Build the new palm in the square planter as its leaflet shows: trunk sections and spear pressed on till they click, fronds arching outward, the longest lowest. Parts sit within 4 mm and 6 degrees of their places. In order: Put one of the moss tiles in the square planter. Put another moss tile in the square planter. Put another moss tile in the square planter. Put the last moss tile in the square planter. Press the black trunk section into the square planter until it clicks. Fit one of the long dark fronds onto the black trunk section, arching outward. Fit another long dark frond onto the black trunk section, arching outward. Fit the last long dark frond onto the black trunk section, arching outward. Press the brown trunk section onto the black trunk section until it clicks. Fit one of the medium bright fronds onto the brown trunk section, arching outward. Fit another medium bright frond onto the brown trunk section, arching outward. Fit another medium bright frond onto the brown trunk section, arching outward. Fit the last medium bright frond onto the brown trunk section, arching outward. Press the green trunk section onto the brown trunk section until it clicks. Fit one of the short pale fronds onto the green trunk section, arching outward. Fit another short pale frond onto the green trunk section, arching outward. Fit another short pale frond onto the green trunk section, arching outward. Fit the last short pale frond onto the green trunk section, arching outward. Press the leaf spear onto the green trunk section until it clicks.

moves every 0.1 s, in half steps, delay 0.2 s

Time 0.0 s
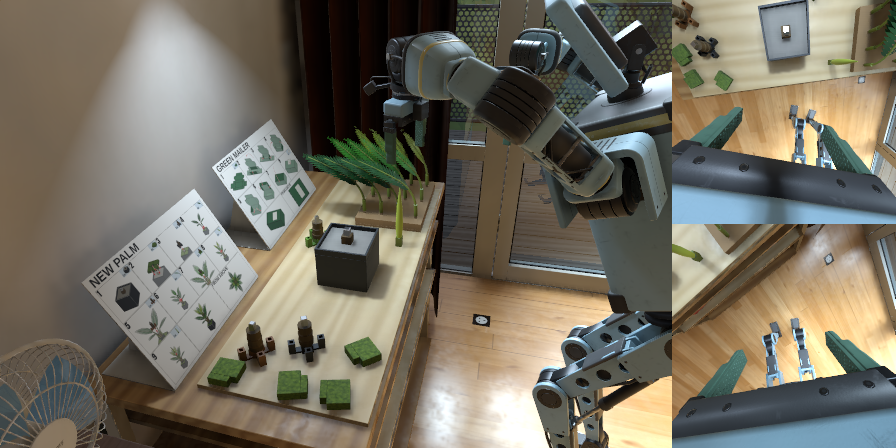C530 R614632579500600500564500577110e665589636 L531612519500600500565500576110e563565448

hold
B503502503
B509507509
B518513518
B527520526
B535526534
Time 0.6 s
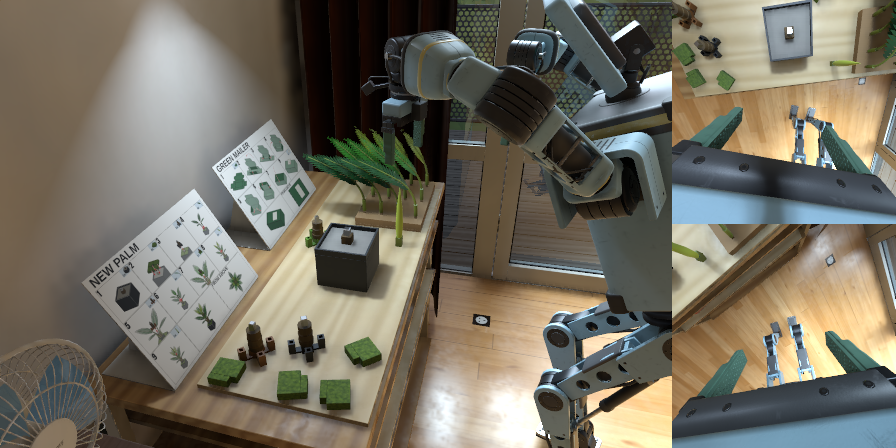C530 R609632578500600500562500578110e657589636 L527612515499600500562500578110e560565445

B541531540
B545535544
B546536545
B546536546
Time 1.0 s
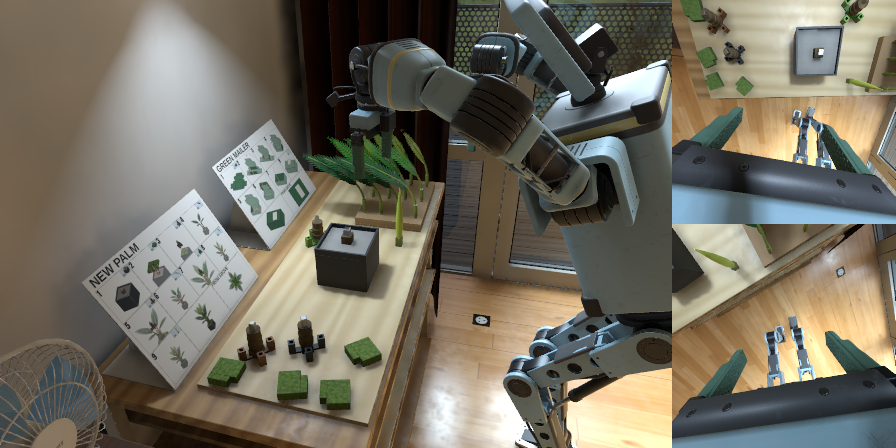C530 R579632570500600500553500585110e621589634 L505612499500600500553500585110e546565433

B545535545
B541532541
B536528536
B529522529
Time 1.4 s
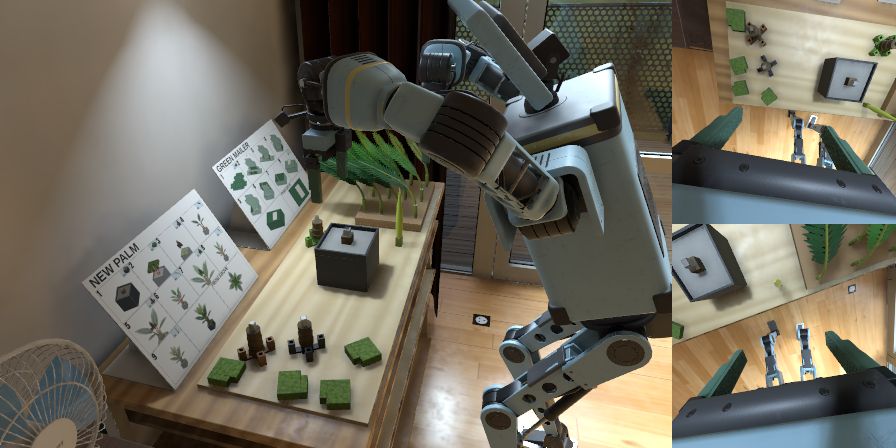C530 R543632555501600500539500592110e579589625 L480613473500600500540500592110e533565416

B522516521
B513509513
hold
hold
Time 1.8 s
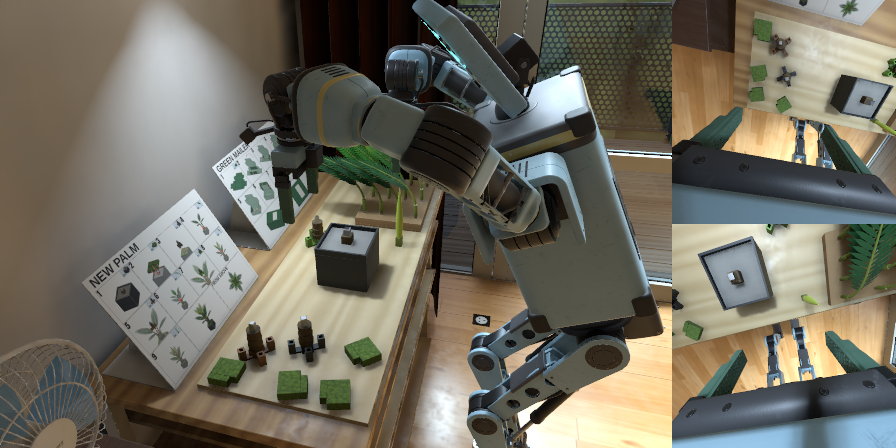C530 R530632548501600500534499594110e559589619 L473613463500600500535500594110e527565408

B500500500
R500502500 L500502500
Re501494502 Le499490498
R497504500e503486500 Le499480498
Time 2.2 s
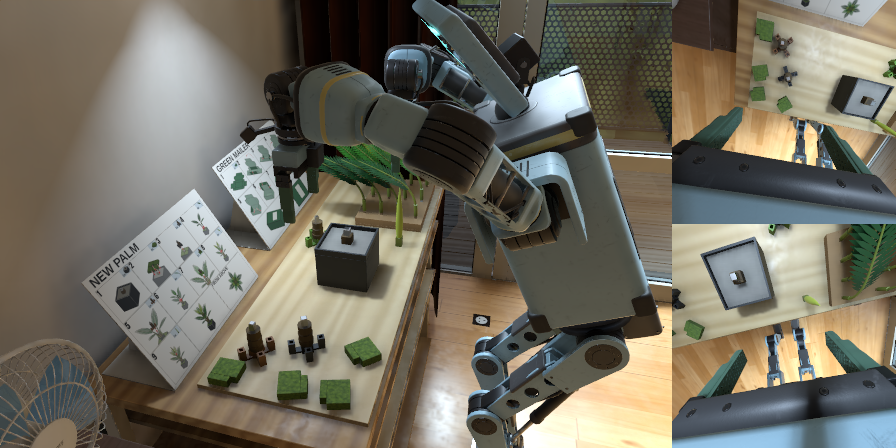C530 R531632548500600500534500594110e559589619 L473613463500600500534500594110e527565407

Re506480501 Le500474497
R503502500e506480501 Le499476498
R500498500e507480499 L500500500e502476499
R499498498e504486499 Le502482499
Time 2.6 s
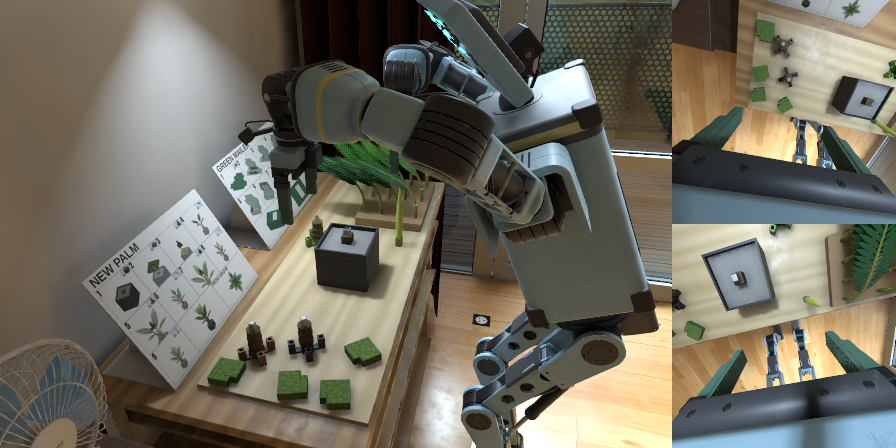C530 R531632548500600500534500594110e560585619 L473612463500600500534500594110e527560407

hold
R500500500
hold
hold
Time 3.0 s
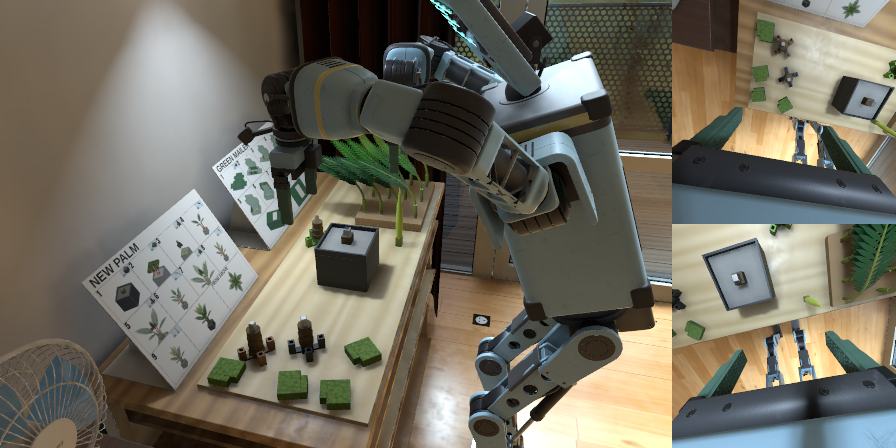C530 R531632548501600500534500594110e560584619 L473613463500600500534500594110e527558407

hold
hold
L499500496
L497504487
L497510474500500503500
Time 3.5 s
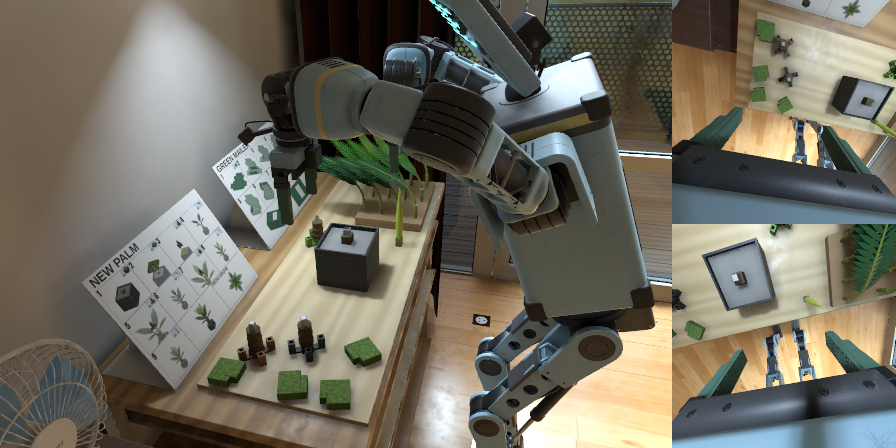C530 R531632548500600500534500594110e560584619 L473613462500600500534500594110e527558407

L495516463498502504500
L493520451497502505500
L493526441497502505500
L494536433497504505500
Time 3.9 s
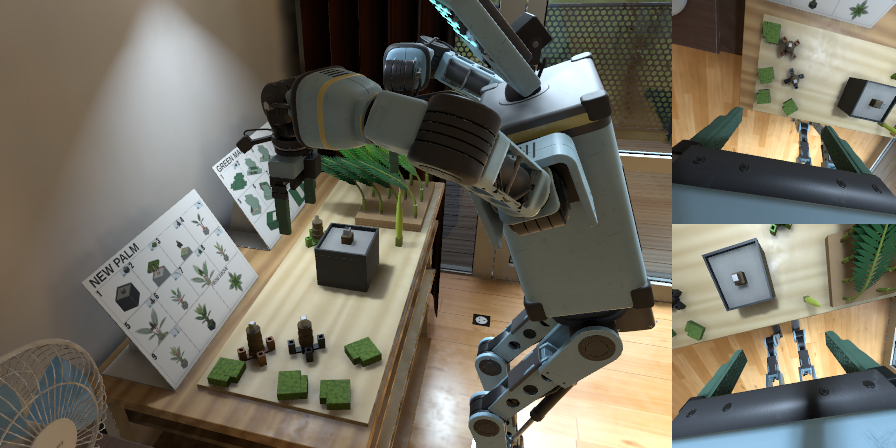C530 R531632548500600500534500594110e560584619 L472616455497600499535502594110e529561401

L497544427495506507500
L500552428495508507500
L504558429495510507500
L506566435497512505500
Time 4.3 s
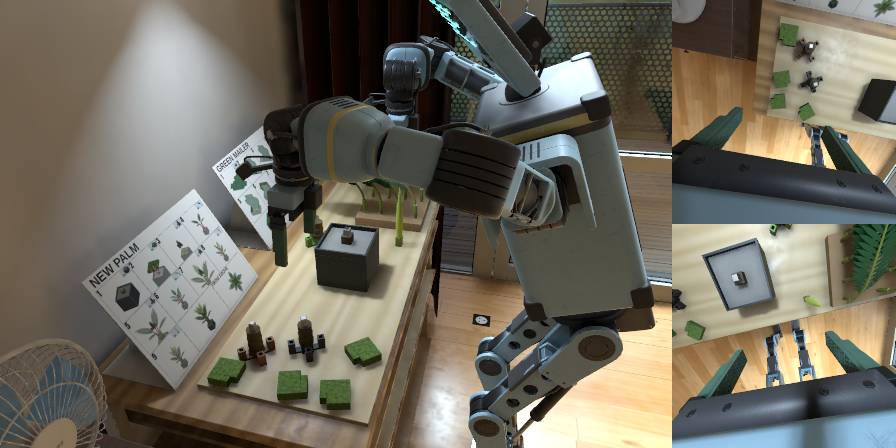C530 R531632548500600500534500594110e560584619 L471625439492600496539506592110e533570390

L510574443499512506500e526568450
L511578454503510503500
L514582467507508502500
L517586483510508500500e520594465
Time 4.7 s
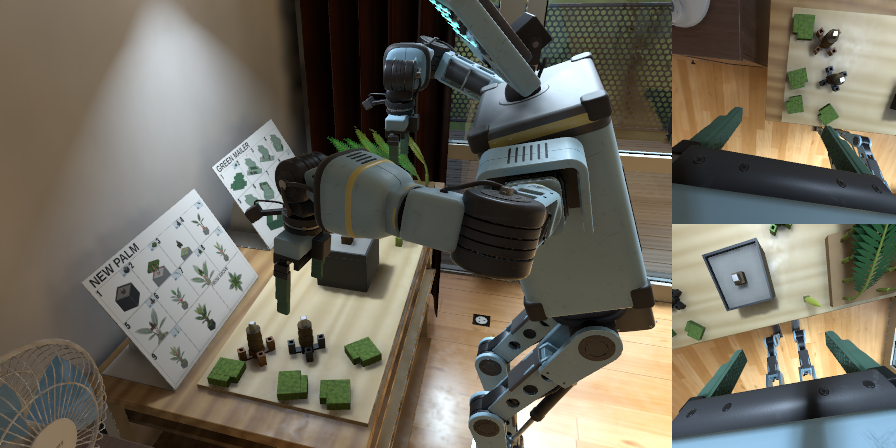C530 R531632548500600500534500594110e560584619 L473641426488599497546508588110e539586379

L519588497510510497500e518592475
L519584507509508495500e510594487
L519576513508506494500e503588497
Re500498500 L513562515502506493500e495572504
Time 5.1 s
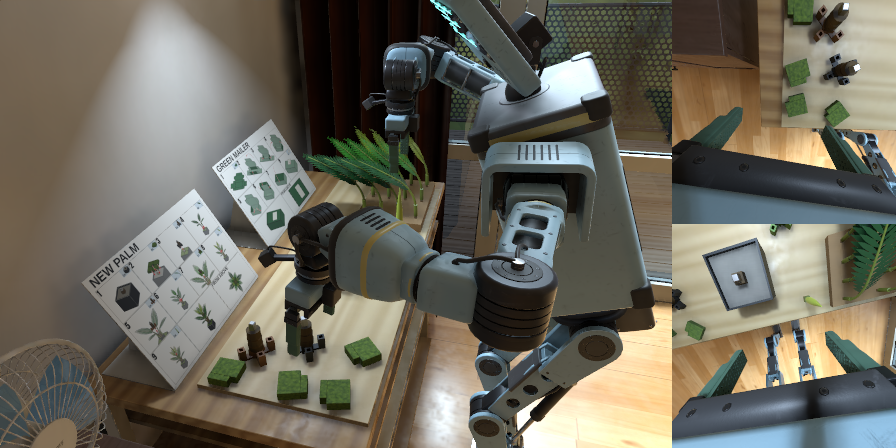C530 R531632548500600500534500594110e560584619 L477660424490599505552501585110e542607373

L510550518499508493500e488560510
L508542525498508494500e482554515
L507540528495508494500e478548518
L504534530496510495500e477542522
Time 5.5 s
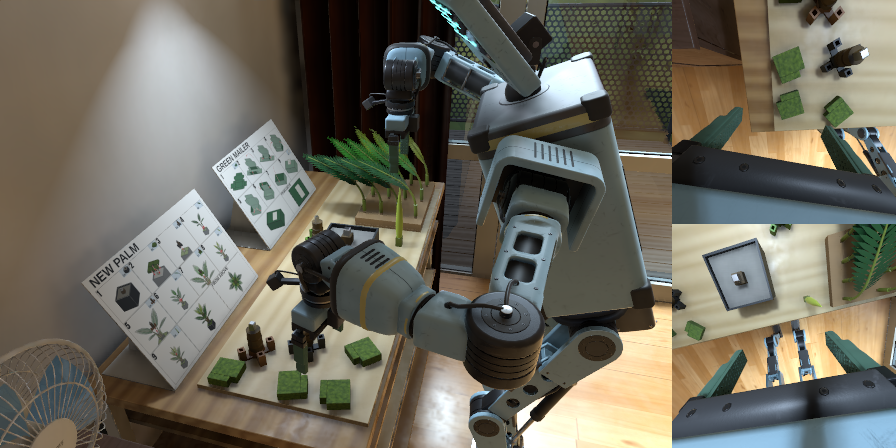C530 R531632548500600500534500594110e560584619 L479672428495600507556497583110e540621375

L501528533496512495500e477538522
L501522533495510497500e475530523
L500518531496510498500e477524522
L499512530497510500500e480518519
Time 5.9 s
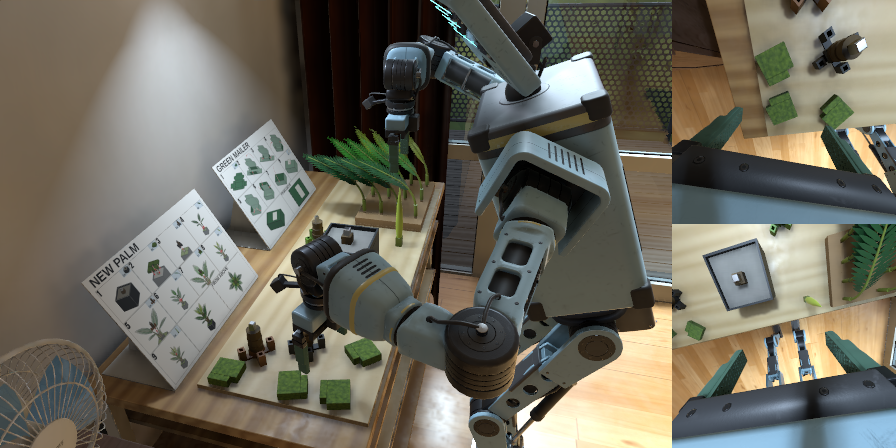C530 R531632548500600500534500594110e560583619 L480678435499600503562498578110e535630380

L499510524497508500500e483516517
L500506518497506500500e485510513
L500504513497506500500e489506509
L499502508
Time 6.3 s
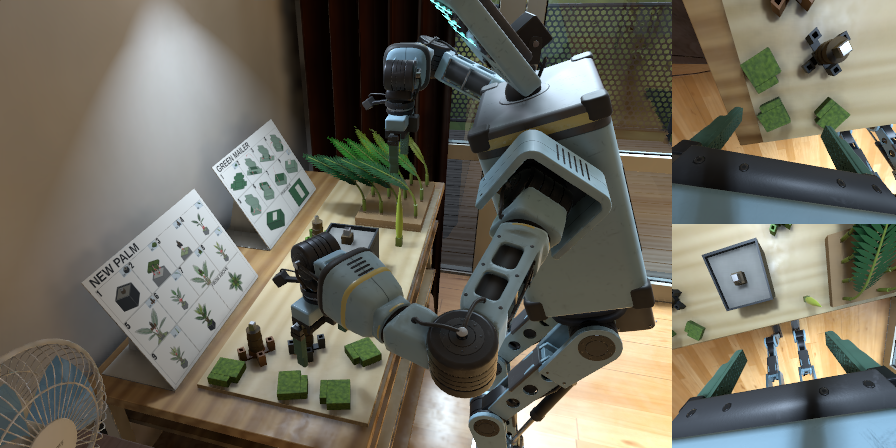C530 R531632548500600500534500594110e560583619 L479680440500600501567500574110e531633383

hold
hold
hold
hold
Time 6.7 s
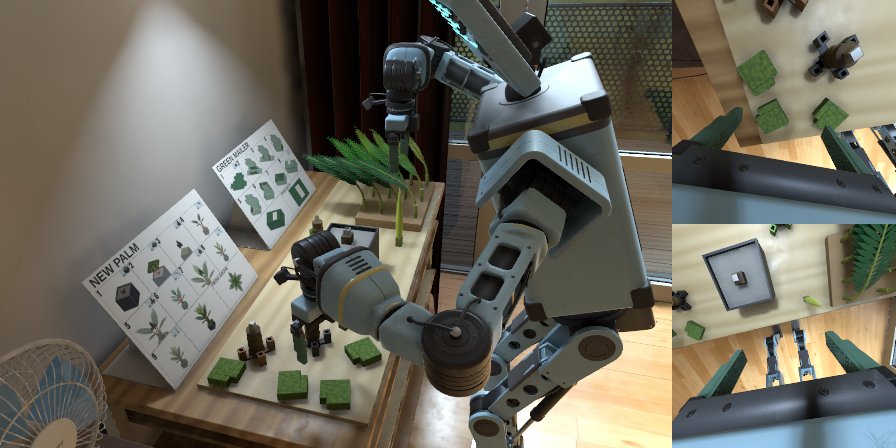C530 R531632548500600500534500594110e560583619 L479681441500600500568500573110e530634384

R507510515500500500460 L509506508500502500468
R516522531500500500460 L521512519500506500500
R526538554500500500460 L535522533500516500500
R536550572500500500460 L547528541500526500500
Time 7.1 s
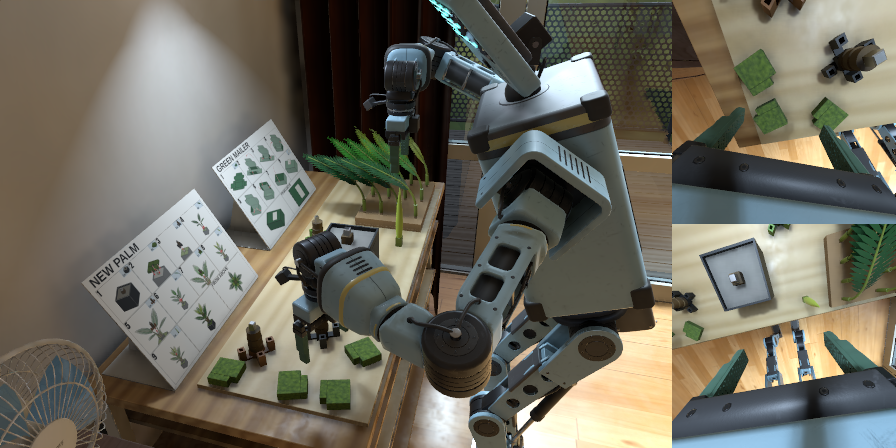C530 R532634551500600500534500594092e562585622 L481682443500600500570500572090e530634384

R541562583503500503460e569542570 L561534551500536500500
R542568588504500507465e582538567 L563534557500542500500
R539572587502500509500 L556532552500536500500
R536576584502500509500 L543528540500524500500
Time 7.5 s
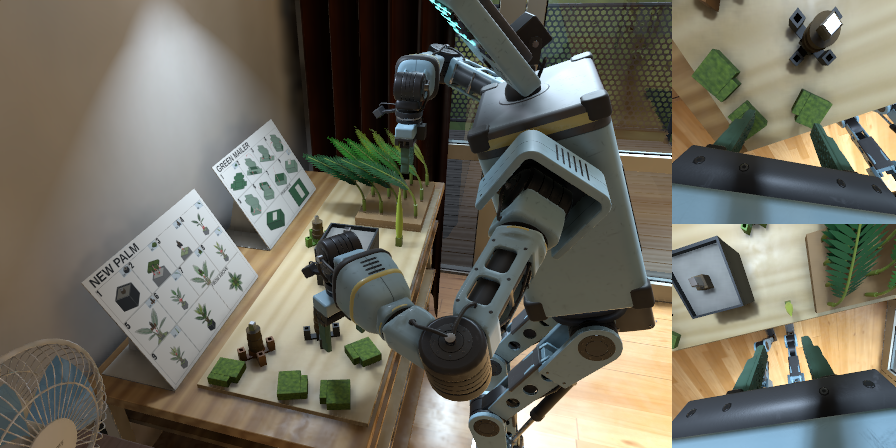C530 R540647568497600501534500594034e577594637 L493689454500600500586500552078e530640387

R533576587506500511500 L526526522500512500500
R532572585506500511500 L512524508
R528568578504500507500 L504514502
R524564566502500506500 L500506500
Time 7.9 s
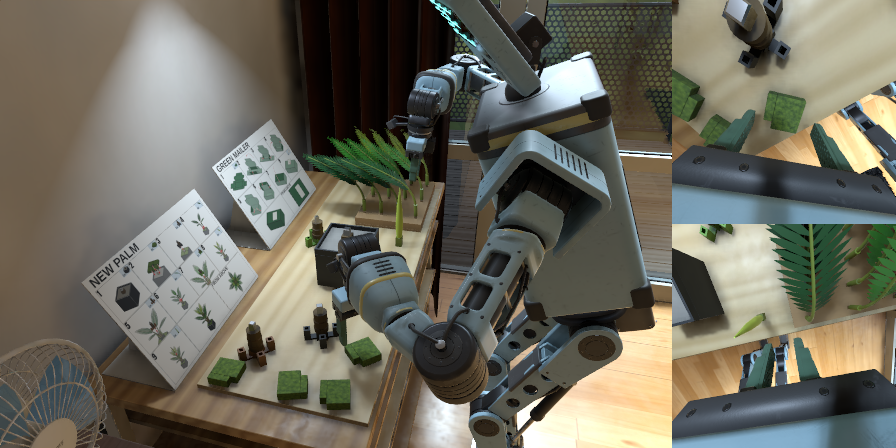C530 R548664587490599504534500594028e599605648 L499695459500600500591501542078e530644389

R513552544
R504536520
R499518506
hold
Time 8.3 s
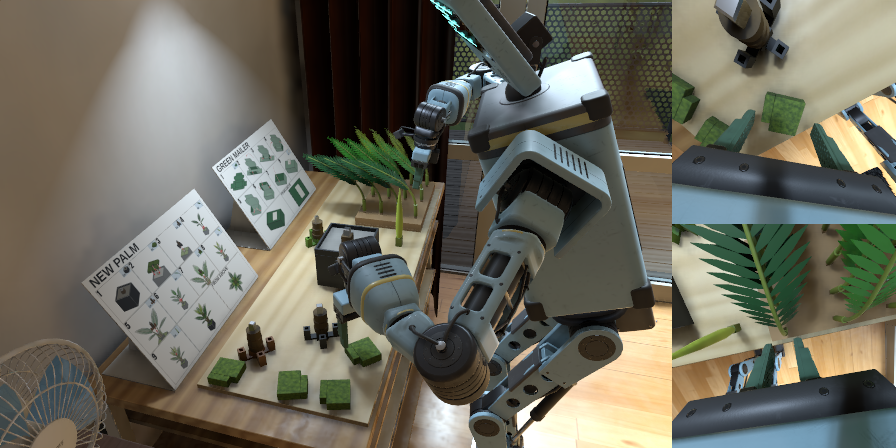C530 R551675597487599504533500594028e611611650 L500696460500600500591500542078e530645389

hold
R496514498500498500500e492498499 L499512496500502500500
R495530497 L498526491
R493534498 L499532493
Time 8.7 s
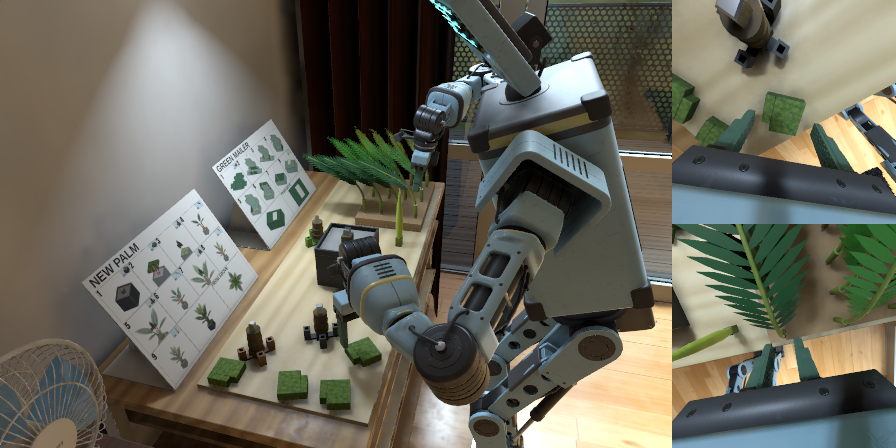C530 R551678597487599504533500595028e610611650 L499698459500600500591500541078e530645389

R494530499 L500528497
R498524501 L502522499
R498516501501500502500 L500516500
R498508501 L500510500
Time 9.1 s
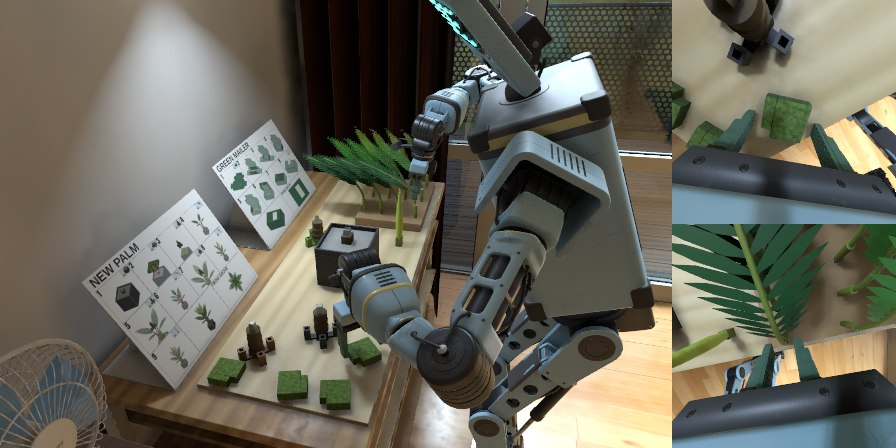C530 R550683597488599504533500595028e609614650 L499703458500600500591500541078e532646389

hold
hold
R500500500500500500472 L500500500502500499473
hold
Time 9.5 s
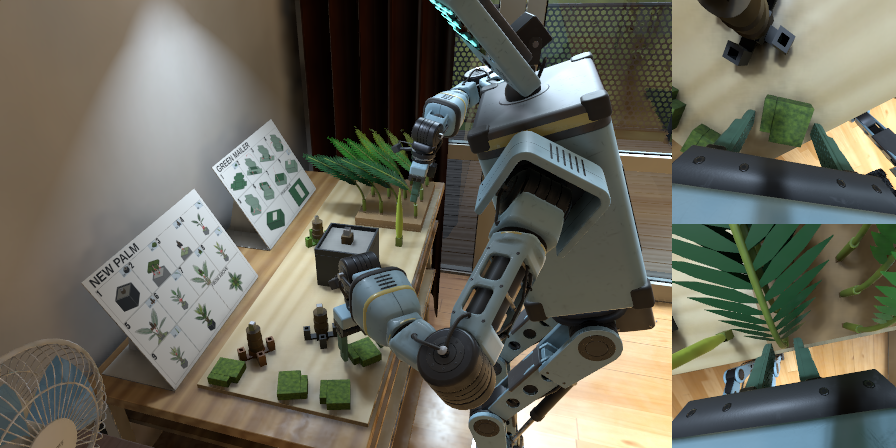C530 R550685597487599505532500595028e608614650 L499704458500600500591500541078e532646389

L500500500500500500500
hold
hold
hold
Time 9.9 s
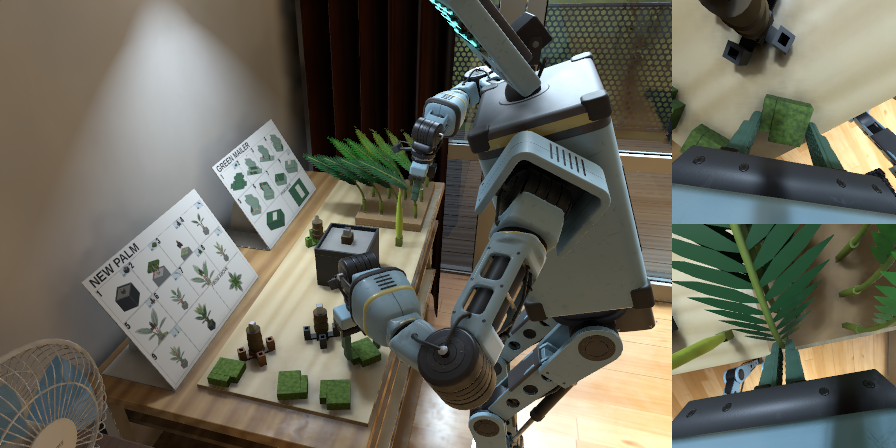C530 R550685597487599505532500595006e608614650 L499704458500600500591500541060e532646389

L500486500
L501470504
L506458526
L509454552500504500500
L514450579500514500500
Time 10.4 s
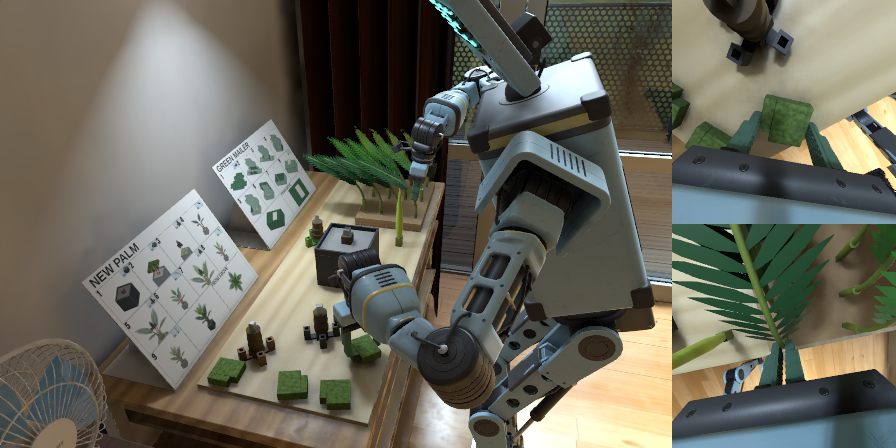C530 R550685597487599505532500595006e608614650 L500700459500600500591500541060e530646390

L519446598500522500500e431514583
L522442604500530500500e415480589
L517438605500536500500e412454591
L512434602499538498500e417434595
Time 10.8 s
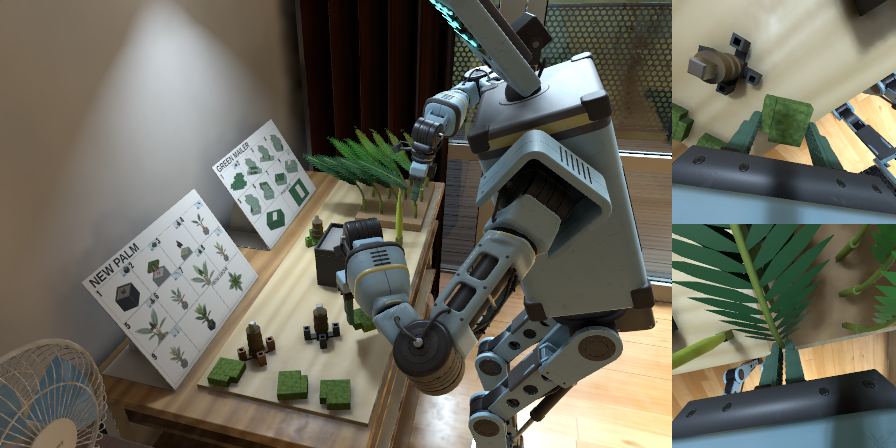C530 R550685597487599505532500595006e608614650 L503689477500600500596500530060e516648406

L508432600500538500500e424416597
L505434603500538500500e437414599
L503440604500536500500e453424604
L500448609500536500500e467438611
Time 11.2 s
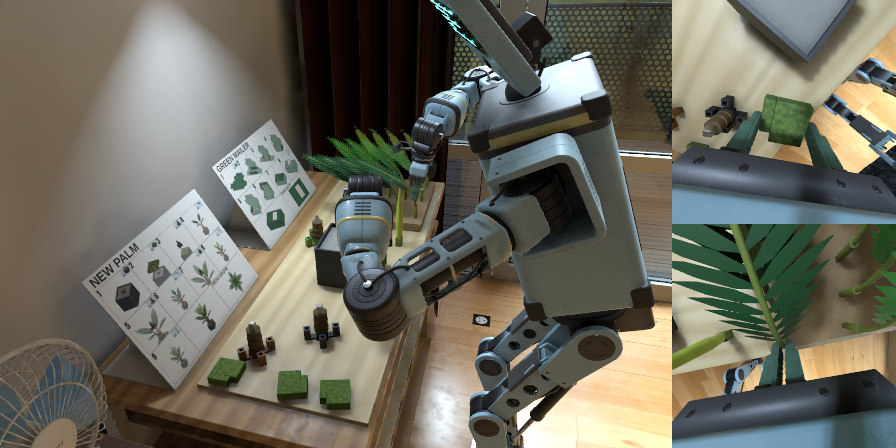C530 R550685597487599505532500595006e608614650 L505675500500600499600500502060e500632428

L501460614502536499500e482460613
L502474615502530499500e496478615
L504488611501522502500e506488607
L503512588501512502500e509502583
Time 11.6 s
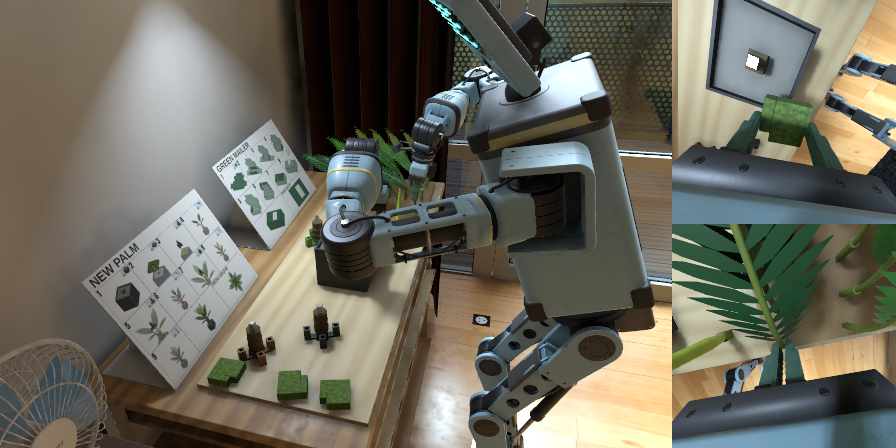C530 R550685597487599505532500595006e608614650 L505664524501600499597499475060e495622453

L500530557501504502500
L499536527
L499530508
L500518500
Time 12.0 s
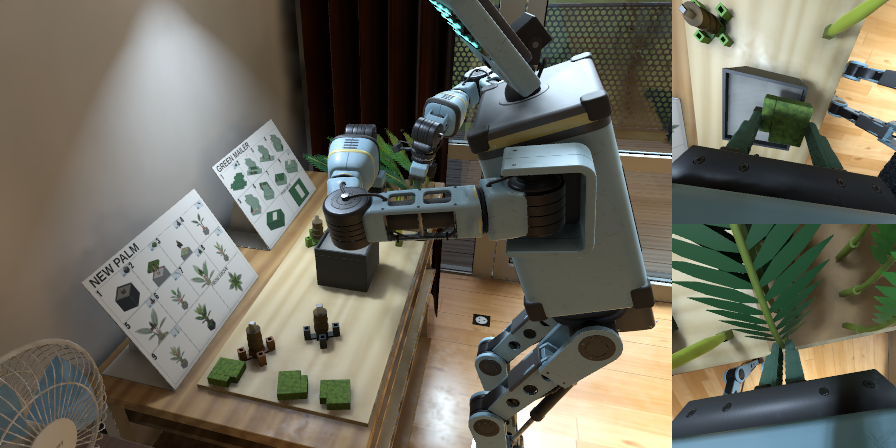C530 R550685597487599505532500595006e608614650 L506667541500600499594499467060e497624466

hold
hold
hold
L500502500
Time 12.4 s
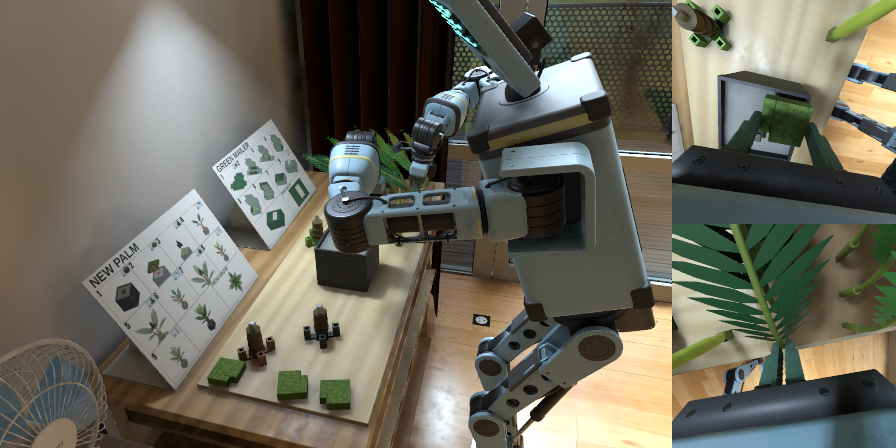C530 R550685597487599505532500595006e608614650 L505671541500600500594500467060e497625466

L497506500502498499500
L494508499
L494510499
L497512500
L500512500
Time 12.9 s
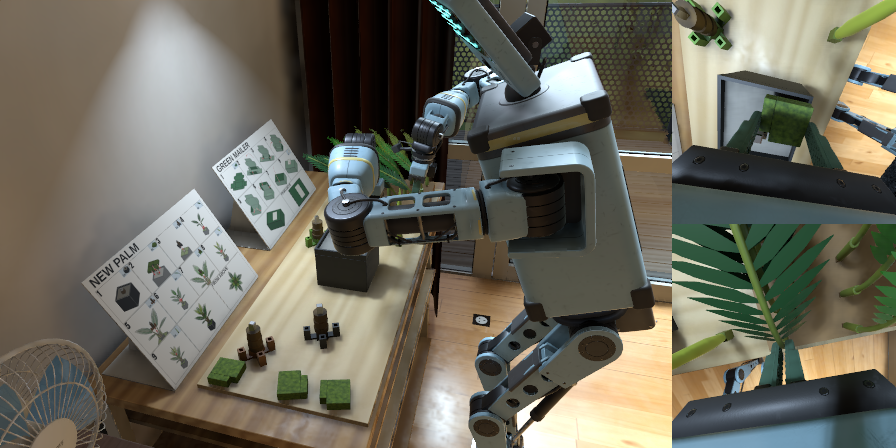C530 R550685597487599505532500595006e608614650 L505672541501600500595499468060e497626465

L500510500
L500510500
L500512500
L500512500
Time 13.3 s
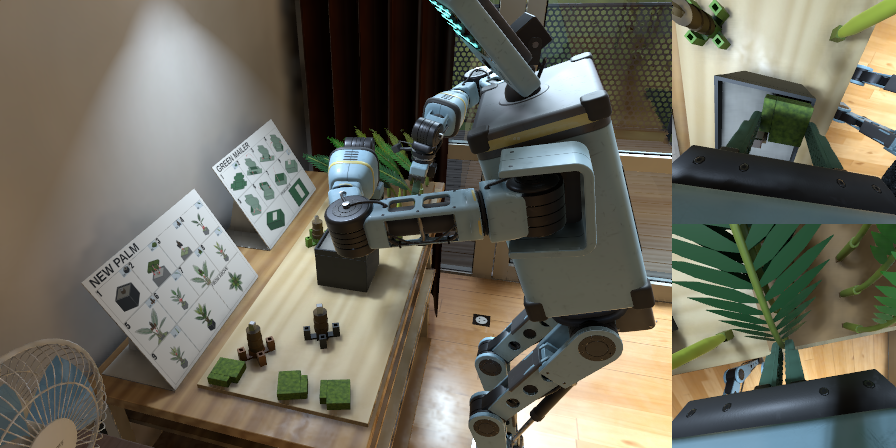C530 R550685597487599505532500595006e608614650 L505675541501600500595499468060e497627465

L501510502
L503510500
L503510500
hold
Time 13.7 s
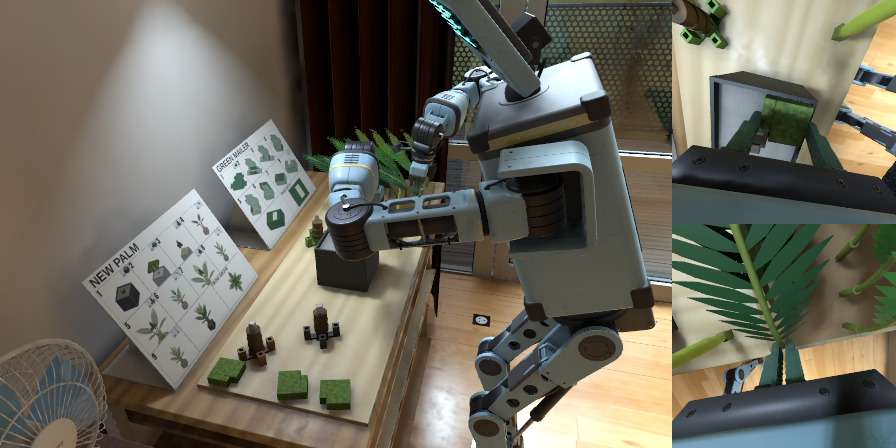C530 R550685597487599505532500595006e608614650 L505677541501600500595499468060e498629465

hold
L500500500499500498510
L500500500499500498509
hold
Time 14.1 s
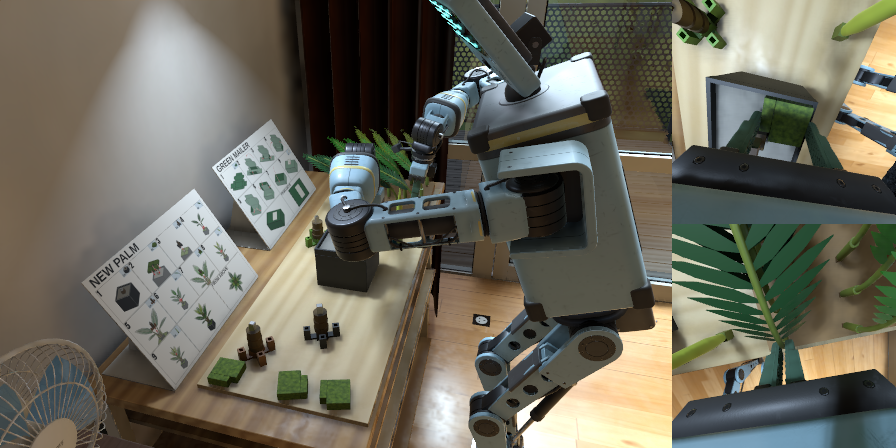C530 R550685597487599505532500595006e608614650 L505678541501600500595499468060e498629465

hold
hold
hold
hold
L500490500
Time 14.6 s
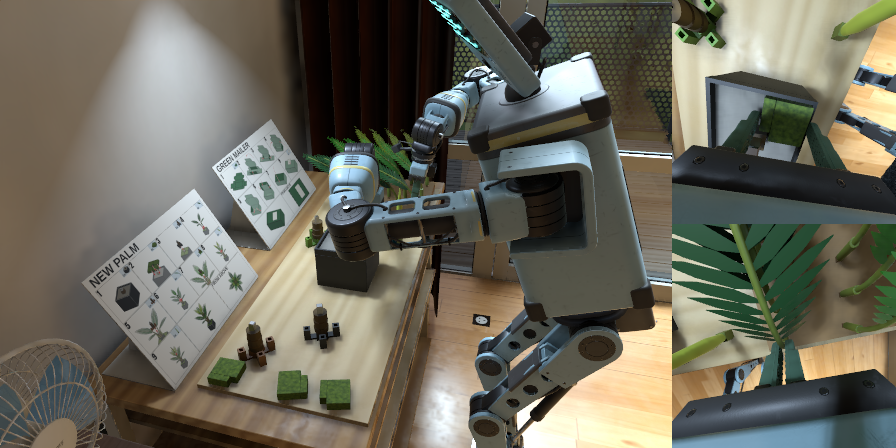C530 R550685597487599505532500595006e608614650 L505678541501600500595499468069e498629465

L499474498500500500508
L497456490500498500500
L493444472500496500500
L488456445500486500500
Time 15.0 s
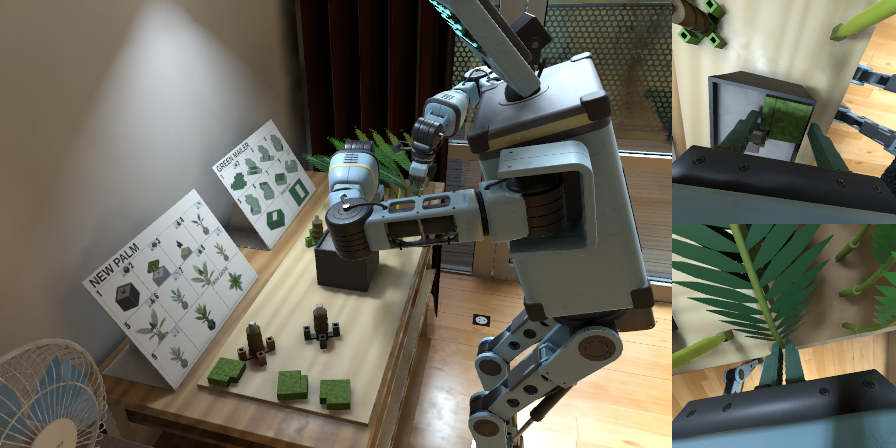C530 R550685597487599505532500595006e608614650 L505674541501600500595499468076e497627465

L482476416500474500500e488486416
L478502396500456500500
L476518387500438500500
L478530389500428500500
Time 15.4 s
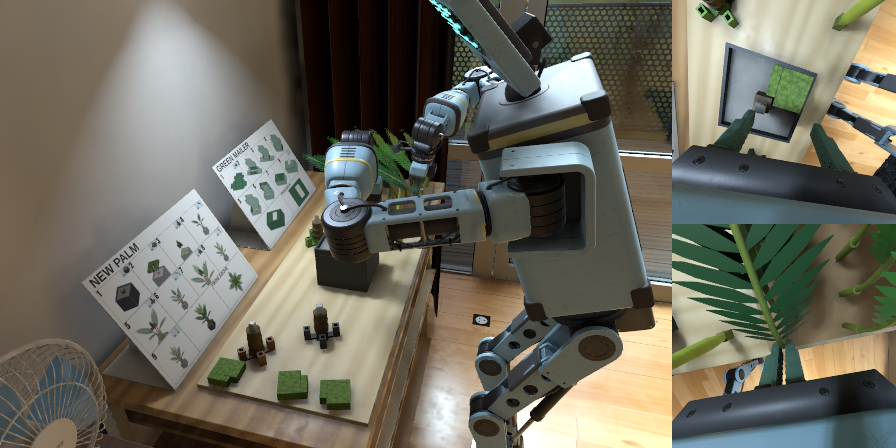C530 R550685597487599505532500595006e608614650 L502666526501600500599499483077e495624448

L476536390500424500500
L476540393499424498500
L476542393499424498500e538508393
L476542390499424498500e545500395
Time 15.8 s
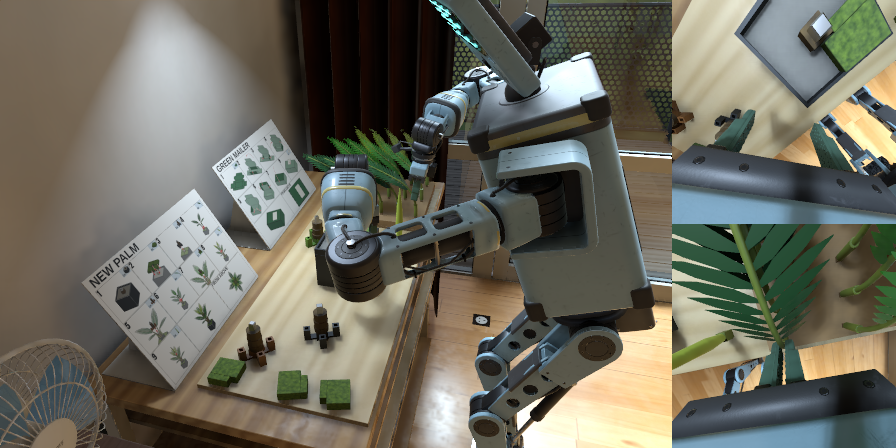C530 R550685597487599505532500595006e608614650 L497673502501600501593499537077e500629423

L476542390500424500500
L475538391498424501500
L476534390497426500500
L476528390499432498500
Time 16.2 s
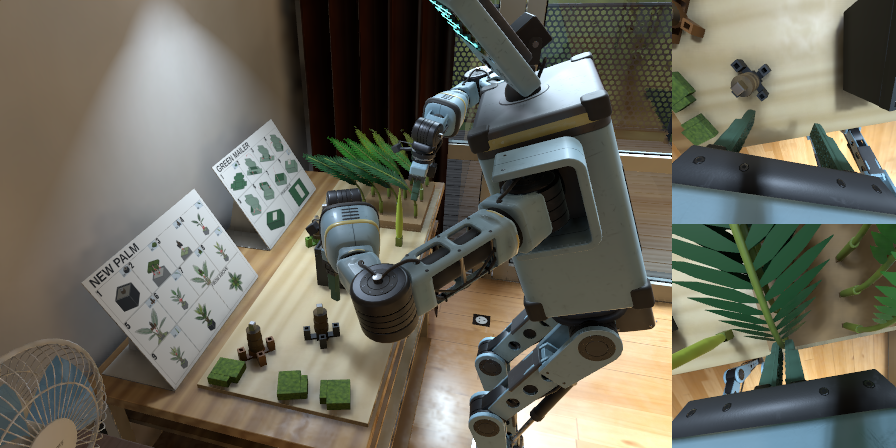C530 R550685597487599505532500595006e608614650 L492682478500600501557499582077e512629401

L476524387500440500500
L477522384500456500500
L478520386500476500500
L480520397
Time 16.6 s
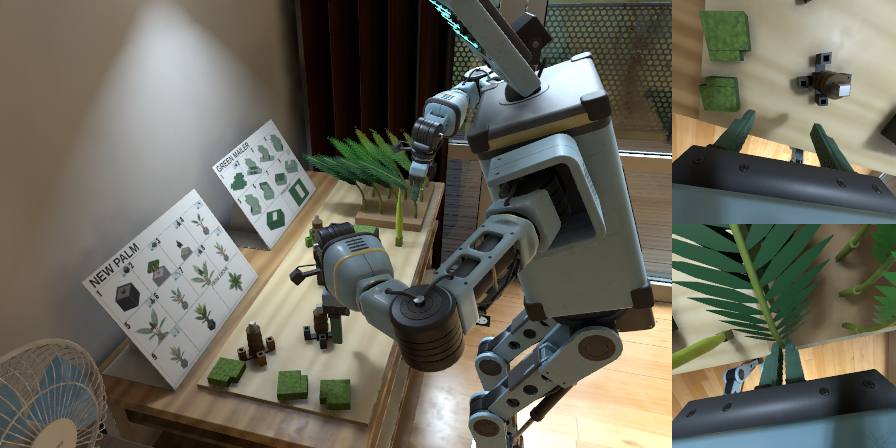C530 R550685597487599505532500595006e608614650 L487689450500600501509499600077e525624385

L484520415500498500500
L490522444
L495522473
L498516491
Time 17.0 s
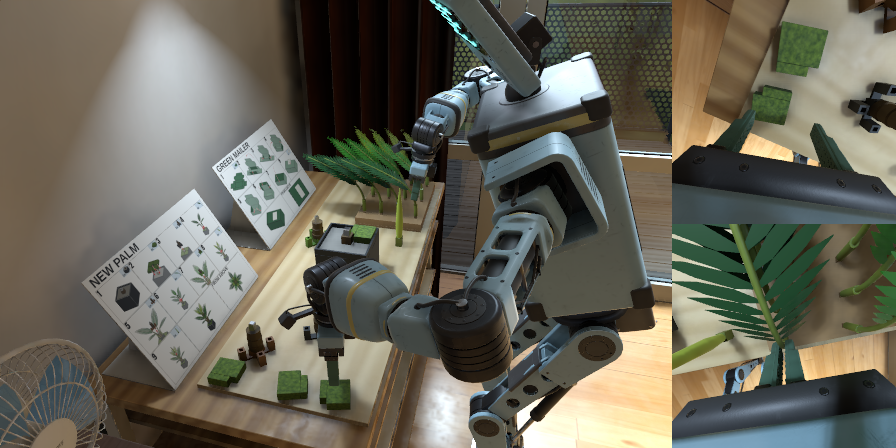C530 R550685597487599505532500595006e608614650 L484693432500600501504499600077e534619378

hold
L500502500
hold
hold
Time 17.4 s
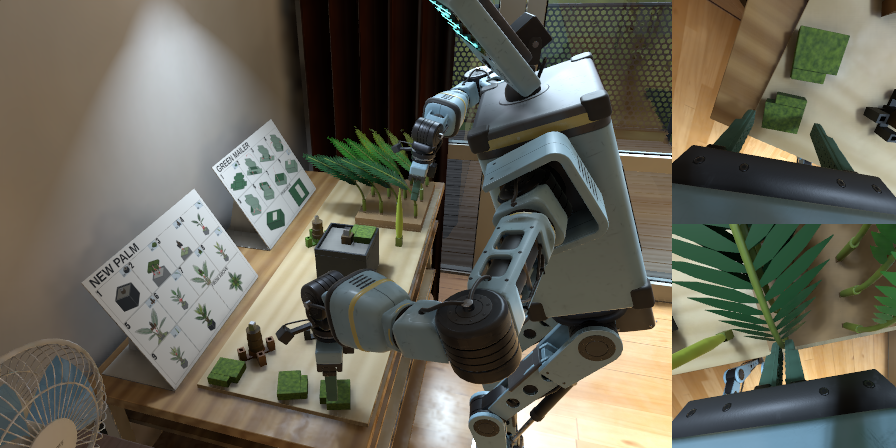C530 R550685597487599505532500595006e608614650 L483695430500600501505499600077e535619377

L500510500
L503524500498498501500
L503530500
L501528502
L500524500
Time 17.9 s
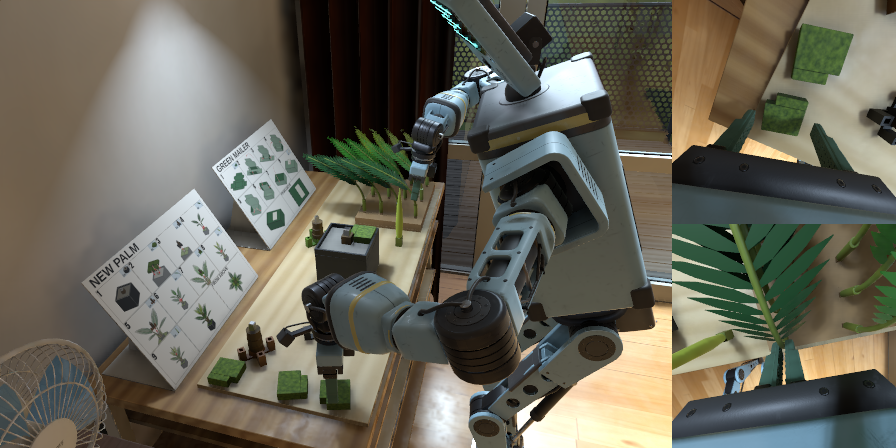C530 R550685597487599505532500595006e608614650 L484699430500600500504500600077e534621378

L500520500500500500473
L500512500
hold
hold
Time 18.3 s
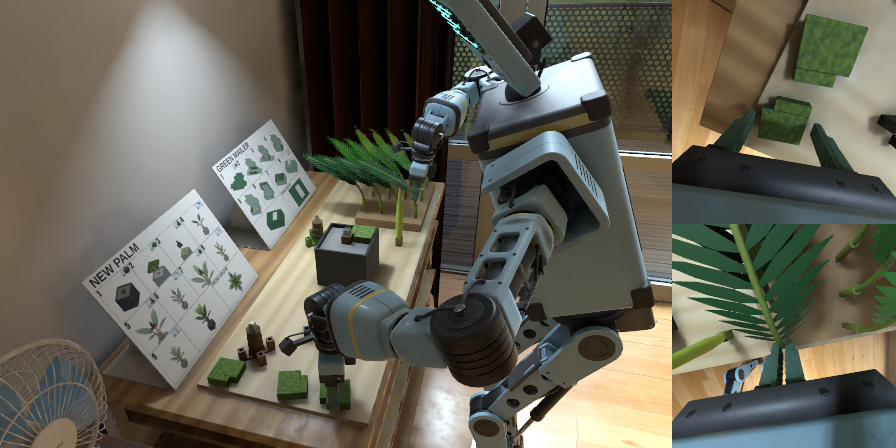C530 R550685597487599505532500595006e608614650 L484704430500600500504500600069e533622379

hold
L500490500
L500476500
L504466517500502500500
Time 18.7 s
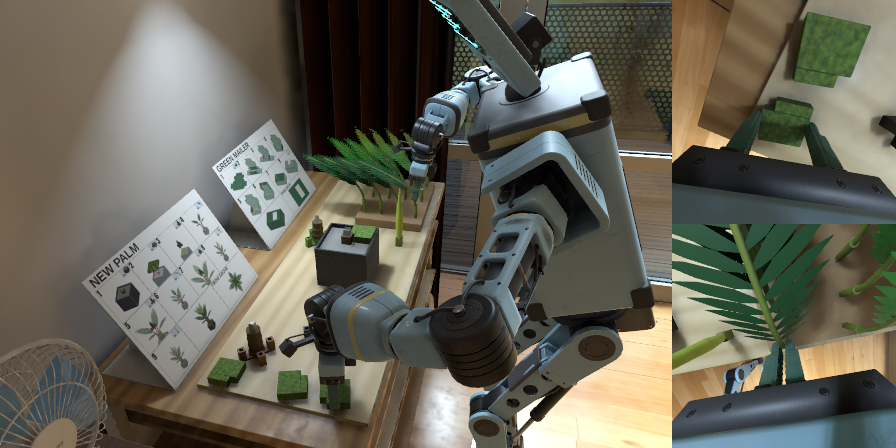C530 R550685597487599505532500595006e608614650 L484703430500600500504500600060e533622379

L510464541500506500500e486494509
L516462567500522500500
L520458590500540500500
L524460605500560500500
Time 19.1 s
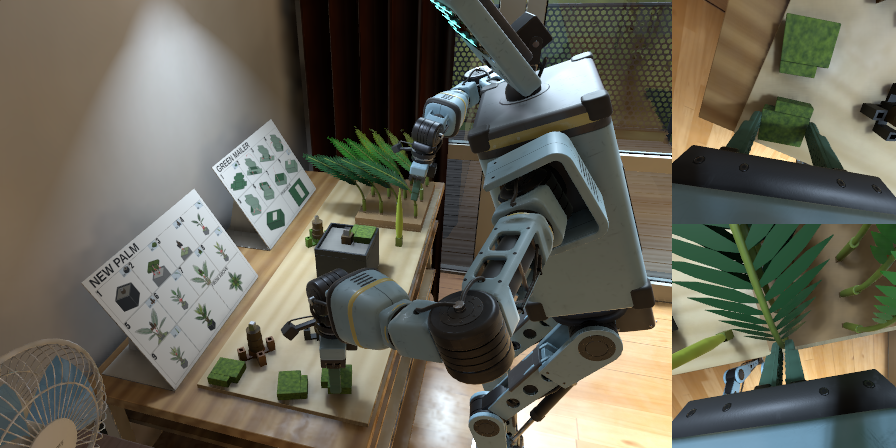C530 R550684597487599505532500595006e608614650 L486695438499600500511500599060e531621380

L523462609500572500500
L519462611500578500500
L519462614499582498500e430518579
L517464611499580498500e431508586
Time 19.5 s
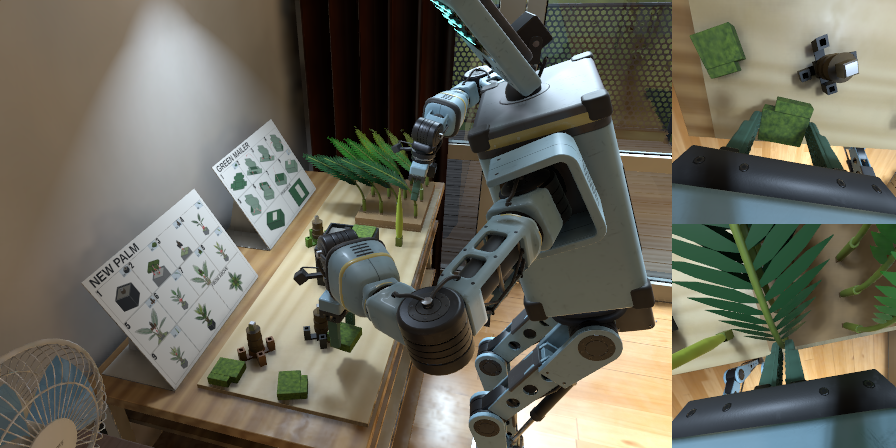C530 R550685597487599505532500595006e608614650 L490687462499600500559500581060e519627391

L514462613500580500500
L514462613500580500500
L514462613500580500500
L515462612500578500500
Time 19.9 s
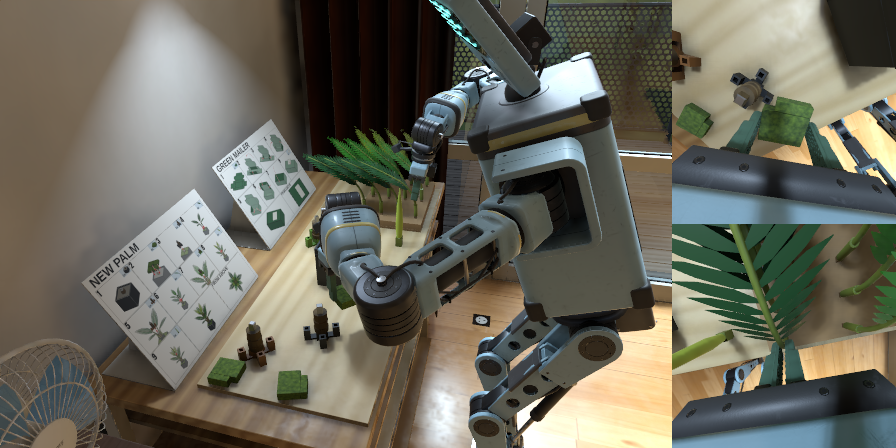C530 R550685597487599505532500595006e608614650 L493679487500600500595500531060e505628412

L518462612500576500500
L520466608500562500500e473480608
L520470603500542500500
L518478584503522500500
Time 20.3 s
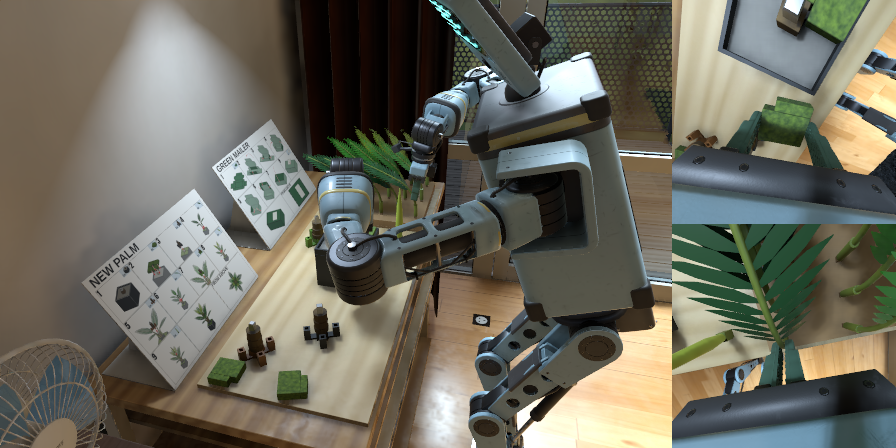C530 R550685597487599505532500595006e608614650 L497671511500600499597500477060e496626436

L514492561503508500500
L505506535
L503520513
L501518502
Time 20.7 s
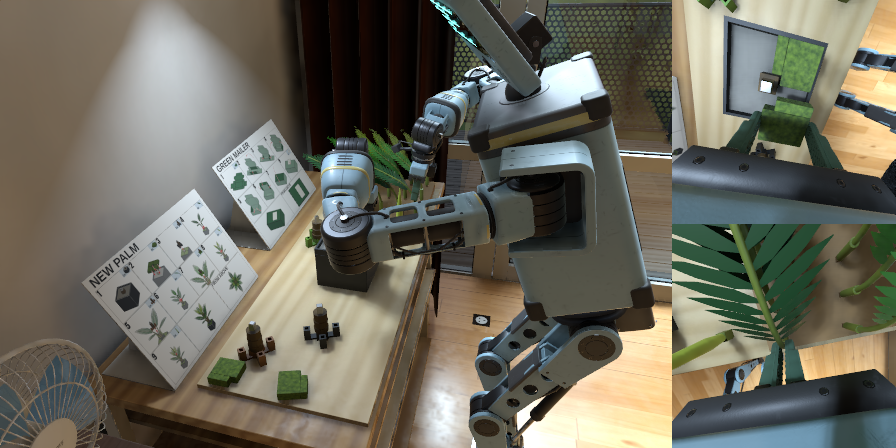C530 R550685597487599505532500595006e608614650 L499668525500600500594500467060e495625450

hold
hold
L500502500
L500504500
L502508499499500498500
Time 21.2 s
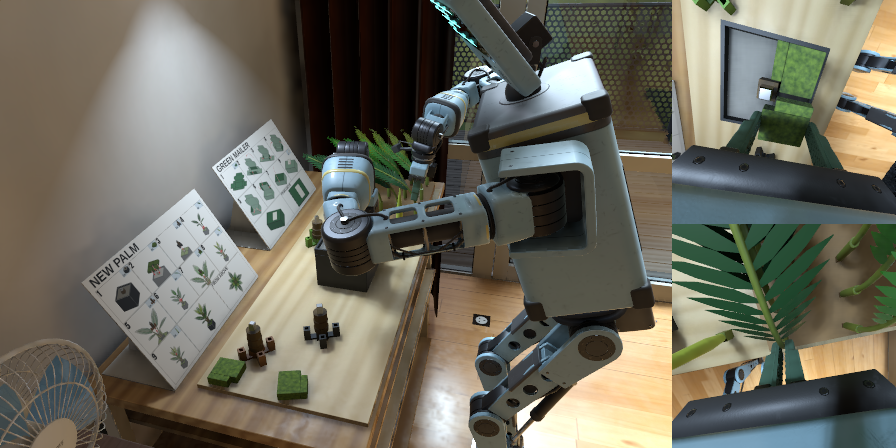C530 R550685597487599505532500595006e608614650 L499671526500600500595500468060e496626450

L500510500
L501512502
L501512502
L500512500
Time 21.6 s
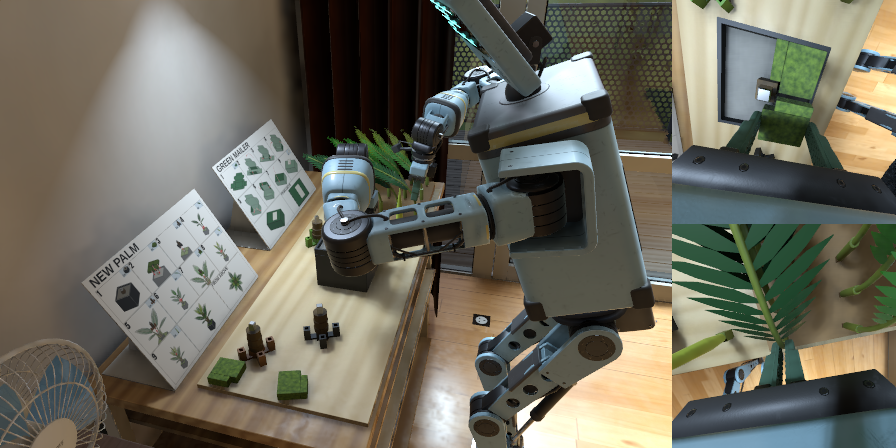C530 R550685597487599505532500595006e608614650 L500673526501600500595499468060e496627450

L498510501500498500500
L500510500
L500512500
L499512498
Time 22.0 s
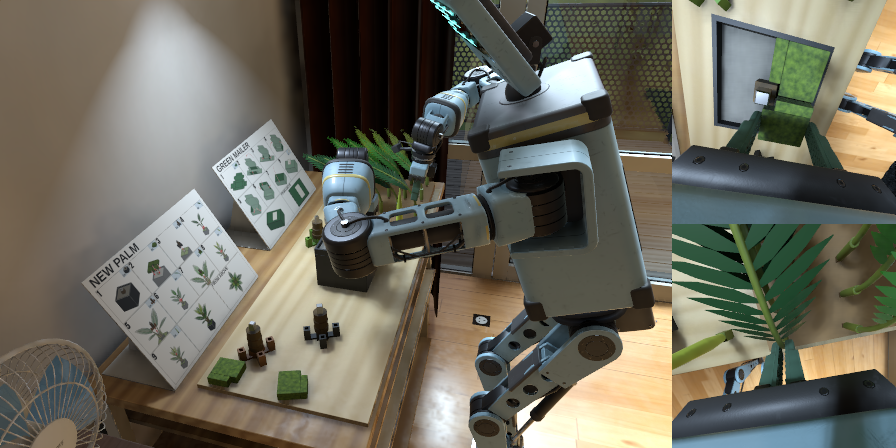C530 R550685597487599505532500595006e608614650 L500675526501600500595499468060e496629450

L500510497
L502510499
hold
L500502500
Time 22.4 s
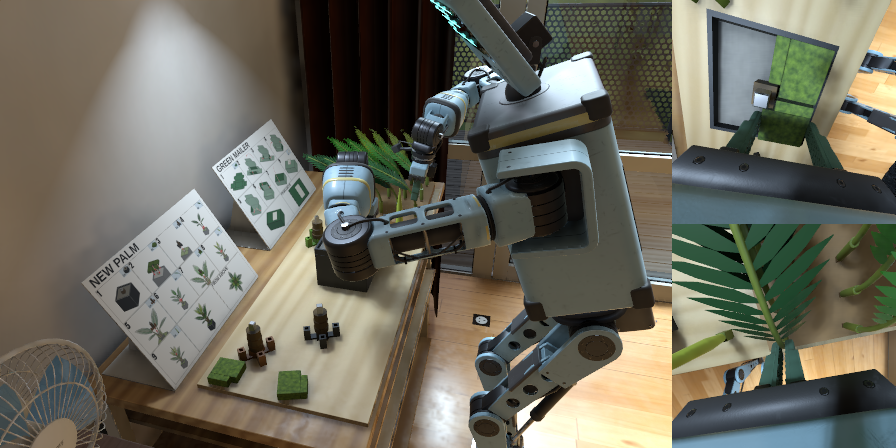C530 R550685597487599505532500595006e608614650 L500678526501600500595499468060e496630450

hold
hold
L500502500500500500510
L500502500500500500509
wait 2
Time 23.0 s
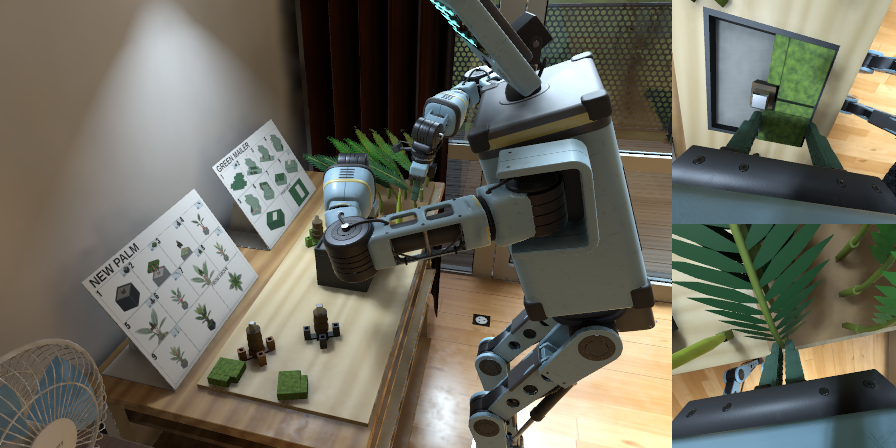C530 R550685597487599505532500595006e608614650 L500678525500600500595500468070e496630450

L500494500
L499480498
L497474487
L493476464500496500500
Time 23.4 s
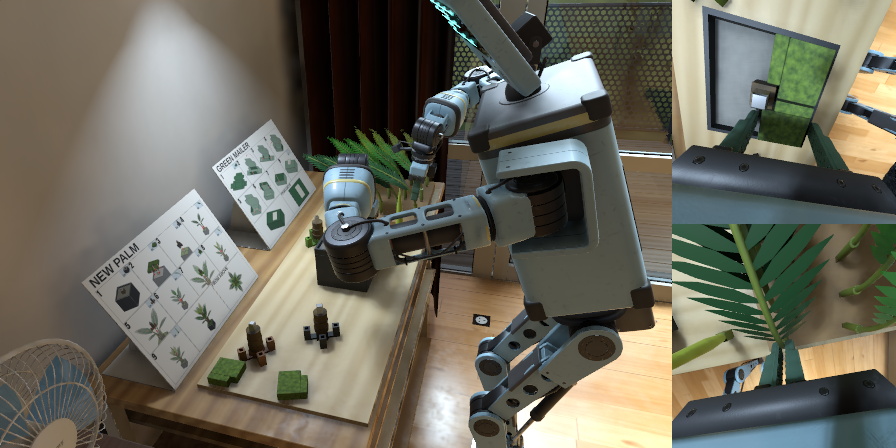C530 R550685597487599505532500595006e608614650 L500677525500600500595500468069e496629450

L486486433499486498508
L479494406499466498500e506490407
L473500390500446500500
L465506383500428500500
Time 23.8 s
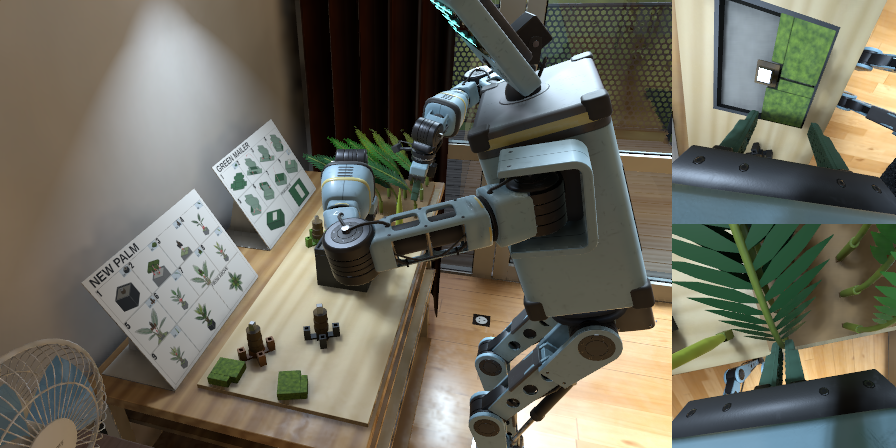C530 R550685597487599505532500595006e608614650 L498673515501600500597499476069e497627436

L461512384500418500500
L454516388500416500500
L448518390499416498500
L442522392499416498500e543486420
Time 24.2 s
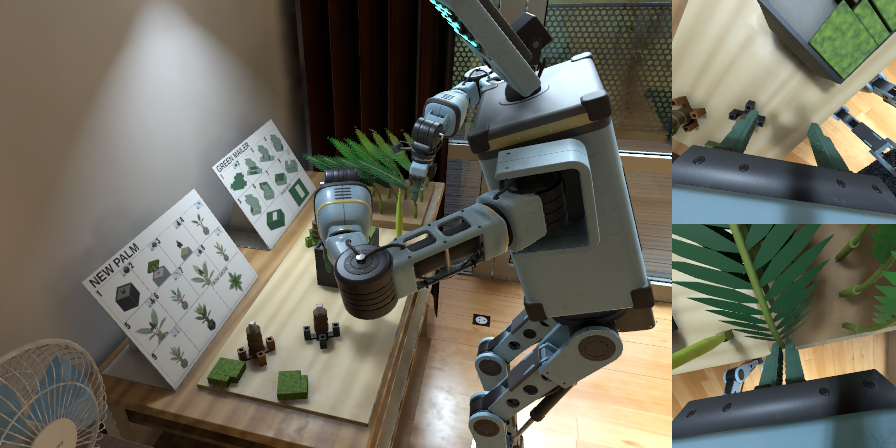C530 R550685597487599505532500595006e608614650 L489675487500600500592500538077e504627412

L437526396498414501500
L434528399498414501500
L437532402500418500500
L437536402500422500500
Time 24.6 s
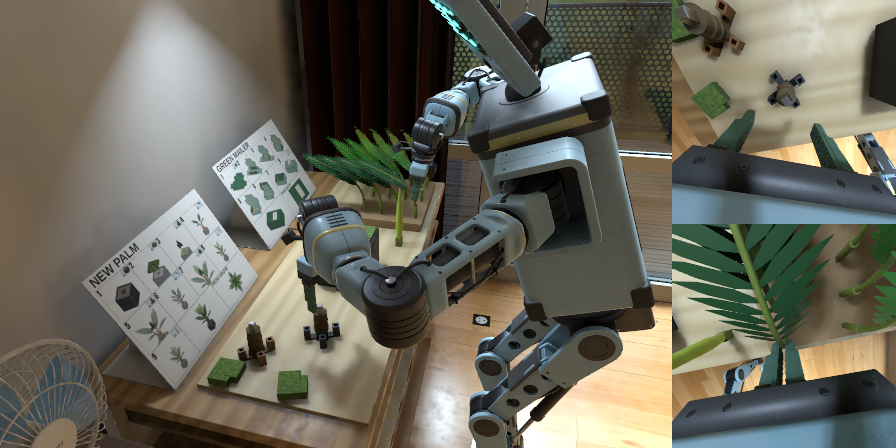C530 R550685597487599505532500595006e608614650 L478680466501600500557500582077e513625397

L443540407498434501500
L453544415498456501500
L468544436500476500500
L483540464
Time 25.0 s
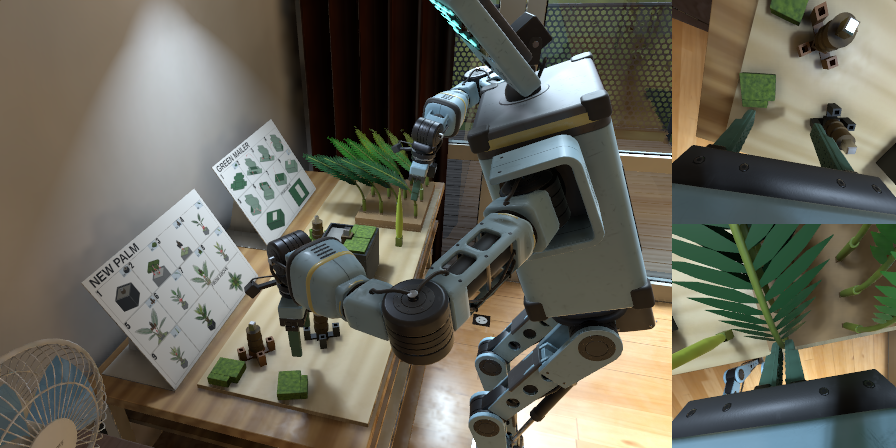C530 R550685597487599505532500595006e608614650 L465688445501600500506500600077e519626391

L495530488
hold
L500502500
hold
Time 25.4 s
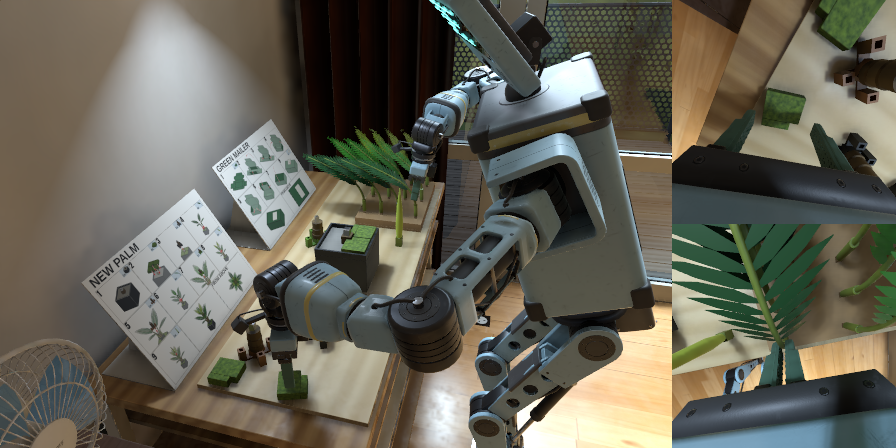C530 R550685597487599505532500595006e608614650 L462695438501600500499500600077e520628391

L500500500
L500506500
L500520497500498503500
L500530497e498502501
L502532499
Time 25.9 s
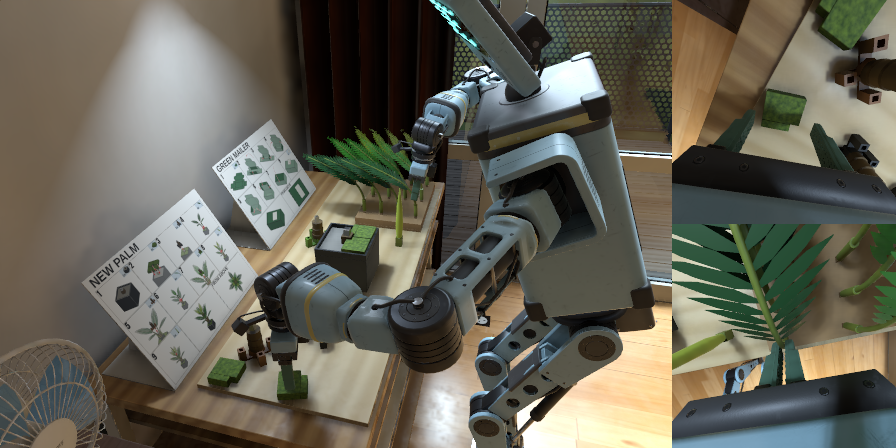C530 R550685597487599505532500595006e608614650 L461697438500600500499500600077e520628391

L500526500
L500520500
L500514500500500500473
hold
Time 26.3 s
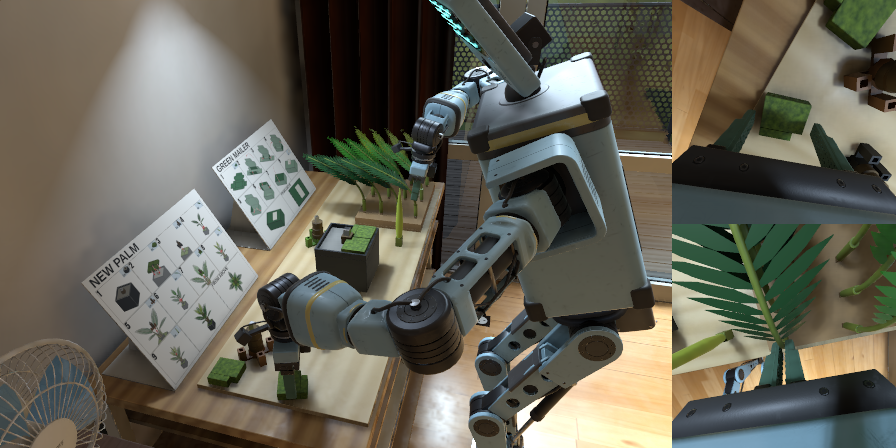C530 R550685597487599505532500595006e608614650 L462702438499600500498500600077e520629391

hold
hold
hold
hold
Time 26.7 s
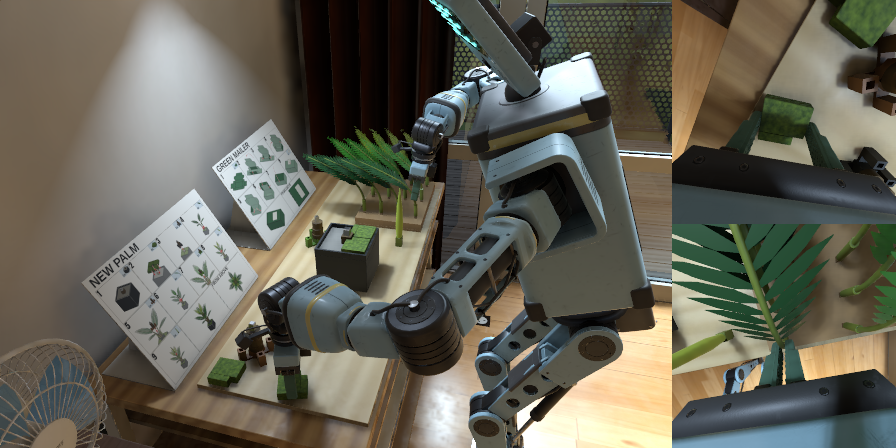C530 R550685597487599505532500595006e608614650 L462704438499600500498500600060e520629391

L500494500
L500480500
L502466512
L507456530
L512446555
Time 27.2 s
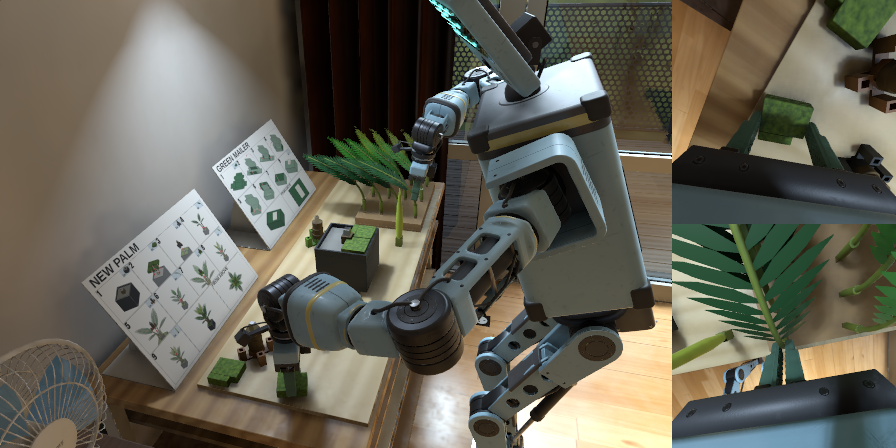C530 R550685597487599505532500595006e608614650 L462699439499600500498500600060e520628391

L517438577
L521436591
L524438597e462492545
L526442600
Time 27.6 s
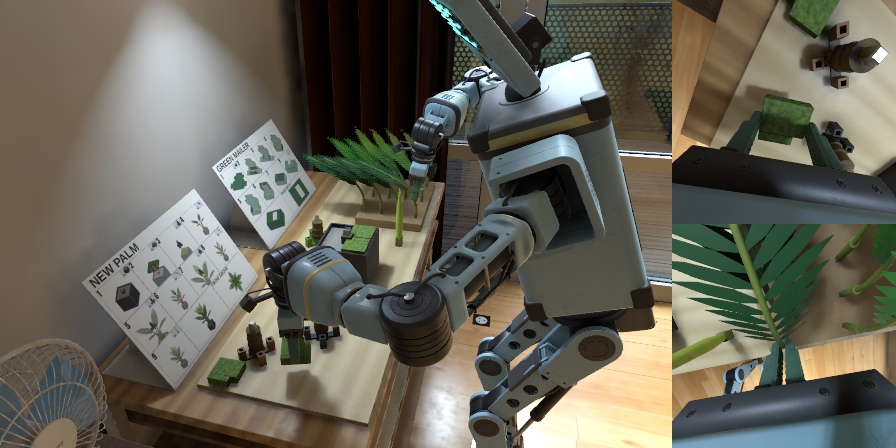C530 R550685597487599505532500595006e608614650 L465687454499600500499500600060e515627396

L529448604500502500500
L531458607500512500500
L533472608500526500500
L535480611502538499500
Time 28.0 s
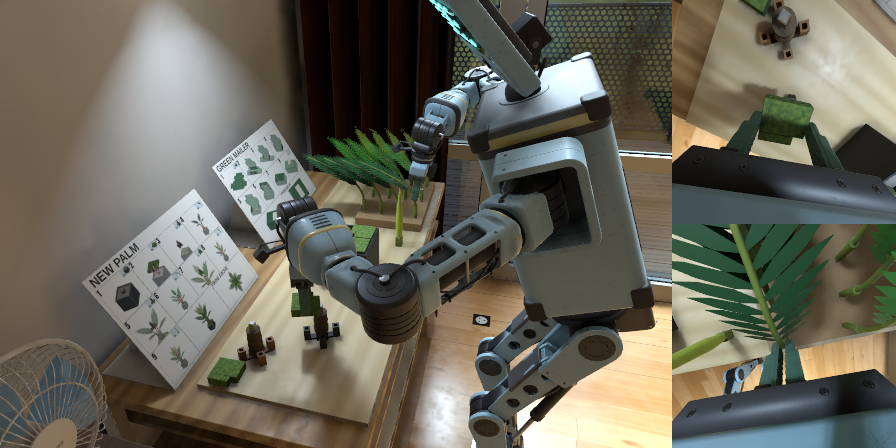C530 R550685597487599505532500595006e608614650 L471676477499600500502500600060e506627409

L532482611502542499500e465496589
L531480612500534500500e468490596
L529478614500518500500
L527478610500506500500
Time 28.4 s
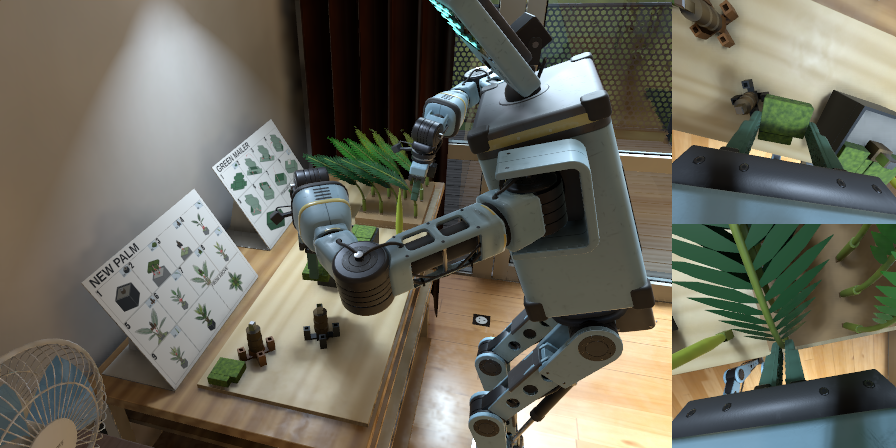C530 R550685597487599505532500595006e608614650 L478671501500600500530500595060e498626428

L525480609
L522486596
L517496574
L509510545
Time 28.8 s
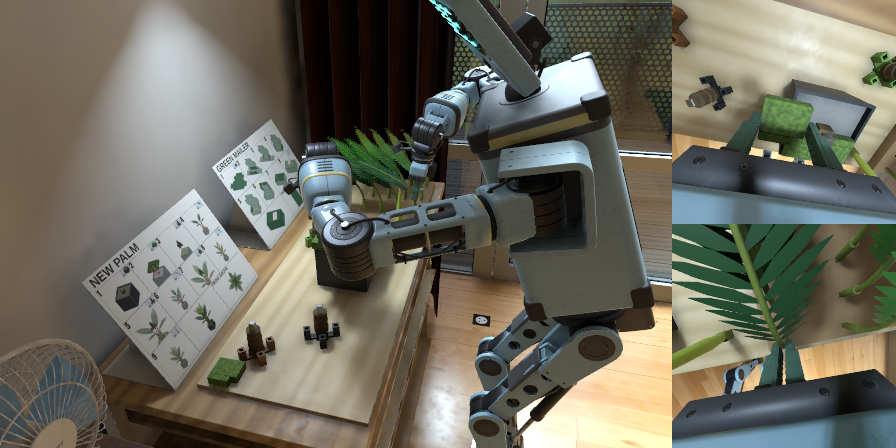C530 R550685597487599505532500595006e608614650 L483667525500600499532500595060e495625451

L504520520
L501520504
hold
L499502498
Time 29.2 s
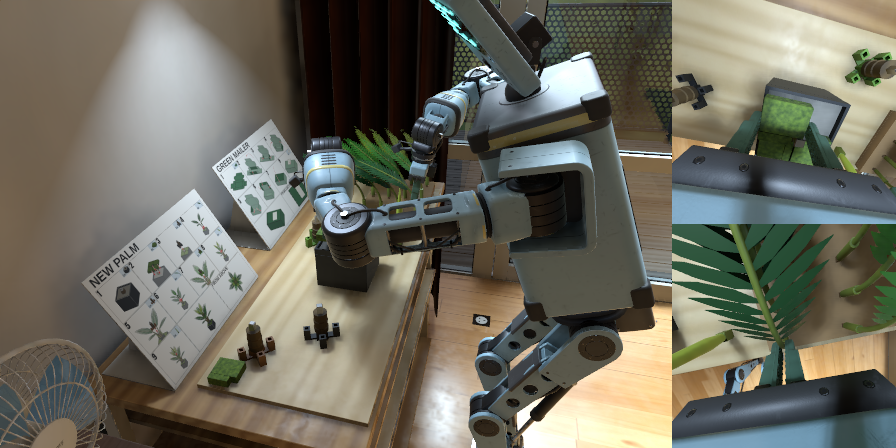C530 R550685597487599505532500595006e608614650 L485670531500600500532500595060e496627456

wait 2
L502502499
L503506500e499496498
L503510500
L503510500
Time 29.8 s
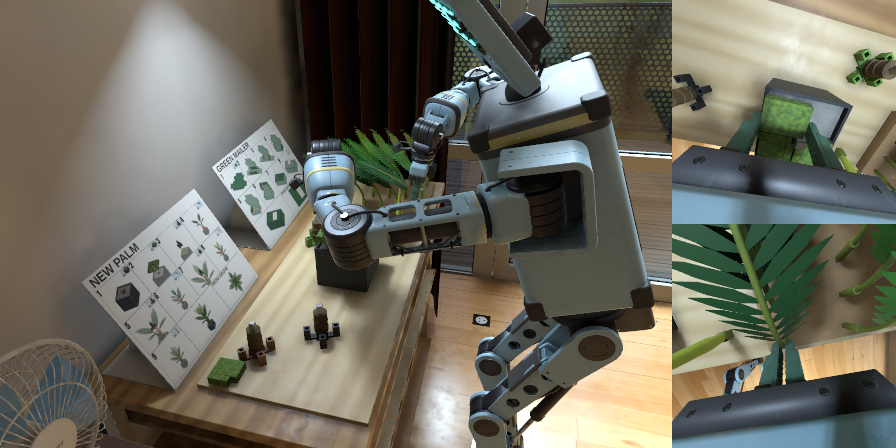C530 R550685597487599505532500595006e608614650 L485671531500600500532500595060e496627456

L503510500
L501510502
L501512502
L500512500
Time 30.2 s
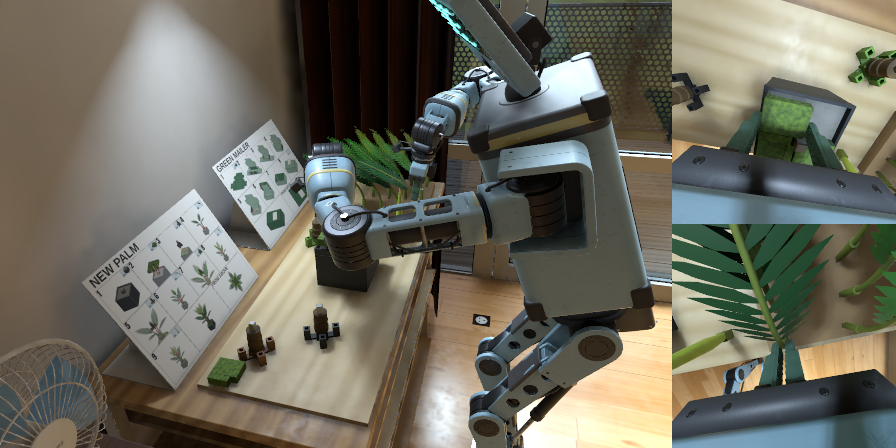C530 R550685597487599505532500595006e608614650 L485673531500600500532500595060e496628456

L499512498
L499512498
L500512500
L500510500
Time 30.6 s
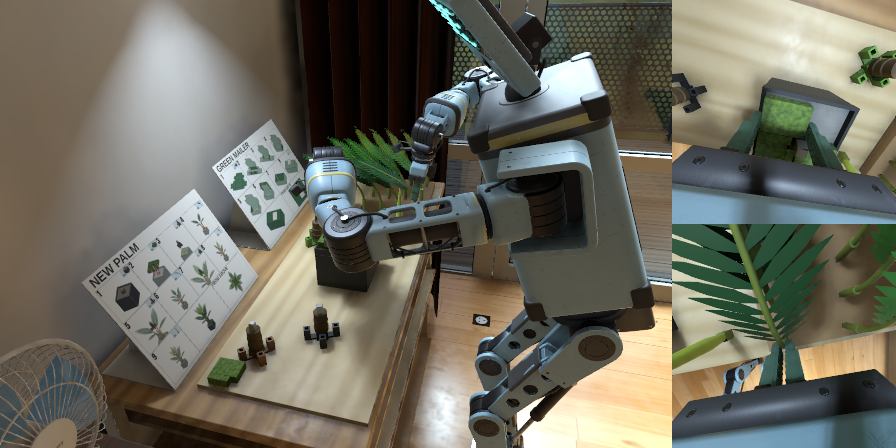C530 R550685597487599505532500595006e608614650 L485676531500600500532500595060e496629456

L499508498
hold
hold
hold
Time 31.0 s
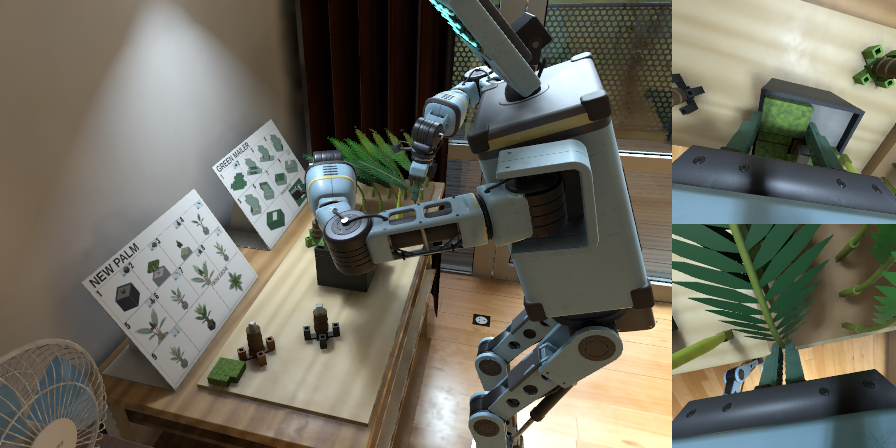C530 R550685597487599505532500595006e608614650 L485678531500600500532500595060e497630456

L500502500500500500510
L500502500500500500509
hold
hold
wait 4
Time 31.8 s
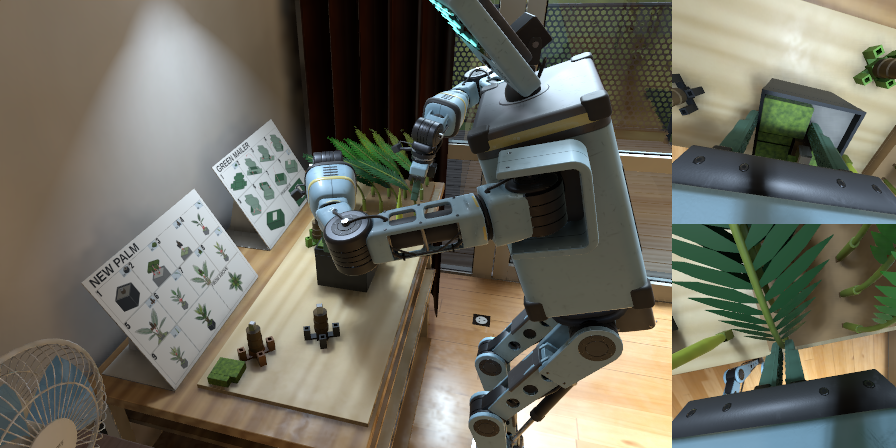C530 R550685597487599505532500595006e608614650 L485678531500600500532500595069e497630456

L500492500
L500478500
L490470485500498500508
L475476461500496500500
L458486434500484500500
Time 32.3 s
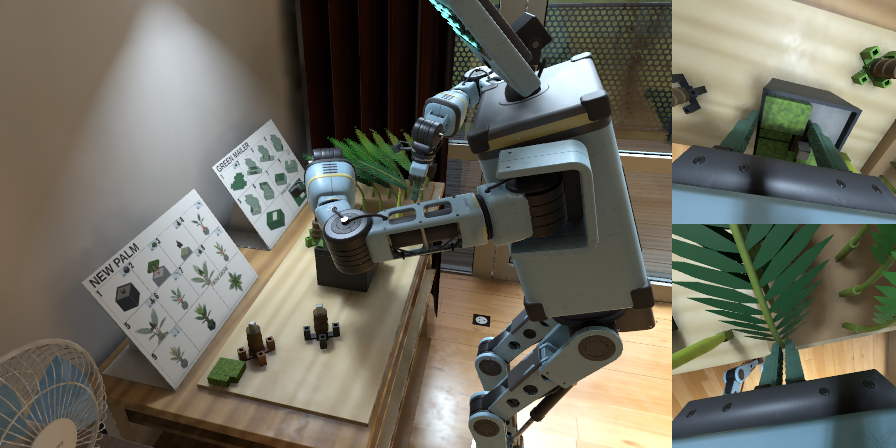C530 R550685597487599505532500595006e608614650 L484674530500600500532500595073e496629455

L443498409500466500500e499494423
L433510397500446500500e505498415
L432518396500432500500e510504419
L430526397500424500500e514508429
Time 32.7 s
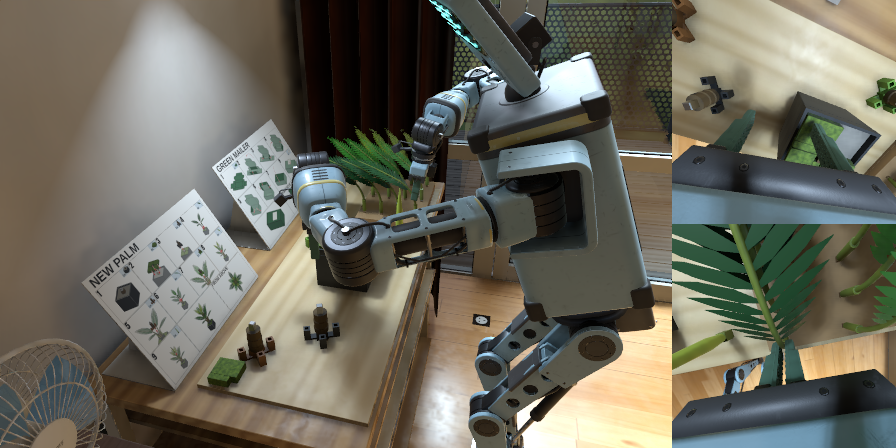C530 R550685597487599505532500595006e608614650 L473673511500600500507500600077e496628439

L427532399500422500500e516510438
L425534401500422500500e515508449
L424534402500420500500
L425532404500422500500
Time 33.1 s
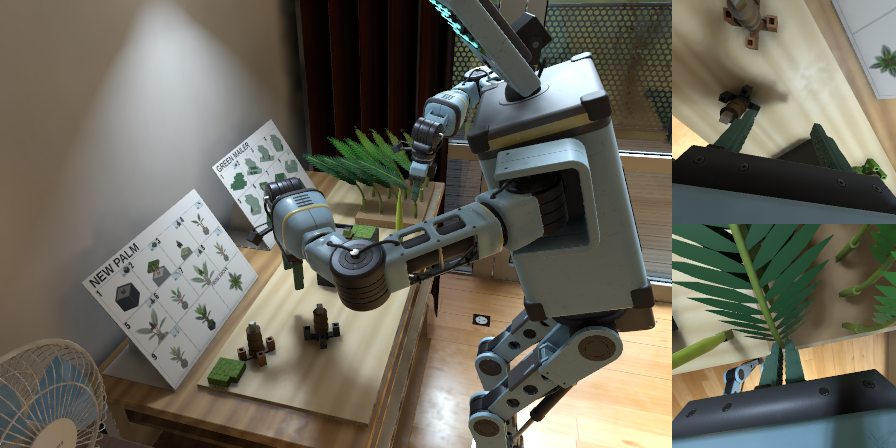C530 R550685597487599505532500595006e608614650 L455681486500600500444500583077e500629425

L422528403500422500500
L421528405498432501500
L418528404498444501500
L426528414498462501500e493494519
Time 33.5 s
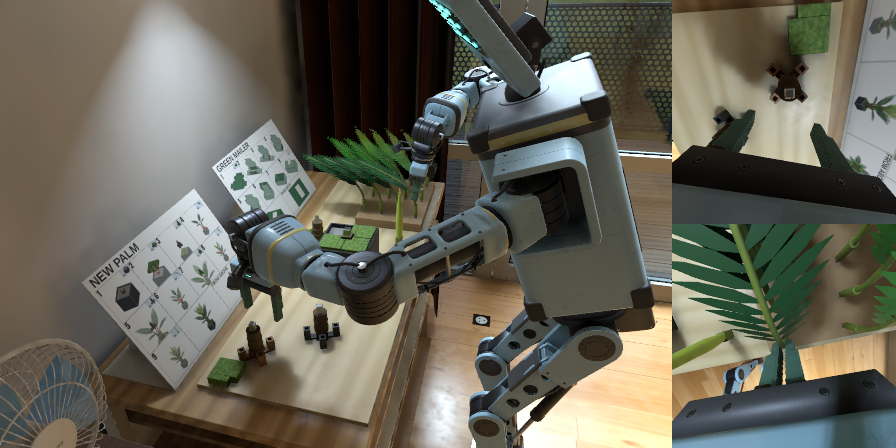C530 R550685597487599505532500595006e608614650 L440686467501600500411500546077e501631421

L433528423498482501500e489490530
L450526446
L471526472
L488520492
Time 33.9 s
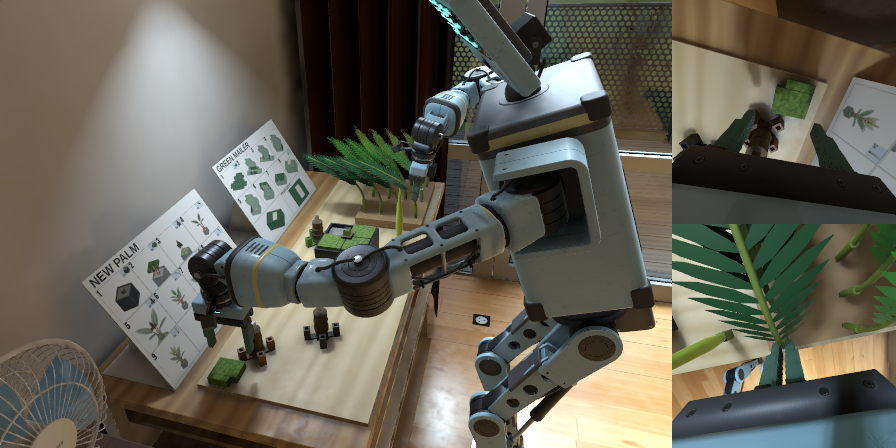C530 R550685597487599505532500595006e608614650 L427693450501600500404501528077e499630427

hold
hold
hold
hold
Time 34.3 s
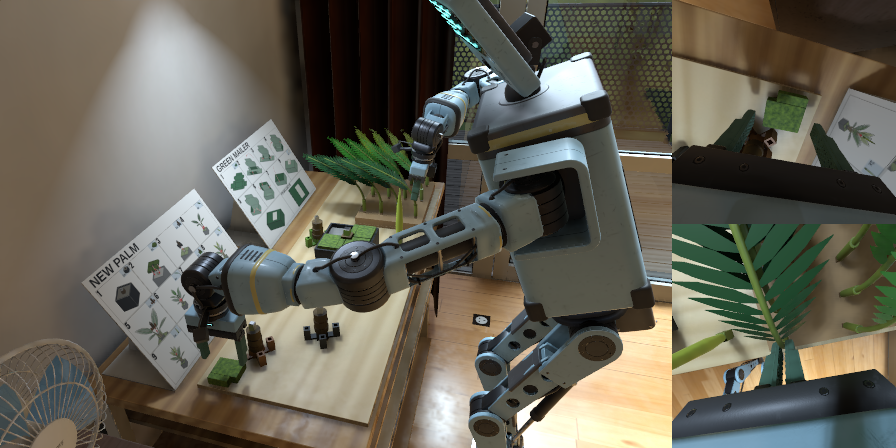C530 R550685597487599505532500595006e608614650 L425695449500600500404500529077e499631429

L499514498
L497528497500498500500
L499532498
L500528500
L501522502
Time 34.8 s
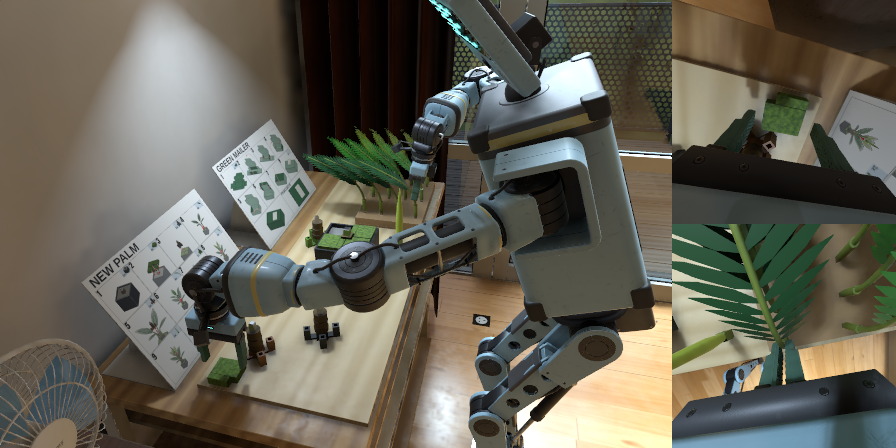C530 R550685597487599505532500595006e608614650 L425699448500600500404500529077e499633431

L500516500500500500473
L500508500
L500504500
hold
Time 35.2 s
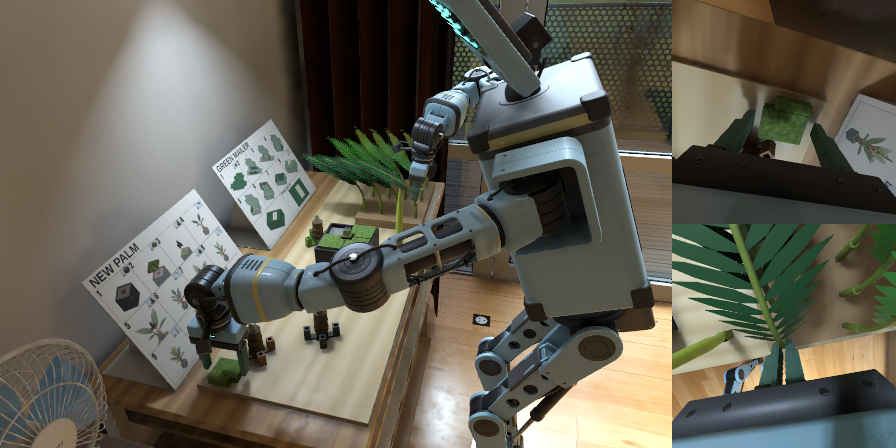C530 R550685597487599505532500595006e608614650 L425703448500600500404500529066e499634433

L498498501
L498484501
L501464502
L503436503
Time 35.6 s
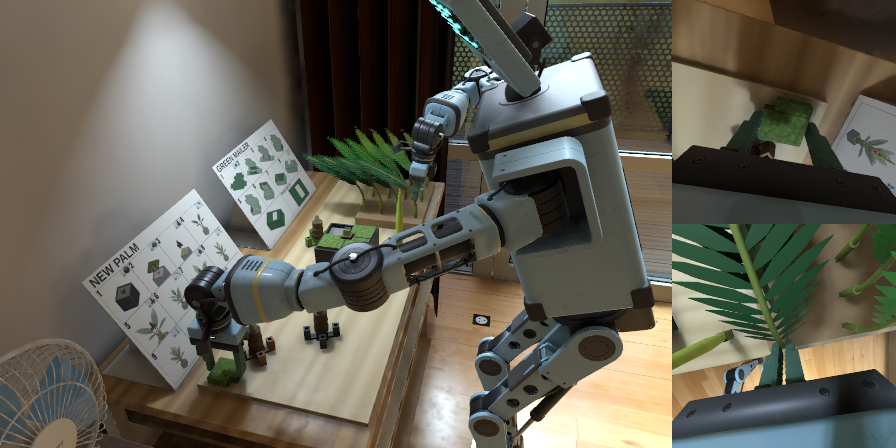C530 R550685597487599505532500595006e608614650 L425703449500600500404500529060e499634433

L508414509
L522404526
L535408546e506466464
L553426567
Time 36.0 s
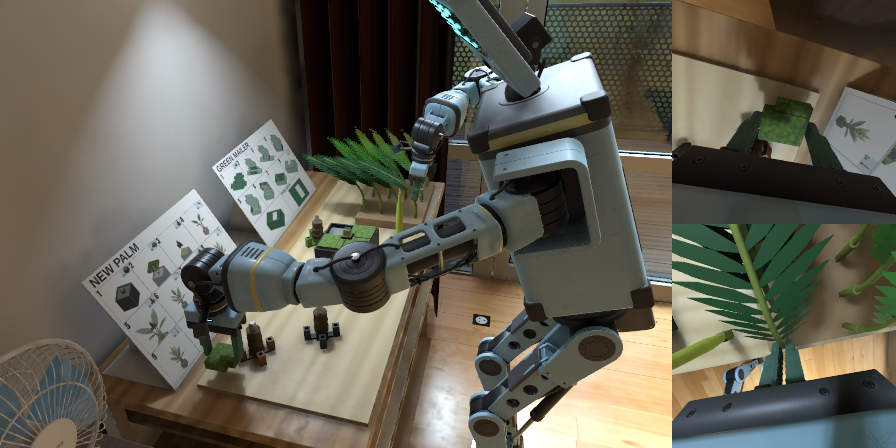C530 R550685597487599505532500595006e608614650 L426688450500600500404500529060e499628425

L566450583500502500500
L574474589
L575484594
L575488596e495504519
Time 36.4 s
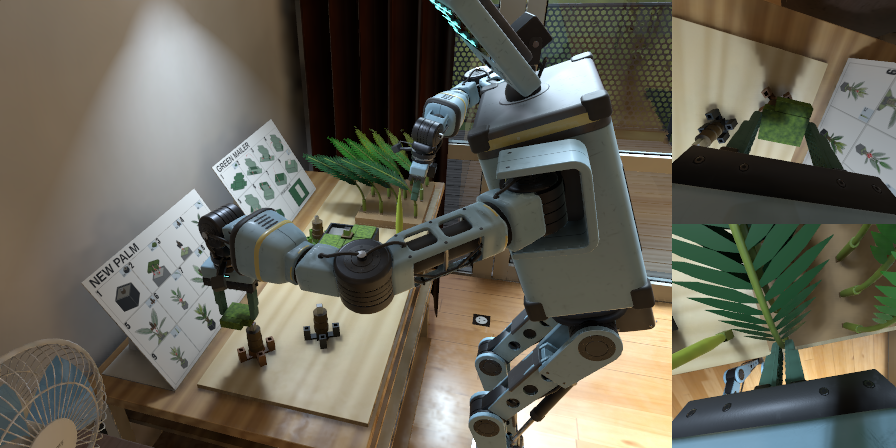C530 R550685597487599505532500595006e608614650 L438674466499600499404499530060e500626421

L573486601502502499500e491502530
L567482600e489502540
L567484600502502499500e488504551
L566480601e487502560
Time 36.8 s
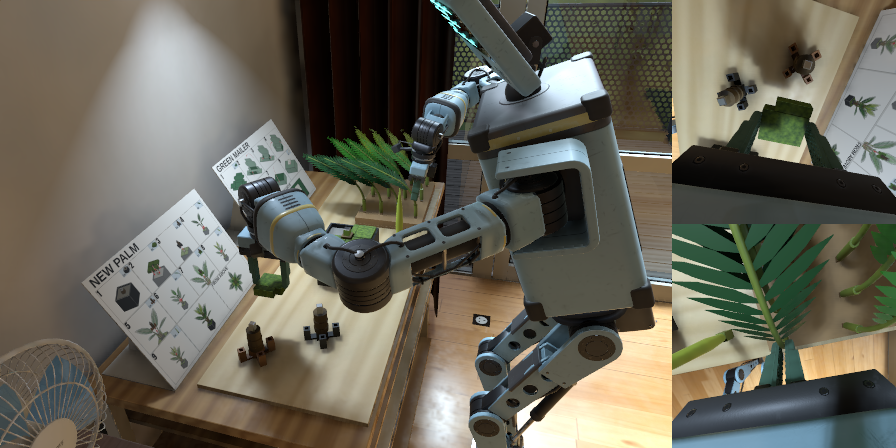C530 R550685597487599505532500595006e608614650 L454670487499600500405499530060e498627427

L566478601e488500567
L565480600500502500500e490498573
L563478601e493494579
L563482601502502499500e498494585
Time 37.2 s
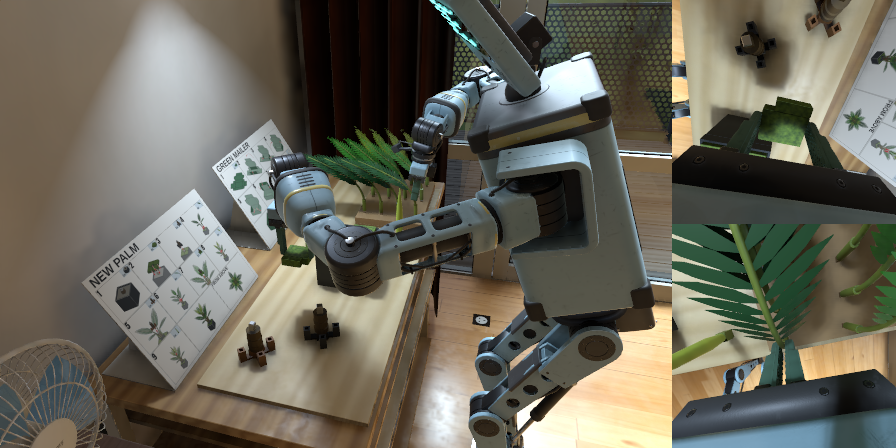C530 R550685597487599505532500595006e608614650 L470666512500600500405500532060e496627442

L562486600
L560492601
L558504595
L547518575
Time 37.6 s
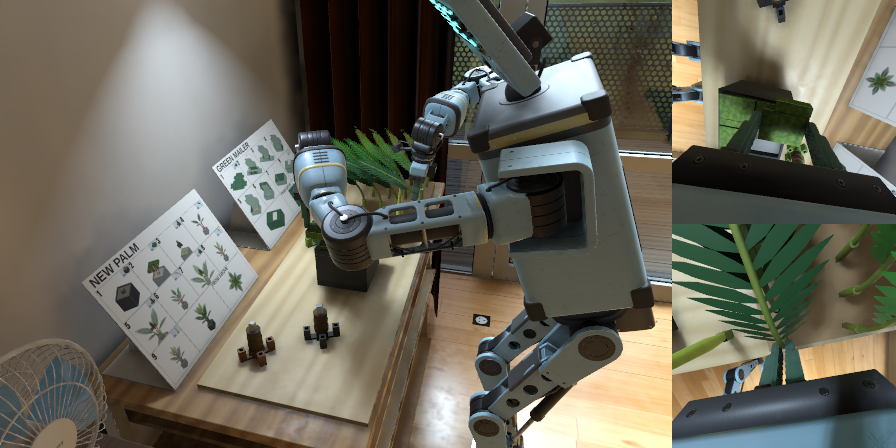C530 R550685597487599505532500595006e608614650 L481662531500600500405500532060e496626461

L531530550
L515534524
L505530506
L499518498
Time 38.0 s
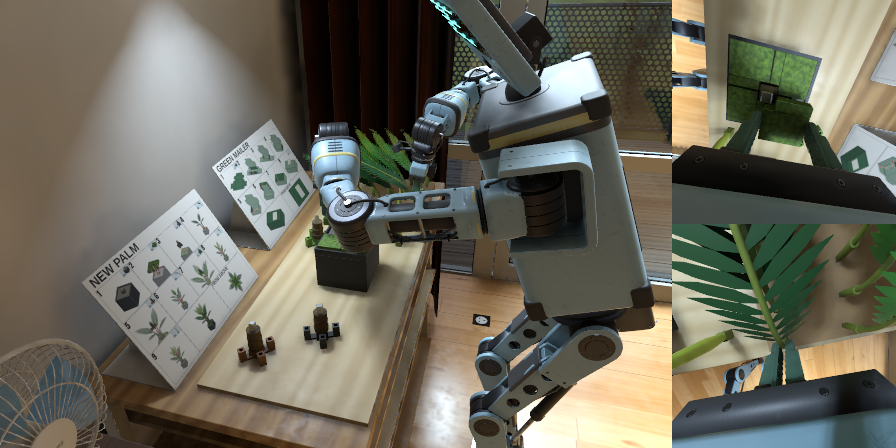C530 R550685597487599505532500595006e608614650 L490667546500600500405500532060e499629472

hold
L500500500
hold
hold
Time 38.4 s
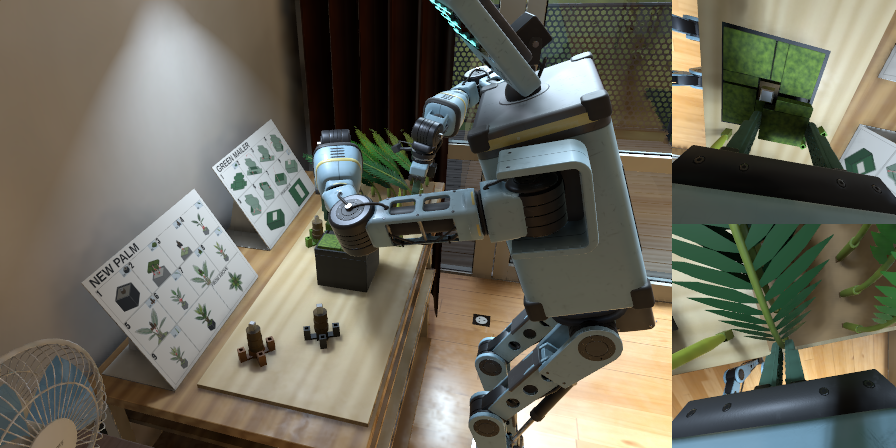C530 R550685597487599505532500595006e608614650 L490670546500600500405500532060e500630471

L498504501
L497508503
L497510503e500498500
L497510500e499498498
L499510498
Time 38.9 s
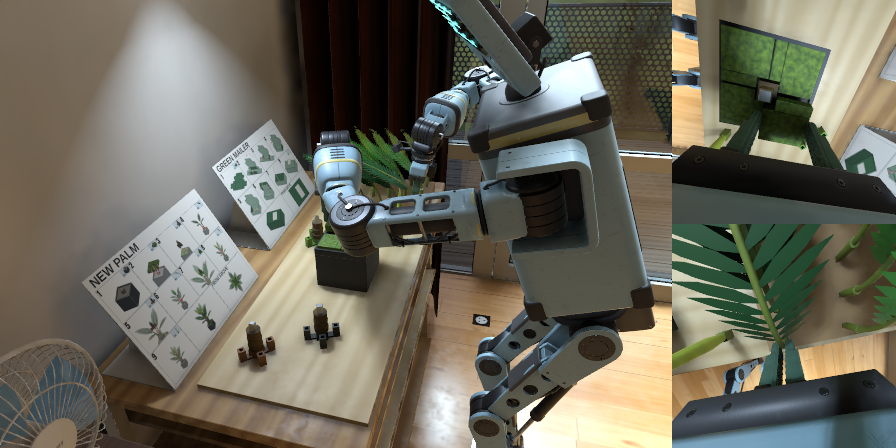C530 R550685597487599505532500595006e608614650 L490672546500600500405500532060e500630472

L502512499
L500512500
L500512500
L500512503
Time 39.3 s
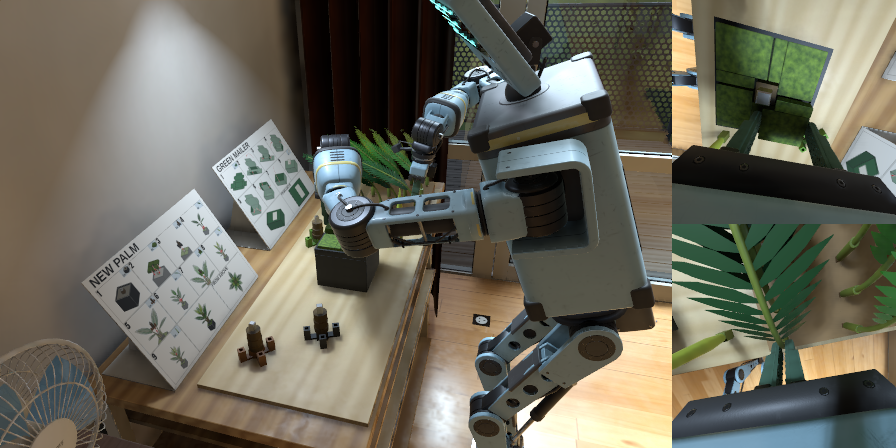C530 R550685597487599505532500595006e608614650 L490674546500600500405500532060e500631471

L500508503
hold
L500500500
hold
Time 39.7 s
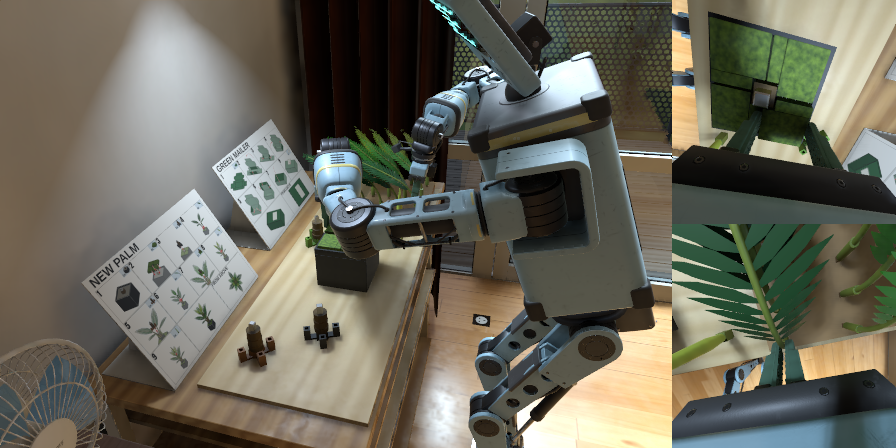C530 R550685597487599505532500595006e608614650 L490676546500600500405500532060e500632471

L500500500502500499510
L500500500502500499509
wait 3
L500488500
L499472498498500501482
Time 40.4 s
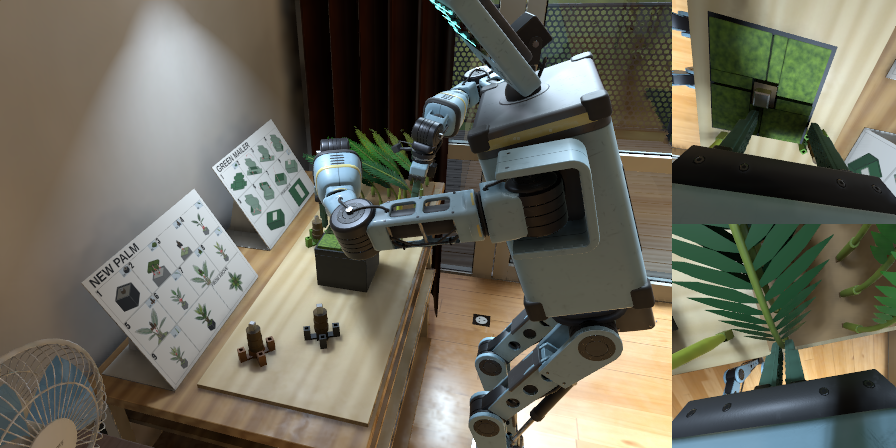C530 R550685597487599505532500595006e608614650 L490676546501600501405500532069e500632471

L496460485
L492454462499500498500
L484466430
L477492400500498500500e482500403
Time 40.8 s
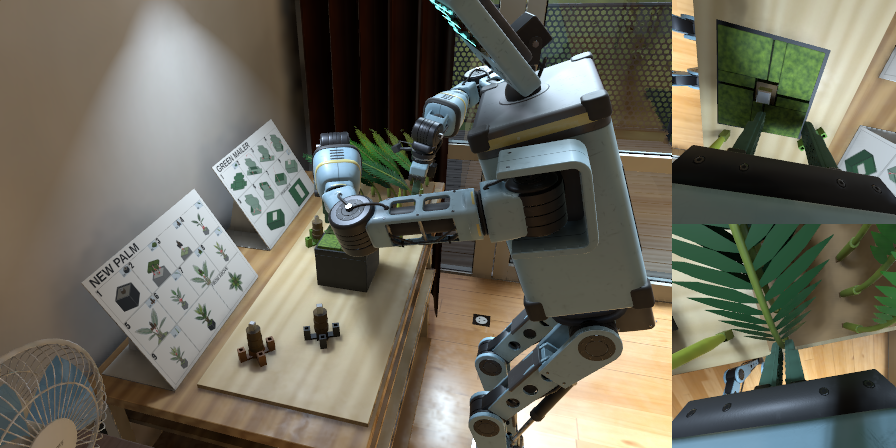C530 R550685597487599505532500595006e608614650 L489670544500600500405500532051e498629468

L475514383500494500500e490510384
L476524380500490500500e501516382
L477530379499488498500e509516383
L479530380499486498500
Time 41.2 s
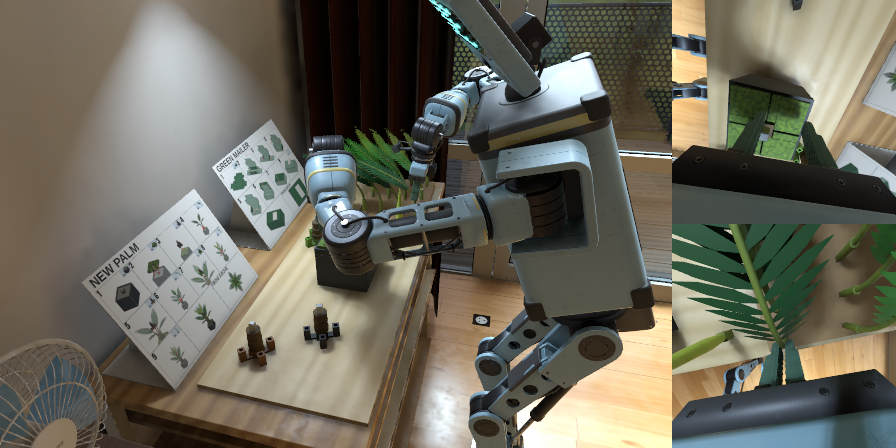C530 R550685597487599505532500595006e608614650 L485669522500600501404500529051e497631445

L479526377500486500500
L479518377500490500500
L480520384499494498500
L479522400e536488418
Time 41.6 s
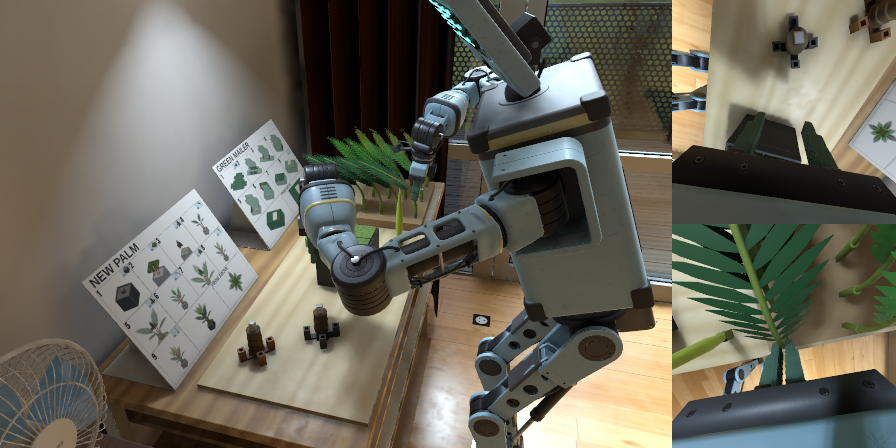C530 R550685597487599505532500595006e608614650 L480674495500600501402500520051e502633419

L484526427
L492528462
L498524488
hold
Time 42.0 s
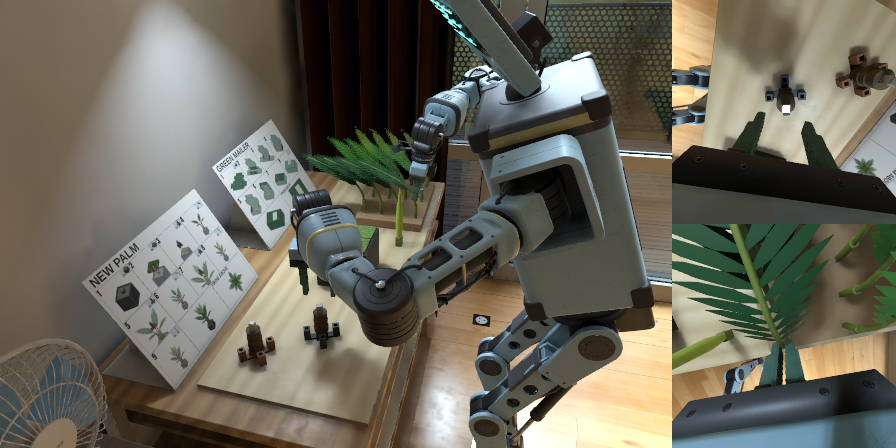C530 R550684597487599505532500595006e608614650 L477679476501600501402500518051e509632407

L500502500
hold
hold
L500510500500498500500
L498528501
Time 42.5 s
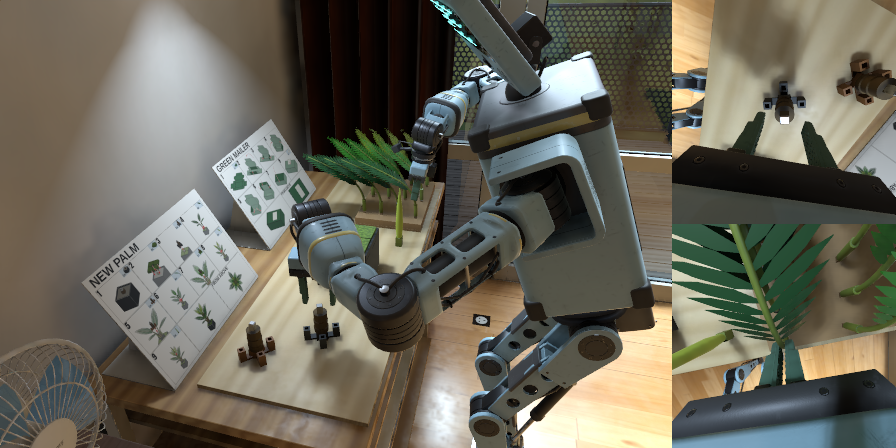C530 R550685597487599505532500595006e608614650 L477682475501600500402500518051e509632406

L500544503500498500500
L498550501
L500546500
L500536500
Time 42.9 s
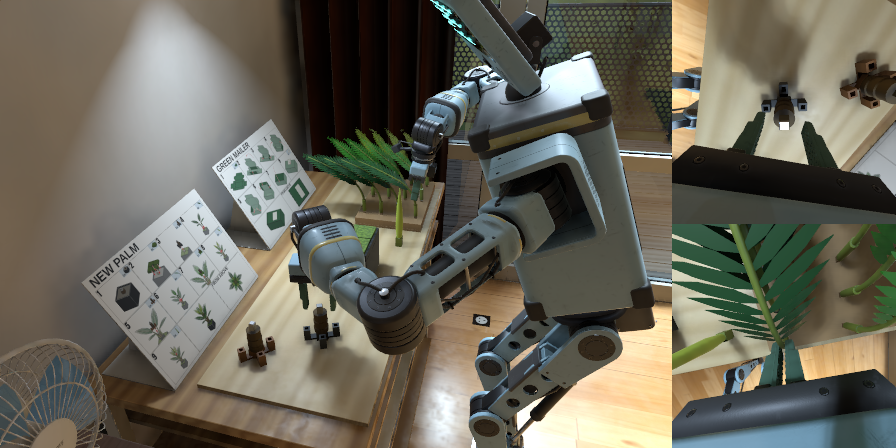C530 R550685597487599505532500595006e608614650 L476690476501600500401501517051e510636407

L500524500
L500518500500498500469
L501512502
hold
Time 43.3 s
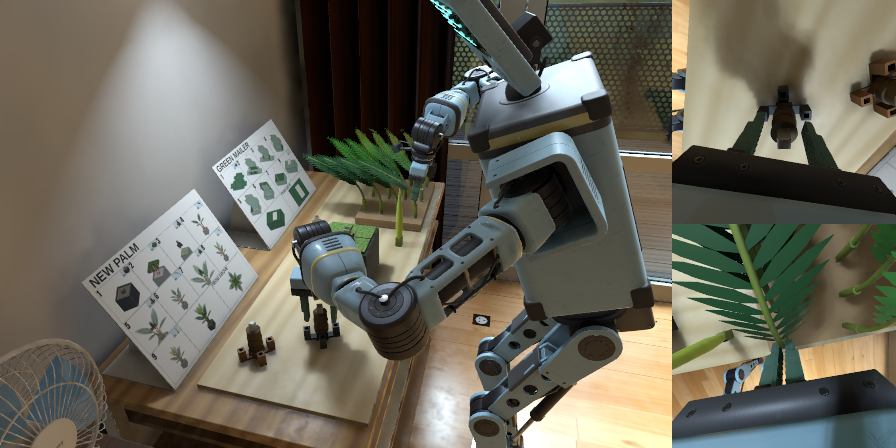C530 R550685597487599505532500595006e608614650 L476696475501600500401501516051e511638407

hold
hold
L500492500
L501478502
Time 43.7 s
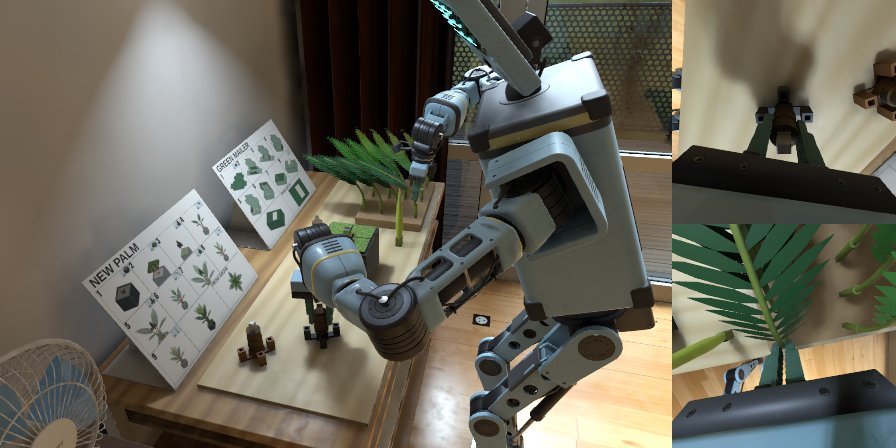C530 R550685597487599505532500595006e608614650 L477697476501600500401501516030e511638407

L507464515500502500500
L514454535e481486521
L523444559498506501500e472486539
L531436575500514500500e468488555
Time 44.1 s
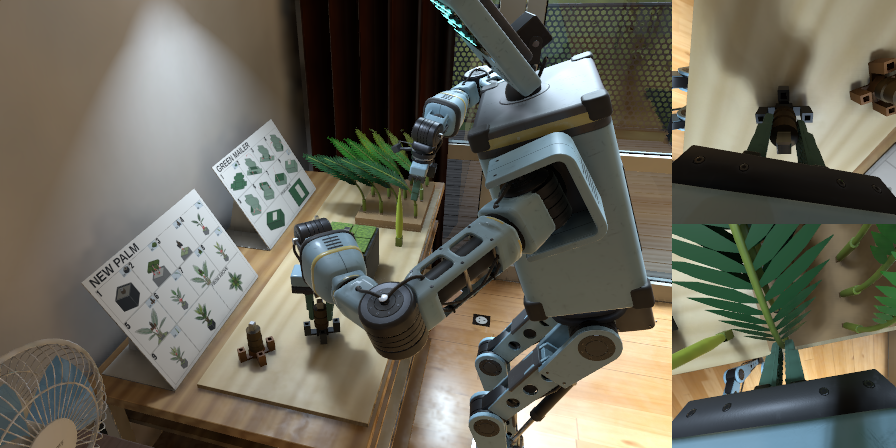C530 R550685597487599505532500595006e608614650 L478691478501600500401501517030e509636409

L532428585500520500500e465484568
L527426586500524500500
L521424584500524500500
L516422582500524500500e467448579
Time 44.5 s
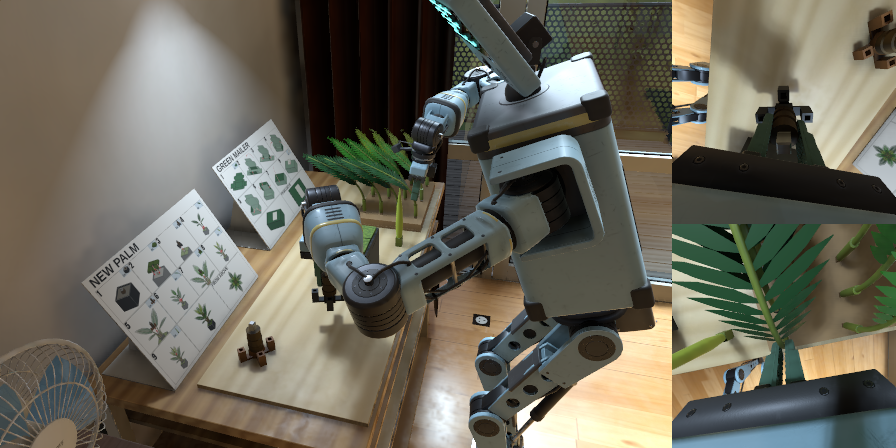C530 R550685597487599505532500595006e608614650 L484677495500600500404500528030e501633424

L519426588500526500500e468424581
L524438595500524500500e479432588
L529454598500522500500e489452593
L531464597501518502500e496452589
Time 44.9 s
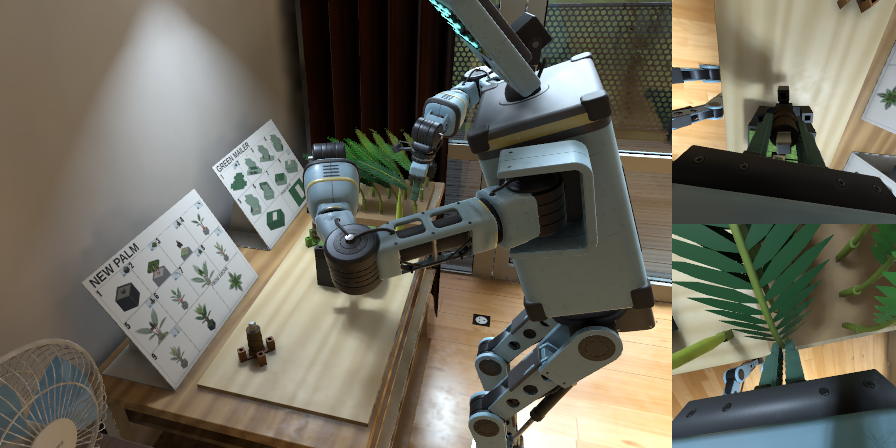C530 R550685597487599505532500595006e608614650 L488661514500600500411500546030e495620442

L529480582500512500500e501466577
L523492559500506500500e505484556
L514510533
L503518513
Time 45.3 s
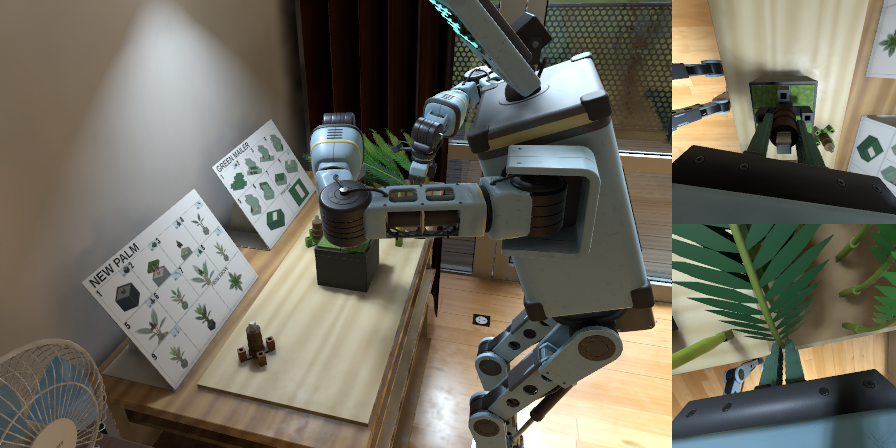C530 R550685597487599505532500595006e608614650 L494654533500600499417501555030e495613459

L500518503
hold
hold
hold
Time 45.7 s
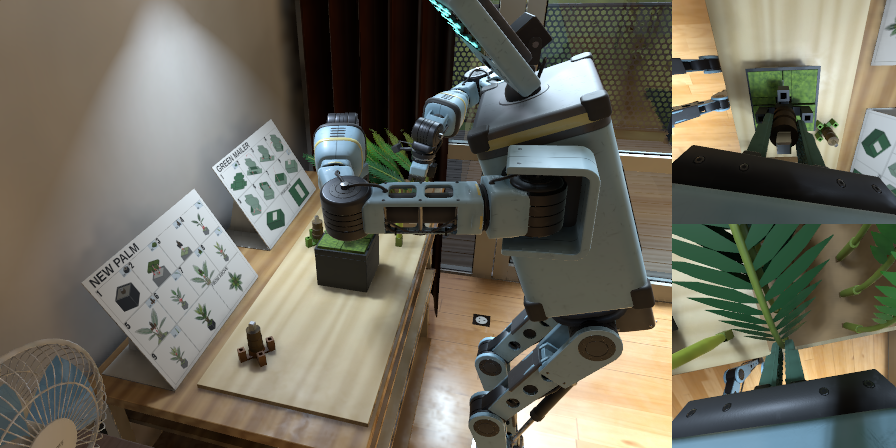C530 R550685597487599505532500595006e608614650 L495657536500600500417500556030e495615461

L500502500503500500500
L503508500
L503510500
L501510502500498500500
L500512500
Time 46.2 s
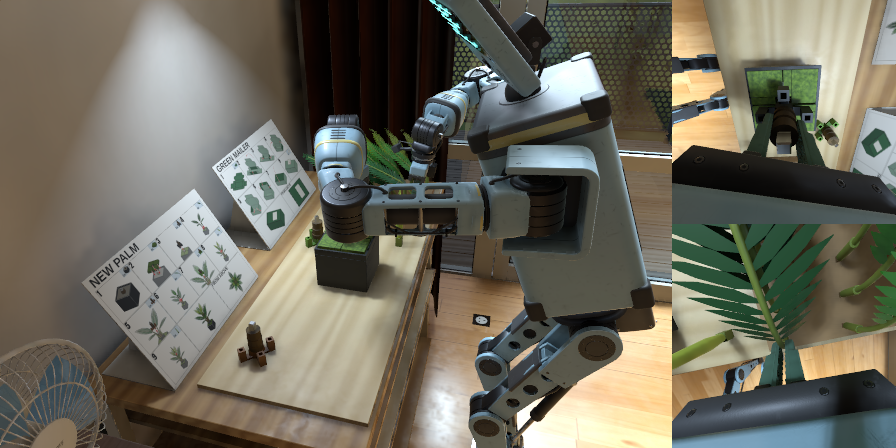C530 R550685597487599505532500595006e608614650 L495659536500600501417500556030e495616460

L500512500
L500512500
L502512499
L502512499
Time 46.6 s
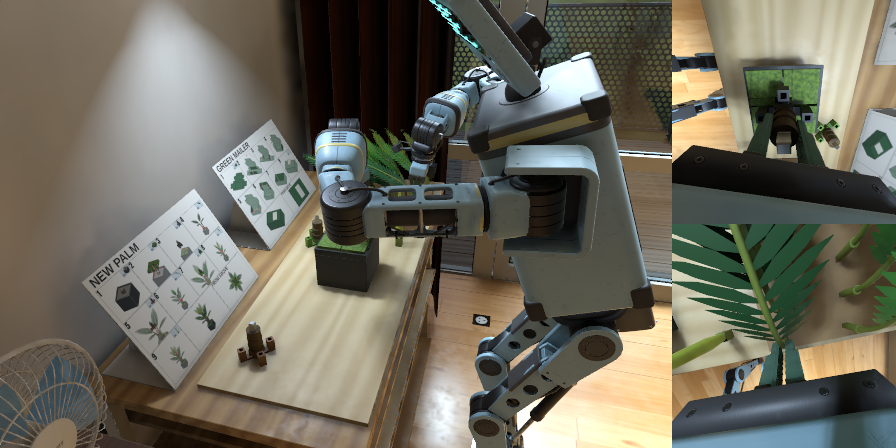C530 R550685597487599505532500595006e608614650 L495661536499600501416499555030e495617460

L502512499
L502512499
L503510500
L503512500
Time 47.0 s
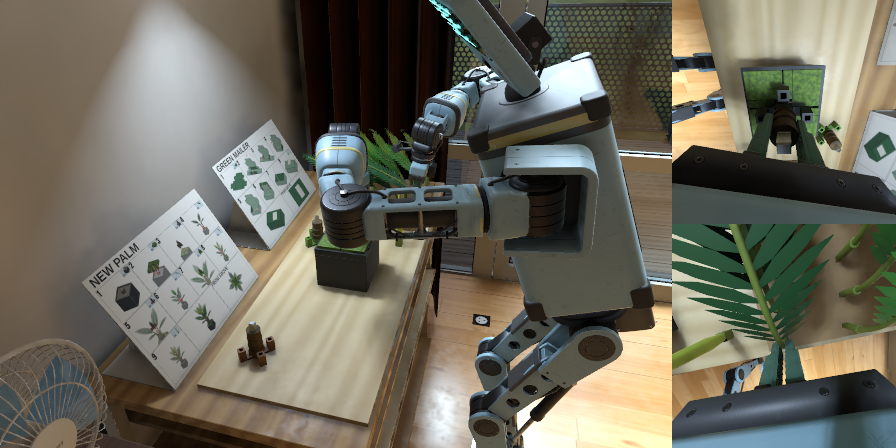C530 R550685597487599505532500595006e608614650 L495663536499600501416499555030e495618460

L503514500
L502518499
L502522499
L502526499
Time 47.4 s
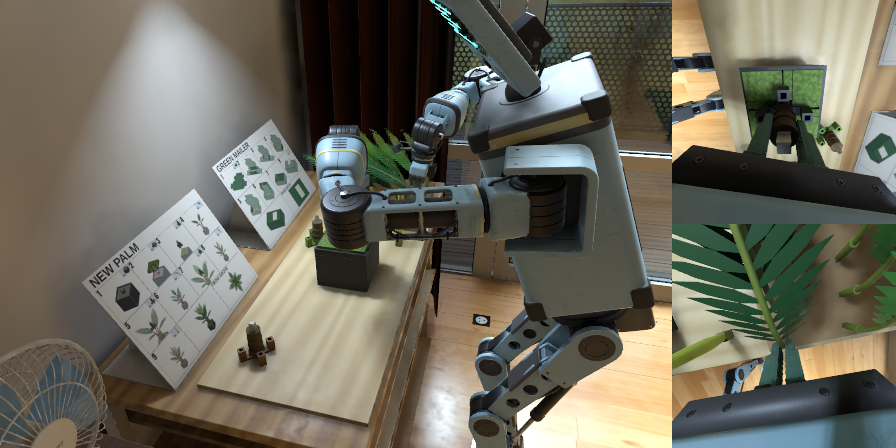C530 R550685597487599505532500595006e608614650 L495664536499600501416499555030e495619460

L503522500
L503516500
L503512500
L503506500
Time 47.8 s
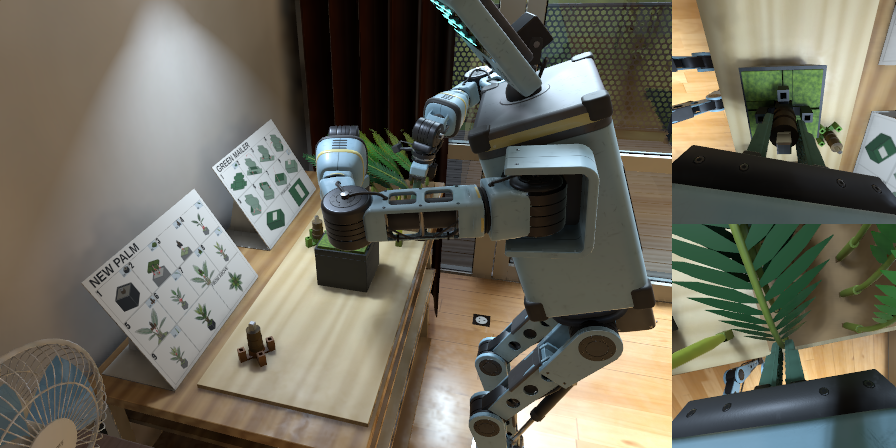C530 R550685597487599505532499595006e608614650 L495665536500600501416499555030e495619460

L503502500
L504498499
L504496499
hold
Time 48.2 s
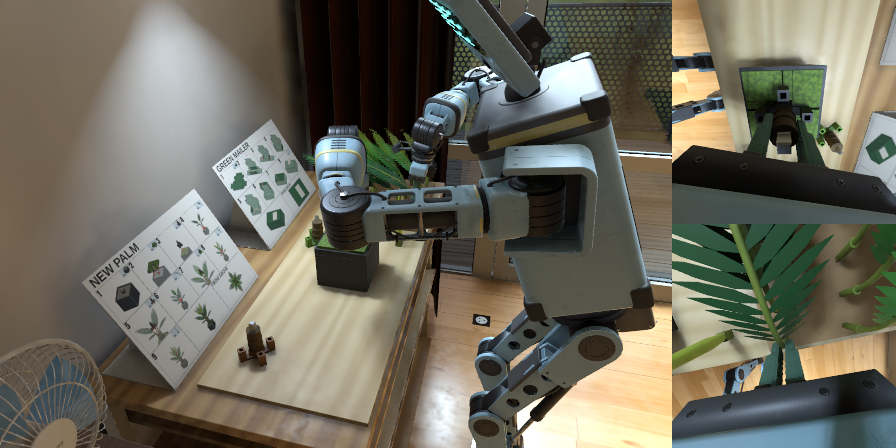C530 R550685597487599505532500595006e608614650 L495665536500600501416500555030e495619460

hold
L502498499
hold
hold
hold
L500500500500500500500
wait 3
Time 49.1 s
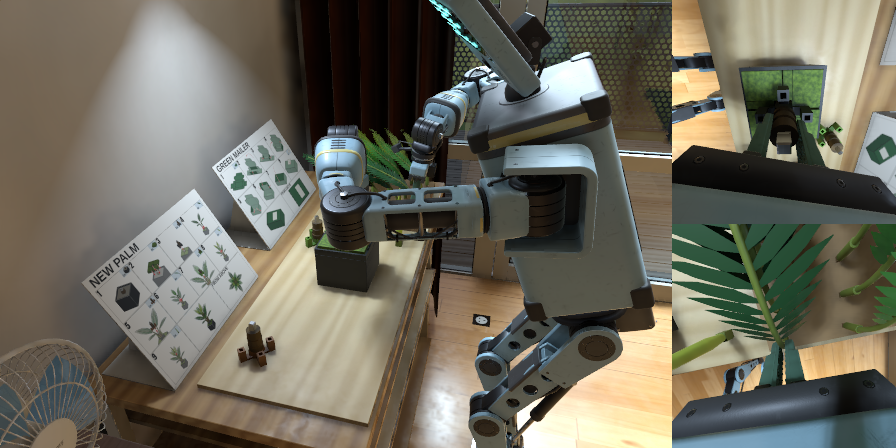C530 R550685597487599505532500595006e608614650 L495665536500600501416500555030e495619460

L502500499500500500516
hold
L500500500
hold
hold
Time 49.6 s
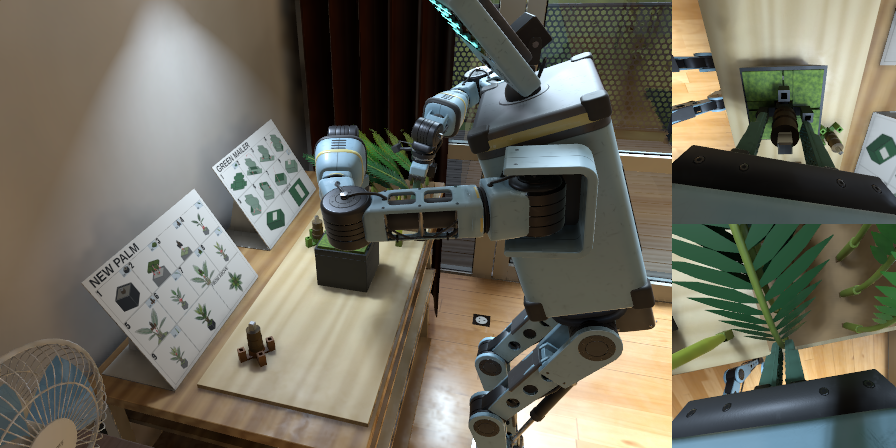C530 R550685597487599505532500595006e608614650 L495664536500600501416500555046e495619460

R500488500 L500488500
R500472500 L502470499501500502500
R497452497500502500500 L503454497
R494442492500506500500 L502450499
R478434479500524500500 L495460494
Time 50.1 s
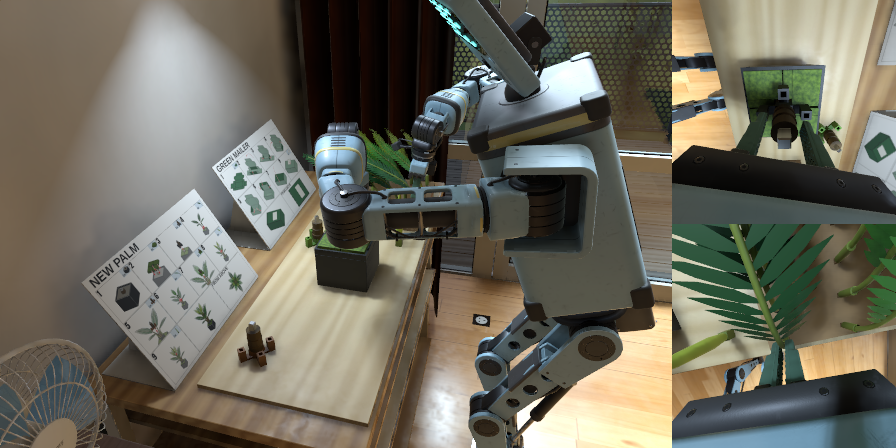C530 R550680597487599505533500594006e609612650 L495660536500600501416499555046e495616460

R459432466499548498500 L487474485
R449440457499568498500e403466474 L470496460500496500500
R450452456500582500500e402466467 L451518434500490500506
R456464459501588502500e413470463 L437534417499480498500
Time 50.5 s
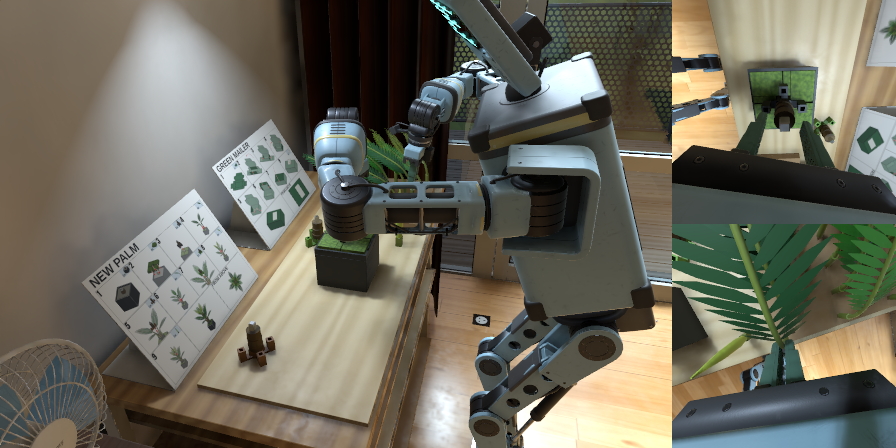C530 R543666592489599508556500583006e595606647 L494652534500600501416499555046e494614456

R461470462501588502500 L433540410499466498500
R462470464500588500500 L429542408500458500500
R462472464500588500500 L428544407500456500500
R461470462500590500500 L425542404500454500500e513510424
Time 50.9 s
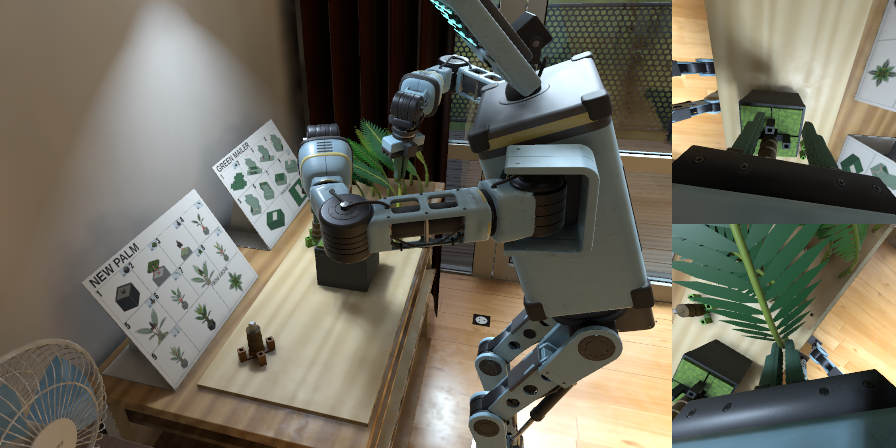C530 R534658583496599514595499532006e577601638 L480660515500600501407500537052e495618439

R462470461500588500500e448478460 L426538405500454500500
R465470461500588500500e454472457 L424534405498454501500
R465468461501588502500 L423530408498454501500
R465466461501590502500 L421528405500456500500
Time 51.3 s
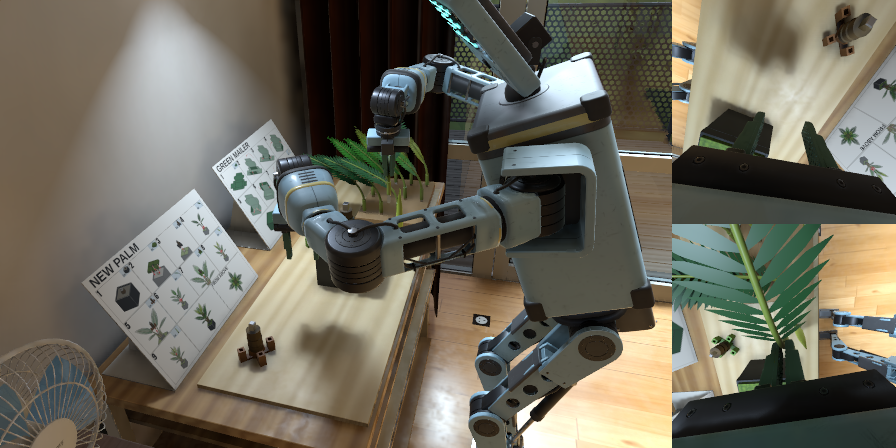C530 R526652575506599514594499466006e566596629 L464669494500600501400500503052e498621424

R467466460500588500500 L424530405500462500500
R467464460500588500500 L429526414498474501500
R468462462500588500500 L437528425498486501500
R468462462499588498500e484468469 L457530448500494500500
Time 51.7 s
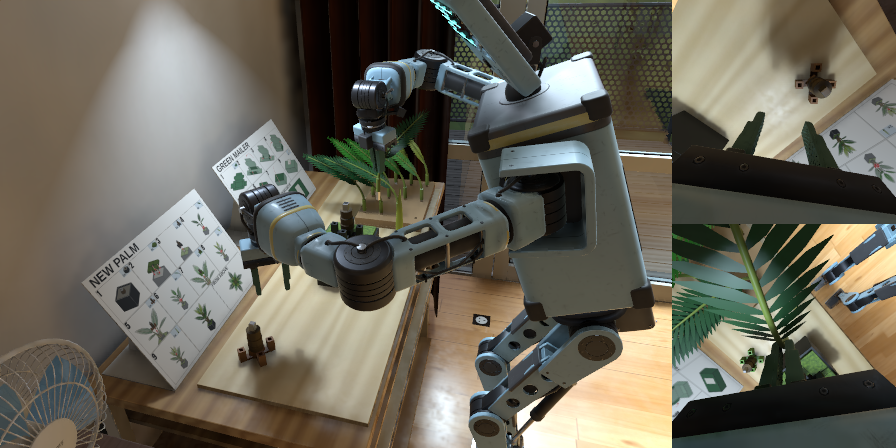C530 R517643565514599507544500410006e559592621 L445676471500600500404500471052e501622418

R467462460499588498500e487466469 L480528475
R467462457500590500500e485470466 L494518492
R470464457500588500500 L499508498
R469464456500588500500
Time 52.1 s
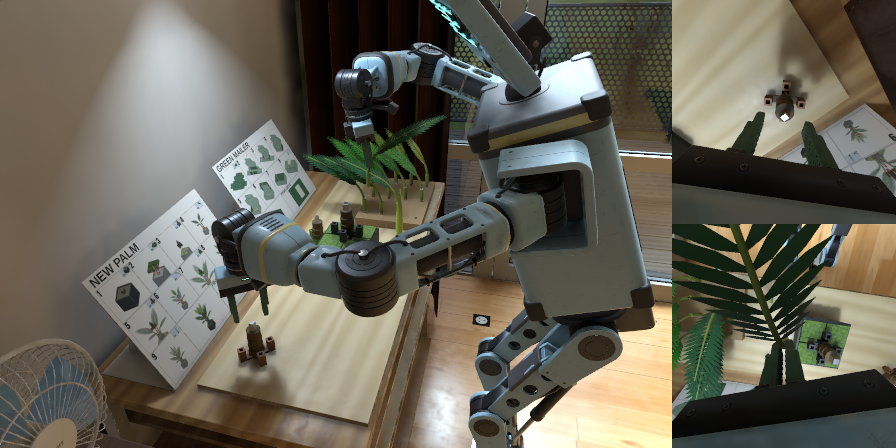C530 R511636557516599498487500401006e555585613 L440681464500600501405501468052e501624418

R467466454499588498500
R466470453497588500500
R466474450498588501500
R467484447499588498500
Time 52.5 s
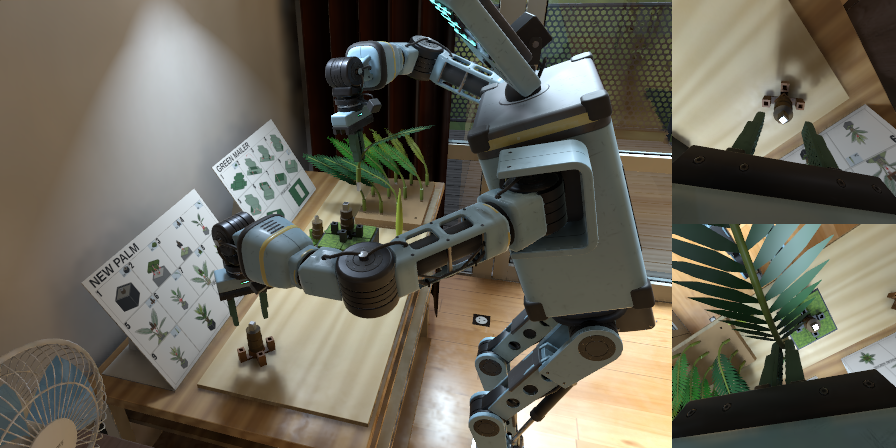C530 R504628547511599488428500431006e553580606 L439681463500600501405500469052e501624418

R466496443499590498500
R467520442500586500500
R470546442498582501500
R477566457498564501500
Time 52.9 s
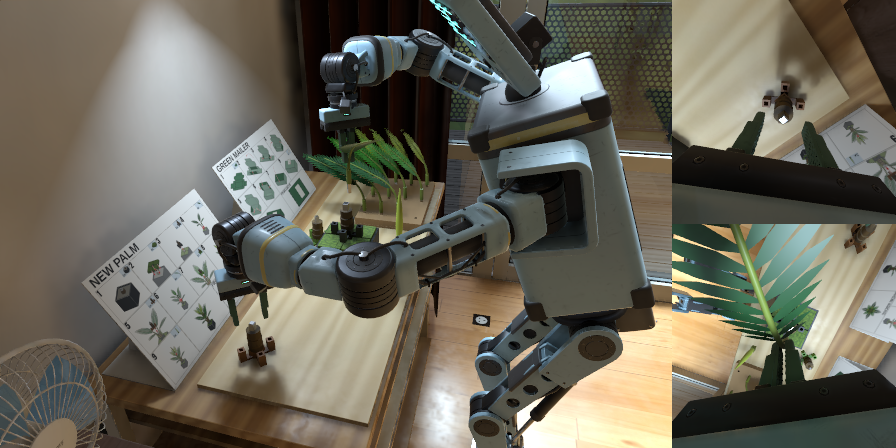C530 R496626535501599483400500491006e550575597 L439681463500600500405500469052e501624418

R485574476498540501500
R494564489497520500500e492512494
R500546497e495508497
R500522500e494510499
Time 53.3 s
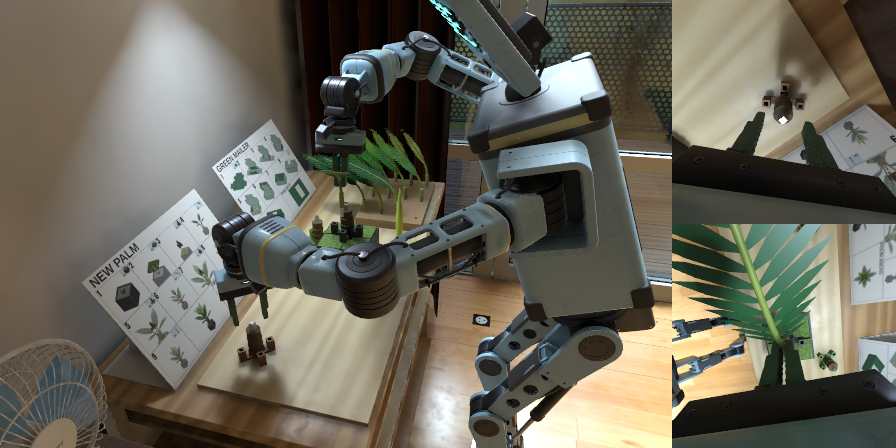C530 R492640527494598483405500531006e547578593 L439681463500600500405500469052e501624418

hold
hold
R501500502
hold
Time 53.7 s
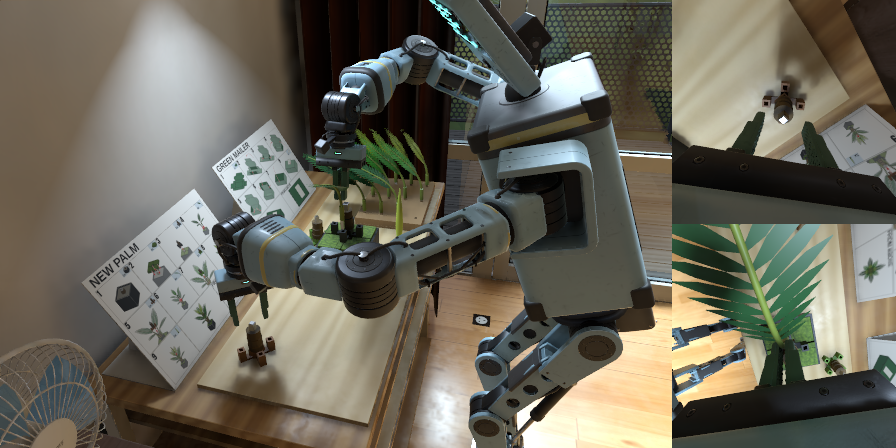C530 R492644527494598483405500532006e547579593 L439681464500600501405500469052e501624418

R500500500500502500500
R500502503
R501506507502500499500
R502508509
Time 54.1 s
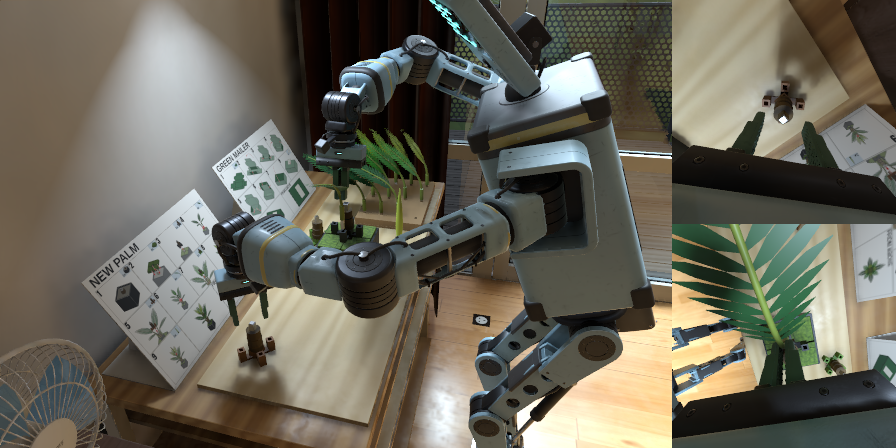C530 R492644527494598483406500533006e547579593 L439681464500600501405500469052e501624418

R501508504
R500510500
R500512500
R500512500
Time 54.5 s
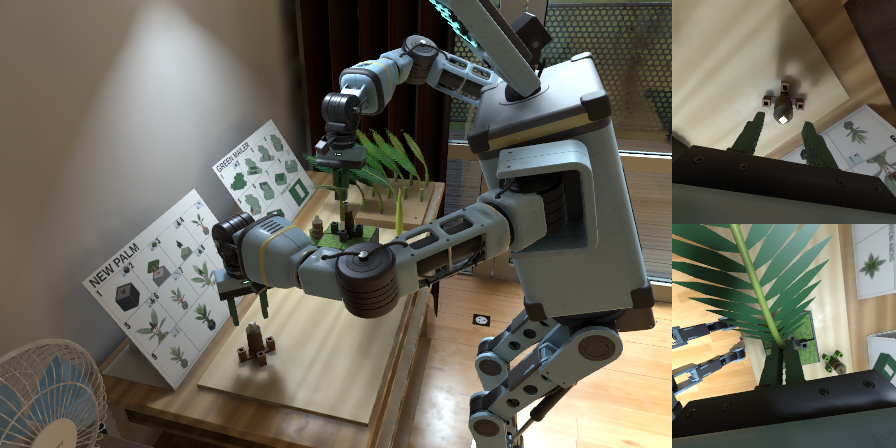C530 R492646528494599484406500533006e547579594 L439681464500600501405500469052e501624418

R500512500
R500512500
R500510500
R500510500
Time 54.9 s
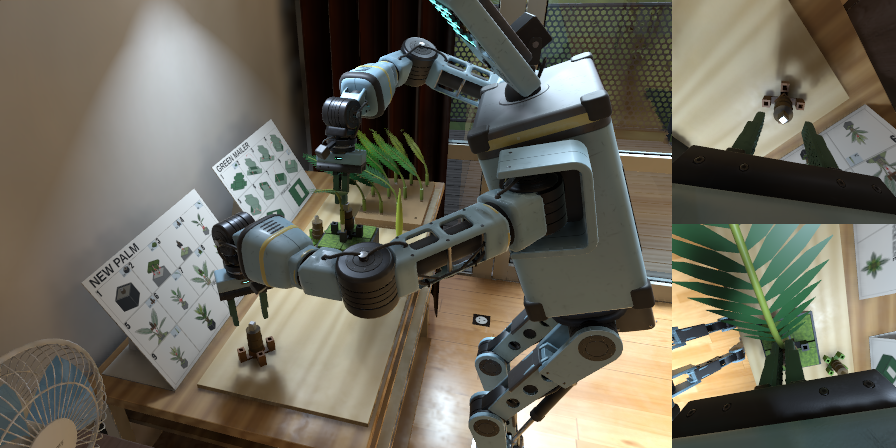C530 R492649528494598483406500533006e546581594 L439681463500600501405500469052e501624418

R500512500
R500512500
R500512500
R500512500
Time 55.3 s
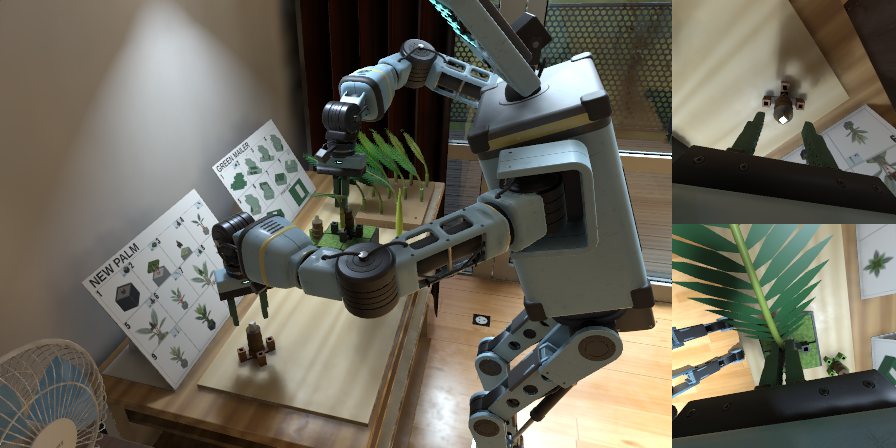C530 R492652528494598484406500533006e546582594 L439681463500600501405500469052e501624418

R501508502
hold
hold
R500500500501500502516
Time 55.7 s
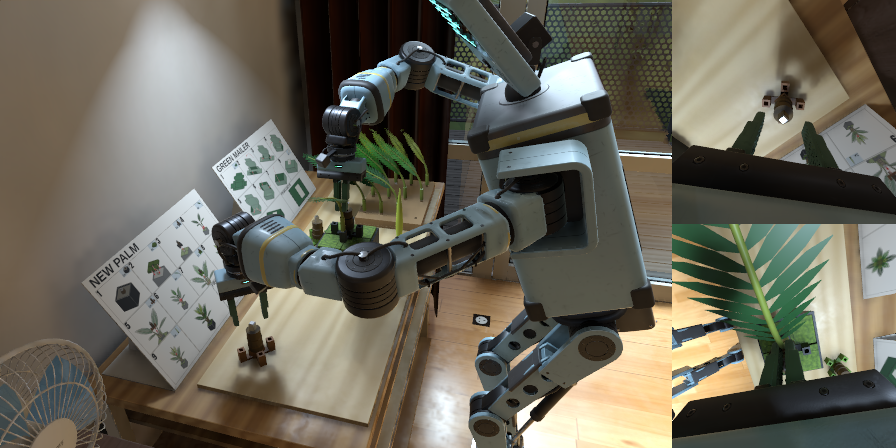C530 R492653528494598483406500533006e546583594 L439681463500600501405500469052e501624418

hold
hold
hold
hold
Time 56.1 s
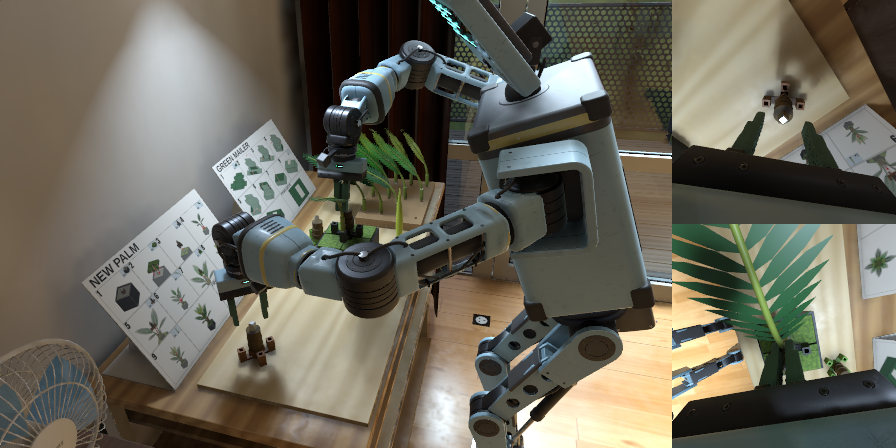C530 R493653528493598484406499533006e546582594 L439681463500600501405500469052e501624418

hold
hold
R501490502 L500512500
R501476504 L501530502500498500500
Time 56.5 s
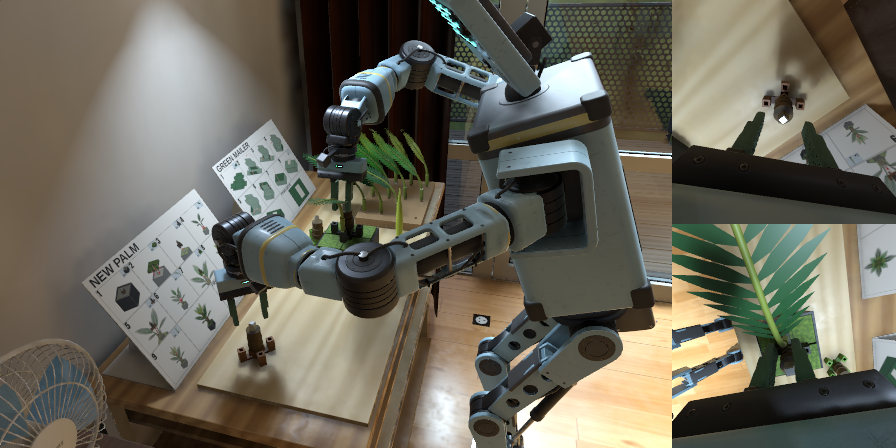C530 R492653528494598484406499533022e546582594 L439681464500600501405500469052e501624418

R502464506 L501544502e501512504
R504458507 L500548503e501512504
R510468518500496500500 L501544502
R518490532502490499506 L502536499
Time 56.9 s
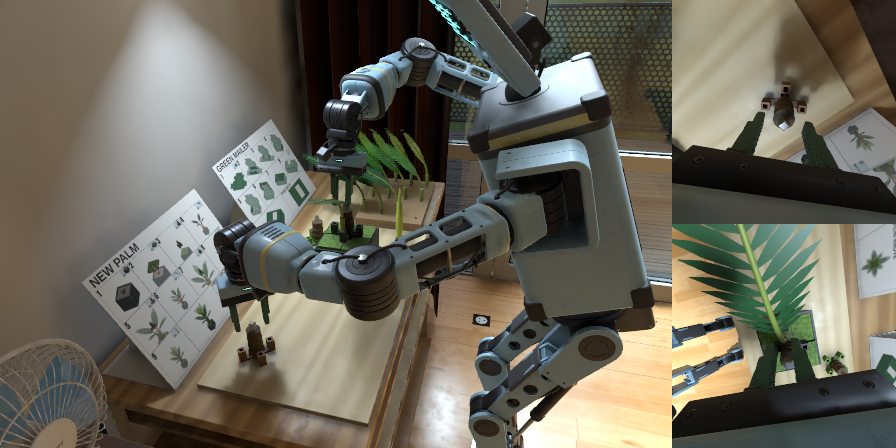C530 R493647529493598484406499533022e548579595 L439688464500600500405500468052e501627419

R527506542500470500500 L500524500
R535518552500446500500 L498518501500500500468
R536522550502428499500 L498512501
R533522543502420499500 L500504500
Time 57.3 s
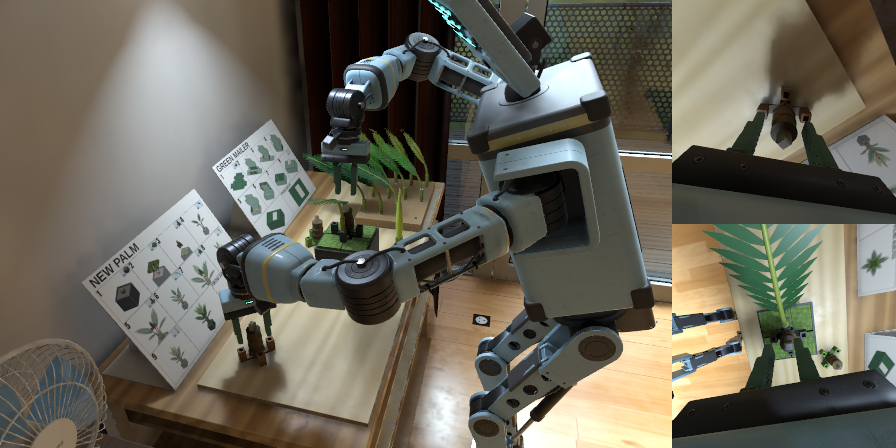C530 R498646537496598483401499517028e551581604 L440695464500600500405500468050e501630420

R529520538500416500500
R525520536501416502500
R525518536503414500500
R526518538502414499500e506518516
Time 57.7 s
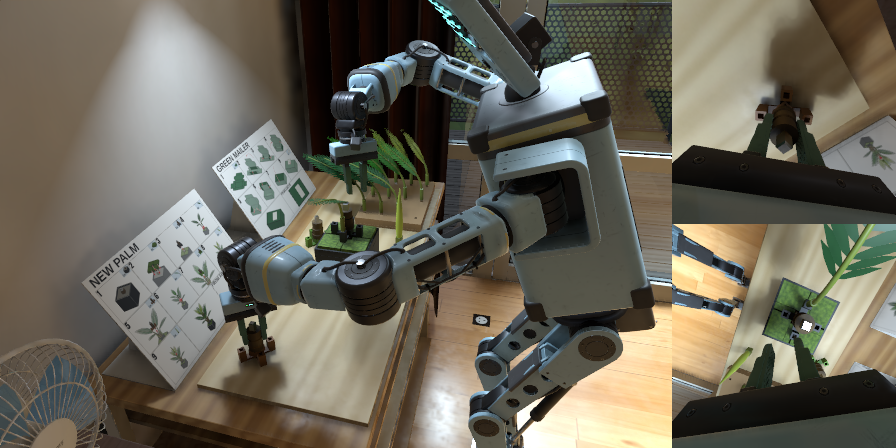C530 R504650546506599484409499458028e553588612 L439696464500600500405500468030e501630420

R523518538500416500500e508512516
R525518536501414502500
R525518536501414502500
R523518538500416500500
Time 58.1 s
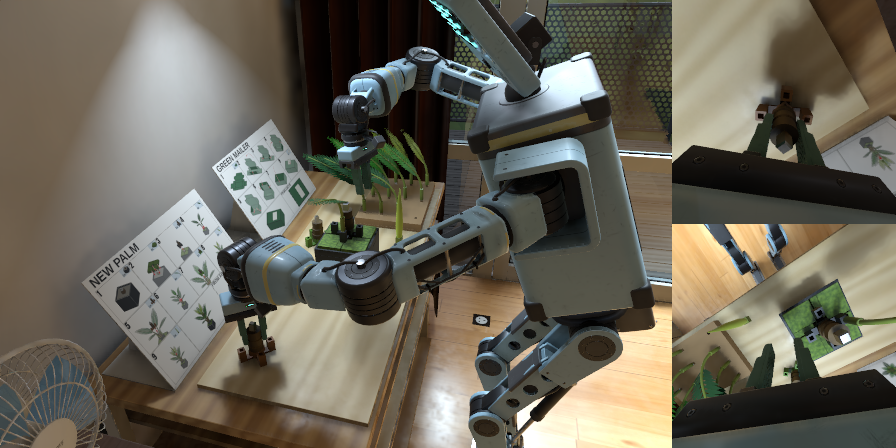C530 R510654554514599492454500411028e555591616 L439696464500600500405500468030e501630420

R522516539500416500500
R522516539501416502500
R522516539501414502500
R522514539500414500500e520504525
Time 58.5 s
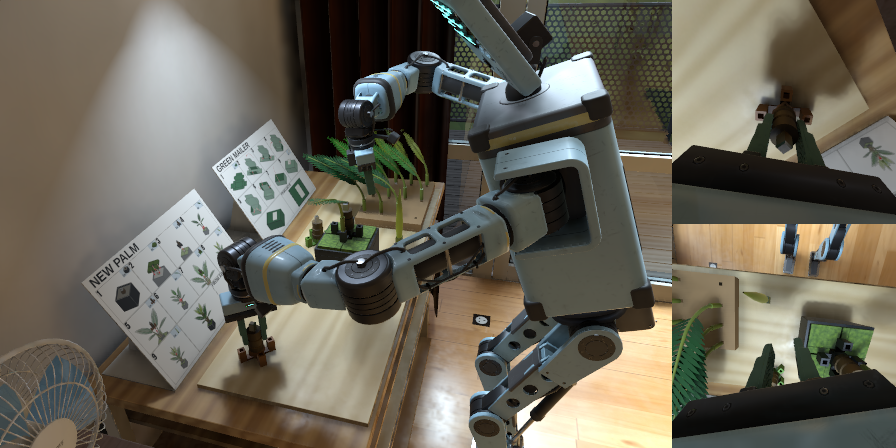C530 R515658563515599502517500401028e557595620 L439696464500600500405500468030e501630420

R522514539500414500500e525500526
R521514537500416500500
R519514536500416500500
R522516536500414500500
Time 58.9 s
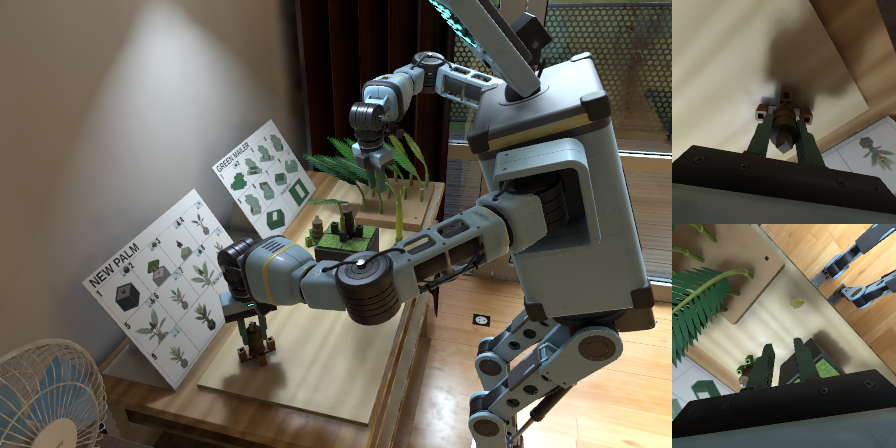C530 R520661572509599512578500438028e563596626 L439696464500600500405500468030e501630420

R521512537498414501500
R521512537500416500500e542506535
R521512535500416500500e544500531
R521512535500414500500
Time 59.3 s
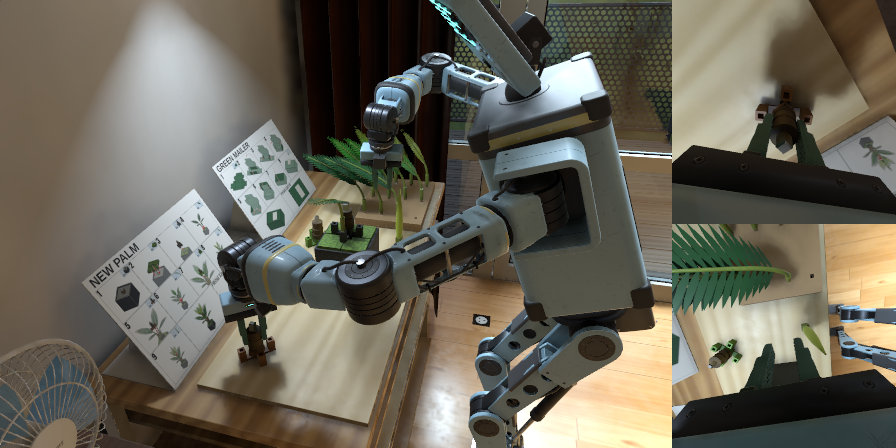C530 R524664579501599514599500490028e571598634 L439696464500600500405500468030e501630420

R521512535500416500500
R522516536500416497500
R523514538500416500500
R527516542500416500500
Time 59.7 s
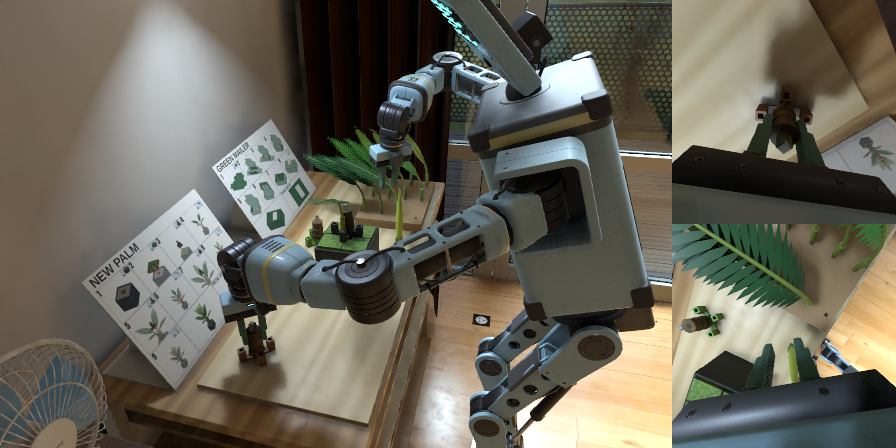C530 R529667587493599512586500551028e582601641 L439696464500600500405500468030e501630420

R531520547502426499500e574512530
R534526550502444499500e572514524
R525528539500466500500e555514517
R512528524499484498500
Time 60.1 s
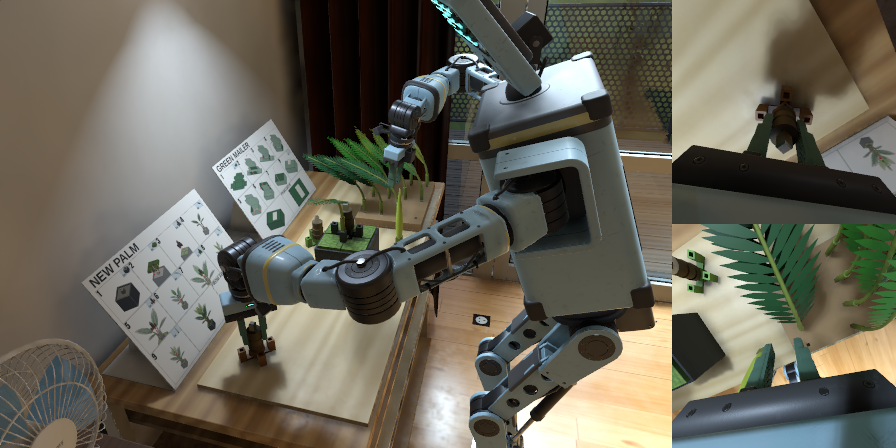C530 R536672598488599506540500592028e598604648 L440696464500600500405500468030e501630420

R503518510
R500508503
hold
hold
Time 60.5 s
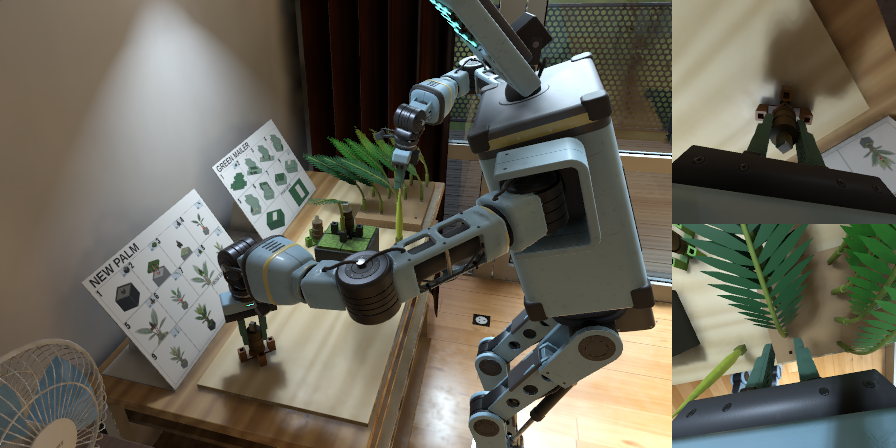C530 R538676601488599504533500594028e602606649 L440696464500600500405500468030e501630420

R500504500
R497516500
R496528501
R496530501501498502500
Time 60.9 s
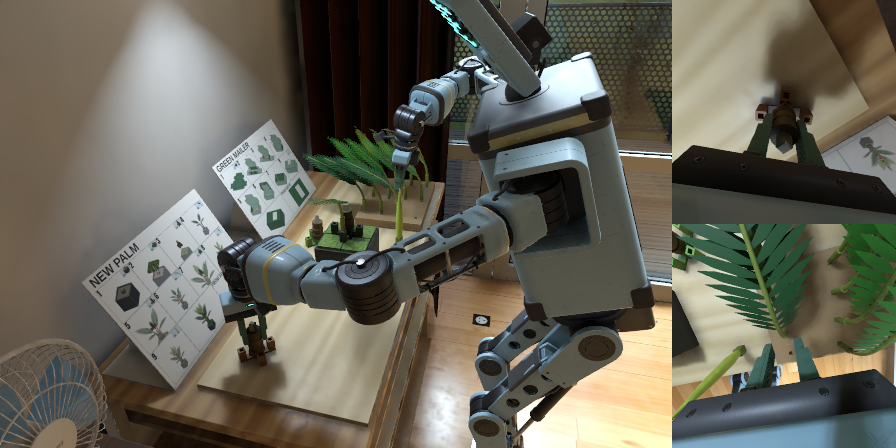C530 R538678601488599504533500594028e601606649 L440696464500600500405500468030e501630420

R497528500
R496524501
R498518501500500500472
hold
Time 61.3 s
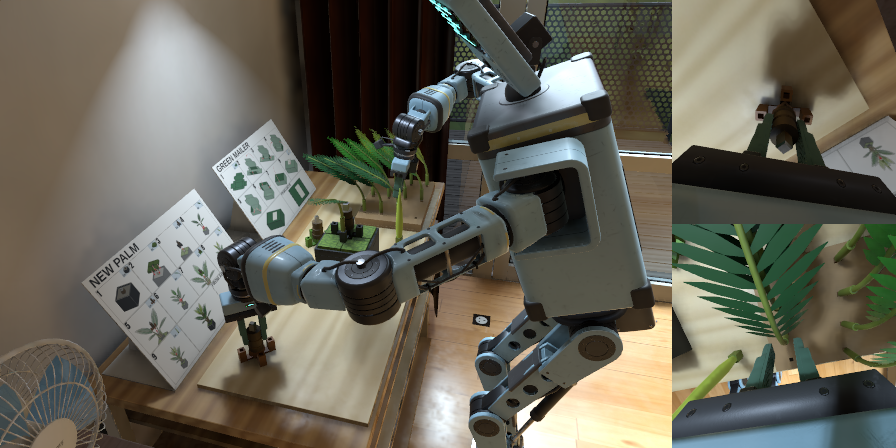C530 R537684602487599505532500595028e600609648 L440696464500600500405500468030e501630420

R500502500
hold
R497498500
R499484498
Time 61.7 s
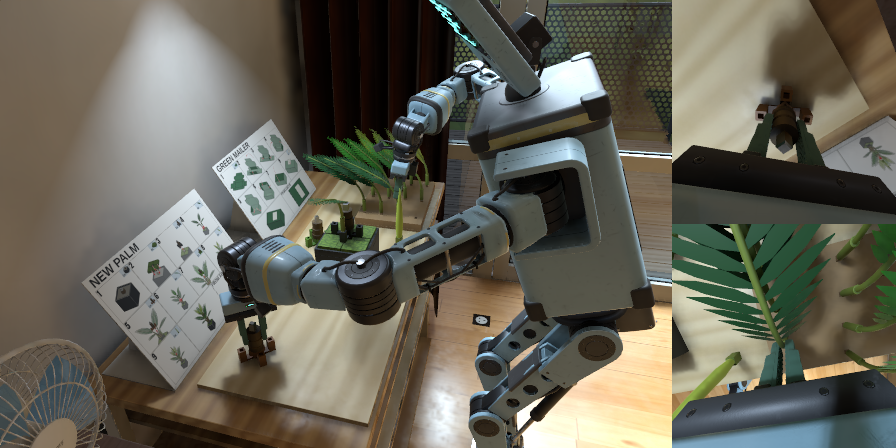C530 R537685602487599505532500595006e600609648 L440696464500600500405500468030e501630420

R499468498
R495458494
R489458486
R469456463e454472486
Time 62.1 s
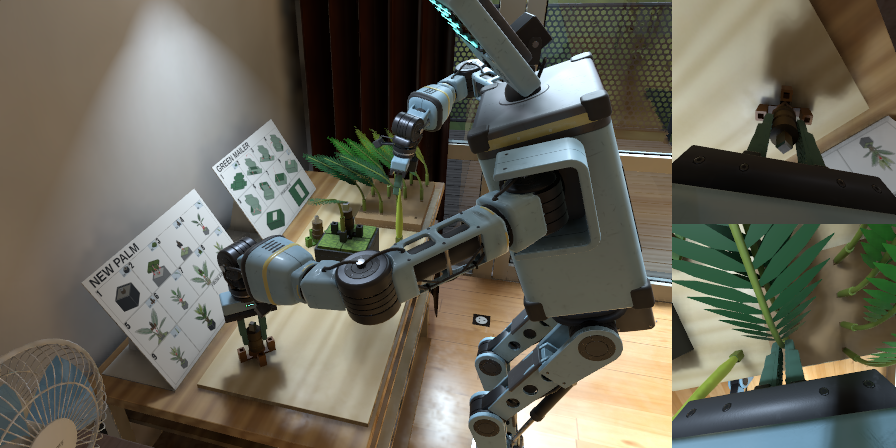C530 R536679601487599505532500595006e600607648 L440696464500600500405500468030e501630420

R449452438e419468471
R433448423e400468458
R428450417e401468450
R424446415500500503500
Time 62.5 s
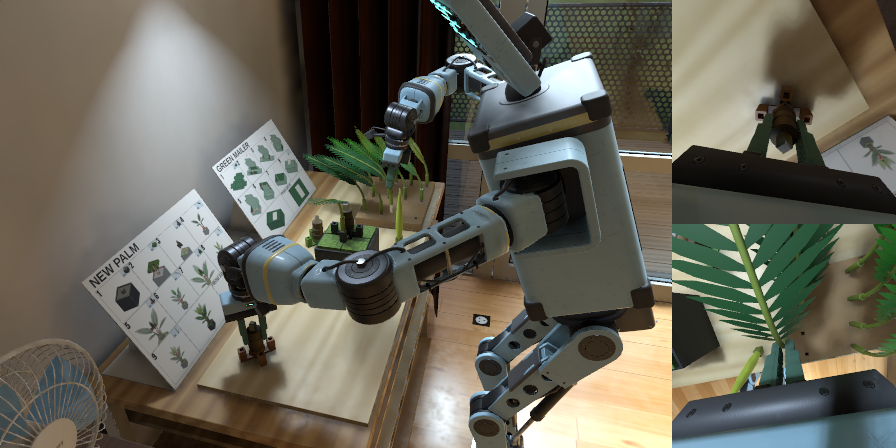C530 R524667587488599505532499595006e585601643 L440696464500600500405500468030e501630420

R424446415501502504500
R427446415
R427442418500500503500
R427442418500500503500e432466418
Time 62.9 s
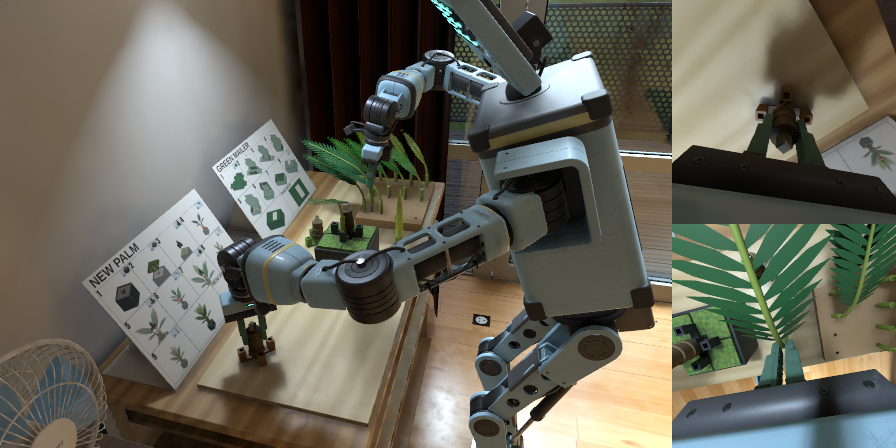C530 R508655568486599506533499594006e565595628 L439696464500600500405500468030e501630420

R428444417501500504500
R429448414
R434458417
R448474431
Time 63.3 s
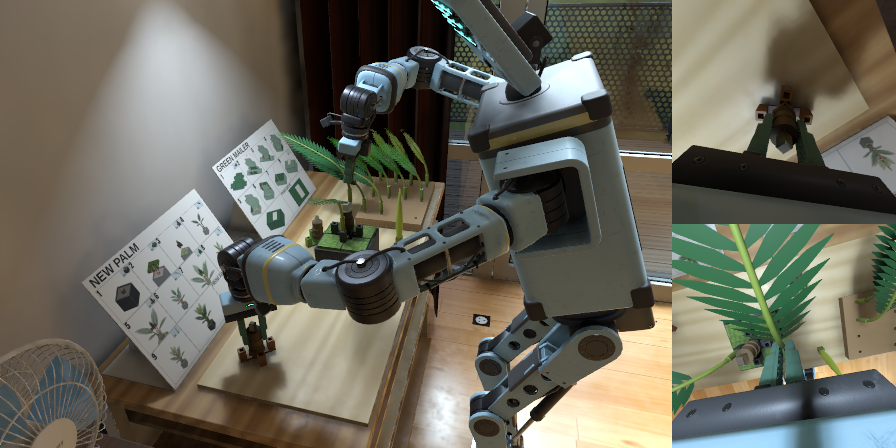C530 R494645552485599506533499594006e551588609 L440696464500600500405500468030e501630420

R465494451
R480512475
R492522494
R498516501498500501500
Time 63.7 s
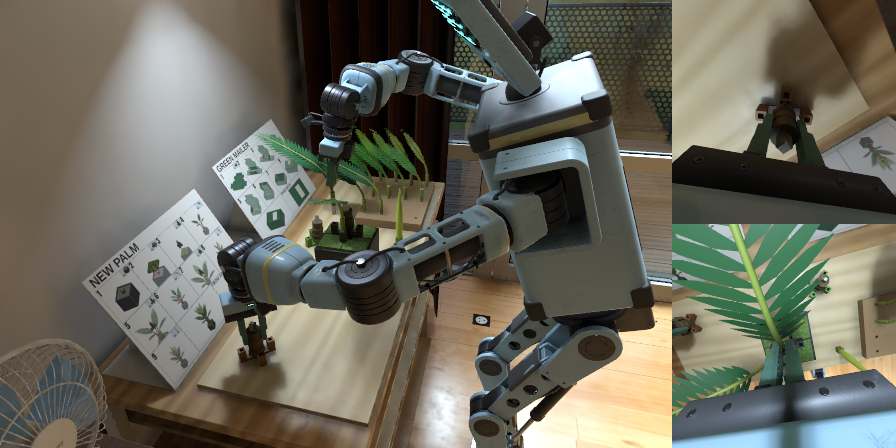C530 R486643541484599507533499594006e545588596 L439696464500600500405500468030e501630420

hold
hold
hold
R502502499
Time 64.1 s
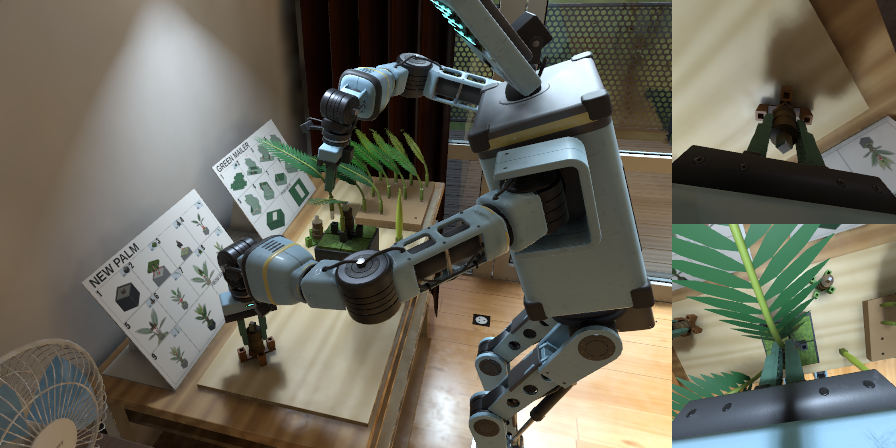C530 R486645541484598506533500594006e545590597 L439696464500600500405500468030e501630420

R505506496
R506508495502498499500
R505510496
R502510499
R500512500
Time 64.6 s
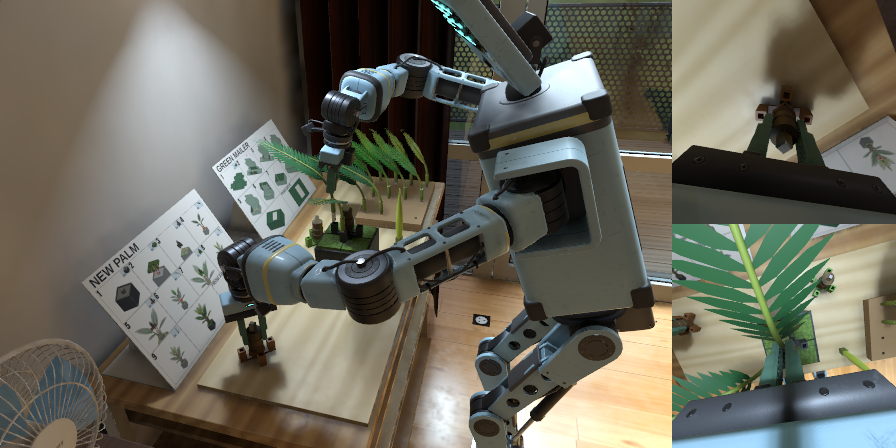C530 R487646540484599506533499595006e544590596 L440696464500600500405500468030e501630420

R498512501
R498510501
R500510500
R500512500
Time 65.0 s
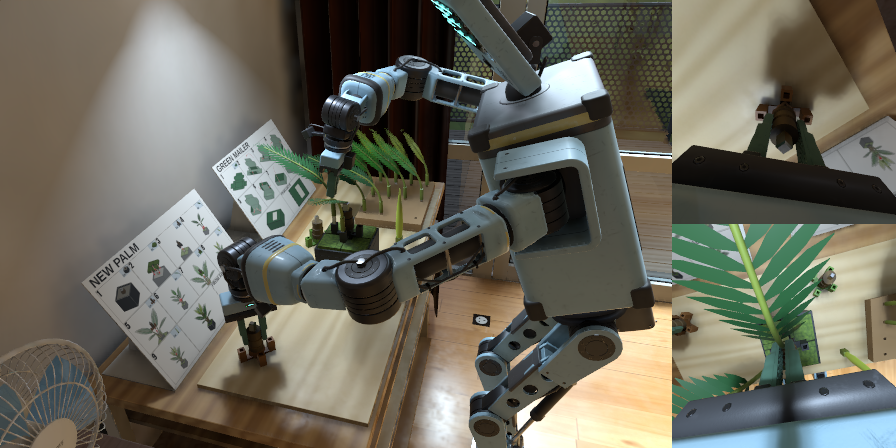C530 R487649540484599506533499595006e544591596 L440696464500600500405500468030e501630420

R500512500
R500510500
R500510500
R500512500
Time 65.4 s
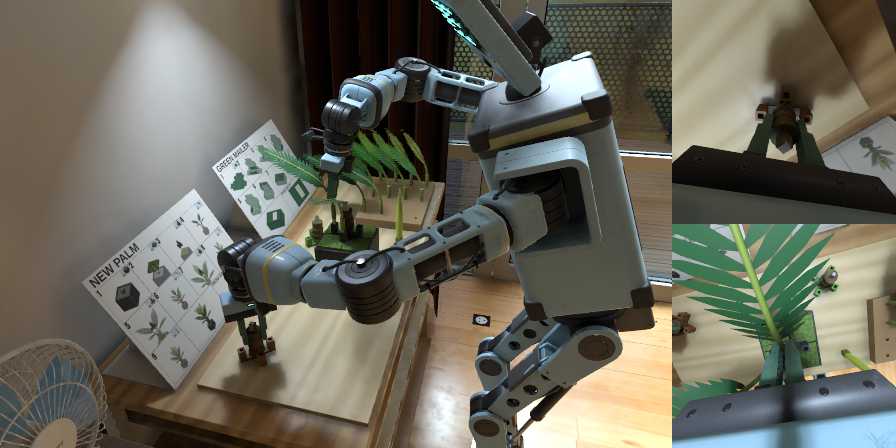C530 R487651540484599506533499595006e544593597 L440696464500600500405500468030e501630420

R500512500
R500508500
hold
hold
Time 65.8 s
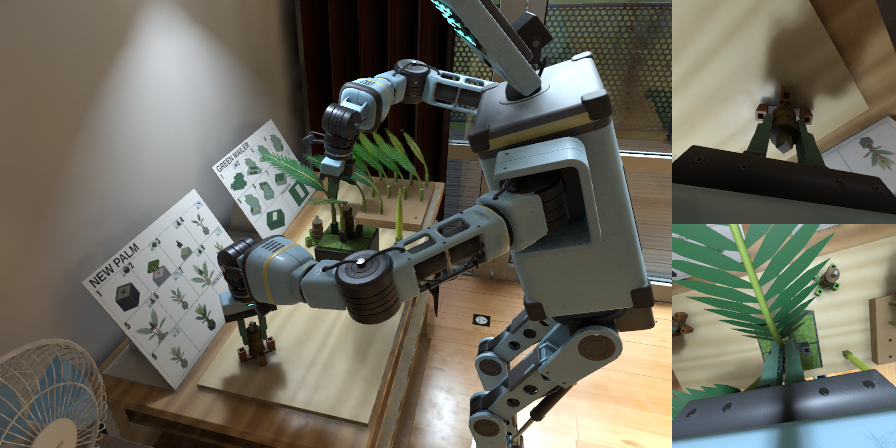C530 R487653540484599506533499595006e544594597 L439696464500600500405500468030e501630420

R500500500500500500516
hold
hold
hold
R500496500
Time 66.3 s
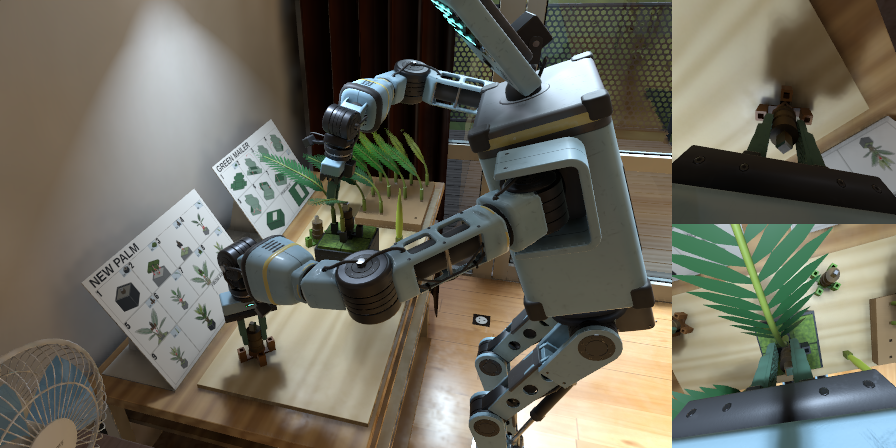C530 R487653540484599506533499595022e544594597 L440696464500600500405500468030e501630420

R503482500
R504468499
R507458496
R511462501
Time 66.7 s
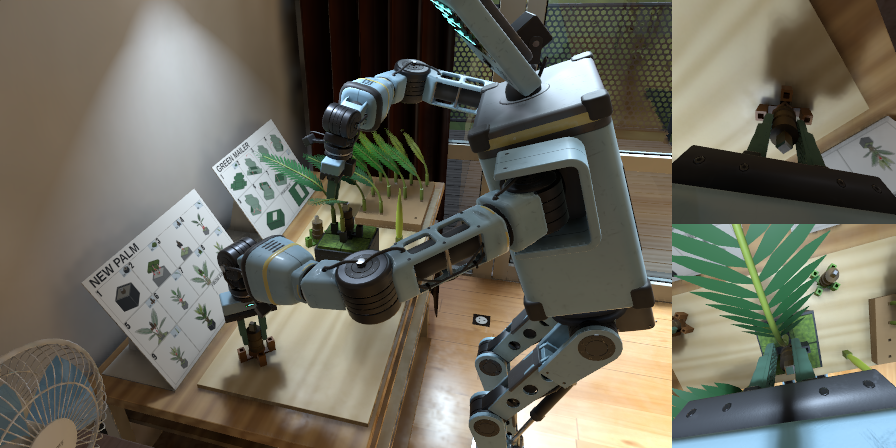C530 R487651540484599506533499595022e544592597 L439696464500600500405500468030e501630420

R518480519e514484523
R529504541500500500506e521494545
R541524568e536502572
R550536586
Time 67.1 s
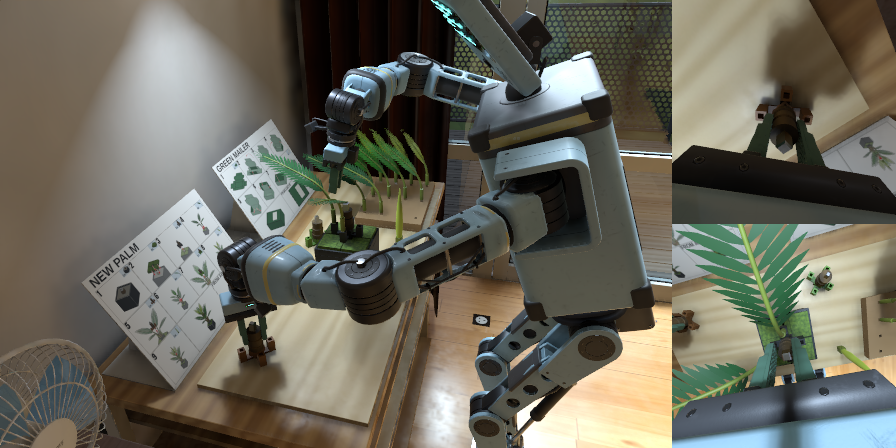C530 R490645542484599506533499595022e547589602 L440696464500600500405500468030e501630420

R557546593499500498500
R557550593
R554552596500502497500
R550550598499502496500
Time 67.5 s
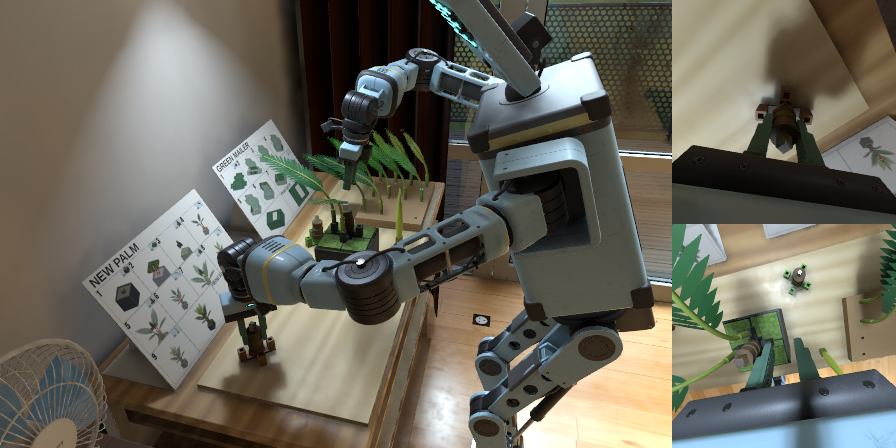C530 R503655563484599506533500595028e559593621 L439696464500600500405500468030e501630420

R552546600e580522571
R555540600
R555538600499500498500
R554540596
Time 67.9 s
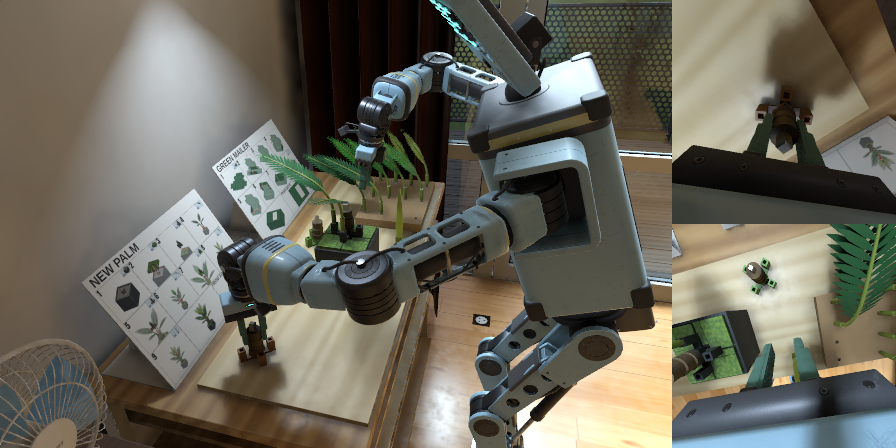C530 R513664583486599505533500594028e576599637 L439696464500600500405500468030e501630420

R546538584500500497500
R534534566
R518530537
R506524516
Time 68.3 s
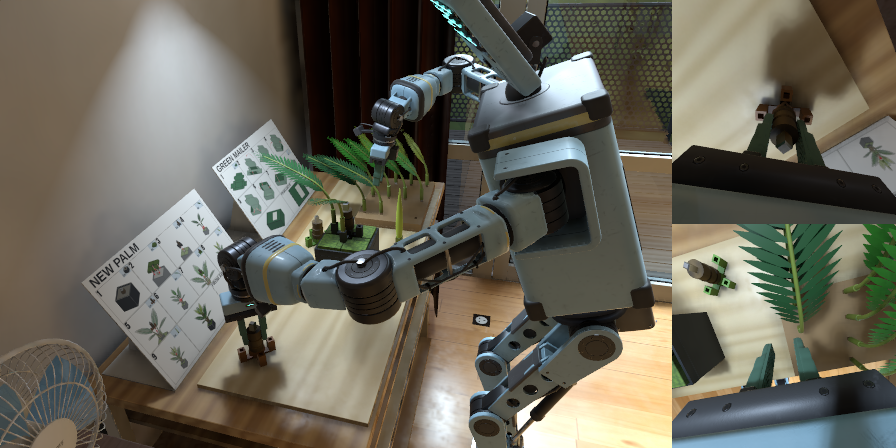C530 R524672602487599504533500594028e593605646 L440696464500600500405500468030e501630420

R499514506
hold
hold
R497512500e493498498
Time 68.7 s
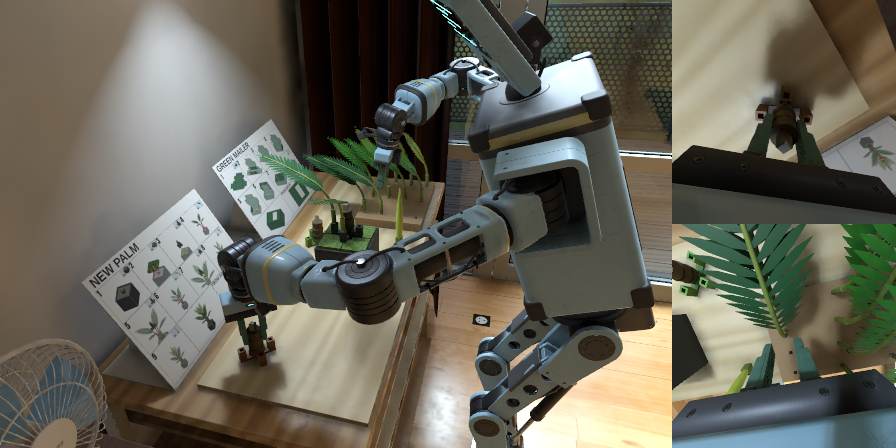C530 R525676606487599504533500594028e594606647 L440696464500600500405500468030e501630420

R494528499
R494532499500498500500
R496528501
R497522503
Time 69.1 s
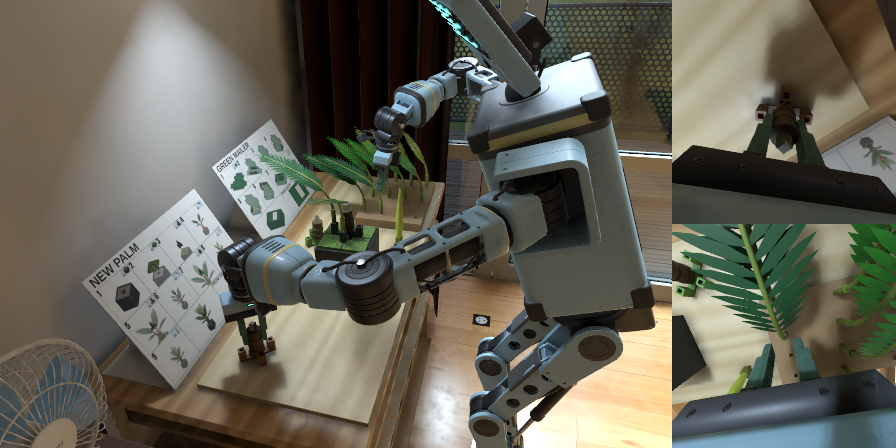C530 R524680606488599505533500594028e593607646 L440696464500600500405500468030e501630420

R498518501500500500472
hold
hold
hold
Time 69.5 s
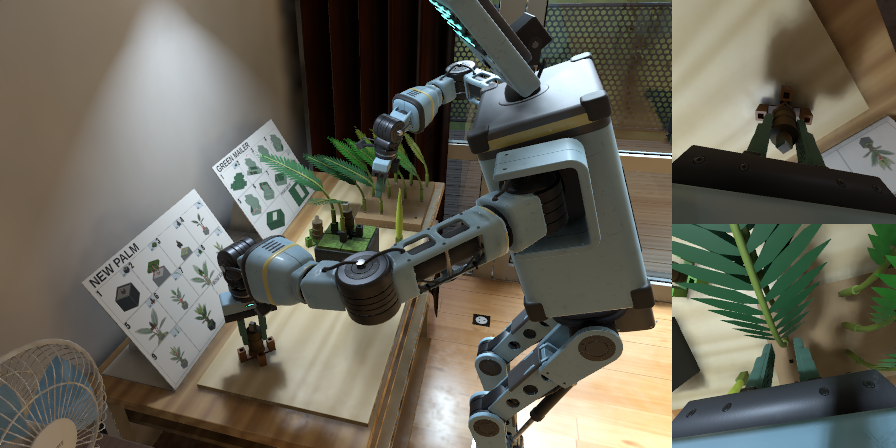C530 R524685606488599504532500595020e592609646 L439696464500600500405500468030e501630420

hold
hold
R500496500
R500484500
R499468498
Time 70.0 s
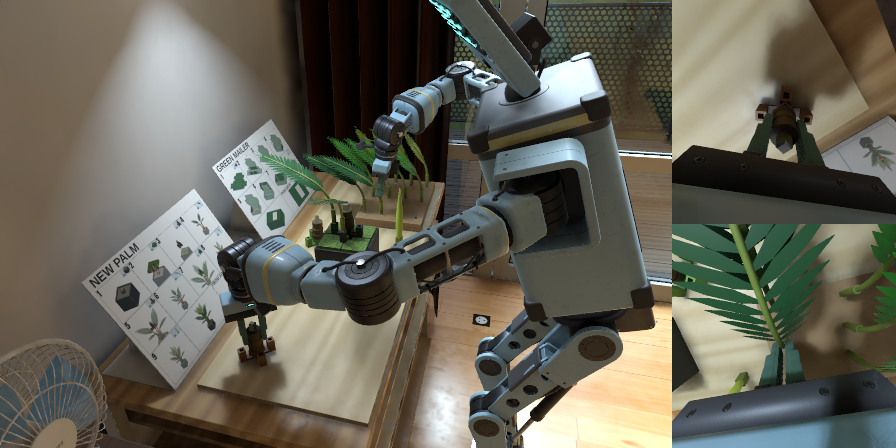C530 R524684606487599504532500595006e592609646 L439696464500600500405500468030e501630420

R499460493502502499500
R496458483502506499500
R488460461500524500500
R484462440500544500500e447476477
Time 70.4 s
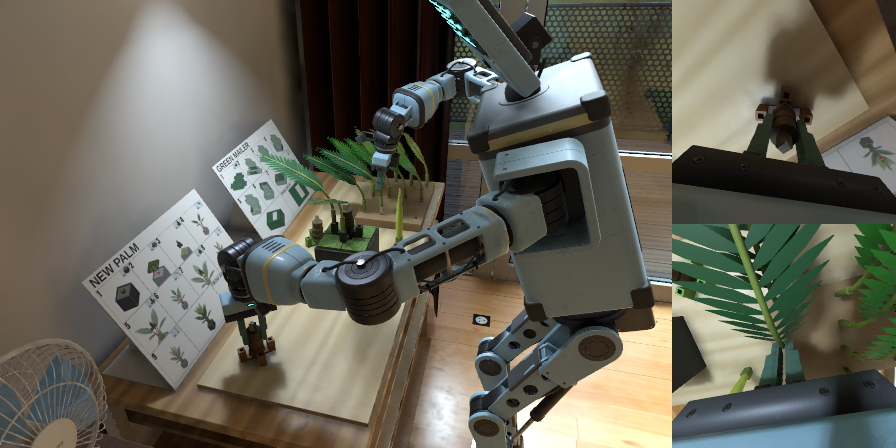C530 R523676604488599505534499594006e591606646 L440696464500600500405500468030e501630420

R484466433500566500500e435474468
R485472437500580500500e438476466
R487476443501584502500
R488474445501586502500
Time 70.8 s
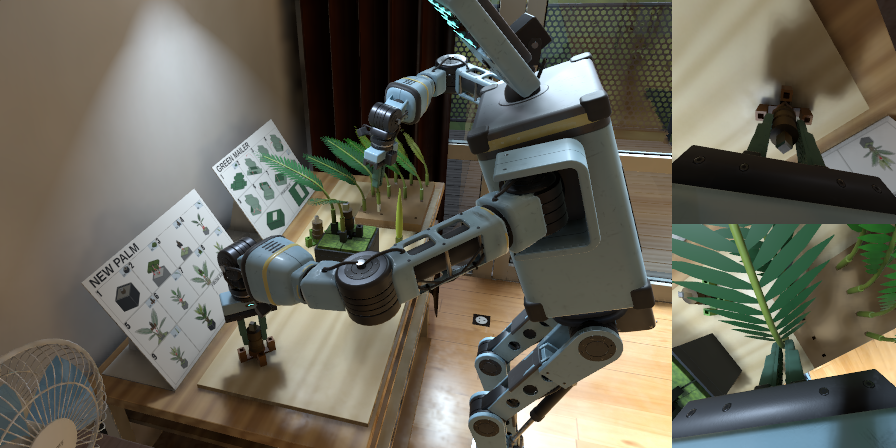C530 R520669591491599511573499569006e579601639 L440696464500600500405500468030e501630420

R490478444500588500500
R488472442498586501500
R490472444500586500500e452476454
R488470445500588500500
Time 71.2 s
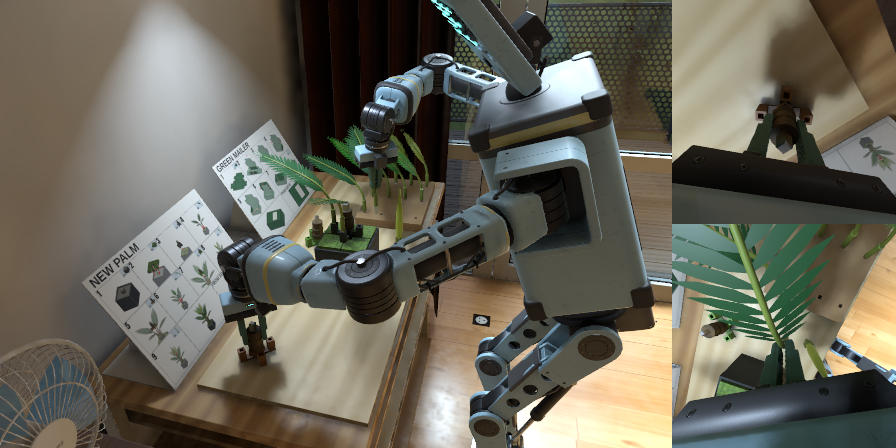C530 R517663579499599514599499511006e566598630 L439696464500600500405500468030e501630420

R488470445500588500500
R490470444502588499500
R490470444502586499500
R487468443502586499500
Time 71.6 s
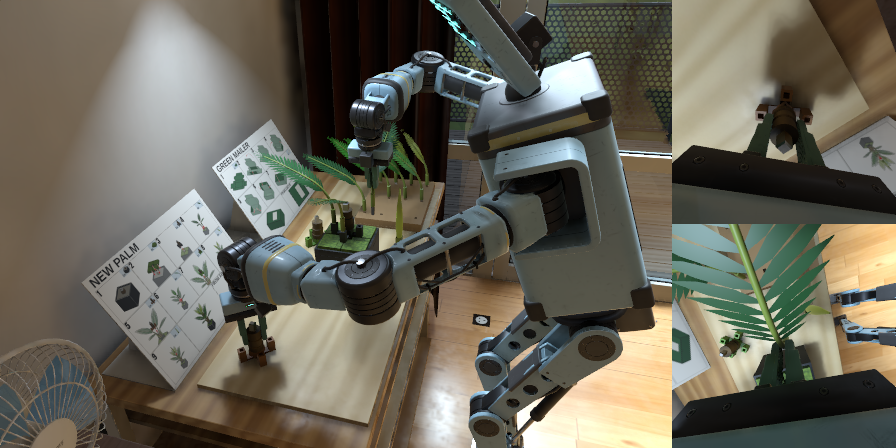C530 R515657567509599513585499447006e558594620 L440696464500600500405500468030e501630420

R485468445500588500500e477476459
R484470443500588500500
R484470443500586500500
R483470442500584497500
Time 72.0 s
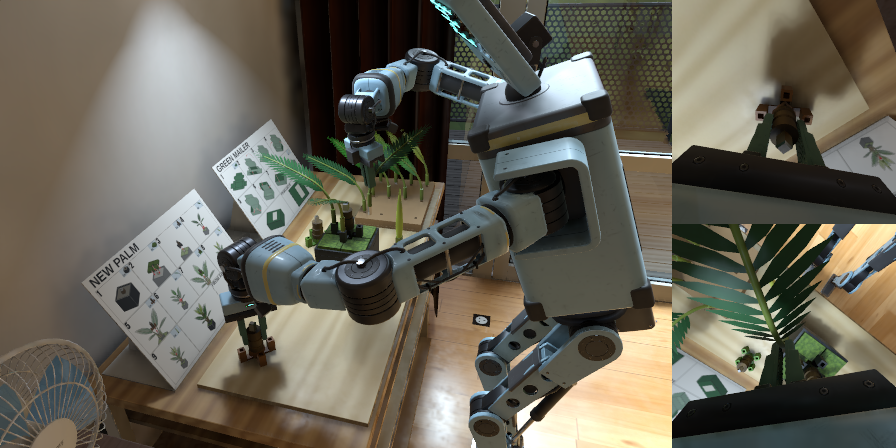C530 R512650554515599505534500406006e552589611 L440696464500600500405500468030e501630420

R480466436499580498500
R478466433500568500500
R479476440500544500500
R483490452500522500500
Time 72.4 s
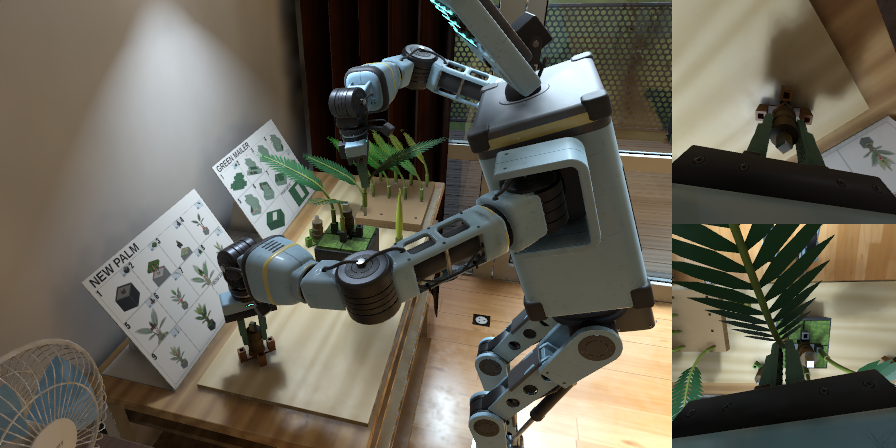C530 R508643540517599496477500403006e548585602 L440696464500600500405500468030e501630420

R490508475
R496520493
R500516500
hold
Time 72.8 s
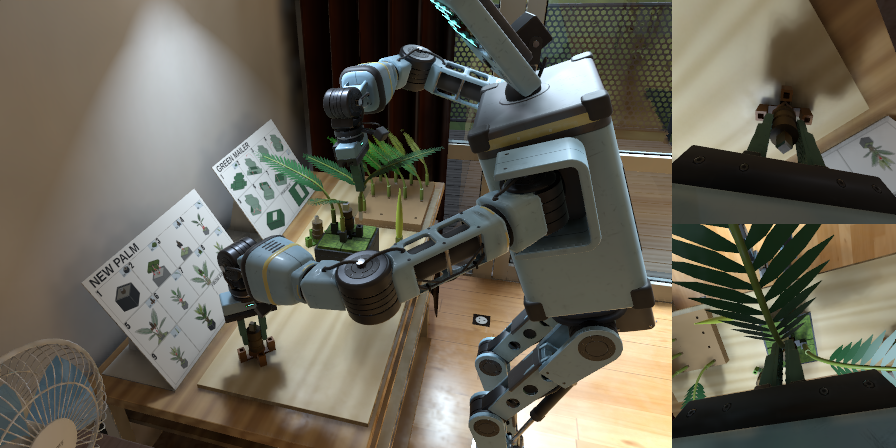C530 R505644534516599495467500406006e546585596 L440696464500600500405500468030e501630420

hold
R500502500
R497504503
R494508502
R494510502500500497500
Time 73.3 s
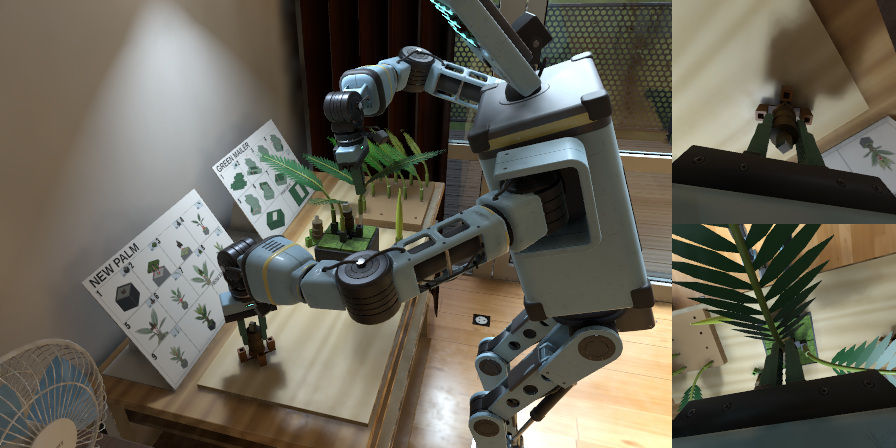C530 R505645534516599494467500405006e546586597 L440696464500600500405500468030e501630420

R497510500
R500510500
R500512500
R500512500
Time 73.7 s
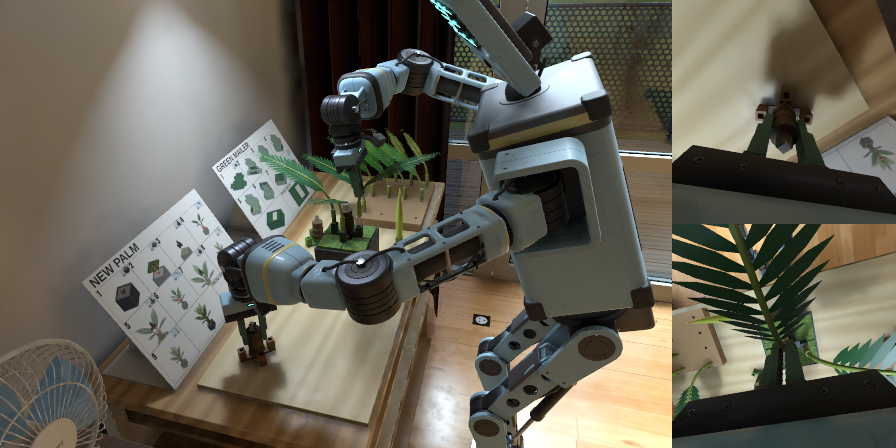C530 R505647534517598495467501405006e545587596 L440696464500600500405500468030e501630420

R500512500
R500510500e500500500
R500512500e500500500
R500510500
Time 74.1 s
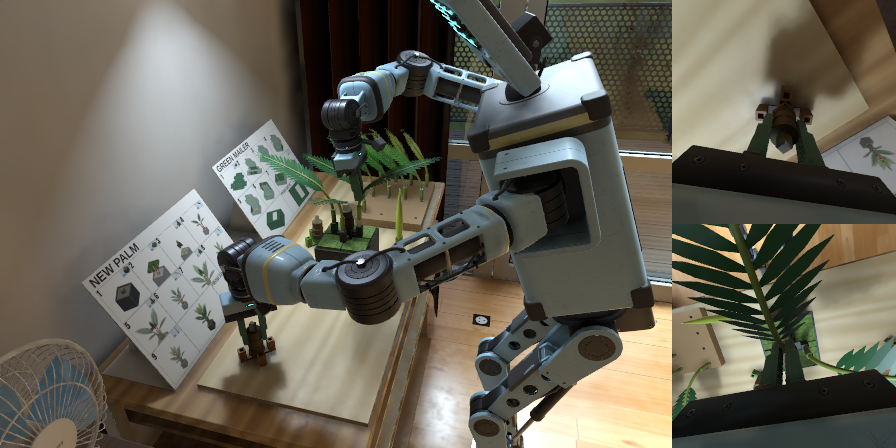C530 R504650534517598495467500405006e545588596 L440696464500600500405500468030e501630420

R500510500
R500512500
R500512500
R500510500
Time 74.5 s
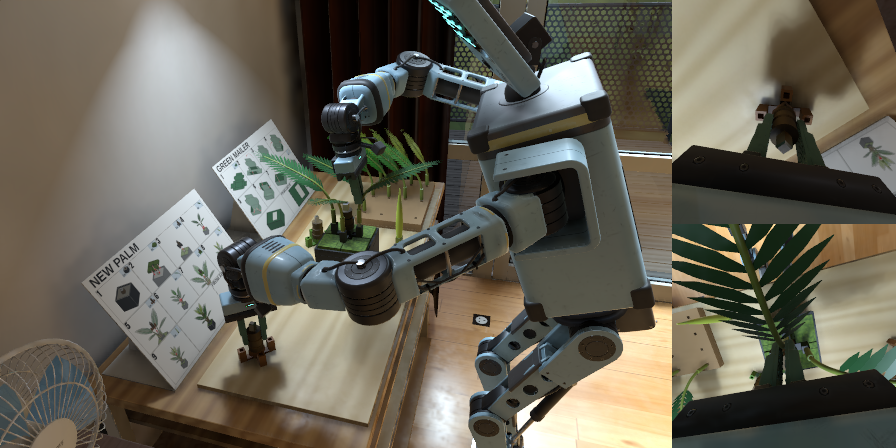C530 R505652534517598495467501405006e544589596 L439696464500600500405500468030e501630420

R500506500
hold
hold
R500502500500500500516
hold
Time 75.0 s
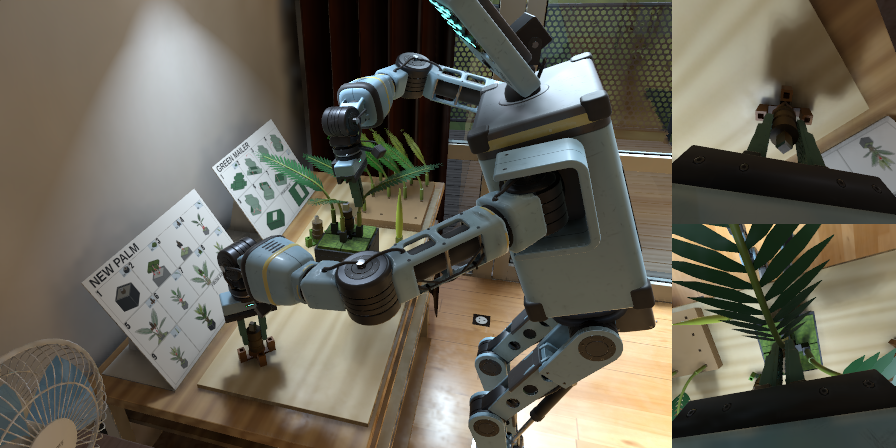C530 R505653534517598495467501405006e544590596 L440696464500600500405500468030e501630420

hold
hold
R498490501
R496474501
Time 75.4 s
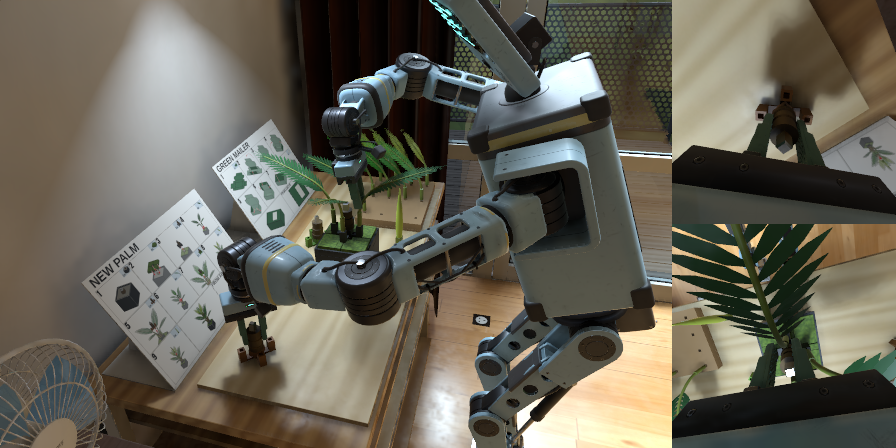C530 R505653534517598495467501405022e544590596 L440696464500600500405500468030e501630420

R494462502
R494460502
R496468514500498500500
R499484537500492500500
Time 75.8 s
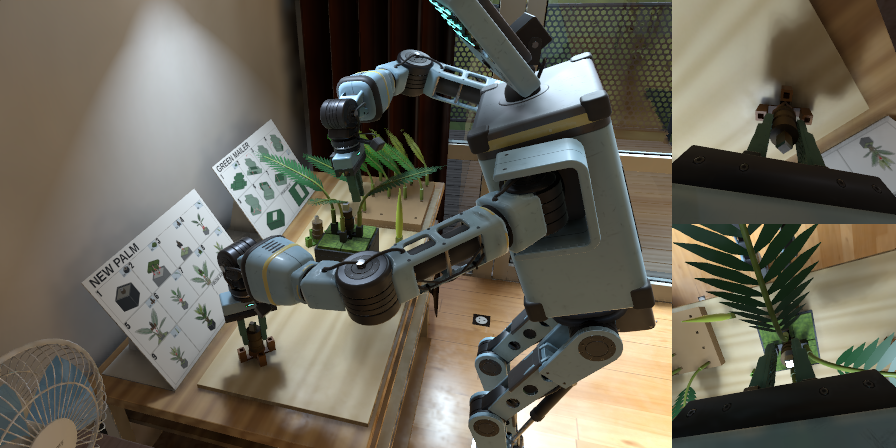C530 R503645535517598495467500405022e545587596 L440696464500600500405500468030e501630420

R504502559500474500506
R508514572501448502500
R510520575501430502500
R509522570500418503500
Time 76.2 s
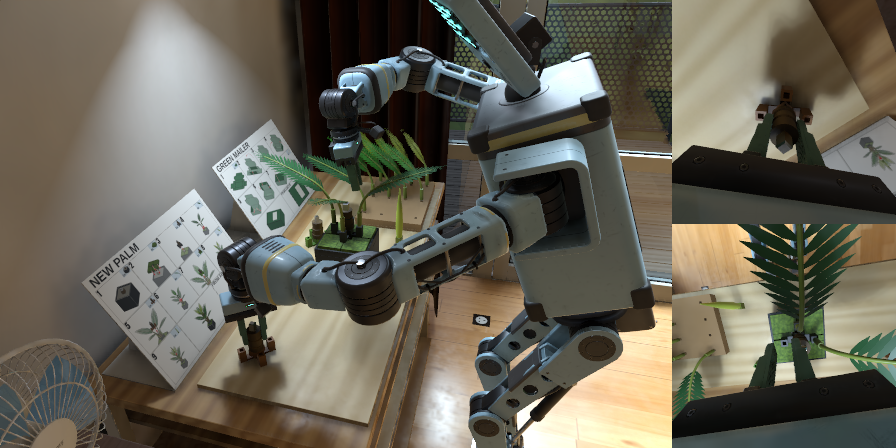C530 R504646548517599500495501400028e548587603 L440696464500600500405500468030e501630420

R508524566498414501500e518512537
R507524562500412500500
R506524560501412502500
R507528559501414502500
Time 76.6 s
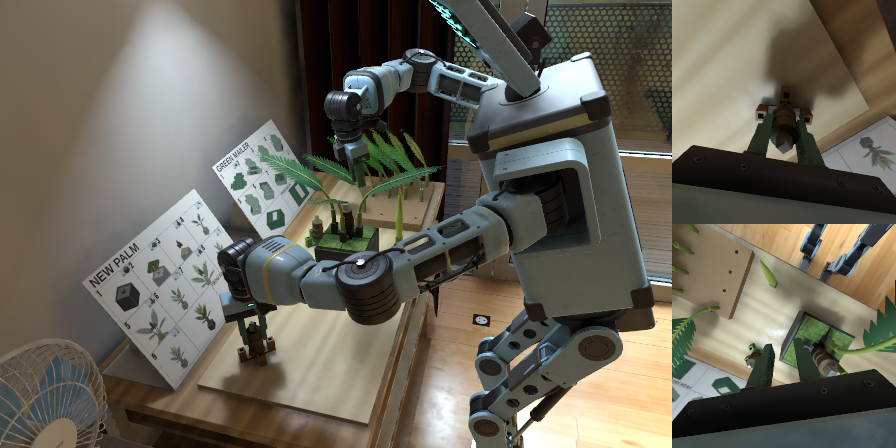C530 R506651561514599508549500413028e552591611 L439696464500600500405500468030e501630420

R507530559500412500500
R508532556500412500500
R508534553498412501500e532516541
R508534553498414501500e537512542
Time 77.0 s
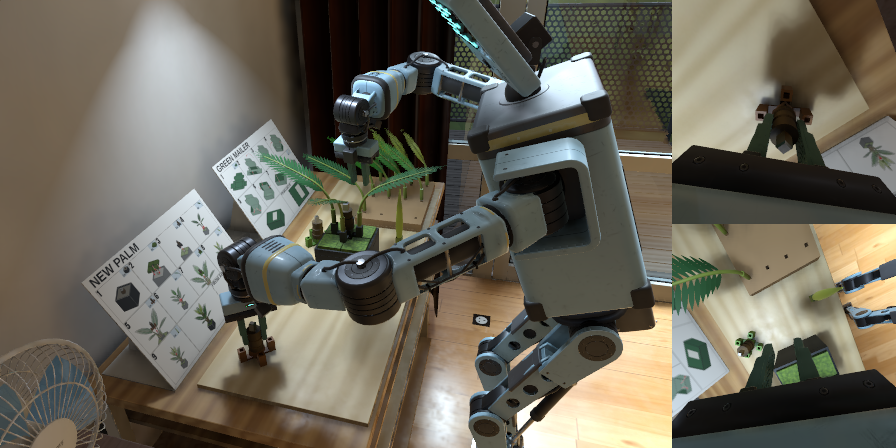C530 R507657573506599515592500462028e558595621 L439696464500600500405500468030e501630420

R508528556500414500500
R508526556500412500500
R508526556499412498500
R508520556499414498500
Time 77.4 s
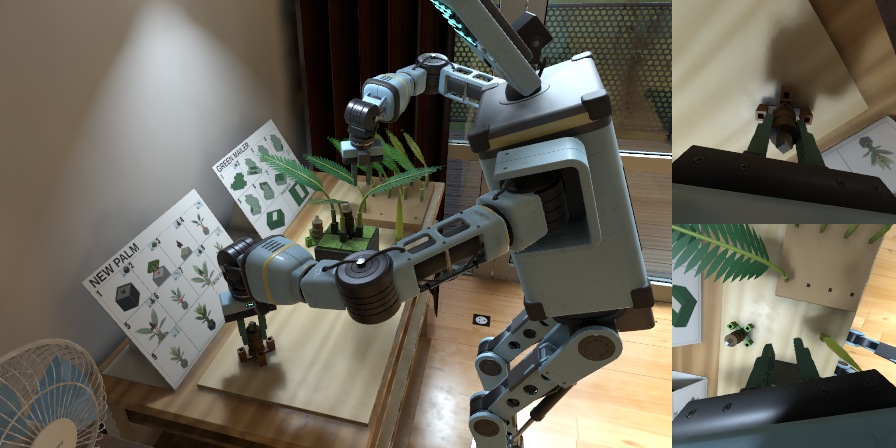C530 R509665587495599514594500534028e567599630 L439696464500600500405500468030e501630420

R507518559500414500500
R508520563500414500500e556510536
R508524566500424500500
R508528569500442500500
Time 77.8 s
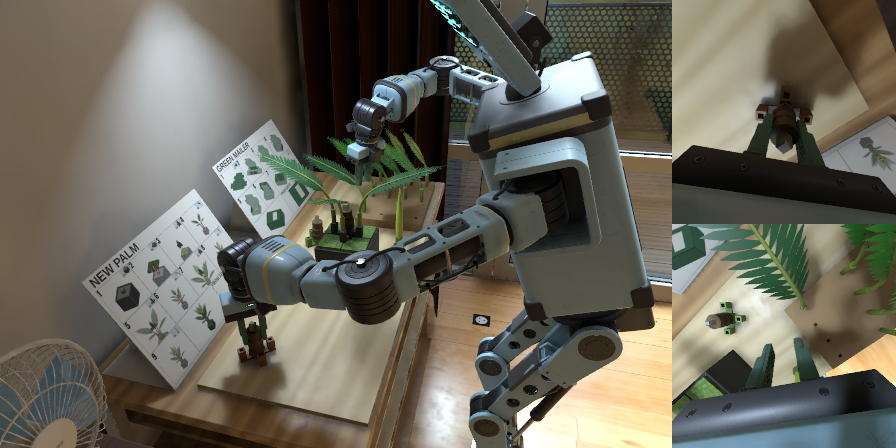C530 R511669598489599508560500580028e578602639 L440696464500600500405500468030e501630420

R506530557502462499500
R501528533
R499522511500496500500
R500512503
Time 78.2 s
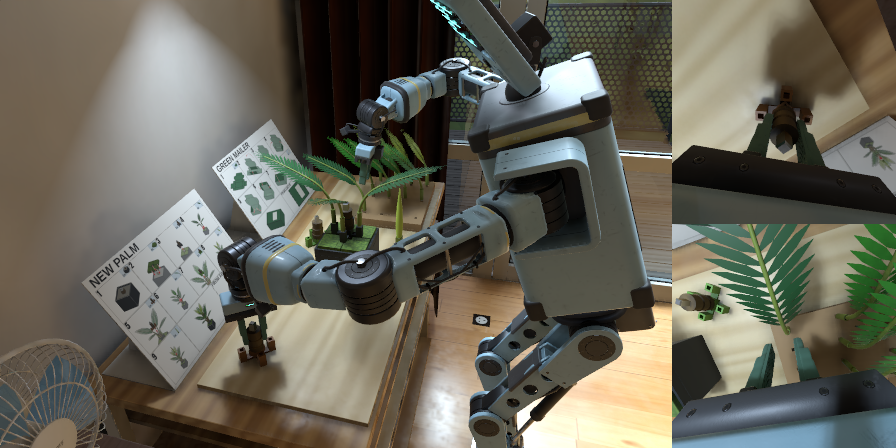C530 R512675610487599505534500594028e586606643 L440696464500600500405500468030e501630420

hold
hold
hold
R497514500502498499500
R496528501
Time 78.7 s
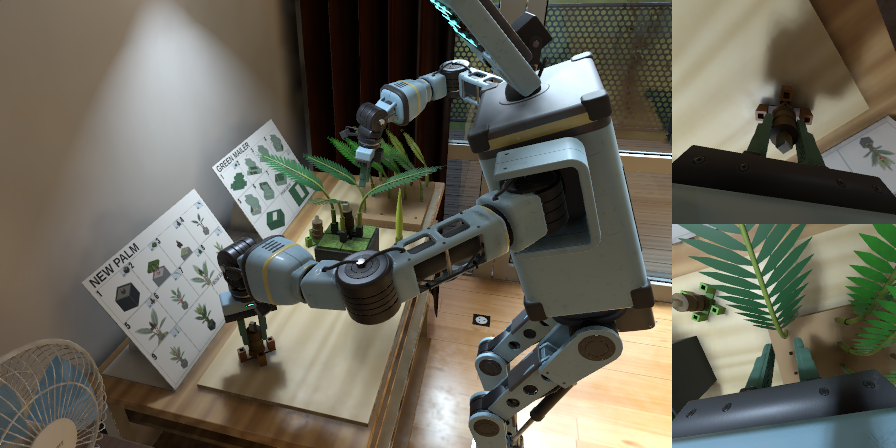C530 R512676610487599504534500594028e586607643 L440696464500600500405500468030e501630420

R496534501
R496528501
R497524500
R497516500500500500472
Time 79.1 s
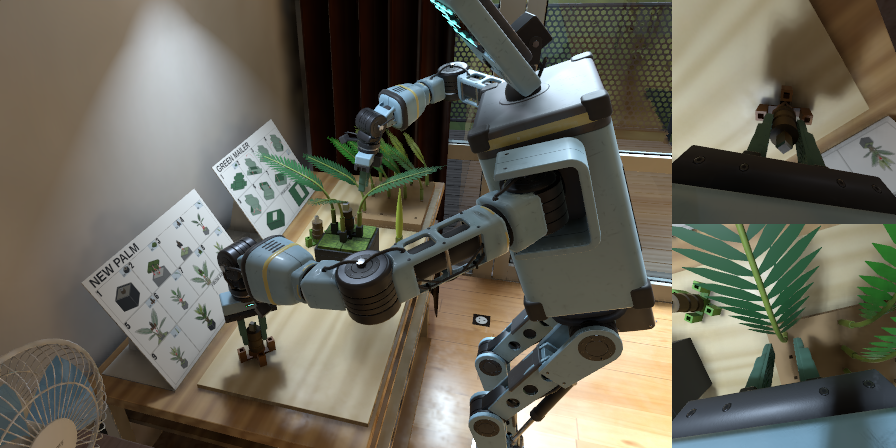C530 R511682611488599505533499595028e584609643 L440696464500600500405500468030e501630420

R498508501
hold
hold
R500498500
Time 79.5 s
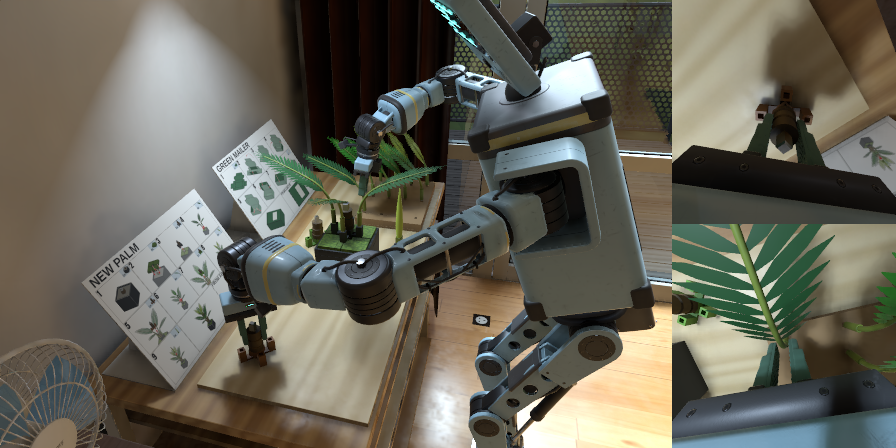C530 R511685611488599505533499595006e584610642 L440696464500600500405500468030e501630420

R500486500
R500470500
R499458496
R497454484500504500500e495472497
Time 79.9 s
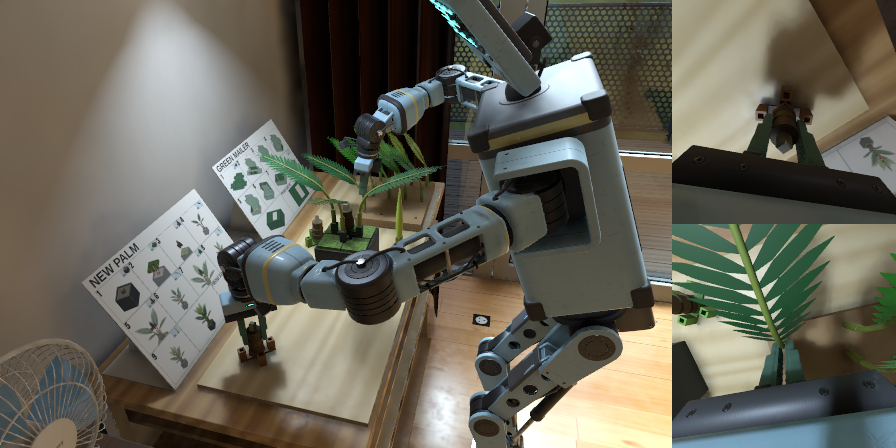C530 R511683611488599505533500594006e584609643 L439696464500600500405500468030e501630420

R494452461502516499500
R487450438502530499500
R483448420501552502500
R483448413501570502500
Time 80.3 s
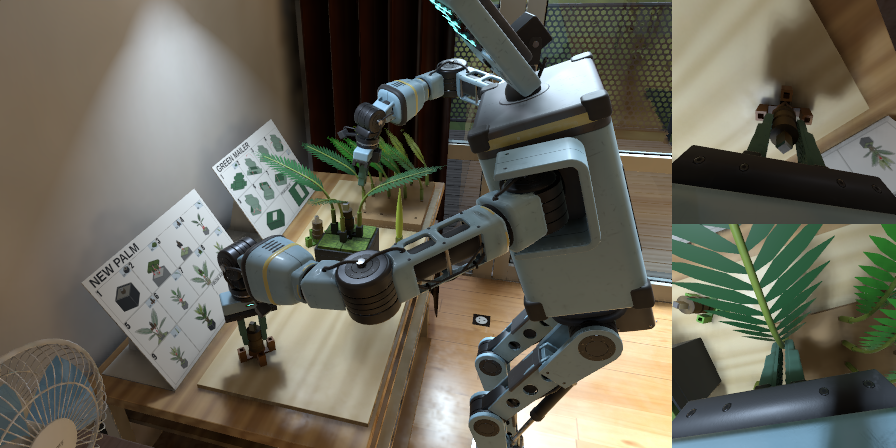C530 R509671603488599507544499590006e580603640 L440696464500600500405500468030e501630420

R482442409500580503500
R480442410500582503500e430462438
R482442409500582500500e431460430
R483444408502582499500e436460423
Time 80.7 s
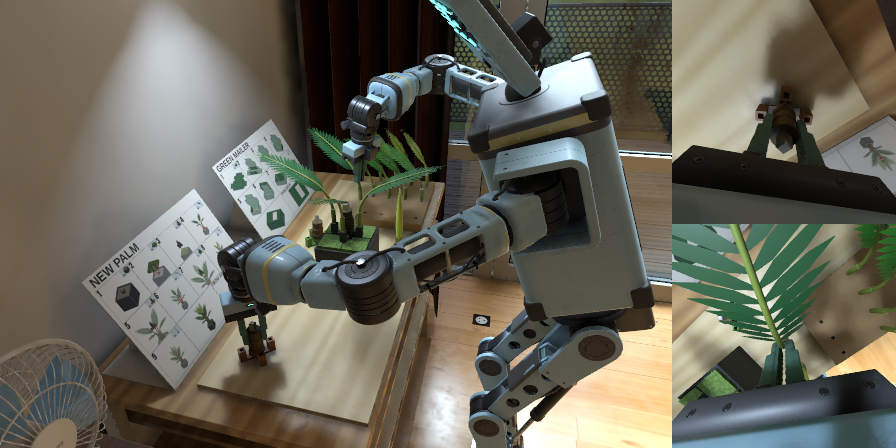C530 R506660586492599513581500558006e565596629 L440696464500600500405500468030e501630420

R485446406501582502500
R486450405501580502500
R486458411500566500500
R485464416500550500500
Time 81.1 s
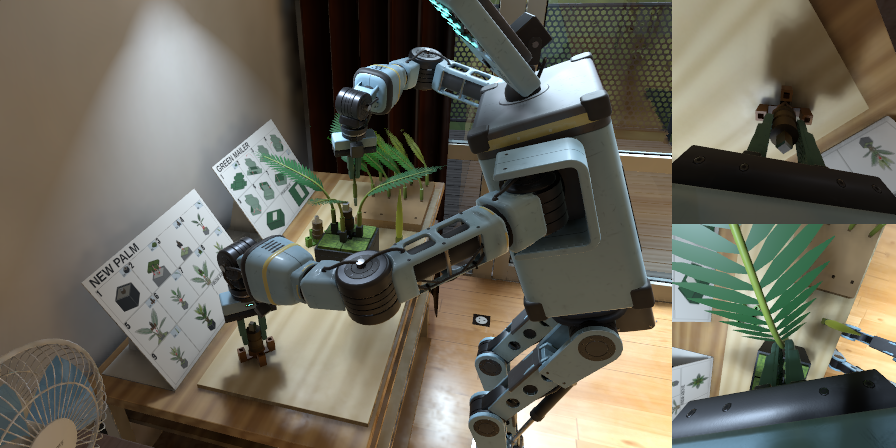C530 R502648565500599516600500500006e552589611 L439696464500600500405500468030e501630420

R488478432500530500500
R492492452501514502500
R496508477
R498520494
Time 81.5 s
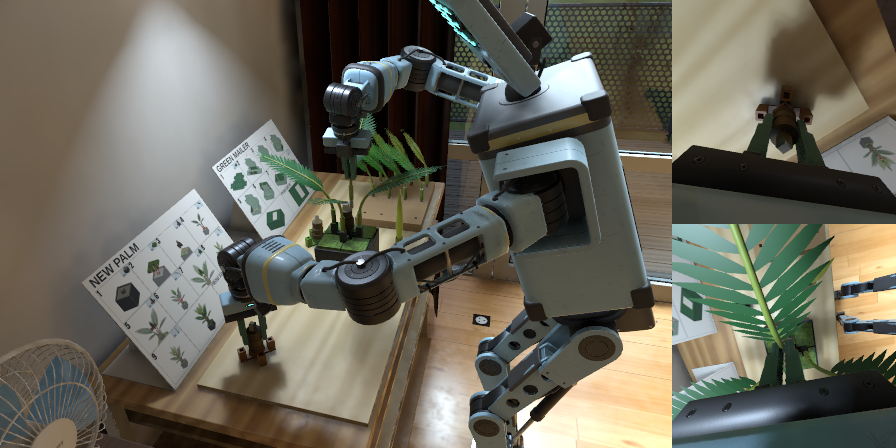C530 R499642549506599516595500468006e546586598 L439696464500600500405500468030e501630420

hold
R500506500
hold
hold
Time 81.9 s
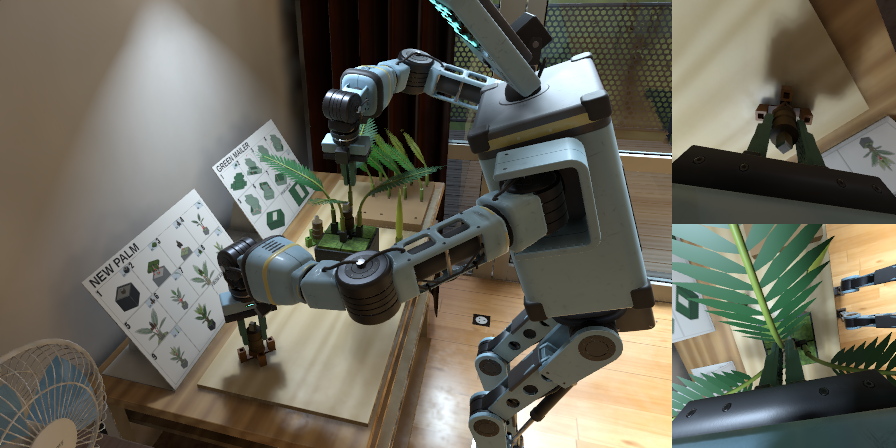C530 R499644547505599516594500467006e546587597 L439696464500600500405500468030e501630420

hold
R499504498
R496506495500500497500
R496508495
R499510496
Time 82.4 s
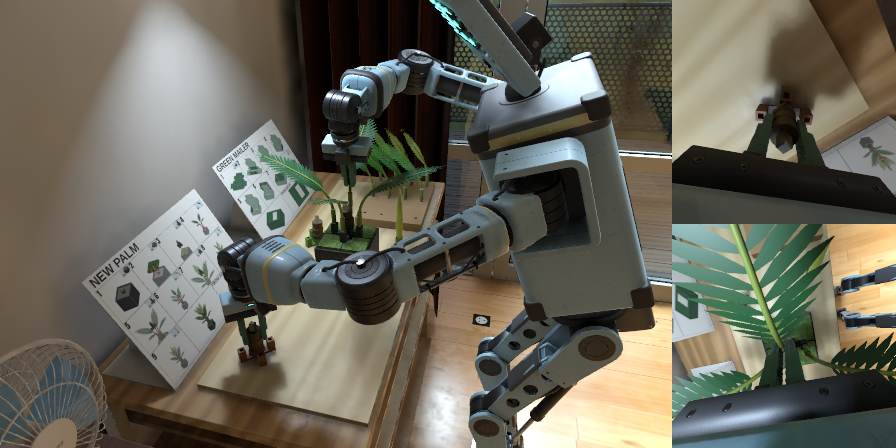C530 R499645546506598516594499467006e545588597 L440696464500600500405500468030e501630420

R500512500
R500512500
R500512500
R500512500
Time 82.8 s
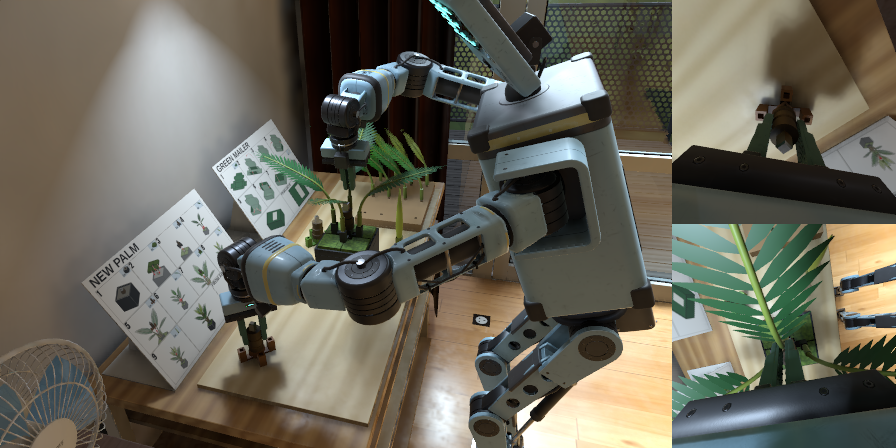C530 R499648546506598516594499467006e545589596 L440696464500600500405500468030e501630420

R500510500
R500510500
R500512500
R500512500
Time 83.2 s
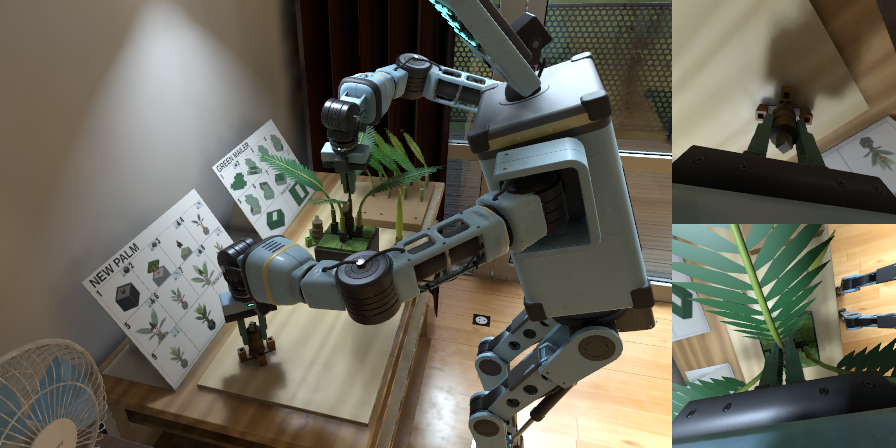C530 R499650546506598516595499467006e544590596 L440696464500600500405500468030e501630420

R500512500
R500510500
R500510500
hold
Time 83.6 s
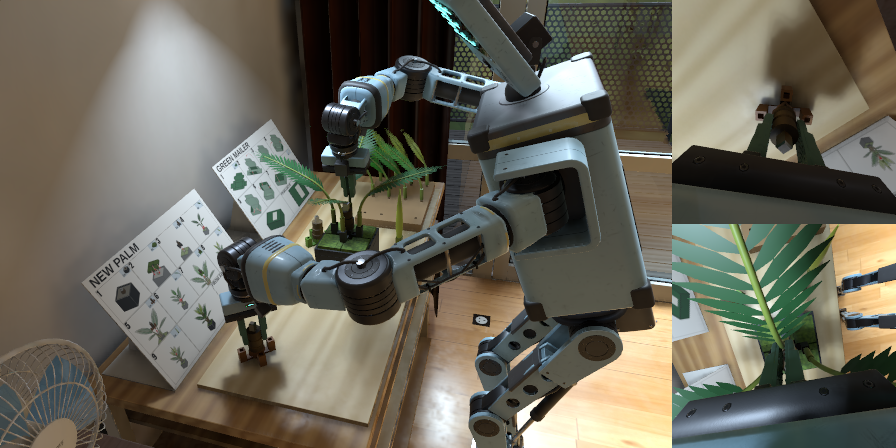C530 R499653546506598516595499467006e544592597 L440696464500600500405500468030e501630420

hold
R500502500500500500516
hold
hold
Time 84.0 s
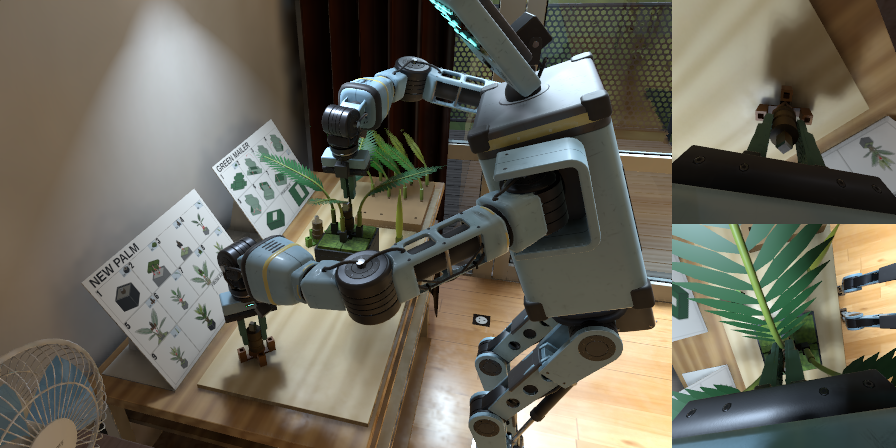C530 R499653546506598516594499467008e544592597 L440696464500600500405500468030e501630420

hold
R500494500 L500496500
R497480497 L501482502
R498464494e502476490 L502462509
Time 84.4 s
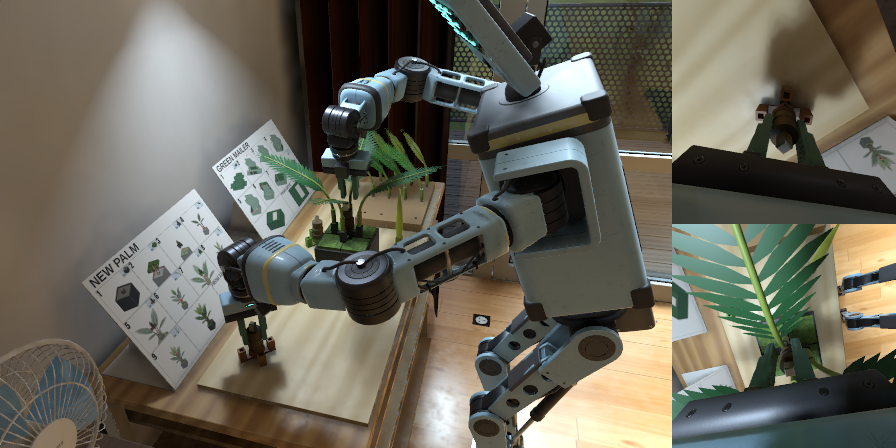C530 R499653546506598516595499467022e544592597 L440696464500600500405500468030e501630420

R501452492 L507440528
R510444497500500500506 L514424545500502500500
R537442511500498500500 L519412560500512500500
R564442527500494500500 L521404569500522500500
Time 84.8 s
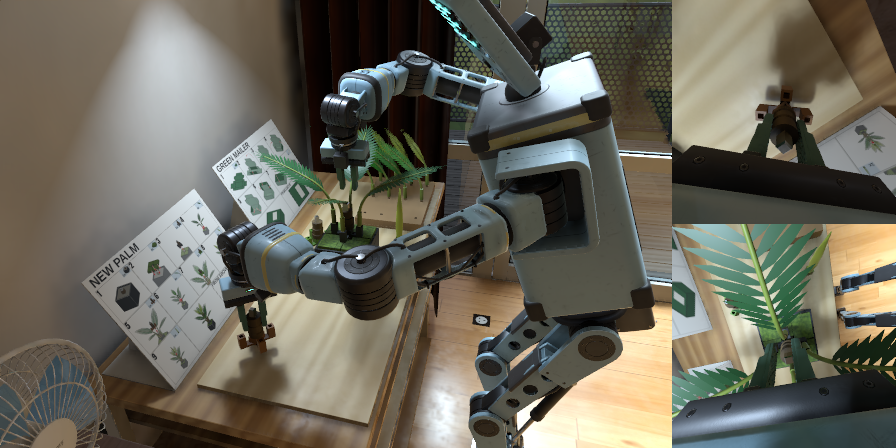C530 R499643545506598516594499467028e545586595 L441684469500600501405500468030e500625421

R590448542500482500500 L522400573500536500500e482454538
R601460556500468500500 L520402571499548498500
R602476566500452500500 L517402571499556498500
R595496577499442498500 L517404571500558500500
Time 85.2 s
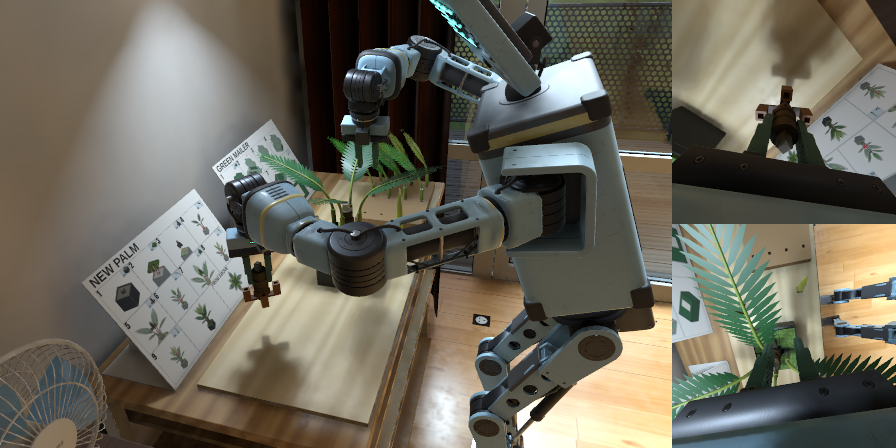C530 R517632553503599517598500480028e555579610 L445663485500600501400500494030e497616428

R580522587499438498500e583524597 L517402571500558500500
R566546596499436498500 L522400573500558500500
R553560599499436498500 L527404574500558500500e500434560
R548566598499436498500 L533408574500560500500e506422560
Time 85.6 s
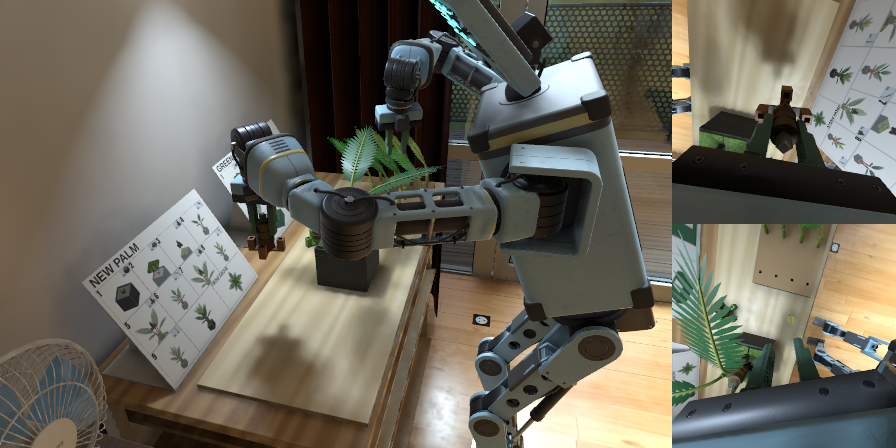C530 R534636572496599516597500526028e573585631 L449642500500600500407500537030e494607441

R548568595502438499500 L546418574500558500500e512424555
R548568595502436499500 L561428574500558500500e517430546
R549566594499436498500 L579444570500558500500e517444536
R549568594499440498500 L592468564499556498500e515460527
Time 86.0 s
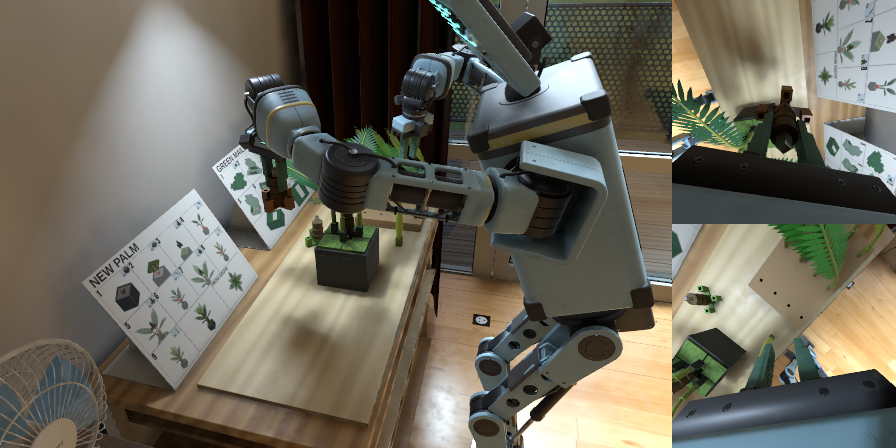C530 R544650593490599511574500568028e599599647 L459623517500600501433499574030e497590453

R549568594502444499500 L604490559500548500500e509472521
R548568590502454499500 L605514551500536500500e503494516
R542564579502470499500 L601538544500522497500
R534556566500484500500 L586556535502510499500
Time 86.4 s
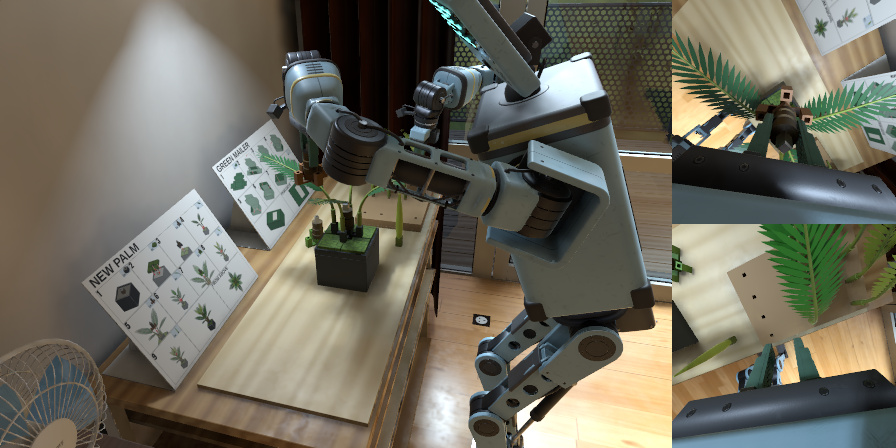C530 R555666613487599505540500591028e628609650 L481620530499600500464500593030e499584458

R519544542500492500500 L560572523502504499500
R505530519 L533570512
R500516503 L513554503
L503532500e497510497
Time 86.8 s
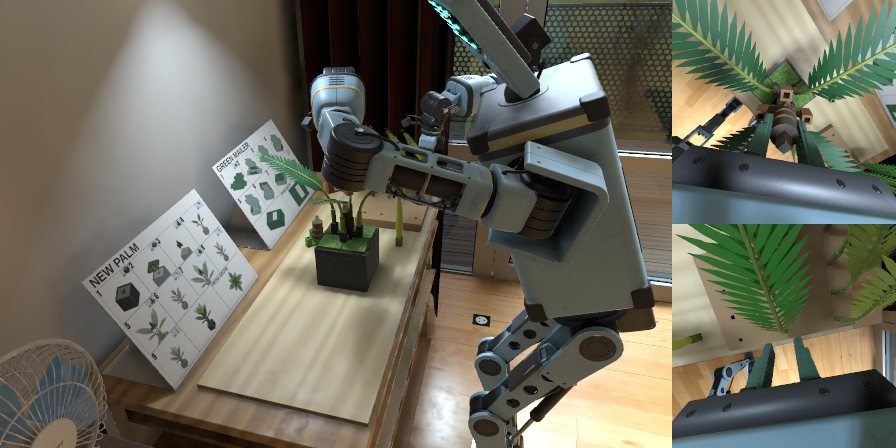C530 R560676623487599504533501594028e639612649 L495634536500600500469500595030e497591460

R500500500 L500516500
hold
hold
L500498500
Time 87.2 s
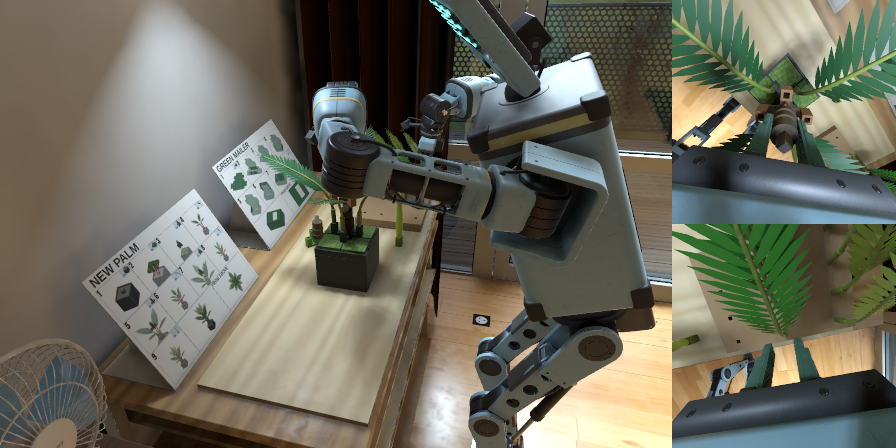C530 R560676623487599504533500594028e639612649 L495639536500600501469500595030e497592460

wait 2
L500502500
L501506502500498500500
L501510502
L500512500
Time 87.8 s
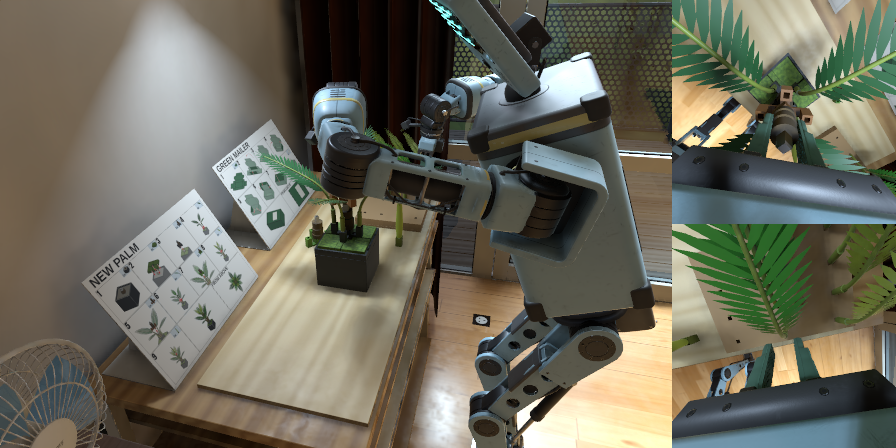C530 R560676623487599504533500594028e639612649 L495639536500600501468500595030e497592460

L500512500
L500512500
L501512502
L501510502
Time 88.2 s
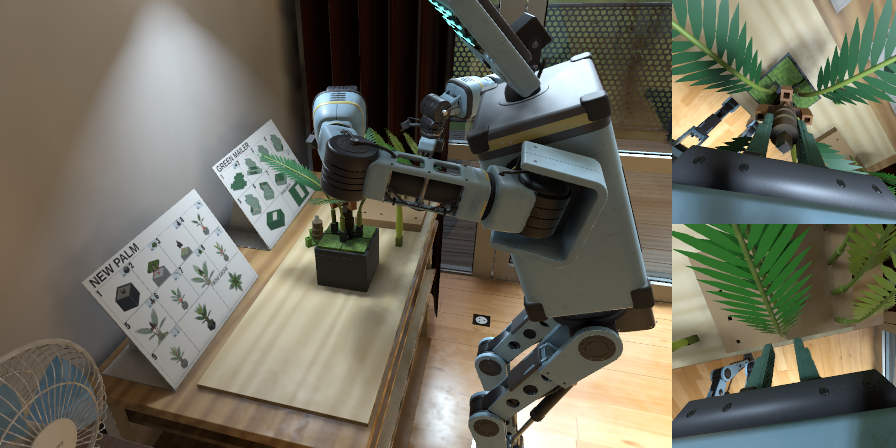C530 R560676623487599504533500594028e639612649 L495641536500600501468499595030e496594460

L502510499
L502512499
L502512499
L502512499
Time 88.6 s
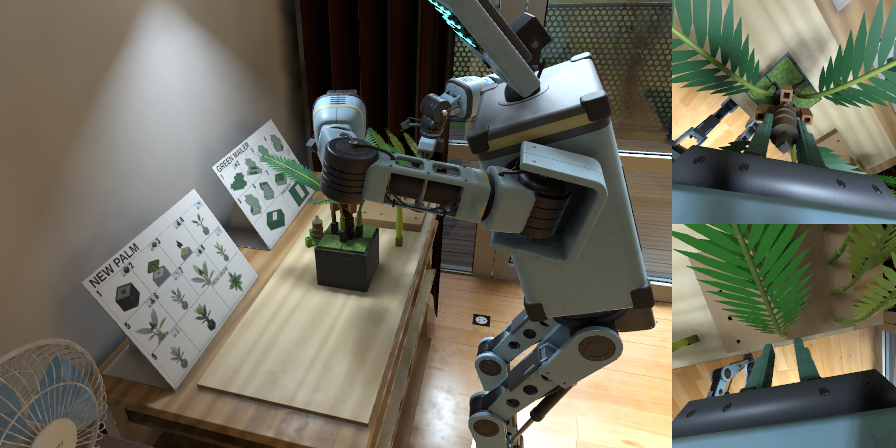C530 R560676623487599504533500594028e639612649 L495644536500600501468499595030e496595460

L502512499
L500516500
L500520500
L502524499
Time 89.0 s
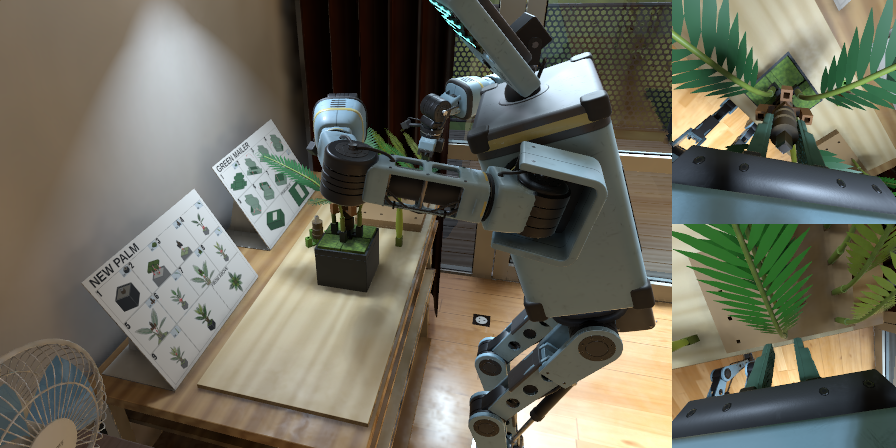C530 R560676623487599504533500594028e639612649 L495645536500600501468499595030e496596460

hold
L503518500
L503514500
L502508499
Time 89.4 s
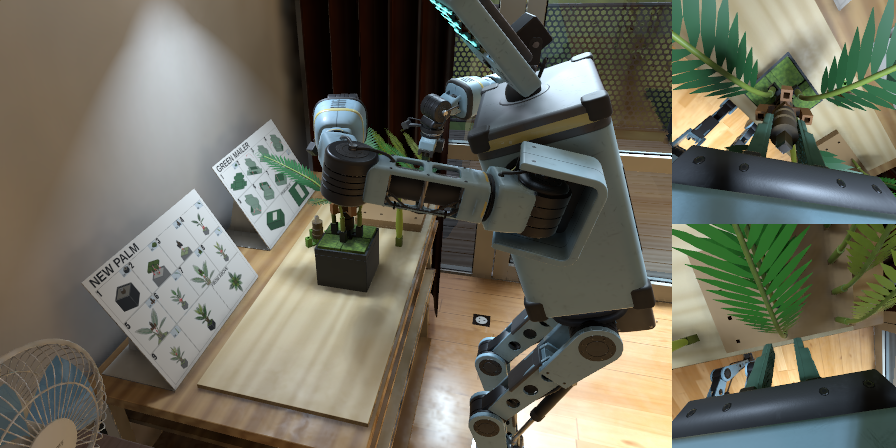C530 R560676623487599504533500594028e639612649 L495645536500600501468499595030e496596460

L502504499
L503498500
hold
L503496500
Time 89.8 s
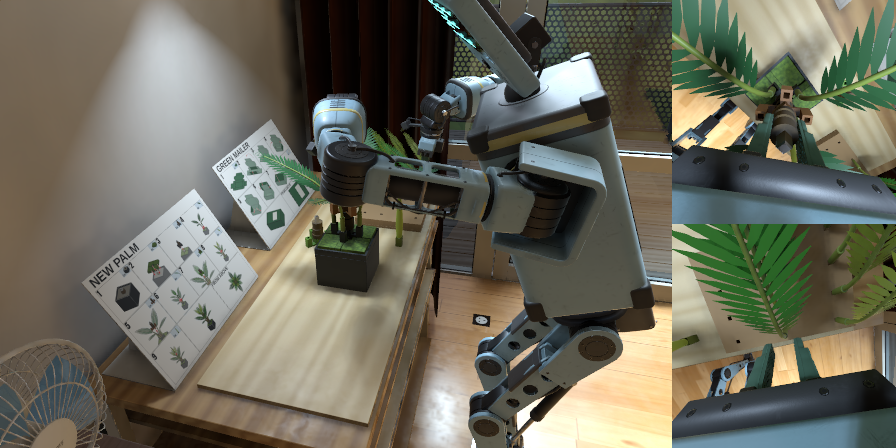C530 R560676623487599504533500594028e639612649 L495645536500600500468500595030e496596460

hold
hold
L502500499
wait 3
L500500500500500500516
hold
hold
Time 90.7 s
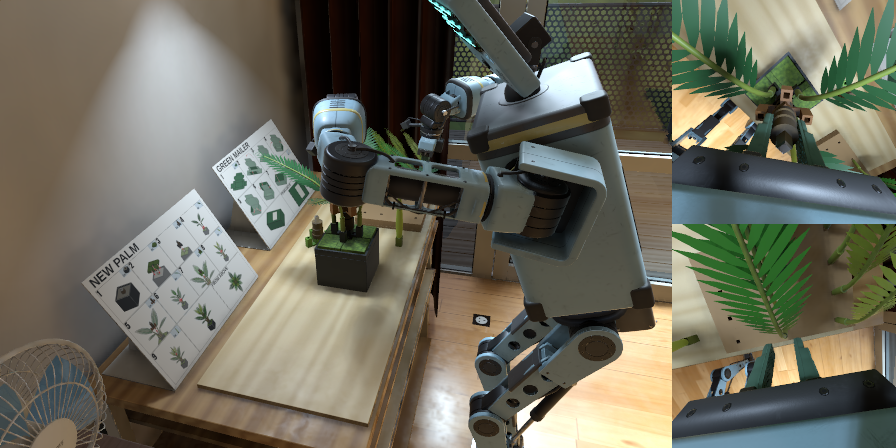C530 R560676623487599504533500594028e639612649 L495645536500600500468500595033e496596460

hold
R500502500 L500496500
R497514500 L502482499
R494526499 L502464499
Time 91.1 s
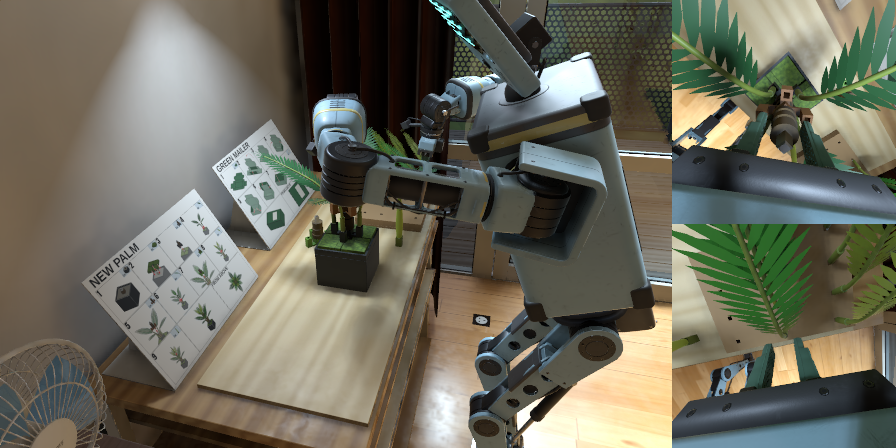C530 R560676623487599504533500594028e639612649 L495645536500600500468500595046e496596460

R496530501502498499500 L500454500
R496530501 L497448500
R497524503 L487448490
R498516501500500500472 L470450476500500500523
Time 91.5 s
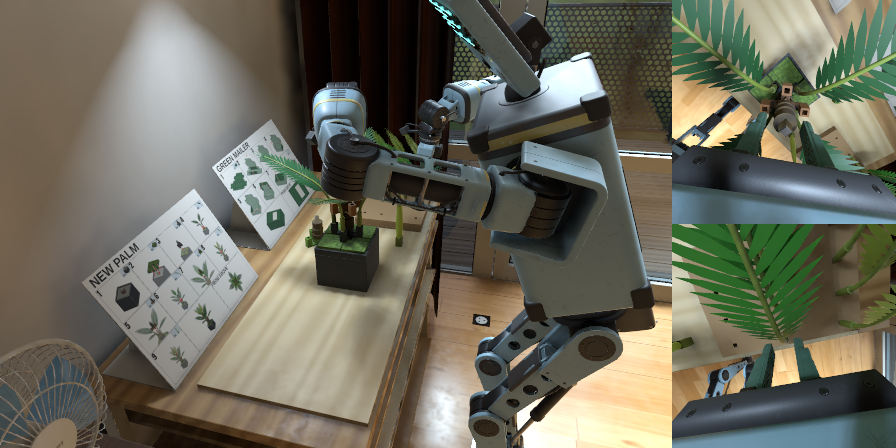C530 R559682623487599505532499595028e636612649 L495636536500600501468499595046e497592460

R499508498 L443456454
L420464431e498490447
L407474419e498492444
L407482416e499498446
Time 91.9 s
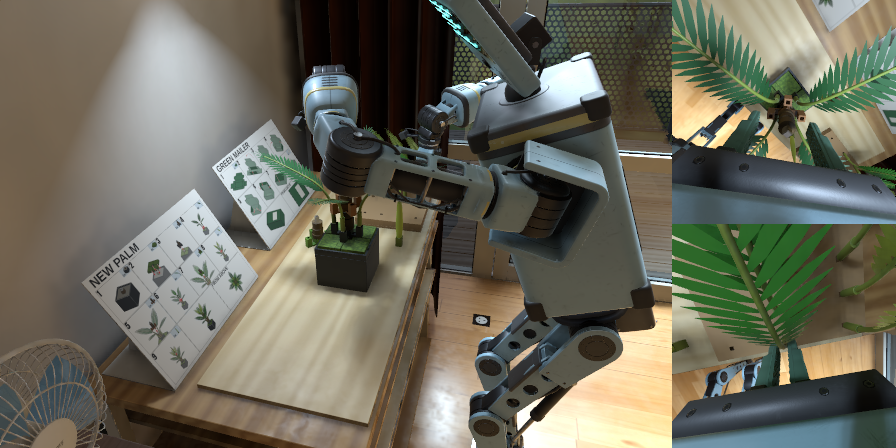C530 R559685623488599505532500595006e635613649 L484626526500600501468499595069e497588453

L409488412e499504449
L412498409499500498500e502508449
L418512404
L427522402
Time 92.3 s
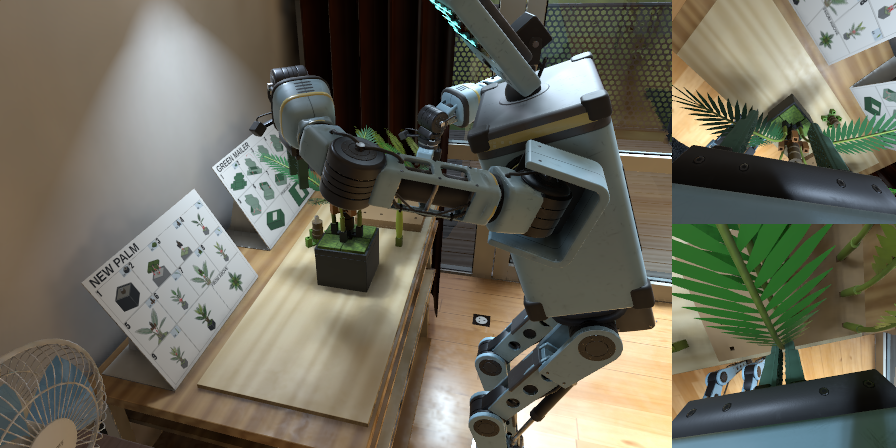C530 R559685623487599505532499595006e635613649 L464623507501600501468499595069e497589441

L433534397
L436538397
L437536402e507516455
L440532412e506512469
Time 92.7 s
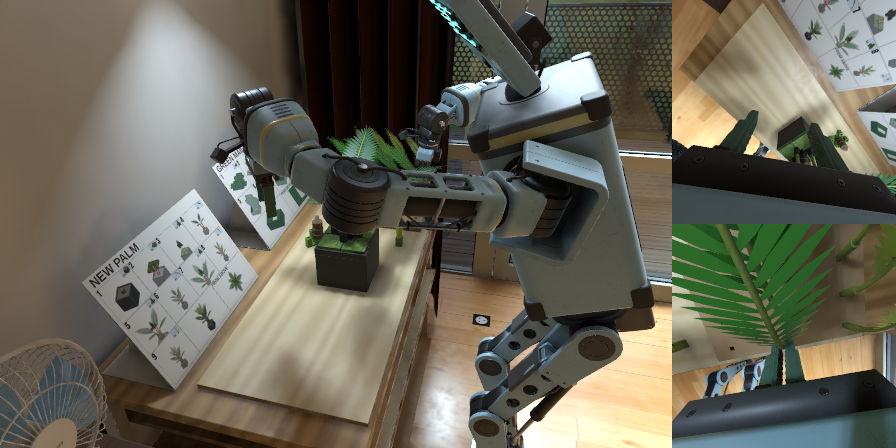C530 R559685623488599505532499595006e635613649 L449630484501600501468499595069e498594429

L454522435e501508486
L470512460
L485508479
hold
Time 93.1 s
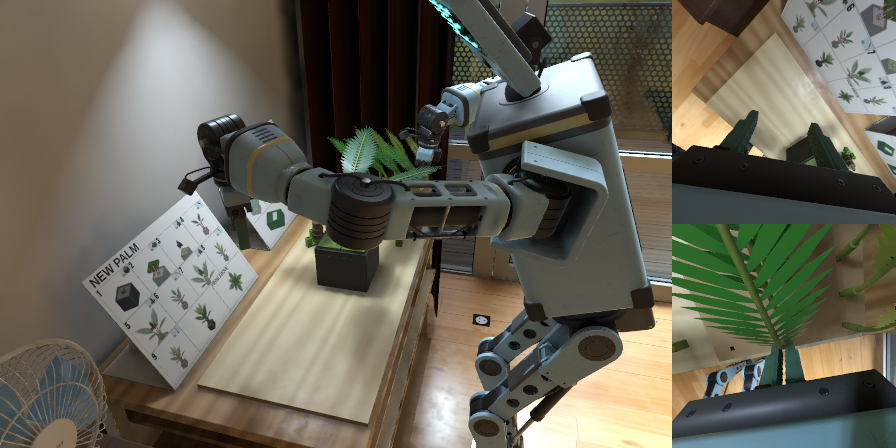C530 R559684623488599505532499595006e635612649 L439635470501600501468499595069e499596425

hold
hold
hold
hold
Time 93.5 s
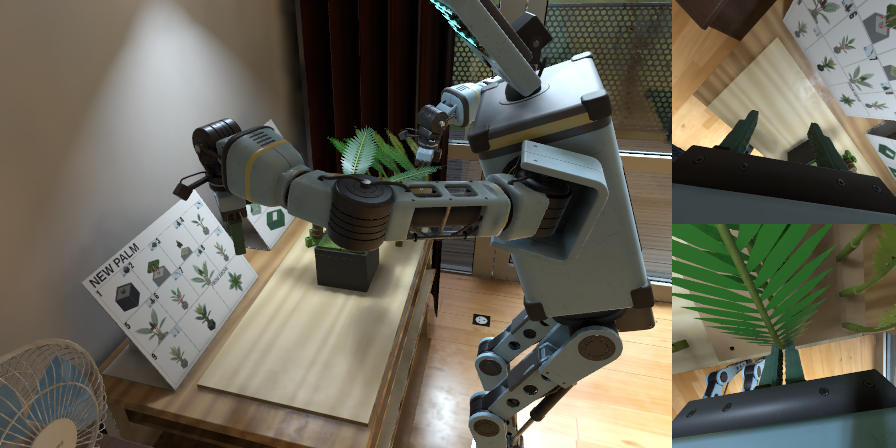C530 R559685623487599505532500595006e635613649 L438635469501600501468499595069e499596424

R500484500
R500466500
R499450498
R498440494
R488420479
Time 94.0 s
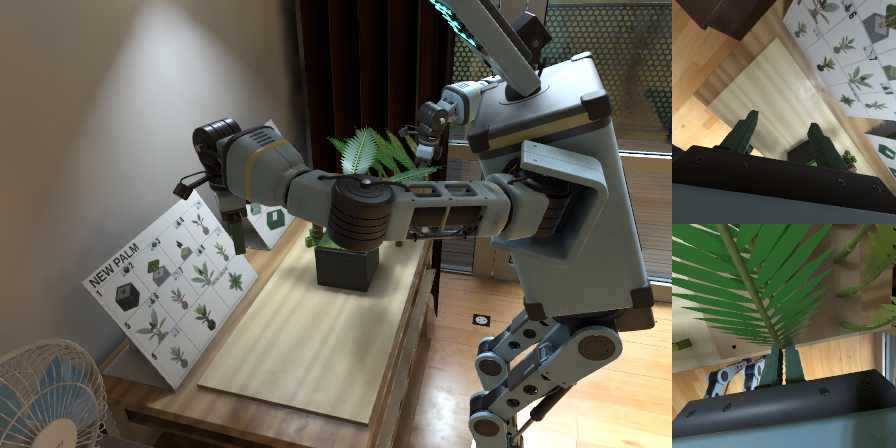C530 R559680623487599505532500595006e636612649 L438635469501600501468499595069e499596424

R477406462500496500500
R465404446500490500500
R459410435500482500500
R453414425500474500500e407462504
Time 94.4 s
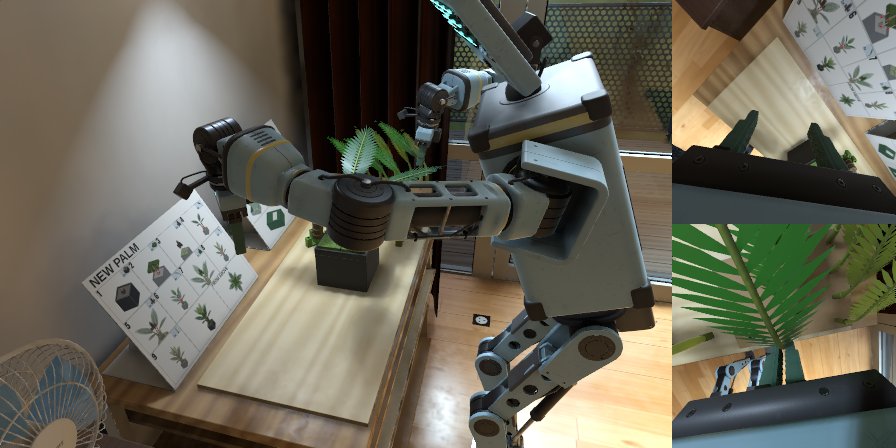C530 R555661618487599505530500595006e629608650 L439635469501600501468499595069e499596424

R452422420498470501500e405454495
R451428416500470503500 L500500500
R448430413500470503500
R447434411498468501500 L500502500
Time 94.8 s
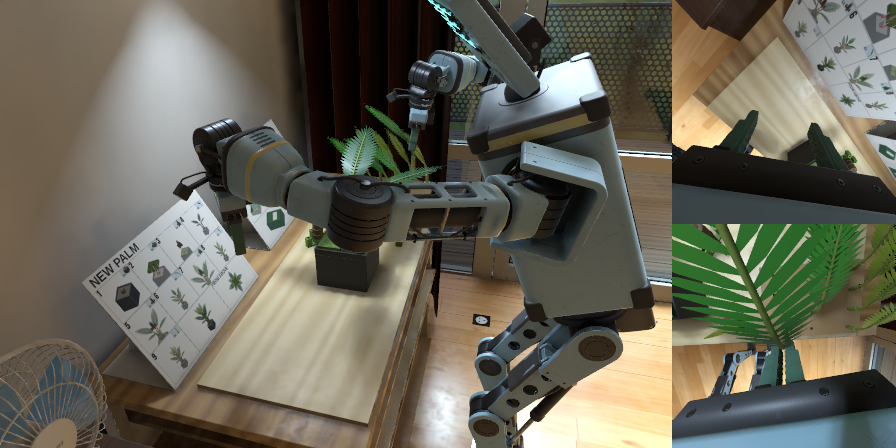C530 R545643601485599502511500599006e608599649 L438635469501600501468499595069e499597424

R446436410498468501500e398452462
R446438410500470503500e407450450
R446438407500470503500e410454445
R448442406498468501500e414458437
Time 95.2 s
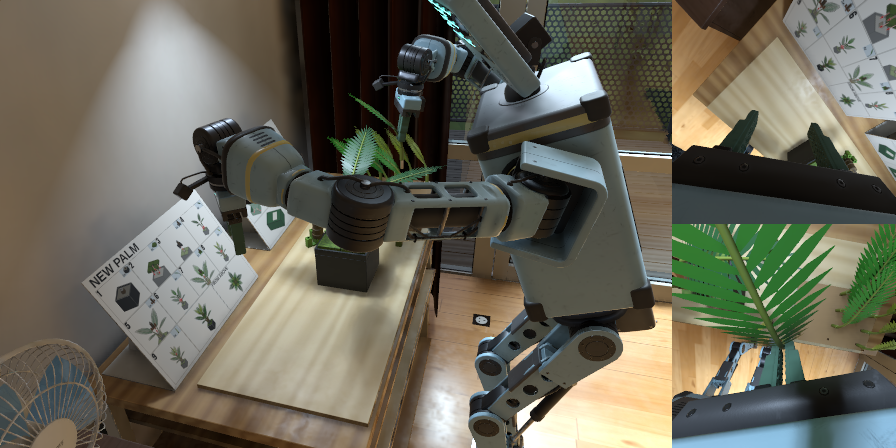C530 R534628581484599498488500599006e586589640 L438635469501600501468499595069e499596424

R445442408498470501500e420462431
R437444415500474503500e427466428
R427450418500478503500e429472421
R418454423498486501500e436468413
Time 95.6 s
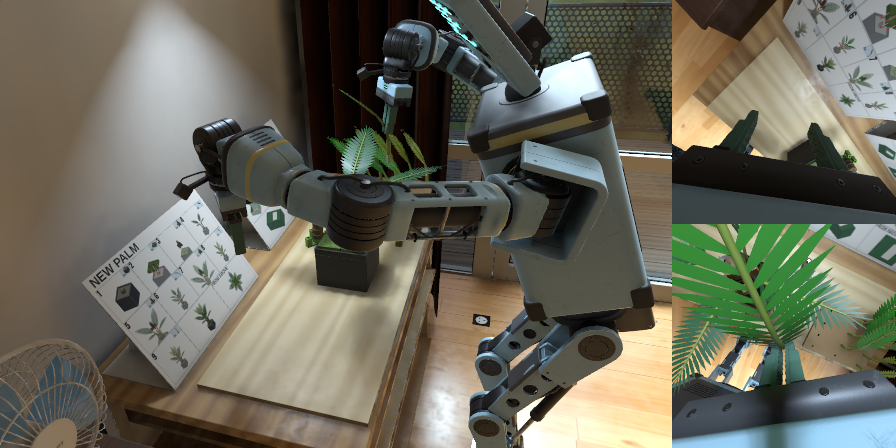C530 R522616561485599495466500594006e568580625 L438635469501600501468499595069e499597424

R410462429498492501500e440476409
R405478433e445488408
R405498436
R417528447
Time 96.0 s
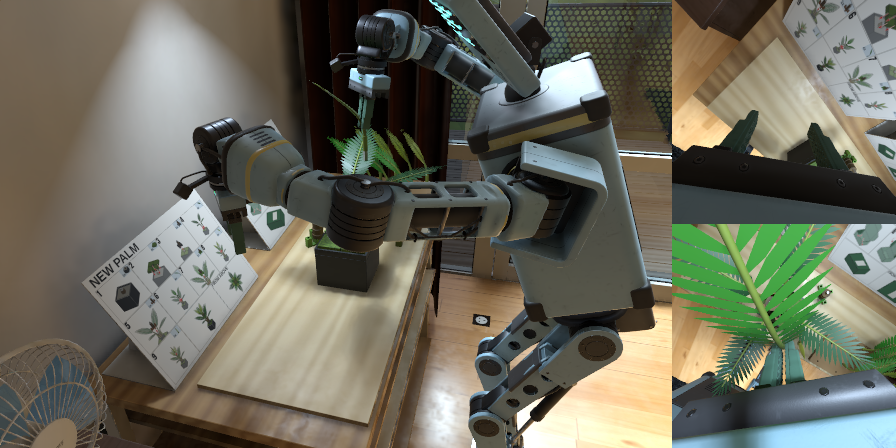C530 R503606544485599493456500590006e554575605 L438635469501600501468499595069e499597424

R437558461
R461574478
R481576493
R493562501
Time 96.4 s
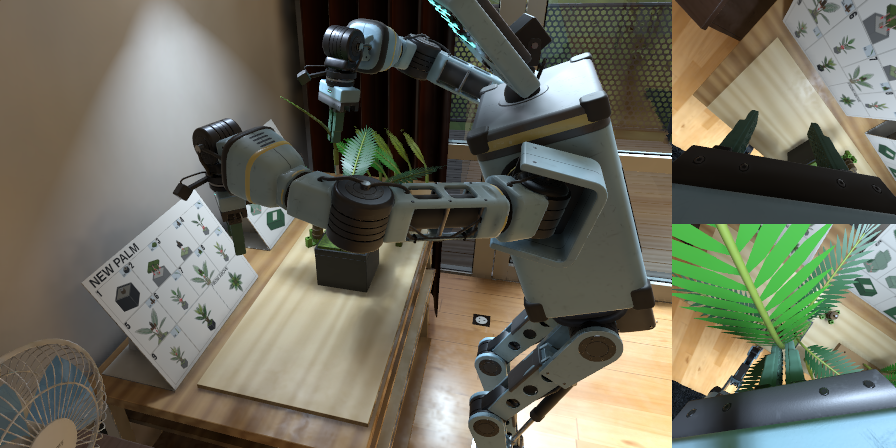C530 R488614533485599493456500590006e546580592 L438635469501600501468499595069e499597424

R498540501
R500518500
hold
hold
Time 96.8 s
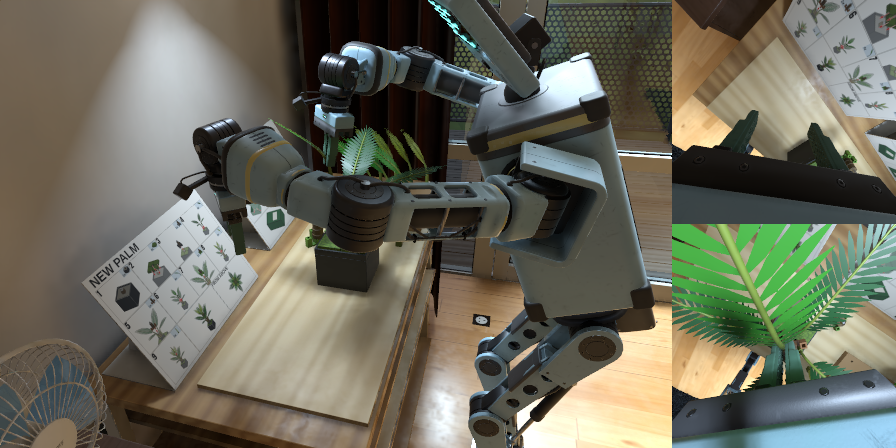C530 R486625533484598493456500590006e545585594 L438635469501600501468499595069e499597424

hold
R501502502
R504506502502500499500
R506510501
R503510500
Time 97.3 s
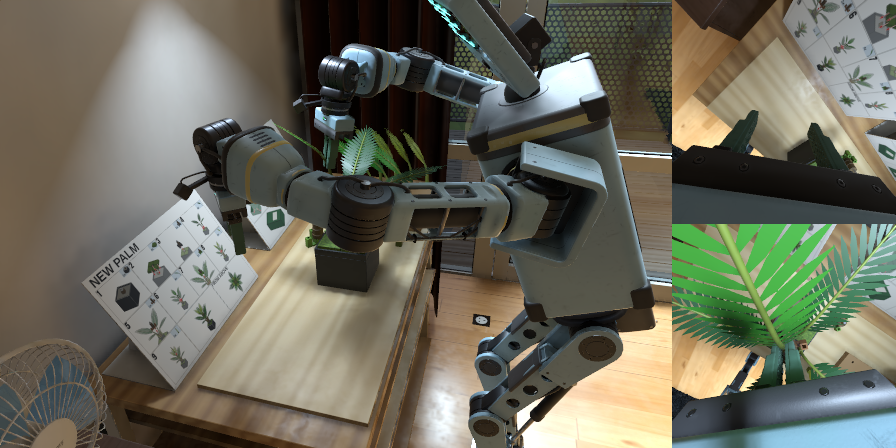C530 R487626533484599493457499590006e545585594 L438635469501600501468499595069e499597424

R500510500
R500512500
R500512500
R500512500
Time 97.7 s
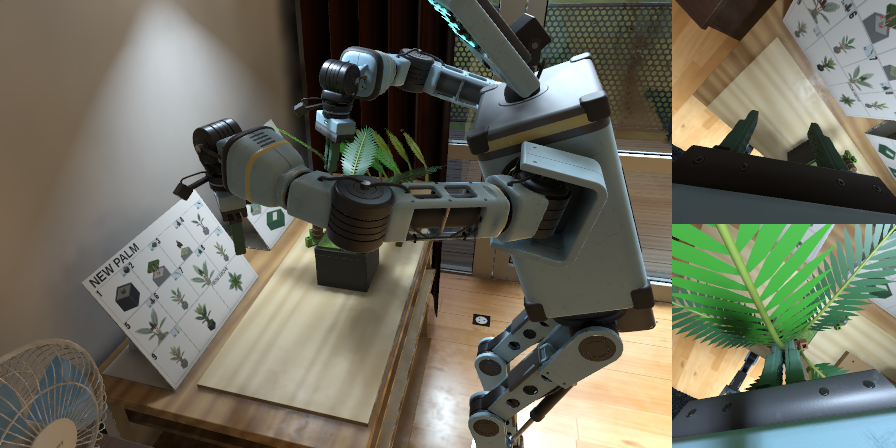C530 R487628533485599493457499590006e545587595 L438635469501600501468499595069e499597424

R500512500
R500512500
R500510500
R500510500
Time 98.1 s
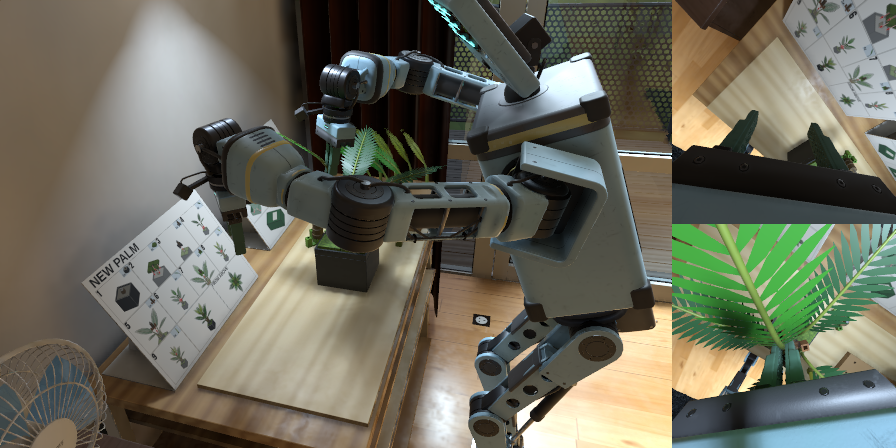C530 R487631533485599493457499590006e544588595 L438635469501600501468499595069e499597424

R500512500
R500512500
R500510500
hold
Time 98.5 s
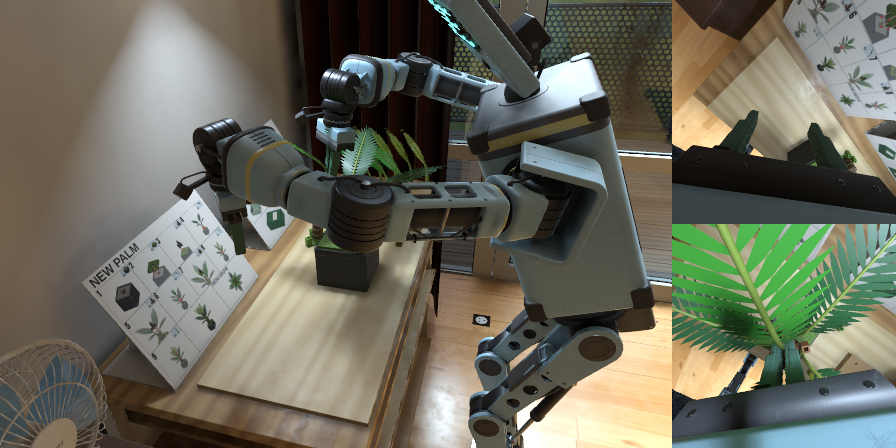C530 R487633533485599493456499590006e544589596 L438635469501600501468499595069e499597424

hold
hold
R500500500500500500516
hold
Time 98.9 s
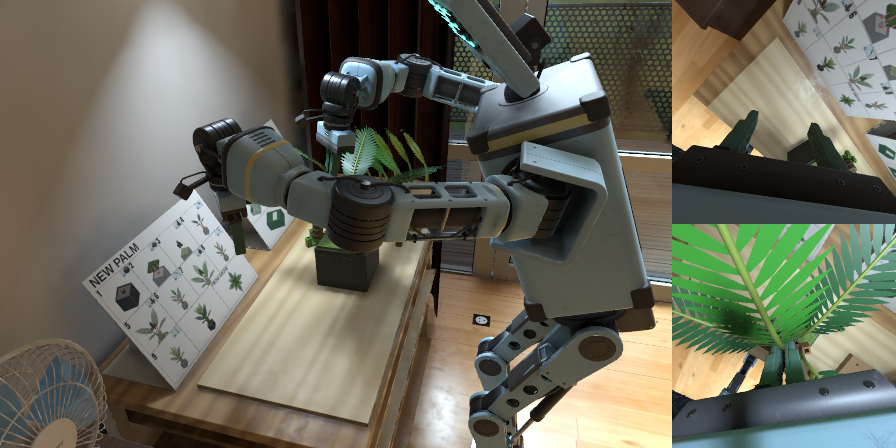C530 R487634533485599493456499590006e544589596 L438635469501600501468499595069e499597424

hold
hold
R501492502
R504476502
R505462503
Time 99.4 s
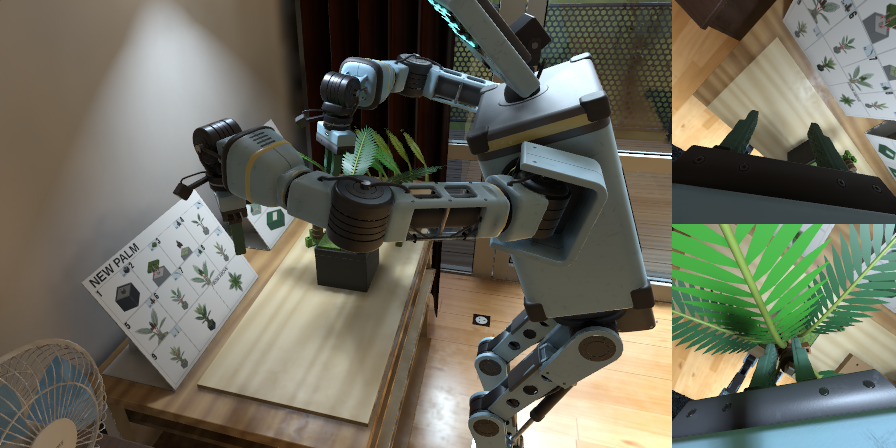C530 R487634533485599493456499590022e544589596 L438635469501600501468499595069e499597424

R508458504
R520466509
R541482521e522480536
R565500534500500500506
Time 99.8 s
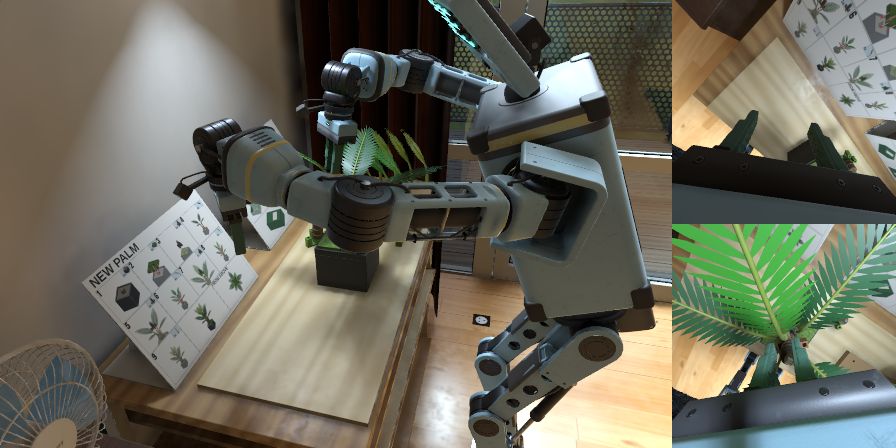C530 R489627534485599493457499590022e546585597 L438635469501600501468499595069e499597424

R589512548
R603522555
R605528558
R599536566
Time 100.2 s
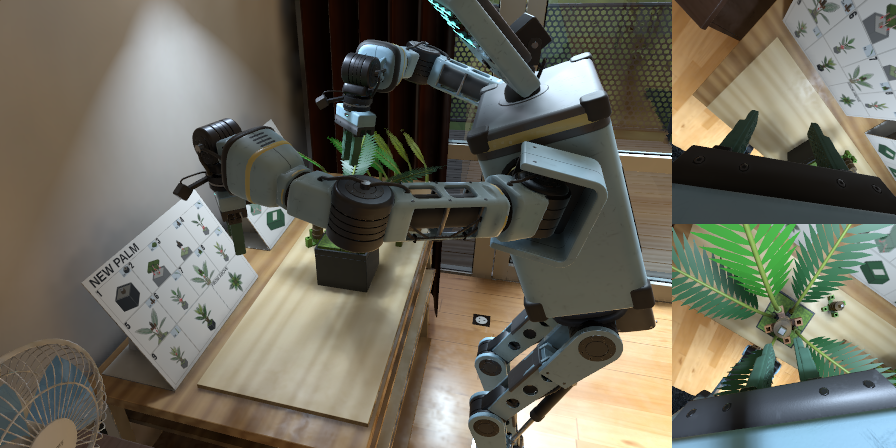C530 R504627542484598493457499590028e555585613 L438635469501600501468499595069e499597424

R585542578500502497500e572522581
R570546590500510497500
R555550600500522497500
R544554606500532497500
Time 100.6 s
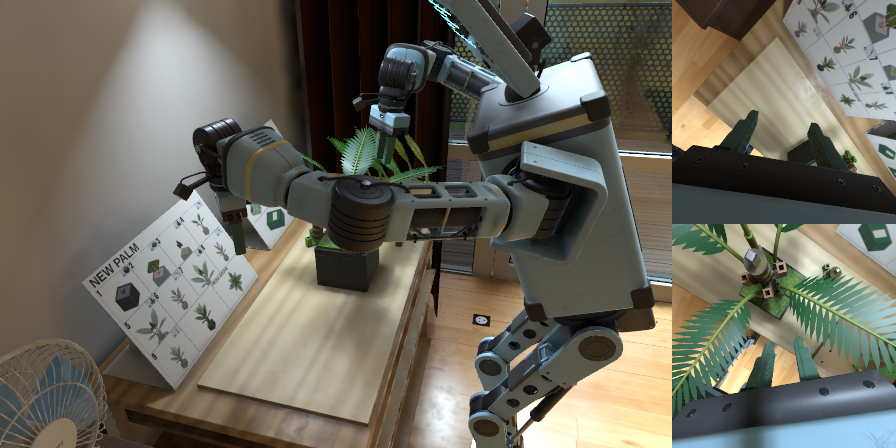C530 R524635558484599493458499591028e571590632 L438635469501600501468499595069e499597424

R538556609500538497500
R535556608500540497500e595536546
R533556608500542497500e600530539
R531554607500542497500
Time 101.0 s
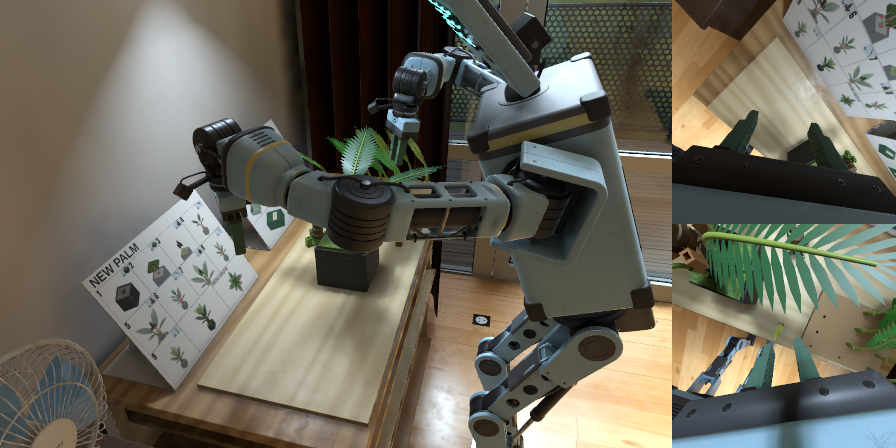C530 R534647581484599497482500598028e592599645 L438635469501600501468499595069e499597424

R533556608502540499500
R534560607502540499500
R531558607500538497500
R528558599500532497500
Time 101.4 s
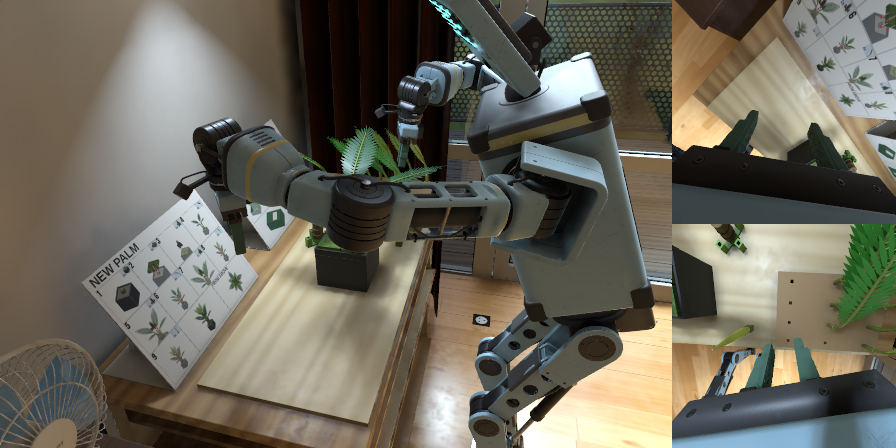C530 R542661607486599502517500599028e613607650 L438635469501600501468499595069e499597424

R525556586500520500500
R517548564501510502500
R507538536
R500524513
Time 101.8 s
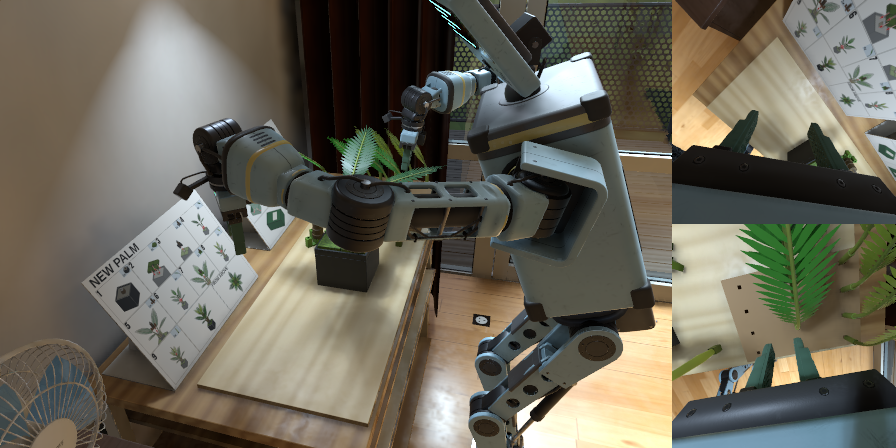C530 R547672625487599504533501595028e626611651 L438635469501600501468499595069e499597424

R500510503
hold
hold
R497514500
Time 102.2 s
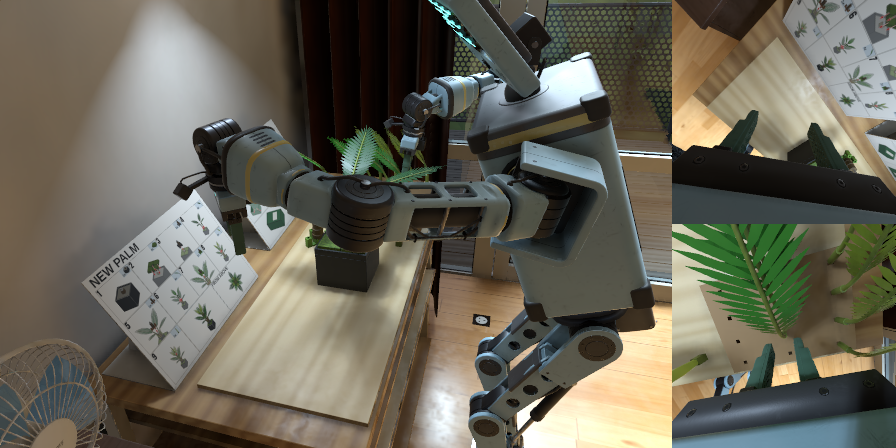C530 R547676628487599505533500594028e627612650 L438635469501600501468499595069e499597424

R493528498500498497500
R494532499
R496528501
R496522501
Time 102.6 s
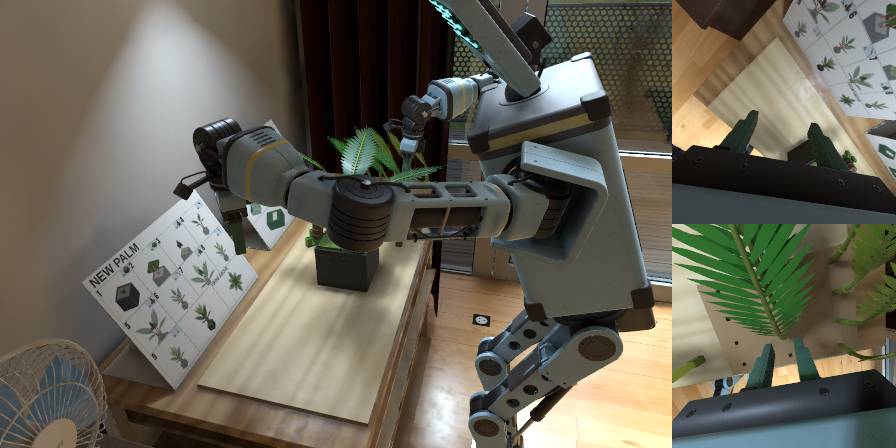C530 R546680628488599505532499595028e625613651 L438635469501600501468499595069e499597424

R497518500500500500472
hold
hold
hold
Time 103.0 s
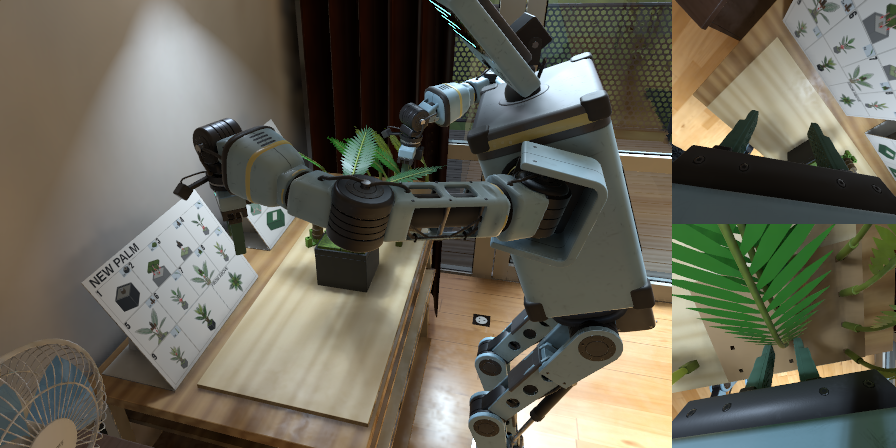C530 R546685628488599505532499595017e623614651 L438635469501600501468499595069e499597424

R500496500
R500484500e503490500
R500466500e506486501
R502450499500502500500e508486501
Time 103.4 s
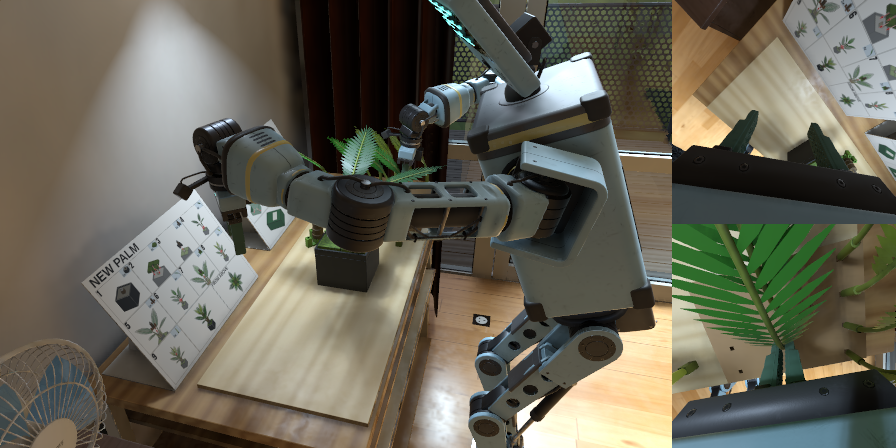C530 R546684628488599505532499595006e624613651 L438635469501600501468499595069e499597424

R502438493500506500500
R502418475500520500500
R505406456500538500500
R507414442500556500500
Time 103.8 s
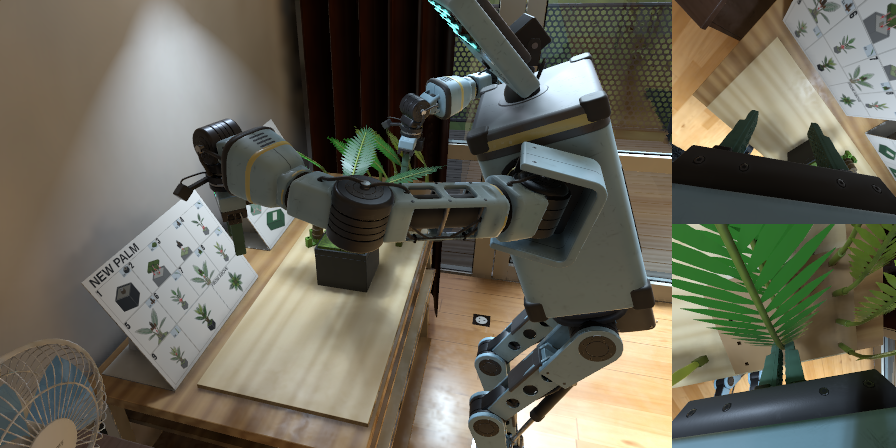C530 R546672627488599505536500593006e624610651 L438635469501600501468499595069e499597424

R508424434500572500500
R505436431500580500500e442468499
R503446432500582500500e432464494
R502452431500584500500e426464489
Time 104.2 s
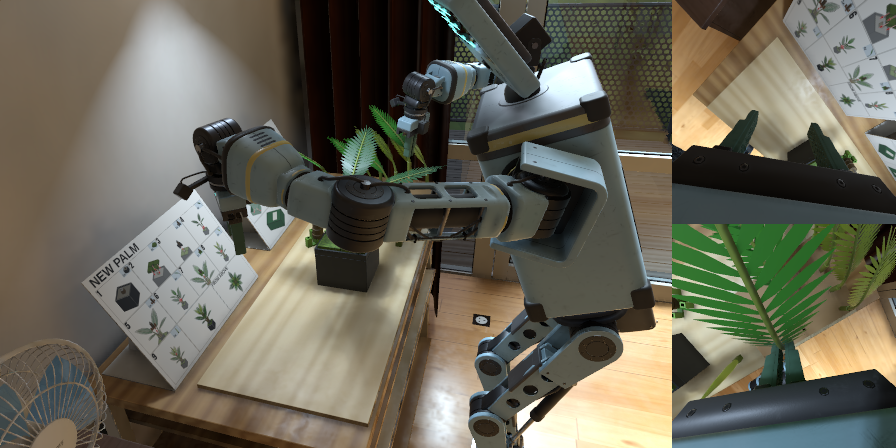C530 R548654614491599511574500568006e615604650 L438635469501600501468499595069e499597424

R501458429498582501500e428450482
R496460426498584501500e426438473
R490462422499588498500e421442467 Le500496500
R483468420499588498500e418452461
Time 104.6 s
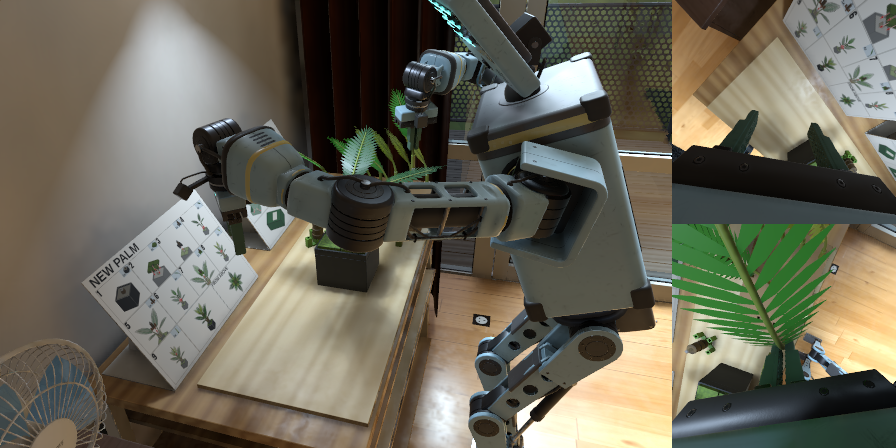C530 R548643599498599515599500512006e599594646 L438635469501600501468499595069e499596424

R476476421500586500500e422458456
R462476423500588500500e424456449
R453484427500588500500e427466446
R445486431500588500500e433472444
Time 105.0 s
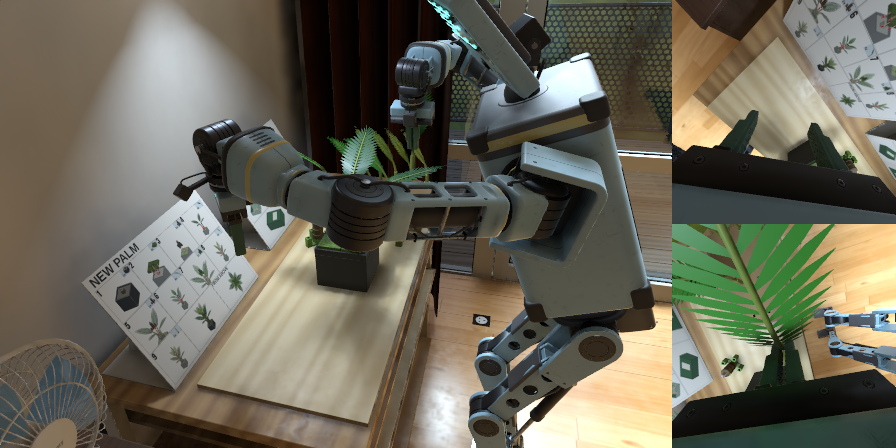C530 R542636580509599512581500441006e582583636 L438635469501600501468499595069e499596424

R441486435500588500500e443476446
R439480436500588500500e452472446
R442476439500586500500e460470445
R443470438498586501500
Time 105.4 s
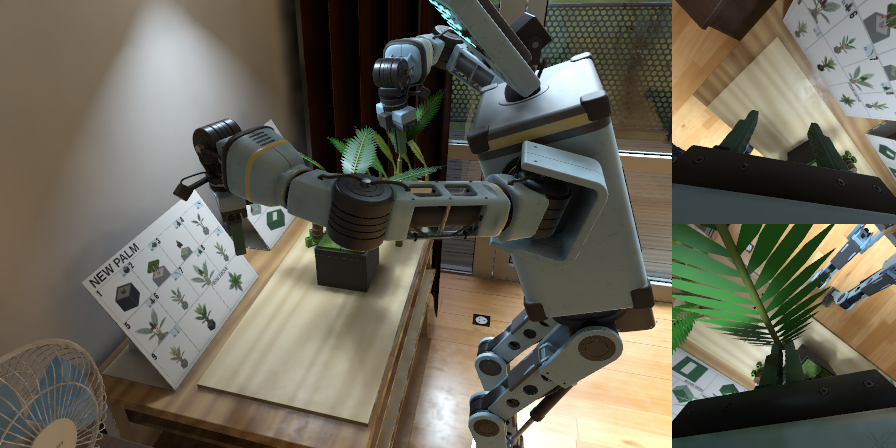C530 R530632565516599505527500404006e568577624 L438636469501600501468499595069e499596424

R445464439500586500500
R446460438500586500500
R450458437500586500500
R449456433497584500500
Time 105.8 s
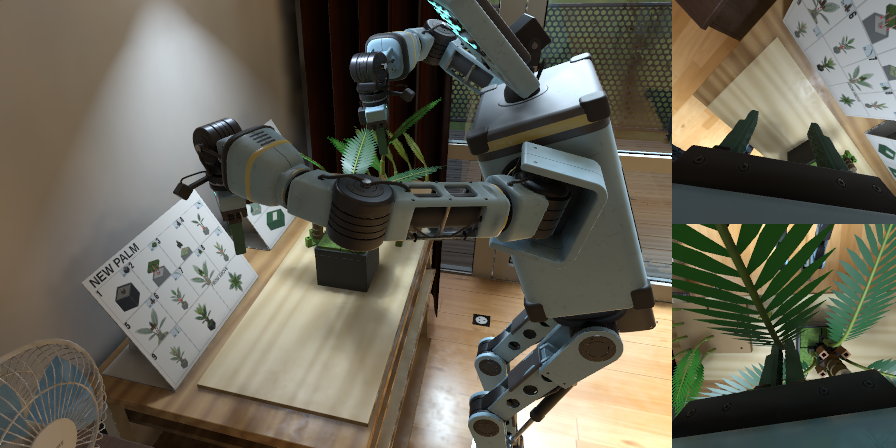C530 R519626553516599496471500404006e561571611 L438635469501600501468499595069e499596424

R444456427497582500500
R444468427500566500500
R448486431500548500500
R462514448500530500500
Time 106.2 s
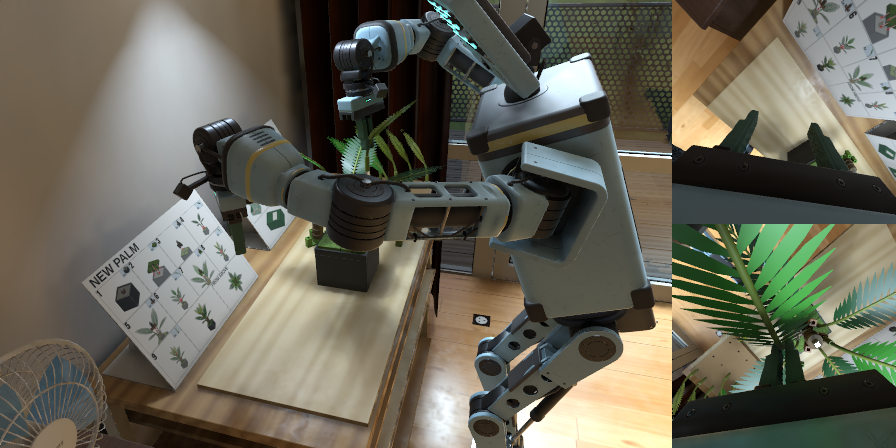C530 R507617538510599486421500439006e557565597 L439635469501600501468499595069e499596424

R477542469498516501500
R489550486498506501500
R497540497500502500500
R500522500
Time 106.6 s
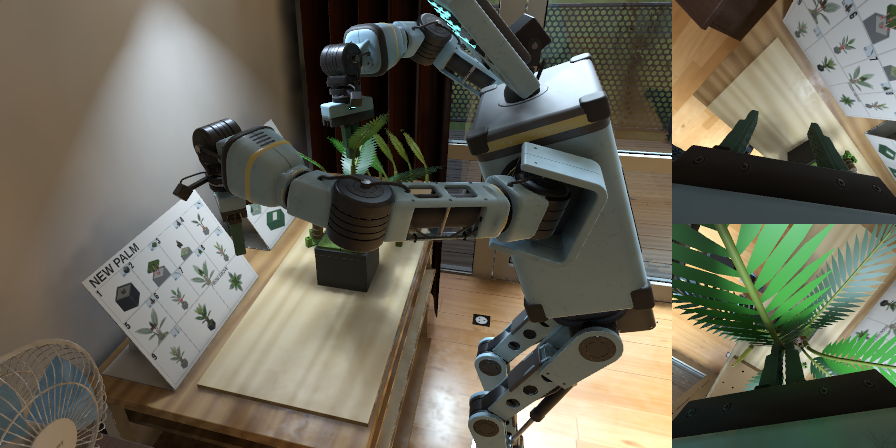C530 R500623528507599485410500456006e552568590 L438635469501600501468499595069e499596424

hold
hold
hold
R501502502
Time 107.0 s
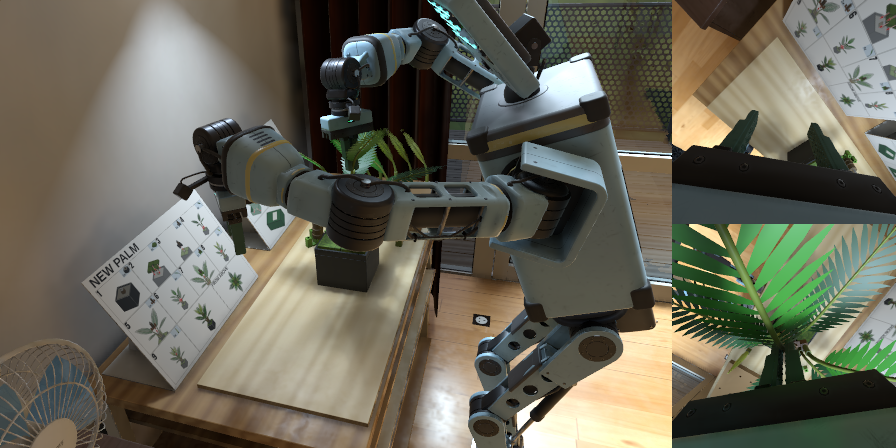C530 R500626528507599485410500457006e551568590 L438635469501600501468499595069e499596424

R498504504
R497508505
R497510505
R500510503
R500510500
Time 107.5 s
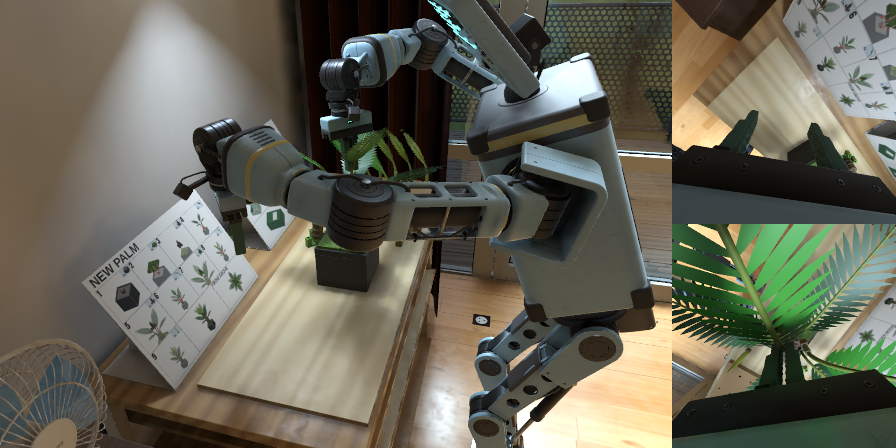C530 R500627529507599485410500457006e551569591 L438635469501600501468499595069e499596424

R500512500
R500512500
R500510500
R500512500
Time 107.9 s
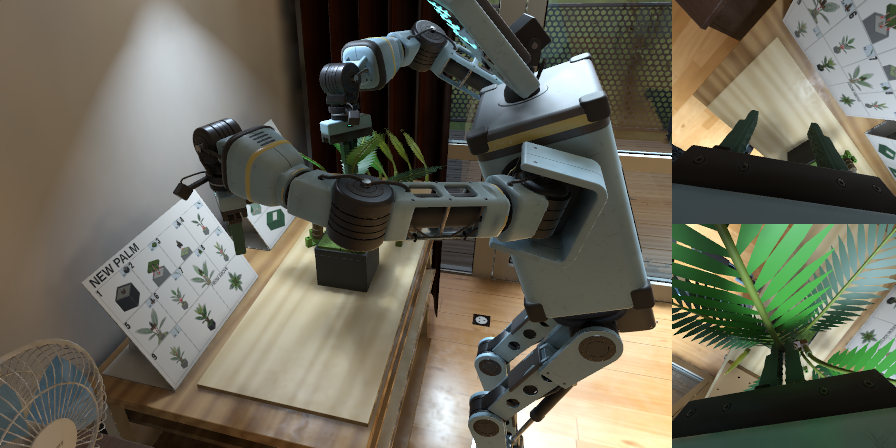C530 R500630529507599485410500457006e551570591 L438635469501600501468499595069e499596424

R500512500
R500512500
R500510500
R500510500
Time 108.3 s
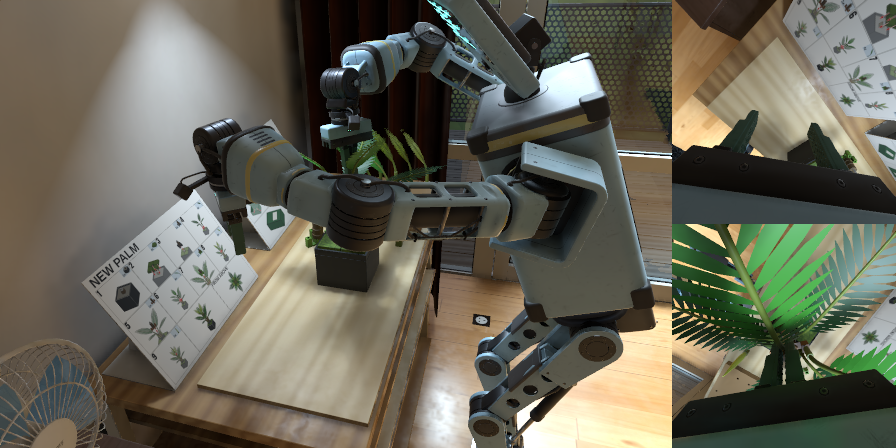C530 R500632529507599485410500457006e550571591 L438635469501600501468499595069e499596424

R500510500
R500510500
hold
hold
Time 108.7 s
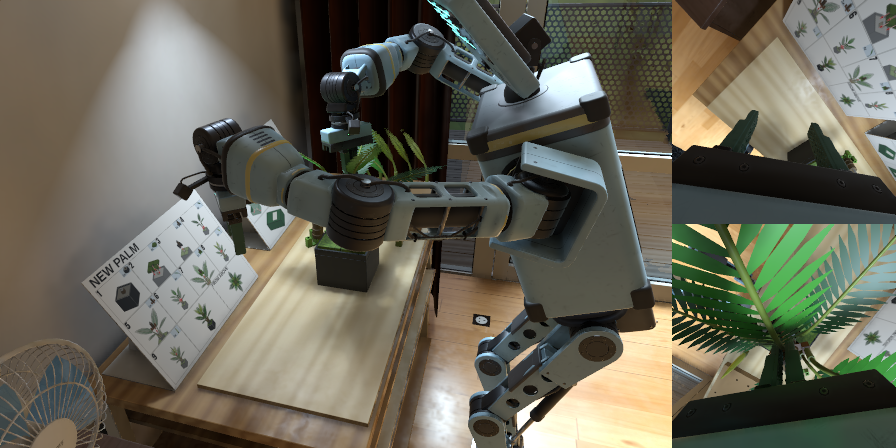C530 R500634529507599485410500457006e550572591 L438635469501600501468499595069e499596424

R500502500500500500516
hold
hold
hold
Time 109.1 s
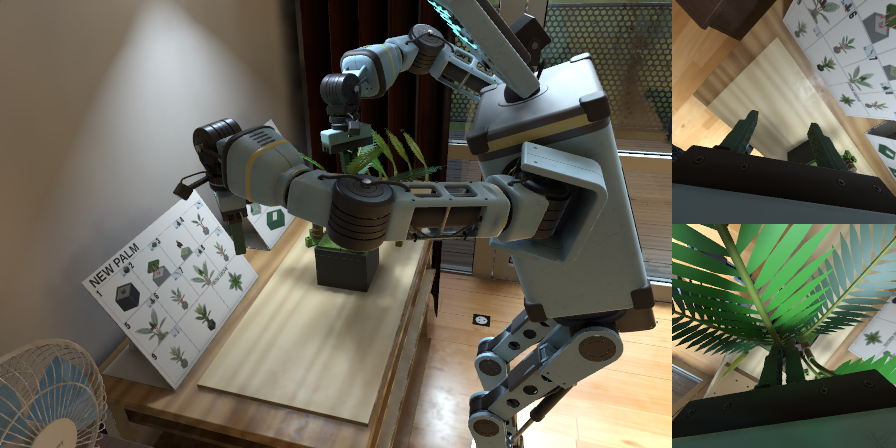C530 R500635529507599485410500457021e550572592 L438635469501600501468499595069e499596424

R500496500
R500484503
R498470504
R497460505
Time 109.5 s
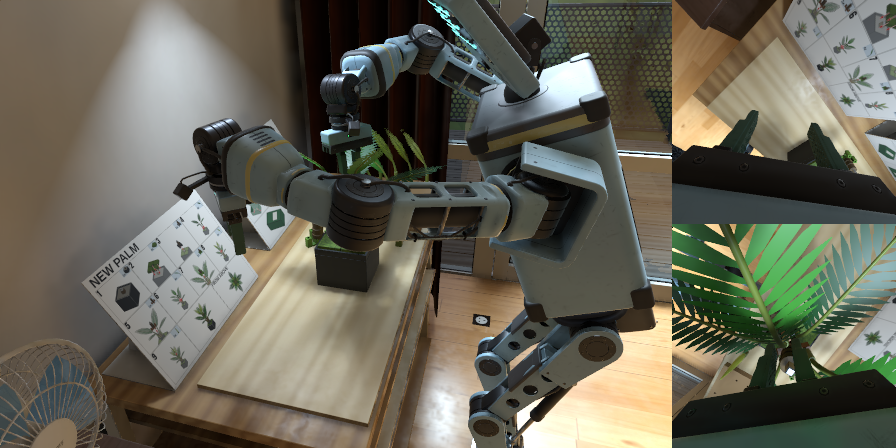C530 R500633529507599485410500457022e550572592 L438635469501600501468499595069e499596424

R499458508500498500500
R517468520500496500500
R538482533500490500506
R561498551500472500500
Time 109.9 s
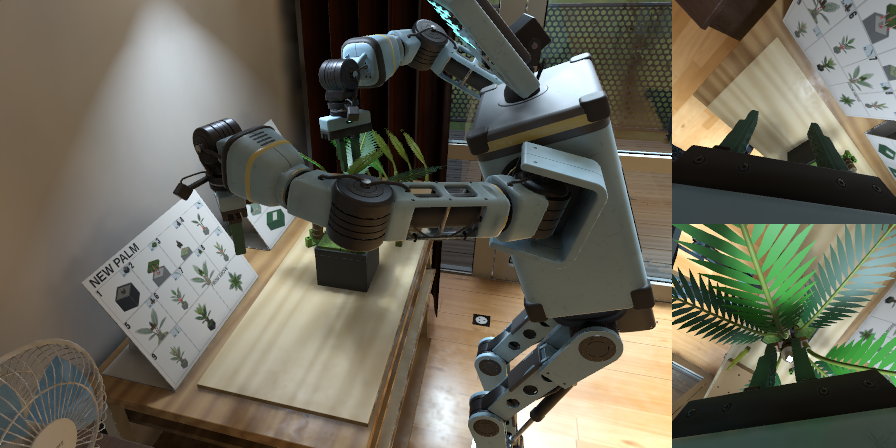C530 R502625532508599485411500455022e553569593 L438635469501600501468499595069e499596424

R576508564500452500500
R578514565500432500500
R571518563501420502500
R563520560503416500500
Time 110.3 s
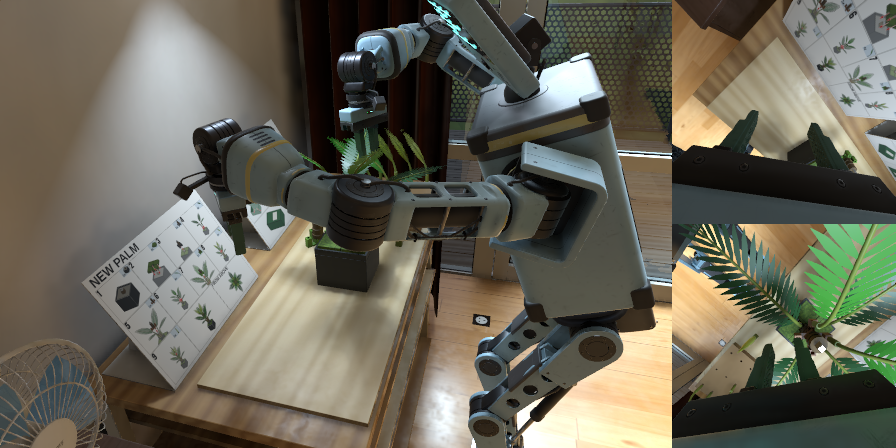C530 R515626544511599488430499428028e560569608 L439635469501600501468499595069e499596424

R557520559502414499500e525520546
R553522560502414499500
R550522563500414500500
R544524565500414500500
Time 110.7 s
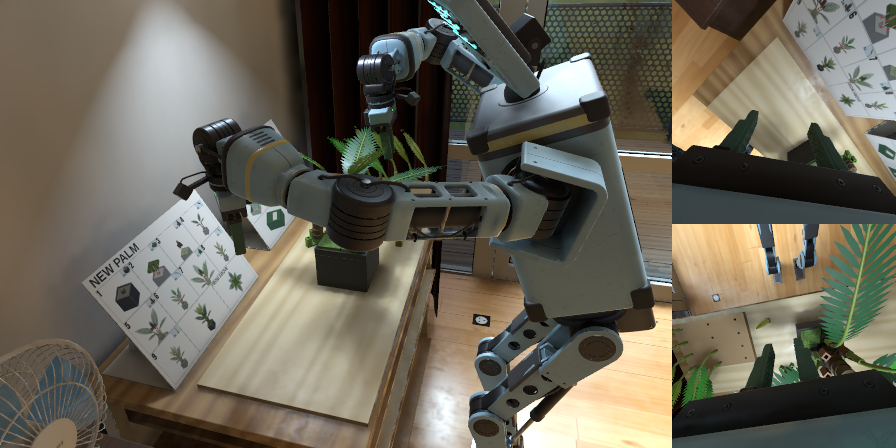C530 R528630557516599498487500401028e566574620 L438635469501600501468499595069e499596424

R538526567501414502500
R533528568501414502500e540530545
R529528569500414500500e544530544
R523530572502414499500e548536546
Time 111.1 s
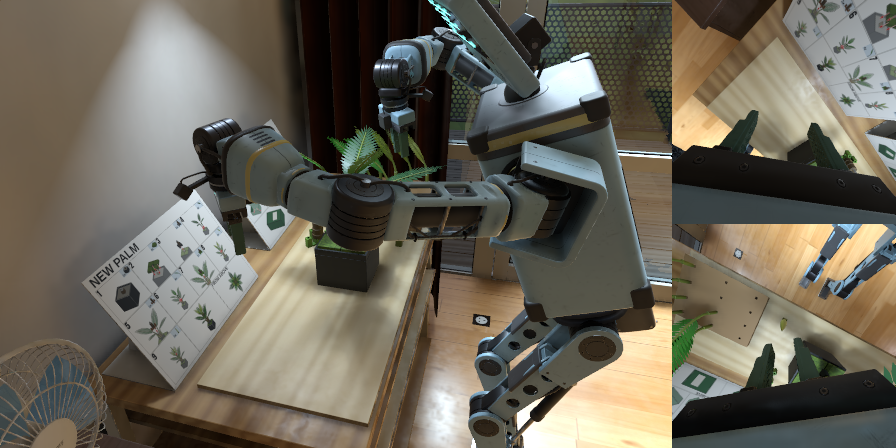C530 R537636572513599507550500414028e574582631 L438635469501600501468499595069e499596424

R517532574500414500500e553536542
R512534574500414500500
R506530570501414502500
R503536570502414499500
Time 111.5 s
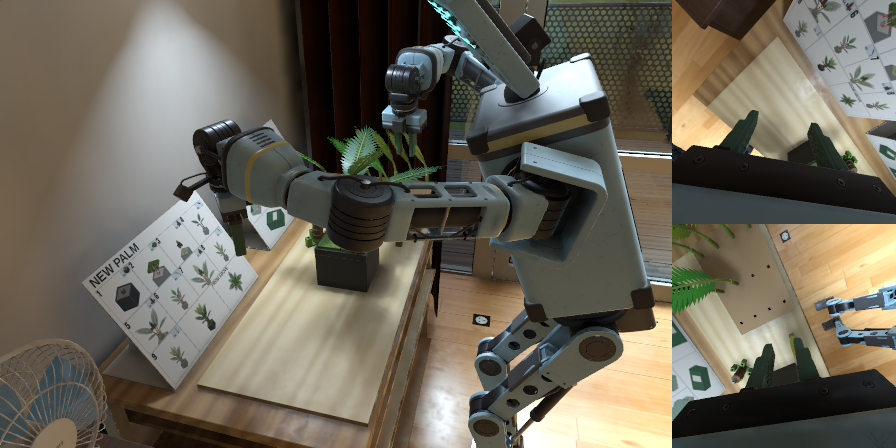C530 R541643588505599513593500462028e586590641 L438635469500600501468499595069e499596424

R499536571500414500500e565536529
R496538571500414500500e566530523
R493538570500414500500e566532520
R491538567500414500500e558530514
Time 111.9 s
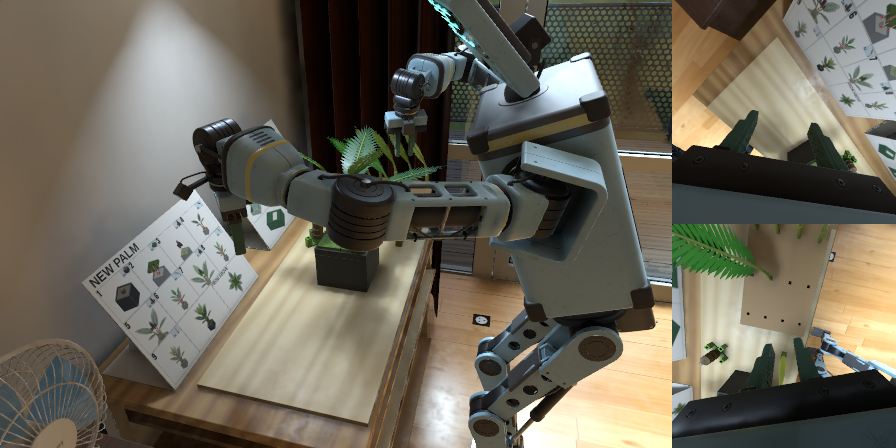C530 R541651603496599514597500526028e600598647 L438635469501600501468499595069e499596424

R488540567500414500500
R486548571500418500500
R483554577501422502500
R482560572503440500500
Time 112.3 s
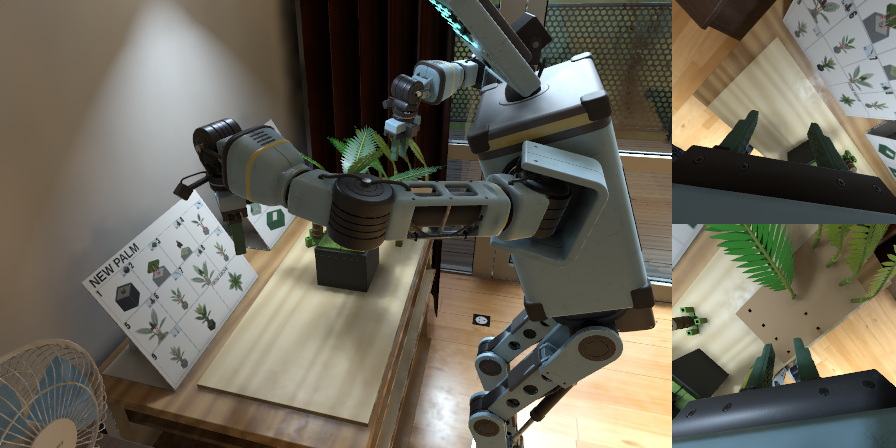C530 R538660618489599508562500578028e612605650 L438635469501600501468499595069e499596424

R483562564502460499500
R486554543500478500500
R491540520
R494522505501498502500
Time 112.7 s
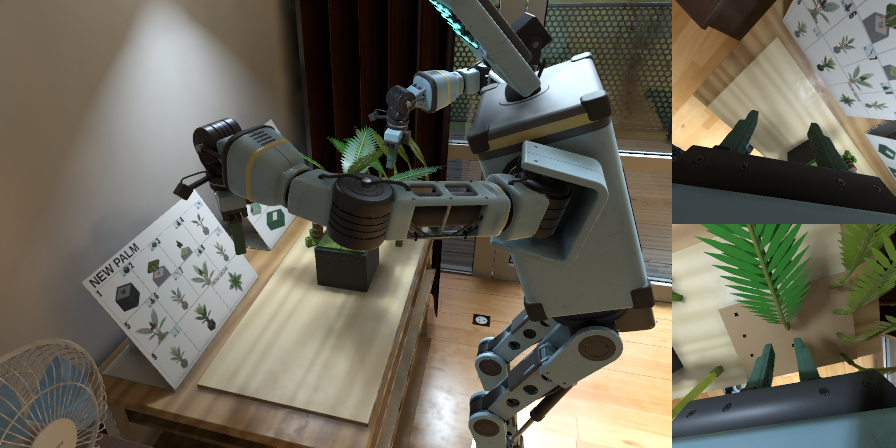C530 R535673632488599504534500594028e615609651 L438635469501600501468499595069e499596424

R497508500
hold
hold
R499514498
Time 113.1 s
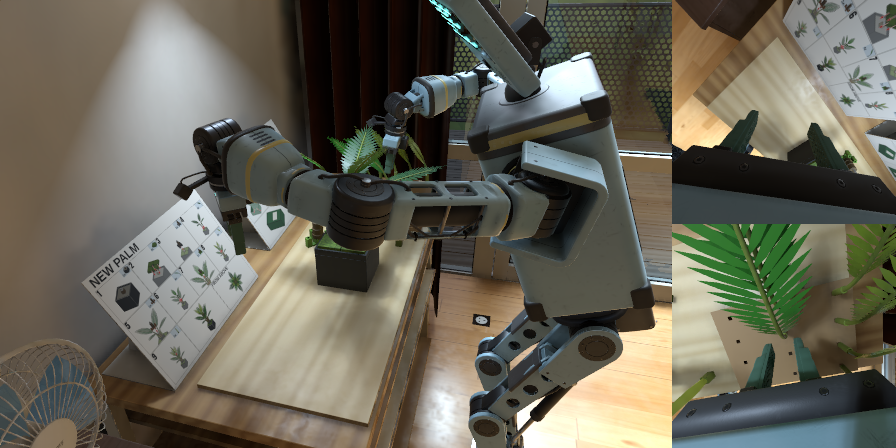C530 R534676632487599505533500594028e615610651 L438635469501600501468499595069e499596424

R497528500
R496532501500500497500e483502498
R496528501
R496522501
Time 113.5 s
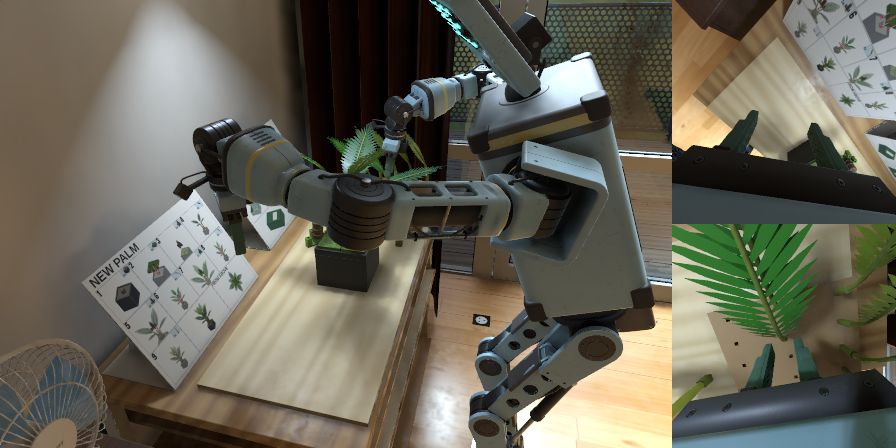C530 R533681632488599505533500594028e613611650 L438635469501600501468499595069e499596424

R497518500501500502472
hold
R500502500
hold
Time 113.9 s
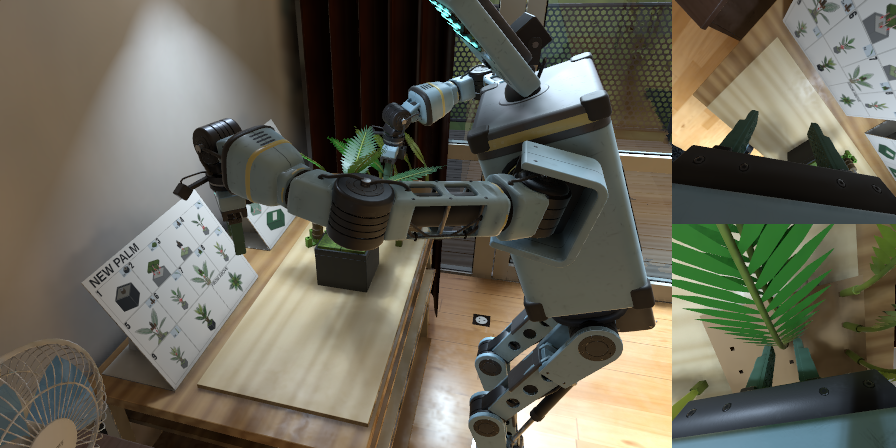C530 R533685632488599505533499595012e612612650 L438635469501600501468499595069e499596424

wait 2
R500498500
R500484500
R500468500
R496452498
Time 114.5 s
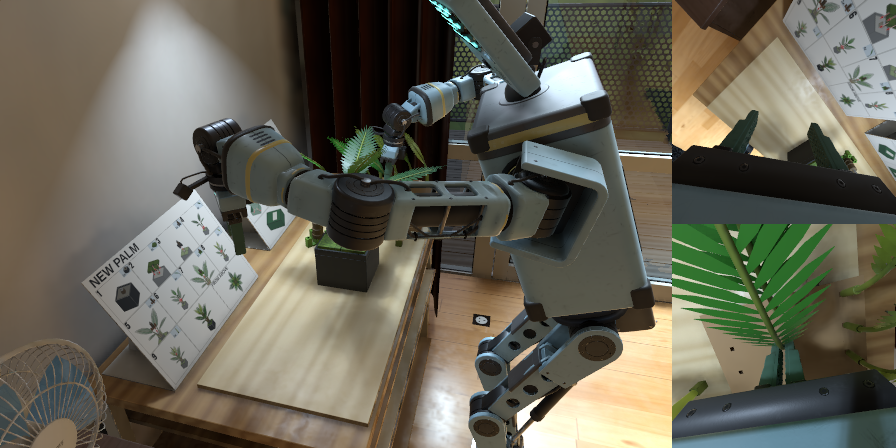C530 R533684632487599505533499594006e612611650 L438635469501600501468499595069e499596424

R489442493
R471428480
R450418468499500498500e447468492
R437414459499504498500e429462486
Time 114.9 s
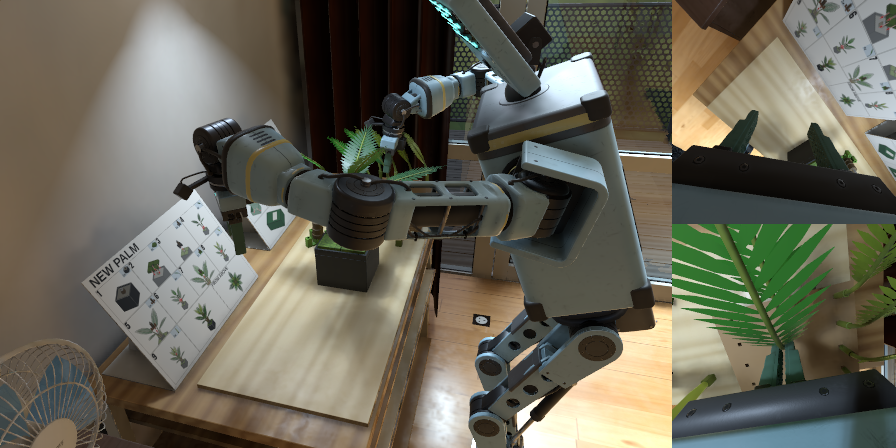C530 R531673631487599505533499594006e610608650 L439635469501600501468499595069e499596424

R429416452500508500500e421462480
R428422448501518502500e419464474
R427424446500524503500e418460467
R426430442498528501500
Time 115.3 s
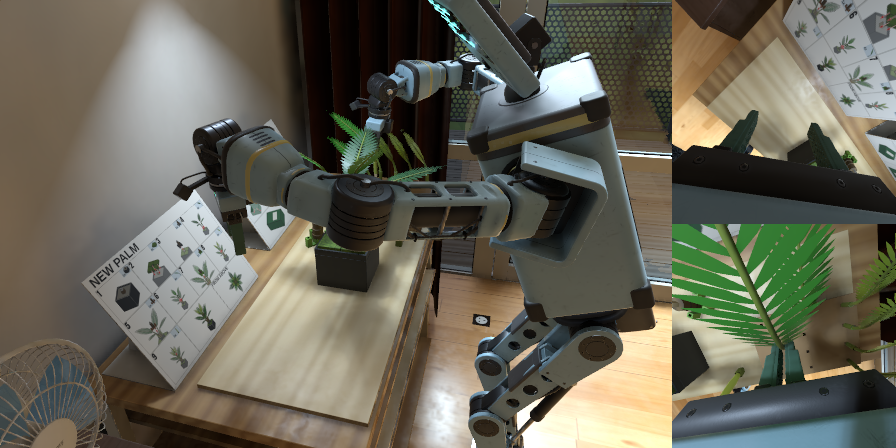C530 R517655622488599506537499593006e593600646 L438635469501600501468499595069e499596424

R424432436501530502500
R427444428501532502500
R432448418501532502500
R442456408501532502500
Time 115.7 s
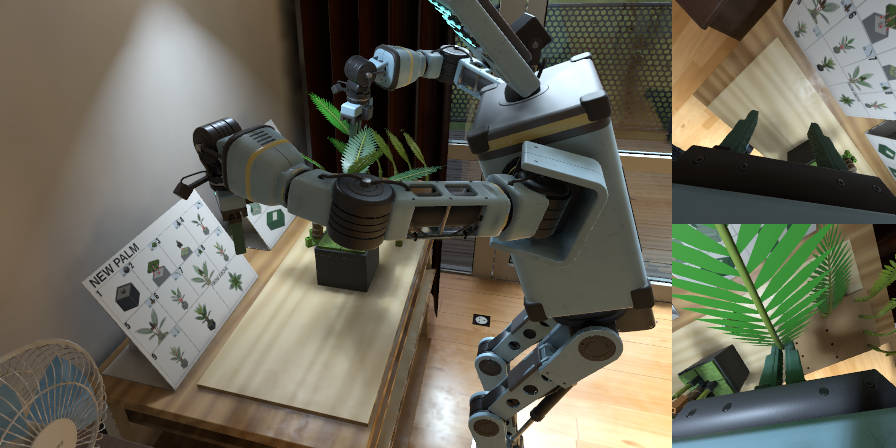C530 R499638606489599509559499580006e574592635 L438635469501600501468499595069e499596424

R451464400501530504500e430466425
R466470393500530503500e442468426
R481472389501530502500
R494472386501530502500
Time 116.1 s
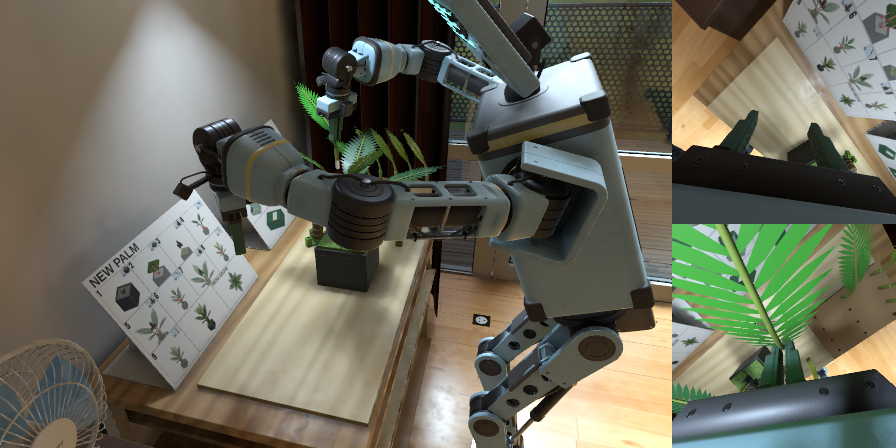C530 R489631588490599512575500566006e559585618 L438636469501600501468499595069e499596424

R505474384501530502500
R512474389500522500500
R515480396500514500500
R516490419500508500500
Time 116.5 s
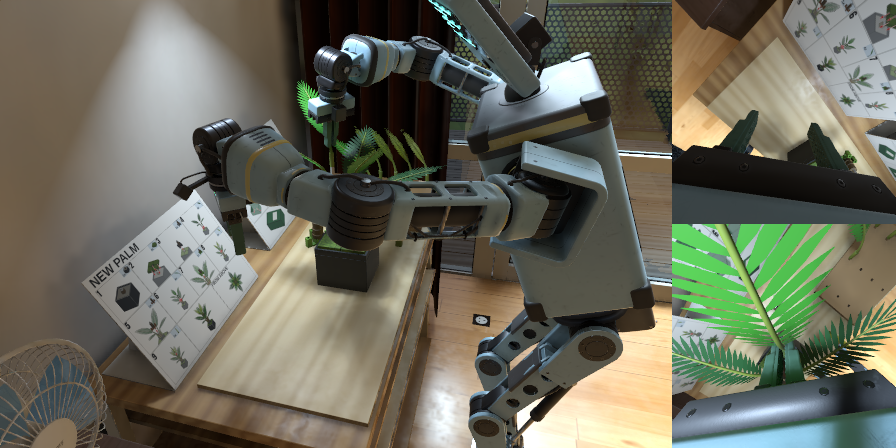C530 R488624563492598515588500548006e550580602 L438635469501600501468499595069e499596424

R512502443
R507516471
R502522493
R498516501
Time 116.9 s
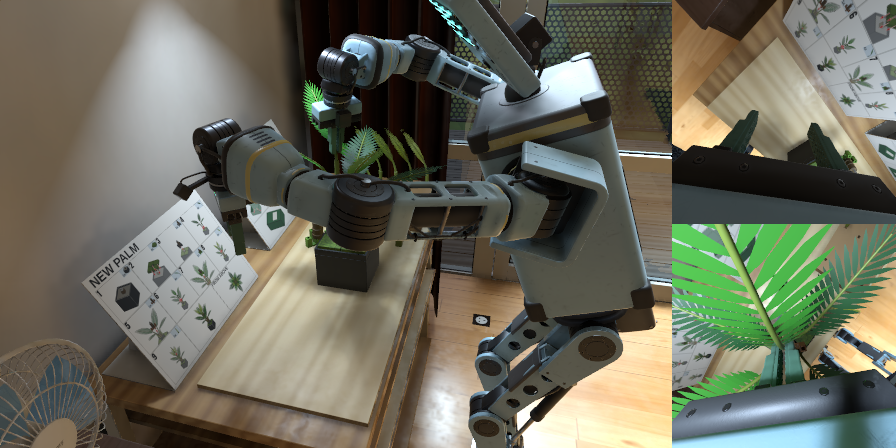C530 R491624546493598516590500543006e547579594 L438635469501600501468499595069e499596424

hold
hold
hold
R502502499
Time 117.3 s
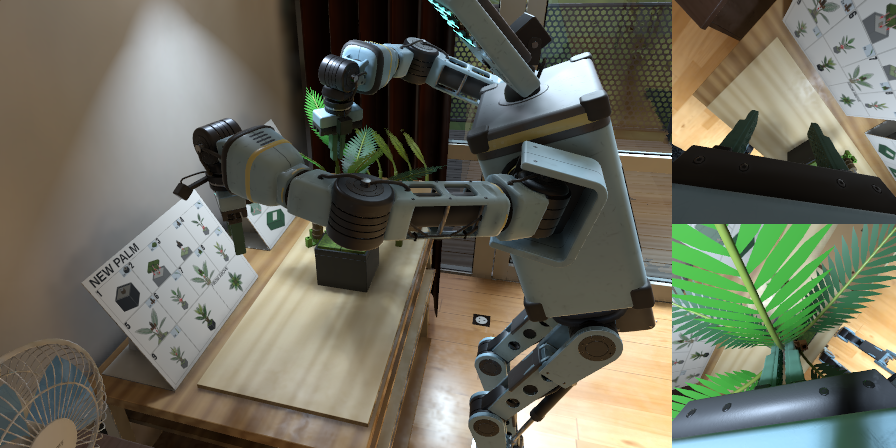C530 R491626546493599516590500544006e547580595 L438635469501600501468499595069e499596424

R502504496
R501508494
R502510496
R502512499
R500510500
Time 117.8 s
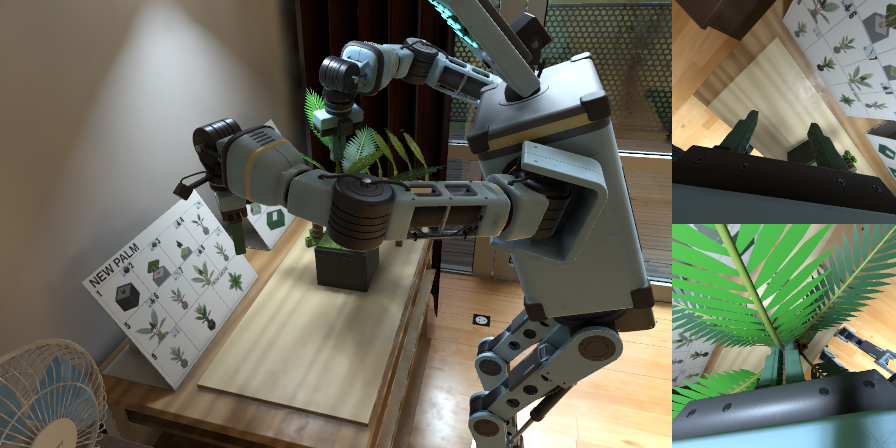C530 R491627546493599516590500544006e547580594 L438635469501600501468499595069e499596424

R500510500
R500512500e500500500
R500512500e499500498
R500510500e497500497
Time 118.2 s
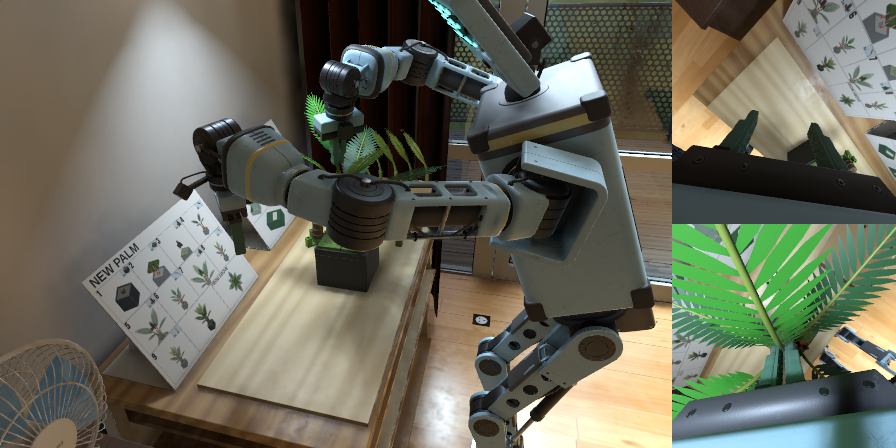C530 R491629546493599516590500544006e547581595 L438635469501600501468499595069e499596424

R500508500e500498500
R500512500e498504501
R500514500e497508503
R500514500
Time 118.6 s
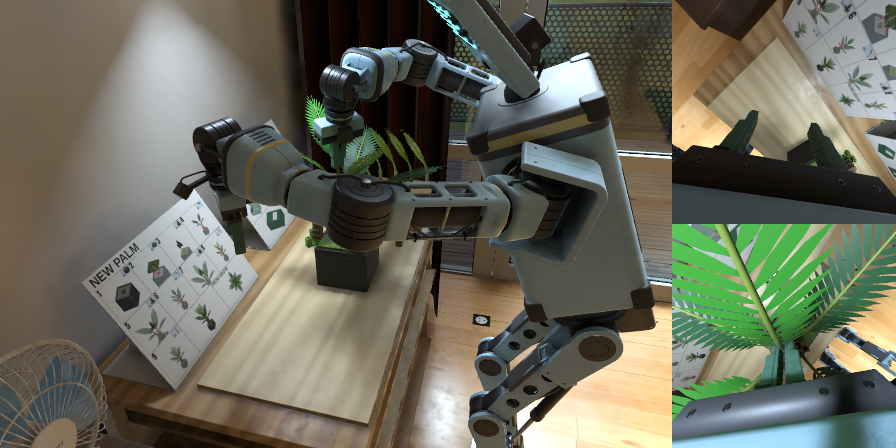C530 R491632546492598516590500544006e547581595 L439635469500600501468499595069e499596424

R500508500
R500508500
hold
hold
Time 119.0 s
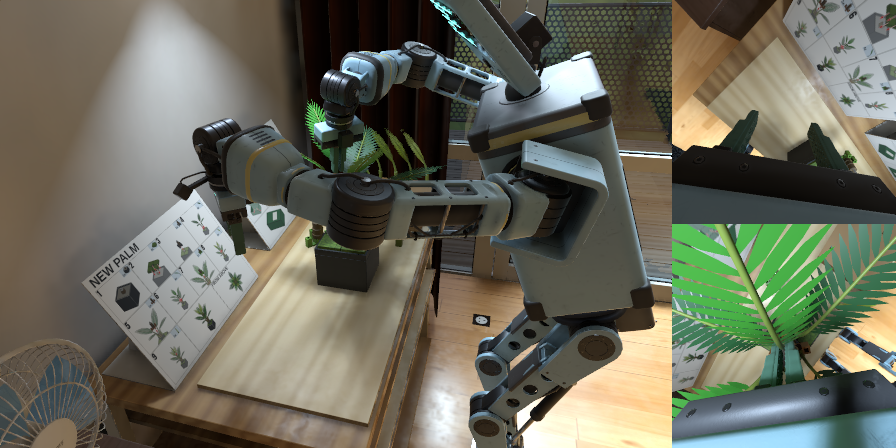C530 R491634546493598516590500544006e546583595 L438635469501600501468499595069e499596424

R500502500500500500516
hold
hold
hold
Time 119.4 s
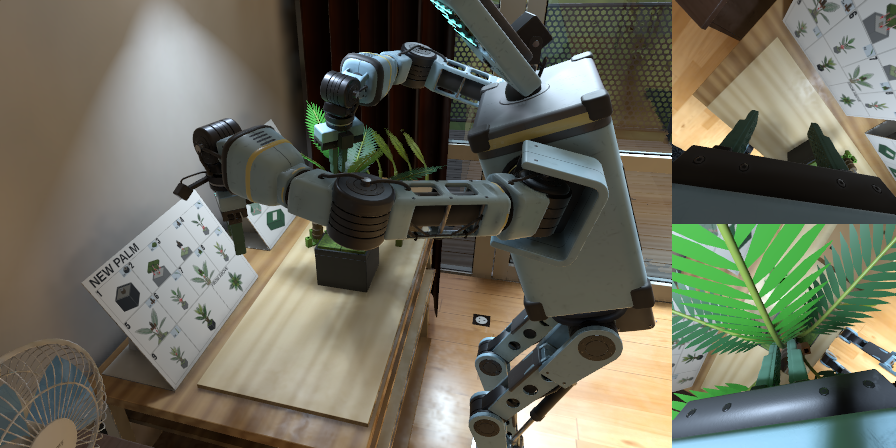C530 R491635546493598516590500544022e546583595 L438635469501600501468499595069e499596424

R502494499
R502480496
R503464495
R505452493
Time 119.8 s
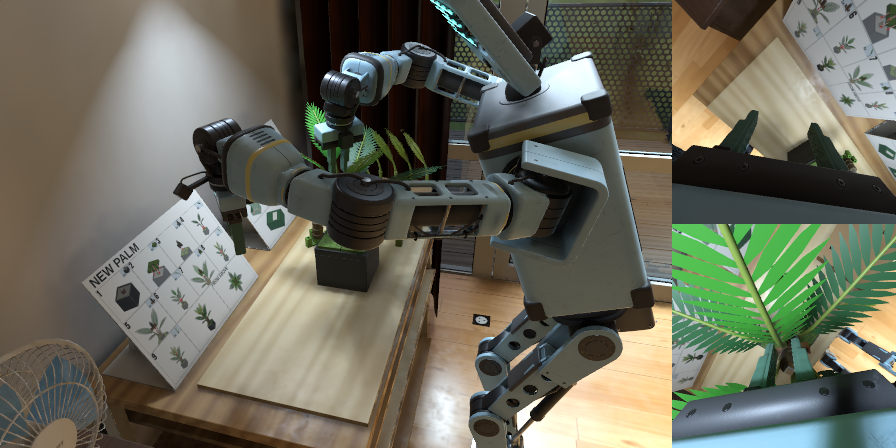C530 R492633545493598516590500544022e546582595 L438635469501600501468499595069e499596424

R512450498502500499506
R536454515
R559464537
R581480560
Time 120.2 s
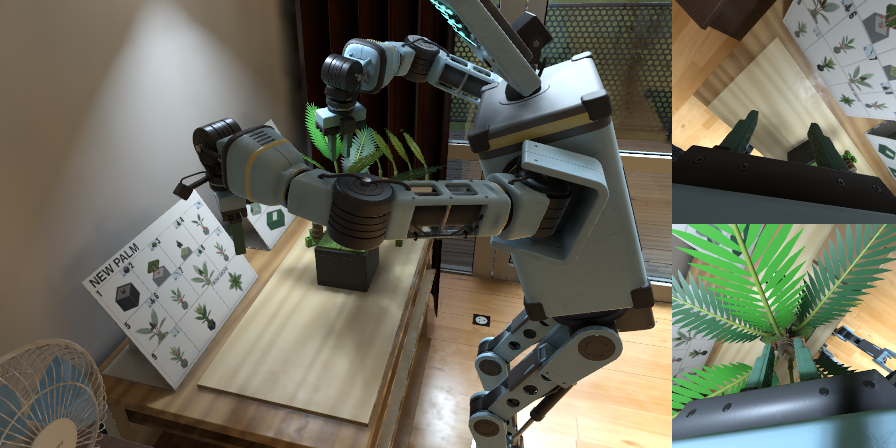C530 R495622546493598516590499544028e549577596 L438635468501600501468499595069e499596424

R595494577
R597504583500500500500e573500601
R594510585e580506597
R588516591e584516592
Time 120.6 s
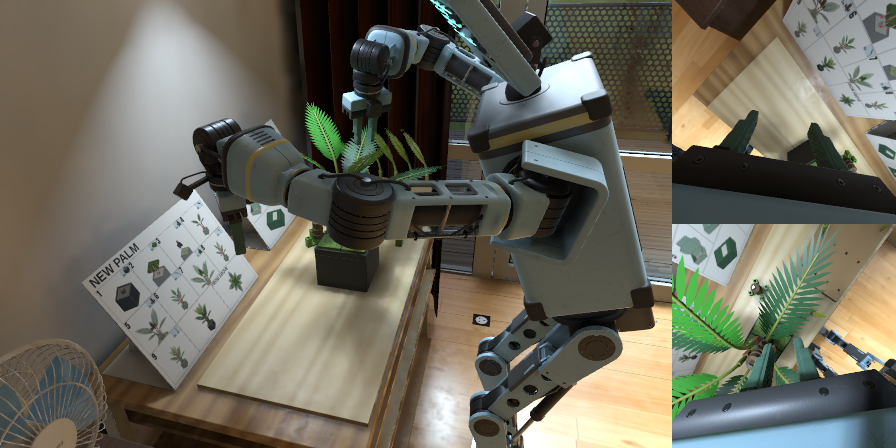C530 R514620561492598516590500544028e562575616 L438635469501600501468499595069e499596424

R576522595502498499500e586526585
R560534604500490497500e589540579
R538546609499480498500e593554574
R514556608499468498500
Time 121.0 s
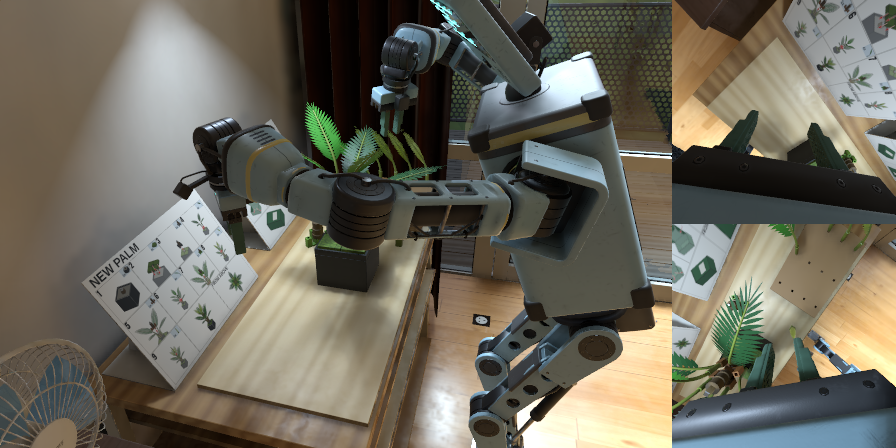C530 R531625582492598516588500547028e581581635 L439635469501600501468499595069e499596424

R497564603499460498500
R486572602500458497500
R481576599499458498500
R477580594499458498500e547544519
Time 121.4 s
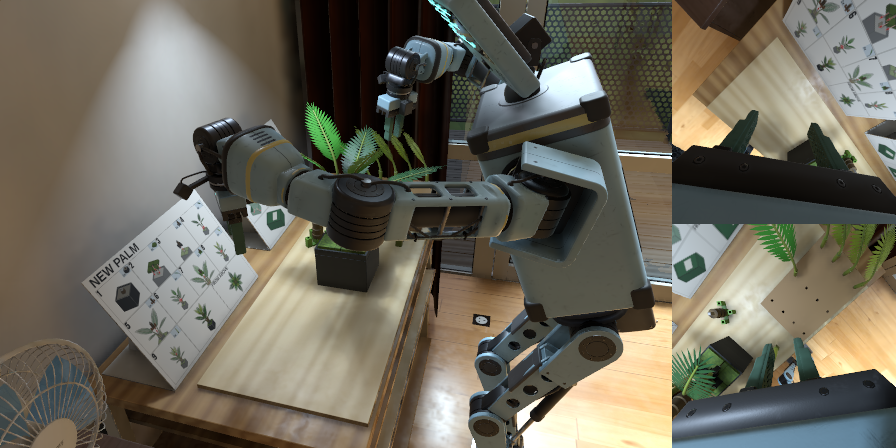C530 R531639605489599511572500569028e597595646 L439635469501600501468499595069e499596424

R474582591500458500500e536534512
R472586588500456500500
R473588580500462500500
R474586569502474499500
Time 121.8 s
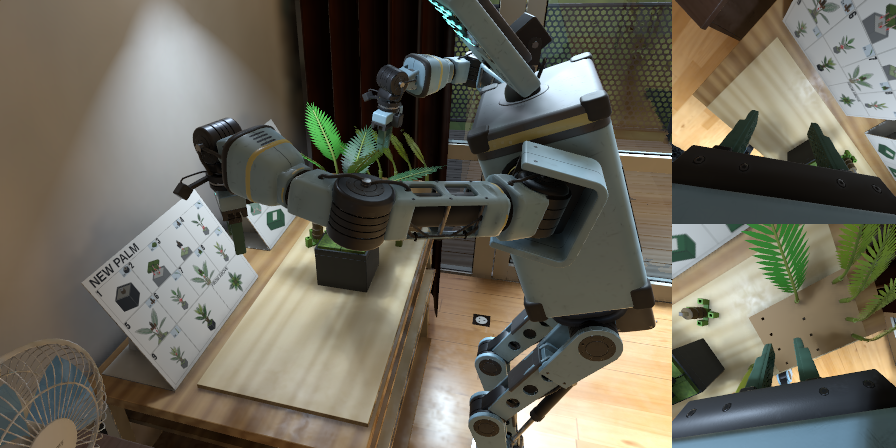C530 R526657625487599506546500589028e605604649 L439635469501600501468499595069e499596424

R478578552502484499500
R485562528500492500500
R491538510
R494518502
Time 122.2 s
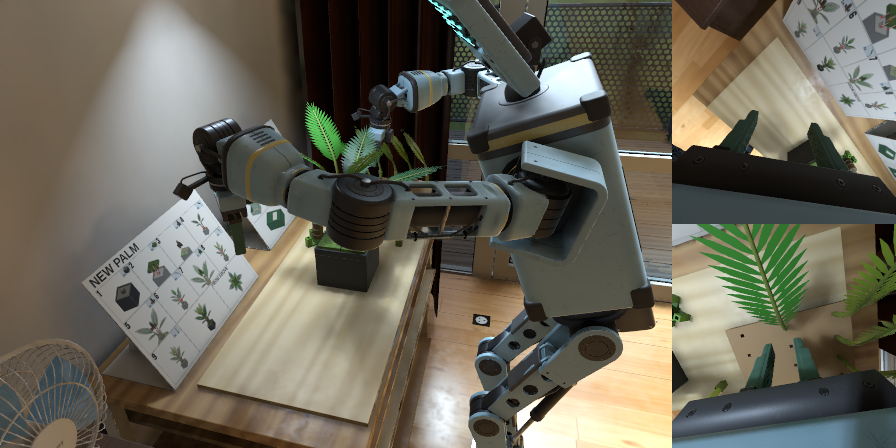C530 R522674636488599504533500594028e604610649 L438635469501600501468499595069e499596424

hold
hold
R497514500
R494528499501498502500
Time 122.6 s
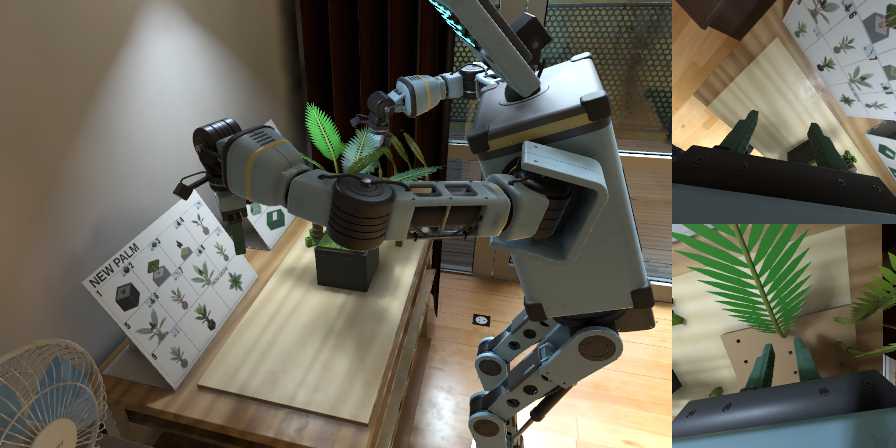C530 R521676637487599504533500594028e603610649 L438635469501600501468499595069e499596424

R494534499
R496528501500500500500
R498524501
R497516500500500500472
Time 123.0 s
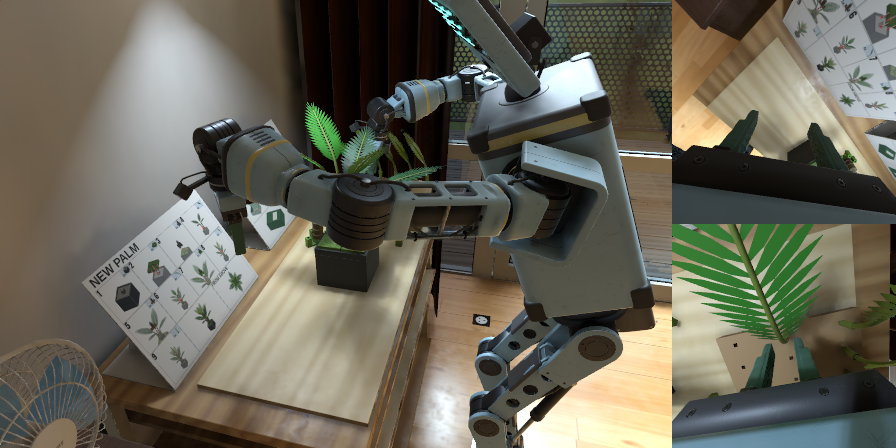C530 R520682637487599505533500595028e602613649 L438635469501600501468499595069e499596424

R497508500
Re497494500
hold
R501498502
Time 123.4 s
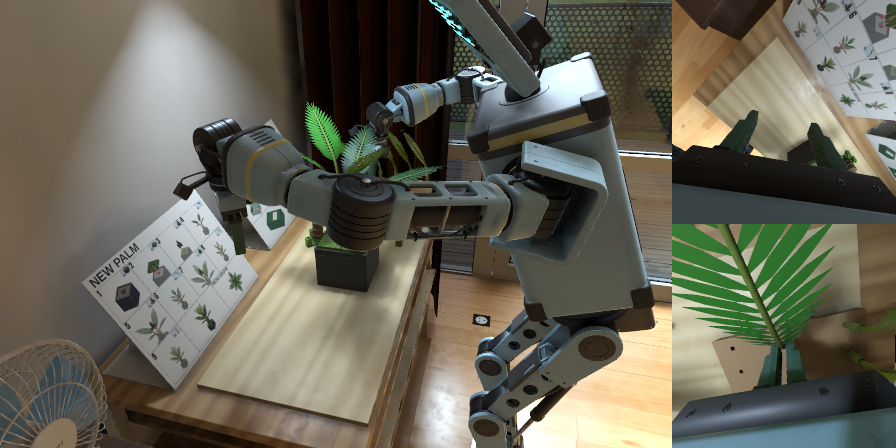C530 R520685637487599505533500595006e601613649 L438635469501600501468499595069e499596424

R501484502
R502466499
R502448496
R505436491500504500500
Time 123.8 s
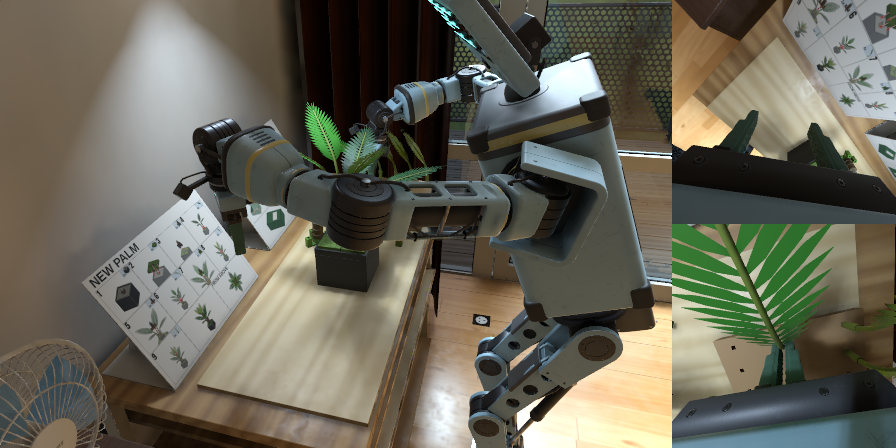C530 R520681637487599505533500595006e602612649 L438635469501600501468499595069e499596424

R514420473500518500500
R524410451500534500500
R533410433500554500500e504464499
R540418420500570500500e491464495
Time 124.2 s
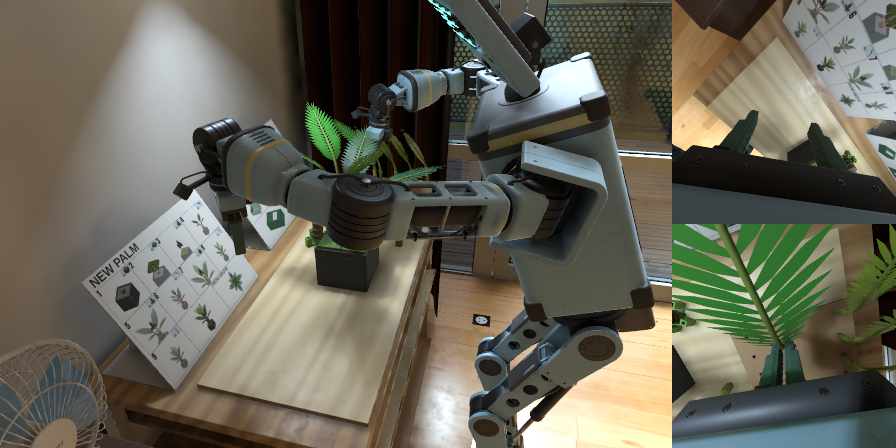C530 R523664631487599507545500589006e604607649 L438635469501600501468499595069e499596424

R541432411500576500500e481464493
R541440409500580500500
R538448408499578498500
R534454407499578498500e451452478
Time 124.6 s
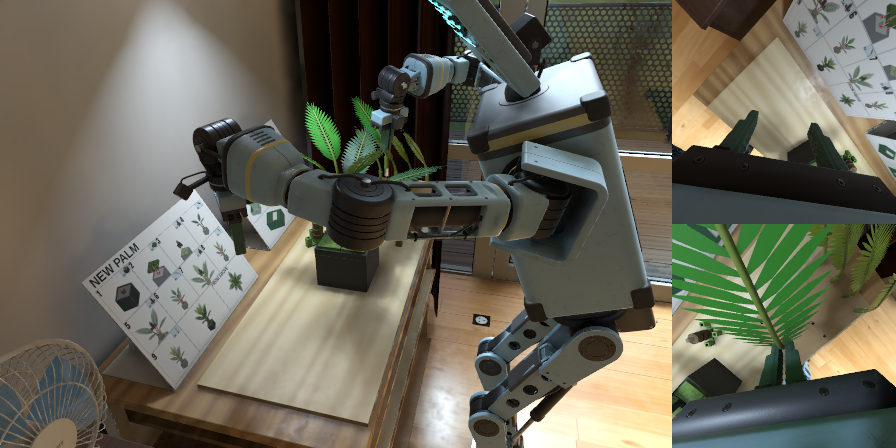C530 R532648613492599513585500552006e601599648 L438635469501600501468499595069e499596424

R529458400500578500500e445424465 Le498496501
R523460390500580500500e439404449
R512468386500582497500e429416439
R493470381499586498500e416434427
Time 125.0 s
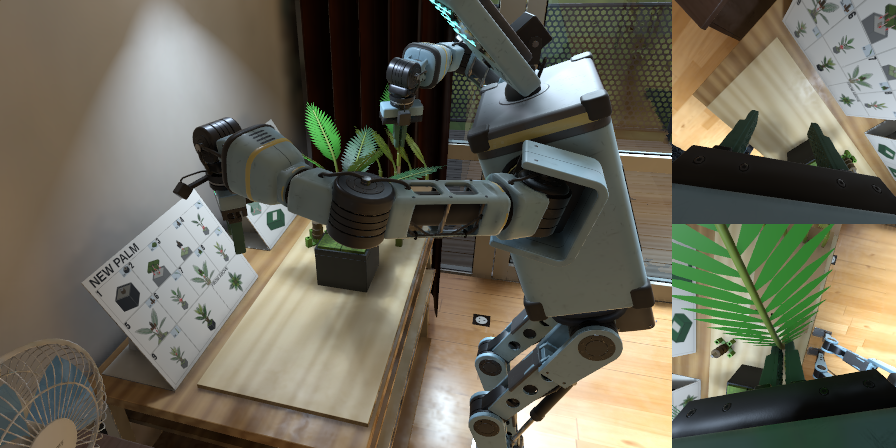C530 R538639591500599516600500496006e589584640 L438636469501600501468500595069e499596424

R471476384499586498500e411448418
R448478390499586498500e415458410 Le498506501
R430472400500582500500e424462405
R420468410500570500500
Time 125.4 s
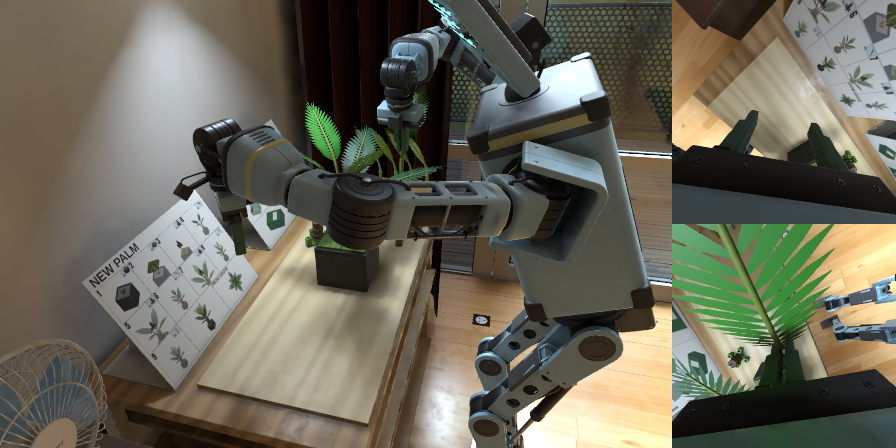C530 R533633567511599513577500436006e571571622 L438635469500600501468499595069e499596424

R414460418500552500500
R412464425500532500500e448484403
R419470437498514501500e457490411
R436482454
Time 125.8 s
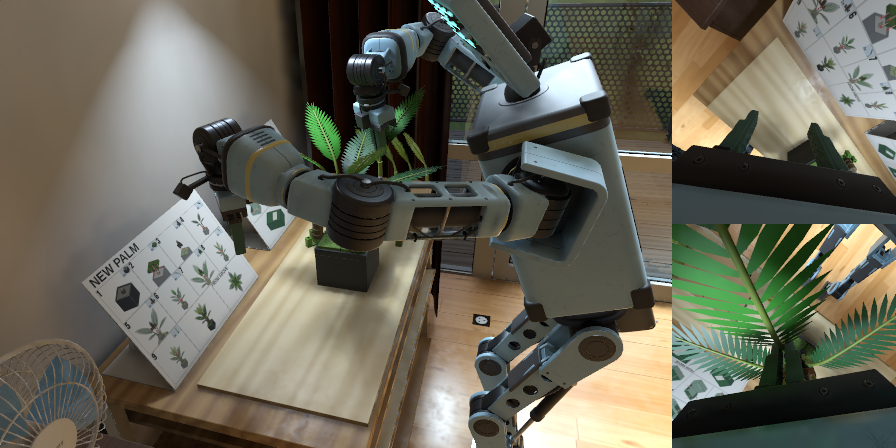C530 R513624547516598508544500410006e558567601 L438635469501600501468499595069e499596424

R458500475
R480516491
R494522499
R500514500500502500500
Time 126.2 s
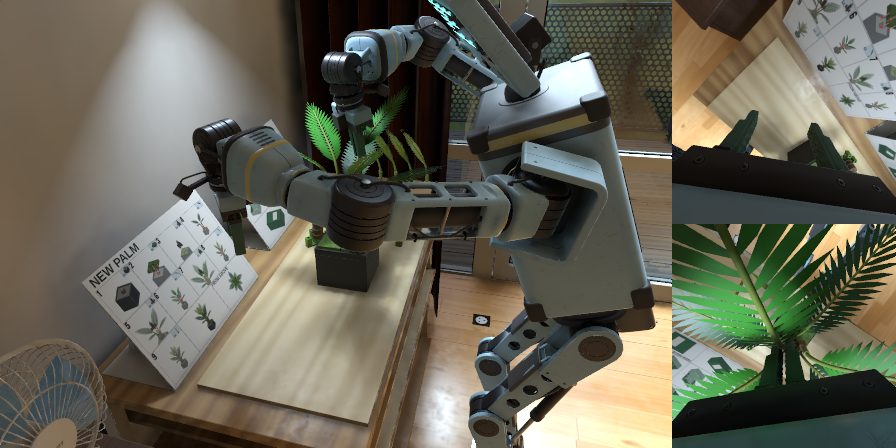C530 R505624542516598508544500410006e552568591 L438635469501600501468499595069e499596424

hold
hold
hold
R497500500500498500500
R494504499
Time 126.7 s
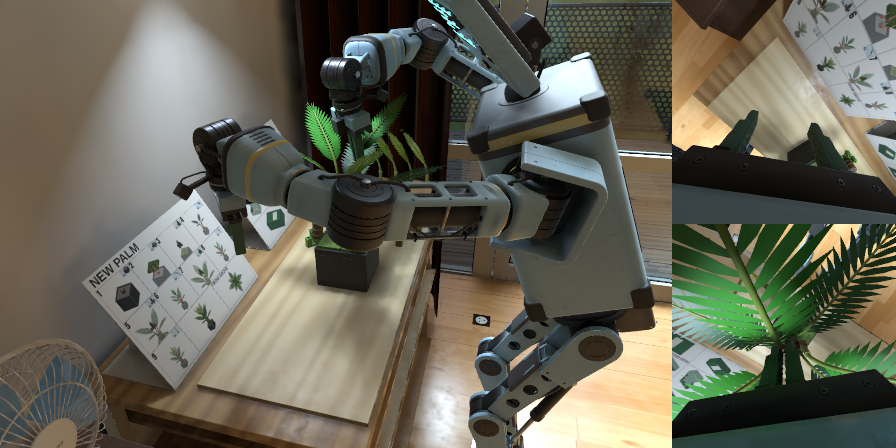C530 R505626542516598507543500410006e552569591 L438635469501600501468499595069e499596424

R493506498500498500500
R494508499
R497510500
R500512500
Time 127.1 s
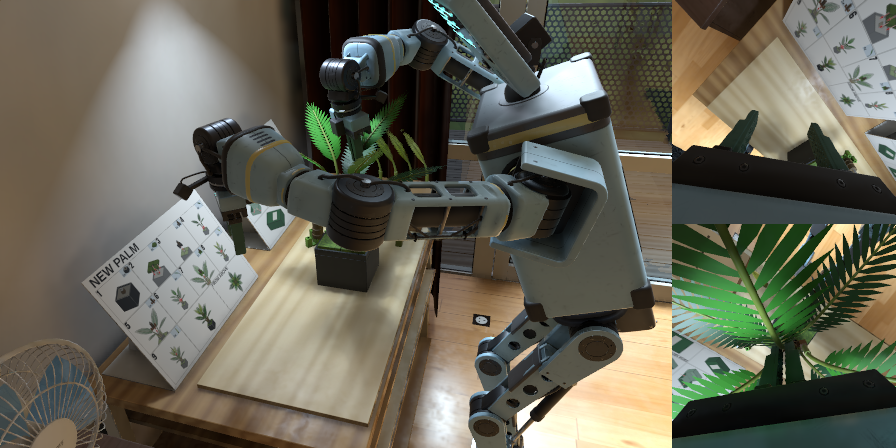C530 R504627541516598508544500410006e551570591 L438635469501600501468499595069e499596424

R500512500
R500512500
R500512500
R500510500
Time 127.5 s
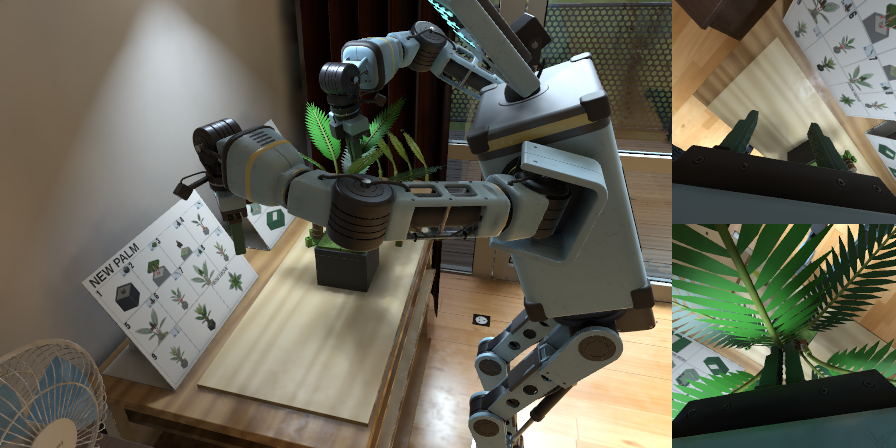C530 R504629541516598508544500410006e550571591 L438635469501600501468499595069e499596424

R500510500
R500512500
R500512500
R500512500
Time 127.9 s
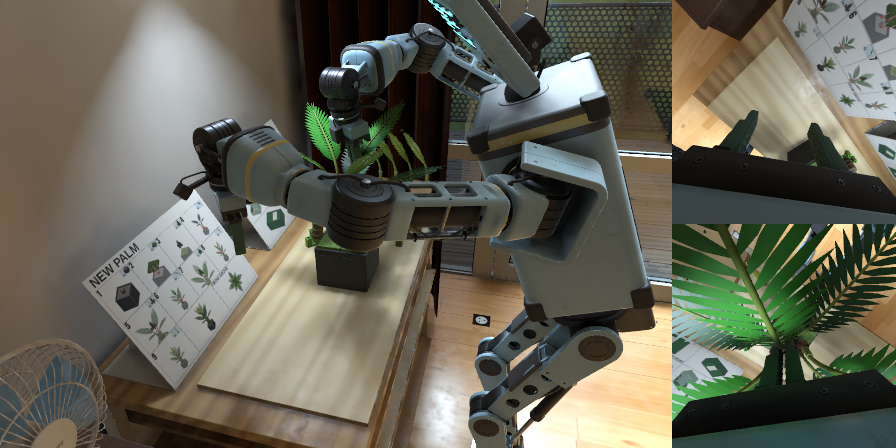C530 R504632541516598508544500410006e550572591 L438635469501600501468499595069e499596424

R500512500
R500508500
hold
hold
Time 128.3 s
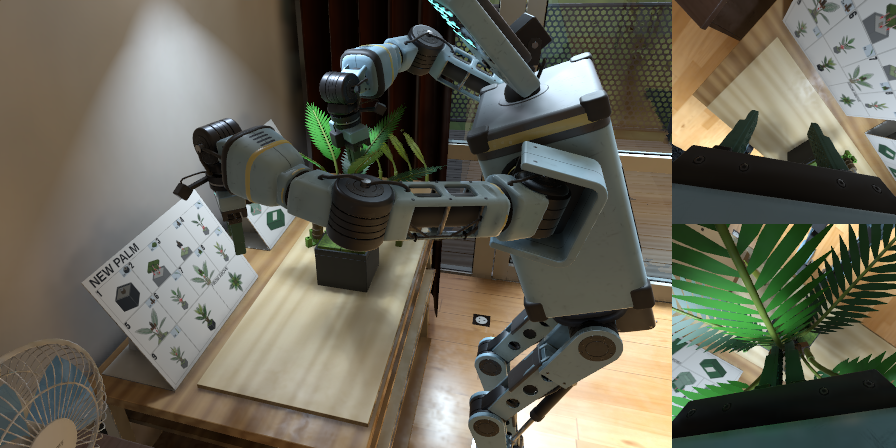C530 R504634541516598508544500410006e549573592 L438635469501600501468499595069e499596424

R500502500500500500516
hold
hold
hold
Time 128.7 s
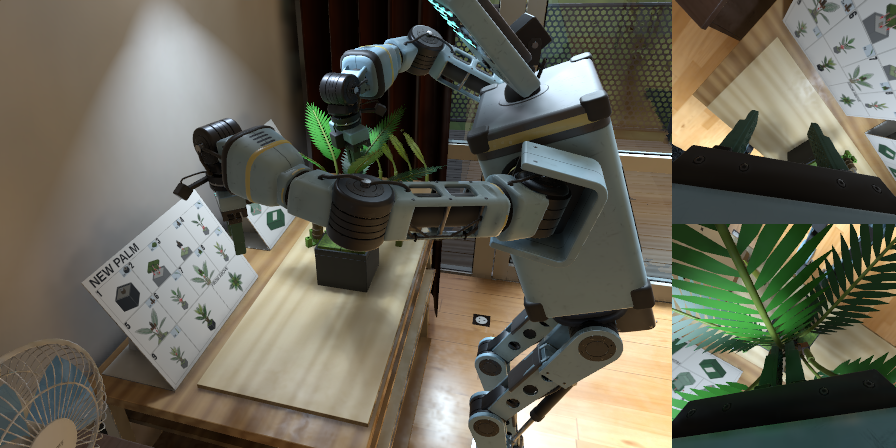C530 R504634541516598508544500410022e549573592 L438635469501600501468499595069e499596424

R500492500
R496476498
R495462497
R495454497
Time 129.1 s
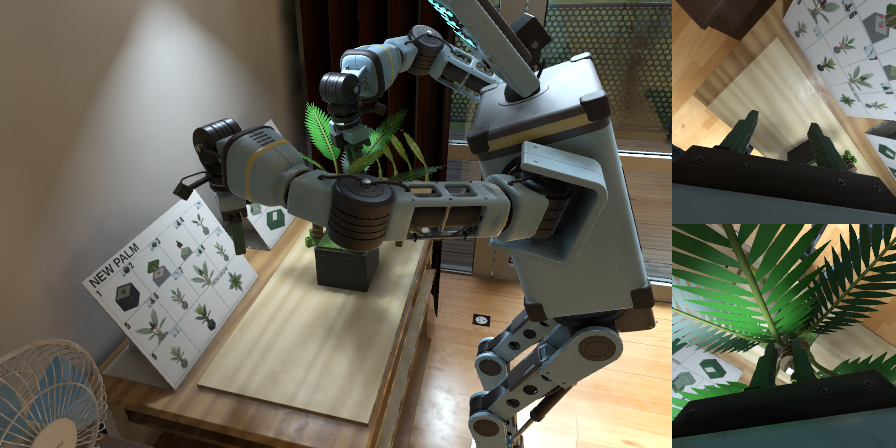C530 R503632541516598508544500410022e550572591 L438635469501600501468499595069e499596424

R492446506498498507530
R490440526490494519500e534466534
R490436550481488534500
R489434571472484551500
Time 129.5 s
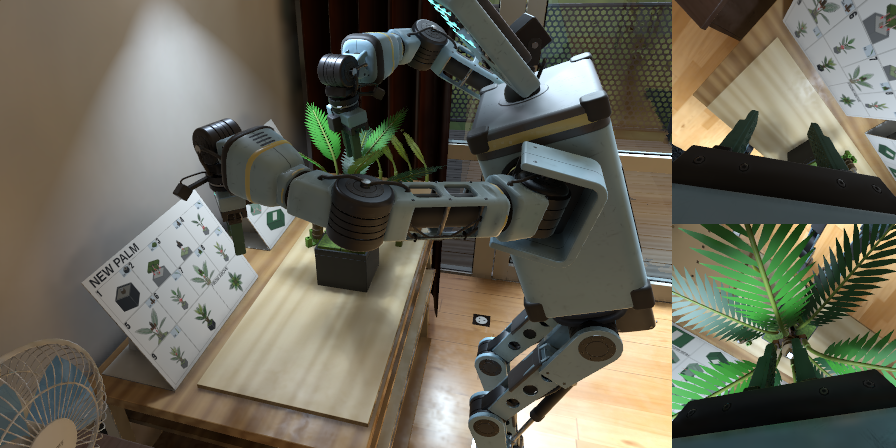C530 R502621543509599505546500411037e554567593 L438636468501600501468499595069e499596424

R483436587465480561500
R483442595459478560500
R482460601466484549500
R480480608480492529500
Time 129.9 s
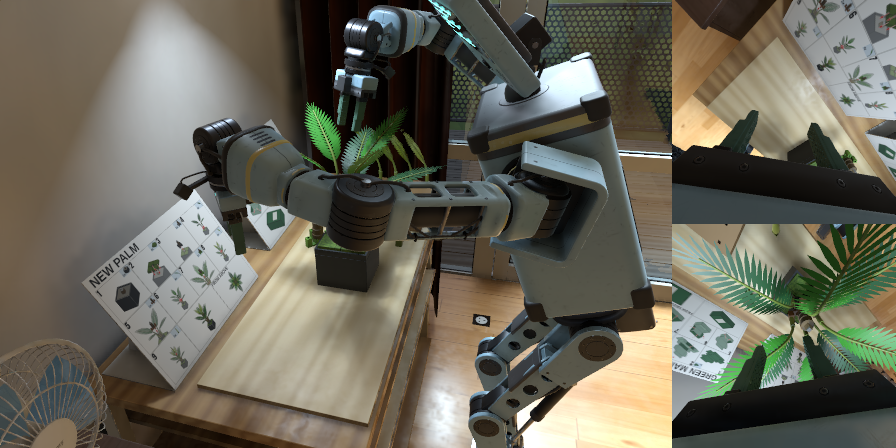C530 R498607561469593478559500419052e573569622 L439635469501600501468499595069e499596424

R475512604490496513500
R467546592e518544532
R463574575e500542518
R461592556e488540510
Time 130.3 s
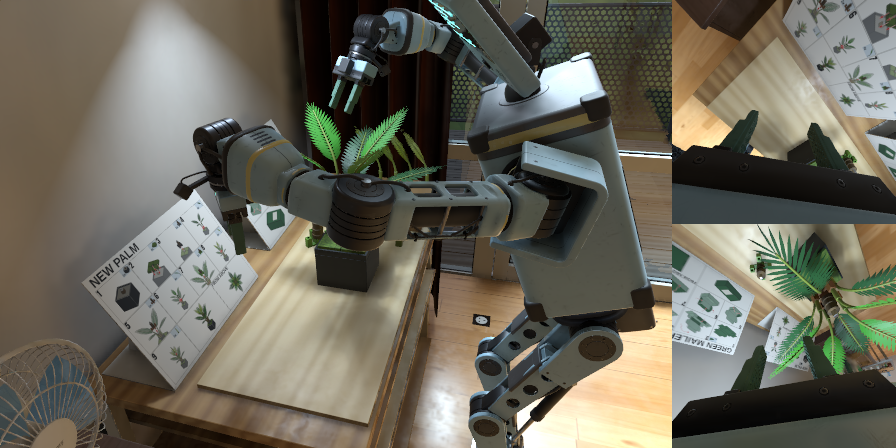C530 R493609583458584467562500421052e583580636 L439635469501600501468499595069e499596424

R459604539
R460610528
R463614521
R465612514
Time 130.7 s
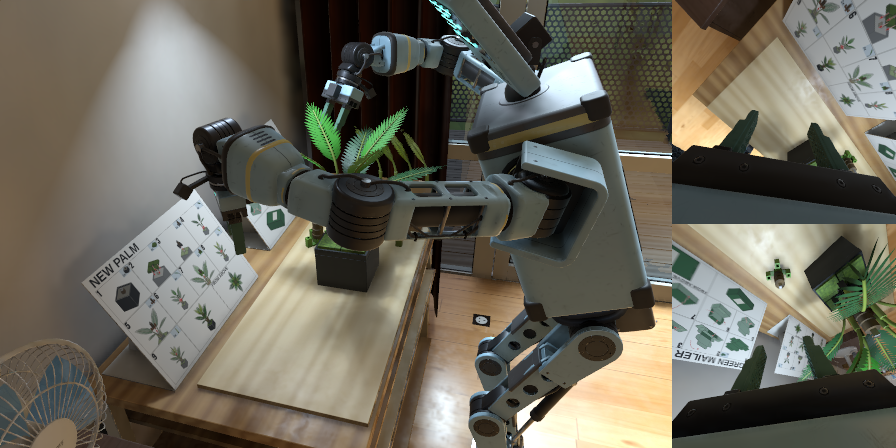C530 R484631592458585467562500422052e579591637 L438635469501600501468499595069e499596424

R468616506
R472618497e470546489
R480616491
R491614479
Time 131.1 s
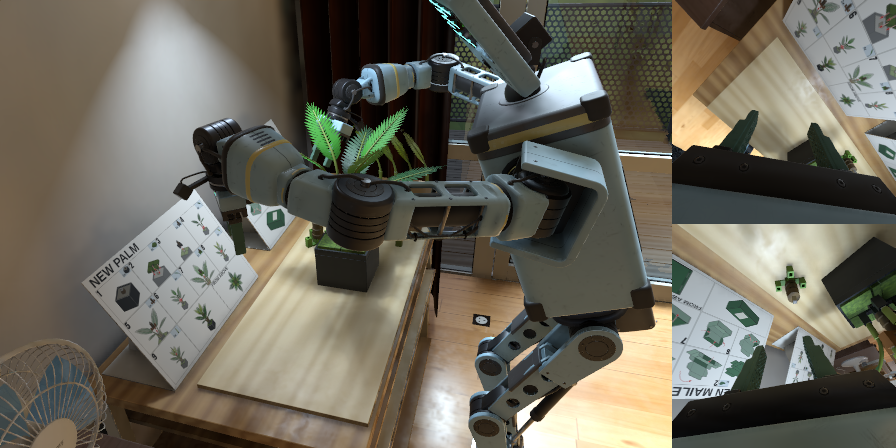C530 R477656594458585467562500422052e573602636 L438635469501600501468499595069e499596424

R506604469
R522584458
R521560459
R508540472
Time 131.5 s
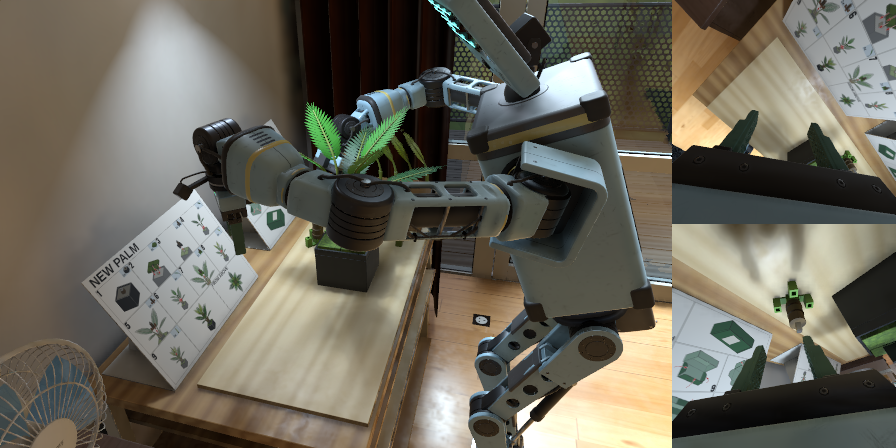C530 R479680586458585467562500422052e570611634 L438635469501600501468499595069e499596424

R498522486
R498510494
hold
hold
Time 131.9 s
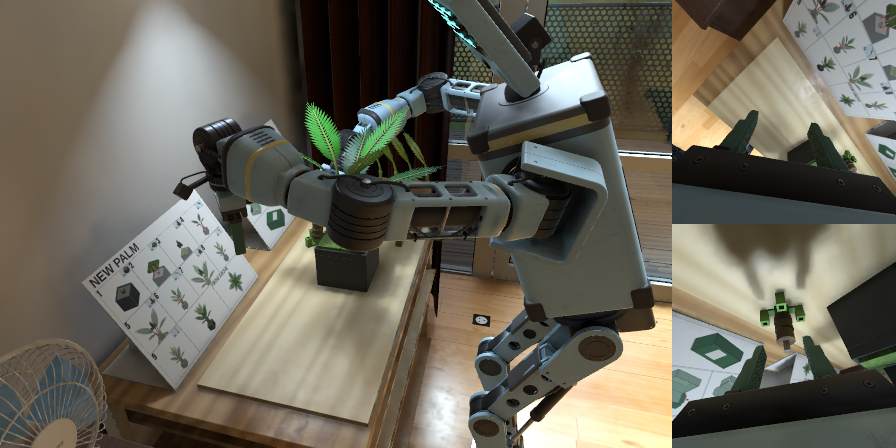C530 R479685583458585467562500422052e568613633 L438635469501600501468499595069e499596424

R492516494
R486532486499498498500e476514481
R482542481
R479540484
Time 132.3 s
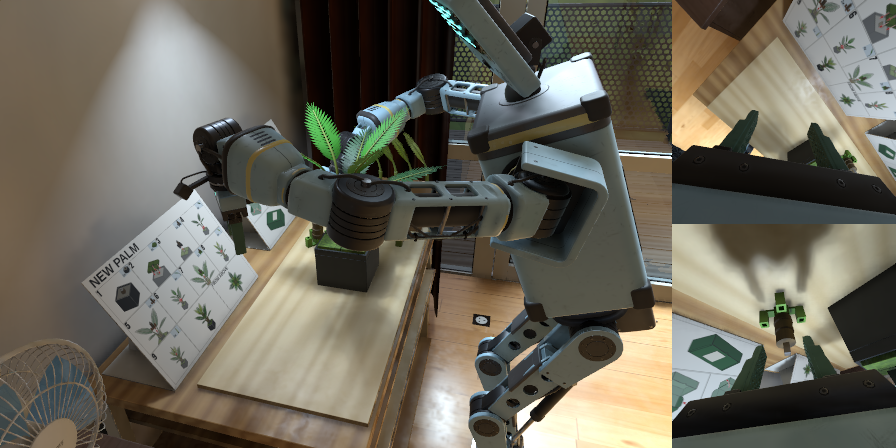C530 R478688582459585467563500422052e566615631 L439635469501600501468499595069e499596424

R484534487
R487524490
R491518492
R493514495500500500469
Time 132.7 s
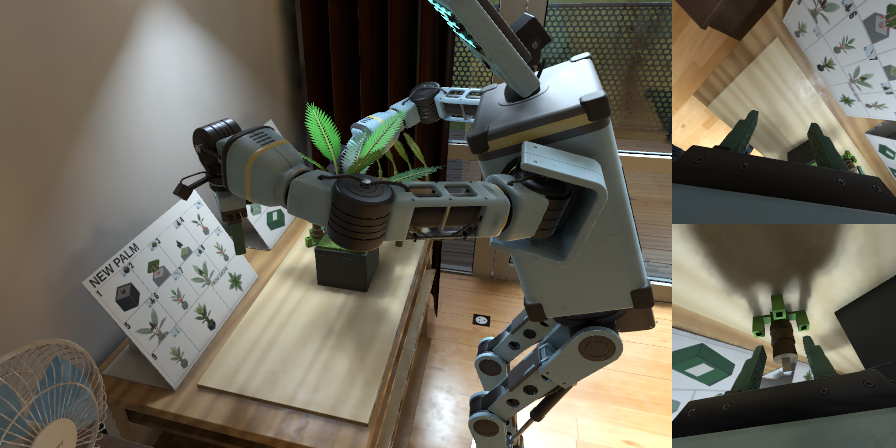C530 R474696579459585466563499422052e562620627 L438635469501600501468499595069e499596424

hold
hold
R500500500
R500498500
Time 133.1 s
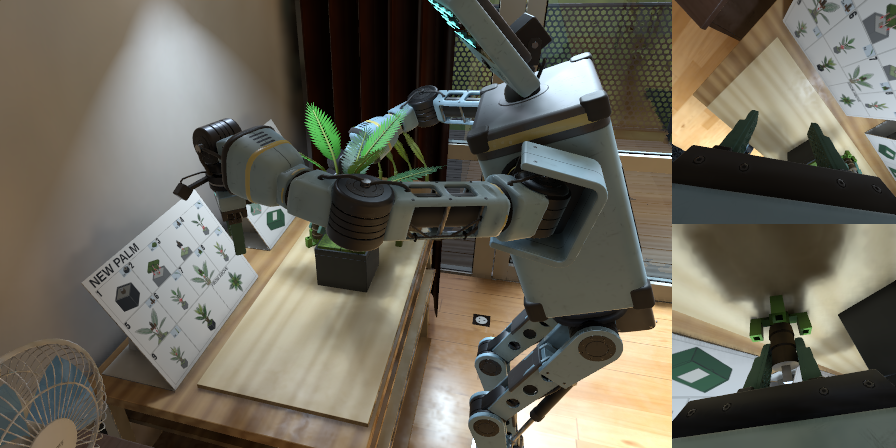C530 R473697578459585466563499422031e561621626 L438635469501600501468499595069e499596424

R500486503
R501470507
R505452525
R511436545
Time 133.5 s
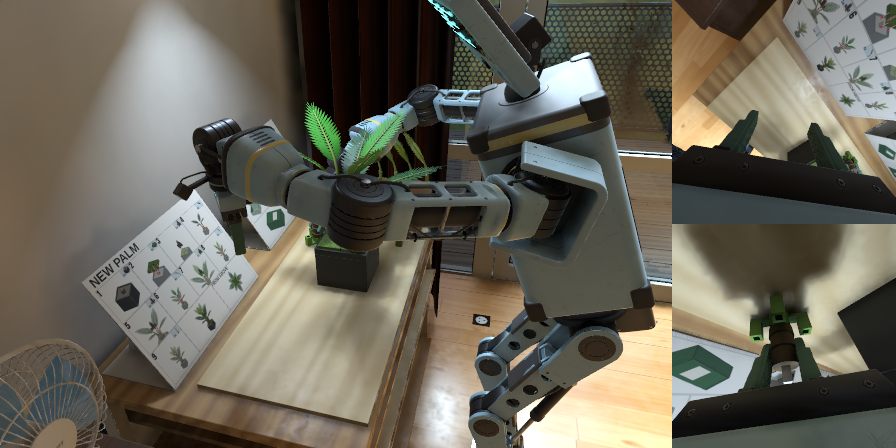C530 R473694579459585467563500422031e562619626 L438635469501600501468499595069e499596424

R517420561
R522408570
R525402570500500500500
R525400568e546452530
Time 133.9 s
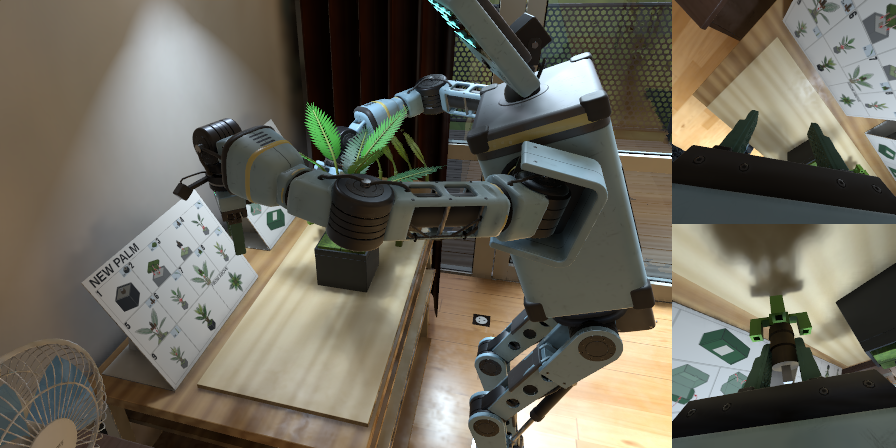C530 R476678591459585467563500422031e570612634 L438635469501600501468499595069e499596424

R526396559
R529392551
R532388538
R532386526
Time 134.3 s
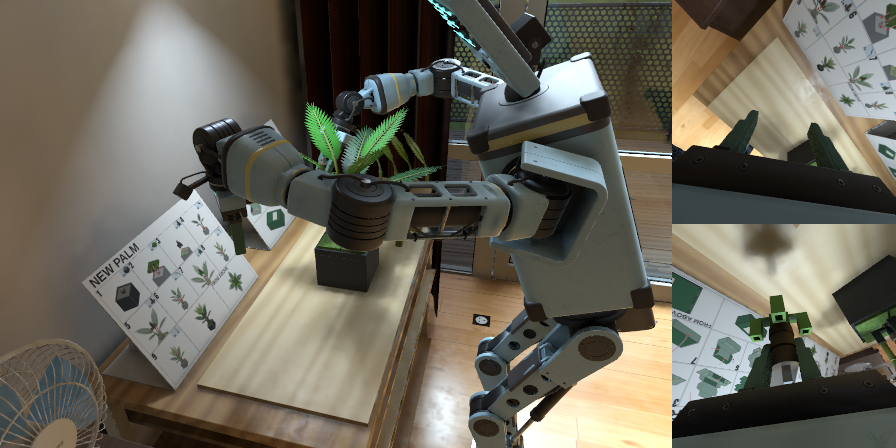C530 R482655605459585467562500422031e580602640 L438635469501600501468499595069e499596424

R533384509
R536384493e525452502
R535384476e519446495
R535388461500498500500
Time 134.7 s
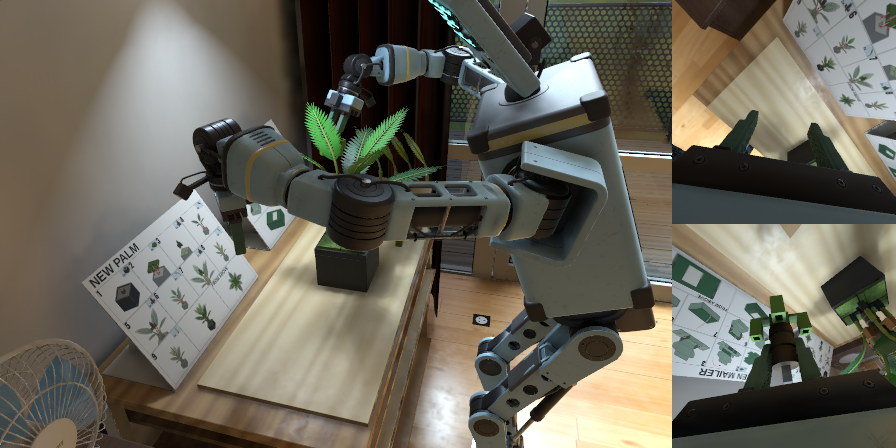C530 R490630608458585467562500422031e587593642 L438635469501600501468499595069e499596424

R532396445500494500500
R532402432500490500500
R528414417500480500500
R523424406500470500500e472458469
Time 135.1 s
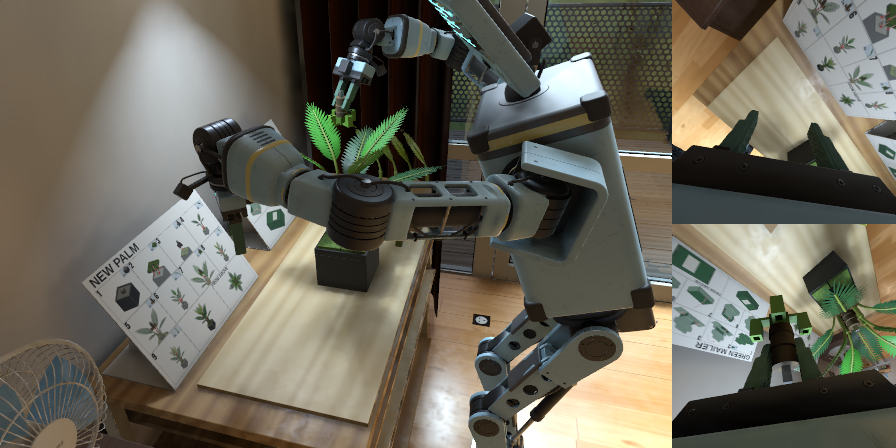C530 R497606596460585465565500424031e589583640 L438635469501600501468499595069e499596424

R513440393499464498500e457462460
R505456384500460500500e446468454
R497478378500460500500
R492500377500462500500
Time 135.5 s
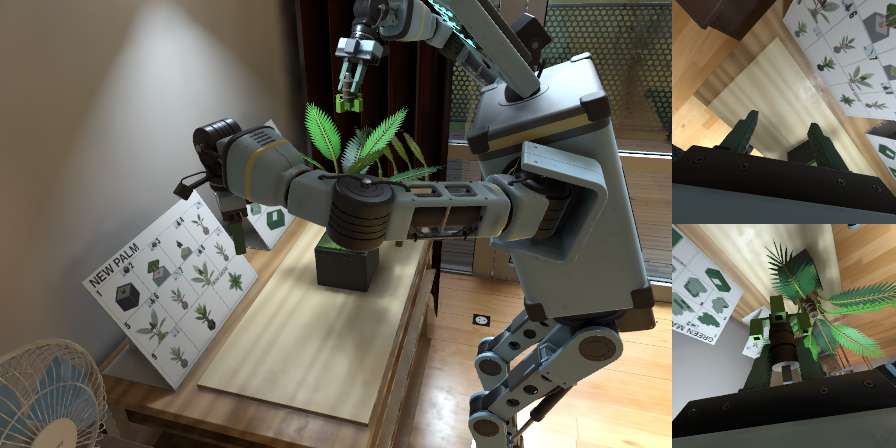C530 R500593573470585456583500444031e580575631 L439635469501600501468499595069e499596424

R485524382500462500500
R483546389498462501500
R482568406497470500500e443522456
R480584423498480501500e455528467
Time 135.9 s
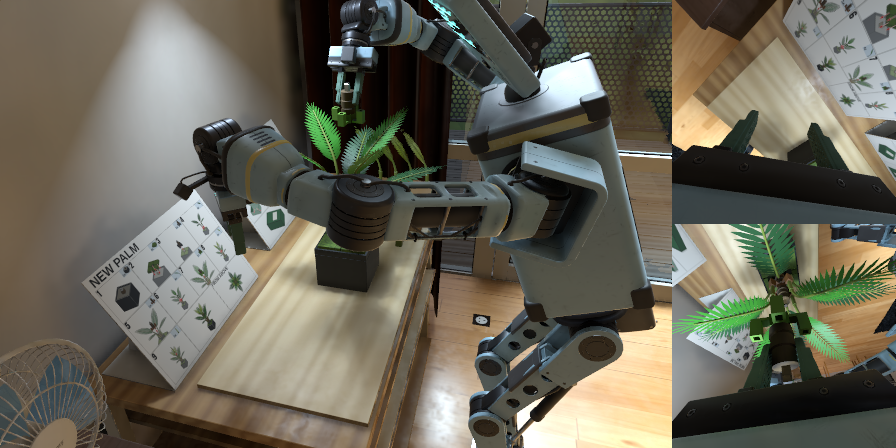C530 R498597548484585450595500470031e565575619 L438635469501600501468499595069e499596424

R486586452500490500500
R494580474500496500500
R496558493
R500538500
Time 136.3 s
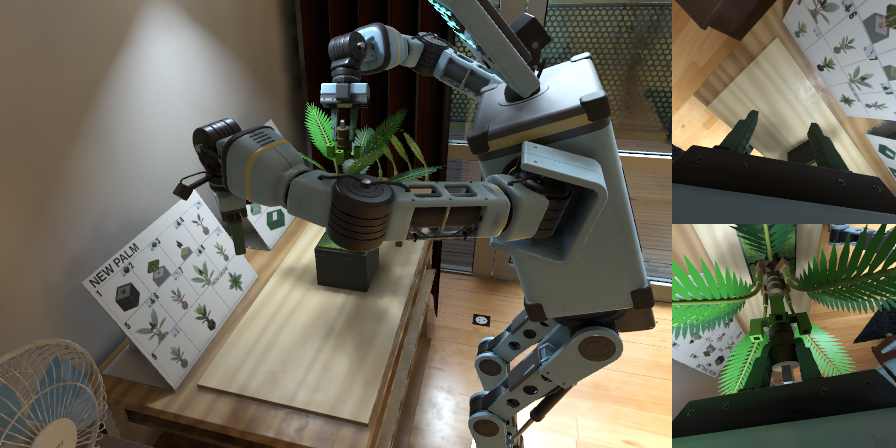C530 R495615535490585448598500480031e557582615 L438635469501600501468499595069e499596424

R500518500
hold
hold
hold
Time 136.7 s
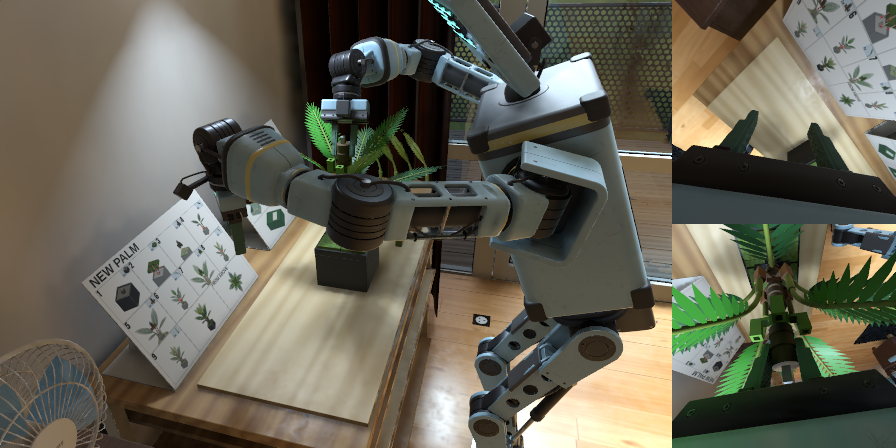C530 R495620535489585448598500480031e557585616 L438635469501600501468499595069e499596424

R501500502
R500504500
R498508501499500498500
R498512501
R498512501
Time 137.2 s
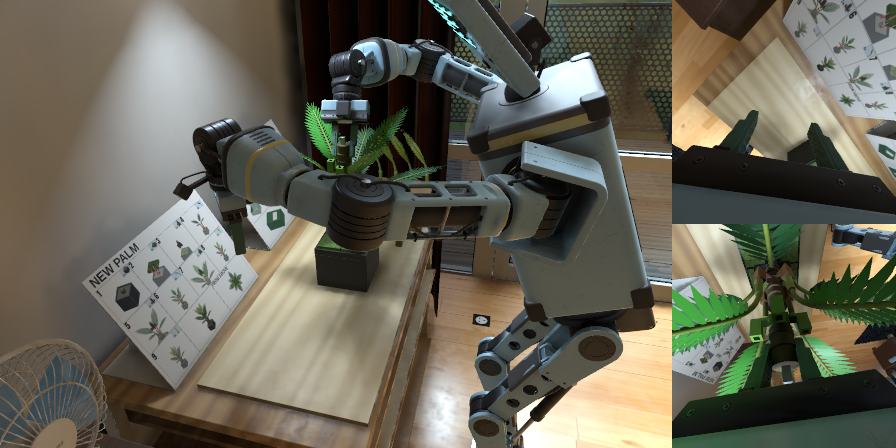C530 R495621535490585448598499480031e557585616 L438635469501600501468499595069e499596424

R500512500
R500510500
R500512500
R500512500
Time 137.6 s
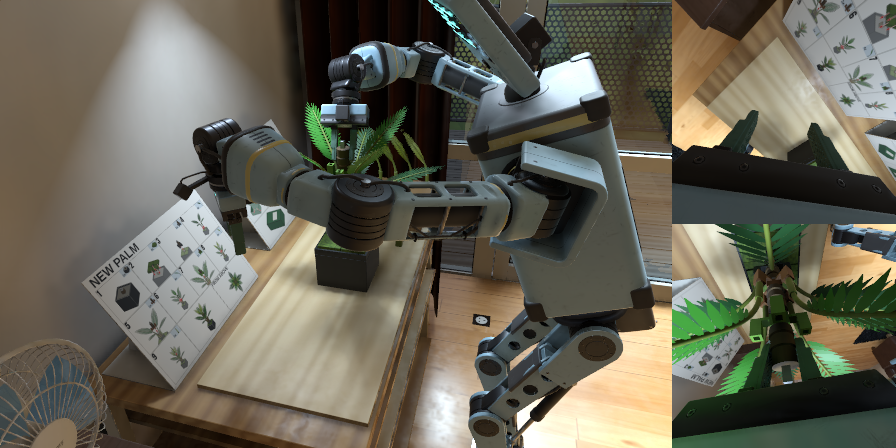C530 R495624535490585448598499480031e557587616 L438635469501600501468499595069e499596424

R500512500
R500510500
R500510500
R500510500
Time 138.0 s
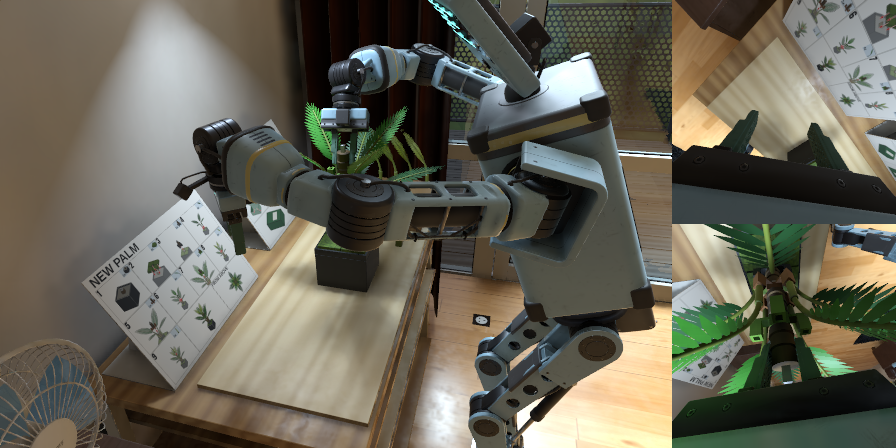C530 R495626535490585448598499480031e556588617 L438635469501600501468499595069e499596424

R500512500
R500514500
R500518500
R498524501
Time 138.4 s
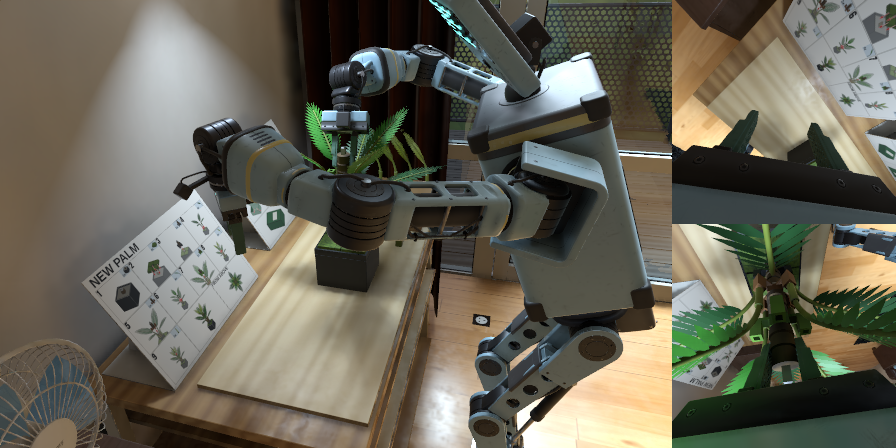C530 R495627535490585448598499480031e556589617 L439635469501600501468499595069e499596424

R498526501
R498522501
R498516501
R498510501
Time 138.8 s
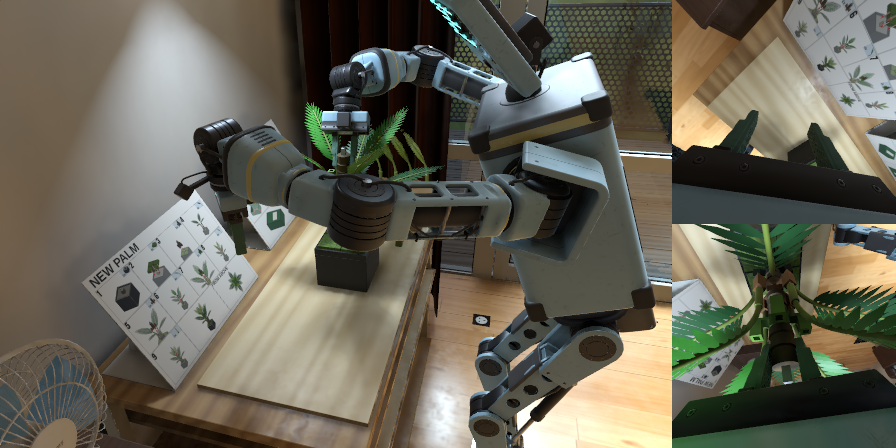C530 R495628535489584447598500480031e557589617 L439635469501600501468499595069e499596424

R498506501
R498500501
R498498501
hold
hold
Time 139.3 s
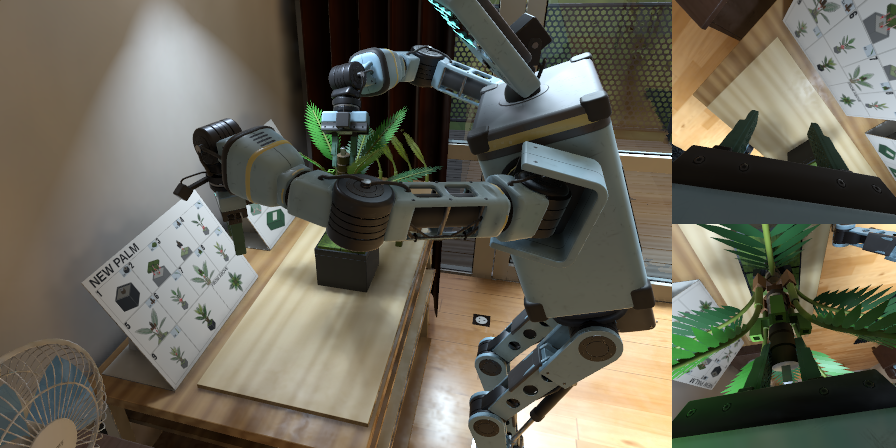C530 R495628535490584447598499480031e556589617 L438635469501600501468499595069e499596424

R500498503502500499516
hold
hold
R502500499
hold
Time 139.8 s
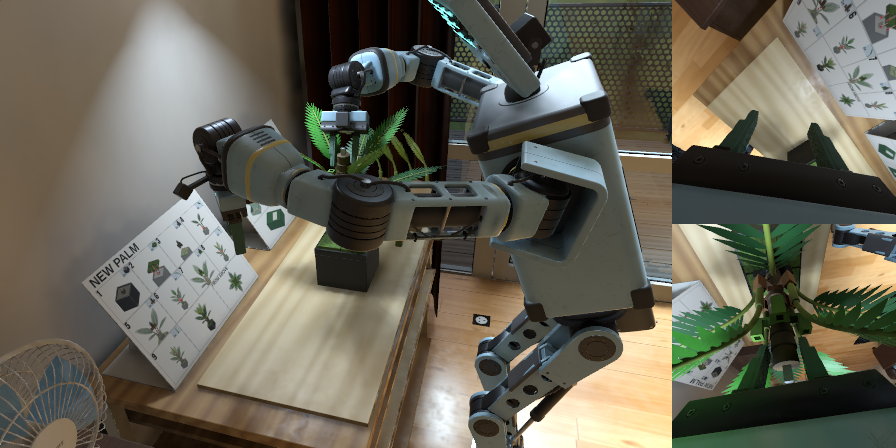C530 R495627535490585448598499480047e556589617 L438635469501600501468499595069e499596424

R502490506
R503474516
R504462523
R506456526500500500481e516478510
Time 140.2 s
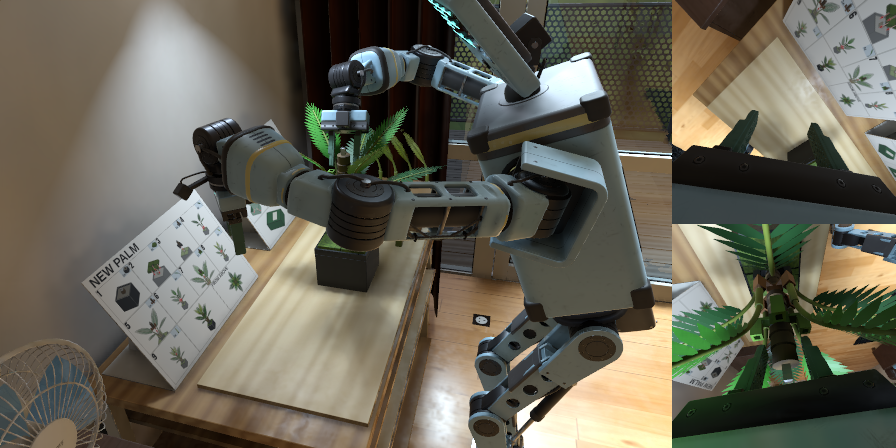C530 R495624537490585448598499480047e557588617 L438635469501600501468499595069e499596424

R508448535e520476512
R511440545e525480518
R524442566e538482531
R536452590500498500500e554488546
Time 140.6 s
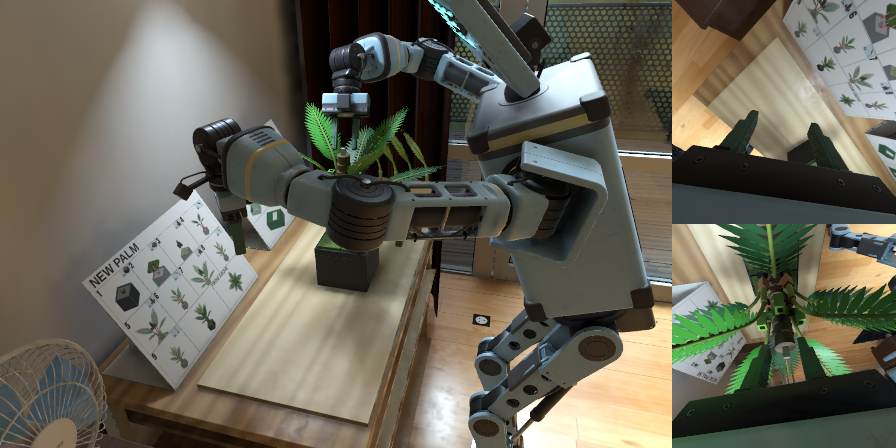C530 R497615543490585448598499480028e561583620 L438635469501600501468499595069e499596424

R553478602504486499500
R570502603513472500500
R581530601522454498500
R589532598527438501500
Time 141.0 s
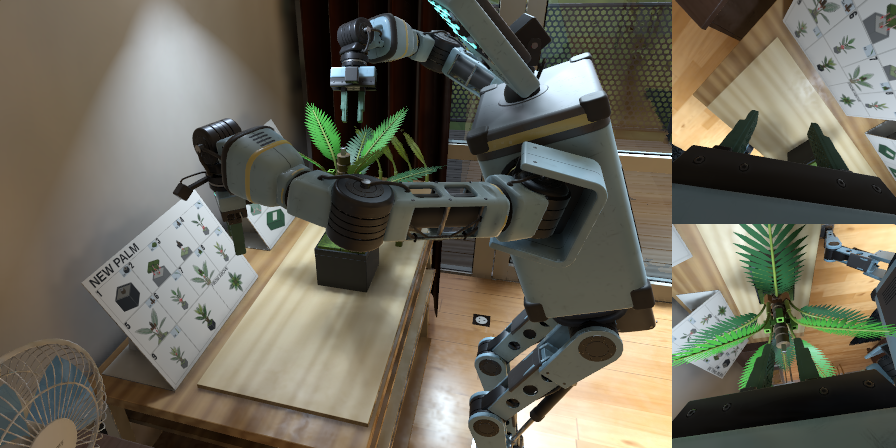C530 R506607563493586449599499486028e573583631 L438635469500600501468499595069e499596424

R595532595529428504500e551508533
R596532594532426507500
R593534594531426513500
R586540595528428515500
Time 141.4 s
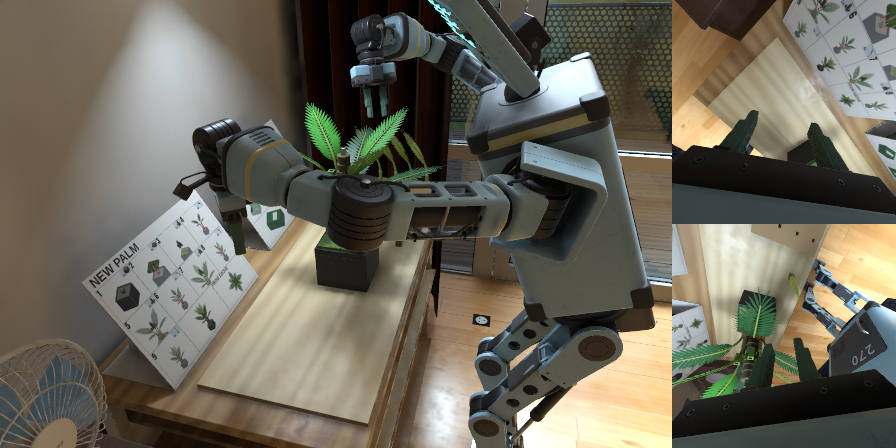C530 R525613584510594468595501532028e585586639 L438635469501600501468499595069e499596424

R579546598525428518500
R572552596522428521500e606538534
R566558596518434522500
R561562592514446520500
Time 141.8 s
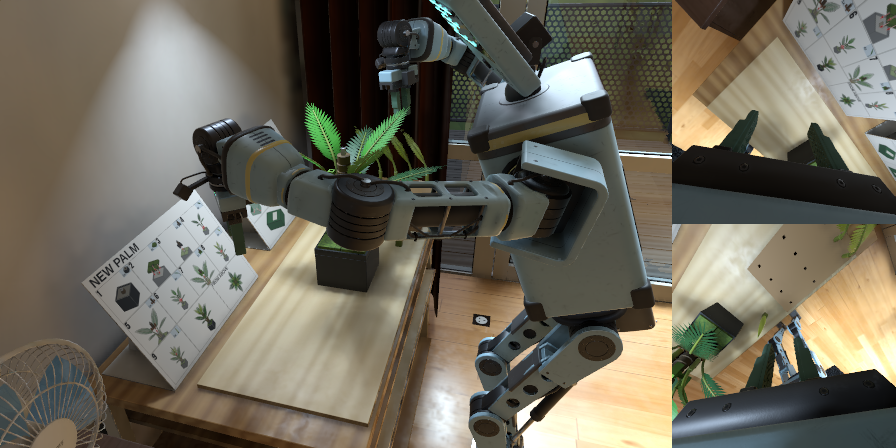C530 R543622605507599493564501577028e605594648 L438635469501600501468499595069e499596424

R558568589509464514500
R556572586504484505500
R551576583501494502500
R548584580
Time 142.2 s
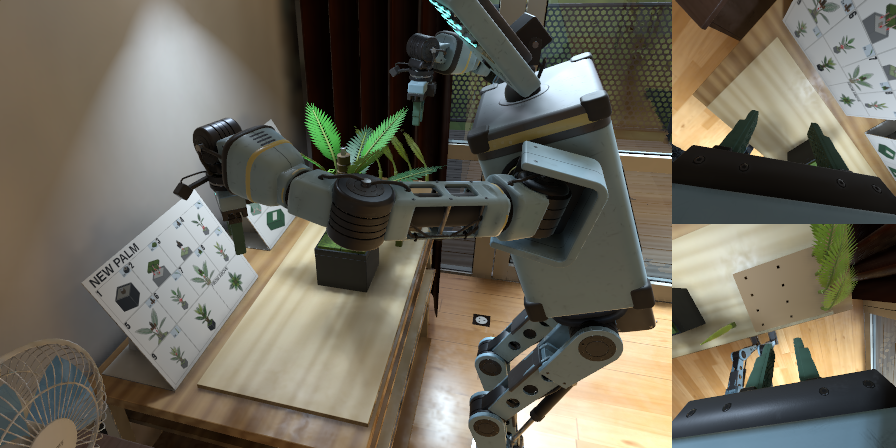C530 R557636625495600501534501594028e631605650 L439635469501600501468499595069e499596424

R543592574
R538598567
R526600554
R516600538
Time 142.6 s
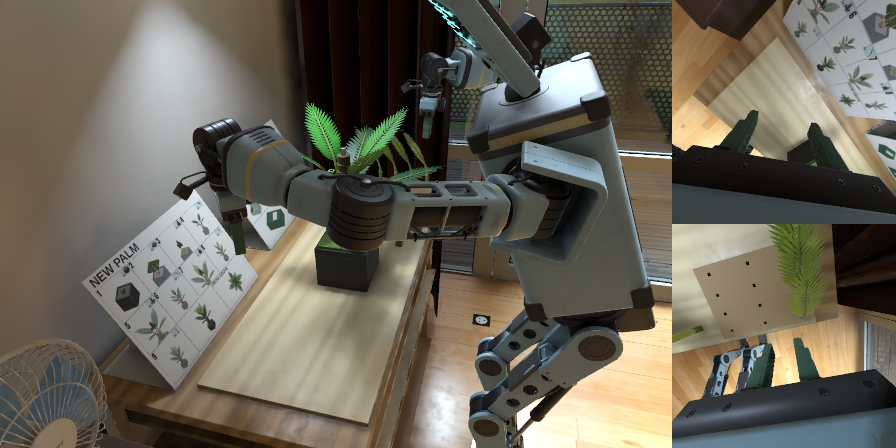C530 R567656642495600501533501594028e647610646 L439635469501600501468499595069e499596424

R507578521
R501552507
R498526501
R500508500
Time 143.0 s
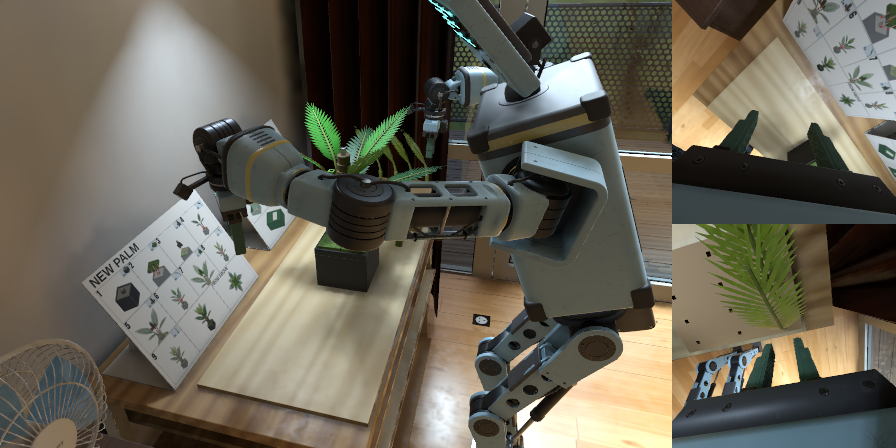C530 R570675649495600501533500594028e650611645 L438635469501600501468499595069e499596424

hold
hold
R508494501e510506497
R521486501e522506492
R535474502e535504486
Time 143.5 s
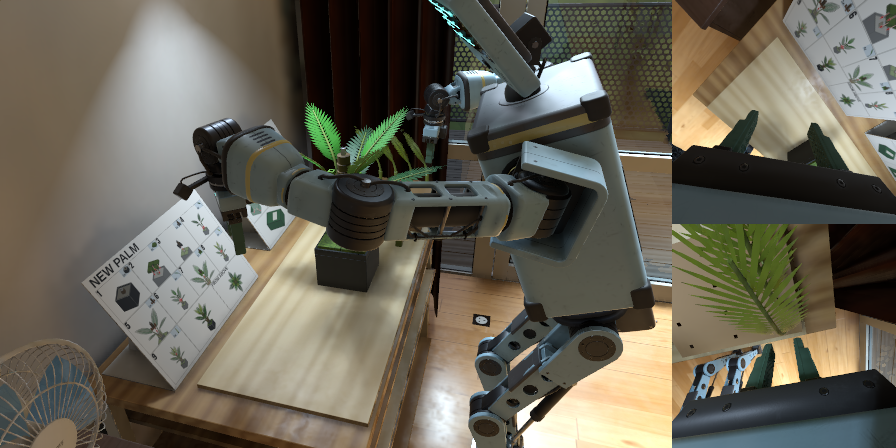C530 R570677649495600501533500594028e650611645 L438635469501600501468499595069e499596424

R544466503e543502480
R538476502
R527484501
R514490501
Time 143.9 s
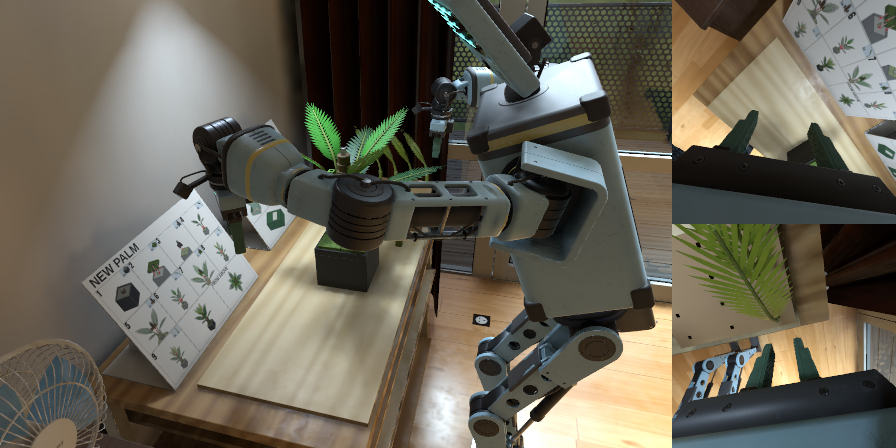C530 R579671650494600501533500594028e659612641 L439635469501600501468499595069e499596424

hold
hold
hold
hold
R498500501502500499500
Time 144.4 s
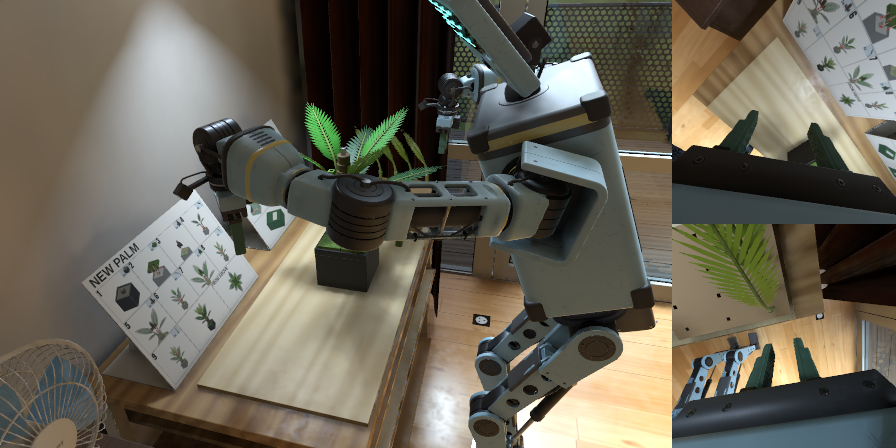C530 R581669650495600501533500594028e660612640 L438635469501600501468499595069e499596424

R498498501
R497496500
R497494500502498499500
R497494500e494492502
R497492500503498497500e497488503
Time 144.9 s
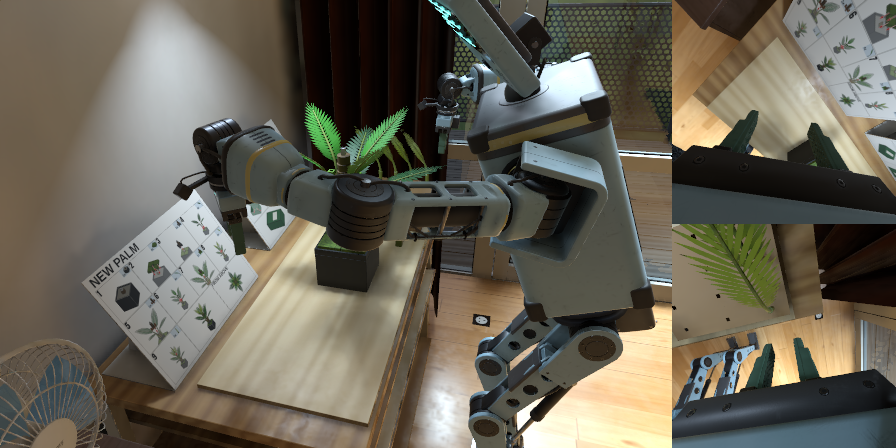C530 R580669650495600502533499594028e659612641 L438635469501600501468499595069e499596424

R496492498503498497500e493488504
R494490499504498499500e493492504
R492490499504496499500e493488504
R490488498504496499500e491488505
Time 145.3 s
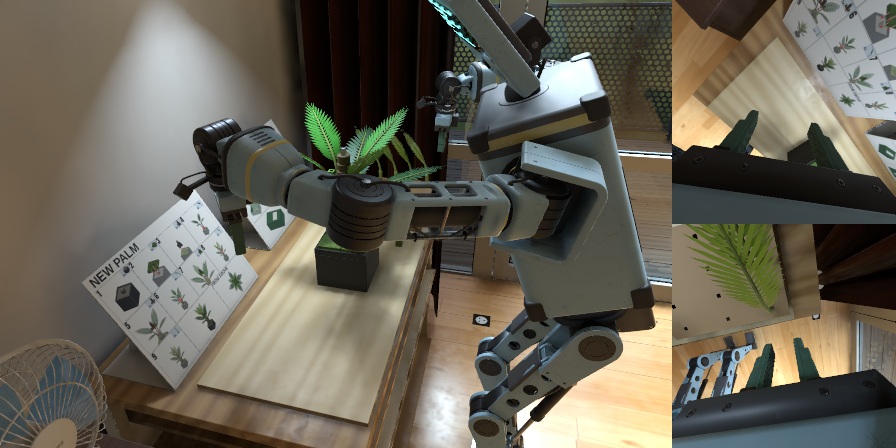C530 R580667650497600504531497595028e658610641 L438635469501600501468499595069e499596424

R491490495503496497500e487492506
R489488496503494497500e487488506
R488490495503494497500e482488507
R485488492503494497500e481494508
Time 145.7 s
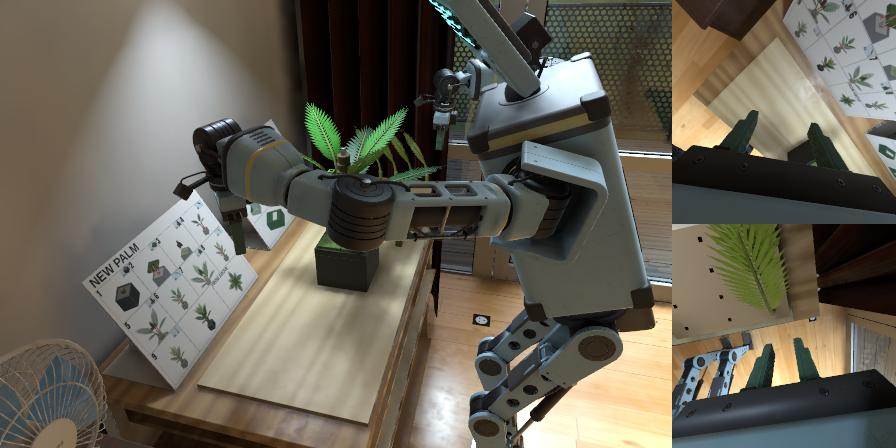C530 R577664650498600507528494596028e656607643 L438635469501600501468499595069e499596424

R484490490503494497500e481496508
R483490488504494499500e479490507
R481492487504492499500e481496508
R482492484502492499500e479498507
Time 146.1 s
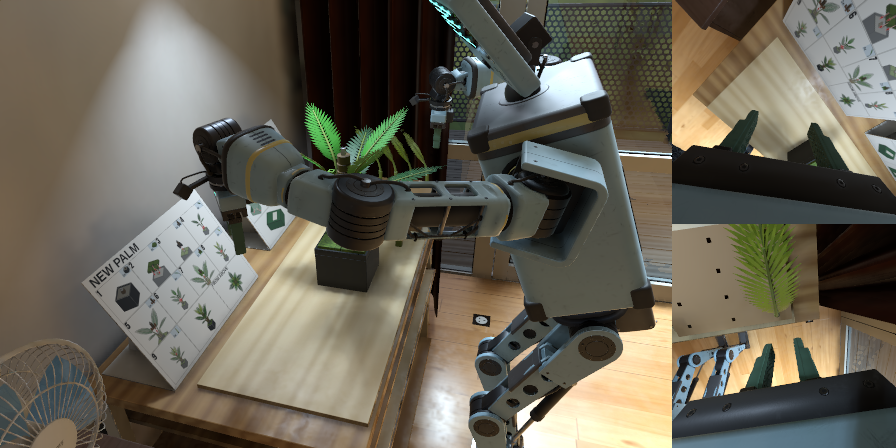C530 R574662648499600510523491597028e651605644 L438635469501600501468499595069e499596424

R482492484502492499500e479496507
R482498481502492499500e479500507
R482496481500494500500e482506507
R482498478498494501500e484510506
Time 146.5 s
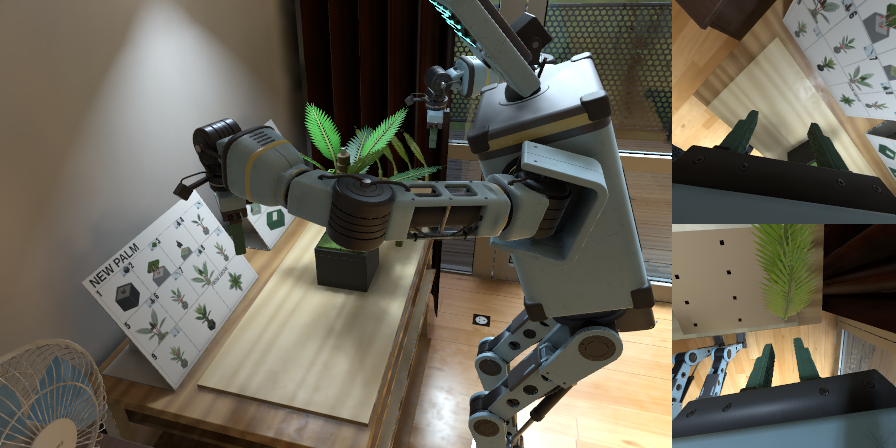C530 R570661644499599512517489598028e647605646 L438635469501600501468499595069e499596424

R482498478498494501500e484512506
R485500479497494500500e482512507
R486500477497494500500
R486502477497496503500
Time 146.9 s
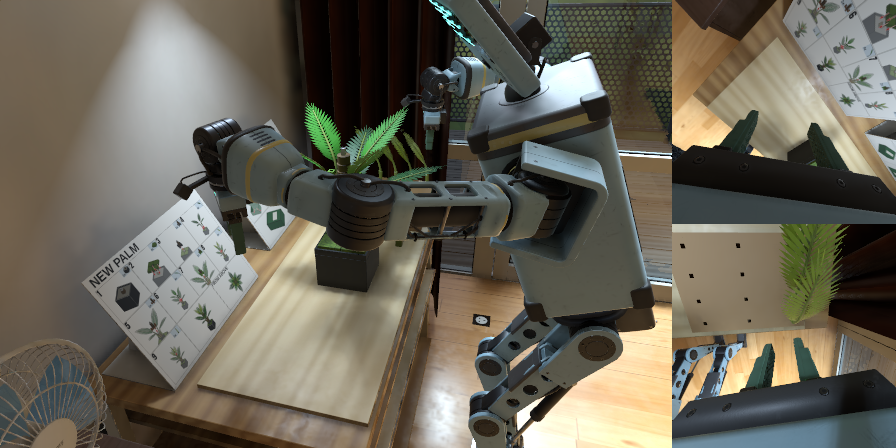C530 R566660639498599511513490599028e643608647 L439635469501600501468499595069e499596424

R489504478496496501500
R492502478496496501500e494514502
R495504481494498502500e496510501
R497504484e500504500
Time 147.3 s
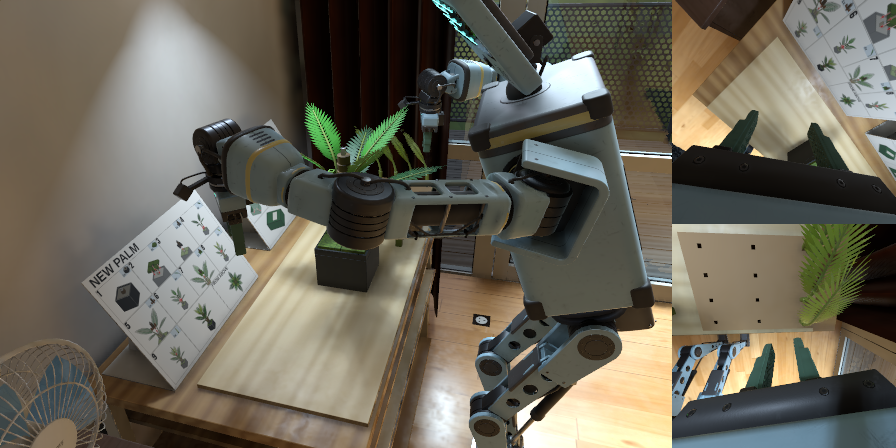C530 R564660635497600508509492599028e640610648 L438635469501600501468499595069e499596424

R498500486495502504500e502496499
R501504486494502502500e506494498
R505504488494502502500e510488497
R506502492497504503500
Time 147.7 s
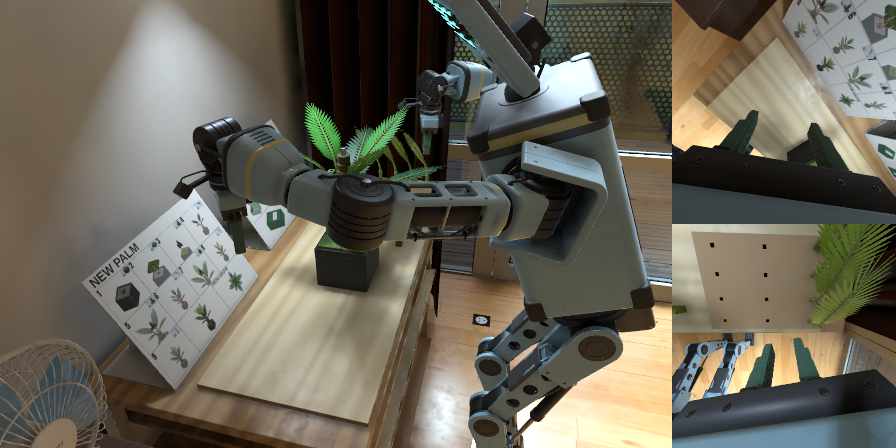C530 R563661631495600504510496599028e641610648 L438635469501600501468499595069e499596424

R509504492496504501500e503582495
R510502497496504501500e513532497
R513500497494506502500e517538496
R518508493493508501500e522542495
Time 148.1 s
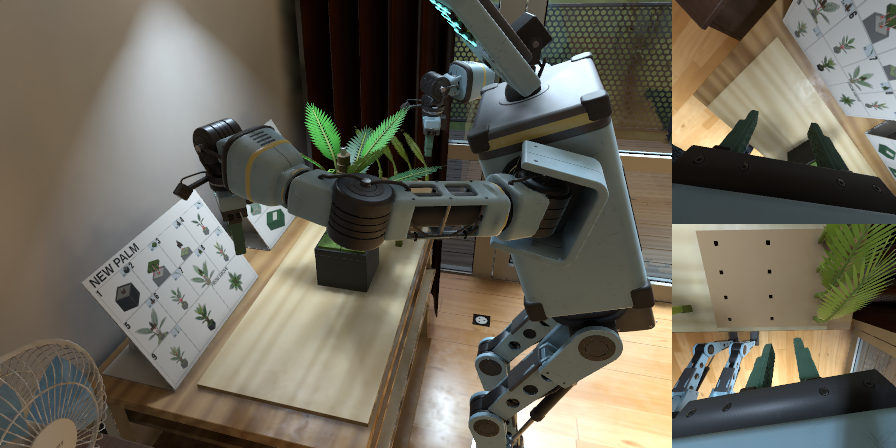C530 R565662630495600502512498599028e643609648 L438635469501600501468499595069e499596424

R522512492491510502500e525546492
R525512492491512502500e520618486 Le498500501
R528512493490512503500e535544489
R529510494491514502500e526614481
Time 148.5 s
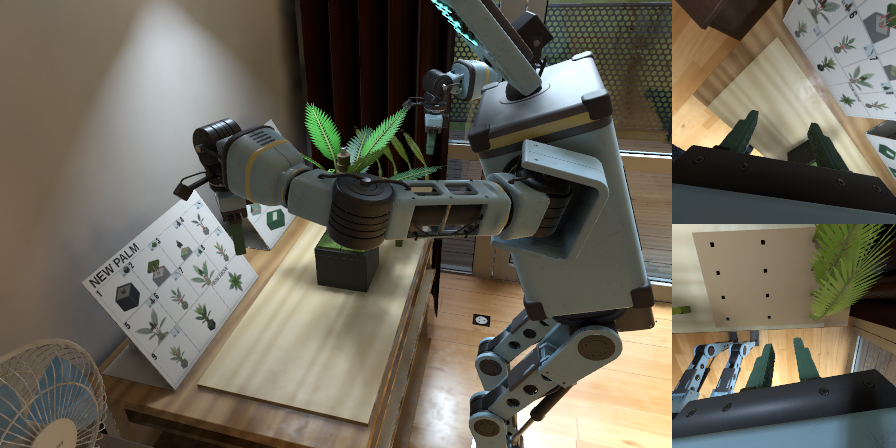C530 R567661631494600503515498599028e646610647 L438635469501600501468499595069e499596424

R529506497493514501500e520606483
R524496498494512502500e520588483
R520496496495510504500e516562484
R520504499497508500500e514540489
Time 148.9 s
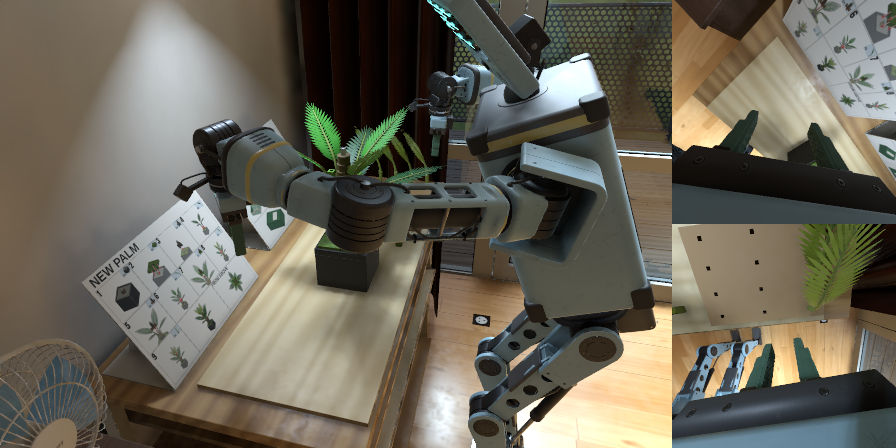C530 R572661632494600501522500597028e651619644 L438635469500600501468499595069e499596424

R518498506500506500500e515514490
R515496508502506499500e513496494
R515498506502506499500e513498494
R512498505502506499500e512498495
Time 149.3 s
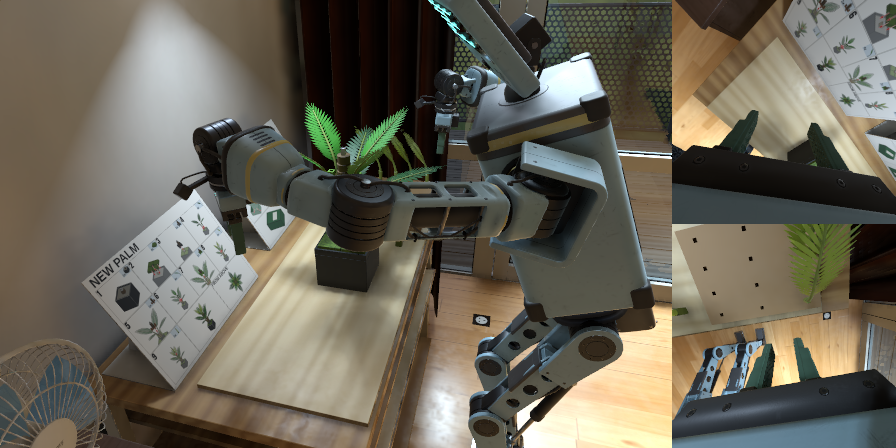C530 R576661633494600500529501596028e654625642 L438635469501600501468499595069e499596424

R511498507502504499500e507494496
R509498505
R508496504502502499500
R505498503
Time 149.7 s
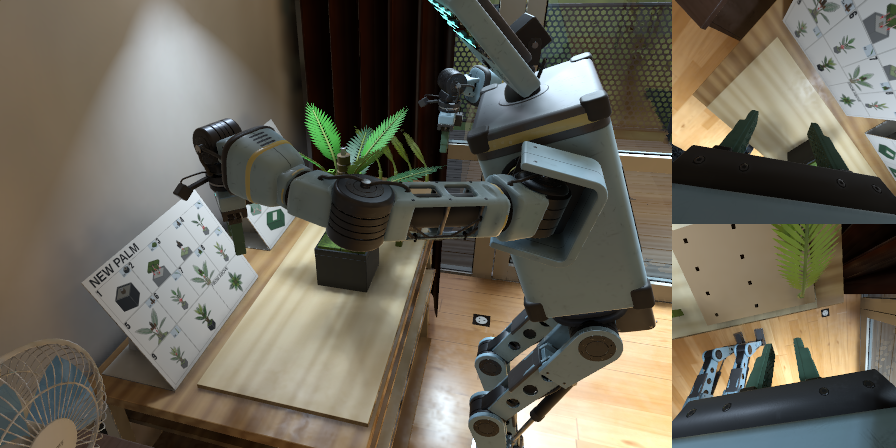C530 R579661634495600501531500595028e656625641 L438635469501600501468499595069e499596424

R503500503500502500500
hold
hold
hold
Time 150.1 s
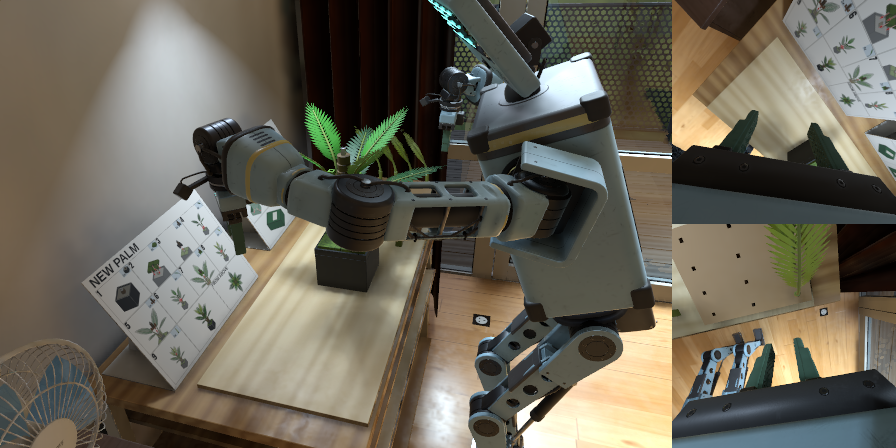C530 R580661635495600502533500595028e657625641 L438635469501600501468499595069e499596424

R495508509
R487520521e497478505
R477536538e488464510
R468548550
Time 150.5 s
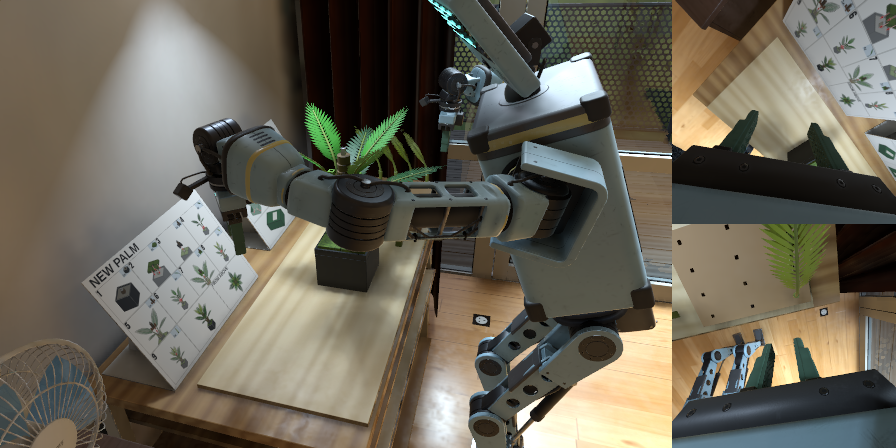C530 R578663637495600502533500595028e657623641 L438635469501600501468499595069e499596424

R465550552
R467544548500502500500
R479534531
R492528512
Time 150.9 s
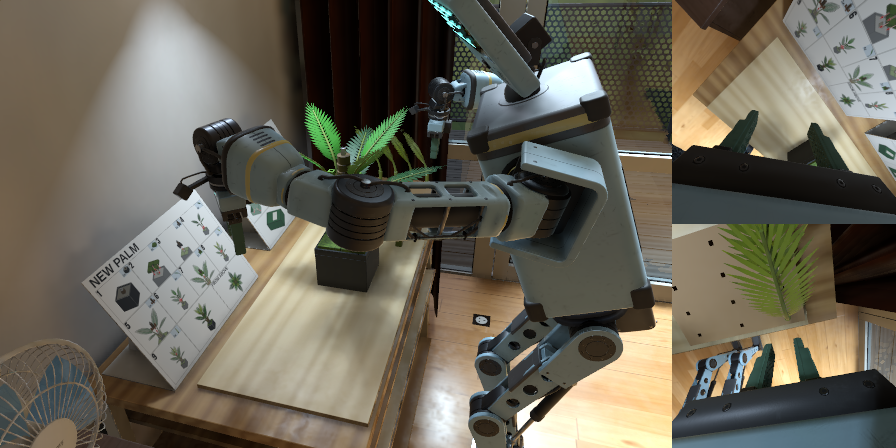C530 R571673648496600501533500594028e651617644 L438635469501600501468499595069e499596424

R498516501
hold
hold
R497514503501498502500
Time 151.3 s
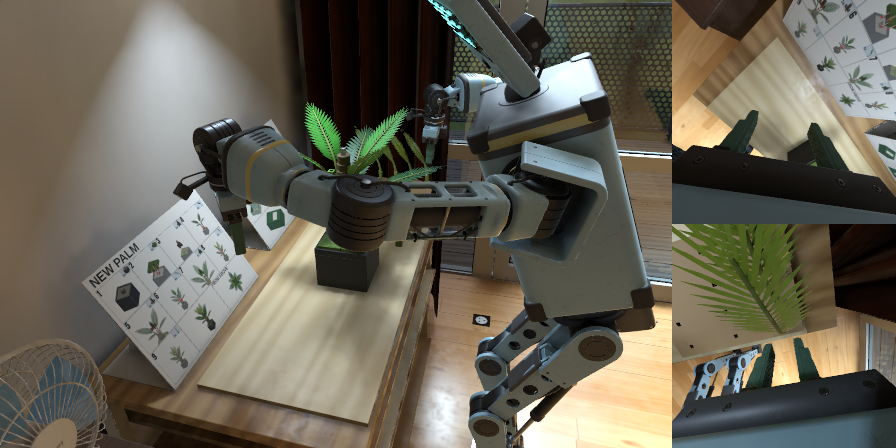C530 R570677649496600502533500594028e650616645 L439635469501600501468499595069e499596424

R494528502
R496532501
R498528501502500499500
R498522501
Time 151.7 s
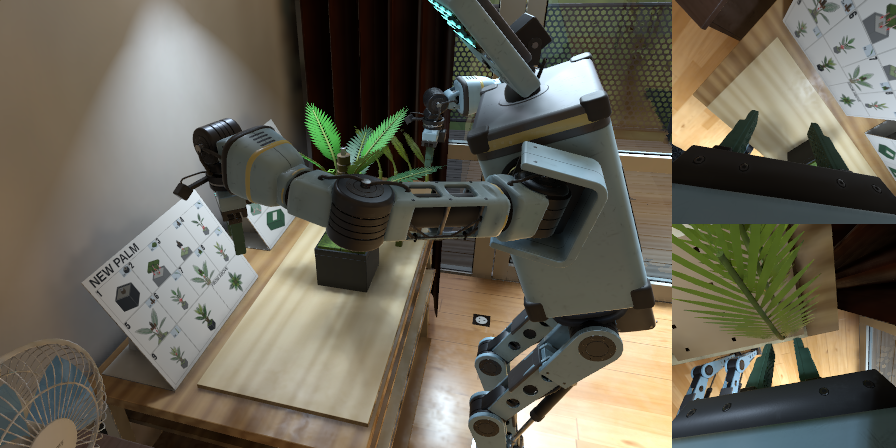C530 R569682649495600502532500595028e649616646 L438635469501600501468499595069e499596424

R500516500
R500510500
hold
hold
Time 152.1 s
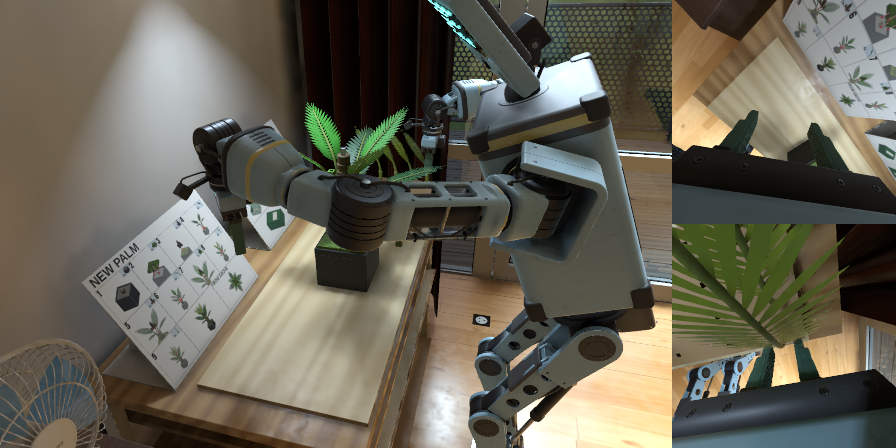C530 R569685649496600503533499595028e648615646 L438635469501600501468499595069e499596424

R500500500500500500472
hold
hold
hold
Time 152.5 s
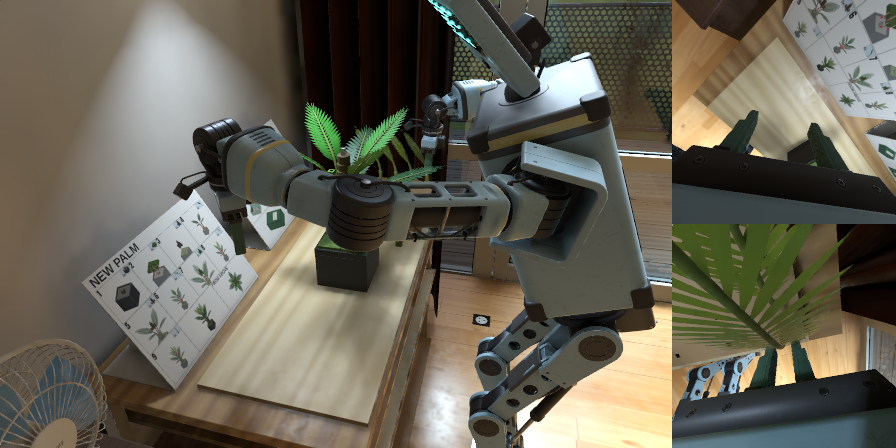C530 R569685650496600503533499595007e647615646 L438635469501600501468499595069e499596424

hold
hold
R500482500
R500466497
R500456490
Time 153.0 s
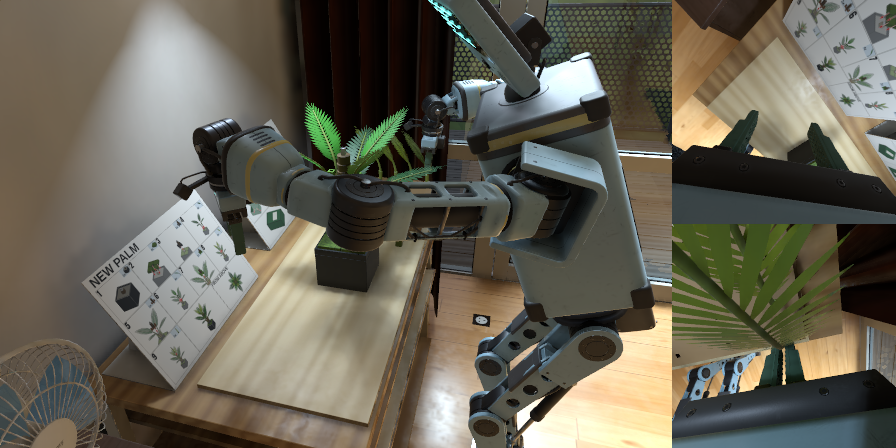C530 R569684650496600503533499595006e648615646 L438635469501600501468499595069e499596424

R498456478500504500500
R488460451500522500500
R481466424498540501500
R480474420497558500500
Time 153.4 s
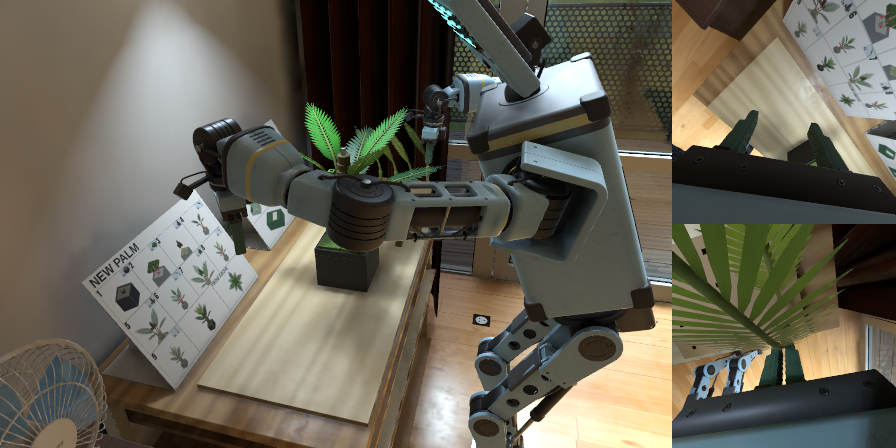C530 R568675644495600503539499592006e648615646 L439635469501600501468499595069e499596424

R480480426497572500500
R482482434500580500500
R483482442500584500500
R481482443498586501500
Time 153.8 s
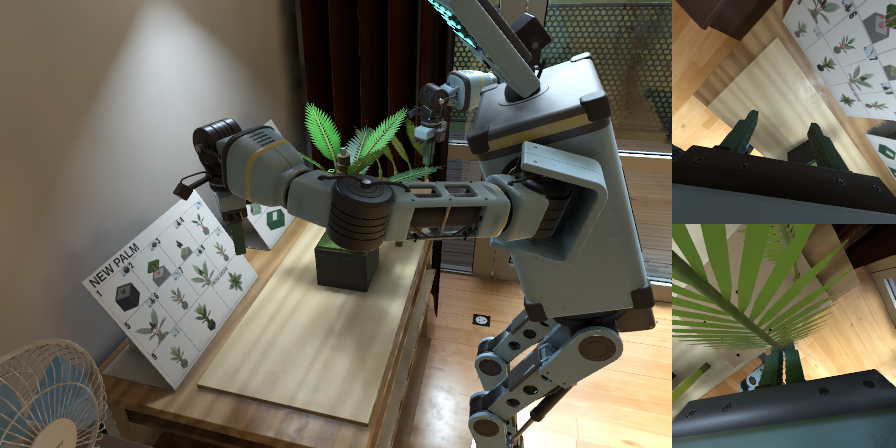C530 R564670628497600505579499561006e639610649 L438635469501600501468499595069e499596424

R481480443498588501500
R482476444500590500500e438468507
R479472447500590500500e437464503
R478470448500590500500e439466499
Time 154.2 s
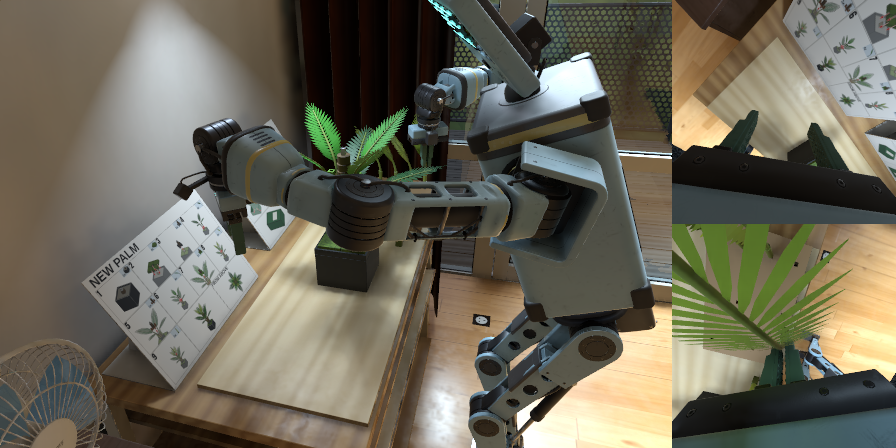C530 R560665615501600506600499500006e627605650 L438635469501600501468499595069e499596424

R478468451500590500500e442466496
R477462457500588500500e444466492
R476456458500588500500e452466493
R475454464500588500500e458466490
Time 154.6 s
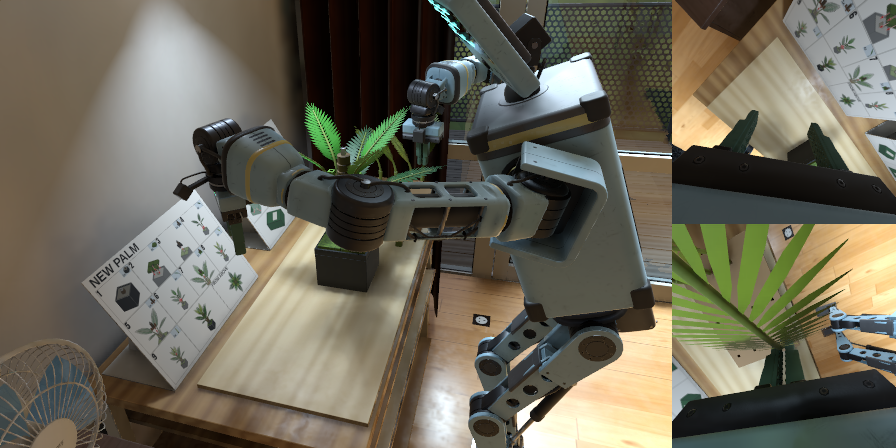C530 R556658605505600505578499438006e614597649 L438636469501600501468499595069e499596424

R473454468500588500500e461466488
R474450469500590500500e467462486
R474448472500590500500e472462485
R474448475499588498500e477464485
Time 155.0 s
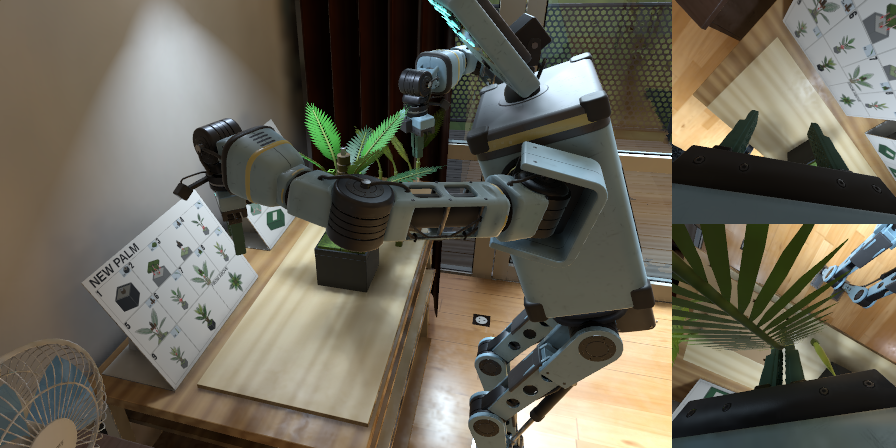C530 R550647597507600502523500403006e605589646 L438635469501600501468499595069e499596424

R474448478499588498500e482462484
R472448479500588500500
R471446480500588500500
R472446479499588498500
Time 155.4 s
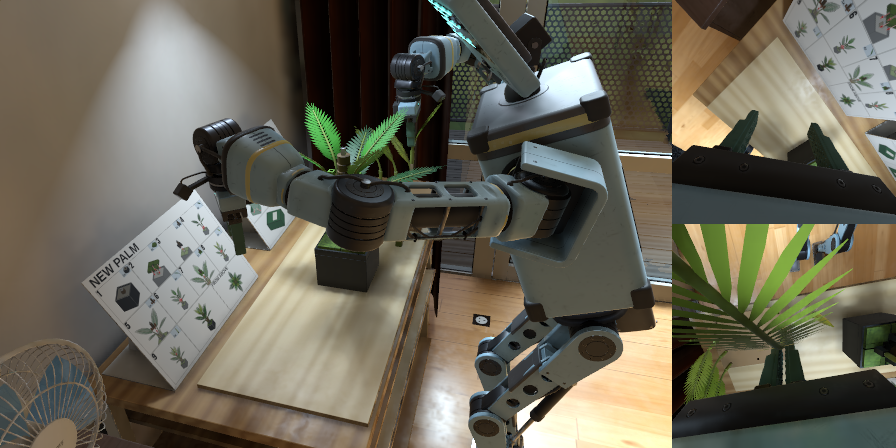C530 R544636592506600497457500410006e600581643 L438635469501600501468499595069e499596424

R472446479499588498500e484474484
R471446480500588500500e483474483
R469448481500588500500e482480484
R467442478497588500500e478476479
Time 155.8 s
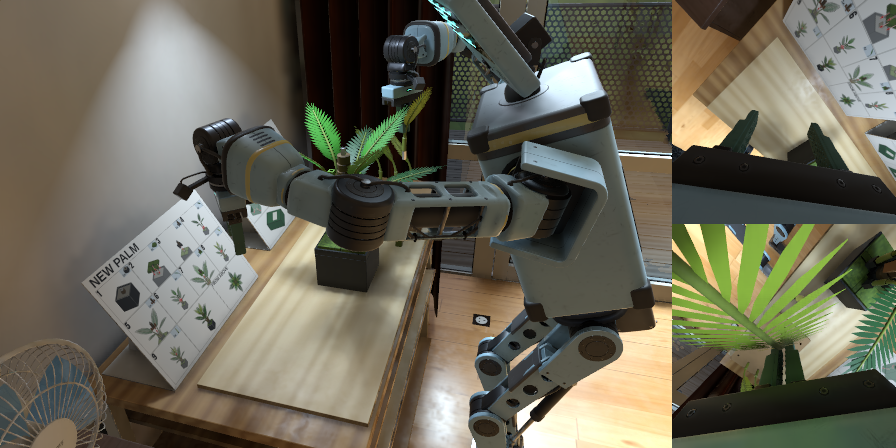C530 R538624587504600493410500456006e596575639 L438635469501600501468499595069e499596424

R463436474497586500500
R454422463500576500500
R448418453500558500500
R440414440500536500500
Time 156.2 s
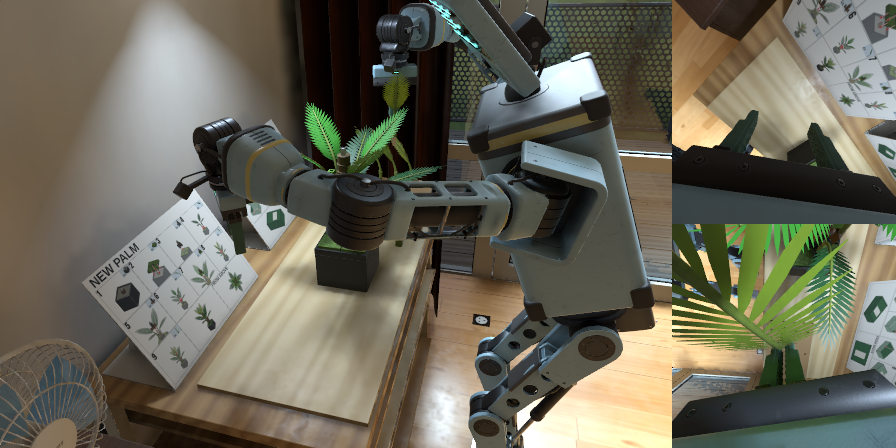C530 R529609581499600492401500517006e591566632 L439635469501600501468499595069e499596424

R438416432
R438424422
R437432415
R437446409
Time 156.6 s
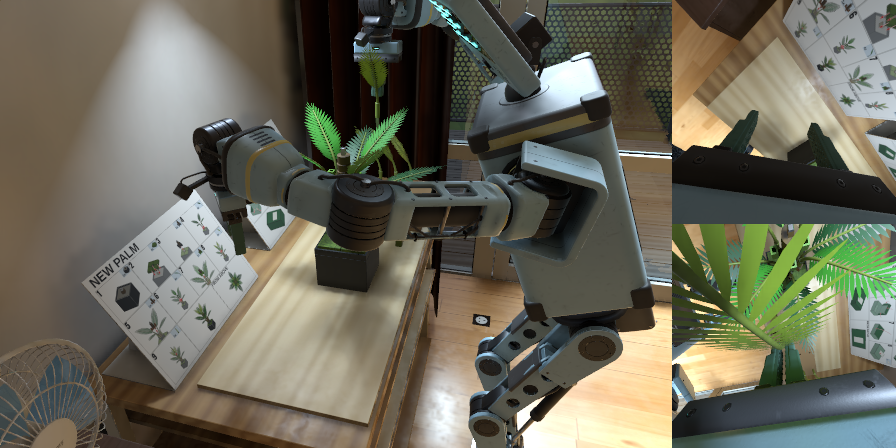C530 R516591567498600492406500533006e578556615 L438635469501600501468499595069e499596424

R437460402498500501500
R436484397
R437510399
R446546410
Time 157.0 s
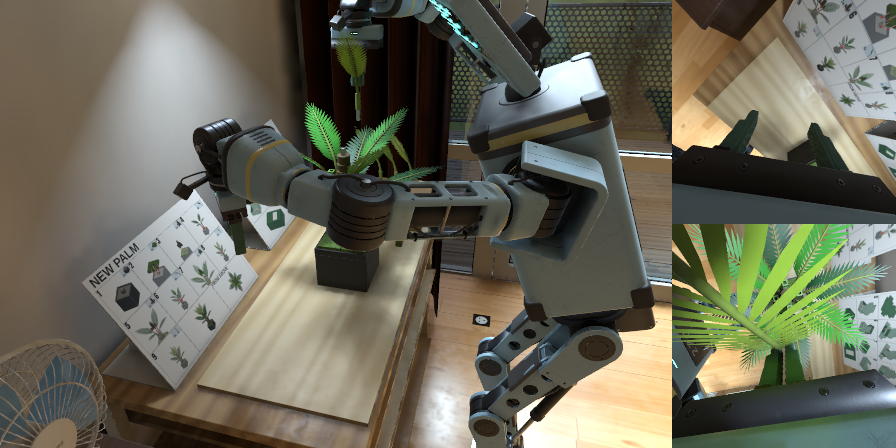C530 R502582546498600492406500533006e564553591 L438635469501600501468499595069e499596424

R458578431
R473592458e476526486
R486590480
R496572493
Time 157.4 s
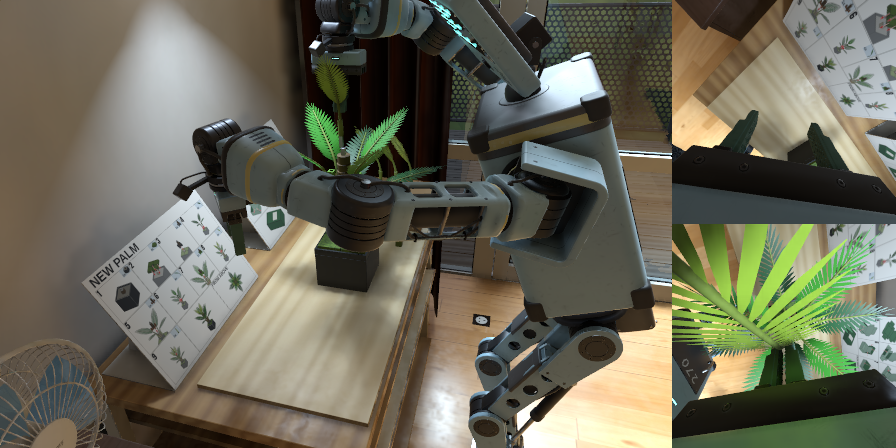C530 R493596530497600492406500533006e555559579 L438636469501600501468499595069e499596424

R500548500
R500524500
R500508500
hold
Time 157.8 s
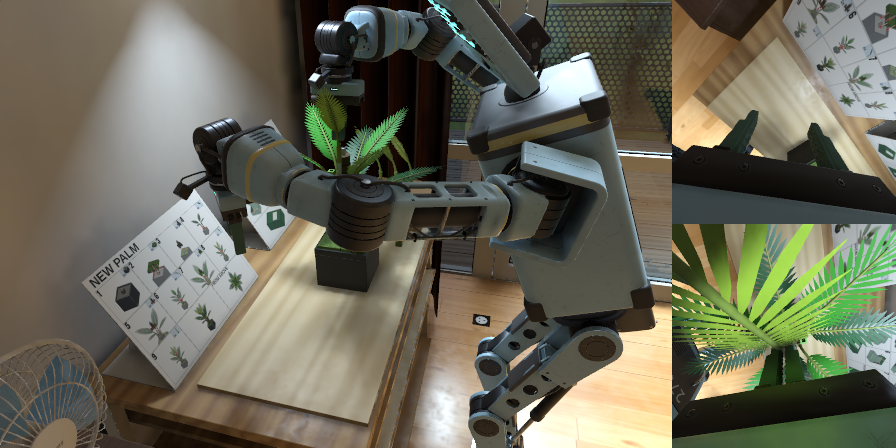C530 R493608529497600492406500533006e554561582 L438635469501600501468499595069e499596424

hold
R500502503
R499504506
R501508507502500499500
R501510504
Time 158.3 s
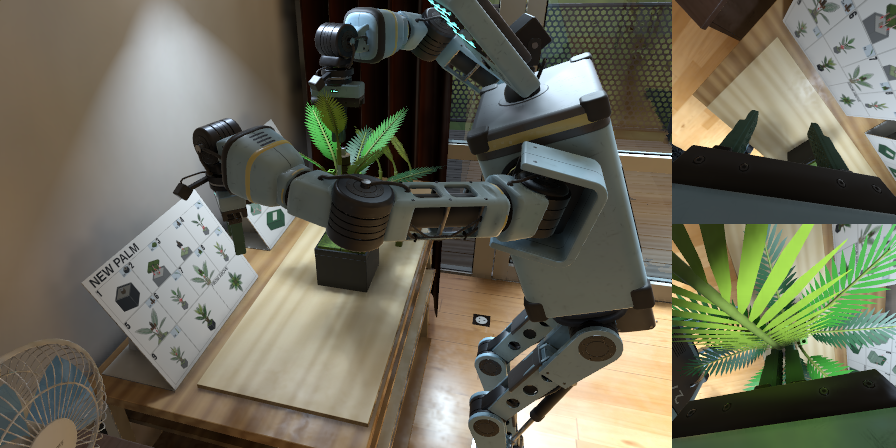C530 R493608529497600492406500533006e554562582 L438635469501600501468499595069e499596424

R501510502
R500510500
R500512500
R500512500
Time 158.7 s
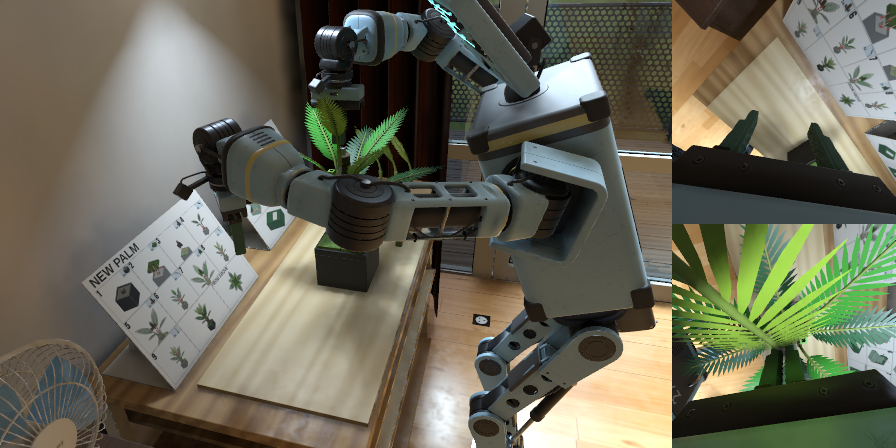C530 R493610530497600492406500533006e554562583 L438635469501600501468499595069e499596424

R500510500
R500510500
R500512500
R500512500
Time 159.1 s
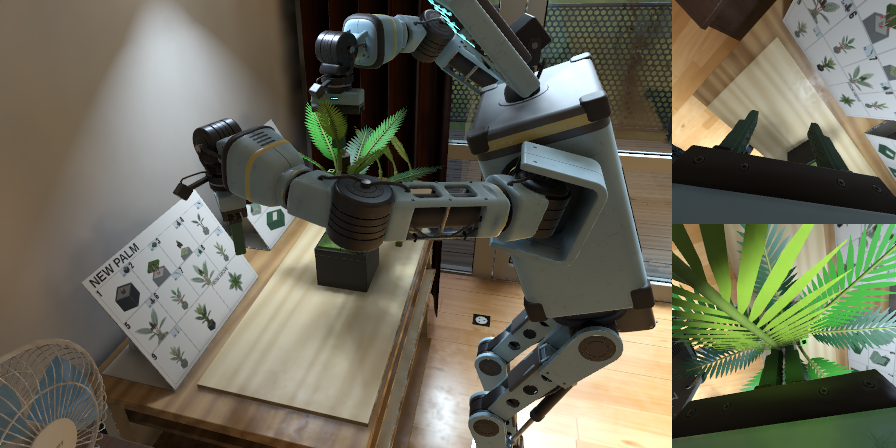C530 R493612530497600492406500533006e553563584 L438635469501600501468499595069e499596424

R500512500
R500510500
R500510500
R500510500
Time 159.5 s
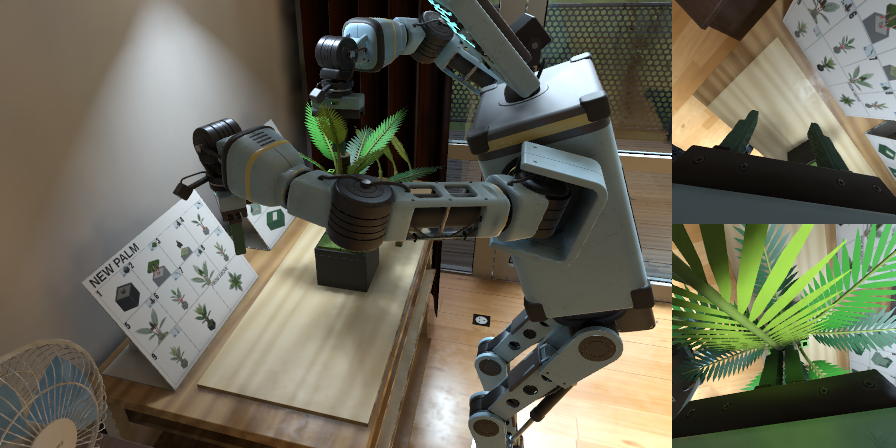C530 R493615530497600492405500533006e553564584 L438635469501600501468499595069e499596424

hold
hold
R500502500500502500516
hold
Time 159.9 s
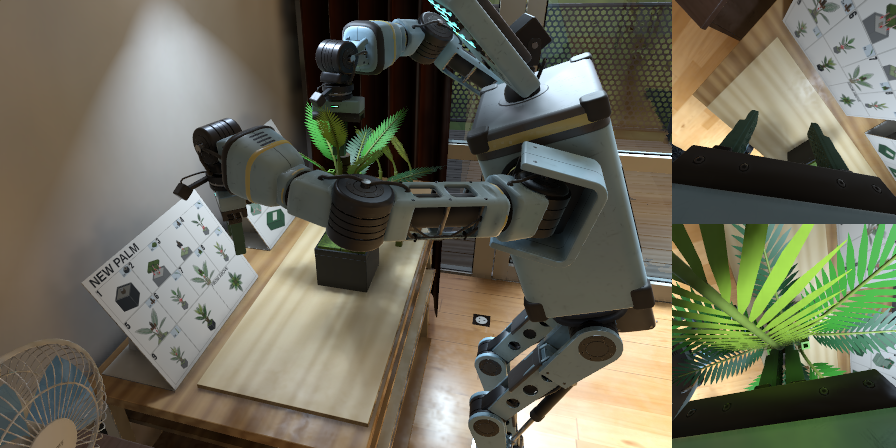C530 R493616530497600492405500533006e553564585 L438635469501600501468499595069e499596424

R500500500500500500500
hold
R500496500
R501484502
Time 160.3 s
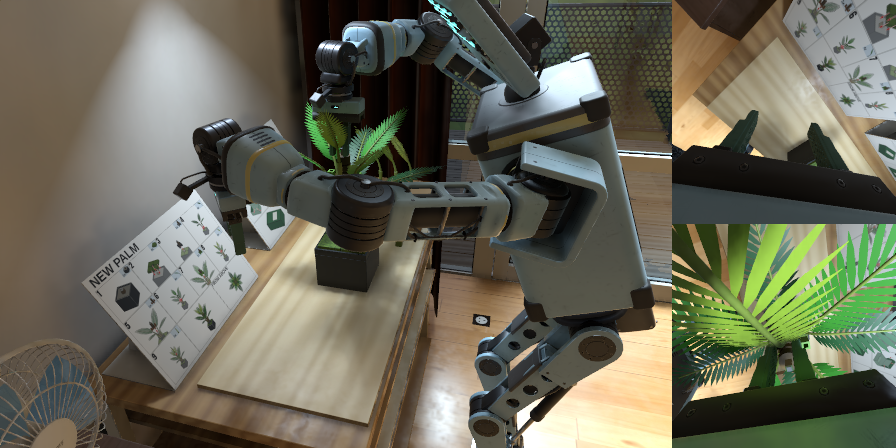C530 R493617530497600492406500533022e553564585 L438635469501600501468499595069e499596424

R501470502
R501456504
R505450509500498500506
R516450528500492500500
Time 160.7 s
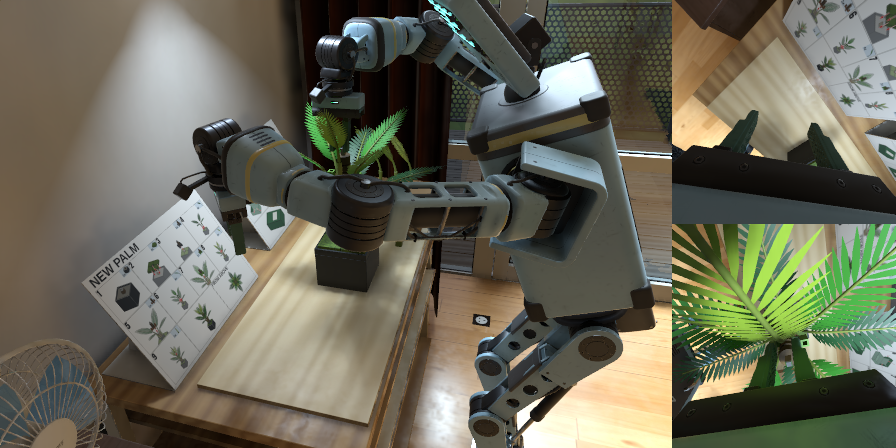C530 R493612530497600492406500533022e554562584 L438635469501600501468499595069e499596424

R529460551500486500500
R544478578500466500500
R554498596500444500500
R555512597502428499500
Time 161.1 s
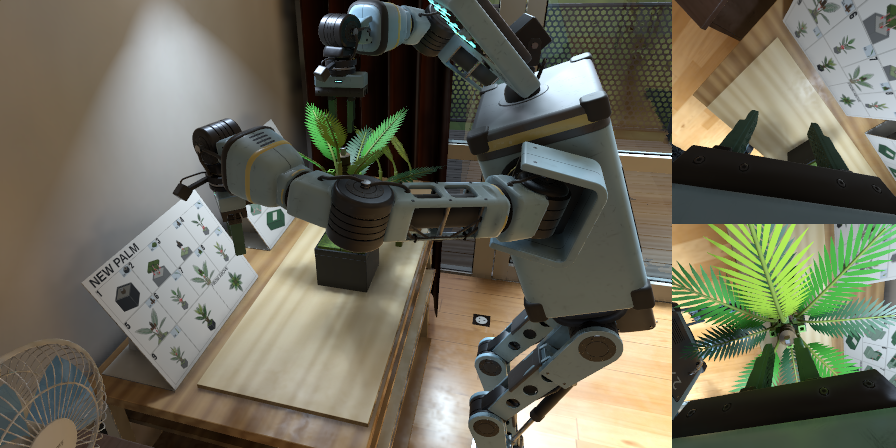C530 R497602538498600492403500525028e559559593 L438635469501600501468499595069e499596424

R552516587503418500500
R545520577503412500500
R543522574500412500500e531530565
R542524572500412500500
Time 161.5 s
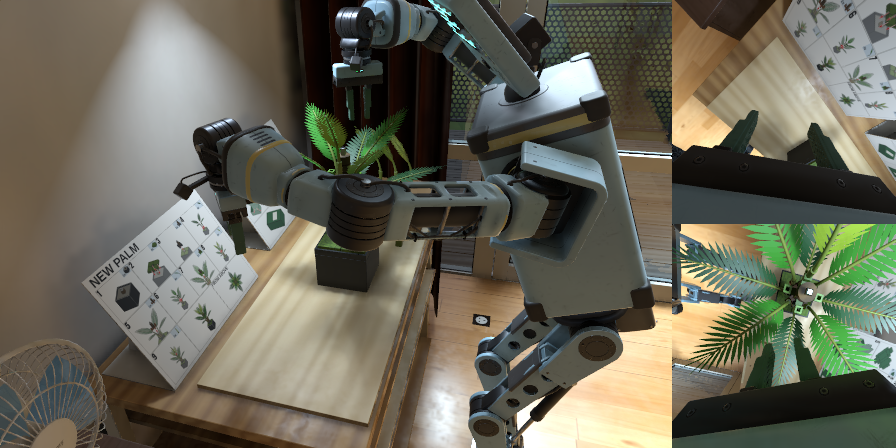C530 R509605559502600493405499469028e567565613 L438635469501600501468499595069e499596424

R542524572503412500500
R542528572503412500500
R540528571500412500500
R539532569500412500500
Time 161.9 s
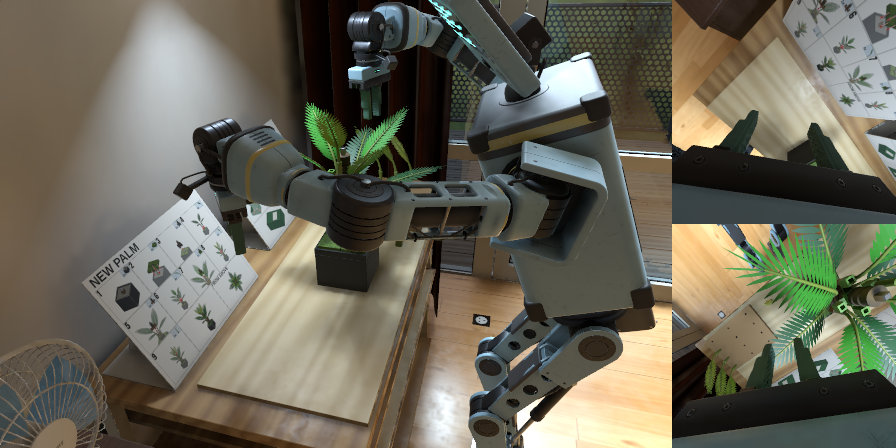C530 R518610574505600496445500416028e574573626 L438635469501600501468499595069e499596424

R539536569503412500500e543538545
R537538570503412500500e547540544
R535538567500412500500e547544541
R534542566500412500500e553542539
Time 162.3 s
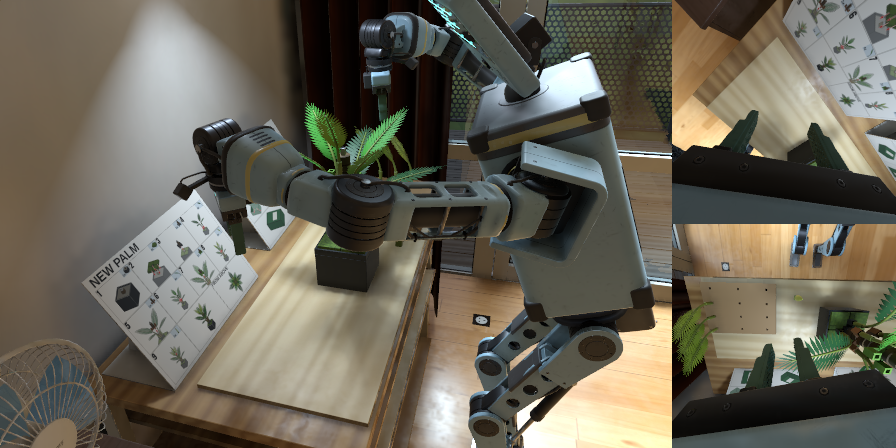C530 R527618590506600501509500400028e584583637 L438635469501600501468499595069e499596424

R535546564500412500500e555542535
R534546563500412500500e557540531
R531548563500412500500
R530550561500412500500
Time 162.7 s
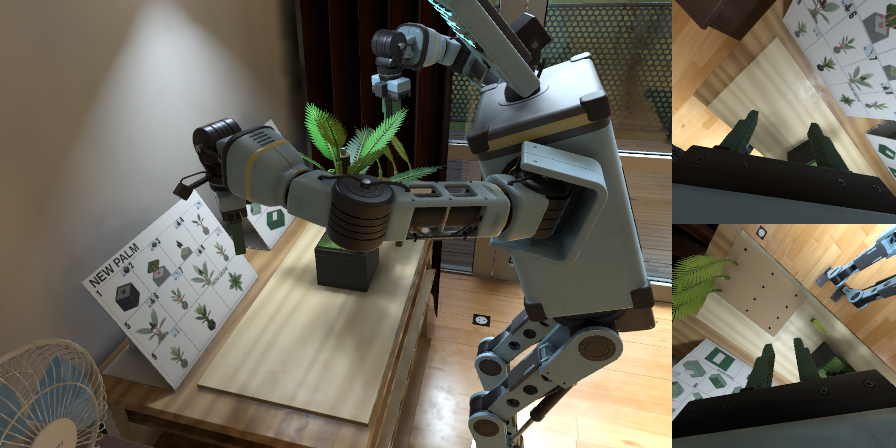C530 R534627604504600504569500427028e596592645 L438635469501600501468499595069e499596424

R528550562500412500500
R527550561501412502500
R529552559501412502500
R529552559500412500500
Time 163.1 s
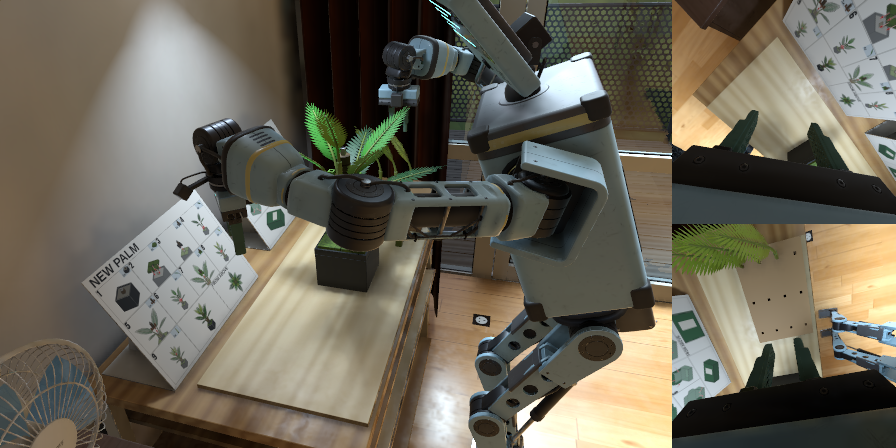C530 R541638618501600505599500485028e609601650 L438635469501600501468499595069e499596424

R527554561502412499500
R527556561502412499500
R527558561500412500500
R532566567500418500500
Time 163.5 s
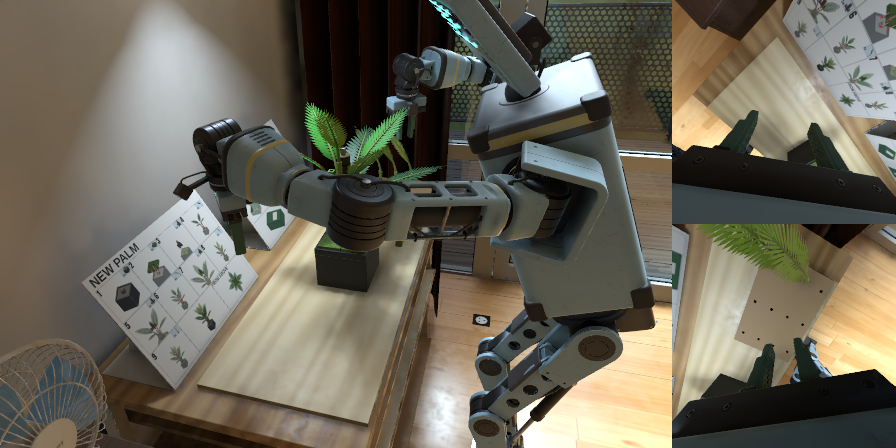C530 R547650631497600505587500549028e623607651 L438635469501600501468499595069e499596424

R536576574502424499500
R533576571500442500500
R527574564500462500500
R516558541501482502500
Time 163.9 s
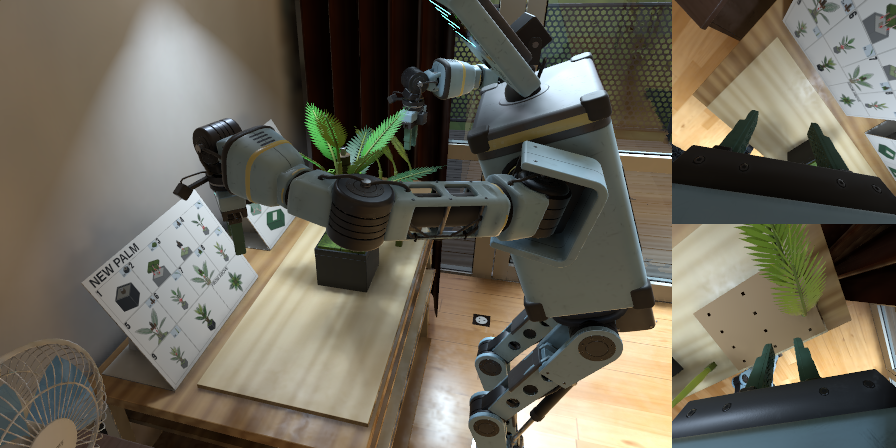C530 R554665646496600502545500589028e634611649 L439635469501600501468499595069e499596424

R507540521
R502522506
R500508500502500499500
hold
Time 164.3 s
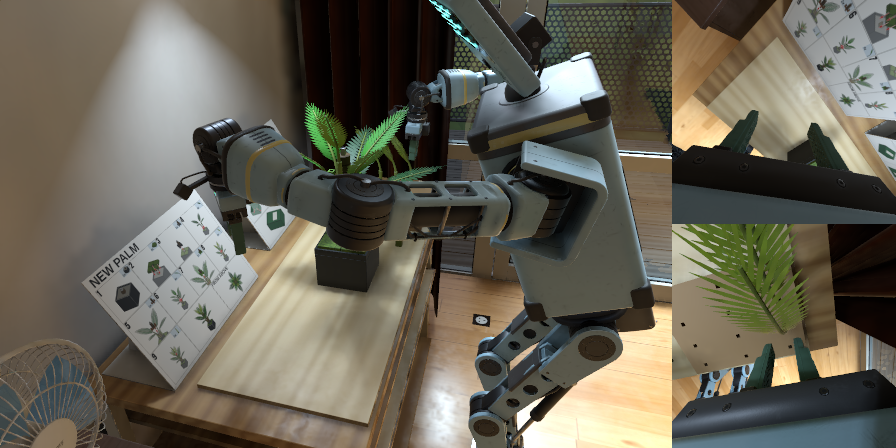C530 R557677654495600501534500594028e636612649 L438635469501600501468499595069e499596424

R500498500500500500500
R500500500
R499512498
R497526500500498500500
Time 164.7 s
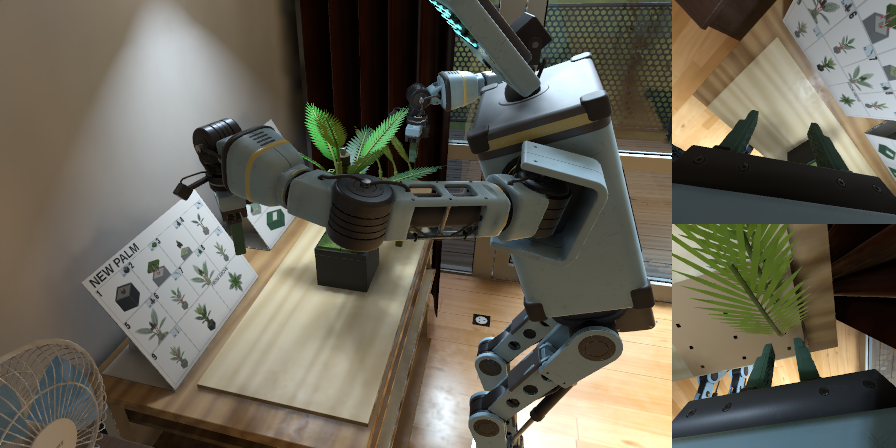C530 R557677654495600502533500594028e636612649 L438635469501600501468499595069e499596424

R497532500
R497530500
R498524501
R500518500500500500472
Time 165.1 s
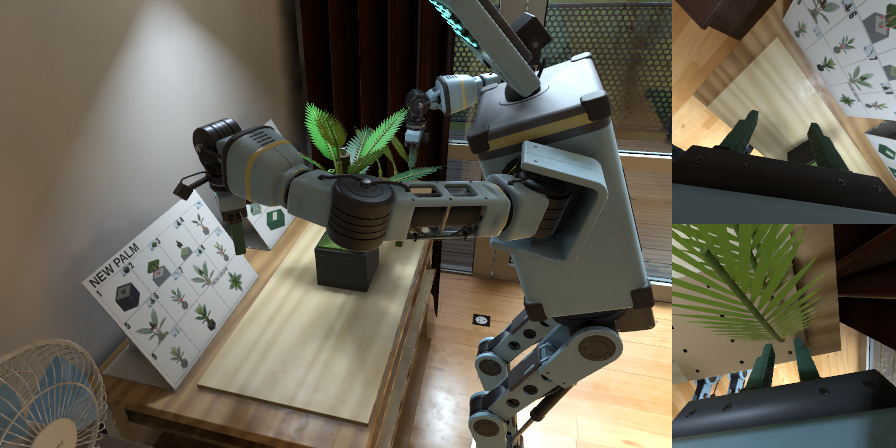C530 R556683654495600502533500595028e635613649 L438635469501600501468499595069e499596424

R500510500
hold
hold
hold
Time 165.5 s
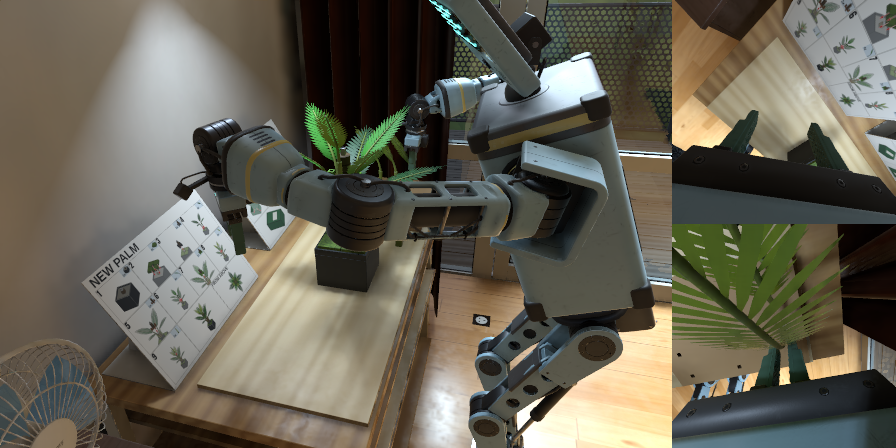C530 R556686654495600502533500595006e634613649 L438635469501600501468499595069e499596424

hold
R500498500
R500486500
R500470500
R499454493
R496444485
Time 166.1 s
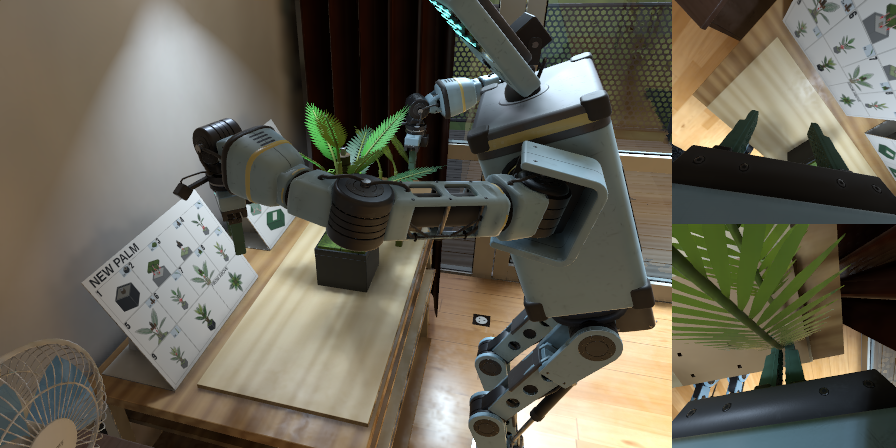C530 R556684654495600502533500595006e635613649 L438635469501600501468499595069e499596424

R489432465
R480420444
R474416428
R472416422
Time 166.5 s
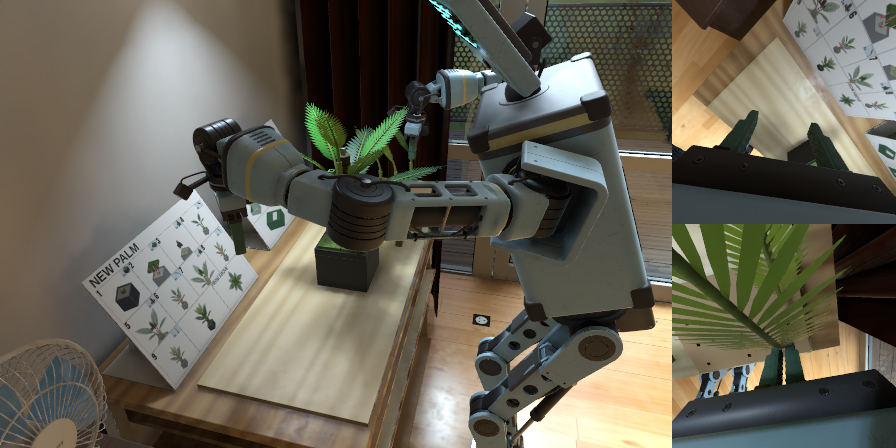C530 R555670648495600502533500595006e634611650 L438635469501600501468499595069e499596424

R471416418499500498500
R471416418e436476504
R471418418e430470501
R469418416e428466498
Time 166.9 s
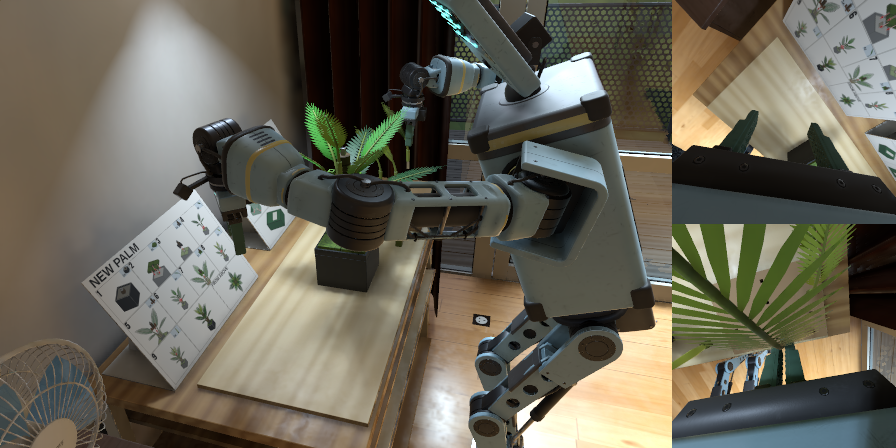C530 R549651631495600502533500595006e623608651 L438635469501600501468499595069e499596424

R469420416e421466493
R469420416
R468420415498500501500
R468420417500500503500e426438473
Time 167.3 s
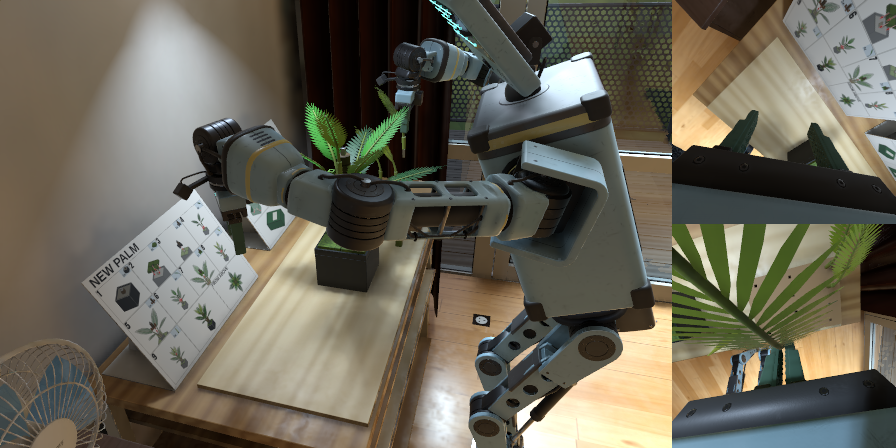C530 R542633613496600502533500594006e606600649 L438636469501600501468499595069e499596424

R466420419e437416464 Le500496500
R464418418500500503500e442406452
R459422417e444412445
R452424420e442424439
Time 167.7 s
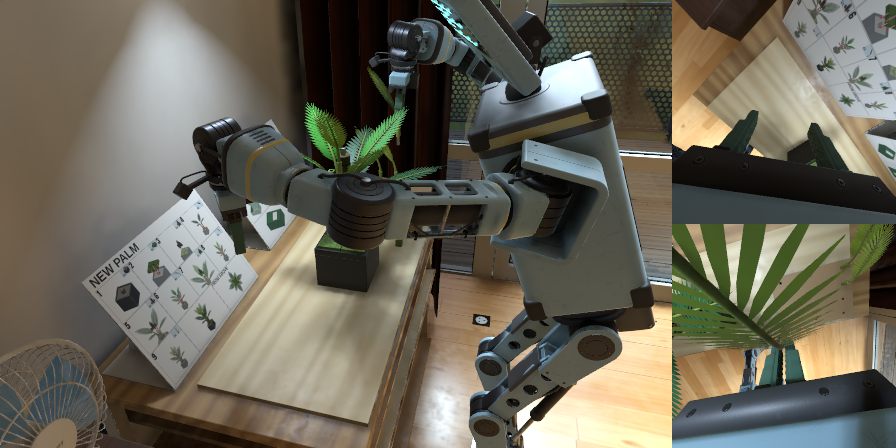C530 R535616595495600502533500594006e591584641 L438635469501600501468499595069e499596424

R438442419500500503500
R424462418
R415478417
R413488417e425480416
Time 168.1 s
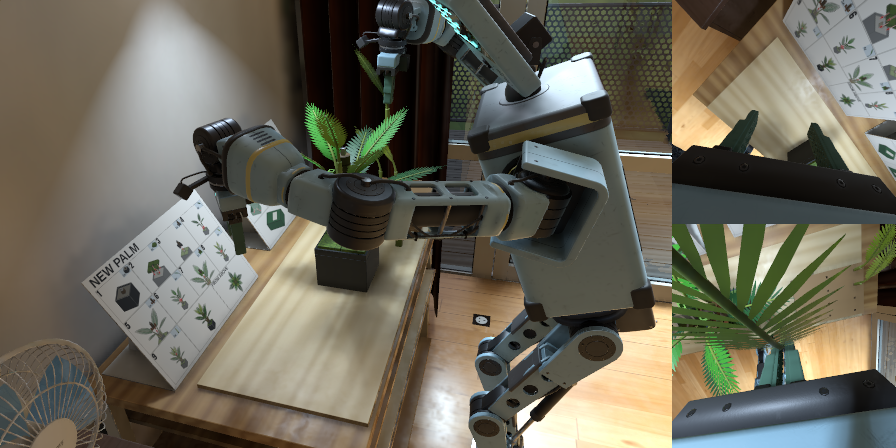C530 R523601577493600502533500594006e575571626 L439635469501600501468499595069e499596424

R414494415500500503500e432484411
R416498414e436488405
R417506416
R418514417
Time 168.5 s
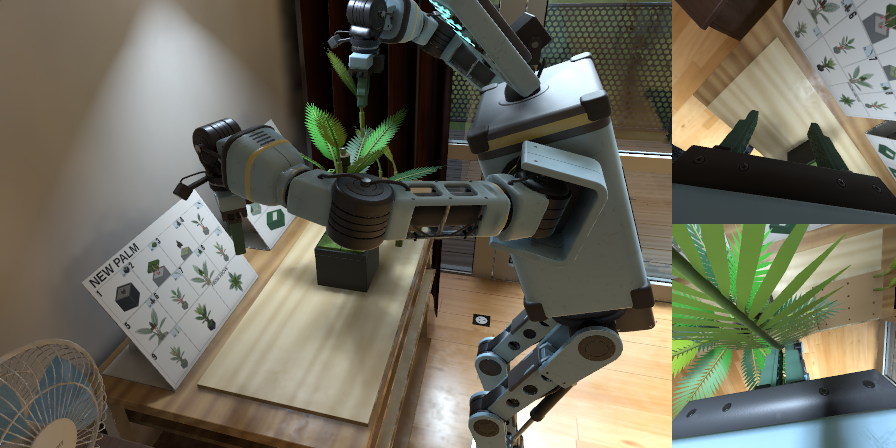C530 R502598556493600502533500594006e560567605 L438635469501600501468499595069e499596424

R434526436
R452538454
R475538479
R492532494
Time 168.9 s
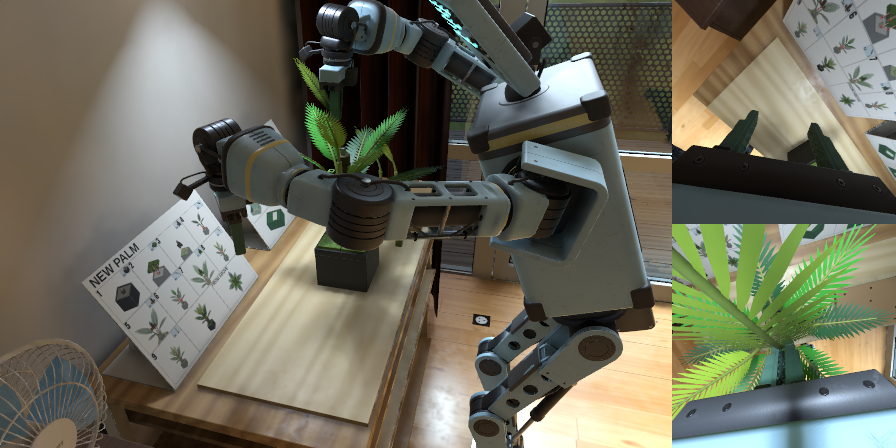C530 R489602542493600503533500594006e549570587 L438636468501600501468499595069e499596424

R498518501
hold
hold
hold
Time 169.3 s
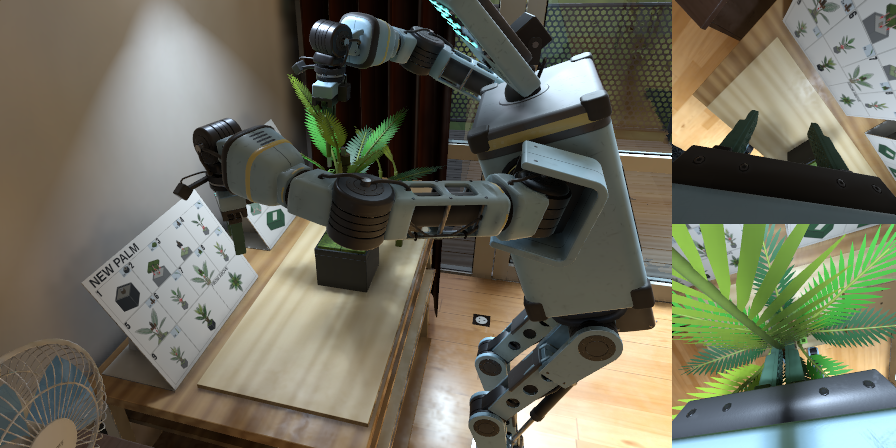C530 R487608540492600503533500594006e548572587 L438635469501600501468499595069e499596424

R502502499
R504506499
R506508498503500500500
R503510497
R500510497
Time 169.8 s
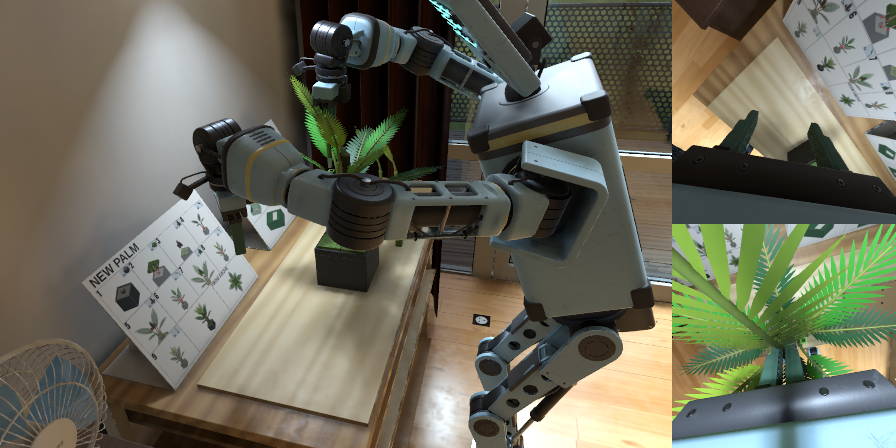C530 R488609540492600503533500594006e548572588 L438635469501600501468499595069e499596424

R500512500
R501512502
R500512500
R500510500
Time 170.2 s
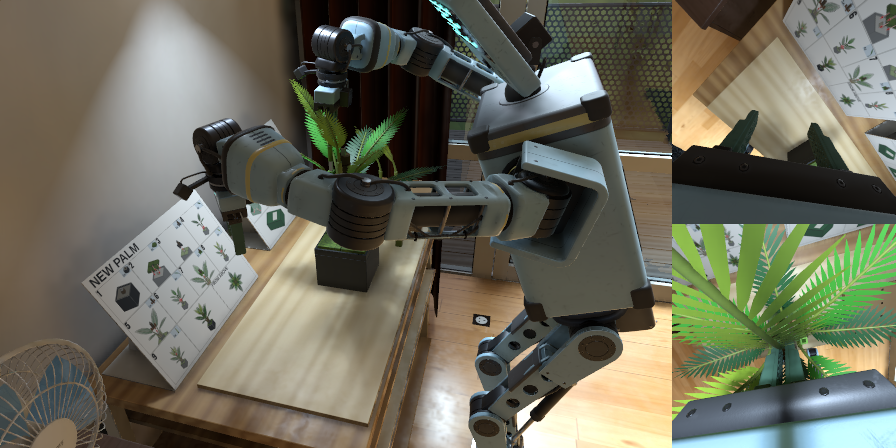C530 R488611540492600504533499594006e548573589 L438635469501600501468499595069e499596424

R500510500
R500512500
R500512500
R500512500
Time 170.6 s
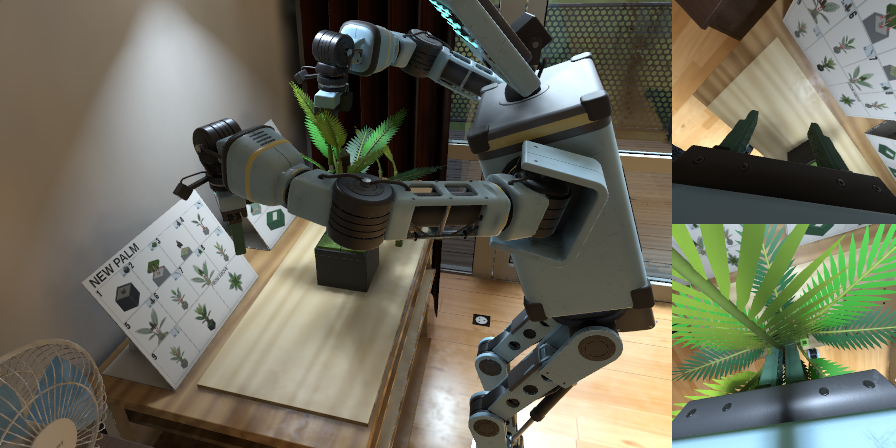C530 R488613539492600504533499594006e548574589 L438635469501600501468499595069e499596424

R500512500
R500510500
R500508500
hold
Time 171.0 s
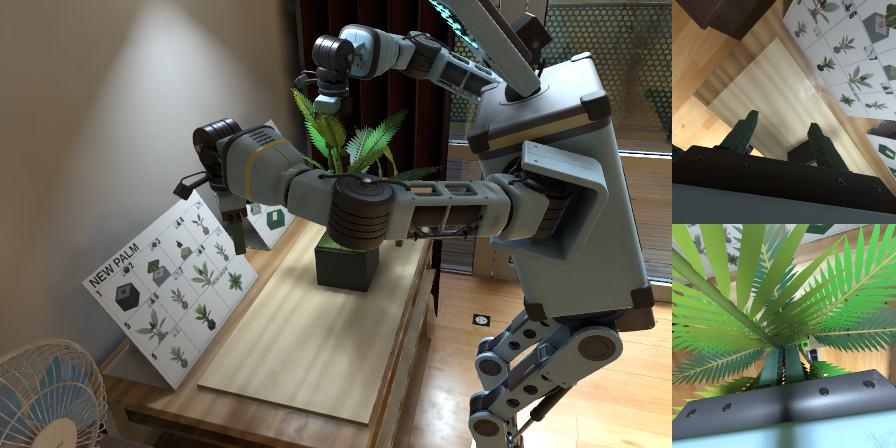C530 R488616539492600504533499594006e547576590 L438635469501600501468499595069e499596424

hold
R500502500500500500516
hold
hold
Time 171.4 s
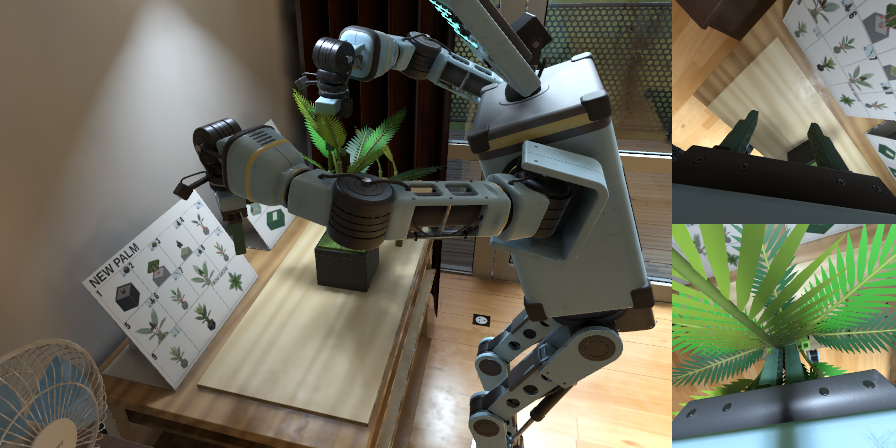C530 R488617540492600504533499594018e547576590 L438635469501600501468499595069e499596424

hold
hold
R500490500
R502474499
R504458499
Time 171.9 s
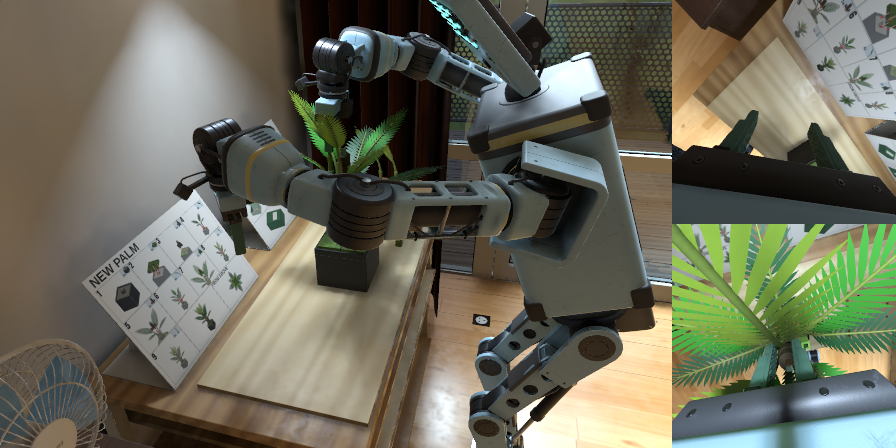C530 R488617540492600504533499594022e548575590 L438635469501600501468499595069e499596424

R506450501500500500506
R513444513
R524444532
R540456563e536474556
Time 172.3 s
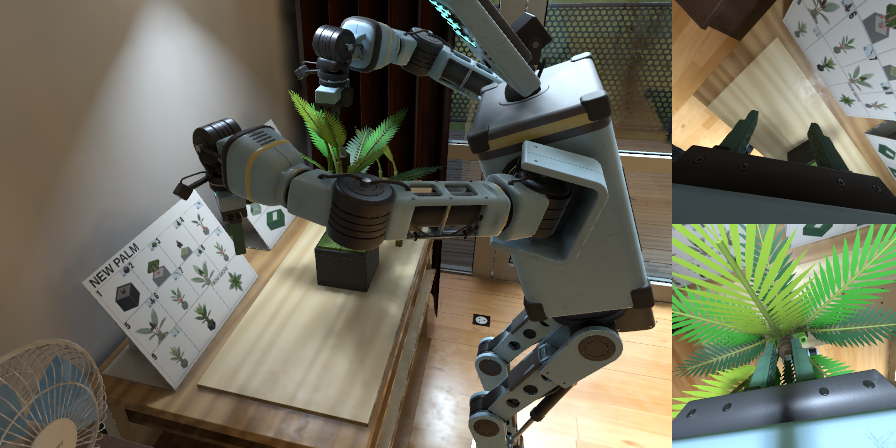C530 R490606540492600504533499594028e549571589 L438635469501600501468499595069e499596424

R553478592e547486588
R557498609499500498500e556502605
R556514612
R555524610
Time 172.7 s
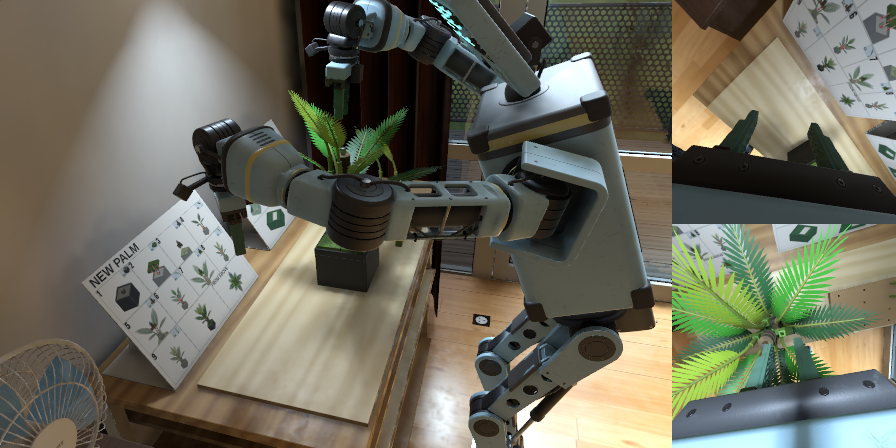C530 R498600555491600504533499594028e559568606 L438635469501600501468499595069e499596424

R552530610
R551538611500500497500e567534584
R547544609e571536576
R541554606e569542568
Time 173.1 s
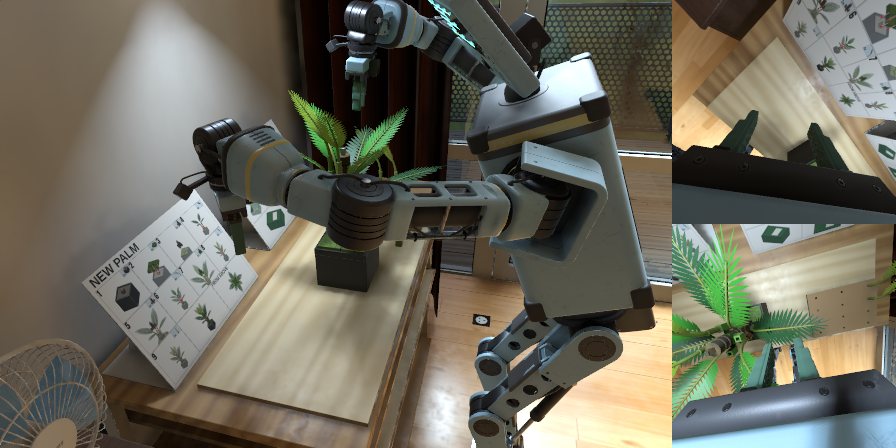C530 R510605579492600503533500594028e573575627 L438635469501600501468499595069e499596424

R536564603e564550559
R531570597500500497500e562550550
R531578591e563552544
R532580588e563550539
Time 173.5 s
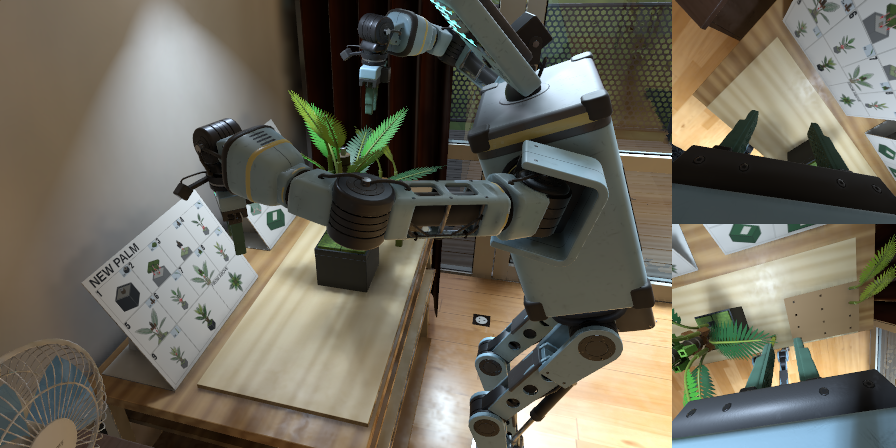C530 R518618602493600503533500594028e588585640 L438636469501600501468499595069e499596424

R536586587499500498500e564550533
R536584584
R541586583
R542582585
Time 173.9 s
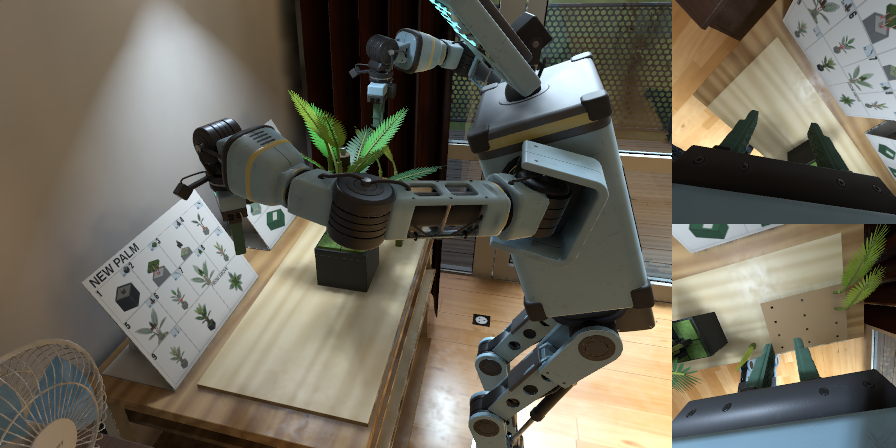C530 R526636622494600502533500594028e602596648 L438635469501600501468499595069e499596424

R542582585502502499500
R543584584500502497500
R542586582
R541584578
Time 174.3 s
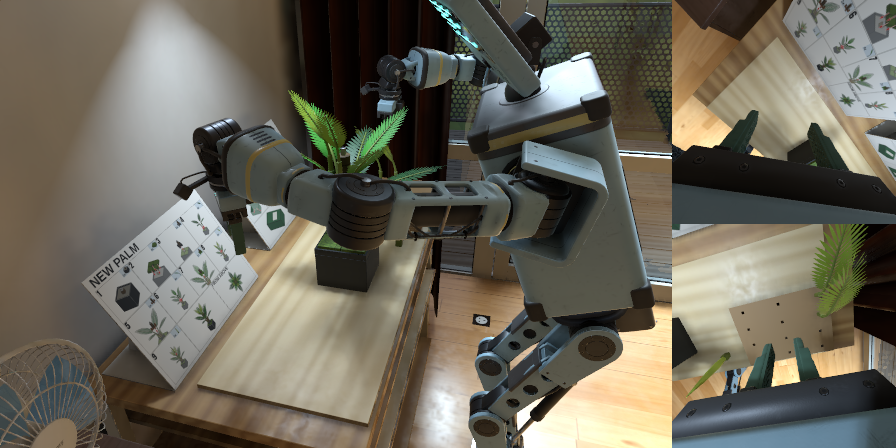C530 R535654640495600502533500594028e615605650 L439635469501600501468499595069e499596424

R536578569
R525564549
R513546525
R503526510
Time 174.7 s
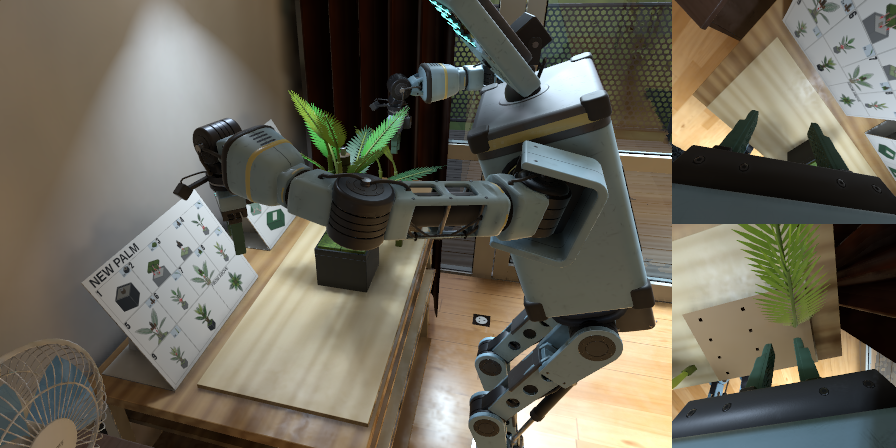C530 R543672656496600501533500594028e623610651 L439635469501600501468499595069e499596424

hold
hold
hold
hold
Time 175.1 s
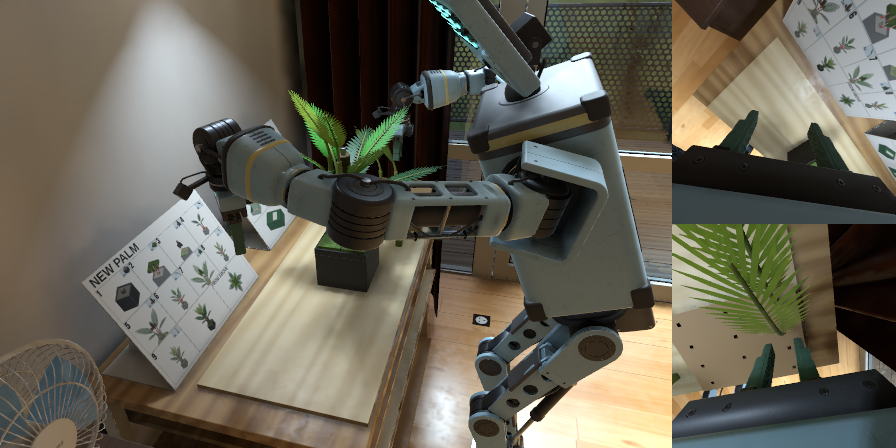C530 R544677658496600502533500594028e623611651 L438635469501600501468499595069e499596424

R499514498e493496501
R497530500500498500500
R496532501
R498530501
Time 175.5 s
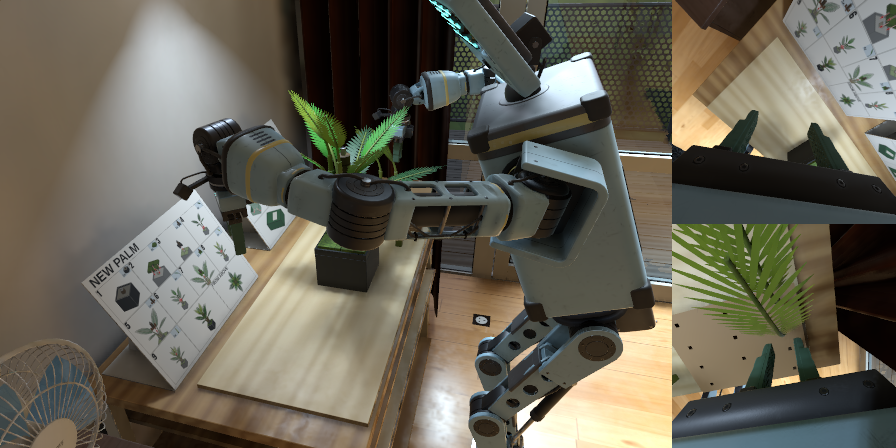C530 R544680658496600502533500594028e622611651 L438635469501600501468499595069e499596424

R500524500
R500518500500500500472
hold
hold
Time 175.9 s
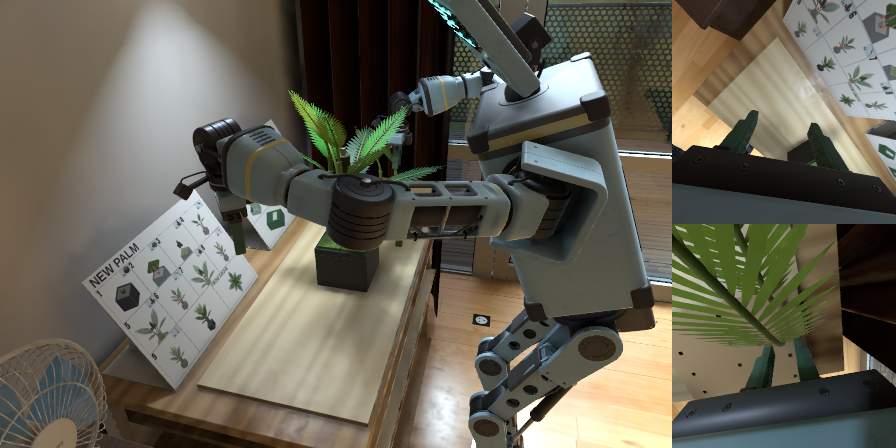C530 R543685658496600502532500595020e621612651 L438635469501600501468499595069e499596424

R500500500
R500498500
R500484500
R500466500
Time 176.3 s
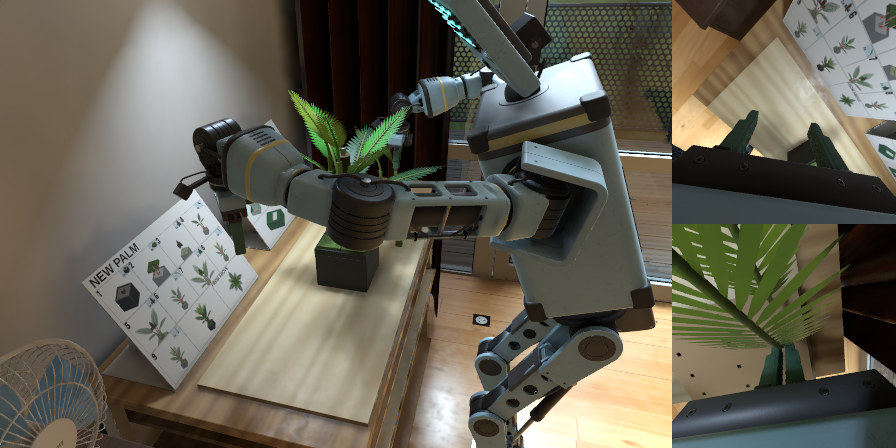C530 R543686658496600502532500595006e621612651 L438635469501600501468499595069e499596424

R500448497
R502434493
R501418476
R500406453
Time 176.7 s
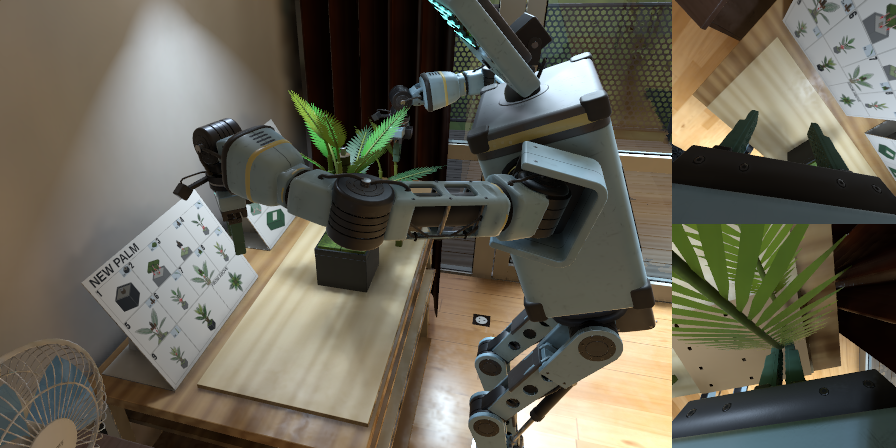C530 R544673657495600502533500595006e623610651 L438635469501600501468499595069e499596424

R501414426
R500432403e493476501
R499450389
R499464386499504498500
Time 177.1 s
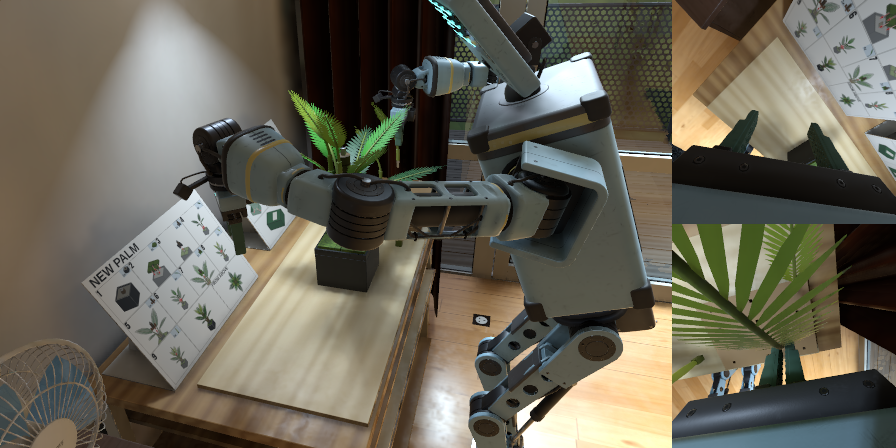C530 R544657643495600502533500595006e623606651 L438635469501600501468499595069e499596424

R498478395499528498500
R497486409500556500500
R498490429498574501500
R498492447498582501500
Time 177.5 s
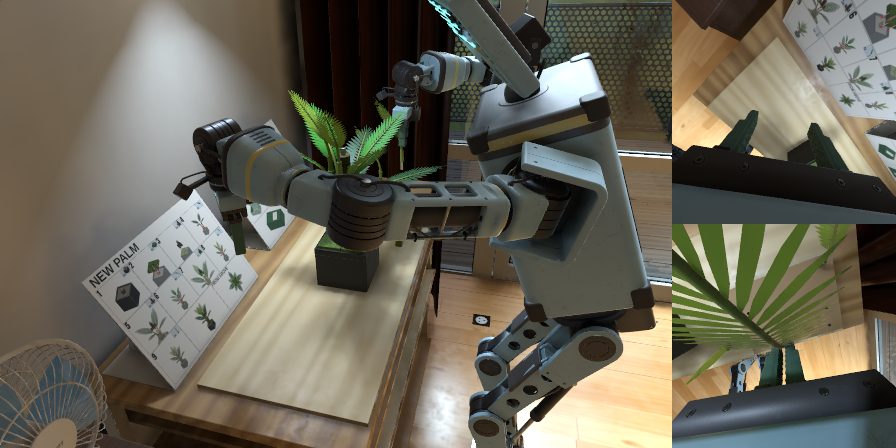C530 R544651620496600504552499585006e616602650 L438635469501600501468499595069e499596424

R499492454498586501500e466482494
R497492456500588500500e464480494
R495492457500588500500e464484494
R497494456500588500500e462484492
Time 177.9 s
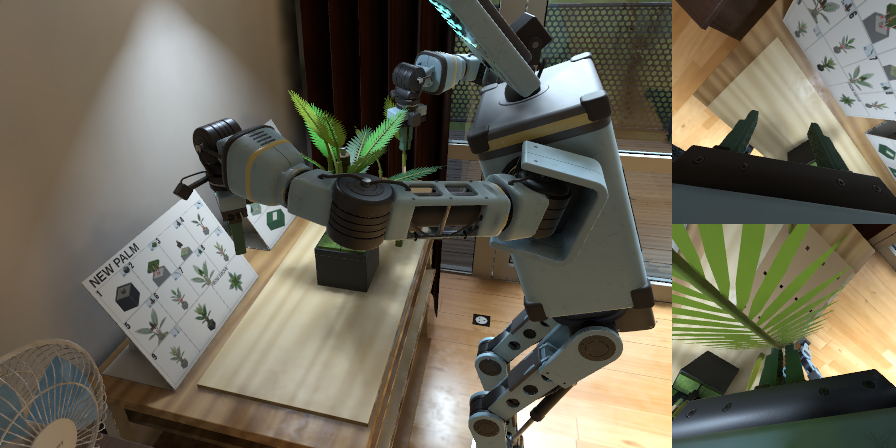C530 R543649609498600506593500538006e608599649 L438635469500600501468499595069e499596424

R495488457501586502500e464480491
R495488457500586500500e463480489
R494484458500588500500e461480488
R494480461500588500500e463480487
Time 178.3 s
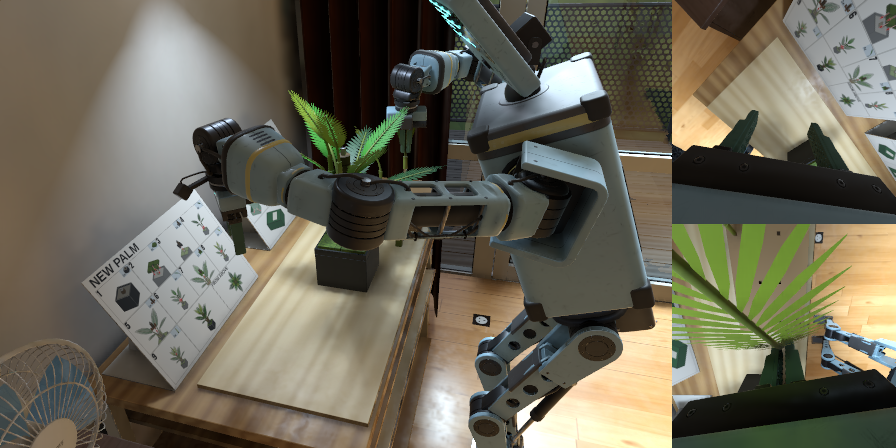C530 R542647600502600506596500473006e600595647 L438635469501600501468499595069e499596424

R492478462500586500500e467478486
R492474465500586500500e472472485 Le500496500
R490470469500588500500e476472484
R488468473499588498500e479472484 Le497508500
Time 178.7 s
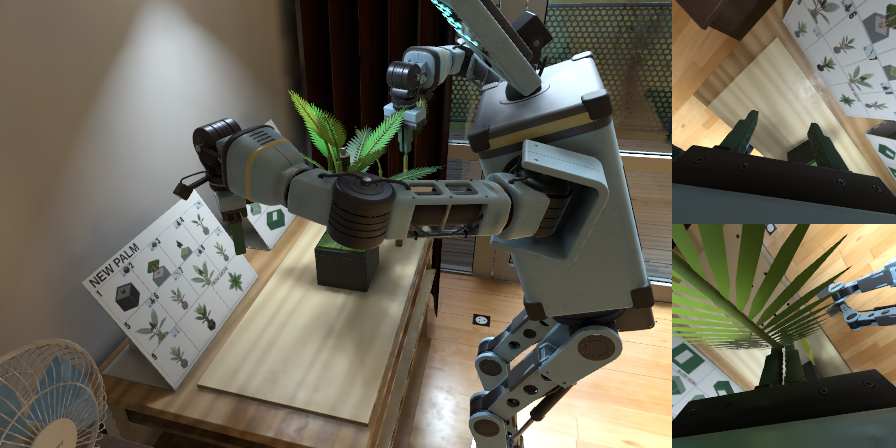C530 R541642592506600504560500420006e593590643 L438635469500600501468499595069e499595424

R485462476499588498500e482468481
R485458479499586498500e486470483
R478440479500576500500e485462479
R469424481500564500500e483454473
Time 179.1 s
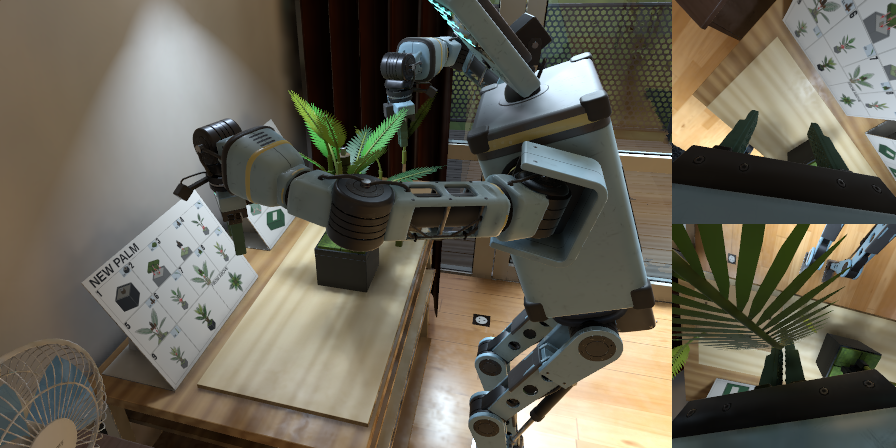C530 R538634586508600499498500400006e589583640 L438635469501600501468499595069e499596424

R460408484500538497500
R455394483
R450390477500502500500
R446396467
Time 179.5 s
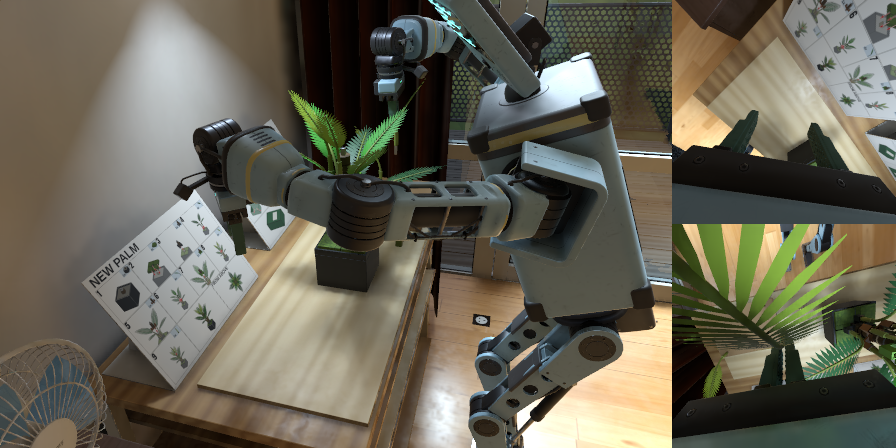C530 R530614582509600497467500405006e583573632 L438635469501600501468499595069e499596424

R447406448
R448420428e447450414
R449440410
R451458397
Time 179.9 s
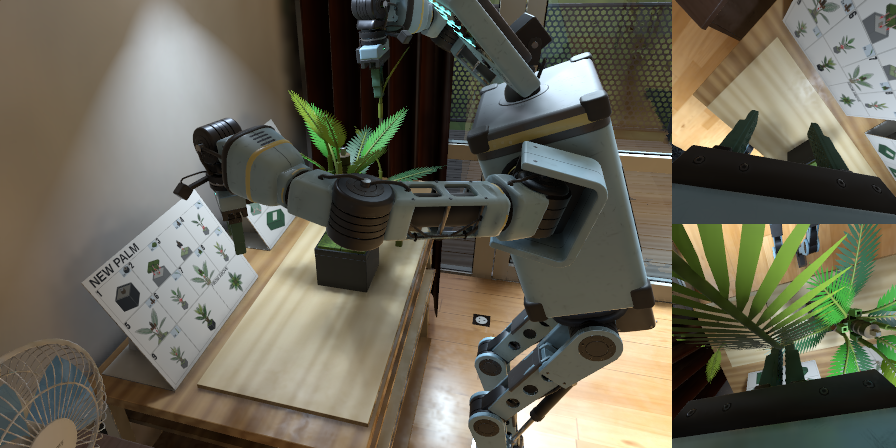C530 R518593571509600497467500406006e572563616 L438635469501600501468499595069e499596424

R455482389
R458502387
R464536397
R471562415
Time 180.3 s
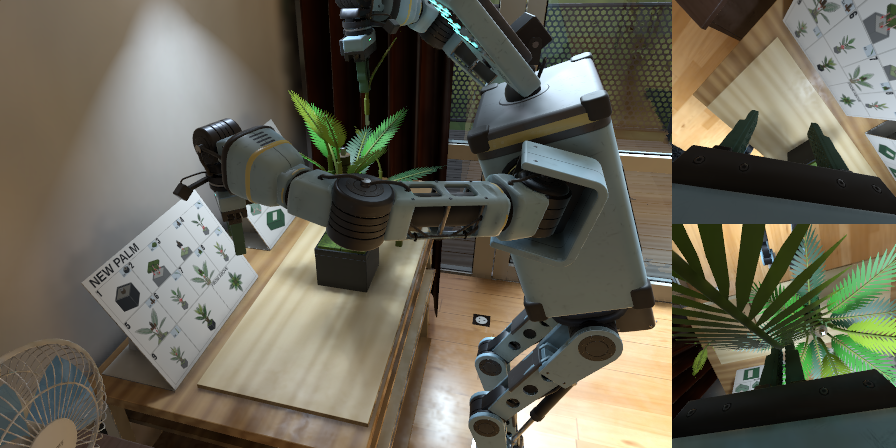C530 R508588548509600498467501406006e560559595 L438635469501600501468499595069e499596424

R482578444
R491576474e484522503
R496558493e493514511
R499538498
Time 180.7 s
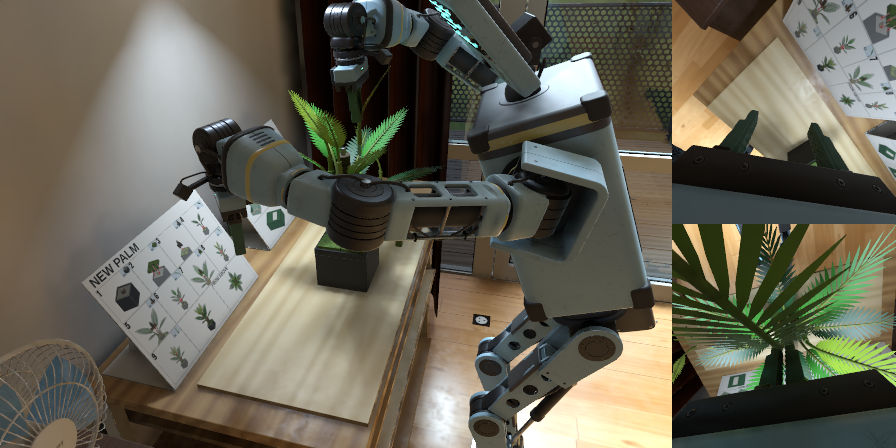C530 R504603534508600498467501406006e554564588 L438635469501600501468499595069e499596424

R500520500
R500506500
hold
hold
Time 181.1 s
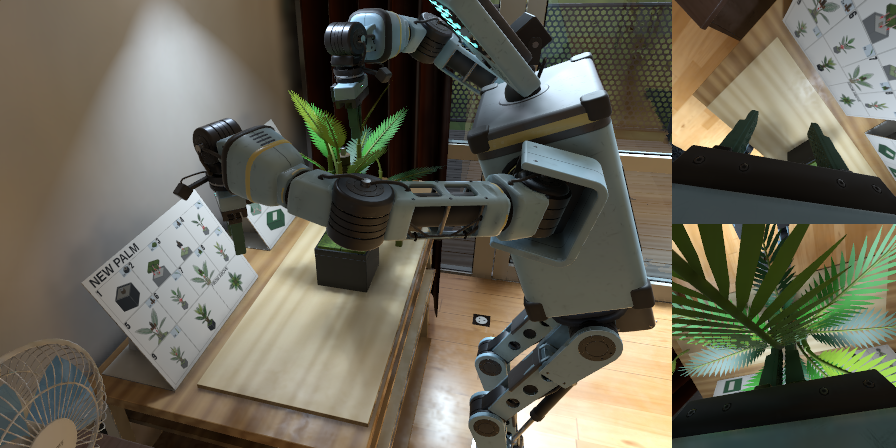C530 R504608534508600497467500406006e553565590 L438635469501600501468499595069e499596424

R498502501
R494504502
R493506504
R496508501
R500510500
R500512500
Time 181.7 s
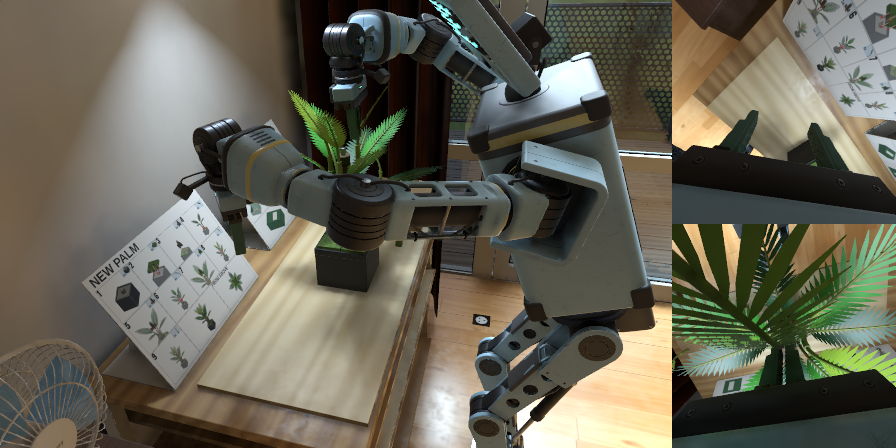C530 R503609535508600497467500406006e553566590 L438635469501600501468499595069e499596424

R500512500
R500512500
R500510500
R500510500
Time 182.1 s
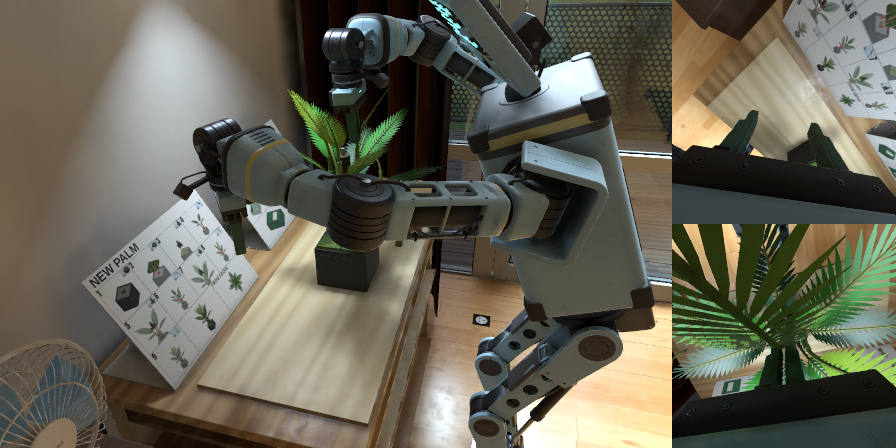C530 R503612535508600497467500406006e553567590 L438635469501600501468499595069e499596424

R500512500
R500512500
R500510500
R500510500
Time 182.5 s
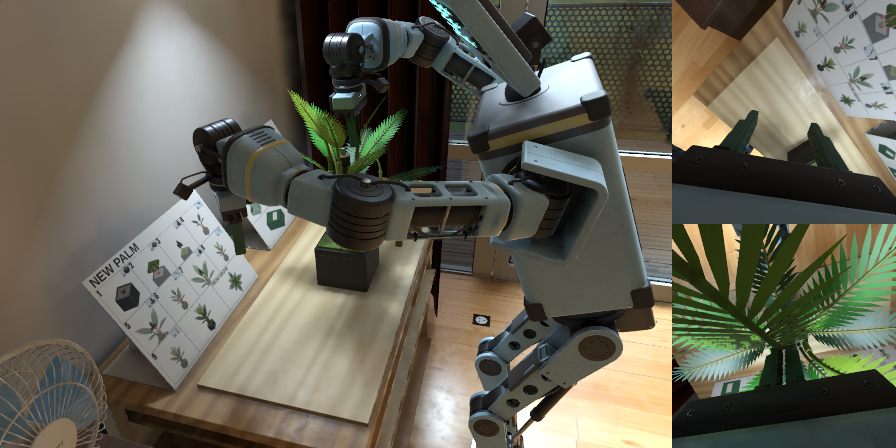C530 R503614535508600497467500406006e552568591 L438635469501600501468499595069e499596424

R500512500
R500508500
R500504500
hold
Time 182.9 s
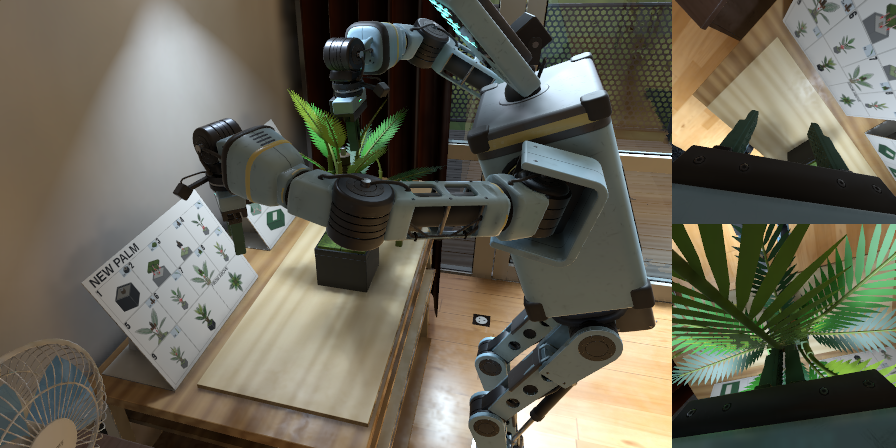C530 R503616535508600497467500406006e552569591 L438635469501600501468499595069e499596424

hold
R500500500500502500516
hold
R500500500500500500500
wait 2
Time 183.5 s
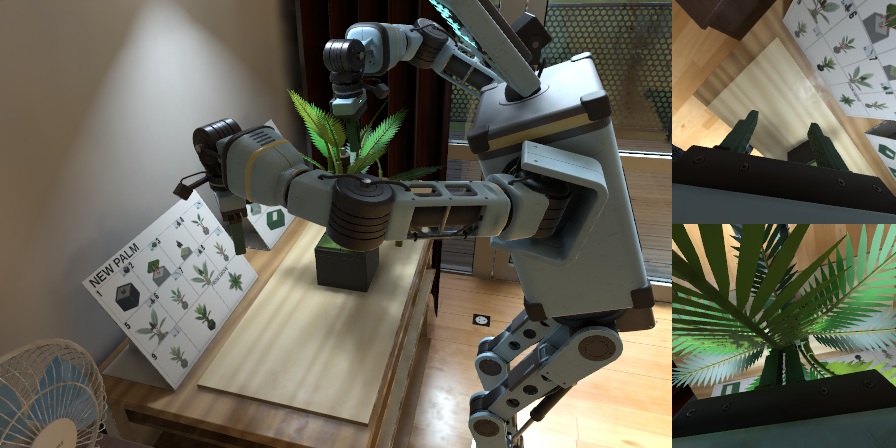C530 R503616535508600497466500406006e552569591 L438635469501600501468499595069e499596424

hold
R500496500
R498482501
R498464501
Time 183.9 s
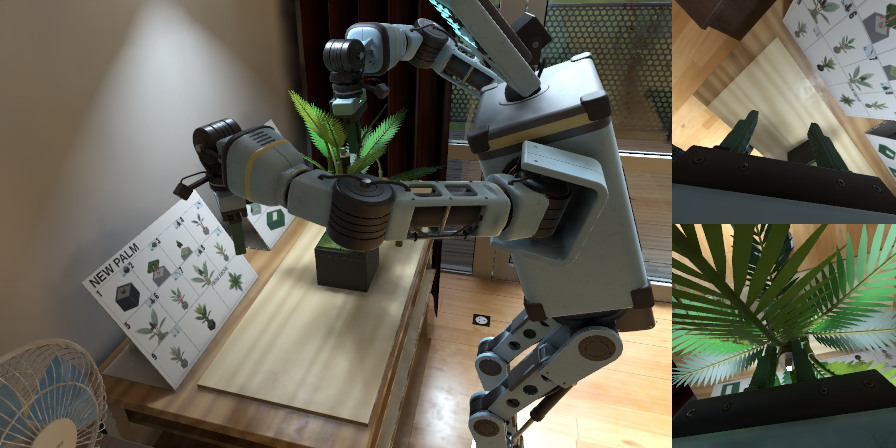C530 R503616535508600497467500406022e552569591 L438635469501600501468499595069e499596424

R497454503
R497452513500498500506
R499460540500494500500
R502474571500488500500
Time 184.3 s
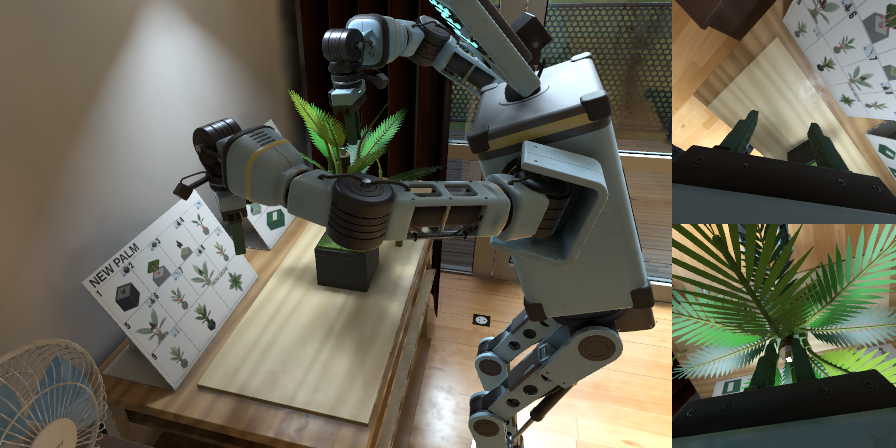C530 R502608535508600497467500406022e553566590 L438635469501600501468499595069e499596424

R506490601500472500500
R509504617500454500500
R511514626501436502500
R513520625501424502500e544512575
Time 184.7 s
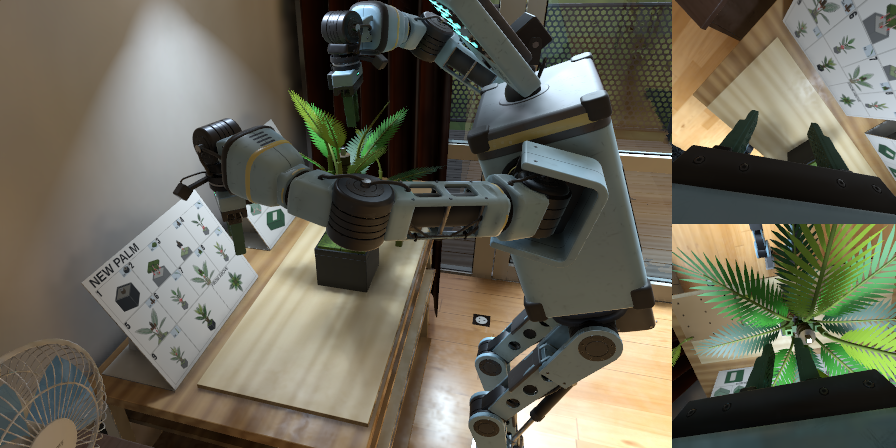C530 R503604552508600498482500402028e558567603 L438635469501600501468499595069e499596424

R514522623501416502500e550508570
R517524621501412502500e546524571
R520530621500412500500e548538574
R523538619500412500500e555534569
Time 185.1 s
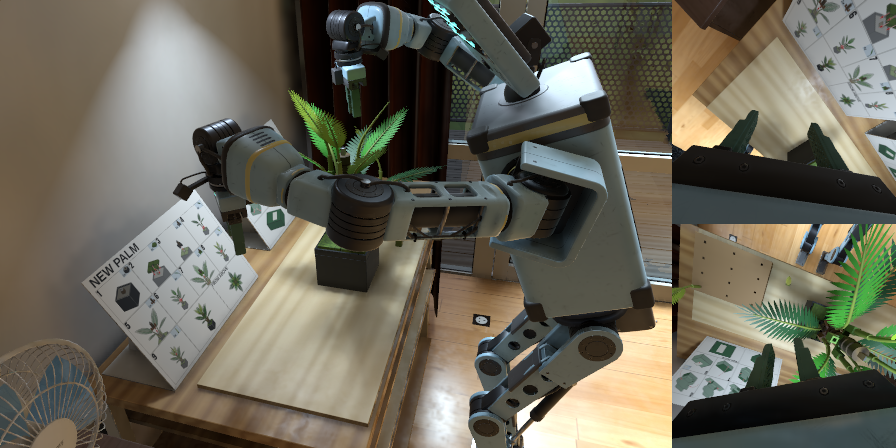C530 R506608580507600503539500408028e567572619 L438635469501600501468499595069e499596424

R528546612500412500500e562528563
R530554605500412500500e561534558
R533562600500410500500
R534568597500410500500
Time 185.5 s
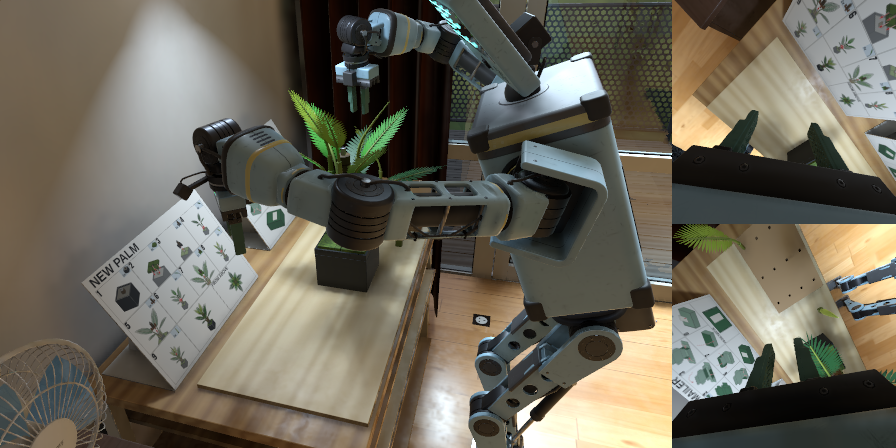C530 R511617605504600506588500452028e580579634 L438636469501600501468499595069e499596424

R532574595500412500500
R533574593498412501500
R534576591500410500500e564546533
R533578590500412500500e559540524
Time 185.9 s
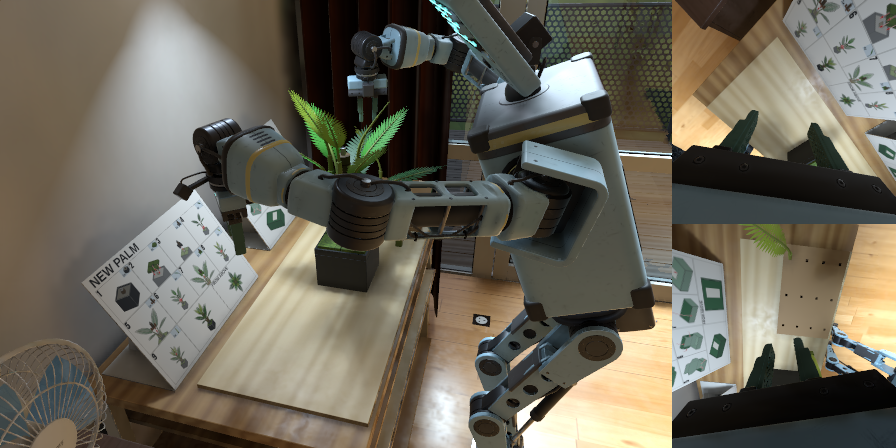C530 R518633626499600506599500517028e594592644 L438635469501600501468499595069e499596424

R530580587500412500500e552542519
R529582582500418500500e546542514
R528588581500430500500e537542511
R527590576501444502500e525536508
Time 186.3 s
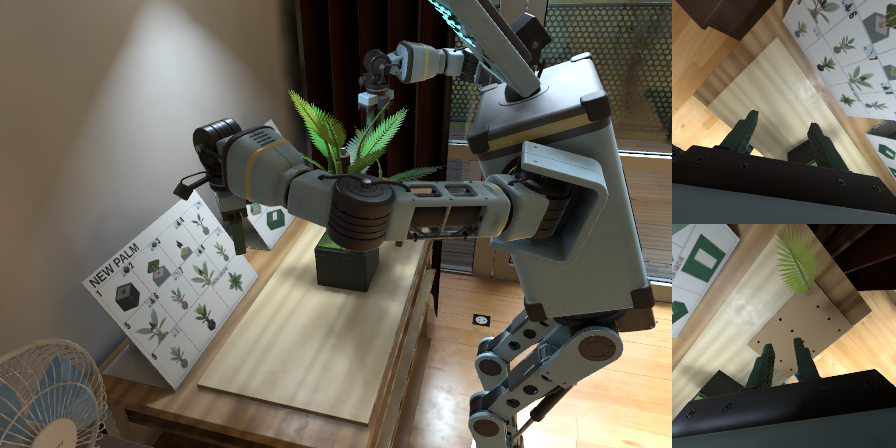C530 R525650645496600503567500574028e605601649 L438635469501600501468499595069e499596424

R523590562502462499500
R516578547503476500500
R506560526
R500538510500498500500
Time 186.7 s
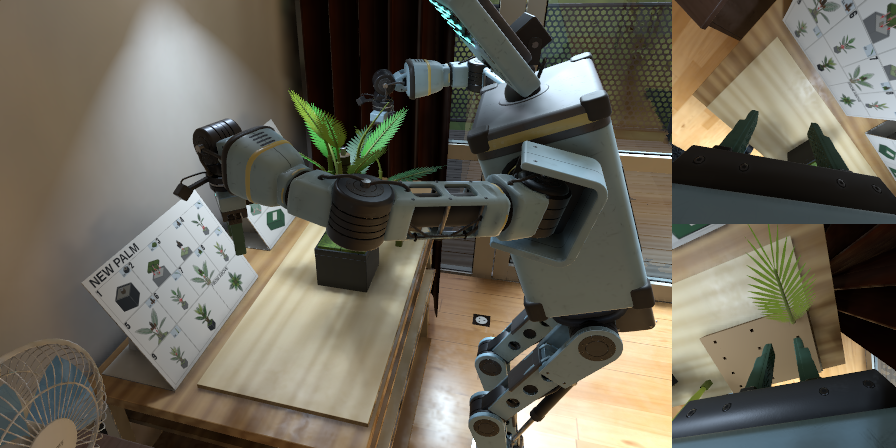C530 R530670661496600501536500593028e609608650 L438635469501600501468499595069e499596424

R498518501
hold
hold
R500516500
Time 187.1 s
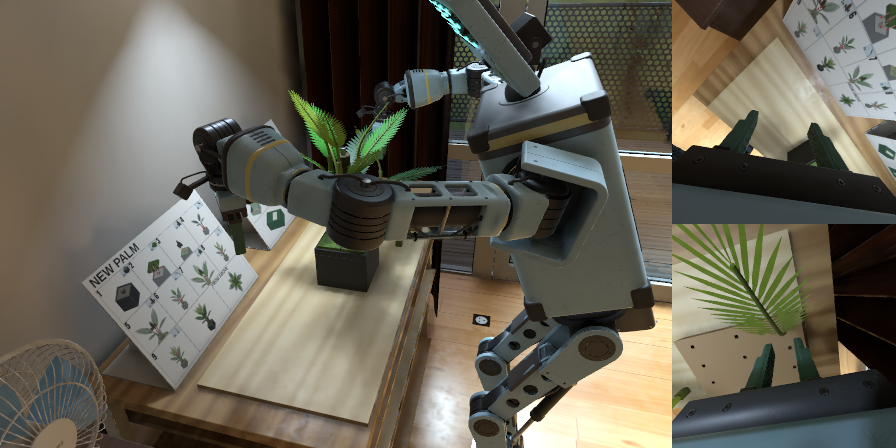C530 R531677663496600501533500594028e609610650 L438635469501600501468499595069e499596424

R498530501500498500500
R498534501
R497528500
R499524498
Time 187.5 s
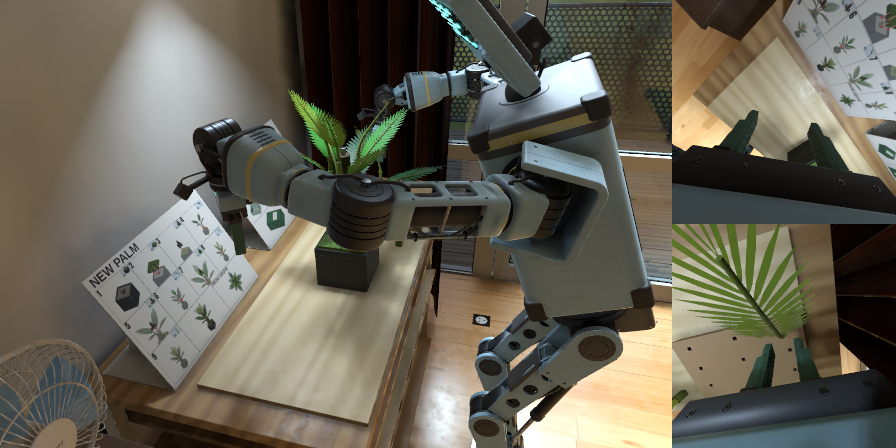C530 R531682663496600501533500595028e608611650 L438635469501600501468499595069e499596424

R500516500502500499472
R500510500
hold
hold
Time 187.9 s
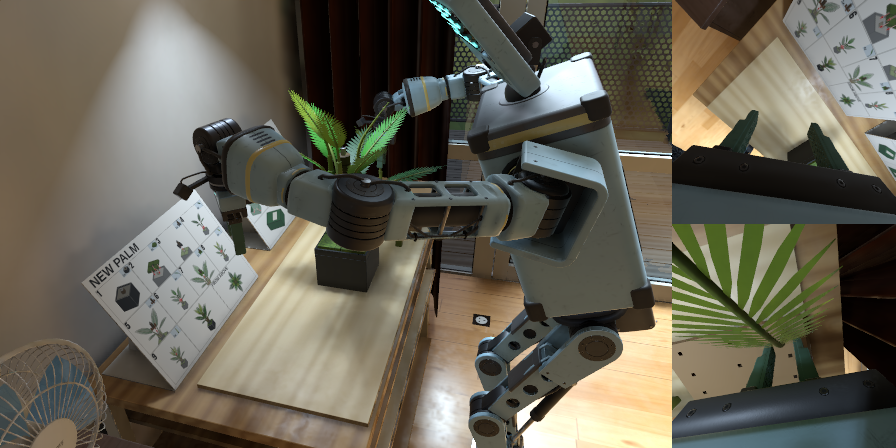C530 R531685663496600502533499595012e607612650 L438635469501600501468499595069e499596424

R500498500
R500484500
R500466500
R499446496
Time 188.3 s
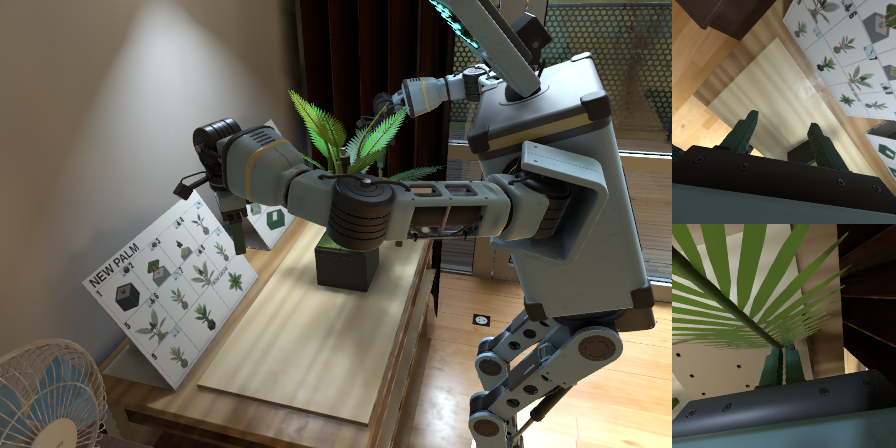C530 R531685663496600502533499595006e607612650 L438635469501600501468499595069e499596424

R500434487
R500416466e511472501
R499404446e513466500
R498400429e504470499
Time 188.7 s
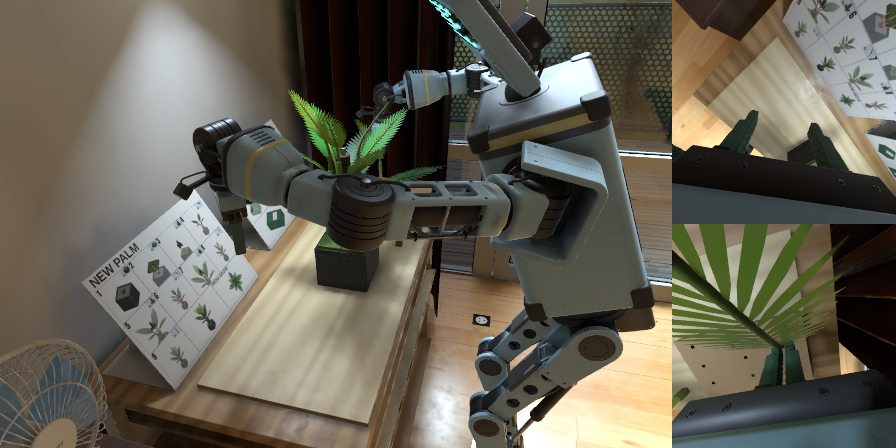C530 R530673661496600502533499595006e609608650 L438635469501600501468499595069e499596424

R498404419e497468497
R498410413
R496408410
R497412409
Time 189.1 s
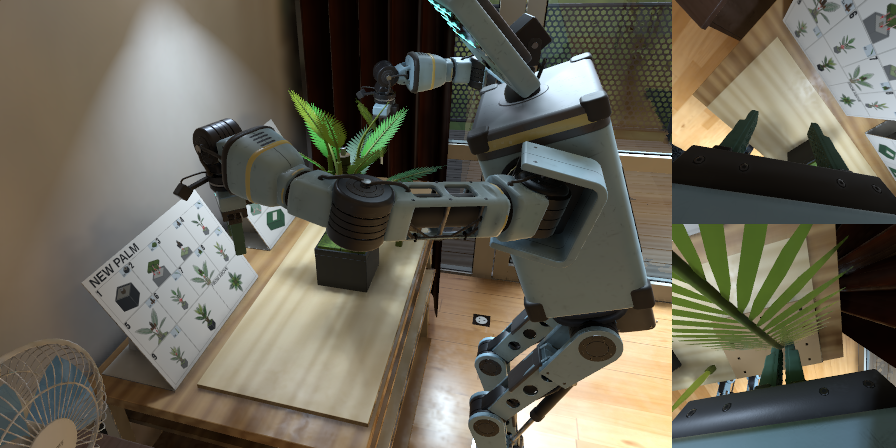C530 R530651645496600503533499594006e609601649 L438635469501600501468499595069e499596424

R496412407
R494412409
R494410409498502501500e458446478
R493412410498512501500
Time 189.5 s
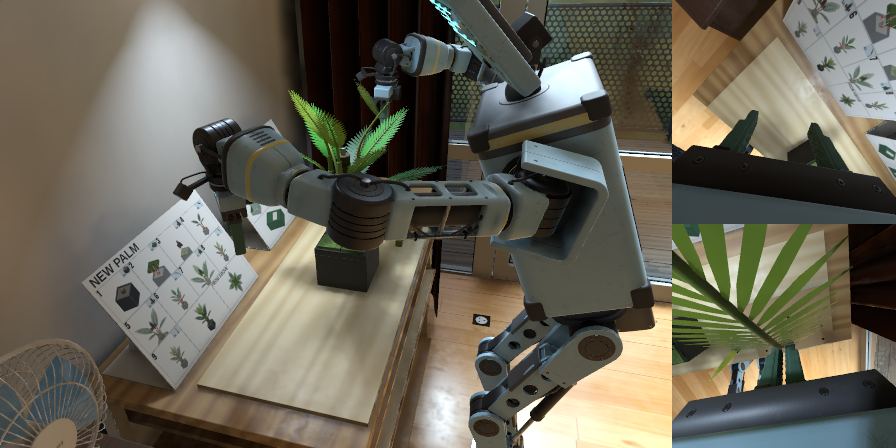C530 R530632625496600503533499594006e602593647 L438635469501600501468499595069e499596424

R491412411500526500500
R487412412500550500500
R483418410498568501500
R475424404498578501500e445428439
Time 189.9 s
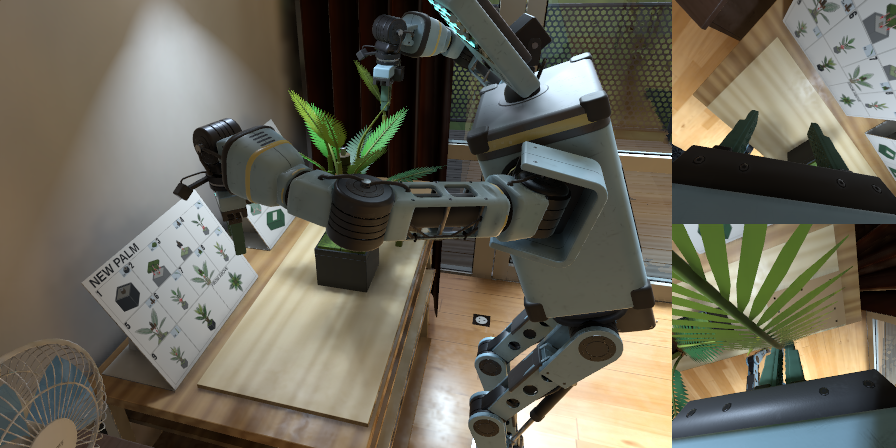C530 R528612606496600503546499589006e592580640 L438635469501600501468499595069e499596424

R467434400501582502500e442424426
R456450396501582502500e438432416
R449472394501580502500e439446410
R442490392501582502500e434458402
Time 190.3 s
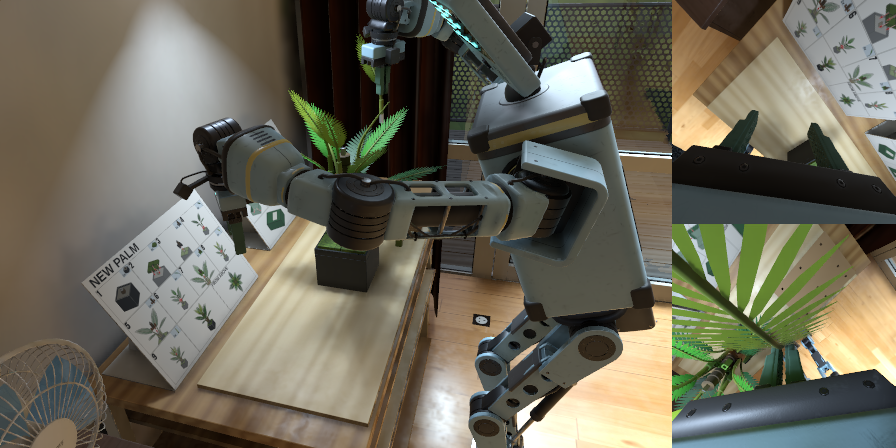C530 R522596585497600507588499548006e579565624 L439635469501600501468499595069e499596424

R438502393501580502500e434470399
R434518396501572502500e434484396
R437532402501558502500e440500402
R448546421500536500500e449516426
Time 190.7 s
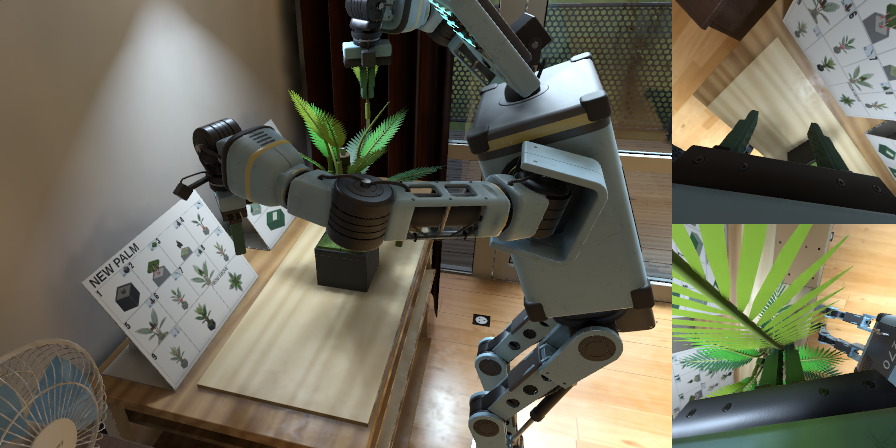C530 R509595561501600508599499489006e565558601 L438635469501600501468499595069e499596424

R460550442498516501500e462520451
R477546472
R492536494
R500518503
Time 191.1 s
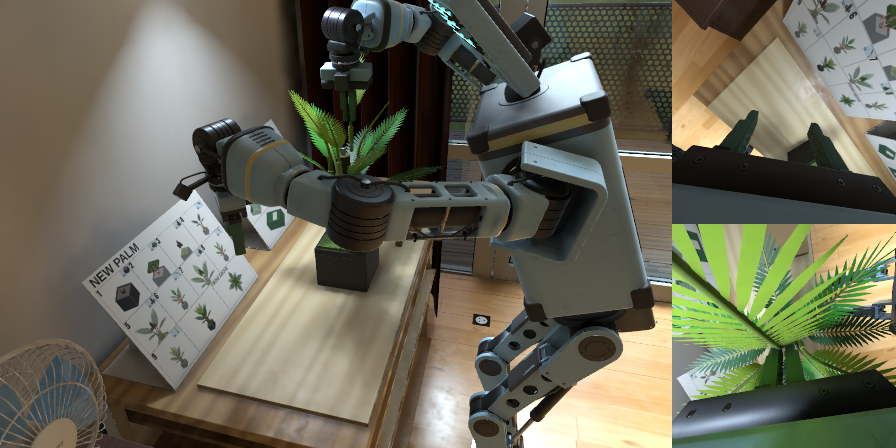C530 R499604545503600508594500467006e556561589 L438635469501600501468499595069e499596424

hold
hold
hold
R500502497
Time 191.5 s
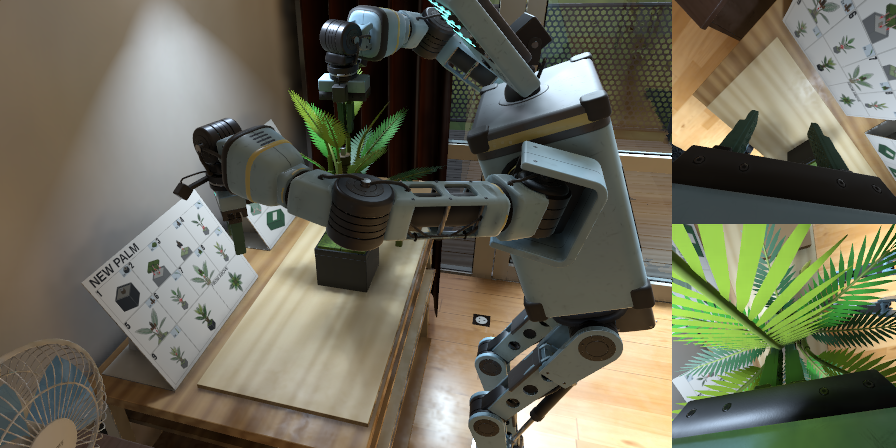C530 R498608546503600508594500467006e556562591 L438635469501600501468499595069e499596424

R498504494
R496508493
R496510495
R499510498
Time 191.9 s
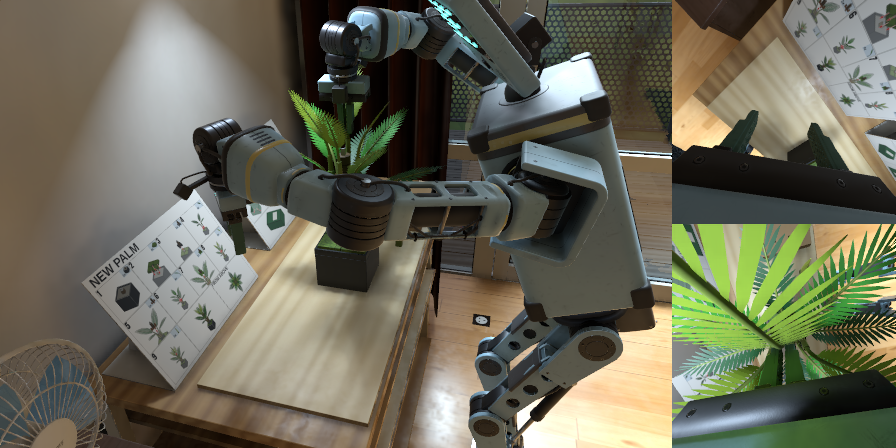C530 R498609545503600508594500467006e555563590 L438635469501600501468499595069e499596424

R500510500
R501512502
R500512500
R500512500
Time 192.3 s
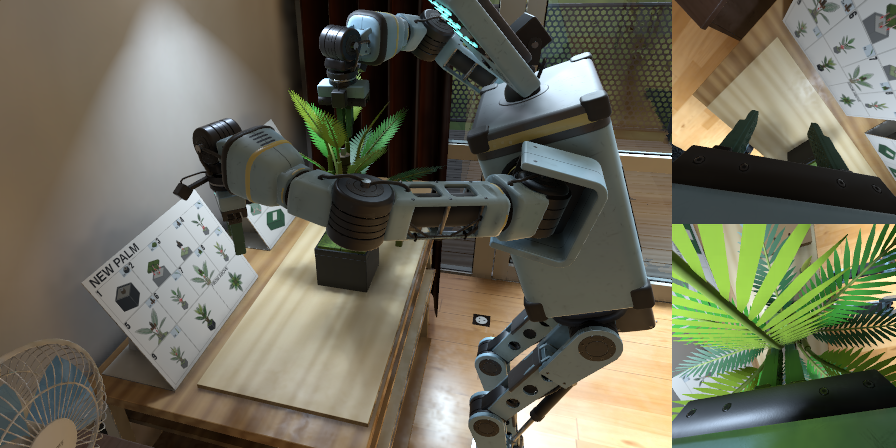C530 R498612544503600508594500467006e555564590 L438635469501600501468499595069e499596424

R500510500
R500510500
R500512500
R500512500
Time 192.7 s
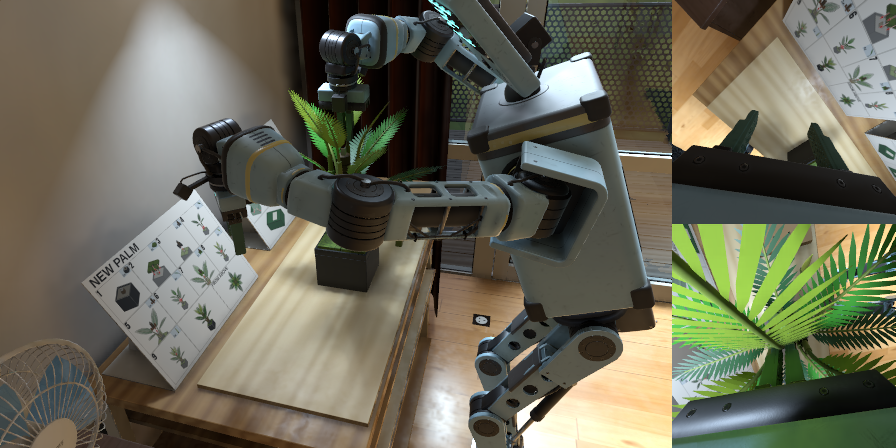C530 R498614544503600508594500467006e554564591 L438635469501600501468499595069e499596424

R500512500
R500512500
R500508500
hold
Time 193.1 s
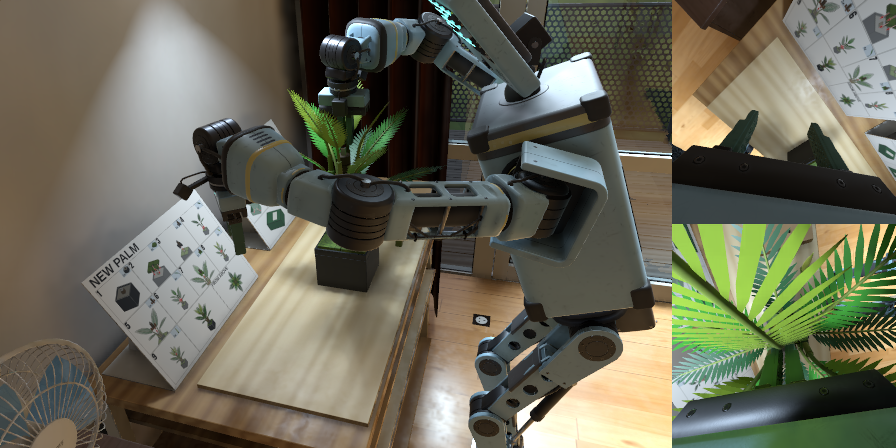C530 R498616544503600508594500467006e554565592 L438635469501600501468499595069e499596424

R500502500
hold
R500502500500500500516
hold
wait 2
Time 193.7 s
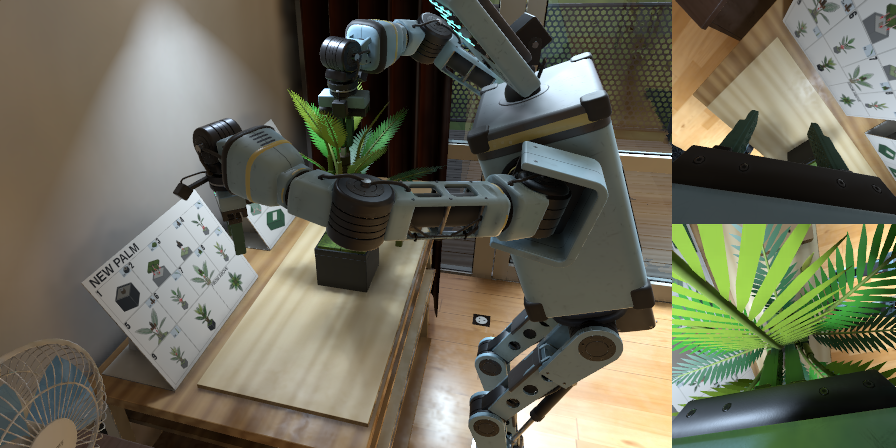C530 R498617544503600508594500467017e554566592 L438635469501600501468499595069e499596424

hold
R500490500
R499474498
R499460496
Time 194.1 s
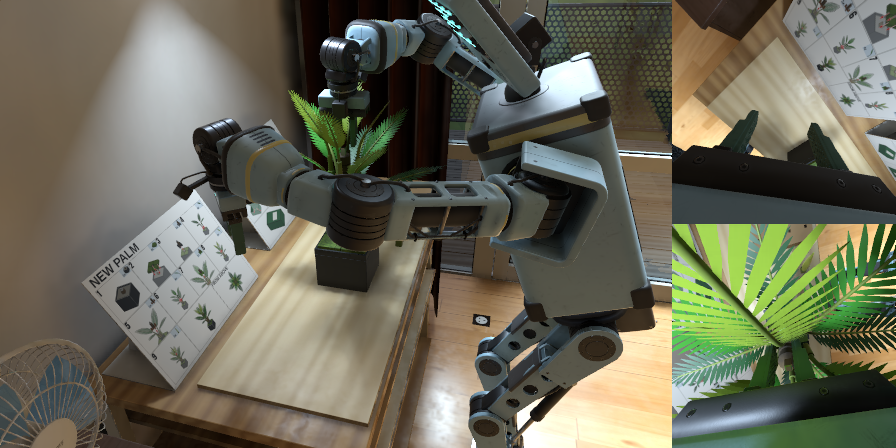C530 R498616544503600508594500467022e554565592 L438635469501600501468499595069e499596424

R499452496500500500518
R505436496
R513418497
R535412505e529458491
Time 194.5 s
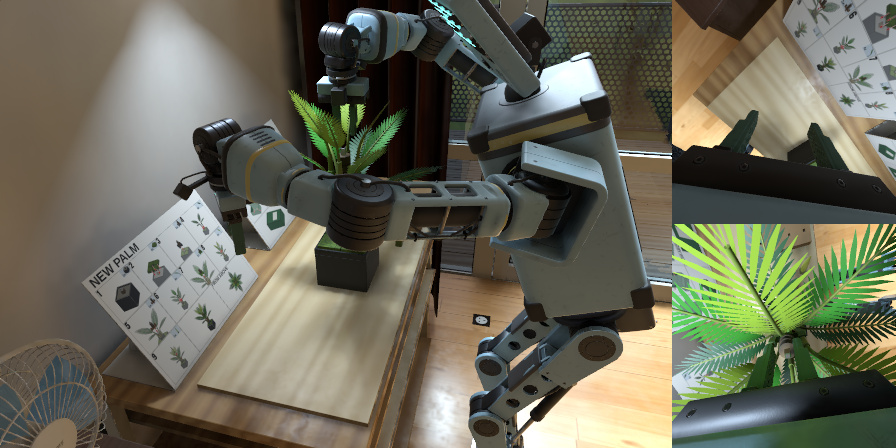C530 R498605544503600508594500467040e555562588 L438635469501600501468499595069e499596424

R561414517e547452516
R584434532
R598464546
R601494559
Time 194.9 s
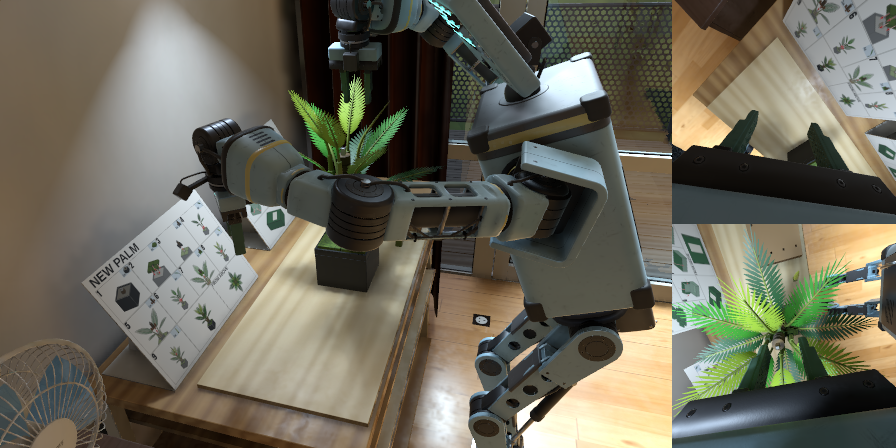C530 R510587547502600508594500467040e565553592 L438635468501600501468499595069e499596424

R596520569
R585542575503512497500e568510589
R572556578506528495500e565514576
R561566580509546492500e555518563
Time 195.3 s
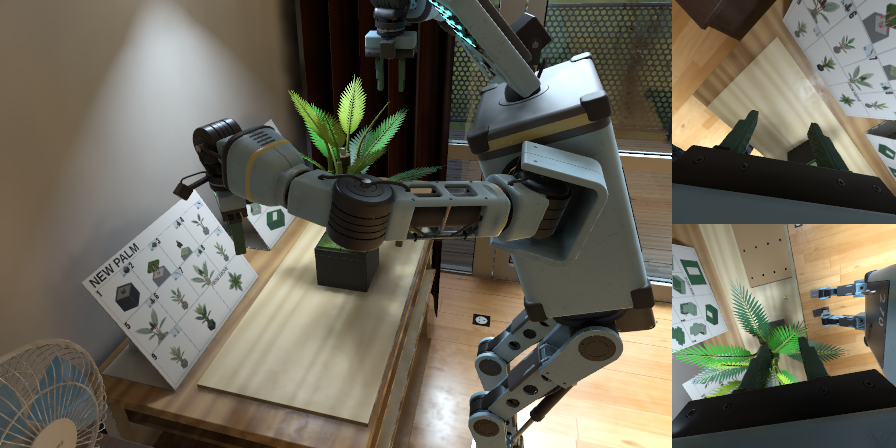C530 R532592563503600509592501461040e580553612 L438635469501600501468499595069e499596424

R549574581512564490500e542526554
R540574579513576487500e524540551
R531576575513582484500e516544547
R524578573512584483500e518538540
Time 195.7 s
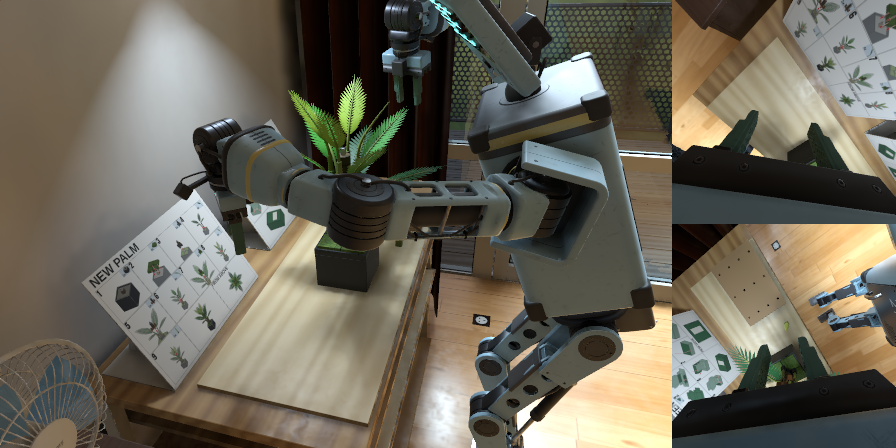C530 R542606579515598513568499427040e589559625 L439636469501600501468499595069e499596424

R519580570509582482500e519540539
R514582567505582481500e518544537
R510582565502584480500e516558541
R501582561497582481500e514568543
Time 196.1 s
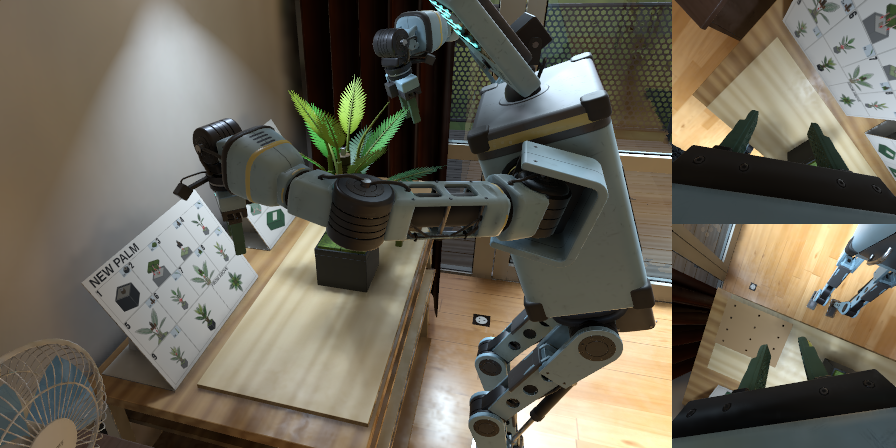C530 R546623594534594503511499401040e593568634 L438635469501600501468499595069e499596424

R493586558496582483500e515564537
R481580547494576484500
R470572533493570485500
R457556505493564488500e482544510
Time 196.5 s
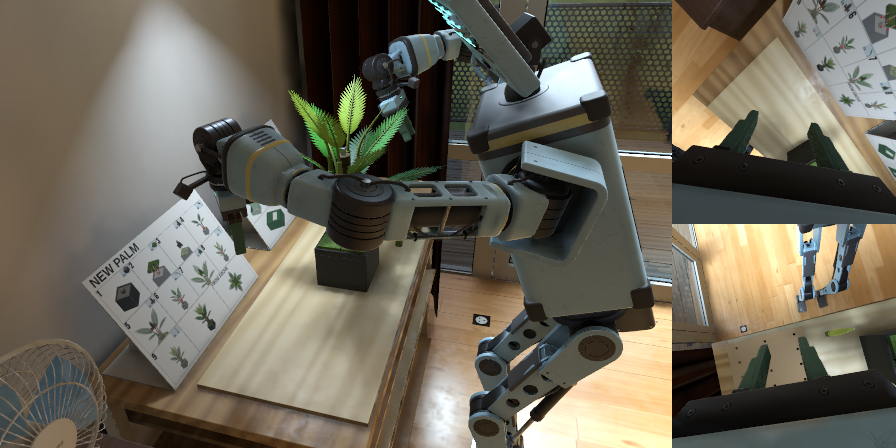C530 R545641606541588477452499412040e595582642 L439635469500600501468499595069e499596424

R446536472491560492500e475540505
R445526437489560493500e476526499
R451528406486560493500e481512495
R465536399489550496500e485510497
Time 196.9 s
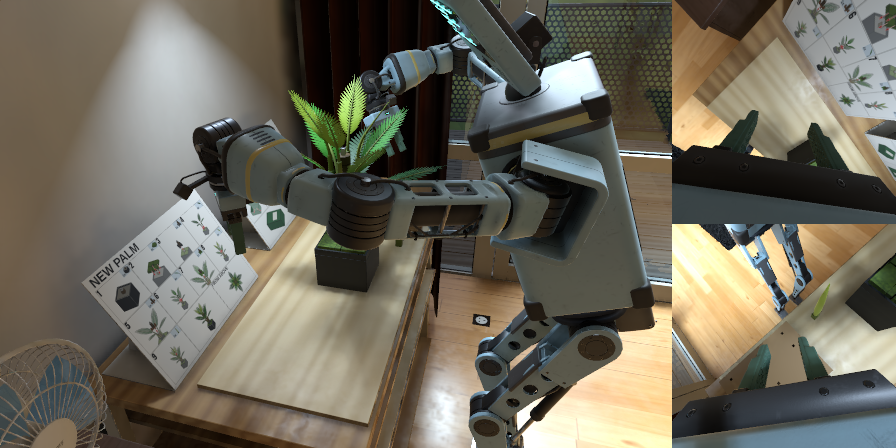C530 R535651601532582453417500445040e591590643 L438636469501600501468499595069e499596424

R486550411493532498500
R500548435496516501500
R505536459498506501500
R505520481
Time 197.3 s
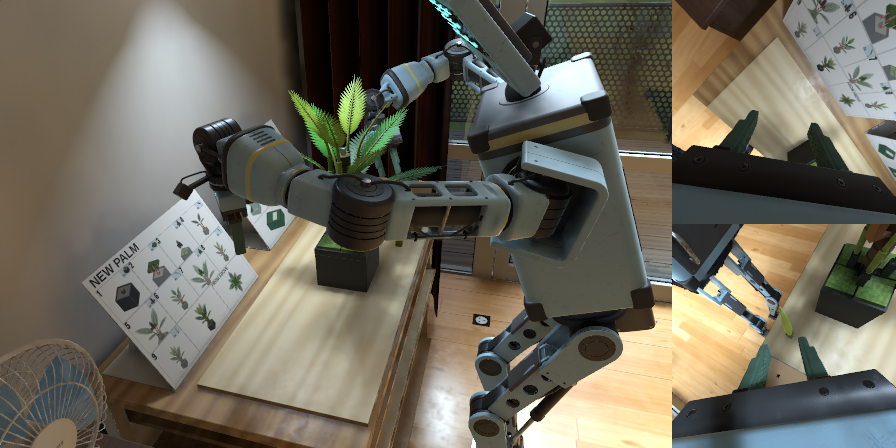C530 R530661583520579442405501469040e588593642 L438635469501600501468499595069e499596424

R504508492
hold
R500500500
hold
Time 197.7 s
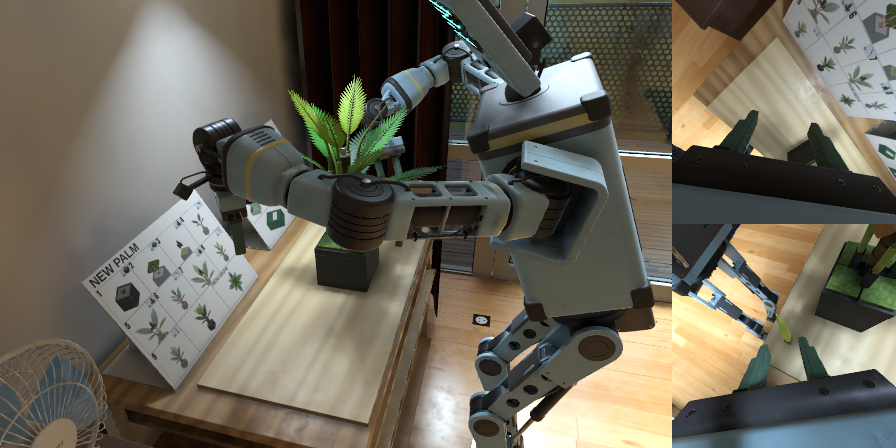C530 R531664580519579441405500469040e587594642 L438635469501600501468499595069e499596424

R502510493
R504524483500498500500
R510538474
R512548467
R510546465
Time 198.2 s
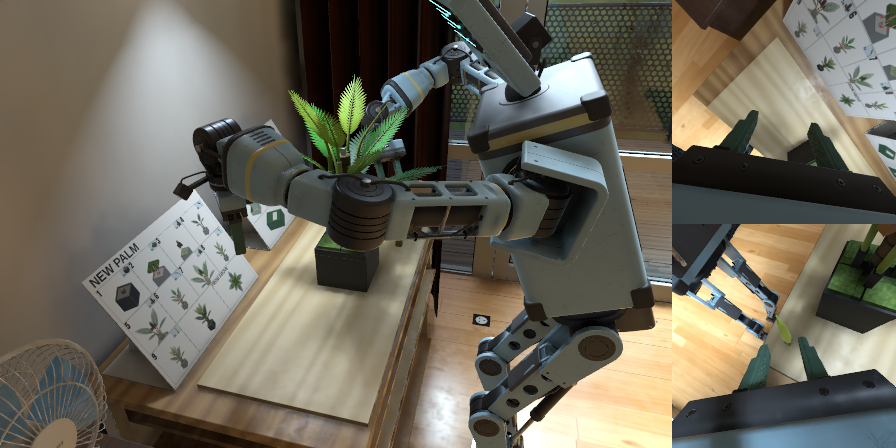C530 R532667578519579442405500469040e585595642 L438635469501600501468499595069e499596424

R509542470
R506532476
R506524482
R505516488
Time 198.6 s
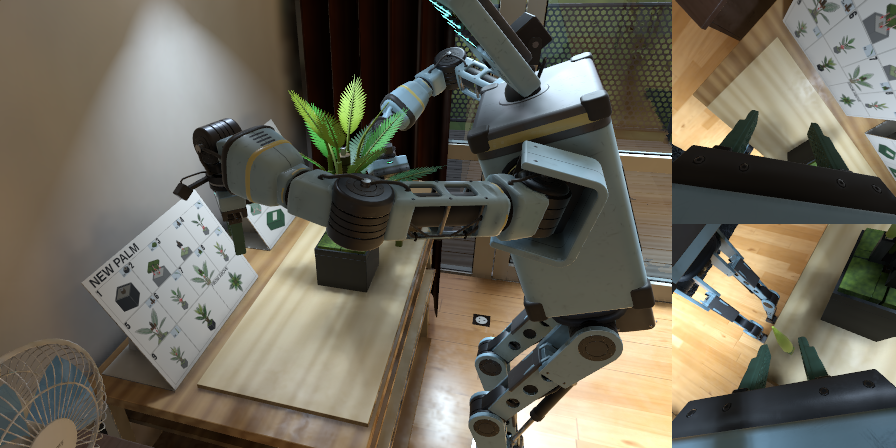C530 R534677571520579442405500468040e581599640 L438635469501600501468499595069e499596424

R504512492500500500468
R501508494
R500504497
hold
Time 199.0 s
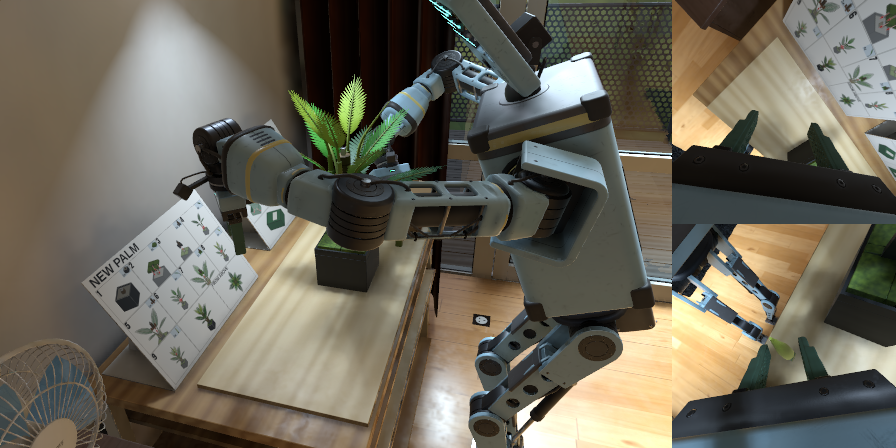C530 R535680568520579442405500468032e580600640 L438635469501600501468499595069e499596424

hold
R501492502
R504478502
R519466507
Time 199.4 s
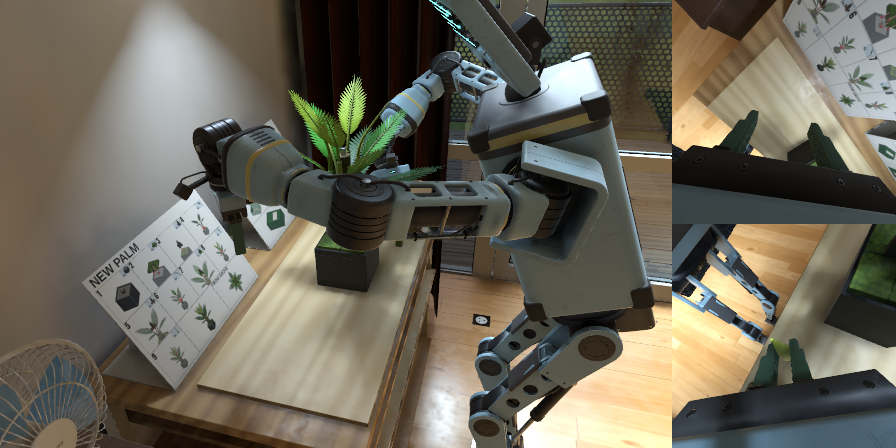C530 R535680568519579442405500468017e580600640 L438635469501600501468499595069e499596424

R545462520e559496527
R569452533
R584438542
R576420541e615500529
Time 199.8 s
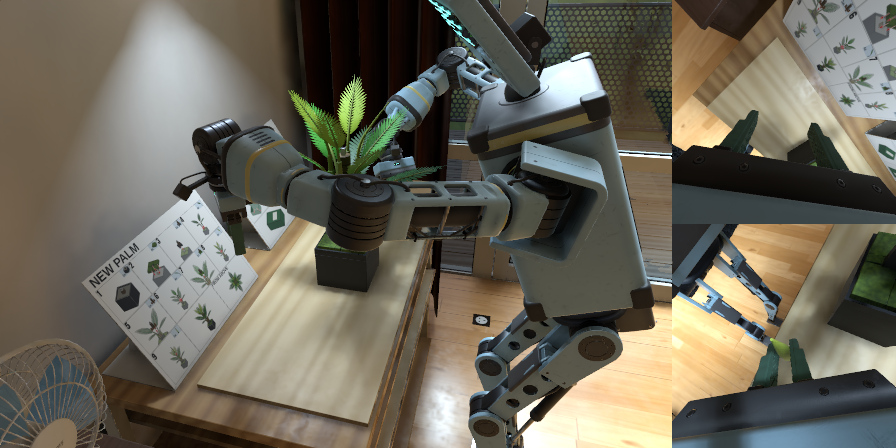C530 R542673571519579442405500469017e592598645 L438636469501600501468499595069e499596424

R558404538
R530390530
R503382516
R481376505
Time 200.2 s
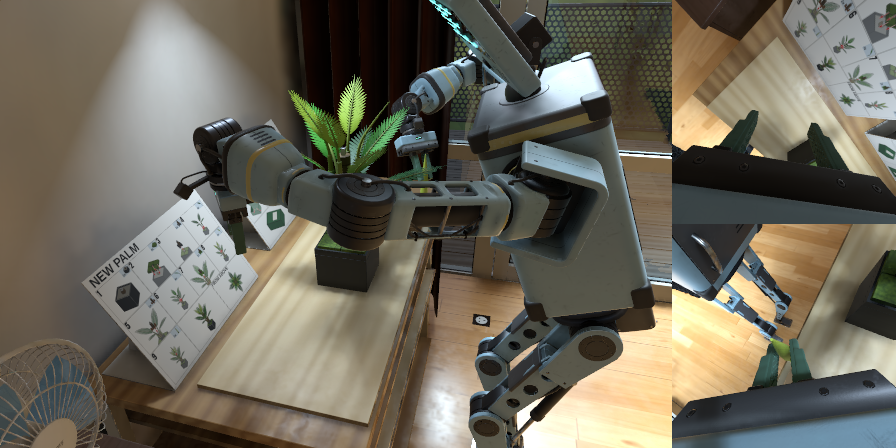C530 R556654580518579441405499469017e613597649 L439635469501600501468499595069e499596424

R470376499e476448486
R467376491e465438480
R466380484
R468380480
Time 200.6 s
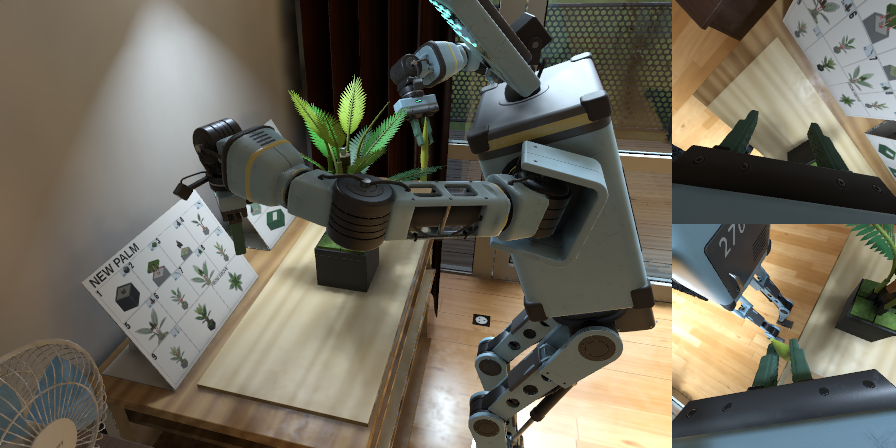C530 R552628581519579442405500469017e610587647 L438635469501600501468499595069e499596424

R472378476e456456475
R479378471e456456472
R485380466e459452466
R490380459e457454463
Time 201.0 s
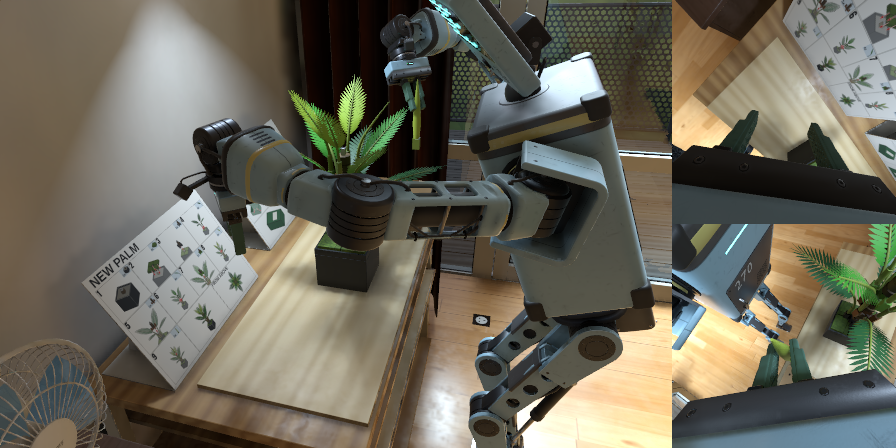C530 R546602577519579442405500469017e601576641 L438635469501600501468499595069e499596424

R493382454
R488390448
R477402438
R458432434
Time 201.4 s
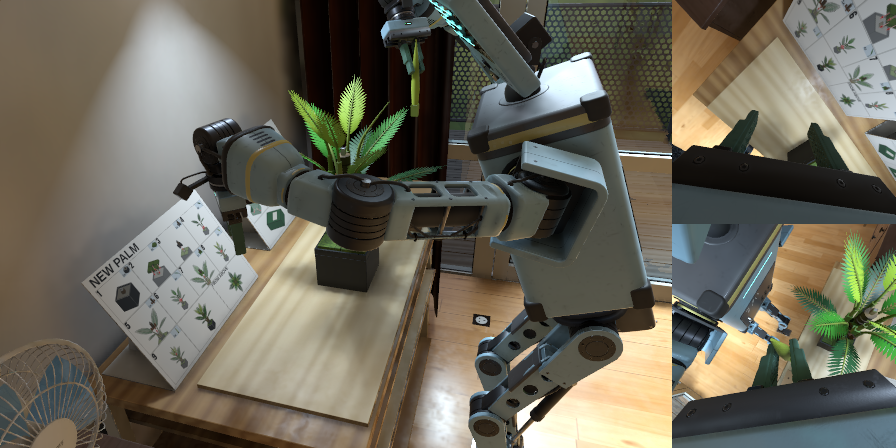C530 R543576568519579442405500469017e592565632 L438635469501600501468499595069e499596424

R437468433
R426504442
R426528455
R429536465
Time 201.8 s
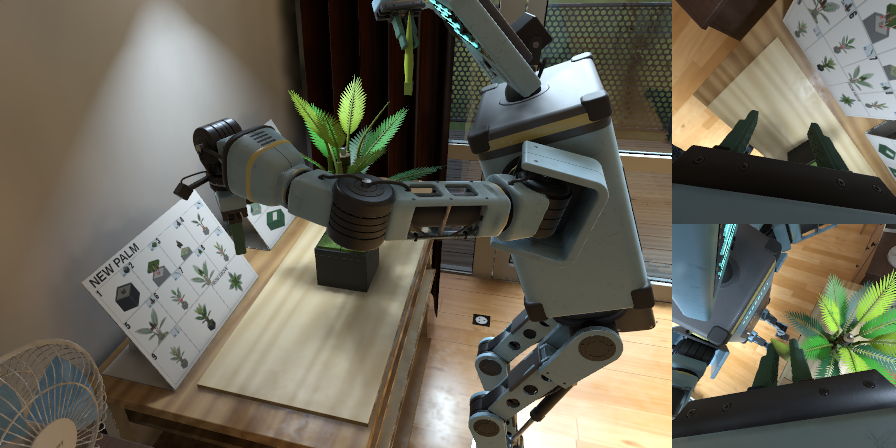C530 R531564553520579442405500468017e579558618 L438635469501600501468499595069e499596424

R436538470
R439536470
R439536470500500500500
R441534473
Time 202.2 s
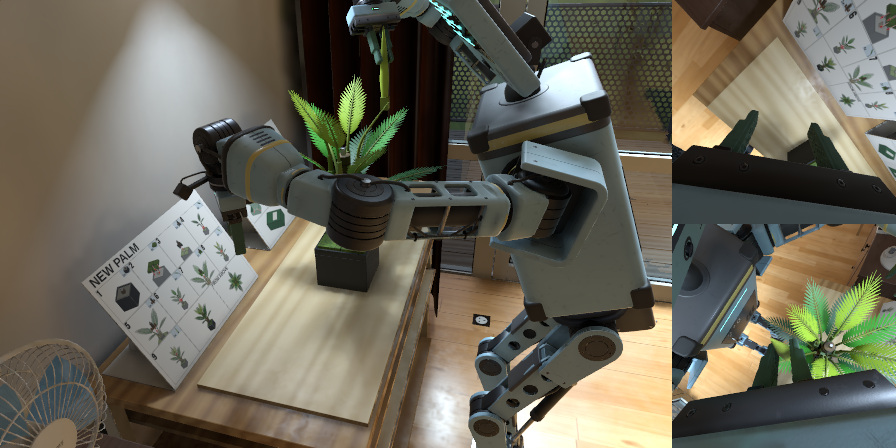C530 R517572546519579442405500469017e568561610 L438635469501600501468499595069e499596424

R446534475
R450530477
R457526479
R463522481
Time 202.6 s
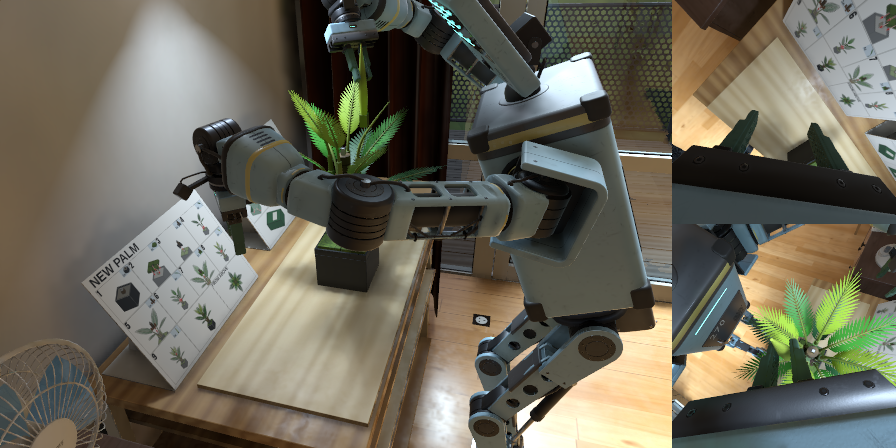C530 R506579540520579442405501468017e559564601 L438635469501600501468499595069e499596424

R469520484
R474514488
R480512491
R488508495
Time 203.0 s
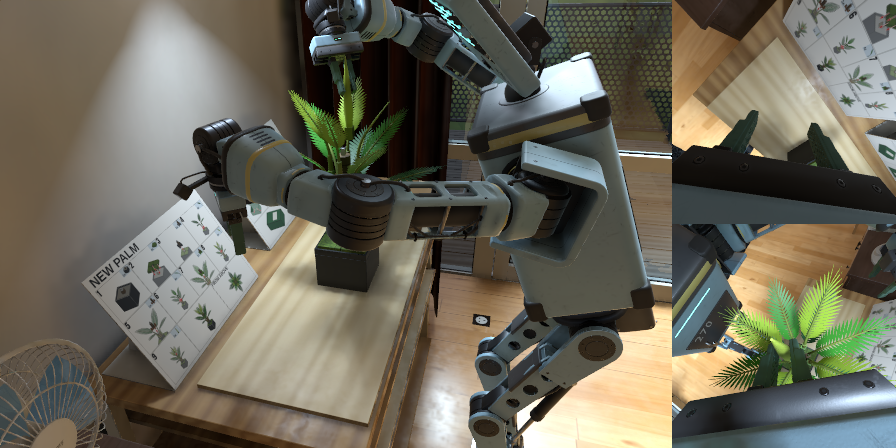C530 R498583537520579442405500468017e554567595 L438635469501600501468499595069e499596424

hold
hold
hold
R500502500
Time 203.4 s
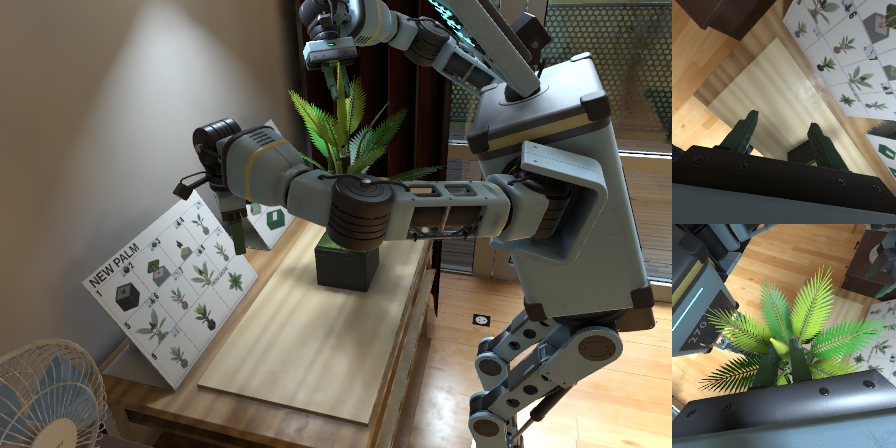C530 R496585536520579442405500468017e553568593 L438635469501600501468499595069e499596424

R499508498500502503500
R497512500
R500510500e506498508
R500510500498500501500e504498507
R500510500
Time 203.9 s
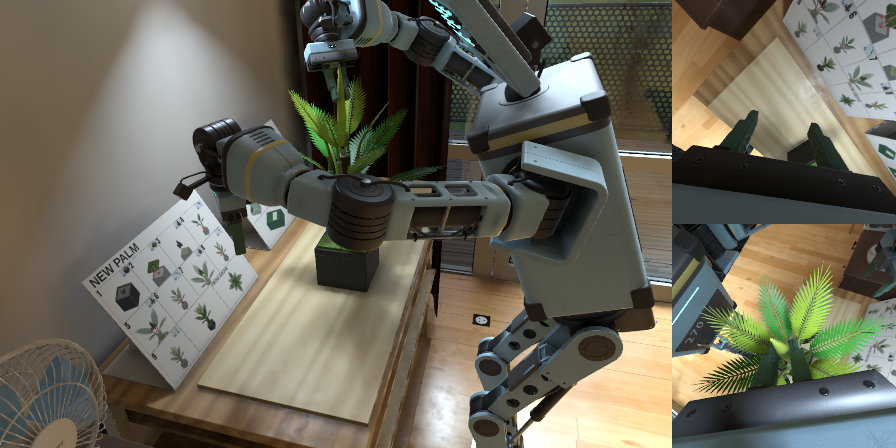C530 R496587535518579441405499469017e554568595 L438635469501600501468499595069e499596424

R500512500
R500512500
R500512500
R500512500
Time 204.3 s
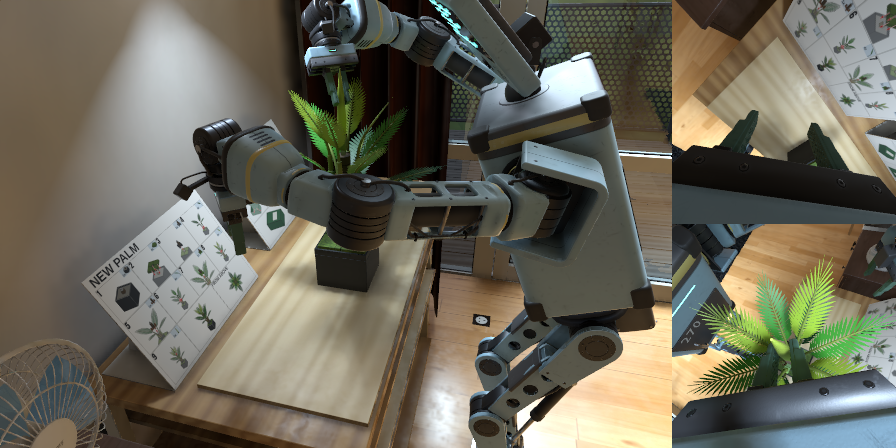C530 R496589535518579441405498469017e554568597 L438635469501600501468499595069e499596424

R500512500
R500512500
R500510500
R500512500
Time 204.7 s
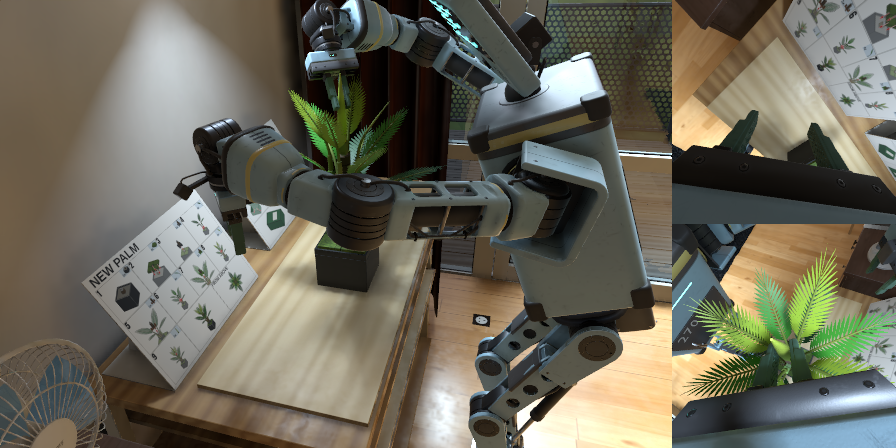C530 R496592535518579441405498469017e554569598 L438635469501600501468499595069e499596424

R498516501
R497522500
R499524498
R497520497
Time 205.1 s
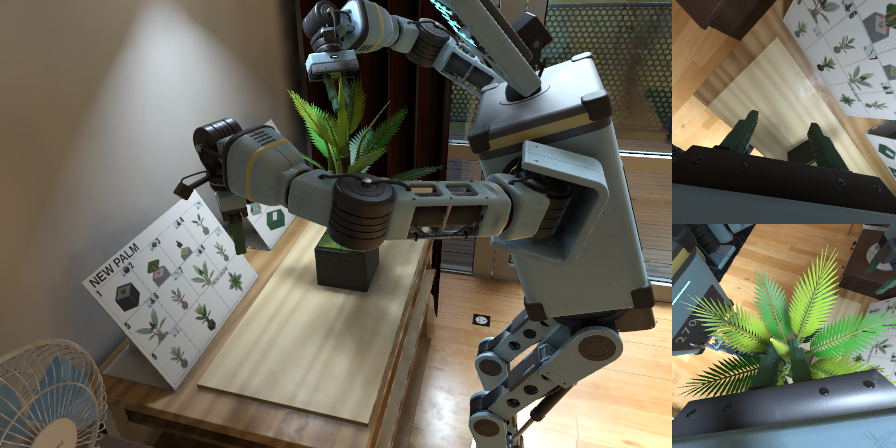C530 R496592536517578440405497469017e554570599 L439635469501600501468499595069e499596424

R496516498
R496512498
R497506500
R499502498
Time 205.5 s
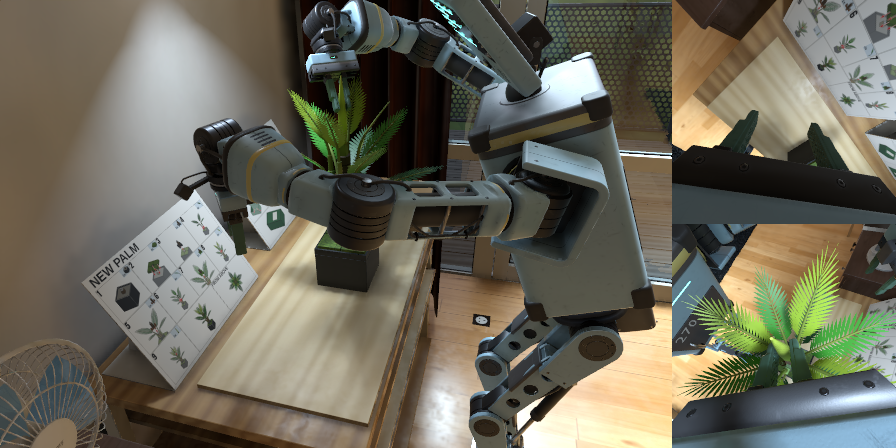C530 R496592536518578440405498469017e554570599 L439636469501600501468499595069e499596424

R499498498
R500496500
hold
hold
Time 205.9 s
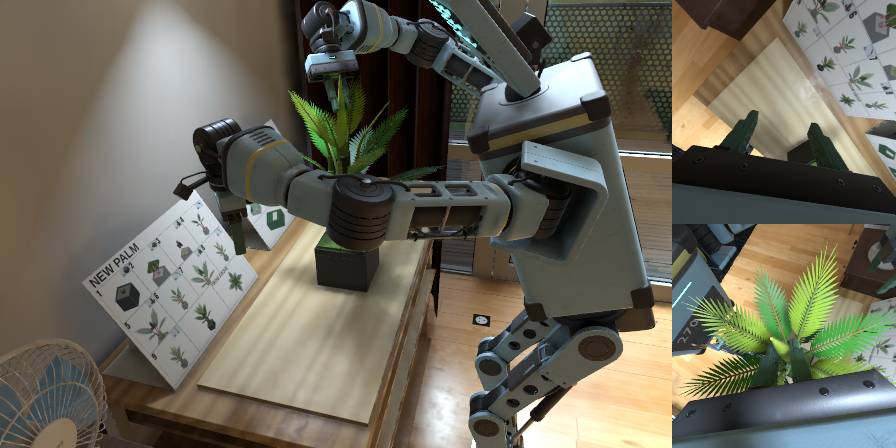C530 R496592535518579441405499469017e554570598 L438635469501600501468499595069e499596424

R500500500500500500500
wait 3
R500500500500500500514
hold
hold
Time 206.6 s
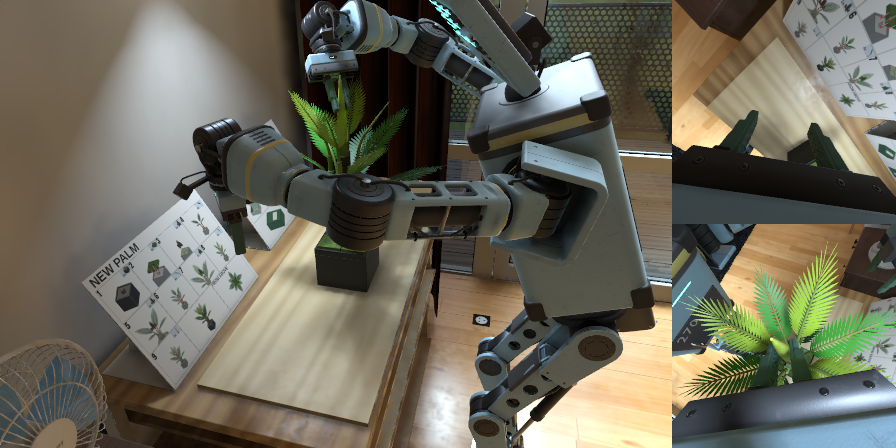C530 R496592535518579441405499469025e554570598 L438635469501600501468499595069e499596424

hold
R500500500
R496488508
R494476518
R494466524
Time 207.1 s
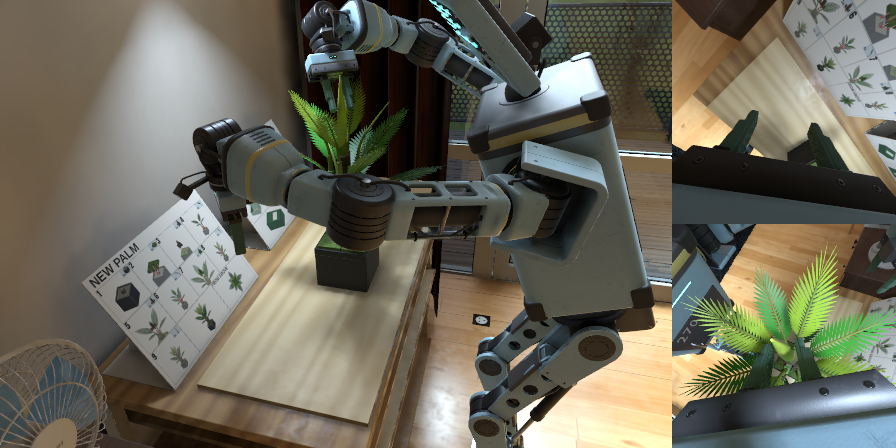C530 R496592535518579441405499469031e554569598 L438635469501600501468499595069e499596424

R493464526
R492462528
R490462529
R495462525
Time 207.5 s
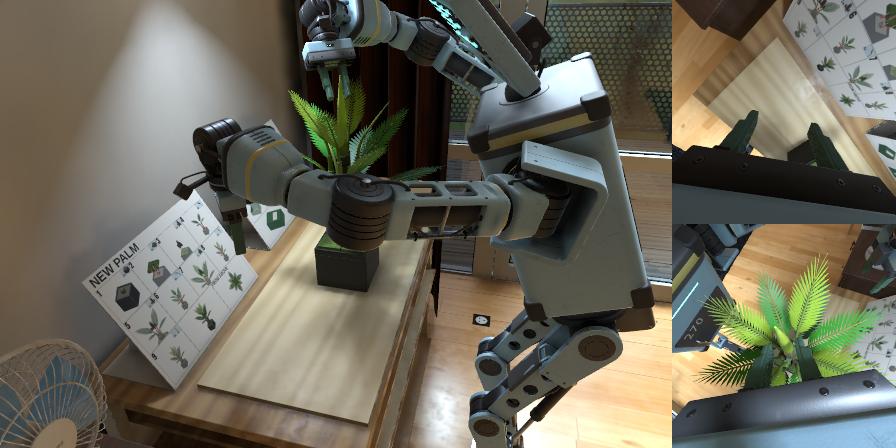C530 R494584541518579441405499469031e553568594 L438635469501600501468499595069e499596424

R504464523500500500539
R530462514
R558458507
R576452504
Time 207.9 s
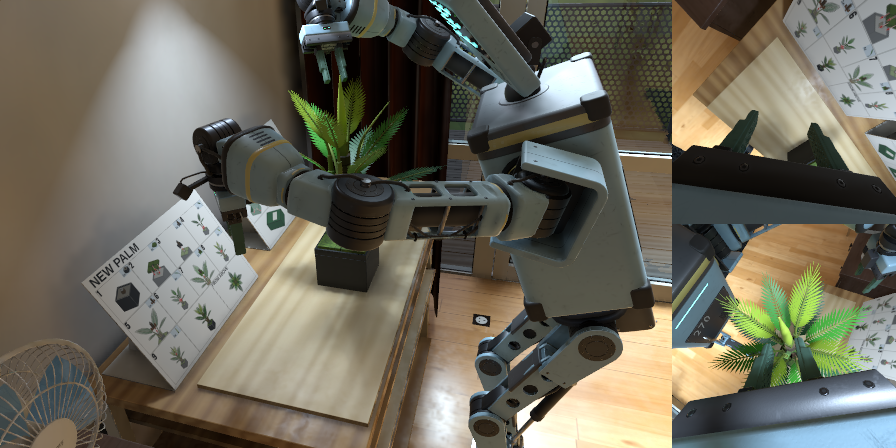C530 R494576546518579441405499469042e554565592 L438635469501600501468499595069e499596424

R581450503
R564458502
R541470502
R518486503
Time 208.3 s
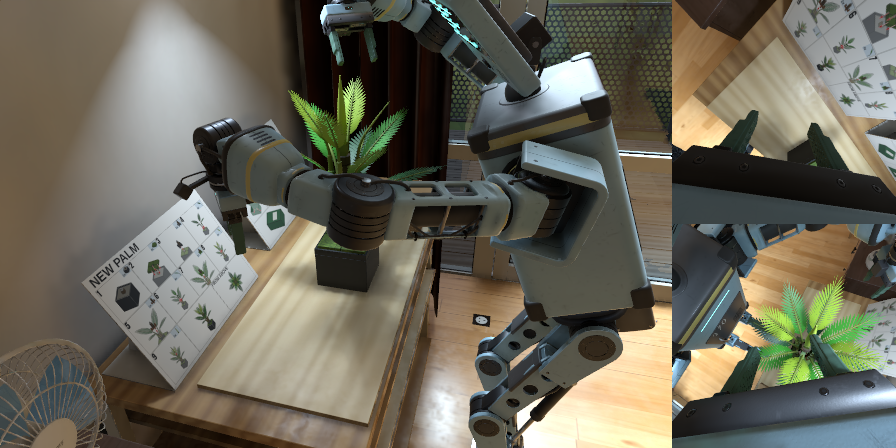C530 R510565547517579441405498470070e565559603 L439635469501600501468499595069e499596424

hold
hold
hold
hold
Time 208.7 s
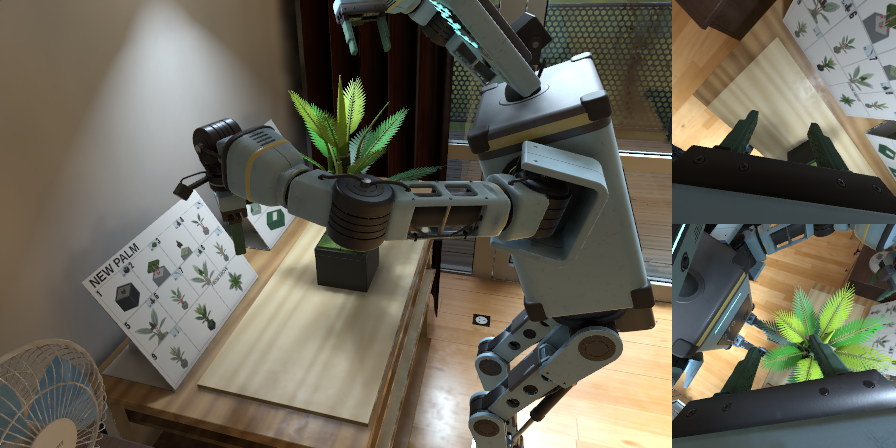C530 R514563548518579441405499470070e566558604 L438635469501600501468499595069e499596424

R500500500
hold
hold
hold
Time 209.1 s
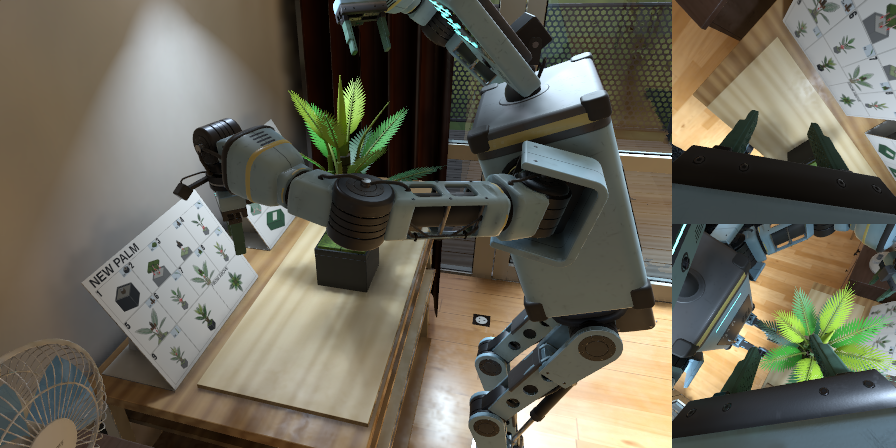C530 R514563548518579441405499469070e566558604 L438635469501600501468499595069e499596424

hold
hold
hold
hold
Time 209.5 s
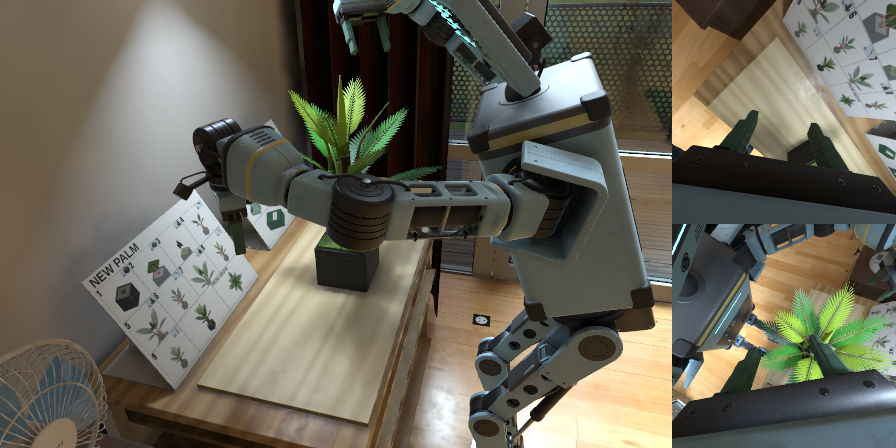C530 R514563548518579441405499469070e566558604 L438635469501600501468499595069e499596424

done
